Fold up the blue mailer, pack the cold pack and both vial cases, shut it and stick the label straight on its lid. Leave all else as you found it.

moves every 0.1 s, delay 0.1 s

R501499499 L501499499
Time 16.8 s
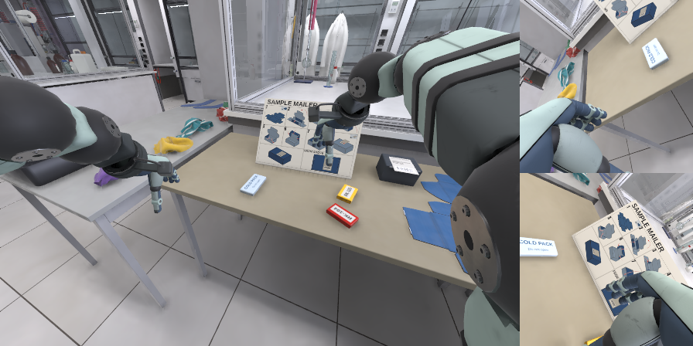C535 R539554350500600499498501600081t513490603i518589604m503590605r489590602e530512257 L446565328500600500503500400080t513510603i518411604m503411605r489410602e404522255 E498534

R501498499 L501498499
R501495499e500496501 L501495499e500495501
R500491499e500490501 L501490499e500490501
R500486498e500486501 L500485499e500486501
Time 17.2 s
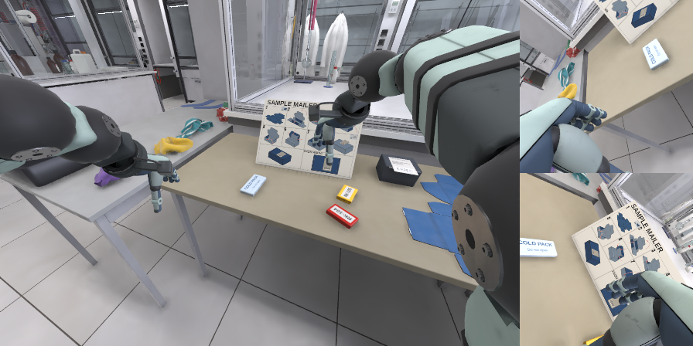C535 R539553350501600499498501600081t513490603i518589604m503590605r489590602e530513257 L446565328500600500503500400080t513510603i518411604m503411605r489410602e404523255 E498534

R501482498e500483502 L500481499e500483501
R501477499e501480502 L501477499e501479501
R501474499e503479502 L501474499e502477500
R501475499e503479502 L501475499e502478500
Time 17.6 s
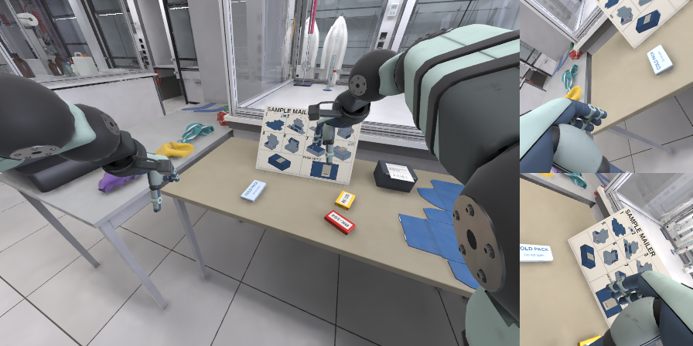C535 R539553350501600499498501600081t513490603i518589604m503590605r489590602e531513257 L446564328500600500503500400080t513510603i518411604m503411605r489410602e404523255 E498534

R501478499e501480502 L501478499e501480501
R501480499e500480502 L501480499e500480501
R500480499e500480501 L500480499e500480501
R500479499e501480501 L500479499e500480501
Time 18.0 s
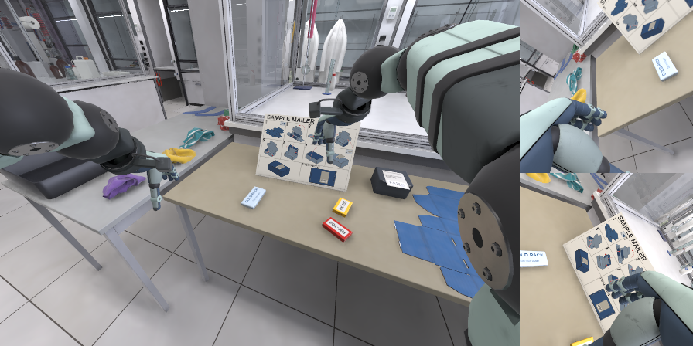C535 R539552350501600499498501600081t513490603i518589604m503590605r489590602e531513257 L446564328500600500503500400080t513510603i518411604m503411605r489410602e404523255 E498534

R501480499e500480502 L501479498e500480501
R501479499e500480502 L501479498e500479501
R501478499e501480502 L501478499e501479501
R501479499e501480501 L501479499e501480502
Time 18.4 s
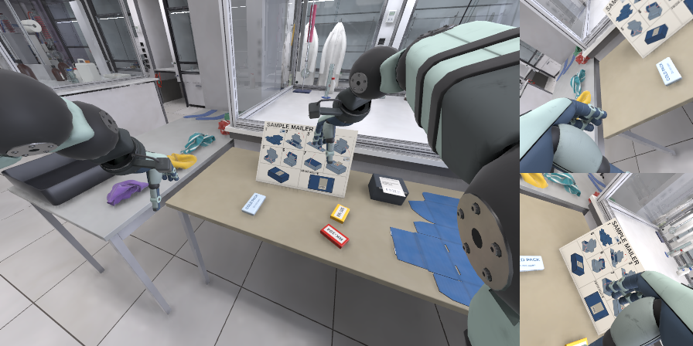C535 R539552350501600499498501600081t513490603i518589604m503590605r489590602e531513257 L446564328500600500503500400080t513510603i518411604m503411605r489410602e404523255 E498534

R501479498e501480501 L501479499e501480501
R501480498e500480501 L500480499e500480501
R501479499e500480502 L501479499e500480501
R501480499e500480502 L501480499e500480502
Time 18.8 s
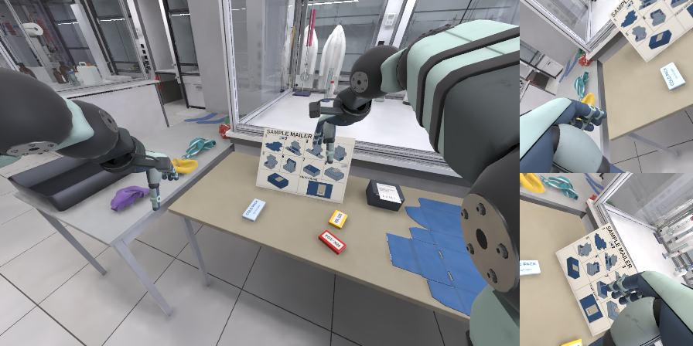C535 R539552350500600499498501600081t513490603i518589604m503590605r489590602e531513257 L446564328500600500503500400080t513510603i518411604m503411605r489410602e404523255 E498534

R501480499e500480502 L501480499e500480501
R500480499e500480502 L501479499e500480501
R500478499e501480502 L501478499e501479501
R501479498e500480502 L501479498e500480501
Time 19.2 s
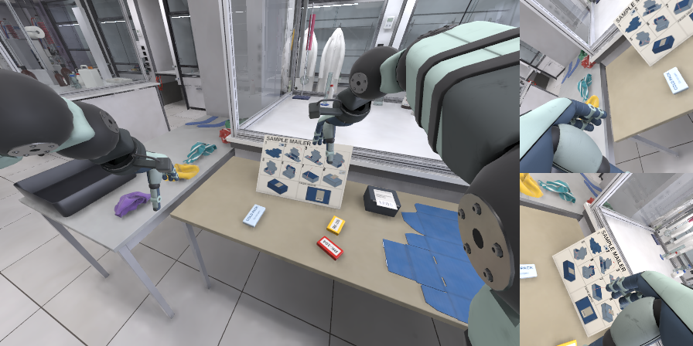C535 R539552350501600499498501600081t513490603i518589604m503590605r489590602e531513257 L446564328500600500503500400080t513510603i518411604m503411605r489410602e404523255 E498534

R501479498e501480502 L501478498e500480501
R501480499e501480502 L500479499e500480501
R501479499e500480502 L501480499e500480501
R501480499e500480502 L501480499e500480502
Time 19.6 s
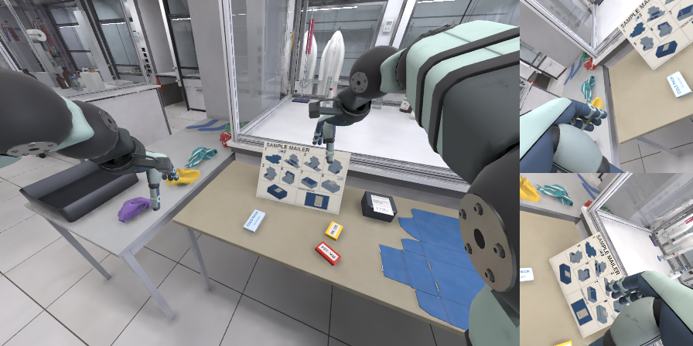C535 R539552350501600499498501600081t513490603i518589604m503590605r489590602e531513257 L446564328500600500503500400080t513510603i518411604m503411605r489410602e404523255 E498534

R501483499e499480502 L501482499e499481502
R501487499e498483502 L501486499e498483502
R500491498e498489502 L501491499e499490502
R500496498 Le500496501
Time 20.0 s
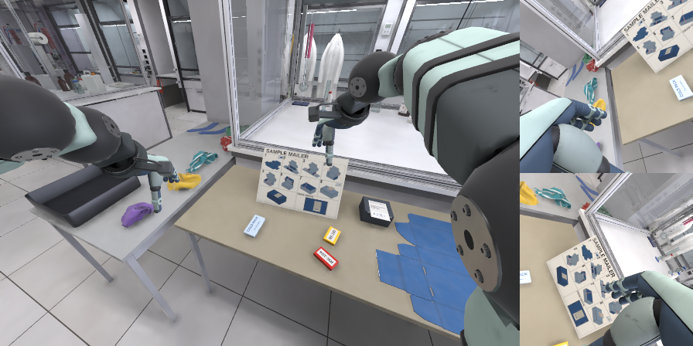C535 R539554350500600499498501600081t513490603i518589604m503590605r489590602e530513257 L446565328501600500503500400080t513510603i518411604m503411605r489410602e404523255 E498534

R501498499
hold
hold
hold
hold
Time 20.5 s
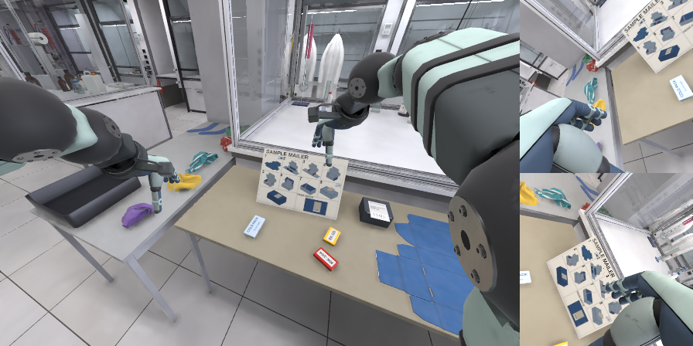C535 R539554350501600499498501600081t513490603i518589604m503590605r489590602e530512257 L446566328500600500503500400080t513510603i518411604m503411605r489410602e404522255 E498534

Re508497497
Re513495494
Re513495495
hold
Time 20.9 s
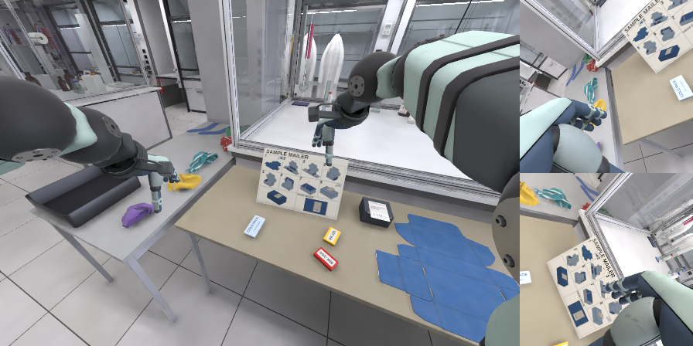C535 R539554350501600499498501600081t513490603i518589604m503590605r489590602e533511255 L446565328500600500503500400080t513510603i518411604m503411605r489410602e404522255 E498534

Re505498499
hold
hold
hold
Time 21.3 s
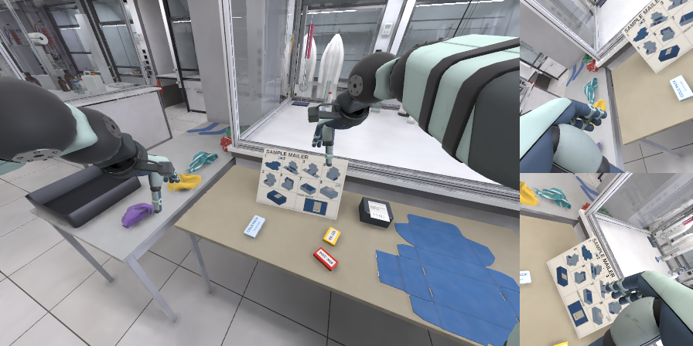C535 R539554350501600499498501600081t513490603i518589604m503590605r489590602e535510254 L446565328500600500503500400080t513510603i518411604m503411605r489410602e404522255 E498534

hold
B500497499
B501491496
B502483492
B502475488
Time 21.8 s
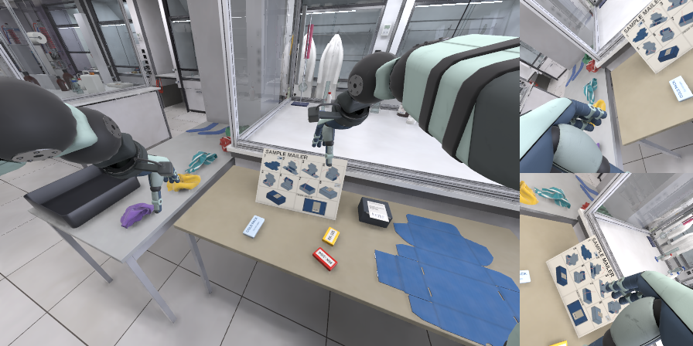C535 R539554350501600499498501600081t513490603i518589604m503590605r489590602e537510254 L447566328501600500503500400080t513510603i518411604m503411605r489410602e405522255 E498534

B502467484
B503460481
B504454478
L500499498 B504449475
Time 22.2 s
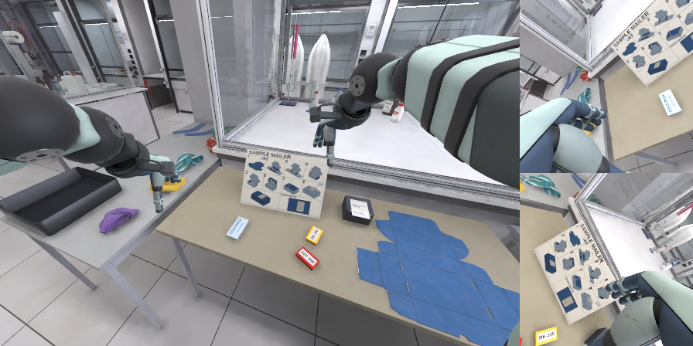C535 R540554350501600499498501600081t513490603i518589604m503590605r489590602e536510254 L447565328500600500503500400080t513510603i518411604m503411605r489410602e405522255 E498534

B504444473
B504440472
B504436470
B504434468
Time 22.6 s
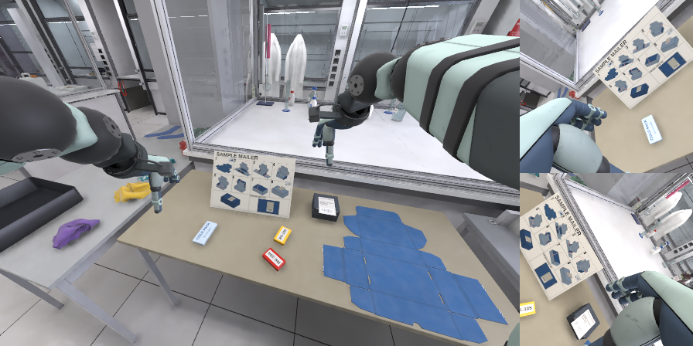C535 R539554350501600499498501600081t513490603i518589604m503590605r489590602e536510254 L446566328501600500503500400080t513510603i518411604m503411605r489410602e405522255 E498534

B504432467
B505431467
B505431467
B504432468
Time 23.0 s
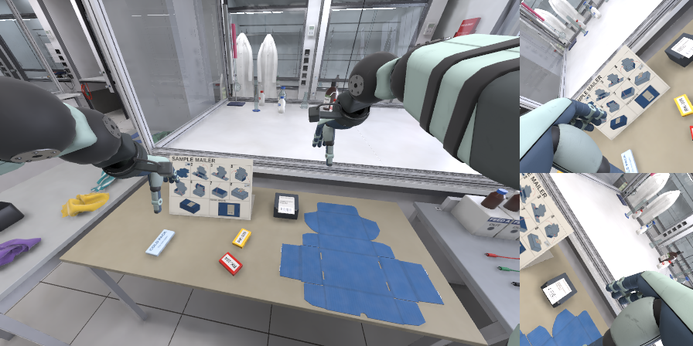C535 R539554350501600499498501600081t513490603i518589604m503590605r489590602e535510254 L446565328500600500503500400080t513510603i518411604m503411605r489410602e404522255 E498534

B504434469
B504437470
B504441471
B504445473
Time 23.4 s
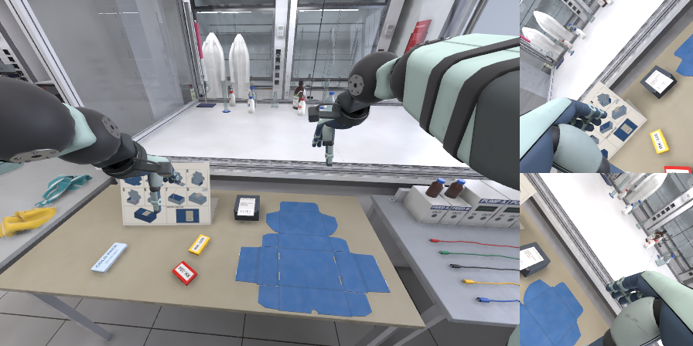C535 R539554350500600499498501600081t513490603i518589604m503590605r489590602e535510253 L446565328500600500503500400080t513510603i518411604m503411605r489410602e403522255 E498534

B504450476
B503456479
B503463482
B503469486
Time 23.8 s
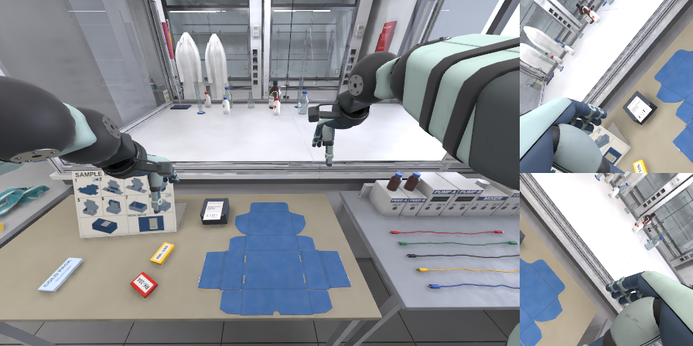C535 R539554350500600499498501600081t513490603i518589604m503590605r489590602e534510253 L446565328500600500503500400080t513510603i518411604m503411605r489410602e403522255 E498534

B502477489
B501484493
B501492496
hold
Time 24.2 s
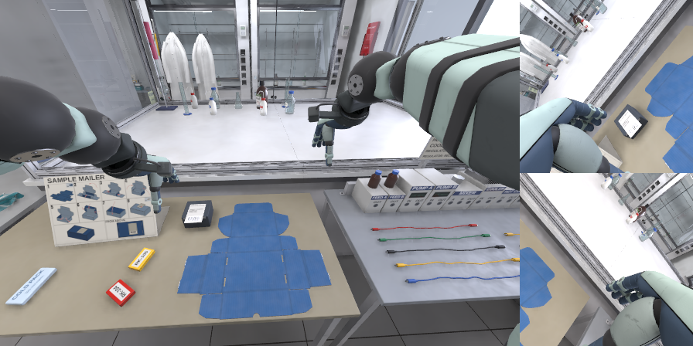C535 R539554350500600499498501600081t513490603i518589604m503590605r489590602e535510254 L446565328500600500503500400080t513510603i518411604m503411605r489410602e403522255 E498534

hold
hold
hold
hold
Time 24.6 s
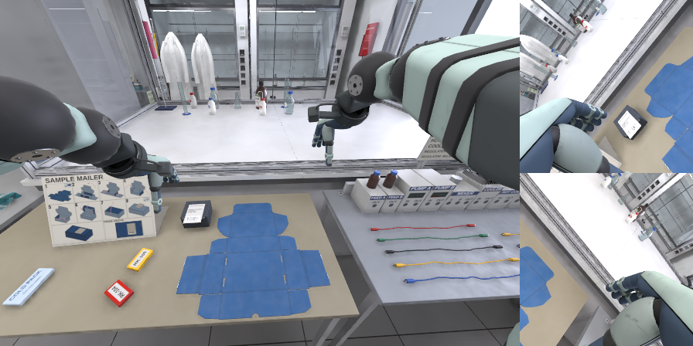C535 R539554350501600499498501600081t513490603i518589604m503590605r489590602e536510254 L446565328501600500503500400080t513510603i518411604m503411605r489410602e404522255 E498534

hold
hold
hold
hold
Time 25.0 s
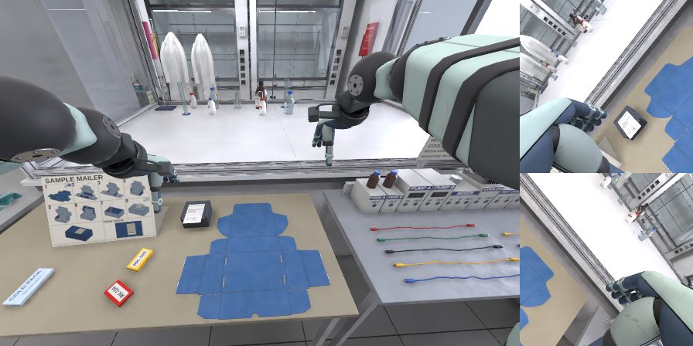C535 R539554350501600499498501600081t513490603i518589604m503590605r489590602e535510254 L446565328500600500503500400080t513510603i518411604m503411605r489410602e403522255 E498534

E501511
E503535
E506564
E508583
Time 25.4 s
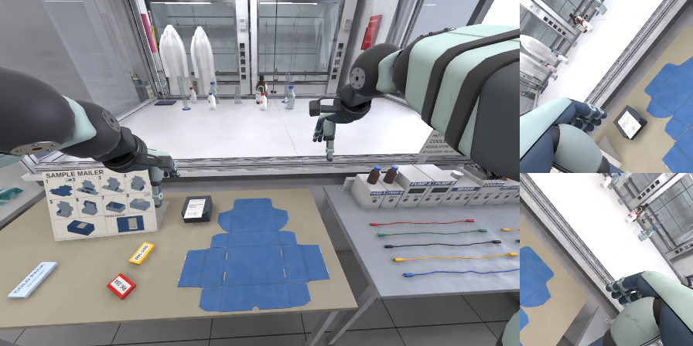C538 R539553351501600499498501600081t513490603i518589604m503590605r489590602e535509254 L446564329500600500503500400080t513510603i518411604m503411605r489410602e404521256 E498537

E508580
E505555
hold
hold
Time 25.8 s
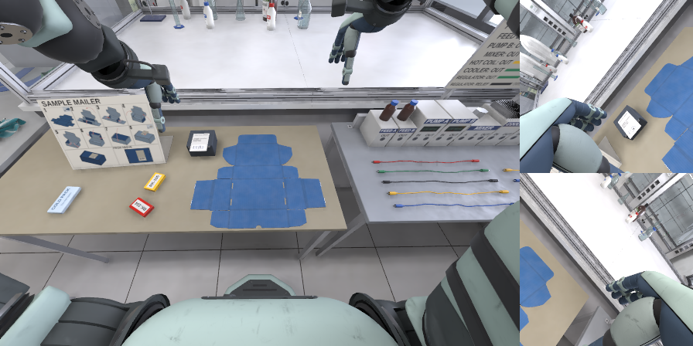C556 R542546354501600499501501600081t513490603i518589604m503590605r489590602e536503257 L449558334500600500500500400080t513510603i518411604m503411605r489410602e405515262 E500556

hold
hold
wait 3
Lt512493502i500495498m500498500
Lt538470498i502485492m500488498r499495498
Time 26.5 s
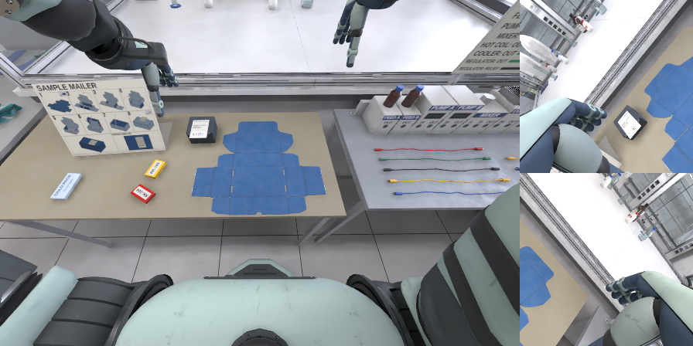C558 R543546354501600499501501600081t513490603i518589604m503590605r489590602e536502258 L449557335500600500500500400080t513510603i518411604m503411605r489410602e405514263 E500558

Lt549445484i503478487m500477493r498486494
Lt534428467i504476482m500469485r497475485
Lt501431461r497480488
Lt483454472m500488491r498484487
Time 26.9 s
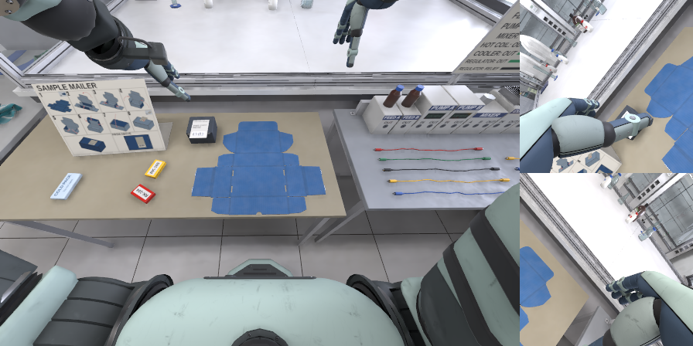C558 R543546354501600499501501600081t513490603i518589604m503590605r489590602e536502258 L449557335500600500500500400058t565459590i521390592m503386598r488395595e405514263 E500558

Lt481479489m500493493
Li500500499r499495495
Lt495497500i500500499
Rt512507502i500505498m500502500
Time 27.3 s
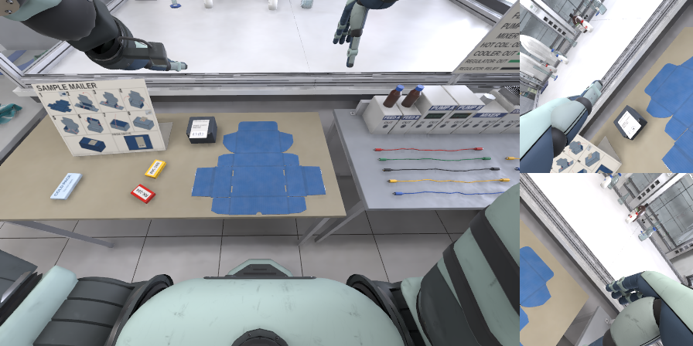C558 R543546354501600499501501600081t513490603i518589604m503590605r489590602e536502258 L449557335500600500500500400024t549414563i522383586m503372587r485379583e405514263 E500558

Rt538530498i502515492m500512498r499506498 Li501496495
Rt549555484i503522487m500523493r498513494 Li501495494
Rt534572467i504524482m500531485r497525485
Rt501569461m500522487r497520488
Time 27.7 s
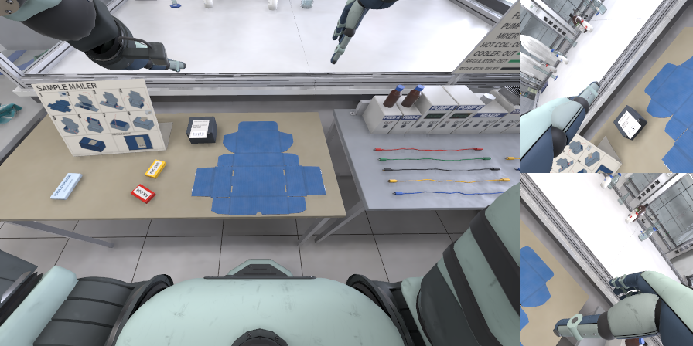C558 R543546354501600499501501600073t550517602i519602598m503603603r489596600e536502258 L449557335500600500500500400023t547413562i522383586m503371586r485378582e405514263 E500558

Rt483546473r498516487
Rm501507493r499508492
Ri501503497r499505495
R502502499500499500500t495502500i500500499 L500501499500501500500
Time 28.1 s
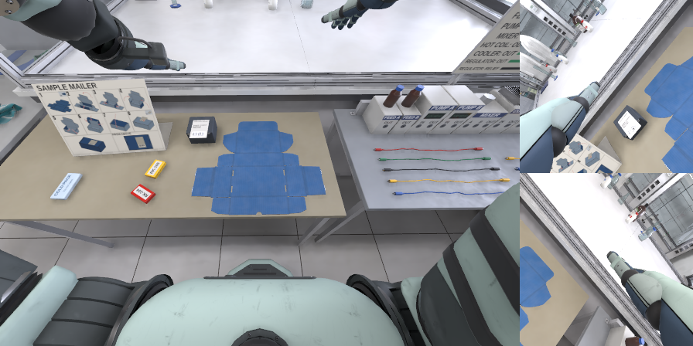C558 R543546354501600499501501600024t552585563i522617585m503625589r486619584e536502258 L449557335500600500500500400023t547413562i522382585m503371586r485378582e405514263 E500558

R509519499498495501500t497501500i500500499m500501499 L495516504498506499500
R517538500496489502500i500502497 L488534509496511499500
R521549503496486502500 L485543513495514498500
R521551503496486502500 L485543514495514498500
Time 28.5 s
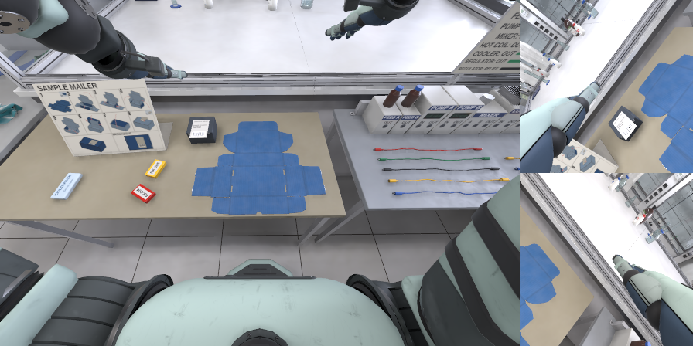C558 R546554354499600496492504600024t547587563i522618583m504629586r485622582e539502262 L446565337501600497491497400023t547413562i522382584m503371586r485378582e400519266 E500558

R522550501495486501500 L485542512496514498500
R522548499495486501500 L486542510496514498500
R522548499496486502500 L485542510496514498500
R522549500496486502500 L485542511496514498500
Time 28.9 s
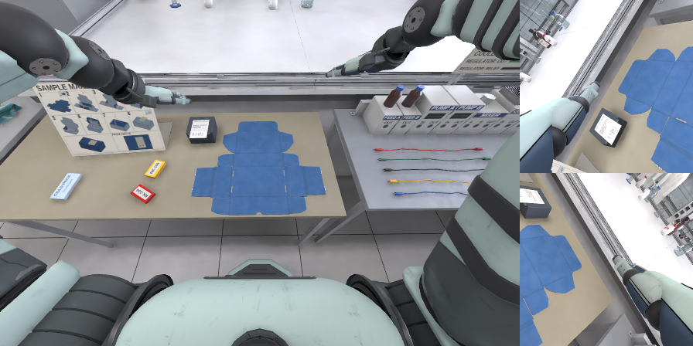C559 R555576355499599489471511595025t546587563i522620581m504629586r485622582e549506272 L440584342502599489470490405023t547413562i522382584m503371586r485378582e392530269 E500558

R522549501496486502500 L486542512495514498500
R522549502496487502500 L486543513495514498500e500521520
R522550501495487502500 L485543512496515498500e503521521
R521549501495486502500 L485543512496515498500e507519523
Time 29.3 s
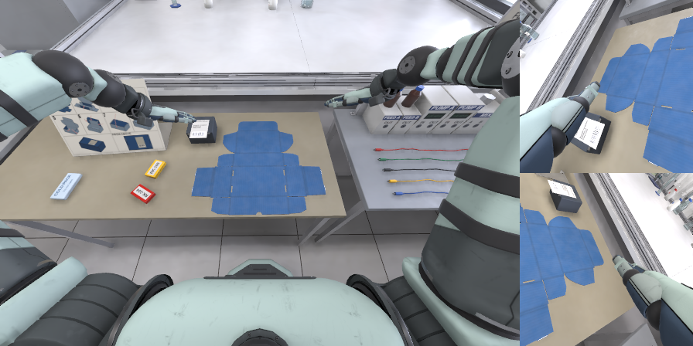C559 R564598355498598482451515586025t546587563i522620581m504629586r485622582e561516285 L433603348502598481450485415023t547413562i522382584m503371586r485378582e390539276 E500558

R521548500496486502500 L486542511496514499500e511519526
R521549500496486501500 L487543511496513499500
R519550500496487501500 L489544510496512498500
R514551500497489501500 L493545508497510498500
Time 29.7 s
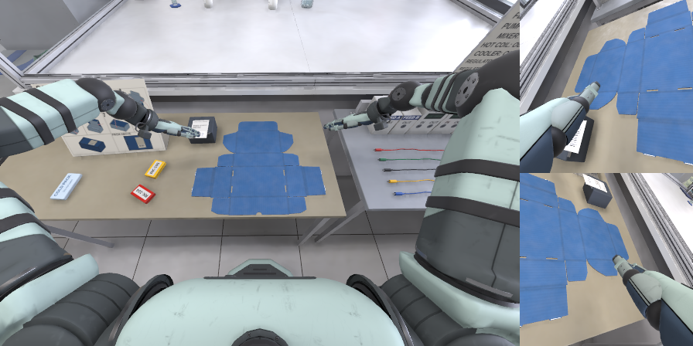C559 R573620355501597474433519572025t546587563i522620581m504629586r485622582e573533297 L426623353499597474432480429023t547413562i522382584m503371586r485378582e394548286 E500558

R505551500498494501500 L499546504498506499500
R496548499499498501500 L505543501
R494531498500499500500 L505527498501501500500
L502509498
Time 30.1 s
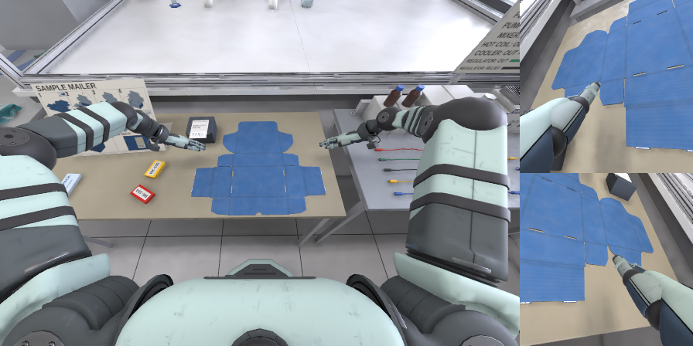C559 R576642355502596471426521564025t546587563i522620581m504629586r485622582e578553302 L425643356498595470425479437023t547413562i522382584m503371586r485378582e399558294 E500558

hold
hold
R500500499
hold
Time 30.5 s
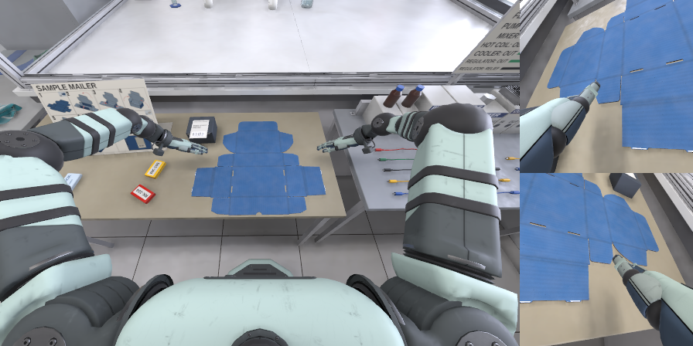C559 R575645355502596471425521563025t546587563i522620581m504629586r485622582e578554304 L426645356498596471425480437023t547413562i522382584m503371586r485378582e400560295 E500558

L500499499
hold
L500498498
hold
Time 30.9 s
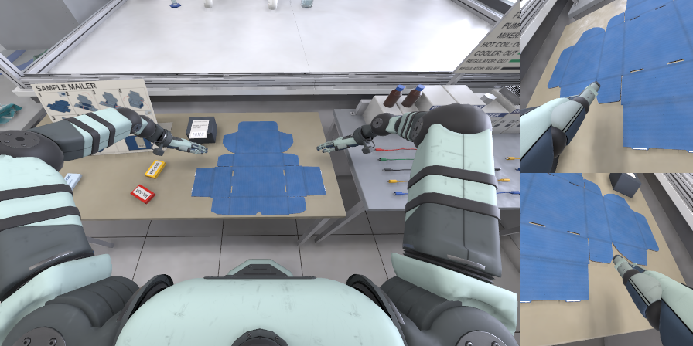C559 R575645355502596471425521563025t546587563i522620581m504629586r485622582e578555303 L426645356498596471425480437023t547413562i522382584m503371586r485378582e399560295 E500558

hold
hold
R494517493 L496517491500499500500
R488534487 L493533483
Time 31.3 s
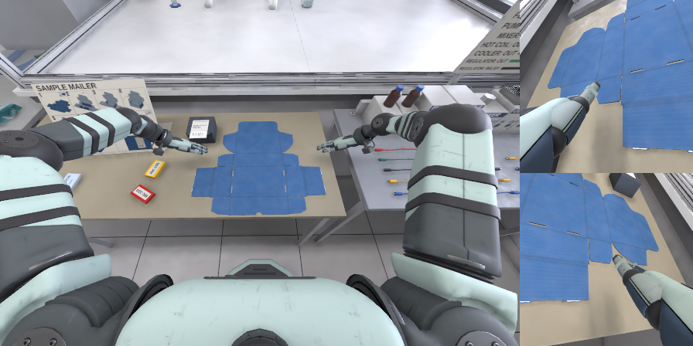C559 R575646355502596471425521563025t546587563i522620581m504629586r485622582e578555303 L426646356498596472425480437023t547413562i522382584m503371586r485378582e399560295 E500558

R488536486500499500500 L491537482
R490530489 L493531487
R495523492 L497523491
R500515494 L500514494
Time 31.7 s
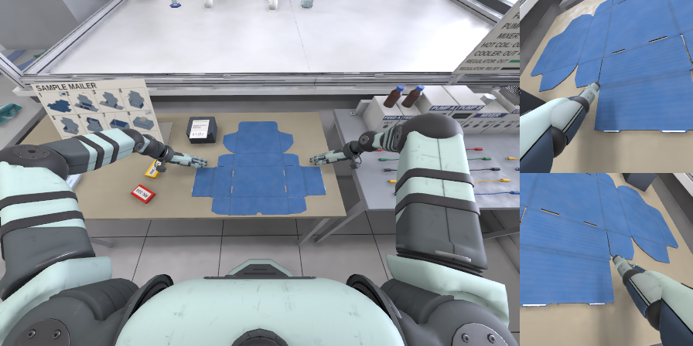C559 R571661350502596471425521562025t546587563i522620581m504629586r485622582e575561306 L423661349498596471425479437023t547413562i522382584m503371586r485378582e397567293 E500558

R502508492 L501507492
R502503487 L500502487
R500499481 L500500480m501501501r500501501e488501489
R499499476 L499500476e488500487
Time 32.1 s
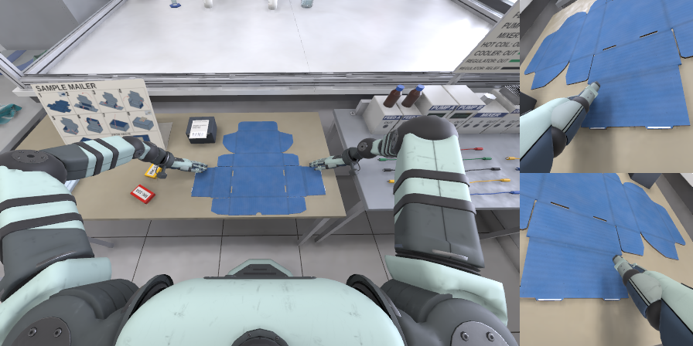C559 R571664346502596471425521563025t546587563i522620581m504629585r485622582e575563306 L422664345498596472425480437024t547413562i522382584m503370584r485378582e395568292 E500558

R499499474 L500500474m501502502e488497487
R500500474 L501500474r501500500e488496487
R500500475 L501500474m501502503r500499499e488498486
R501500475 L501499474
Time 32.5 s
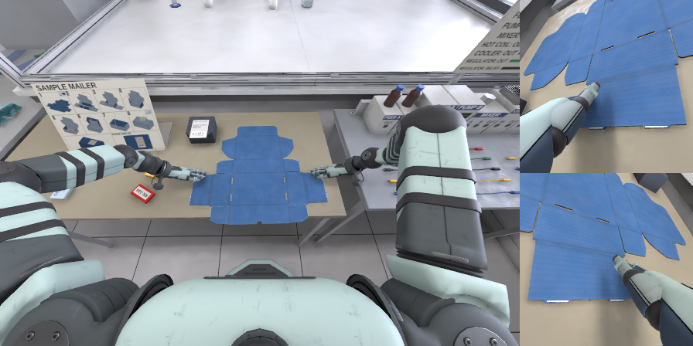C559 R571664336502596471425521563025t546587563i522620581m504629585r485622582e573557306 L423664335498596472425480437024t547413562i522382584m503370584r485378582e388567285 E500558

R500500474 L500499475r500501500
R500500474 L500500475i500501500m501502502r500500499
R500500477 L501500477i500498497m501501501r500501500
R501500480 L501500480
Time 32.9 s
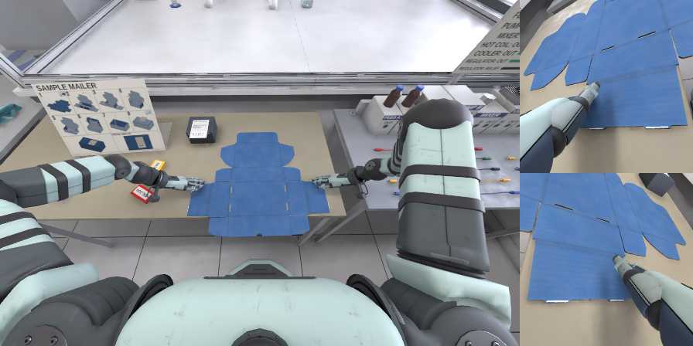C559 R571664325502596471425521563025t546587563i522620581m503629585r485622582e572554306 L423664324498596472425480437023t547413562i522383586m504370585r485378581e383566277 E500558

R500500483 L500499483m501503503r500500501
R500500487 L501499487
R501499492 L501499492
hold
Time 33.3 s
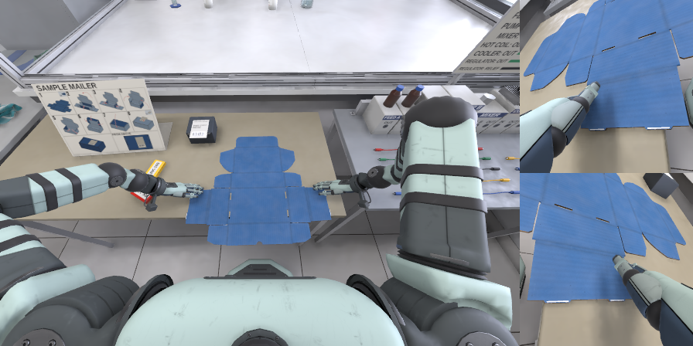C559 R571664319502596471425521563025t546587563i522620581m503630585r485622582e572552306 L423664318498596472425480437023t547413562i522382585m504371586r485378582e380566272 E500558

R500500499 Lm500502502
hold
L500500499m500502503
hold
L500501498m500502502
R501500498 L499501498m500501501
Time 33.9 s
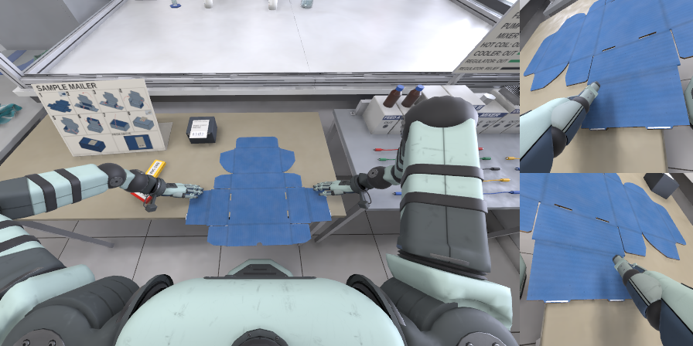C559 R571664319502596471425521563025t546587563i522620581m504629585r485622582e572552306 L423664318498596472425480437023t547413562i522382585m504372586r485378582e379566272 E500558

hold
Lm499502502
Lr500501501
hold
R496494498502498501500m500499501 L500496505501500500500m499503503r500501500
R489483496505495502500 L499490515503500499500r500499499
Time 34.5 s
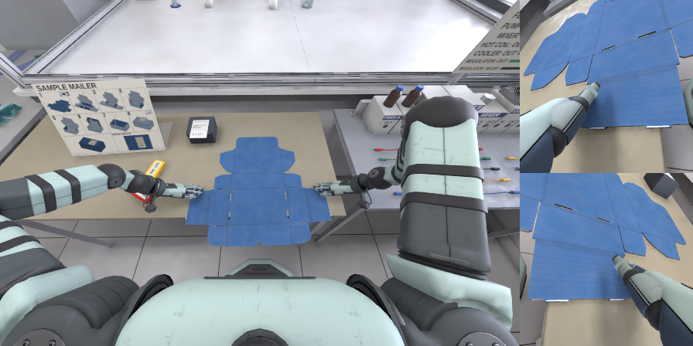C559 R571664318502596471425521563025t546587563i522620581m504630585r485622582e572552305 L422664318498596472425480437024t547413562i522382585m504371585r485378582e379566272 E500558

R481483488508492503500e489487499 L500489523505501498500m499501501r500499499
R474494477510488504500 L500493526507503497500m500498499
R471503470511486505500 L501499527509504496500m500498498r500501501
R471506468511486505500 L501504527511504495500
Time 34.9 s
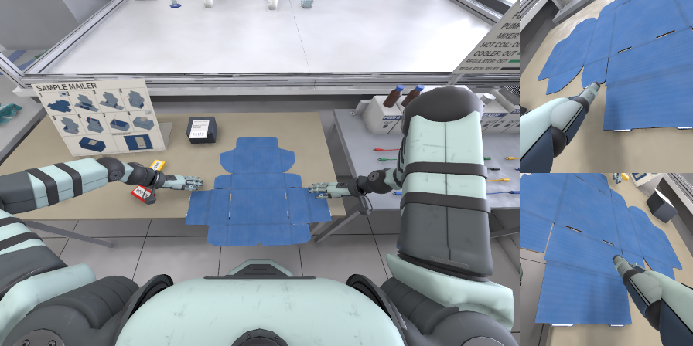C558 R563659314501598482417511555025t546587563i522620581m504629586r485622582e569548305 L422661327501598478423487437023t547413562i522382584m503372587r485378582e381566274 E500558

R471506468511487505500 L501507527511504495500
R469506467511486505500 L501507527511505495500i500501500m500501500
R466506467509487505500 L502507527511505495500m500501500
R462507467505489505500 L502508527511504494500i500497496m500497496
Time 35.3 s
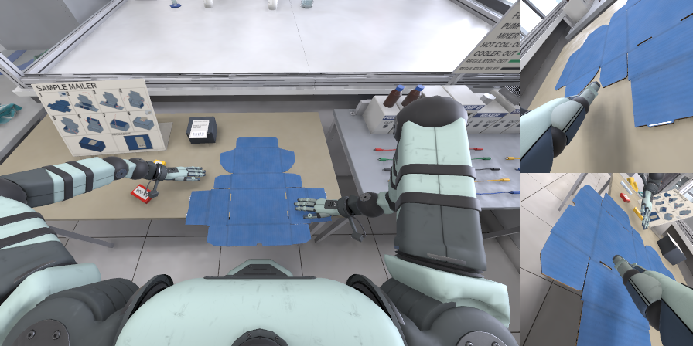C559 R549662300496600498407497537025t546587563i522620581m504629586r485622582e569554307 L423664340507600494419502442022t547413562i522382585m503374590r485378582e384570279 E500558

R459507468502491504500 L503509526510504494500
R458507468501491503500 L505510523509504494500
R462508471501492503500 L507511520508504494500
R468512474501494503500 L509512518506504493500
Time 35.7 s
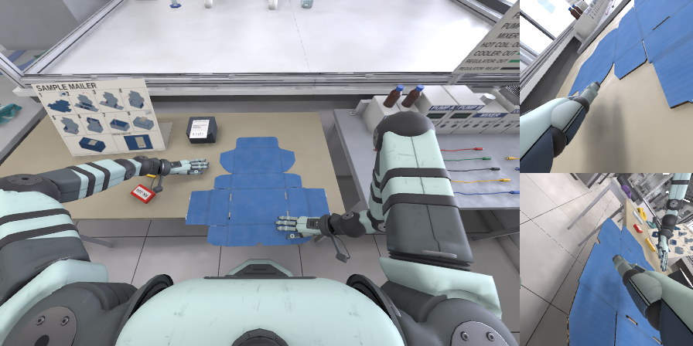C559 R531665286490599502403489522025t546587563i522620581m504629586r485622582e565564309 L424668352516598507416518449022t547413562i522382585m503374589r485378582e389578285 E500558

R478516481500496502500 L510511516505503493500
R490518491500498501500e490523500 L511511515505503493500
R497518497500499501500e492519500 L508509511504502495500
R500518499e496517499 L504505503501501498500
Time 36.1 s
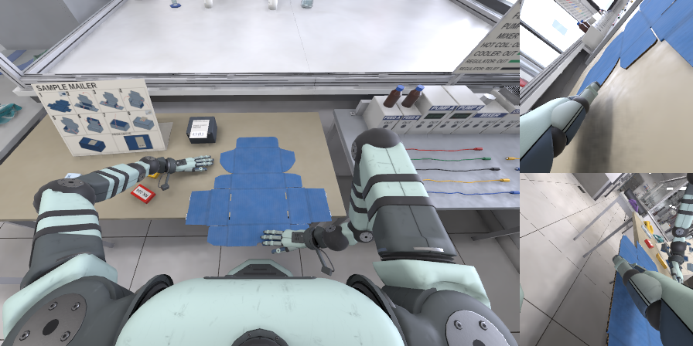C559 R521672279487599502402487516025t546587563i522620581m504629586r485622582e560575310 L429673360527595514416531456022t547413562i522382584m503374589r485378582e396591290 E500558

R501513499r500500499e500511499 L509500500
R501506499r500500499 L521498499m500501500
Rr501499501 L530498499m500497496
L532498500
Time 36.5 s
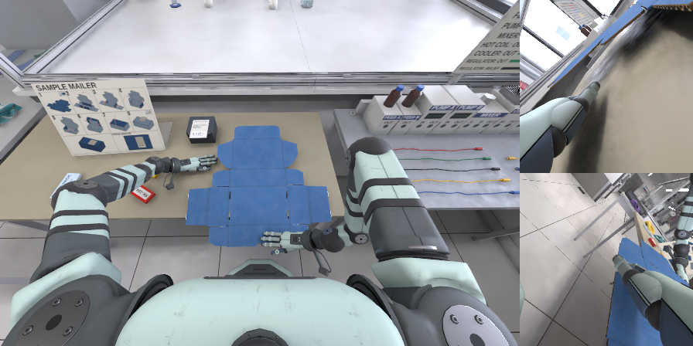C559 R521677279486599502402486515025t546587563i522620581m504629586r485623580e560580310 L434674361529595515416533457022t547413562i522382584m503374590r485378582e399593291 E500558

L532499499
L532499499i500501500
Rr500498503 L532499499i501498497m500501500e508502505
L533498500m500498497
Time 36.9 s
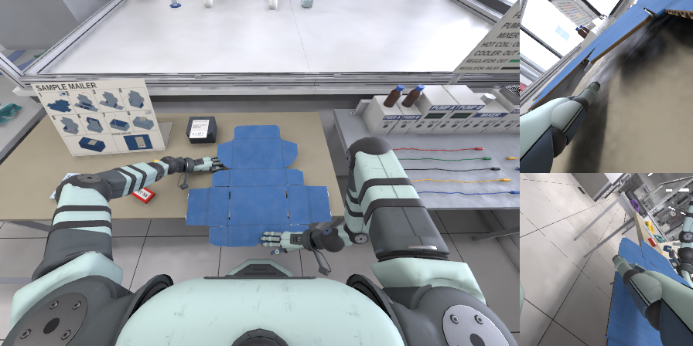C559 R521677279486599502402486515025t546587563i522620581m504629585r485623580e560580310 L447674361529595515416532457022t547413562i522382585m503374589r485378582e401591294 E500558

Rr500497503 L525499499
Rr500499502 L512499499i500497496m501496495
Rr500498502
Rr500497503 Lm500497496
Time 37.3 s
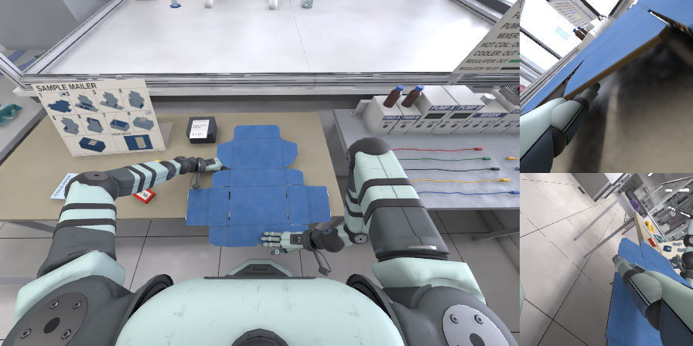C559 R521677279486599502402486515025t546587563i522620581m504629586r485623581e560581310 L457675362529595515416532457022t547413562i522382585m503374590r485378582e403592295 E500558

hold
hold
Lm500501500
Rr500498503 L501498500m500497496
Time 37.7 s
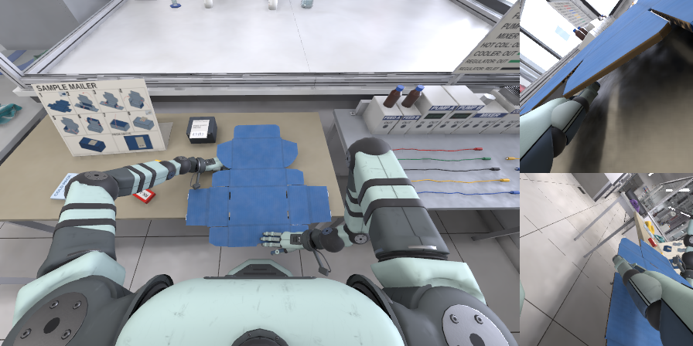C559 R521677279486599502402486515025t546587563i522620581m504629586r485622581e560581310 L457674362529595515416532457022t547413562i522382585m504374589r485378582e404592295 E500558

hold
Rr500497503 L501499499
Rr500498502 Lm500497496
hold
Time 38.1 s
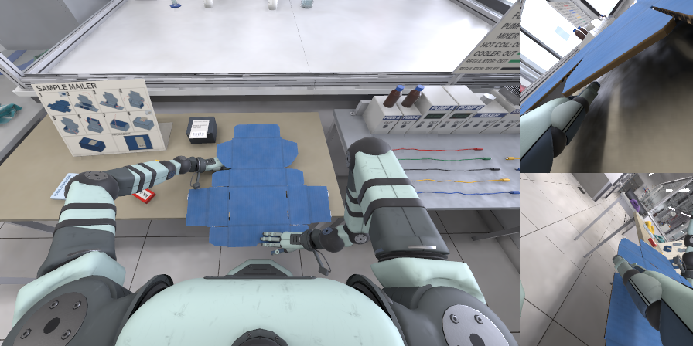C559 R521677279486599502402486515025t546587563i522620581m504629586r485621582e560581310 L457674362529595515416532457022t547413562i522382585m504374589r485378582e404592296 E500558

R501498499r500498502 Lm500501500
R501490499500502500500 Lm500497497
R500481501500505500500
R498476506501509500500r499500500
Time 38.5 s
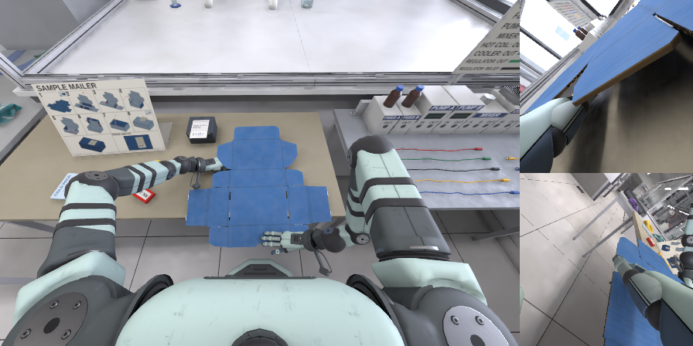C559 R521674279486599502403486517025t546587563i522620581m504629586r486620584e560579310 L457674362529595515416532457022t547413562i522382584m504374589r485378582e404592295 E500558

R496476510501514501500r500502498 Lm500500499
R495484516501519503500 Lm500500499
R493493520502521503500e517507496 Lm500500499
R493498522502522503500e520512495 Lm500501500
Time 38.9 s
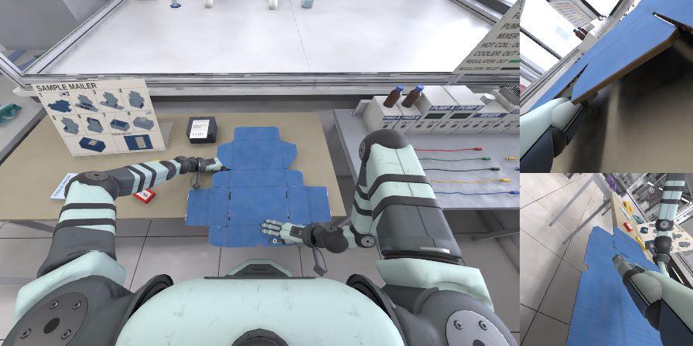C559 R519666285485599507410483539025t546587563i522620581m504629586r485621582e565574310 L457674362529595515416532457022t547413562i522382584m504374589r485378582e404592296 E500558

R492499523502522503500e517515494 Li500501500m500497496
R492500522502522504500e518521492 Li500498497
R492503521502521503500e521527488
R495511516502517502500e518530488
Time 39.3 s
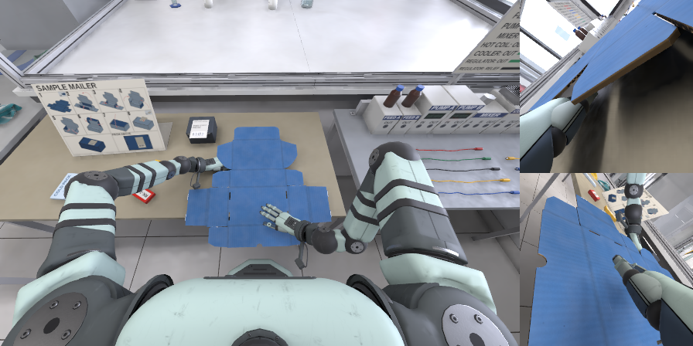C559 R515666295484598515429478567025t546587563i522620581m504629586r485622582e573581307 L457674362529595515416532457021t547413562i522383586m504374590r485378582e404591295 E500558

R497518510502511502500e506529491 L501497500501501499500
R499522504501505501500 L503492503502506493500
R500521501 L506486505502512488500
R501514499 L508483498497516491500
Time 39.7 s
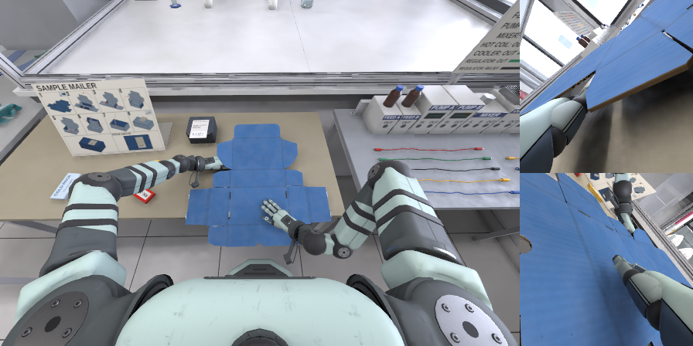C558 R513674300484597519439475575026t546587563i522621581m504631582r485623580e577593303 L458672363536592514416539463022t547413563i522382585m504374589r485378582e404593296 E500558

R501508497m500497504 L510481489490518497500m500501500
L510480484485517501500m500497496
Rr499496505 L509480481483515504500t503500499
L508481480482513507500t504500498
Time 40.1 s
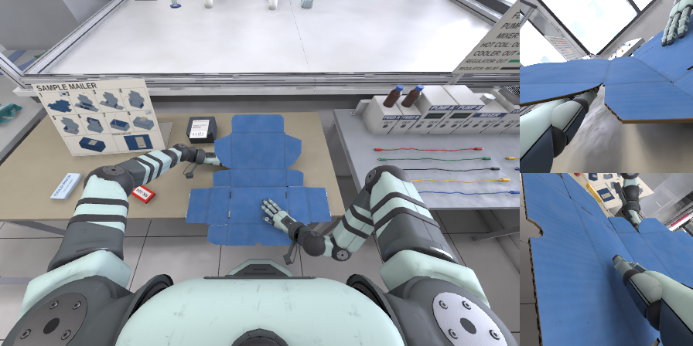C558 R513675301483596521440473575029t546587563i523623578m504633580r486625577e577596302 L462664358541591489410538478021t543412564i522382585m504375590r485378582e411592300 E500558

Rm499495507r499495506 L507481479482511509500m500497496
Ri500497504m499494507r499495507 L506481476482509511500t504500498
Rm499493508r499494507 L506482473482508512500m500501500
Ri500496505m499493508 L506484470484507513500t505501498m500497497
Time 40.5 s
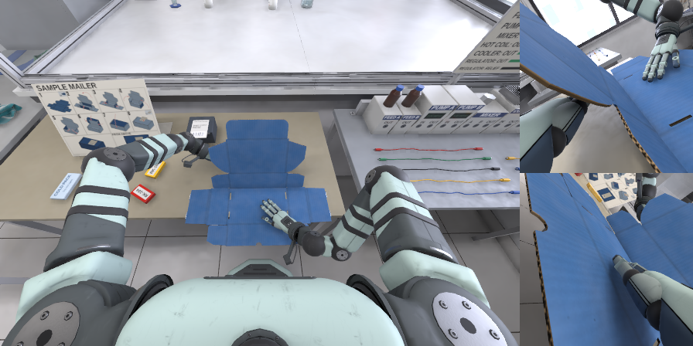C559 R513676300483596521440473575027t546587563i523622579m504632582r485624580e576597302 L465656347524588459403519484021t543411563i522382585m504374589r485378582e416582305 E500558

Ri500496505m499492509 L506487467487506512500
Ri500496505r499494506 L506491465490506508500t507502499
Rm499492509 L507495463493506505500t508503500m500500499
Rm499491509 L509501464496506503500t507503501m500500499
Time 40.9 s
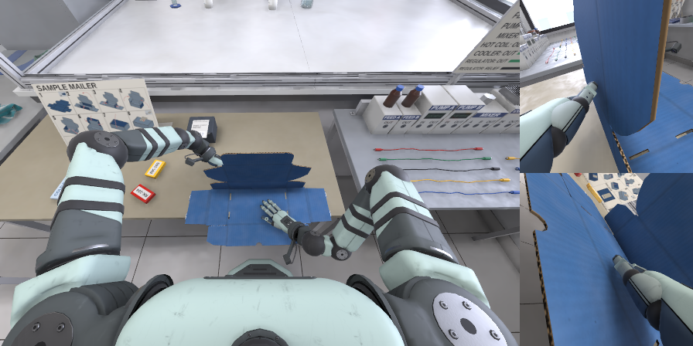C558 R513675301483596521440473575026t546587563i523621581m504630584r485622581e576596302 L467652333507581442400502491022t546411561i522382584m504372587r485378582e418571307 E500558

Ri500497503 L510508467499506501500m500500499
Rr500495505 L510514473503504500500t499500501i502498497m500501500
Rm499492509 L509517480508502501500t496499501i503498497m501497496e495503498
Ri500497503m499491509r500495505 L506519486510502501500i501500500m501497495e495504499
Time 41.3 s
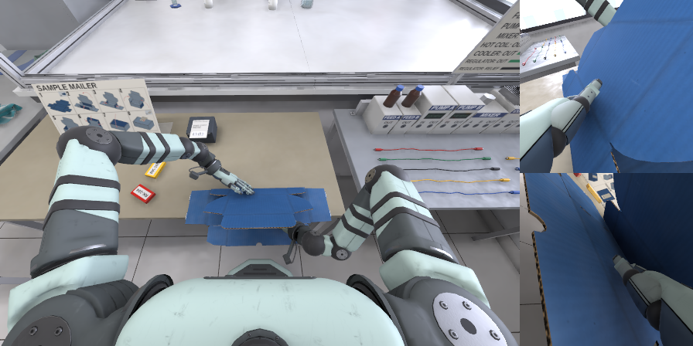C558 R513675301483596521440473575025t546587563i522620581m504629585r485621582e576596302 L470656320502582443400501497024t550414562i522381584m502373589r485378582e417568306 E500558

L504522486510502501500i501499498m502498497e498504500
R502505496r500495505 L503517489i500499499
Rr500495505 L503511492501502504500i499500499m501503503
Lm501504503
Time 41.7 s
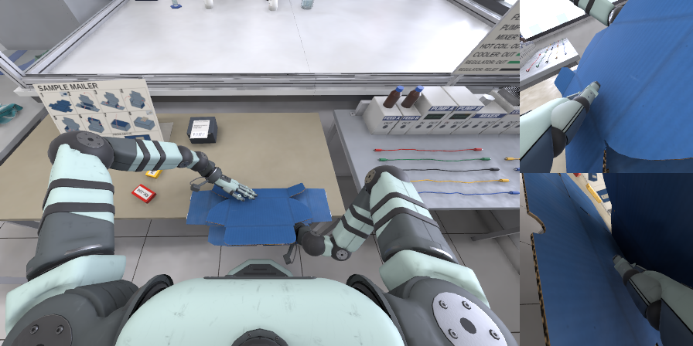C558 R514675301483596522440472575025t546587563i522620582m503629586r485620583e577597303 L472661319506588454400505496028t547413562i523377579m503368581r485378581e413569305 E500558

Rm500492509 Li499501501m501504504
Rr501496505 L502506496498503506500i499502502m502505504
L499495502492504506500i499503502
Rm500493507r500497504 L496485511487504505500i499503503r500501501
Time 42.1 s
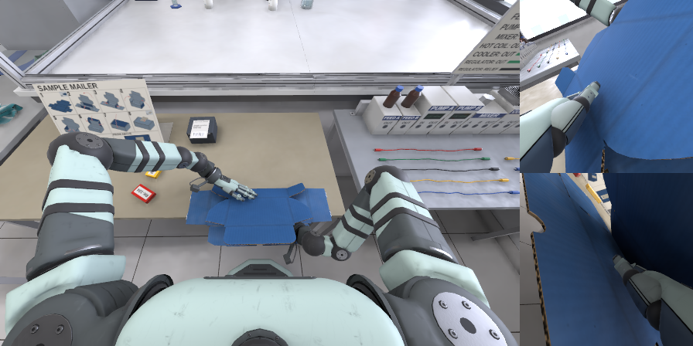C558 R513675301483596522440472575025t546587563i522620582m504629586r485621583e577597303 L472660319507588452400505495028t547413562i523377579m503367581r485378581e412570305 E500558

Rr500497503 L492481522489502504500i500503502m502505503
Rr500496504 L488483530494500502500i500501500m500504503
Ri499498503m499492508 L484489536501498500500i500500498m499501502
Rm498491509r499497503 L480496537508496498500i500499496m499498500
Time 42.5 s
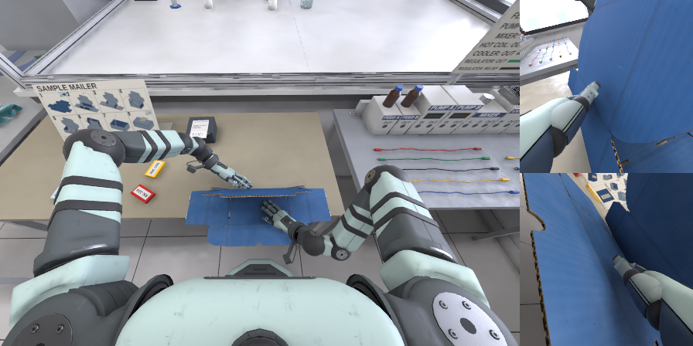C558 R513675301483596522440472575025t546587563i523620581m504629585r486621583e576596302 L467653329504581441400502496022t547413562i522382584m505374585r485379582e417570307 E500558

L474503531516494498500i501497496m499499501
R502503496496498497500i499499501 L468508524521492499500
R508496498496492497500 L459510519522490500500i500499499m500500501
R514487501496486496500 L452510515520490501500m500499500
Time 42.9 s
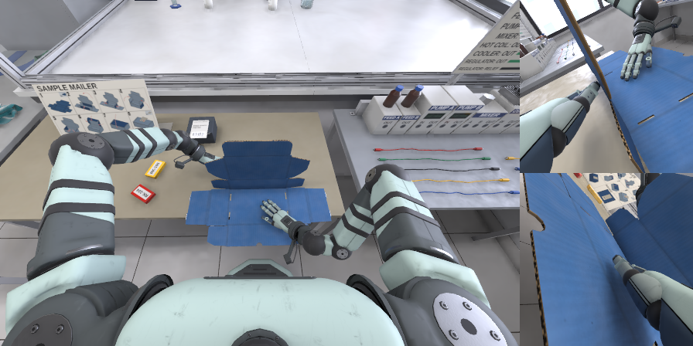C558 R513675301483596521438473573025t546587563i522620582m503629586r485621583e576596303 L455655342511592464401507487024t547413562i523379580m504372586r485379582e412570304 E500558

R514478506495481495500r500499501 L450508513518490501500m500499499
R510474510495479495500i500501499m500494505r500502497 L450508511517489501500
R501473515495478493500m501505495r500503497 L449508511517489501500
R492473520496478492500m501507493 L452507510516490501500e476512479
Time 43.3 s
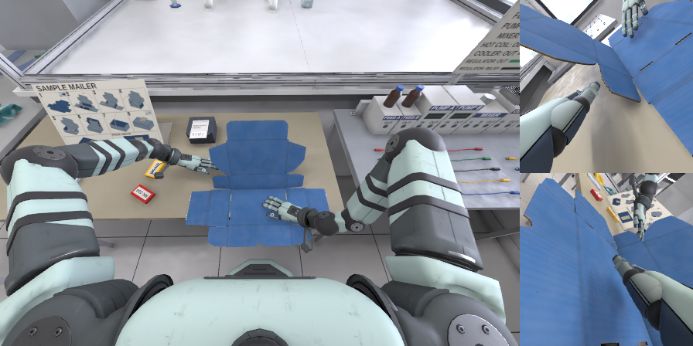C559 R518666304484598511418481554020t546587563i522620582m503620594r485620584e576570306 L433659349514599492404511473025t547413562i522379581m504371586r485379582e398569295 E500558

R487473524496479492500m501508492r500501499 L470505506510494500500
R485473524496479492500 L490502501
R486473524497479492500m500502498
R488476522497481492500
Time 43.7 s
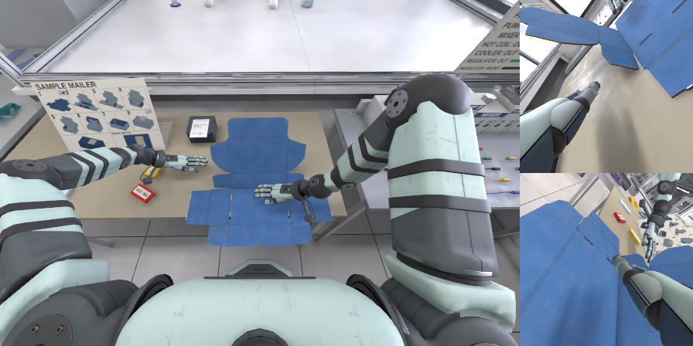C559 R514653315495600503403494525025t546587563i522620582m504629586r485621582e560543305 L422660352514599505406515468025t547413562i522379581m504371585r485379582e392571289 E500558

R493484513498488495500
hold
hold
hold
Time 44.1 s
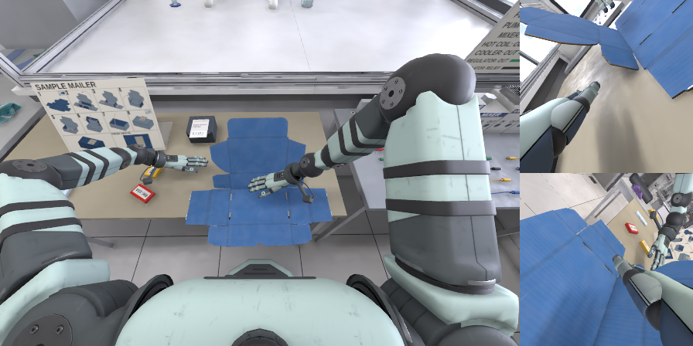C559 R511648320501600500401501510025t546587563i522620582m504629586r485621582e552536302 L422660352514599504406514468025t547413562i522379581m504371585r485379582e392571289 E500558

hold
R500500499
hold
R500500499
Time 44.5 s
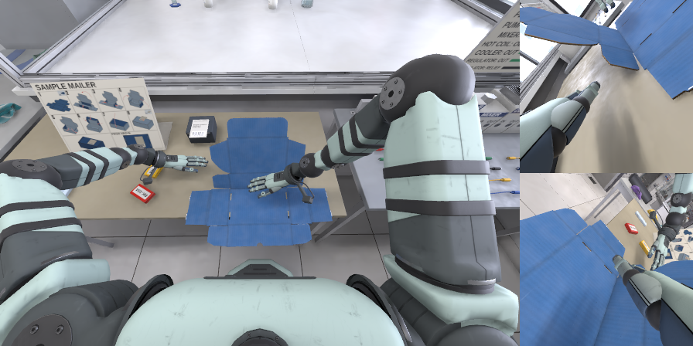C559 R511648320500600500401500510025t546587563i522620582m504629586r485621582e552536302 L422660352514599504406514468025t547413562i522379581m504371585r485379582e392571289 E500558

R500500499
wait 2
R501500499 B499500500
B490500503
B476499506
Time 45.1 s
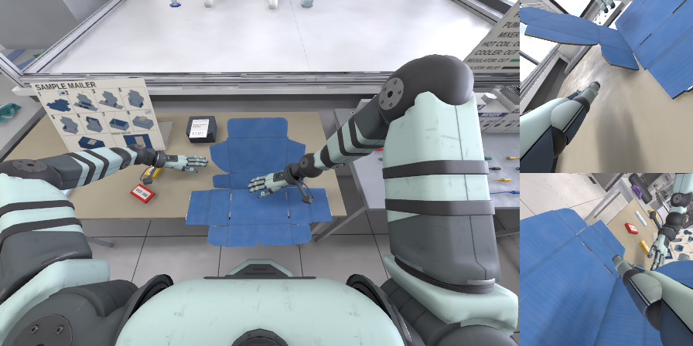C559 R510649320500600500401500510025t546587563i522620582m504629586r485621582e552536302 L422661351514599504406514468025t547413562i522379581m504371585r485379582e392571289 E500558

B466499509
B466499509
B476499506
hold
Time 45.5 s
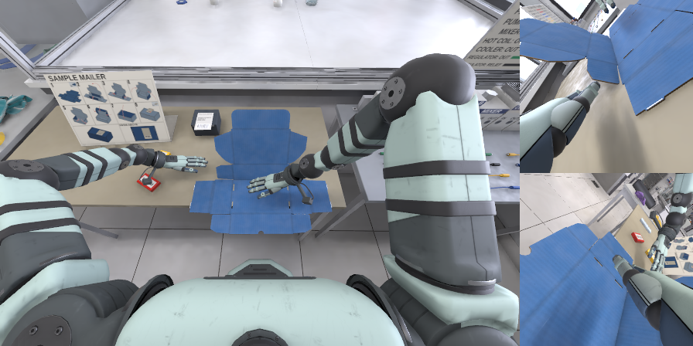C558 R511648320500600500401500510025t546587563i522620582m504629586r485621582e552536302 L422660351514599505406514468025t547413562i522379581m504371585r485379582e391571289 E500558

hold
hold
hold
hold
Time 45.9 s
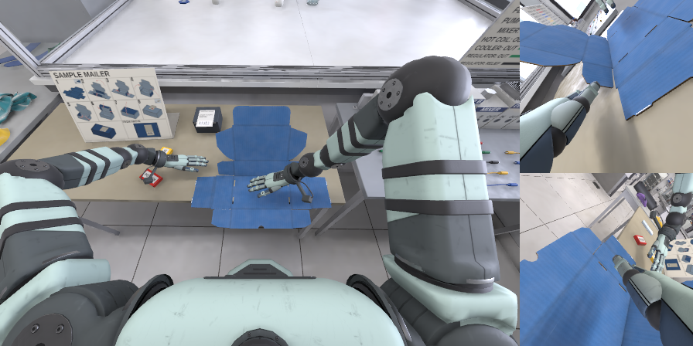C559 R510649320500600499401500510025t546587563i522620582m504629586r485621582e552536301 L422661352513599504406514468025t547413562i522379581m504371585r485379582e392572288 E500558

hold
hold
hold
hold
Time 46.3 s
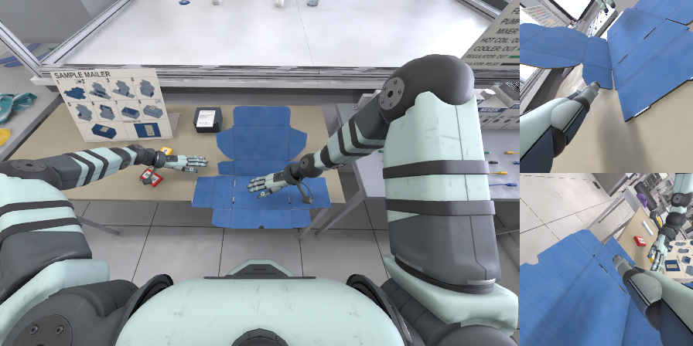C558 R511648320500600500401500510025t546587563i522620582m504629586r485621582e552536303 L422660352514599505406514468025t547413562i522379581m504371585r485379582e392571290 E500558

hold
Rt502499500i500499501
Rt515486508i499493507m500495504r501499501
Rt519463523i498486513m500487511r502492508
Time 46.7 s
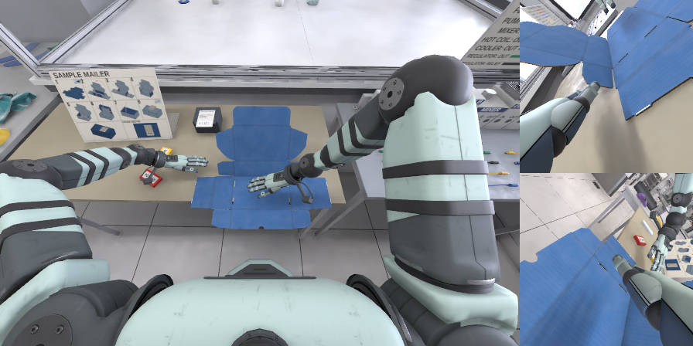C559 R511649320500600500401500510025t547587563i522620582m504629586r485621582e552536302 L422661351514599504406514468025t547413562i522379581m504371585r485379582e392571289 E500558

Rt502439536i496474519m500473516r503486512
Rt467425534i497480513m500473514r503475516
Rt453440520i498485508m500476508r502481511
Rt461465505i499492503r502486507
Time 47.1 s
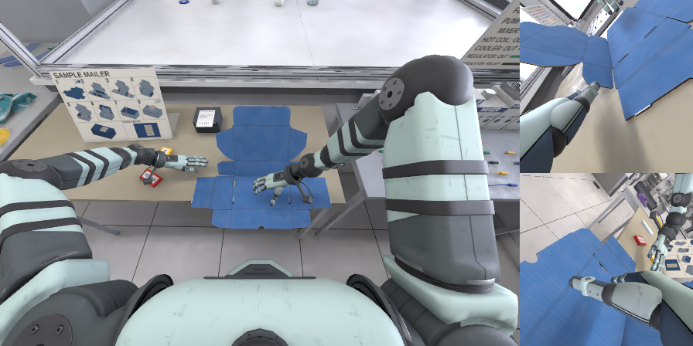C559 R511649320500600500401500510059t554529599i519598601m504603602r488606595e552536302 L422661352514599504406514468025t547413562i522379581m504371585r485379582e392571289 E500558

Rt479481497r501492503
Rt491491497
R501504504 L504501505500502500500
R500512515500501500500i500503499 L511505517500507500500
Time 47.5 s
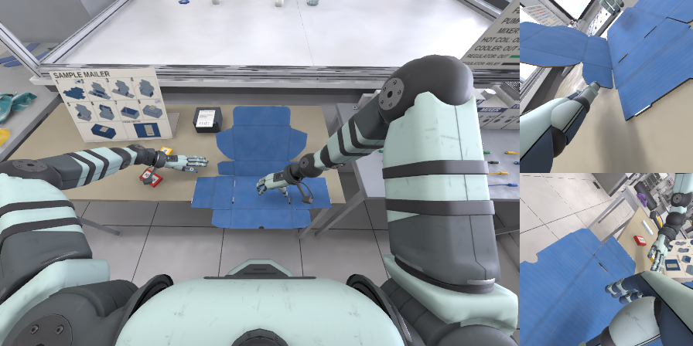C559 R511649320500600500401500510081t514491604i517586605m504590605r489591602e552536302 L422660352514599504406514468025t547413562i522379581m504371585r485379582e392571289 E500558

R500519524500502500500t499499500 L514507520500509501500
R500522527 L510504511
R500520522500501501500
R500517511 L500498498501500500500
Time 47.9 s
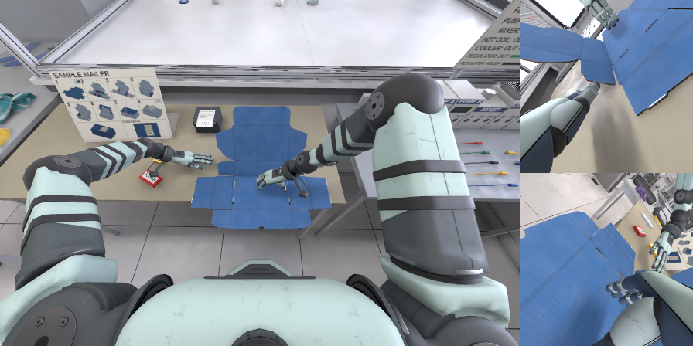C559 R510656329500600499401500512081t513489603i517588605m504590605r490590602e551545305 L426663358513599503404514477025t547413562i522379581m504371585r485379582e399577295 E500558

R500515503501501500500 L505500499501502500500
R501514501 L517506502500506500500
R501512500 L527509502500510500500
L529509498500512500500
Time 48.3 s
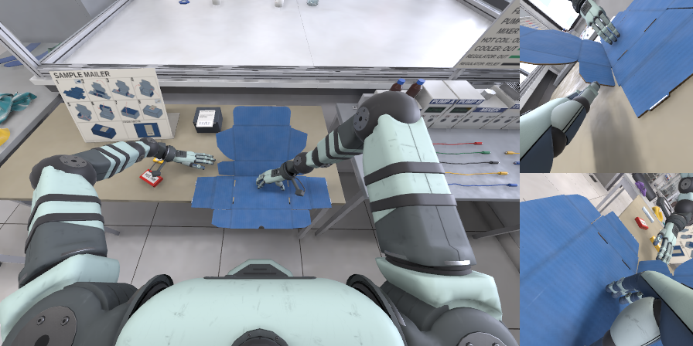C558 R510663333500600500401500513081t513489603i517588605m504590605r490590602e552553309 L430664359514599503403514481025t547413562i522379581m504371585r485379582e402579297 E500558

R503506499m498500501 L524505489500511500500
L513499478500509500500i500500501
L507493472500508500500
L507492470500507500500i501501501
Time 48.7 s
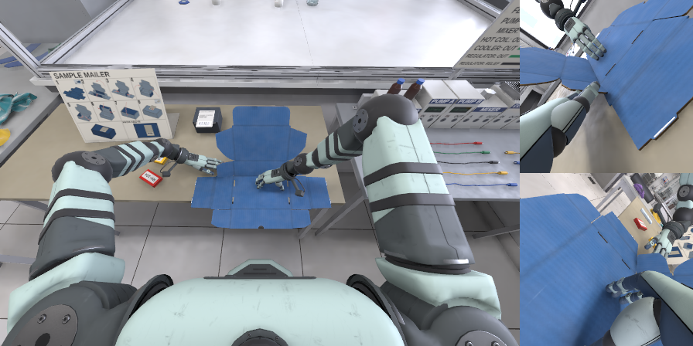C558 R509664333498600501401498513081t513489603i517588605m505590604r490590602e552554309 L439666354514599501401514497025t547413562i522379581m504371585r485379582e405578300 E500558

Rm497499502 L511493471500508500500i502502502
L516494474500509500500i503501501
L523495479500509500500i503498498
Rt500501500 L528497486499508500500i500498498m501500500
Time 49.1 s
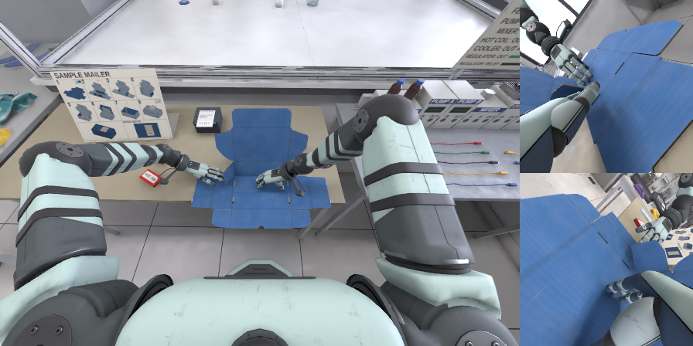C558 R509663333498600501401498513081t512489603i517588605m504590605r490590602e552554309 L443664343514599499401514508023t547413562i522381583m503372586r485379582e403569299 E500558

L529497495500507500500
L529498505e514504509
L527500513500500500500m500499499r500499499
Rt501501501 L523504519499498500500
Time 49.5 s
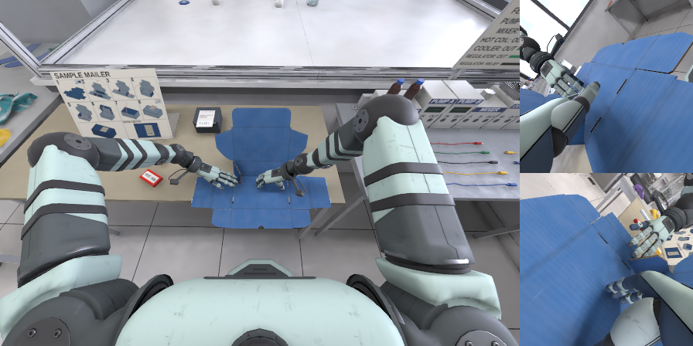C558 R509663333497600501401497513081t512489603i517588605m504590605r490590602e552554309 L455662340514599498403514518024t547413562i523379581m504372586r485379583e408568302 E500558

Rm497499502 L517505519500497500500
Rm497499501 L508503510
Rt501502500
Rm496499501 Lr499500499
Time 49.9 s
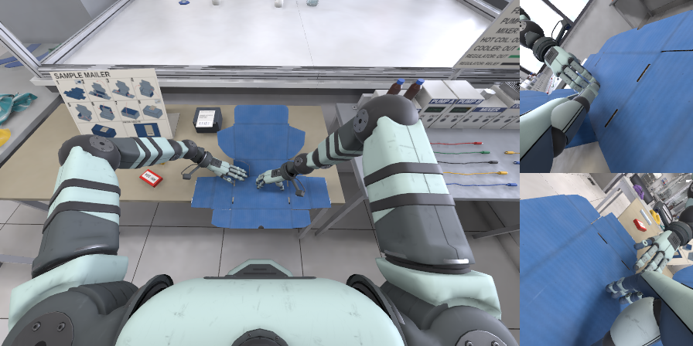C558 R509663333497600501401497512081t513489603i517588605m504590605r490590602e552554309 L462664347514599498402514515025t547413562i522379581m504371586r486378582e414572305 E500558

hold
Lr498500499
Rt501503501 Lr498499499
Rm497498501
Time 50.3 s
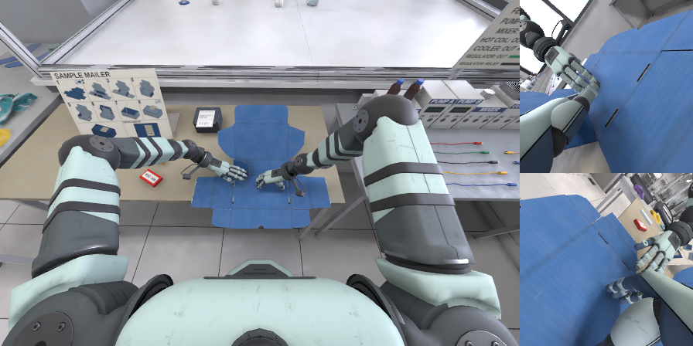C558 R509663333497600501401497512081t513490603i517588605m503590605r490590602e552554309 L462664347514599498402514515025t547413562i522379581m504371586r486378581e414572305 E500558

Rt501504501 Lr499499499
Rt501505501 Lr499500501
hold
Rt501505501 Lr499501502
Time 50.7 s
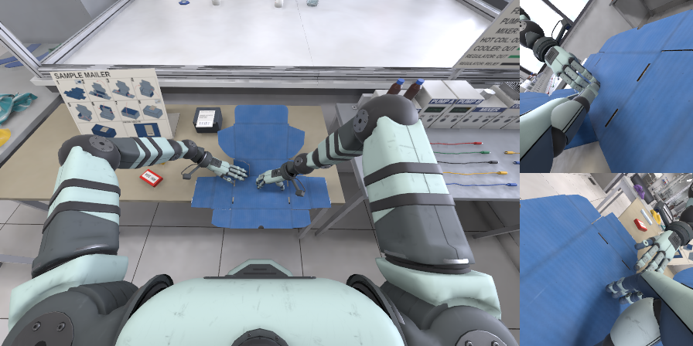C558 R509663333498600501401498512081t513491603i517588605m504591605r490590602e552554309 L462664347514599498402514515025t547413562i522379581m504371586r485377580e414572305 E500558

Rt501504500m496497501 L496498495500501500500r499500500
Rt501502500 L487495484500502500500r500501500
L478494478500503500500
Rm496496501 L470497481
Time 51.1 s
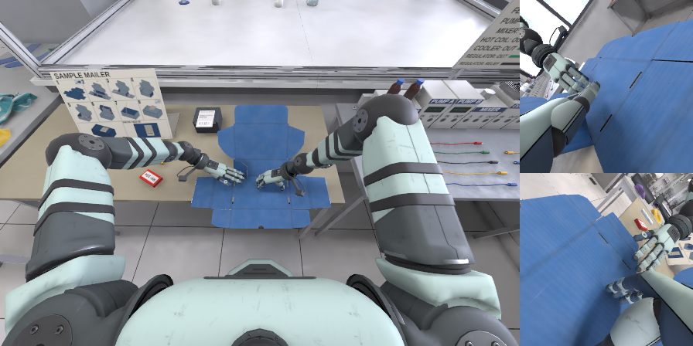C558 R509663333498600500401498512081t513491603i517588605m503591605r490590602e552554309 L458663342514599498402514517025t547413562i522379581m504371586r485378582e411570304 E500558

L464500487r500499499
L460500493r500498497
Rm497496502 L466499497
L483499499
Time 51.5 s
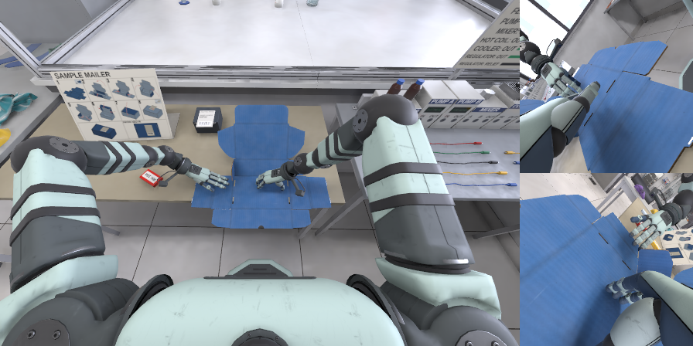C558 R509663333498600500401498512081t513491603i517588605m503590605r490590602e552554309 L443662337514599498403514518025t547413562i522379581m504371586r485379584e403567299 E500558

hold
hold
Lr500498497
hold
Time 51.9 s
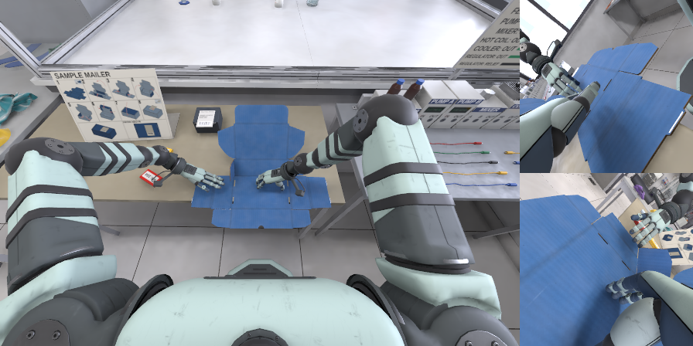C558 R509663333498600501401498512081t513491603i517588605m503590605r490590602e552554309 L440662337514599498403514518025t547413562i522379581m504371586r485380585e402566298 E500558

hold
Rm498497501
hold
hold
L501500500
hold
hold
L500500500
hold
Rt500502500
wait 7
Rt499502501
hold
L501500500
hold
hold
hold
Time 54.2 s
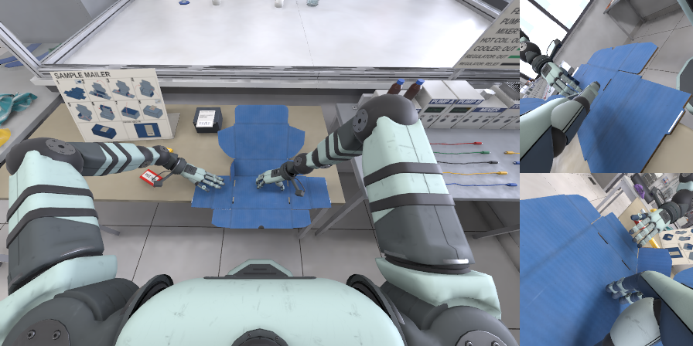C558 R509663333498600501401498513081t513491603i517588605m503589605r490590602e552554309 L440662337514599498403514518025t547413562i522379581m504371586r485381585e402567298 E500558

hold
Rt499503500 L495501482500490497500
Rm497498502 L489502463500480494500e460497465
L487501455500477492500e454501453
Rm497497502 L490502455500477492500e459505449
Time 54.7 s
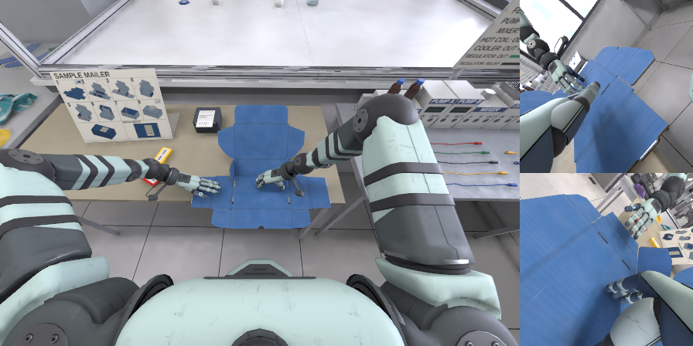C558 R509663333498600501401498513081t513492603i517588605m503590605r490590602e552554309 L437663327520598501402520499025t547413562i522379581m504371586r485381585e393565291 E500558

L502504455501481493500e469507454
Rt500502501 L515505455501485494500e478509461
Rm498498501 L526505457501490496500e487510474
L533506458500494497500e493512486
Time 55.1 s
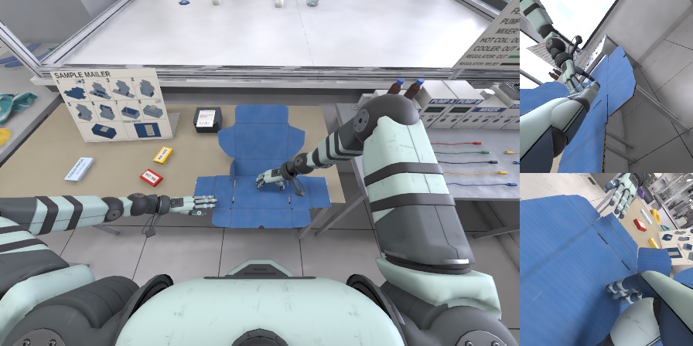C558 R509663334498600501401498513081t513493603i517588605m503589606r490590602e553554310 L440665308528596509408530474025t547413562i522379581m504371586r485381585e379568271 E500558

Rm499498501 L535507460501495497500
L535506460501496497500
Rt500502500 L534506459501496497500
L534507461501495496500
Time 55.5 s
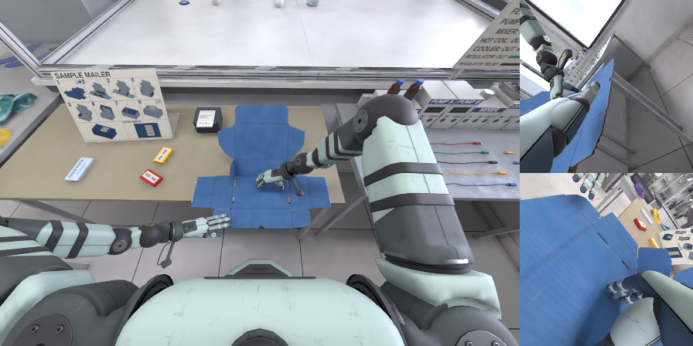C558 R509663334498600501401498513081t513493603i517588605m503589606r490590602e552554310 L455668290531594512411534468025t547413562i522379581m504371586r485381585e377575268 E500558

Rm498498500 L532513466501496497500
L528519473501497498500
L520525485
L514528496500499499500
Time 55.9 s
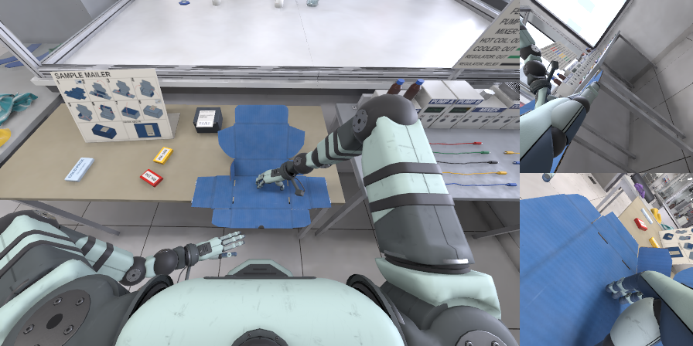C558 R509663334498600500401498513081t513493603i517588605m503590605r490590602e552554310 L468675276534593515415537463025t547413562i522379581m504371586r485381585e382591273 E500558

L509522509
Rt500502501 L507513519
L506502524
Rm498498502 L506494523
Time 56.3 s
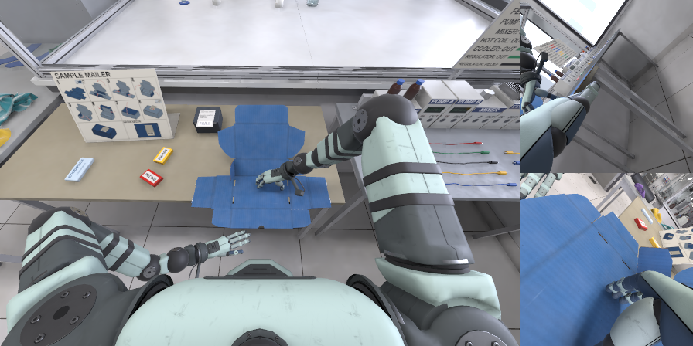C558 R509663334499600500401499513081t513493603i517588605m503589605r490590602e552554310 L472683282534593515415538463025t547413562i522379581m504371586r485381585e389599278 E500558

L508484517500499500500
L510477511r500498497e496486503
Rt500500499 L509473510500499501500r499497496e494483501
Rm500498501 L508471511499499502500r499496495
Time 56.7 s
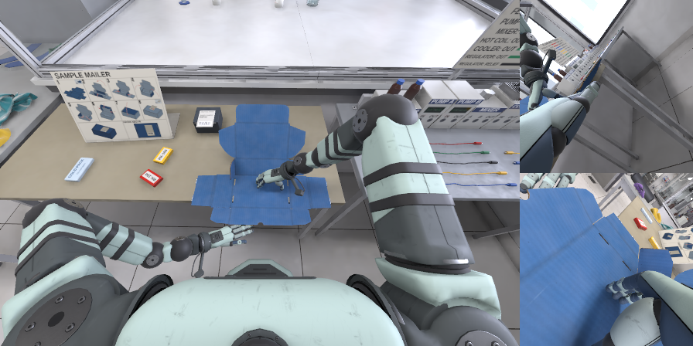C558 R509663334498600501401498513081t513493604i517588605m501590605r490590602e552554310 L475676288534593516415537462025t547413562i522379581m504371586r486382587e389595281 E500558

Rt500501500m501497501 L507472514498500504500r499496494
L505474517497501506500r499495493
Rt501502501m502497501 L505476519496501508500r498495492
L505477522495500511500r496493490
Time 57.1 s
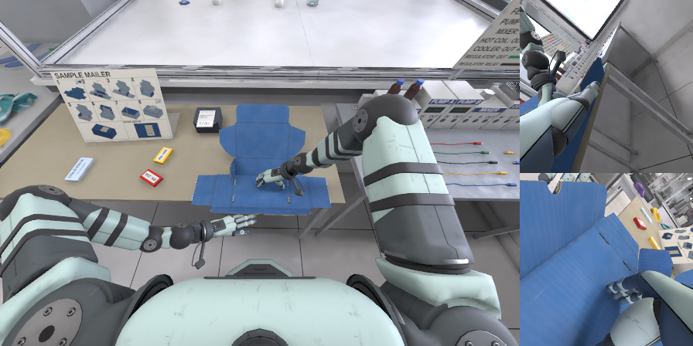C558 R509663334498600501401498513081t513493603i517588605m502590605r490590602e552554310 L477665294527595512413530461025t547413562i522379581m504371586r488384589e388585284 E500558

L505480525494500514500r495492489
Rm502497501 L505483528492500517500r495492488
L504488529491500520500r494492488
Rm503497501 L503493529491499522500r494495490
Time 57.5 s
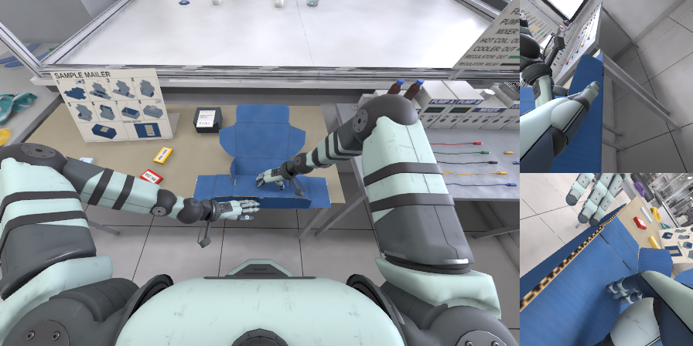C558 R510663334499600501401498513081t513493603i517588605m502590605r490590602e552554309 L478658304506600502408506460025t547413562i522379581m504371586r489380584e398566295 E500558

L502497524492499521500e553467522
L501500516493499516500r493498495
L497499498499499501500r493499497
L492499481506499487500r492499499
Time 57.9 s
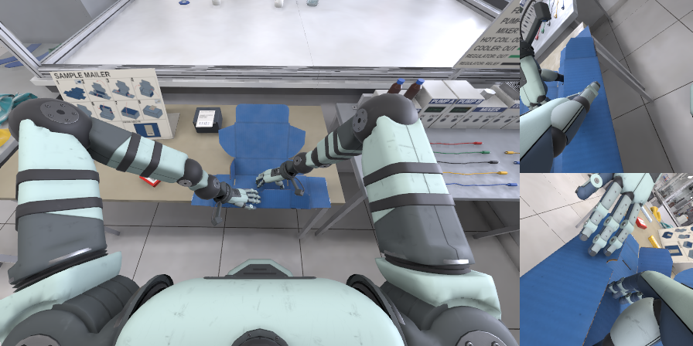C558 R509663334499600501401499514081t513494603i517588605m503591605r490590602e551553309 L477656311483598493410481461025t547413562i522379581m504371586r488376575e417551304 E500558

Rm502495501 L484504469508501481500r493500501
L477508465508503481500r496501503
L467510470506506487500r498502504
L457509478503508493500r498502504
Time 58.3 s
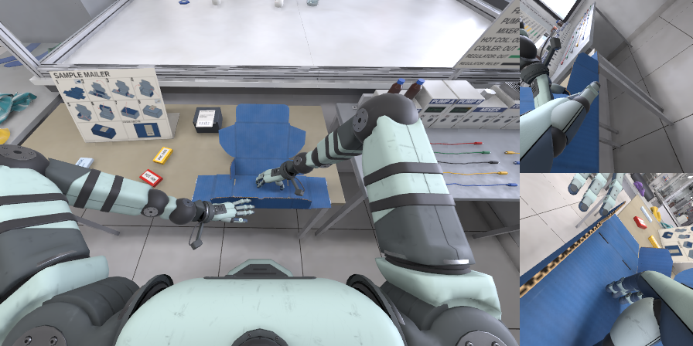C558 R510663334499600501401499514081t514493603i517588605m504590605r490590602e552553309 L471658298508600503407509464025t547413562i522379581m504371586r481375575e394563291 E500558

L452506485501509497500e465501446
Rm502496502 L450505490500510499500r504501503
L448505496500510500500r505501503
Rm502495502 L447505501500510501500r505502503
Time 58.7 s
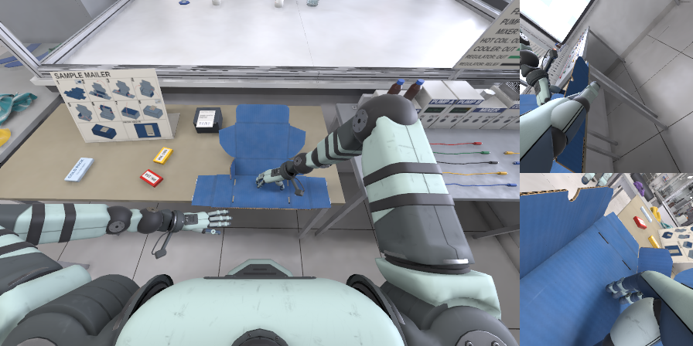C558 R509664334499600501401499514081t513493603i517588605m503590605r490590602e552554309 L449661293514599504404515478025t547413562i522379581m504371586r482376579e378566268 E500558

L446504503499510501500
Rt500502501 L450503504499509501500
L469502503499506501500
Rt500502500 L489500501
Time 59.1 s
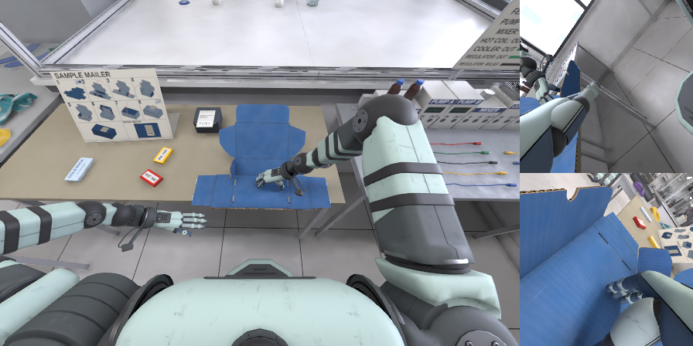C558 R510663334498600501401498514081t513493603i517588605m503590605r490590602e552554309 L428663294515599502402515492025t547413562i522379581m504371586r485379582e374564258 E500558

hold
L501499500
hold
hold
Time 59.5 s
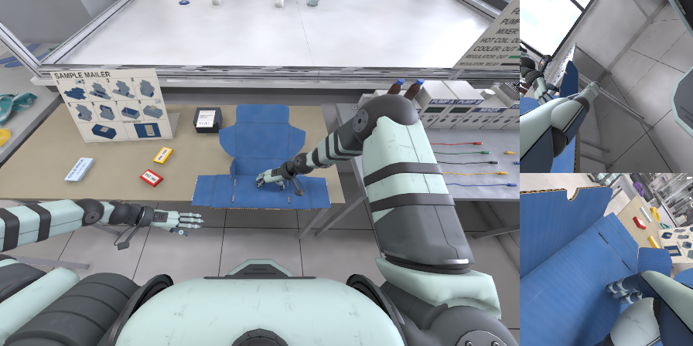C558 R509663334498600501401498514081t513493603i517588605m503590605r490590602e552554309 L427663294514599501401514493025t547413562i522379581m504371586r485378581e374563259 E500558

L513505500
Rt499502501 L526510501
L530510505
Rm502495501 L527507510500501500500
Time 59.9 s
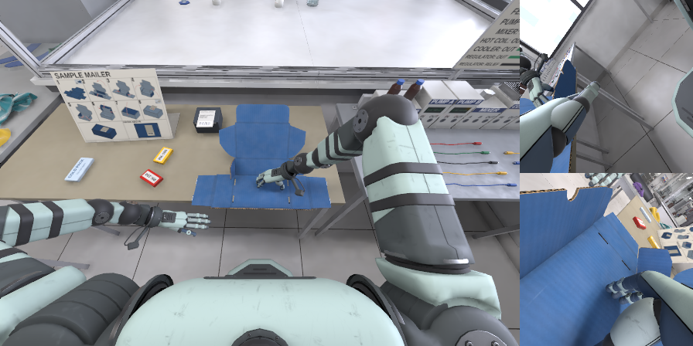C558 R510663334498600501401498514081t513493603i517588605m503590605r490590602e553554309 L434666295514599501401514492025t547413562i522379581m504371586r485378581e376564263 E500558

L518502518500503500500
L508496527501505500500
Rt499502500 L503493530501506500500
L503493531500506500500
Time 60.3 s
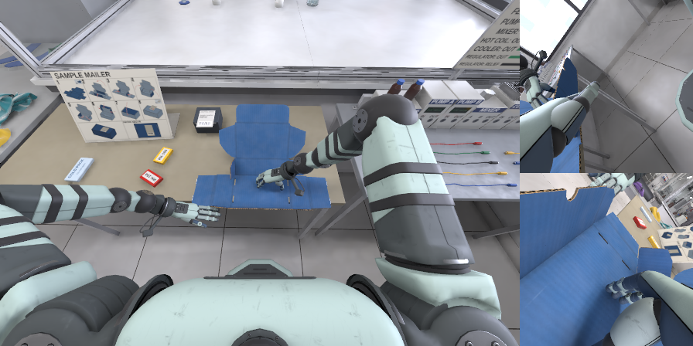C558 R509664334499600501401498514081t513493603i517588605m503590605r490590602e552554309 L440666304514599501401514498025t547413562i522379581m504371586r486378581e382565275 E500558

L506495531500507500500
L510496530500509500500r498500500
L514497529500510500500
Rm502494501 L518497526500510500500r496500500
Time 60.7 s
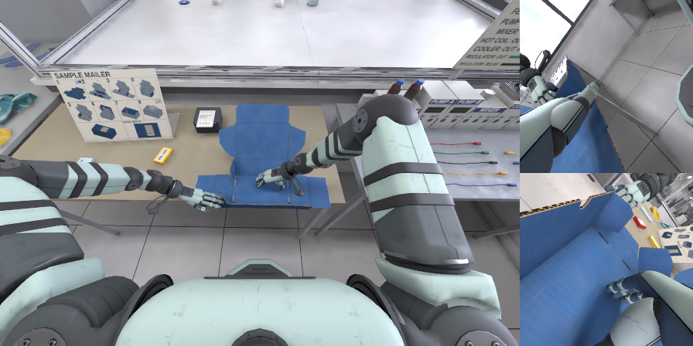C558 R510664334499600501401498514081t513493603i517588605m503590605r490590602e552554309 L443664318514599499402514511025t547413562i522379581m504371586r488379582e390564286 E500558

L523496522500510500500
L527496518500511500500r499499500
L530497508500510501500e523504518
Rm502495502 L531499498500508501500r501500500
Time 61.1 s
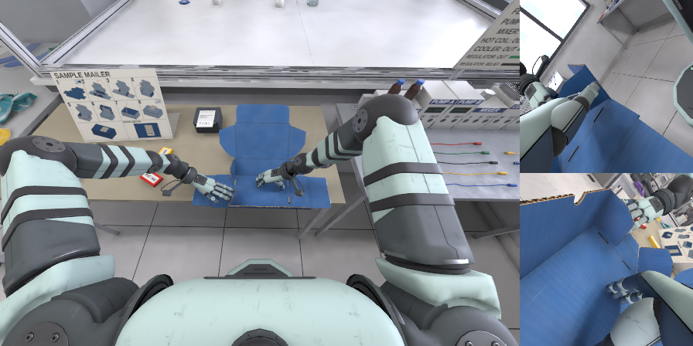C558 R509664334499600501401498514081t513492603i517588605m503590605r490590602e552554309 L453663326514599496405514527024t547413562i522379581m504372587r484378581e401564297 E500558

L530503491500508500500m499499499
L528505488500508500500i500502502
L517504491r500501500
L505501496501501500500i500501501r500501500
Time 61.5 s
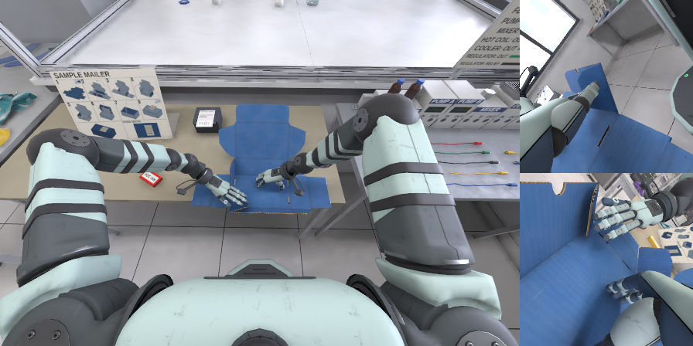C558 R509663334498600501401498514081t513493603i517588605m504590605r490590602e552553309 L465664323513599494408514538024t547413562i522381583m503371586r485381585e409565302 E500558

Rm501494502 L500500499i501499498r500497496
hold
Li501498497
Li501499498
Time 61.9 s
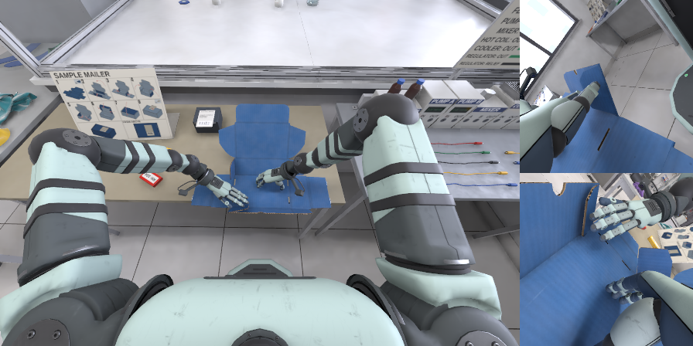C558 R509663334498600501401498514081t513493603i517588605m503590605r490590602e552553309 L465664323513599495408514538024t547413562i522380582m503371586r485381585e409565302 E500558

Li501499499
Li501499499
Rm502494501 Li501499499r500501500
Li501500500r500498497
hold
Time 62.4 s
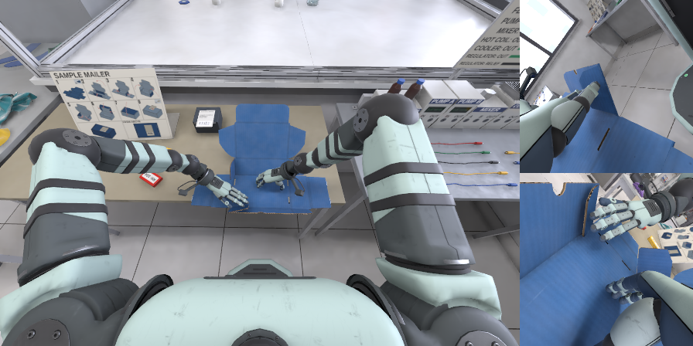C558 R509663334498600501401498514081t513493603i517588605m503590605r490590602e552553309 L465664323513599495408514538025t547413562i522379580m503371586r486382587e409565302 E500558

L498499500
L486496506500496500500i501501501
L471494513500492500500
L461496513500492500500i501501501
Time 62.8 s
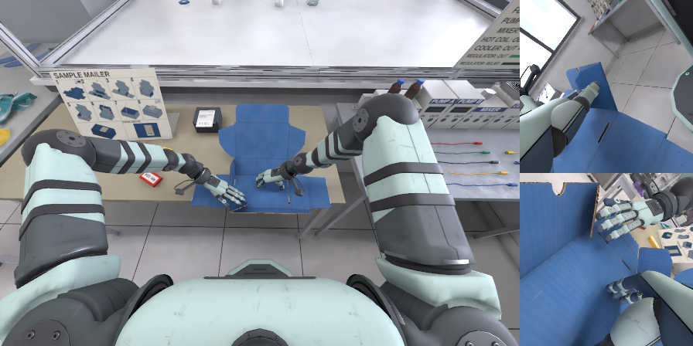C558 R509663334498600501401498514081t513493603i517588605m503590605r490590602e552553309 L460663325513599496407514534025t547413562i523379580m503371586r486381586e407565301 E500558

L459498510500493500500i500500501
L462500499500491500500
Rm502494502 L468501486500488499500
L480502471500483497500i499501500e464501465
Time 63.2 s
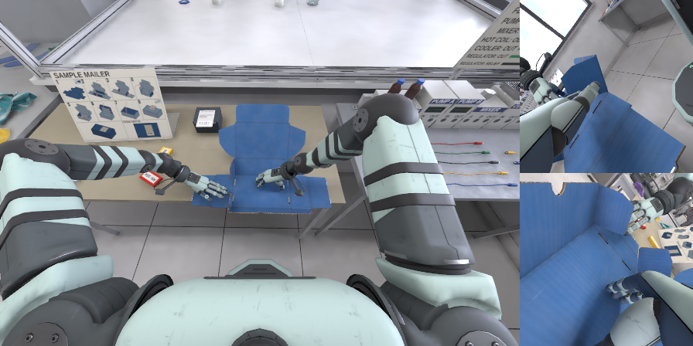C559 R509663334498600501401498514081t513492603i517588605m503590605r490590602e552553309 L443663326514599497403515521025t547413562i523379581m503371586r486381585e399564295 E500558

L492502459500479496500i499500500e460503455
L498502454500478496500e462507449
L499502454500478497500
L499502454500478497500
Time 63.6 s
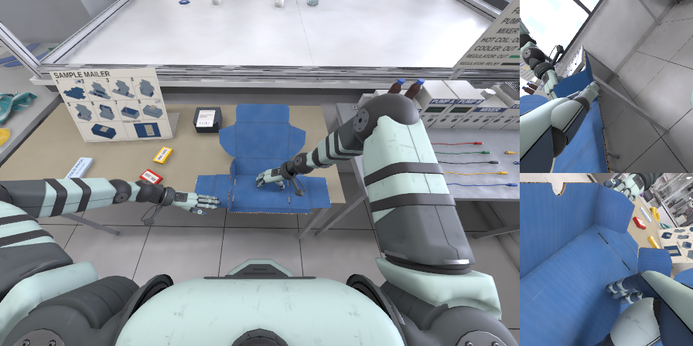C558 R509663334498600501401498514081t513492603i517588605m503590605r490590602e552553309 L439664309520598503403520490025t547413562i522379581m503371586r486381585e382566277 E500558

L500503456501479496500
Rm502494501 L504505468501482497500
L508507481501484498500
L509508488500485498500
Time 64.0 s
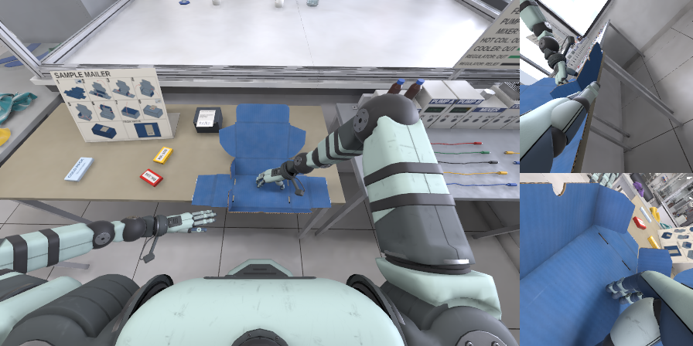C558 R510663334498600501401498514081t513493603i517588605m503590605r490590602e553554310 L440666294523597511411525462025t547413562i522379581m503371586r486381585e372573251 E500558

L508509490500486499500
L506512491501486499500
L503516492501486499500
L496525497500487499500
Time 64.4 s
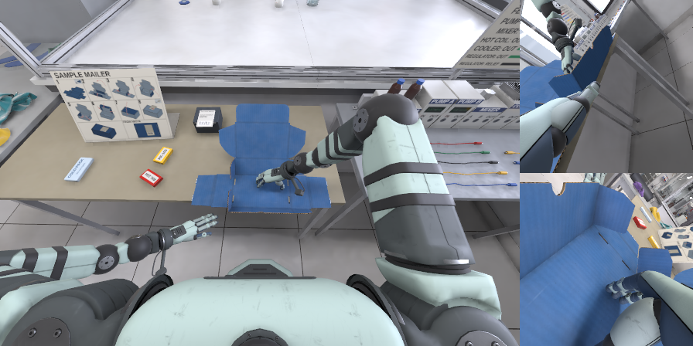C558 R509663334498600501401498514081t513492603i517588605m503590605r490590602e552554309 L443671290522596516422527444025t547413562i522379581m503371586r486381585e373576252 E500558

L491530504500488499500
L494520513
L499506521501498500500
L501500525
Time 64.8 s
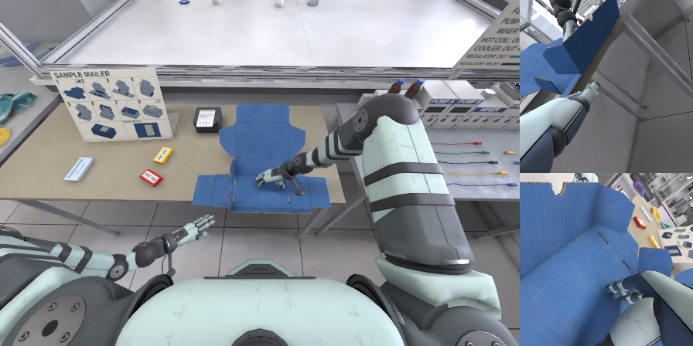C558 R509663334498600501401498514081t513492603i517588605m503590605r490590602e552553309 L440681293520596519430528434025t547413562i522379581m503371586r486381585e377584263 E500558

L501498523
Rm502494502 L501493514
L501487504
L501484499
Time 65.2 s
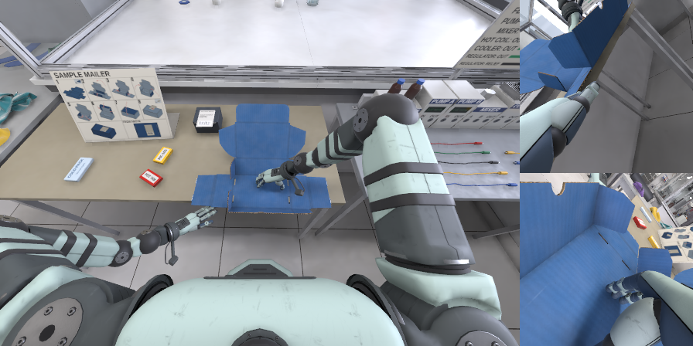C558 R509663334498600501401498514081t513492603i517588605m504590605r490590602e552553309 L440679301520596519430528434025t547413562i522379581m503371586r486381585e378583267 E500558

L500483501500501500500m500499499
L494482509501508499500
L488481516503515497500m500498498
L489480519504518495500e497488493
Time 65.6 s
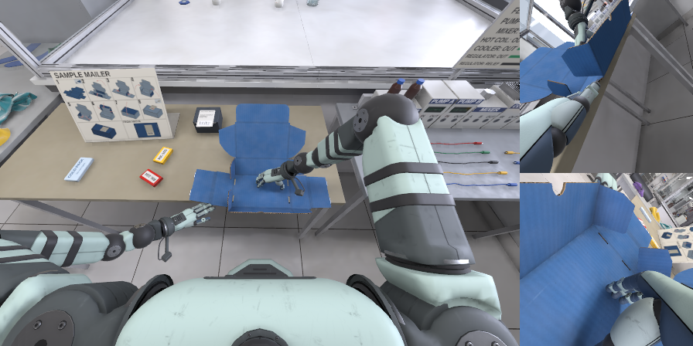C558 R509663334498600501401498514081t513493603i517588605m503590605r490590602e552554309 L438672304523596519425529440024t547413562i522379581m504373587r486381585e375577262 E500558

L494479520504518494500m500498497e501491504
L500479521503517493500i500501500m500498497e506492516
L506481521503517492500i500499498
L511483521503517491500m499498498
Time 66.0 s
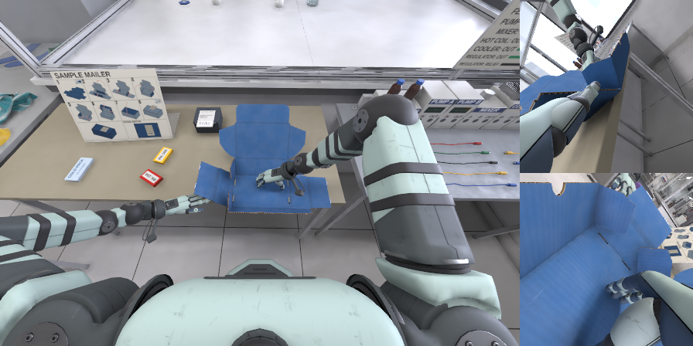C558 R510663334498600501401498514081t513493603i517588605m503590605r490590602e553554309 L437663313536592516416540463023t547413562i522381583m504372587r486381585e376573263 E500558

L514486520503517491500i500499499
L518488520502517491500m499498497
L521490521502516490500m500498497
L525492521502515490500
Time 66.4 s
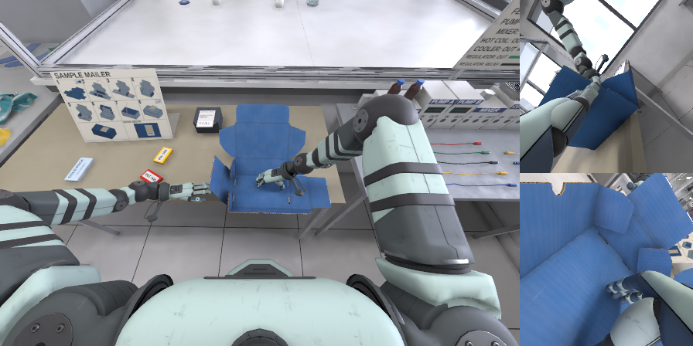C558 R510663334498600501401498514081t513493603i517588605m503590605r490590602e553554309 L444657322552585507416552487024t547413562i523380581m503372586r486381585e382574276 E500558

L526495519501513491500m500499499
L518497511500508494500m500499499
Rm501494501
hold
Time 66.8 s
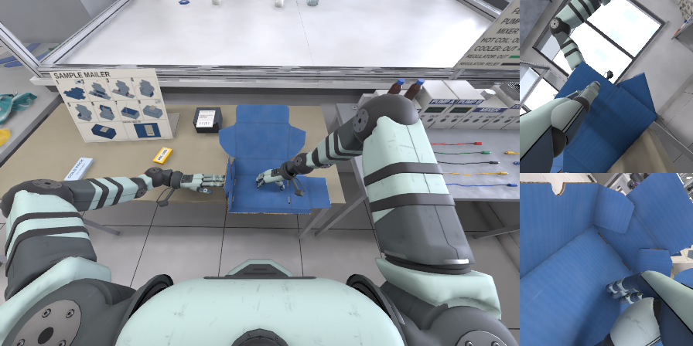C559 R509663334498600501401498514081t513492603i517588605m504590605r490590602e552554309 L452655328562579499421562501025t547413562i523380581m504370584r486381585e389583285 E500558

hold
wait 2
L502499500m500500501
hold
Rm502494502
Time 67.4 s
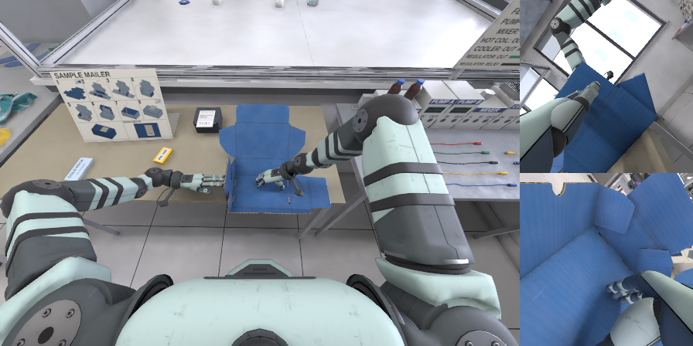C558 R509664334498600501401498514081t513492603i517588605m503590605r490590602e552554309 L452655328562579499421562501025t547413562i523380581m504370584r486381585e390583285 E500558

Lm500500499r500501500
Lr500498497
Lm499500500
L499500497500500501500m500499499r499496495
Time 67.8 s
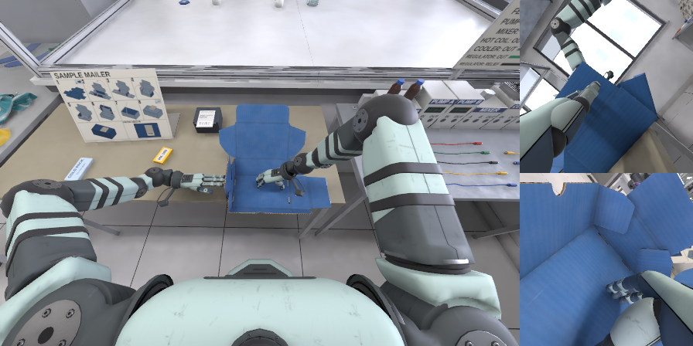C558 R509663334498600501401498514081t513492603i517588605m503590605r490590602e552554309 L452655328562579499421562501025t547413562i523380581m504371586r486382587e390583285 E500558

Rt500502501 L486500488500497504500
L473500478500494506500m500499499
L467499473500493507500
Rt500502500 L467498473500493508500m501499499e479478470
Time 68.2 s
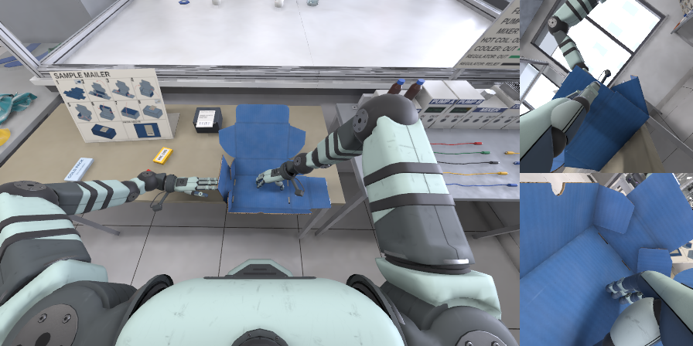C559 R509663334498600501401498514081t513493603i517588605m504589605r490590602e552554309 L446655323558581502419558497025t547413562i523380581m503370585r485381585e385578281 E500558

L474495474499494509500e481478469
Rt500501500m502495502 L481491474498496509500m501499498e485478467
L486488475499497509500m500499499e489476469
L492485477499498510500e495472479
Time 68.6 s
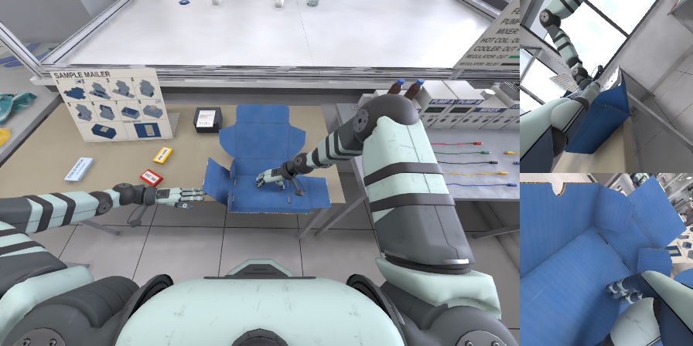C558 R510663334498600501401498514081t513493603i517588605m503590605r490590602e553554309 L433654312547588506413548489025t547413562i523380581m504370585r485381585e377568267 E500558

L497482480498499510500e501466488
Rm501495501 L499481481498499510500e507461496
R504503497 L502478486498499510500e514456505
R506490498 L514470501498501511500e521454512
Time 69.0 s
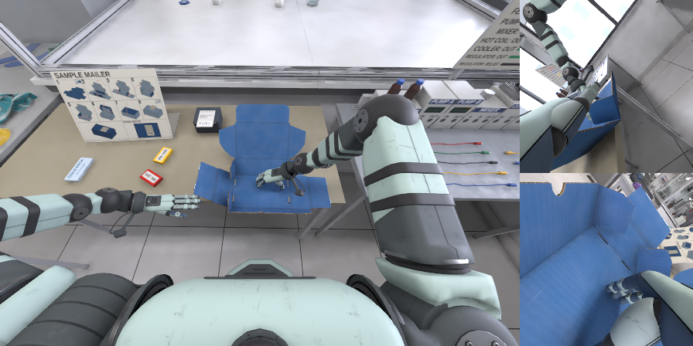C558 R509663334498600501401498514081t513492603i517588605m504589606r490590602e553554309 L431647303534594506407534486026t547413562i523380581m504369584r485381585e377553260 E500558

R511477499 L525463514498502513500e526456515
R519467499t500498501m500501500 L531461520498502513500
R527464498t500497500m499504499 L533464523498503511500
R533465498t500497500m499504499 L536473524498502509500
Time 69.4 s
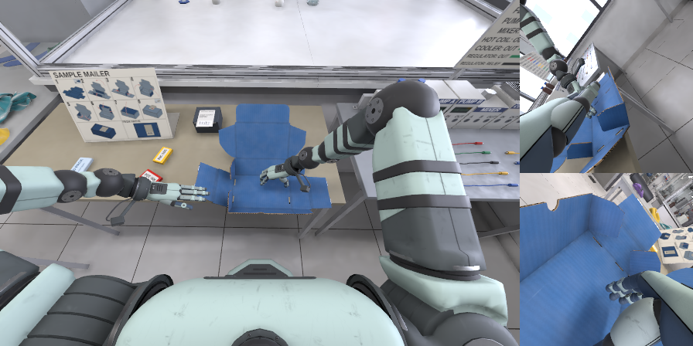C559 R514655333500600500401500513081t513493603i517588605m504585607r490590602e555545306 L439632307516599503402516486026t547413562i523380581m504369584r485381585e388533264 E500558

R537467500 L540484524499501507500
R540472503 L545496524500501505500
R541481508500500502500 L547503524500501503500
R542494516500501503500 L548506523500500502500
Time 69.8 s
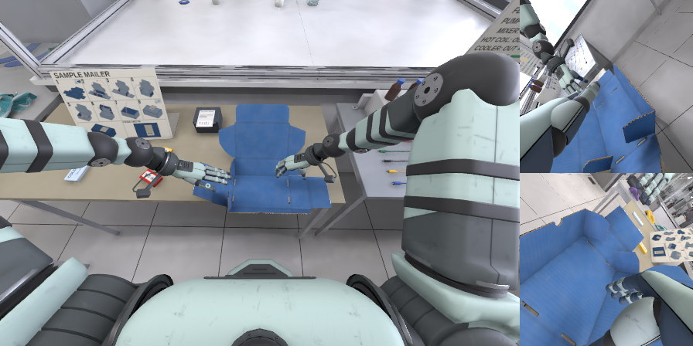C558 R530640334500600500401500514081t513489603i517588605m503589606r490590602e564534300 L455624318504600501401504489026t547413562i523380581m504369584r485381585e401526277 E500558

R543504523500501504500 L548506522500500502500
R543509525500501504500 L547506522500500502500
R543509525501502504500 L541506519500500502500
R542509524501502504500 L523503510
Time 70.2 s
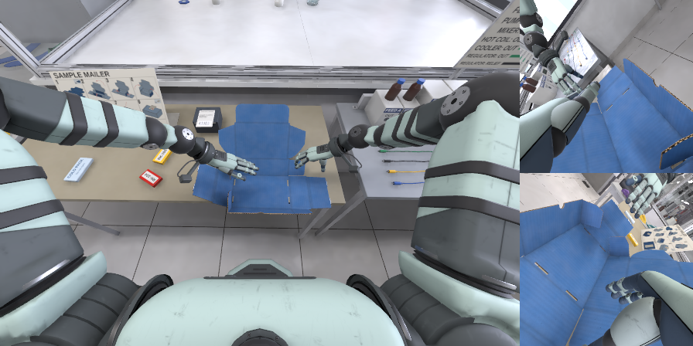C559 R547641343494600500401494515081t513490603i517588605m503589606r490590602e577541299 L476627328501600500401501489026t547413562i523380581m504369584r485381585e417529291 E500558

R541508524501502504500
R539508524501502504500 L498499498
R535507521501502503500
R522504511
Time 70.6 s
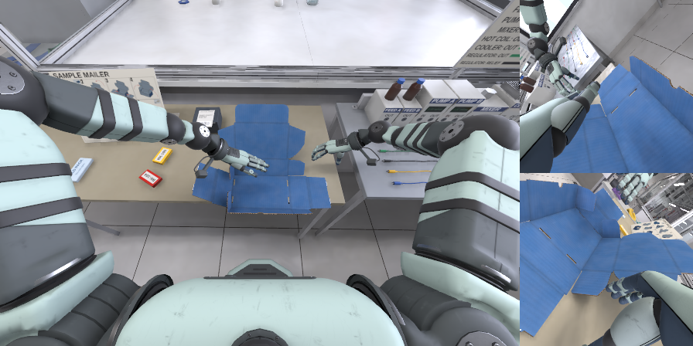C559 R563644353488599501402488517081t513490603i517588605m503589606r490590602e589559298 L482628331499600500401499489026t547413562i523380581m504369584r485381585e422530294 E500558

hold
hold
hold
hold
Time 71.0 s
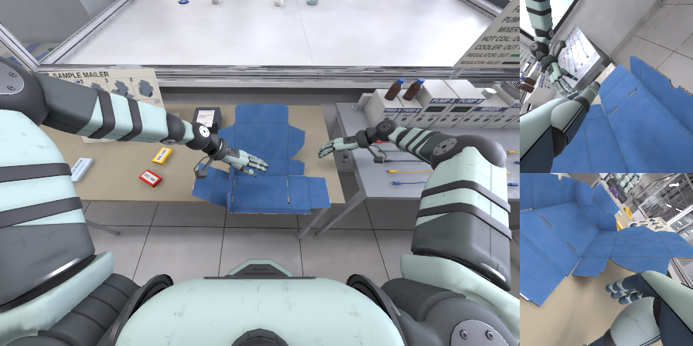C559 R571646358486599502403486518081t513490603i517588605m503589606r490590602e592566297 L482628331500600500401500489026t547413562i523380581m504369584r485381585e422530294 E500558

hold
L499500499
R498498498 L498500498
hold
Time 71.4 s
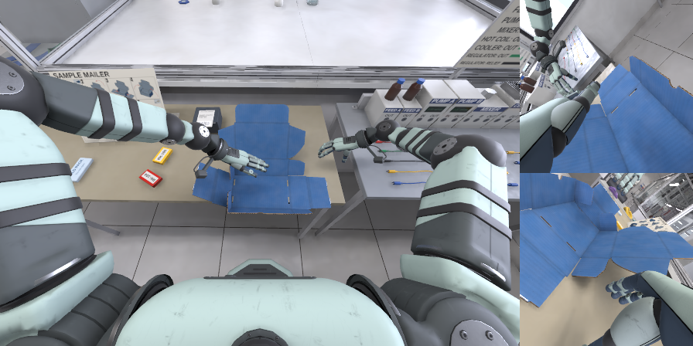C559 R571646358486599502403486518081t513490603i517588605m503589606r490590602e593566298 L482628331500600500401500489026t547413562i523380581m504369584r485381585e422530295 E500558

L498499499
hold
Lr500499498
Lt505503502i499502503m500501501
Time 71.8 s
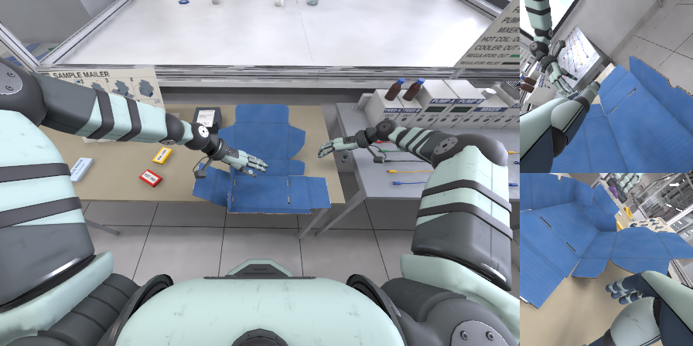C559 R571646358486599502403486518081t513490603i517588605m503589606r490590602e593566298 L481628331500600500401500489026t547413562i523380581m504369584r485381585e422530294 E500558

Lt517520512i498509509m500506506
Lt516545528i496521518m500518515r502505504
Lt493567537i496526519m500527517r503518512
Lt456576530m500532514r503524513
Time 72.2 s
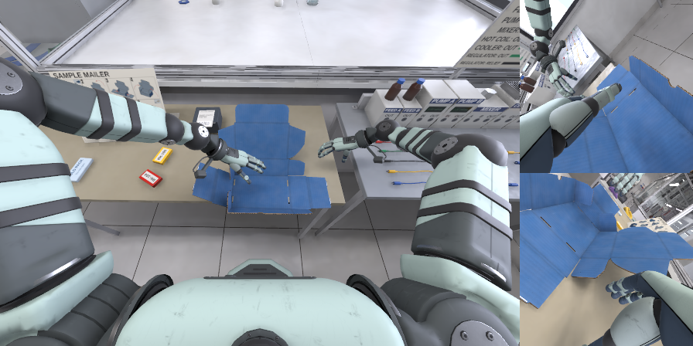C559 R571646358486599502403486518081t513490603i517588605m503589606r490590602e593566298 L481628331500600500401500489041t565442582i520394595m504382595r487386591e422530294 E500558

Lt455555515i499512506
Lt467530501m500512502r501509503
Lt487513497r501504501
Lt492506498
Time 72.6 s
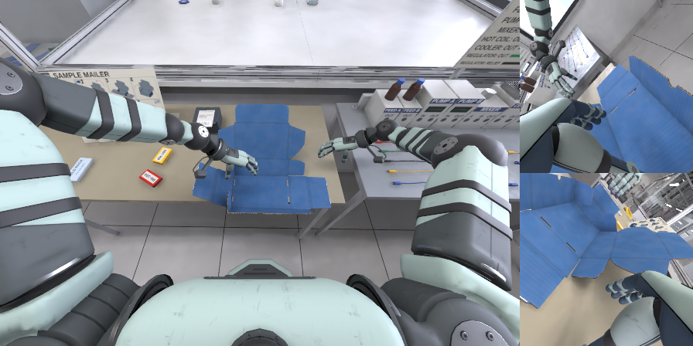C559 R571646358486599502403486518081t513490603i517588605m503589606r490590602e593566298 L481628331500600500401500489080t518507605i518410604m504409605r489408601e422530294 E500558

Rt507504502i501504498m500502500
Rt533525500i502512494m500509498r500504499
Rt549550488i503524485m500519496r499512495
Rt539570470i504529479m500528489r497522489
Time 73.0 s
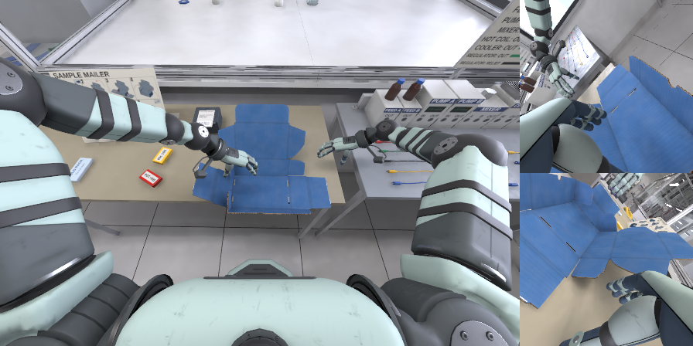C559 R571646358486599502403486518079t535503605i519594602m503595605r489593601e593566298 L481628331500600500401500489080t513511603i518411604m504410605r490409602e422530294 E500558

Rt504573461i503521483m500528483r496524484
Rt486550470i502510491r497515488
Ri501503496m500509491r499507493
Rt489508496i500500499r499505495
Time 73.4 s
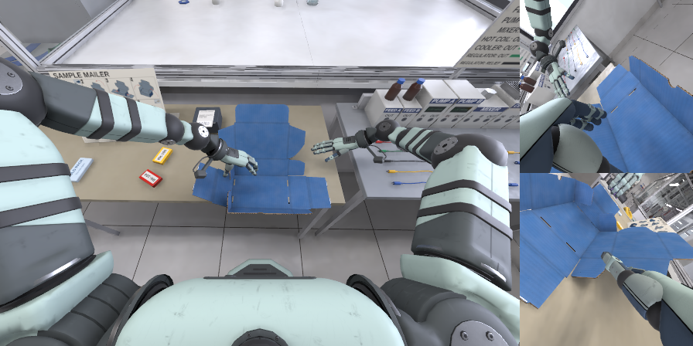C559 R571646358486599502403486518028t555582565i522618585m503626588r486617586e593566298 L481628331500600500401500489080t512511603i518411604m504410605r490409602e422530294 E500558

Rt494504499i500502497 L500500499
R501511498500502500500i500503497 L509512495
R503528498500504500500 L521529491
R505538498500505500500 L521539491500501500500
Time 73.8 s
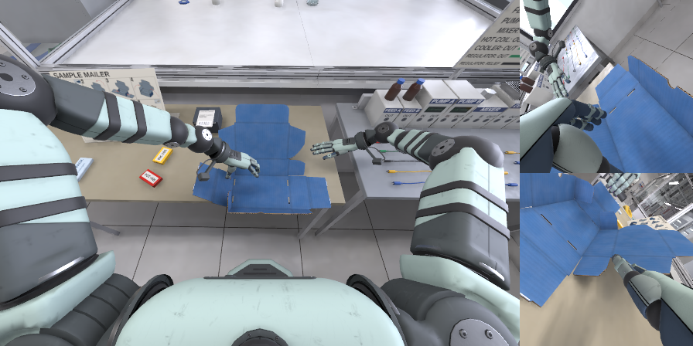C558 R571649358486599502403486520025t547587563i522620582m503628586r485622582e593567298 L484632330500600500401500489080t512511603i518411604m504410605r490409602e423531296 E500558

R505539498500505500500 L513540493
R503527497 L505540495
R500510497501502499500 L500539496
L499535497e502532512
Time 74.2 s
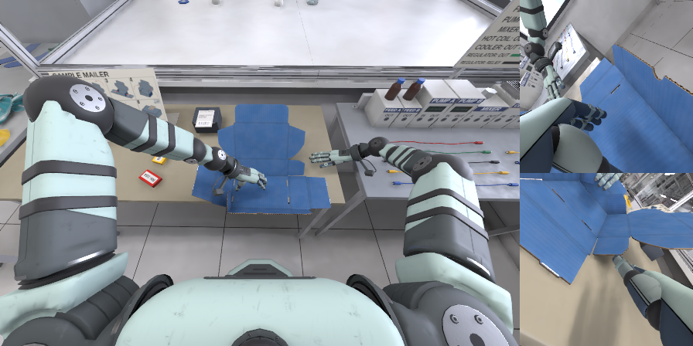C559 R573664357486599503404486525025t547587563i522621581m503628586r485622582e592580297 L489650327499600500401499490080t512511603i518411604m504410605r490409602e429543304 E500558

L499530497
R490502501500496500500 L499524498
R479506503500492500500 L500518499
R472508499500490500500 L500510500
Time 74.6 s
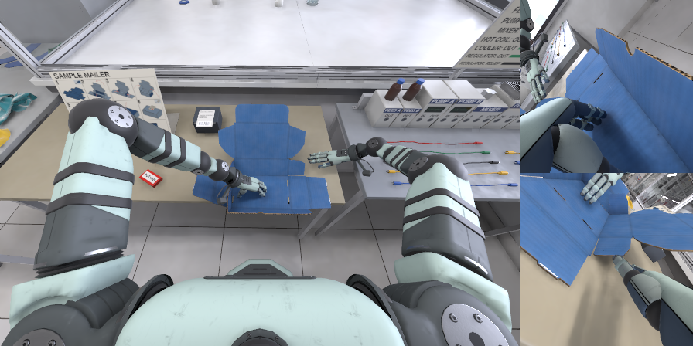C559 R570665358486599503403486522025t547587563i522621581m503628586r485622582e591581298 L490662327500600500401500490080t512511603i518411604m504411605r490409602e431555309 E500558

R471507494500489500500 Lm499498501
R478502486500489500500 L497508499t500499500
R488496477500491500500i501501499 Lm498498502
R493493471500492500500
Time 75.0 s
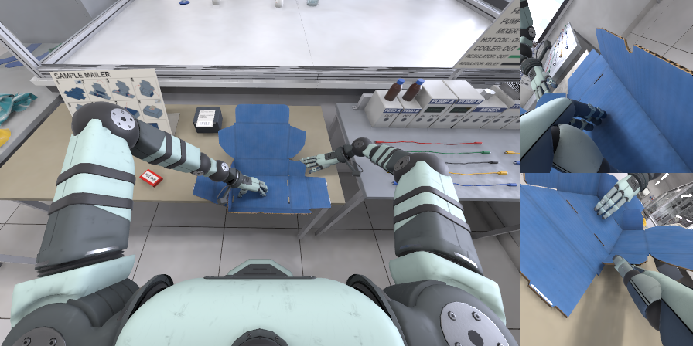C558 R560667354486599501401486507025t547587563i522621582m503628586r485622582e586583301 L490663328502600501401502490080t512511603i518411604m505411604r490409602e431557309 E500558

R491493470500492500500
R486494473500492500500 Lm498497502
R481495476500491500500i502500499 Lt501498501m498497502
R476496482499491500500i502500499
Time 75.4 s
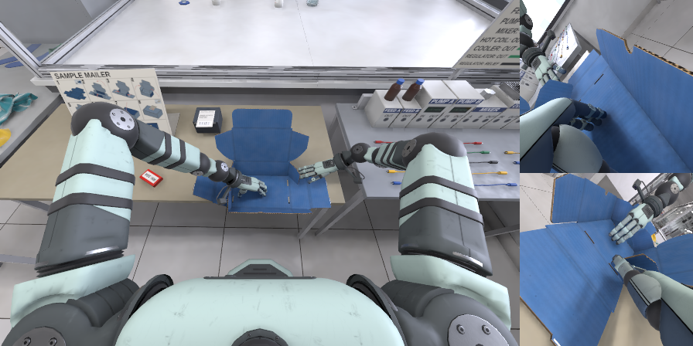C558 R555664342486599500401486495025t547587563i522621581m503628586r485622582e584570304 L490663328503600501401503490080t512511603i518411604m504412605r490409602e431557309 E500558

R472497489499492500500 L498508499m497496501
R471498498500494500500i499500500m502501499
R472498508i499500501m501502498
R476501517500501500500m500501499
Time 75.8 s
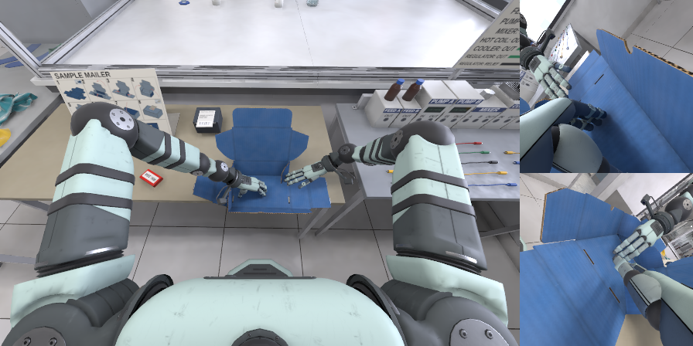C558 R544663339486599498402486485025t547587563i523621581m504629586r485621583e576566307 L490663328503600501401503490080t512511603i518411604m504411605r490409602e431557310 E500558

R480505522500503500500 Lm497496501
R488505516i500500499
R495502507r500501499 L499508499499499503500
R499500502500501500500 Lm497495500
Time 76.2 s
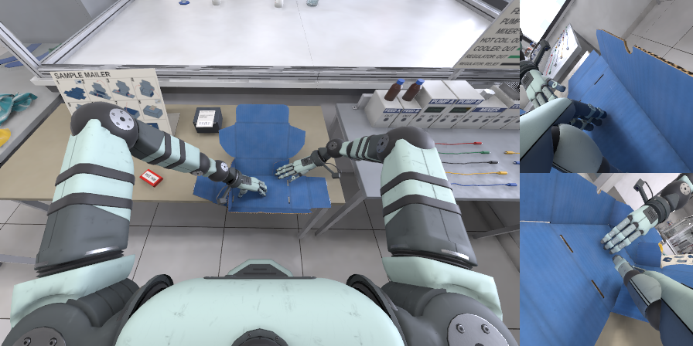C558 R536664346486599498402486487025t547587563i522620582m504629585r486622582e572571309 L490663328503600501401503490080t512510603i518411604m504411606r490409602e431557309 E500558

Ri500501499r499501499
Ri501502498r499501498
R501500500 Lm496495500
Ri500502498r499501498
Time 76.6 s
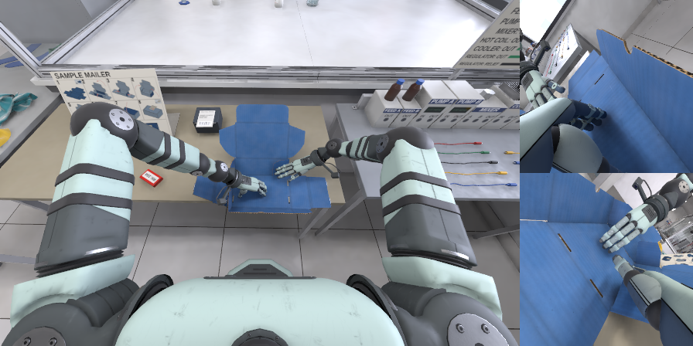C558 R536664346486599498402486488025t547587563i522621582m504629585r486623581e572571309 L490663328503600501401503490080t512510603i518411604m504411605r490409602e431557309 E500558

Ri500501498r499499501 Lt502498500m496495500
Rr498499501 Lm497495500
Lm497495500
Ri500501499r499499501
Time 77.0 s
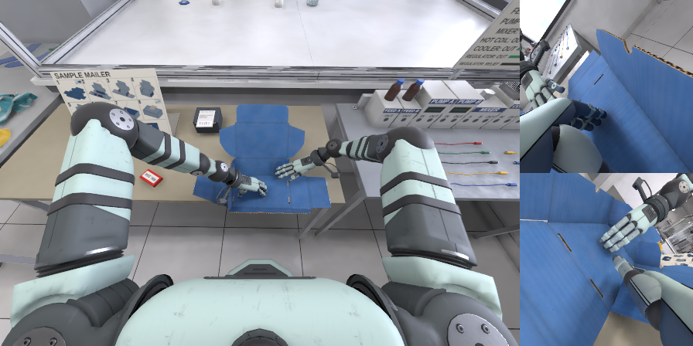C558 R536664346486599499402486488025t547587563i522620582m504629585r485623580e572571309 L490663328503600501401503490080t512511603i518411604m503410605r490409602e431557309 E500558

R501500499r499499502 Lt502497501
R509498490500499500500r499498502 Lt502497501
R519494478500497500500i500501498 Lt502496501
R531495476500497500500e517486494 L499508499t502495501
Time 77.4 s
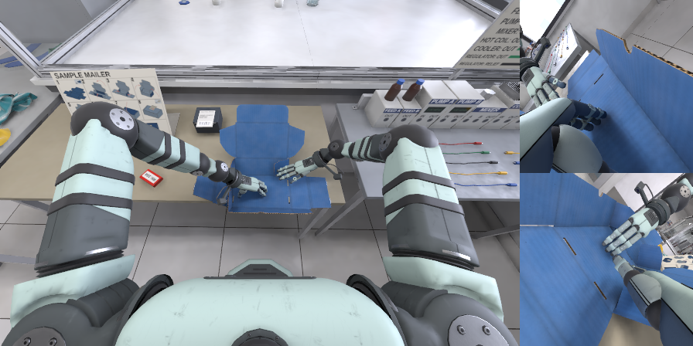C558 R539663343486599499402486487025t547587563i522621581m504629585r484621582e573569308 L490663328502600501401503490080t513510603i518411604m503409605r490409602e431557309 E500558

R540498482r501500500e525495491 Lm497497500
R545500484499502500500i500501499r501501500 Lt502495501
R546500483499505500500 Lt502497500m498499501
R543500478500510500500
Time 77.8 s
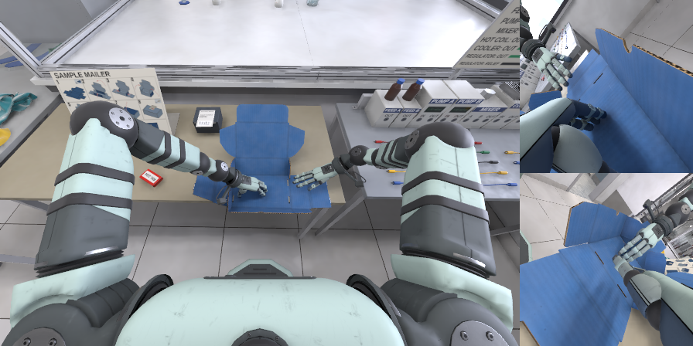C558 R556662335486599498402486487025t547587563i522620582m504629585r485622582e582564305 L490662328502600501401502490080t513509603i518411604m503408605r490409602e431556309 E500558

R539500470500514501500i500502498 Lm498500501
R531500462499513500500r500500499 Lm498500501
R521501457499510500500
R510501453500506500500r500500499 Lm498501501
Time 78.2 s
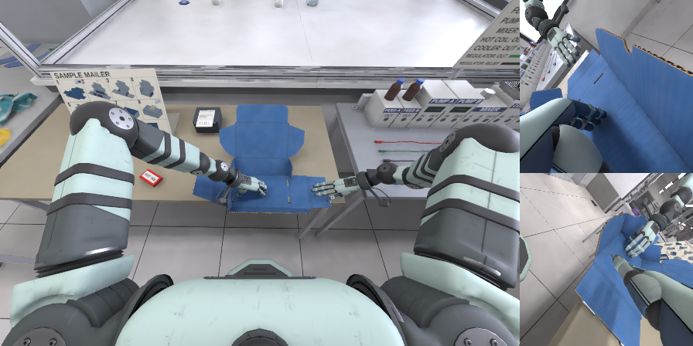C558 R571662321486599501401486505026t547587563i522621581m504629585r485621582e592560298 L490662328502600501401502490080t513509603i518411604m503409605r490409602e430557310 E500558

R502502451500503500500
R497502450
R496501451
R488504466 Lm498501502
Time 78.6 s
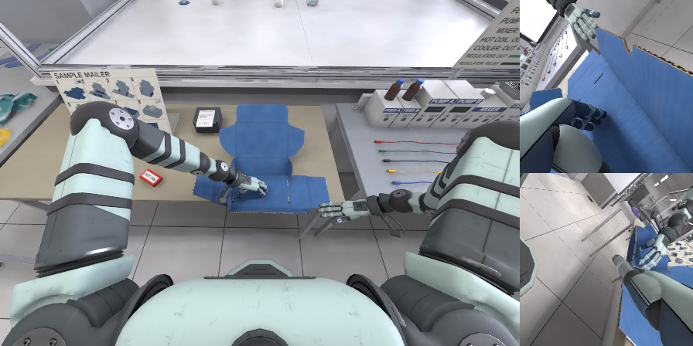C558 R572662299486599502401486510026t547587563i522621581m504629585r485621581e594555296 L490662328502600501401502490080t513509602i518411604m503409605r490409602e431557310 E500558

R477508487
R471510502 Lm499502502
R470510508
R478505515500498500500 Lt500497501
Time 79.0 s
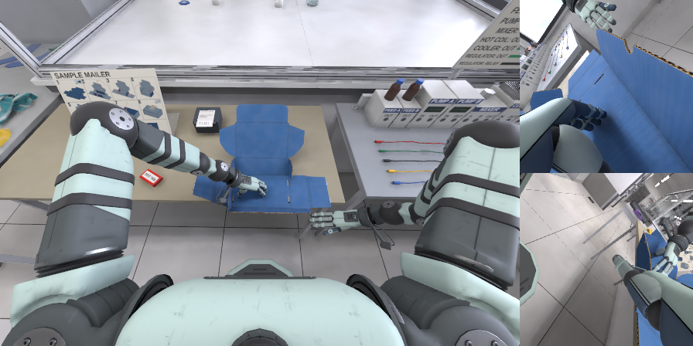C558 R562666294486599501401486510026t547587563i522621581m504629585r485621581e592558298 L490662328502600501401503490080t514509603i518411604m503410605r490409602e431557310 E500558

R489498524500496500500
R496494531500495500500r500501500
R499493533500494500500r500499501
R497494532500493500500r499500501 Lm499501501
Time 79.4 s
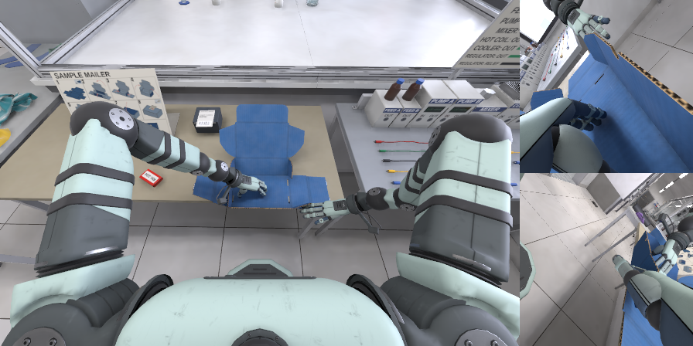C558 R558665305486599500401486504026t547587563i522621581m504629585r487622582e586557301 L490662328503600501401503490080t514509603i518411604m503410606r490409602e430557310 E500558

R493495532500492500500 Lt499497500
R489496531500491500500
R485497529500490500500r497501498
R480497525500490500500 Lm499502501
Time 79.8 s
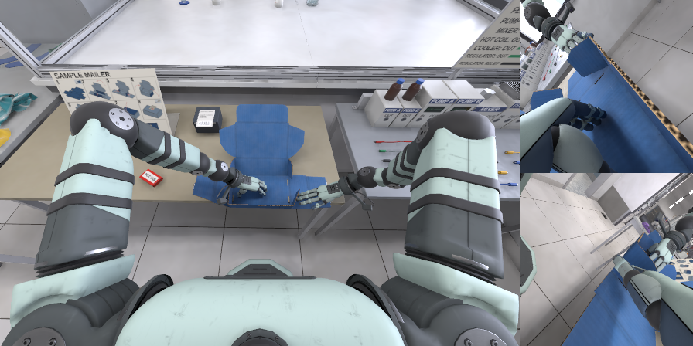C558 R555663318486599499401486490025t547587563i522621581m504629585r486621583e582557304 L490662328502600501401502490080t514509602i518411604m503410605r490409602e430557310 E500558

R475496522500489500500m499500500r499502498
R472497513500490500500r500502498
R469499504500491500500
R469502495500492500500r501501498 Lt498497501
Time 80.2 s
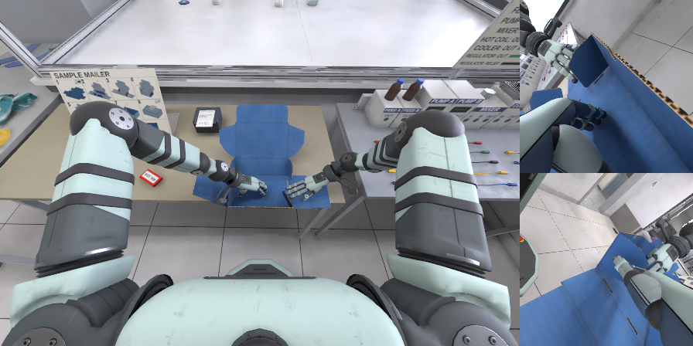C558 R543662326486599496404486474025t547587563i522621581m504628586r485622581e574560307 L490662328502600501401502490080t514509602i518411604m503410605r490409602e431557309 E500558

R470505489500492500500
R480505490500494500500i501500500 Lm499503501
R492502496r500501499
hold
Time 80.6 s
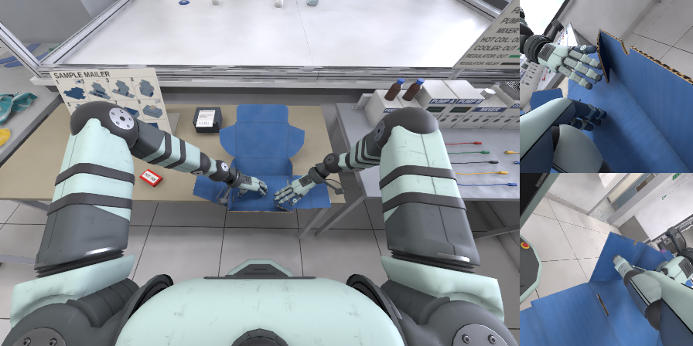C558 R533664323487599495407486465025t547587563i522621581m504629586r486621583e565560309 L490662328502600501401502490080t513509603i518411604m503410605r490409602e431557309 E500558

hold
Ri500500499r500501498 Lt498496500
hold
Ri500500499
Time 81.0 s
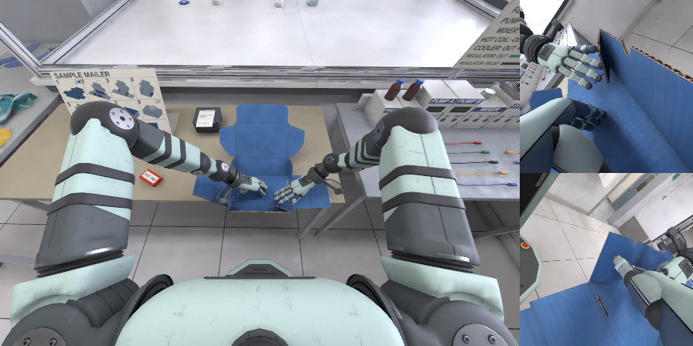C558 R533664323487599495407486465025t547587563i522620582m504629586r486622582e565560309 L490662328502600501401502490080t513509603i518411604m503410605r490409602e431556309 E500558

Rr500501499
Ri500501497 Lt497497501m499504502
Ri501501497
Ri501501497r499502498
Ri501501496
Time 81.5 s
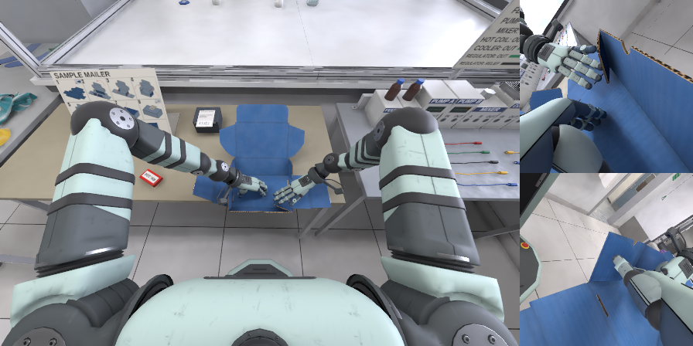C558 R533664323486599495407486465024t547587563i522619583m504629586r485622582e565560309 L490662328502600501401502490080t513509603i518411604m503410605r490409602e431557309 E500558

Ri501502495 Lm500503502
Ri501502495
Ri501503494r500501499
Ri501501498
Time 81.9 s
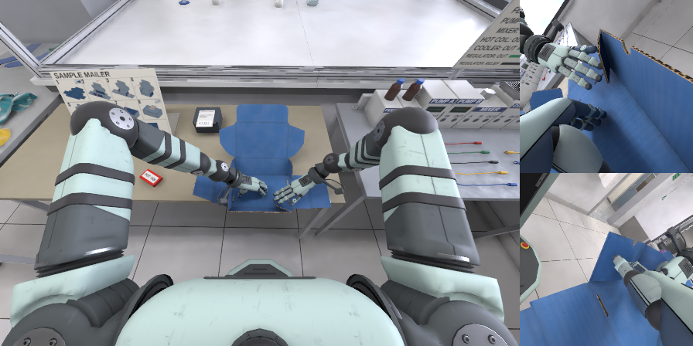C558 R533664323487599495407486465025t547587563i522621579m504629586r485622581e565560309 L490662328502600501401502489080t513509603i518411604m503410605r490409602e431557309 E500558

hold
Ri500500501
R500501500i500499502 Lm500504502
R501501501i500499502
Ri500499502
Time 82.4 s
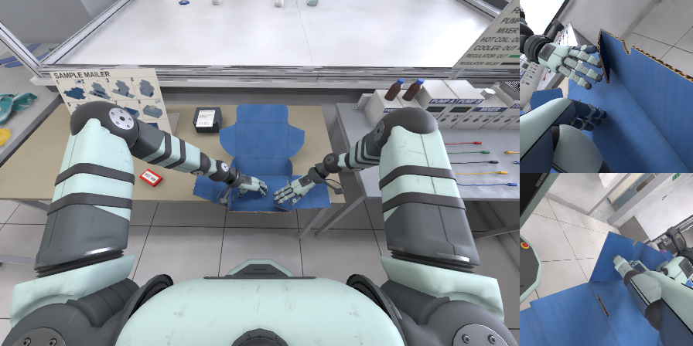C558 R533664323487599495407486465026t547587563i523622577m504629586r485623580e565560309 L490662328502600501401502489080t513509603i518411604m503410605r490409602e431557309 E500558

Ri500499502
Ri500499502
Ri500499502
R505499502500501500500i501499502
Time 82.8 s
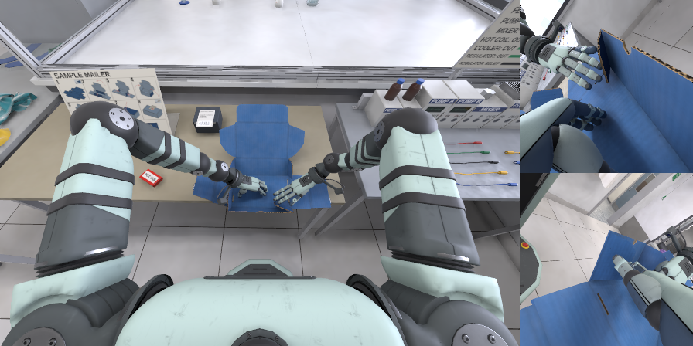C558 R533664323486599495407485465025t547587563i522621579m504629586r485623580e565561309 L490662328502600501401502489080t513509603i518411604m503410605r490409602e431557309 E500558

R519496508500505500500
R532495512500508500500 Lt496496500
R540497512500508500500i500499501
R542496511500506499500
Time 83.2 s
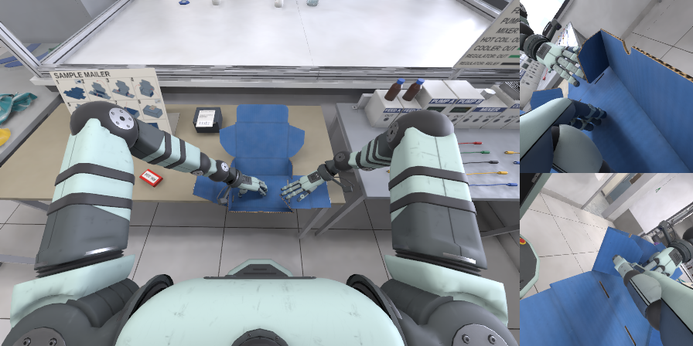C558 R543662327486599496405485473025t547587563i523620581m504629586r485623580e571560308 L490662328502600501401502489080t513509603i518411604m503410605r490409602e431557309 E500558

R538488511500506499500i499500500 Lt497497500
R530477512501507498500
R517465511501510497500
R505456509500513496500
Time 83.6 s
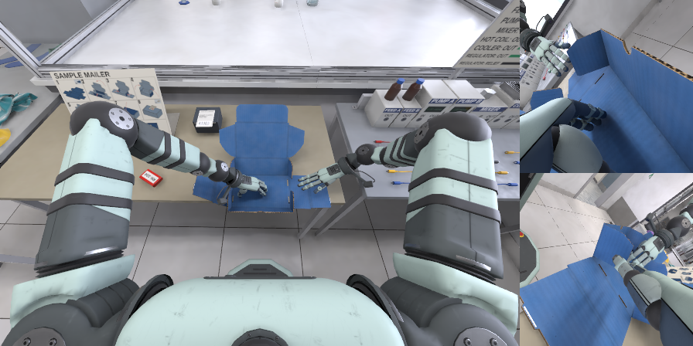C558 R558655332488599498402488483025t547587563i522620581m504629586r485623580e581558304 L490662328502600501401502489080t512509603i518411604m504410605r490409602e430557309 E500558

R500452507500514496500
R499457506500512497500
R499477503
R500494501500502500500 Lt498498501
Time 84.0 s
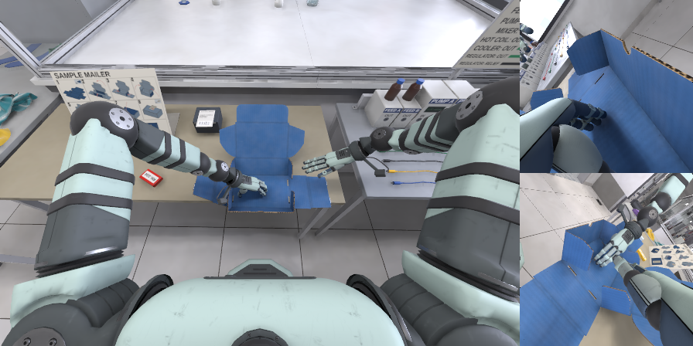C558 R559636335493600501400493501025t547587563i522620581m504629586r485623580e581540298 L490662328502600501401502489080t512508603i518411604m503410605r490409602e431557310 E500558

hold
Lt499497501
R499500500t501500500i500500501 Lt499497500
Rt512490505i499495506m500497503r500499501
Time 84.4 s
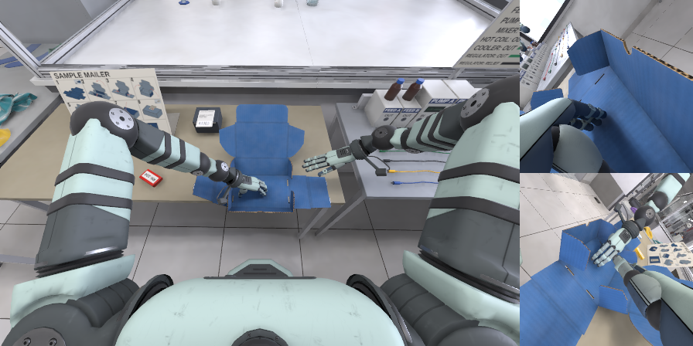C558 R559636335493600500400493502025t547587563i522620581m504629586r485623580e580538297 L490662328502600501401502489080t512509603i518411604m504411605r490409602e430557309 E500558

Rt519468520i497485514m500489510r501494507
Rt507443534i496478517m500476516r503483515
Rt475426536i497479514m500472514r504477516
Rt450432522i498487508m500474509r503478512
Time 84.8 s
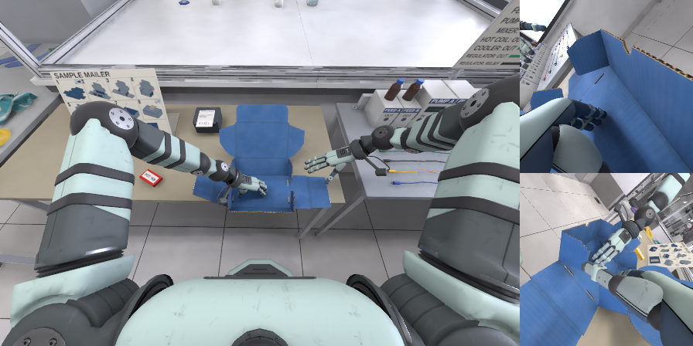C558 R559636335493600500400493502048t563546589i519603597m504611600r487611592e580538297 L490662328502600501401502490080t512508603i518411604m504410605r490409602e431557309 E500558

Rt457458507i499490505r502486507
Rt476479498m500492501r501491504 Lt499498501
hold
Rt496496499 Lm499503501
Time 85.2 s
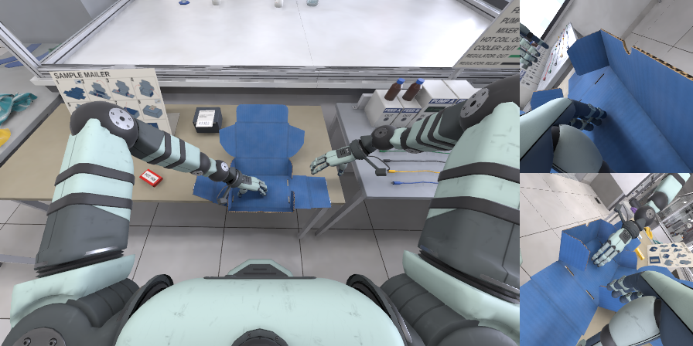C558 R559636335493600500400493502081t515492604i518590604m504590605r489592602e580538297 L490662328502600501401502490080t512509603i518411604m504411605r490409602e431557309 E500558

Rr500499500 Lt500497500
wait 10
Lt501498501
hold
hold
hold
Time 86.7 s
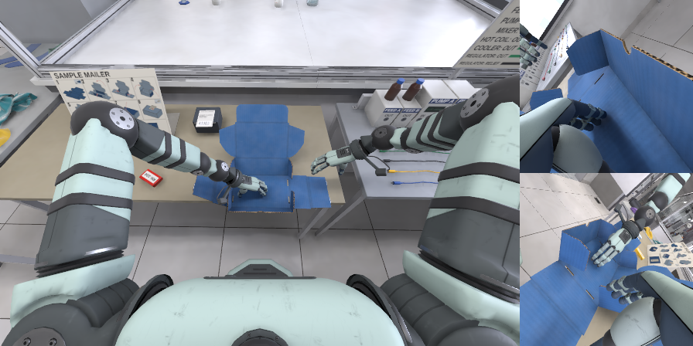C558 R559636335492600500400492502081t513489603i518590604m504589605r489590602e580538297 L490662328502600501401502490080t513509603i518411604m503411605r490409602e431557309 E500558

Lm499503502
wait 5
Lm499502502
hold
hold
hold
Lm499502501
R495499502499500499500t500507501i500493501m500497500r500497500
R480495508t500510501i500490501m500493500r500494500 Lt501498500
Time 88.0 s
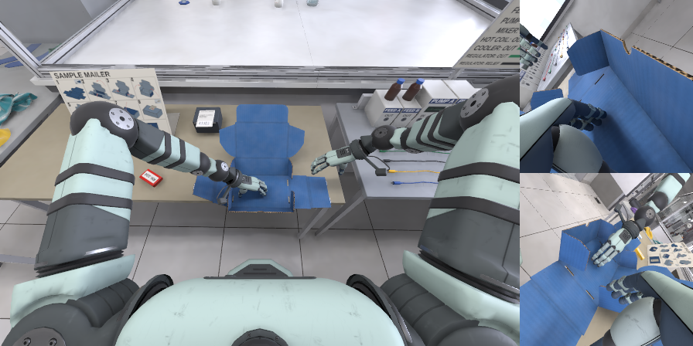C558 R559636335493600500400493502081t513489603i518590604m504589605r489590602e580538297 L490662328502600501401503490080t513508603i518411604m503411606r490409602e431557309 E500558

R466491514498500498500t500512501i500489501m500491500r500491500
R460490516498500497500t500511500i500490500m500490500r500490500
R460490516498500497500t500511500i500490500m500489500r500490500
R461490516498500498500t500511500i500489500m500489500r500490500
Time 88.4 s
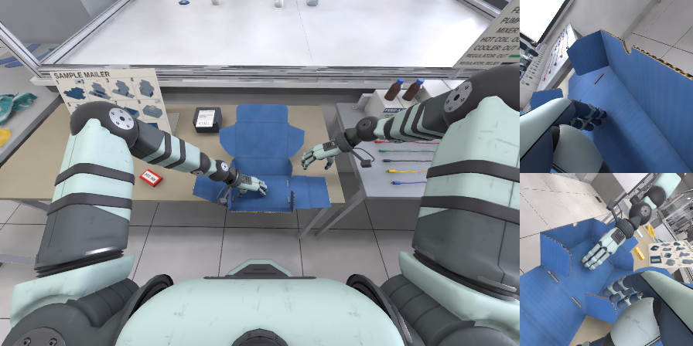C558 R547633340496600498400496502063t513503605i517576605m504580605r490580602e573537299 L490662328502600501401502490080t513508603i518411604m503410605r490409602e431557309 E500558

R464495514498500498500t500506500i500495500m500489500r500490500
R470505511498500498500t500505500i500495500m500495500r500490500
R478517508t500503500i500496500m500495500r500495500
R489525504t500504500i500497500m500499500r500497500
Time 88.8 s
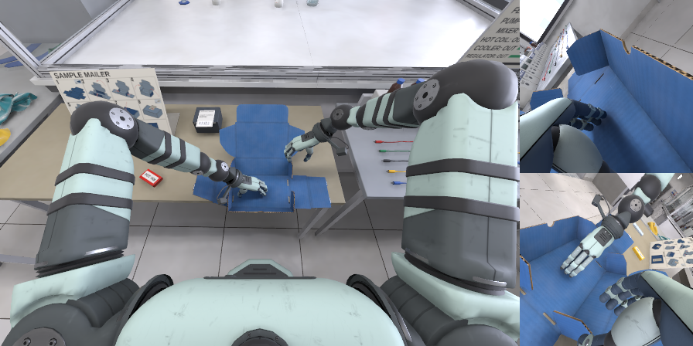C558 R531632346499600494400499502042t513512605i517567605m504567605r490568602e564538302 L490662328502600501401502490080t513508603i518411604m503410605r490409602e431556309 E500558

R497529500t500499500i501500500
R500529498t500500499i500499500 Lt502498501m499503501
R501527498t501511498i500493499m500496499
R501523498t500501500i500499500m500498500
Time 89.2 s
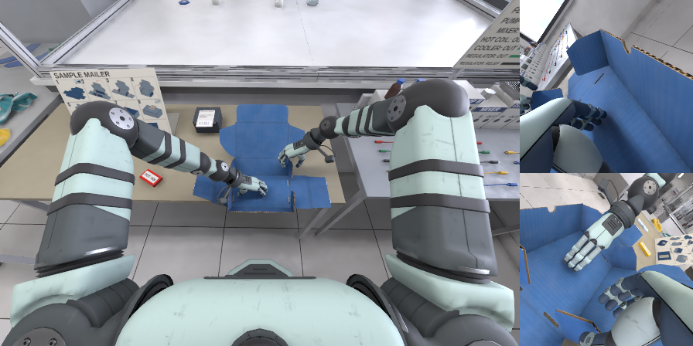C558 R528644347499600494400499502039t513514604i518564605m504566605r490565602e562547306 L490662328502600501401502490080t513508603i518411604m503410605r490409602e431556309 E500558

R500519499
R500517499
R500515499
R500508499
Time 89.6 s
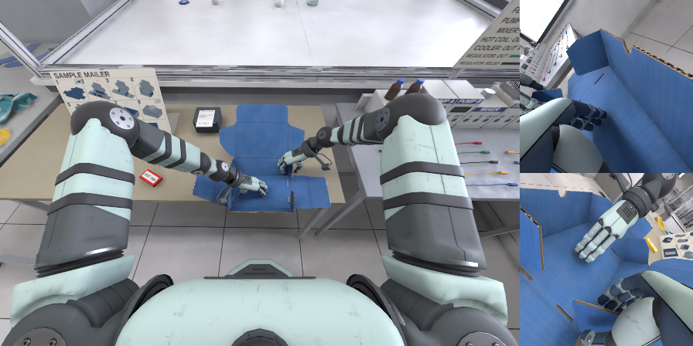C558 R528653346499600494400499502035t513516604i518563605m504564605r490565602e561553308 L490662328502600501401502490080t513509603i518411604m504411605r490409602e431556309 E500558

hold
R500500499500500499500
hold
hold
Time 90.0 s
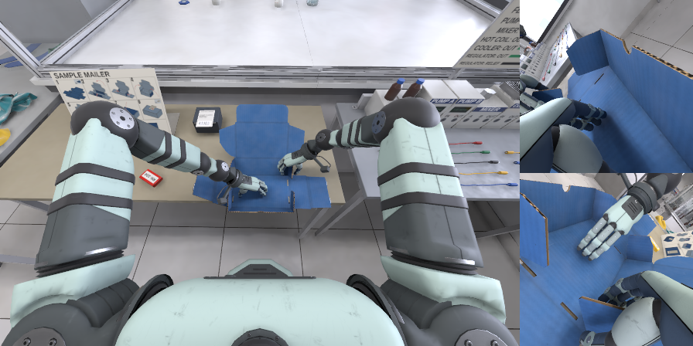C558 R528655346500600494400500502036t513515604i518563605m504564605r490565602e561555309 L490662328502600501401502490080t513509603i518411604m504411605r490409602e431556309 E500558

Rt500501500i500499500m500499500r500498500 Lm498502502
Rt500504500i500495500m500496500r500495500
Rm500496500r500494500
Rt500504500i500495500m500496500r500494500
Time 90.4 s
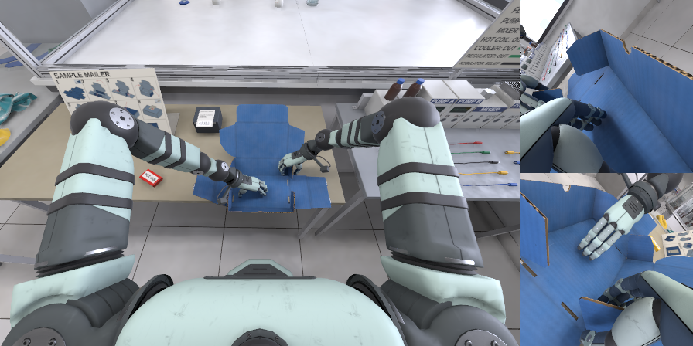C558 R529655346500600494400500502031t513517604i518560605m504561605r490561602e561555309 L490662328502600501401502490080t513508603i518411604m503410605r490409602e431556309 E500558

Rt500504500i500495500m500496500r500494500
Rt500504500i500495500m500496500r500494500
Rt500504500i500495500m500496500r500494500
Rt500504500i500495500m499496500r500494500
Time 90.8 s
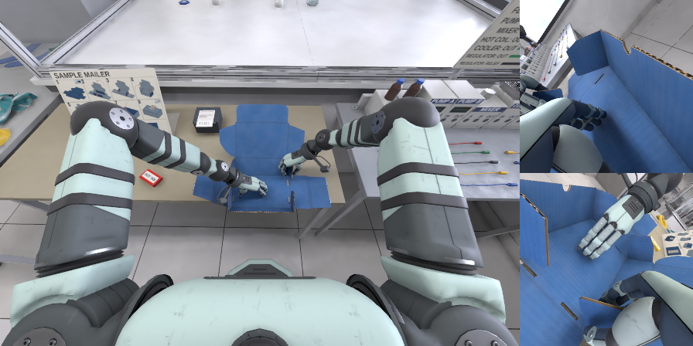C558 R529655346500600494400500502021t513522604i518554605m504557605r490554602e561555309 L490662328502600501401502490080t513508603i518411604m503410605r490409602e431556309 E500558

Rt500504500i500495500m499496500r500494500 Lm499502501
Rt500504500i500495500m500496500r500494500
Rt500504500i500495500m500495500r500494500
Rt500505500i500495500m500495500r500495499
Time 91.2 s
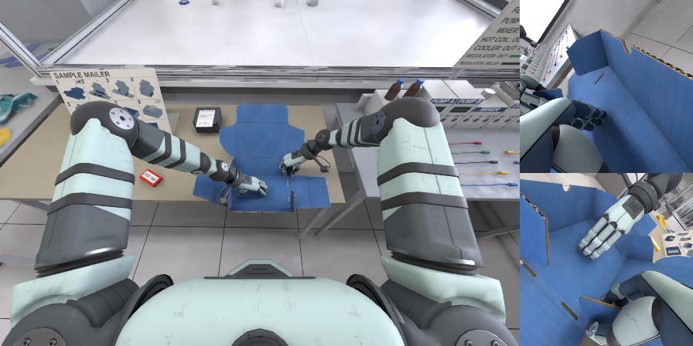C558 R528655346500600494400500502011t513526604i518548606m503552605r490546603e561555309 L490662328502600501401502490080t513508603i518411604m503410605r490409602e431556309 E500558

Rt500505500i500494500m500495500
Rt500503500m500495500r500499500
Rt500499500m500495500
Rt500506498i499496498m500499499
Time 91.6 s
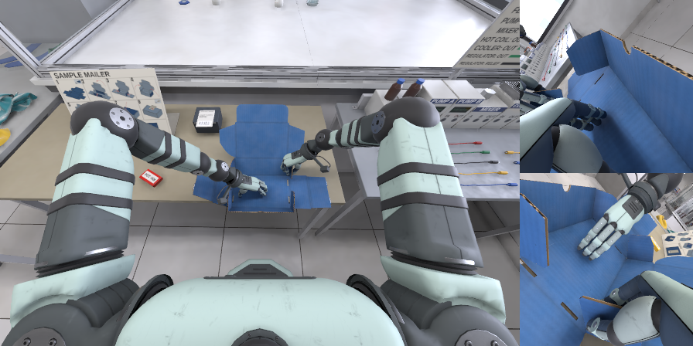C558 R528655346500600494400500502002t513530605i518543606m503545605r489544603e561555309 L490662328502600501401502490080t513508603i518411604m503410605r490409602e431556309 E500558

Rt502519493i499489496m501497498r501496498
Rt504531485i498484492m501494496r501495497
Rt504533482i497480490m501493496r501494497
Rt504533482i496479489m500491496
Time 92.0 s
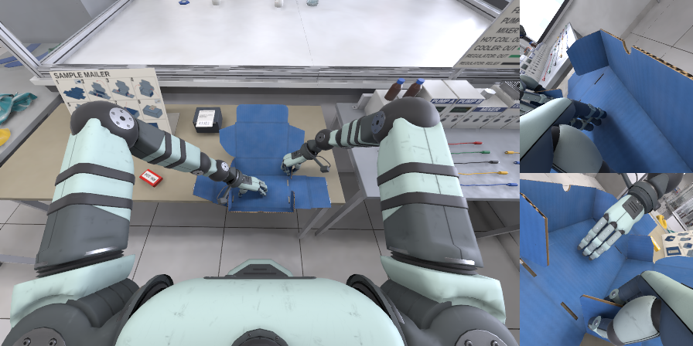C558 R528655346500600494400500502000t513532604i519542605m504543604r490544602e561555309 L490662328502600501401502490080t513508603i518411604m503410605r490409602e431556309 E500558

hold
R500500500m500492496
hold
hold
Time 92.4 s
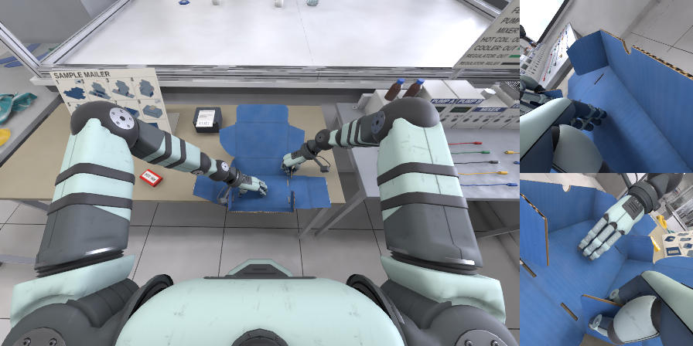C558 R528655346500600494400500502000t513533604i518542605m503543604r490543602e561555309 L490662328502600501401502490080t513508603i518411604m503410605r490409602e431556309 E500558

Lt502498500
hold
Lm498502501
R500502496505500500500 Lm498502501
R500504492511500500500
R500506490514501500500
R500508490514501500500
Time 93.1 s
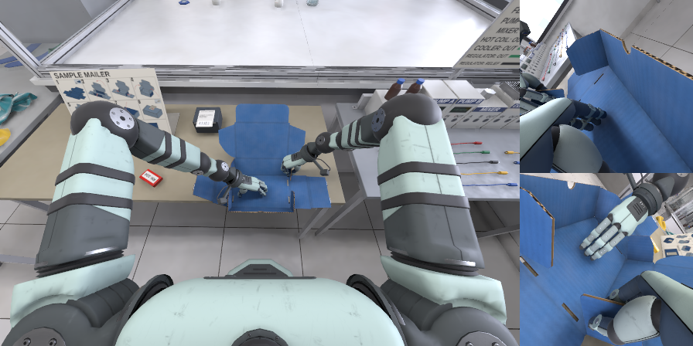C558 R528656345500600502400500502000t513533604i518542605m504543604r490543602e560552308 L490662328502600501401502490080t513508603i518411604m503410605r490409602e431556309 E500558

R501509491513500500500
R501510491513500499500e501500500
R501511493512500499500
R502512494510500499500
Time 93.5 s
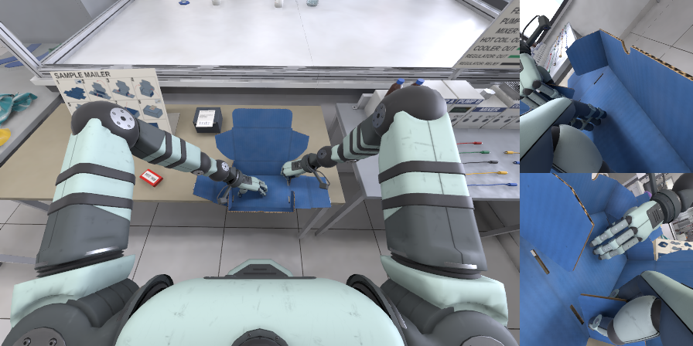C558 R528658342500597523400500502000t513533604i518542605m504542604r490542602e558549308 L490662328502600501401502490080t513508603i518411604m503410605r490409602e431557310 E500558

R502512496506500500500
R502511499503501500500 Lm499503501
R502511500t505532481i497478488r500497499 Lm499503502
R502511501
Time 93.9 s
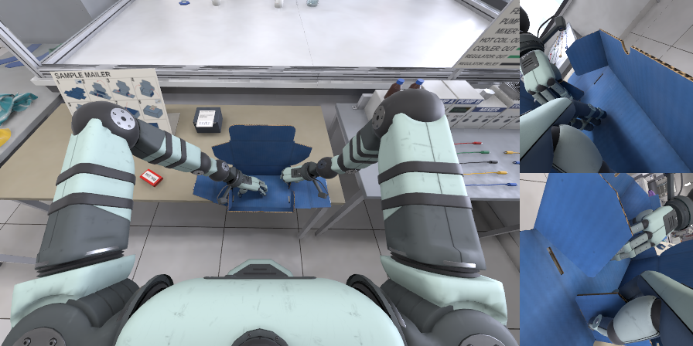C558 R528661340500594534400500502000t513533604i518542605m504542604r490542602e559551309 L490662328502600501401502490080t513508603i518411604m503410605r490409602e431557310 E500558

Lm500504502
Lt503499500
hold
hold
L498508500491500500500
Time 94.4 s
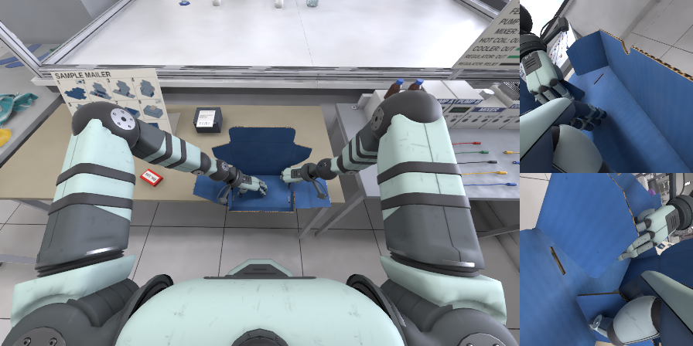C558 R528661341500594535400499502000t513533604i518542605m504542603r489542602e559552309 L490662329502600502401502490080t513508602i518411604m503410605r490409602e431557310 E500558

L498507501484500497500
L497507501481500496500t503499501m500504501
L497507501481500496500t503498501
L496507501481500495500
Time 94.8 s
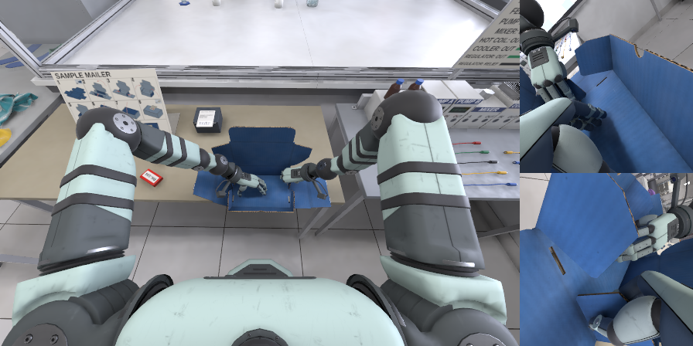C558 R528661341500594535400499502000t513533604i518542605m504542603r489542602e559551309 L490662329506599484401505490080t513509602i518411604m503411606r490409602e430561311 E500558

L496507500481500494500
L496507499483500493500
L497507498485500494500m500498499
L497507498487500495500m500497499
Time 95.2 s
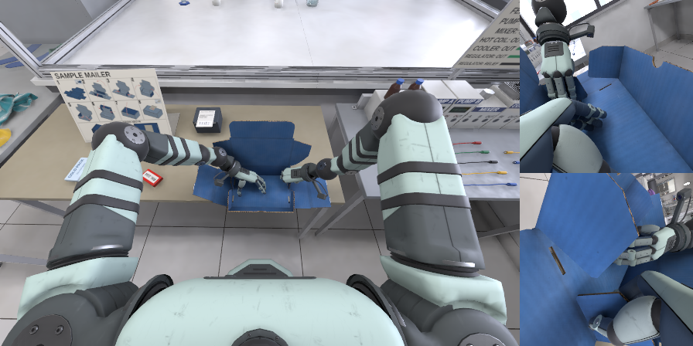C558 R528661340500594535400499502000t513533604i518542605m504542603r489542602e559551309 L490662330513591460401509489080t514508603i518411604m503414606r490409602e429570311 E500558

L498507498490500495500t500499500
L498506498494499496500t498499500
Lt497498500
R502510501
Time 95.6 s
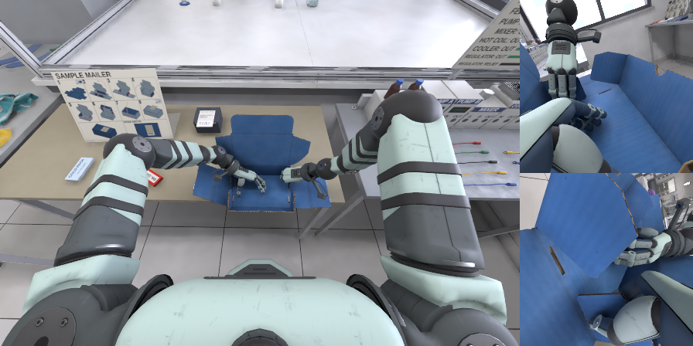C558 R528661341500594535400499503000t513533604i518542605m504542604r489542602e559551310 L489662330515585449401511488080t516508603i518411604m503411605r490409602e429577311 E500558

L499506498499499498500t496498500
L499506497505499499500r500501501
L500503496511499501500t495499500
Ri497479489r501496498 L501492495515498503500t493499500r499502501
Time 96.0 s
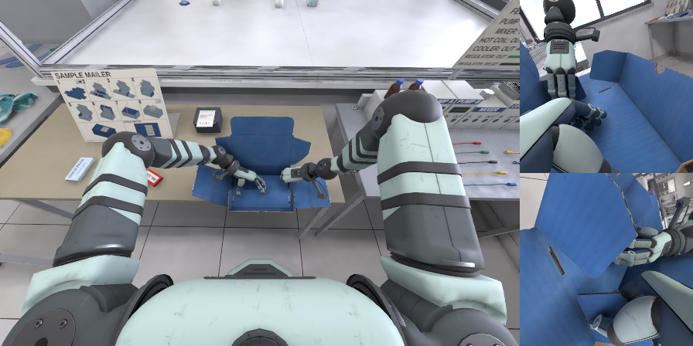C558 R528661341500594535400499503000t513533604i518542605m504542603r489542602e559551309 L489662330514587453401510489080t517507603i518411604m503411605r490409602e429574311 E500558

L501477495518498504500t493499500
L500464496519499505500t498502501
L498459495518500506500t501504501r500499500
L496455494516500506500e494448481
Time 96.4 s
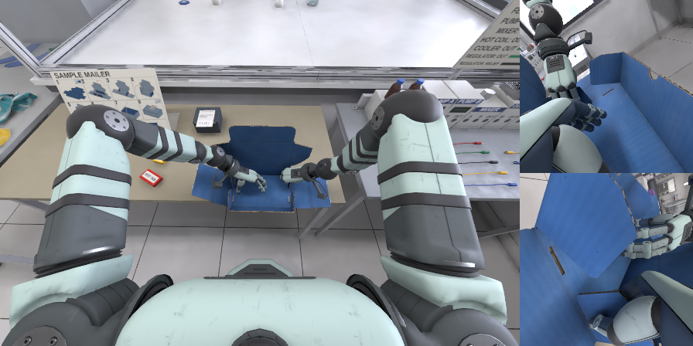C558 R528661340500594535400499503000t513533604i518542606m504542603r489542601e559551308 L489653328508597477401506489080t511507603i518411604m503411605r489411603e428555308 E500558

L492454492514500504500
L486465480511501498500
L481479467508501493500t501500500
L480492459506501489500
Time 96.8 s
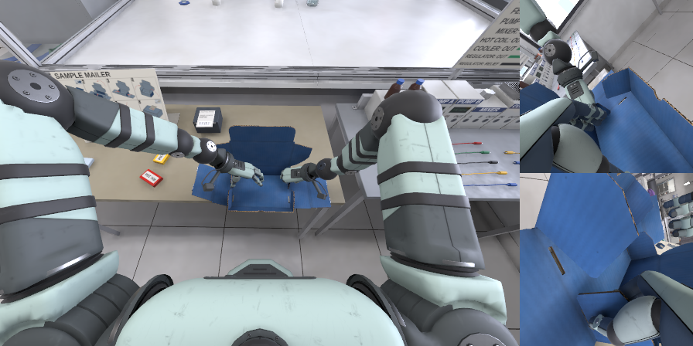C558 R527661340500594535400499502000t513533604i518542606m504542603r489542602e559551309 L485635324504600499401504491080t512510603i518411604m503411605r489409602e422535299 E500558

L480501455504501486500
L479505453503502485500
L480507454503502485500
L485515462503501488500
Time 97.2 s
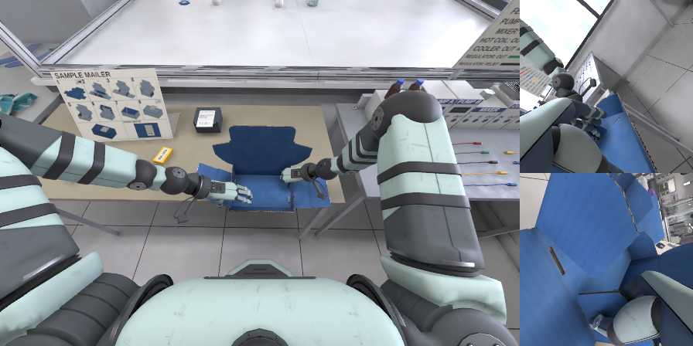C558 R528661341500594535400499503000t513533604i518542606m504542603r489542601e559551309 L477634304524597506403524493080t513510603i518411604m503411605r489409602e402539289 E500558

L490526473503501491500
L495536486
L499541497500500499500
L501539505
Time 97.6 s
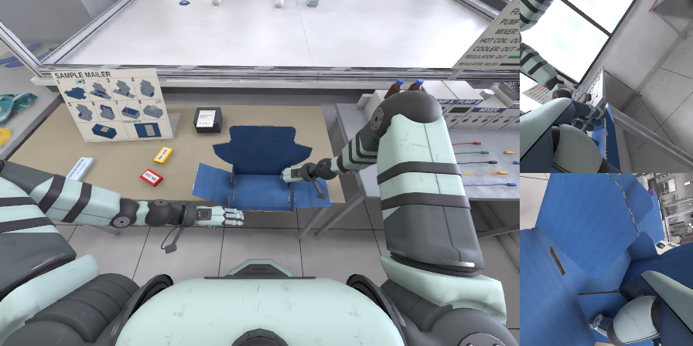C558 R528661341500594535400500503000t513533604i518542606m504542603r489542602e559552309 L472645292537592509407538496080t513510603i518411604m503411605r489409602e390555285 E500558

L502533509
L502520516
L502506522
L501498522
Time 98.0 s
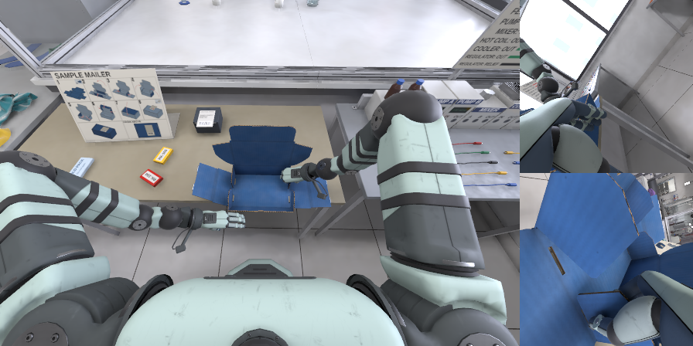C558 R528661341500594535400499503000t513533604i518542606m504542603r489542601e559551309 L472658296537592509407538496080t513510603i518411604m503411605r489409602e394567291 E500558

L501495518r500501500
L501496510
L501498504
Lr500500499
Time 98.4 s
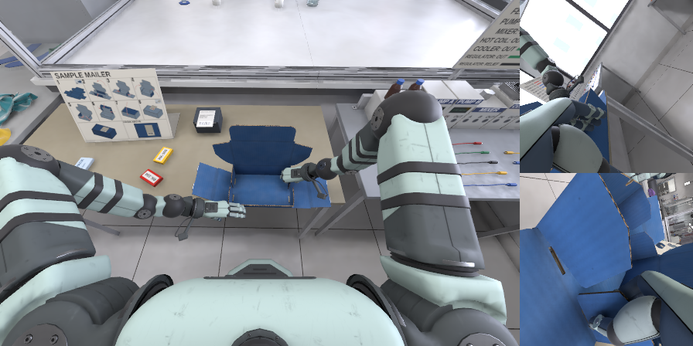C558 R528661341500594535400499503000t513533604i518542606m504542603r490542601e559552309 L472657303537592509407537496080t513510603i518411604m503411605r490410603e395565293 E500558

hold
Lr499499499
Lr499499500
L502500501
L503501501
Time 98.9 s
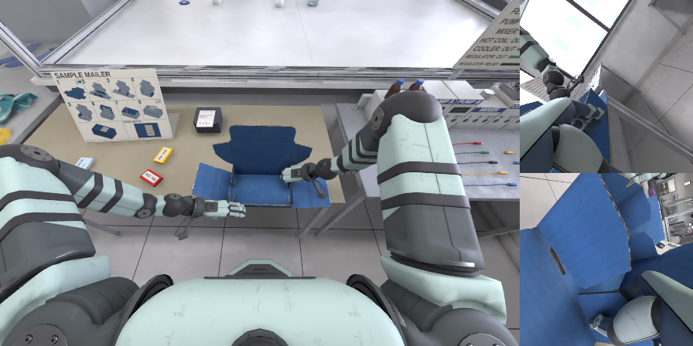C558 R528661341500594535400499503000t513533604i518542606m504542603r490542601e559552309 L472657303537592509407537496080t513510603i518411604m503411605r490410602e395565293 E500558

hold
hold
hold
L501499503
L501499506
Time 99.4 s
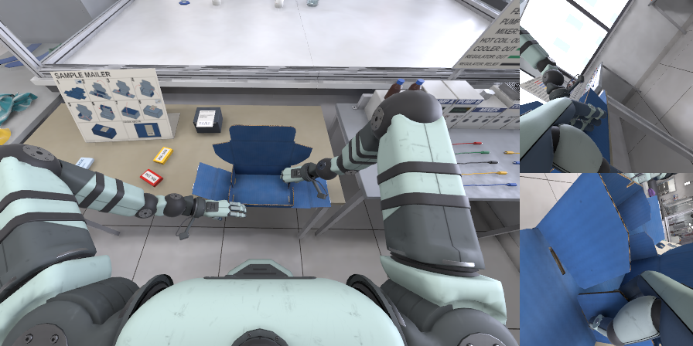C558 R528661341500594535400499503000t513533604i518542606m504542603r490542601e559552309 L473657304537592509407538496080t513510603i518411604m503411605r490410602e396565293 E500558

L501499508500501500500
L500499508
L500499507r499499500
R503509499500500499500 L501499506
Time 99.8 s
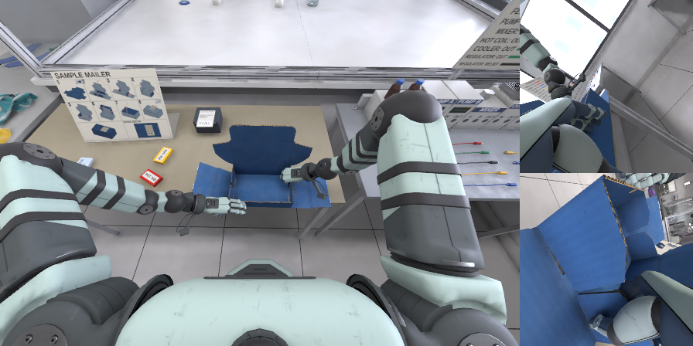C558 R528661341500594535400499503000t513533604i518542606m504542603r490542601e559552309 L472657306537592509407538497080t513510603i518411604m503411605r490410602e396564294 E500558

R503510498505500499500 L501499504
R503511497510500499500
R503511497513500499500
R503511497514500499500
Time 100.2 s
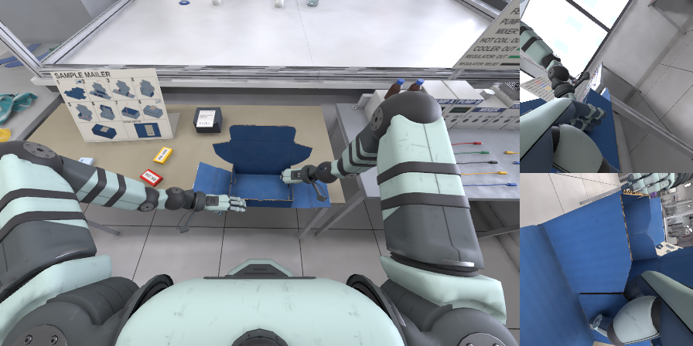C558 R528661341501590543400500503000t513533604i518542606m504542604r489542602e559552309 L472656308537592509407538497080t513510603i518411604m503411605r489409602e397564294 E500558

R503512497514500499500
R503512498513500499500 Lr500500501
hold
R503510499502499499500 Lr500501500
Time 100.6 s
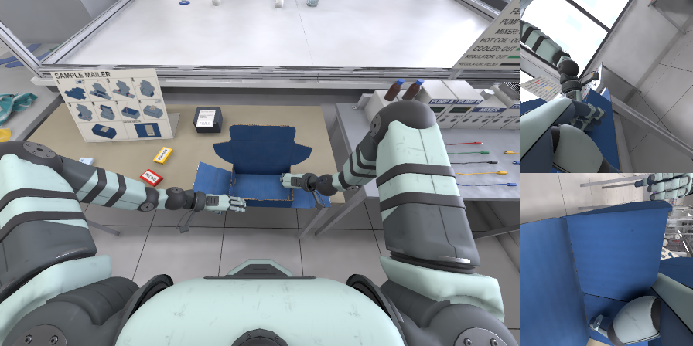C558 R528662341501579561400500503000t512533604i518542606m504542604r489542602e562557310 L472656308537592509407538497080t513510603i518411604m503411605r489409602e397564294 E500558

Lr500501500
hold
Lr499500499
hold
L499500499t500497501i500502501m500501500r500502500
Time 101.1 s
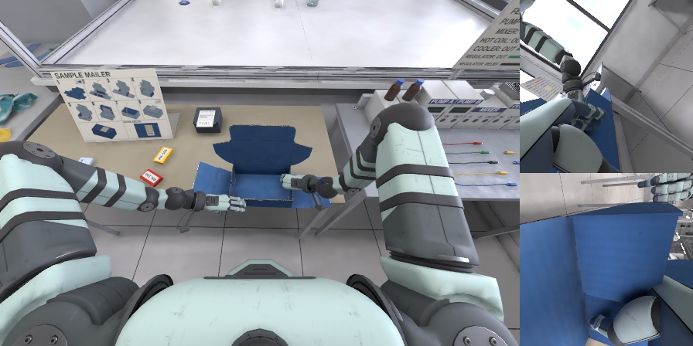C558 R528662340501578563400500502000t512533604i518542606m504543604r489542602e562558310 L472656308537592509407538497080t513510603i518411604m503411605r489410602e397564294 E500558

L489498491499500501500t500495501i500501500m501500500r500503500
L476496485t500491502i500503501m500502500r500503500
L463494488498500504500t500499501m500503500e479483475
L453492495497500507500t500502500
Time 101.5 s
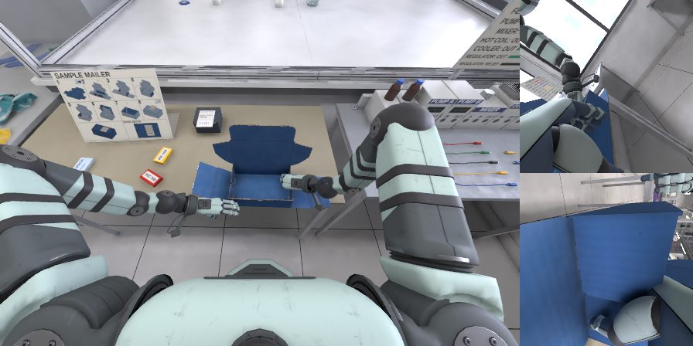C558 R528662340501578563400500502000t512533604i518542606m504543604r489542602e562558310 L464655304536593508407536496079t513504605i518413605m503412605r489414602e393562290 E500558

L450491500496500507500
L449492503496500506500
L448497506497500502500
L448503510498500497500
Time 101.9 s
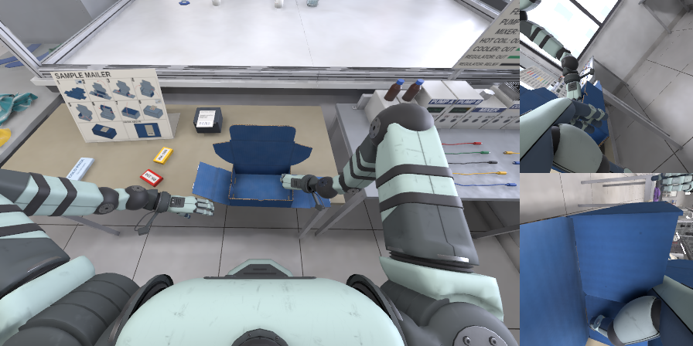C558 R528662341501578563400500502000t512533604i518542606m504543604r489542602e562558310 L442652304528596503404528494080t513507604i518414605m503414605r489414602e386552279 E500558

L451507515499500493500
L457509521500500491500
L472509532501500493500
L490506542501500495500
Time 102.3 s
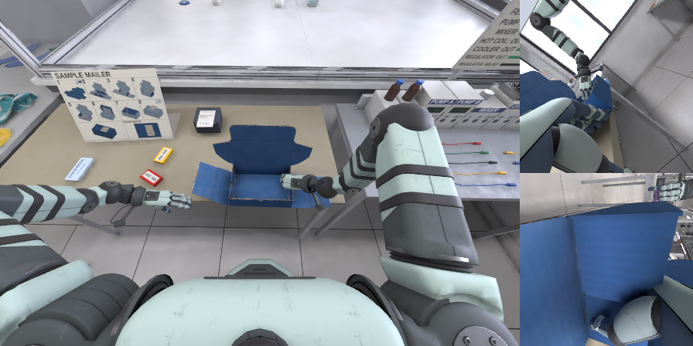C558 R528662341501578563400500502000t512533604i518542606m504543604r489542602e563558310 L422655312538592503408538494080t513507604i518414605m503414605r489414602e381560274 E500558

L506502543500500495500
L516498536500501495500
L523494522501502493500
L529490509501502491500
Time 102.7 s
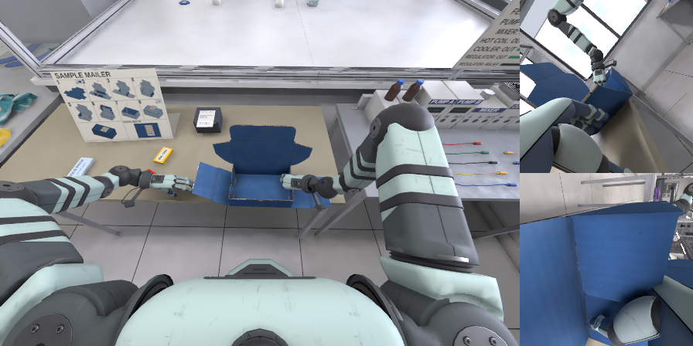C558 R528662340501578563400500502000t512533604i518542606m504543604r489542602e563558310 L425655328546589502411546495080t513507604i518414605m503414605r489414602e384574280 E500558

L531489503501502491500
L531489503501502492500
L529489503501502493500
L527489503500502494500
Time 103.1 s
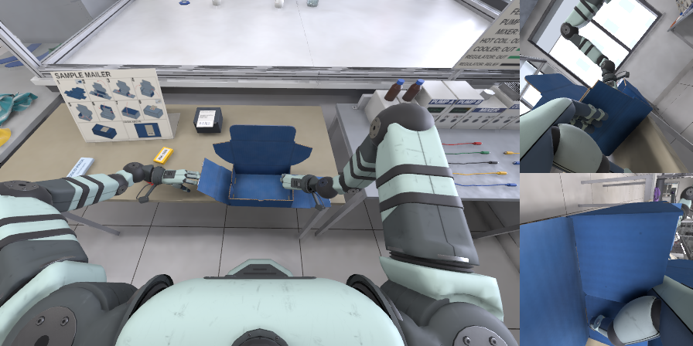C558 R528662340501578563400500502000t512533604i518542606m504543604r489542602e563558310 L438650330557582501418557499080t513507604i518414605m503414605r489414602e386578282 E500558

L526490504500502495500
L526490504500502496500
L525490505500501497500
L525490505500501497500
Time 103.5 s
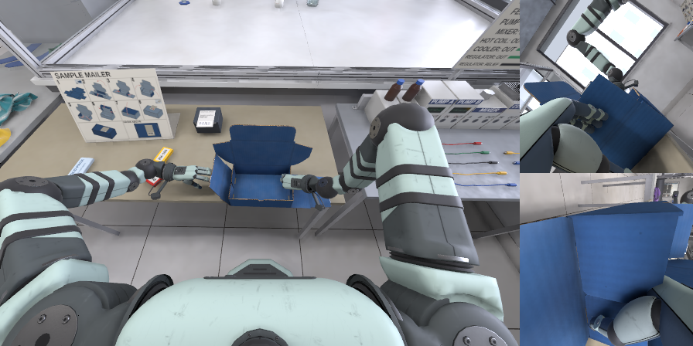C558 R528662340501578563400500502000t512533604i518542606m504543604r489542602e563558310 L449646332563578499422563501080t513507604i518414605m503415605r489414602e388579285 E500558

L526490504500502496500
L525491503500502496500
L526495502500501495500e505509505
L527499500500500495500
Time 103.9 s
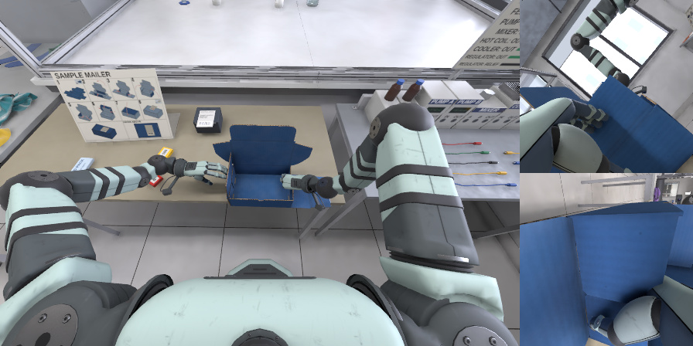C558 R528662340501578563400500502000t512533604i518542606m504543604r489542602e562558310 L460642333567574498426567503079t513507604i518415606m503415605r489414602e391579288 E500558

L527504499500500497500
L525507499500500498500
L517506500m500496500
Lm500496500
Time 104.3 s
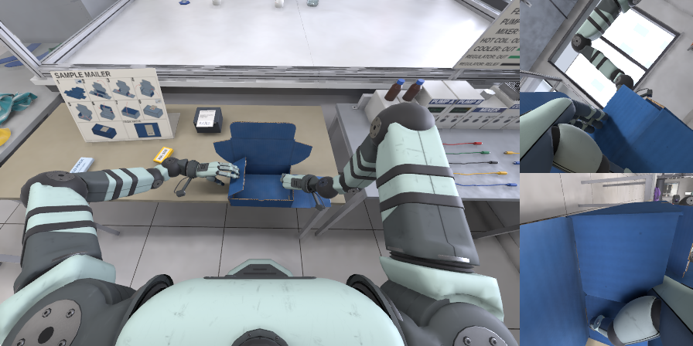C558 R528662340501578563400500502000t512533604i518542606m504542604r489542602e563558310 L471643333571570498430571503079t513507604i518414605m503416605r489414602e395583291 E500558

Lm500497500
Lm500497500
R503508499t505529485i497480490m500494497 Lt500498500i500501500m500501500r500502500
R502503499503500500500t504523490i498484493m500496498r501497499 Lt500495500i500504500m500505500r500506500
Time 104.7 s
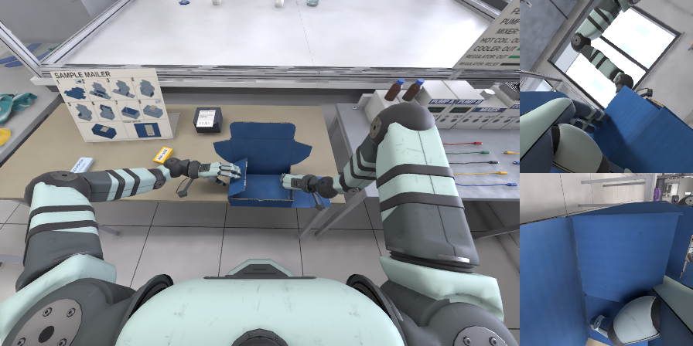C558 R528662340501578563400500502000t512533604i518542606m504543604r489542602e563558310 L471643333571570498430571503080t513507604i518414605m503413605r489414602e395584292 E500558

R501497499505500500500t503519492i498487494m500497498r501498499 Li500504500
R501497500504500500500t503516494i499489495m501498498 Lt500496500i500505500m500506501r500506500
Rt502514495i499491497m501498499r500498499 L502501498500500502500t500496500i500505500m500506501r500504500
Rt501513496i498493498m500499500r500499499 L506503498500500509500i500505500
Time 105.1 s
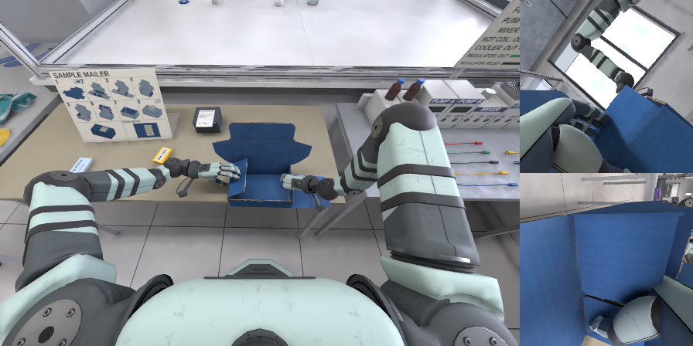C559 R528661340501575566400500502000t513532604i519542605m503543604r490543602e563558309 L471643333571570498430571503070t513501605i518420605m503416605r489421602e395584290 E500558

Rt501512496m500499500 L510505498500500516500m500505500
Rt500511496i499493497 L512507498501500519500m500505500
Rt500510497i500494498 L511509498501500519500t500496500i500502500m500501500
Rr500499500 L508512499500500519500t500491500i500504500m500501500
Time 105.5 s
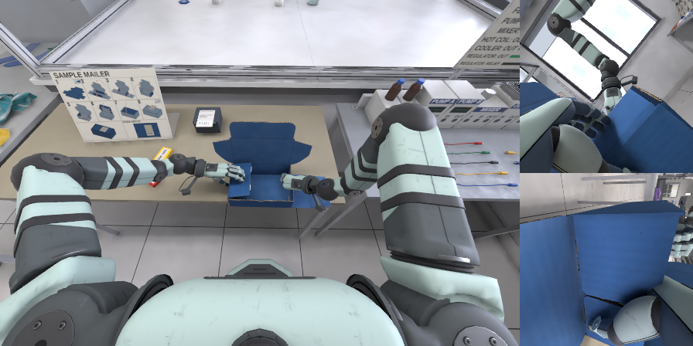C559 R528661340501575566400500502000t512531605i517542605m504543605r490543602e563558309 L474647332554584498416554503063t513499605i518424605m503422605r489422602e398574294 E500558

Ri500496499r499500500 L504513499500500518500t499500500i500499500m500501500
Rt501510497 L502509499501500511500
Rr500499500 Lt500504500
R500500499 Lt500502500
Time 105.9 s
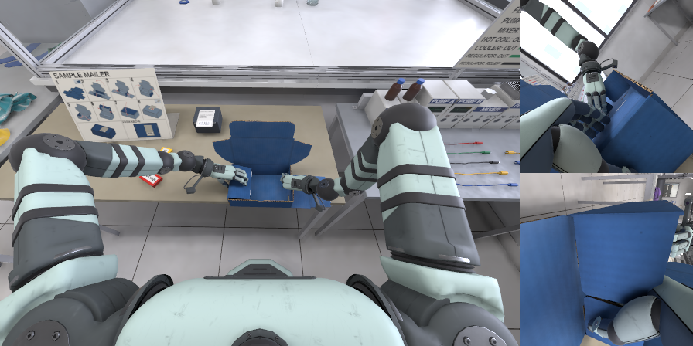C559 R528661340501575566400500502000t512531605i518542606m504543605r489543602e563558309 L475651332536593499407536503061t512497605i518423605m503423605r489422602e403565299 E500558

Rt500509497m500500499 Lm500501500
Rr501498499
Lr500501500
Rm500499500 L501498501500500502500t500497500m500500501r500505500
L501495503500500504500t500496500m500500501r500506500
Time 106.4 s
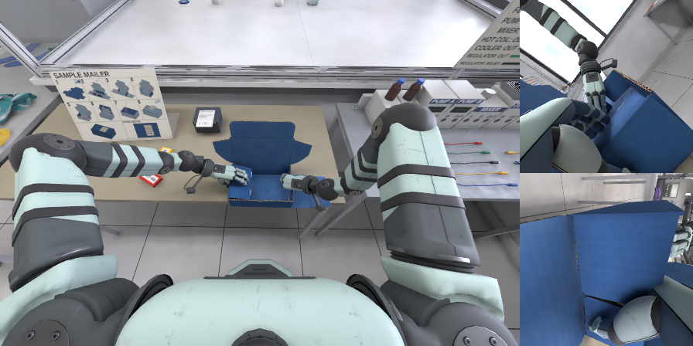C559 R528661340501575567400500502000t512531605i518542606m504544604r490543602e563558309 L475651332536593499407536503063t512498605i518423605m503423605r489423602e404565299 E500558

L501500503500500505500t500496500m500501500r500505500
Rr500499500 L500511500500500505500t500496500m500500499r500505500
L500515499500500506500t500496500r500502500
L499512499500500507500t500496500m500499500r500500501
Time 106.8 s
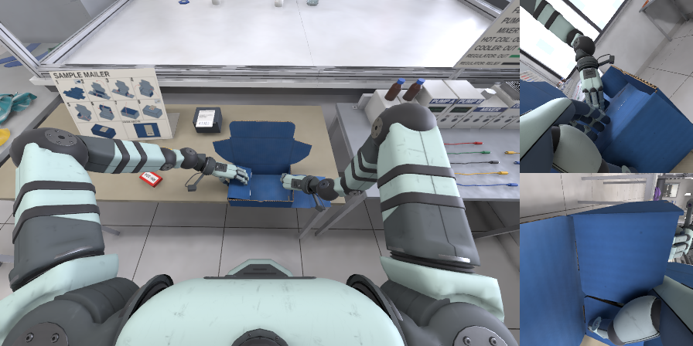C559 R528661340501575567400500502000t512531605i518542606m504544604r490543602e563558309 L475652334530595499405530503059t513494605i518423605m503423605r489429602e406563300 E500558

L499508499500500508500t500496500r500499500
L499507498500500508500t500494499i500505500m500503500r500501500
L498506498500500508500t500494499m500504500r500501500
L498505499501500508500t500495500i500505500m500504500e507496503
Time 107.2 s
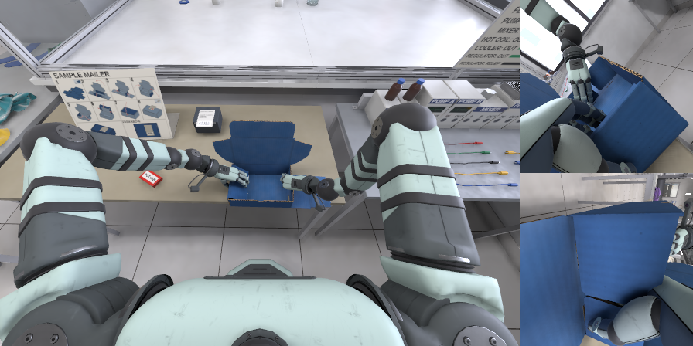C559 R528661340501575567400500502000t512531605i518542606m504544604r490543603e563558309 L474656334519598499402519503053t513489604i518424605m503423605r489428602e410562302 E500558

L498504499501500508500t500495500i500506500m500504500r500501500
L498503499500500507500t500496500m500504500
L498503499500500507500t500496500i500505500m500504500r500501500
L498503499500500508500t500496500i500505500m500504500r500501500
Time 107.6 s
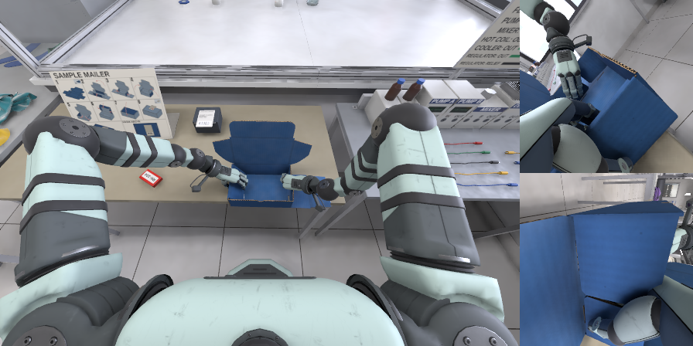C559 R528661340501575567400500502000t512531605i518542606m504544604r490543603e563558309 L473658334508600500400508503043t513483604i518429605m504428605r489429602e413559303 E500558

L498503499500500504500i500505500m500504500
L497502499500500499500t500496499i500505500m500504500r500501500
L496502499500500495500t500496499i500505500m500504500
L496502499500500493500i500505500r500501500
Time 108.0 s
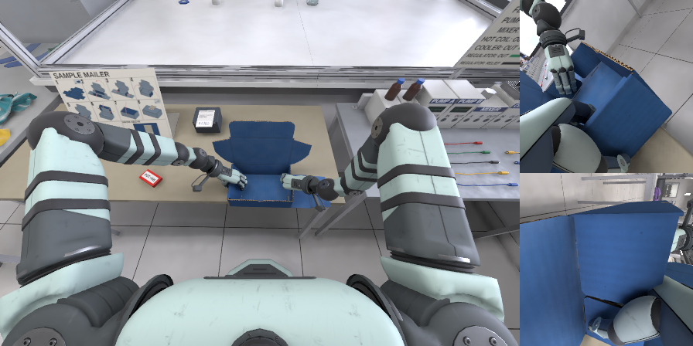C559 R528661340501575567400500502000t512531605i518542606m504544604r490543603e562558309 L472659333503600500400503503035t513480604i518433605m504432605r489430602e415558304 E500558

L496501499500500493500t500496500i500505500m500503500r500501500
L497500499500500493500t500495499i500505499m500503499
L498500498500500495500t500494499i500506499m500504499r500501500
Lt501493498i500507499m500504499r500502500
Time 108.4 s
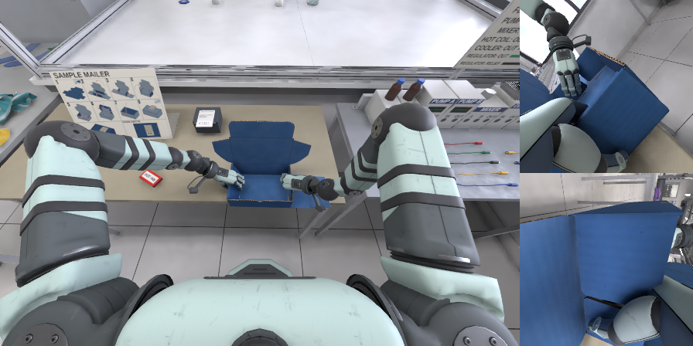C559 R528661340501575567400500502000t512531605i518542606m504544605r490543603e563558309 L471660333513599499401513503028t513476603i518435605m504435605r489430602e411562302 E500558

L499499499500500497500t501493498i500507499
L499498499500500495500t501492498i500508499m500504500r500502500
Rt501510497i499497499r500497499 L499498499500500495500t501491498i500508499r500502500
Lt501490497i500509498m500505499r500502500
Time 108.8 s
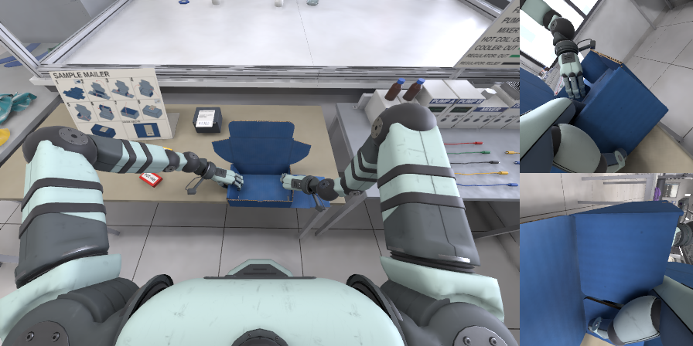C559 R528661340501575567400500502000t512531605i518542605m504544605r490544603e563558309 L470660333519598499402519503024t513474603i518437605m504437605r490432602e408564301 E500558

Lt501488497i499510498m500505499r500502500
Lt501487496i499511498m500506499r500503500
Lt502486496
Lt502485495i500512498r500503500
Lt502483494i500513497m500507498r500503500
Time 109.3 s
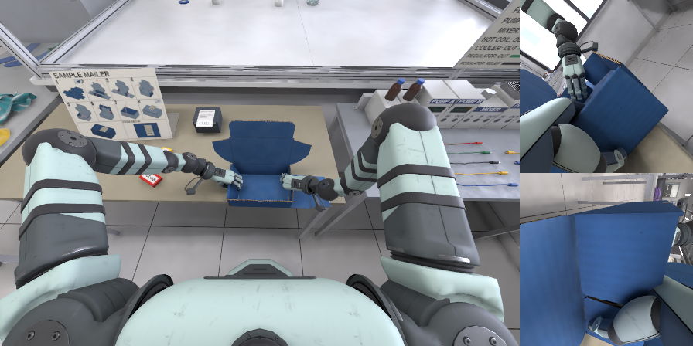C559 R528661340501575567400500502000t512531605i518543606m504544605r489543603e563558309 L470660333521598499402521503022t513473603i517438605m503438605r490436602e408565301 E500558

hold
Lt502481493i500514497m500508498r500503500
L500499498t503480492i500515496r500503499
Lt503478491m500508497r500503499
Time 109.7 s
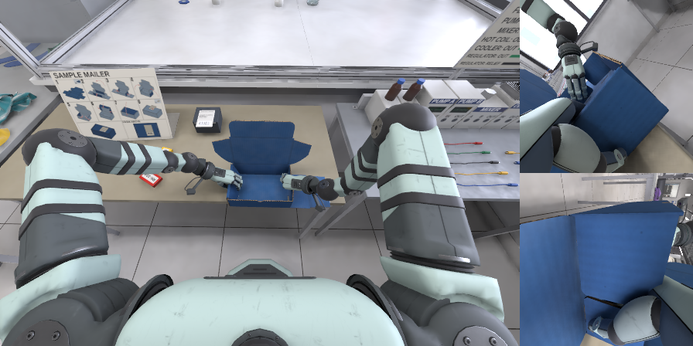C559 R528661340501575567400500502000t512531605i518543606m504544605r489543603e563558309 L470660333521598499402521503021t513473603i518439605m503439605r490439602e408565301 E500558

Lt503477491i499516496r500503499
hold
Lt503476489i499517495m501509497
L501498499500500499500t503475489i499517495m501509498r500503500
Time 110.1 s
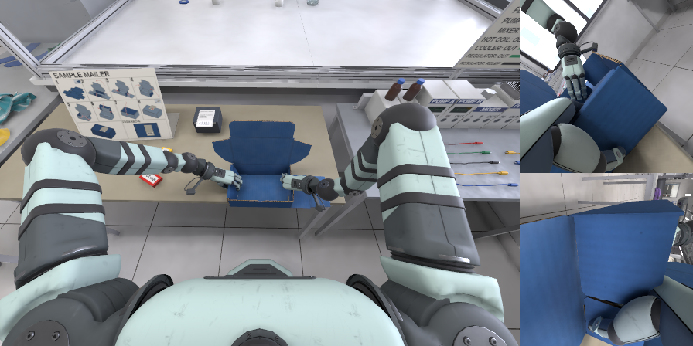C559 R528661340501575567400500502000t512531605i518543606m504544605r489543603e563558309 L470660333521598499402521503017t513471603i518441605m503441604r489440601e408565301 E500558

L500498499500500493500t503475488i500517495m500509498
L499498499500500488500t503474487i500517494r500503500
L499498499500500491500t504474487i500518494m500509497r500503500
Lt504472485r500503500
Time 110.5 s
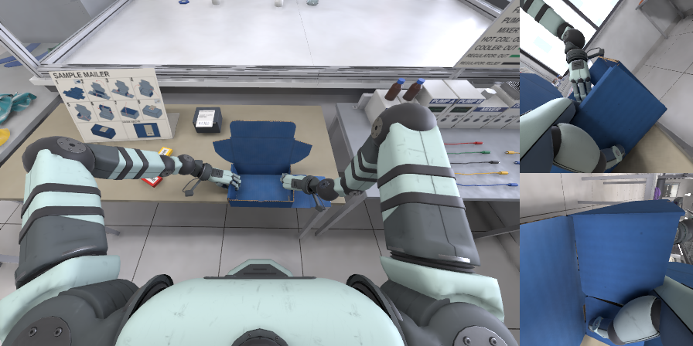C559 R528661340501575567400500502000t512532605i518543606m503544605r489543603e563558309 L470660333530595499405530503013t513470603i518444604m503444605r489443602e405568300 E500558

Ri500495498r501496498 L501497500
Lm500506498r500503499
hold
hold
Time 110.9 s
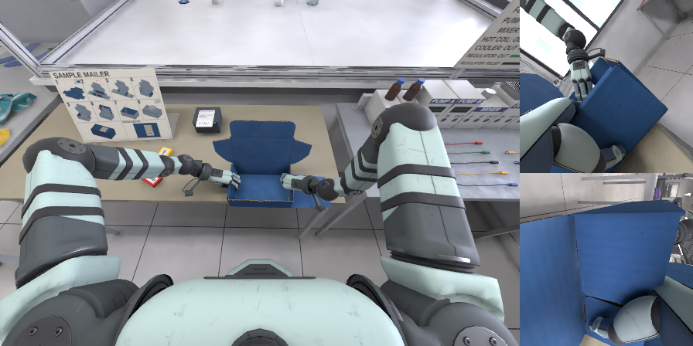C559 R528661339501575566400500502000t512532605i519543606m504544605r489543603e563558309 L470659333530595499405530503012t513470603i519446604m503445604r489444601e405569300 E500558

hold
L502499498500500504500
L503500498501500511500
L503501498501500514500
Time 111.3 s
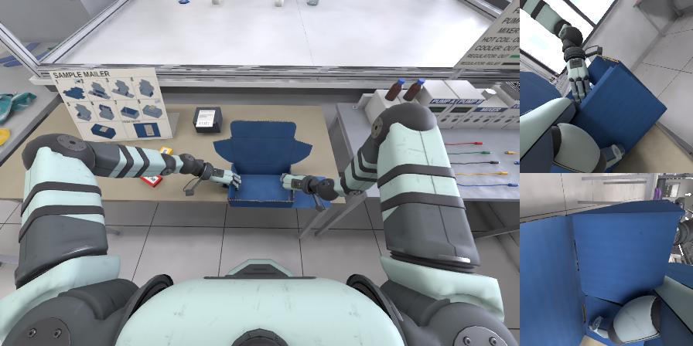C559 R528661340501575567400500502000t512532605i519543606m504544605r490542602e563558309 L471659333524597499403524503010t513468603i519446604m503446604r489445601e406567300 E500558

L502502498500500514500t504472485i498517494m501508497
Rt500509497m500500501r500499499 L502503499500500513500
Rm500499500 L501504499500500512500r500502500
L501504499
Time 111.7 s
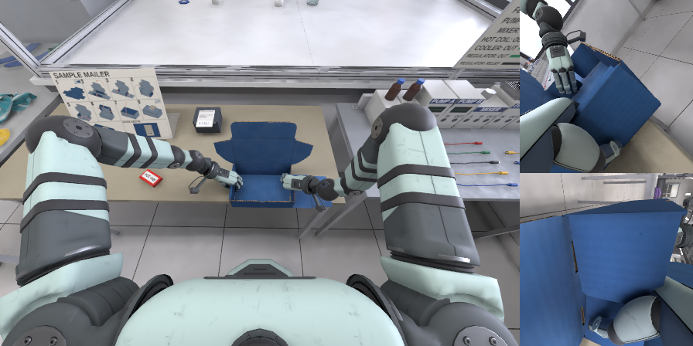C559 R528661340501575567400500502000t512532605i519544606m503544605r490542602e563558309 L470661333504600500400504503003t514464602i517448604m504447604r489446601e413559303 E500558

L501506499500500503500
L500506499
Lt503476486i500516494r501502500
hold
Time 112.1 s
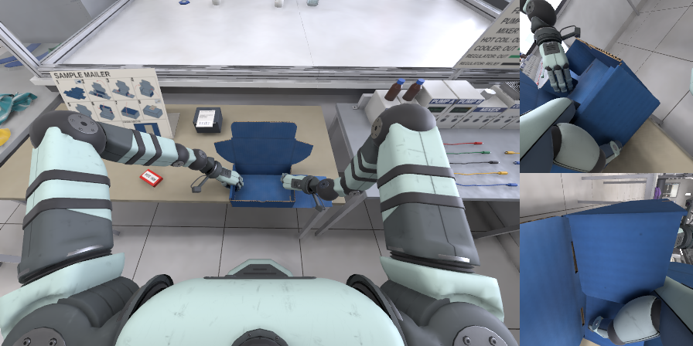C558 R528661340501574567400500502000t512532605i519544606m503543605r489542602e563558309 L471661333500600500400500504003t514464602i517448604m504448603r489447601e416558305 E500558

hold
L500502499t501487494i499508497m500503499r500501500
L500499499t499500500i499500500m500500501r499500500
L500499499t500501500i499499500m500499500r499499500
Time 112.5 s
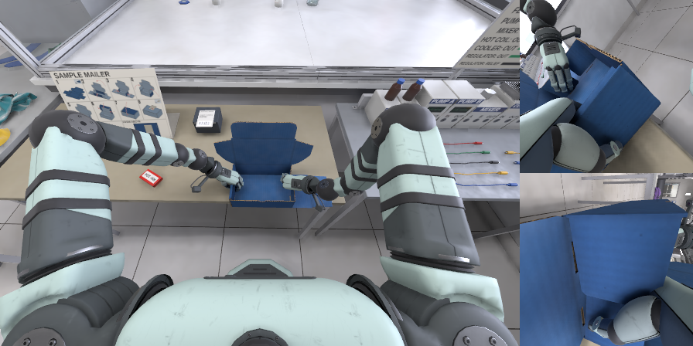C558 R528661340501575567400500502000t512532605i519544606m503543605r489542602e563558309 L471660333500600500400500504004t514465602i518448604m504448604r490447602e416557305 E500558

Li500499500
Lt500500499i500499500m500499499r500498500
L500497499i500499500m500499500
L501483499i500499500m500498500e495491496
L502468500m500499500r500501500
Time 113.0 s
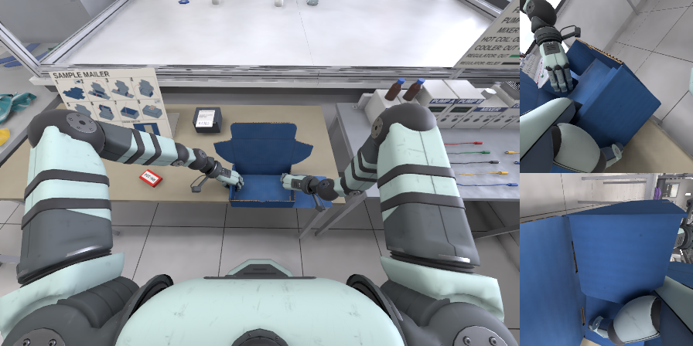C559 R528661340501575567400500502000t512532605i519544606m503543605r489542602e563558309 L470660333500600500400500503009t514467602i517446604m504446603r489445602e416557304 E500558

L502462500500499500500
L502464499500499500500i500501500m500501500
L497473499i500502500m500502500
Ri498493498m500501500 L491485500i500503500m500503500
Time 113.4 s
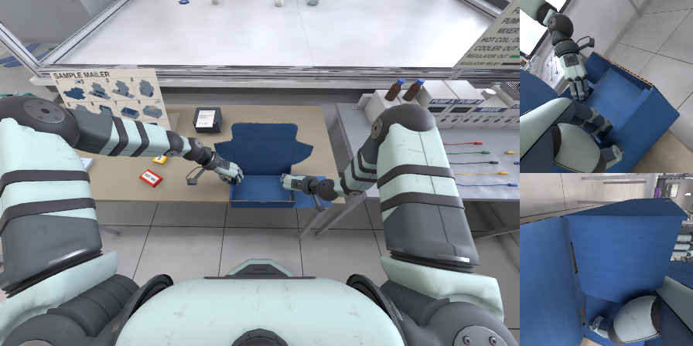C559 R528661340501575567400500502000t512532605i519544606m503543605r489542602e563558309 L471646333500600500400500503010t513468602i517445604m504445603r489446602e413547300 E500558

L491497500t500504501i500501500m500501500r500499500
L495505500t499508502i500499500m500499501r500498500
Rm500499499r500499500 L498508500t499508502i500497500m499498501
L500507499t500506502i500498501
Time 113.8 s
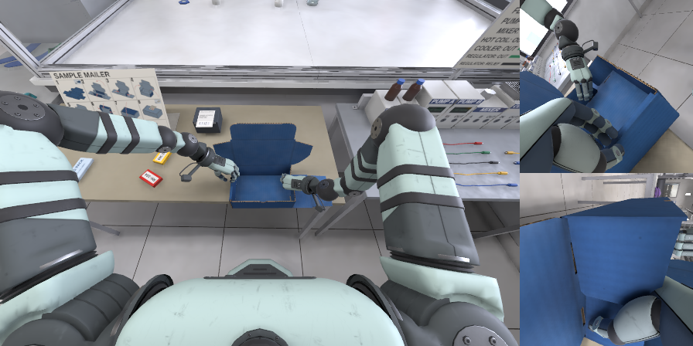C559 R528661340501575567400500502000t512532605i517544606m503544605r489542602e563558309 L468643334500600500400500502011t513470603i517447604m504447604r489445602e412545298 E500558

L500507499t500503501i500497501m499498501
L499508499i500496502
L498509499i500494502m500497502
L498509499500499501500i501493503m500496502
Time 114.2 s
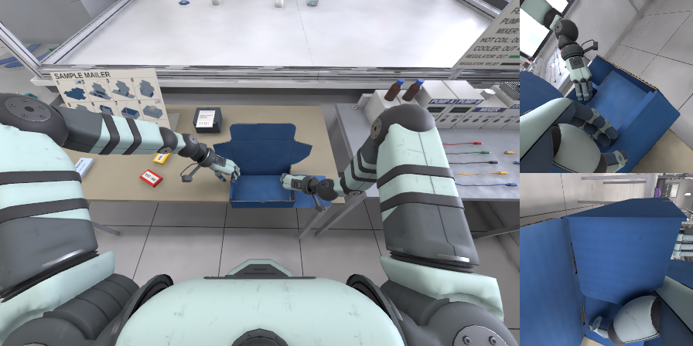C558 R528661340501575567400500502000t512532605i517544606m503544604r489543602e563559309 L469644334501600500400501503015t513476604i517449603m503447604r489444602e412546299 E500558

Li501492503m500495503
Li501491503
Li500490503m500494503
Li500489503
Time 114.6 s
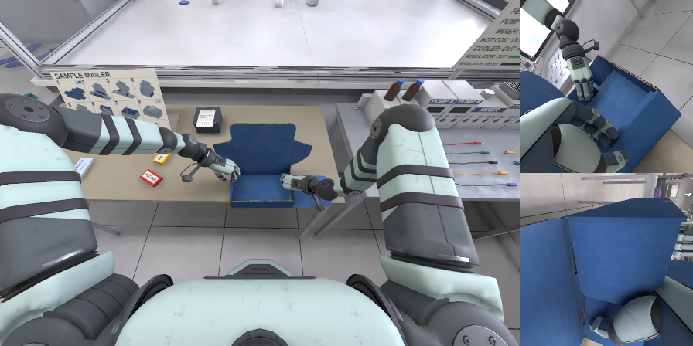C558 R528661340501575567400500502000t512532605i517544606m503544604r489542602e563559310 L469644334502600501400501502015t513476604i518449604m504447604r489444602e411546299 E500558

Lm500494503
Li500488503m500493503
hold
Li500487502m499493502
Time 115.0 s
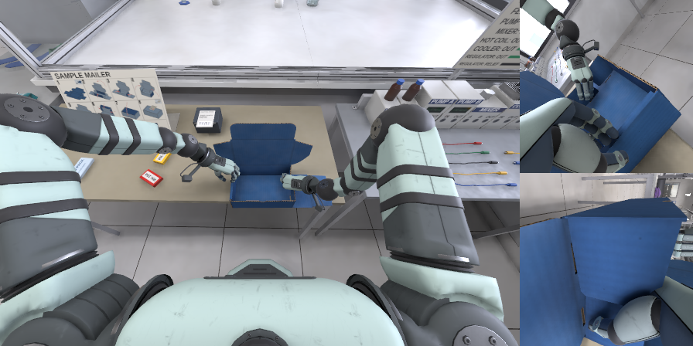C558 R528661340501575567400500502000t512532605i517544606m503544604r489542602e563559310 L469643335502600501400502502016t513476604i518448605m504446605r489444602e411546299 E500558

Li500486502
Rt500507497i500495498m500500501 Lm499493502
Rt500503499i500498499m500500501 Li500486502
Rt500500501i500501500m500500499r500501500 Li500486502
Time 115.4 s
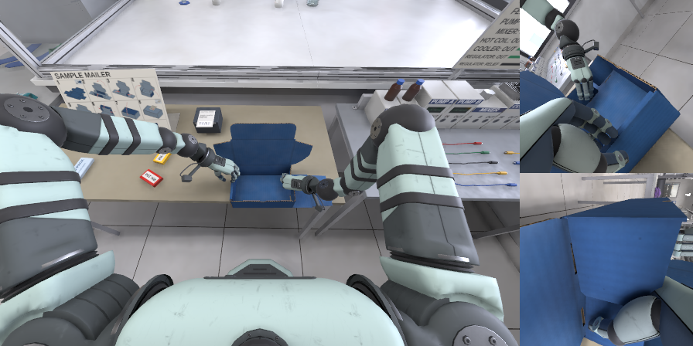C558 R528661340501575567400500502000t512532604i518544606m503544605r489542602e563559310 L469644334502600500400502502017t513476604i518447605m503445605r489444602e412546299 E500558

Rt500499500m500501499 Li500485503
Rr500502500 L500510499
Rt500499499i500501500m500502500 Li500485503
Rt500498499i500502500m500503500r500503500 Li500484502m500494503
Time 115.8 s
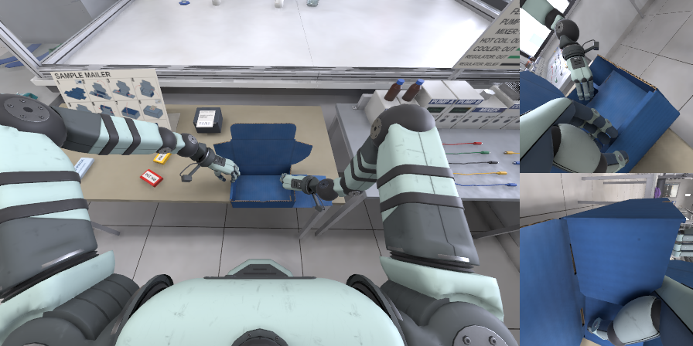C558 R528661340501574567400500502003t512530605i518545606m503545604r489544602e563559310 L468644335502600501400502502018t513476604i517447605m503444605r489444602e412546300 E500558

Rt500494500i500507500m500506501r500507500
R501500500t500492500i500511500m500509501r500510500
Rt501490500i500512499m500511500r500512500 Li500484502
Rt501492500i500510499m500510500 Li500484502
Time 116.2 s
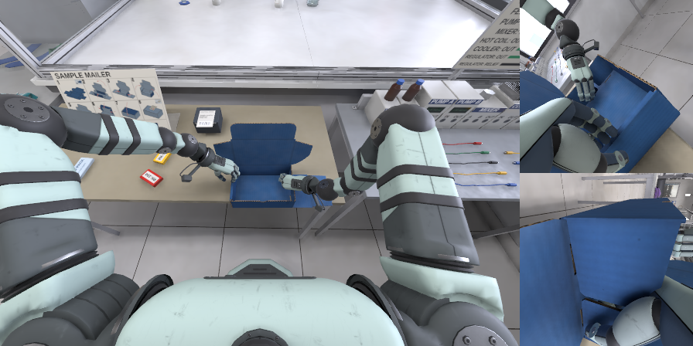C558 R528661340501574567400500502017t512523604i518553606m503553605r489552602e563559310 L469644335502600501400502502019t513476604i517445605m504444605r489444602e412546299 E500558

Rt501496500m500506500r500507500
Rt500499500 Lm500495502
hold
hold
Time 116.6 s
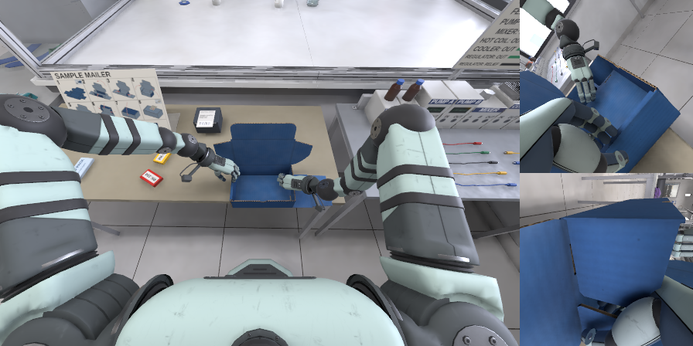C558 R528661340501574567400500502030t513518604i518561605m503561605r489561602e563559310 L469644335502600501400502502019t513476604i517444605m504444605r489444602e412546299 E500558

hold
Li501486501
Lm499496502
R501499500
R500489500497500500500 Li500506500
R499476500493500500500 Li499512499m499492505
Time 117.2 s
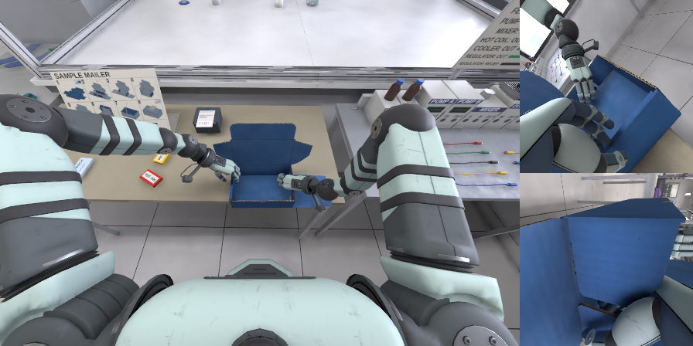C558 R528661340501574567400500502030t513518604i518561605m503561605r489561602e563558309 L469644334502600501400502502024t513476604i518431606m504447603r489444602e411547299 E500558

R499469500491500500500 Li499512499
R499468501491500500500 Lm499490506
R500468501491500500500
R500469501491500500500 Lm499489506
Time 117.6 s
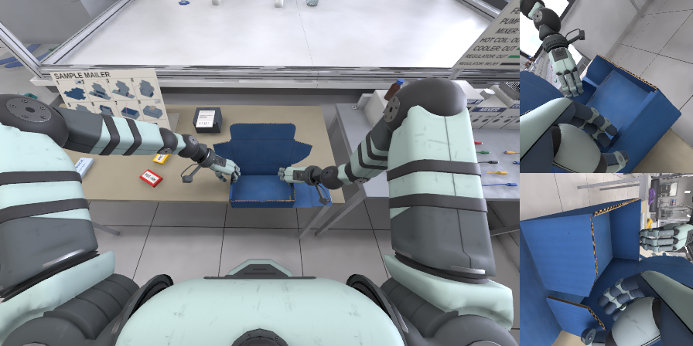C558 R528649340501582558400500502030t513518604i518561605m503561605r489561602e560543305 L469644334501600501400501502018t513476604i517444606m503447603r489444602e411546300 E500558

R500480500494500500500
R500492500497500500500 Li500501499m499488506
hold
Lm499487505
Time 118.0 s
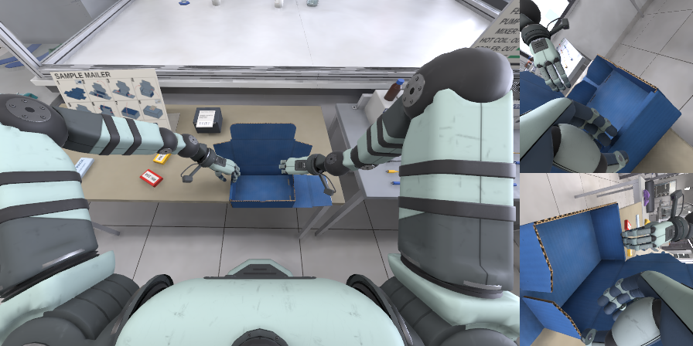C558 R528640340501587550400500502030t513518604i518561605m503561605r489561602e558533301 L469644335501600501400501502018t513476604i517444605m503447604r489444602e412546300 E500558

Lm499487505
hold
R505498500497500501500 L498505498t500503500i500497501m499483505r500497501
R518493497487501502500 L500495498t500507500i500493500m499478504r500493501
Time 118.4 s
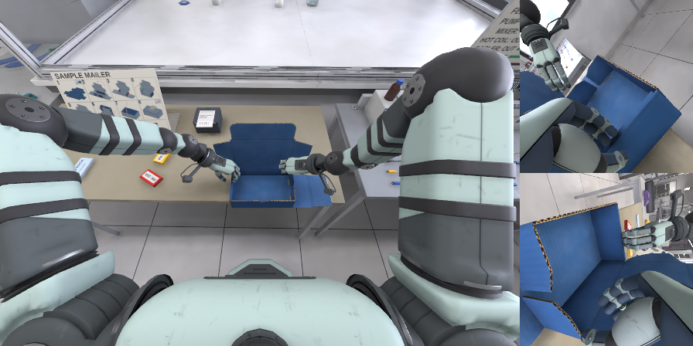C558 R528640340501587550400500502030t513518604i518561605m503561605r489561602e558533301 L469644335502600501400502502018t513476604i517445605m503446604r489444602e411546300 E500558

R531489494479501503500 L507487498t500510500i500490500m499474502r500490500
R538490490476502503500i500499500 L520484498500497501500t500511500i500489500m500487498r500489500
R539496485478503504500 L531488497500495501500t500512500i500489500m501499497r500489500
R538509479484503504500 L537495496500494500500t500512500i500489500m501501498r500489500
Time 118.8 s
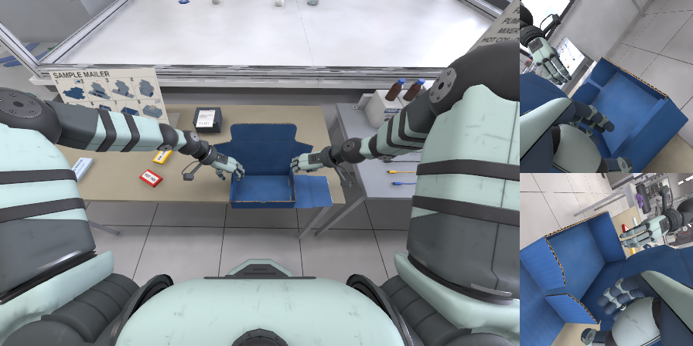C559 R539637336498597525400497505030t513518604i518561605m503561605r489561602e565531297 L472639333500600500400500500045t513486604i517435605m503422607r489434602e413543297 E500558

R536521476489504504500 L536503497500494500500t500512500i500489500m500497499r500489500
R533525475492505504500 L531511498500495500500t500511500i500489500m500493500r500489500
R530526472494505504500 L522519499500496500500t500511500i500492501m500491500r500489500e515518513
R523527467496506505500 L510526499t500510499i500491499m500490500r500490500
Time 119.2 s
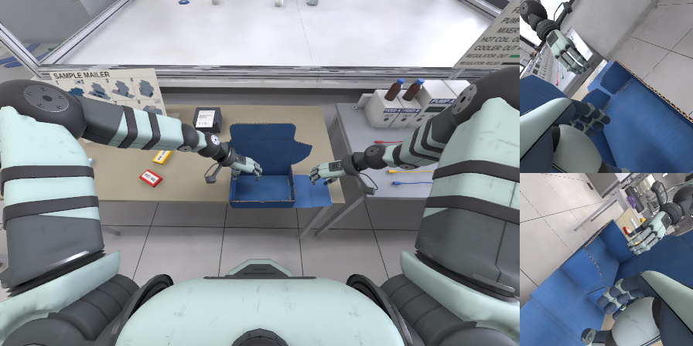C559 R554644326493600506401492512030t513518604i518560605m503561605r489561602e578538297 L487640333500600500400500492068t512501605i517420605m503420605r489420603e421544302 E500558

R514527462498507506500 L501531499i500494499
R505525459500508506500 L499532499
R500525458501508505500 L499527499
R500525457501509505500 L499514499
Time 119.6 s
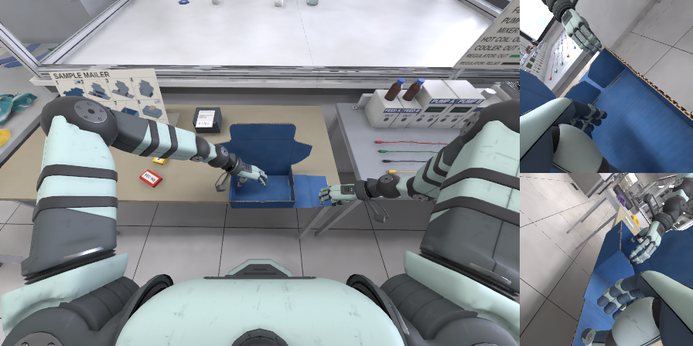C559 R561656311484599504404484523030t513518604i518560605m503561605r489561602e590548295 L490653333500600500401500490080t512510603i518411604m503410605r489410602e425554307 E500558

R500520463501508505500 L499504499
R500510480501504503500
R499503494
hold
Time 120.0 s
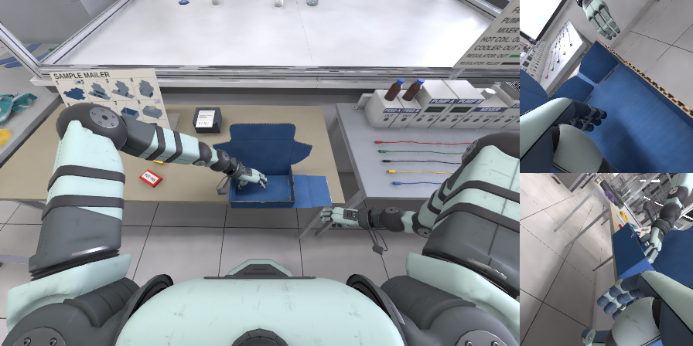C558 R561664297479597507408477532030t513518604i518560605m503561605r489561602e598559292 L490657333500600500401500490080t512510603i518411604m503410605r489410602e425557308 E500558

R498499500
hold
hold
R499499498 L499499498
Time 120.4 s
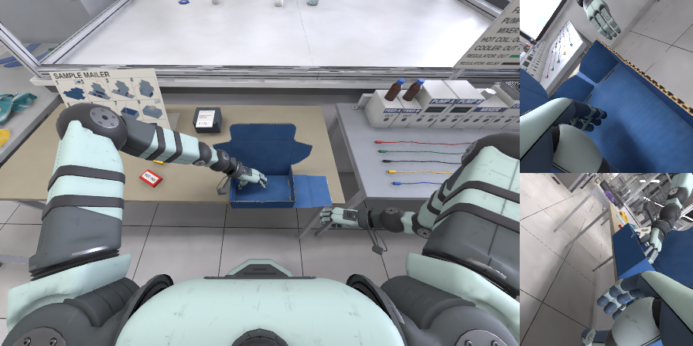C559 R561664296479597507408477532030t513518604i518560605m503561605r489561602e599559292 L490657333500600500401500490080t512510603i518411604m503410605r489410602e426557307 E500558

hold
hold
R499499499
Rt508504501i500507501m500502501
Rt530519496i501524498m500517503r500508501
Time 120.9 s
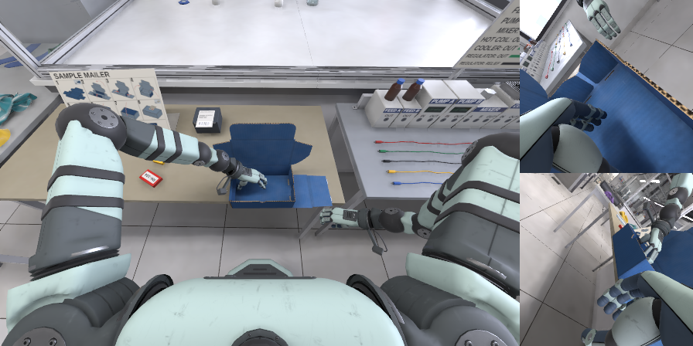C559 R561664296479597507408477532030t513518604i518560605m503561605r489561602e598559292 L490657333500600500401500490080t512510603i518411604m503410605r489410602e425556307 E500558

Rt542535484i503541491m500535501r499526500
Rt534548469i504545481m500557485r498541493
Rt506552463i504535479m500546481r497548481
Rt491537472i502518486m501525485r497533481
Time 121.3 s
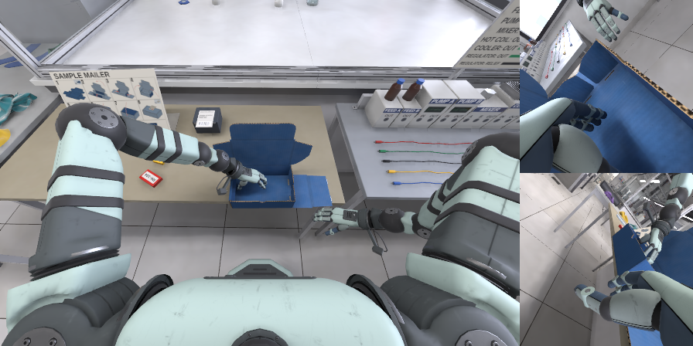C559 R561664296479597507408477532037t556550590i520601597m503599606r488587602e598559292 L490657333500600500401500490080t512510603i518411604m503410605r489410602e425556308 E500558

Rt487519486i501508493m501509492
Rt492505497i500503497m500506494r499505494
Rt496501500r500504495 L499500499
R496503495501505501500 L499507498500499500500
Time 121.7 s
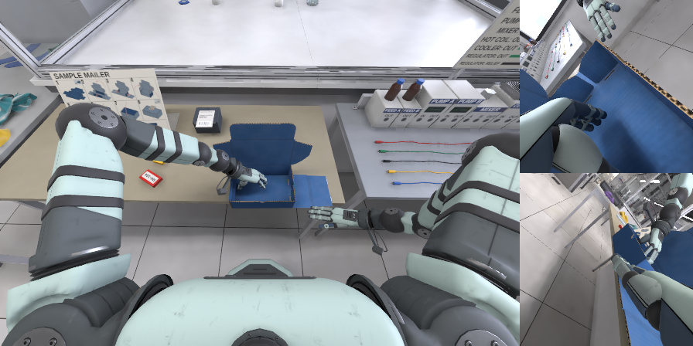C559 R561664296479597507408477532024t548587563i522620582m504626588r485618586e598559292 L490657333500600500401500490080t512510603i518411604m503410605r489410602e425556308 E500558

R492507489501511502500 L499515496500498500500
R491510486501514502500t500501500r500503496 L500517496
R492511486501515502500i500500499 L500514498
R494513488501515502500t500501499 L498509499500499500500
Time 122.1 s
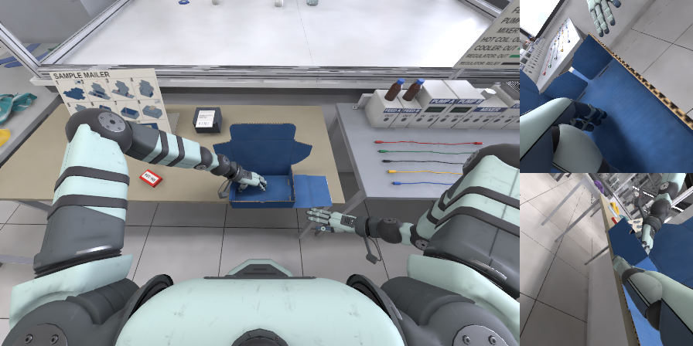C559 R558667293478597511414475544025t546587563i522620582m503628586r486620585e603565289 L490662332500600500401500488080t512510603i518411604m503410605r489410602e426560308 E500558

R497517491501515501500i500500499r499503496
R503525497501514501500i500499500 L498508499499500502500
R510531503501512500500 Lt501500500
R509523509500508500500i501503496
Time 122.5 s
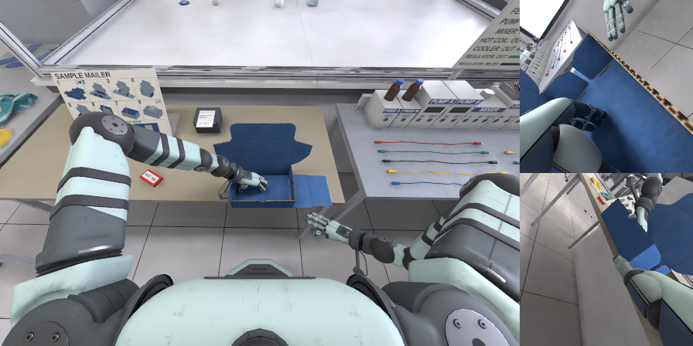C558 R557675290479596517426473562023t546588562i522617585m503628586r485620584e609579283 L490663333502600501401502488080t512511603i518411604m504411604r489410602e426562309 E500558

R503509515
R500501518
R499498519i500503496 Lm499498502
R499493513
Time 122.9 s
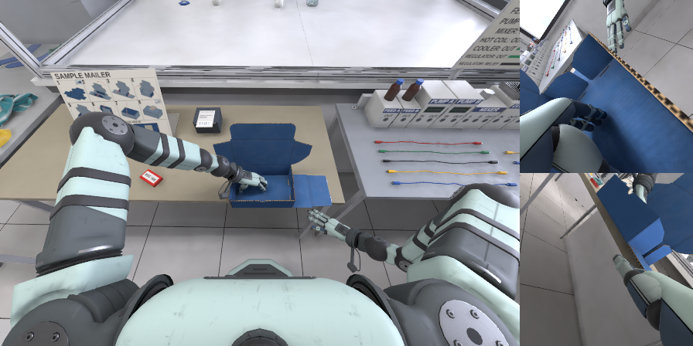C558 R560681296480596519431473567023t546588562i522618585m503628586r485620584e608583283 L490663333502600501401502488080t513511603i518411604m504411604r489410602e426562309 E500558

R499488504
R499485500r500501498 Lt501498500m498497501
R500484500r500500499
R505485508501495501500
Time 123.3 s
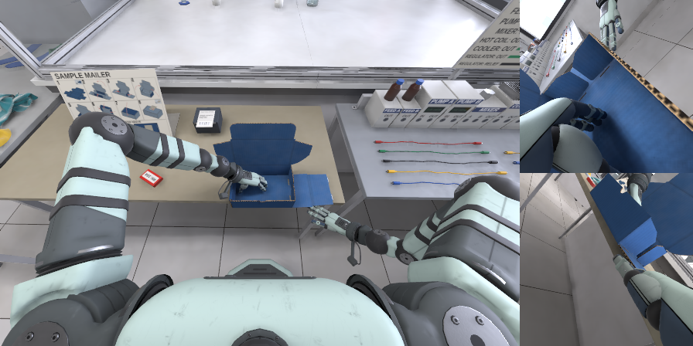C558 R560677299480596519431473567023t546588562i522618585m503628587r485620584e608578284 L490663333503600501401503488080t513511603i518411604m504411605r489410602e426562309 E500558

R510485519502489503500m500502498r500500499 Lm498497501
R510484523503486504500m500503497r500503496 Lt500498501
R507482520503485504500m499503496 Lt500497501
R503481518503485505500 Lt500497501
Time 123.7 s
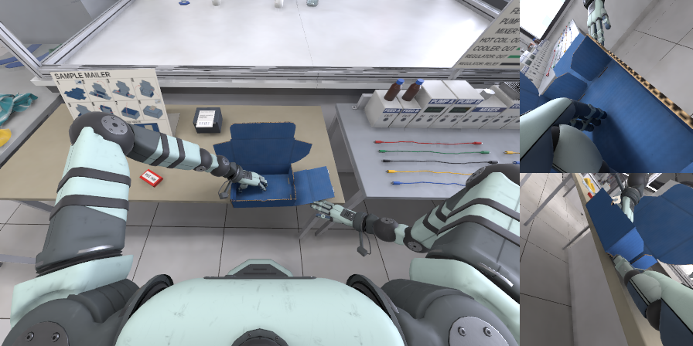C558 R563670306475595518423469556023t546588562i522618585m504628587r486618587e607570286 L490663333502600501401503488080t513510603i518411604m502410605r489410602e426562309 E500558

R500481518503485506500 Lt500496501m500498501
R496483518503485507500
R493485518503486508500m500504496
R490487518503486508500 Lt500496501
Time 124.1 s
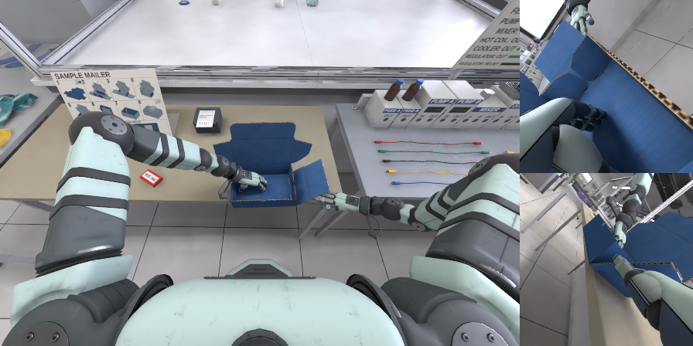C558 R563663313463591515416460536022t546588562i522618585m503627587r486619586e605567288 L490663333502600501401502488080t513509603i518411604m502409606r489410602e426562309 E500558

R487489519503485508500 Lt500497500m501500500
R484490519502485508500m500502497
R481492519501486508500i500499500
R478494518501487508500i500502497 Lm501501501
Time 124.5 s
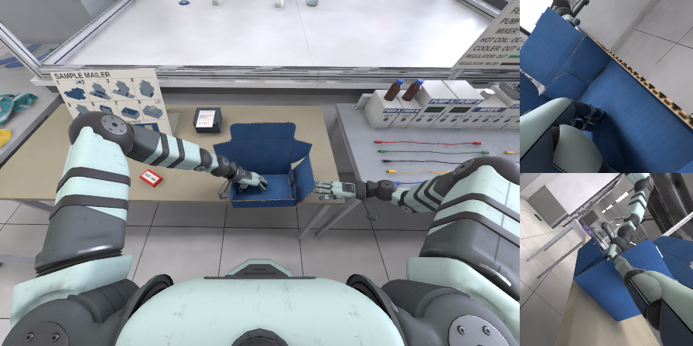C558 R557657321449585509416448515024t546588562i522618585m503630585r486619586e603573290 L490663333502600501401502488080t513509603i518411604m503409605r489410602e426561309 E500558

R477495517501488508500m500501499e493531502
R484497512500492506500e497524498 Lm501502501
R494498505500498502500
Rm500499501
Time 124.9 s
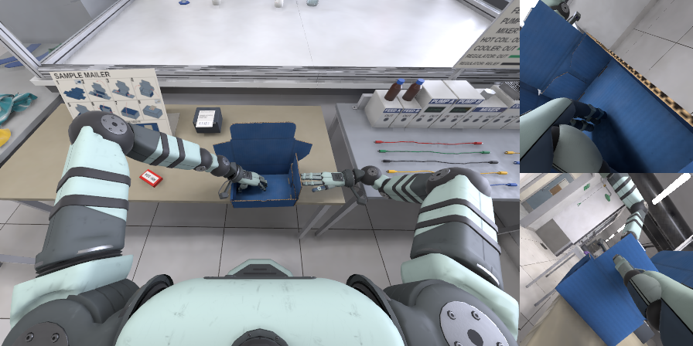C558 R548655328438579499421438500024t546588562i522618585m504631583r486619586e600584291 L490663333502600501401502488080t514509603i518411604m503409605r489410602e426561309 E500558

Lt499497501m501503502
R499500499m500499501
Rm500499502
Rt502499500m500498502r500502498
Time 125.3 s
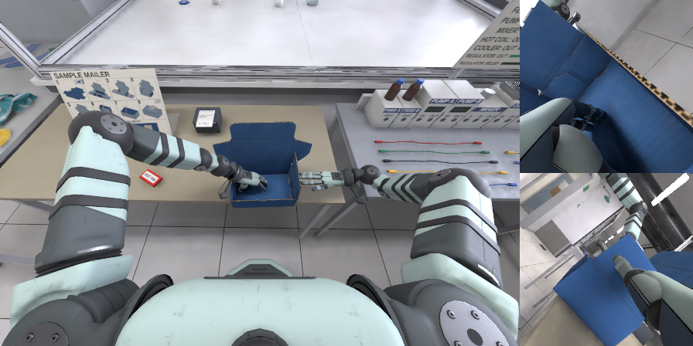C558 R548655328438579500421438500024t546588562i522618585m504630584r486619586e600584291 L490662333502600501401502487080t514510603i518411604m503409605r489410602e426561309 E500558

Rt514488507i499497503m500495505 Lt498496500m501503502
Rt519465522i498486512m500486512r501496503
Rt505440536i497479516m500474517r502483512 Lt498496501
Rt471426536i497479513m500472514r503477515 L498508497
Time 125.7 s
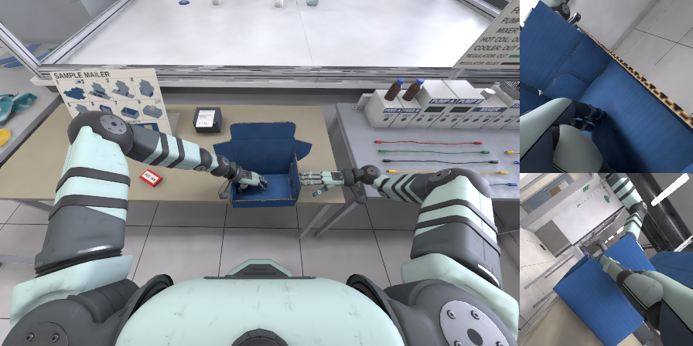C558 R548655328438579500421438500035t563566576i520608594m504621593r486617588e600584291 L490662333502600501401502487080t513509603i518411604m503409605r489410602e426561309 E500558

Rt454435520i498485507m500479508r503478512 Lm501504502
Rt462459506i499493503m500486504r502486506 Lm501504501
Rt480480498m499484503
Rm499483503
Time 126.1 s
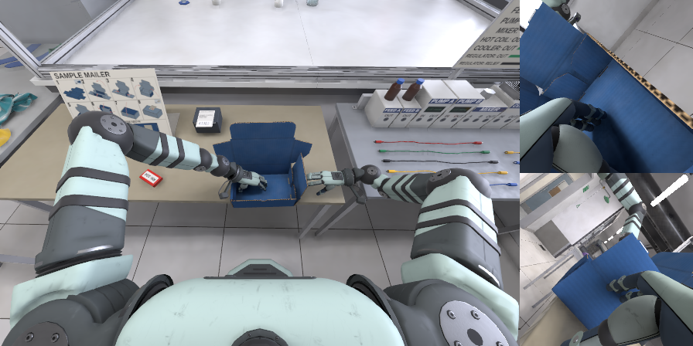C558 R548654329438578500422438500081t521494605i518590604m504600603r490592602e600584291 L490662333502600501401502487080t513509603i518411604m503410605r489410602e426561309 E500558

Rt493497499m499483503
Rm500483503 Lt499496500
Rm500494501
Rm500504500 Lm501504502
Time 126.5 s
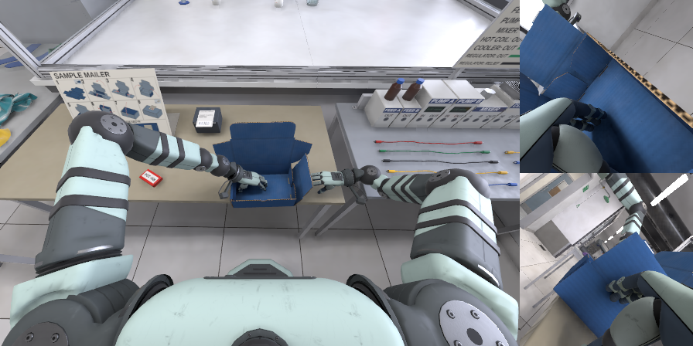C558 R548655328438578500422438500081t513490603i518589604m503582606r490591602e600584291 L490662333502600501401502487080t513509603i518411604m503410605r489410602e426561309 E500558

Rm500507500 Lm501505502
Rm500506499
hold
Lm501506502
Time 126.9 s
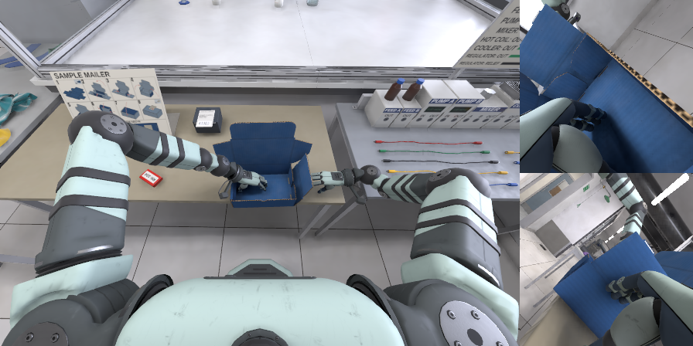C558 R548655328438579500421438500081t513489603i518589604m503589605r490591602e600583291 L490662333502600501401502487080t513508603i518411604m503409605r489410602e426561309 E500558

Rm500501500
hold
Ri499501499
Rm500501500
hold
Ri500501500m500502500
Ri500500501 Lm502506502
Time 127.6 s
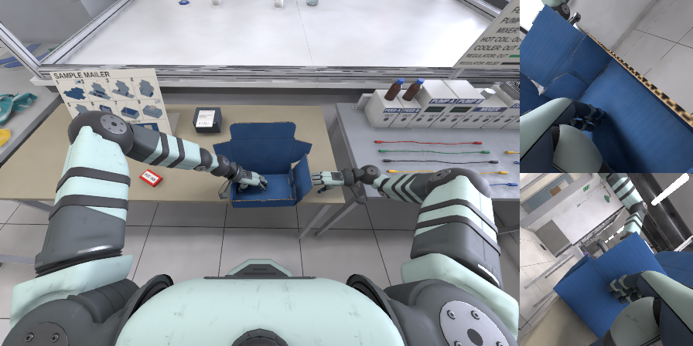C558 R548655328438579500421438500081t513489603i517589604m503589605r490591602e600583291 L490662333502600501401502487080t513508602i518411604m503410605r489410602e426561309 E500558

hold
Ri501500500
Lm501507502
hold
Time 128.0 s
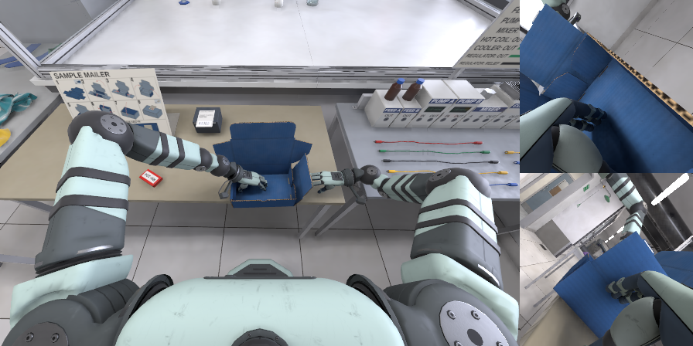C558 R548655328438579500421438500081t513489603i518588605m503590606r490591602e600583291 L490662333502600501401502487080t513508602i518411604m503410605r489410602e426561309 E500558

hold
hold
hold
hold
Rm500501499
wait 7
Rm500502500
hold
Lt499498501m501508502
hold
Lm501507501
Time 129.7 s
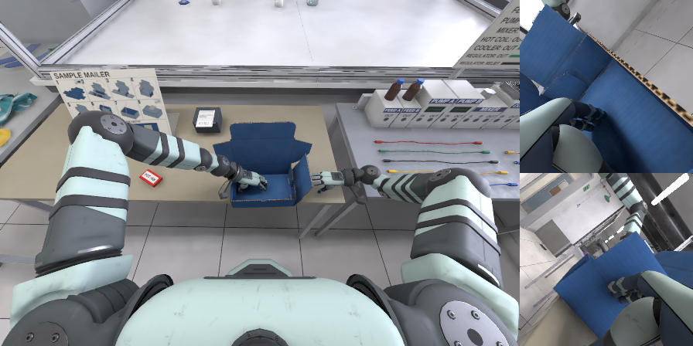C558 R548655328438579500421438500081t513489603i518588605m503590605r490591602e600583291 L490662333502600501401502487080t513509603i518411604m503410605r489410602e426561309 E500558

Lm501507501
hold
Rm500501500
hold
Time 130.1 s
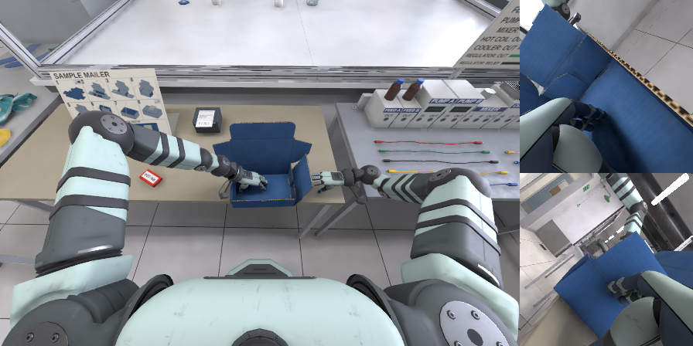C558 R548655328438579500421438500081t513489603i518588605m503590605r490591602e600583291 L490662333502600501401502487080t513509603i518411604m503411605r489410602e426561309 E500558

Rt500501500i500499500m500500501r500499500 Lt500496501m501506502
R496493502500499501500t500504501i500498501m500496500r500496500
R491485505500499502500t500508502i500495501r500496500
R489480507500499503500t500502501i500501500
R488479506500499503500 Lt500497500m502506502
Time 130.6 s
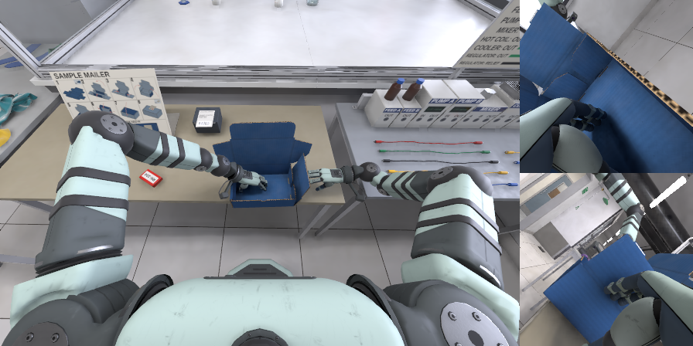C558 R546652329437578499422437499079t513493604i518584606m503585606r490587602e600582292 L490662333502600501401502487080t513509603i518411604m503411605r489410602e426561309 E500558

R487480506500499503500
R485481506500499504500
R482487503500499504500
R478495501500499505500
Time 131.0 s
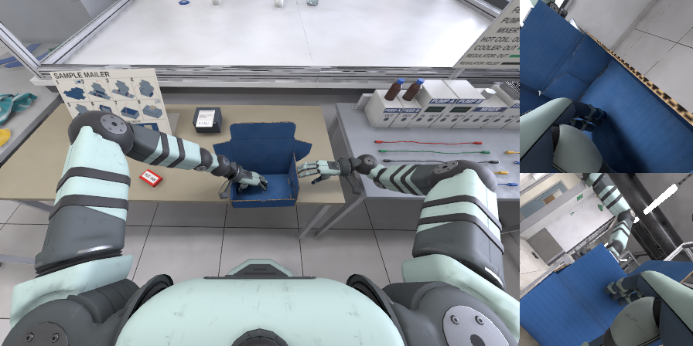C558 R540642333432574498426432498080t513493604i518585606m503586605r490586602e599579293 L490662333502600501401502487080t513508603i518411604m504410605r489410602e426561309 E500558

R476502500500500504500
R476507499 Lm501506502
R483506499m500503500
R492503499m500503500 Lm501506502
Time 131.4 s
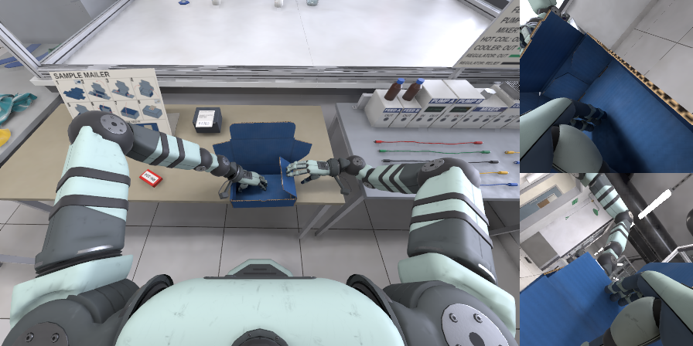C558 R530643333429571498430429498079t513493604i518586605m503584605r490586602e595581296 L490662333502600501401502487080t513508603i518411604m504410605r489410602e426561309 E500558

Rm500503500
hold
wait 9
Rm499500501
R498500499 Lm500507502
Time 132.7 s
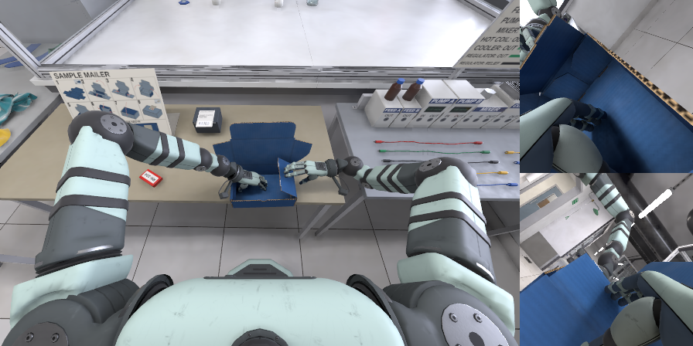C558 R530644333429571498429429498080t513493604i518586605m503586605r490586602e595581296 L490662333502600501401502487080t513508603i518411604m504410605r489410602e426561309 E500558

hold
hold
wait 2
Rm501500499
hold
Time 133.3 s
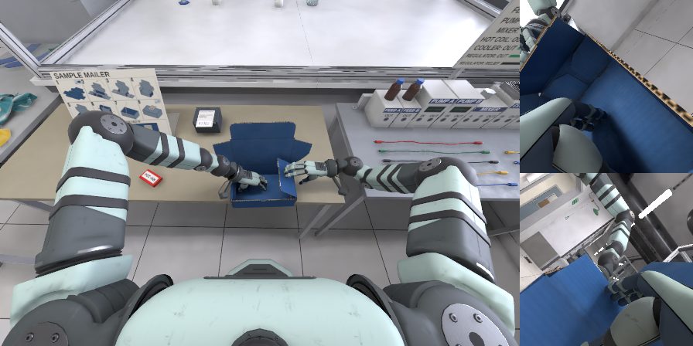C558 R530644333429571498429429498080t513493604i518586605m503586606r490586602e594581296 L490662333502600501401502488080t513508603i518411604m503410605r489410602e426561309 E500558

hold
Lm501507502
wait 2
R493502500500500492500t500503500i500498500m500496500r500496500
R488505500500500484500t500505500i500495500m500494500r500494500
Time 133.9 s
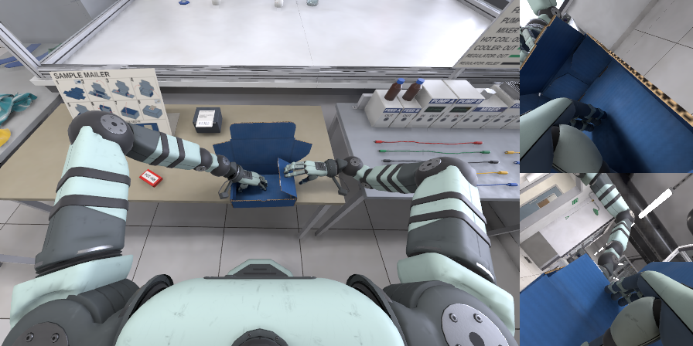C558 R530644333429571498429429498080t513493604i518586605m503586605r490586602e594581296 L490662333502600501401502488080t513508603i518411604m503410605r489410602e426561309 E500558

R487507500501500481500t500505500m500494501r500494500
R489509499501500481500t500504500i500496500m500494501r500494500
R492511499500500481500t500504500i500495500
R495513500500500483500t500505500i500497500m500498500r500498500 Lm501506502
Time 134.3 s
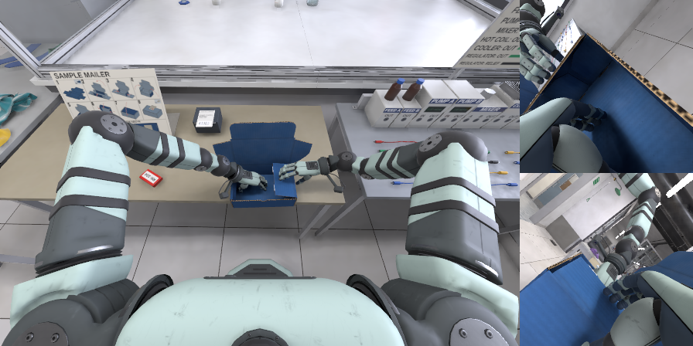C558 R526647333449586499414449497068t513499605i518581605m503579605r490579602e586565302 L491662333502600501401502488080t513508603i518411604m503411605r489410602e426561309 E500558

R498509500500500490500t500515501i500492501m500495500 Lm501506502
R500503500500500496500t500514500r500496500 Lm502506501
Rt500497499i500500499m500499500r500500501
Rt500492499i500502499m500502500r500501500
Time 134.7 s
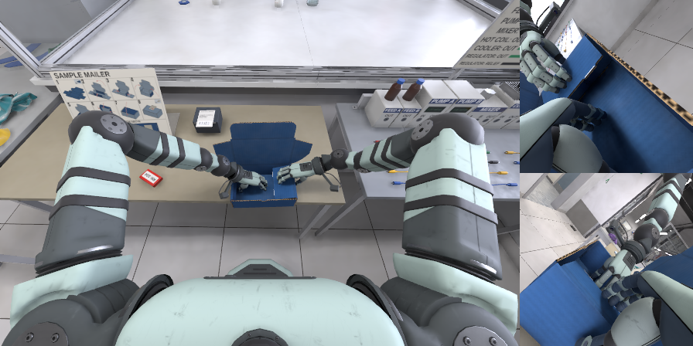C558 R526651333464593499407464498054t513509605i518575606m503575605r490576602e580559304 L491662333502600501401502488080t513507603i518411604m503410606r489410602e426561309 E500558

Rt500491499
Rt500496500
R499501500t500499500i499501500m500501500
Rt500501500
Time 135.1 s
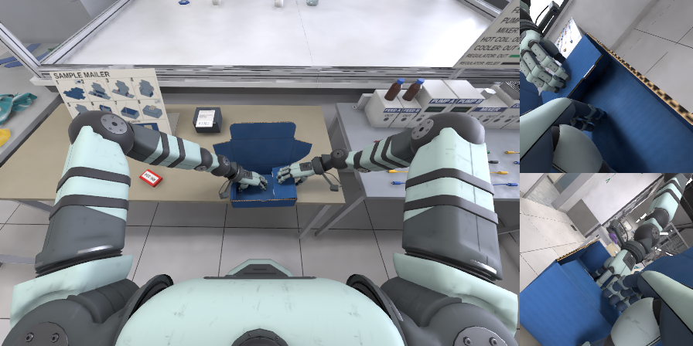C558 R526651333464593499407464497063t513501604i518577605m503577605r490577602e580559304 L490662333502600501401502487080t513508603i518411604m504410605r489410602e426561309 E500558

Lm501506502
hold
Ri500499500m500499500
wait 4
Ri501499501m500499501
Rm500498501
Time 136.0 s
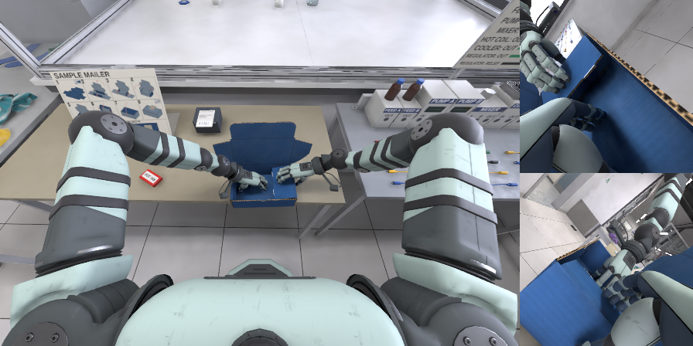C558 R525651333464593499407464497063t513502604i517577605m503578605r490577602e580559304 L491662333502600501401502487080t513508603i518411604m504410605r489410602e426561309 E500558

hold
Ri500498500
hold
hold
hold
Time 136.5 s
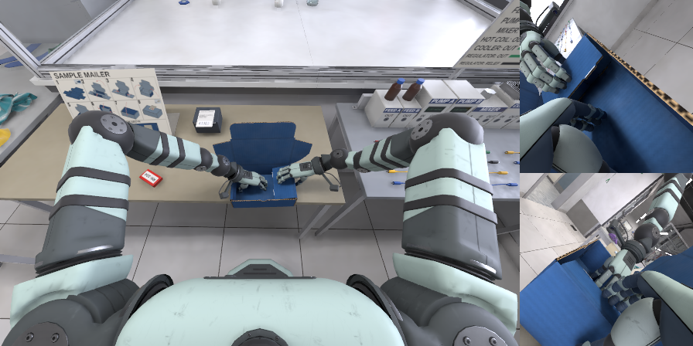C558 R525651333464593499407464497062t513502604i518576606m503576606r490577602e580559304 L491662333502600501401502487080t513508603i518411604m504410605r489410602e426561309 E500558

hold
Rm499500499
Ri500500499
hold
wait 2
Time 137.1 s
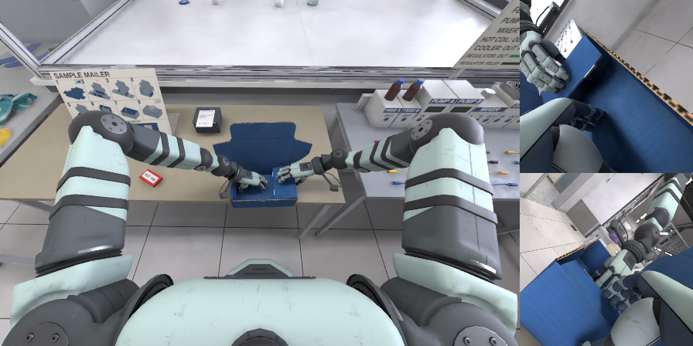C558 R526651333464593499407464497062t513502604i518576605m503576605r490577602e580559304 L490662333502600501401502487080t513508603i518411604m504410605r489410602e426561309 E500558

Rm501500500 Lm500506502
hold
Ri499500501 Lt500499500m500506501
hold
R499500500t500503500i500498500r500498500
R498500502500500498500t500506500i501500500r500494500 Lt501498501
R498501504500500496500t500506500i500501500 Lm501505502
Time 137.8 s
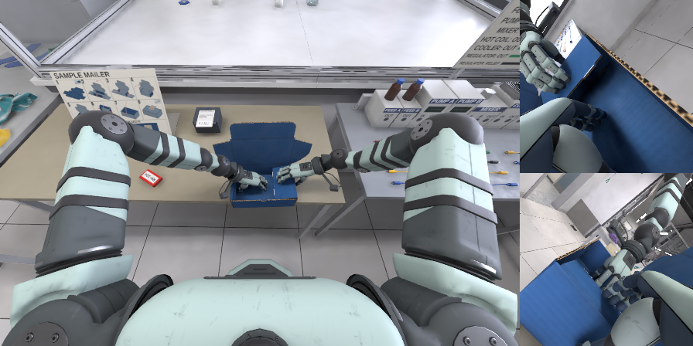C558 R525651333464593499407464497062t513502604i517576605m504577605r490577602e580559304 L490662333502600501401502488080t513508602i518411604m503411605r489410602e426561309 E500558

R499506503501500494500t500505500i500501500r500495500
R500510501501500493500t500501500r500495500
R500511500500500492500t500507500i500494500m500497500r500499500
R501510499500501492500t500508500r500499500 Lt501499500
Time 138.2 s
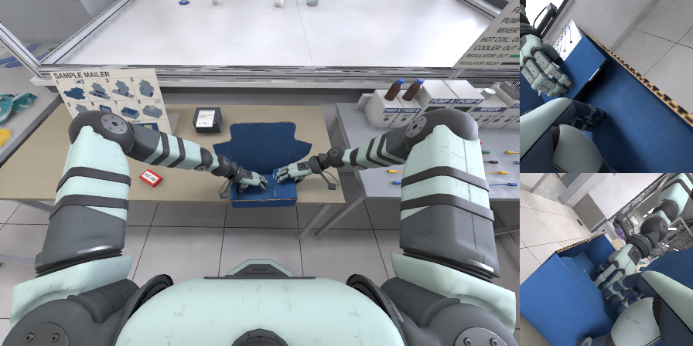C558 R525653334471596499404471497057t513508604i518577605m504577605r490571602e576558306 L491662333502600501401502488080t513508603i518411604m503410605r489410602e426561309 E500558

R501508499500500492500i500495500m500497500r500499500
R501506499500500492500t500506499i500495500m500497500r500498500
R502505499500500492500m500496500r500497500
R502505499500500493500t500505500i500496500 Lm501505502
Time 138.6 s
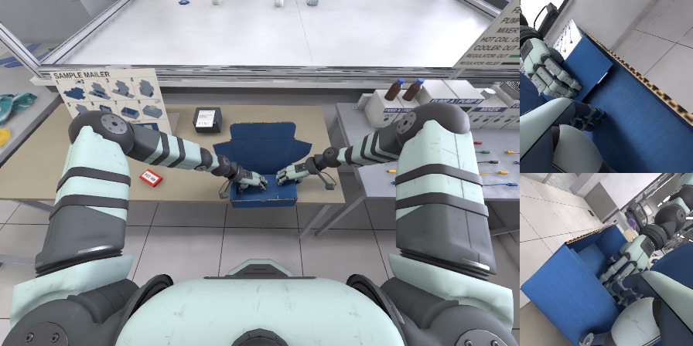C558 R526657334483598500402483497046t513514604i518572605m504573605r490570602e571555307 L491662333502600501401502488080t513508603i518411604m503410605r489410602e426561309 E500558

R501504499500500493500i500495500m500496500r500497500
R501504499500500492500t500504500r500497500
R502503500500500492500i500496500m500497500
R502503500500500494500t500504499i500496500m500497500r500497500 Lm501505501
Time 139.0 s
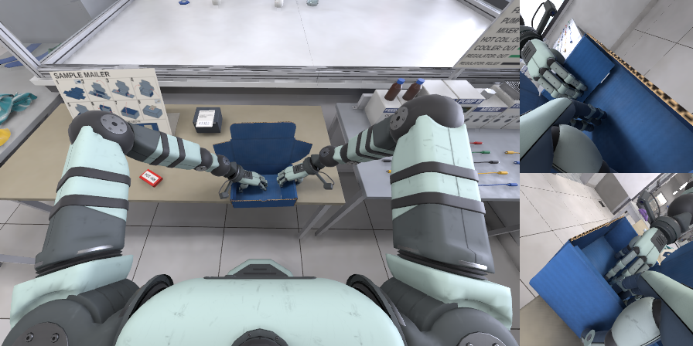C558 R528658334493600500400493497038t513518604i518568605m504569605r490567602e567552307 L491662333502600501401502488080t513507603i518411604m503410605r489410602e426561309 E500558

R503503499500500499500t500504499i500496500r500499500
R504503499500500504500t500504500i500496500m500497500
R504503499500500507500t500504500i500496500
R504502499500500507500t500504500i500495500m500497500
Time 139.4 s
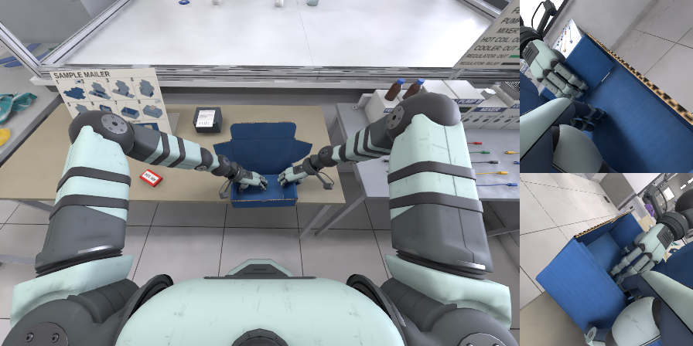C558 R529660334496600500400496497031t513522603i518565605m504566605r490565602e566553307 L491662333502600501401502488080t513507603i518411604m503410605r489410602e426561309 E500558

R504501499500500507500t500505499i500494500m500496500r500499500
R503500499500500506500t500506498i500493499m500496499
R502500499t500507498i500493498m500495499
R502500499500500501500t501507498i500492498r500499500
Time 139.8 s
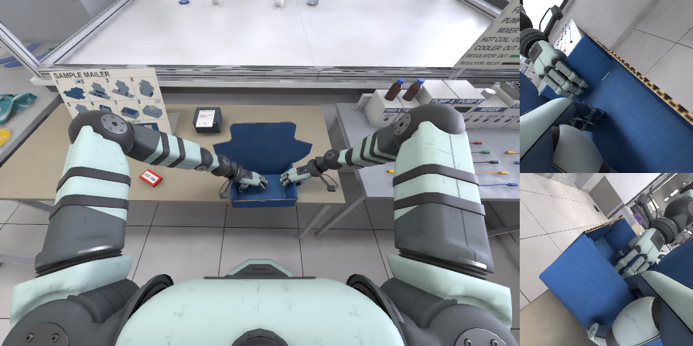C558 R530660333485599500401485497024t513527603i517563606m504564605r490565602e572557307 L491662333502600501401502488080t513508603i518411604m503410605r489410602e426561309 E500558

R502499500500500503500i500491498m500495499
R502499500500500505500t501508498i500490499m500494499r500498500
R502499499500500504500t501509498
Rt501510497i500489498
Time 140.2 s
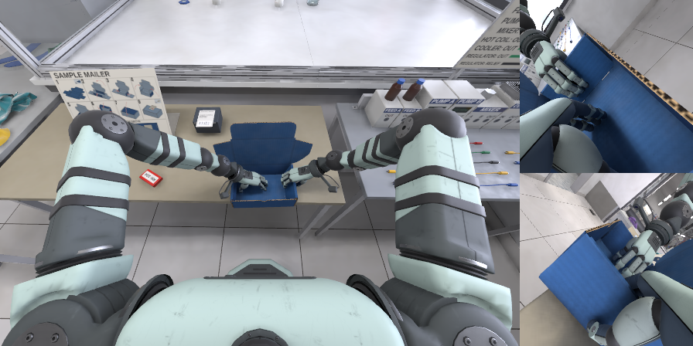C558 R530660333481598500402481497022t513528603i518563605m504563605r490564602e574559306 L491662333502600501401502488080t513507603i518411604m503410605r489410602e426561309 E500558

Rt501511496i500487497m500492498r500498500
Rt501512496i500486497m500491498
Rt501513495r500497500 Lm501506502
Rt502514495i499486497
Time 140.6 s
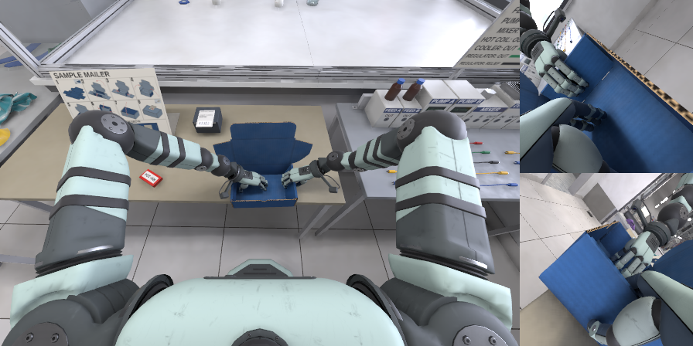C558 R530660333479598500402479497021t513529603i518562605m504563605r490563602e575560306 L491662333502600501401502488080t513507603i518411604m504410605r489410602e426561309 E500558

R501499500500500501500t502515494i499485496
R502498500499500506500t502516493m500491497r500497499
R503498500499500512500t502518493i500485496r500496499
R503498500500500510500t502519492i500484496m500490497
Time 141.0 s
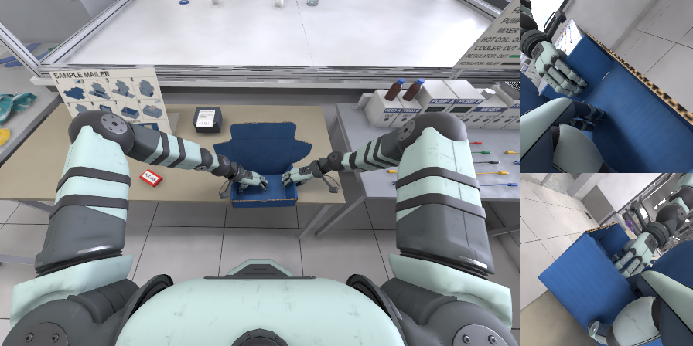C558 R530660333476597499403476497020t513529603i517562605m503562605r490562602e577561306 L491662333502600501401502488080t513507603i518411604m504410605r489410602e426561309 E500558

hold
Rt502519491i499484495m500491497r500497500 Lm500506502
Rt503521491i499484495r500497500
Rt503522490i499484495m501491497r500497500
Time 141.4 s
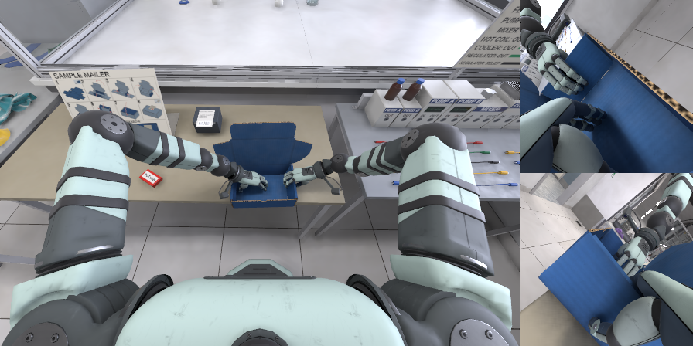C558 R530660333468595499405468498015t513531602i518558605m503559605r490560602e580566305 L491662333502600501401502488080t513507603i518411604m504410605r489410602e426561309 E500558

Rt503524489i500484495r500496499
Rt503525488i500484495m500492497
Rt504526487i500484495m500492497r500497499
Rt504527486m500492497
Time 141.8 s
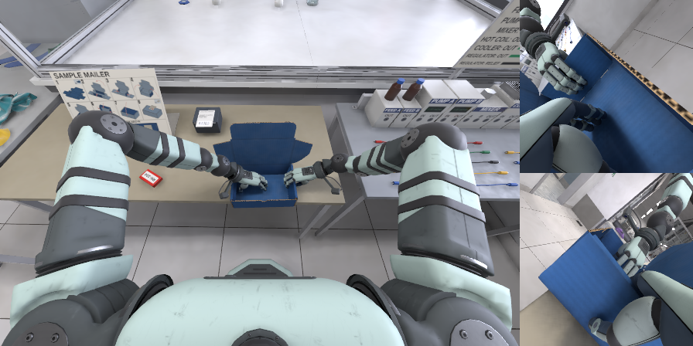C558 R530660333468595499405468498012t513531603i518556605m504556604r490557601e580565305 L491662333502600501401502488080t513507603i518411604m503410605r489410602e426561309 E500558

R499497500500500504500
R500496499500500508500 Lm500506501
R501496499500500508500
hold
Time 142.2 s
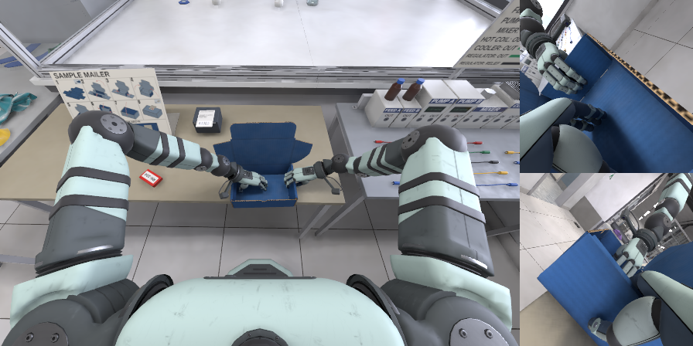C558 R530660333465594499406465498011t513531603i518554604m504555604r490556601e581567304 L491662333502600501401502488080t513507603i518411604m503410605r489410602e426561309 E500558

Rm500495498
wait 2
Rt504529484
hold
R499498500500500500500
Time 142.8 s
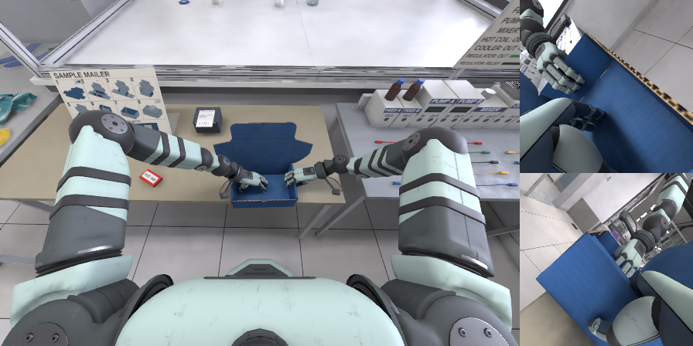C558 R530660333464593499407464498011t513530603i518554604m503554604r490556601e582567304 L491662333502600501401502488080t513507603i518411604m503410605r489410602e426561309 E500558

R498499500501500495500
R498499499501499491500
R497500499500499489500
R496501499500500488500t503529484i499484494m500492497r500498500 Lm501506502
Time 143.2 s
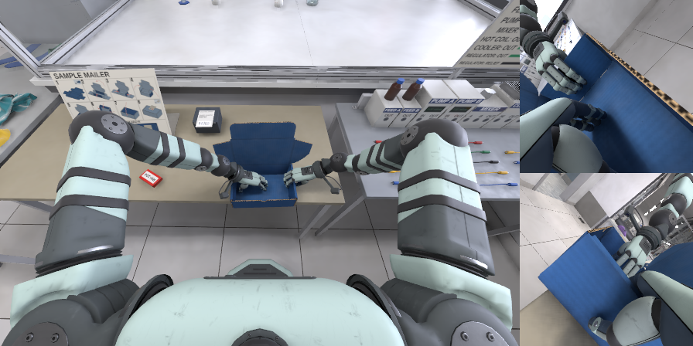C558 R530660333473596500404473497010t514532603i518554604m503555604r490556601e577562306 L490662333502600501401502488080t513508603i518411604m503410605r489410602e426561309 E500558

R496502499500501487500
R497504500500500487500
R497506500500500487500
R498507500500500490500i499486496m501494499r500498500
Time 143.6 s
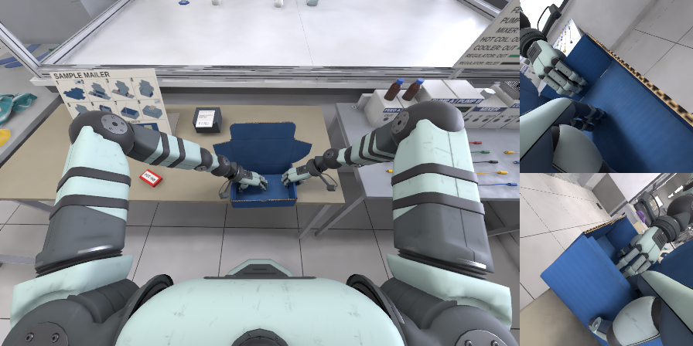C558 R530660334491600500400491497010t513531603i517553604m503554603r490555601e568555307 L490662333502600501401502488080t513508603i518411604m503410605r489410602e426561309 E500558

R499509499
Rt503528484m500494498r500497500
R497506499t503526486i500487496m500493498 Lm501505502
hold
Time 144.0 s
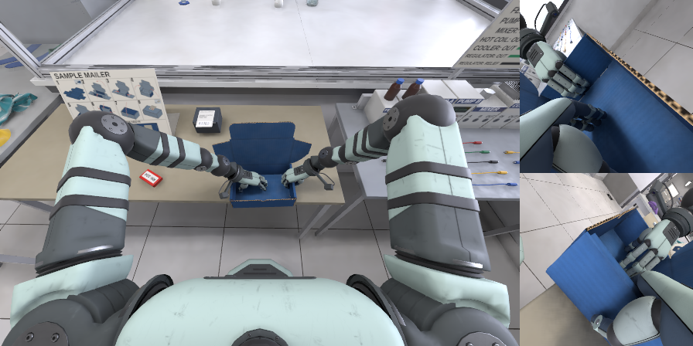C558 R530661334499600500400499497004t513535602i516551604m504552604r490553601e564553308 L490662333502600502401502488080t513508603i518411604m503411605r489410602e426561309 E500558

Ri500485494r500497499
hold
Lm501504502
hold
hold
hold
hold
Lm501503501
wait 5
Lm501502501
hold
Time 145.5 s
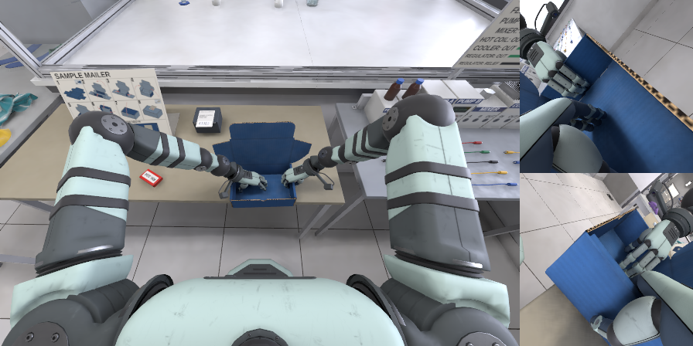C558 R530661334499600500400499497004t513534602i516550604m504550604r489551601e564553308 L490662334502600502401502488080t513508603i518411604m503411605r489410602e426561310 E500558

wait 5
Lm501502501
hold
hold
hold
R498502500t502517493i501492497m500497499r500499500 Lm501501501
R498499499t500503499i500498500m500499500r500499500
R498499499t500499500i499500500m500501500r500501500
Ri499501500
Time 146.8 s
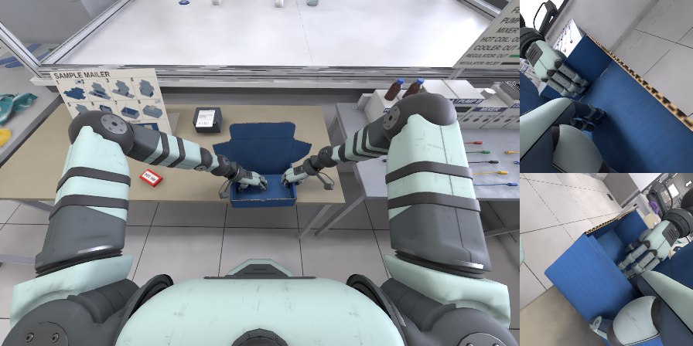C558 R530661334500600500400500497006t513532603i516550604m503551604r489551601e564552308 L490662333502600501401502488080t514507603i518411604m504411605r489410602e426561309 E500558

Rt500501499m500501500r500502500
R500498500t500501499i500502500m500502500r500502500
R500484501t500500499i500502500m500502500r500502500e504488496 Lm500501501
R499470501m500501500r500501500
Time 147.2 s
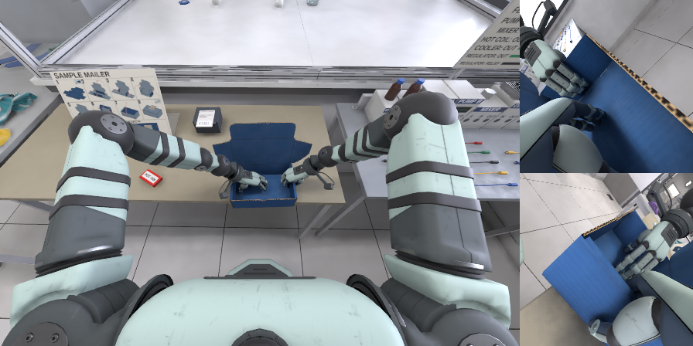C558 R530659334500600500400500497010t513530603i515552604m503552604r489553601e564552307 L490662333502600501401502488080t514507603i518411604m504410605r489410602e426561309 E500558

R499463501t500501499i501500500 Lt500499500
R500464500i500498500
R505474501
R510486501t500501500i500499500
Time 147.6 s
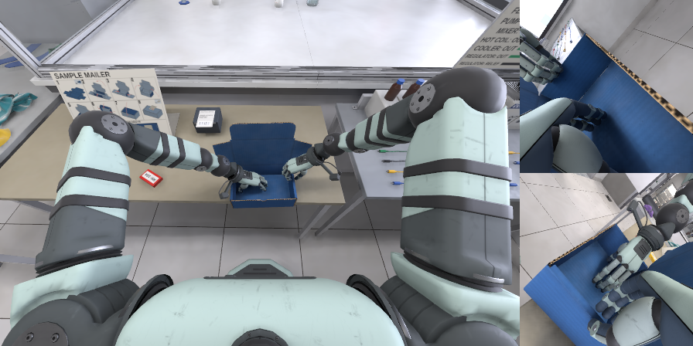C558 R530644334500600500400500497010t513530602i516552604m503553604r489554601e565540303 L490663333502600501401502488080t513507603i518411604m503410605r489410602e426561309 E500558

R510498501t500496501i501502500m500501500r500501500
R506505500t500494502i501503501m500502501r500501501 Lm500502502
R502508500i501503501r500502501
R500507500t500496501i501502501
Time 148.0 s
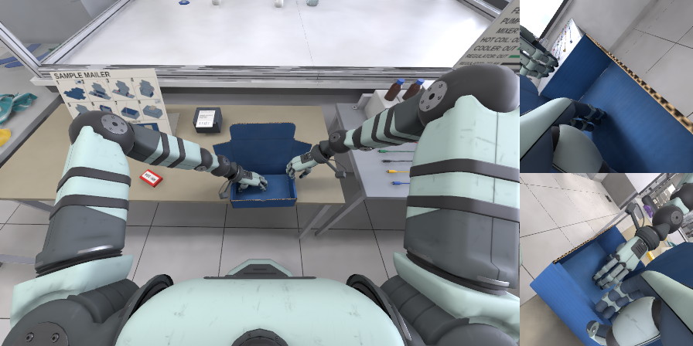C558 R534644335500600500400500497015t513526603i516554605m503554604r489555602e567538302 L490662333502600501401502488080t513507603i518411604m503410605r489410602e426561309 E500558

R500506500
R500508499i501503501
R501508499i501504501
R502508499i501506501m500502501 Lm500503501
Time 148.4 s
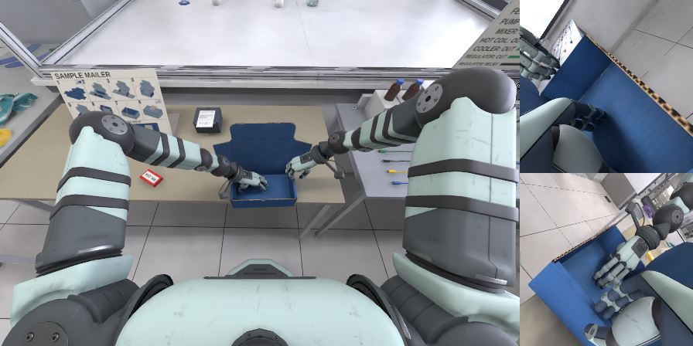C558 R533644335499600500400499497017t513523604i517551604m504554604r489556602e568540303 L490663333502600502401502488080t513507603i518411604m503410606r489410602e426561309 E500558

R502508499i501507502m500503501
R502508499i501507502
Ri500508503m499503502
Ri500508502m499503502 Lm501503501
Ri500509502 Lm501503500
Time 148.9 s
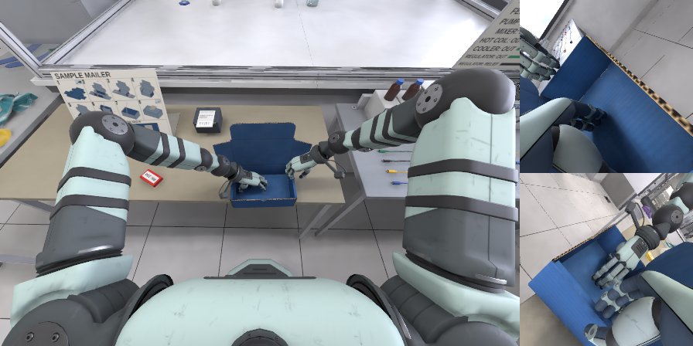C558 R533644336499600500400499497018t513523604i518552604m504555604r489556602e568540303 L490663334502600501401502488080t513507603i518411604m503410606r489410602e426561310 E500558

Rm500503502
Ri501510503m500503502
hold
Ri501510503
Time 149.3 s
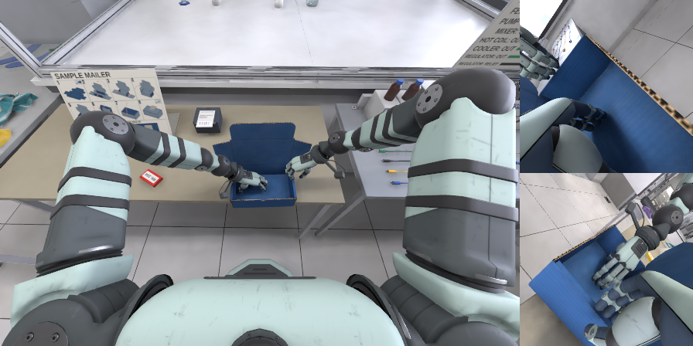C558 R533644336498600500400498497018t513523604i517553604m503555605r489556602e568540303 L490663334501600501401501488080t513507603i518411604m503410604r489410602e426561310 E500558

Ri501511502 Lm501503502
Lt501499500
hold
Ri500512502
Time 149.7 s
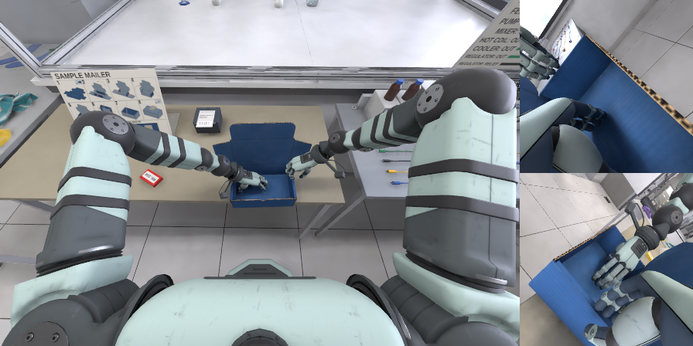C558 R533644336499600500400499497019t513523604i518554605m504556605r489556602e568540303 L490663334501600501401501488080t513507603i518411604m503410605r489410602e426561310 E500558

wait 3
Ri501513502
hold
Ri501514502
hold
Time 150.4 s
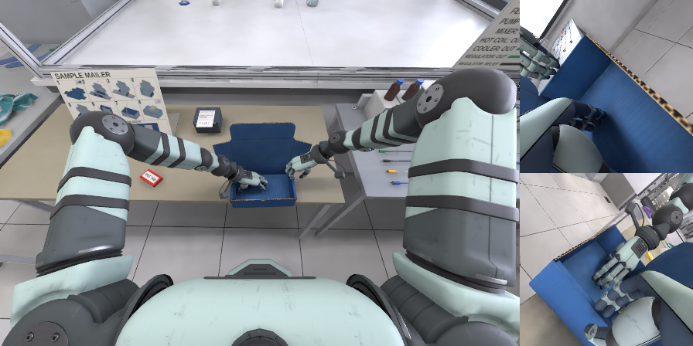C558 R533644336499600500400499497019t513523604i518554605m503556605r489556602e568540303 L490663334502600501401502488080t513507602i518411604m503410605r489410602e426561310 E500558

hold
Lm501504502
Ri500514502
Rm499501501
Rt500499500i500516501m499502500r500501500
R498501497t500495501i500520501m499506501r500504500
R496490495t500492501i501525500m500510501r500508500
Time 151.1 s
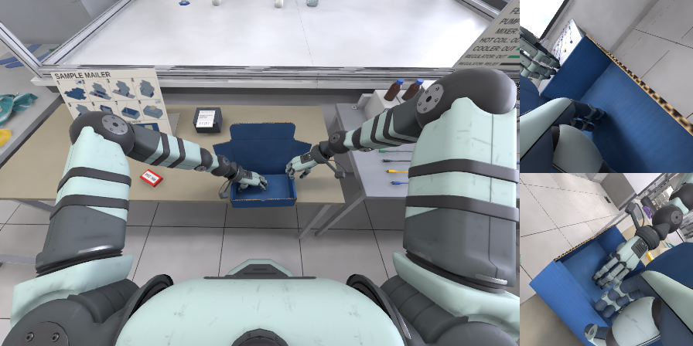C558 R533644336499600500400499497020t513523604i517554605m503556605r489556602e568540303 L490663334502600502401502488080t513507602i518411604m503410605r489410602e426562310 E500558

R503480494500504499500t500490500i501514498m500513500r500510500 L498505498503497503500
R517475492500507500500t500489500i500501499m501510499r500511500 L498500499508493504500
R529478492500510500500t500489500i500498500m501508499r500511500 L499495502512491505500
R536481494500511500500t500488500i500501501m500508500r500511500 L501490507513490505500t500502501m498504501
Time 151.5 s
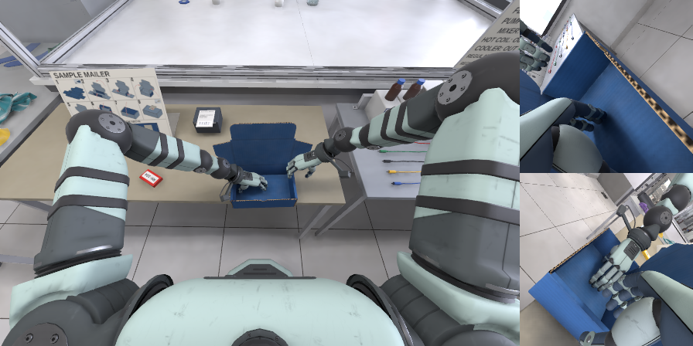C559 R536637332500600500400500502048t513513605i518576605m503570606r489567602e570532297 L490662333500600507401501483080t514507603i518411604m505410606r489410602e426560308 E500558

R539483494500512500500t500488500i500506500m500509500r500511500 L501491512509493503500t499504501m499499499
R538484494500512500500i500506500m500508500r500508500 L500496518504497501500m499497499e502502501
R526489496500508500500 L499499521m500497499
Rm500502500 L498500521m500498499
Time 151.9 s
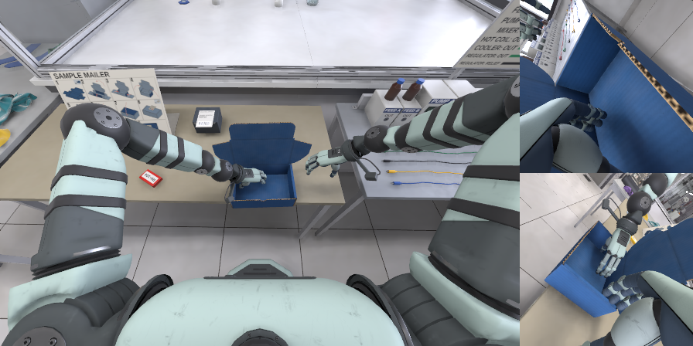C559 R552629330500600500402500520069t512498605i518580605m503580605r489581602e578525288 L490659339494598520404500473080t513510603i518411604m504412606r489410602e427557308 E500558

R501500499 L498500521
L498500522
R499500499 L499500521
L499500520r500500499
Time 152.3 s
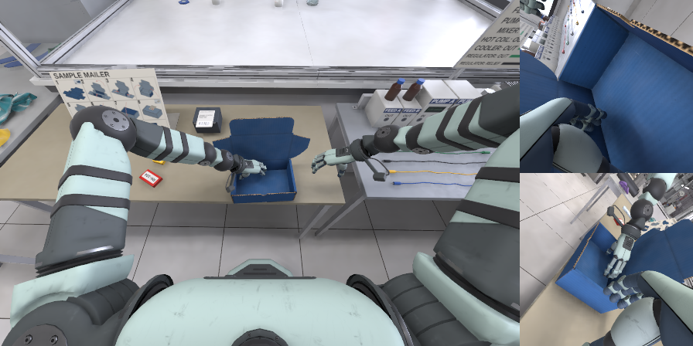C559 R555628330500600500403500523072t512497605i518582605m503582605r489582602e580525286 L490659349494598520404500473080t513510603i518411604m504410605r490410603e429559309 E500558

L499500515
L499500507
L500500493
L500499479
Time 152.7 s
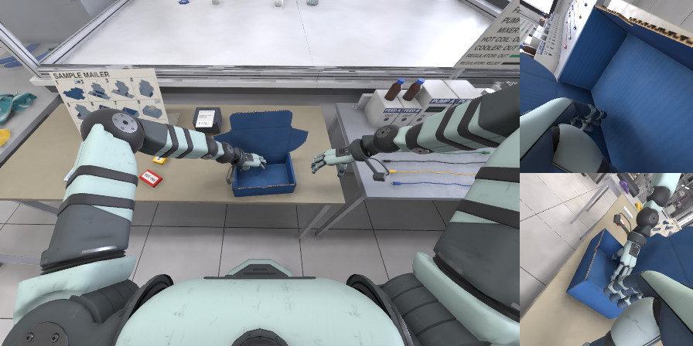C559 R555629330500600500403500523072t512497605i518582605m503582605r489582602e580525286 L489659355494598520404500473080t513510603i518411604m504410605r490410602e431561309 E500558

L499499479
R499499498500501500500
Lr500500501
hold
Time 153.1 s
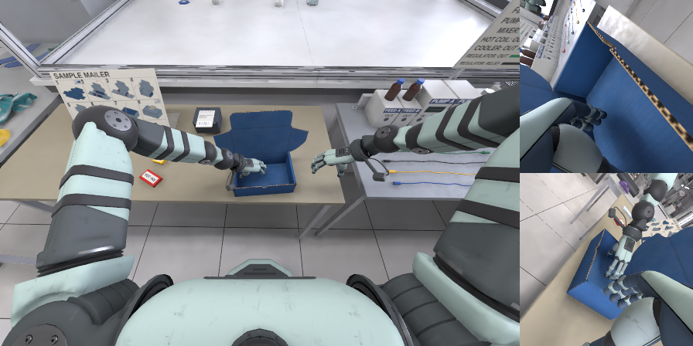C559 R555628330500600500403500523072t512497605i518582605m503582605r489582602e580525287 L490659349494598520404500473080t513510603i518411604m504410605r490410602e429559309 E500558

L500500499
hold
hold
R500499499
R500499499
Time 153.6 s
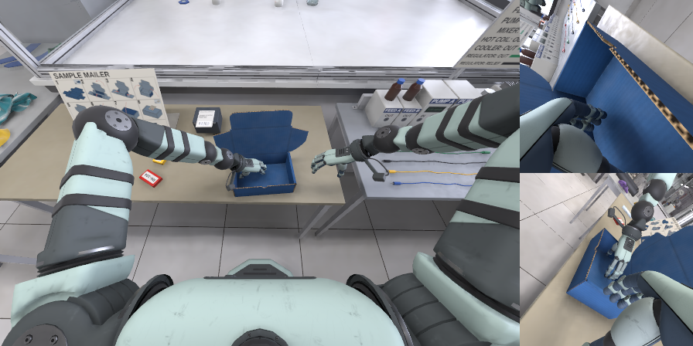C559 R555628330500600500403500523072t512497605i518582605m503582605r489582602e580525286 L490659349494598520404500473080t513510603i518411604m504410605r490410603e429559309 E500558

hold
hold
R511497484500503500500 L499481499t500498501i500502501m500503500r500502500
R522496470500507500500 L499461499t500497501m500501500r500504500e492474492
R526494464500508500500 L499453497501499500500t500485503i500509502m500505500e490469489
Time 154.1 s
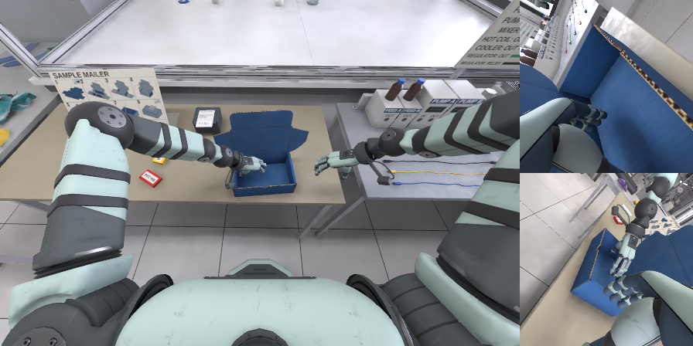C559 R559628325500600500404500527072t512497605i518582605m503582605r489582602e581523284 L490654349494598520404500473080t513509604i518412605m504412605r490411603e429556307 E500558

R525494463500508500500 L496454496500497500500t500498500i500502500m500502500r500501500e490470487
R525495465500508499500 L485459495499491500500
R525496467499508499500 L474467493499484499500t500506499
R524495467499508500500 L467478491499478498500r500501500
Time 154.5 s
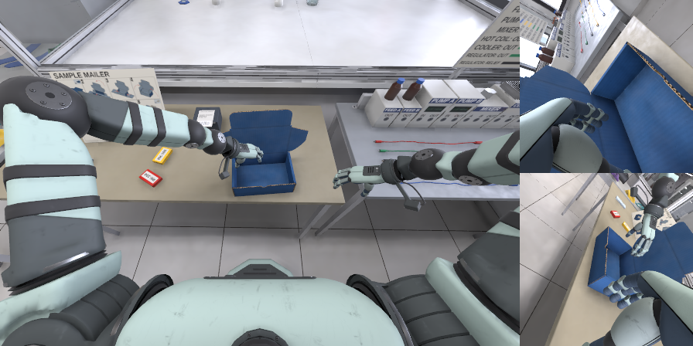C558 R570625310500600500408500539072t512497605i518582605m503582605r489582602e586517274 L485635348493598519407500464078t513505604i518416605m504414605r490413603e422542302 E500558

R523495465500508500500e506493481 L463489489498475498500
R524496465500508500500e497494493 L462496489498474499500
R525496465499508500500e492496504 L462499489499474499500
R525496466499508500500e494499507 L462500489499475499500
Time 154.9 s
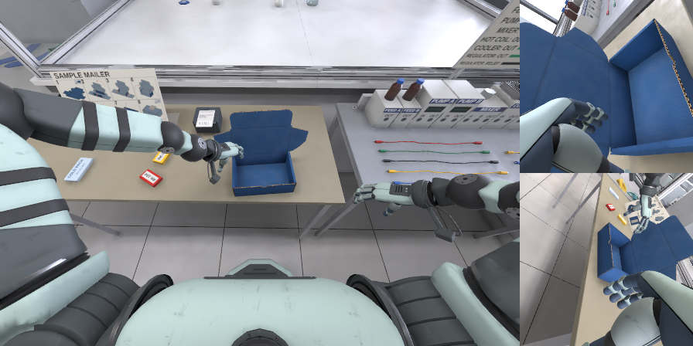C558 R581623296500600500414500550072t512497605i518582605m503582605r489582602e588514266 L470630343490598514427502432080t513507604i518415605m504414605r490414603e412536294 E500558

R523495468500508500500e499502506 L462500490498475498500
R514497479 L462500491498474498500
R505499492 L463500492499474499500
L464500495499474499500
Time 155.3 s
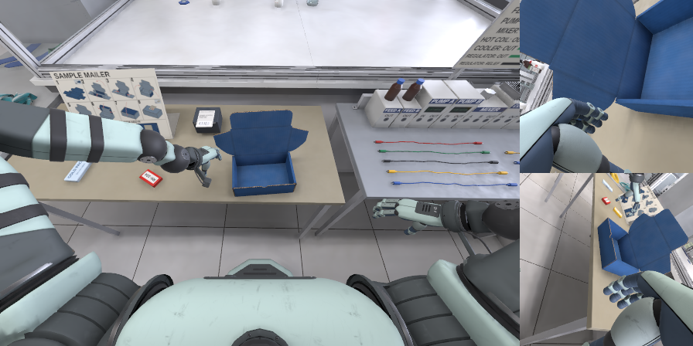C558 R589622285499600500418499558072t512497605i518582605m503582605r489582602e587514267 L453631339489599507459502409080t513507604i518415605m504414605r490414603e405534288 E500558

L464500498499474498500
L464500500500475498500e496499495
L464500501500475499500e498500498
L465499503500474499500
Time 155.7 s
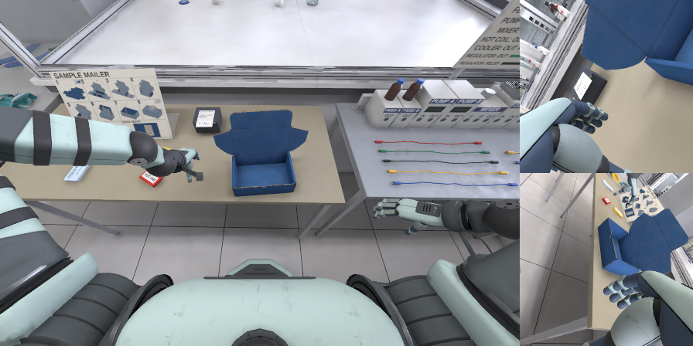C558 R589622285499600500418500558072t512497605i518582605m503582605r489582602e587514267 L437631338490599502496502400080t513507604i518415605m504414605r490414603e403532285 E500558

L466499505500474498500
L466499508501474498500
L466499510501474499500
L467500512501474499500
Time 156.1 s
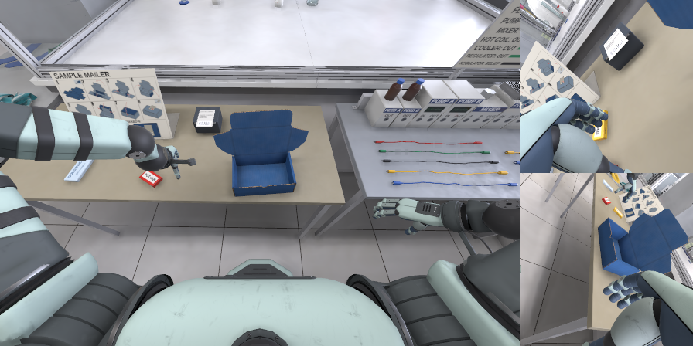C558 R589622285499600500418500558072t512497605i518582605m503582605r489582602e587514267 L422630342493600500536502407080t513507604i518415605m504414605r490414603e404532285 E500558

L468500514501475498500
L468500515501475498500
L468499515501474499500
L468499515501474499500e505513513
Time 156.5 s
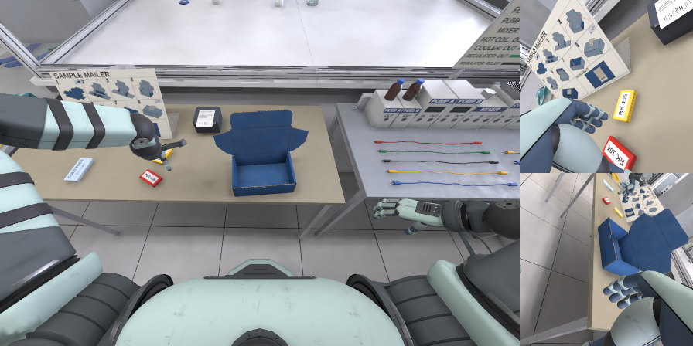C558 R589622285499600500418500558072t512497605i518582605m503582605r489582602e587514267 L408631348496600498569501427080t513507604i518415605m504414605r490414603e406534289 E500558

L468500515502475498500e504515513
L467500515502475498500e508515514
L470499514501477499500e510516515
L482499508501485499500
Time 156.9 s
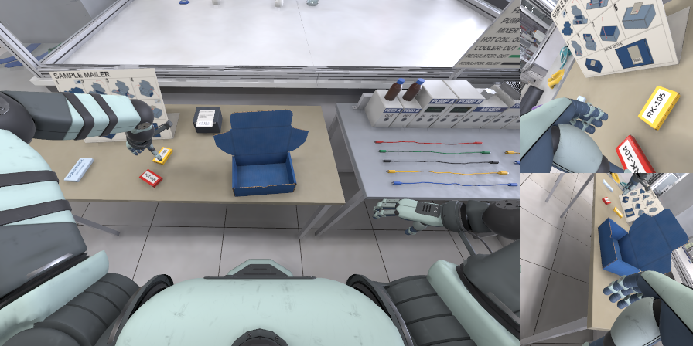C558 R589622285499600500418500558072t512497605i518582605m503582605r489582602e588514267 L394630355500600500591500459080t513507604i518415605m504414605r490414603e409539294 E500558

hold
hold
hold
L500500499
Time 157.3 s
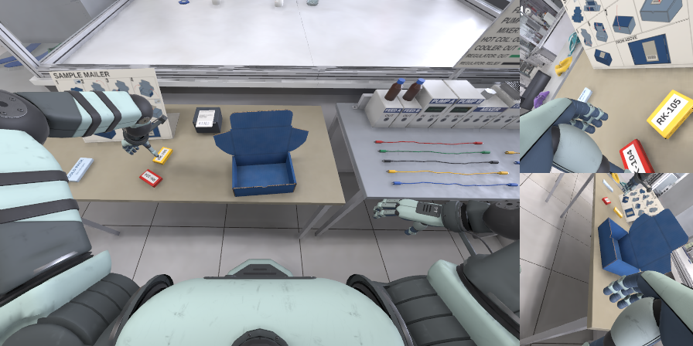C558 R589622285499600500418500558072t512497605i518582605m503582605r489582602e587514267 L391630356500600500594500467080t513507604i518415605m504414605r490414603e410542296 E500558

hold
R500500500
hold
hold
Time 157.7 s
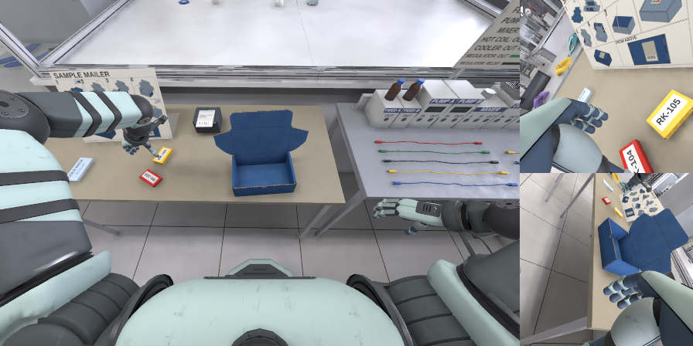C559 R589622285499600500418500558072t512497605i518582605m503582605r489582602e587514267 L391631356500600500594500467080t513507604i518415605m504414605r490414603e410542296 E500558

R500499499
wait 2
B501502502
B506509506
B514520512
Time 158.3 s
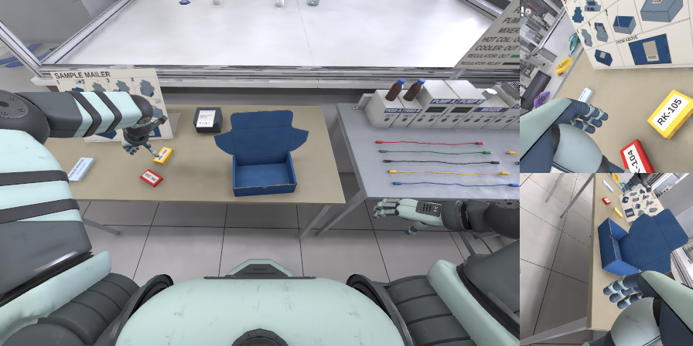C558 R589622286499600500418499558072t512497605i518582605m503582605r489582602e587514267 L391630357500600501594500467080t513507604i518415605m504414605r490414603e410542296 E500558

R496499501 B520530518
B526538524
B530545528
L499499499500500500500 B533550531
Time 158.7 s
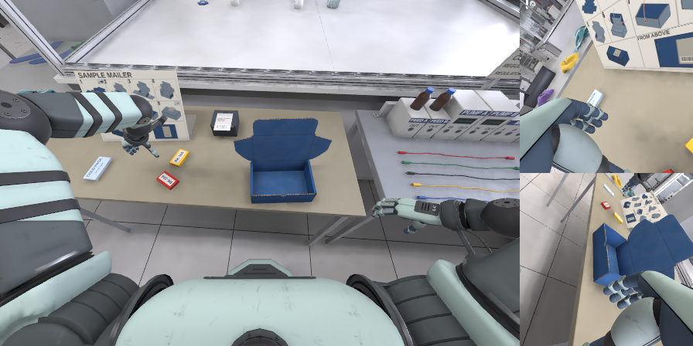C558 R588622286499600500418500557072t512497605i518582605m503582605r489582602e589514265 L390631357500600500594500467080t513507604i518415605m504414605r490414603e412542296 E500558

B534552533
B534552533
L500499498 B534551532
B532547529
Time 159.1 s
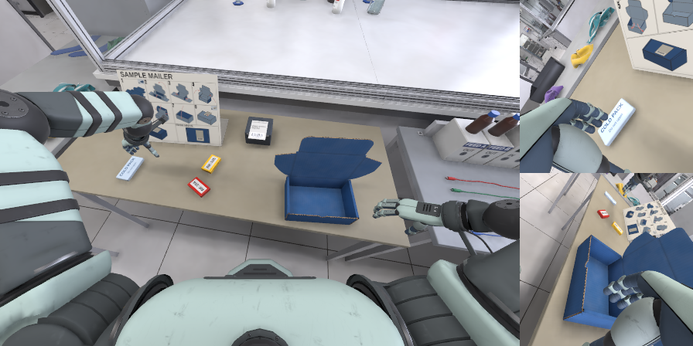C559 R589622285499600500418500558072t512497605i518582605m503582605r489582602e591514264 L391630356500600500594500467080t513507604i518415605m504414605r490414603e414542295 E500558

B527541526
B522534521
R503500496500500500500 B517525516
B510515509
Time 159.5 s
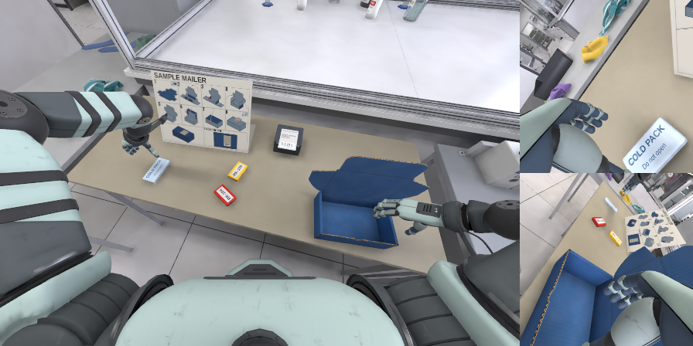C559 R589622285500600500418500558072t512497605i518582605m503582605r489582602e591514264 L392631356500600500594500467080t513507604i518415605m504414605r490414603e413542294 E500558

hold
hold
hold
hold
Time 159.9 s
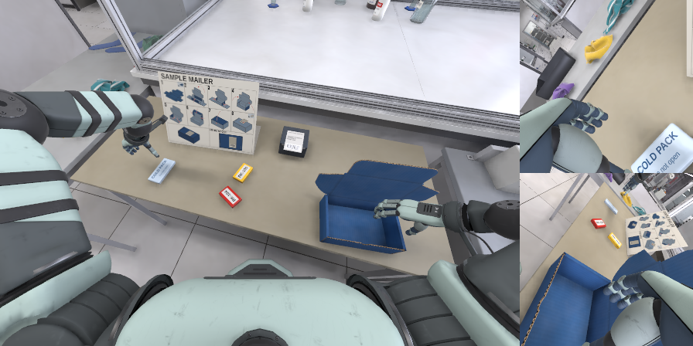C558 R589622285500600500418500558072t512497605i518582605m503582605r489582602e587514267 L391630356500600500594500467080t513507604i518415605m504414605r490414603e410541296 E500558

hold
hold
hold
hold
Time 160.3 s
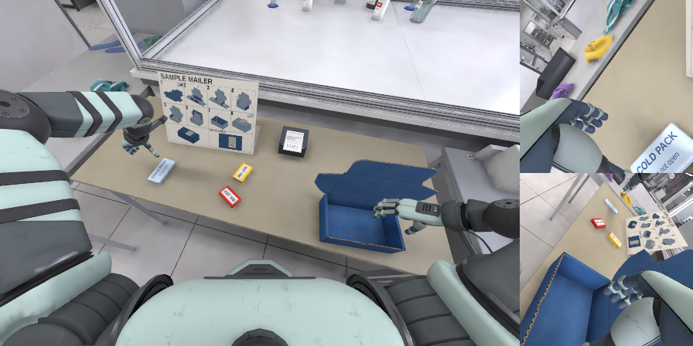C559 R589622285500600499418500558072t512497605i518582605m503582605r489582602e588514267 L391631356500600500594500467080t513507604i518415605m504414605r490414603e411542296 E500558

L502512499
L502526500
L501532501
L501529501
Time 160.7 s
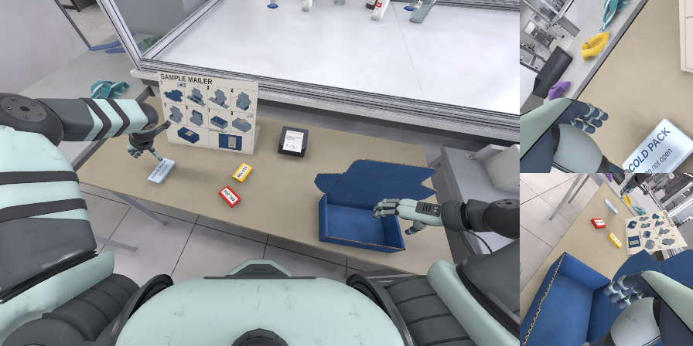C558 R589622285500600499418500558072t512497605i518582605m503582605r489582602e587514268 L392638357500600500594500467080t513507604i518415605m504414605r490414603e411545298 E500558

L501517499
L500504499
L500499498
hold
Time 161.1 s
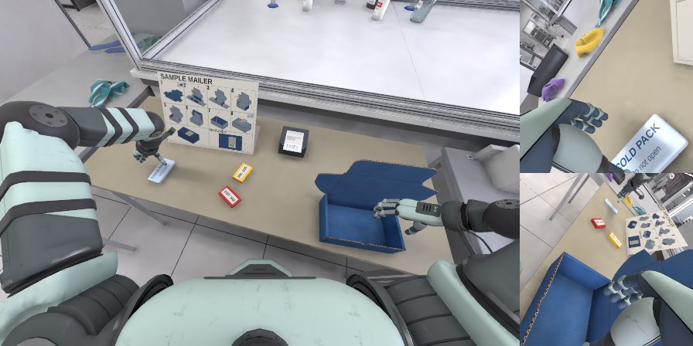C559 R589622285500600499418500558072t512497605i518582605m503582605r489582602e587514267 L392644357500600500594500467080t513507604i518415605m504414605r490414603e412550301 E500558

L500503499t500499500i500501500m500501500
L500517499
L500531499
L499533499500499500500
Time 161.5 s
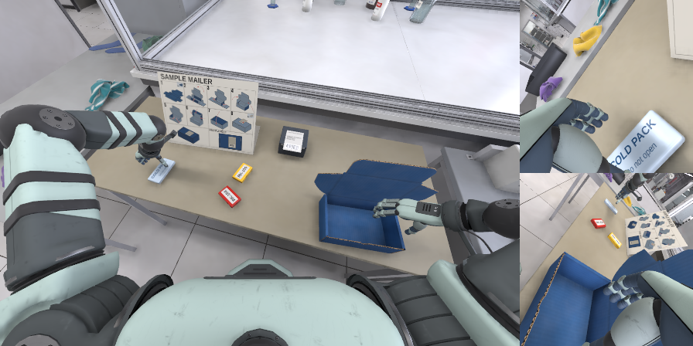C558 R589622285500600499418500558072t512497605i518582605m503582605r489582602e587514267 L392649357500600500594500467078t513506604i518416605m504415605r490414603e412553302 E500558

L499528499
L500523499
L500519498
L500511498
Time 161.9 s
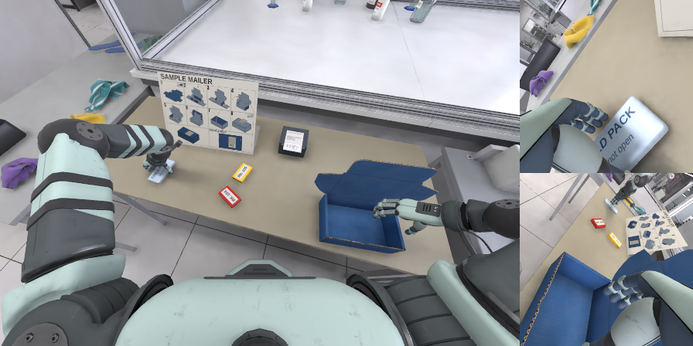C559 R589622285500600499418500558072t512497605i518582605m503582605r489582602e587514267 L392662357500600500595500468078t513506604i518416605m504415605r490414603e415562305 E500558

hold
hold
L499504499
Lt500498500i500503500m500504501
L500502498t500494500i500506500m500507501r500504500
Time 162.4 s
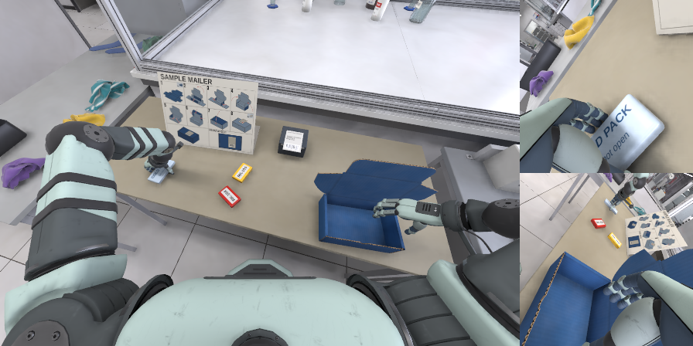C558 R589622286500600499418500558072t512497605i518582605m503582605r489582602e587514268 L391662358498600501595502468078t513506604i518416605m503415604r490414603e415564306 E500558

L500501498i500506500
Lt500494500i500506500r500504500
Lt500494500i500506500m500506501r500504500
Lt500494500i500506500m500506500r500504500
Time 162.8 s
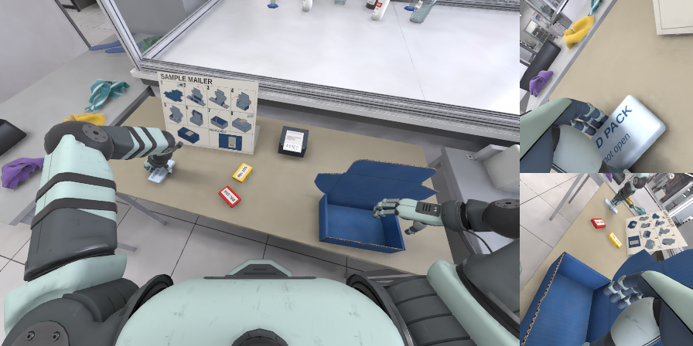C558 R589622285500600499418500558072t512497605i518582605m503582605r489582602e587514267 L392662357499600501595501468067t513500604i517424605m503417605r490419603e415564305 E500558

Lt500493500i500506500r500504500
Lt500494500i500506500m500506500r500504500
Lt500494501i500506501m500506501r500504500
Lt500499501i500501501m500506501r500504500
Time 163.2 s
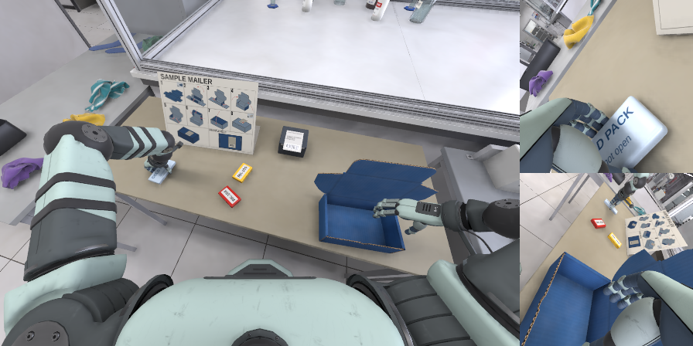C558 R589622285500600499418500558072t512497605i518582605m503582605r489582602e587514268 L392662357499600501595501468058t513496604i517428605m503422604r490424602e415564305 E500558

Lt500499500i500501500r500504500
Lt500501500i500499500m500505500r500504500
Lt500501500m500505500r500504500
R499496499 L500499498r500499500
R500480499e482493505 L500482498m500505500
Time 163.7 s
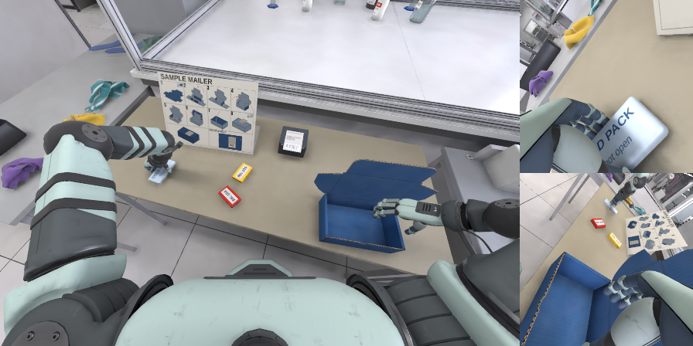C558 R589622285500600499418500558072t512497605i518582605m503582605r489582602e587514268 L392662358499600501595501468057t512497605i517428605m503427605r490428603e415564305 E500558

R499463499e467487508 L499463499i500499500m500500501r500500499
R494455500e463482499 L499453499500501499500t500492500i500503500m500501500
R487456504 L501453497500503500500t501485500i500508500m500503500r500502500
R476468512500499500500 L505456493500510500500t500501500i500500499m500502500
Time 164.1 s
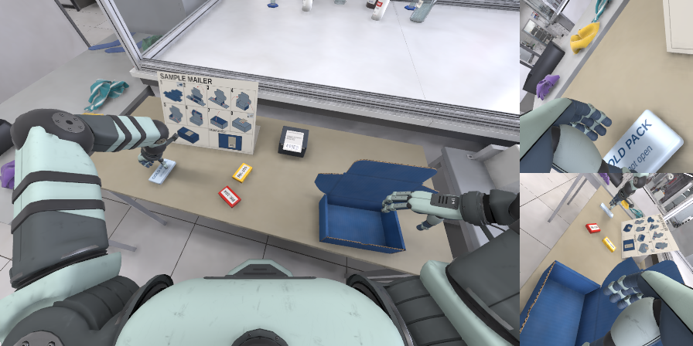C559 R588609286500600499418500558072t512497605i518582605m503582605r489582602e576509267 L392649357500600500594500467055t513496605i517427606m503430606r490428602e413553302 E500558

R464482520 L510461490500518500500t500502500i500501500m500504500r500504500
R457492525 L512471489500523500500t500501500i500503500m500505500r500505500
R455497526500499500500 L514480488500526500500i500505500m500505500r500505500e478481473
R455499525 L514486487500527500500t500497500i500505500m500505500r500505500
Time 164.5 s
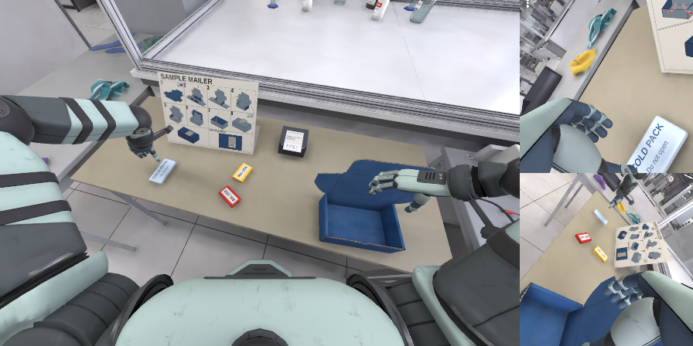C558 R574599294500600499418501557072t512497605i518582605m503582605r489582602e559504266 L396633354500600501584500445047t513492605i517431605m503434605r490432602e406539292 E500558

R455500524501499501500 L514489487500526500500t500496500i500505500m500505500r500505500
R455500525 L515491487500526500500i500505500m500505500r500505500
R456499525501499500500 L516493487500526499500t500496500i500505500m500505500r500505500
R456499525501499500500e474504499 L515494487500526499500t500495500i500505500m500505500r499505500
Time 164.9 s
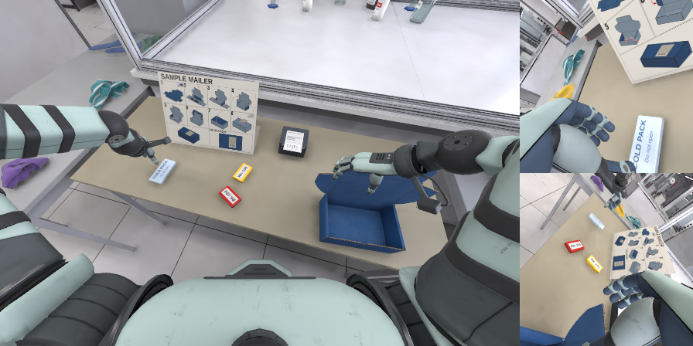C558 R554600306500600499417501556072t512497605i518582605m503582605r489582602e545505269 L402628349500600500555501417036t513488605i517438605m503441605r490438602e397534280 E500558

R455499526501499501500e482502496 L514495487500527500500t500494500i500505500m500505500r499505500
R456498526e489500495 L515495487500527500500t500494500i500505500m500506500r500505500
R457498526501499500500e497499496 L515495487500527500500t500494500i500505500m500506500r500505500
R457498526e503498498 L515495487500527500500t500493500i500505500m500506500r500505500
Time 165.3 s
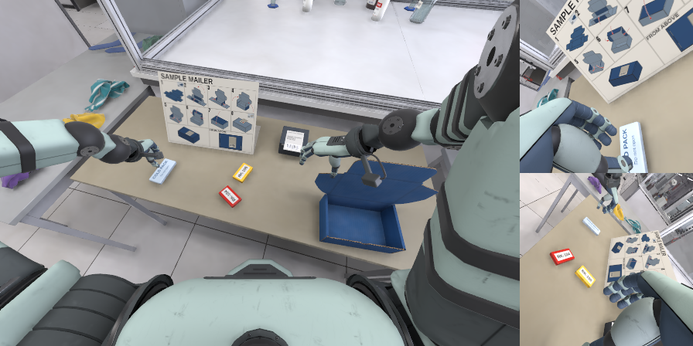C558 R535600317500600499416501554072t512497605i518582605m503582605r489582602e535506268 L409626343500600500518500402023t513482605i517444605m503447606r489444602e388536269 E500558

R456498526501499501500e506500503 L515496487500526500500t500493500i500505500m500506500r500505500
R456498526e508502508 L515496487500526500500t500493500i500505500m500506500r500505500
R457499526e509504513 L515496487500527500500t500493500i500505500m500505500r500505500
R457499526501499500500e504508517 L515495487500527500500t500493500i500506500r500505500
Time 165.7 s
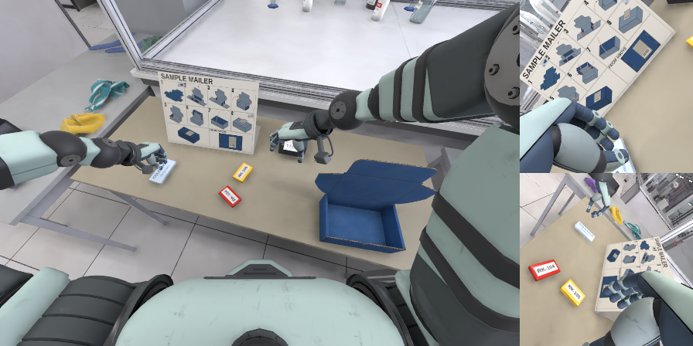C558 R515599329500600499415501553072t512497605i518582605m503582605r489582602e537506269 L415625338500600500478500402009t513474605i517450606m503455606r489451602e383539261 E500558

R457499526e500511520 L515495487500526500500t499493500i500506500r500505500
R457499525e498514522 L515495487500526500500t499493499r500504500
R458501525501499501500e494518524 L515496487500526500500t500491497i500505498m500503499
R461510523e491523527 L515496486500526500500t501489496i500507497m500503498
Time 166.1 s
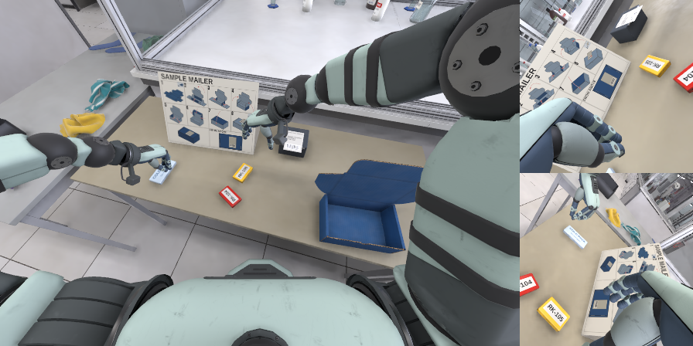C558 R495600341501600499414501552072t512497605i518582605m503582605r489582602e538511277 L422623333500600500441500419000t512466605i517456606m503458606r489457602e381540258 E500558

R466520520e489526528 L514496487500525500500t501489496i499507497m500503498
R476531514501500500500e492528527 L509497492499515500500t501495498i499504499m500501499
R486540509e495529526 L504498497499505500500t501497499i500503499
R494544504e496528523 Li500504499
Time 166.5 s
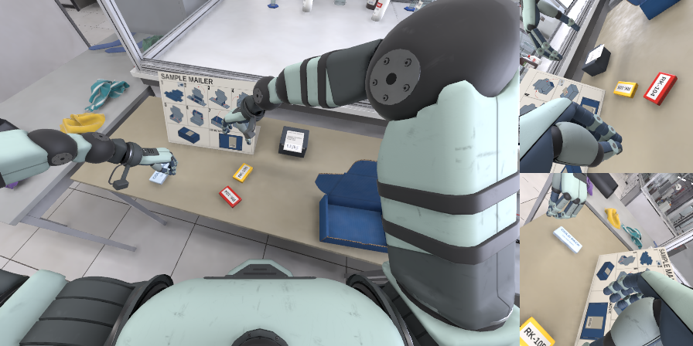C559 R480608350500600499414501551072t512497605i518582605m503582605r489582602e534521288 L427622328500600500418500443000t512463604i517456606m503459605r489458602e383538259 E500558

R499544500e501528522
R501545499e501530520 Li500503499
R502545499e498531518 Lt501497499
R502545499e502534519 Lt501498499i500502499
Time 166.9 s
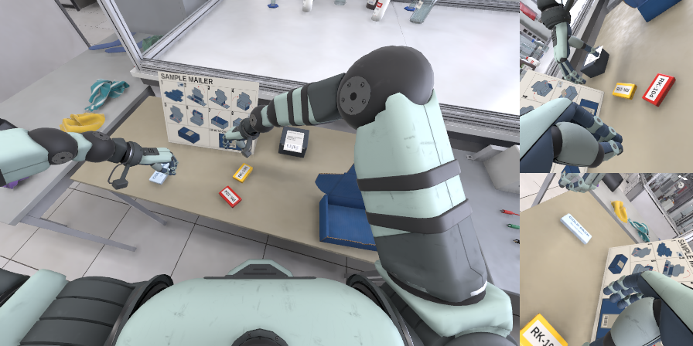C559 R478628351500600500414500551072t512497605i518582605m503582605r489582602e534533298 L427622328500600500418500443000t512464604i518457606m503459605r489458602e383538259 E500558

R501542499e502534517
R501525500e501521509
R501507499 Lt501496499
hold
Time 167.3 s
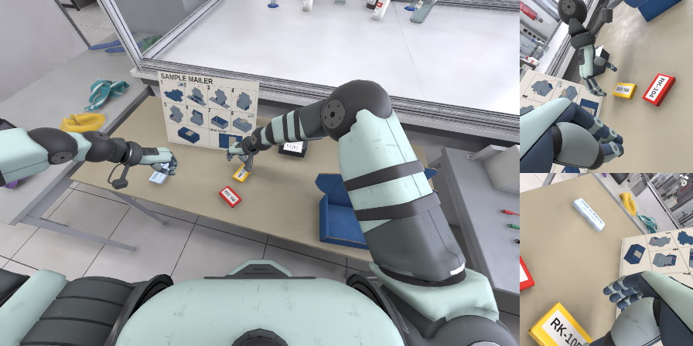C559 R478645351500600500414500550072t512497605i518582605m503582605r489582602e534545304 L427622328500600500418500443000t512466605i518459605m503459605r489458602e383538259 E500558

R502499498 Lt501495498
Lt501496498
hold
L502500500t501496499
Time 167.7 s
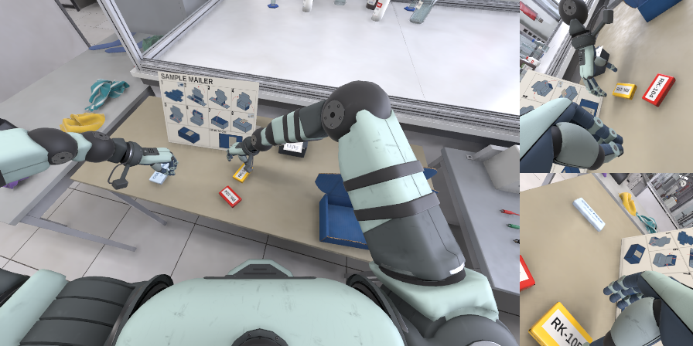C559 R478645351500600500414500550072t512497605i518582605m503582605r489582602e535545304 L427622328500600500418500443000t512466604i518459605m503459605r489458602e383538259 E500558

R502499499
hold
hold
Lt500496498
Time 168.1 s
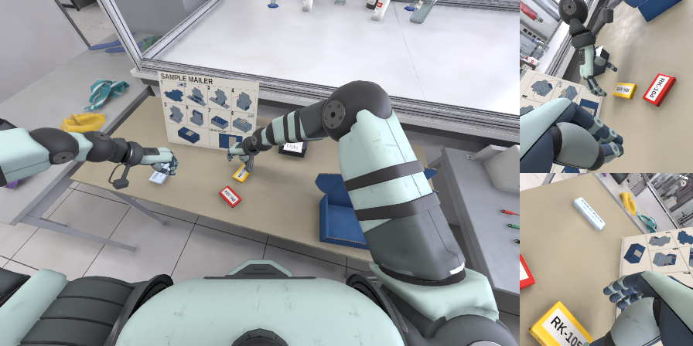C559 R479645351500600500414500550072t512497605i518582605m503582605r489582602e535545304 L427622328500600500418500443000t512466604i518459605m503459605r489458602e383538260 E500558

Li500499500
R502508500500501500500i500499500r500499500
R505524499500502500500t500505501i500496501m500498500
R506533499t500500499i500499500m500499500
R504530499t500502500i500498500
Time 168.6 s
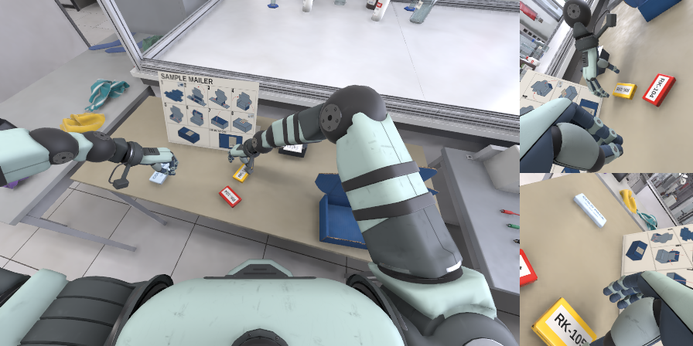C558 R479650351500600500414500552070t512498605i518580606m503581605r489581602e535549305 L427622328500600500418500443000t511466604i518459605m503459605r489458602e383538260 E500558

R503525499501501500500t500508501i500495500m500497500
R501521499t500499500i500501500m500500499
R501515498500500500500m500501500
R501507499
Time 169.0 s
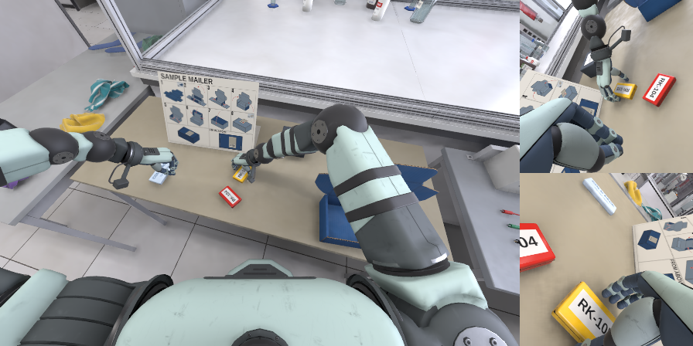C559 R480662351500600500415500553063t513503606i518577606m503579605r489581602e534558307 L427622328500600500418500443000t511466604i518459605m503459605r489458602e383538259 E500558

R501501499
hold
hold
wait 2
R500499499
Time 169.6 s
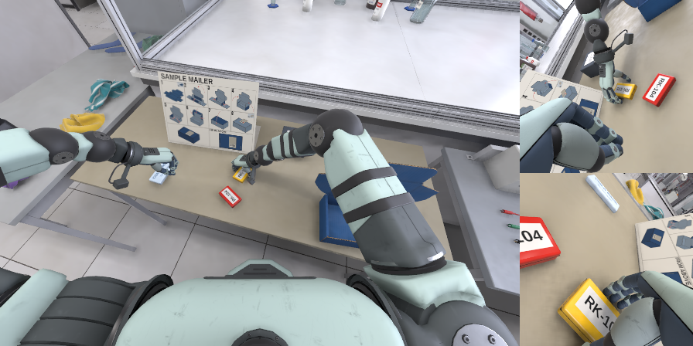C559 R480664351500600500415500552070t512498605i518580606m503581605r489581602e534560308 L427622328500600500418500443000t511466604i518459605m503459605r489458602e383538259 E500558

hold
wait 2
Rt500502500i500498500m500497500r500497500
Rt500504500i500496500m500495500r500495500
Rm500495500
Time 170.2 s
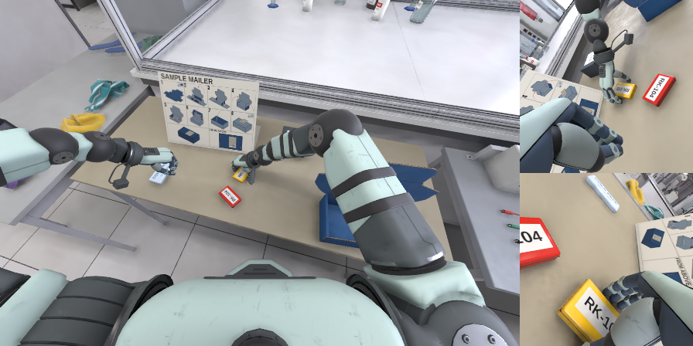C559 R480664351500600500415500552067t512499605i518579606m503580605r489579602e533560308 L427622328500600500418500443000t511466604i518459605m503459605r489458602e383538259 E500558

Rt500503500i500496500m500495500r500495500
Rt500503500i500496500m500495500r500495500
Rt500503500i500496500m500495500r500495500
Rt500503500i500496500m500495500r500495500
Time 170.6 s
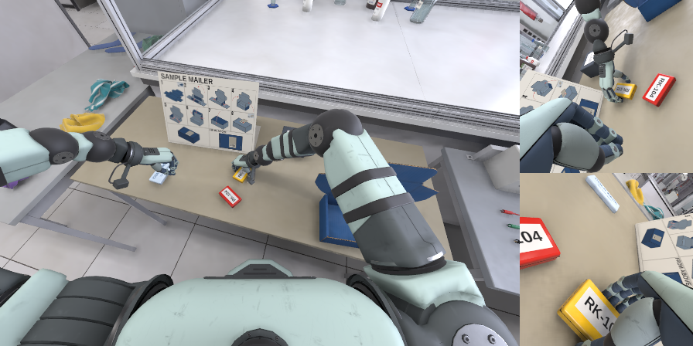C559 R480664351500600500415500552057t513504605i518573606m503573605r489573602e533560308 L427622328500600500418500443000t511466604i518459605m503459605r489458602e383538259 E500558

Rt500503500i500496500m500495500r500495500
Rt500503500i500496500m500495500r500495500
Rt500503500i500496500m500495500r500495500
Rt500499500i500495500m500495500r500495500
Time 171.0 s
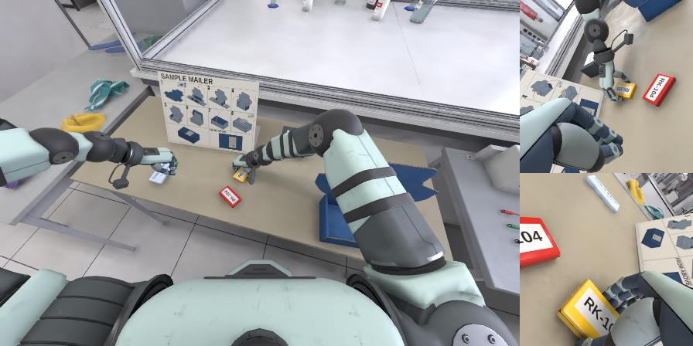C559 R480664351500600500415500552049t513506605i518569606m503567605r489567602e533560308 L427622328500600500418500443000t511466604i518459605m503459605r489458602e383538259 E500558

Ri500495500m500500499r500500499
Ri500495500m500501500r500501500
Ri500499500m500499500r501500500
Rt500508500i500496499m500496500r500499500
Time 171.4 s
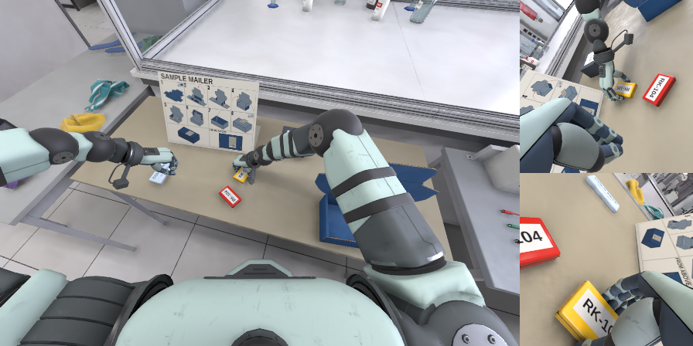C559 R480664351500600500415500552049t513504605i518564606m503566605r489566602e533560308 L427622328500600500418500443000t511466604i518459605m503459605r489458602e383538259 E500558

Rt501516499i500492498m500494499r500498500
Rt501521498i499490498m500494499r500497500
hold
Rt501520498i499488498m500493498
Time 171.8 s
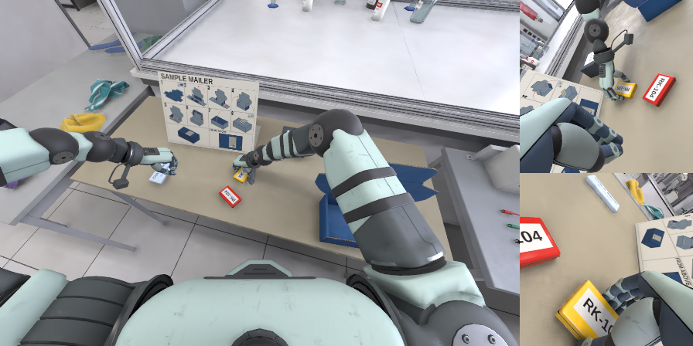C559 R480664351500600500415500552045t513506605i518564605m503564605r490565602e533560308 L427622328500600500418500443000t511466604i518459605m503459605r489458602e383538259 E500558

Ri500488498r500497499
hold
hold
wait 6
R501491499 L495503504500489501500t500500501i501496501m500496501r500496501
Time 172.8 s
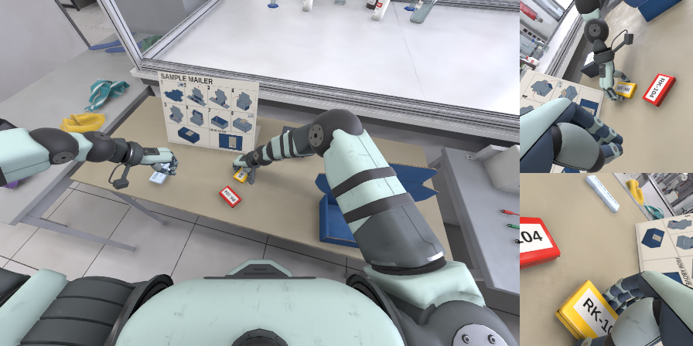C559 R480664351500600500415500552045t513506605i518564605m503564605r489564602e533560308 L427622328500600500418500443000t512466604i518458605m503459605r489458602e383538259 E500558

R501483499 L489507509500478501500t500517503i501480503m499484503r499483503
R500476498t499520498r500498500 L487508510501474500500t500534502i502463502m500463502r499466502e494510498
R500472498 L486508510501473500500t501538499i500464500m500462500r500466499e496509500
R500463498 L486508511500473500500i499477498m501474498r501477498e499505505
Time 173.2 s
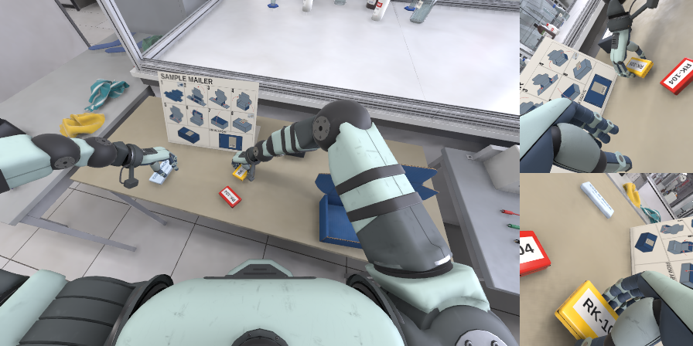C559 R480656351500600500415500553045t513506605i518563605m503564605r489564602e534555307 L422625332500600500439500420043t511489607i519433609m503433608r488433606e381540258 E500558

R501456498 L487508511500474500500i499487497m501488498r501488498
R502453499 L488508511500474501500i499493498r501494498
R501454499 L487509510500474501500t500501500i499496499m500498499
R501453499 L487508511501474500500
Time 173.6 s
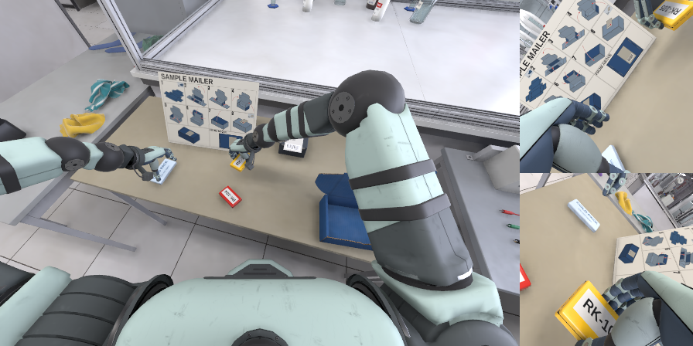C559 R480638351500600500415500553045t512506605i518563605m503564605r489564602e536541302 L416629338500600499476499403079t512507604i518416606m504415606r489415602e382541262 E500558

R501453498 L487508511501474500500r500499500
R501453498 L487509511500474500500
R501453499 L487508511500474500500
R501453499 L487508511500474500500
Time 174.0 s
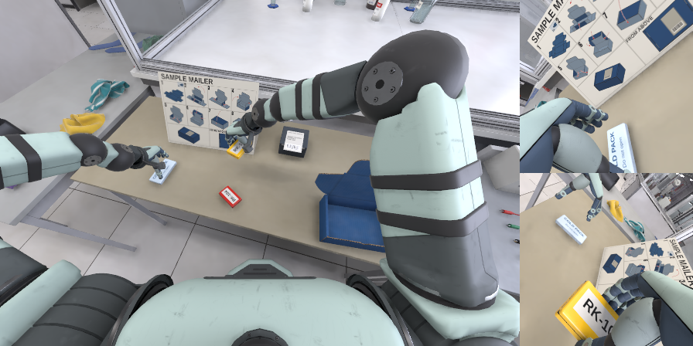C559 R480617351500600500415500553045t512506605i518563605m503564605r489564602e538528295 L410634343500600500515500401080t512507604i517415605m503414605r490414602e387540270 E500558

R501454498 L487509511500474501500
R502453498 L487509510500473501500e520505529
R506453497 L487508510500473500500
R515456495 L487508511500474500500
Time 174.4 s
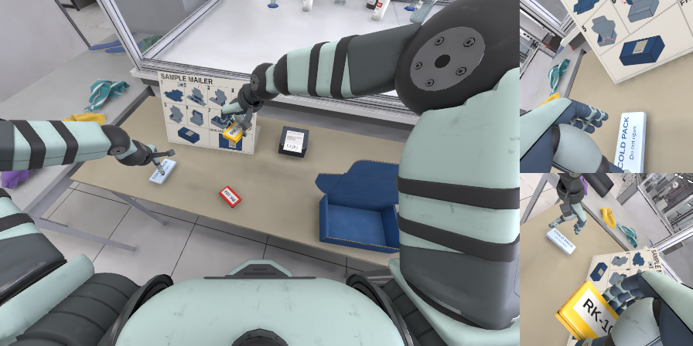C559 R480597351500600500415500553045t512506605i518563605m503564605r489564602e541518287 L403637348500600500553500415080t512507604i517415605m503414605r490414602e395540281 E500558

R524461492 L487508511500474500500
R537473489 L488508511500474501500
R546484488500501500500 L488508511500474501500
R550493487 L487509511500474500500
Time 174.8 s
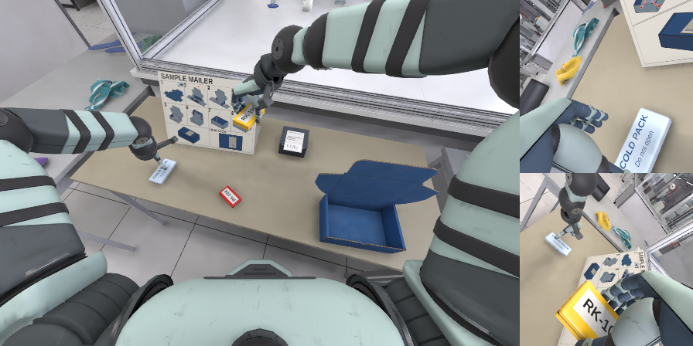C559 R493583347500600500415500553045t512506605i518563605m503564605r489564602e549510279 L397641353500600499582500442080t512507604i517415605m503414605r490414602e404544293 E500558

R551498486500501500500 L487508510501475500500
R551500486 L492504505501485501500
R551499486500501500500e534498484 L498501501500495501500
R551499485
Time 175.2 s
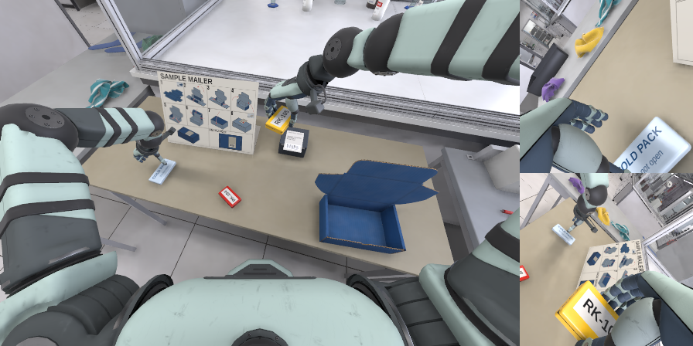C559 R514582342500600501416500554045t512506605i518563605m503564605r489564602e563506270 L392644357500600500595500468080t512507604i517415605m503414605r490414602e411551300 E500558

R552500485499501500500
R552500486
R550500487500501499500
R545500488 L500499499
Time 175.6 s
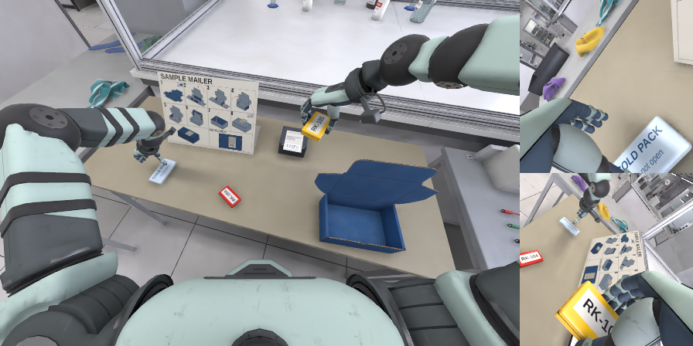C559 R537582336499600500417500556045t512506605i518563605m503564605r489564602e577506261 L392644357500600500595500468080t512507604i517415605m503414605r490414602e411552301 E500558

R540500489e497496490
R539501489499501500500e478490498
R543504488e484494501
R543511489500501499500e501501503
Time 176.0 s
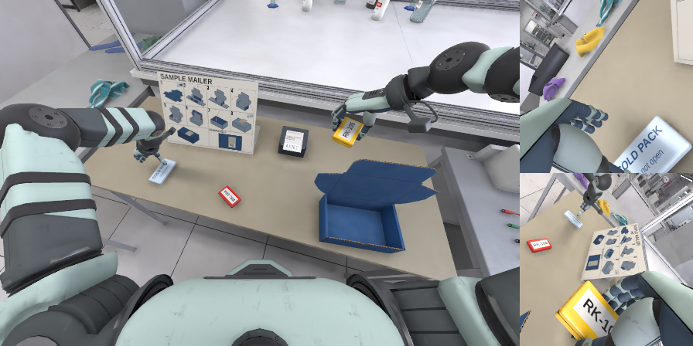C559 R555582331500600500418500557045t512506605i518563605m503564605r489564602e577504255 L392644357500600500595500468080t512507604i517415605m503414605r490414602e411551301 E500558

R539524490e511506508
R530534492500501500500e513510515
R517541495
R507544498
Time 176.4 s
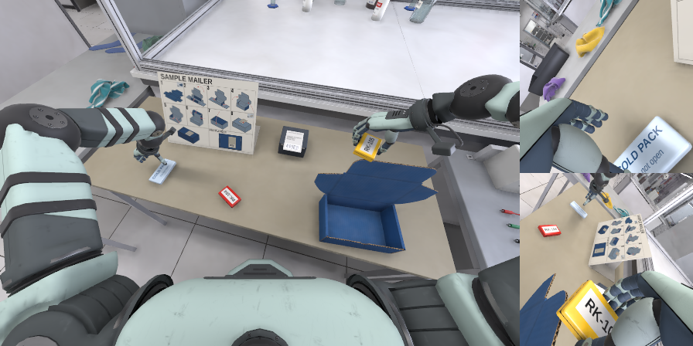C558 R570594328500600500418500558045t512506605i518563605m503564605r489564602e579506258 L392644357500600500595500468080t512507604i517415605m503414605r490414602e411551301 E500558

R502545499
R500545499
R499545499
R500538499
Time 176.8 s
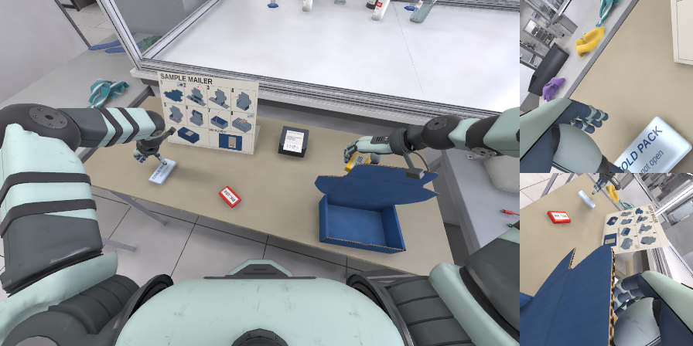C559 R571614327500600500418500558045t512506605i518563605m503564605r489564602e584513269 L392644357500600500595500468080t512507604i517415605m503414605r490414602e412551300 E500558

R500520498
hold
Rt501520498
hold
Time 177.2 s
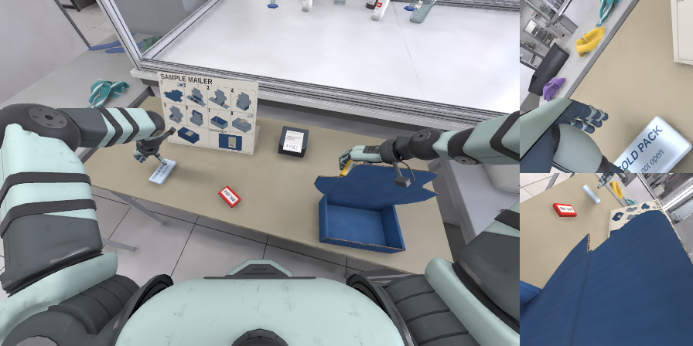C558 R571621327501600499418501558045t512506605i518563605m503564605r489564602e586518275 L392644357500600500595500468080t512507604i517415605m503414605r490414602e411551301 E500558

hold
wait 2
L499499499
hold
hold
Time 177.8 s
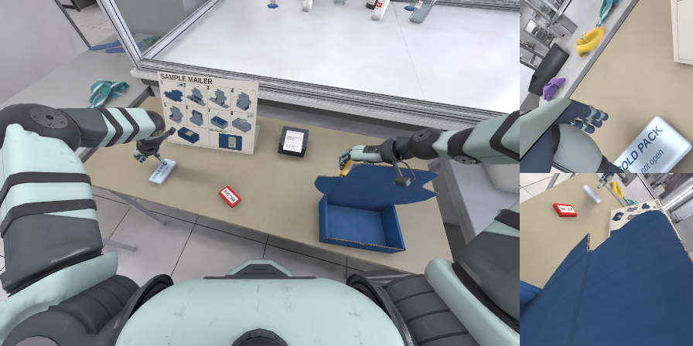C558 R571621327501600499418501557045t513506605i518563605m503564605r489564602e586518275 L392644357500600500595500468080t512507604i517415605m503414605r490414602e411552301 E500558

hold
R499487499 L502516498t500499500i500501500m500501500r500501500
R499471499 L504531497t500496501i501500500
R499457499 L503532497t500491502i500503501m500503501
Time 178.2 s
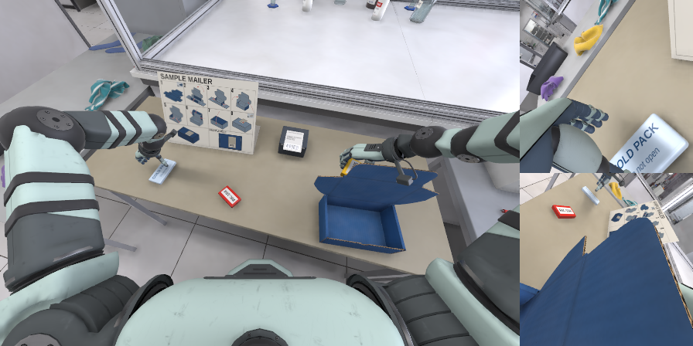C559 R571617327500600499418501558045t513506605i518563605m503564605r489564602e585517273 L392649357500600500595500468078t512506604i517416606m503414605r490414602e411553301 E500558

R499449498 L502526498t500501500i500500499m500501500
R500445497 L501522498t500503499
R501445498 L500519498
R500447499e487488480 L500511498
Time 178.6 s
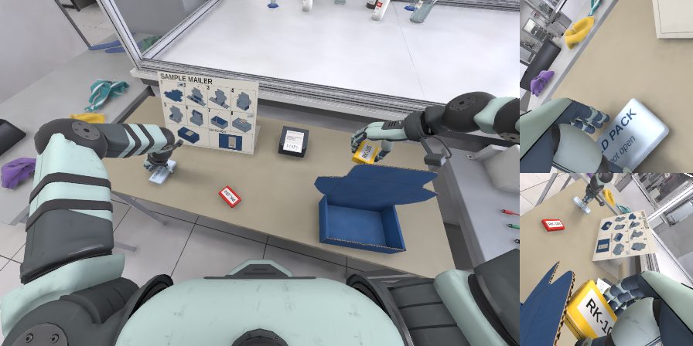C559 R571596327500600500419500558045t513506605i518563605m503564605r489564602e581508261 L393661357500600500595500468075t512505605i518418606m503416605r490415602e414562304 E500558

R500451499e482490490
R500469499e487494498 L500501499500500499500
L500501500i500495498
Li500494497
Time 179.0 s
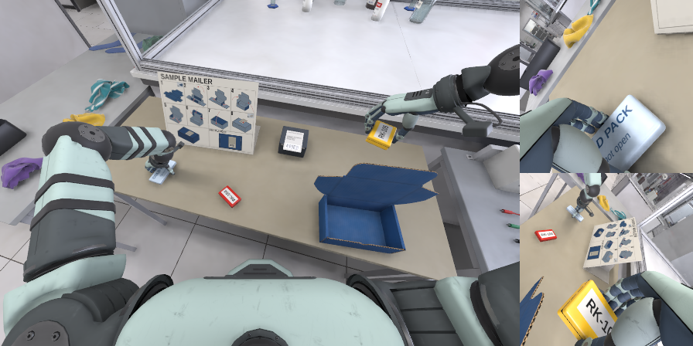C558 R571579327500600500419500558045t513506605i518563605m503564605r489564602e575503255 L393662357499600500595501468076t512506604i517419607m503416605r490415602e415564305 E500558

Li501493497m500499501
Li501494497m501499501
Li501496498
R498499499 Li500499499
R497499499 Li500500499
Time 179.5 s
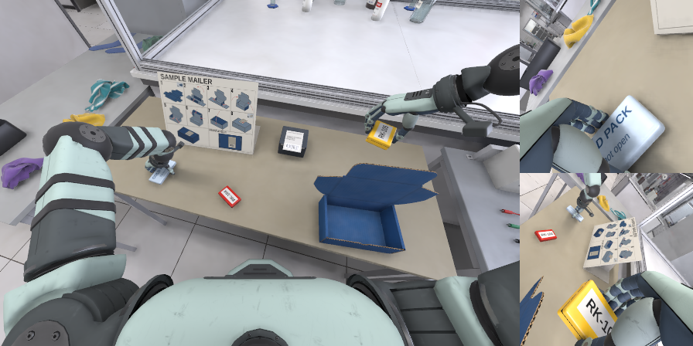C558 R571579327500600500419500558045t513506605i518563605m503564605r489564602e574503255 L393662357499600500595501468078t512506604i518415606m503416605r490415602e414564305 E500558

hold
R499500499
hold
Lm501499500
Rt499520498 Lt500496500i500498499m501503500r500504500
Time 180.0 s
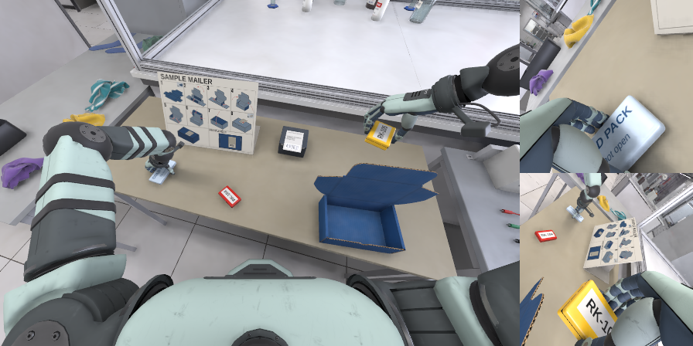C558 R571579327500600500418500558045t513506605i518563605m503564605r489564602e574503255 L393662357499600500595501468076t512506604i518418606m503416605r490415602e414564305 E500558

L500500499t500494500i500499499m500505500r500505500
Li500499499r500505500
L501499498t500495500i500498499m500505500r500505500
Lt500495500m500505500r500505500
Lt500495500i500497498m500505500r500505500
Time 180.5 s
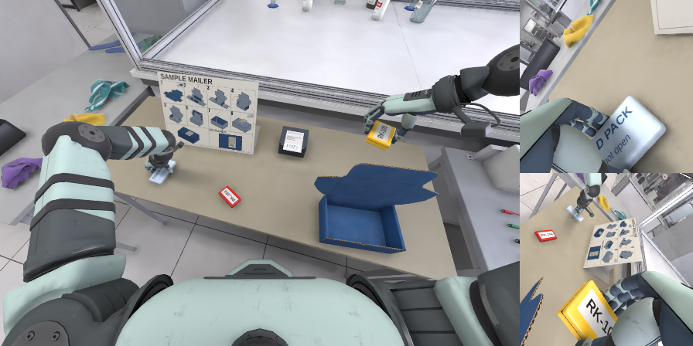C559 R571579327500600500418500558045t512506605i518563605m503564605r489564602e574503255 L393662357500600500595500468067t512499604i518420607m503419605r490421602e414564305 E500558

Lt500495500i500493498m500505500r500505500
Lt500495500m500505500r500505500
Lt500495500m500505500r500505500
Lt500501500m500505500r500499500
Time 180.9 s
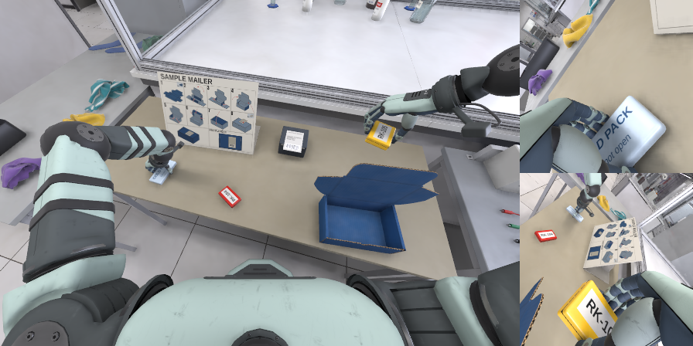C559 R571579327500600500419500558045t512506605i518563605m503564605r489564602e574503255 L393662357500600500595500468061t512494604i517417606m503425605r490426602e414564305 E500558

Lt500496500i500499500m500501500r500498500
Lt500488500i500504501m500502500
Lt501480498i500508502m500504500
Lt501481498i500508502m500506500r500501500
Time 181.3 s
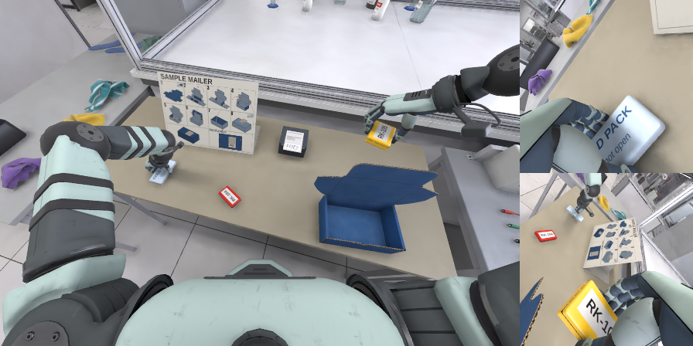C559 R571579327500600500418500558045t512506605i518563605m503564605r489564602e574503255 L393662357500600500595500468058t513492605i517417606m503425605r490425602e414563305 E500558

Lt500483498i500507501m501510499r500504500
Lm501512499
L500498499
L500497499i500503500r500504500
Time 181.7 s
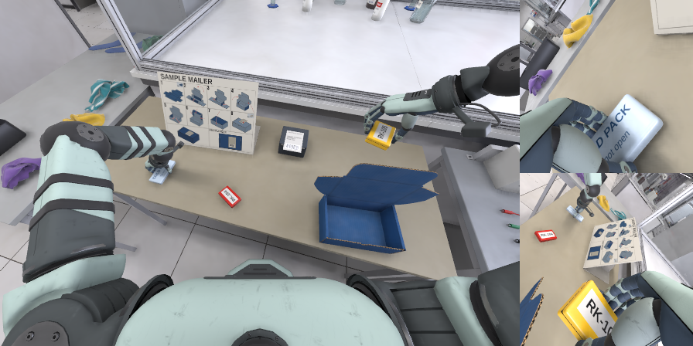C559 R571579327500600500418500558045t512506605i518563605m503564605r489564602e574503255 L393662357500600500595500468054t514490605i517422607m503425605r489425602e414563305 E500558

L500497499
L500497499
L500496499t498483497i500501500r501504500
hold
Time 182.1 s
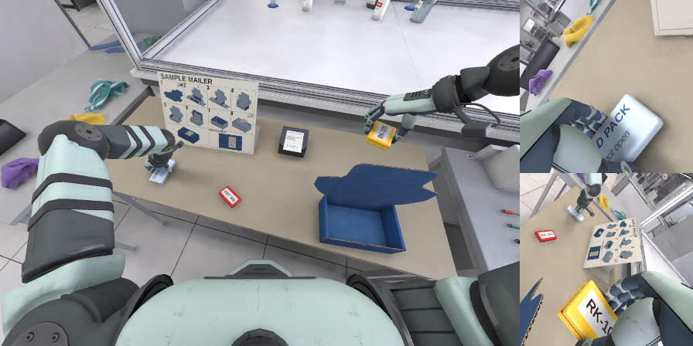C559 R571579327500600500418500558045t512506605i518563605m503564605r489564602e574503254 L393661356500600500595500468053t514490605i517423607m503425605r489425602e414563304 E500558

hold
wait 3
L500498498
hold
hold
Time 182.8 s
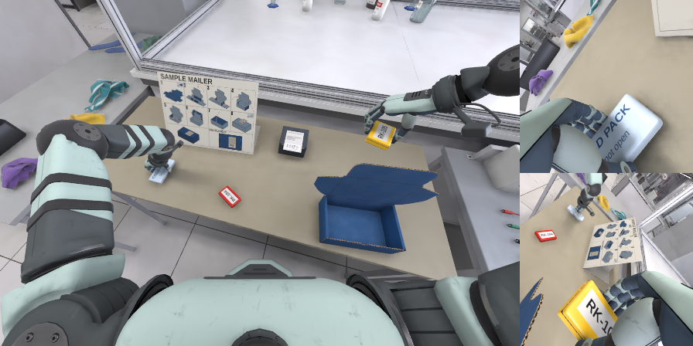C559 R571579327500600500418500558045t512506605i518563605m503564605r489564602e574503254 L393661356500600500595500468053t514490604i517422607m503425606r490425602e414562304 E500558

Lt497484498i500502501
hold
L500495499
L500479499
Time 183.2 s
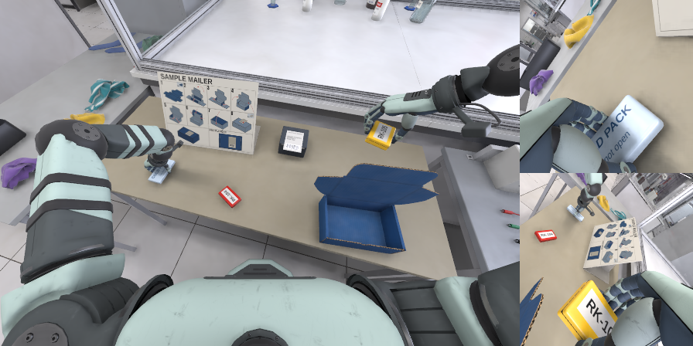C559 R571579327500600500418500558045t512506605i518563605m503564605r489564602e574503254 L393660356500600500595500468054t513490605i517422607m503425606r490425602e414562304 E500558

L500461499
L501451499500501500500e492471489
L504450498500503500500
L511452497500507500500
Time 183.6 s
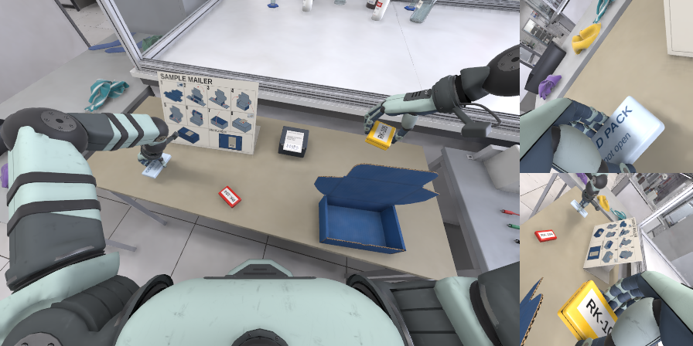C559 R571579327500600500418500558045t512506605i518563605m503564605r489564602e574503254 L394646356500600500594500467054t512491605i518422607m503425606r490425602e411552301 E500558

R500499499 L519455497500513500500
L528461496500520500500
L535468494500524501500
L538474494500526500500
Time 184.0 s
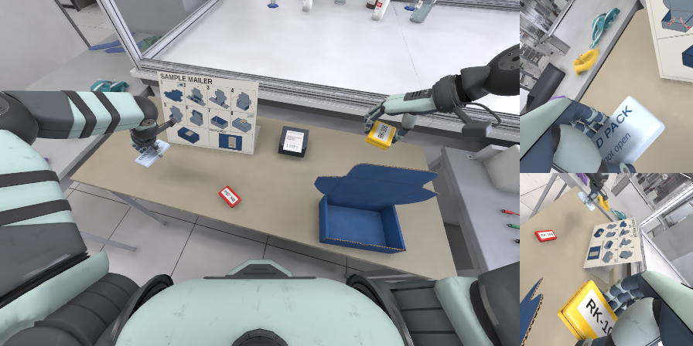C559 R571579327500600500418500558045t512506605i518563605m503564605r489564602e574503254 L402627355500600500586500450054t512491605i518422607m503425606r490425602e409538293 E500558

L539478494500527500500t500482497i500502500m501510498r500504500
L539479494500527500500
L539479495500527500500
L539479495500527499500
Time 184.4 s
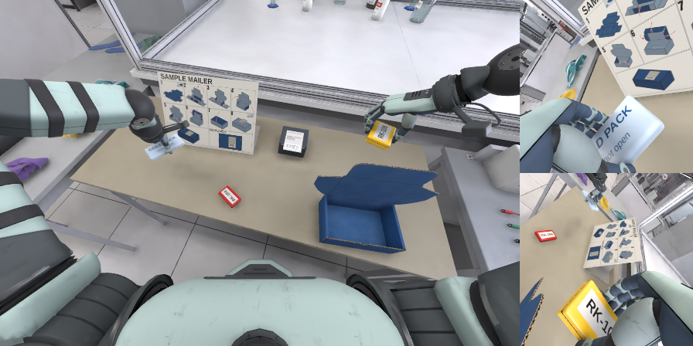C559 R571579327500600500418500558045t512506605i518563605m503564605r489564602e574503255 L419617353499600500559501419054t512490604i518423607m504425605r490425602e407529286 E500558

L539479494499527499500e494494489
L538479494499527500500
L538480494500527500500
L539479494500527499500
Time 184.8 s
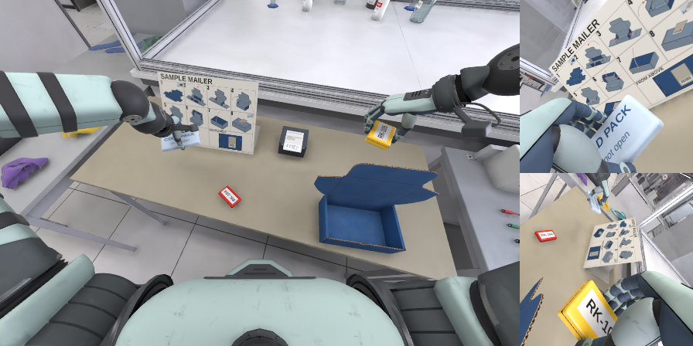C558 R571579327500600500418500558045t512506605i518563605m503564605r489564602e574503255 L436609351499600500522500402054t513490604i518422607m504425605r490425602e405525281 E500558

L539479494500527499500
L539479494500527500500
L538479495500527500500
L538479495500527499500
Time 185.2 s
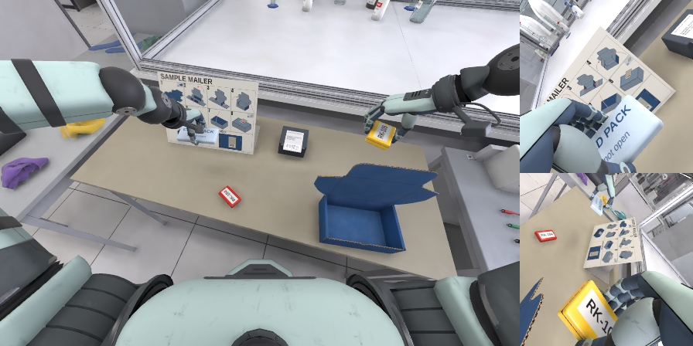C558 R571579327500600500418500558045t512506605i518563605m503564605r489564602e574503255 L453600349499600500480500402054t513490604i518422607m504425605r490425602e406523278 E500558

L539480494500527499500
L539480494500527500500
L538479494500527500500
L538479494500527499500
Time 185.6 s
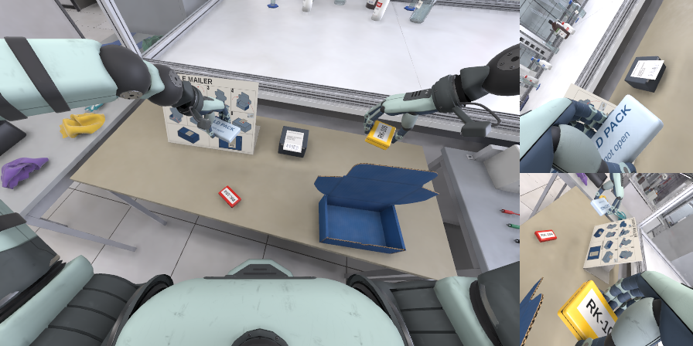C558 R571579327500600500419500558045t512506605i518563605m503564605r489564602e574503255 L470591347499600500442500418054t513490604i518422607m504425605r490425602e410521279 E500558

L538479495500527499500
L538480495500527499500
L538480494500527500500
L538479494500526500500
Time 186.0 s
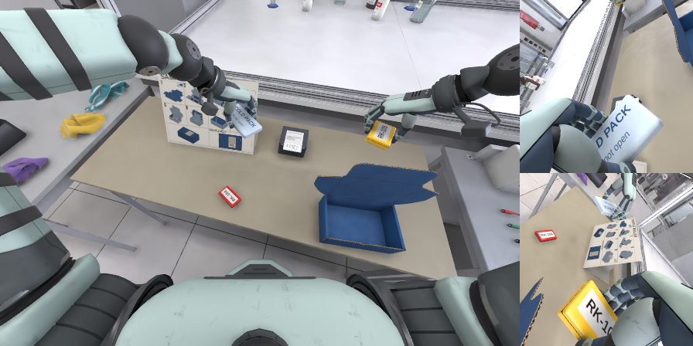C558 R571579327500600500419500558045t512506605i518563605m503564605r489564602e574503255 L487582345500600500414500449054t513490604i518422607m504425605r490425602e418519283 E500558

L538479494500526499500
L538480494500527499500
L535482495500525500500
L521488496500515500500
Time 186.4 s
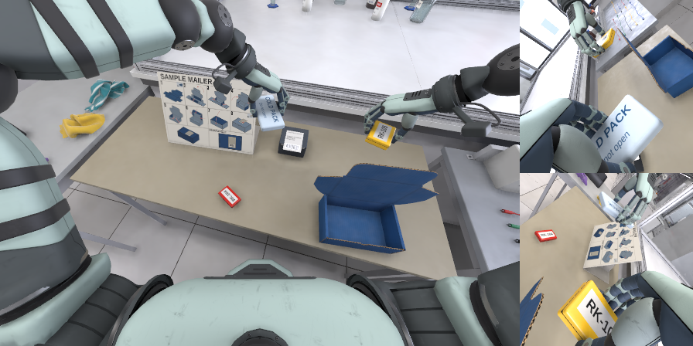C559 R571579327500600500419500558045t512506605i518563605m503564605r489564602e574503255 L504573343500600500401500487054t513490604i518422607m504425605r490425602e432519289 E500558

L506495497
hold
hold
hold
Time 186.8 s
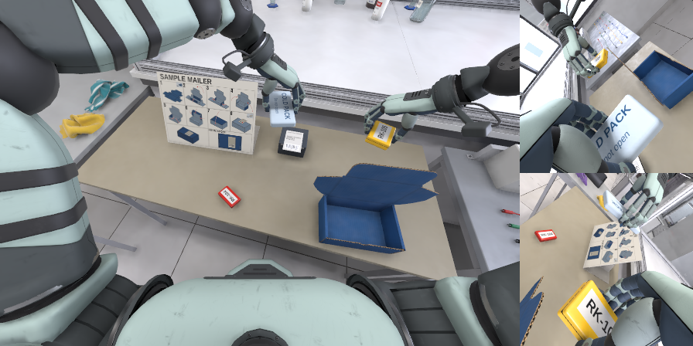C559 R570579327500600500419500558045t512506605i518563605m503564605r489564602e574503254 L510570342500600500400500501054t513490604i518422607m504425605r490425602e437520290 E500558

L500500499500500500500
B499498499
L499499499 B495491497
B488481495
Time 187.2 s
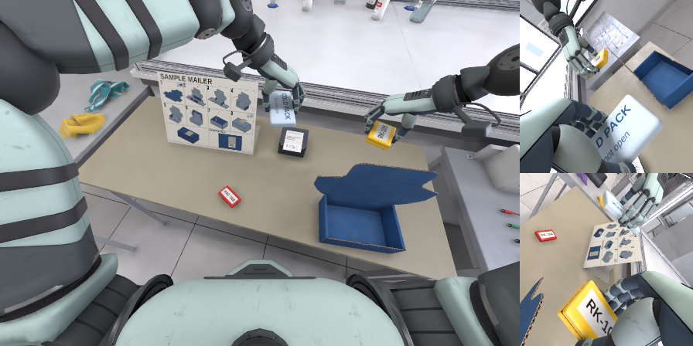C559 R571579327500600500418500558045t512506605i518563605m503564605r489564602e574503254 L510571342500600500400500501054t513490604i518422607m504425605r490425602e438520290 E500558

B482472492
B477463488
B473456486
B470451485
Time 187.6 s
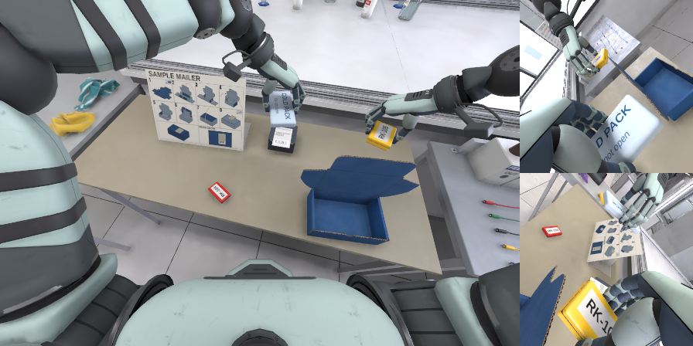C559 R571579327501600500419500558045t512506605i518563605m503564605r489564602e576503253 L511570342500600500400500501054t513490604i518422607m504425605r490425602e439519289 E500558

B468447484
Rt501520498 B466445483
B466445482
B467447483
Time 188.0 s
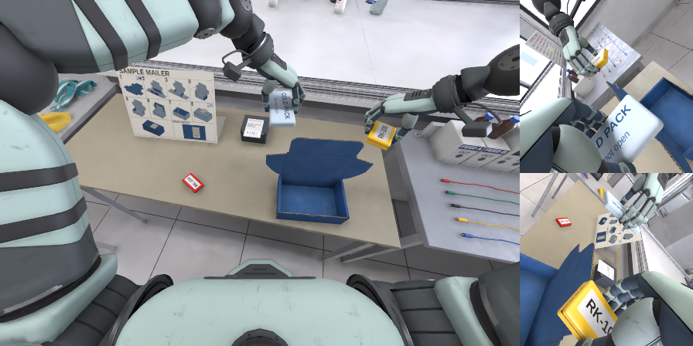C559 R571579327500600500418500558045t512506605i518563605m503564605r489564602e574503254 L510570342500600500400500501054t513490604i518422607m504425605r490425602e438520290 E500558

B469450484
B472455486
B476462488
B481470490
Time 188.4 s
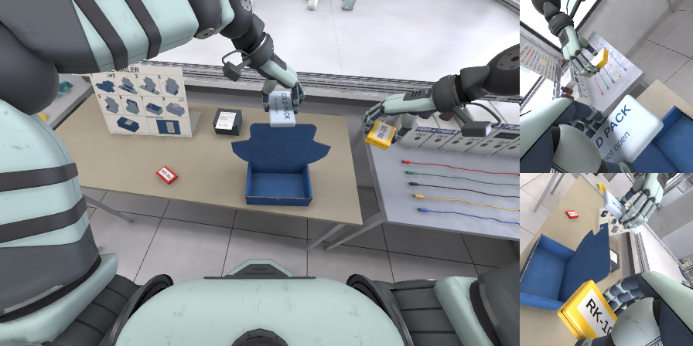C558 R570579327500600500418500558045t513506605i518563605m503564605r489564602e573503255 L510570342499600500400499501054t513490604i518422607m504425605r490425602e436520291 E500558

B487478493
B493488497
hold
hold
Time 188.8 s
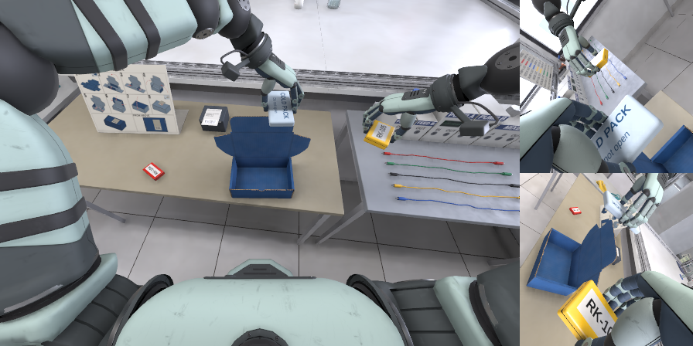C558 R570579328500600500418500558045t513506605i518563605m503564605r489564602e572503256 L509570343499600500400499501054t513490604i518422607m504425605r490425602e436520291 E500558

hold
hold
hold
hold
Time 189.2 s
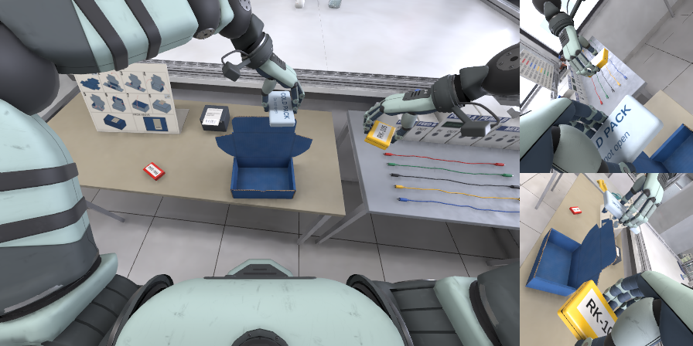C559 R571579327500600500418500558045t513506605i518563605m503564605r489564602e575503254 L510571342500600500400500501054t513490604i518422607m504425605r490425602e438520290 E500558

hold
hold
hold
hold
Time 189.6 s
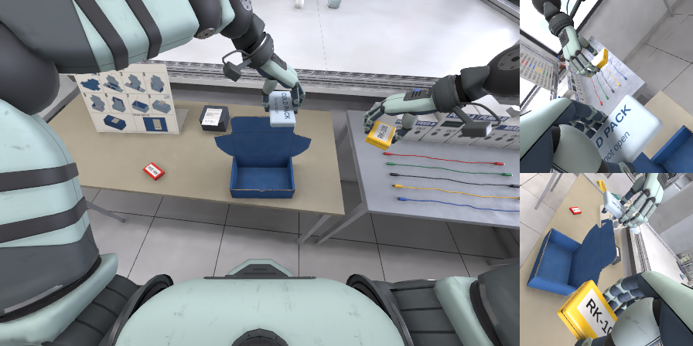C558 R570579327500600500418500558045t513506605i518563605m503564605r489564602e574503255 L510570342500600500400500501054t513490604i518422607m504425605r490425602e437520290 E500558

L500518493
L501538488
Rt499520498 L500546489
L499546492500501499500
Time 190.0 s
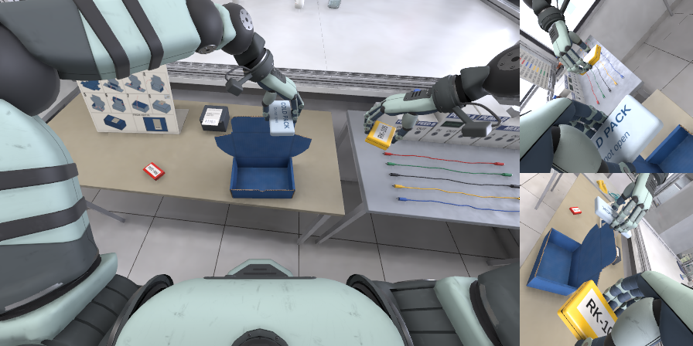C558 R570579327500600500418500558045t513506605i518563605m503564605r489564602e574503255 L510579340499600500400499501054t513490604i518422607m504425605r490425602e436521292 E500558

L499547496
L499547499
L499548500
L499548500
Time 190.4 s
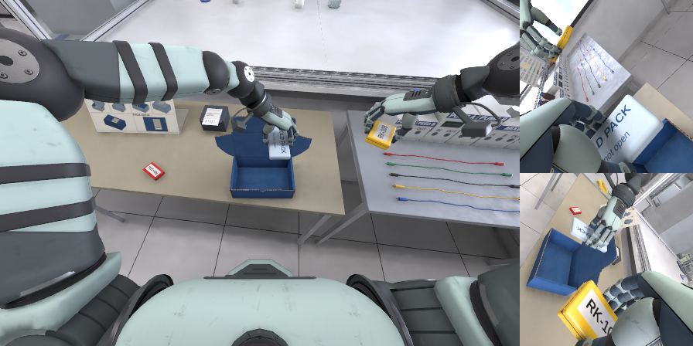C559 R571579327500600500418500558045t512506605i518563605m503564605r489564602e574503255 L511600339500600500400500502054t513490604i518422607m504425605r490425602e435528297 E500558

L499547500e504527517
L500547500t499483498i500501500m500511499
L499546503
L499545505
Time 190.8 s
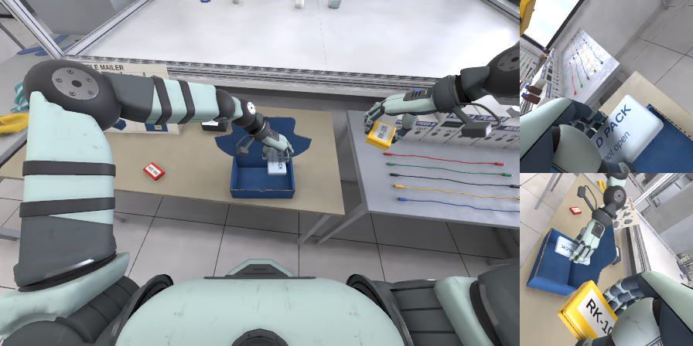C559 R571580327500600500418500558045t512506605i518563605m503564605r489564602e574503255 L511622340500600500400500502054t513490604i518422607m503425605r490425602e437539304 E500558

L500544504
L500542502
L499541500
L499539499501499499500
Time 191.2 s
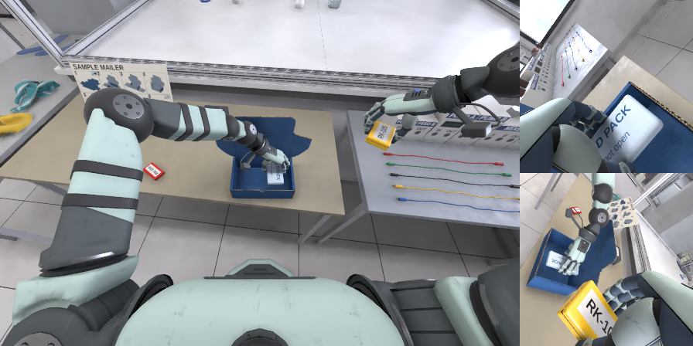C559 R570580327500600500419500558045t512506605i518563605m503564605r489564602e574503254 L511642342499600500400499502054t513490605i518422607m503425605r490425602e441552309 E500558

L499534499
L499529499
L499523499500500500500
L499516498
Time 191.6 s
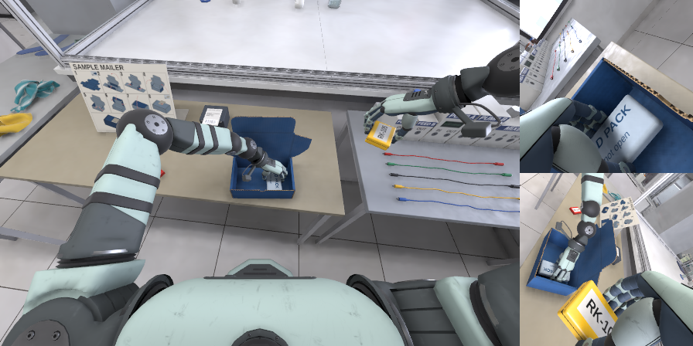C559 R570580327500600500419500558045t512506605i518563605m503564605r489564602e574503254 L511658342500600500400500501054t513490605i518422607m503425605r490425602e444563311 E500558

L499508498
hold
hold
hold
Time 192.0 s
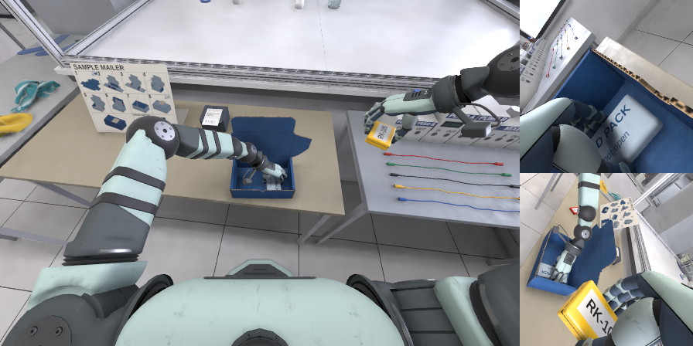C558 R571579327500600500418500558045t512506605i518563605m503564605r489564602e574503255 L511662342500600500400500501054t513490605i518422607m503425605r490425602e445567312 E500558

Lt499487498m501508499r500503500
Lt500496500i500501500m500503500r500501500
Lt500501500i500499500m500499500r500499500
hold
Li500498500m500499500r500499500
Lt500501500m500499500r500499500
Lt500503500i500497499m500497500r500497500
Lt500509500i500494498m500493500r500494500
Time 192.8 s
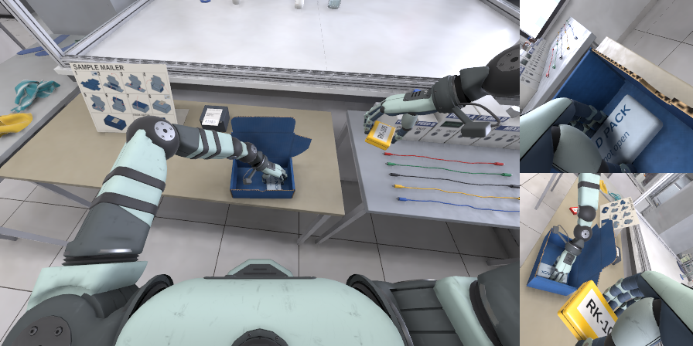C558 R571580327500600500419500558045t512506605i518563605m503564605r489564602e574503255 L511662342500600500400500501057t513492604i518421607m503423605r489423602e445567312 E500558

Lt500515499i500491497m500492500r500495500
Lt500516499i500493498
L497502499t500513498m501496500
Lt500501500
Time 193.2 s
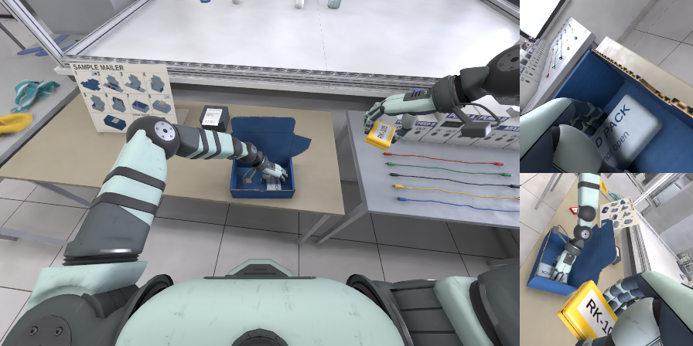C558 R570580327500600500419500558045t512506605i518563605m503564605r489564602e574503255 L511662342500600500400500501077t513504604i518412604m503417605r489418602e445567312 E500558

Lt500496501
hold
Li500505501m500500501
Lt500496501m500501501
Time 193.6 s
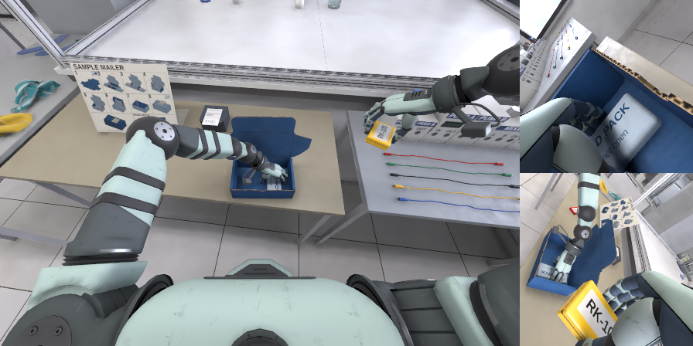C558 R571579327500600500418500558045t512506605i518563605m503564605r489564602e574503255 L511662342501600500400501501079t513505604i518411604m504416605r489418602e445567312 E500558

Rt501520498 L499498498t500491501i500507502m500503500
L499482498t500486501i500508502m500505500e495489499
R496501499 L499463499t500486501i500508502
R481510501500496500500e487501516 L498453499t500507499i500499499m500499500
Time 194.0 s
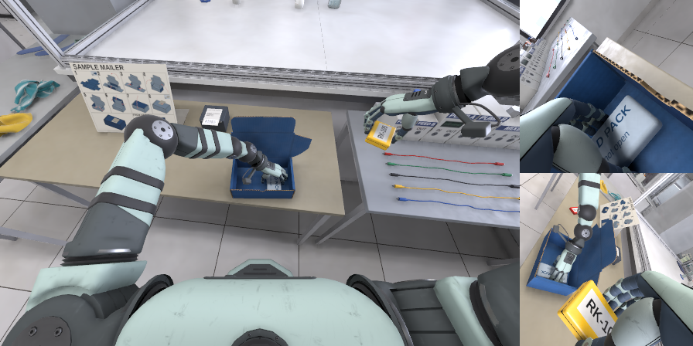C559 R570580327500600500419500558045t513506605i518563605m503564605r489564602e574503254 L511659342500600500400500501064t513496605i518419606m504419605r489418602e444565311 E500558

R466520503500492500500e480502526 L495453498t500511499
R458525506500491500500 L486456498500498500500
R457525507500491500500 L477460498500496500500
R458525505500491500500 L465471495499494500500
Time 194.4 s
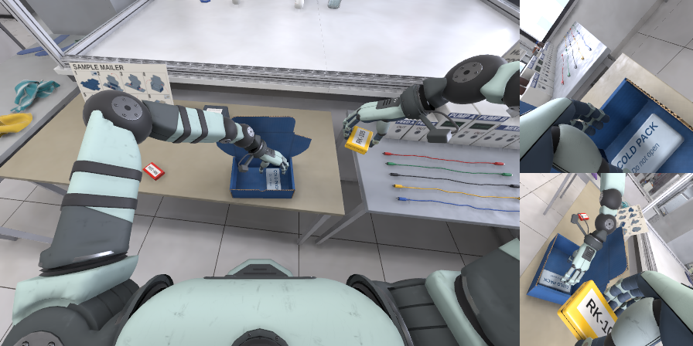C559 R558587329500600500413500550045t513506605i518563605m503564605r489564602e567504263 L508639342500600501400500500070t513501605i518419605m504418605r489418602e438550308 E500558

R459525504501491500500 L455483493499492500500
R459525505501492500500 L449492493500491500500
R458525505501491500500 L448497493500491500500e459495483
R458525506500491500500 L448500493500491500500e459498481
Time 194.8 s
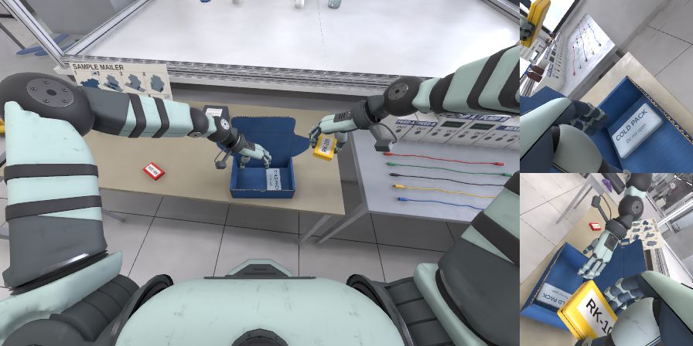C559 R541599332500600500408500538045t513506605i518563605m503564605r489564602e560507273 L490631340500600500401500488071t513503605i518418605m504418605r489418602e422540301 E500558

R459525506500491500500e485517526 L448500493500491500500e462499479
R460526505501492500500e485519524 L448500493500490501500e465499476
R461525505501492500500 L449499493500490501500e467500475
R461524505500491500500 L449499495500491500500e469502474
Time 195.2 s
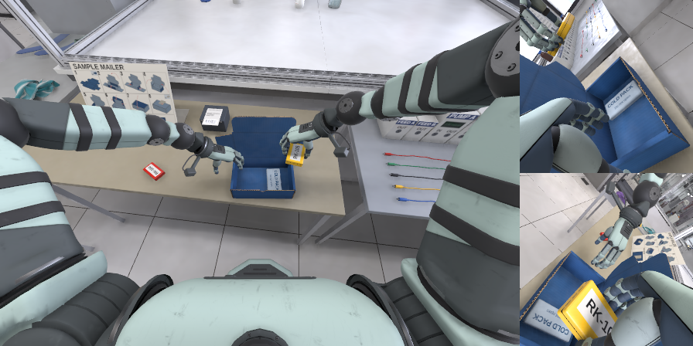C559 R523610335500600500403500525045t513506605i518563605m503564605r489564602e553514283 L468631337500600500403500474071t513503605i518418605m504418605r489418602e405539291 E500558

R460525506500491500500 L448499498500490500500e472504474
R460526506501491500500 L448500500499490501500e475505475
R461526506501492501500 L449499503500490501500
R465528505500493501500 L449499505500489501500
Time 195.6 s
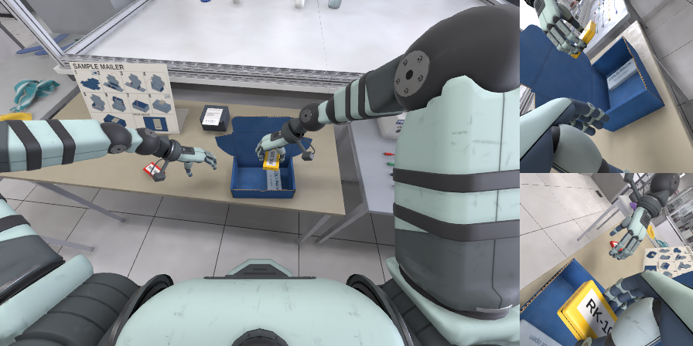C559 R505622338501600500401501511045t513506605i518563605m503564605r489564602e544524293 L445631336501600500408501460071t513503605i518418605m504418605r489418602e392541279 E500558

R472532505500494500500 L450499508500488501500
R482536505501496500500 L451499511500488500500
R490539504501498500500 L451499513500488500500
R496541503 L452499515500488501500
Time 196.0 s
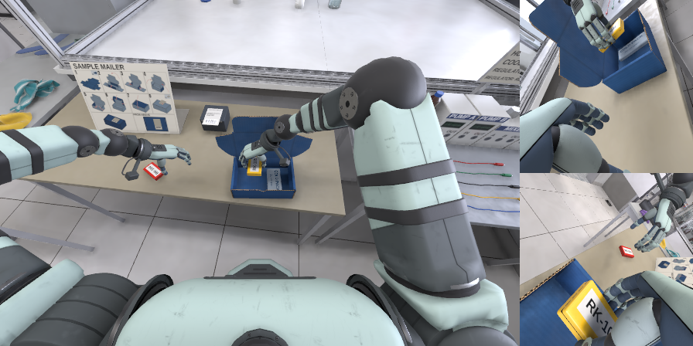C559 R492636341500600500400500502045t513506605i518563605m503564605r489564602e537538301 L422631340501600500417501444071t513503605i518418605m504418605r489418602e385544271 E500558

R498541503t499520498 L453499517500487501500
R499537503 L453499518500487501500
R500532502 L453500518500488500500
R500524500 L456506516500489500500
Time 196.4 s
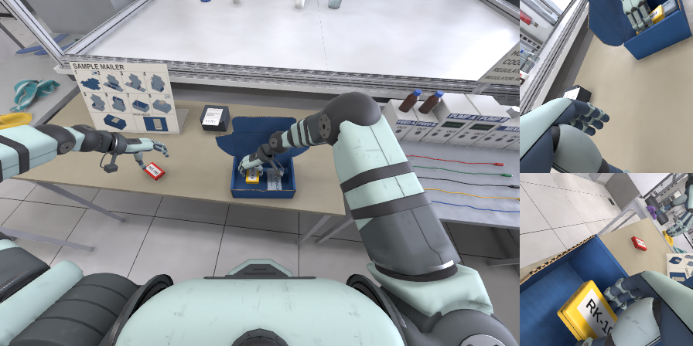C559 R490654342500600500400500501045t512506605i518563605m503564605r489564602e535553306 L401631347500600500429500430071t513503605i518418605m504418605r489418602e383547270 E500558

R501517499 L462515514500490501500
R501508499 L478528508500493501500
R501502499 L493536502
L500525499
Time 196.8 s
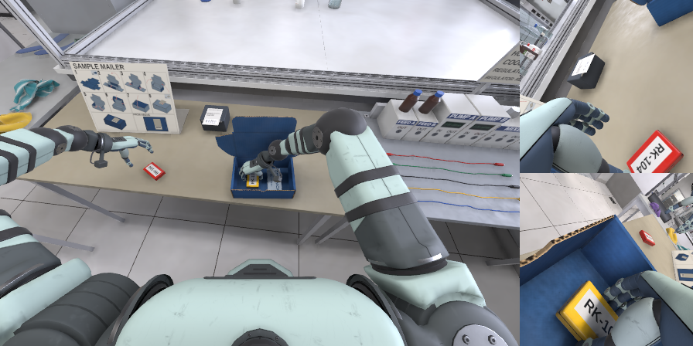C559 R490662343500600500400500501045t512506605i518563605m503564605r489564602e536560308 L385638353500600499440500420072t513503605i518418605m504418605r489418602e384554275 E500558

L502508499501500500500
L502499499
hold
hold
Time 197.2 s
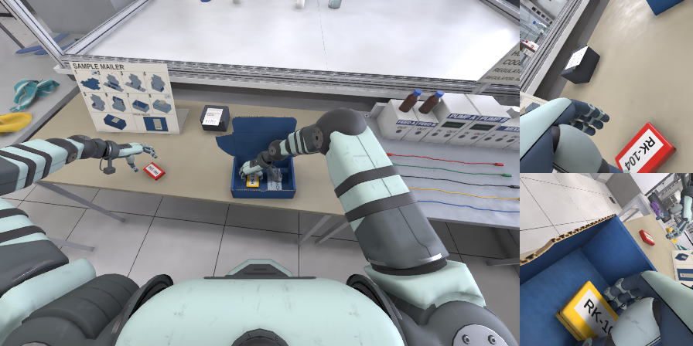C559 R490662343500600500400500502045t512506605i518563605m503564605r489564602e535560308 L384645354500600500440500420072t513503605i518418605m504418605r489418602e384559277 E500558

hold
R502500499 L502498499
R503499499
hold
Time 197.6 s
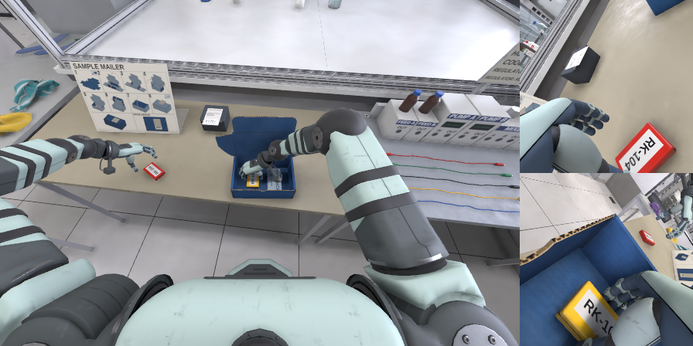C559 R490662343500600500400500502045t512506605i518563605m503564605r489564602e536560308 L384645354500600500440500420072t513503605i518418605m504418605r489418602e384559277 E500558

hold
hold
R501500499t500510500i500494500m500497500r500499500 L501515500
Rt499500500i500499500m500499500r500499500 L500531501
Rt500499500i500501500m500501500r500501500 L499533501
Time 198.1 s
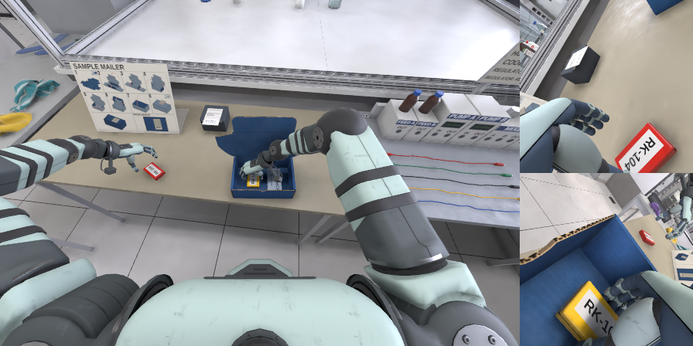C559 R491662343500600500400500502045t512506605i518563605m503564605r489564602e536560308 L384647354500600500440500420072t513503605i518418605m504418605r489418602e384560278 E500558

L500526500
Ri500501500m500501500r500502500 L501521499
R501495498t500499500i500502500m500502500r500502500 L501517498
R501479498t500496500i500505500m500505500r500505500 L501510498
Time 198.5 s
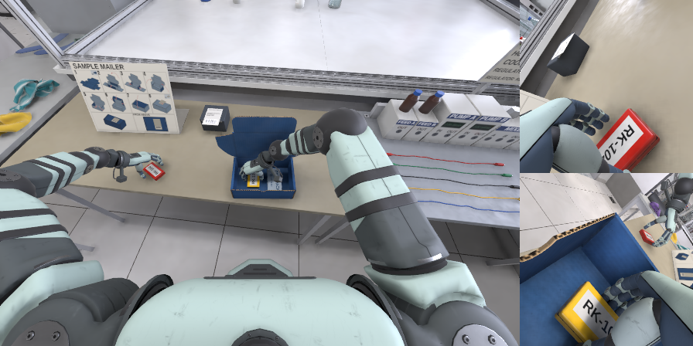C559 R491663343500600500400500502049t512503605i518565606m503565605r489565602e536560308 L384660355500600500440500420072t513503605i518418605m504418605r489418602e387570282 E500558

R500462498t501493500i500511500m500511500r500511500
R500455498t501496500
R502454499t501500500 Lm499499501
R508455499t500503500
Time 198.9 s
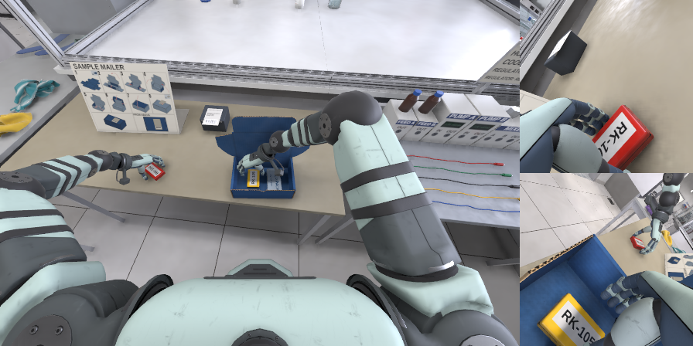C559 R491649343500600501400500502064t512498605i518575606m503574605r489575602e535549305 L384663355500600501440501420071t513503605i518418605m504419605r489418602e387572283 E500558

R513459498501500500500t500503500
R510475498t500503500
hold
Rt500501500
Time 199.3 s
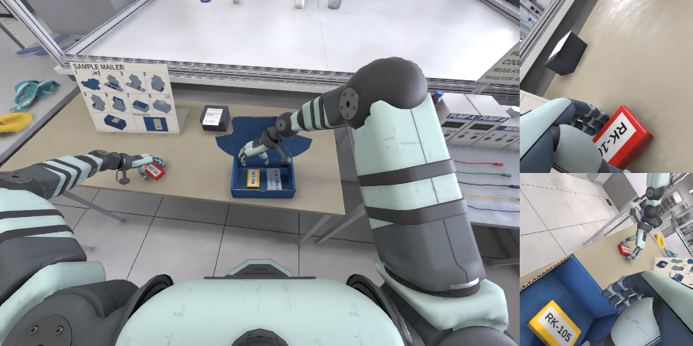C558 R494633343500600502400500502062t513501605i518576606m503576605r489577602e538536301 L384662355500600501440501420071t513503605i518418605m503419605r489418602e387572283 E500558

Lm499499500
hold
Lm499498500
R508492499 Lt500497500i500504500m500504500r500504500
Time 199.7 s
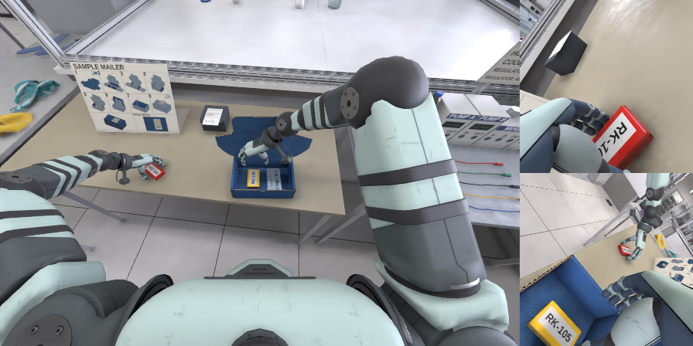C558 R494633342501600501400501502062t513502605i518576606m503576605r489577602e538536300 L384663355500600501440501420071t513503605i518418605m503419605r489418602e387572283 E500558

R522480497502501500500 Lt500495500i500505500m500505500r500505500
R533473496503502500500 L501500498i500505500m500506500r500505500
R539475495503502500500 Lt500495500i500505500m500506501r500505500
R541479495503502500500 Lt500495500i500505500m500506501r500505500
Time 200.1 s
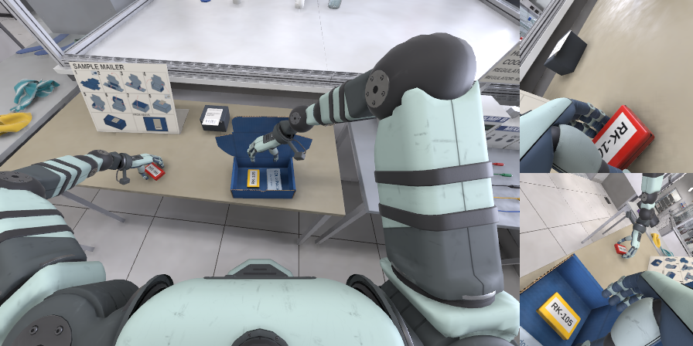C559 R504625342501600504400500504062t513502605i518576606m503576605r489577602e542529297 L384663355500600500440501420064t513500604i518424605m503423605r489423602e387572283 E500558

R542482496504502500500 L500500498t500495500i500505500m500505500r500505500
R542482496504502500500 Lt500495500i500505500m500505500r500505500
R543482495503502500500 Lt500495500i500505500m500505500r500505500
R543481495503502500500 Lt500495500i500505500m500505500r500505500
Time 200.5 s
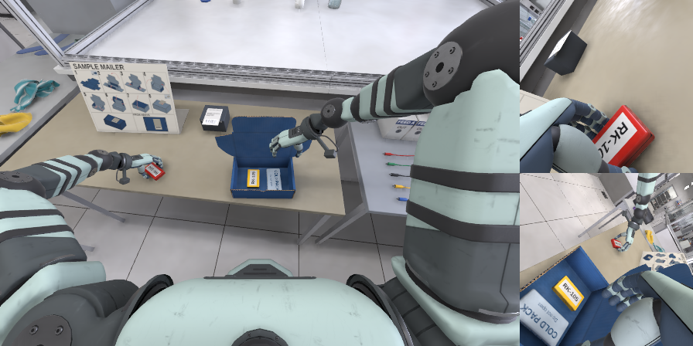C559 R523616340501599510400500507062t513502605i518576606m503576605r489577602e551521291 L383662355500600500440500420054t513495604i518430605m503427605r489430602e387572283 E500558

R542482495504502499500 Lt500495500i500505500m500505500r500505500
R542482495504502499500 Lt500499500i500502500m500505500r500505500
R542482495503502500500 L501500498500501500500i500499500m500505500r500499500
R533486496502502500500 Li500499500m500505500r500499500
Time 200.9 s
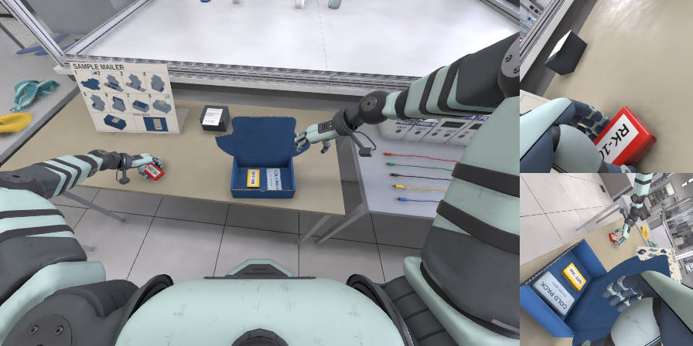C559 R541608339502599516401500510062t513502605i518576606m503576605r489577602e560515284 L383662355500600500440500420048t513494604i518433605m503433605r489434602e387572283 E500558

R516493498 Li500501500m500499500r500501500
Lt500491500i500505500m500501500r500501500
Lt501484499i500508499m500503499r500502500
Lt501479497i500510498m500505499r500503500
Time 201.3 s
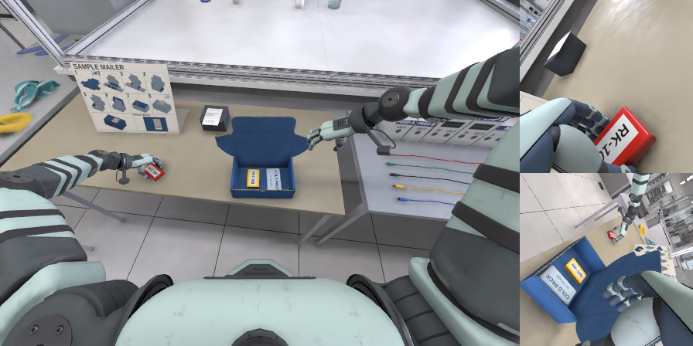C558 R547606338502599517401500512062t513502605i518576606m503576605r489577602e564513281 L384662355500600500439501421047t513493604i518434605m503433605r489434602e387572283 E500558

hold
L501499499t500479497i500511498m500507499r500503499
R501500499 L501493499r500504499
L501485499
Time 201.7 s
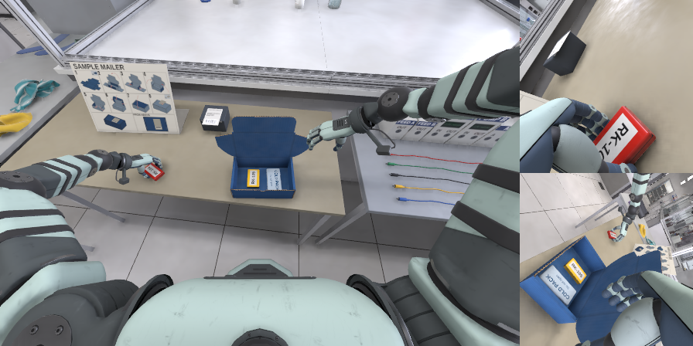C559 R547606338502599517401500512062t513502605i518576606m503576605r489577602e564513281 L384662355500600500439500421045t513492604i518434605m503434605r489434602e387572283 E500558

L500476498r500503500
L501469498e496480492
L502460499e495477489
L504454498
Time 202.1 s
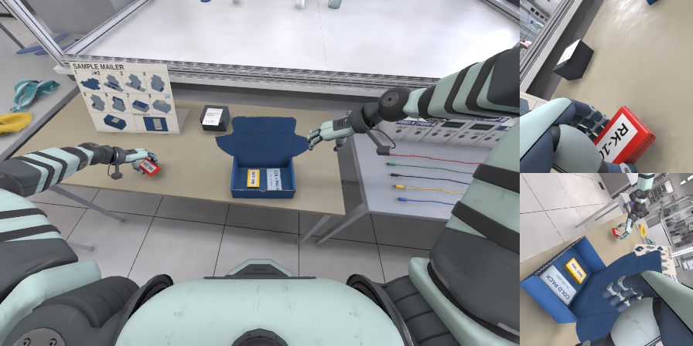C559 R547606338502599517401500512062t513502605i518576606m503576605r489577602e564513281 L384652355500600500439500421045t513492604i518434605m503434605r489434602e385565280 E500558

L512454494500503500500
L521459490500506500500
L534471486499509501500
L544483482499511501500
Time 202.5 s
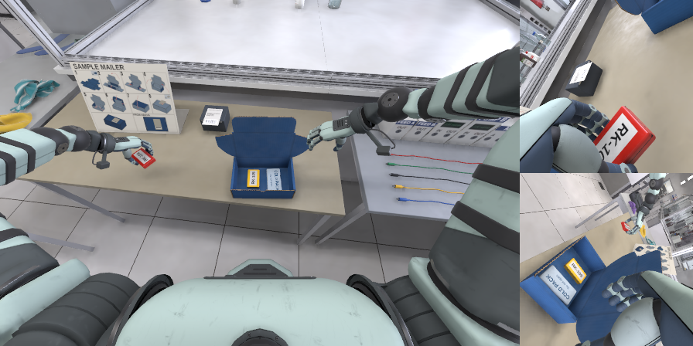C559 R547606338502599517401500512062t513502605i518576606m503576605r489577602e564513281 L390634352500600501435501424045t513492604i518434605m503434605r489434602e383553273 E500558

L548492479500512500500
L549497479500512500500
L550499480500512500500
L551499482500513499500e506494506
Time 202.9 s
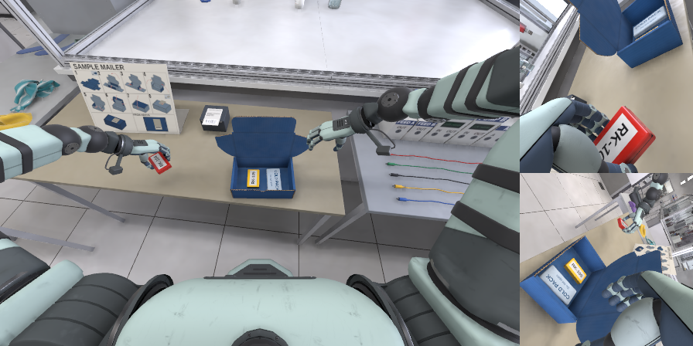C559 R547606338502599517401500512062t513502605i518576606m503576605r489577602e564513281 L411631344500600500422500437045t513492604i518434605m503434605r489434602e384545270 E500558

L552499484500513499500e508495510
L553499486500512500500e512494515
L554499489500511500500e516494520
L554499492499511500500e520494524
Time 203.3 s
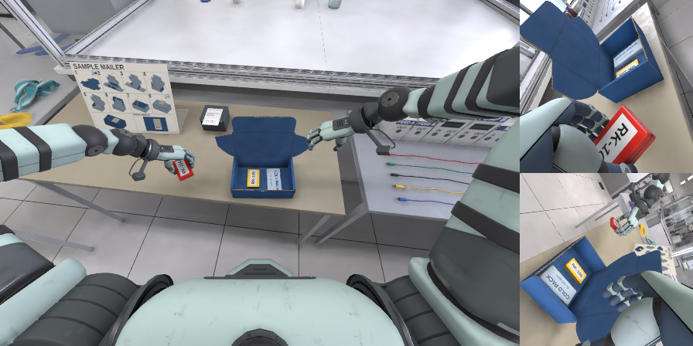C559 R547606338502599517401500512062t513502605i518576606m503576605r489577602e564513281 L434631337500600500412500453045t513492604i518434605m503434605r489434602e387542274 E500558

L553499495499511499500t499480498m501506499r501504499
L553499497500511499500
L553499500501510500500
L554499503501510500500
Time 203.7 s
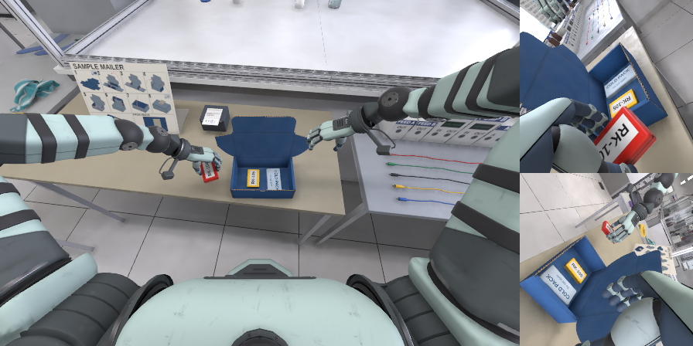C559 R547606338502599517401500512062t513502605i518576606m503576605r489577602e564513281 L457631336500600500405500469045t513492605i518435605m504434605r490435602e397540284 E500558

L553499504500509500500
L553499504500509499500
L552499505500509499500
L552499505500509500500
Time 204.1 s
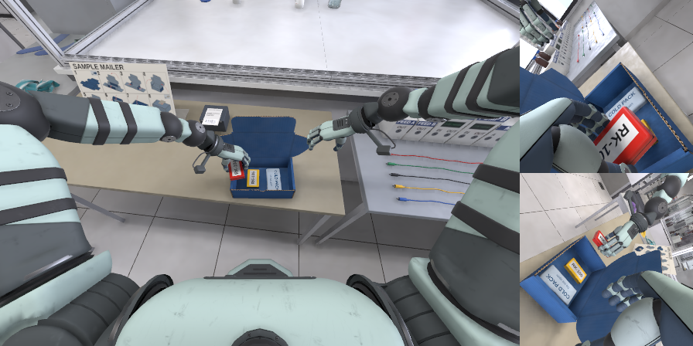C559 R547606338502599517401500512062t513502605i518576606m503576605r489577602e564513281 L480631338500600500402500482045t513492605i518435605m504434605r490435602e413539296 E500558

L553499504500510500500e540511520
L552500504501510499500
L546505504501508499500
L538510503500506500500
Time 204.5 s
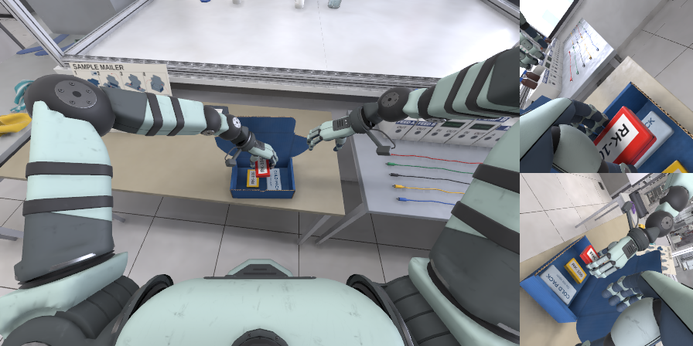C559 R547606338502599517401500512062t513502605i518576606m503576605r489577602e564513281 L503631341500600500400500497045t513492605i518435605m504434605r490435602e430543304 E500558

L522507501500504500500
L506502500
L499499499
hold
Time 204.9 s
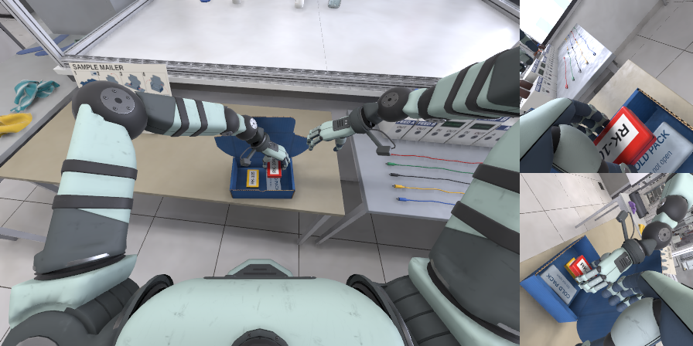C559 R547606338502599517401500512062t513502605i518576606m503576605r489577602e563513281 L511634342500600500400500502045t513492605i518435605m504434605r490435602e440547307 E500558

hold
hold
L498500500
L497500500
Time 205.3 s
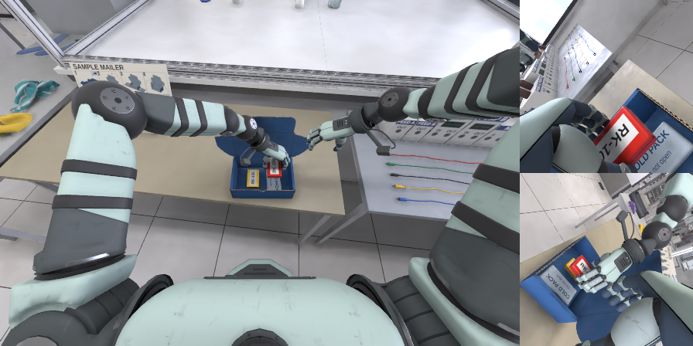C559 R547606338502599517401500512062t513502605i518576606m503576605r489577602e564513281 L511634342500600500400500502045t513492605i518435605m504434605r490435602e440547307 E500558

hold
hold
hold
L500515498t501479497i499510499r500503500
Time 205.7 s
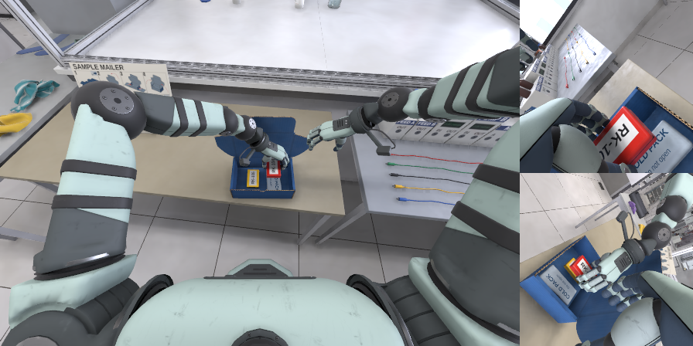C559 R547606338502599517401500512062t513502605i518576606m503576605r489577602e564513281 L511634342500600500400500502045t513492605i518435605m504434605r490435602e440547307 E500558

L500531497
L500537497
L500535499
L500529499
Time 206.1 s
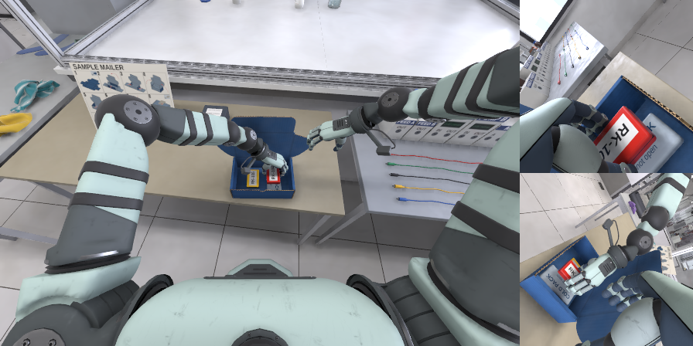C559 R547606338502599517401500512062t513502605i518576606m503576605r489577602e564513281 L511647341500600500400500502045t513492605i517434605m504434605r490434602e442554309 E500558

L500522498
L499517498
L499514499
L499507499
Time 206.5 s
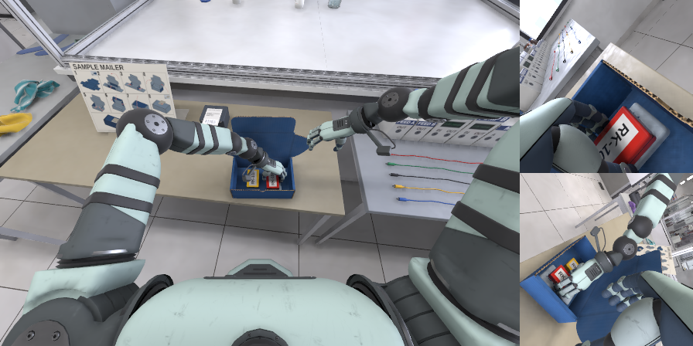C559 R547606338502599517401500512062t513502605i518576606m503576605r489577602e564513281 L511657341500600500400500502045t513492605i517434605m504434605r490434602e444562311 E500558

hold
L499501499
hold
Rt500501500i500499500m500498500r500498500 Lt500484498i500508499m500505499r500502500
Rt500504500i500496500m500495500r500495500 Lt500495500i500503500m500502500r500501500
Rr500495500 Lt500501500i500499500m500499500r500499500
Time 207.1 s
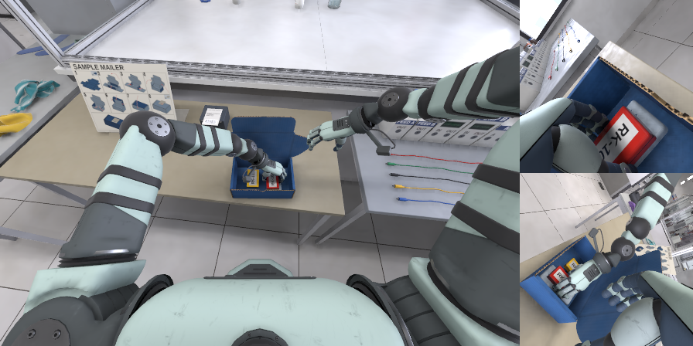C559 R547606338502599517401500512060t513503605i518576606m503575605r489576602e564513281 L511658342500600500400500502045t513492605i517434605m504434605r490434602e445563311 E500558

Rt500504500i500496500m500495500r500495500
Rt500504500i500496500m500496500r500496500 Li500498500m500498500r500499500
Rt500504500i500496500 Lt499500500r500498500
Rt500501500i500500499m501500500 L499498498t500502500i500496500m500496500r500496500
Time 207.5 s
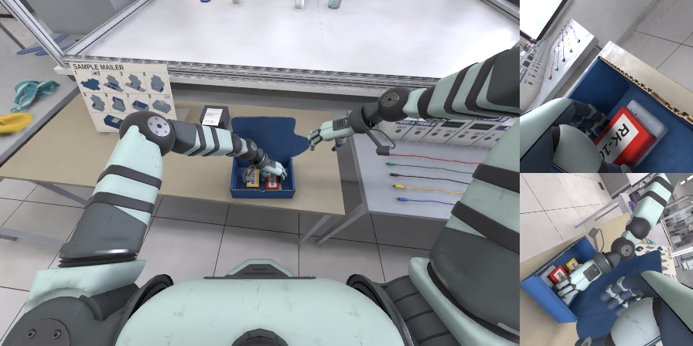C559 R547606338502599517401500512050t513508605i518570606m503569605r489569602e564513281 L511658342500600500400500502048t513494605i517433605m504433605r490433602e445563311 E500558

Rt500506500i500497500m500498500 L499482498t500506500i500490500m500490500r500491500
Rt500501500i500499500m500499500 L499464499t500506500i500490500m500490500r500491500
Rt500502500i500498500 L498455499t499503500i500494500m500494500e490471494
Rt500499500i500501500 L495455498t499499500i500499500e488473493
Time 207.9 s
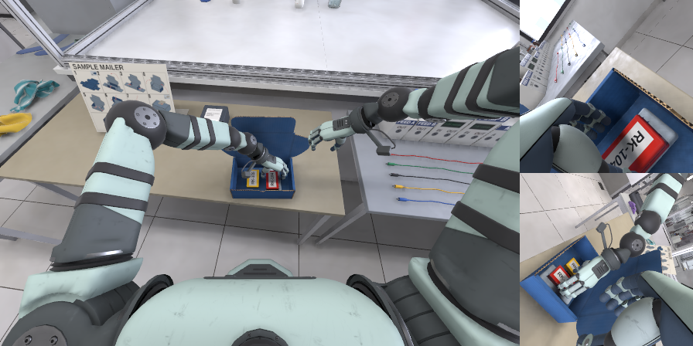C559 R547606338502599517401500512044t513511605i518568605m503568605r489569602e564513280 L511648341500600500400500502063t513500605i517423605m504424605r489424602e443557310 E500558

Ri500501500 L489458498501499500500
L482461499502499500500
L472467498502499500500
L465473498502498500500
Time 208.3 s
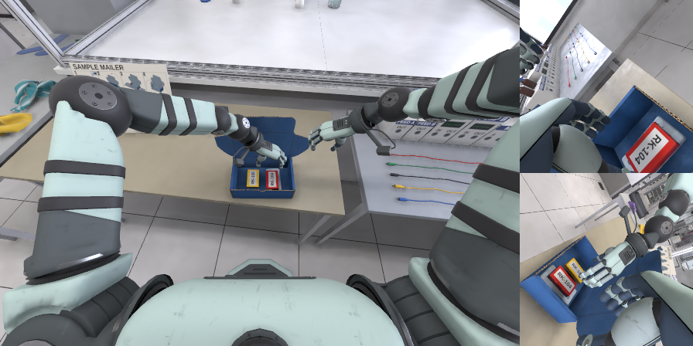C559 R547606338502599517401500512045t513510605i518568605m503568605r489569602e564513281 L505630341500600502400500500062t512498605i517423605m504423605r489423602e436544306 E500558

L462478497503498500500
L460481497504498500500
L459482498504498500500
L460482498503498501500e470490480
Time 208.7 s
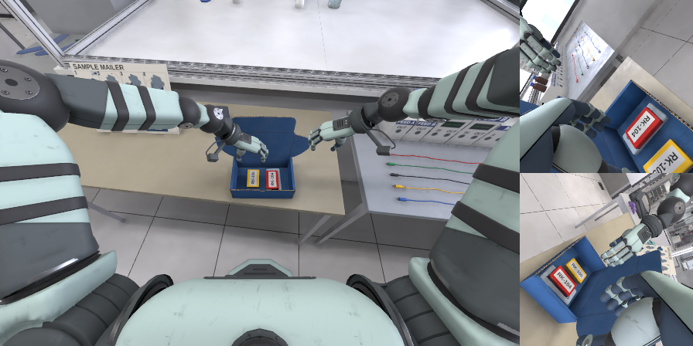C559 R547606338502599517401500512045t513510605i518569605m503568605r489569602e564513281 L488621341500600508400501497062t512498605i517423605m504423605r489423602e423535298 E500558

L460482497503498501500
L460483497503498501500
L460482497503498500500
L460482497503498500500
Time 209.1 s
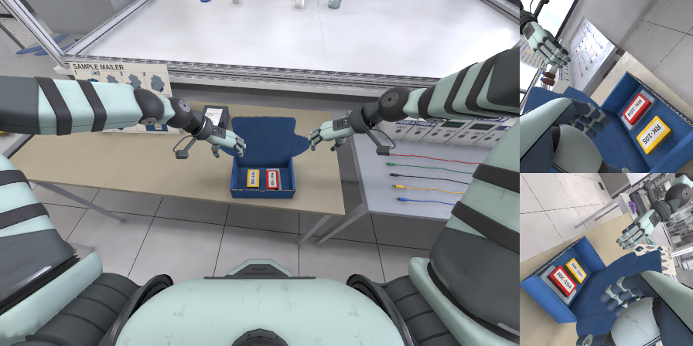C559 R547606338502599517401500512045t513510605i518569605m503568605r489569602e564513281 L471613340499599512400500494062t512498605i517423605m504423605r489423602e410530288 E500558

L460482497504498501500
L463483498503498501500
L477489498
hold
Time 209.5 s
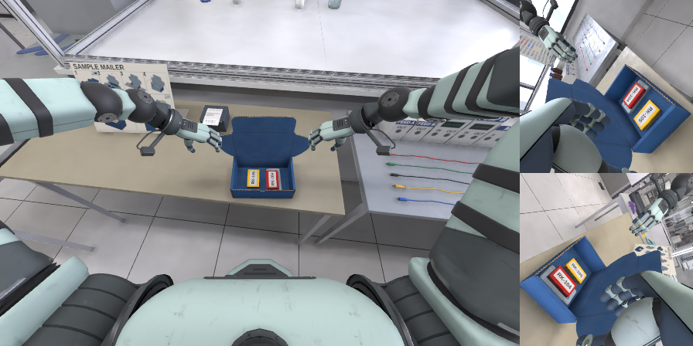C558 R547606338502599517401500512045t513510605i518569605m503568605r489569602e564513281 L455606340499599517400500491062t512498605i517423605m504423605r489423602e400528277 E500558

hold
hold
L501500499501500500500
hold
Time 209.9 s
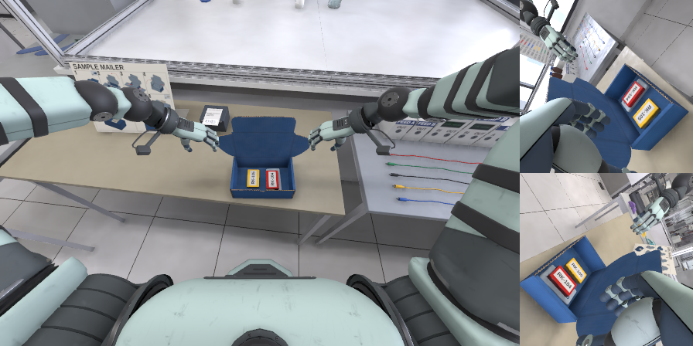C559 R547606338502599517401500512045t513510605i518569605m503568605r489569602e564513281 L454606339499599517400500491062t512498605i517423605m504423605r489423602e399527275 E500558

L500499498
R499499498
hold
hold
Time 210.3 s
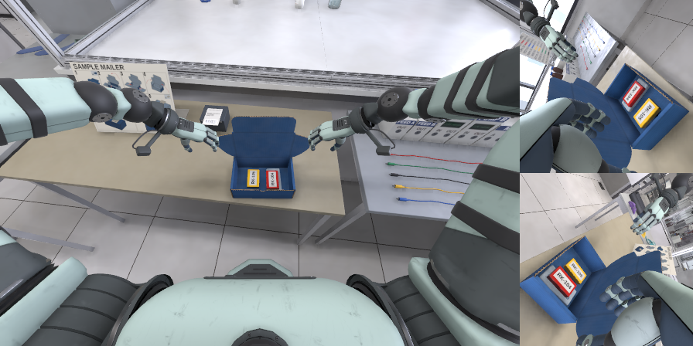C559 R547606338502599517401500512045t513510605i518569605m503568605r489569602e564513281 L454606339499598517400500491062t512498605i517423605m504423605r489423602e399527275 E500558

hold
R498499503501488500500 L503499504500513500500t500498500i500503500m500504500r500503500
R495499508502475499500 L506500509501526501500t500494500i500505500m500505500r500504500
R494501512502471499500 L508501512502531501500t500496500i500505500m500505500r500504500
R494502512501471499500 L508501512501531501500t500496500i500505500m500505500r500505500
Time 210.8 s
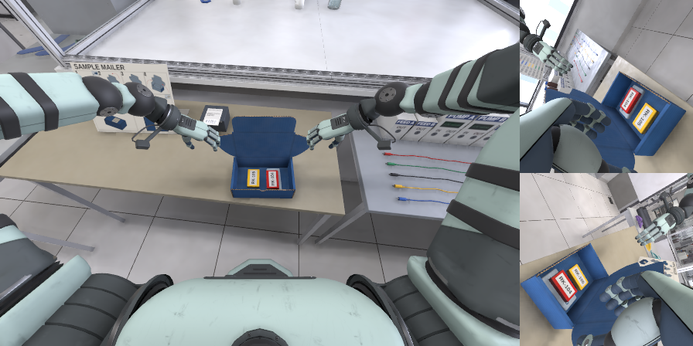C558 R546605340499598519400501493045t513510605i518569605m503568605r489569602e565516285 L455606342502598518401500510057t513496605i517426605m504426605r489425602e403528281 E500558

R494501510501471499500 L507500510501531500500t500497500i500504500m500504500r500505500
R492499510502471499500 L508499510502531500500t500497500
R490501513502470499500 L509501512502531501500t500499500m499500500
R488504517501472499500 L511503516501530501500t500493500i500504500m500502500
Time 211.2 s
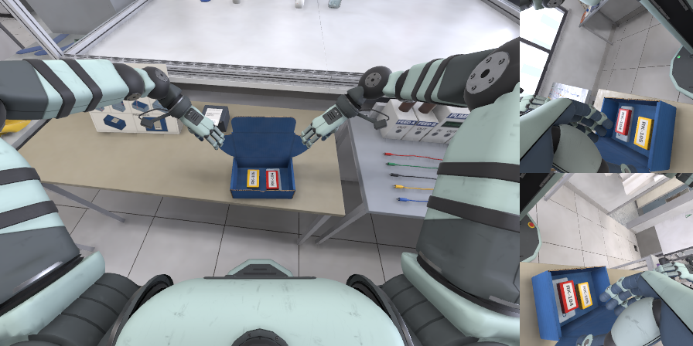C559 R542606345492598518413502451045t513510605i518569605m503568605r489569602e567527293 L459606347509598518416498555048t513492605i517431605m504431605r490431602e414530291 E500558

R487508524501482499500 L515507524501522500500t500498500i500501500m500501500
R487511527501492500500 L517511528501513500500t500495500i500503500m500502500
R490517518501497500500 L512518519500506500500t500501500i500498500m500500501
R495522507 L507523509m500499500
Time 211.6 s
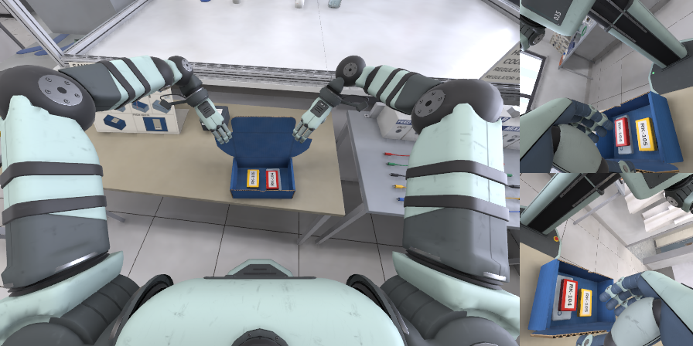C559 R535609355487598516431503427045t513510605i518569605m503568605r489569602e569547303 L465609357514598515440497580042t513488605i517434605m503432605r490431602e429540302 E500558

R497523500 L502525502501500500500m500499500
R498523498 L500524499
R499515498500500500500 L500515499
hold
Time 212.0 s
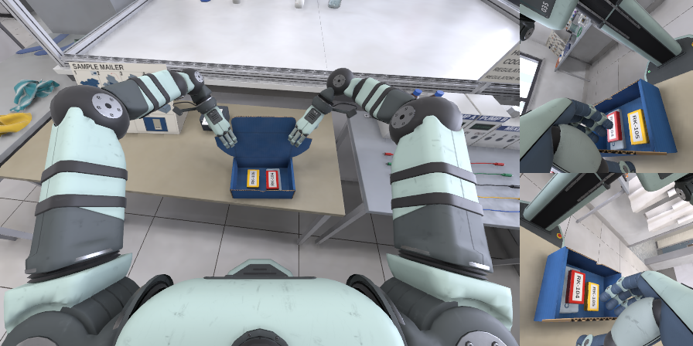C559 R534620358487598517432504427045t513510605i518569605m503568605r489569602e568554307 L467620360514598515441496581044t513489605i517432605m503432605r490431602e432549307 E500558

hold
hold
hold
hold
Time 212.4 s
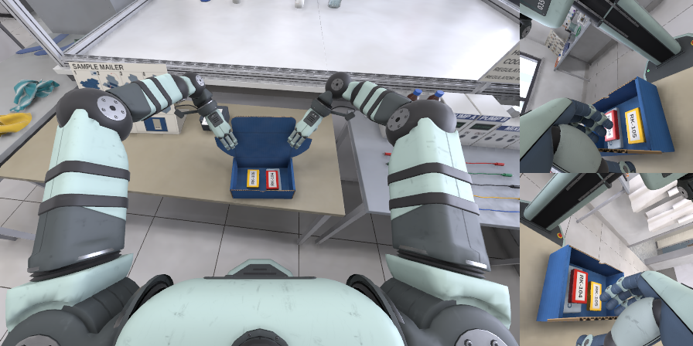C559 R534621358487598516432503427045t513510605i518569605m503568605r489569602e567555307 L467621360514598515441496581044t513489605i517432605m503432605r490431602e432550307 E500558

hold
L500499498
L500499497
hold
hold
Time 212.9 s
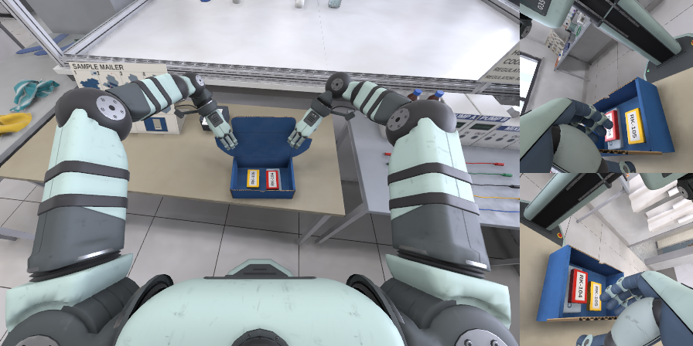C559 R534621358487598516432503427045t513510605i518569605m503568605r489569602e567555307 L467621360514598515441496581044t513489605i517432605m503432605r490431602e432549307 E500558

hold
R497500495500512501500t500503500i500496500m500497500r500496500 L501499496500488500500t500496500i500503500m500504500r500504500
R495500493500523501500t500505500i500495500m500495500r500495500 L503499493500478499500t500495500i500505500m500505500r500505500
R497498492500520501500i500495500m500495500r500495500 L501498491500481499500t500495500i500505500m500505500r500505500
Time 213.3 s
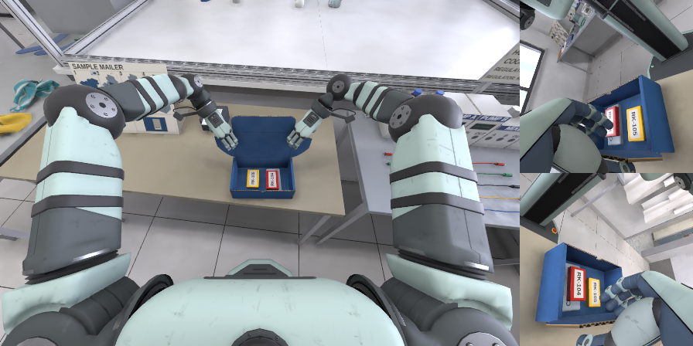C559 R534622357489598518423503436042t513512605i518567605m503566605r489567602e567552306 L467621359512598516432496573041t513487605i517433605m503434605r490433602e430548305 E500558

R500498492501512501500t499500500i500495500m500495500r500501500 L498499492500487499500t500501500i500505500m500505500r500505500
R501499494501511501500t500499500i500495500m500495500 L499500495500487499500i500505500m500505500r500506500
R501500494500513501500i500495500m500495500 L500500495500485499500i500505500m500505500r500501500e484497493
R499500493500514501500i500495500m500495500 L500499493501484499500i500505500m500505500e481496491
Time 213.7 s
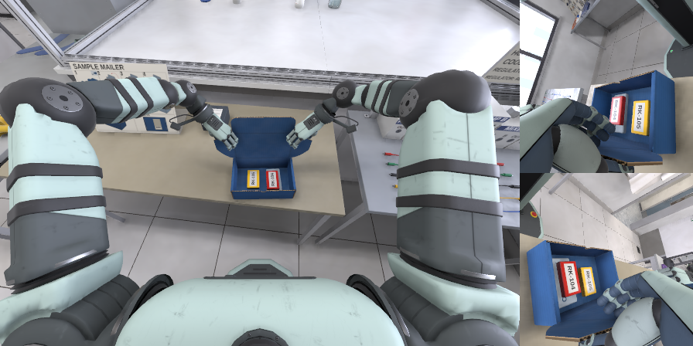C559 R534621355492598520411502454035t511513605i518560605m503560605r490568602e563541303 L467621357510598519417498556034t512487605i517440605m503440605r490438603e424543302 E500558

R498500492500515501500i500495500m500495500 L500500491501484500500i500505500m500505500
R497499491500517501500i500495500m500495500r500499500 L502500490500481499500i500505500m500505500
R496499491500518501500i500495500m500495500 L504500490500478499500i500505500m500505500
R494500491500519501500i500495500m500495500r499500500 L505499490500479499500i500505500m500505500
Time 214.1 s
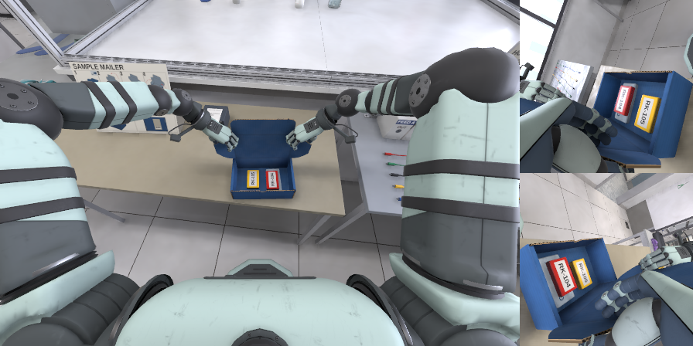C559 R533621352496598522403501477030t511512605i518554605m503553605r490569602e560533299 L468621353506598521405499531029t511488605i517446605m503446605r490437603e416540298 E500558

R493500492500519501500i500495500m500495500 L507499491500481499500i500506500m500505500
R492499492500517501500i500494500m500495500 L509499492500481499500i500506500m500505500
R491499493500516501500i500494500m500495500 L511499492500480499500i500506500m500505500
R489499494500515501500i500494500m500495500 L512499493500482499500i500506500m500505500
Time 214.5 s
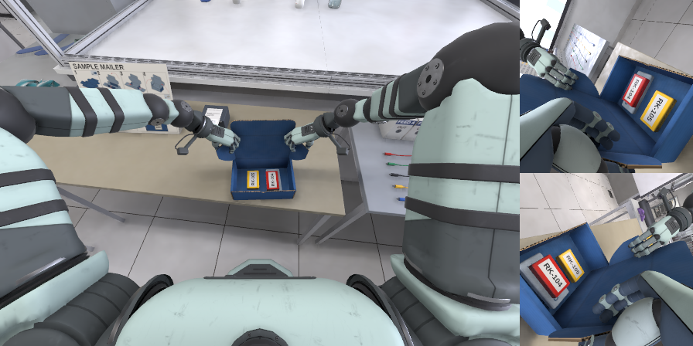C559 R531622349501598522400500503024t511511605i518547606m503547605r490567602e556526295 L470622350500598522400500501024t511490605i517453606m503453606r490438602e410538294 E500558

R488499495501513501500t502504500m500499500r499500500 L513499495501486499500t501495500i500503500m500501500r500501500
R489499496501510501500t503517497i499493496m500498498r500498500 L512499496501491500500t502482497i500507496m500502498r500502499
R490499497500506501500t504530492i499487492m500495496r500496500 L510499497500494500500t503469492i499513492m500505496r500504499
R492500499t505536487i499485490m501492495r500495499 L509499499t504463487i499515490m501508495r500505499
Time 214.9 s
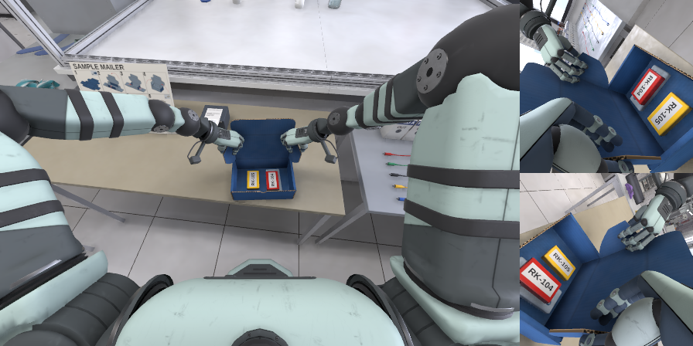C559 R526621348504597523402499521011t512517604i517539603m503543604r489566602e551522292 L475622349497597522402501482011t512483604i517461604m503456604r490440602e410536293 E500558

R493500499500501500500t503526490i500491495m501494497r500495499 L508500499501500500500t503473490i499509495
R495502494504500500500t503524490i500486493m500494498r500495499e499499499 L505501494505501500500t503476490i498514494m500507498r500503500
R498505488509499500500i499484492m500494498 L502504488509501499500t503476489i498517492m500507498r500503500e491505497
R499508485512499501500t503525489i498482491m501493498r500497500 L501508485511500499500t503474488i497519489m501508498e487508497
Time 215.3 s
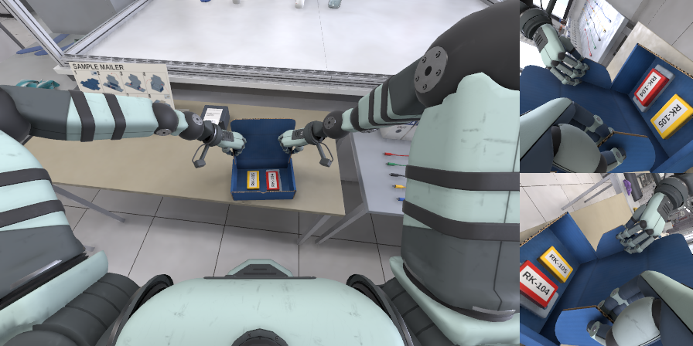C559 R524622347504596526403498523000t513527602i517537603m503538602r489560601e549521291 L477622347497596527402502481000t513473603i517463603m503461603r490444601e411536293 E500558

R499510486513500501500t503527488i498482490m501492498r500497500 L500510485513500499500t504471487i497519488m502509497r500503499
R499511487513500501500t503528487i497482489m501493498 L500511486513501499500t504471486r500503499
R500513487513499500500t503529486r500497500 L500512487513500499500
R501514488514499500500 L499513488513500499500
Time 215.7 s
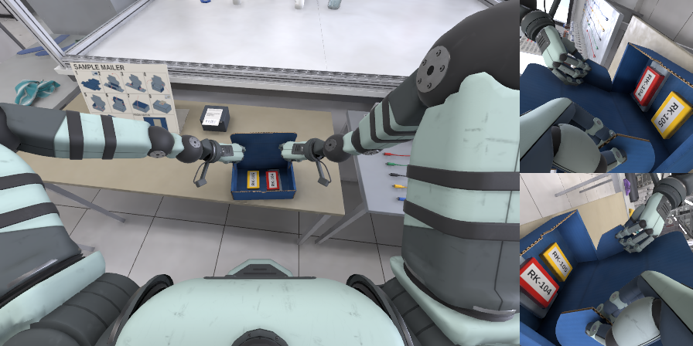C558 R524626342503589545403493522000t513525603i517535603m504536603r489557601e550522292 L477626343499589545402508482000t512474603i517465603m504463604r490448601e405540292 E500558

R503515489514499500500 L498514489513501500500
R504514491512498499500t504530486i497484490r500498500 L496513490512502501500
R505513492510497498500 L495512492510503502500
R504511493508495497500m500494496r500498500 L496510494508504502500
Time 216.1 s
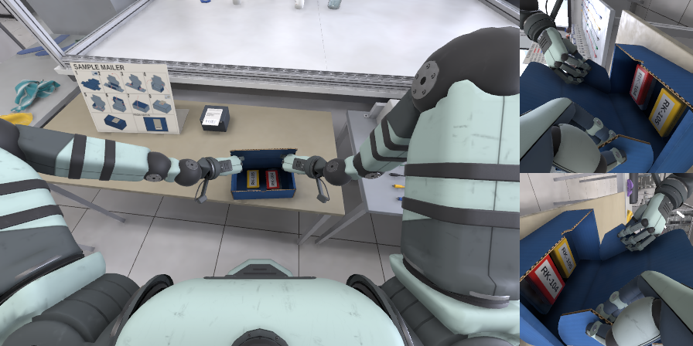C558 R525631337503579561402490518000t512525603i517534603m504536604r489554601e555528297 L476631338499579561402510486000t512474603i517466603m504463604r490449600e400547292 E500558

R504509495506495497500r500498500 L497508495506505503500t505470486i497516490m501509495r500501500
R502505498503496498500
Rm500492496r500498500 L498502499501501501500
R500501500 Li497518488r500501500
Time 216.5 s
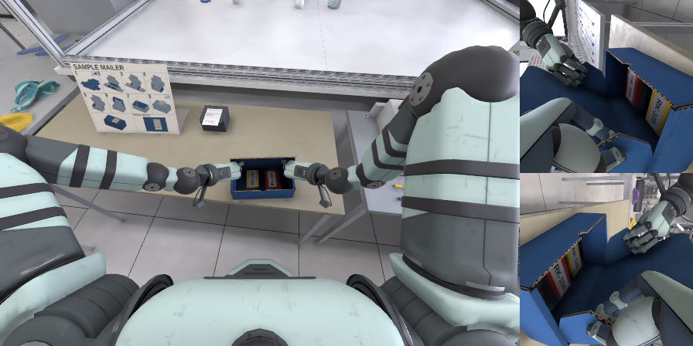C558 R526633336502575567401493511000t512526603i517534602m504537604r489552601e559533300 L475633337500575567401508492000t512473603i517465603m503462605r490449600e397551291 E500558

Rr500498500
hold
Rt506530486m500492495r500498500 Lt504476490i498515491m501508495
Lt501490497i499506497m500503498
Rr500498500 L499501499t500501500i500499500m500499500r500499500
hold
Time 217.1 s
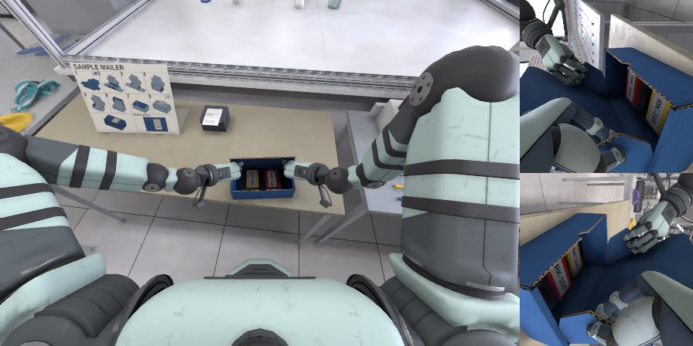C558 R526633336502574567401493511000t512525603i517534602m504537604r489549601e559533300 L475633337500574567401508492000t512474604i517464603m503462605r490450600e397552291 E500558

Rr500498499 Lr500498500
L499501499t500501499i500500501m500500499r500498500
Lt500502500i500499501m500498500r500497500
Lt501506501i500492501m500491501r500493501
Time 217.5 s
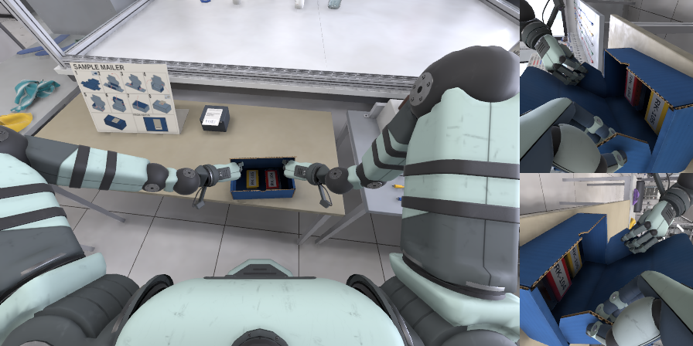C558 R526633336502575567401493511000t512525603i517534602m504537604r489547600e559533300 L475634336500575567401508492002t512476603i518461604m503460605r490448600e398552291 E500558

Lt501508501i500483500m500486500r500489501
Lt501509501i500480501m500487500r500488501
Lt500510500i500483500m500486499r500487501
Lt500510500i500487500m500487500r500488501
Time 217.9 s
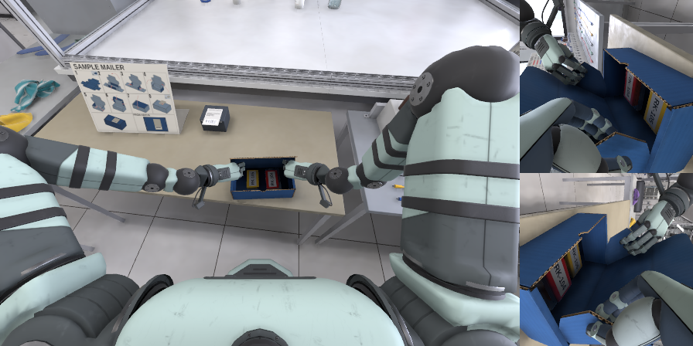C558 R526633336502575567401493511000t512525603i517534602m504537604r489547600e560533300 L475634336500575567401508492027t513484604i518444605m503445605r490436602e398552291 E500558

Lt500506500i500493500
Lt500502500r500497500
Rt507530486m501491494 Lt500499500r500501500
Lt500498500r500502500
Lt500498500r500503500
L500500498t500497500r500503500
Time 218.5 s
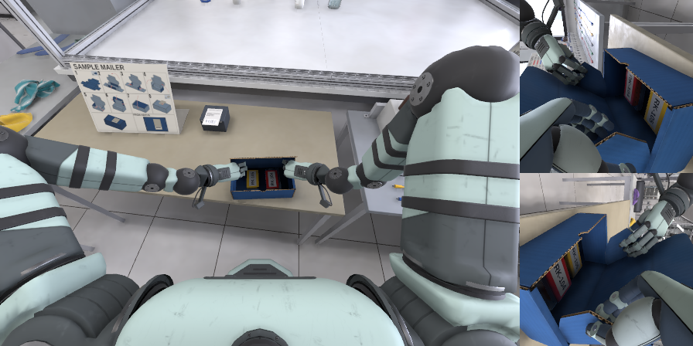C558 R526633336502575567401493511000t512525603i517534602m504537604r489547600e560533300 L475634336500575567401508492043t513490604i518435605m503434605r490428602e398552291 E500558

Lt500497500r500503500
Lr500503500
L500499498r500503500
Lr500503500
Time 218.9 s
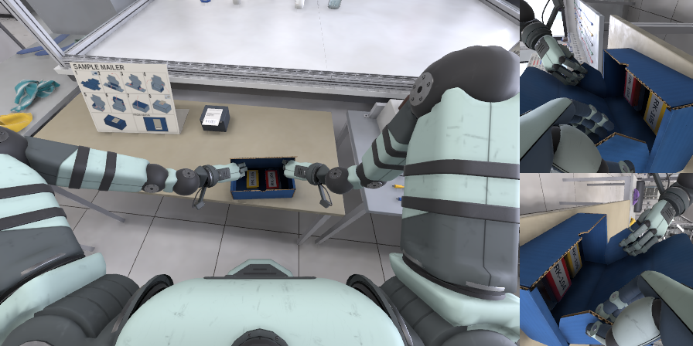C558 R526633336502575567401493511000t512525603i517534602m504537604r489547600e560533300 L475634336500575567401508492040t513487604i518435605m503434605r490431602e397552291 E500558

hold
L500500499
L500500498
hold
hold
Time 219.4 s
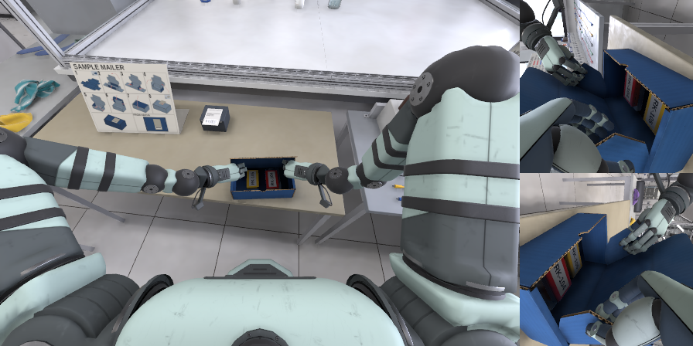C558 R526633336502575567401493511000t512525603i517534602m504537604r489547600e560533300 L474634336500575567401508492040t513487604i518435605m503434605r490434602e397552291 E500558

L500500498
hold
hold
L500498498
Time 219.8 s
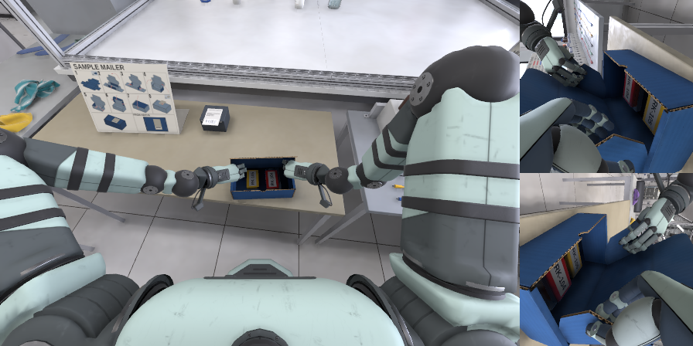C558 R526633336502575567401493511000t512525603i517534602m504537604r489547600e560533300 L474634335500575567401508492040t513487604i518435605m503434605r490434602e397552291 E500558

L500492492
L499484486
Rt508530487m501490494 L496478482499500501500
L491476482497500501500
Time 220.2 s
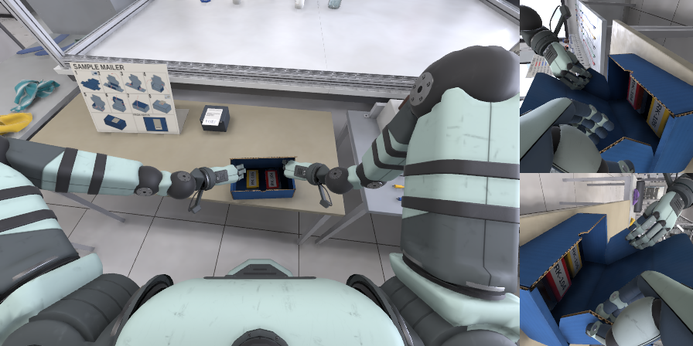C559 R526633336502575567401493511000t512525603i517534602m504537604r489547600e560533300 L474629331500575566401508492040t513487604i518435605m503434605r490434602e395550288 E500558

L476478488493498503500
L463481497487497505500
L469475512480499503500e499471473
Ri497483489m501490493 L483466525474501501500
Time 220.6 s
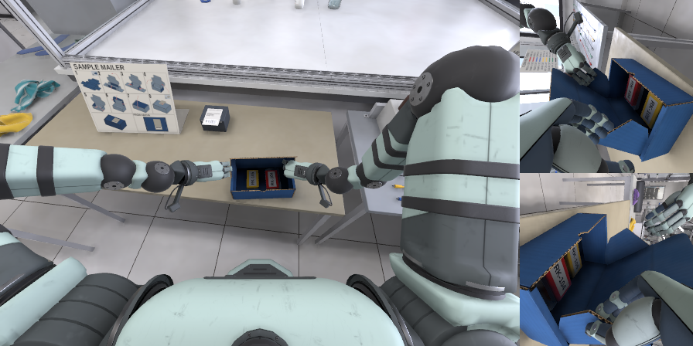C558 R526633336502574567401493511000t513526604i517534603m504537604r489547600e560533300 L462620328496583555401502489040t513487604i518435605m503434605r490434602e390539275 E500558

L498461531470503500500
L511460530470504498500
L529470518474504498500
L544483504479503499500
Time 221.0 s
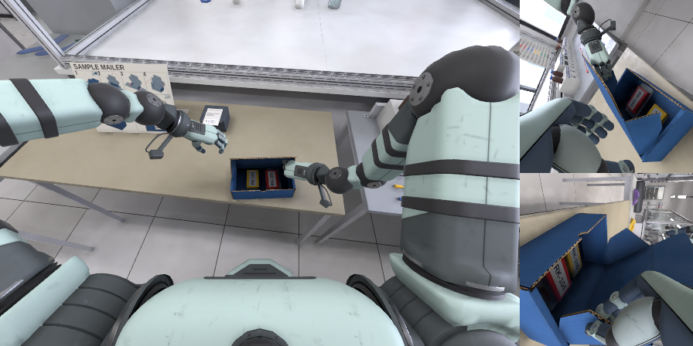C558 R526633336502575567401493511000t513526604i517534603m504537603r489547600e559533300 L463604339499599516400500493040t513487604i518435605m503434605r490434602e400528277 E500558

L552491496483502499500
L553494494486502499500
L548498492488502499500
L539502489490501499500
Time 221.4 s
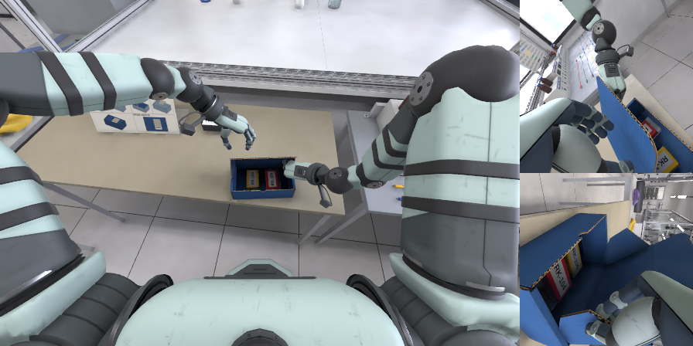C558 R526633336502575567401493511000t513526604i517534603m504537603r489547600e559533300 L485600337500600490400500496040t513487604i518435605m503434605r490434602e416528290 E500558

L523506486494500499500
L508509485
L500506490500500500500
L499502496
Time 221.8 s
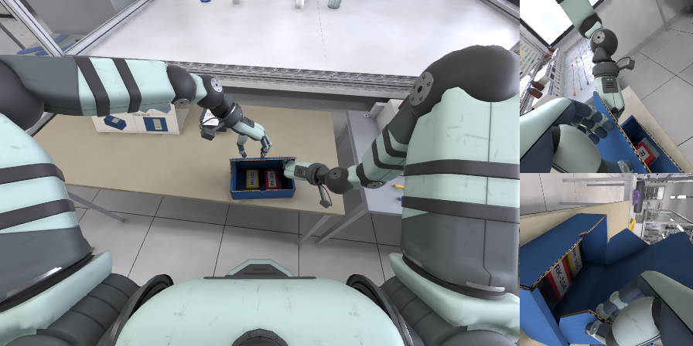C559 R526633336502575566401493511000t513526604i517534603m504537603r489547600e559533300 L493603331501598483400500497040t513487604i517434605m503434605r490434602e421530294 E500558

hold
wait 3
L500501500i501500500
Le499505503
hold
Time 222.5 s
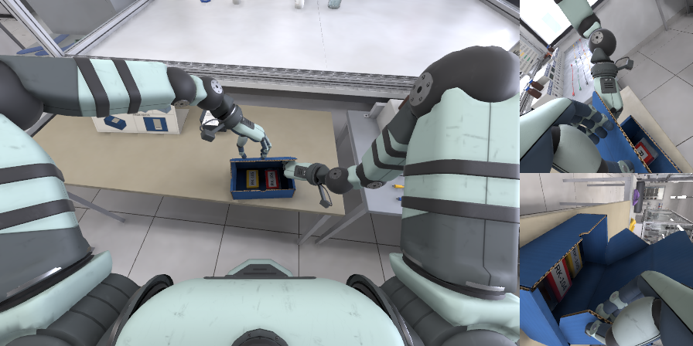C558 R526633336502575567401493511000t513525604i517534603m504537603r489547600e559533300 L493603331501598483400500497040t513487604i518434605m503434605r490434602e421530294 E500558

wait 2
Rt506525490i498486492m501491495
Rt502510497i499495497m500497498
Rt500499500i500501500m500501500
Rr500501500
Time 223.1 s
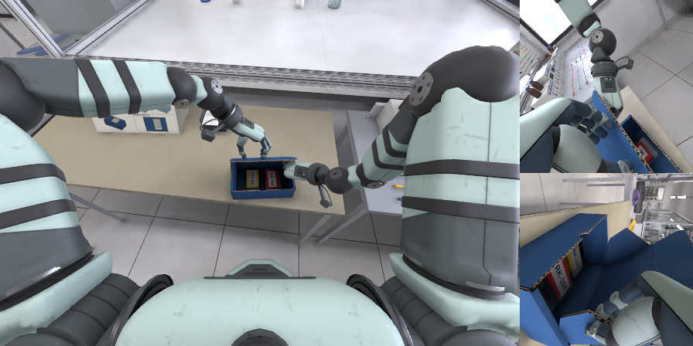C559 R526633336502575567401493511000t513525604i517534603m503537604r489547600e559533300 L493604332501598483400500497040t513487604i518434605m503434605r490434602e421531295 E500558

Rm500501500r500502500
Rt501500500i500500501m500501500 Li499501500
R500500499t501498500i500502501m500503500r500503500
Rt501495500i500509502m500509501r500507501
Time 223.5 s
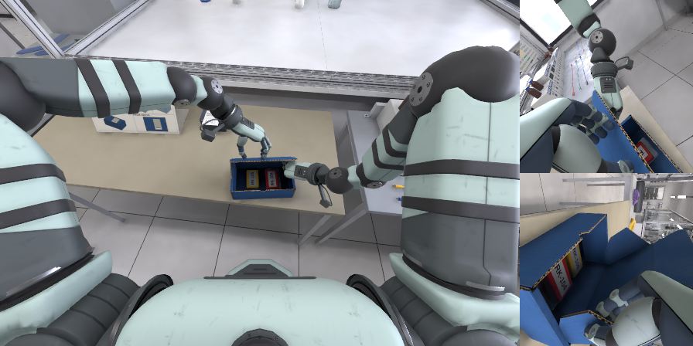C559 R526633336502575566401493511002t513523604i517536603m503539604r489548600e559533300 L493604331500598483400500497040t513487604i518434605m503434605r490434602e421530294 E500558

R500500499t500493500i501516502m500512500r500510501
Rt500492500i500520502m500515501r500513502
Rt500491501i500520500m500513501r500514501
Rt500490500i500517499m500514501r500513501 Li501499500
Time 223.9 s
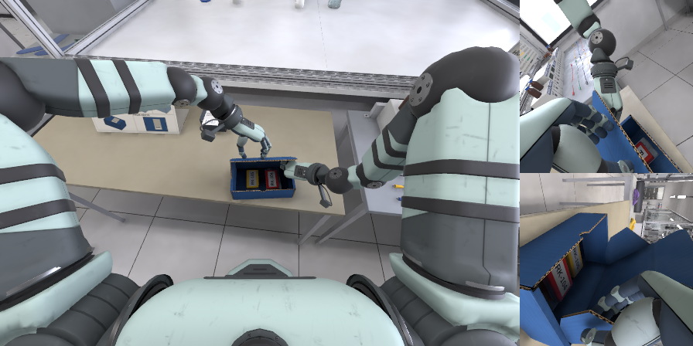C559 R526633336502575566401493511022t513516604i518549606m503552604r489559601e560533300 L493604331500598483400500497040t513487604i517435605m503434605r490434602e421530294 E500558

Rt500490500i500514499m500513500r500512500
Rt500489500i500512500m500513500r500511500
Rt500489500i500511500m500512500r500511500
Rt500489500i500511500m500512500r500511500 Li500499501
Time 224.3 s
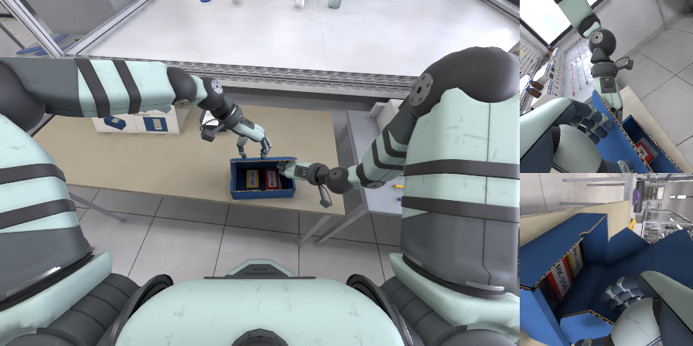C559 R526633336502575566401493511053t513504605i517569605m503569605r489575602e560533299 L493604331500598483400500497040t513487604i518435605m503434605r490434602e421530294 E500558

Rt500490499i500511500m500511500r500508500
Rt500493499i500510500m500511500r500507500
Rm500510500
Ri500505499
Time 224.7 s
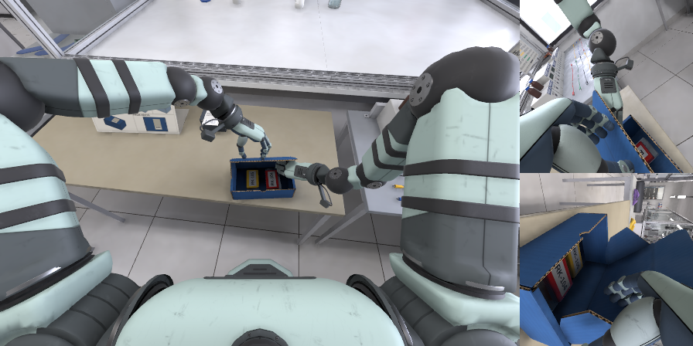C559 R526633336502575566401493511080t513491604i518584605m503583605r489587603e560533300 L493603331500598483400500497040t513487604i517435606m503434605r490434602e421530294 E500558

hold
Li501499499
hold
hold
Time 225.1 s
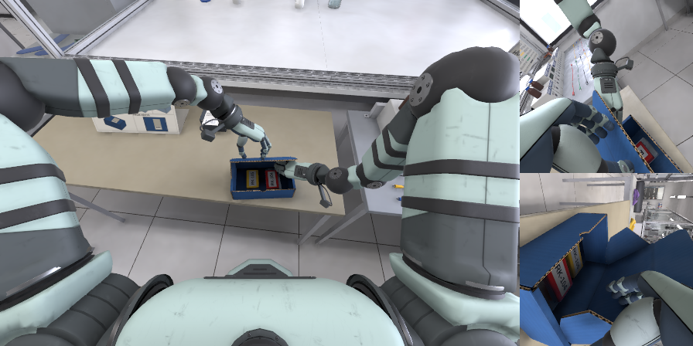C559 R526633336502575566401493511081t513490603i518589604m503590605r489590603e560533300 L493604331501598483400500497040t513487604i518435606m503434605r490434602e421530294 E500558

hold
hold
Li500499500
R501500500
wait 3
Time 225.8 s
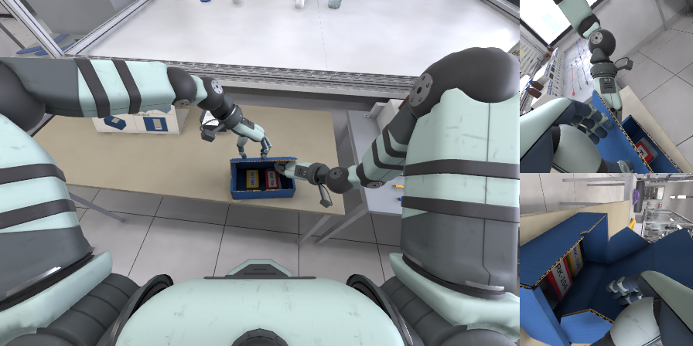C559 R526634336502575566401493511081t513490603i518589604m503590605r489590603e560533300 L493604331500598483400500497040t513487604i518434605m503434605r490434602e421530294 E500558

R501499500 Li500500501
hold
R501500500
R501499499 Li499500500
R501493494
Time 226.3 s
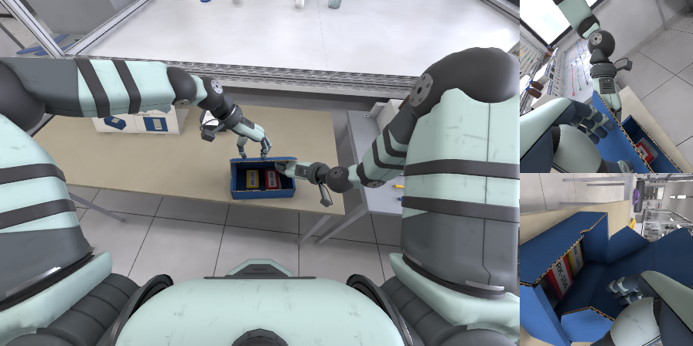C559 R527634337502575566401493511081t513490603i518589604m503590605r489590603e560533300 L493603331501598483400500497040t513487604i518434606m503434605r490434602e421530294 E500558

R501486488
R504479482
R509475480498499499500
R523478488493498497500 Li501500500
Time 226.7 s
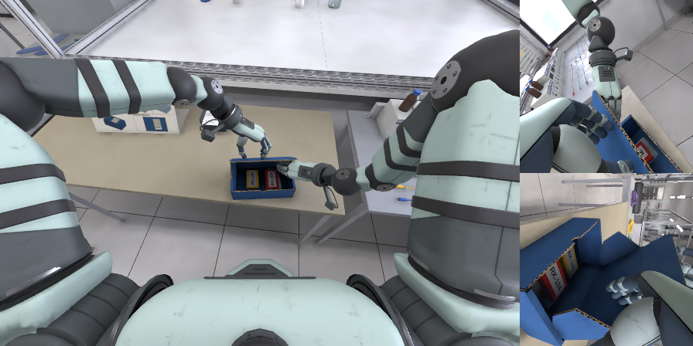C559 R528627331502575566401493511081t513490603i518589604m503590605r489590603e561528296 L493604331500598483400500497040t513487604i517434606m503434605r490434602e421530294 E500558

R537483499487498495500
R532487513480504495500
R518488525474511494500r500501500
R504488532472515493500
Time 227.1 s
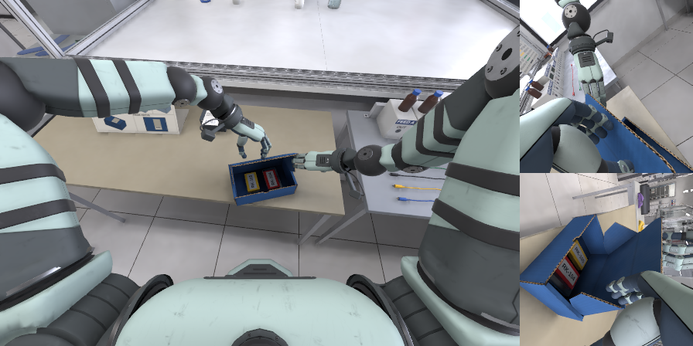C558 R540620333509588547401502514081t513490603i518589604m503590605r490590603e558516286 L493603332500598483400500497040t513487604i517434606m503434605r490434602e420531295 E500558

R497489533473517493500
R495491532474518494500
R495493531473518495500 L501500497
R492497529474519496500r500499500 L502506488i501500499
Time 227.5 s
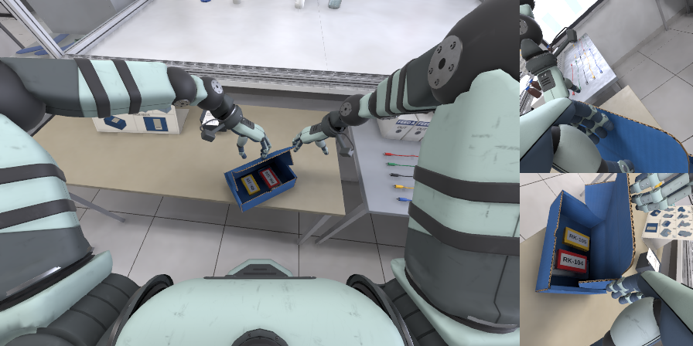C559 R541617346524597504408522533081t513489603i518589604m503590605r490591602e547517287 L493604331501598483400500497040t513487604i518434606m503434605r490434602e421531294 E500558

R486503527476520497500 L502514477
R475511520481521498500 L501519472
R465519513485522499500 L501520472
R460523508489521501500 L500522474
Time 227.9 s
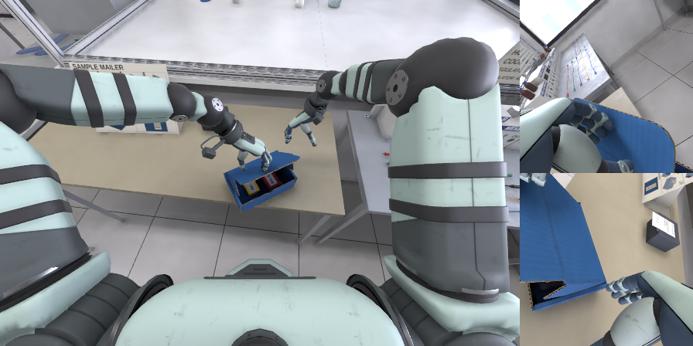C559 R531620355523591464422539549081t513489603i518589604m503590605r490590602e549530298 L494610322500599483400500497040t513487604i518435605m503434605r490434602e418531293 E500558

R460525506492520501500 L500524476i500500501
R461526505492520501500 L501525478
R463527504493519502500 L501527481
R474529500498514504500 L501529483500500500500
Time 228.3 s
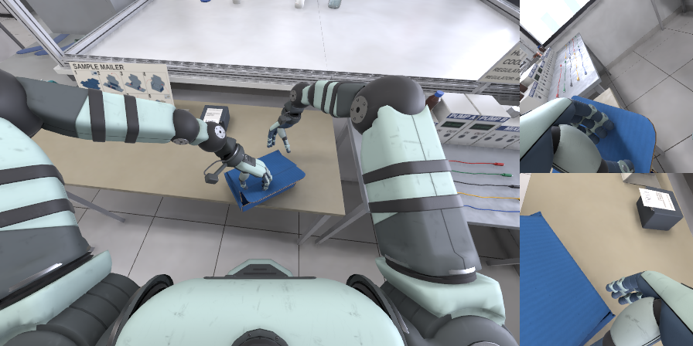C559 R514631358508584446439547564081t513489603i518589604m503590605r490590602e546544305 L494621313501599483400500497040t513487604i518434605m503434605r490434602e417533295 E500558

R487531496504509505500 L501529484i499500500
R496524491507505506500 L502529486
R501514487507502506500 L502530489500500500500
R503507487507501505500 L501531492e502524512
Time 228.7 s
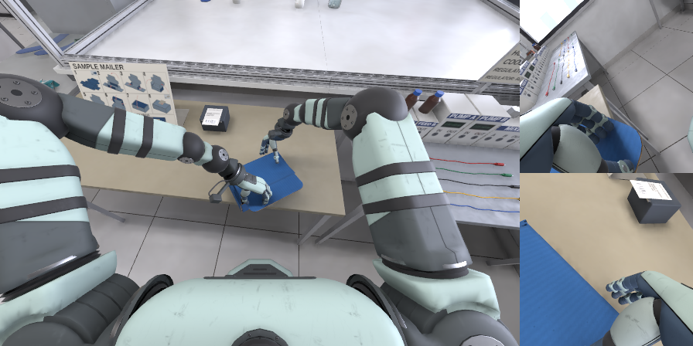C559 R508643356495587450445539574081t513489603i518589604m503590605r490590602e544550307 L495634307501598483400500497040t513487604i517434605m503434605r490434602e419540299 E500558

R502504488506501504500 L500531495
R500501492504501503500 L500528498
L500524501
L499524506
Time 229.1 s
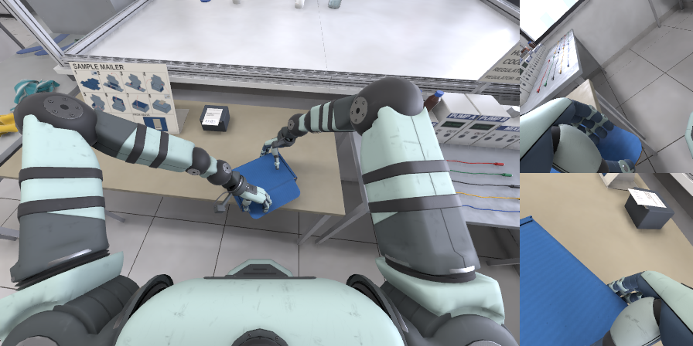C558 R508645352489590457444530577081t513489603i518589604m503590605r490590602e546545306 L495646305501598482400500497040t514487604i517434605m503434605r490434602e421549304 E500558

L499521510500499500500r499499500
L499506504t497501501
L499489497t496501501r498499500
L499478495
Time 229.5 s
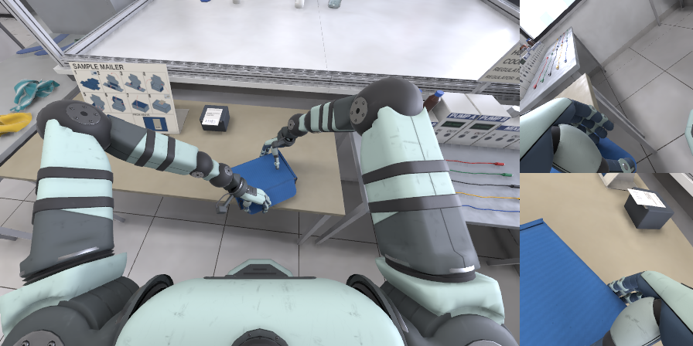C559 R508645352489590457444531577081t513489603i517590604m503590605r490590602e546545306 L495651307501598482400500497039t514486605i517434605m503434605r490434602e422554305 E500558

Ri501498501 L500474498
L500474500
L500475499t499500499r500501500
Ri500498501 L501478493502500504500t500500499r501501500
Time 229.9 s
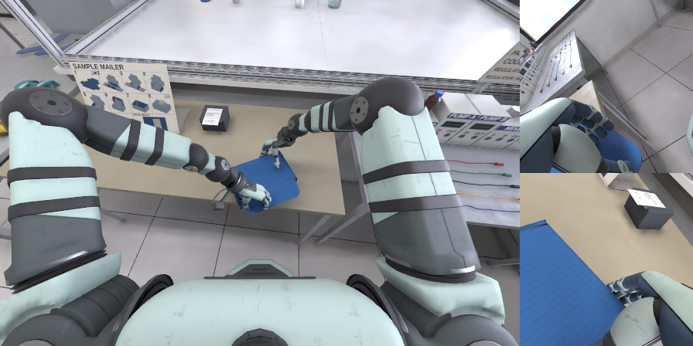C559 R508644352489590457444530577081t513489603i518590604m503590605r490590602e546545306 L494640306501598483400500496040t511487605i517434605m503434605r489433602e420546302 E500558

L502483484505501507500
Ri500498501 L503495479506501508500t501500500
L503507479505500508500
L502517484503500505500t501500500e514508509
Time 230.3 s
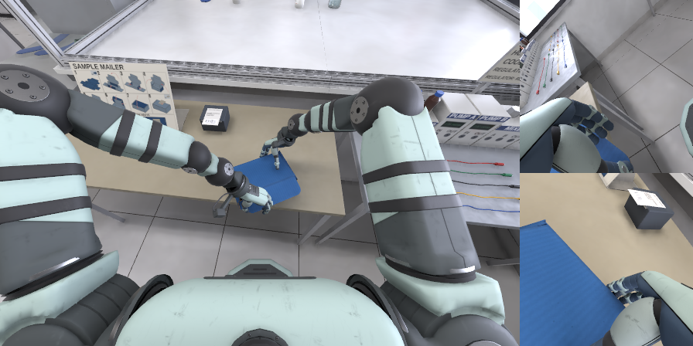C559 R508644352489590457444531577081t513489603i518589604m503590605r490590602e546545306 L495636300491599489400491497040t512487604i517434605m503434605r490434602e424537300 E500558

L501521491
L500515495
hold
Ri501500500 L500500498
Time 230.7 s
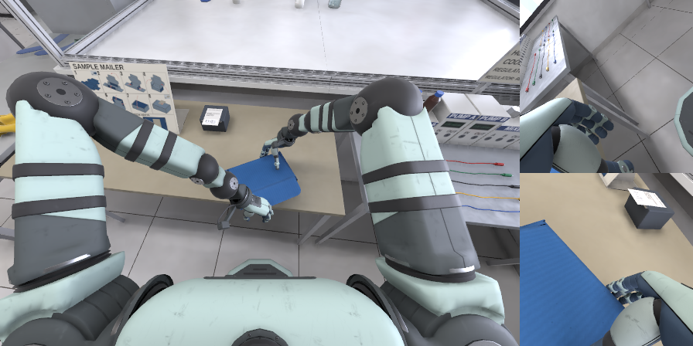C559 R508645352489589457444531577081t513489603i518588605m503590605r490590602e546545306 L495643296488599491401488497040t512487604i517434605m503434605r490434602e428541303 E500558

Ri500501500
hold
hold
L500499500
R501500499t499501500
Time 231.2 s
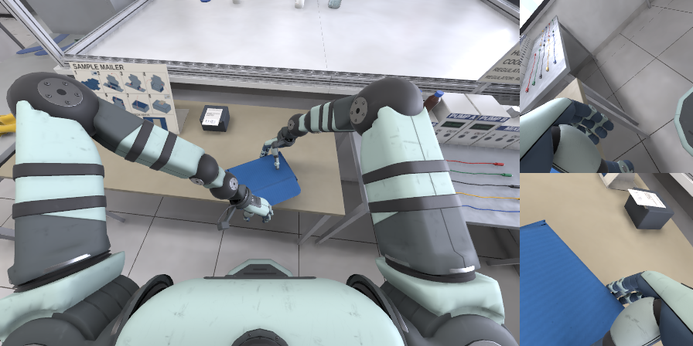C559 R508645352489590457444531577081t513489603i518588604m503590605r490590602e546545306 L495643296488599491401488497040t512487604i517434605m503434605r490434602e428542303 E500558

L501499500
Ri500501499
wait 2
Ri500502499
hold
Rt500502500i500503499
hold
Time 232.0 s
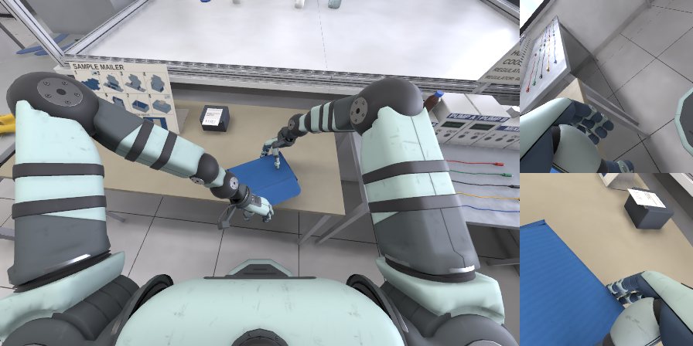C559 R508645352489590457444531577081t513489603i518588605m503590605r490590602e546545306 L495643297488599491401488497040t512487604i517434605m503434605r490434602e428541303 E500558

Rt500502500
Rt500503501i500501500
Rt500504501i500499500
Rt500505501
hold
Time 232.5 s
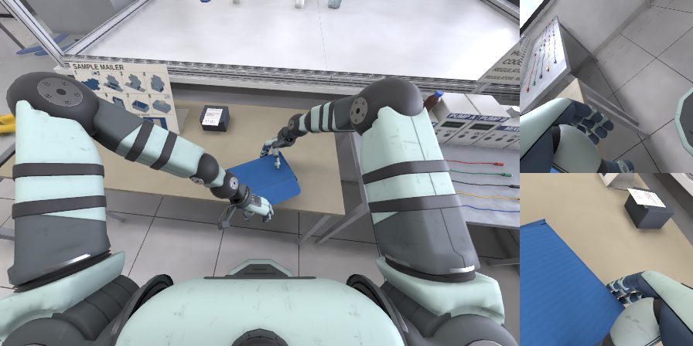C559 R508645352489589457444531577081t513491603i518589604m503590605r490590602e546545306 L495643297488599491401488497040t512487604i517434605m503434605r490434602e428541303 E500558

Rt499504501
Rt499502500
Rt499502500
Rt499503500
hold
hold
hold
hold
hold
Rt498502501
hold
R500500499
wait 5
Rt499502500
hold
hold
hold
hold
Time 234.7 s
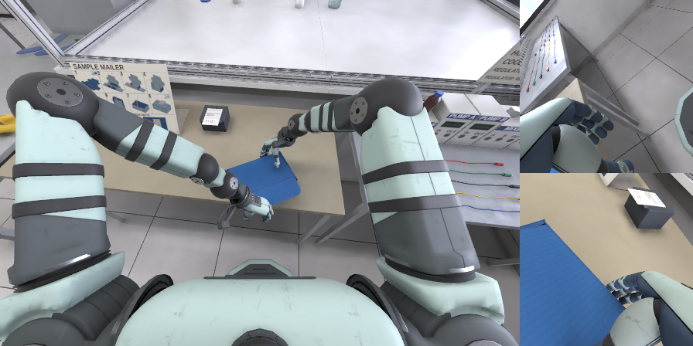C559 R508645353490589457444531577081t513493603i518589604m503590605r490590602e546545306 L495643297488599491401488497040t512487604i517434605m503434605r490434602e428541303 E500558

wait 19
Rt498503500
hold
hold
R495500502500494500500 L503500493
R491500504500488500500t498502501 L506500488500498500500
R490500502501486500500t500499501 L511499491500493500500
R491499500501486500500t501498500 L515499496500488500500
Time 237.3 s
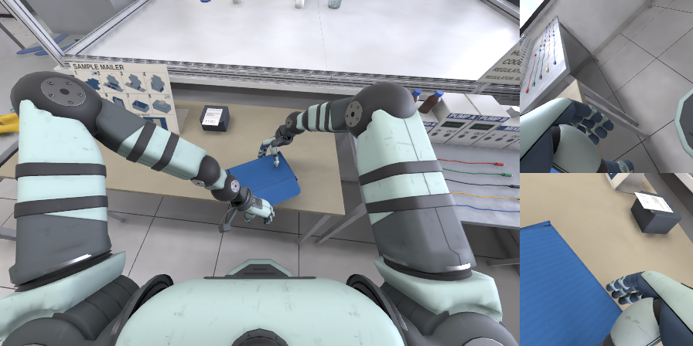C559 R506645354494589455437531571081t512494603i518589604m503590605r490590602e545548307 L496643294489599491401488496040t512487604i517434605m503434605r490434602e429541303 E500558

R491499498500486500500t501496500 L517500498500485500500
R492499497500486500500t501497500 L518500500500484501500
R495500495500489500500t501497499 L518500501500484500500
R498500494500493500500t501499500 L516500501500485500500
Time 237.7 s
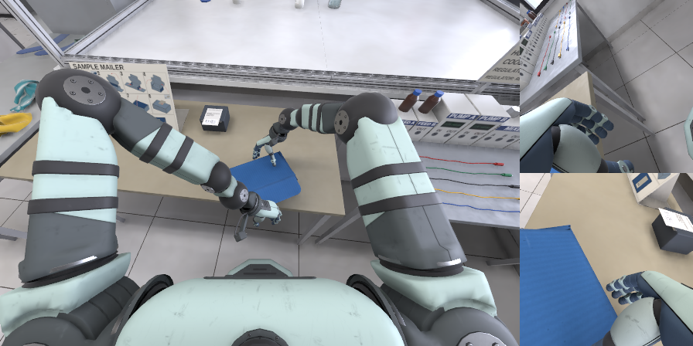C559 R502645354503589455424531557081t512490603i518589604m503590605r490590602e542553308 L504643294490599488404488475040t512487604i517434605m503434605r490434602e437541305 E500558

R499499495 L510499500500491500500
Rt501500500
Rt500501500
hold
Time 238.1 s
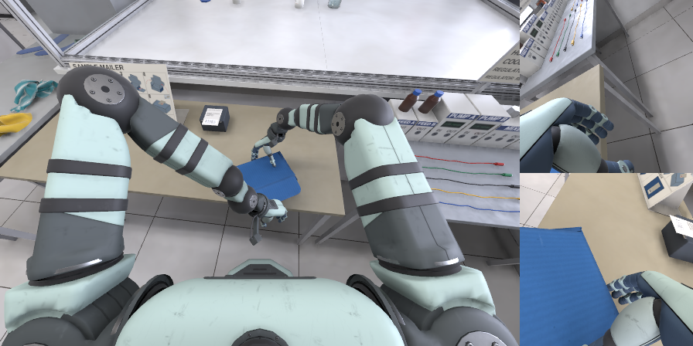C559 R502645352506589456420531552081t513489603i518589604m503590605r490590602e541553308 L508643294492599487409488461040t512487604i517434605m503434605r490434602e443540305 E500558

Rt499500500
hold
hold
L500500498
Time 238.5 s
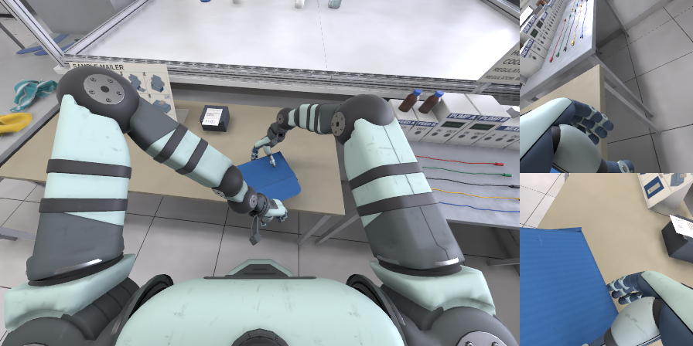C559 R502645352506589456420531552081t513489603i518589604m503590605r490590602e542553308 L508643294492599487408488462040t512487604i517434605m503434605r490434602e443540305 E500558

hold
Rt500501500
hold
hold
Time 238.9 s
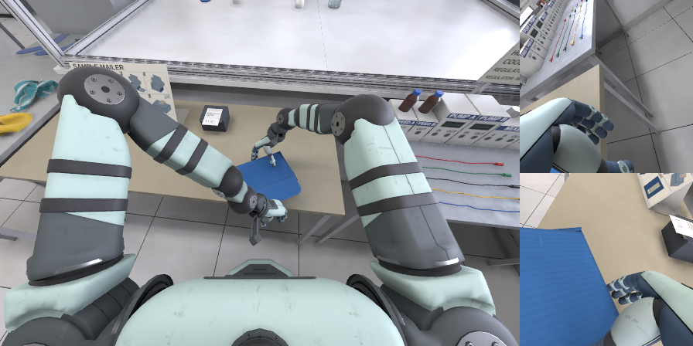C559 R502645352506589456420531552081t513489603i518589604m503590605r490590602e542553308 L508643294492599487408488462040t512487604i517434605m503434605r490434602e443541305 E500558

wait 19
Rt500502500
hold
Rt500502500
Rt500503500
hold
hold
hold
hold
hold
hold
hold
hold
hold
hold
hold
hold
hold
hold
hold
hold
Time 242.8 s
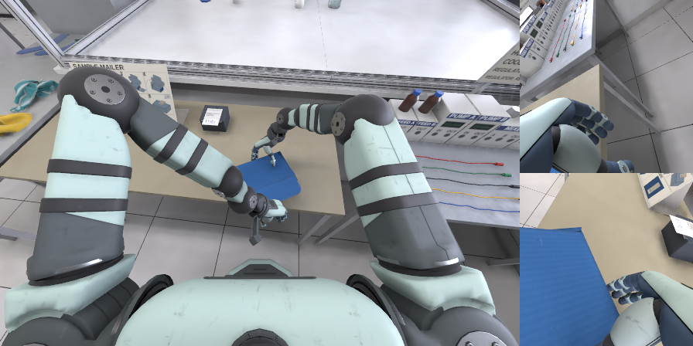C559 R502645352506589456420531552081t513493603i518589604m503590605r490590602e542553308 L508643294492599487408488462040t512487604i517434605m503434605r490434602e443541305 E500558

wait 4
R500499499500499499500 L497502511
R500498499499499498500 L494503522
R499497500497499495500t500498501 L492501523500499500500
R498497500495499493500t500497500 L492499519
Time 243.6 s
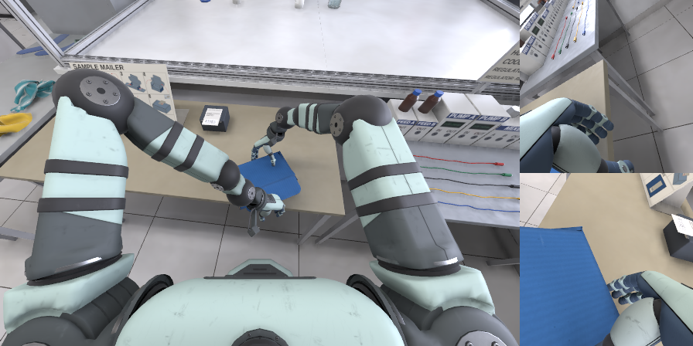C559 R502644352509589455421534551081t513493603i517591603m503590605r490590602e541554308 L506644300492599487408488462040t512487604i517434605m503434605r490434602e440542305 E500558

R498496499494498491500t500497500i501496502 L491497519502500501500
R498496499494497490500i501494503m500499500 L491495520505500502500
R498497499494497491500t500498500i502491504 L491495520508500503500r498499500
R499499498494496492500i502491504 L491497520510500504500
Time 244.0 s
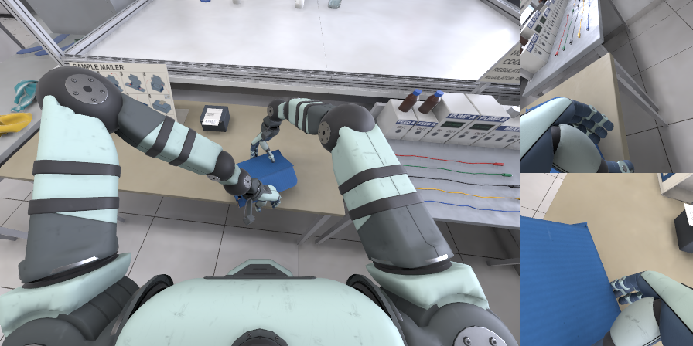C559 R501642354521583448425547545081t513490603i516594602m503591605r490590602e537558308 L503642308490599491408488463040t512487604i517434605m503434605r492435602e437540304 E500558

R500500498495496493500i502490504 L492499519511499504500
R501500497497497494500t500501500i503491503 L494500517511499504500e504499500
R501500496498498497500i503491503 L495501513509500504500r497499501
R502501496t499504501 L496500510507500503500
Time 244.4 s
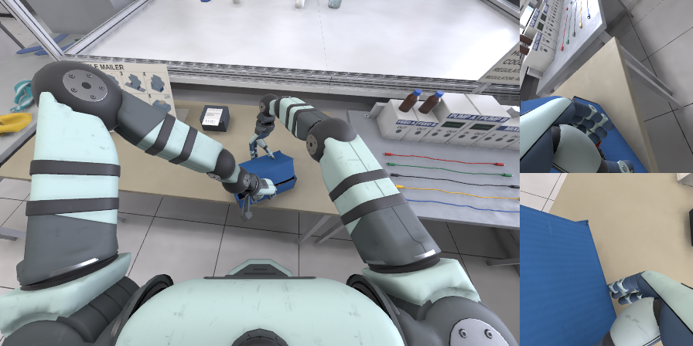C559 R500641354531577445428557539081t513485602i517589604m503590605r490590602e533566308 L500643315485599506408488462040t512487604i517434605m503434605r491434602e439538303 E500558

R503502495502501504500t499506502 L497499506505499502500r497500500
R504504494504503508500t499506502i501497501
R505505493505503510500t499508502i501499500 L501499500
R505506493506503511500t499510503i501501500 Lr498500500
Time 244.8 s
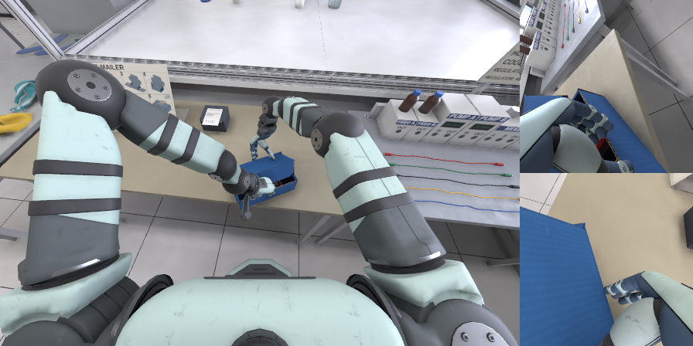C559 R501642354525581447426551543081t514484601i518584606m503590605r490590602e535562308 L499643317482598511409488462040t512487604i517434605m503434605r489434602e440538303 E500558

R505506494506503511500t498510503i501502500 L501499499
R504506494505502510500t498509502 L501499498
R503505495505501508500t498510502i501502499 L502499496
R502506495505501508500 L503498495500500500500r499500500
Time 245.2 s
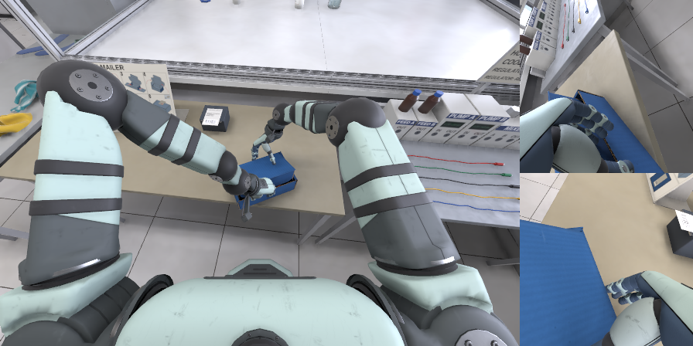C559 R502643353511588453421537550081t514488603i518586605m503590605r490590602e539555308 L499643317482598511409488461040t512487604i517434605m503434605r488434602e440538304 E500558

R502506496504500507500t497510502i501502499 L504496491499500499500
R502505496503500506500 L505492488497499498500
R501504497502500504500t497506501i501503499 L503484492494498497500r501500500
Rt498503500 L500478501492499497500
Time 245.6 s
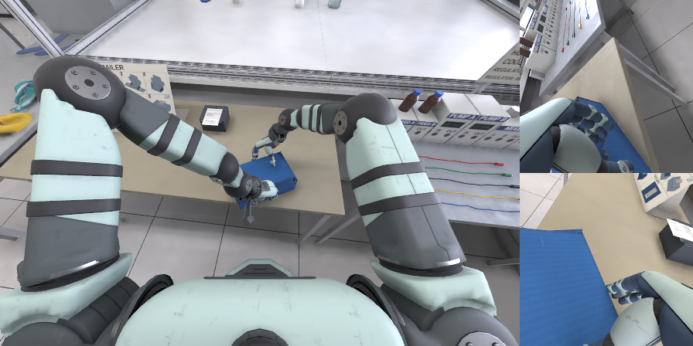C559 R502645352503591458419527552081t513493604i518587605m503590605r490590602e542553308 L501641313484598507409488461040t512487604i517434605m503434605r488434602e441537303 E500558

Rt497501499i500503499 L495483514493499497500
R500500498i500503499 L492494525494499497500r501500500
R499493502 L492506525495500498500
R500483506501499501500i500501500 L494512520497500499500
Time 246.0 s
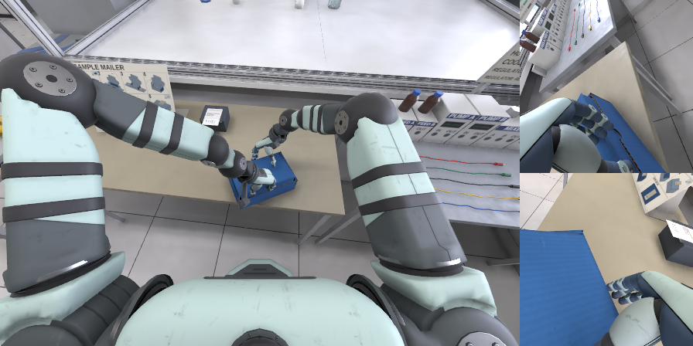C559 R502645352503591458419527552081t511494603i518590604m503590605r490590602e543553308 L499636320488599497409488461040t512487604i517434605m503434605r489434602e434535301 E500558

R510475508502496501500t501498501i500499500 L497515510
R521471508504492501500t502496501 L499516502
R532472508506489500500 L500514498m500499501
R540473509507487500500t501498499 L500510499
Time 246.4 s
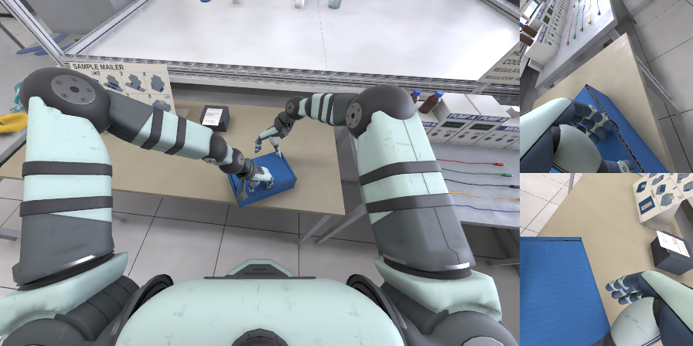C559 R508634356505593462414523546081t512491604i518589604m503590605r490590602e546549307 L498642324489599495409488461040t512487604i517434605m503435605r490434602e433540304 E500558

R542475509506486501500t501499500 L501508499
R542475509506485500500 L500508499i501500500
R542475509507485500500 Lm500497501
R539477508506487500500 L498504498e498506502
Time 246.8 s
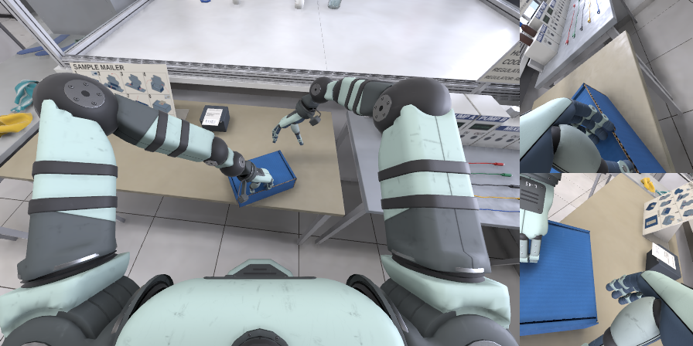C558 R526623361511596474406519529081t513490603i518589604m503590605r490590602e555545306 L498644325490599496408489461038t512487604i518435605m503438604r490434602e433543305 E500558

R524486504504492500500 L497492498m500494503
L498478498i500499500m500494503
L499468499m500498501
L499468497m500501499
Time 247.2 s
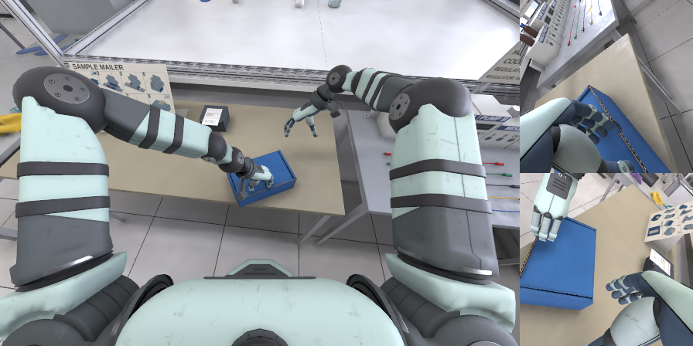C559 R535618363513597480404517520081t513490603i518589604m503590605r490590602e561545305 L498638324489599495409488461041t512487604i518434605m503432606r490434602e431540303 E500558

L500480498m500502499
L500493499
hold
hold
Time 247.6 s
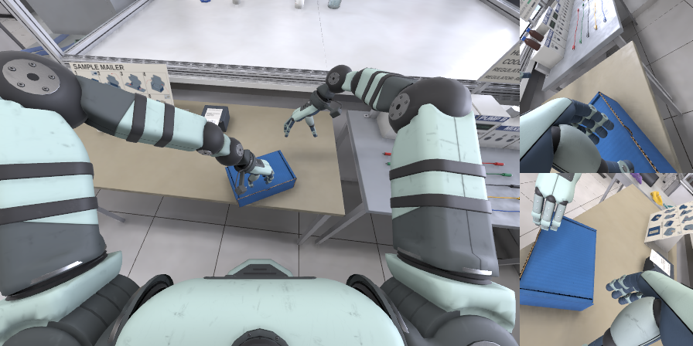C559 R535618363513597480404517520081t513490603i518589604m503590605r490590602e561545305 L498631324489599495409488461040t512487604i518434605m503434605r490434602e430534300 E500558

hold
hold
hold
R499498497 L500499498
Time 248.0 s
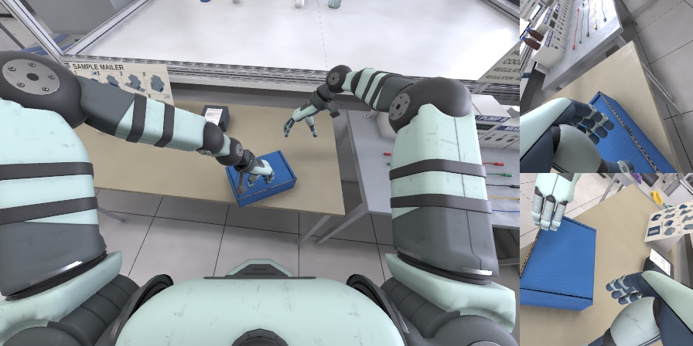C559 R535618363513597480404517520081t513490603i518589604m503590605r490590602e562545305 L498631324489599495409488461040t512487604i518434605m503434605r490434602e430534299 E500558

hold
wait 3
Rr500494501
Ri501500500m501500500r500470497
Rm502500500r501448476
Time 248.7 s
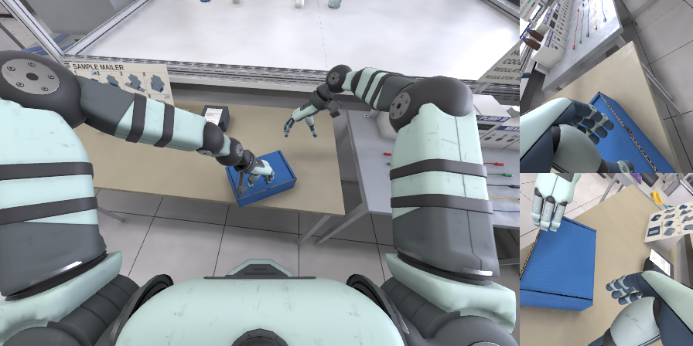C559 R534618363513597480404517520081t513490603i518589604m503590605r490588603e561544305 L498631323489599495409488461040t512487604i518434605m503434605r490434602e430534299 E500558

Ri501500500r501456459
Rr502478459
hold
hold
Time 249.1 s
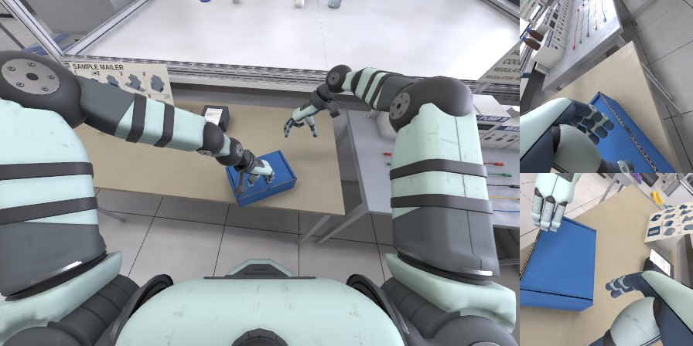C559 R534618363513597480404517520081t513490603i519589604m505590605r491534565e561544305 L498631323489599495409488461040t512487604i518434605m503434605r490434602e430534299 E500558

Rr500500497
R499500499503504501500t500503501i501492501m500496500 L489498500500499499500
R498499501510512504500t500507501i501488501m500493500 L470495501501497499500
R497497503516518505500t500509501i500487501m500490500 L456494501501497498500
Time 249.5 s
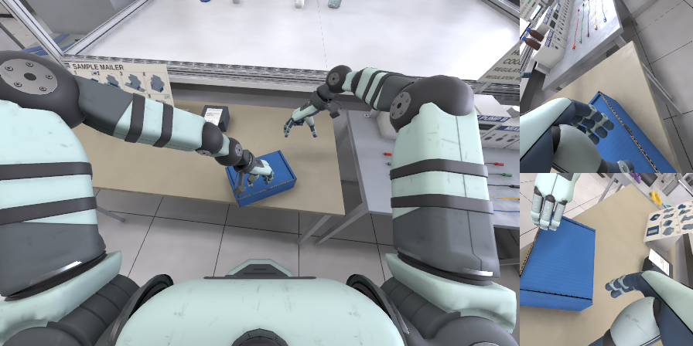C559 R534618363512597481404516523081t513490603i520587604m505589605r492534556e561543304 L496631324489599495409488461040t512487604i518434605m503434605r490434602e428534299 E500558

R497496502517520505500t500510500i500489500m500489500 L451493501501497498500
R497498502517520505500t500510500i500489500m500489500 L451493502501496498500
R499499504517520505500t500511500i500489500m500489500 L453494503501496498500e457506475
R500499505517520505500t500511500i500489500m500489500 L454494503501496498500
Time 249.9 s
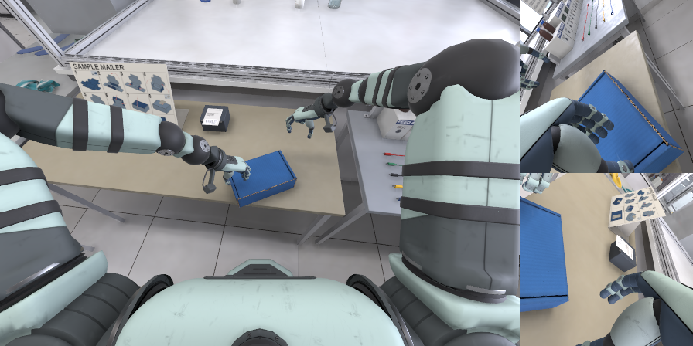C559 R534618366502600503414500552058t513502604i520571605m505575605r492534555e556529298 L476628325493600496411492456040t512487604i518434605m503434605r490434602e411533291 E500558

R499499505517520506500t500511500i500495500m500489500 L454494502501496499500
R498499504517519506500t500511500i500495500 L454493502501496499500
R499499503517520505500t500503500m500495500 L453493502501496498500
R499500504517520505500t500503500m500496500 L453494502501497498500
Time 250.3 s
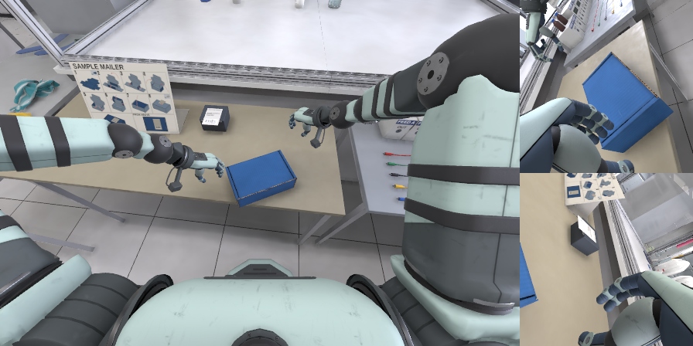C559 R533617369499596528434478572034t513516605i520561605m505562605r492534555e553524294 L456625326496600497413495450040t512487604i518434605m503434605r490434602e394536277 E500558

R498500504517520505500t500503500m500498500 L453494502501497499500
R499500504516520505500t501513497i499495499m500495498r500500498 L454493503501496499500e480513473
R499501504516519505500t500502500i500499500m500499500r500500501 L455493503501496499500e482515475
R499501504516518505500i500501500r500500501 L465495501501497499500e489511482
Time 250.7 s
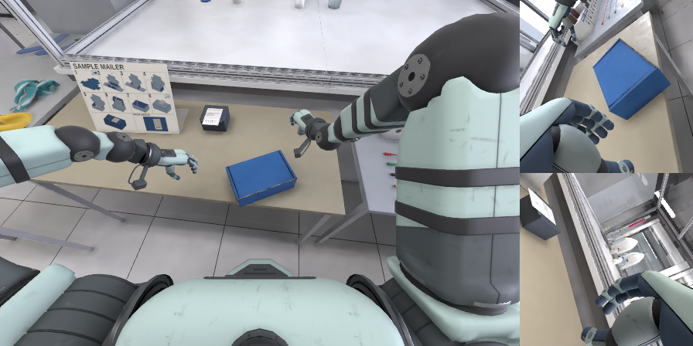C559 R533617372505586550460455580024t513522604i520558605m505558605r492534555e547525294 L435623328499600499416499446040t512487604i518434605m503434605r490434602e383541263 E500558

R499500504514516504500m500502501r500500501 L484497500
R500499504513515504500e519530521
R501500504513515504500e531544526 L502499500
R502500503512514503500e535558526
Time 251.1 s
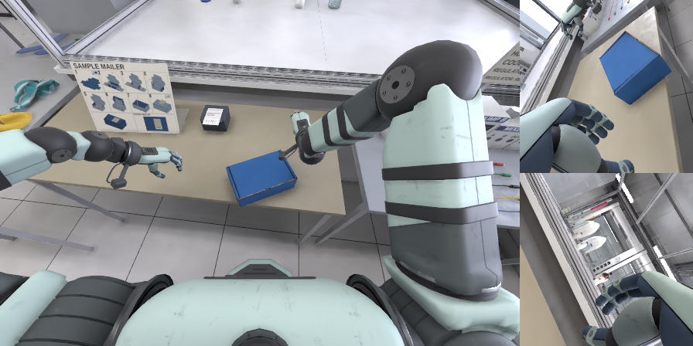C558 R532617374513574566483437575025t513521605i520558605m505558605r492534556e550533301 L426622329501600500417500444040t512487604i518434605m503434605r490434602e380544258 E500558

R501500503511514503500e530571523
R497502502510512503500e531579514
R501502501509511502500e533577504
R507500502508512501500
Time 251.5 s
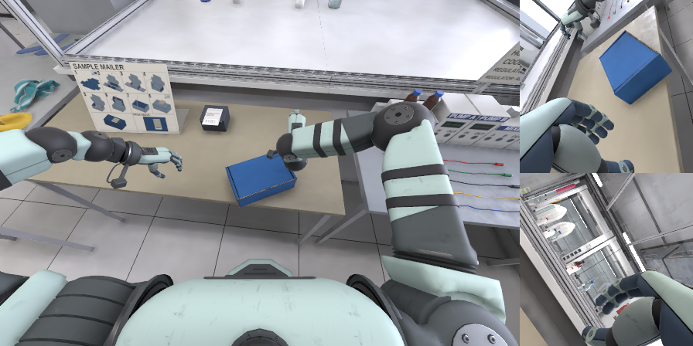C559 R529617376522564574500424566026t513520605i520559605m505559605r492534556e564562309 L426622329500600499417500444040t512487604i518434605m503434605r490434602e380544258 E500558

R507500501508511501500
R502501501510511502500e495529498 L501499498
R498501503513515503500
R498501503513515504500e481517501
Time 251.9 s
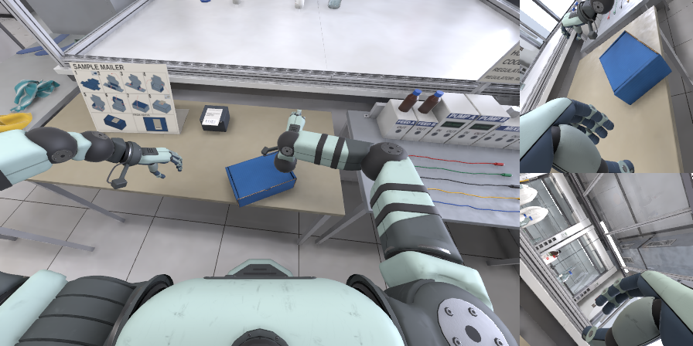C559 R531617377532556576511418556026t513520605i520559605m505559605r492534556e568584308 L426622328500600499417500444040t512487604i518434605m503434605r490434602e379544258 E500558

R499501501507509502500
hold
R502499498501500500500
hold
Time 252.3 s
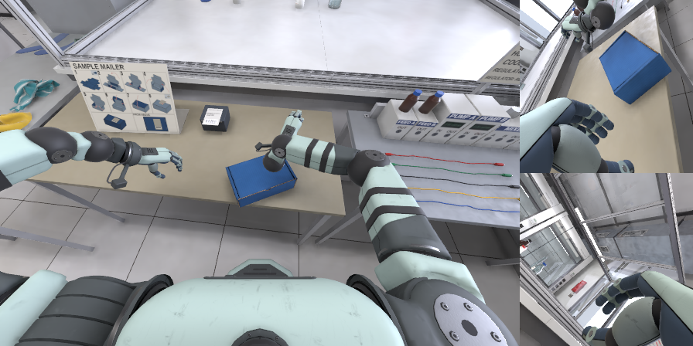C559 R531617379543547577523412541026t513520605i520559605m505559605r492534556e564589307 L426622328500600499417500444040t512487604i518434605m503434605r490434602e380544258 E500558

R501499499
hold
hold
R502500500 L501499500
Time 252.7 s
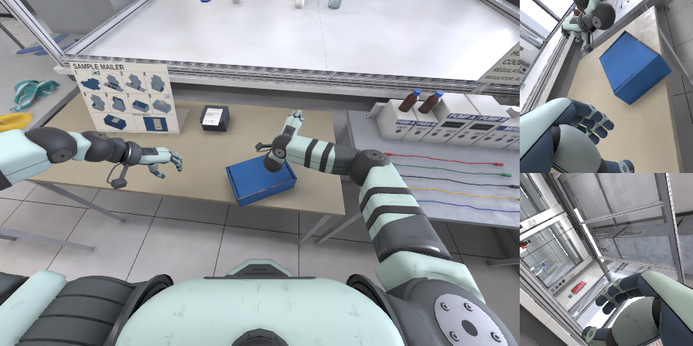C559 R531617379543547577522412541026t513520605i520559605m505559605r492534556e564589308 L426622328500600499417500444040t512487604i518434605m503434605r490434602e380544258 E500558

hold
hold
hold
B501501502
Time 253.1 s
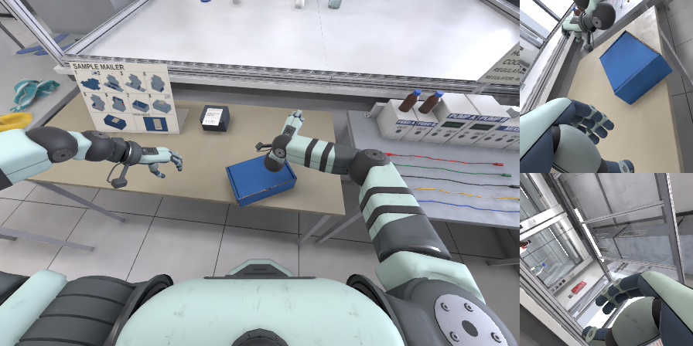C559 R531617379543547577522412541026t513520605i520559605m505559605r492534556e564588308 L426622329500600499417500444040t512487604i518434605m503434605r490434602e380544258 E500558

B504504512
B510510528
B515516543
B519521555
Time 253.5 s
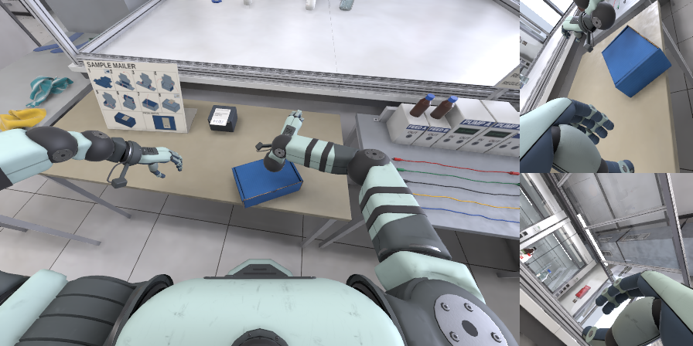C558 R530617380543547577523412541026t513520605i520559605m505559605r492534556e564588307 L425622329500600500417500443040t512487604i518434605m503434605r490434602e380544261 E500558

B521524563
B523525567
B523525567
B521524563
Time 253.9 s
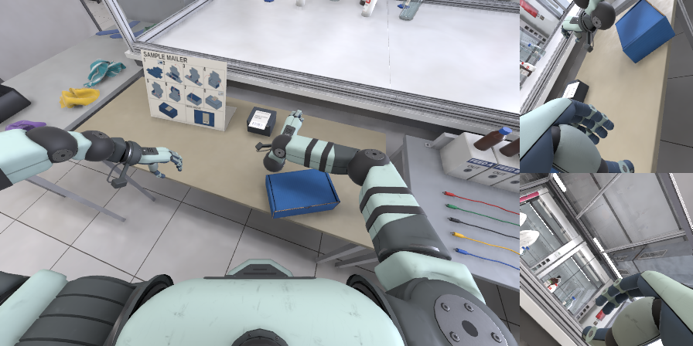C559 R531617379543547577522412541026t513520605i520559605m505559605r492534556e567588304 L426622329500600499417500444040t512487604i518434605m503434605r490434602e382544260 E500558

B518521555
B515516543
B510510529
B504504513
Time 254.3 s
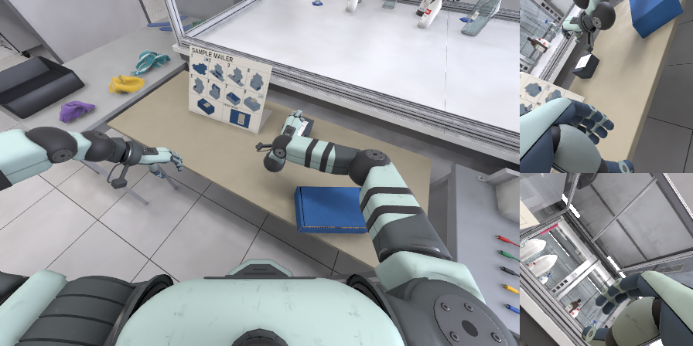C559 R532617379543547577522412541026t513520605i520559605m505559605r492534556e567589306 L427622328501600499417500444040t512487604i518434605m503434605r490434602e382544258 E500558

hold
hold
hold
hold
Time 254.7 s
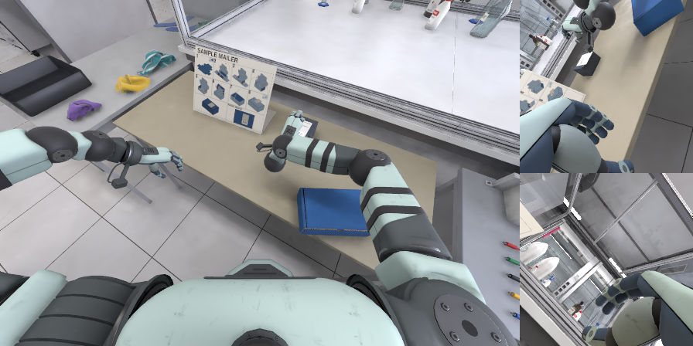C558 R531617379543547577523412541026t513520605i520559605m505559605r492534556e563589308 L426622329500600500417500444040t512487604i518434605m503434605r490434602e379544259 E500558

hold
hold
hold
hold
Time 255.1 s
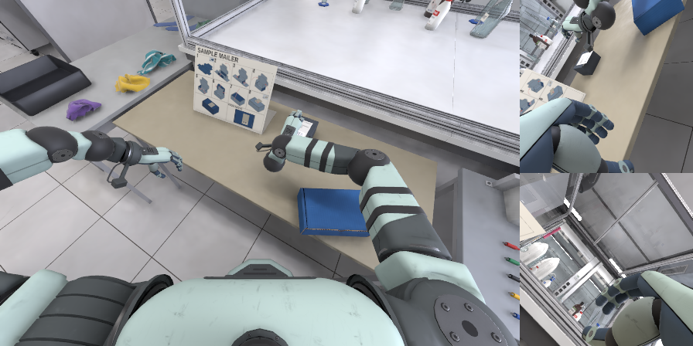C559 R531617379543547577522412541026t513520605i520559605m505559605r492534556e564588308 L426622329500600499417500444040t512487604i518434605m503434605r490434602e380544258 E500558

hold
E499500
E485493
E460482
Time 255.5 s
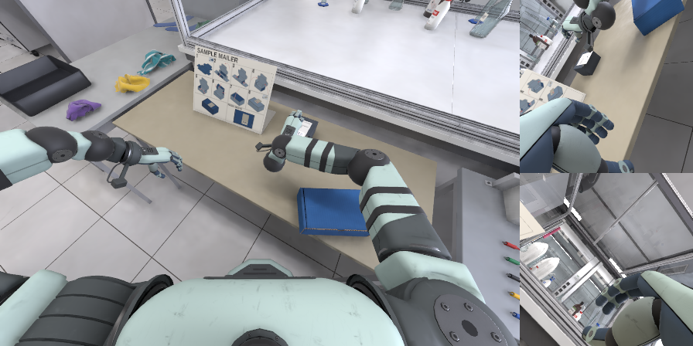C558 R531617379543547577522412541026t513520605i520559605m505559605r492534556e563588308 L425622328500600499418500443040t512487604i518434605m503434605r490434602e380544258 E500558

E437472
E432470
E449477
hold
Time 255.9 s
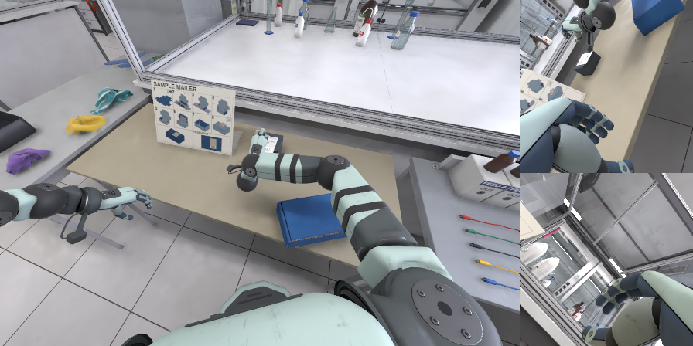C552 R495619381523547585512412545026t513520605i520559605m505559605r492534556e544590320 L405624307500600500434500425040t512487604i518434605m503434605r490434602e377546227 E486552

hold
hold
hold
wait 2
R501517500
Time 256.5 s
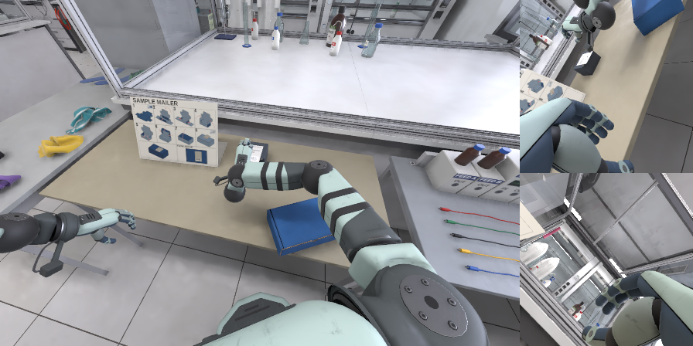C550 R485620380517547587509412546026t513520605i520559605m505559605r492534556e538591322 L400625300500600500439500421040t512487604i518434605m503434605r490434602e378546219 E482550

R501535500
R501542500
R501542500500501500500
R501540502
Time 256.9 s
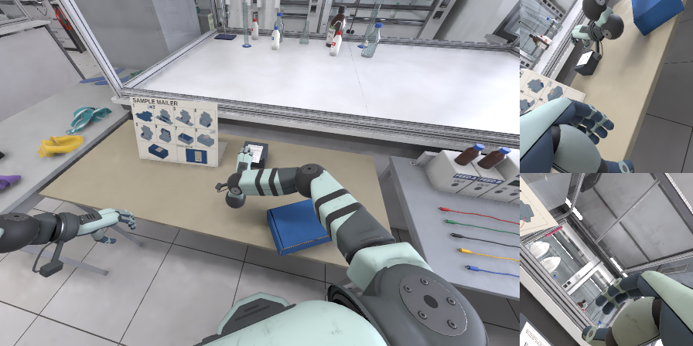C550 R485632381518547587509412546026t513520605i520559605m505559605r492534556e533594321 L400625300500600500439500421040t512487604i518434605m503434605r490434602e378546219 E482550

R502536505
R504526511
R505516516
R503506511
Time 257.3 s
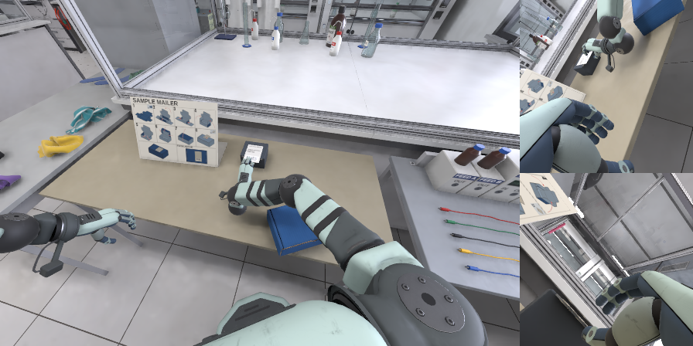C550 R486648384518546587509411546026t513520605i520559605m505559605r492534556e523598316 L400625300500600500439500421040t512487604i518434605m503434605r490434602e378546219 E482550

R502501503
hold
hold
hold
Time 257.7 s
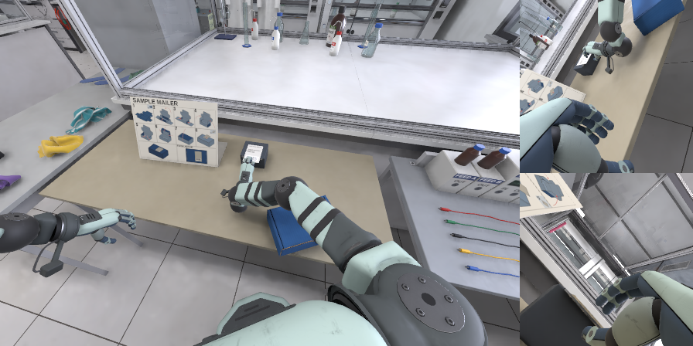C550 R486650387518547586509412546026t513520605i520559605m505559605r492534556e521599315 L400625300500600500438500421040t512487604i518434605m503434605r490434602e378546219 E482550

R501499499
R502499502
R503499507
R504499510
R504500511500500501500
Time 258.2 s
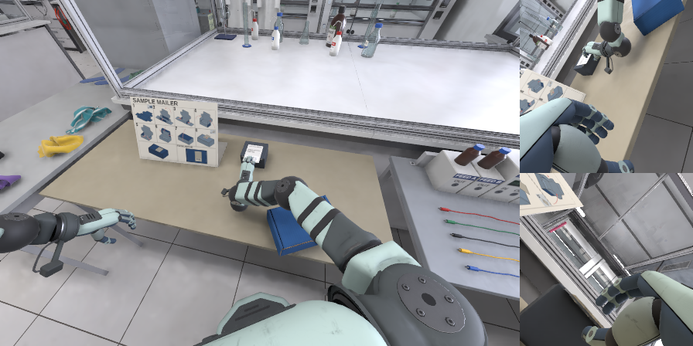C550 R487650388519547586509412546026t513520605i520559605m505559605r492534556e520599315 L400625300500600500439500421040t512487604i518434605m503434605r490434602e378546219 E482550

R504500512
R503499511
R503499508
hold
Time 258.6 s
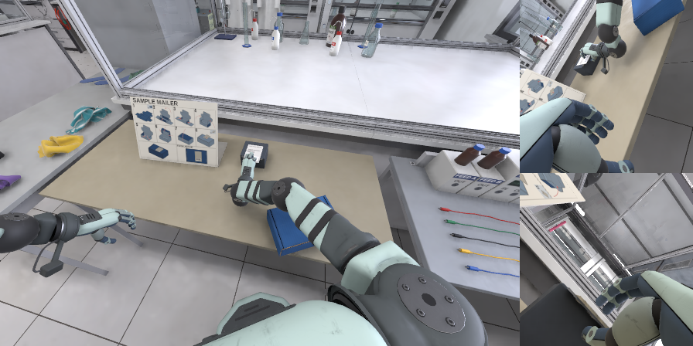C550 R488650394518547586510412546026t513520605i520559605m505559605r492534556e519599314 L400625300500600500439500421040t512487604i518434605m503434605r490434602e378546219 E482550

hold
R501498499
hold
Rt500505500i500498500m500497500
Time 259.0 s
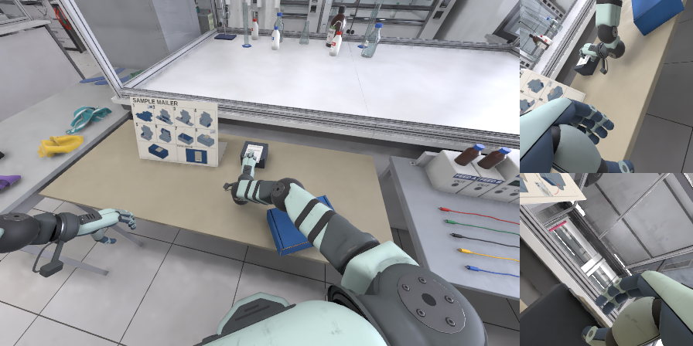C550 R488650395518547586510412546026t513520605i520559605m505559605r492534556e518599314 L400625300500600500439500421040t512487604i518434605m503434605r490434602e378546219 E482550

Rt500506500i500496500m500495500
Rt500506500
Rt500505500i500496500m500495500
Rt500505500i500496500m500495500
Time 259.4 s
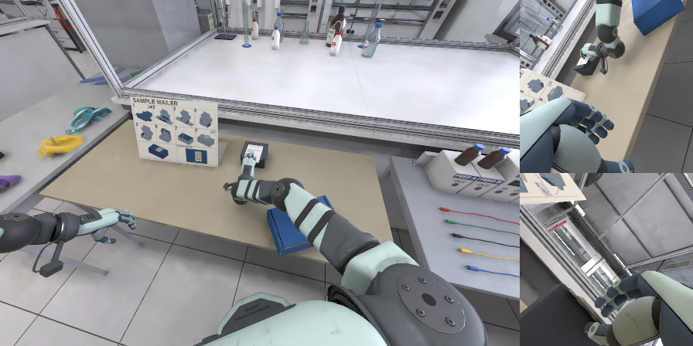C550 R488650395518547586510412546016t513526605i520555605m505554605r492534556e518599314 L400625300500600500439500421040t512487604i518434605m503434605r490434602e378546219 E482550

Rt500505500i500496500m500495500
Rt500505500i500496500m500495500
Rt500505500i500496500m500495500
Rt500505500i500496500m500495500
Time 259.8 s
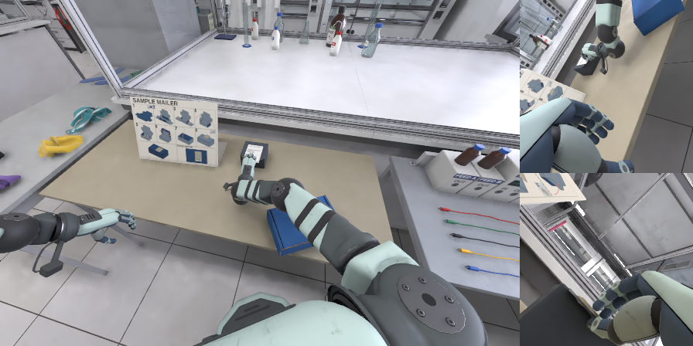C550 R488650395518547586510412546004t513532605i520550605m505548605r492534556e518599314 L400625300500600500439500421040t512487604i518434605m503434605r490434602e378546219 E482550

Rt500502500i500496500m501500500
Rt500500499i500496500m500500499
Rt500503499i500499500m500497499
Rt500509497i499498499m499494498r500500499
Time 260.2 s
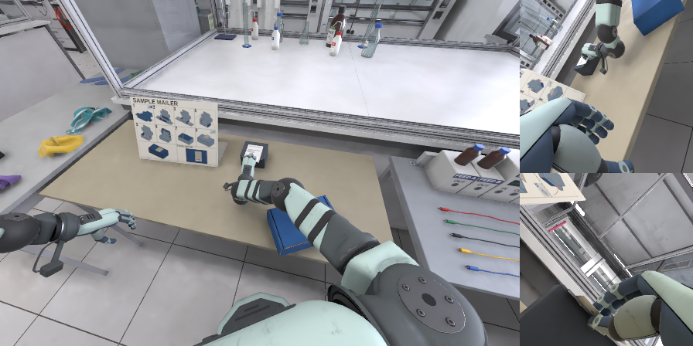C550 R488650395518547586510412546001t513533605i520547606m505548606r492534556e518599314 L400625300500600500439500421040t512487604i518434605m503434605r490434602e378546219 E482550

R502500499t501514495i499496498m499492497r500500497
Rt501515494i499494497m499491496
Rr500500498
Rt501513495r500500498
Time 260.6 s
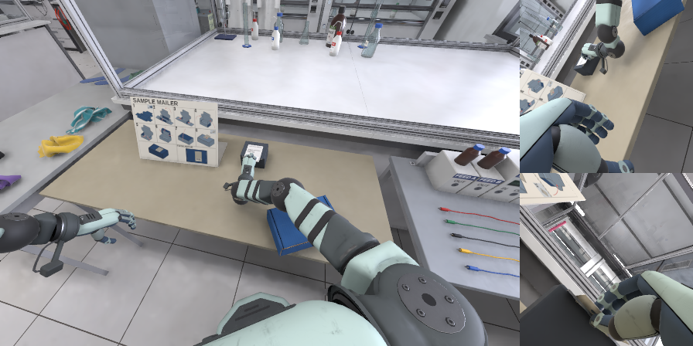C550 R488650395518547587510412546000t513537604i520547605m505547606r492534553e518599314 L400625300500600500439500421040t512487604i518434605m503434605r490434602e378546220 E482550

Rm500490495r500500498
Ri498494498r500500498
Rr500500498
Rr500500498
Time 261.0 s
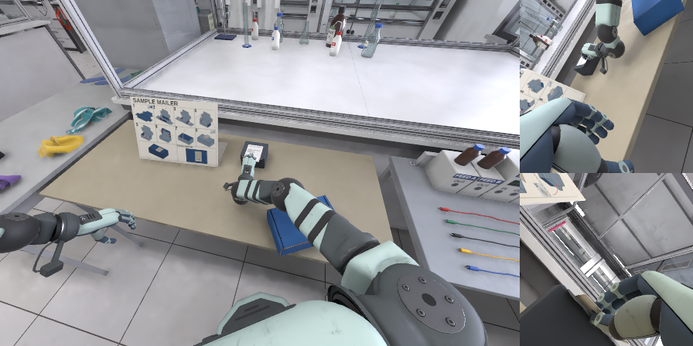C550 R488650395518547587510411545000t513537604i520547605m505547606r492534551e518599314 L400625300500600500439500421040t512487604i518434605m503434605r490434602e378546220 E482550

hold
Rr500501498
hold
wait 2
R502496499r500501499
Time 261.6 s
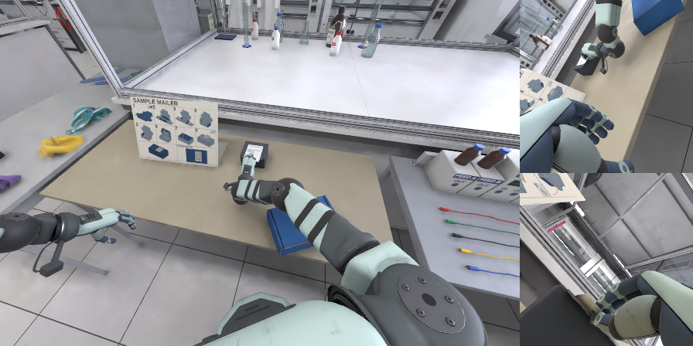C550 R488650395518546587510411545000t513537604i519547605m506547606r492535548e518599314 L400625300500600500439500421040t512487604i518434605m503434605r490434602e378546220 E482550

R502489499
R501482498
R501477498
R501475496
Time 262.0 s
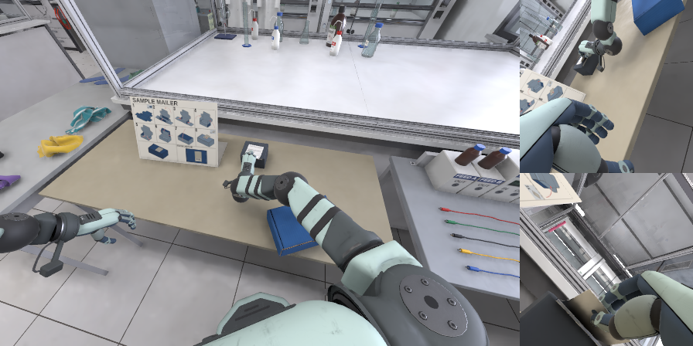C551 R488645395518547586509412546000t513537604i519546605m505545605r492536547e520595316 L400625300500600499438500421040t512487604i518434605m503434605r490434602e378546219 E482550

R502472495
R501470495
R500469495
R500469494
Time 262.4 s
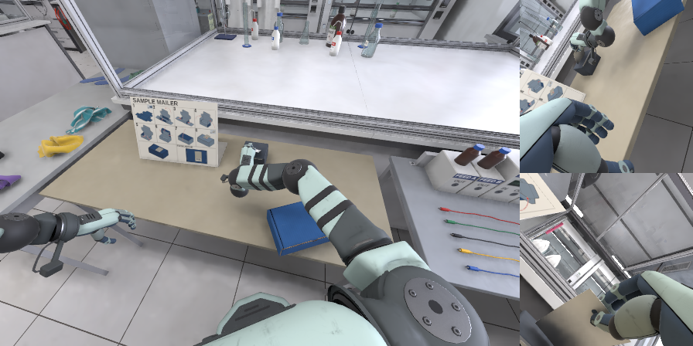C550 R488632393518547586510412546000t513537604i519546605m505545605r492536547e526588320 L400625300500600500439500421040t512487604i518434605m503434605r490434602e378546219 E482550

R501469493
R501476494
R501489497
hold
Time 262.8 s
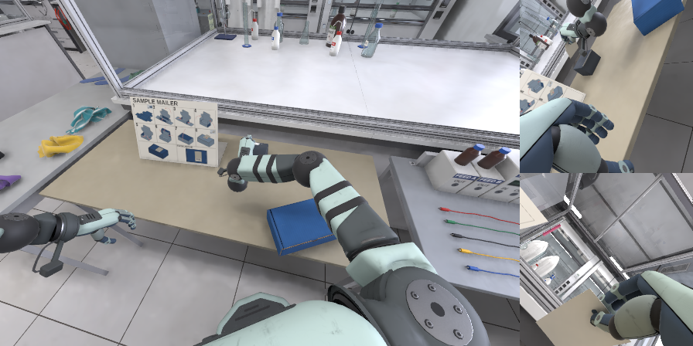C550 R487621391518547586510412546000t513537604i519546605m505545605r492536547e531583322 L400625300500600500438500421040t512487604i518434605m503434605r490434602e377546219 E482550

hold
hold
Rt500511496i499493498m499493497
R502500498
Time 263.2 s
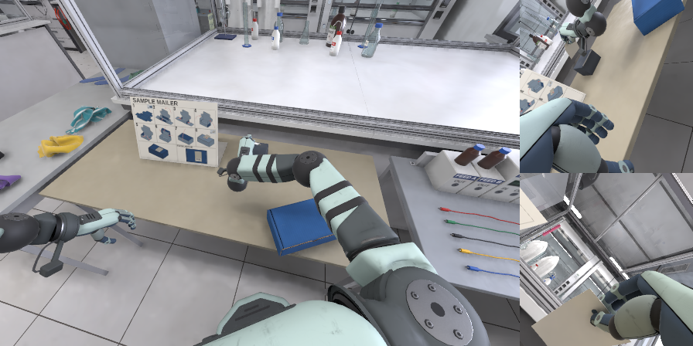C551 R487621391518547586510412546000t513537604i519546605m505545605r492536547e532583322 L400625300500600500439500421040t512487604i518434605m503434605r490434602e378546219 E482550

hold
hold
hold
B500501498
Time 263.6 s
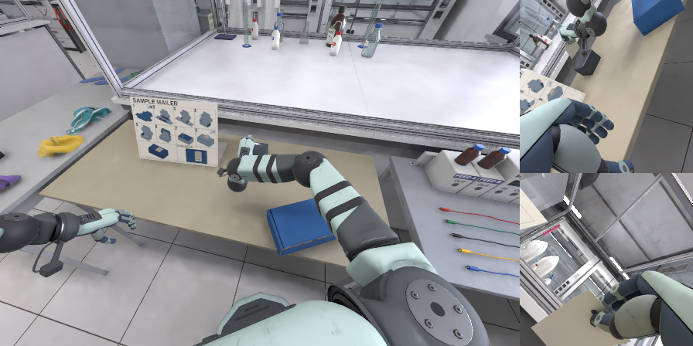C550 R487621391518547586510412546000t513537604i519546605m505545606r492536547e532583322 L400625300500600500439500421040t512487604i518434605m503434605r490434602e378546219 E482550

B498503491
B496507480
B495511469
B493515460
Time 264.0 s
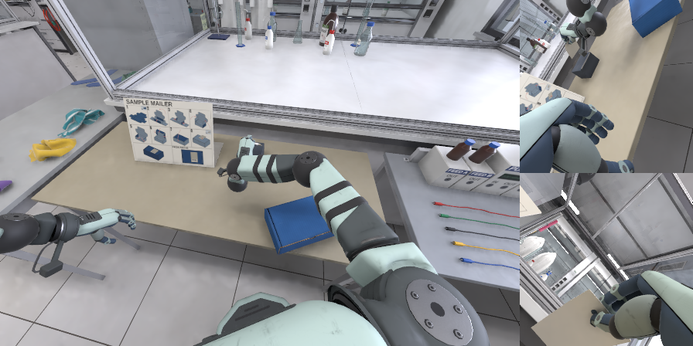C551 R487621391518547586510412546000t513537604i519546605m505545606r492536547e530583323 L400625300500600500439500421040t512487604i518434605m503434605r490434602e378546218 E482550

B491518451
B491521443
R502499498 B490524437
B489526431
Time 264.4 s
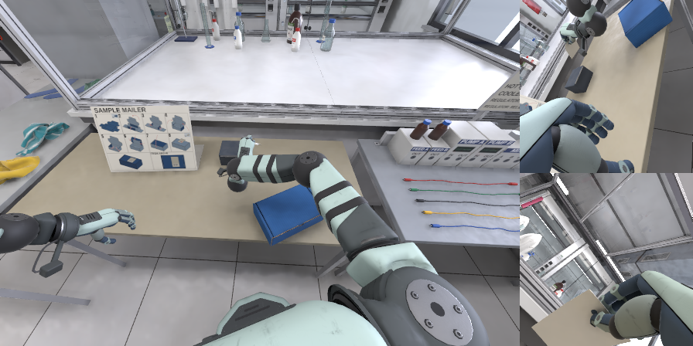C550 R487621391518547587510412546000t513537604i519546605m505545606r492536547e530583324 L400625300500600500439500421040t512487604i518434605m503434605r490434602e378546217 E482550

B488527426
B488529423
B488529422
B488529422
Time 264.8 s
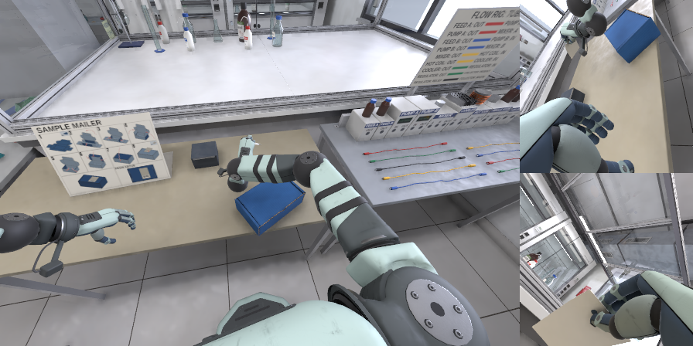C550 R487621391518547586510412546000t513537604i519546605m505545606r492536547e530583325 L400625300500600500439500421040t512487604i518434605m503434605r490434602e379546217 E482550

B488528423
B488528425
B488526430
B489524435
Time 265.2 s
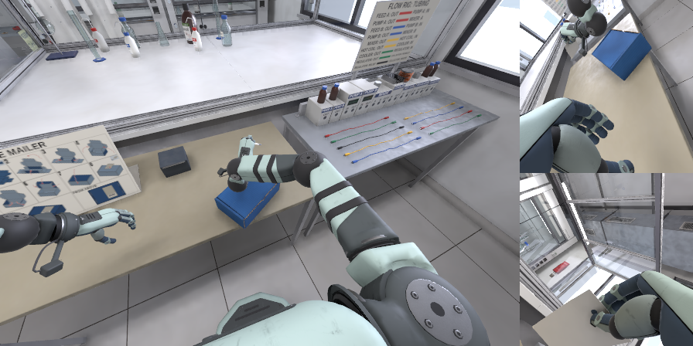C550 R487621391518547586510412546000t513537604i519546605m505545606r492536547e530583324 L400625300500600499439500421040t512487604i518434605m503434605r490434602e379546217 E482550

B491521442
B492519450
B493515458
B494512468
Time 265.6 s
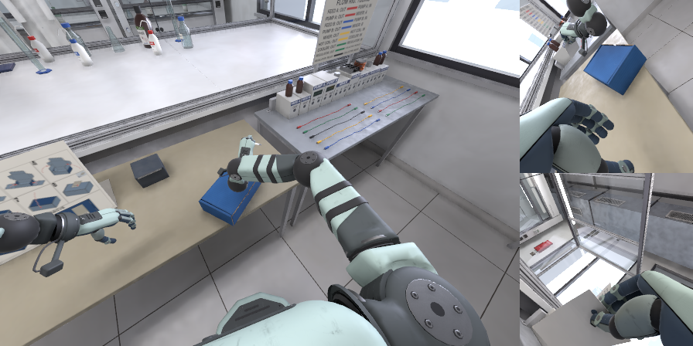C550 R487622391518547586510412546000t513537604i519546605m505545606r492536547e531583324 L400625300500600499438500421040t512487604i518434605m503434605r490434602e378546218 E482550

B496508478
B498504488
hold
hold
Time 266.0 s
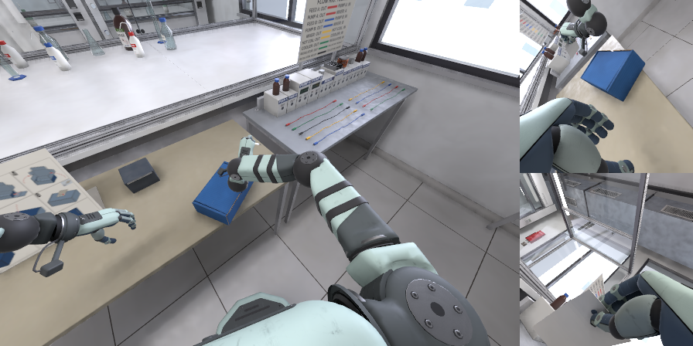C550 R487621391518547587510412546000t513537604i519546605m505545606r492536547e532583323 L400625300500600500438500421040t512487604i518434605m503434605r490434602e378546220 E482550

hold
Rt499511496i499493497
hold
hold
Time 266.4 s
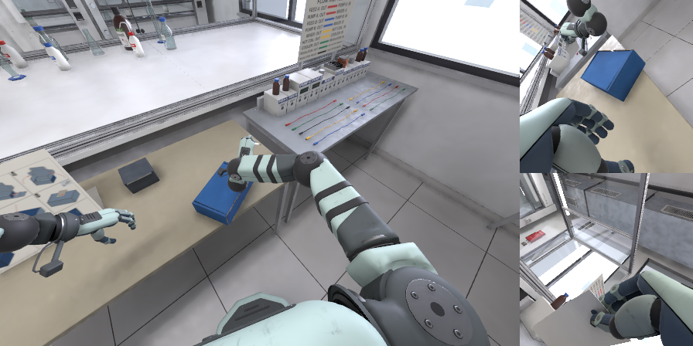C551 R487621391518547586510412546000t512537604i519545605m505545606r492536547e532583322 L400625300500600500439500421040t512487604i518434605m503434605r490434602e378546219 E482550

hold
hold
R498491495493494500500 L514499504500498499500t500497500i500503500m500504500r500504500
R495482491487488500500 L526499508499496499500t500495500i500505500m500505500r500505500
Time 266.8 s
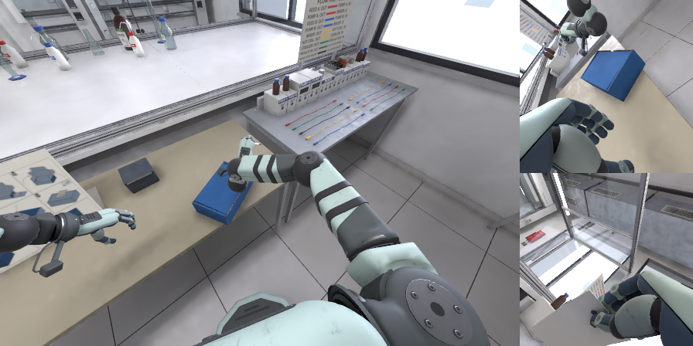C551 R487621391517548586509412547000t512537604i519545605m505545606r492536547e532583322 L401625301501600500439500421040t512487604i518434605m503434605r490434602e378546219 E482550

R495478490484486500500 L531499509499496499500t500499500i500502500m500502500
R494479490484486500500 L531498509499496499500t501491499i500505499m500502499
R492479489485485500500 L529499509499495498500t501500500i500501500m500501500
R491481488485484500500 L529499510499495498500t500498500i500502500
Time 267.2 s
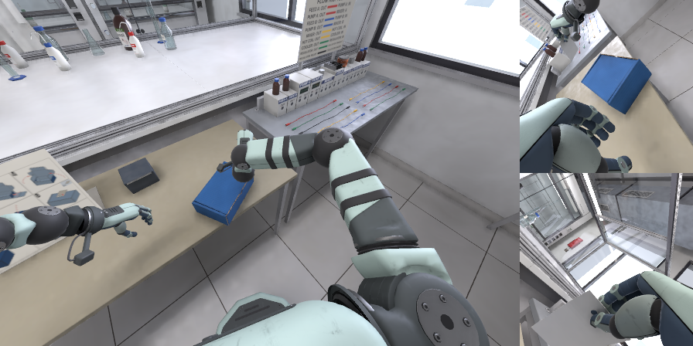C551 R483613387500567575497426567000t512537604i519545605m505545606r492536547e540567324 L413624305503600498444500417029t513481604i518439605m503438605r490439602e379543226 E482550

R492484487487483500500 L529499510500495498500t501490498i500506499m500504499
R491488486490481501500e525466490 L530499509500496498500t500501500i500500501m500501500
R490493486495480503500e524476491 L530499510499496498500i500498501
R490498486499479504500e518483492 L531499510499495499500t499506501
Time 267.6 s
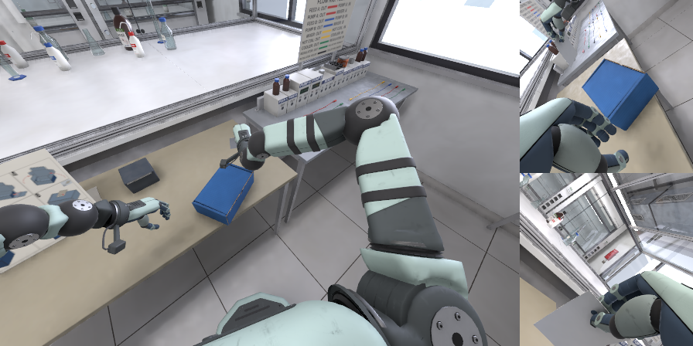C550 R478608381482578560478438575000t512537604i519545605m505545606r492536547e550548320 L426624310506600497450500413024t513478604i518441605m503441605r490439602e383540236 E482550

R490503485502479505500e511492495 L530499510499495499500m500499500
R490507485505480507500 L529499510499496498500
R491509486508481508500 L528499509500496498500
R491510487509482508500 L527499509500496499500
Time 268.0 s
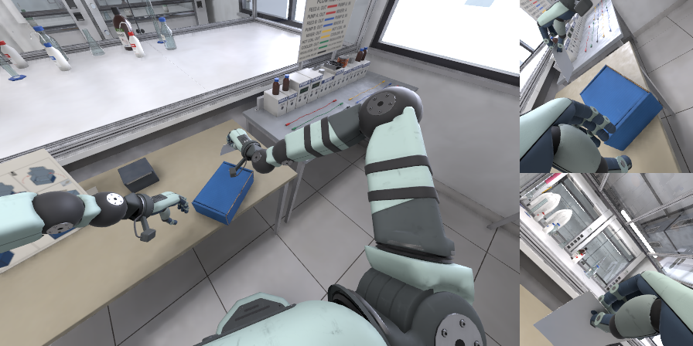C550 R473610374459574554462432563000t512537604i519545605m505545606r492536547e554543318 L439624314508600496456500410030t513482604i518439606m503439605r490439602e388536246 E482550

R491511488509482508500 L517499505500497499500
R491512488510482508500 L506500501
R490513487510482508500
R490512486509481508500
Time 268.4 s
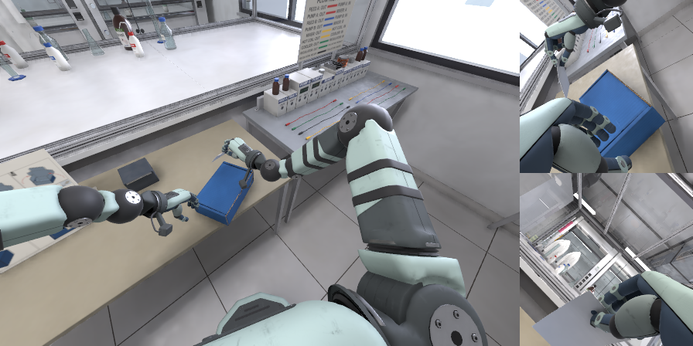C551 R468614369437561548456421542000t512537604i519545605m505545606r492536547e549552321 L445624316509599496460500409030t513482604i518439606m503439605r490439602e392535252 E482550

R490512487509481508500e496542507
R492511488508483507500e503542505
R496507492505490505500e503529502 Le499502502
R500502497
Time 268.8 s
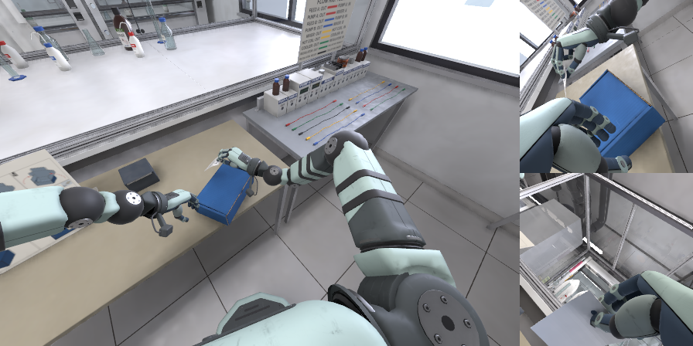C551 R463620364420548536456412520000t512537604i519545605m505545606r492536547e549570324 L445625316510599496460500409030t513482604i518439606m503439605r490439602e392536252 E482550

hold
hold
hold
hold
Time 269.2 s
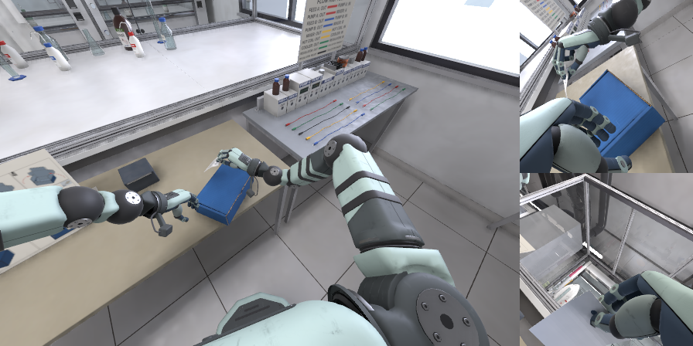C551 R463619364419547536457412519000t512537604i519545605m505545606r492536547e549572325 L445624316510599496460500409030t513482604i518439606m503439605r490439602e392535252 E482550

hold
R500499499
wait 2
R500499499
hold
R502506498e503510501
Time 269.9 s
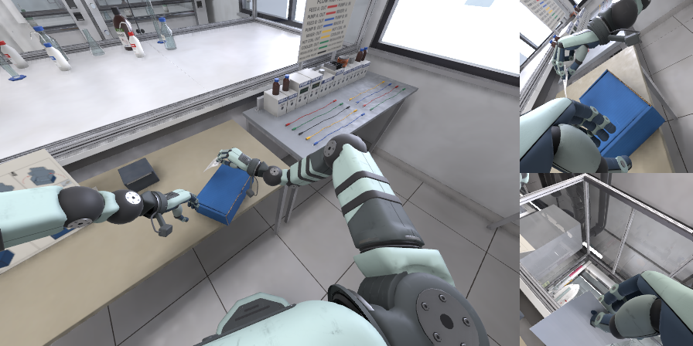C551 R463619364419547536457412519000t512537604i519545605m505545606r492536547e549572325 L445624316510599496460500409030t513482604i518439606m503439605r490439602e392535252 E482550

R504517496e507519499
R506523496e506526499
R507522496t501511496i499494497e507525498
R509519495e510521497
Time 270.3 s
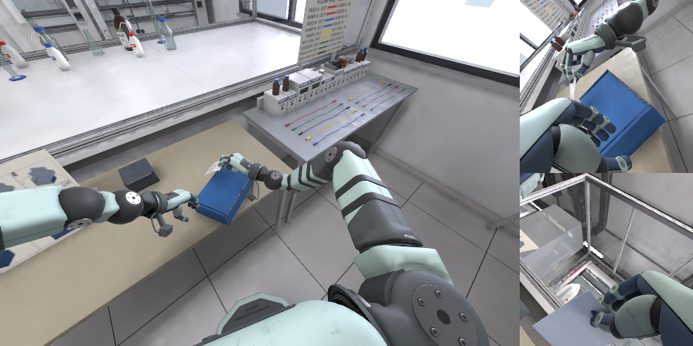C551 R464625363419547536457412519000t512537604i519545605m505545606r492536547e551579324 L445625316510599496460500409030t513482604i518439606m503439605r490439602e392535252 E482550

R512515495e511516497
R513513493e511514497
R513513493e509514497
R512514494e509514496
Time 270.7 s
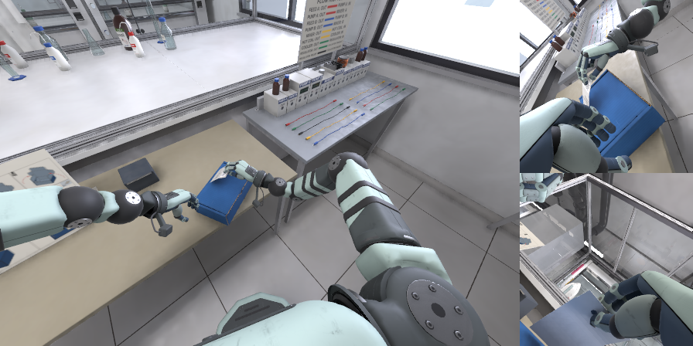C551 R468632361419547536457412519000t512537604i520545604m505545606r492536547e556586323 L445624316510599496460500409030t513482604i518439606m503439605r490439602e392535252 E482550

R511515495e510517495
R508512496e508514495
R504505497
hold
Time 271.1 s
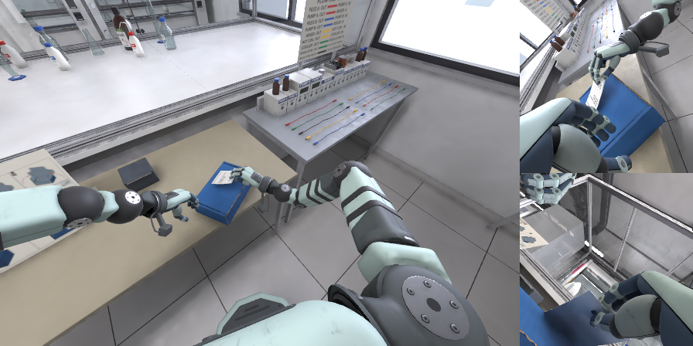C551 R473639359419547536457412519000t512537604i520545604m505545606r492536547e560592321 L445624316510599496460500409030t513482604i518439606m503439605r490439602e392535252 E482550

hold
hold
hold
R498500498500501500500
R496502497500502500500
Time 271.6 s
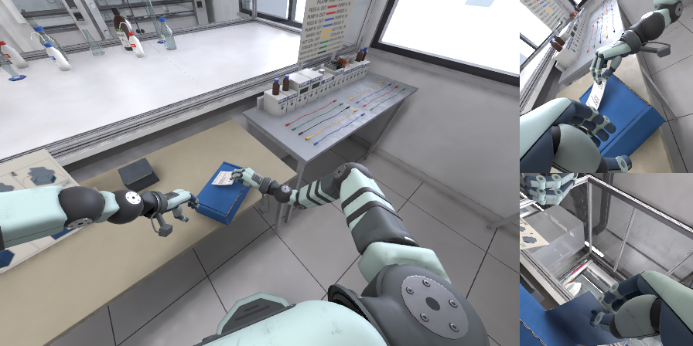C551 R473639359419547536457412519000t512537604i520545604m505545606r492536547e560593321 L445624316509599496460500409030t513482604i518439606m503439605r490439602e392535252 E482550

R498506496500502500500
R501508497
R503509498
R503508498
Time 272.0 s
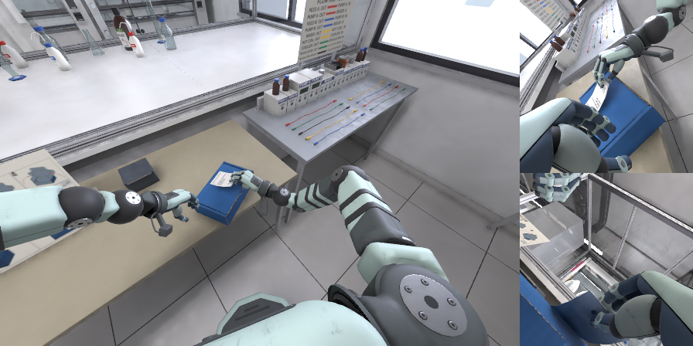C551 R472642358420547538458412520000t512537604i520545604m505545606r492536547e559595321 L445624316510599496460500409030t513482604i518439606m503439605r490439602e392535252 E482550

R502505498
hold
hold
L505503519
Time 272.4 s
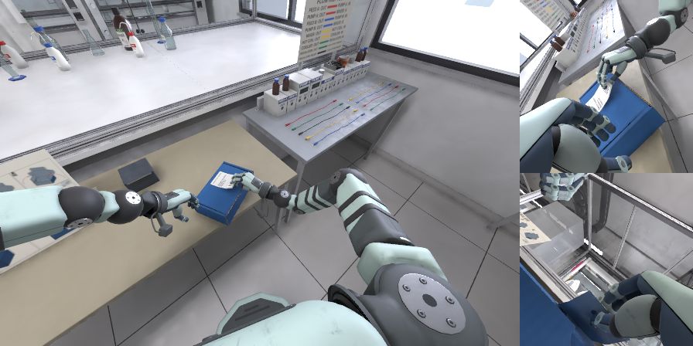C551 R473644357420547538458412520000t512537604i520545604m505545606r492536547e558597320 L445624316509599496460500409030t513482604i518439606m503439605r490439602e392535252 E482550

L510507539
L514510547
L514510547
L513508545500501500500
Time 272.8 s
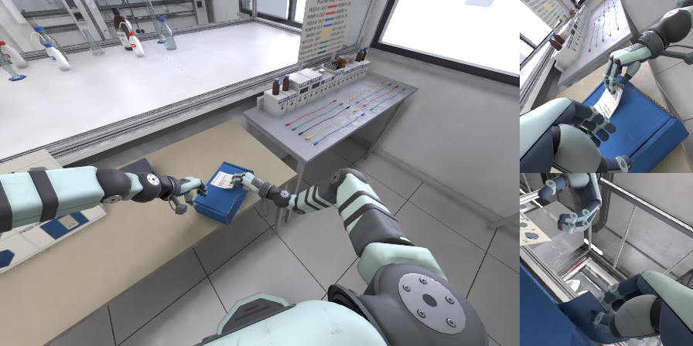C551 R473644357420547538458412521000t513537604i520545604m505545606r492536547e558597320 L449628333509599496459500409030t513482604i518439606m503439605r490439602e399538263 E482550

L512508544
L512508545
L512509545
L511512542
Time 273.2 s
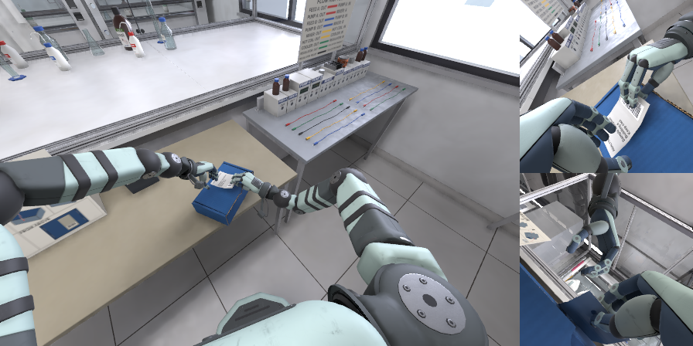C551 R473644357420547538458412520000t512537604i520545604m505545606r492536547e558597320 L454632353509599495459499409030t513482604i518439606m503439605r490439602e411545277 E482550

L510515536
L506519521
L502521507
L499520501
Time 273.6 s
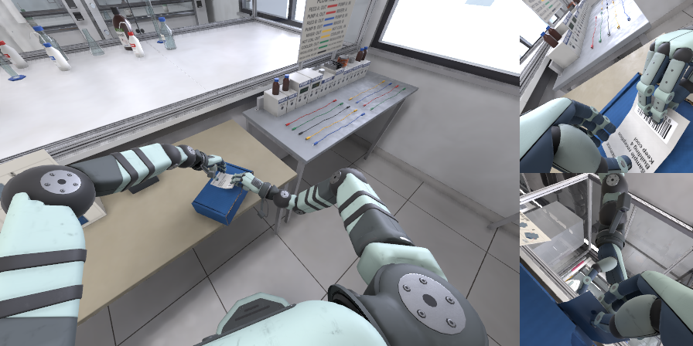C551 R473644357420547537458412521000t513537604i520545604m505545606r492536547e558597320 L458638365509599495459499409030t513482604i518439606m503439605r490439602e421556286 E482550

L499517499
L499512498
L500509498
hold
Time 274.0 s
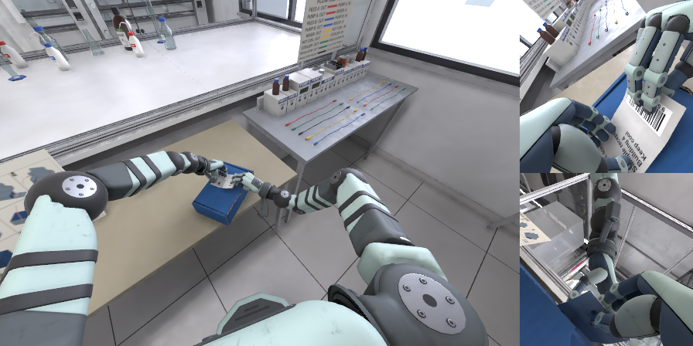C551 R473644357420547538458412520000t512537604i520545604m505545606r492536547e558597320 L458645367509599496459500409029t513482604i518440606m503440604r490439602e423562288 E482550

hold
Li500499500m500498502
hold
Rt501508497i499495498m500495497 Lm500497502
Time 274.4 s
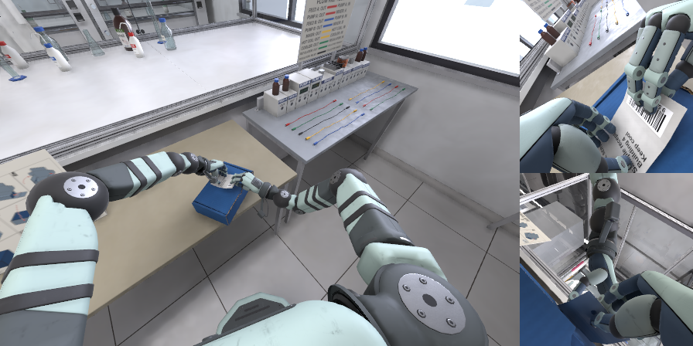C550 R473644358420547538458412520000t512536605i520545604m505545606r492536547e558597320 L458646367509600497459501409029t513482604i518440605m504441604r490440602e423562289 E482550

Rt500503499i500498499m500498499
Rt500499500i500501500m500501500 Lm500496502r499499500
Lt500499501
Rt500499500i500501500m500501500 Lm499495503
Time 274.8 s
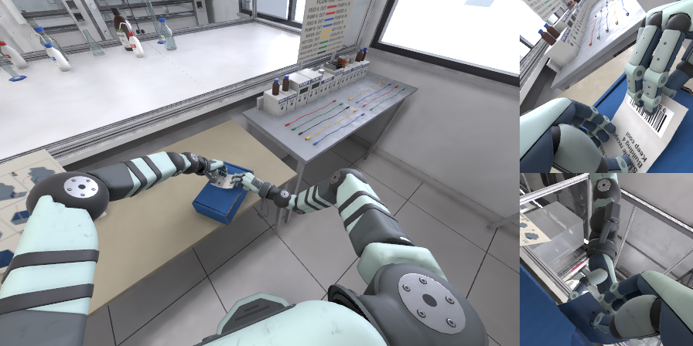C550 R473644358420547538458412520000t512535605i520546605m505546606r492536547e558597320 L458646367509600497459501409029t513482604i518440605m504441604r489439602e423562289 E482550

Rt500499500i500501500m500501500 Lr500499500
Rt500497500i500503500m500503500 Lm499495503r501500500
Rt500491500i500507501m500506500r500499502 Lm500494503
Rt500486499i500511501m500509500r500499504 L498507497
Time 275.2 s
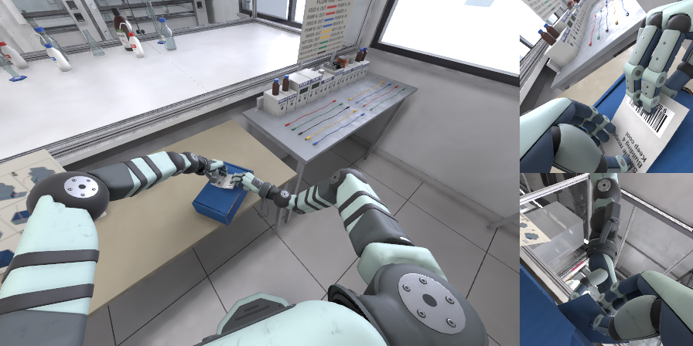C550 R473644358420547538458412520003t512533605i520548605m505548606r492536547e558597321 L458645367509600497459501409029t512482605i518439606m503441605r489438602e423562289 E482550

Rt500483498i500512500m500510499r500499504 Lt501499499
Rt501483498i500511500m500509500r500499505 Lm500493503
Rt501487498m500506500r500499504
R502500498500500499500t501489499i500502500r500500503 Lt500501500m499492503
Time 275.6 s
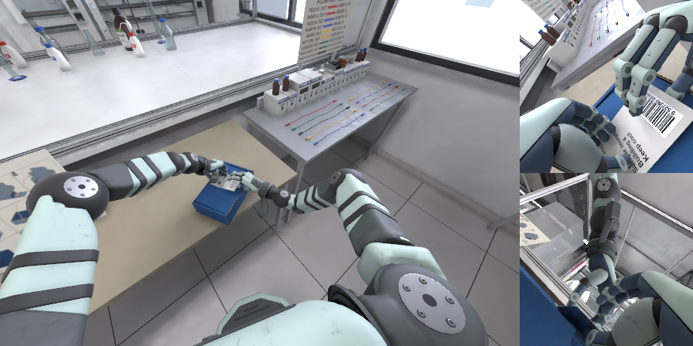C550 R472644358420546538458411520031t513518603i520562605m505560605r492534553e558597320 L458645367509600497459501409028t513481604i518439606m504441605r490439602e423562289 E482550

Ri500499500r500500502
Ri500498500 Lm499491503
Rt501492500 Lm499491503
Rt501493501
Lm499491503
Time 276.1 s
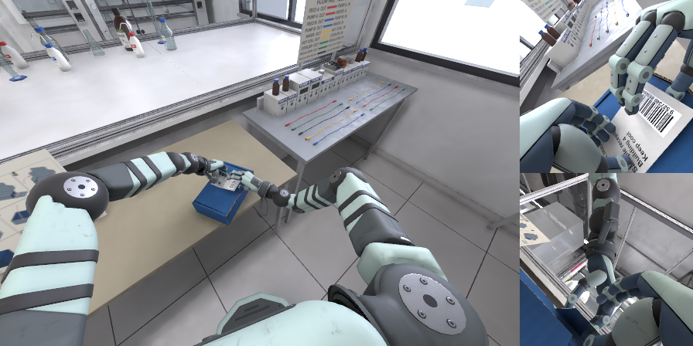C550 R472643358420546538458411520033t513516602i520562605m505562605r492534555e558597321 L458645367509600497459501409029t513482604i518439606m504441605r490439602e423562289 E482550

Rt501493501 Lm499490503
Rt500493501
Rt500493501 Lm499490503
R500501500t500494502
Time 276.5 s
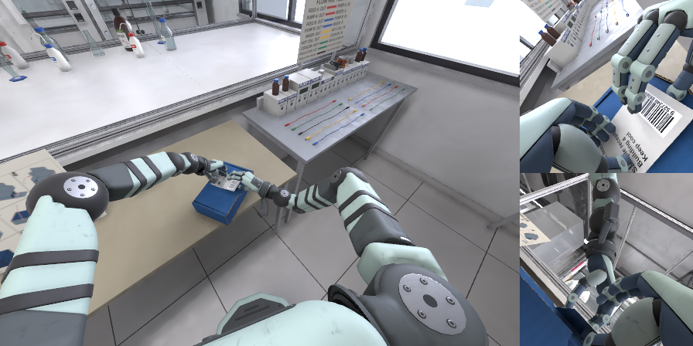C550 R472643358420547538458412520034t513515603i520561605m505562605r492534555e558596321 L458645367509600497459501409029t513482604i518439606m503441605r490439602e422562289 E482550

R499499500 Lm499489503
R498497500
R498496500t500497500
R498495501t500499500
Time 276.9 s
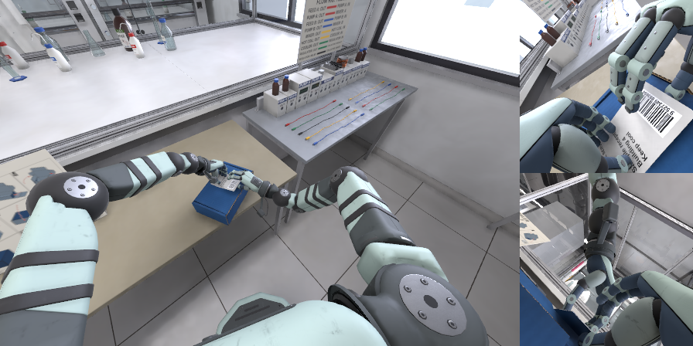C550 R472642358420547538457412520037t513512605i520561605m505562605r492534555e558595321 L458645367509600497459501409029t513482604i518439606m503440605r490439602e422562289 E482550

R498494501t500503500 Lm499488503
R499494500t500505500
R500495500t500505499
R500497500 Lm499488504
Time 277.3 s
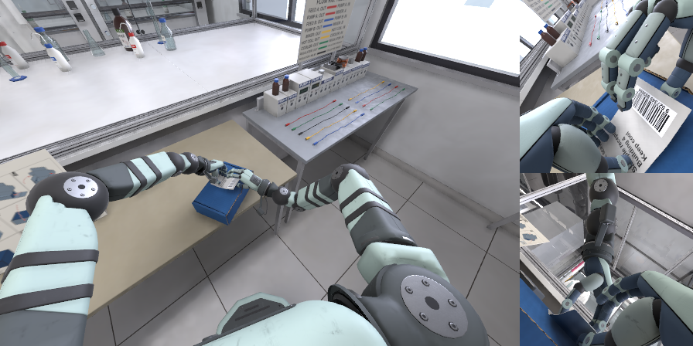C550 R472640358420547538457412520036t513513605i520561605m505562605r492534555e558593322 L458646367509600497459501409029t513482604i518439606m503440604r490439602e422562289 E482550

R500498499
R505499497 Lm499488504
R511500495e512500498
R514500493e518503496 Lm499487504
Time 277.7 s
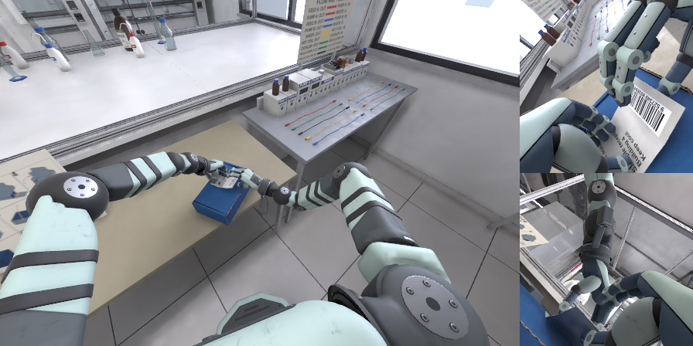C550 R473639358420547538457412520032t513517604i520561605m505562605r492534555e559592322 L458645367509600497459501409030t513482604i518439606m503440605r490439602e422562289 E482550

R515500493e517502496
R515500493e518501495
R516498492e520500494
R520494490e522495494
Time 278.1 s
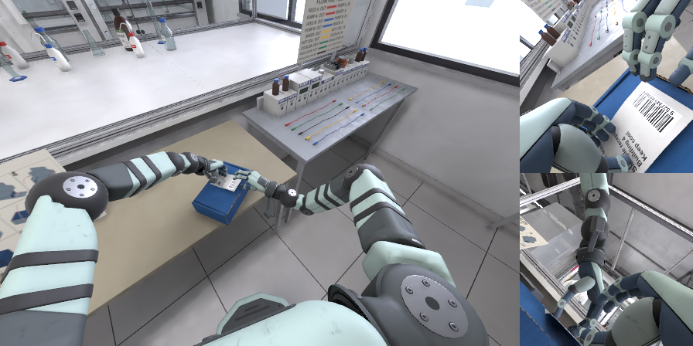C550 R479639355420547538457412520032t513517604i520561605m505562605r492534555e567593320 L458645367509600497459501409030t513482604i518439606m503440605r490439602e422562289 E482550

R523489489e526491493
R524486489e530490490 Lm499486504
R525486488e529488489
R525486488e526486489
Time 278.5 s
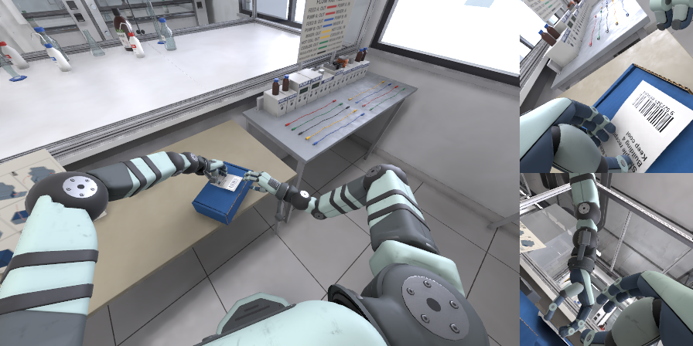C550 R489634350420547538457412520032t513517604i520561605m505562605r492534555e579589316 L458645367509600497459501409030t513482604i518439606m503440605r490439602e422562289 E482550

R522487489
R513491493
Lm500486504
hold
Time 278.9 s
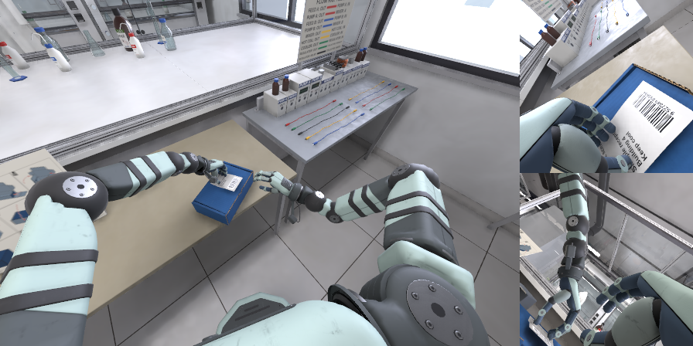C550 R498629346420547538458412520032t513517604i520561605m505562605r492534555e588584312 L457645368509600497459501409030t513482604i518439606m503440605r490439602e422562289 E482550

hold
Lm499485504
hold
R499501501
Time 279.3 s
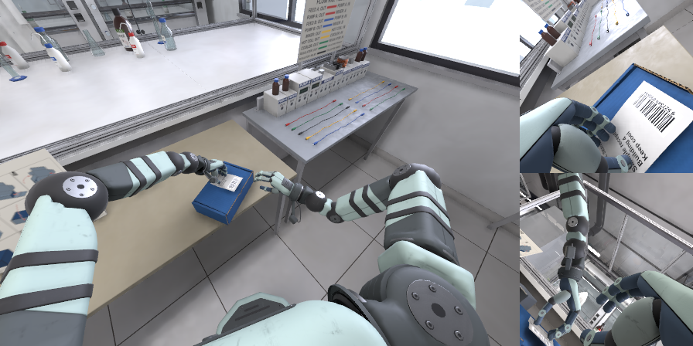C550 R498629346420547538457412520032t513517604i520561605m505562605r492534555e589583312 L457645368509600497459501409030t513482604i518439606m504440605r490439602e422562289 E482550

hold
hold
hold
R499500500 L499499499
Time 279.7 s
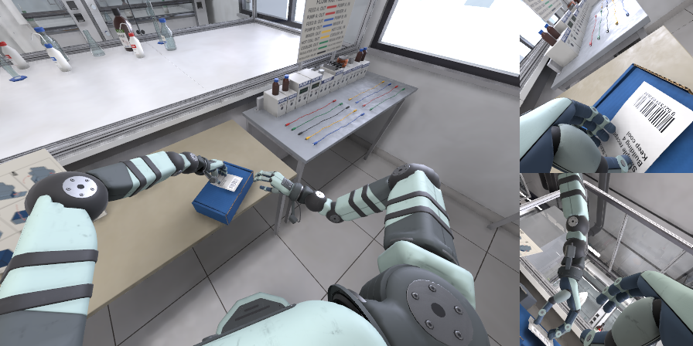C550 R498629346420547538458412520032t513517604i520561605m505562605r492534555e588584312 L457645368509600497459501409030t513482604i518439606m503440605r490439602e422562289 E482550

L501492497m499484503
L516489491m499489501e501491499
L529489485m500503499
L522498487m501512498
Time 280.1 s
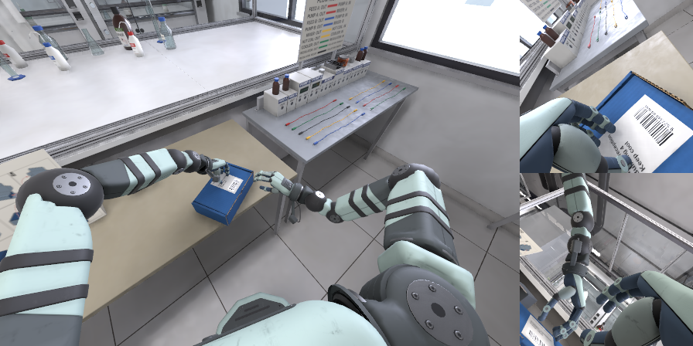C551 R498630345420547538457412520032t513517604i520561605m505562605r492534555e589584311 L463642364509599496459500409037t513482604i518439606m502425608r490439602e423559287 E482550

L508508494m501513497
L499513498
L498510500
L499505499
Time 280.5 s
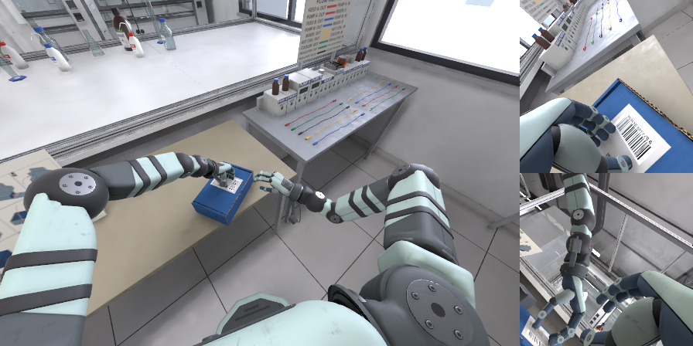C551 R498630345420547538458412520032t513517604i520561605m505562605r492534555e588584311 L466645363509599496459500409031t513482605i518439606m503438606r490439602e424560288 E482550

L499502497
L499496497
L502490497
L515487492
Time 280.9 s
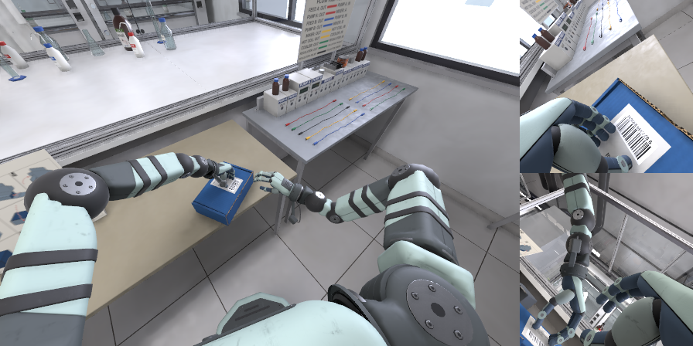C551 R498630345420547538457412520032t513517604i520561605m505562605r492534555e588584311 L466645362509599496459500409030t513482605i518439606m503439605r490439602e424560288 E482550

L527489486
L521499488
L507509495
L500513499
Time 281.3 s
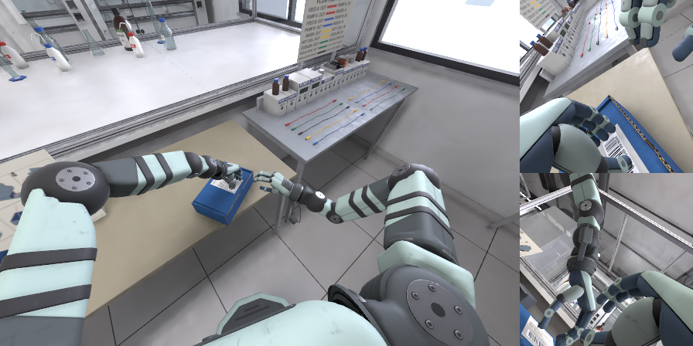C551 R498630345420547538458412520032t513517604i520561605m505562605r492534555e588584311 L474643359509600496459500409030t513482605i518439606m503439605r490439602e426556288 E482550

L498511499
hold
L499500498
L499491498
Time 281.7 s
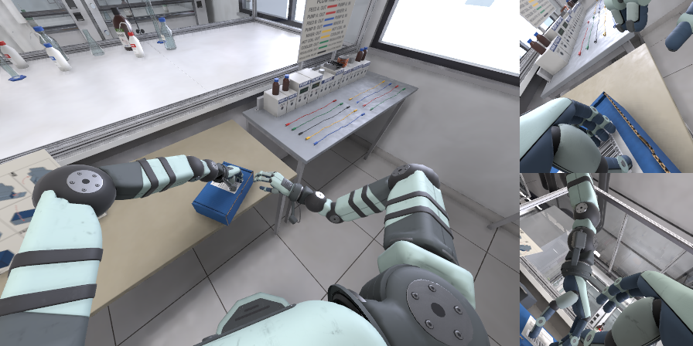C551 R498630345420547538457412520032t513517604i520561605m505562605r492534555e588584311 L474646359509599496459500409030t513482605i518439606m504439605r490439602e427559289 E482550

L498480498
L496472496
L494472490
L486477479
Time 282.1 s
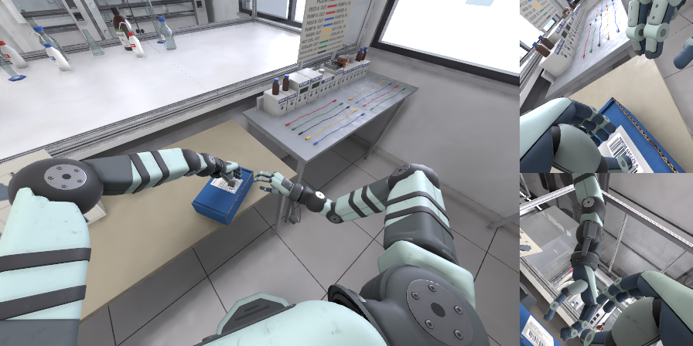C551 R498630345420547538458412520032t513517604i520561605m505562605r492534555e588584311 L473637358509599496459500409030t513482605i518439606m503439605r490439602e426553287 E482550

L477484468e470482481
L473488462
L473490461
L473491462
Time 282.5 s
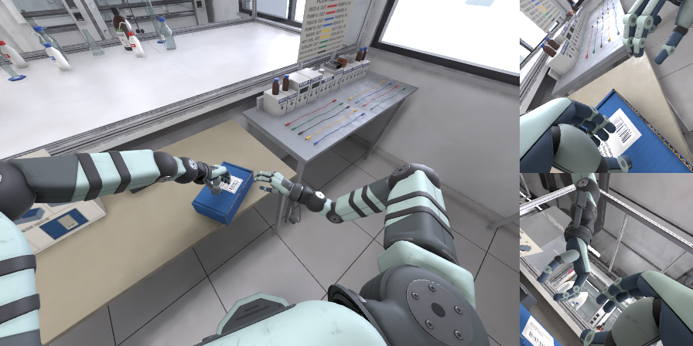C551 R498629345420547538457412520032t513517604i520561605m505562605r492534555e589584311 L464631344509599496459500409030t513482605i518439606m503439605r490439602e414544279 E482550

L474491462
L474491461
L473490461
L473490461
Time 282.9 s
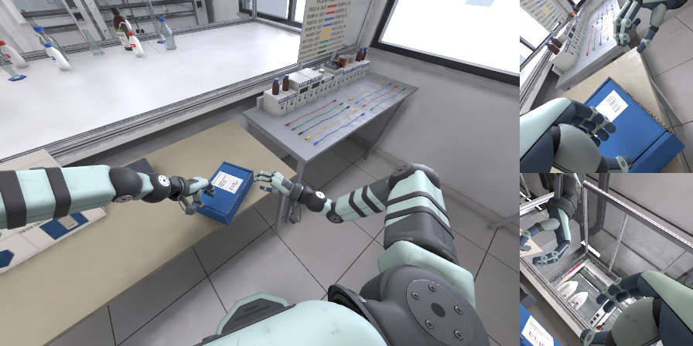C551 R498629345420547538458412520032t513517604i520561605m505562605r492534555e589584311 L452627328509599496459500409030t513482605i518439606m503439605r490439602e401538266 E482550

L475491464e474498464
L485495478
L495499493
hold
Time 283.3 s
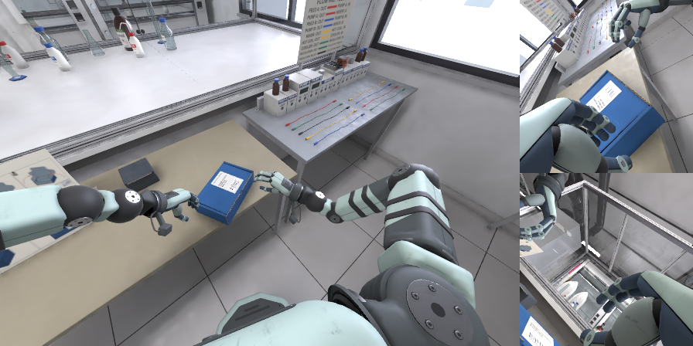C550 R498629346420547538457412520032t513517604i520561605m505562605r492534555e589584312 L444624317510599496459500409030t513482605i518439606m503439605r490439602e392536253 E482550

L501500500
hold
hold
hold
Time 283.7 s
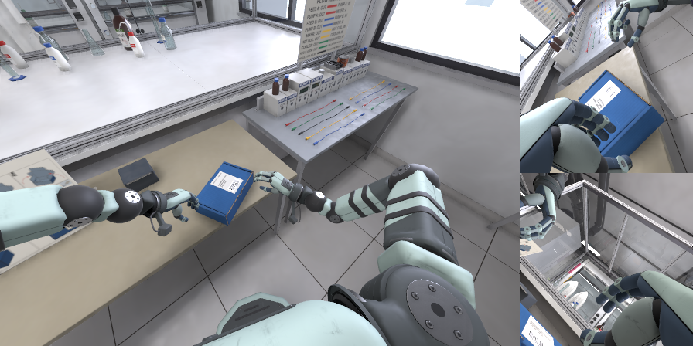C551 R498630346420547538457412520032t513517604i520561605m505562605r492534555e588584311 L444624316509599495459500409030t513482605i518439606m503439605r490439602e391536252 E482550

hold
hold
hold
hold
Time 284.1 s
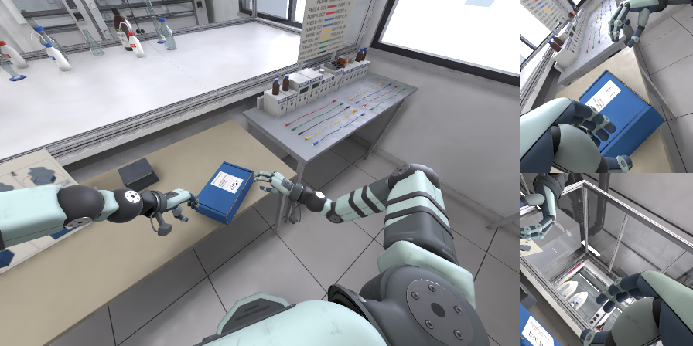C551 R498630346420547538457412520032t513517604i520561605m505562605r492534555e589584311 L444624316509599495459500409030t513482605i518439606m503439605r490439602e391536252 E482550

hold
hold
hold
hold
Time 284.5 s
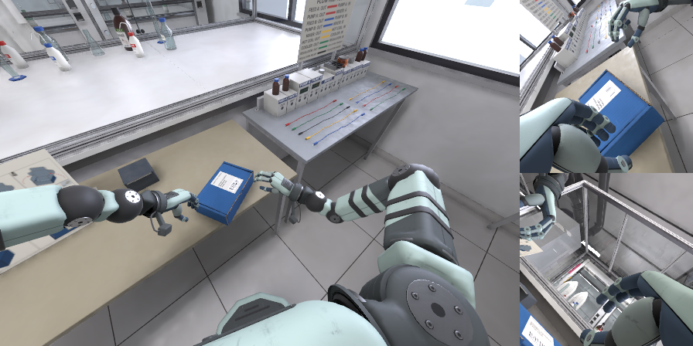C550 R498630346420547538457412520032t513517604i520561605m505562605r492534555e589584311 L444624316509599495459500409030t513482605i518439606m503439605r490439602e391536252 E482550

done
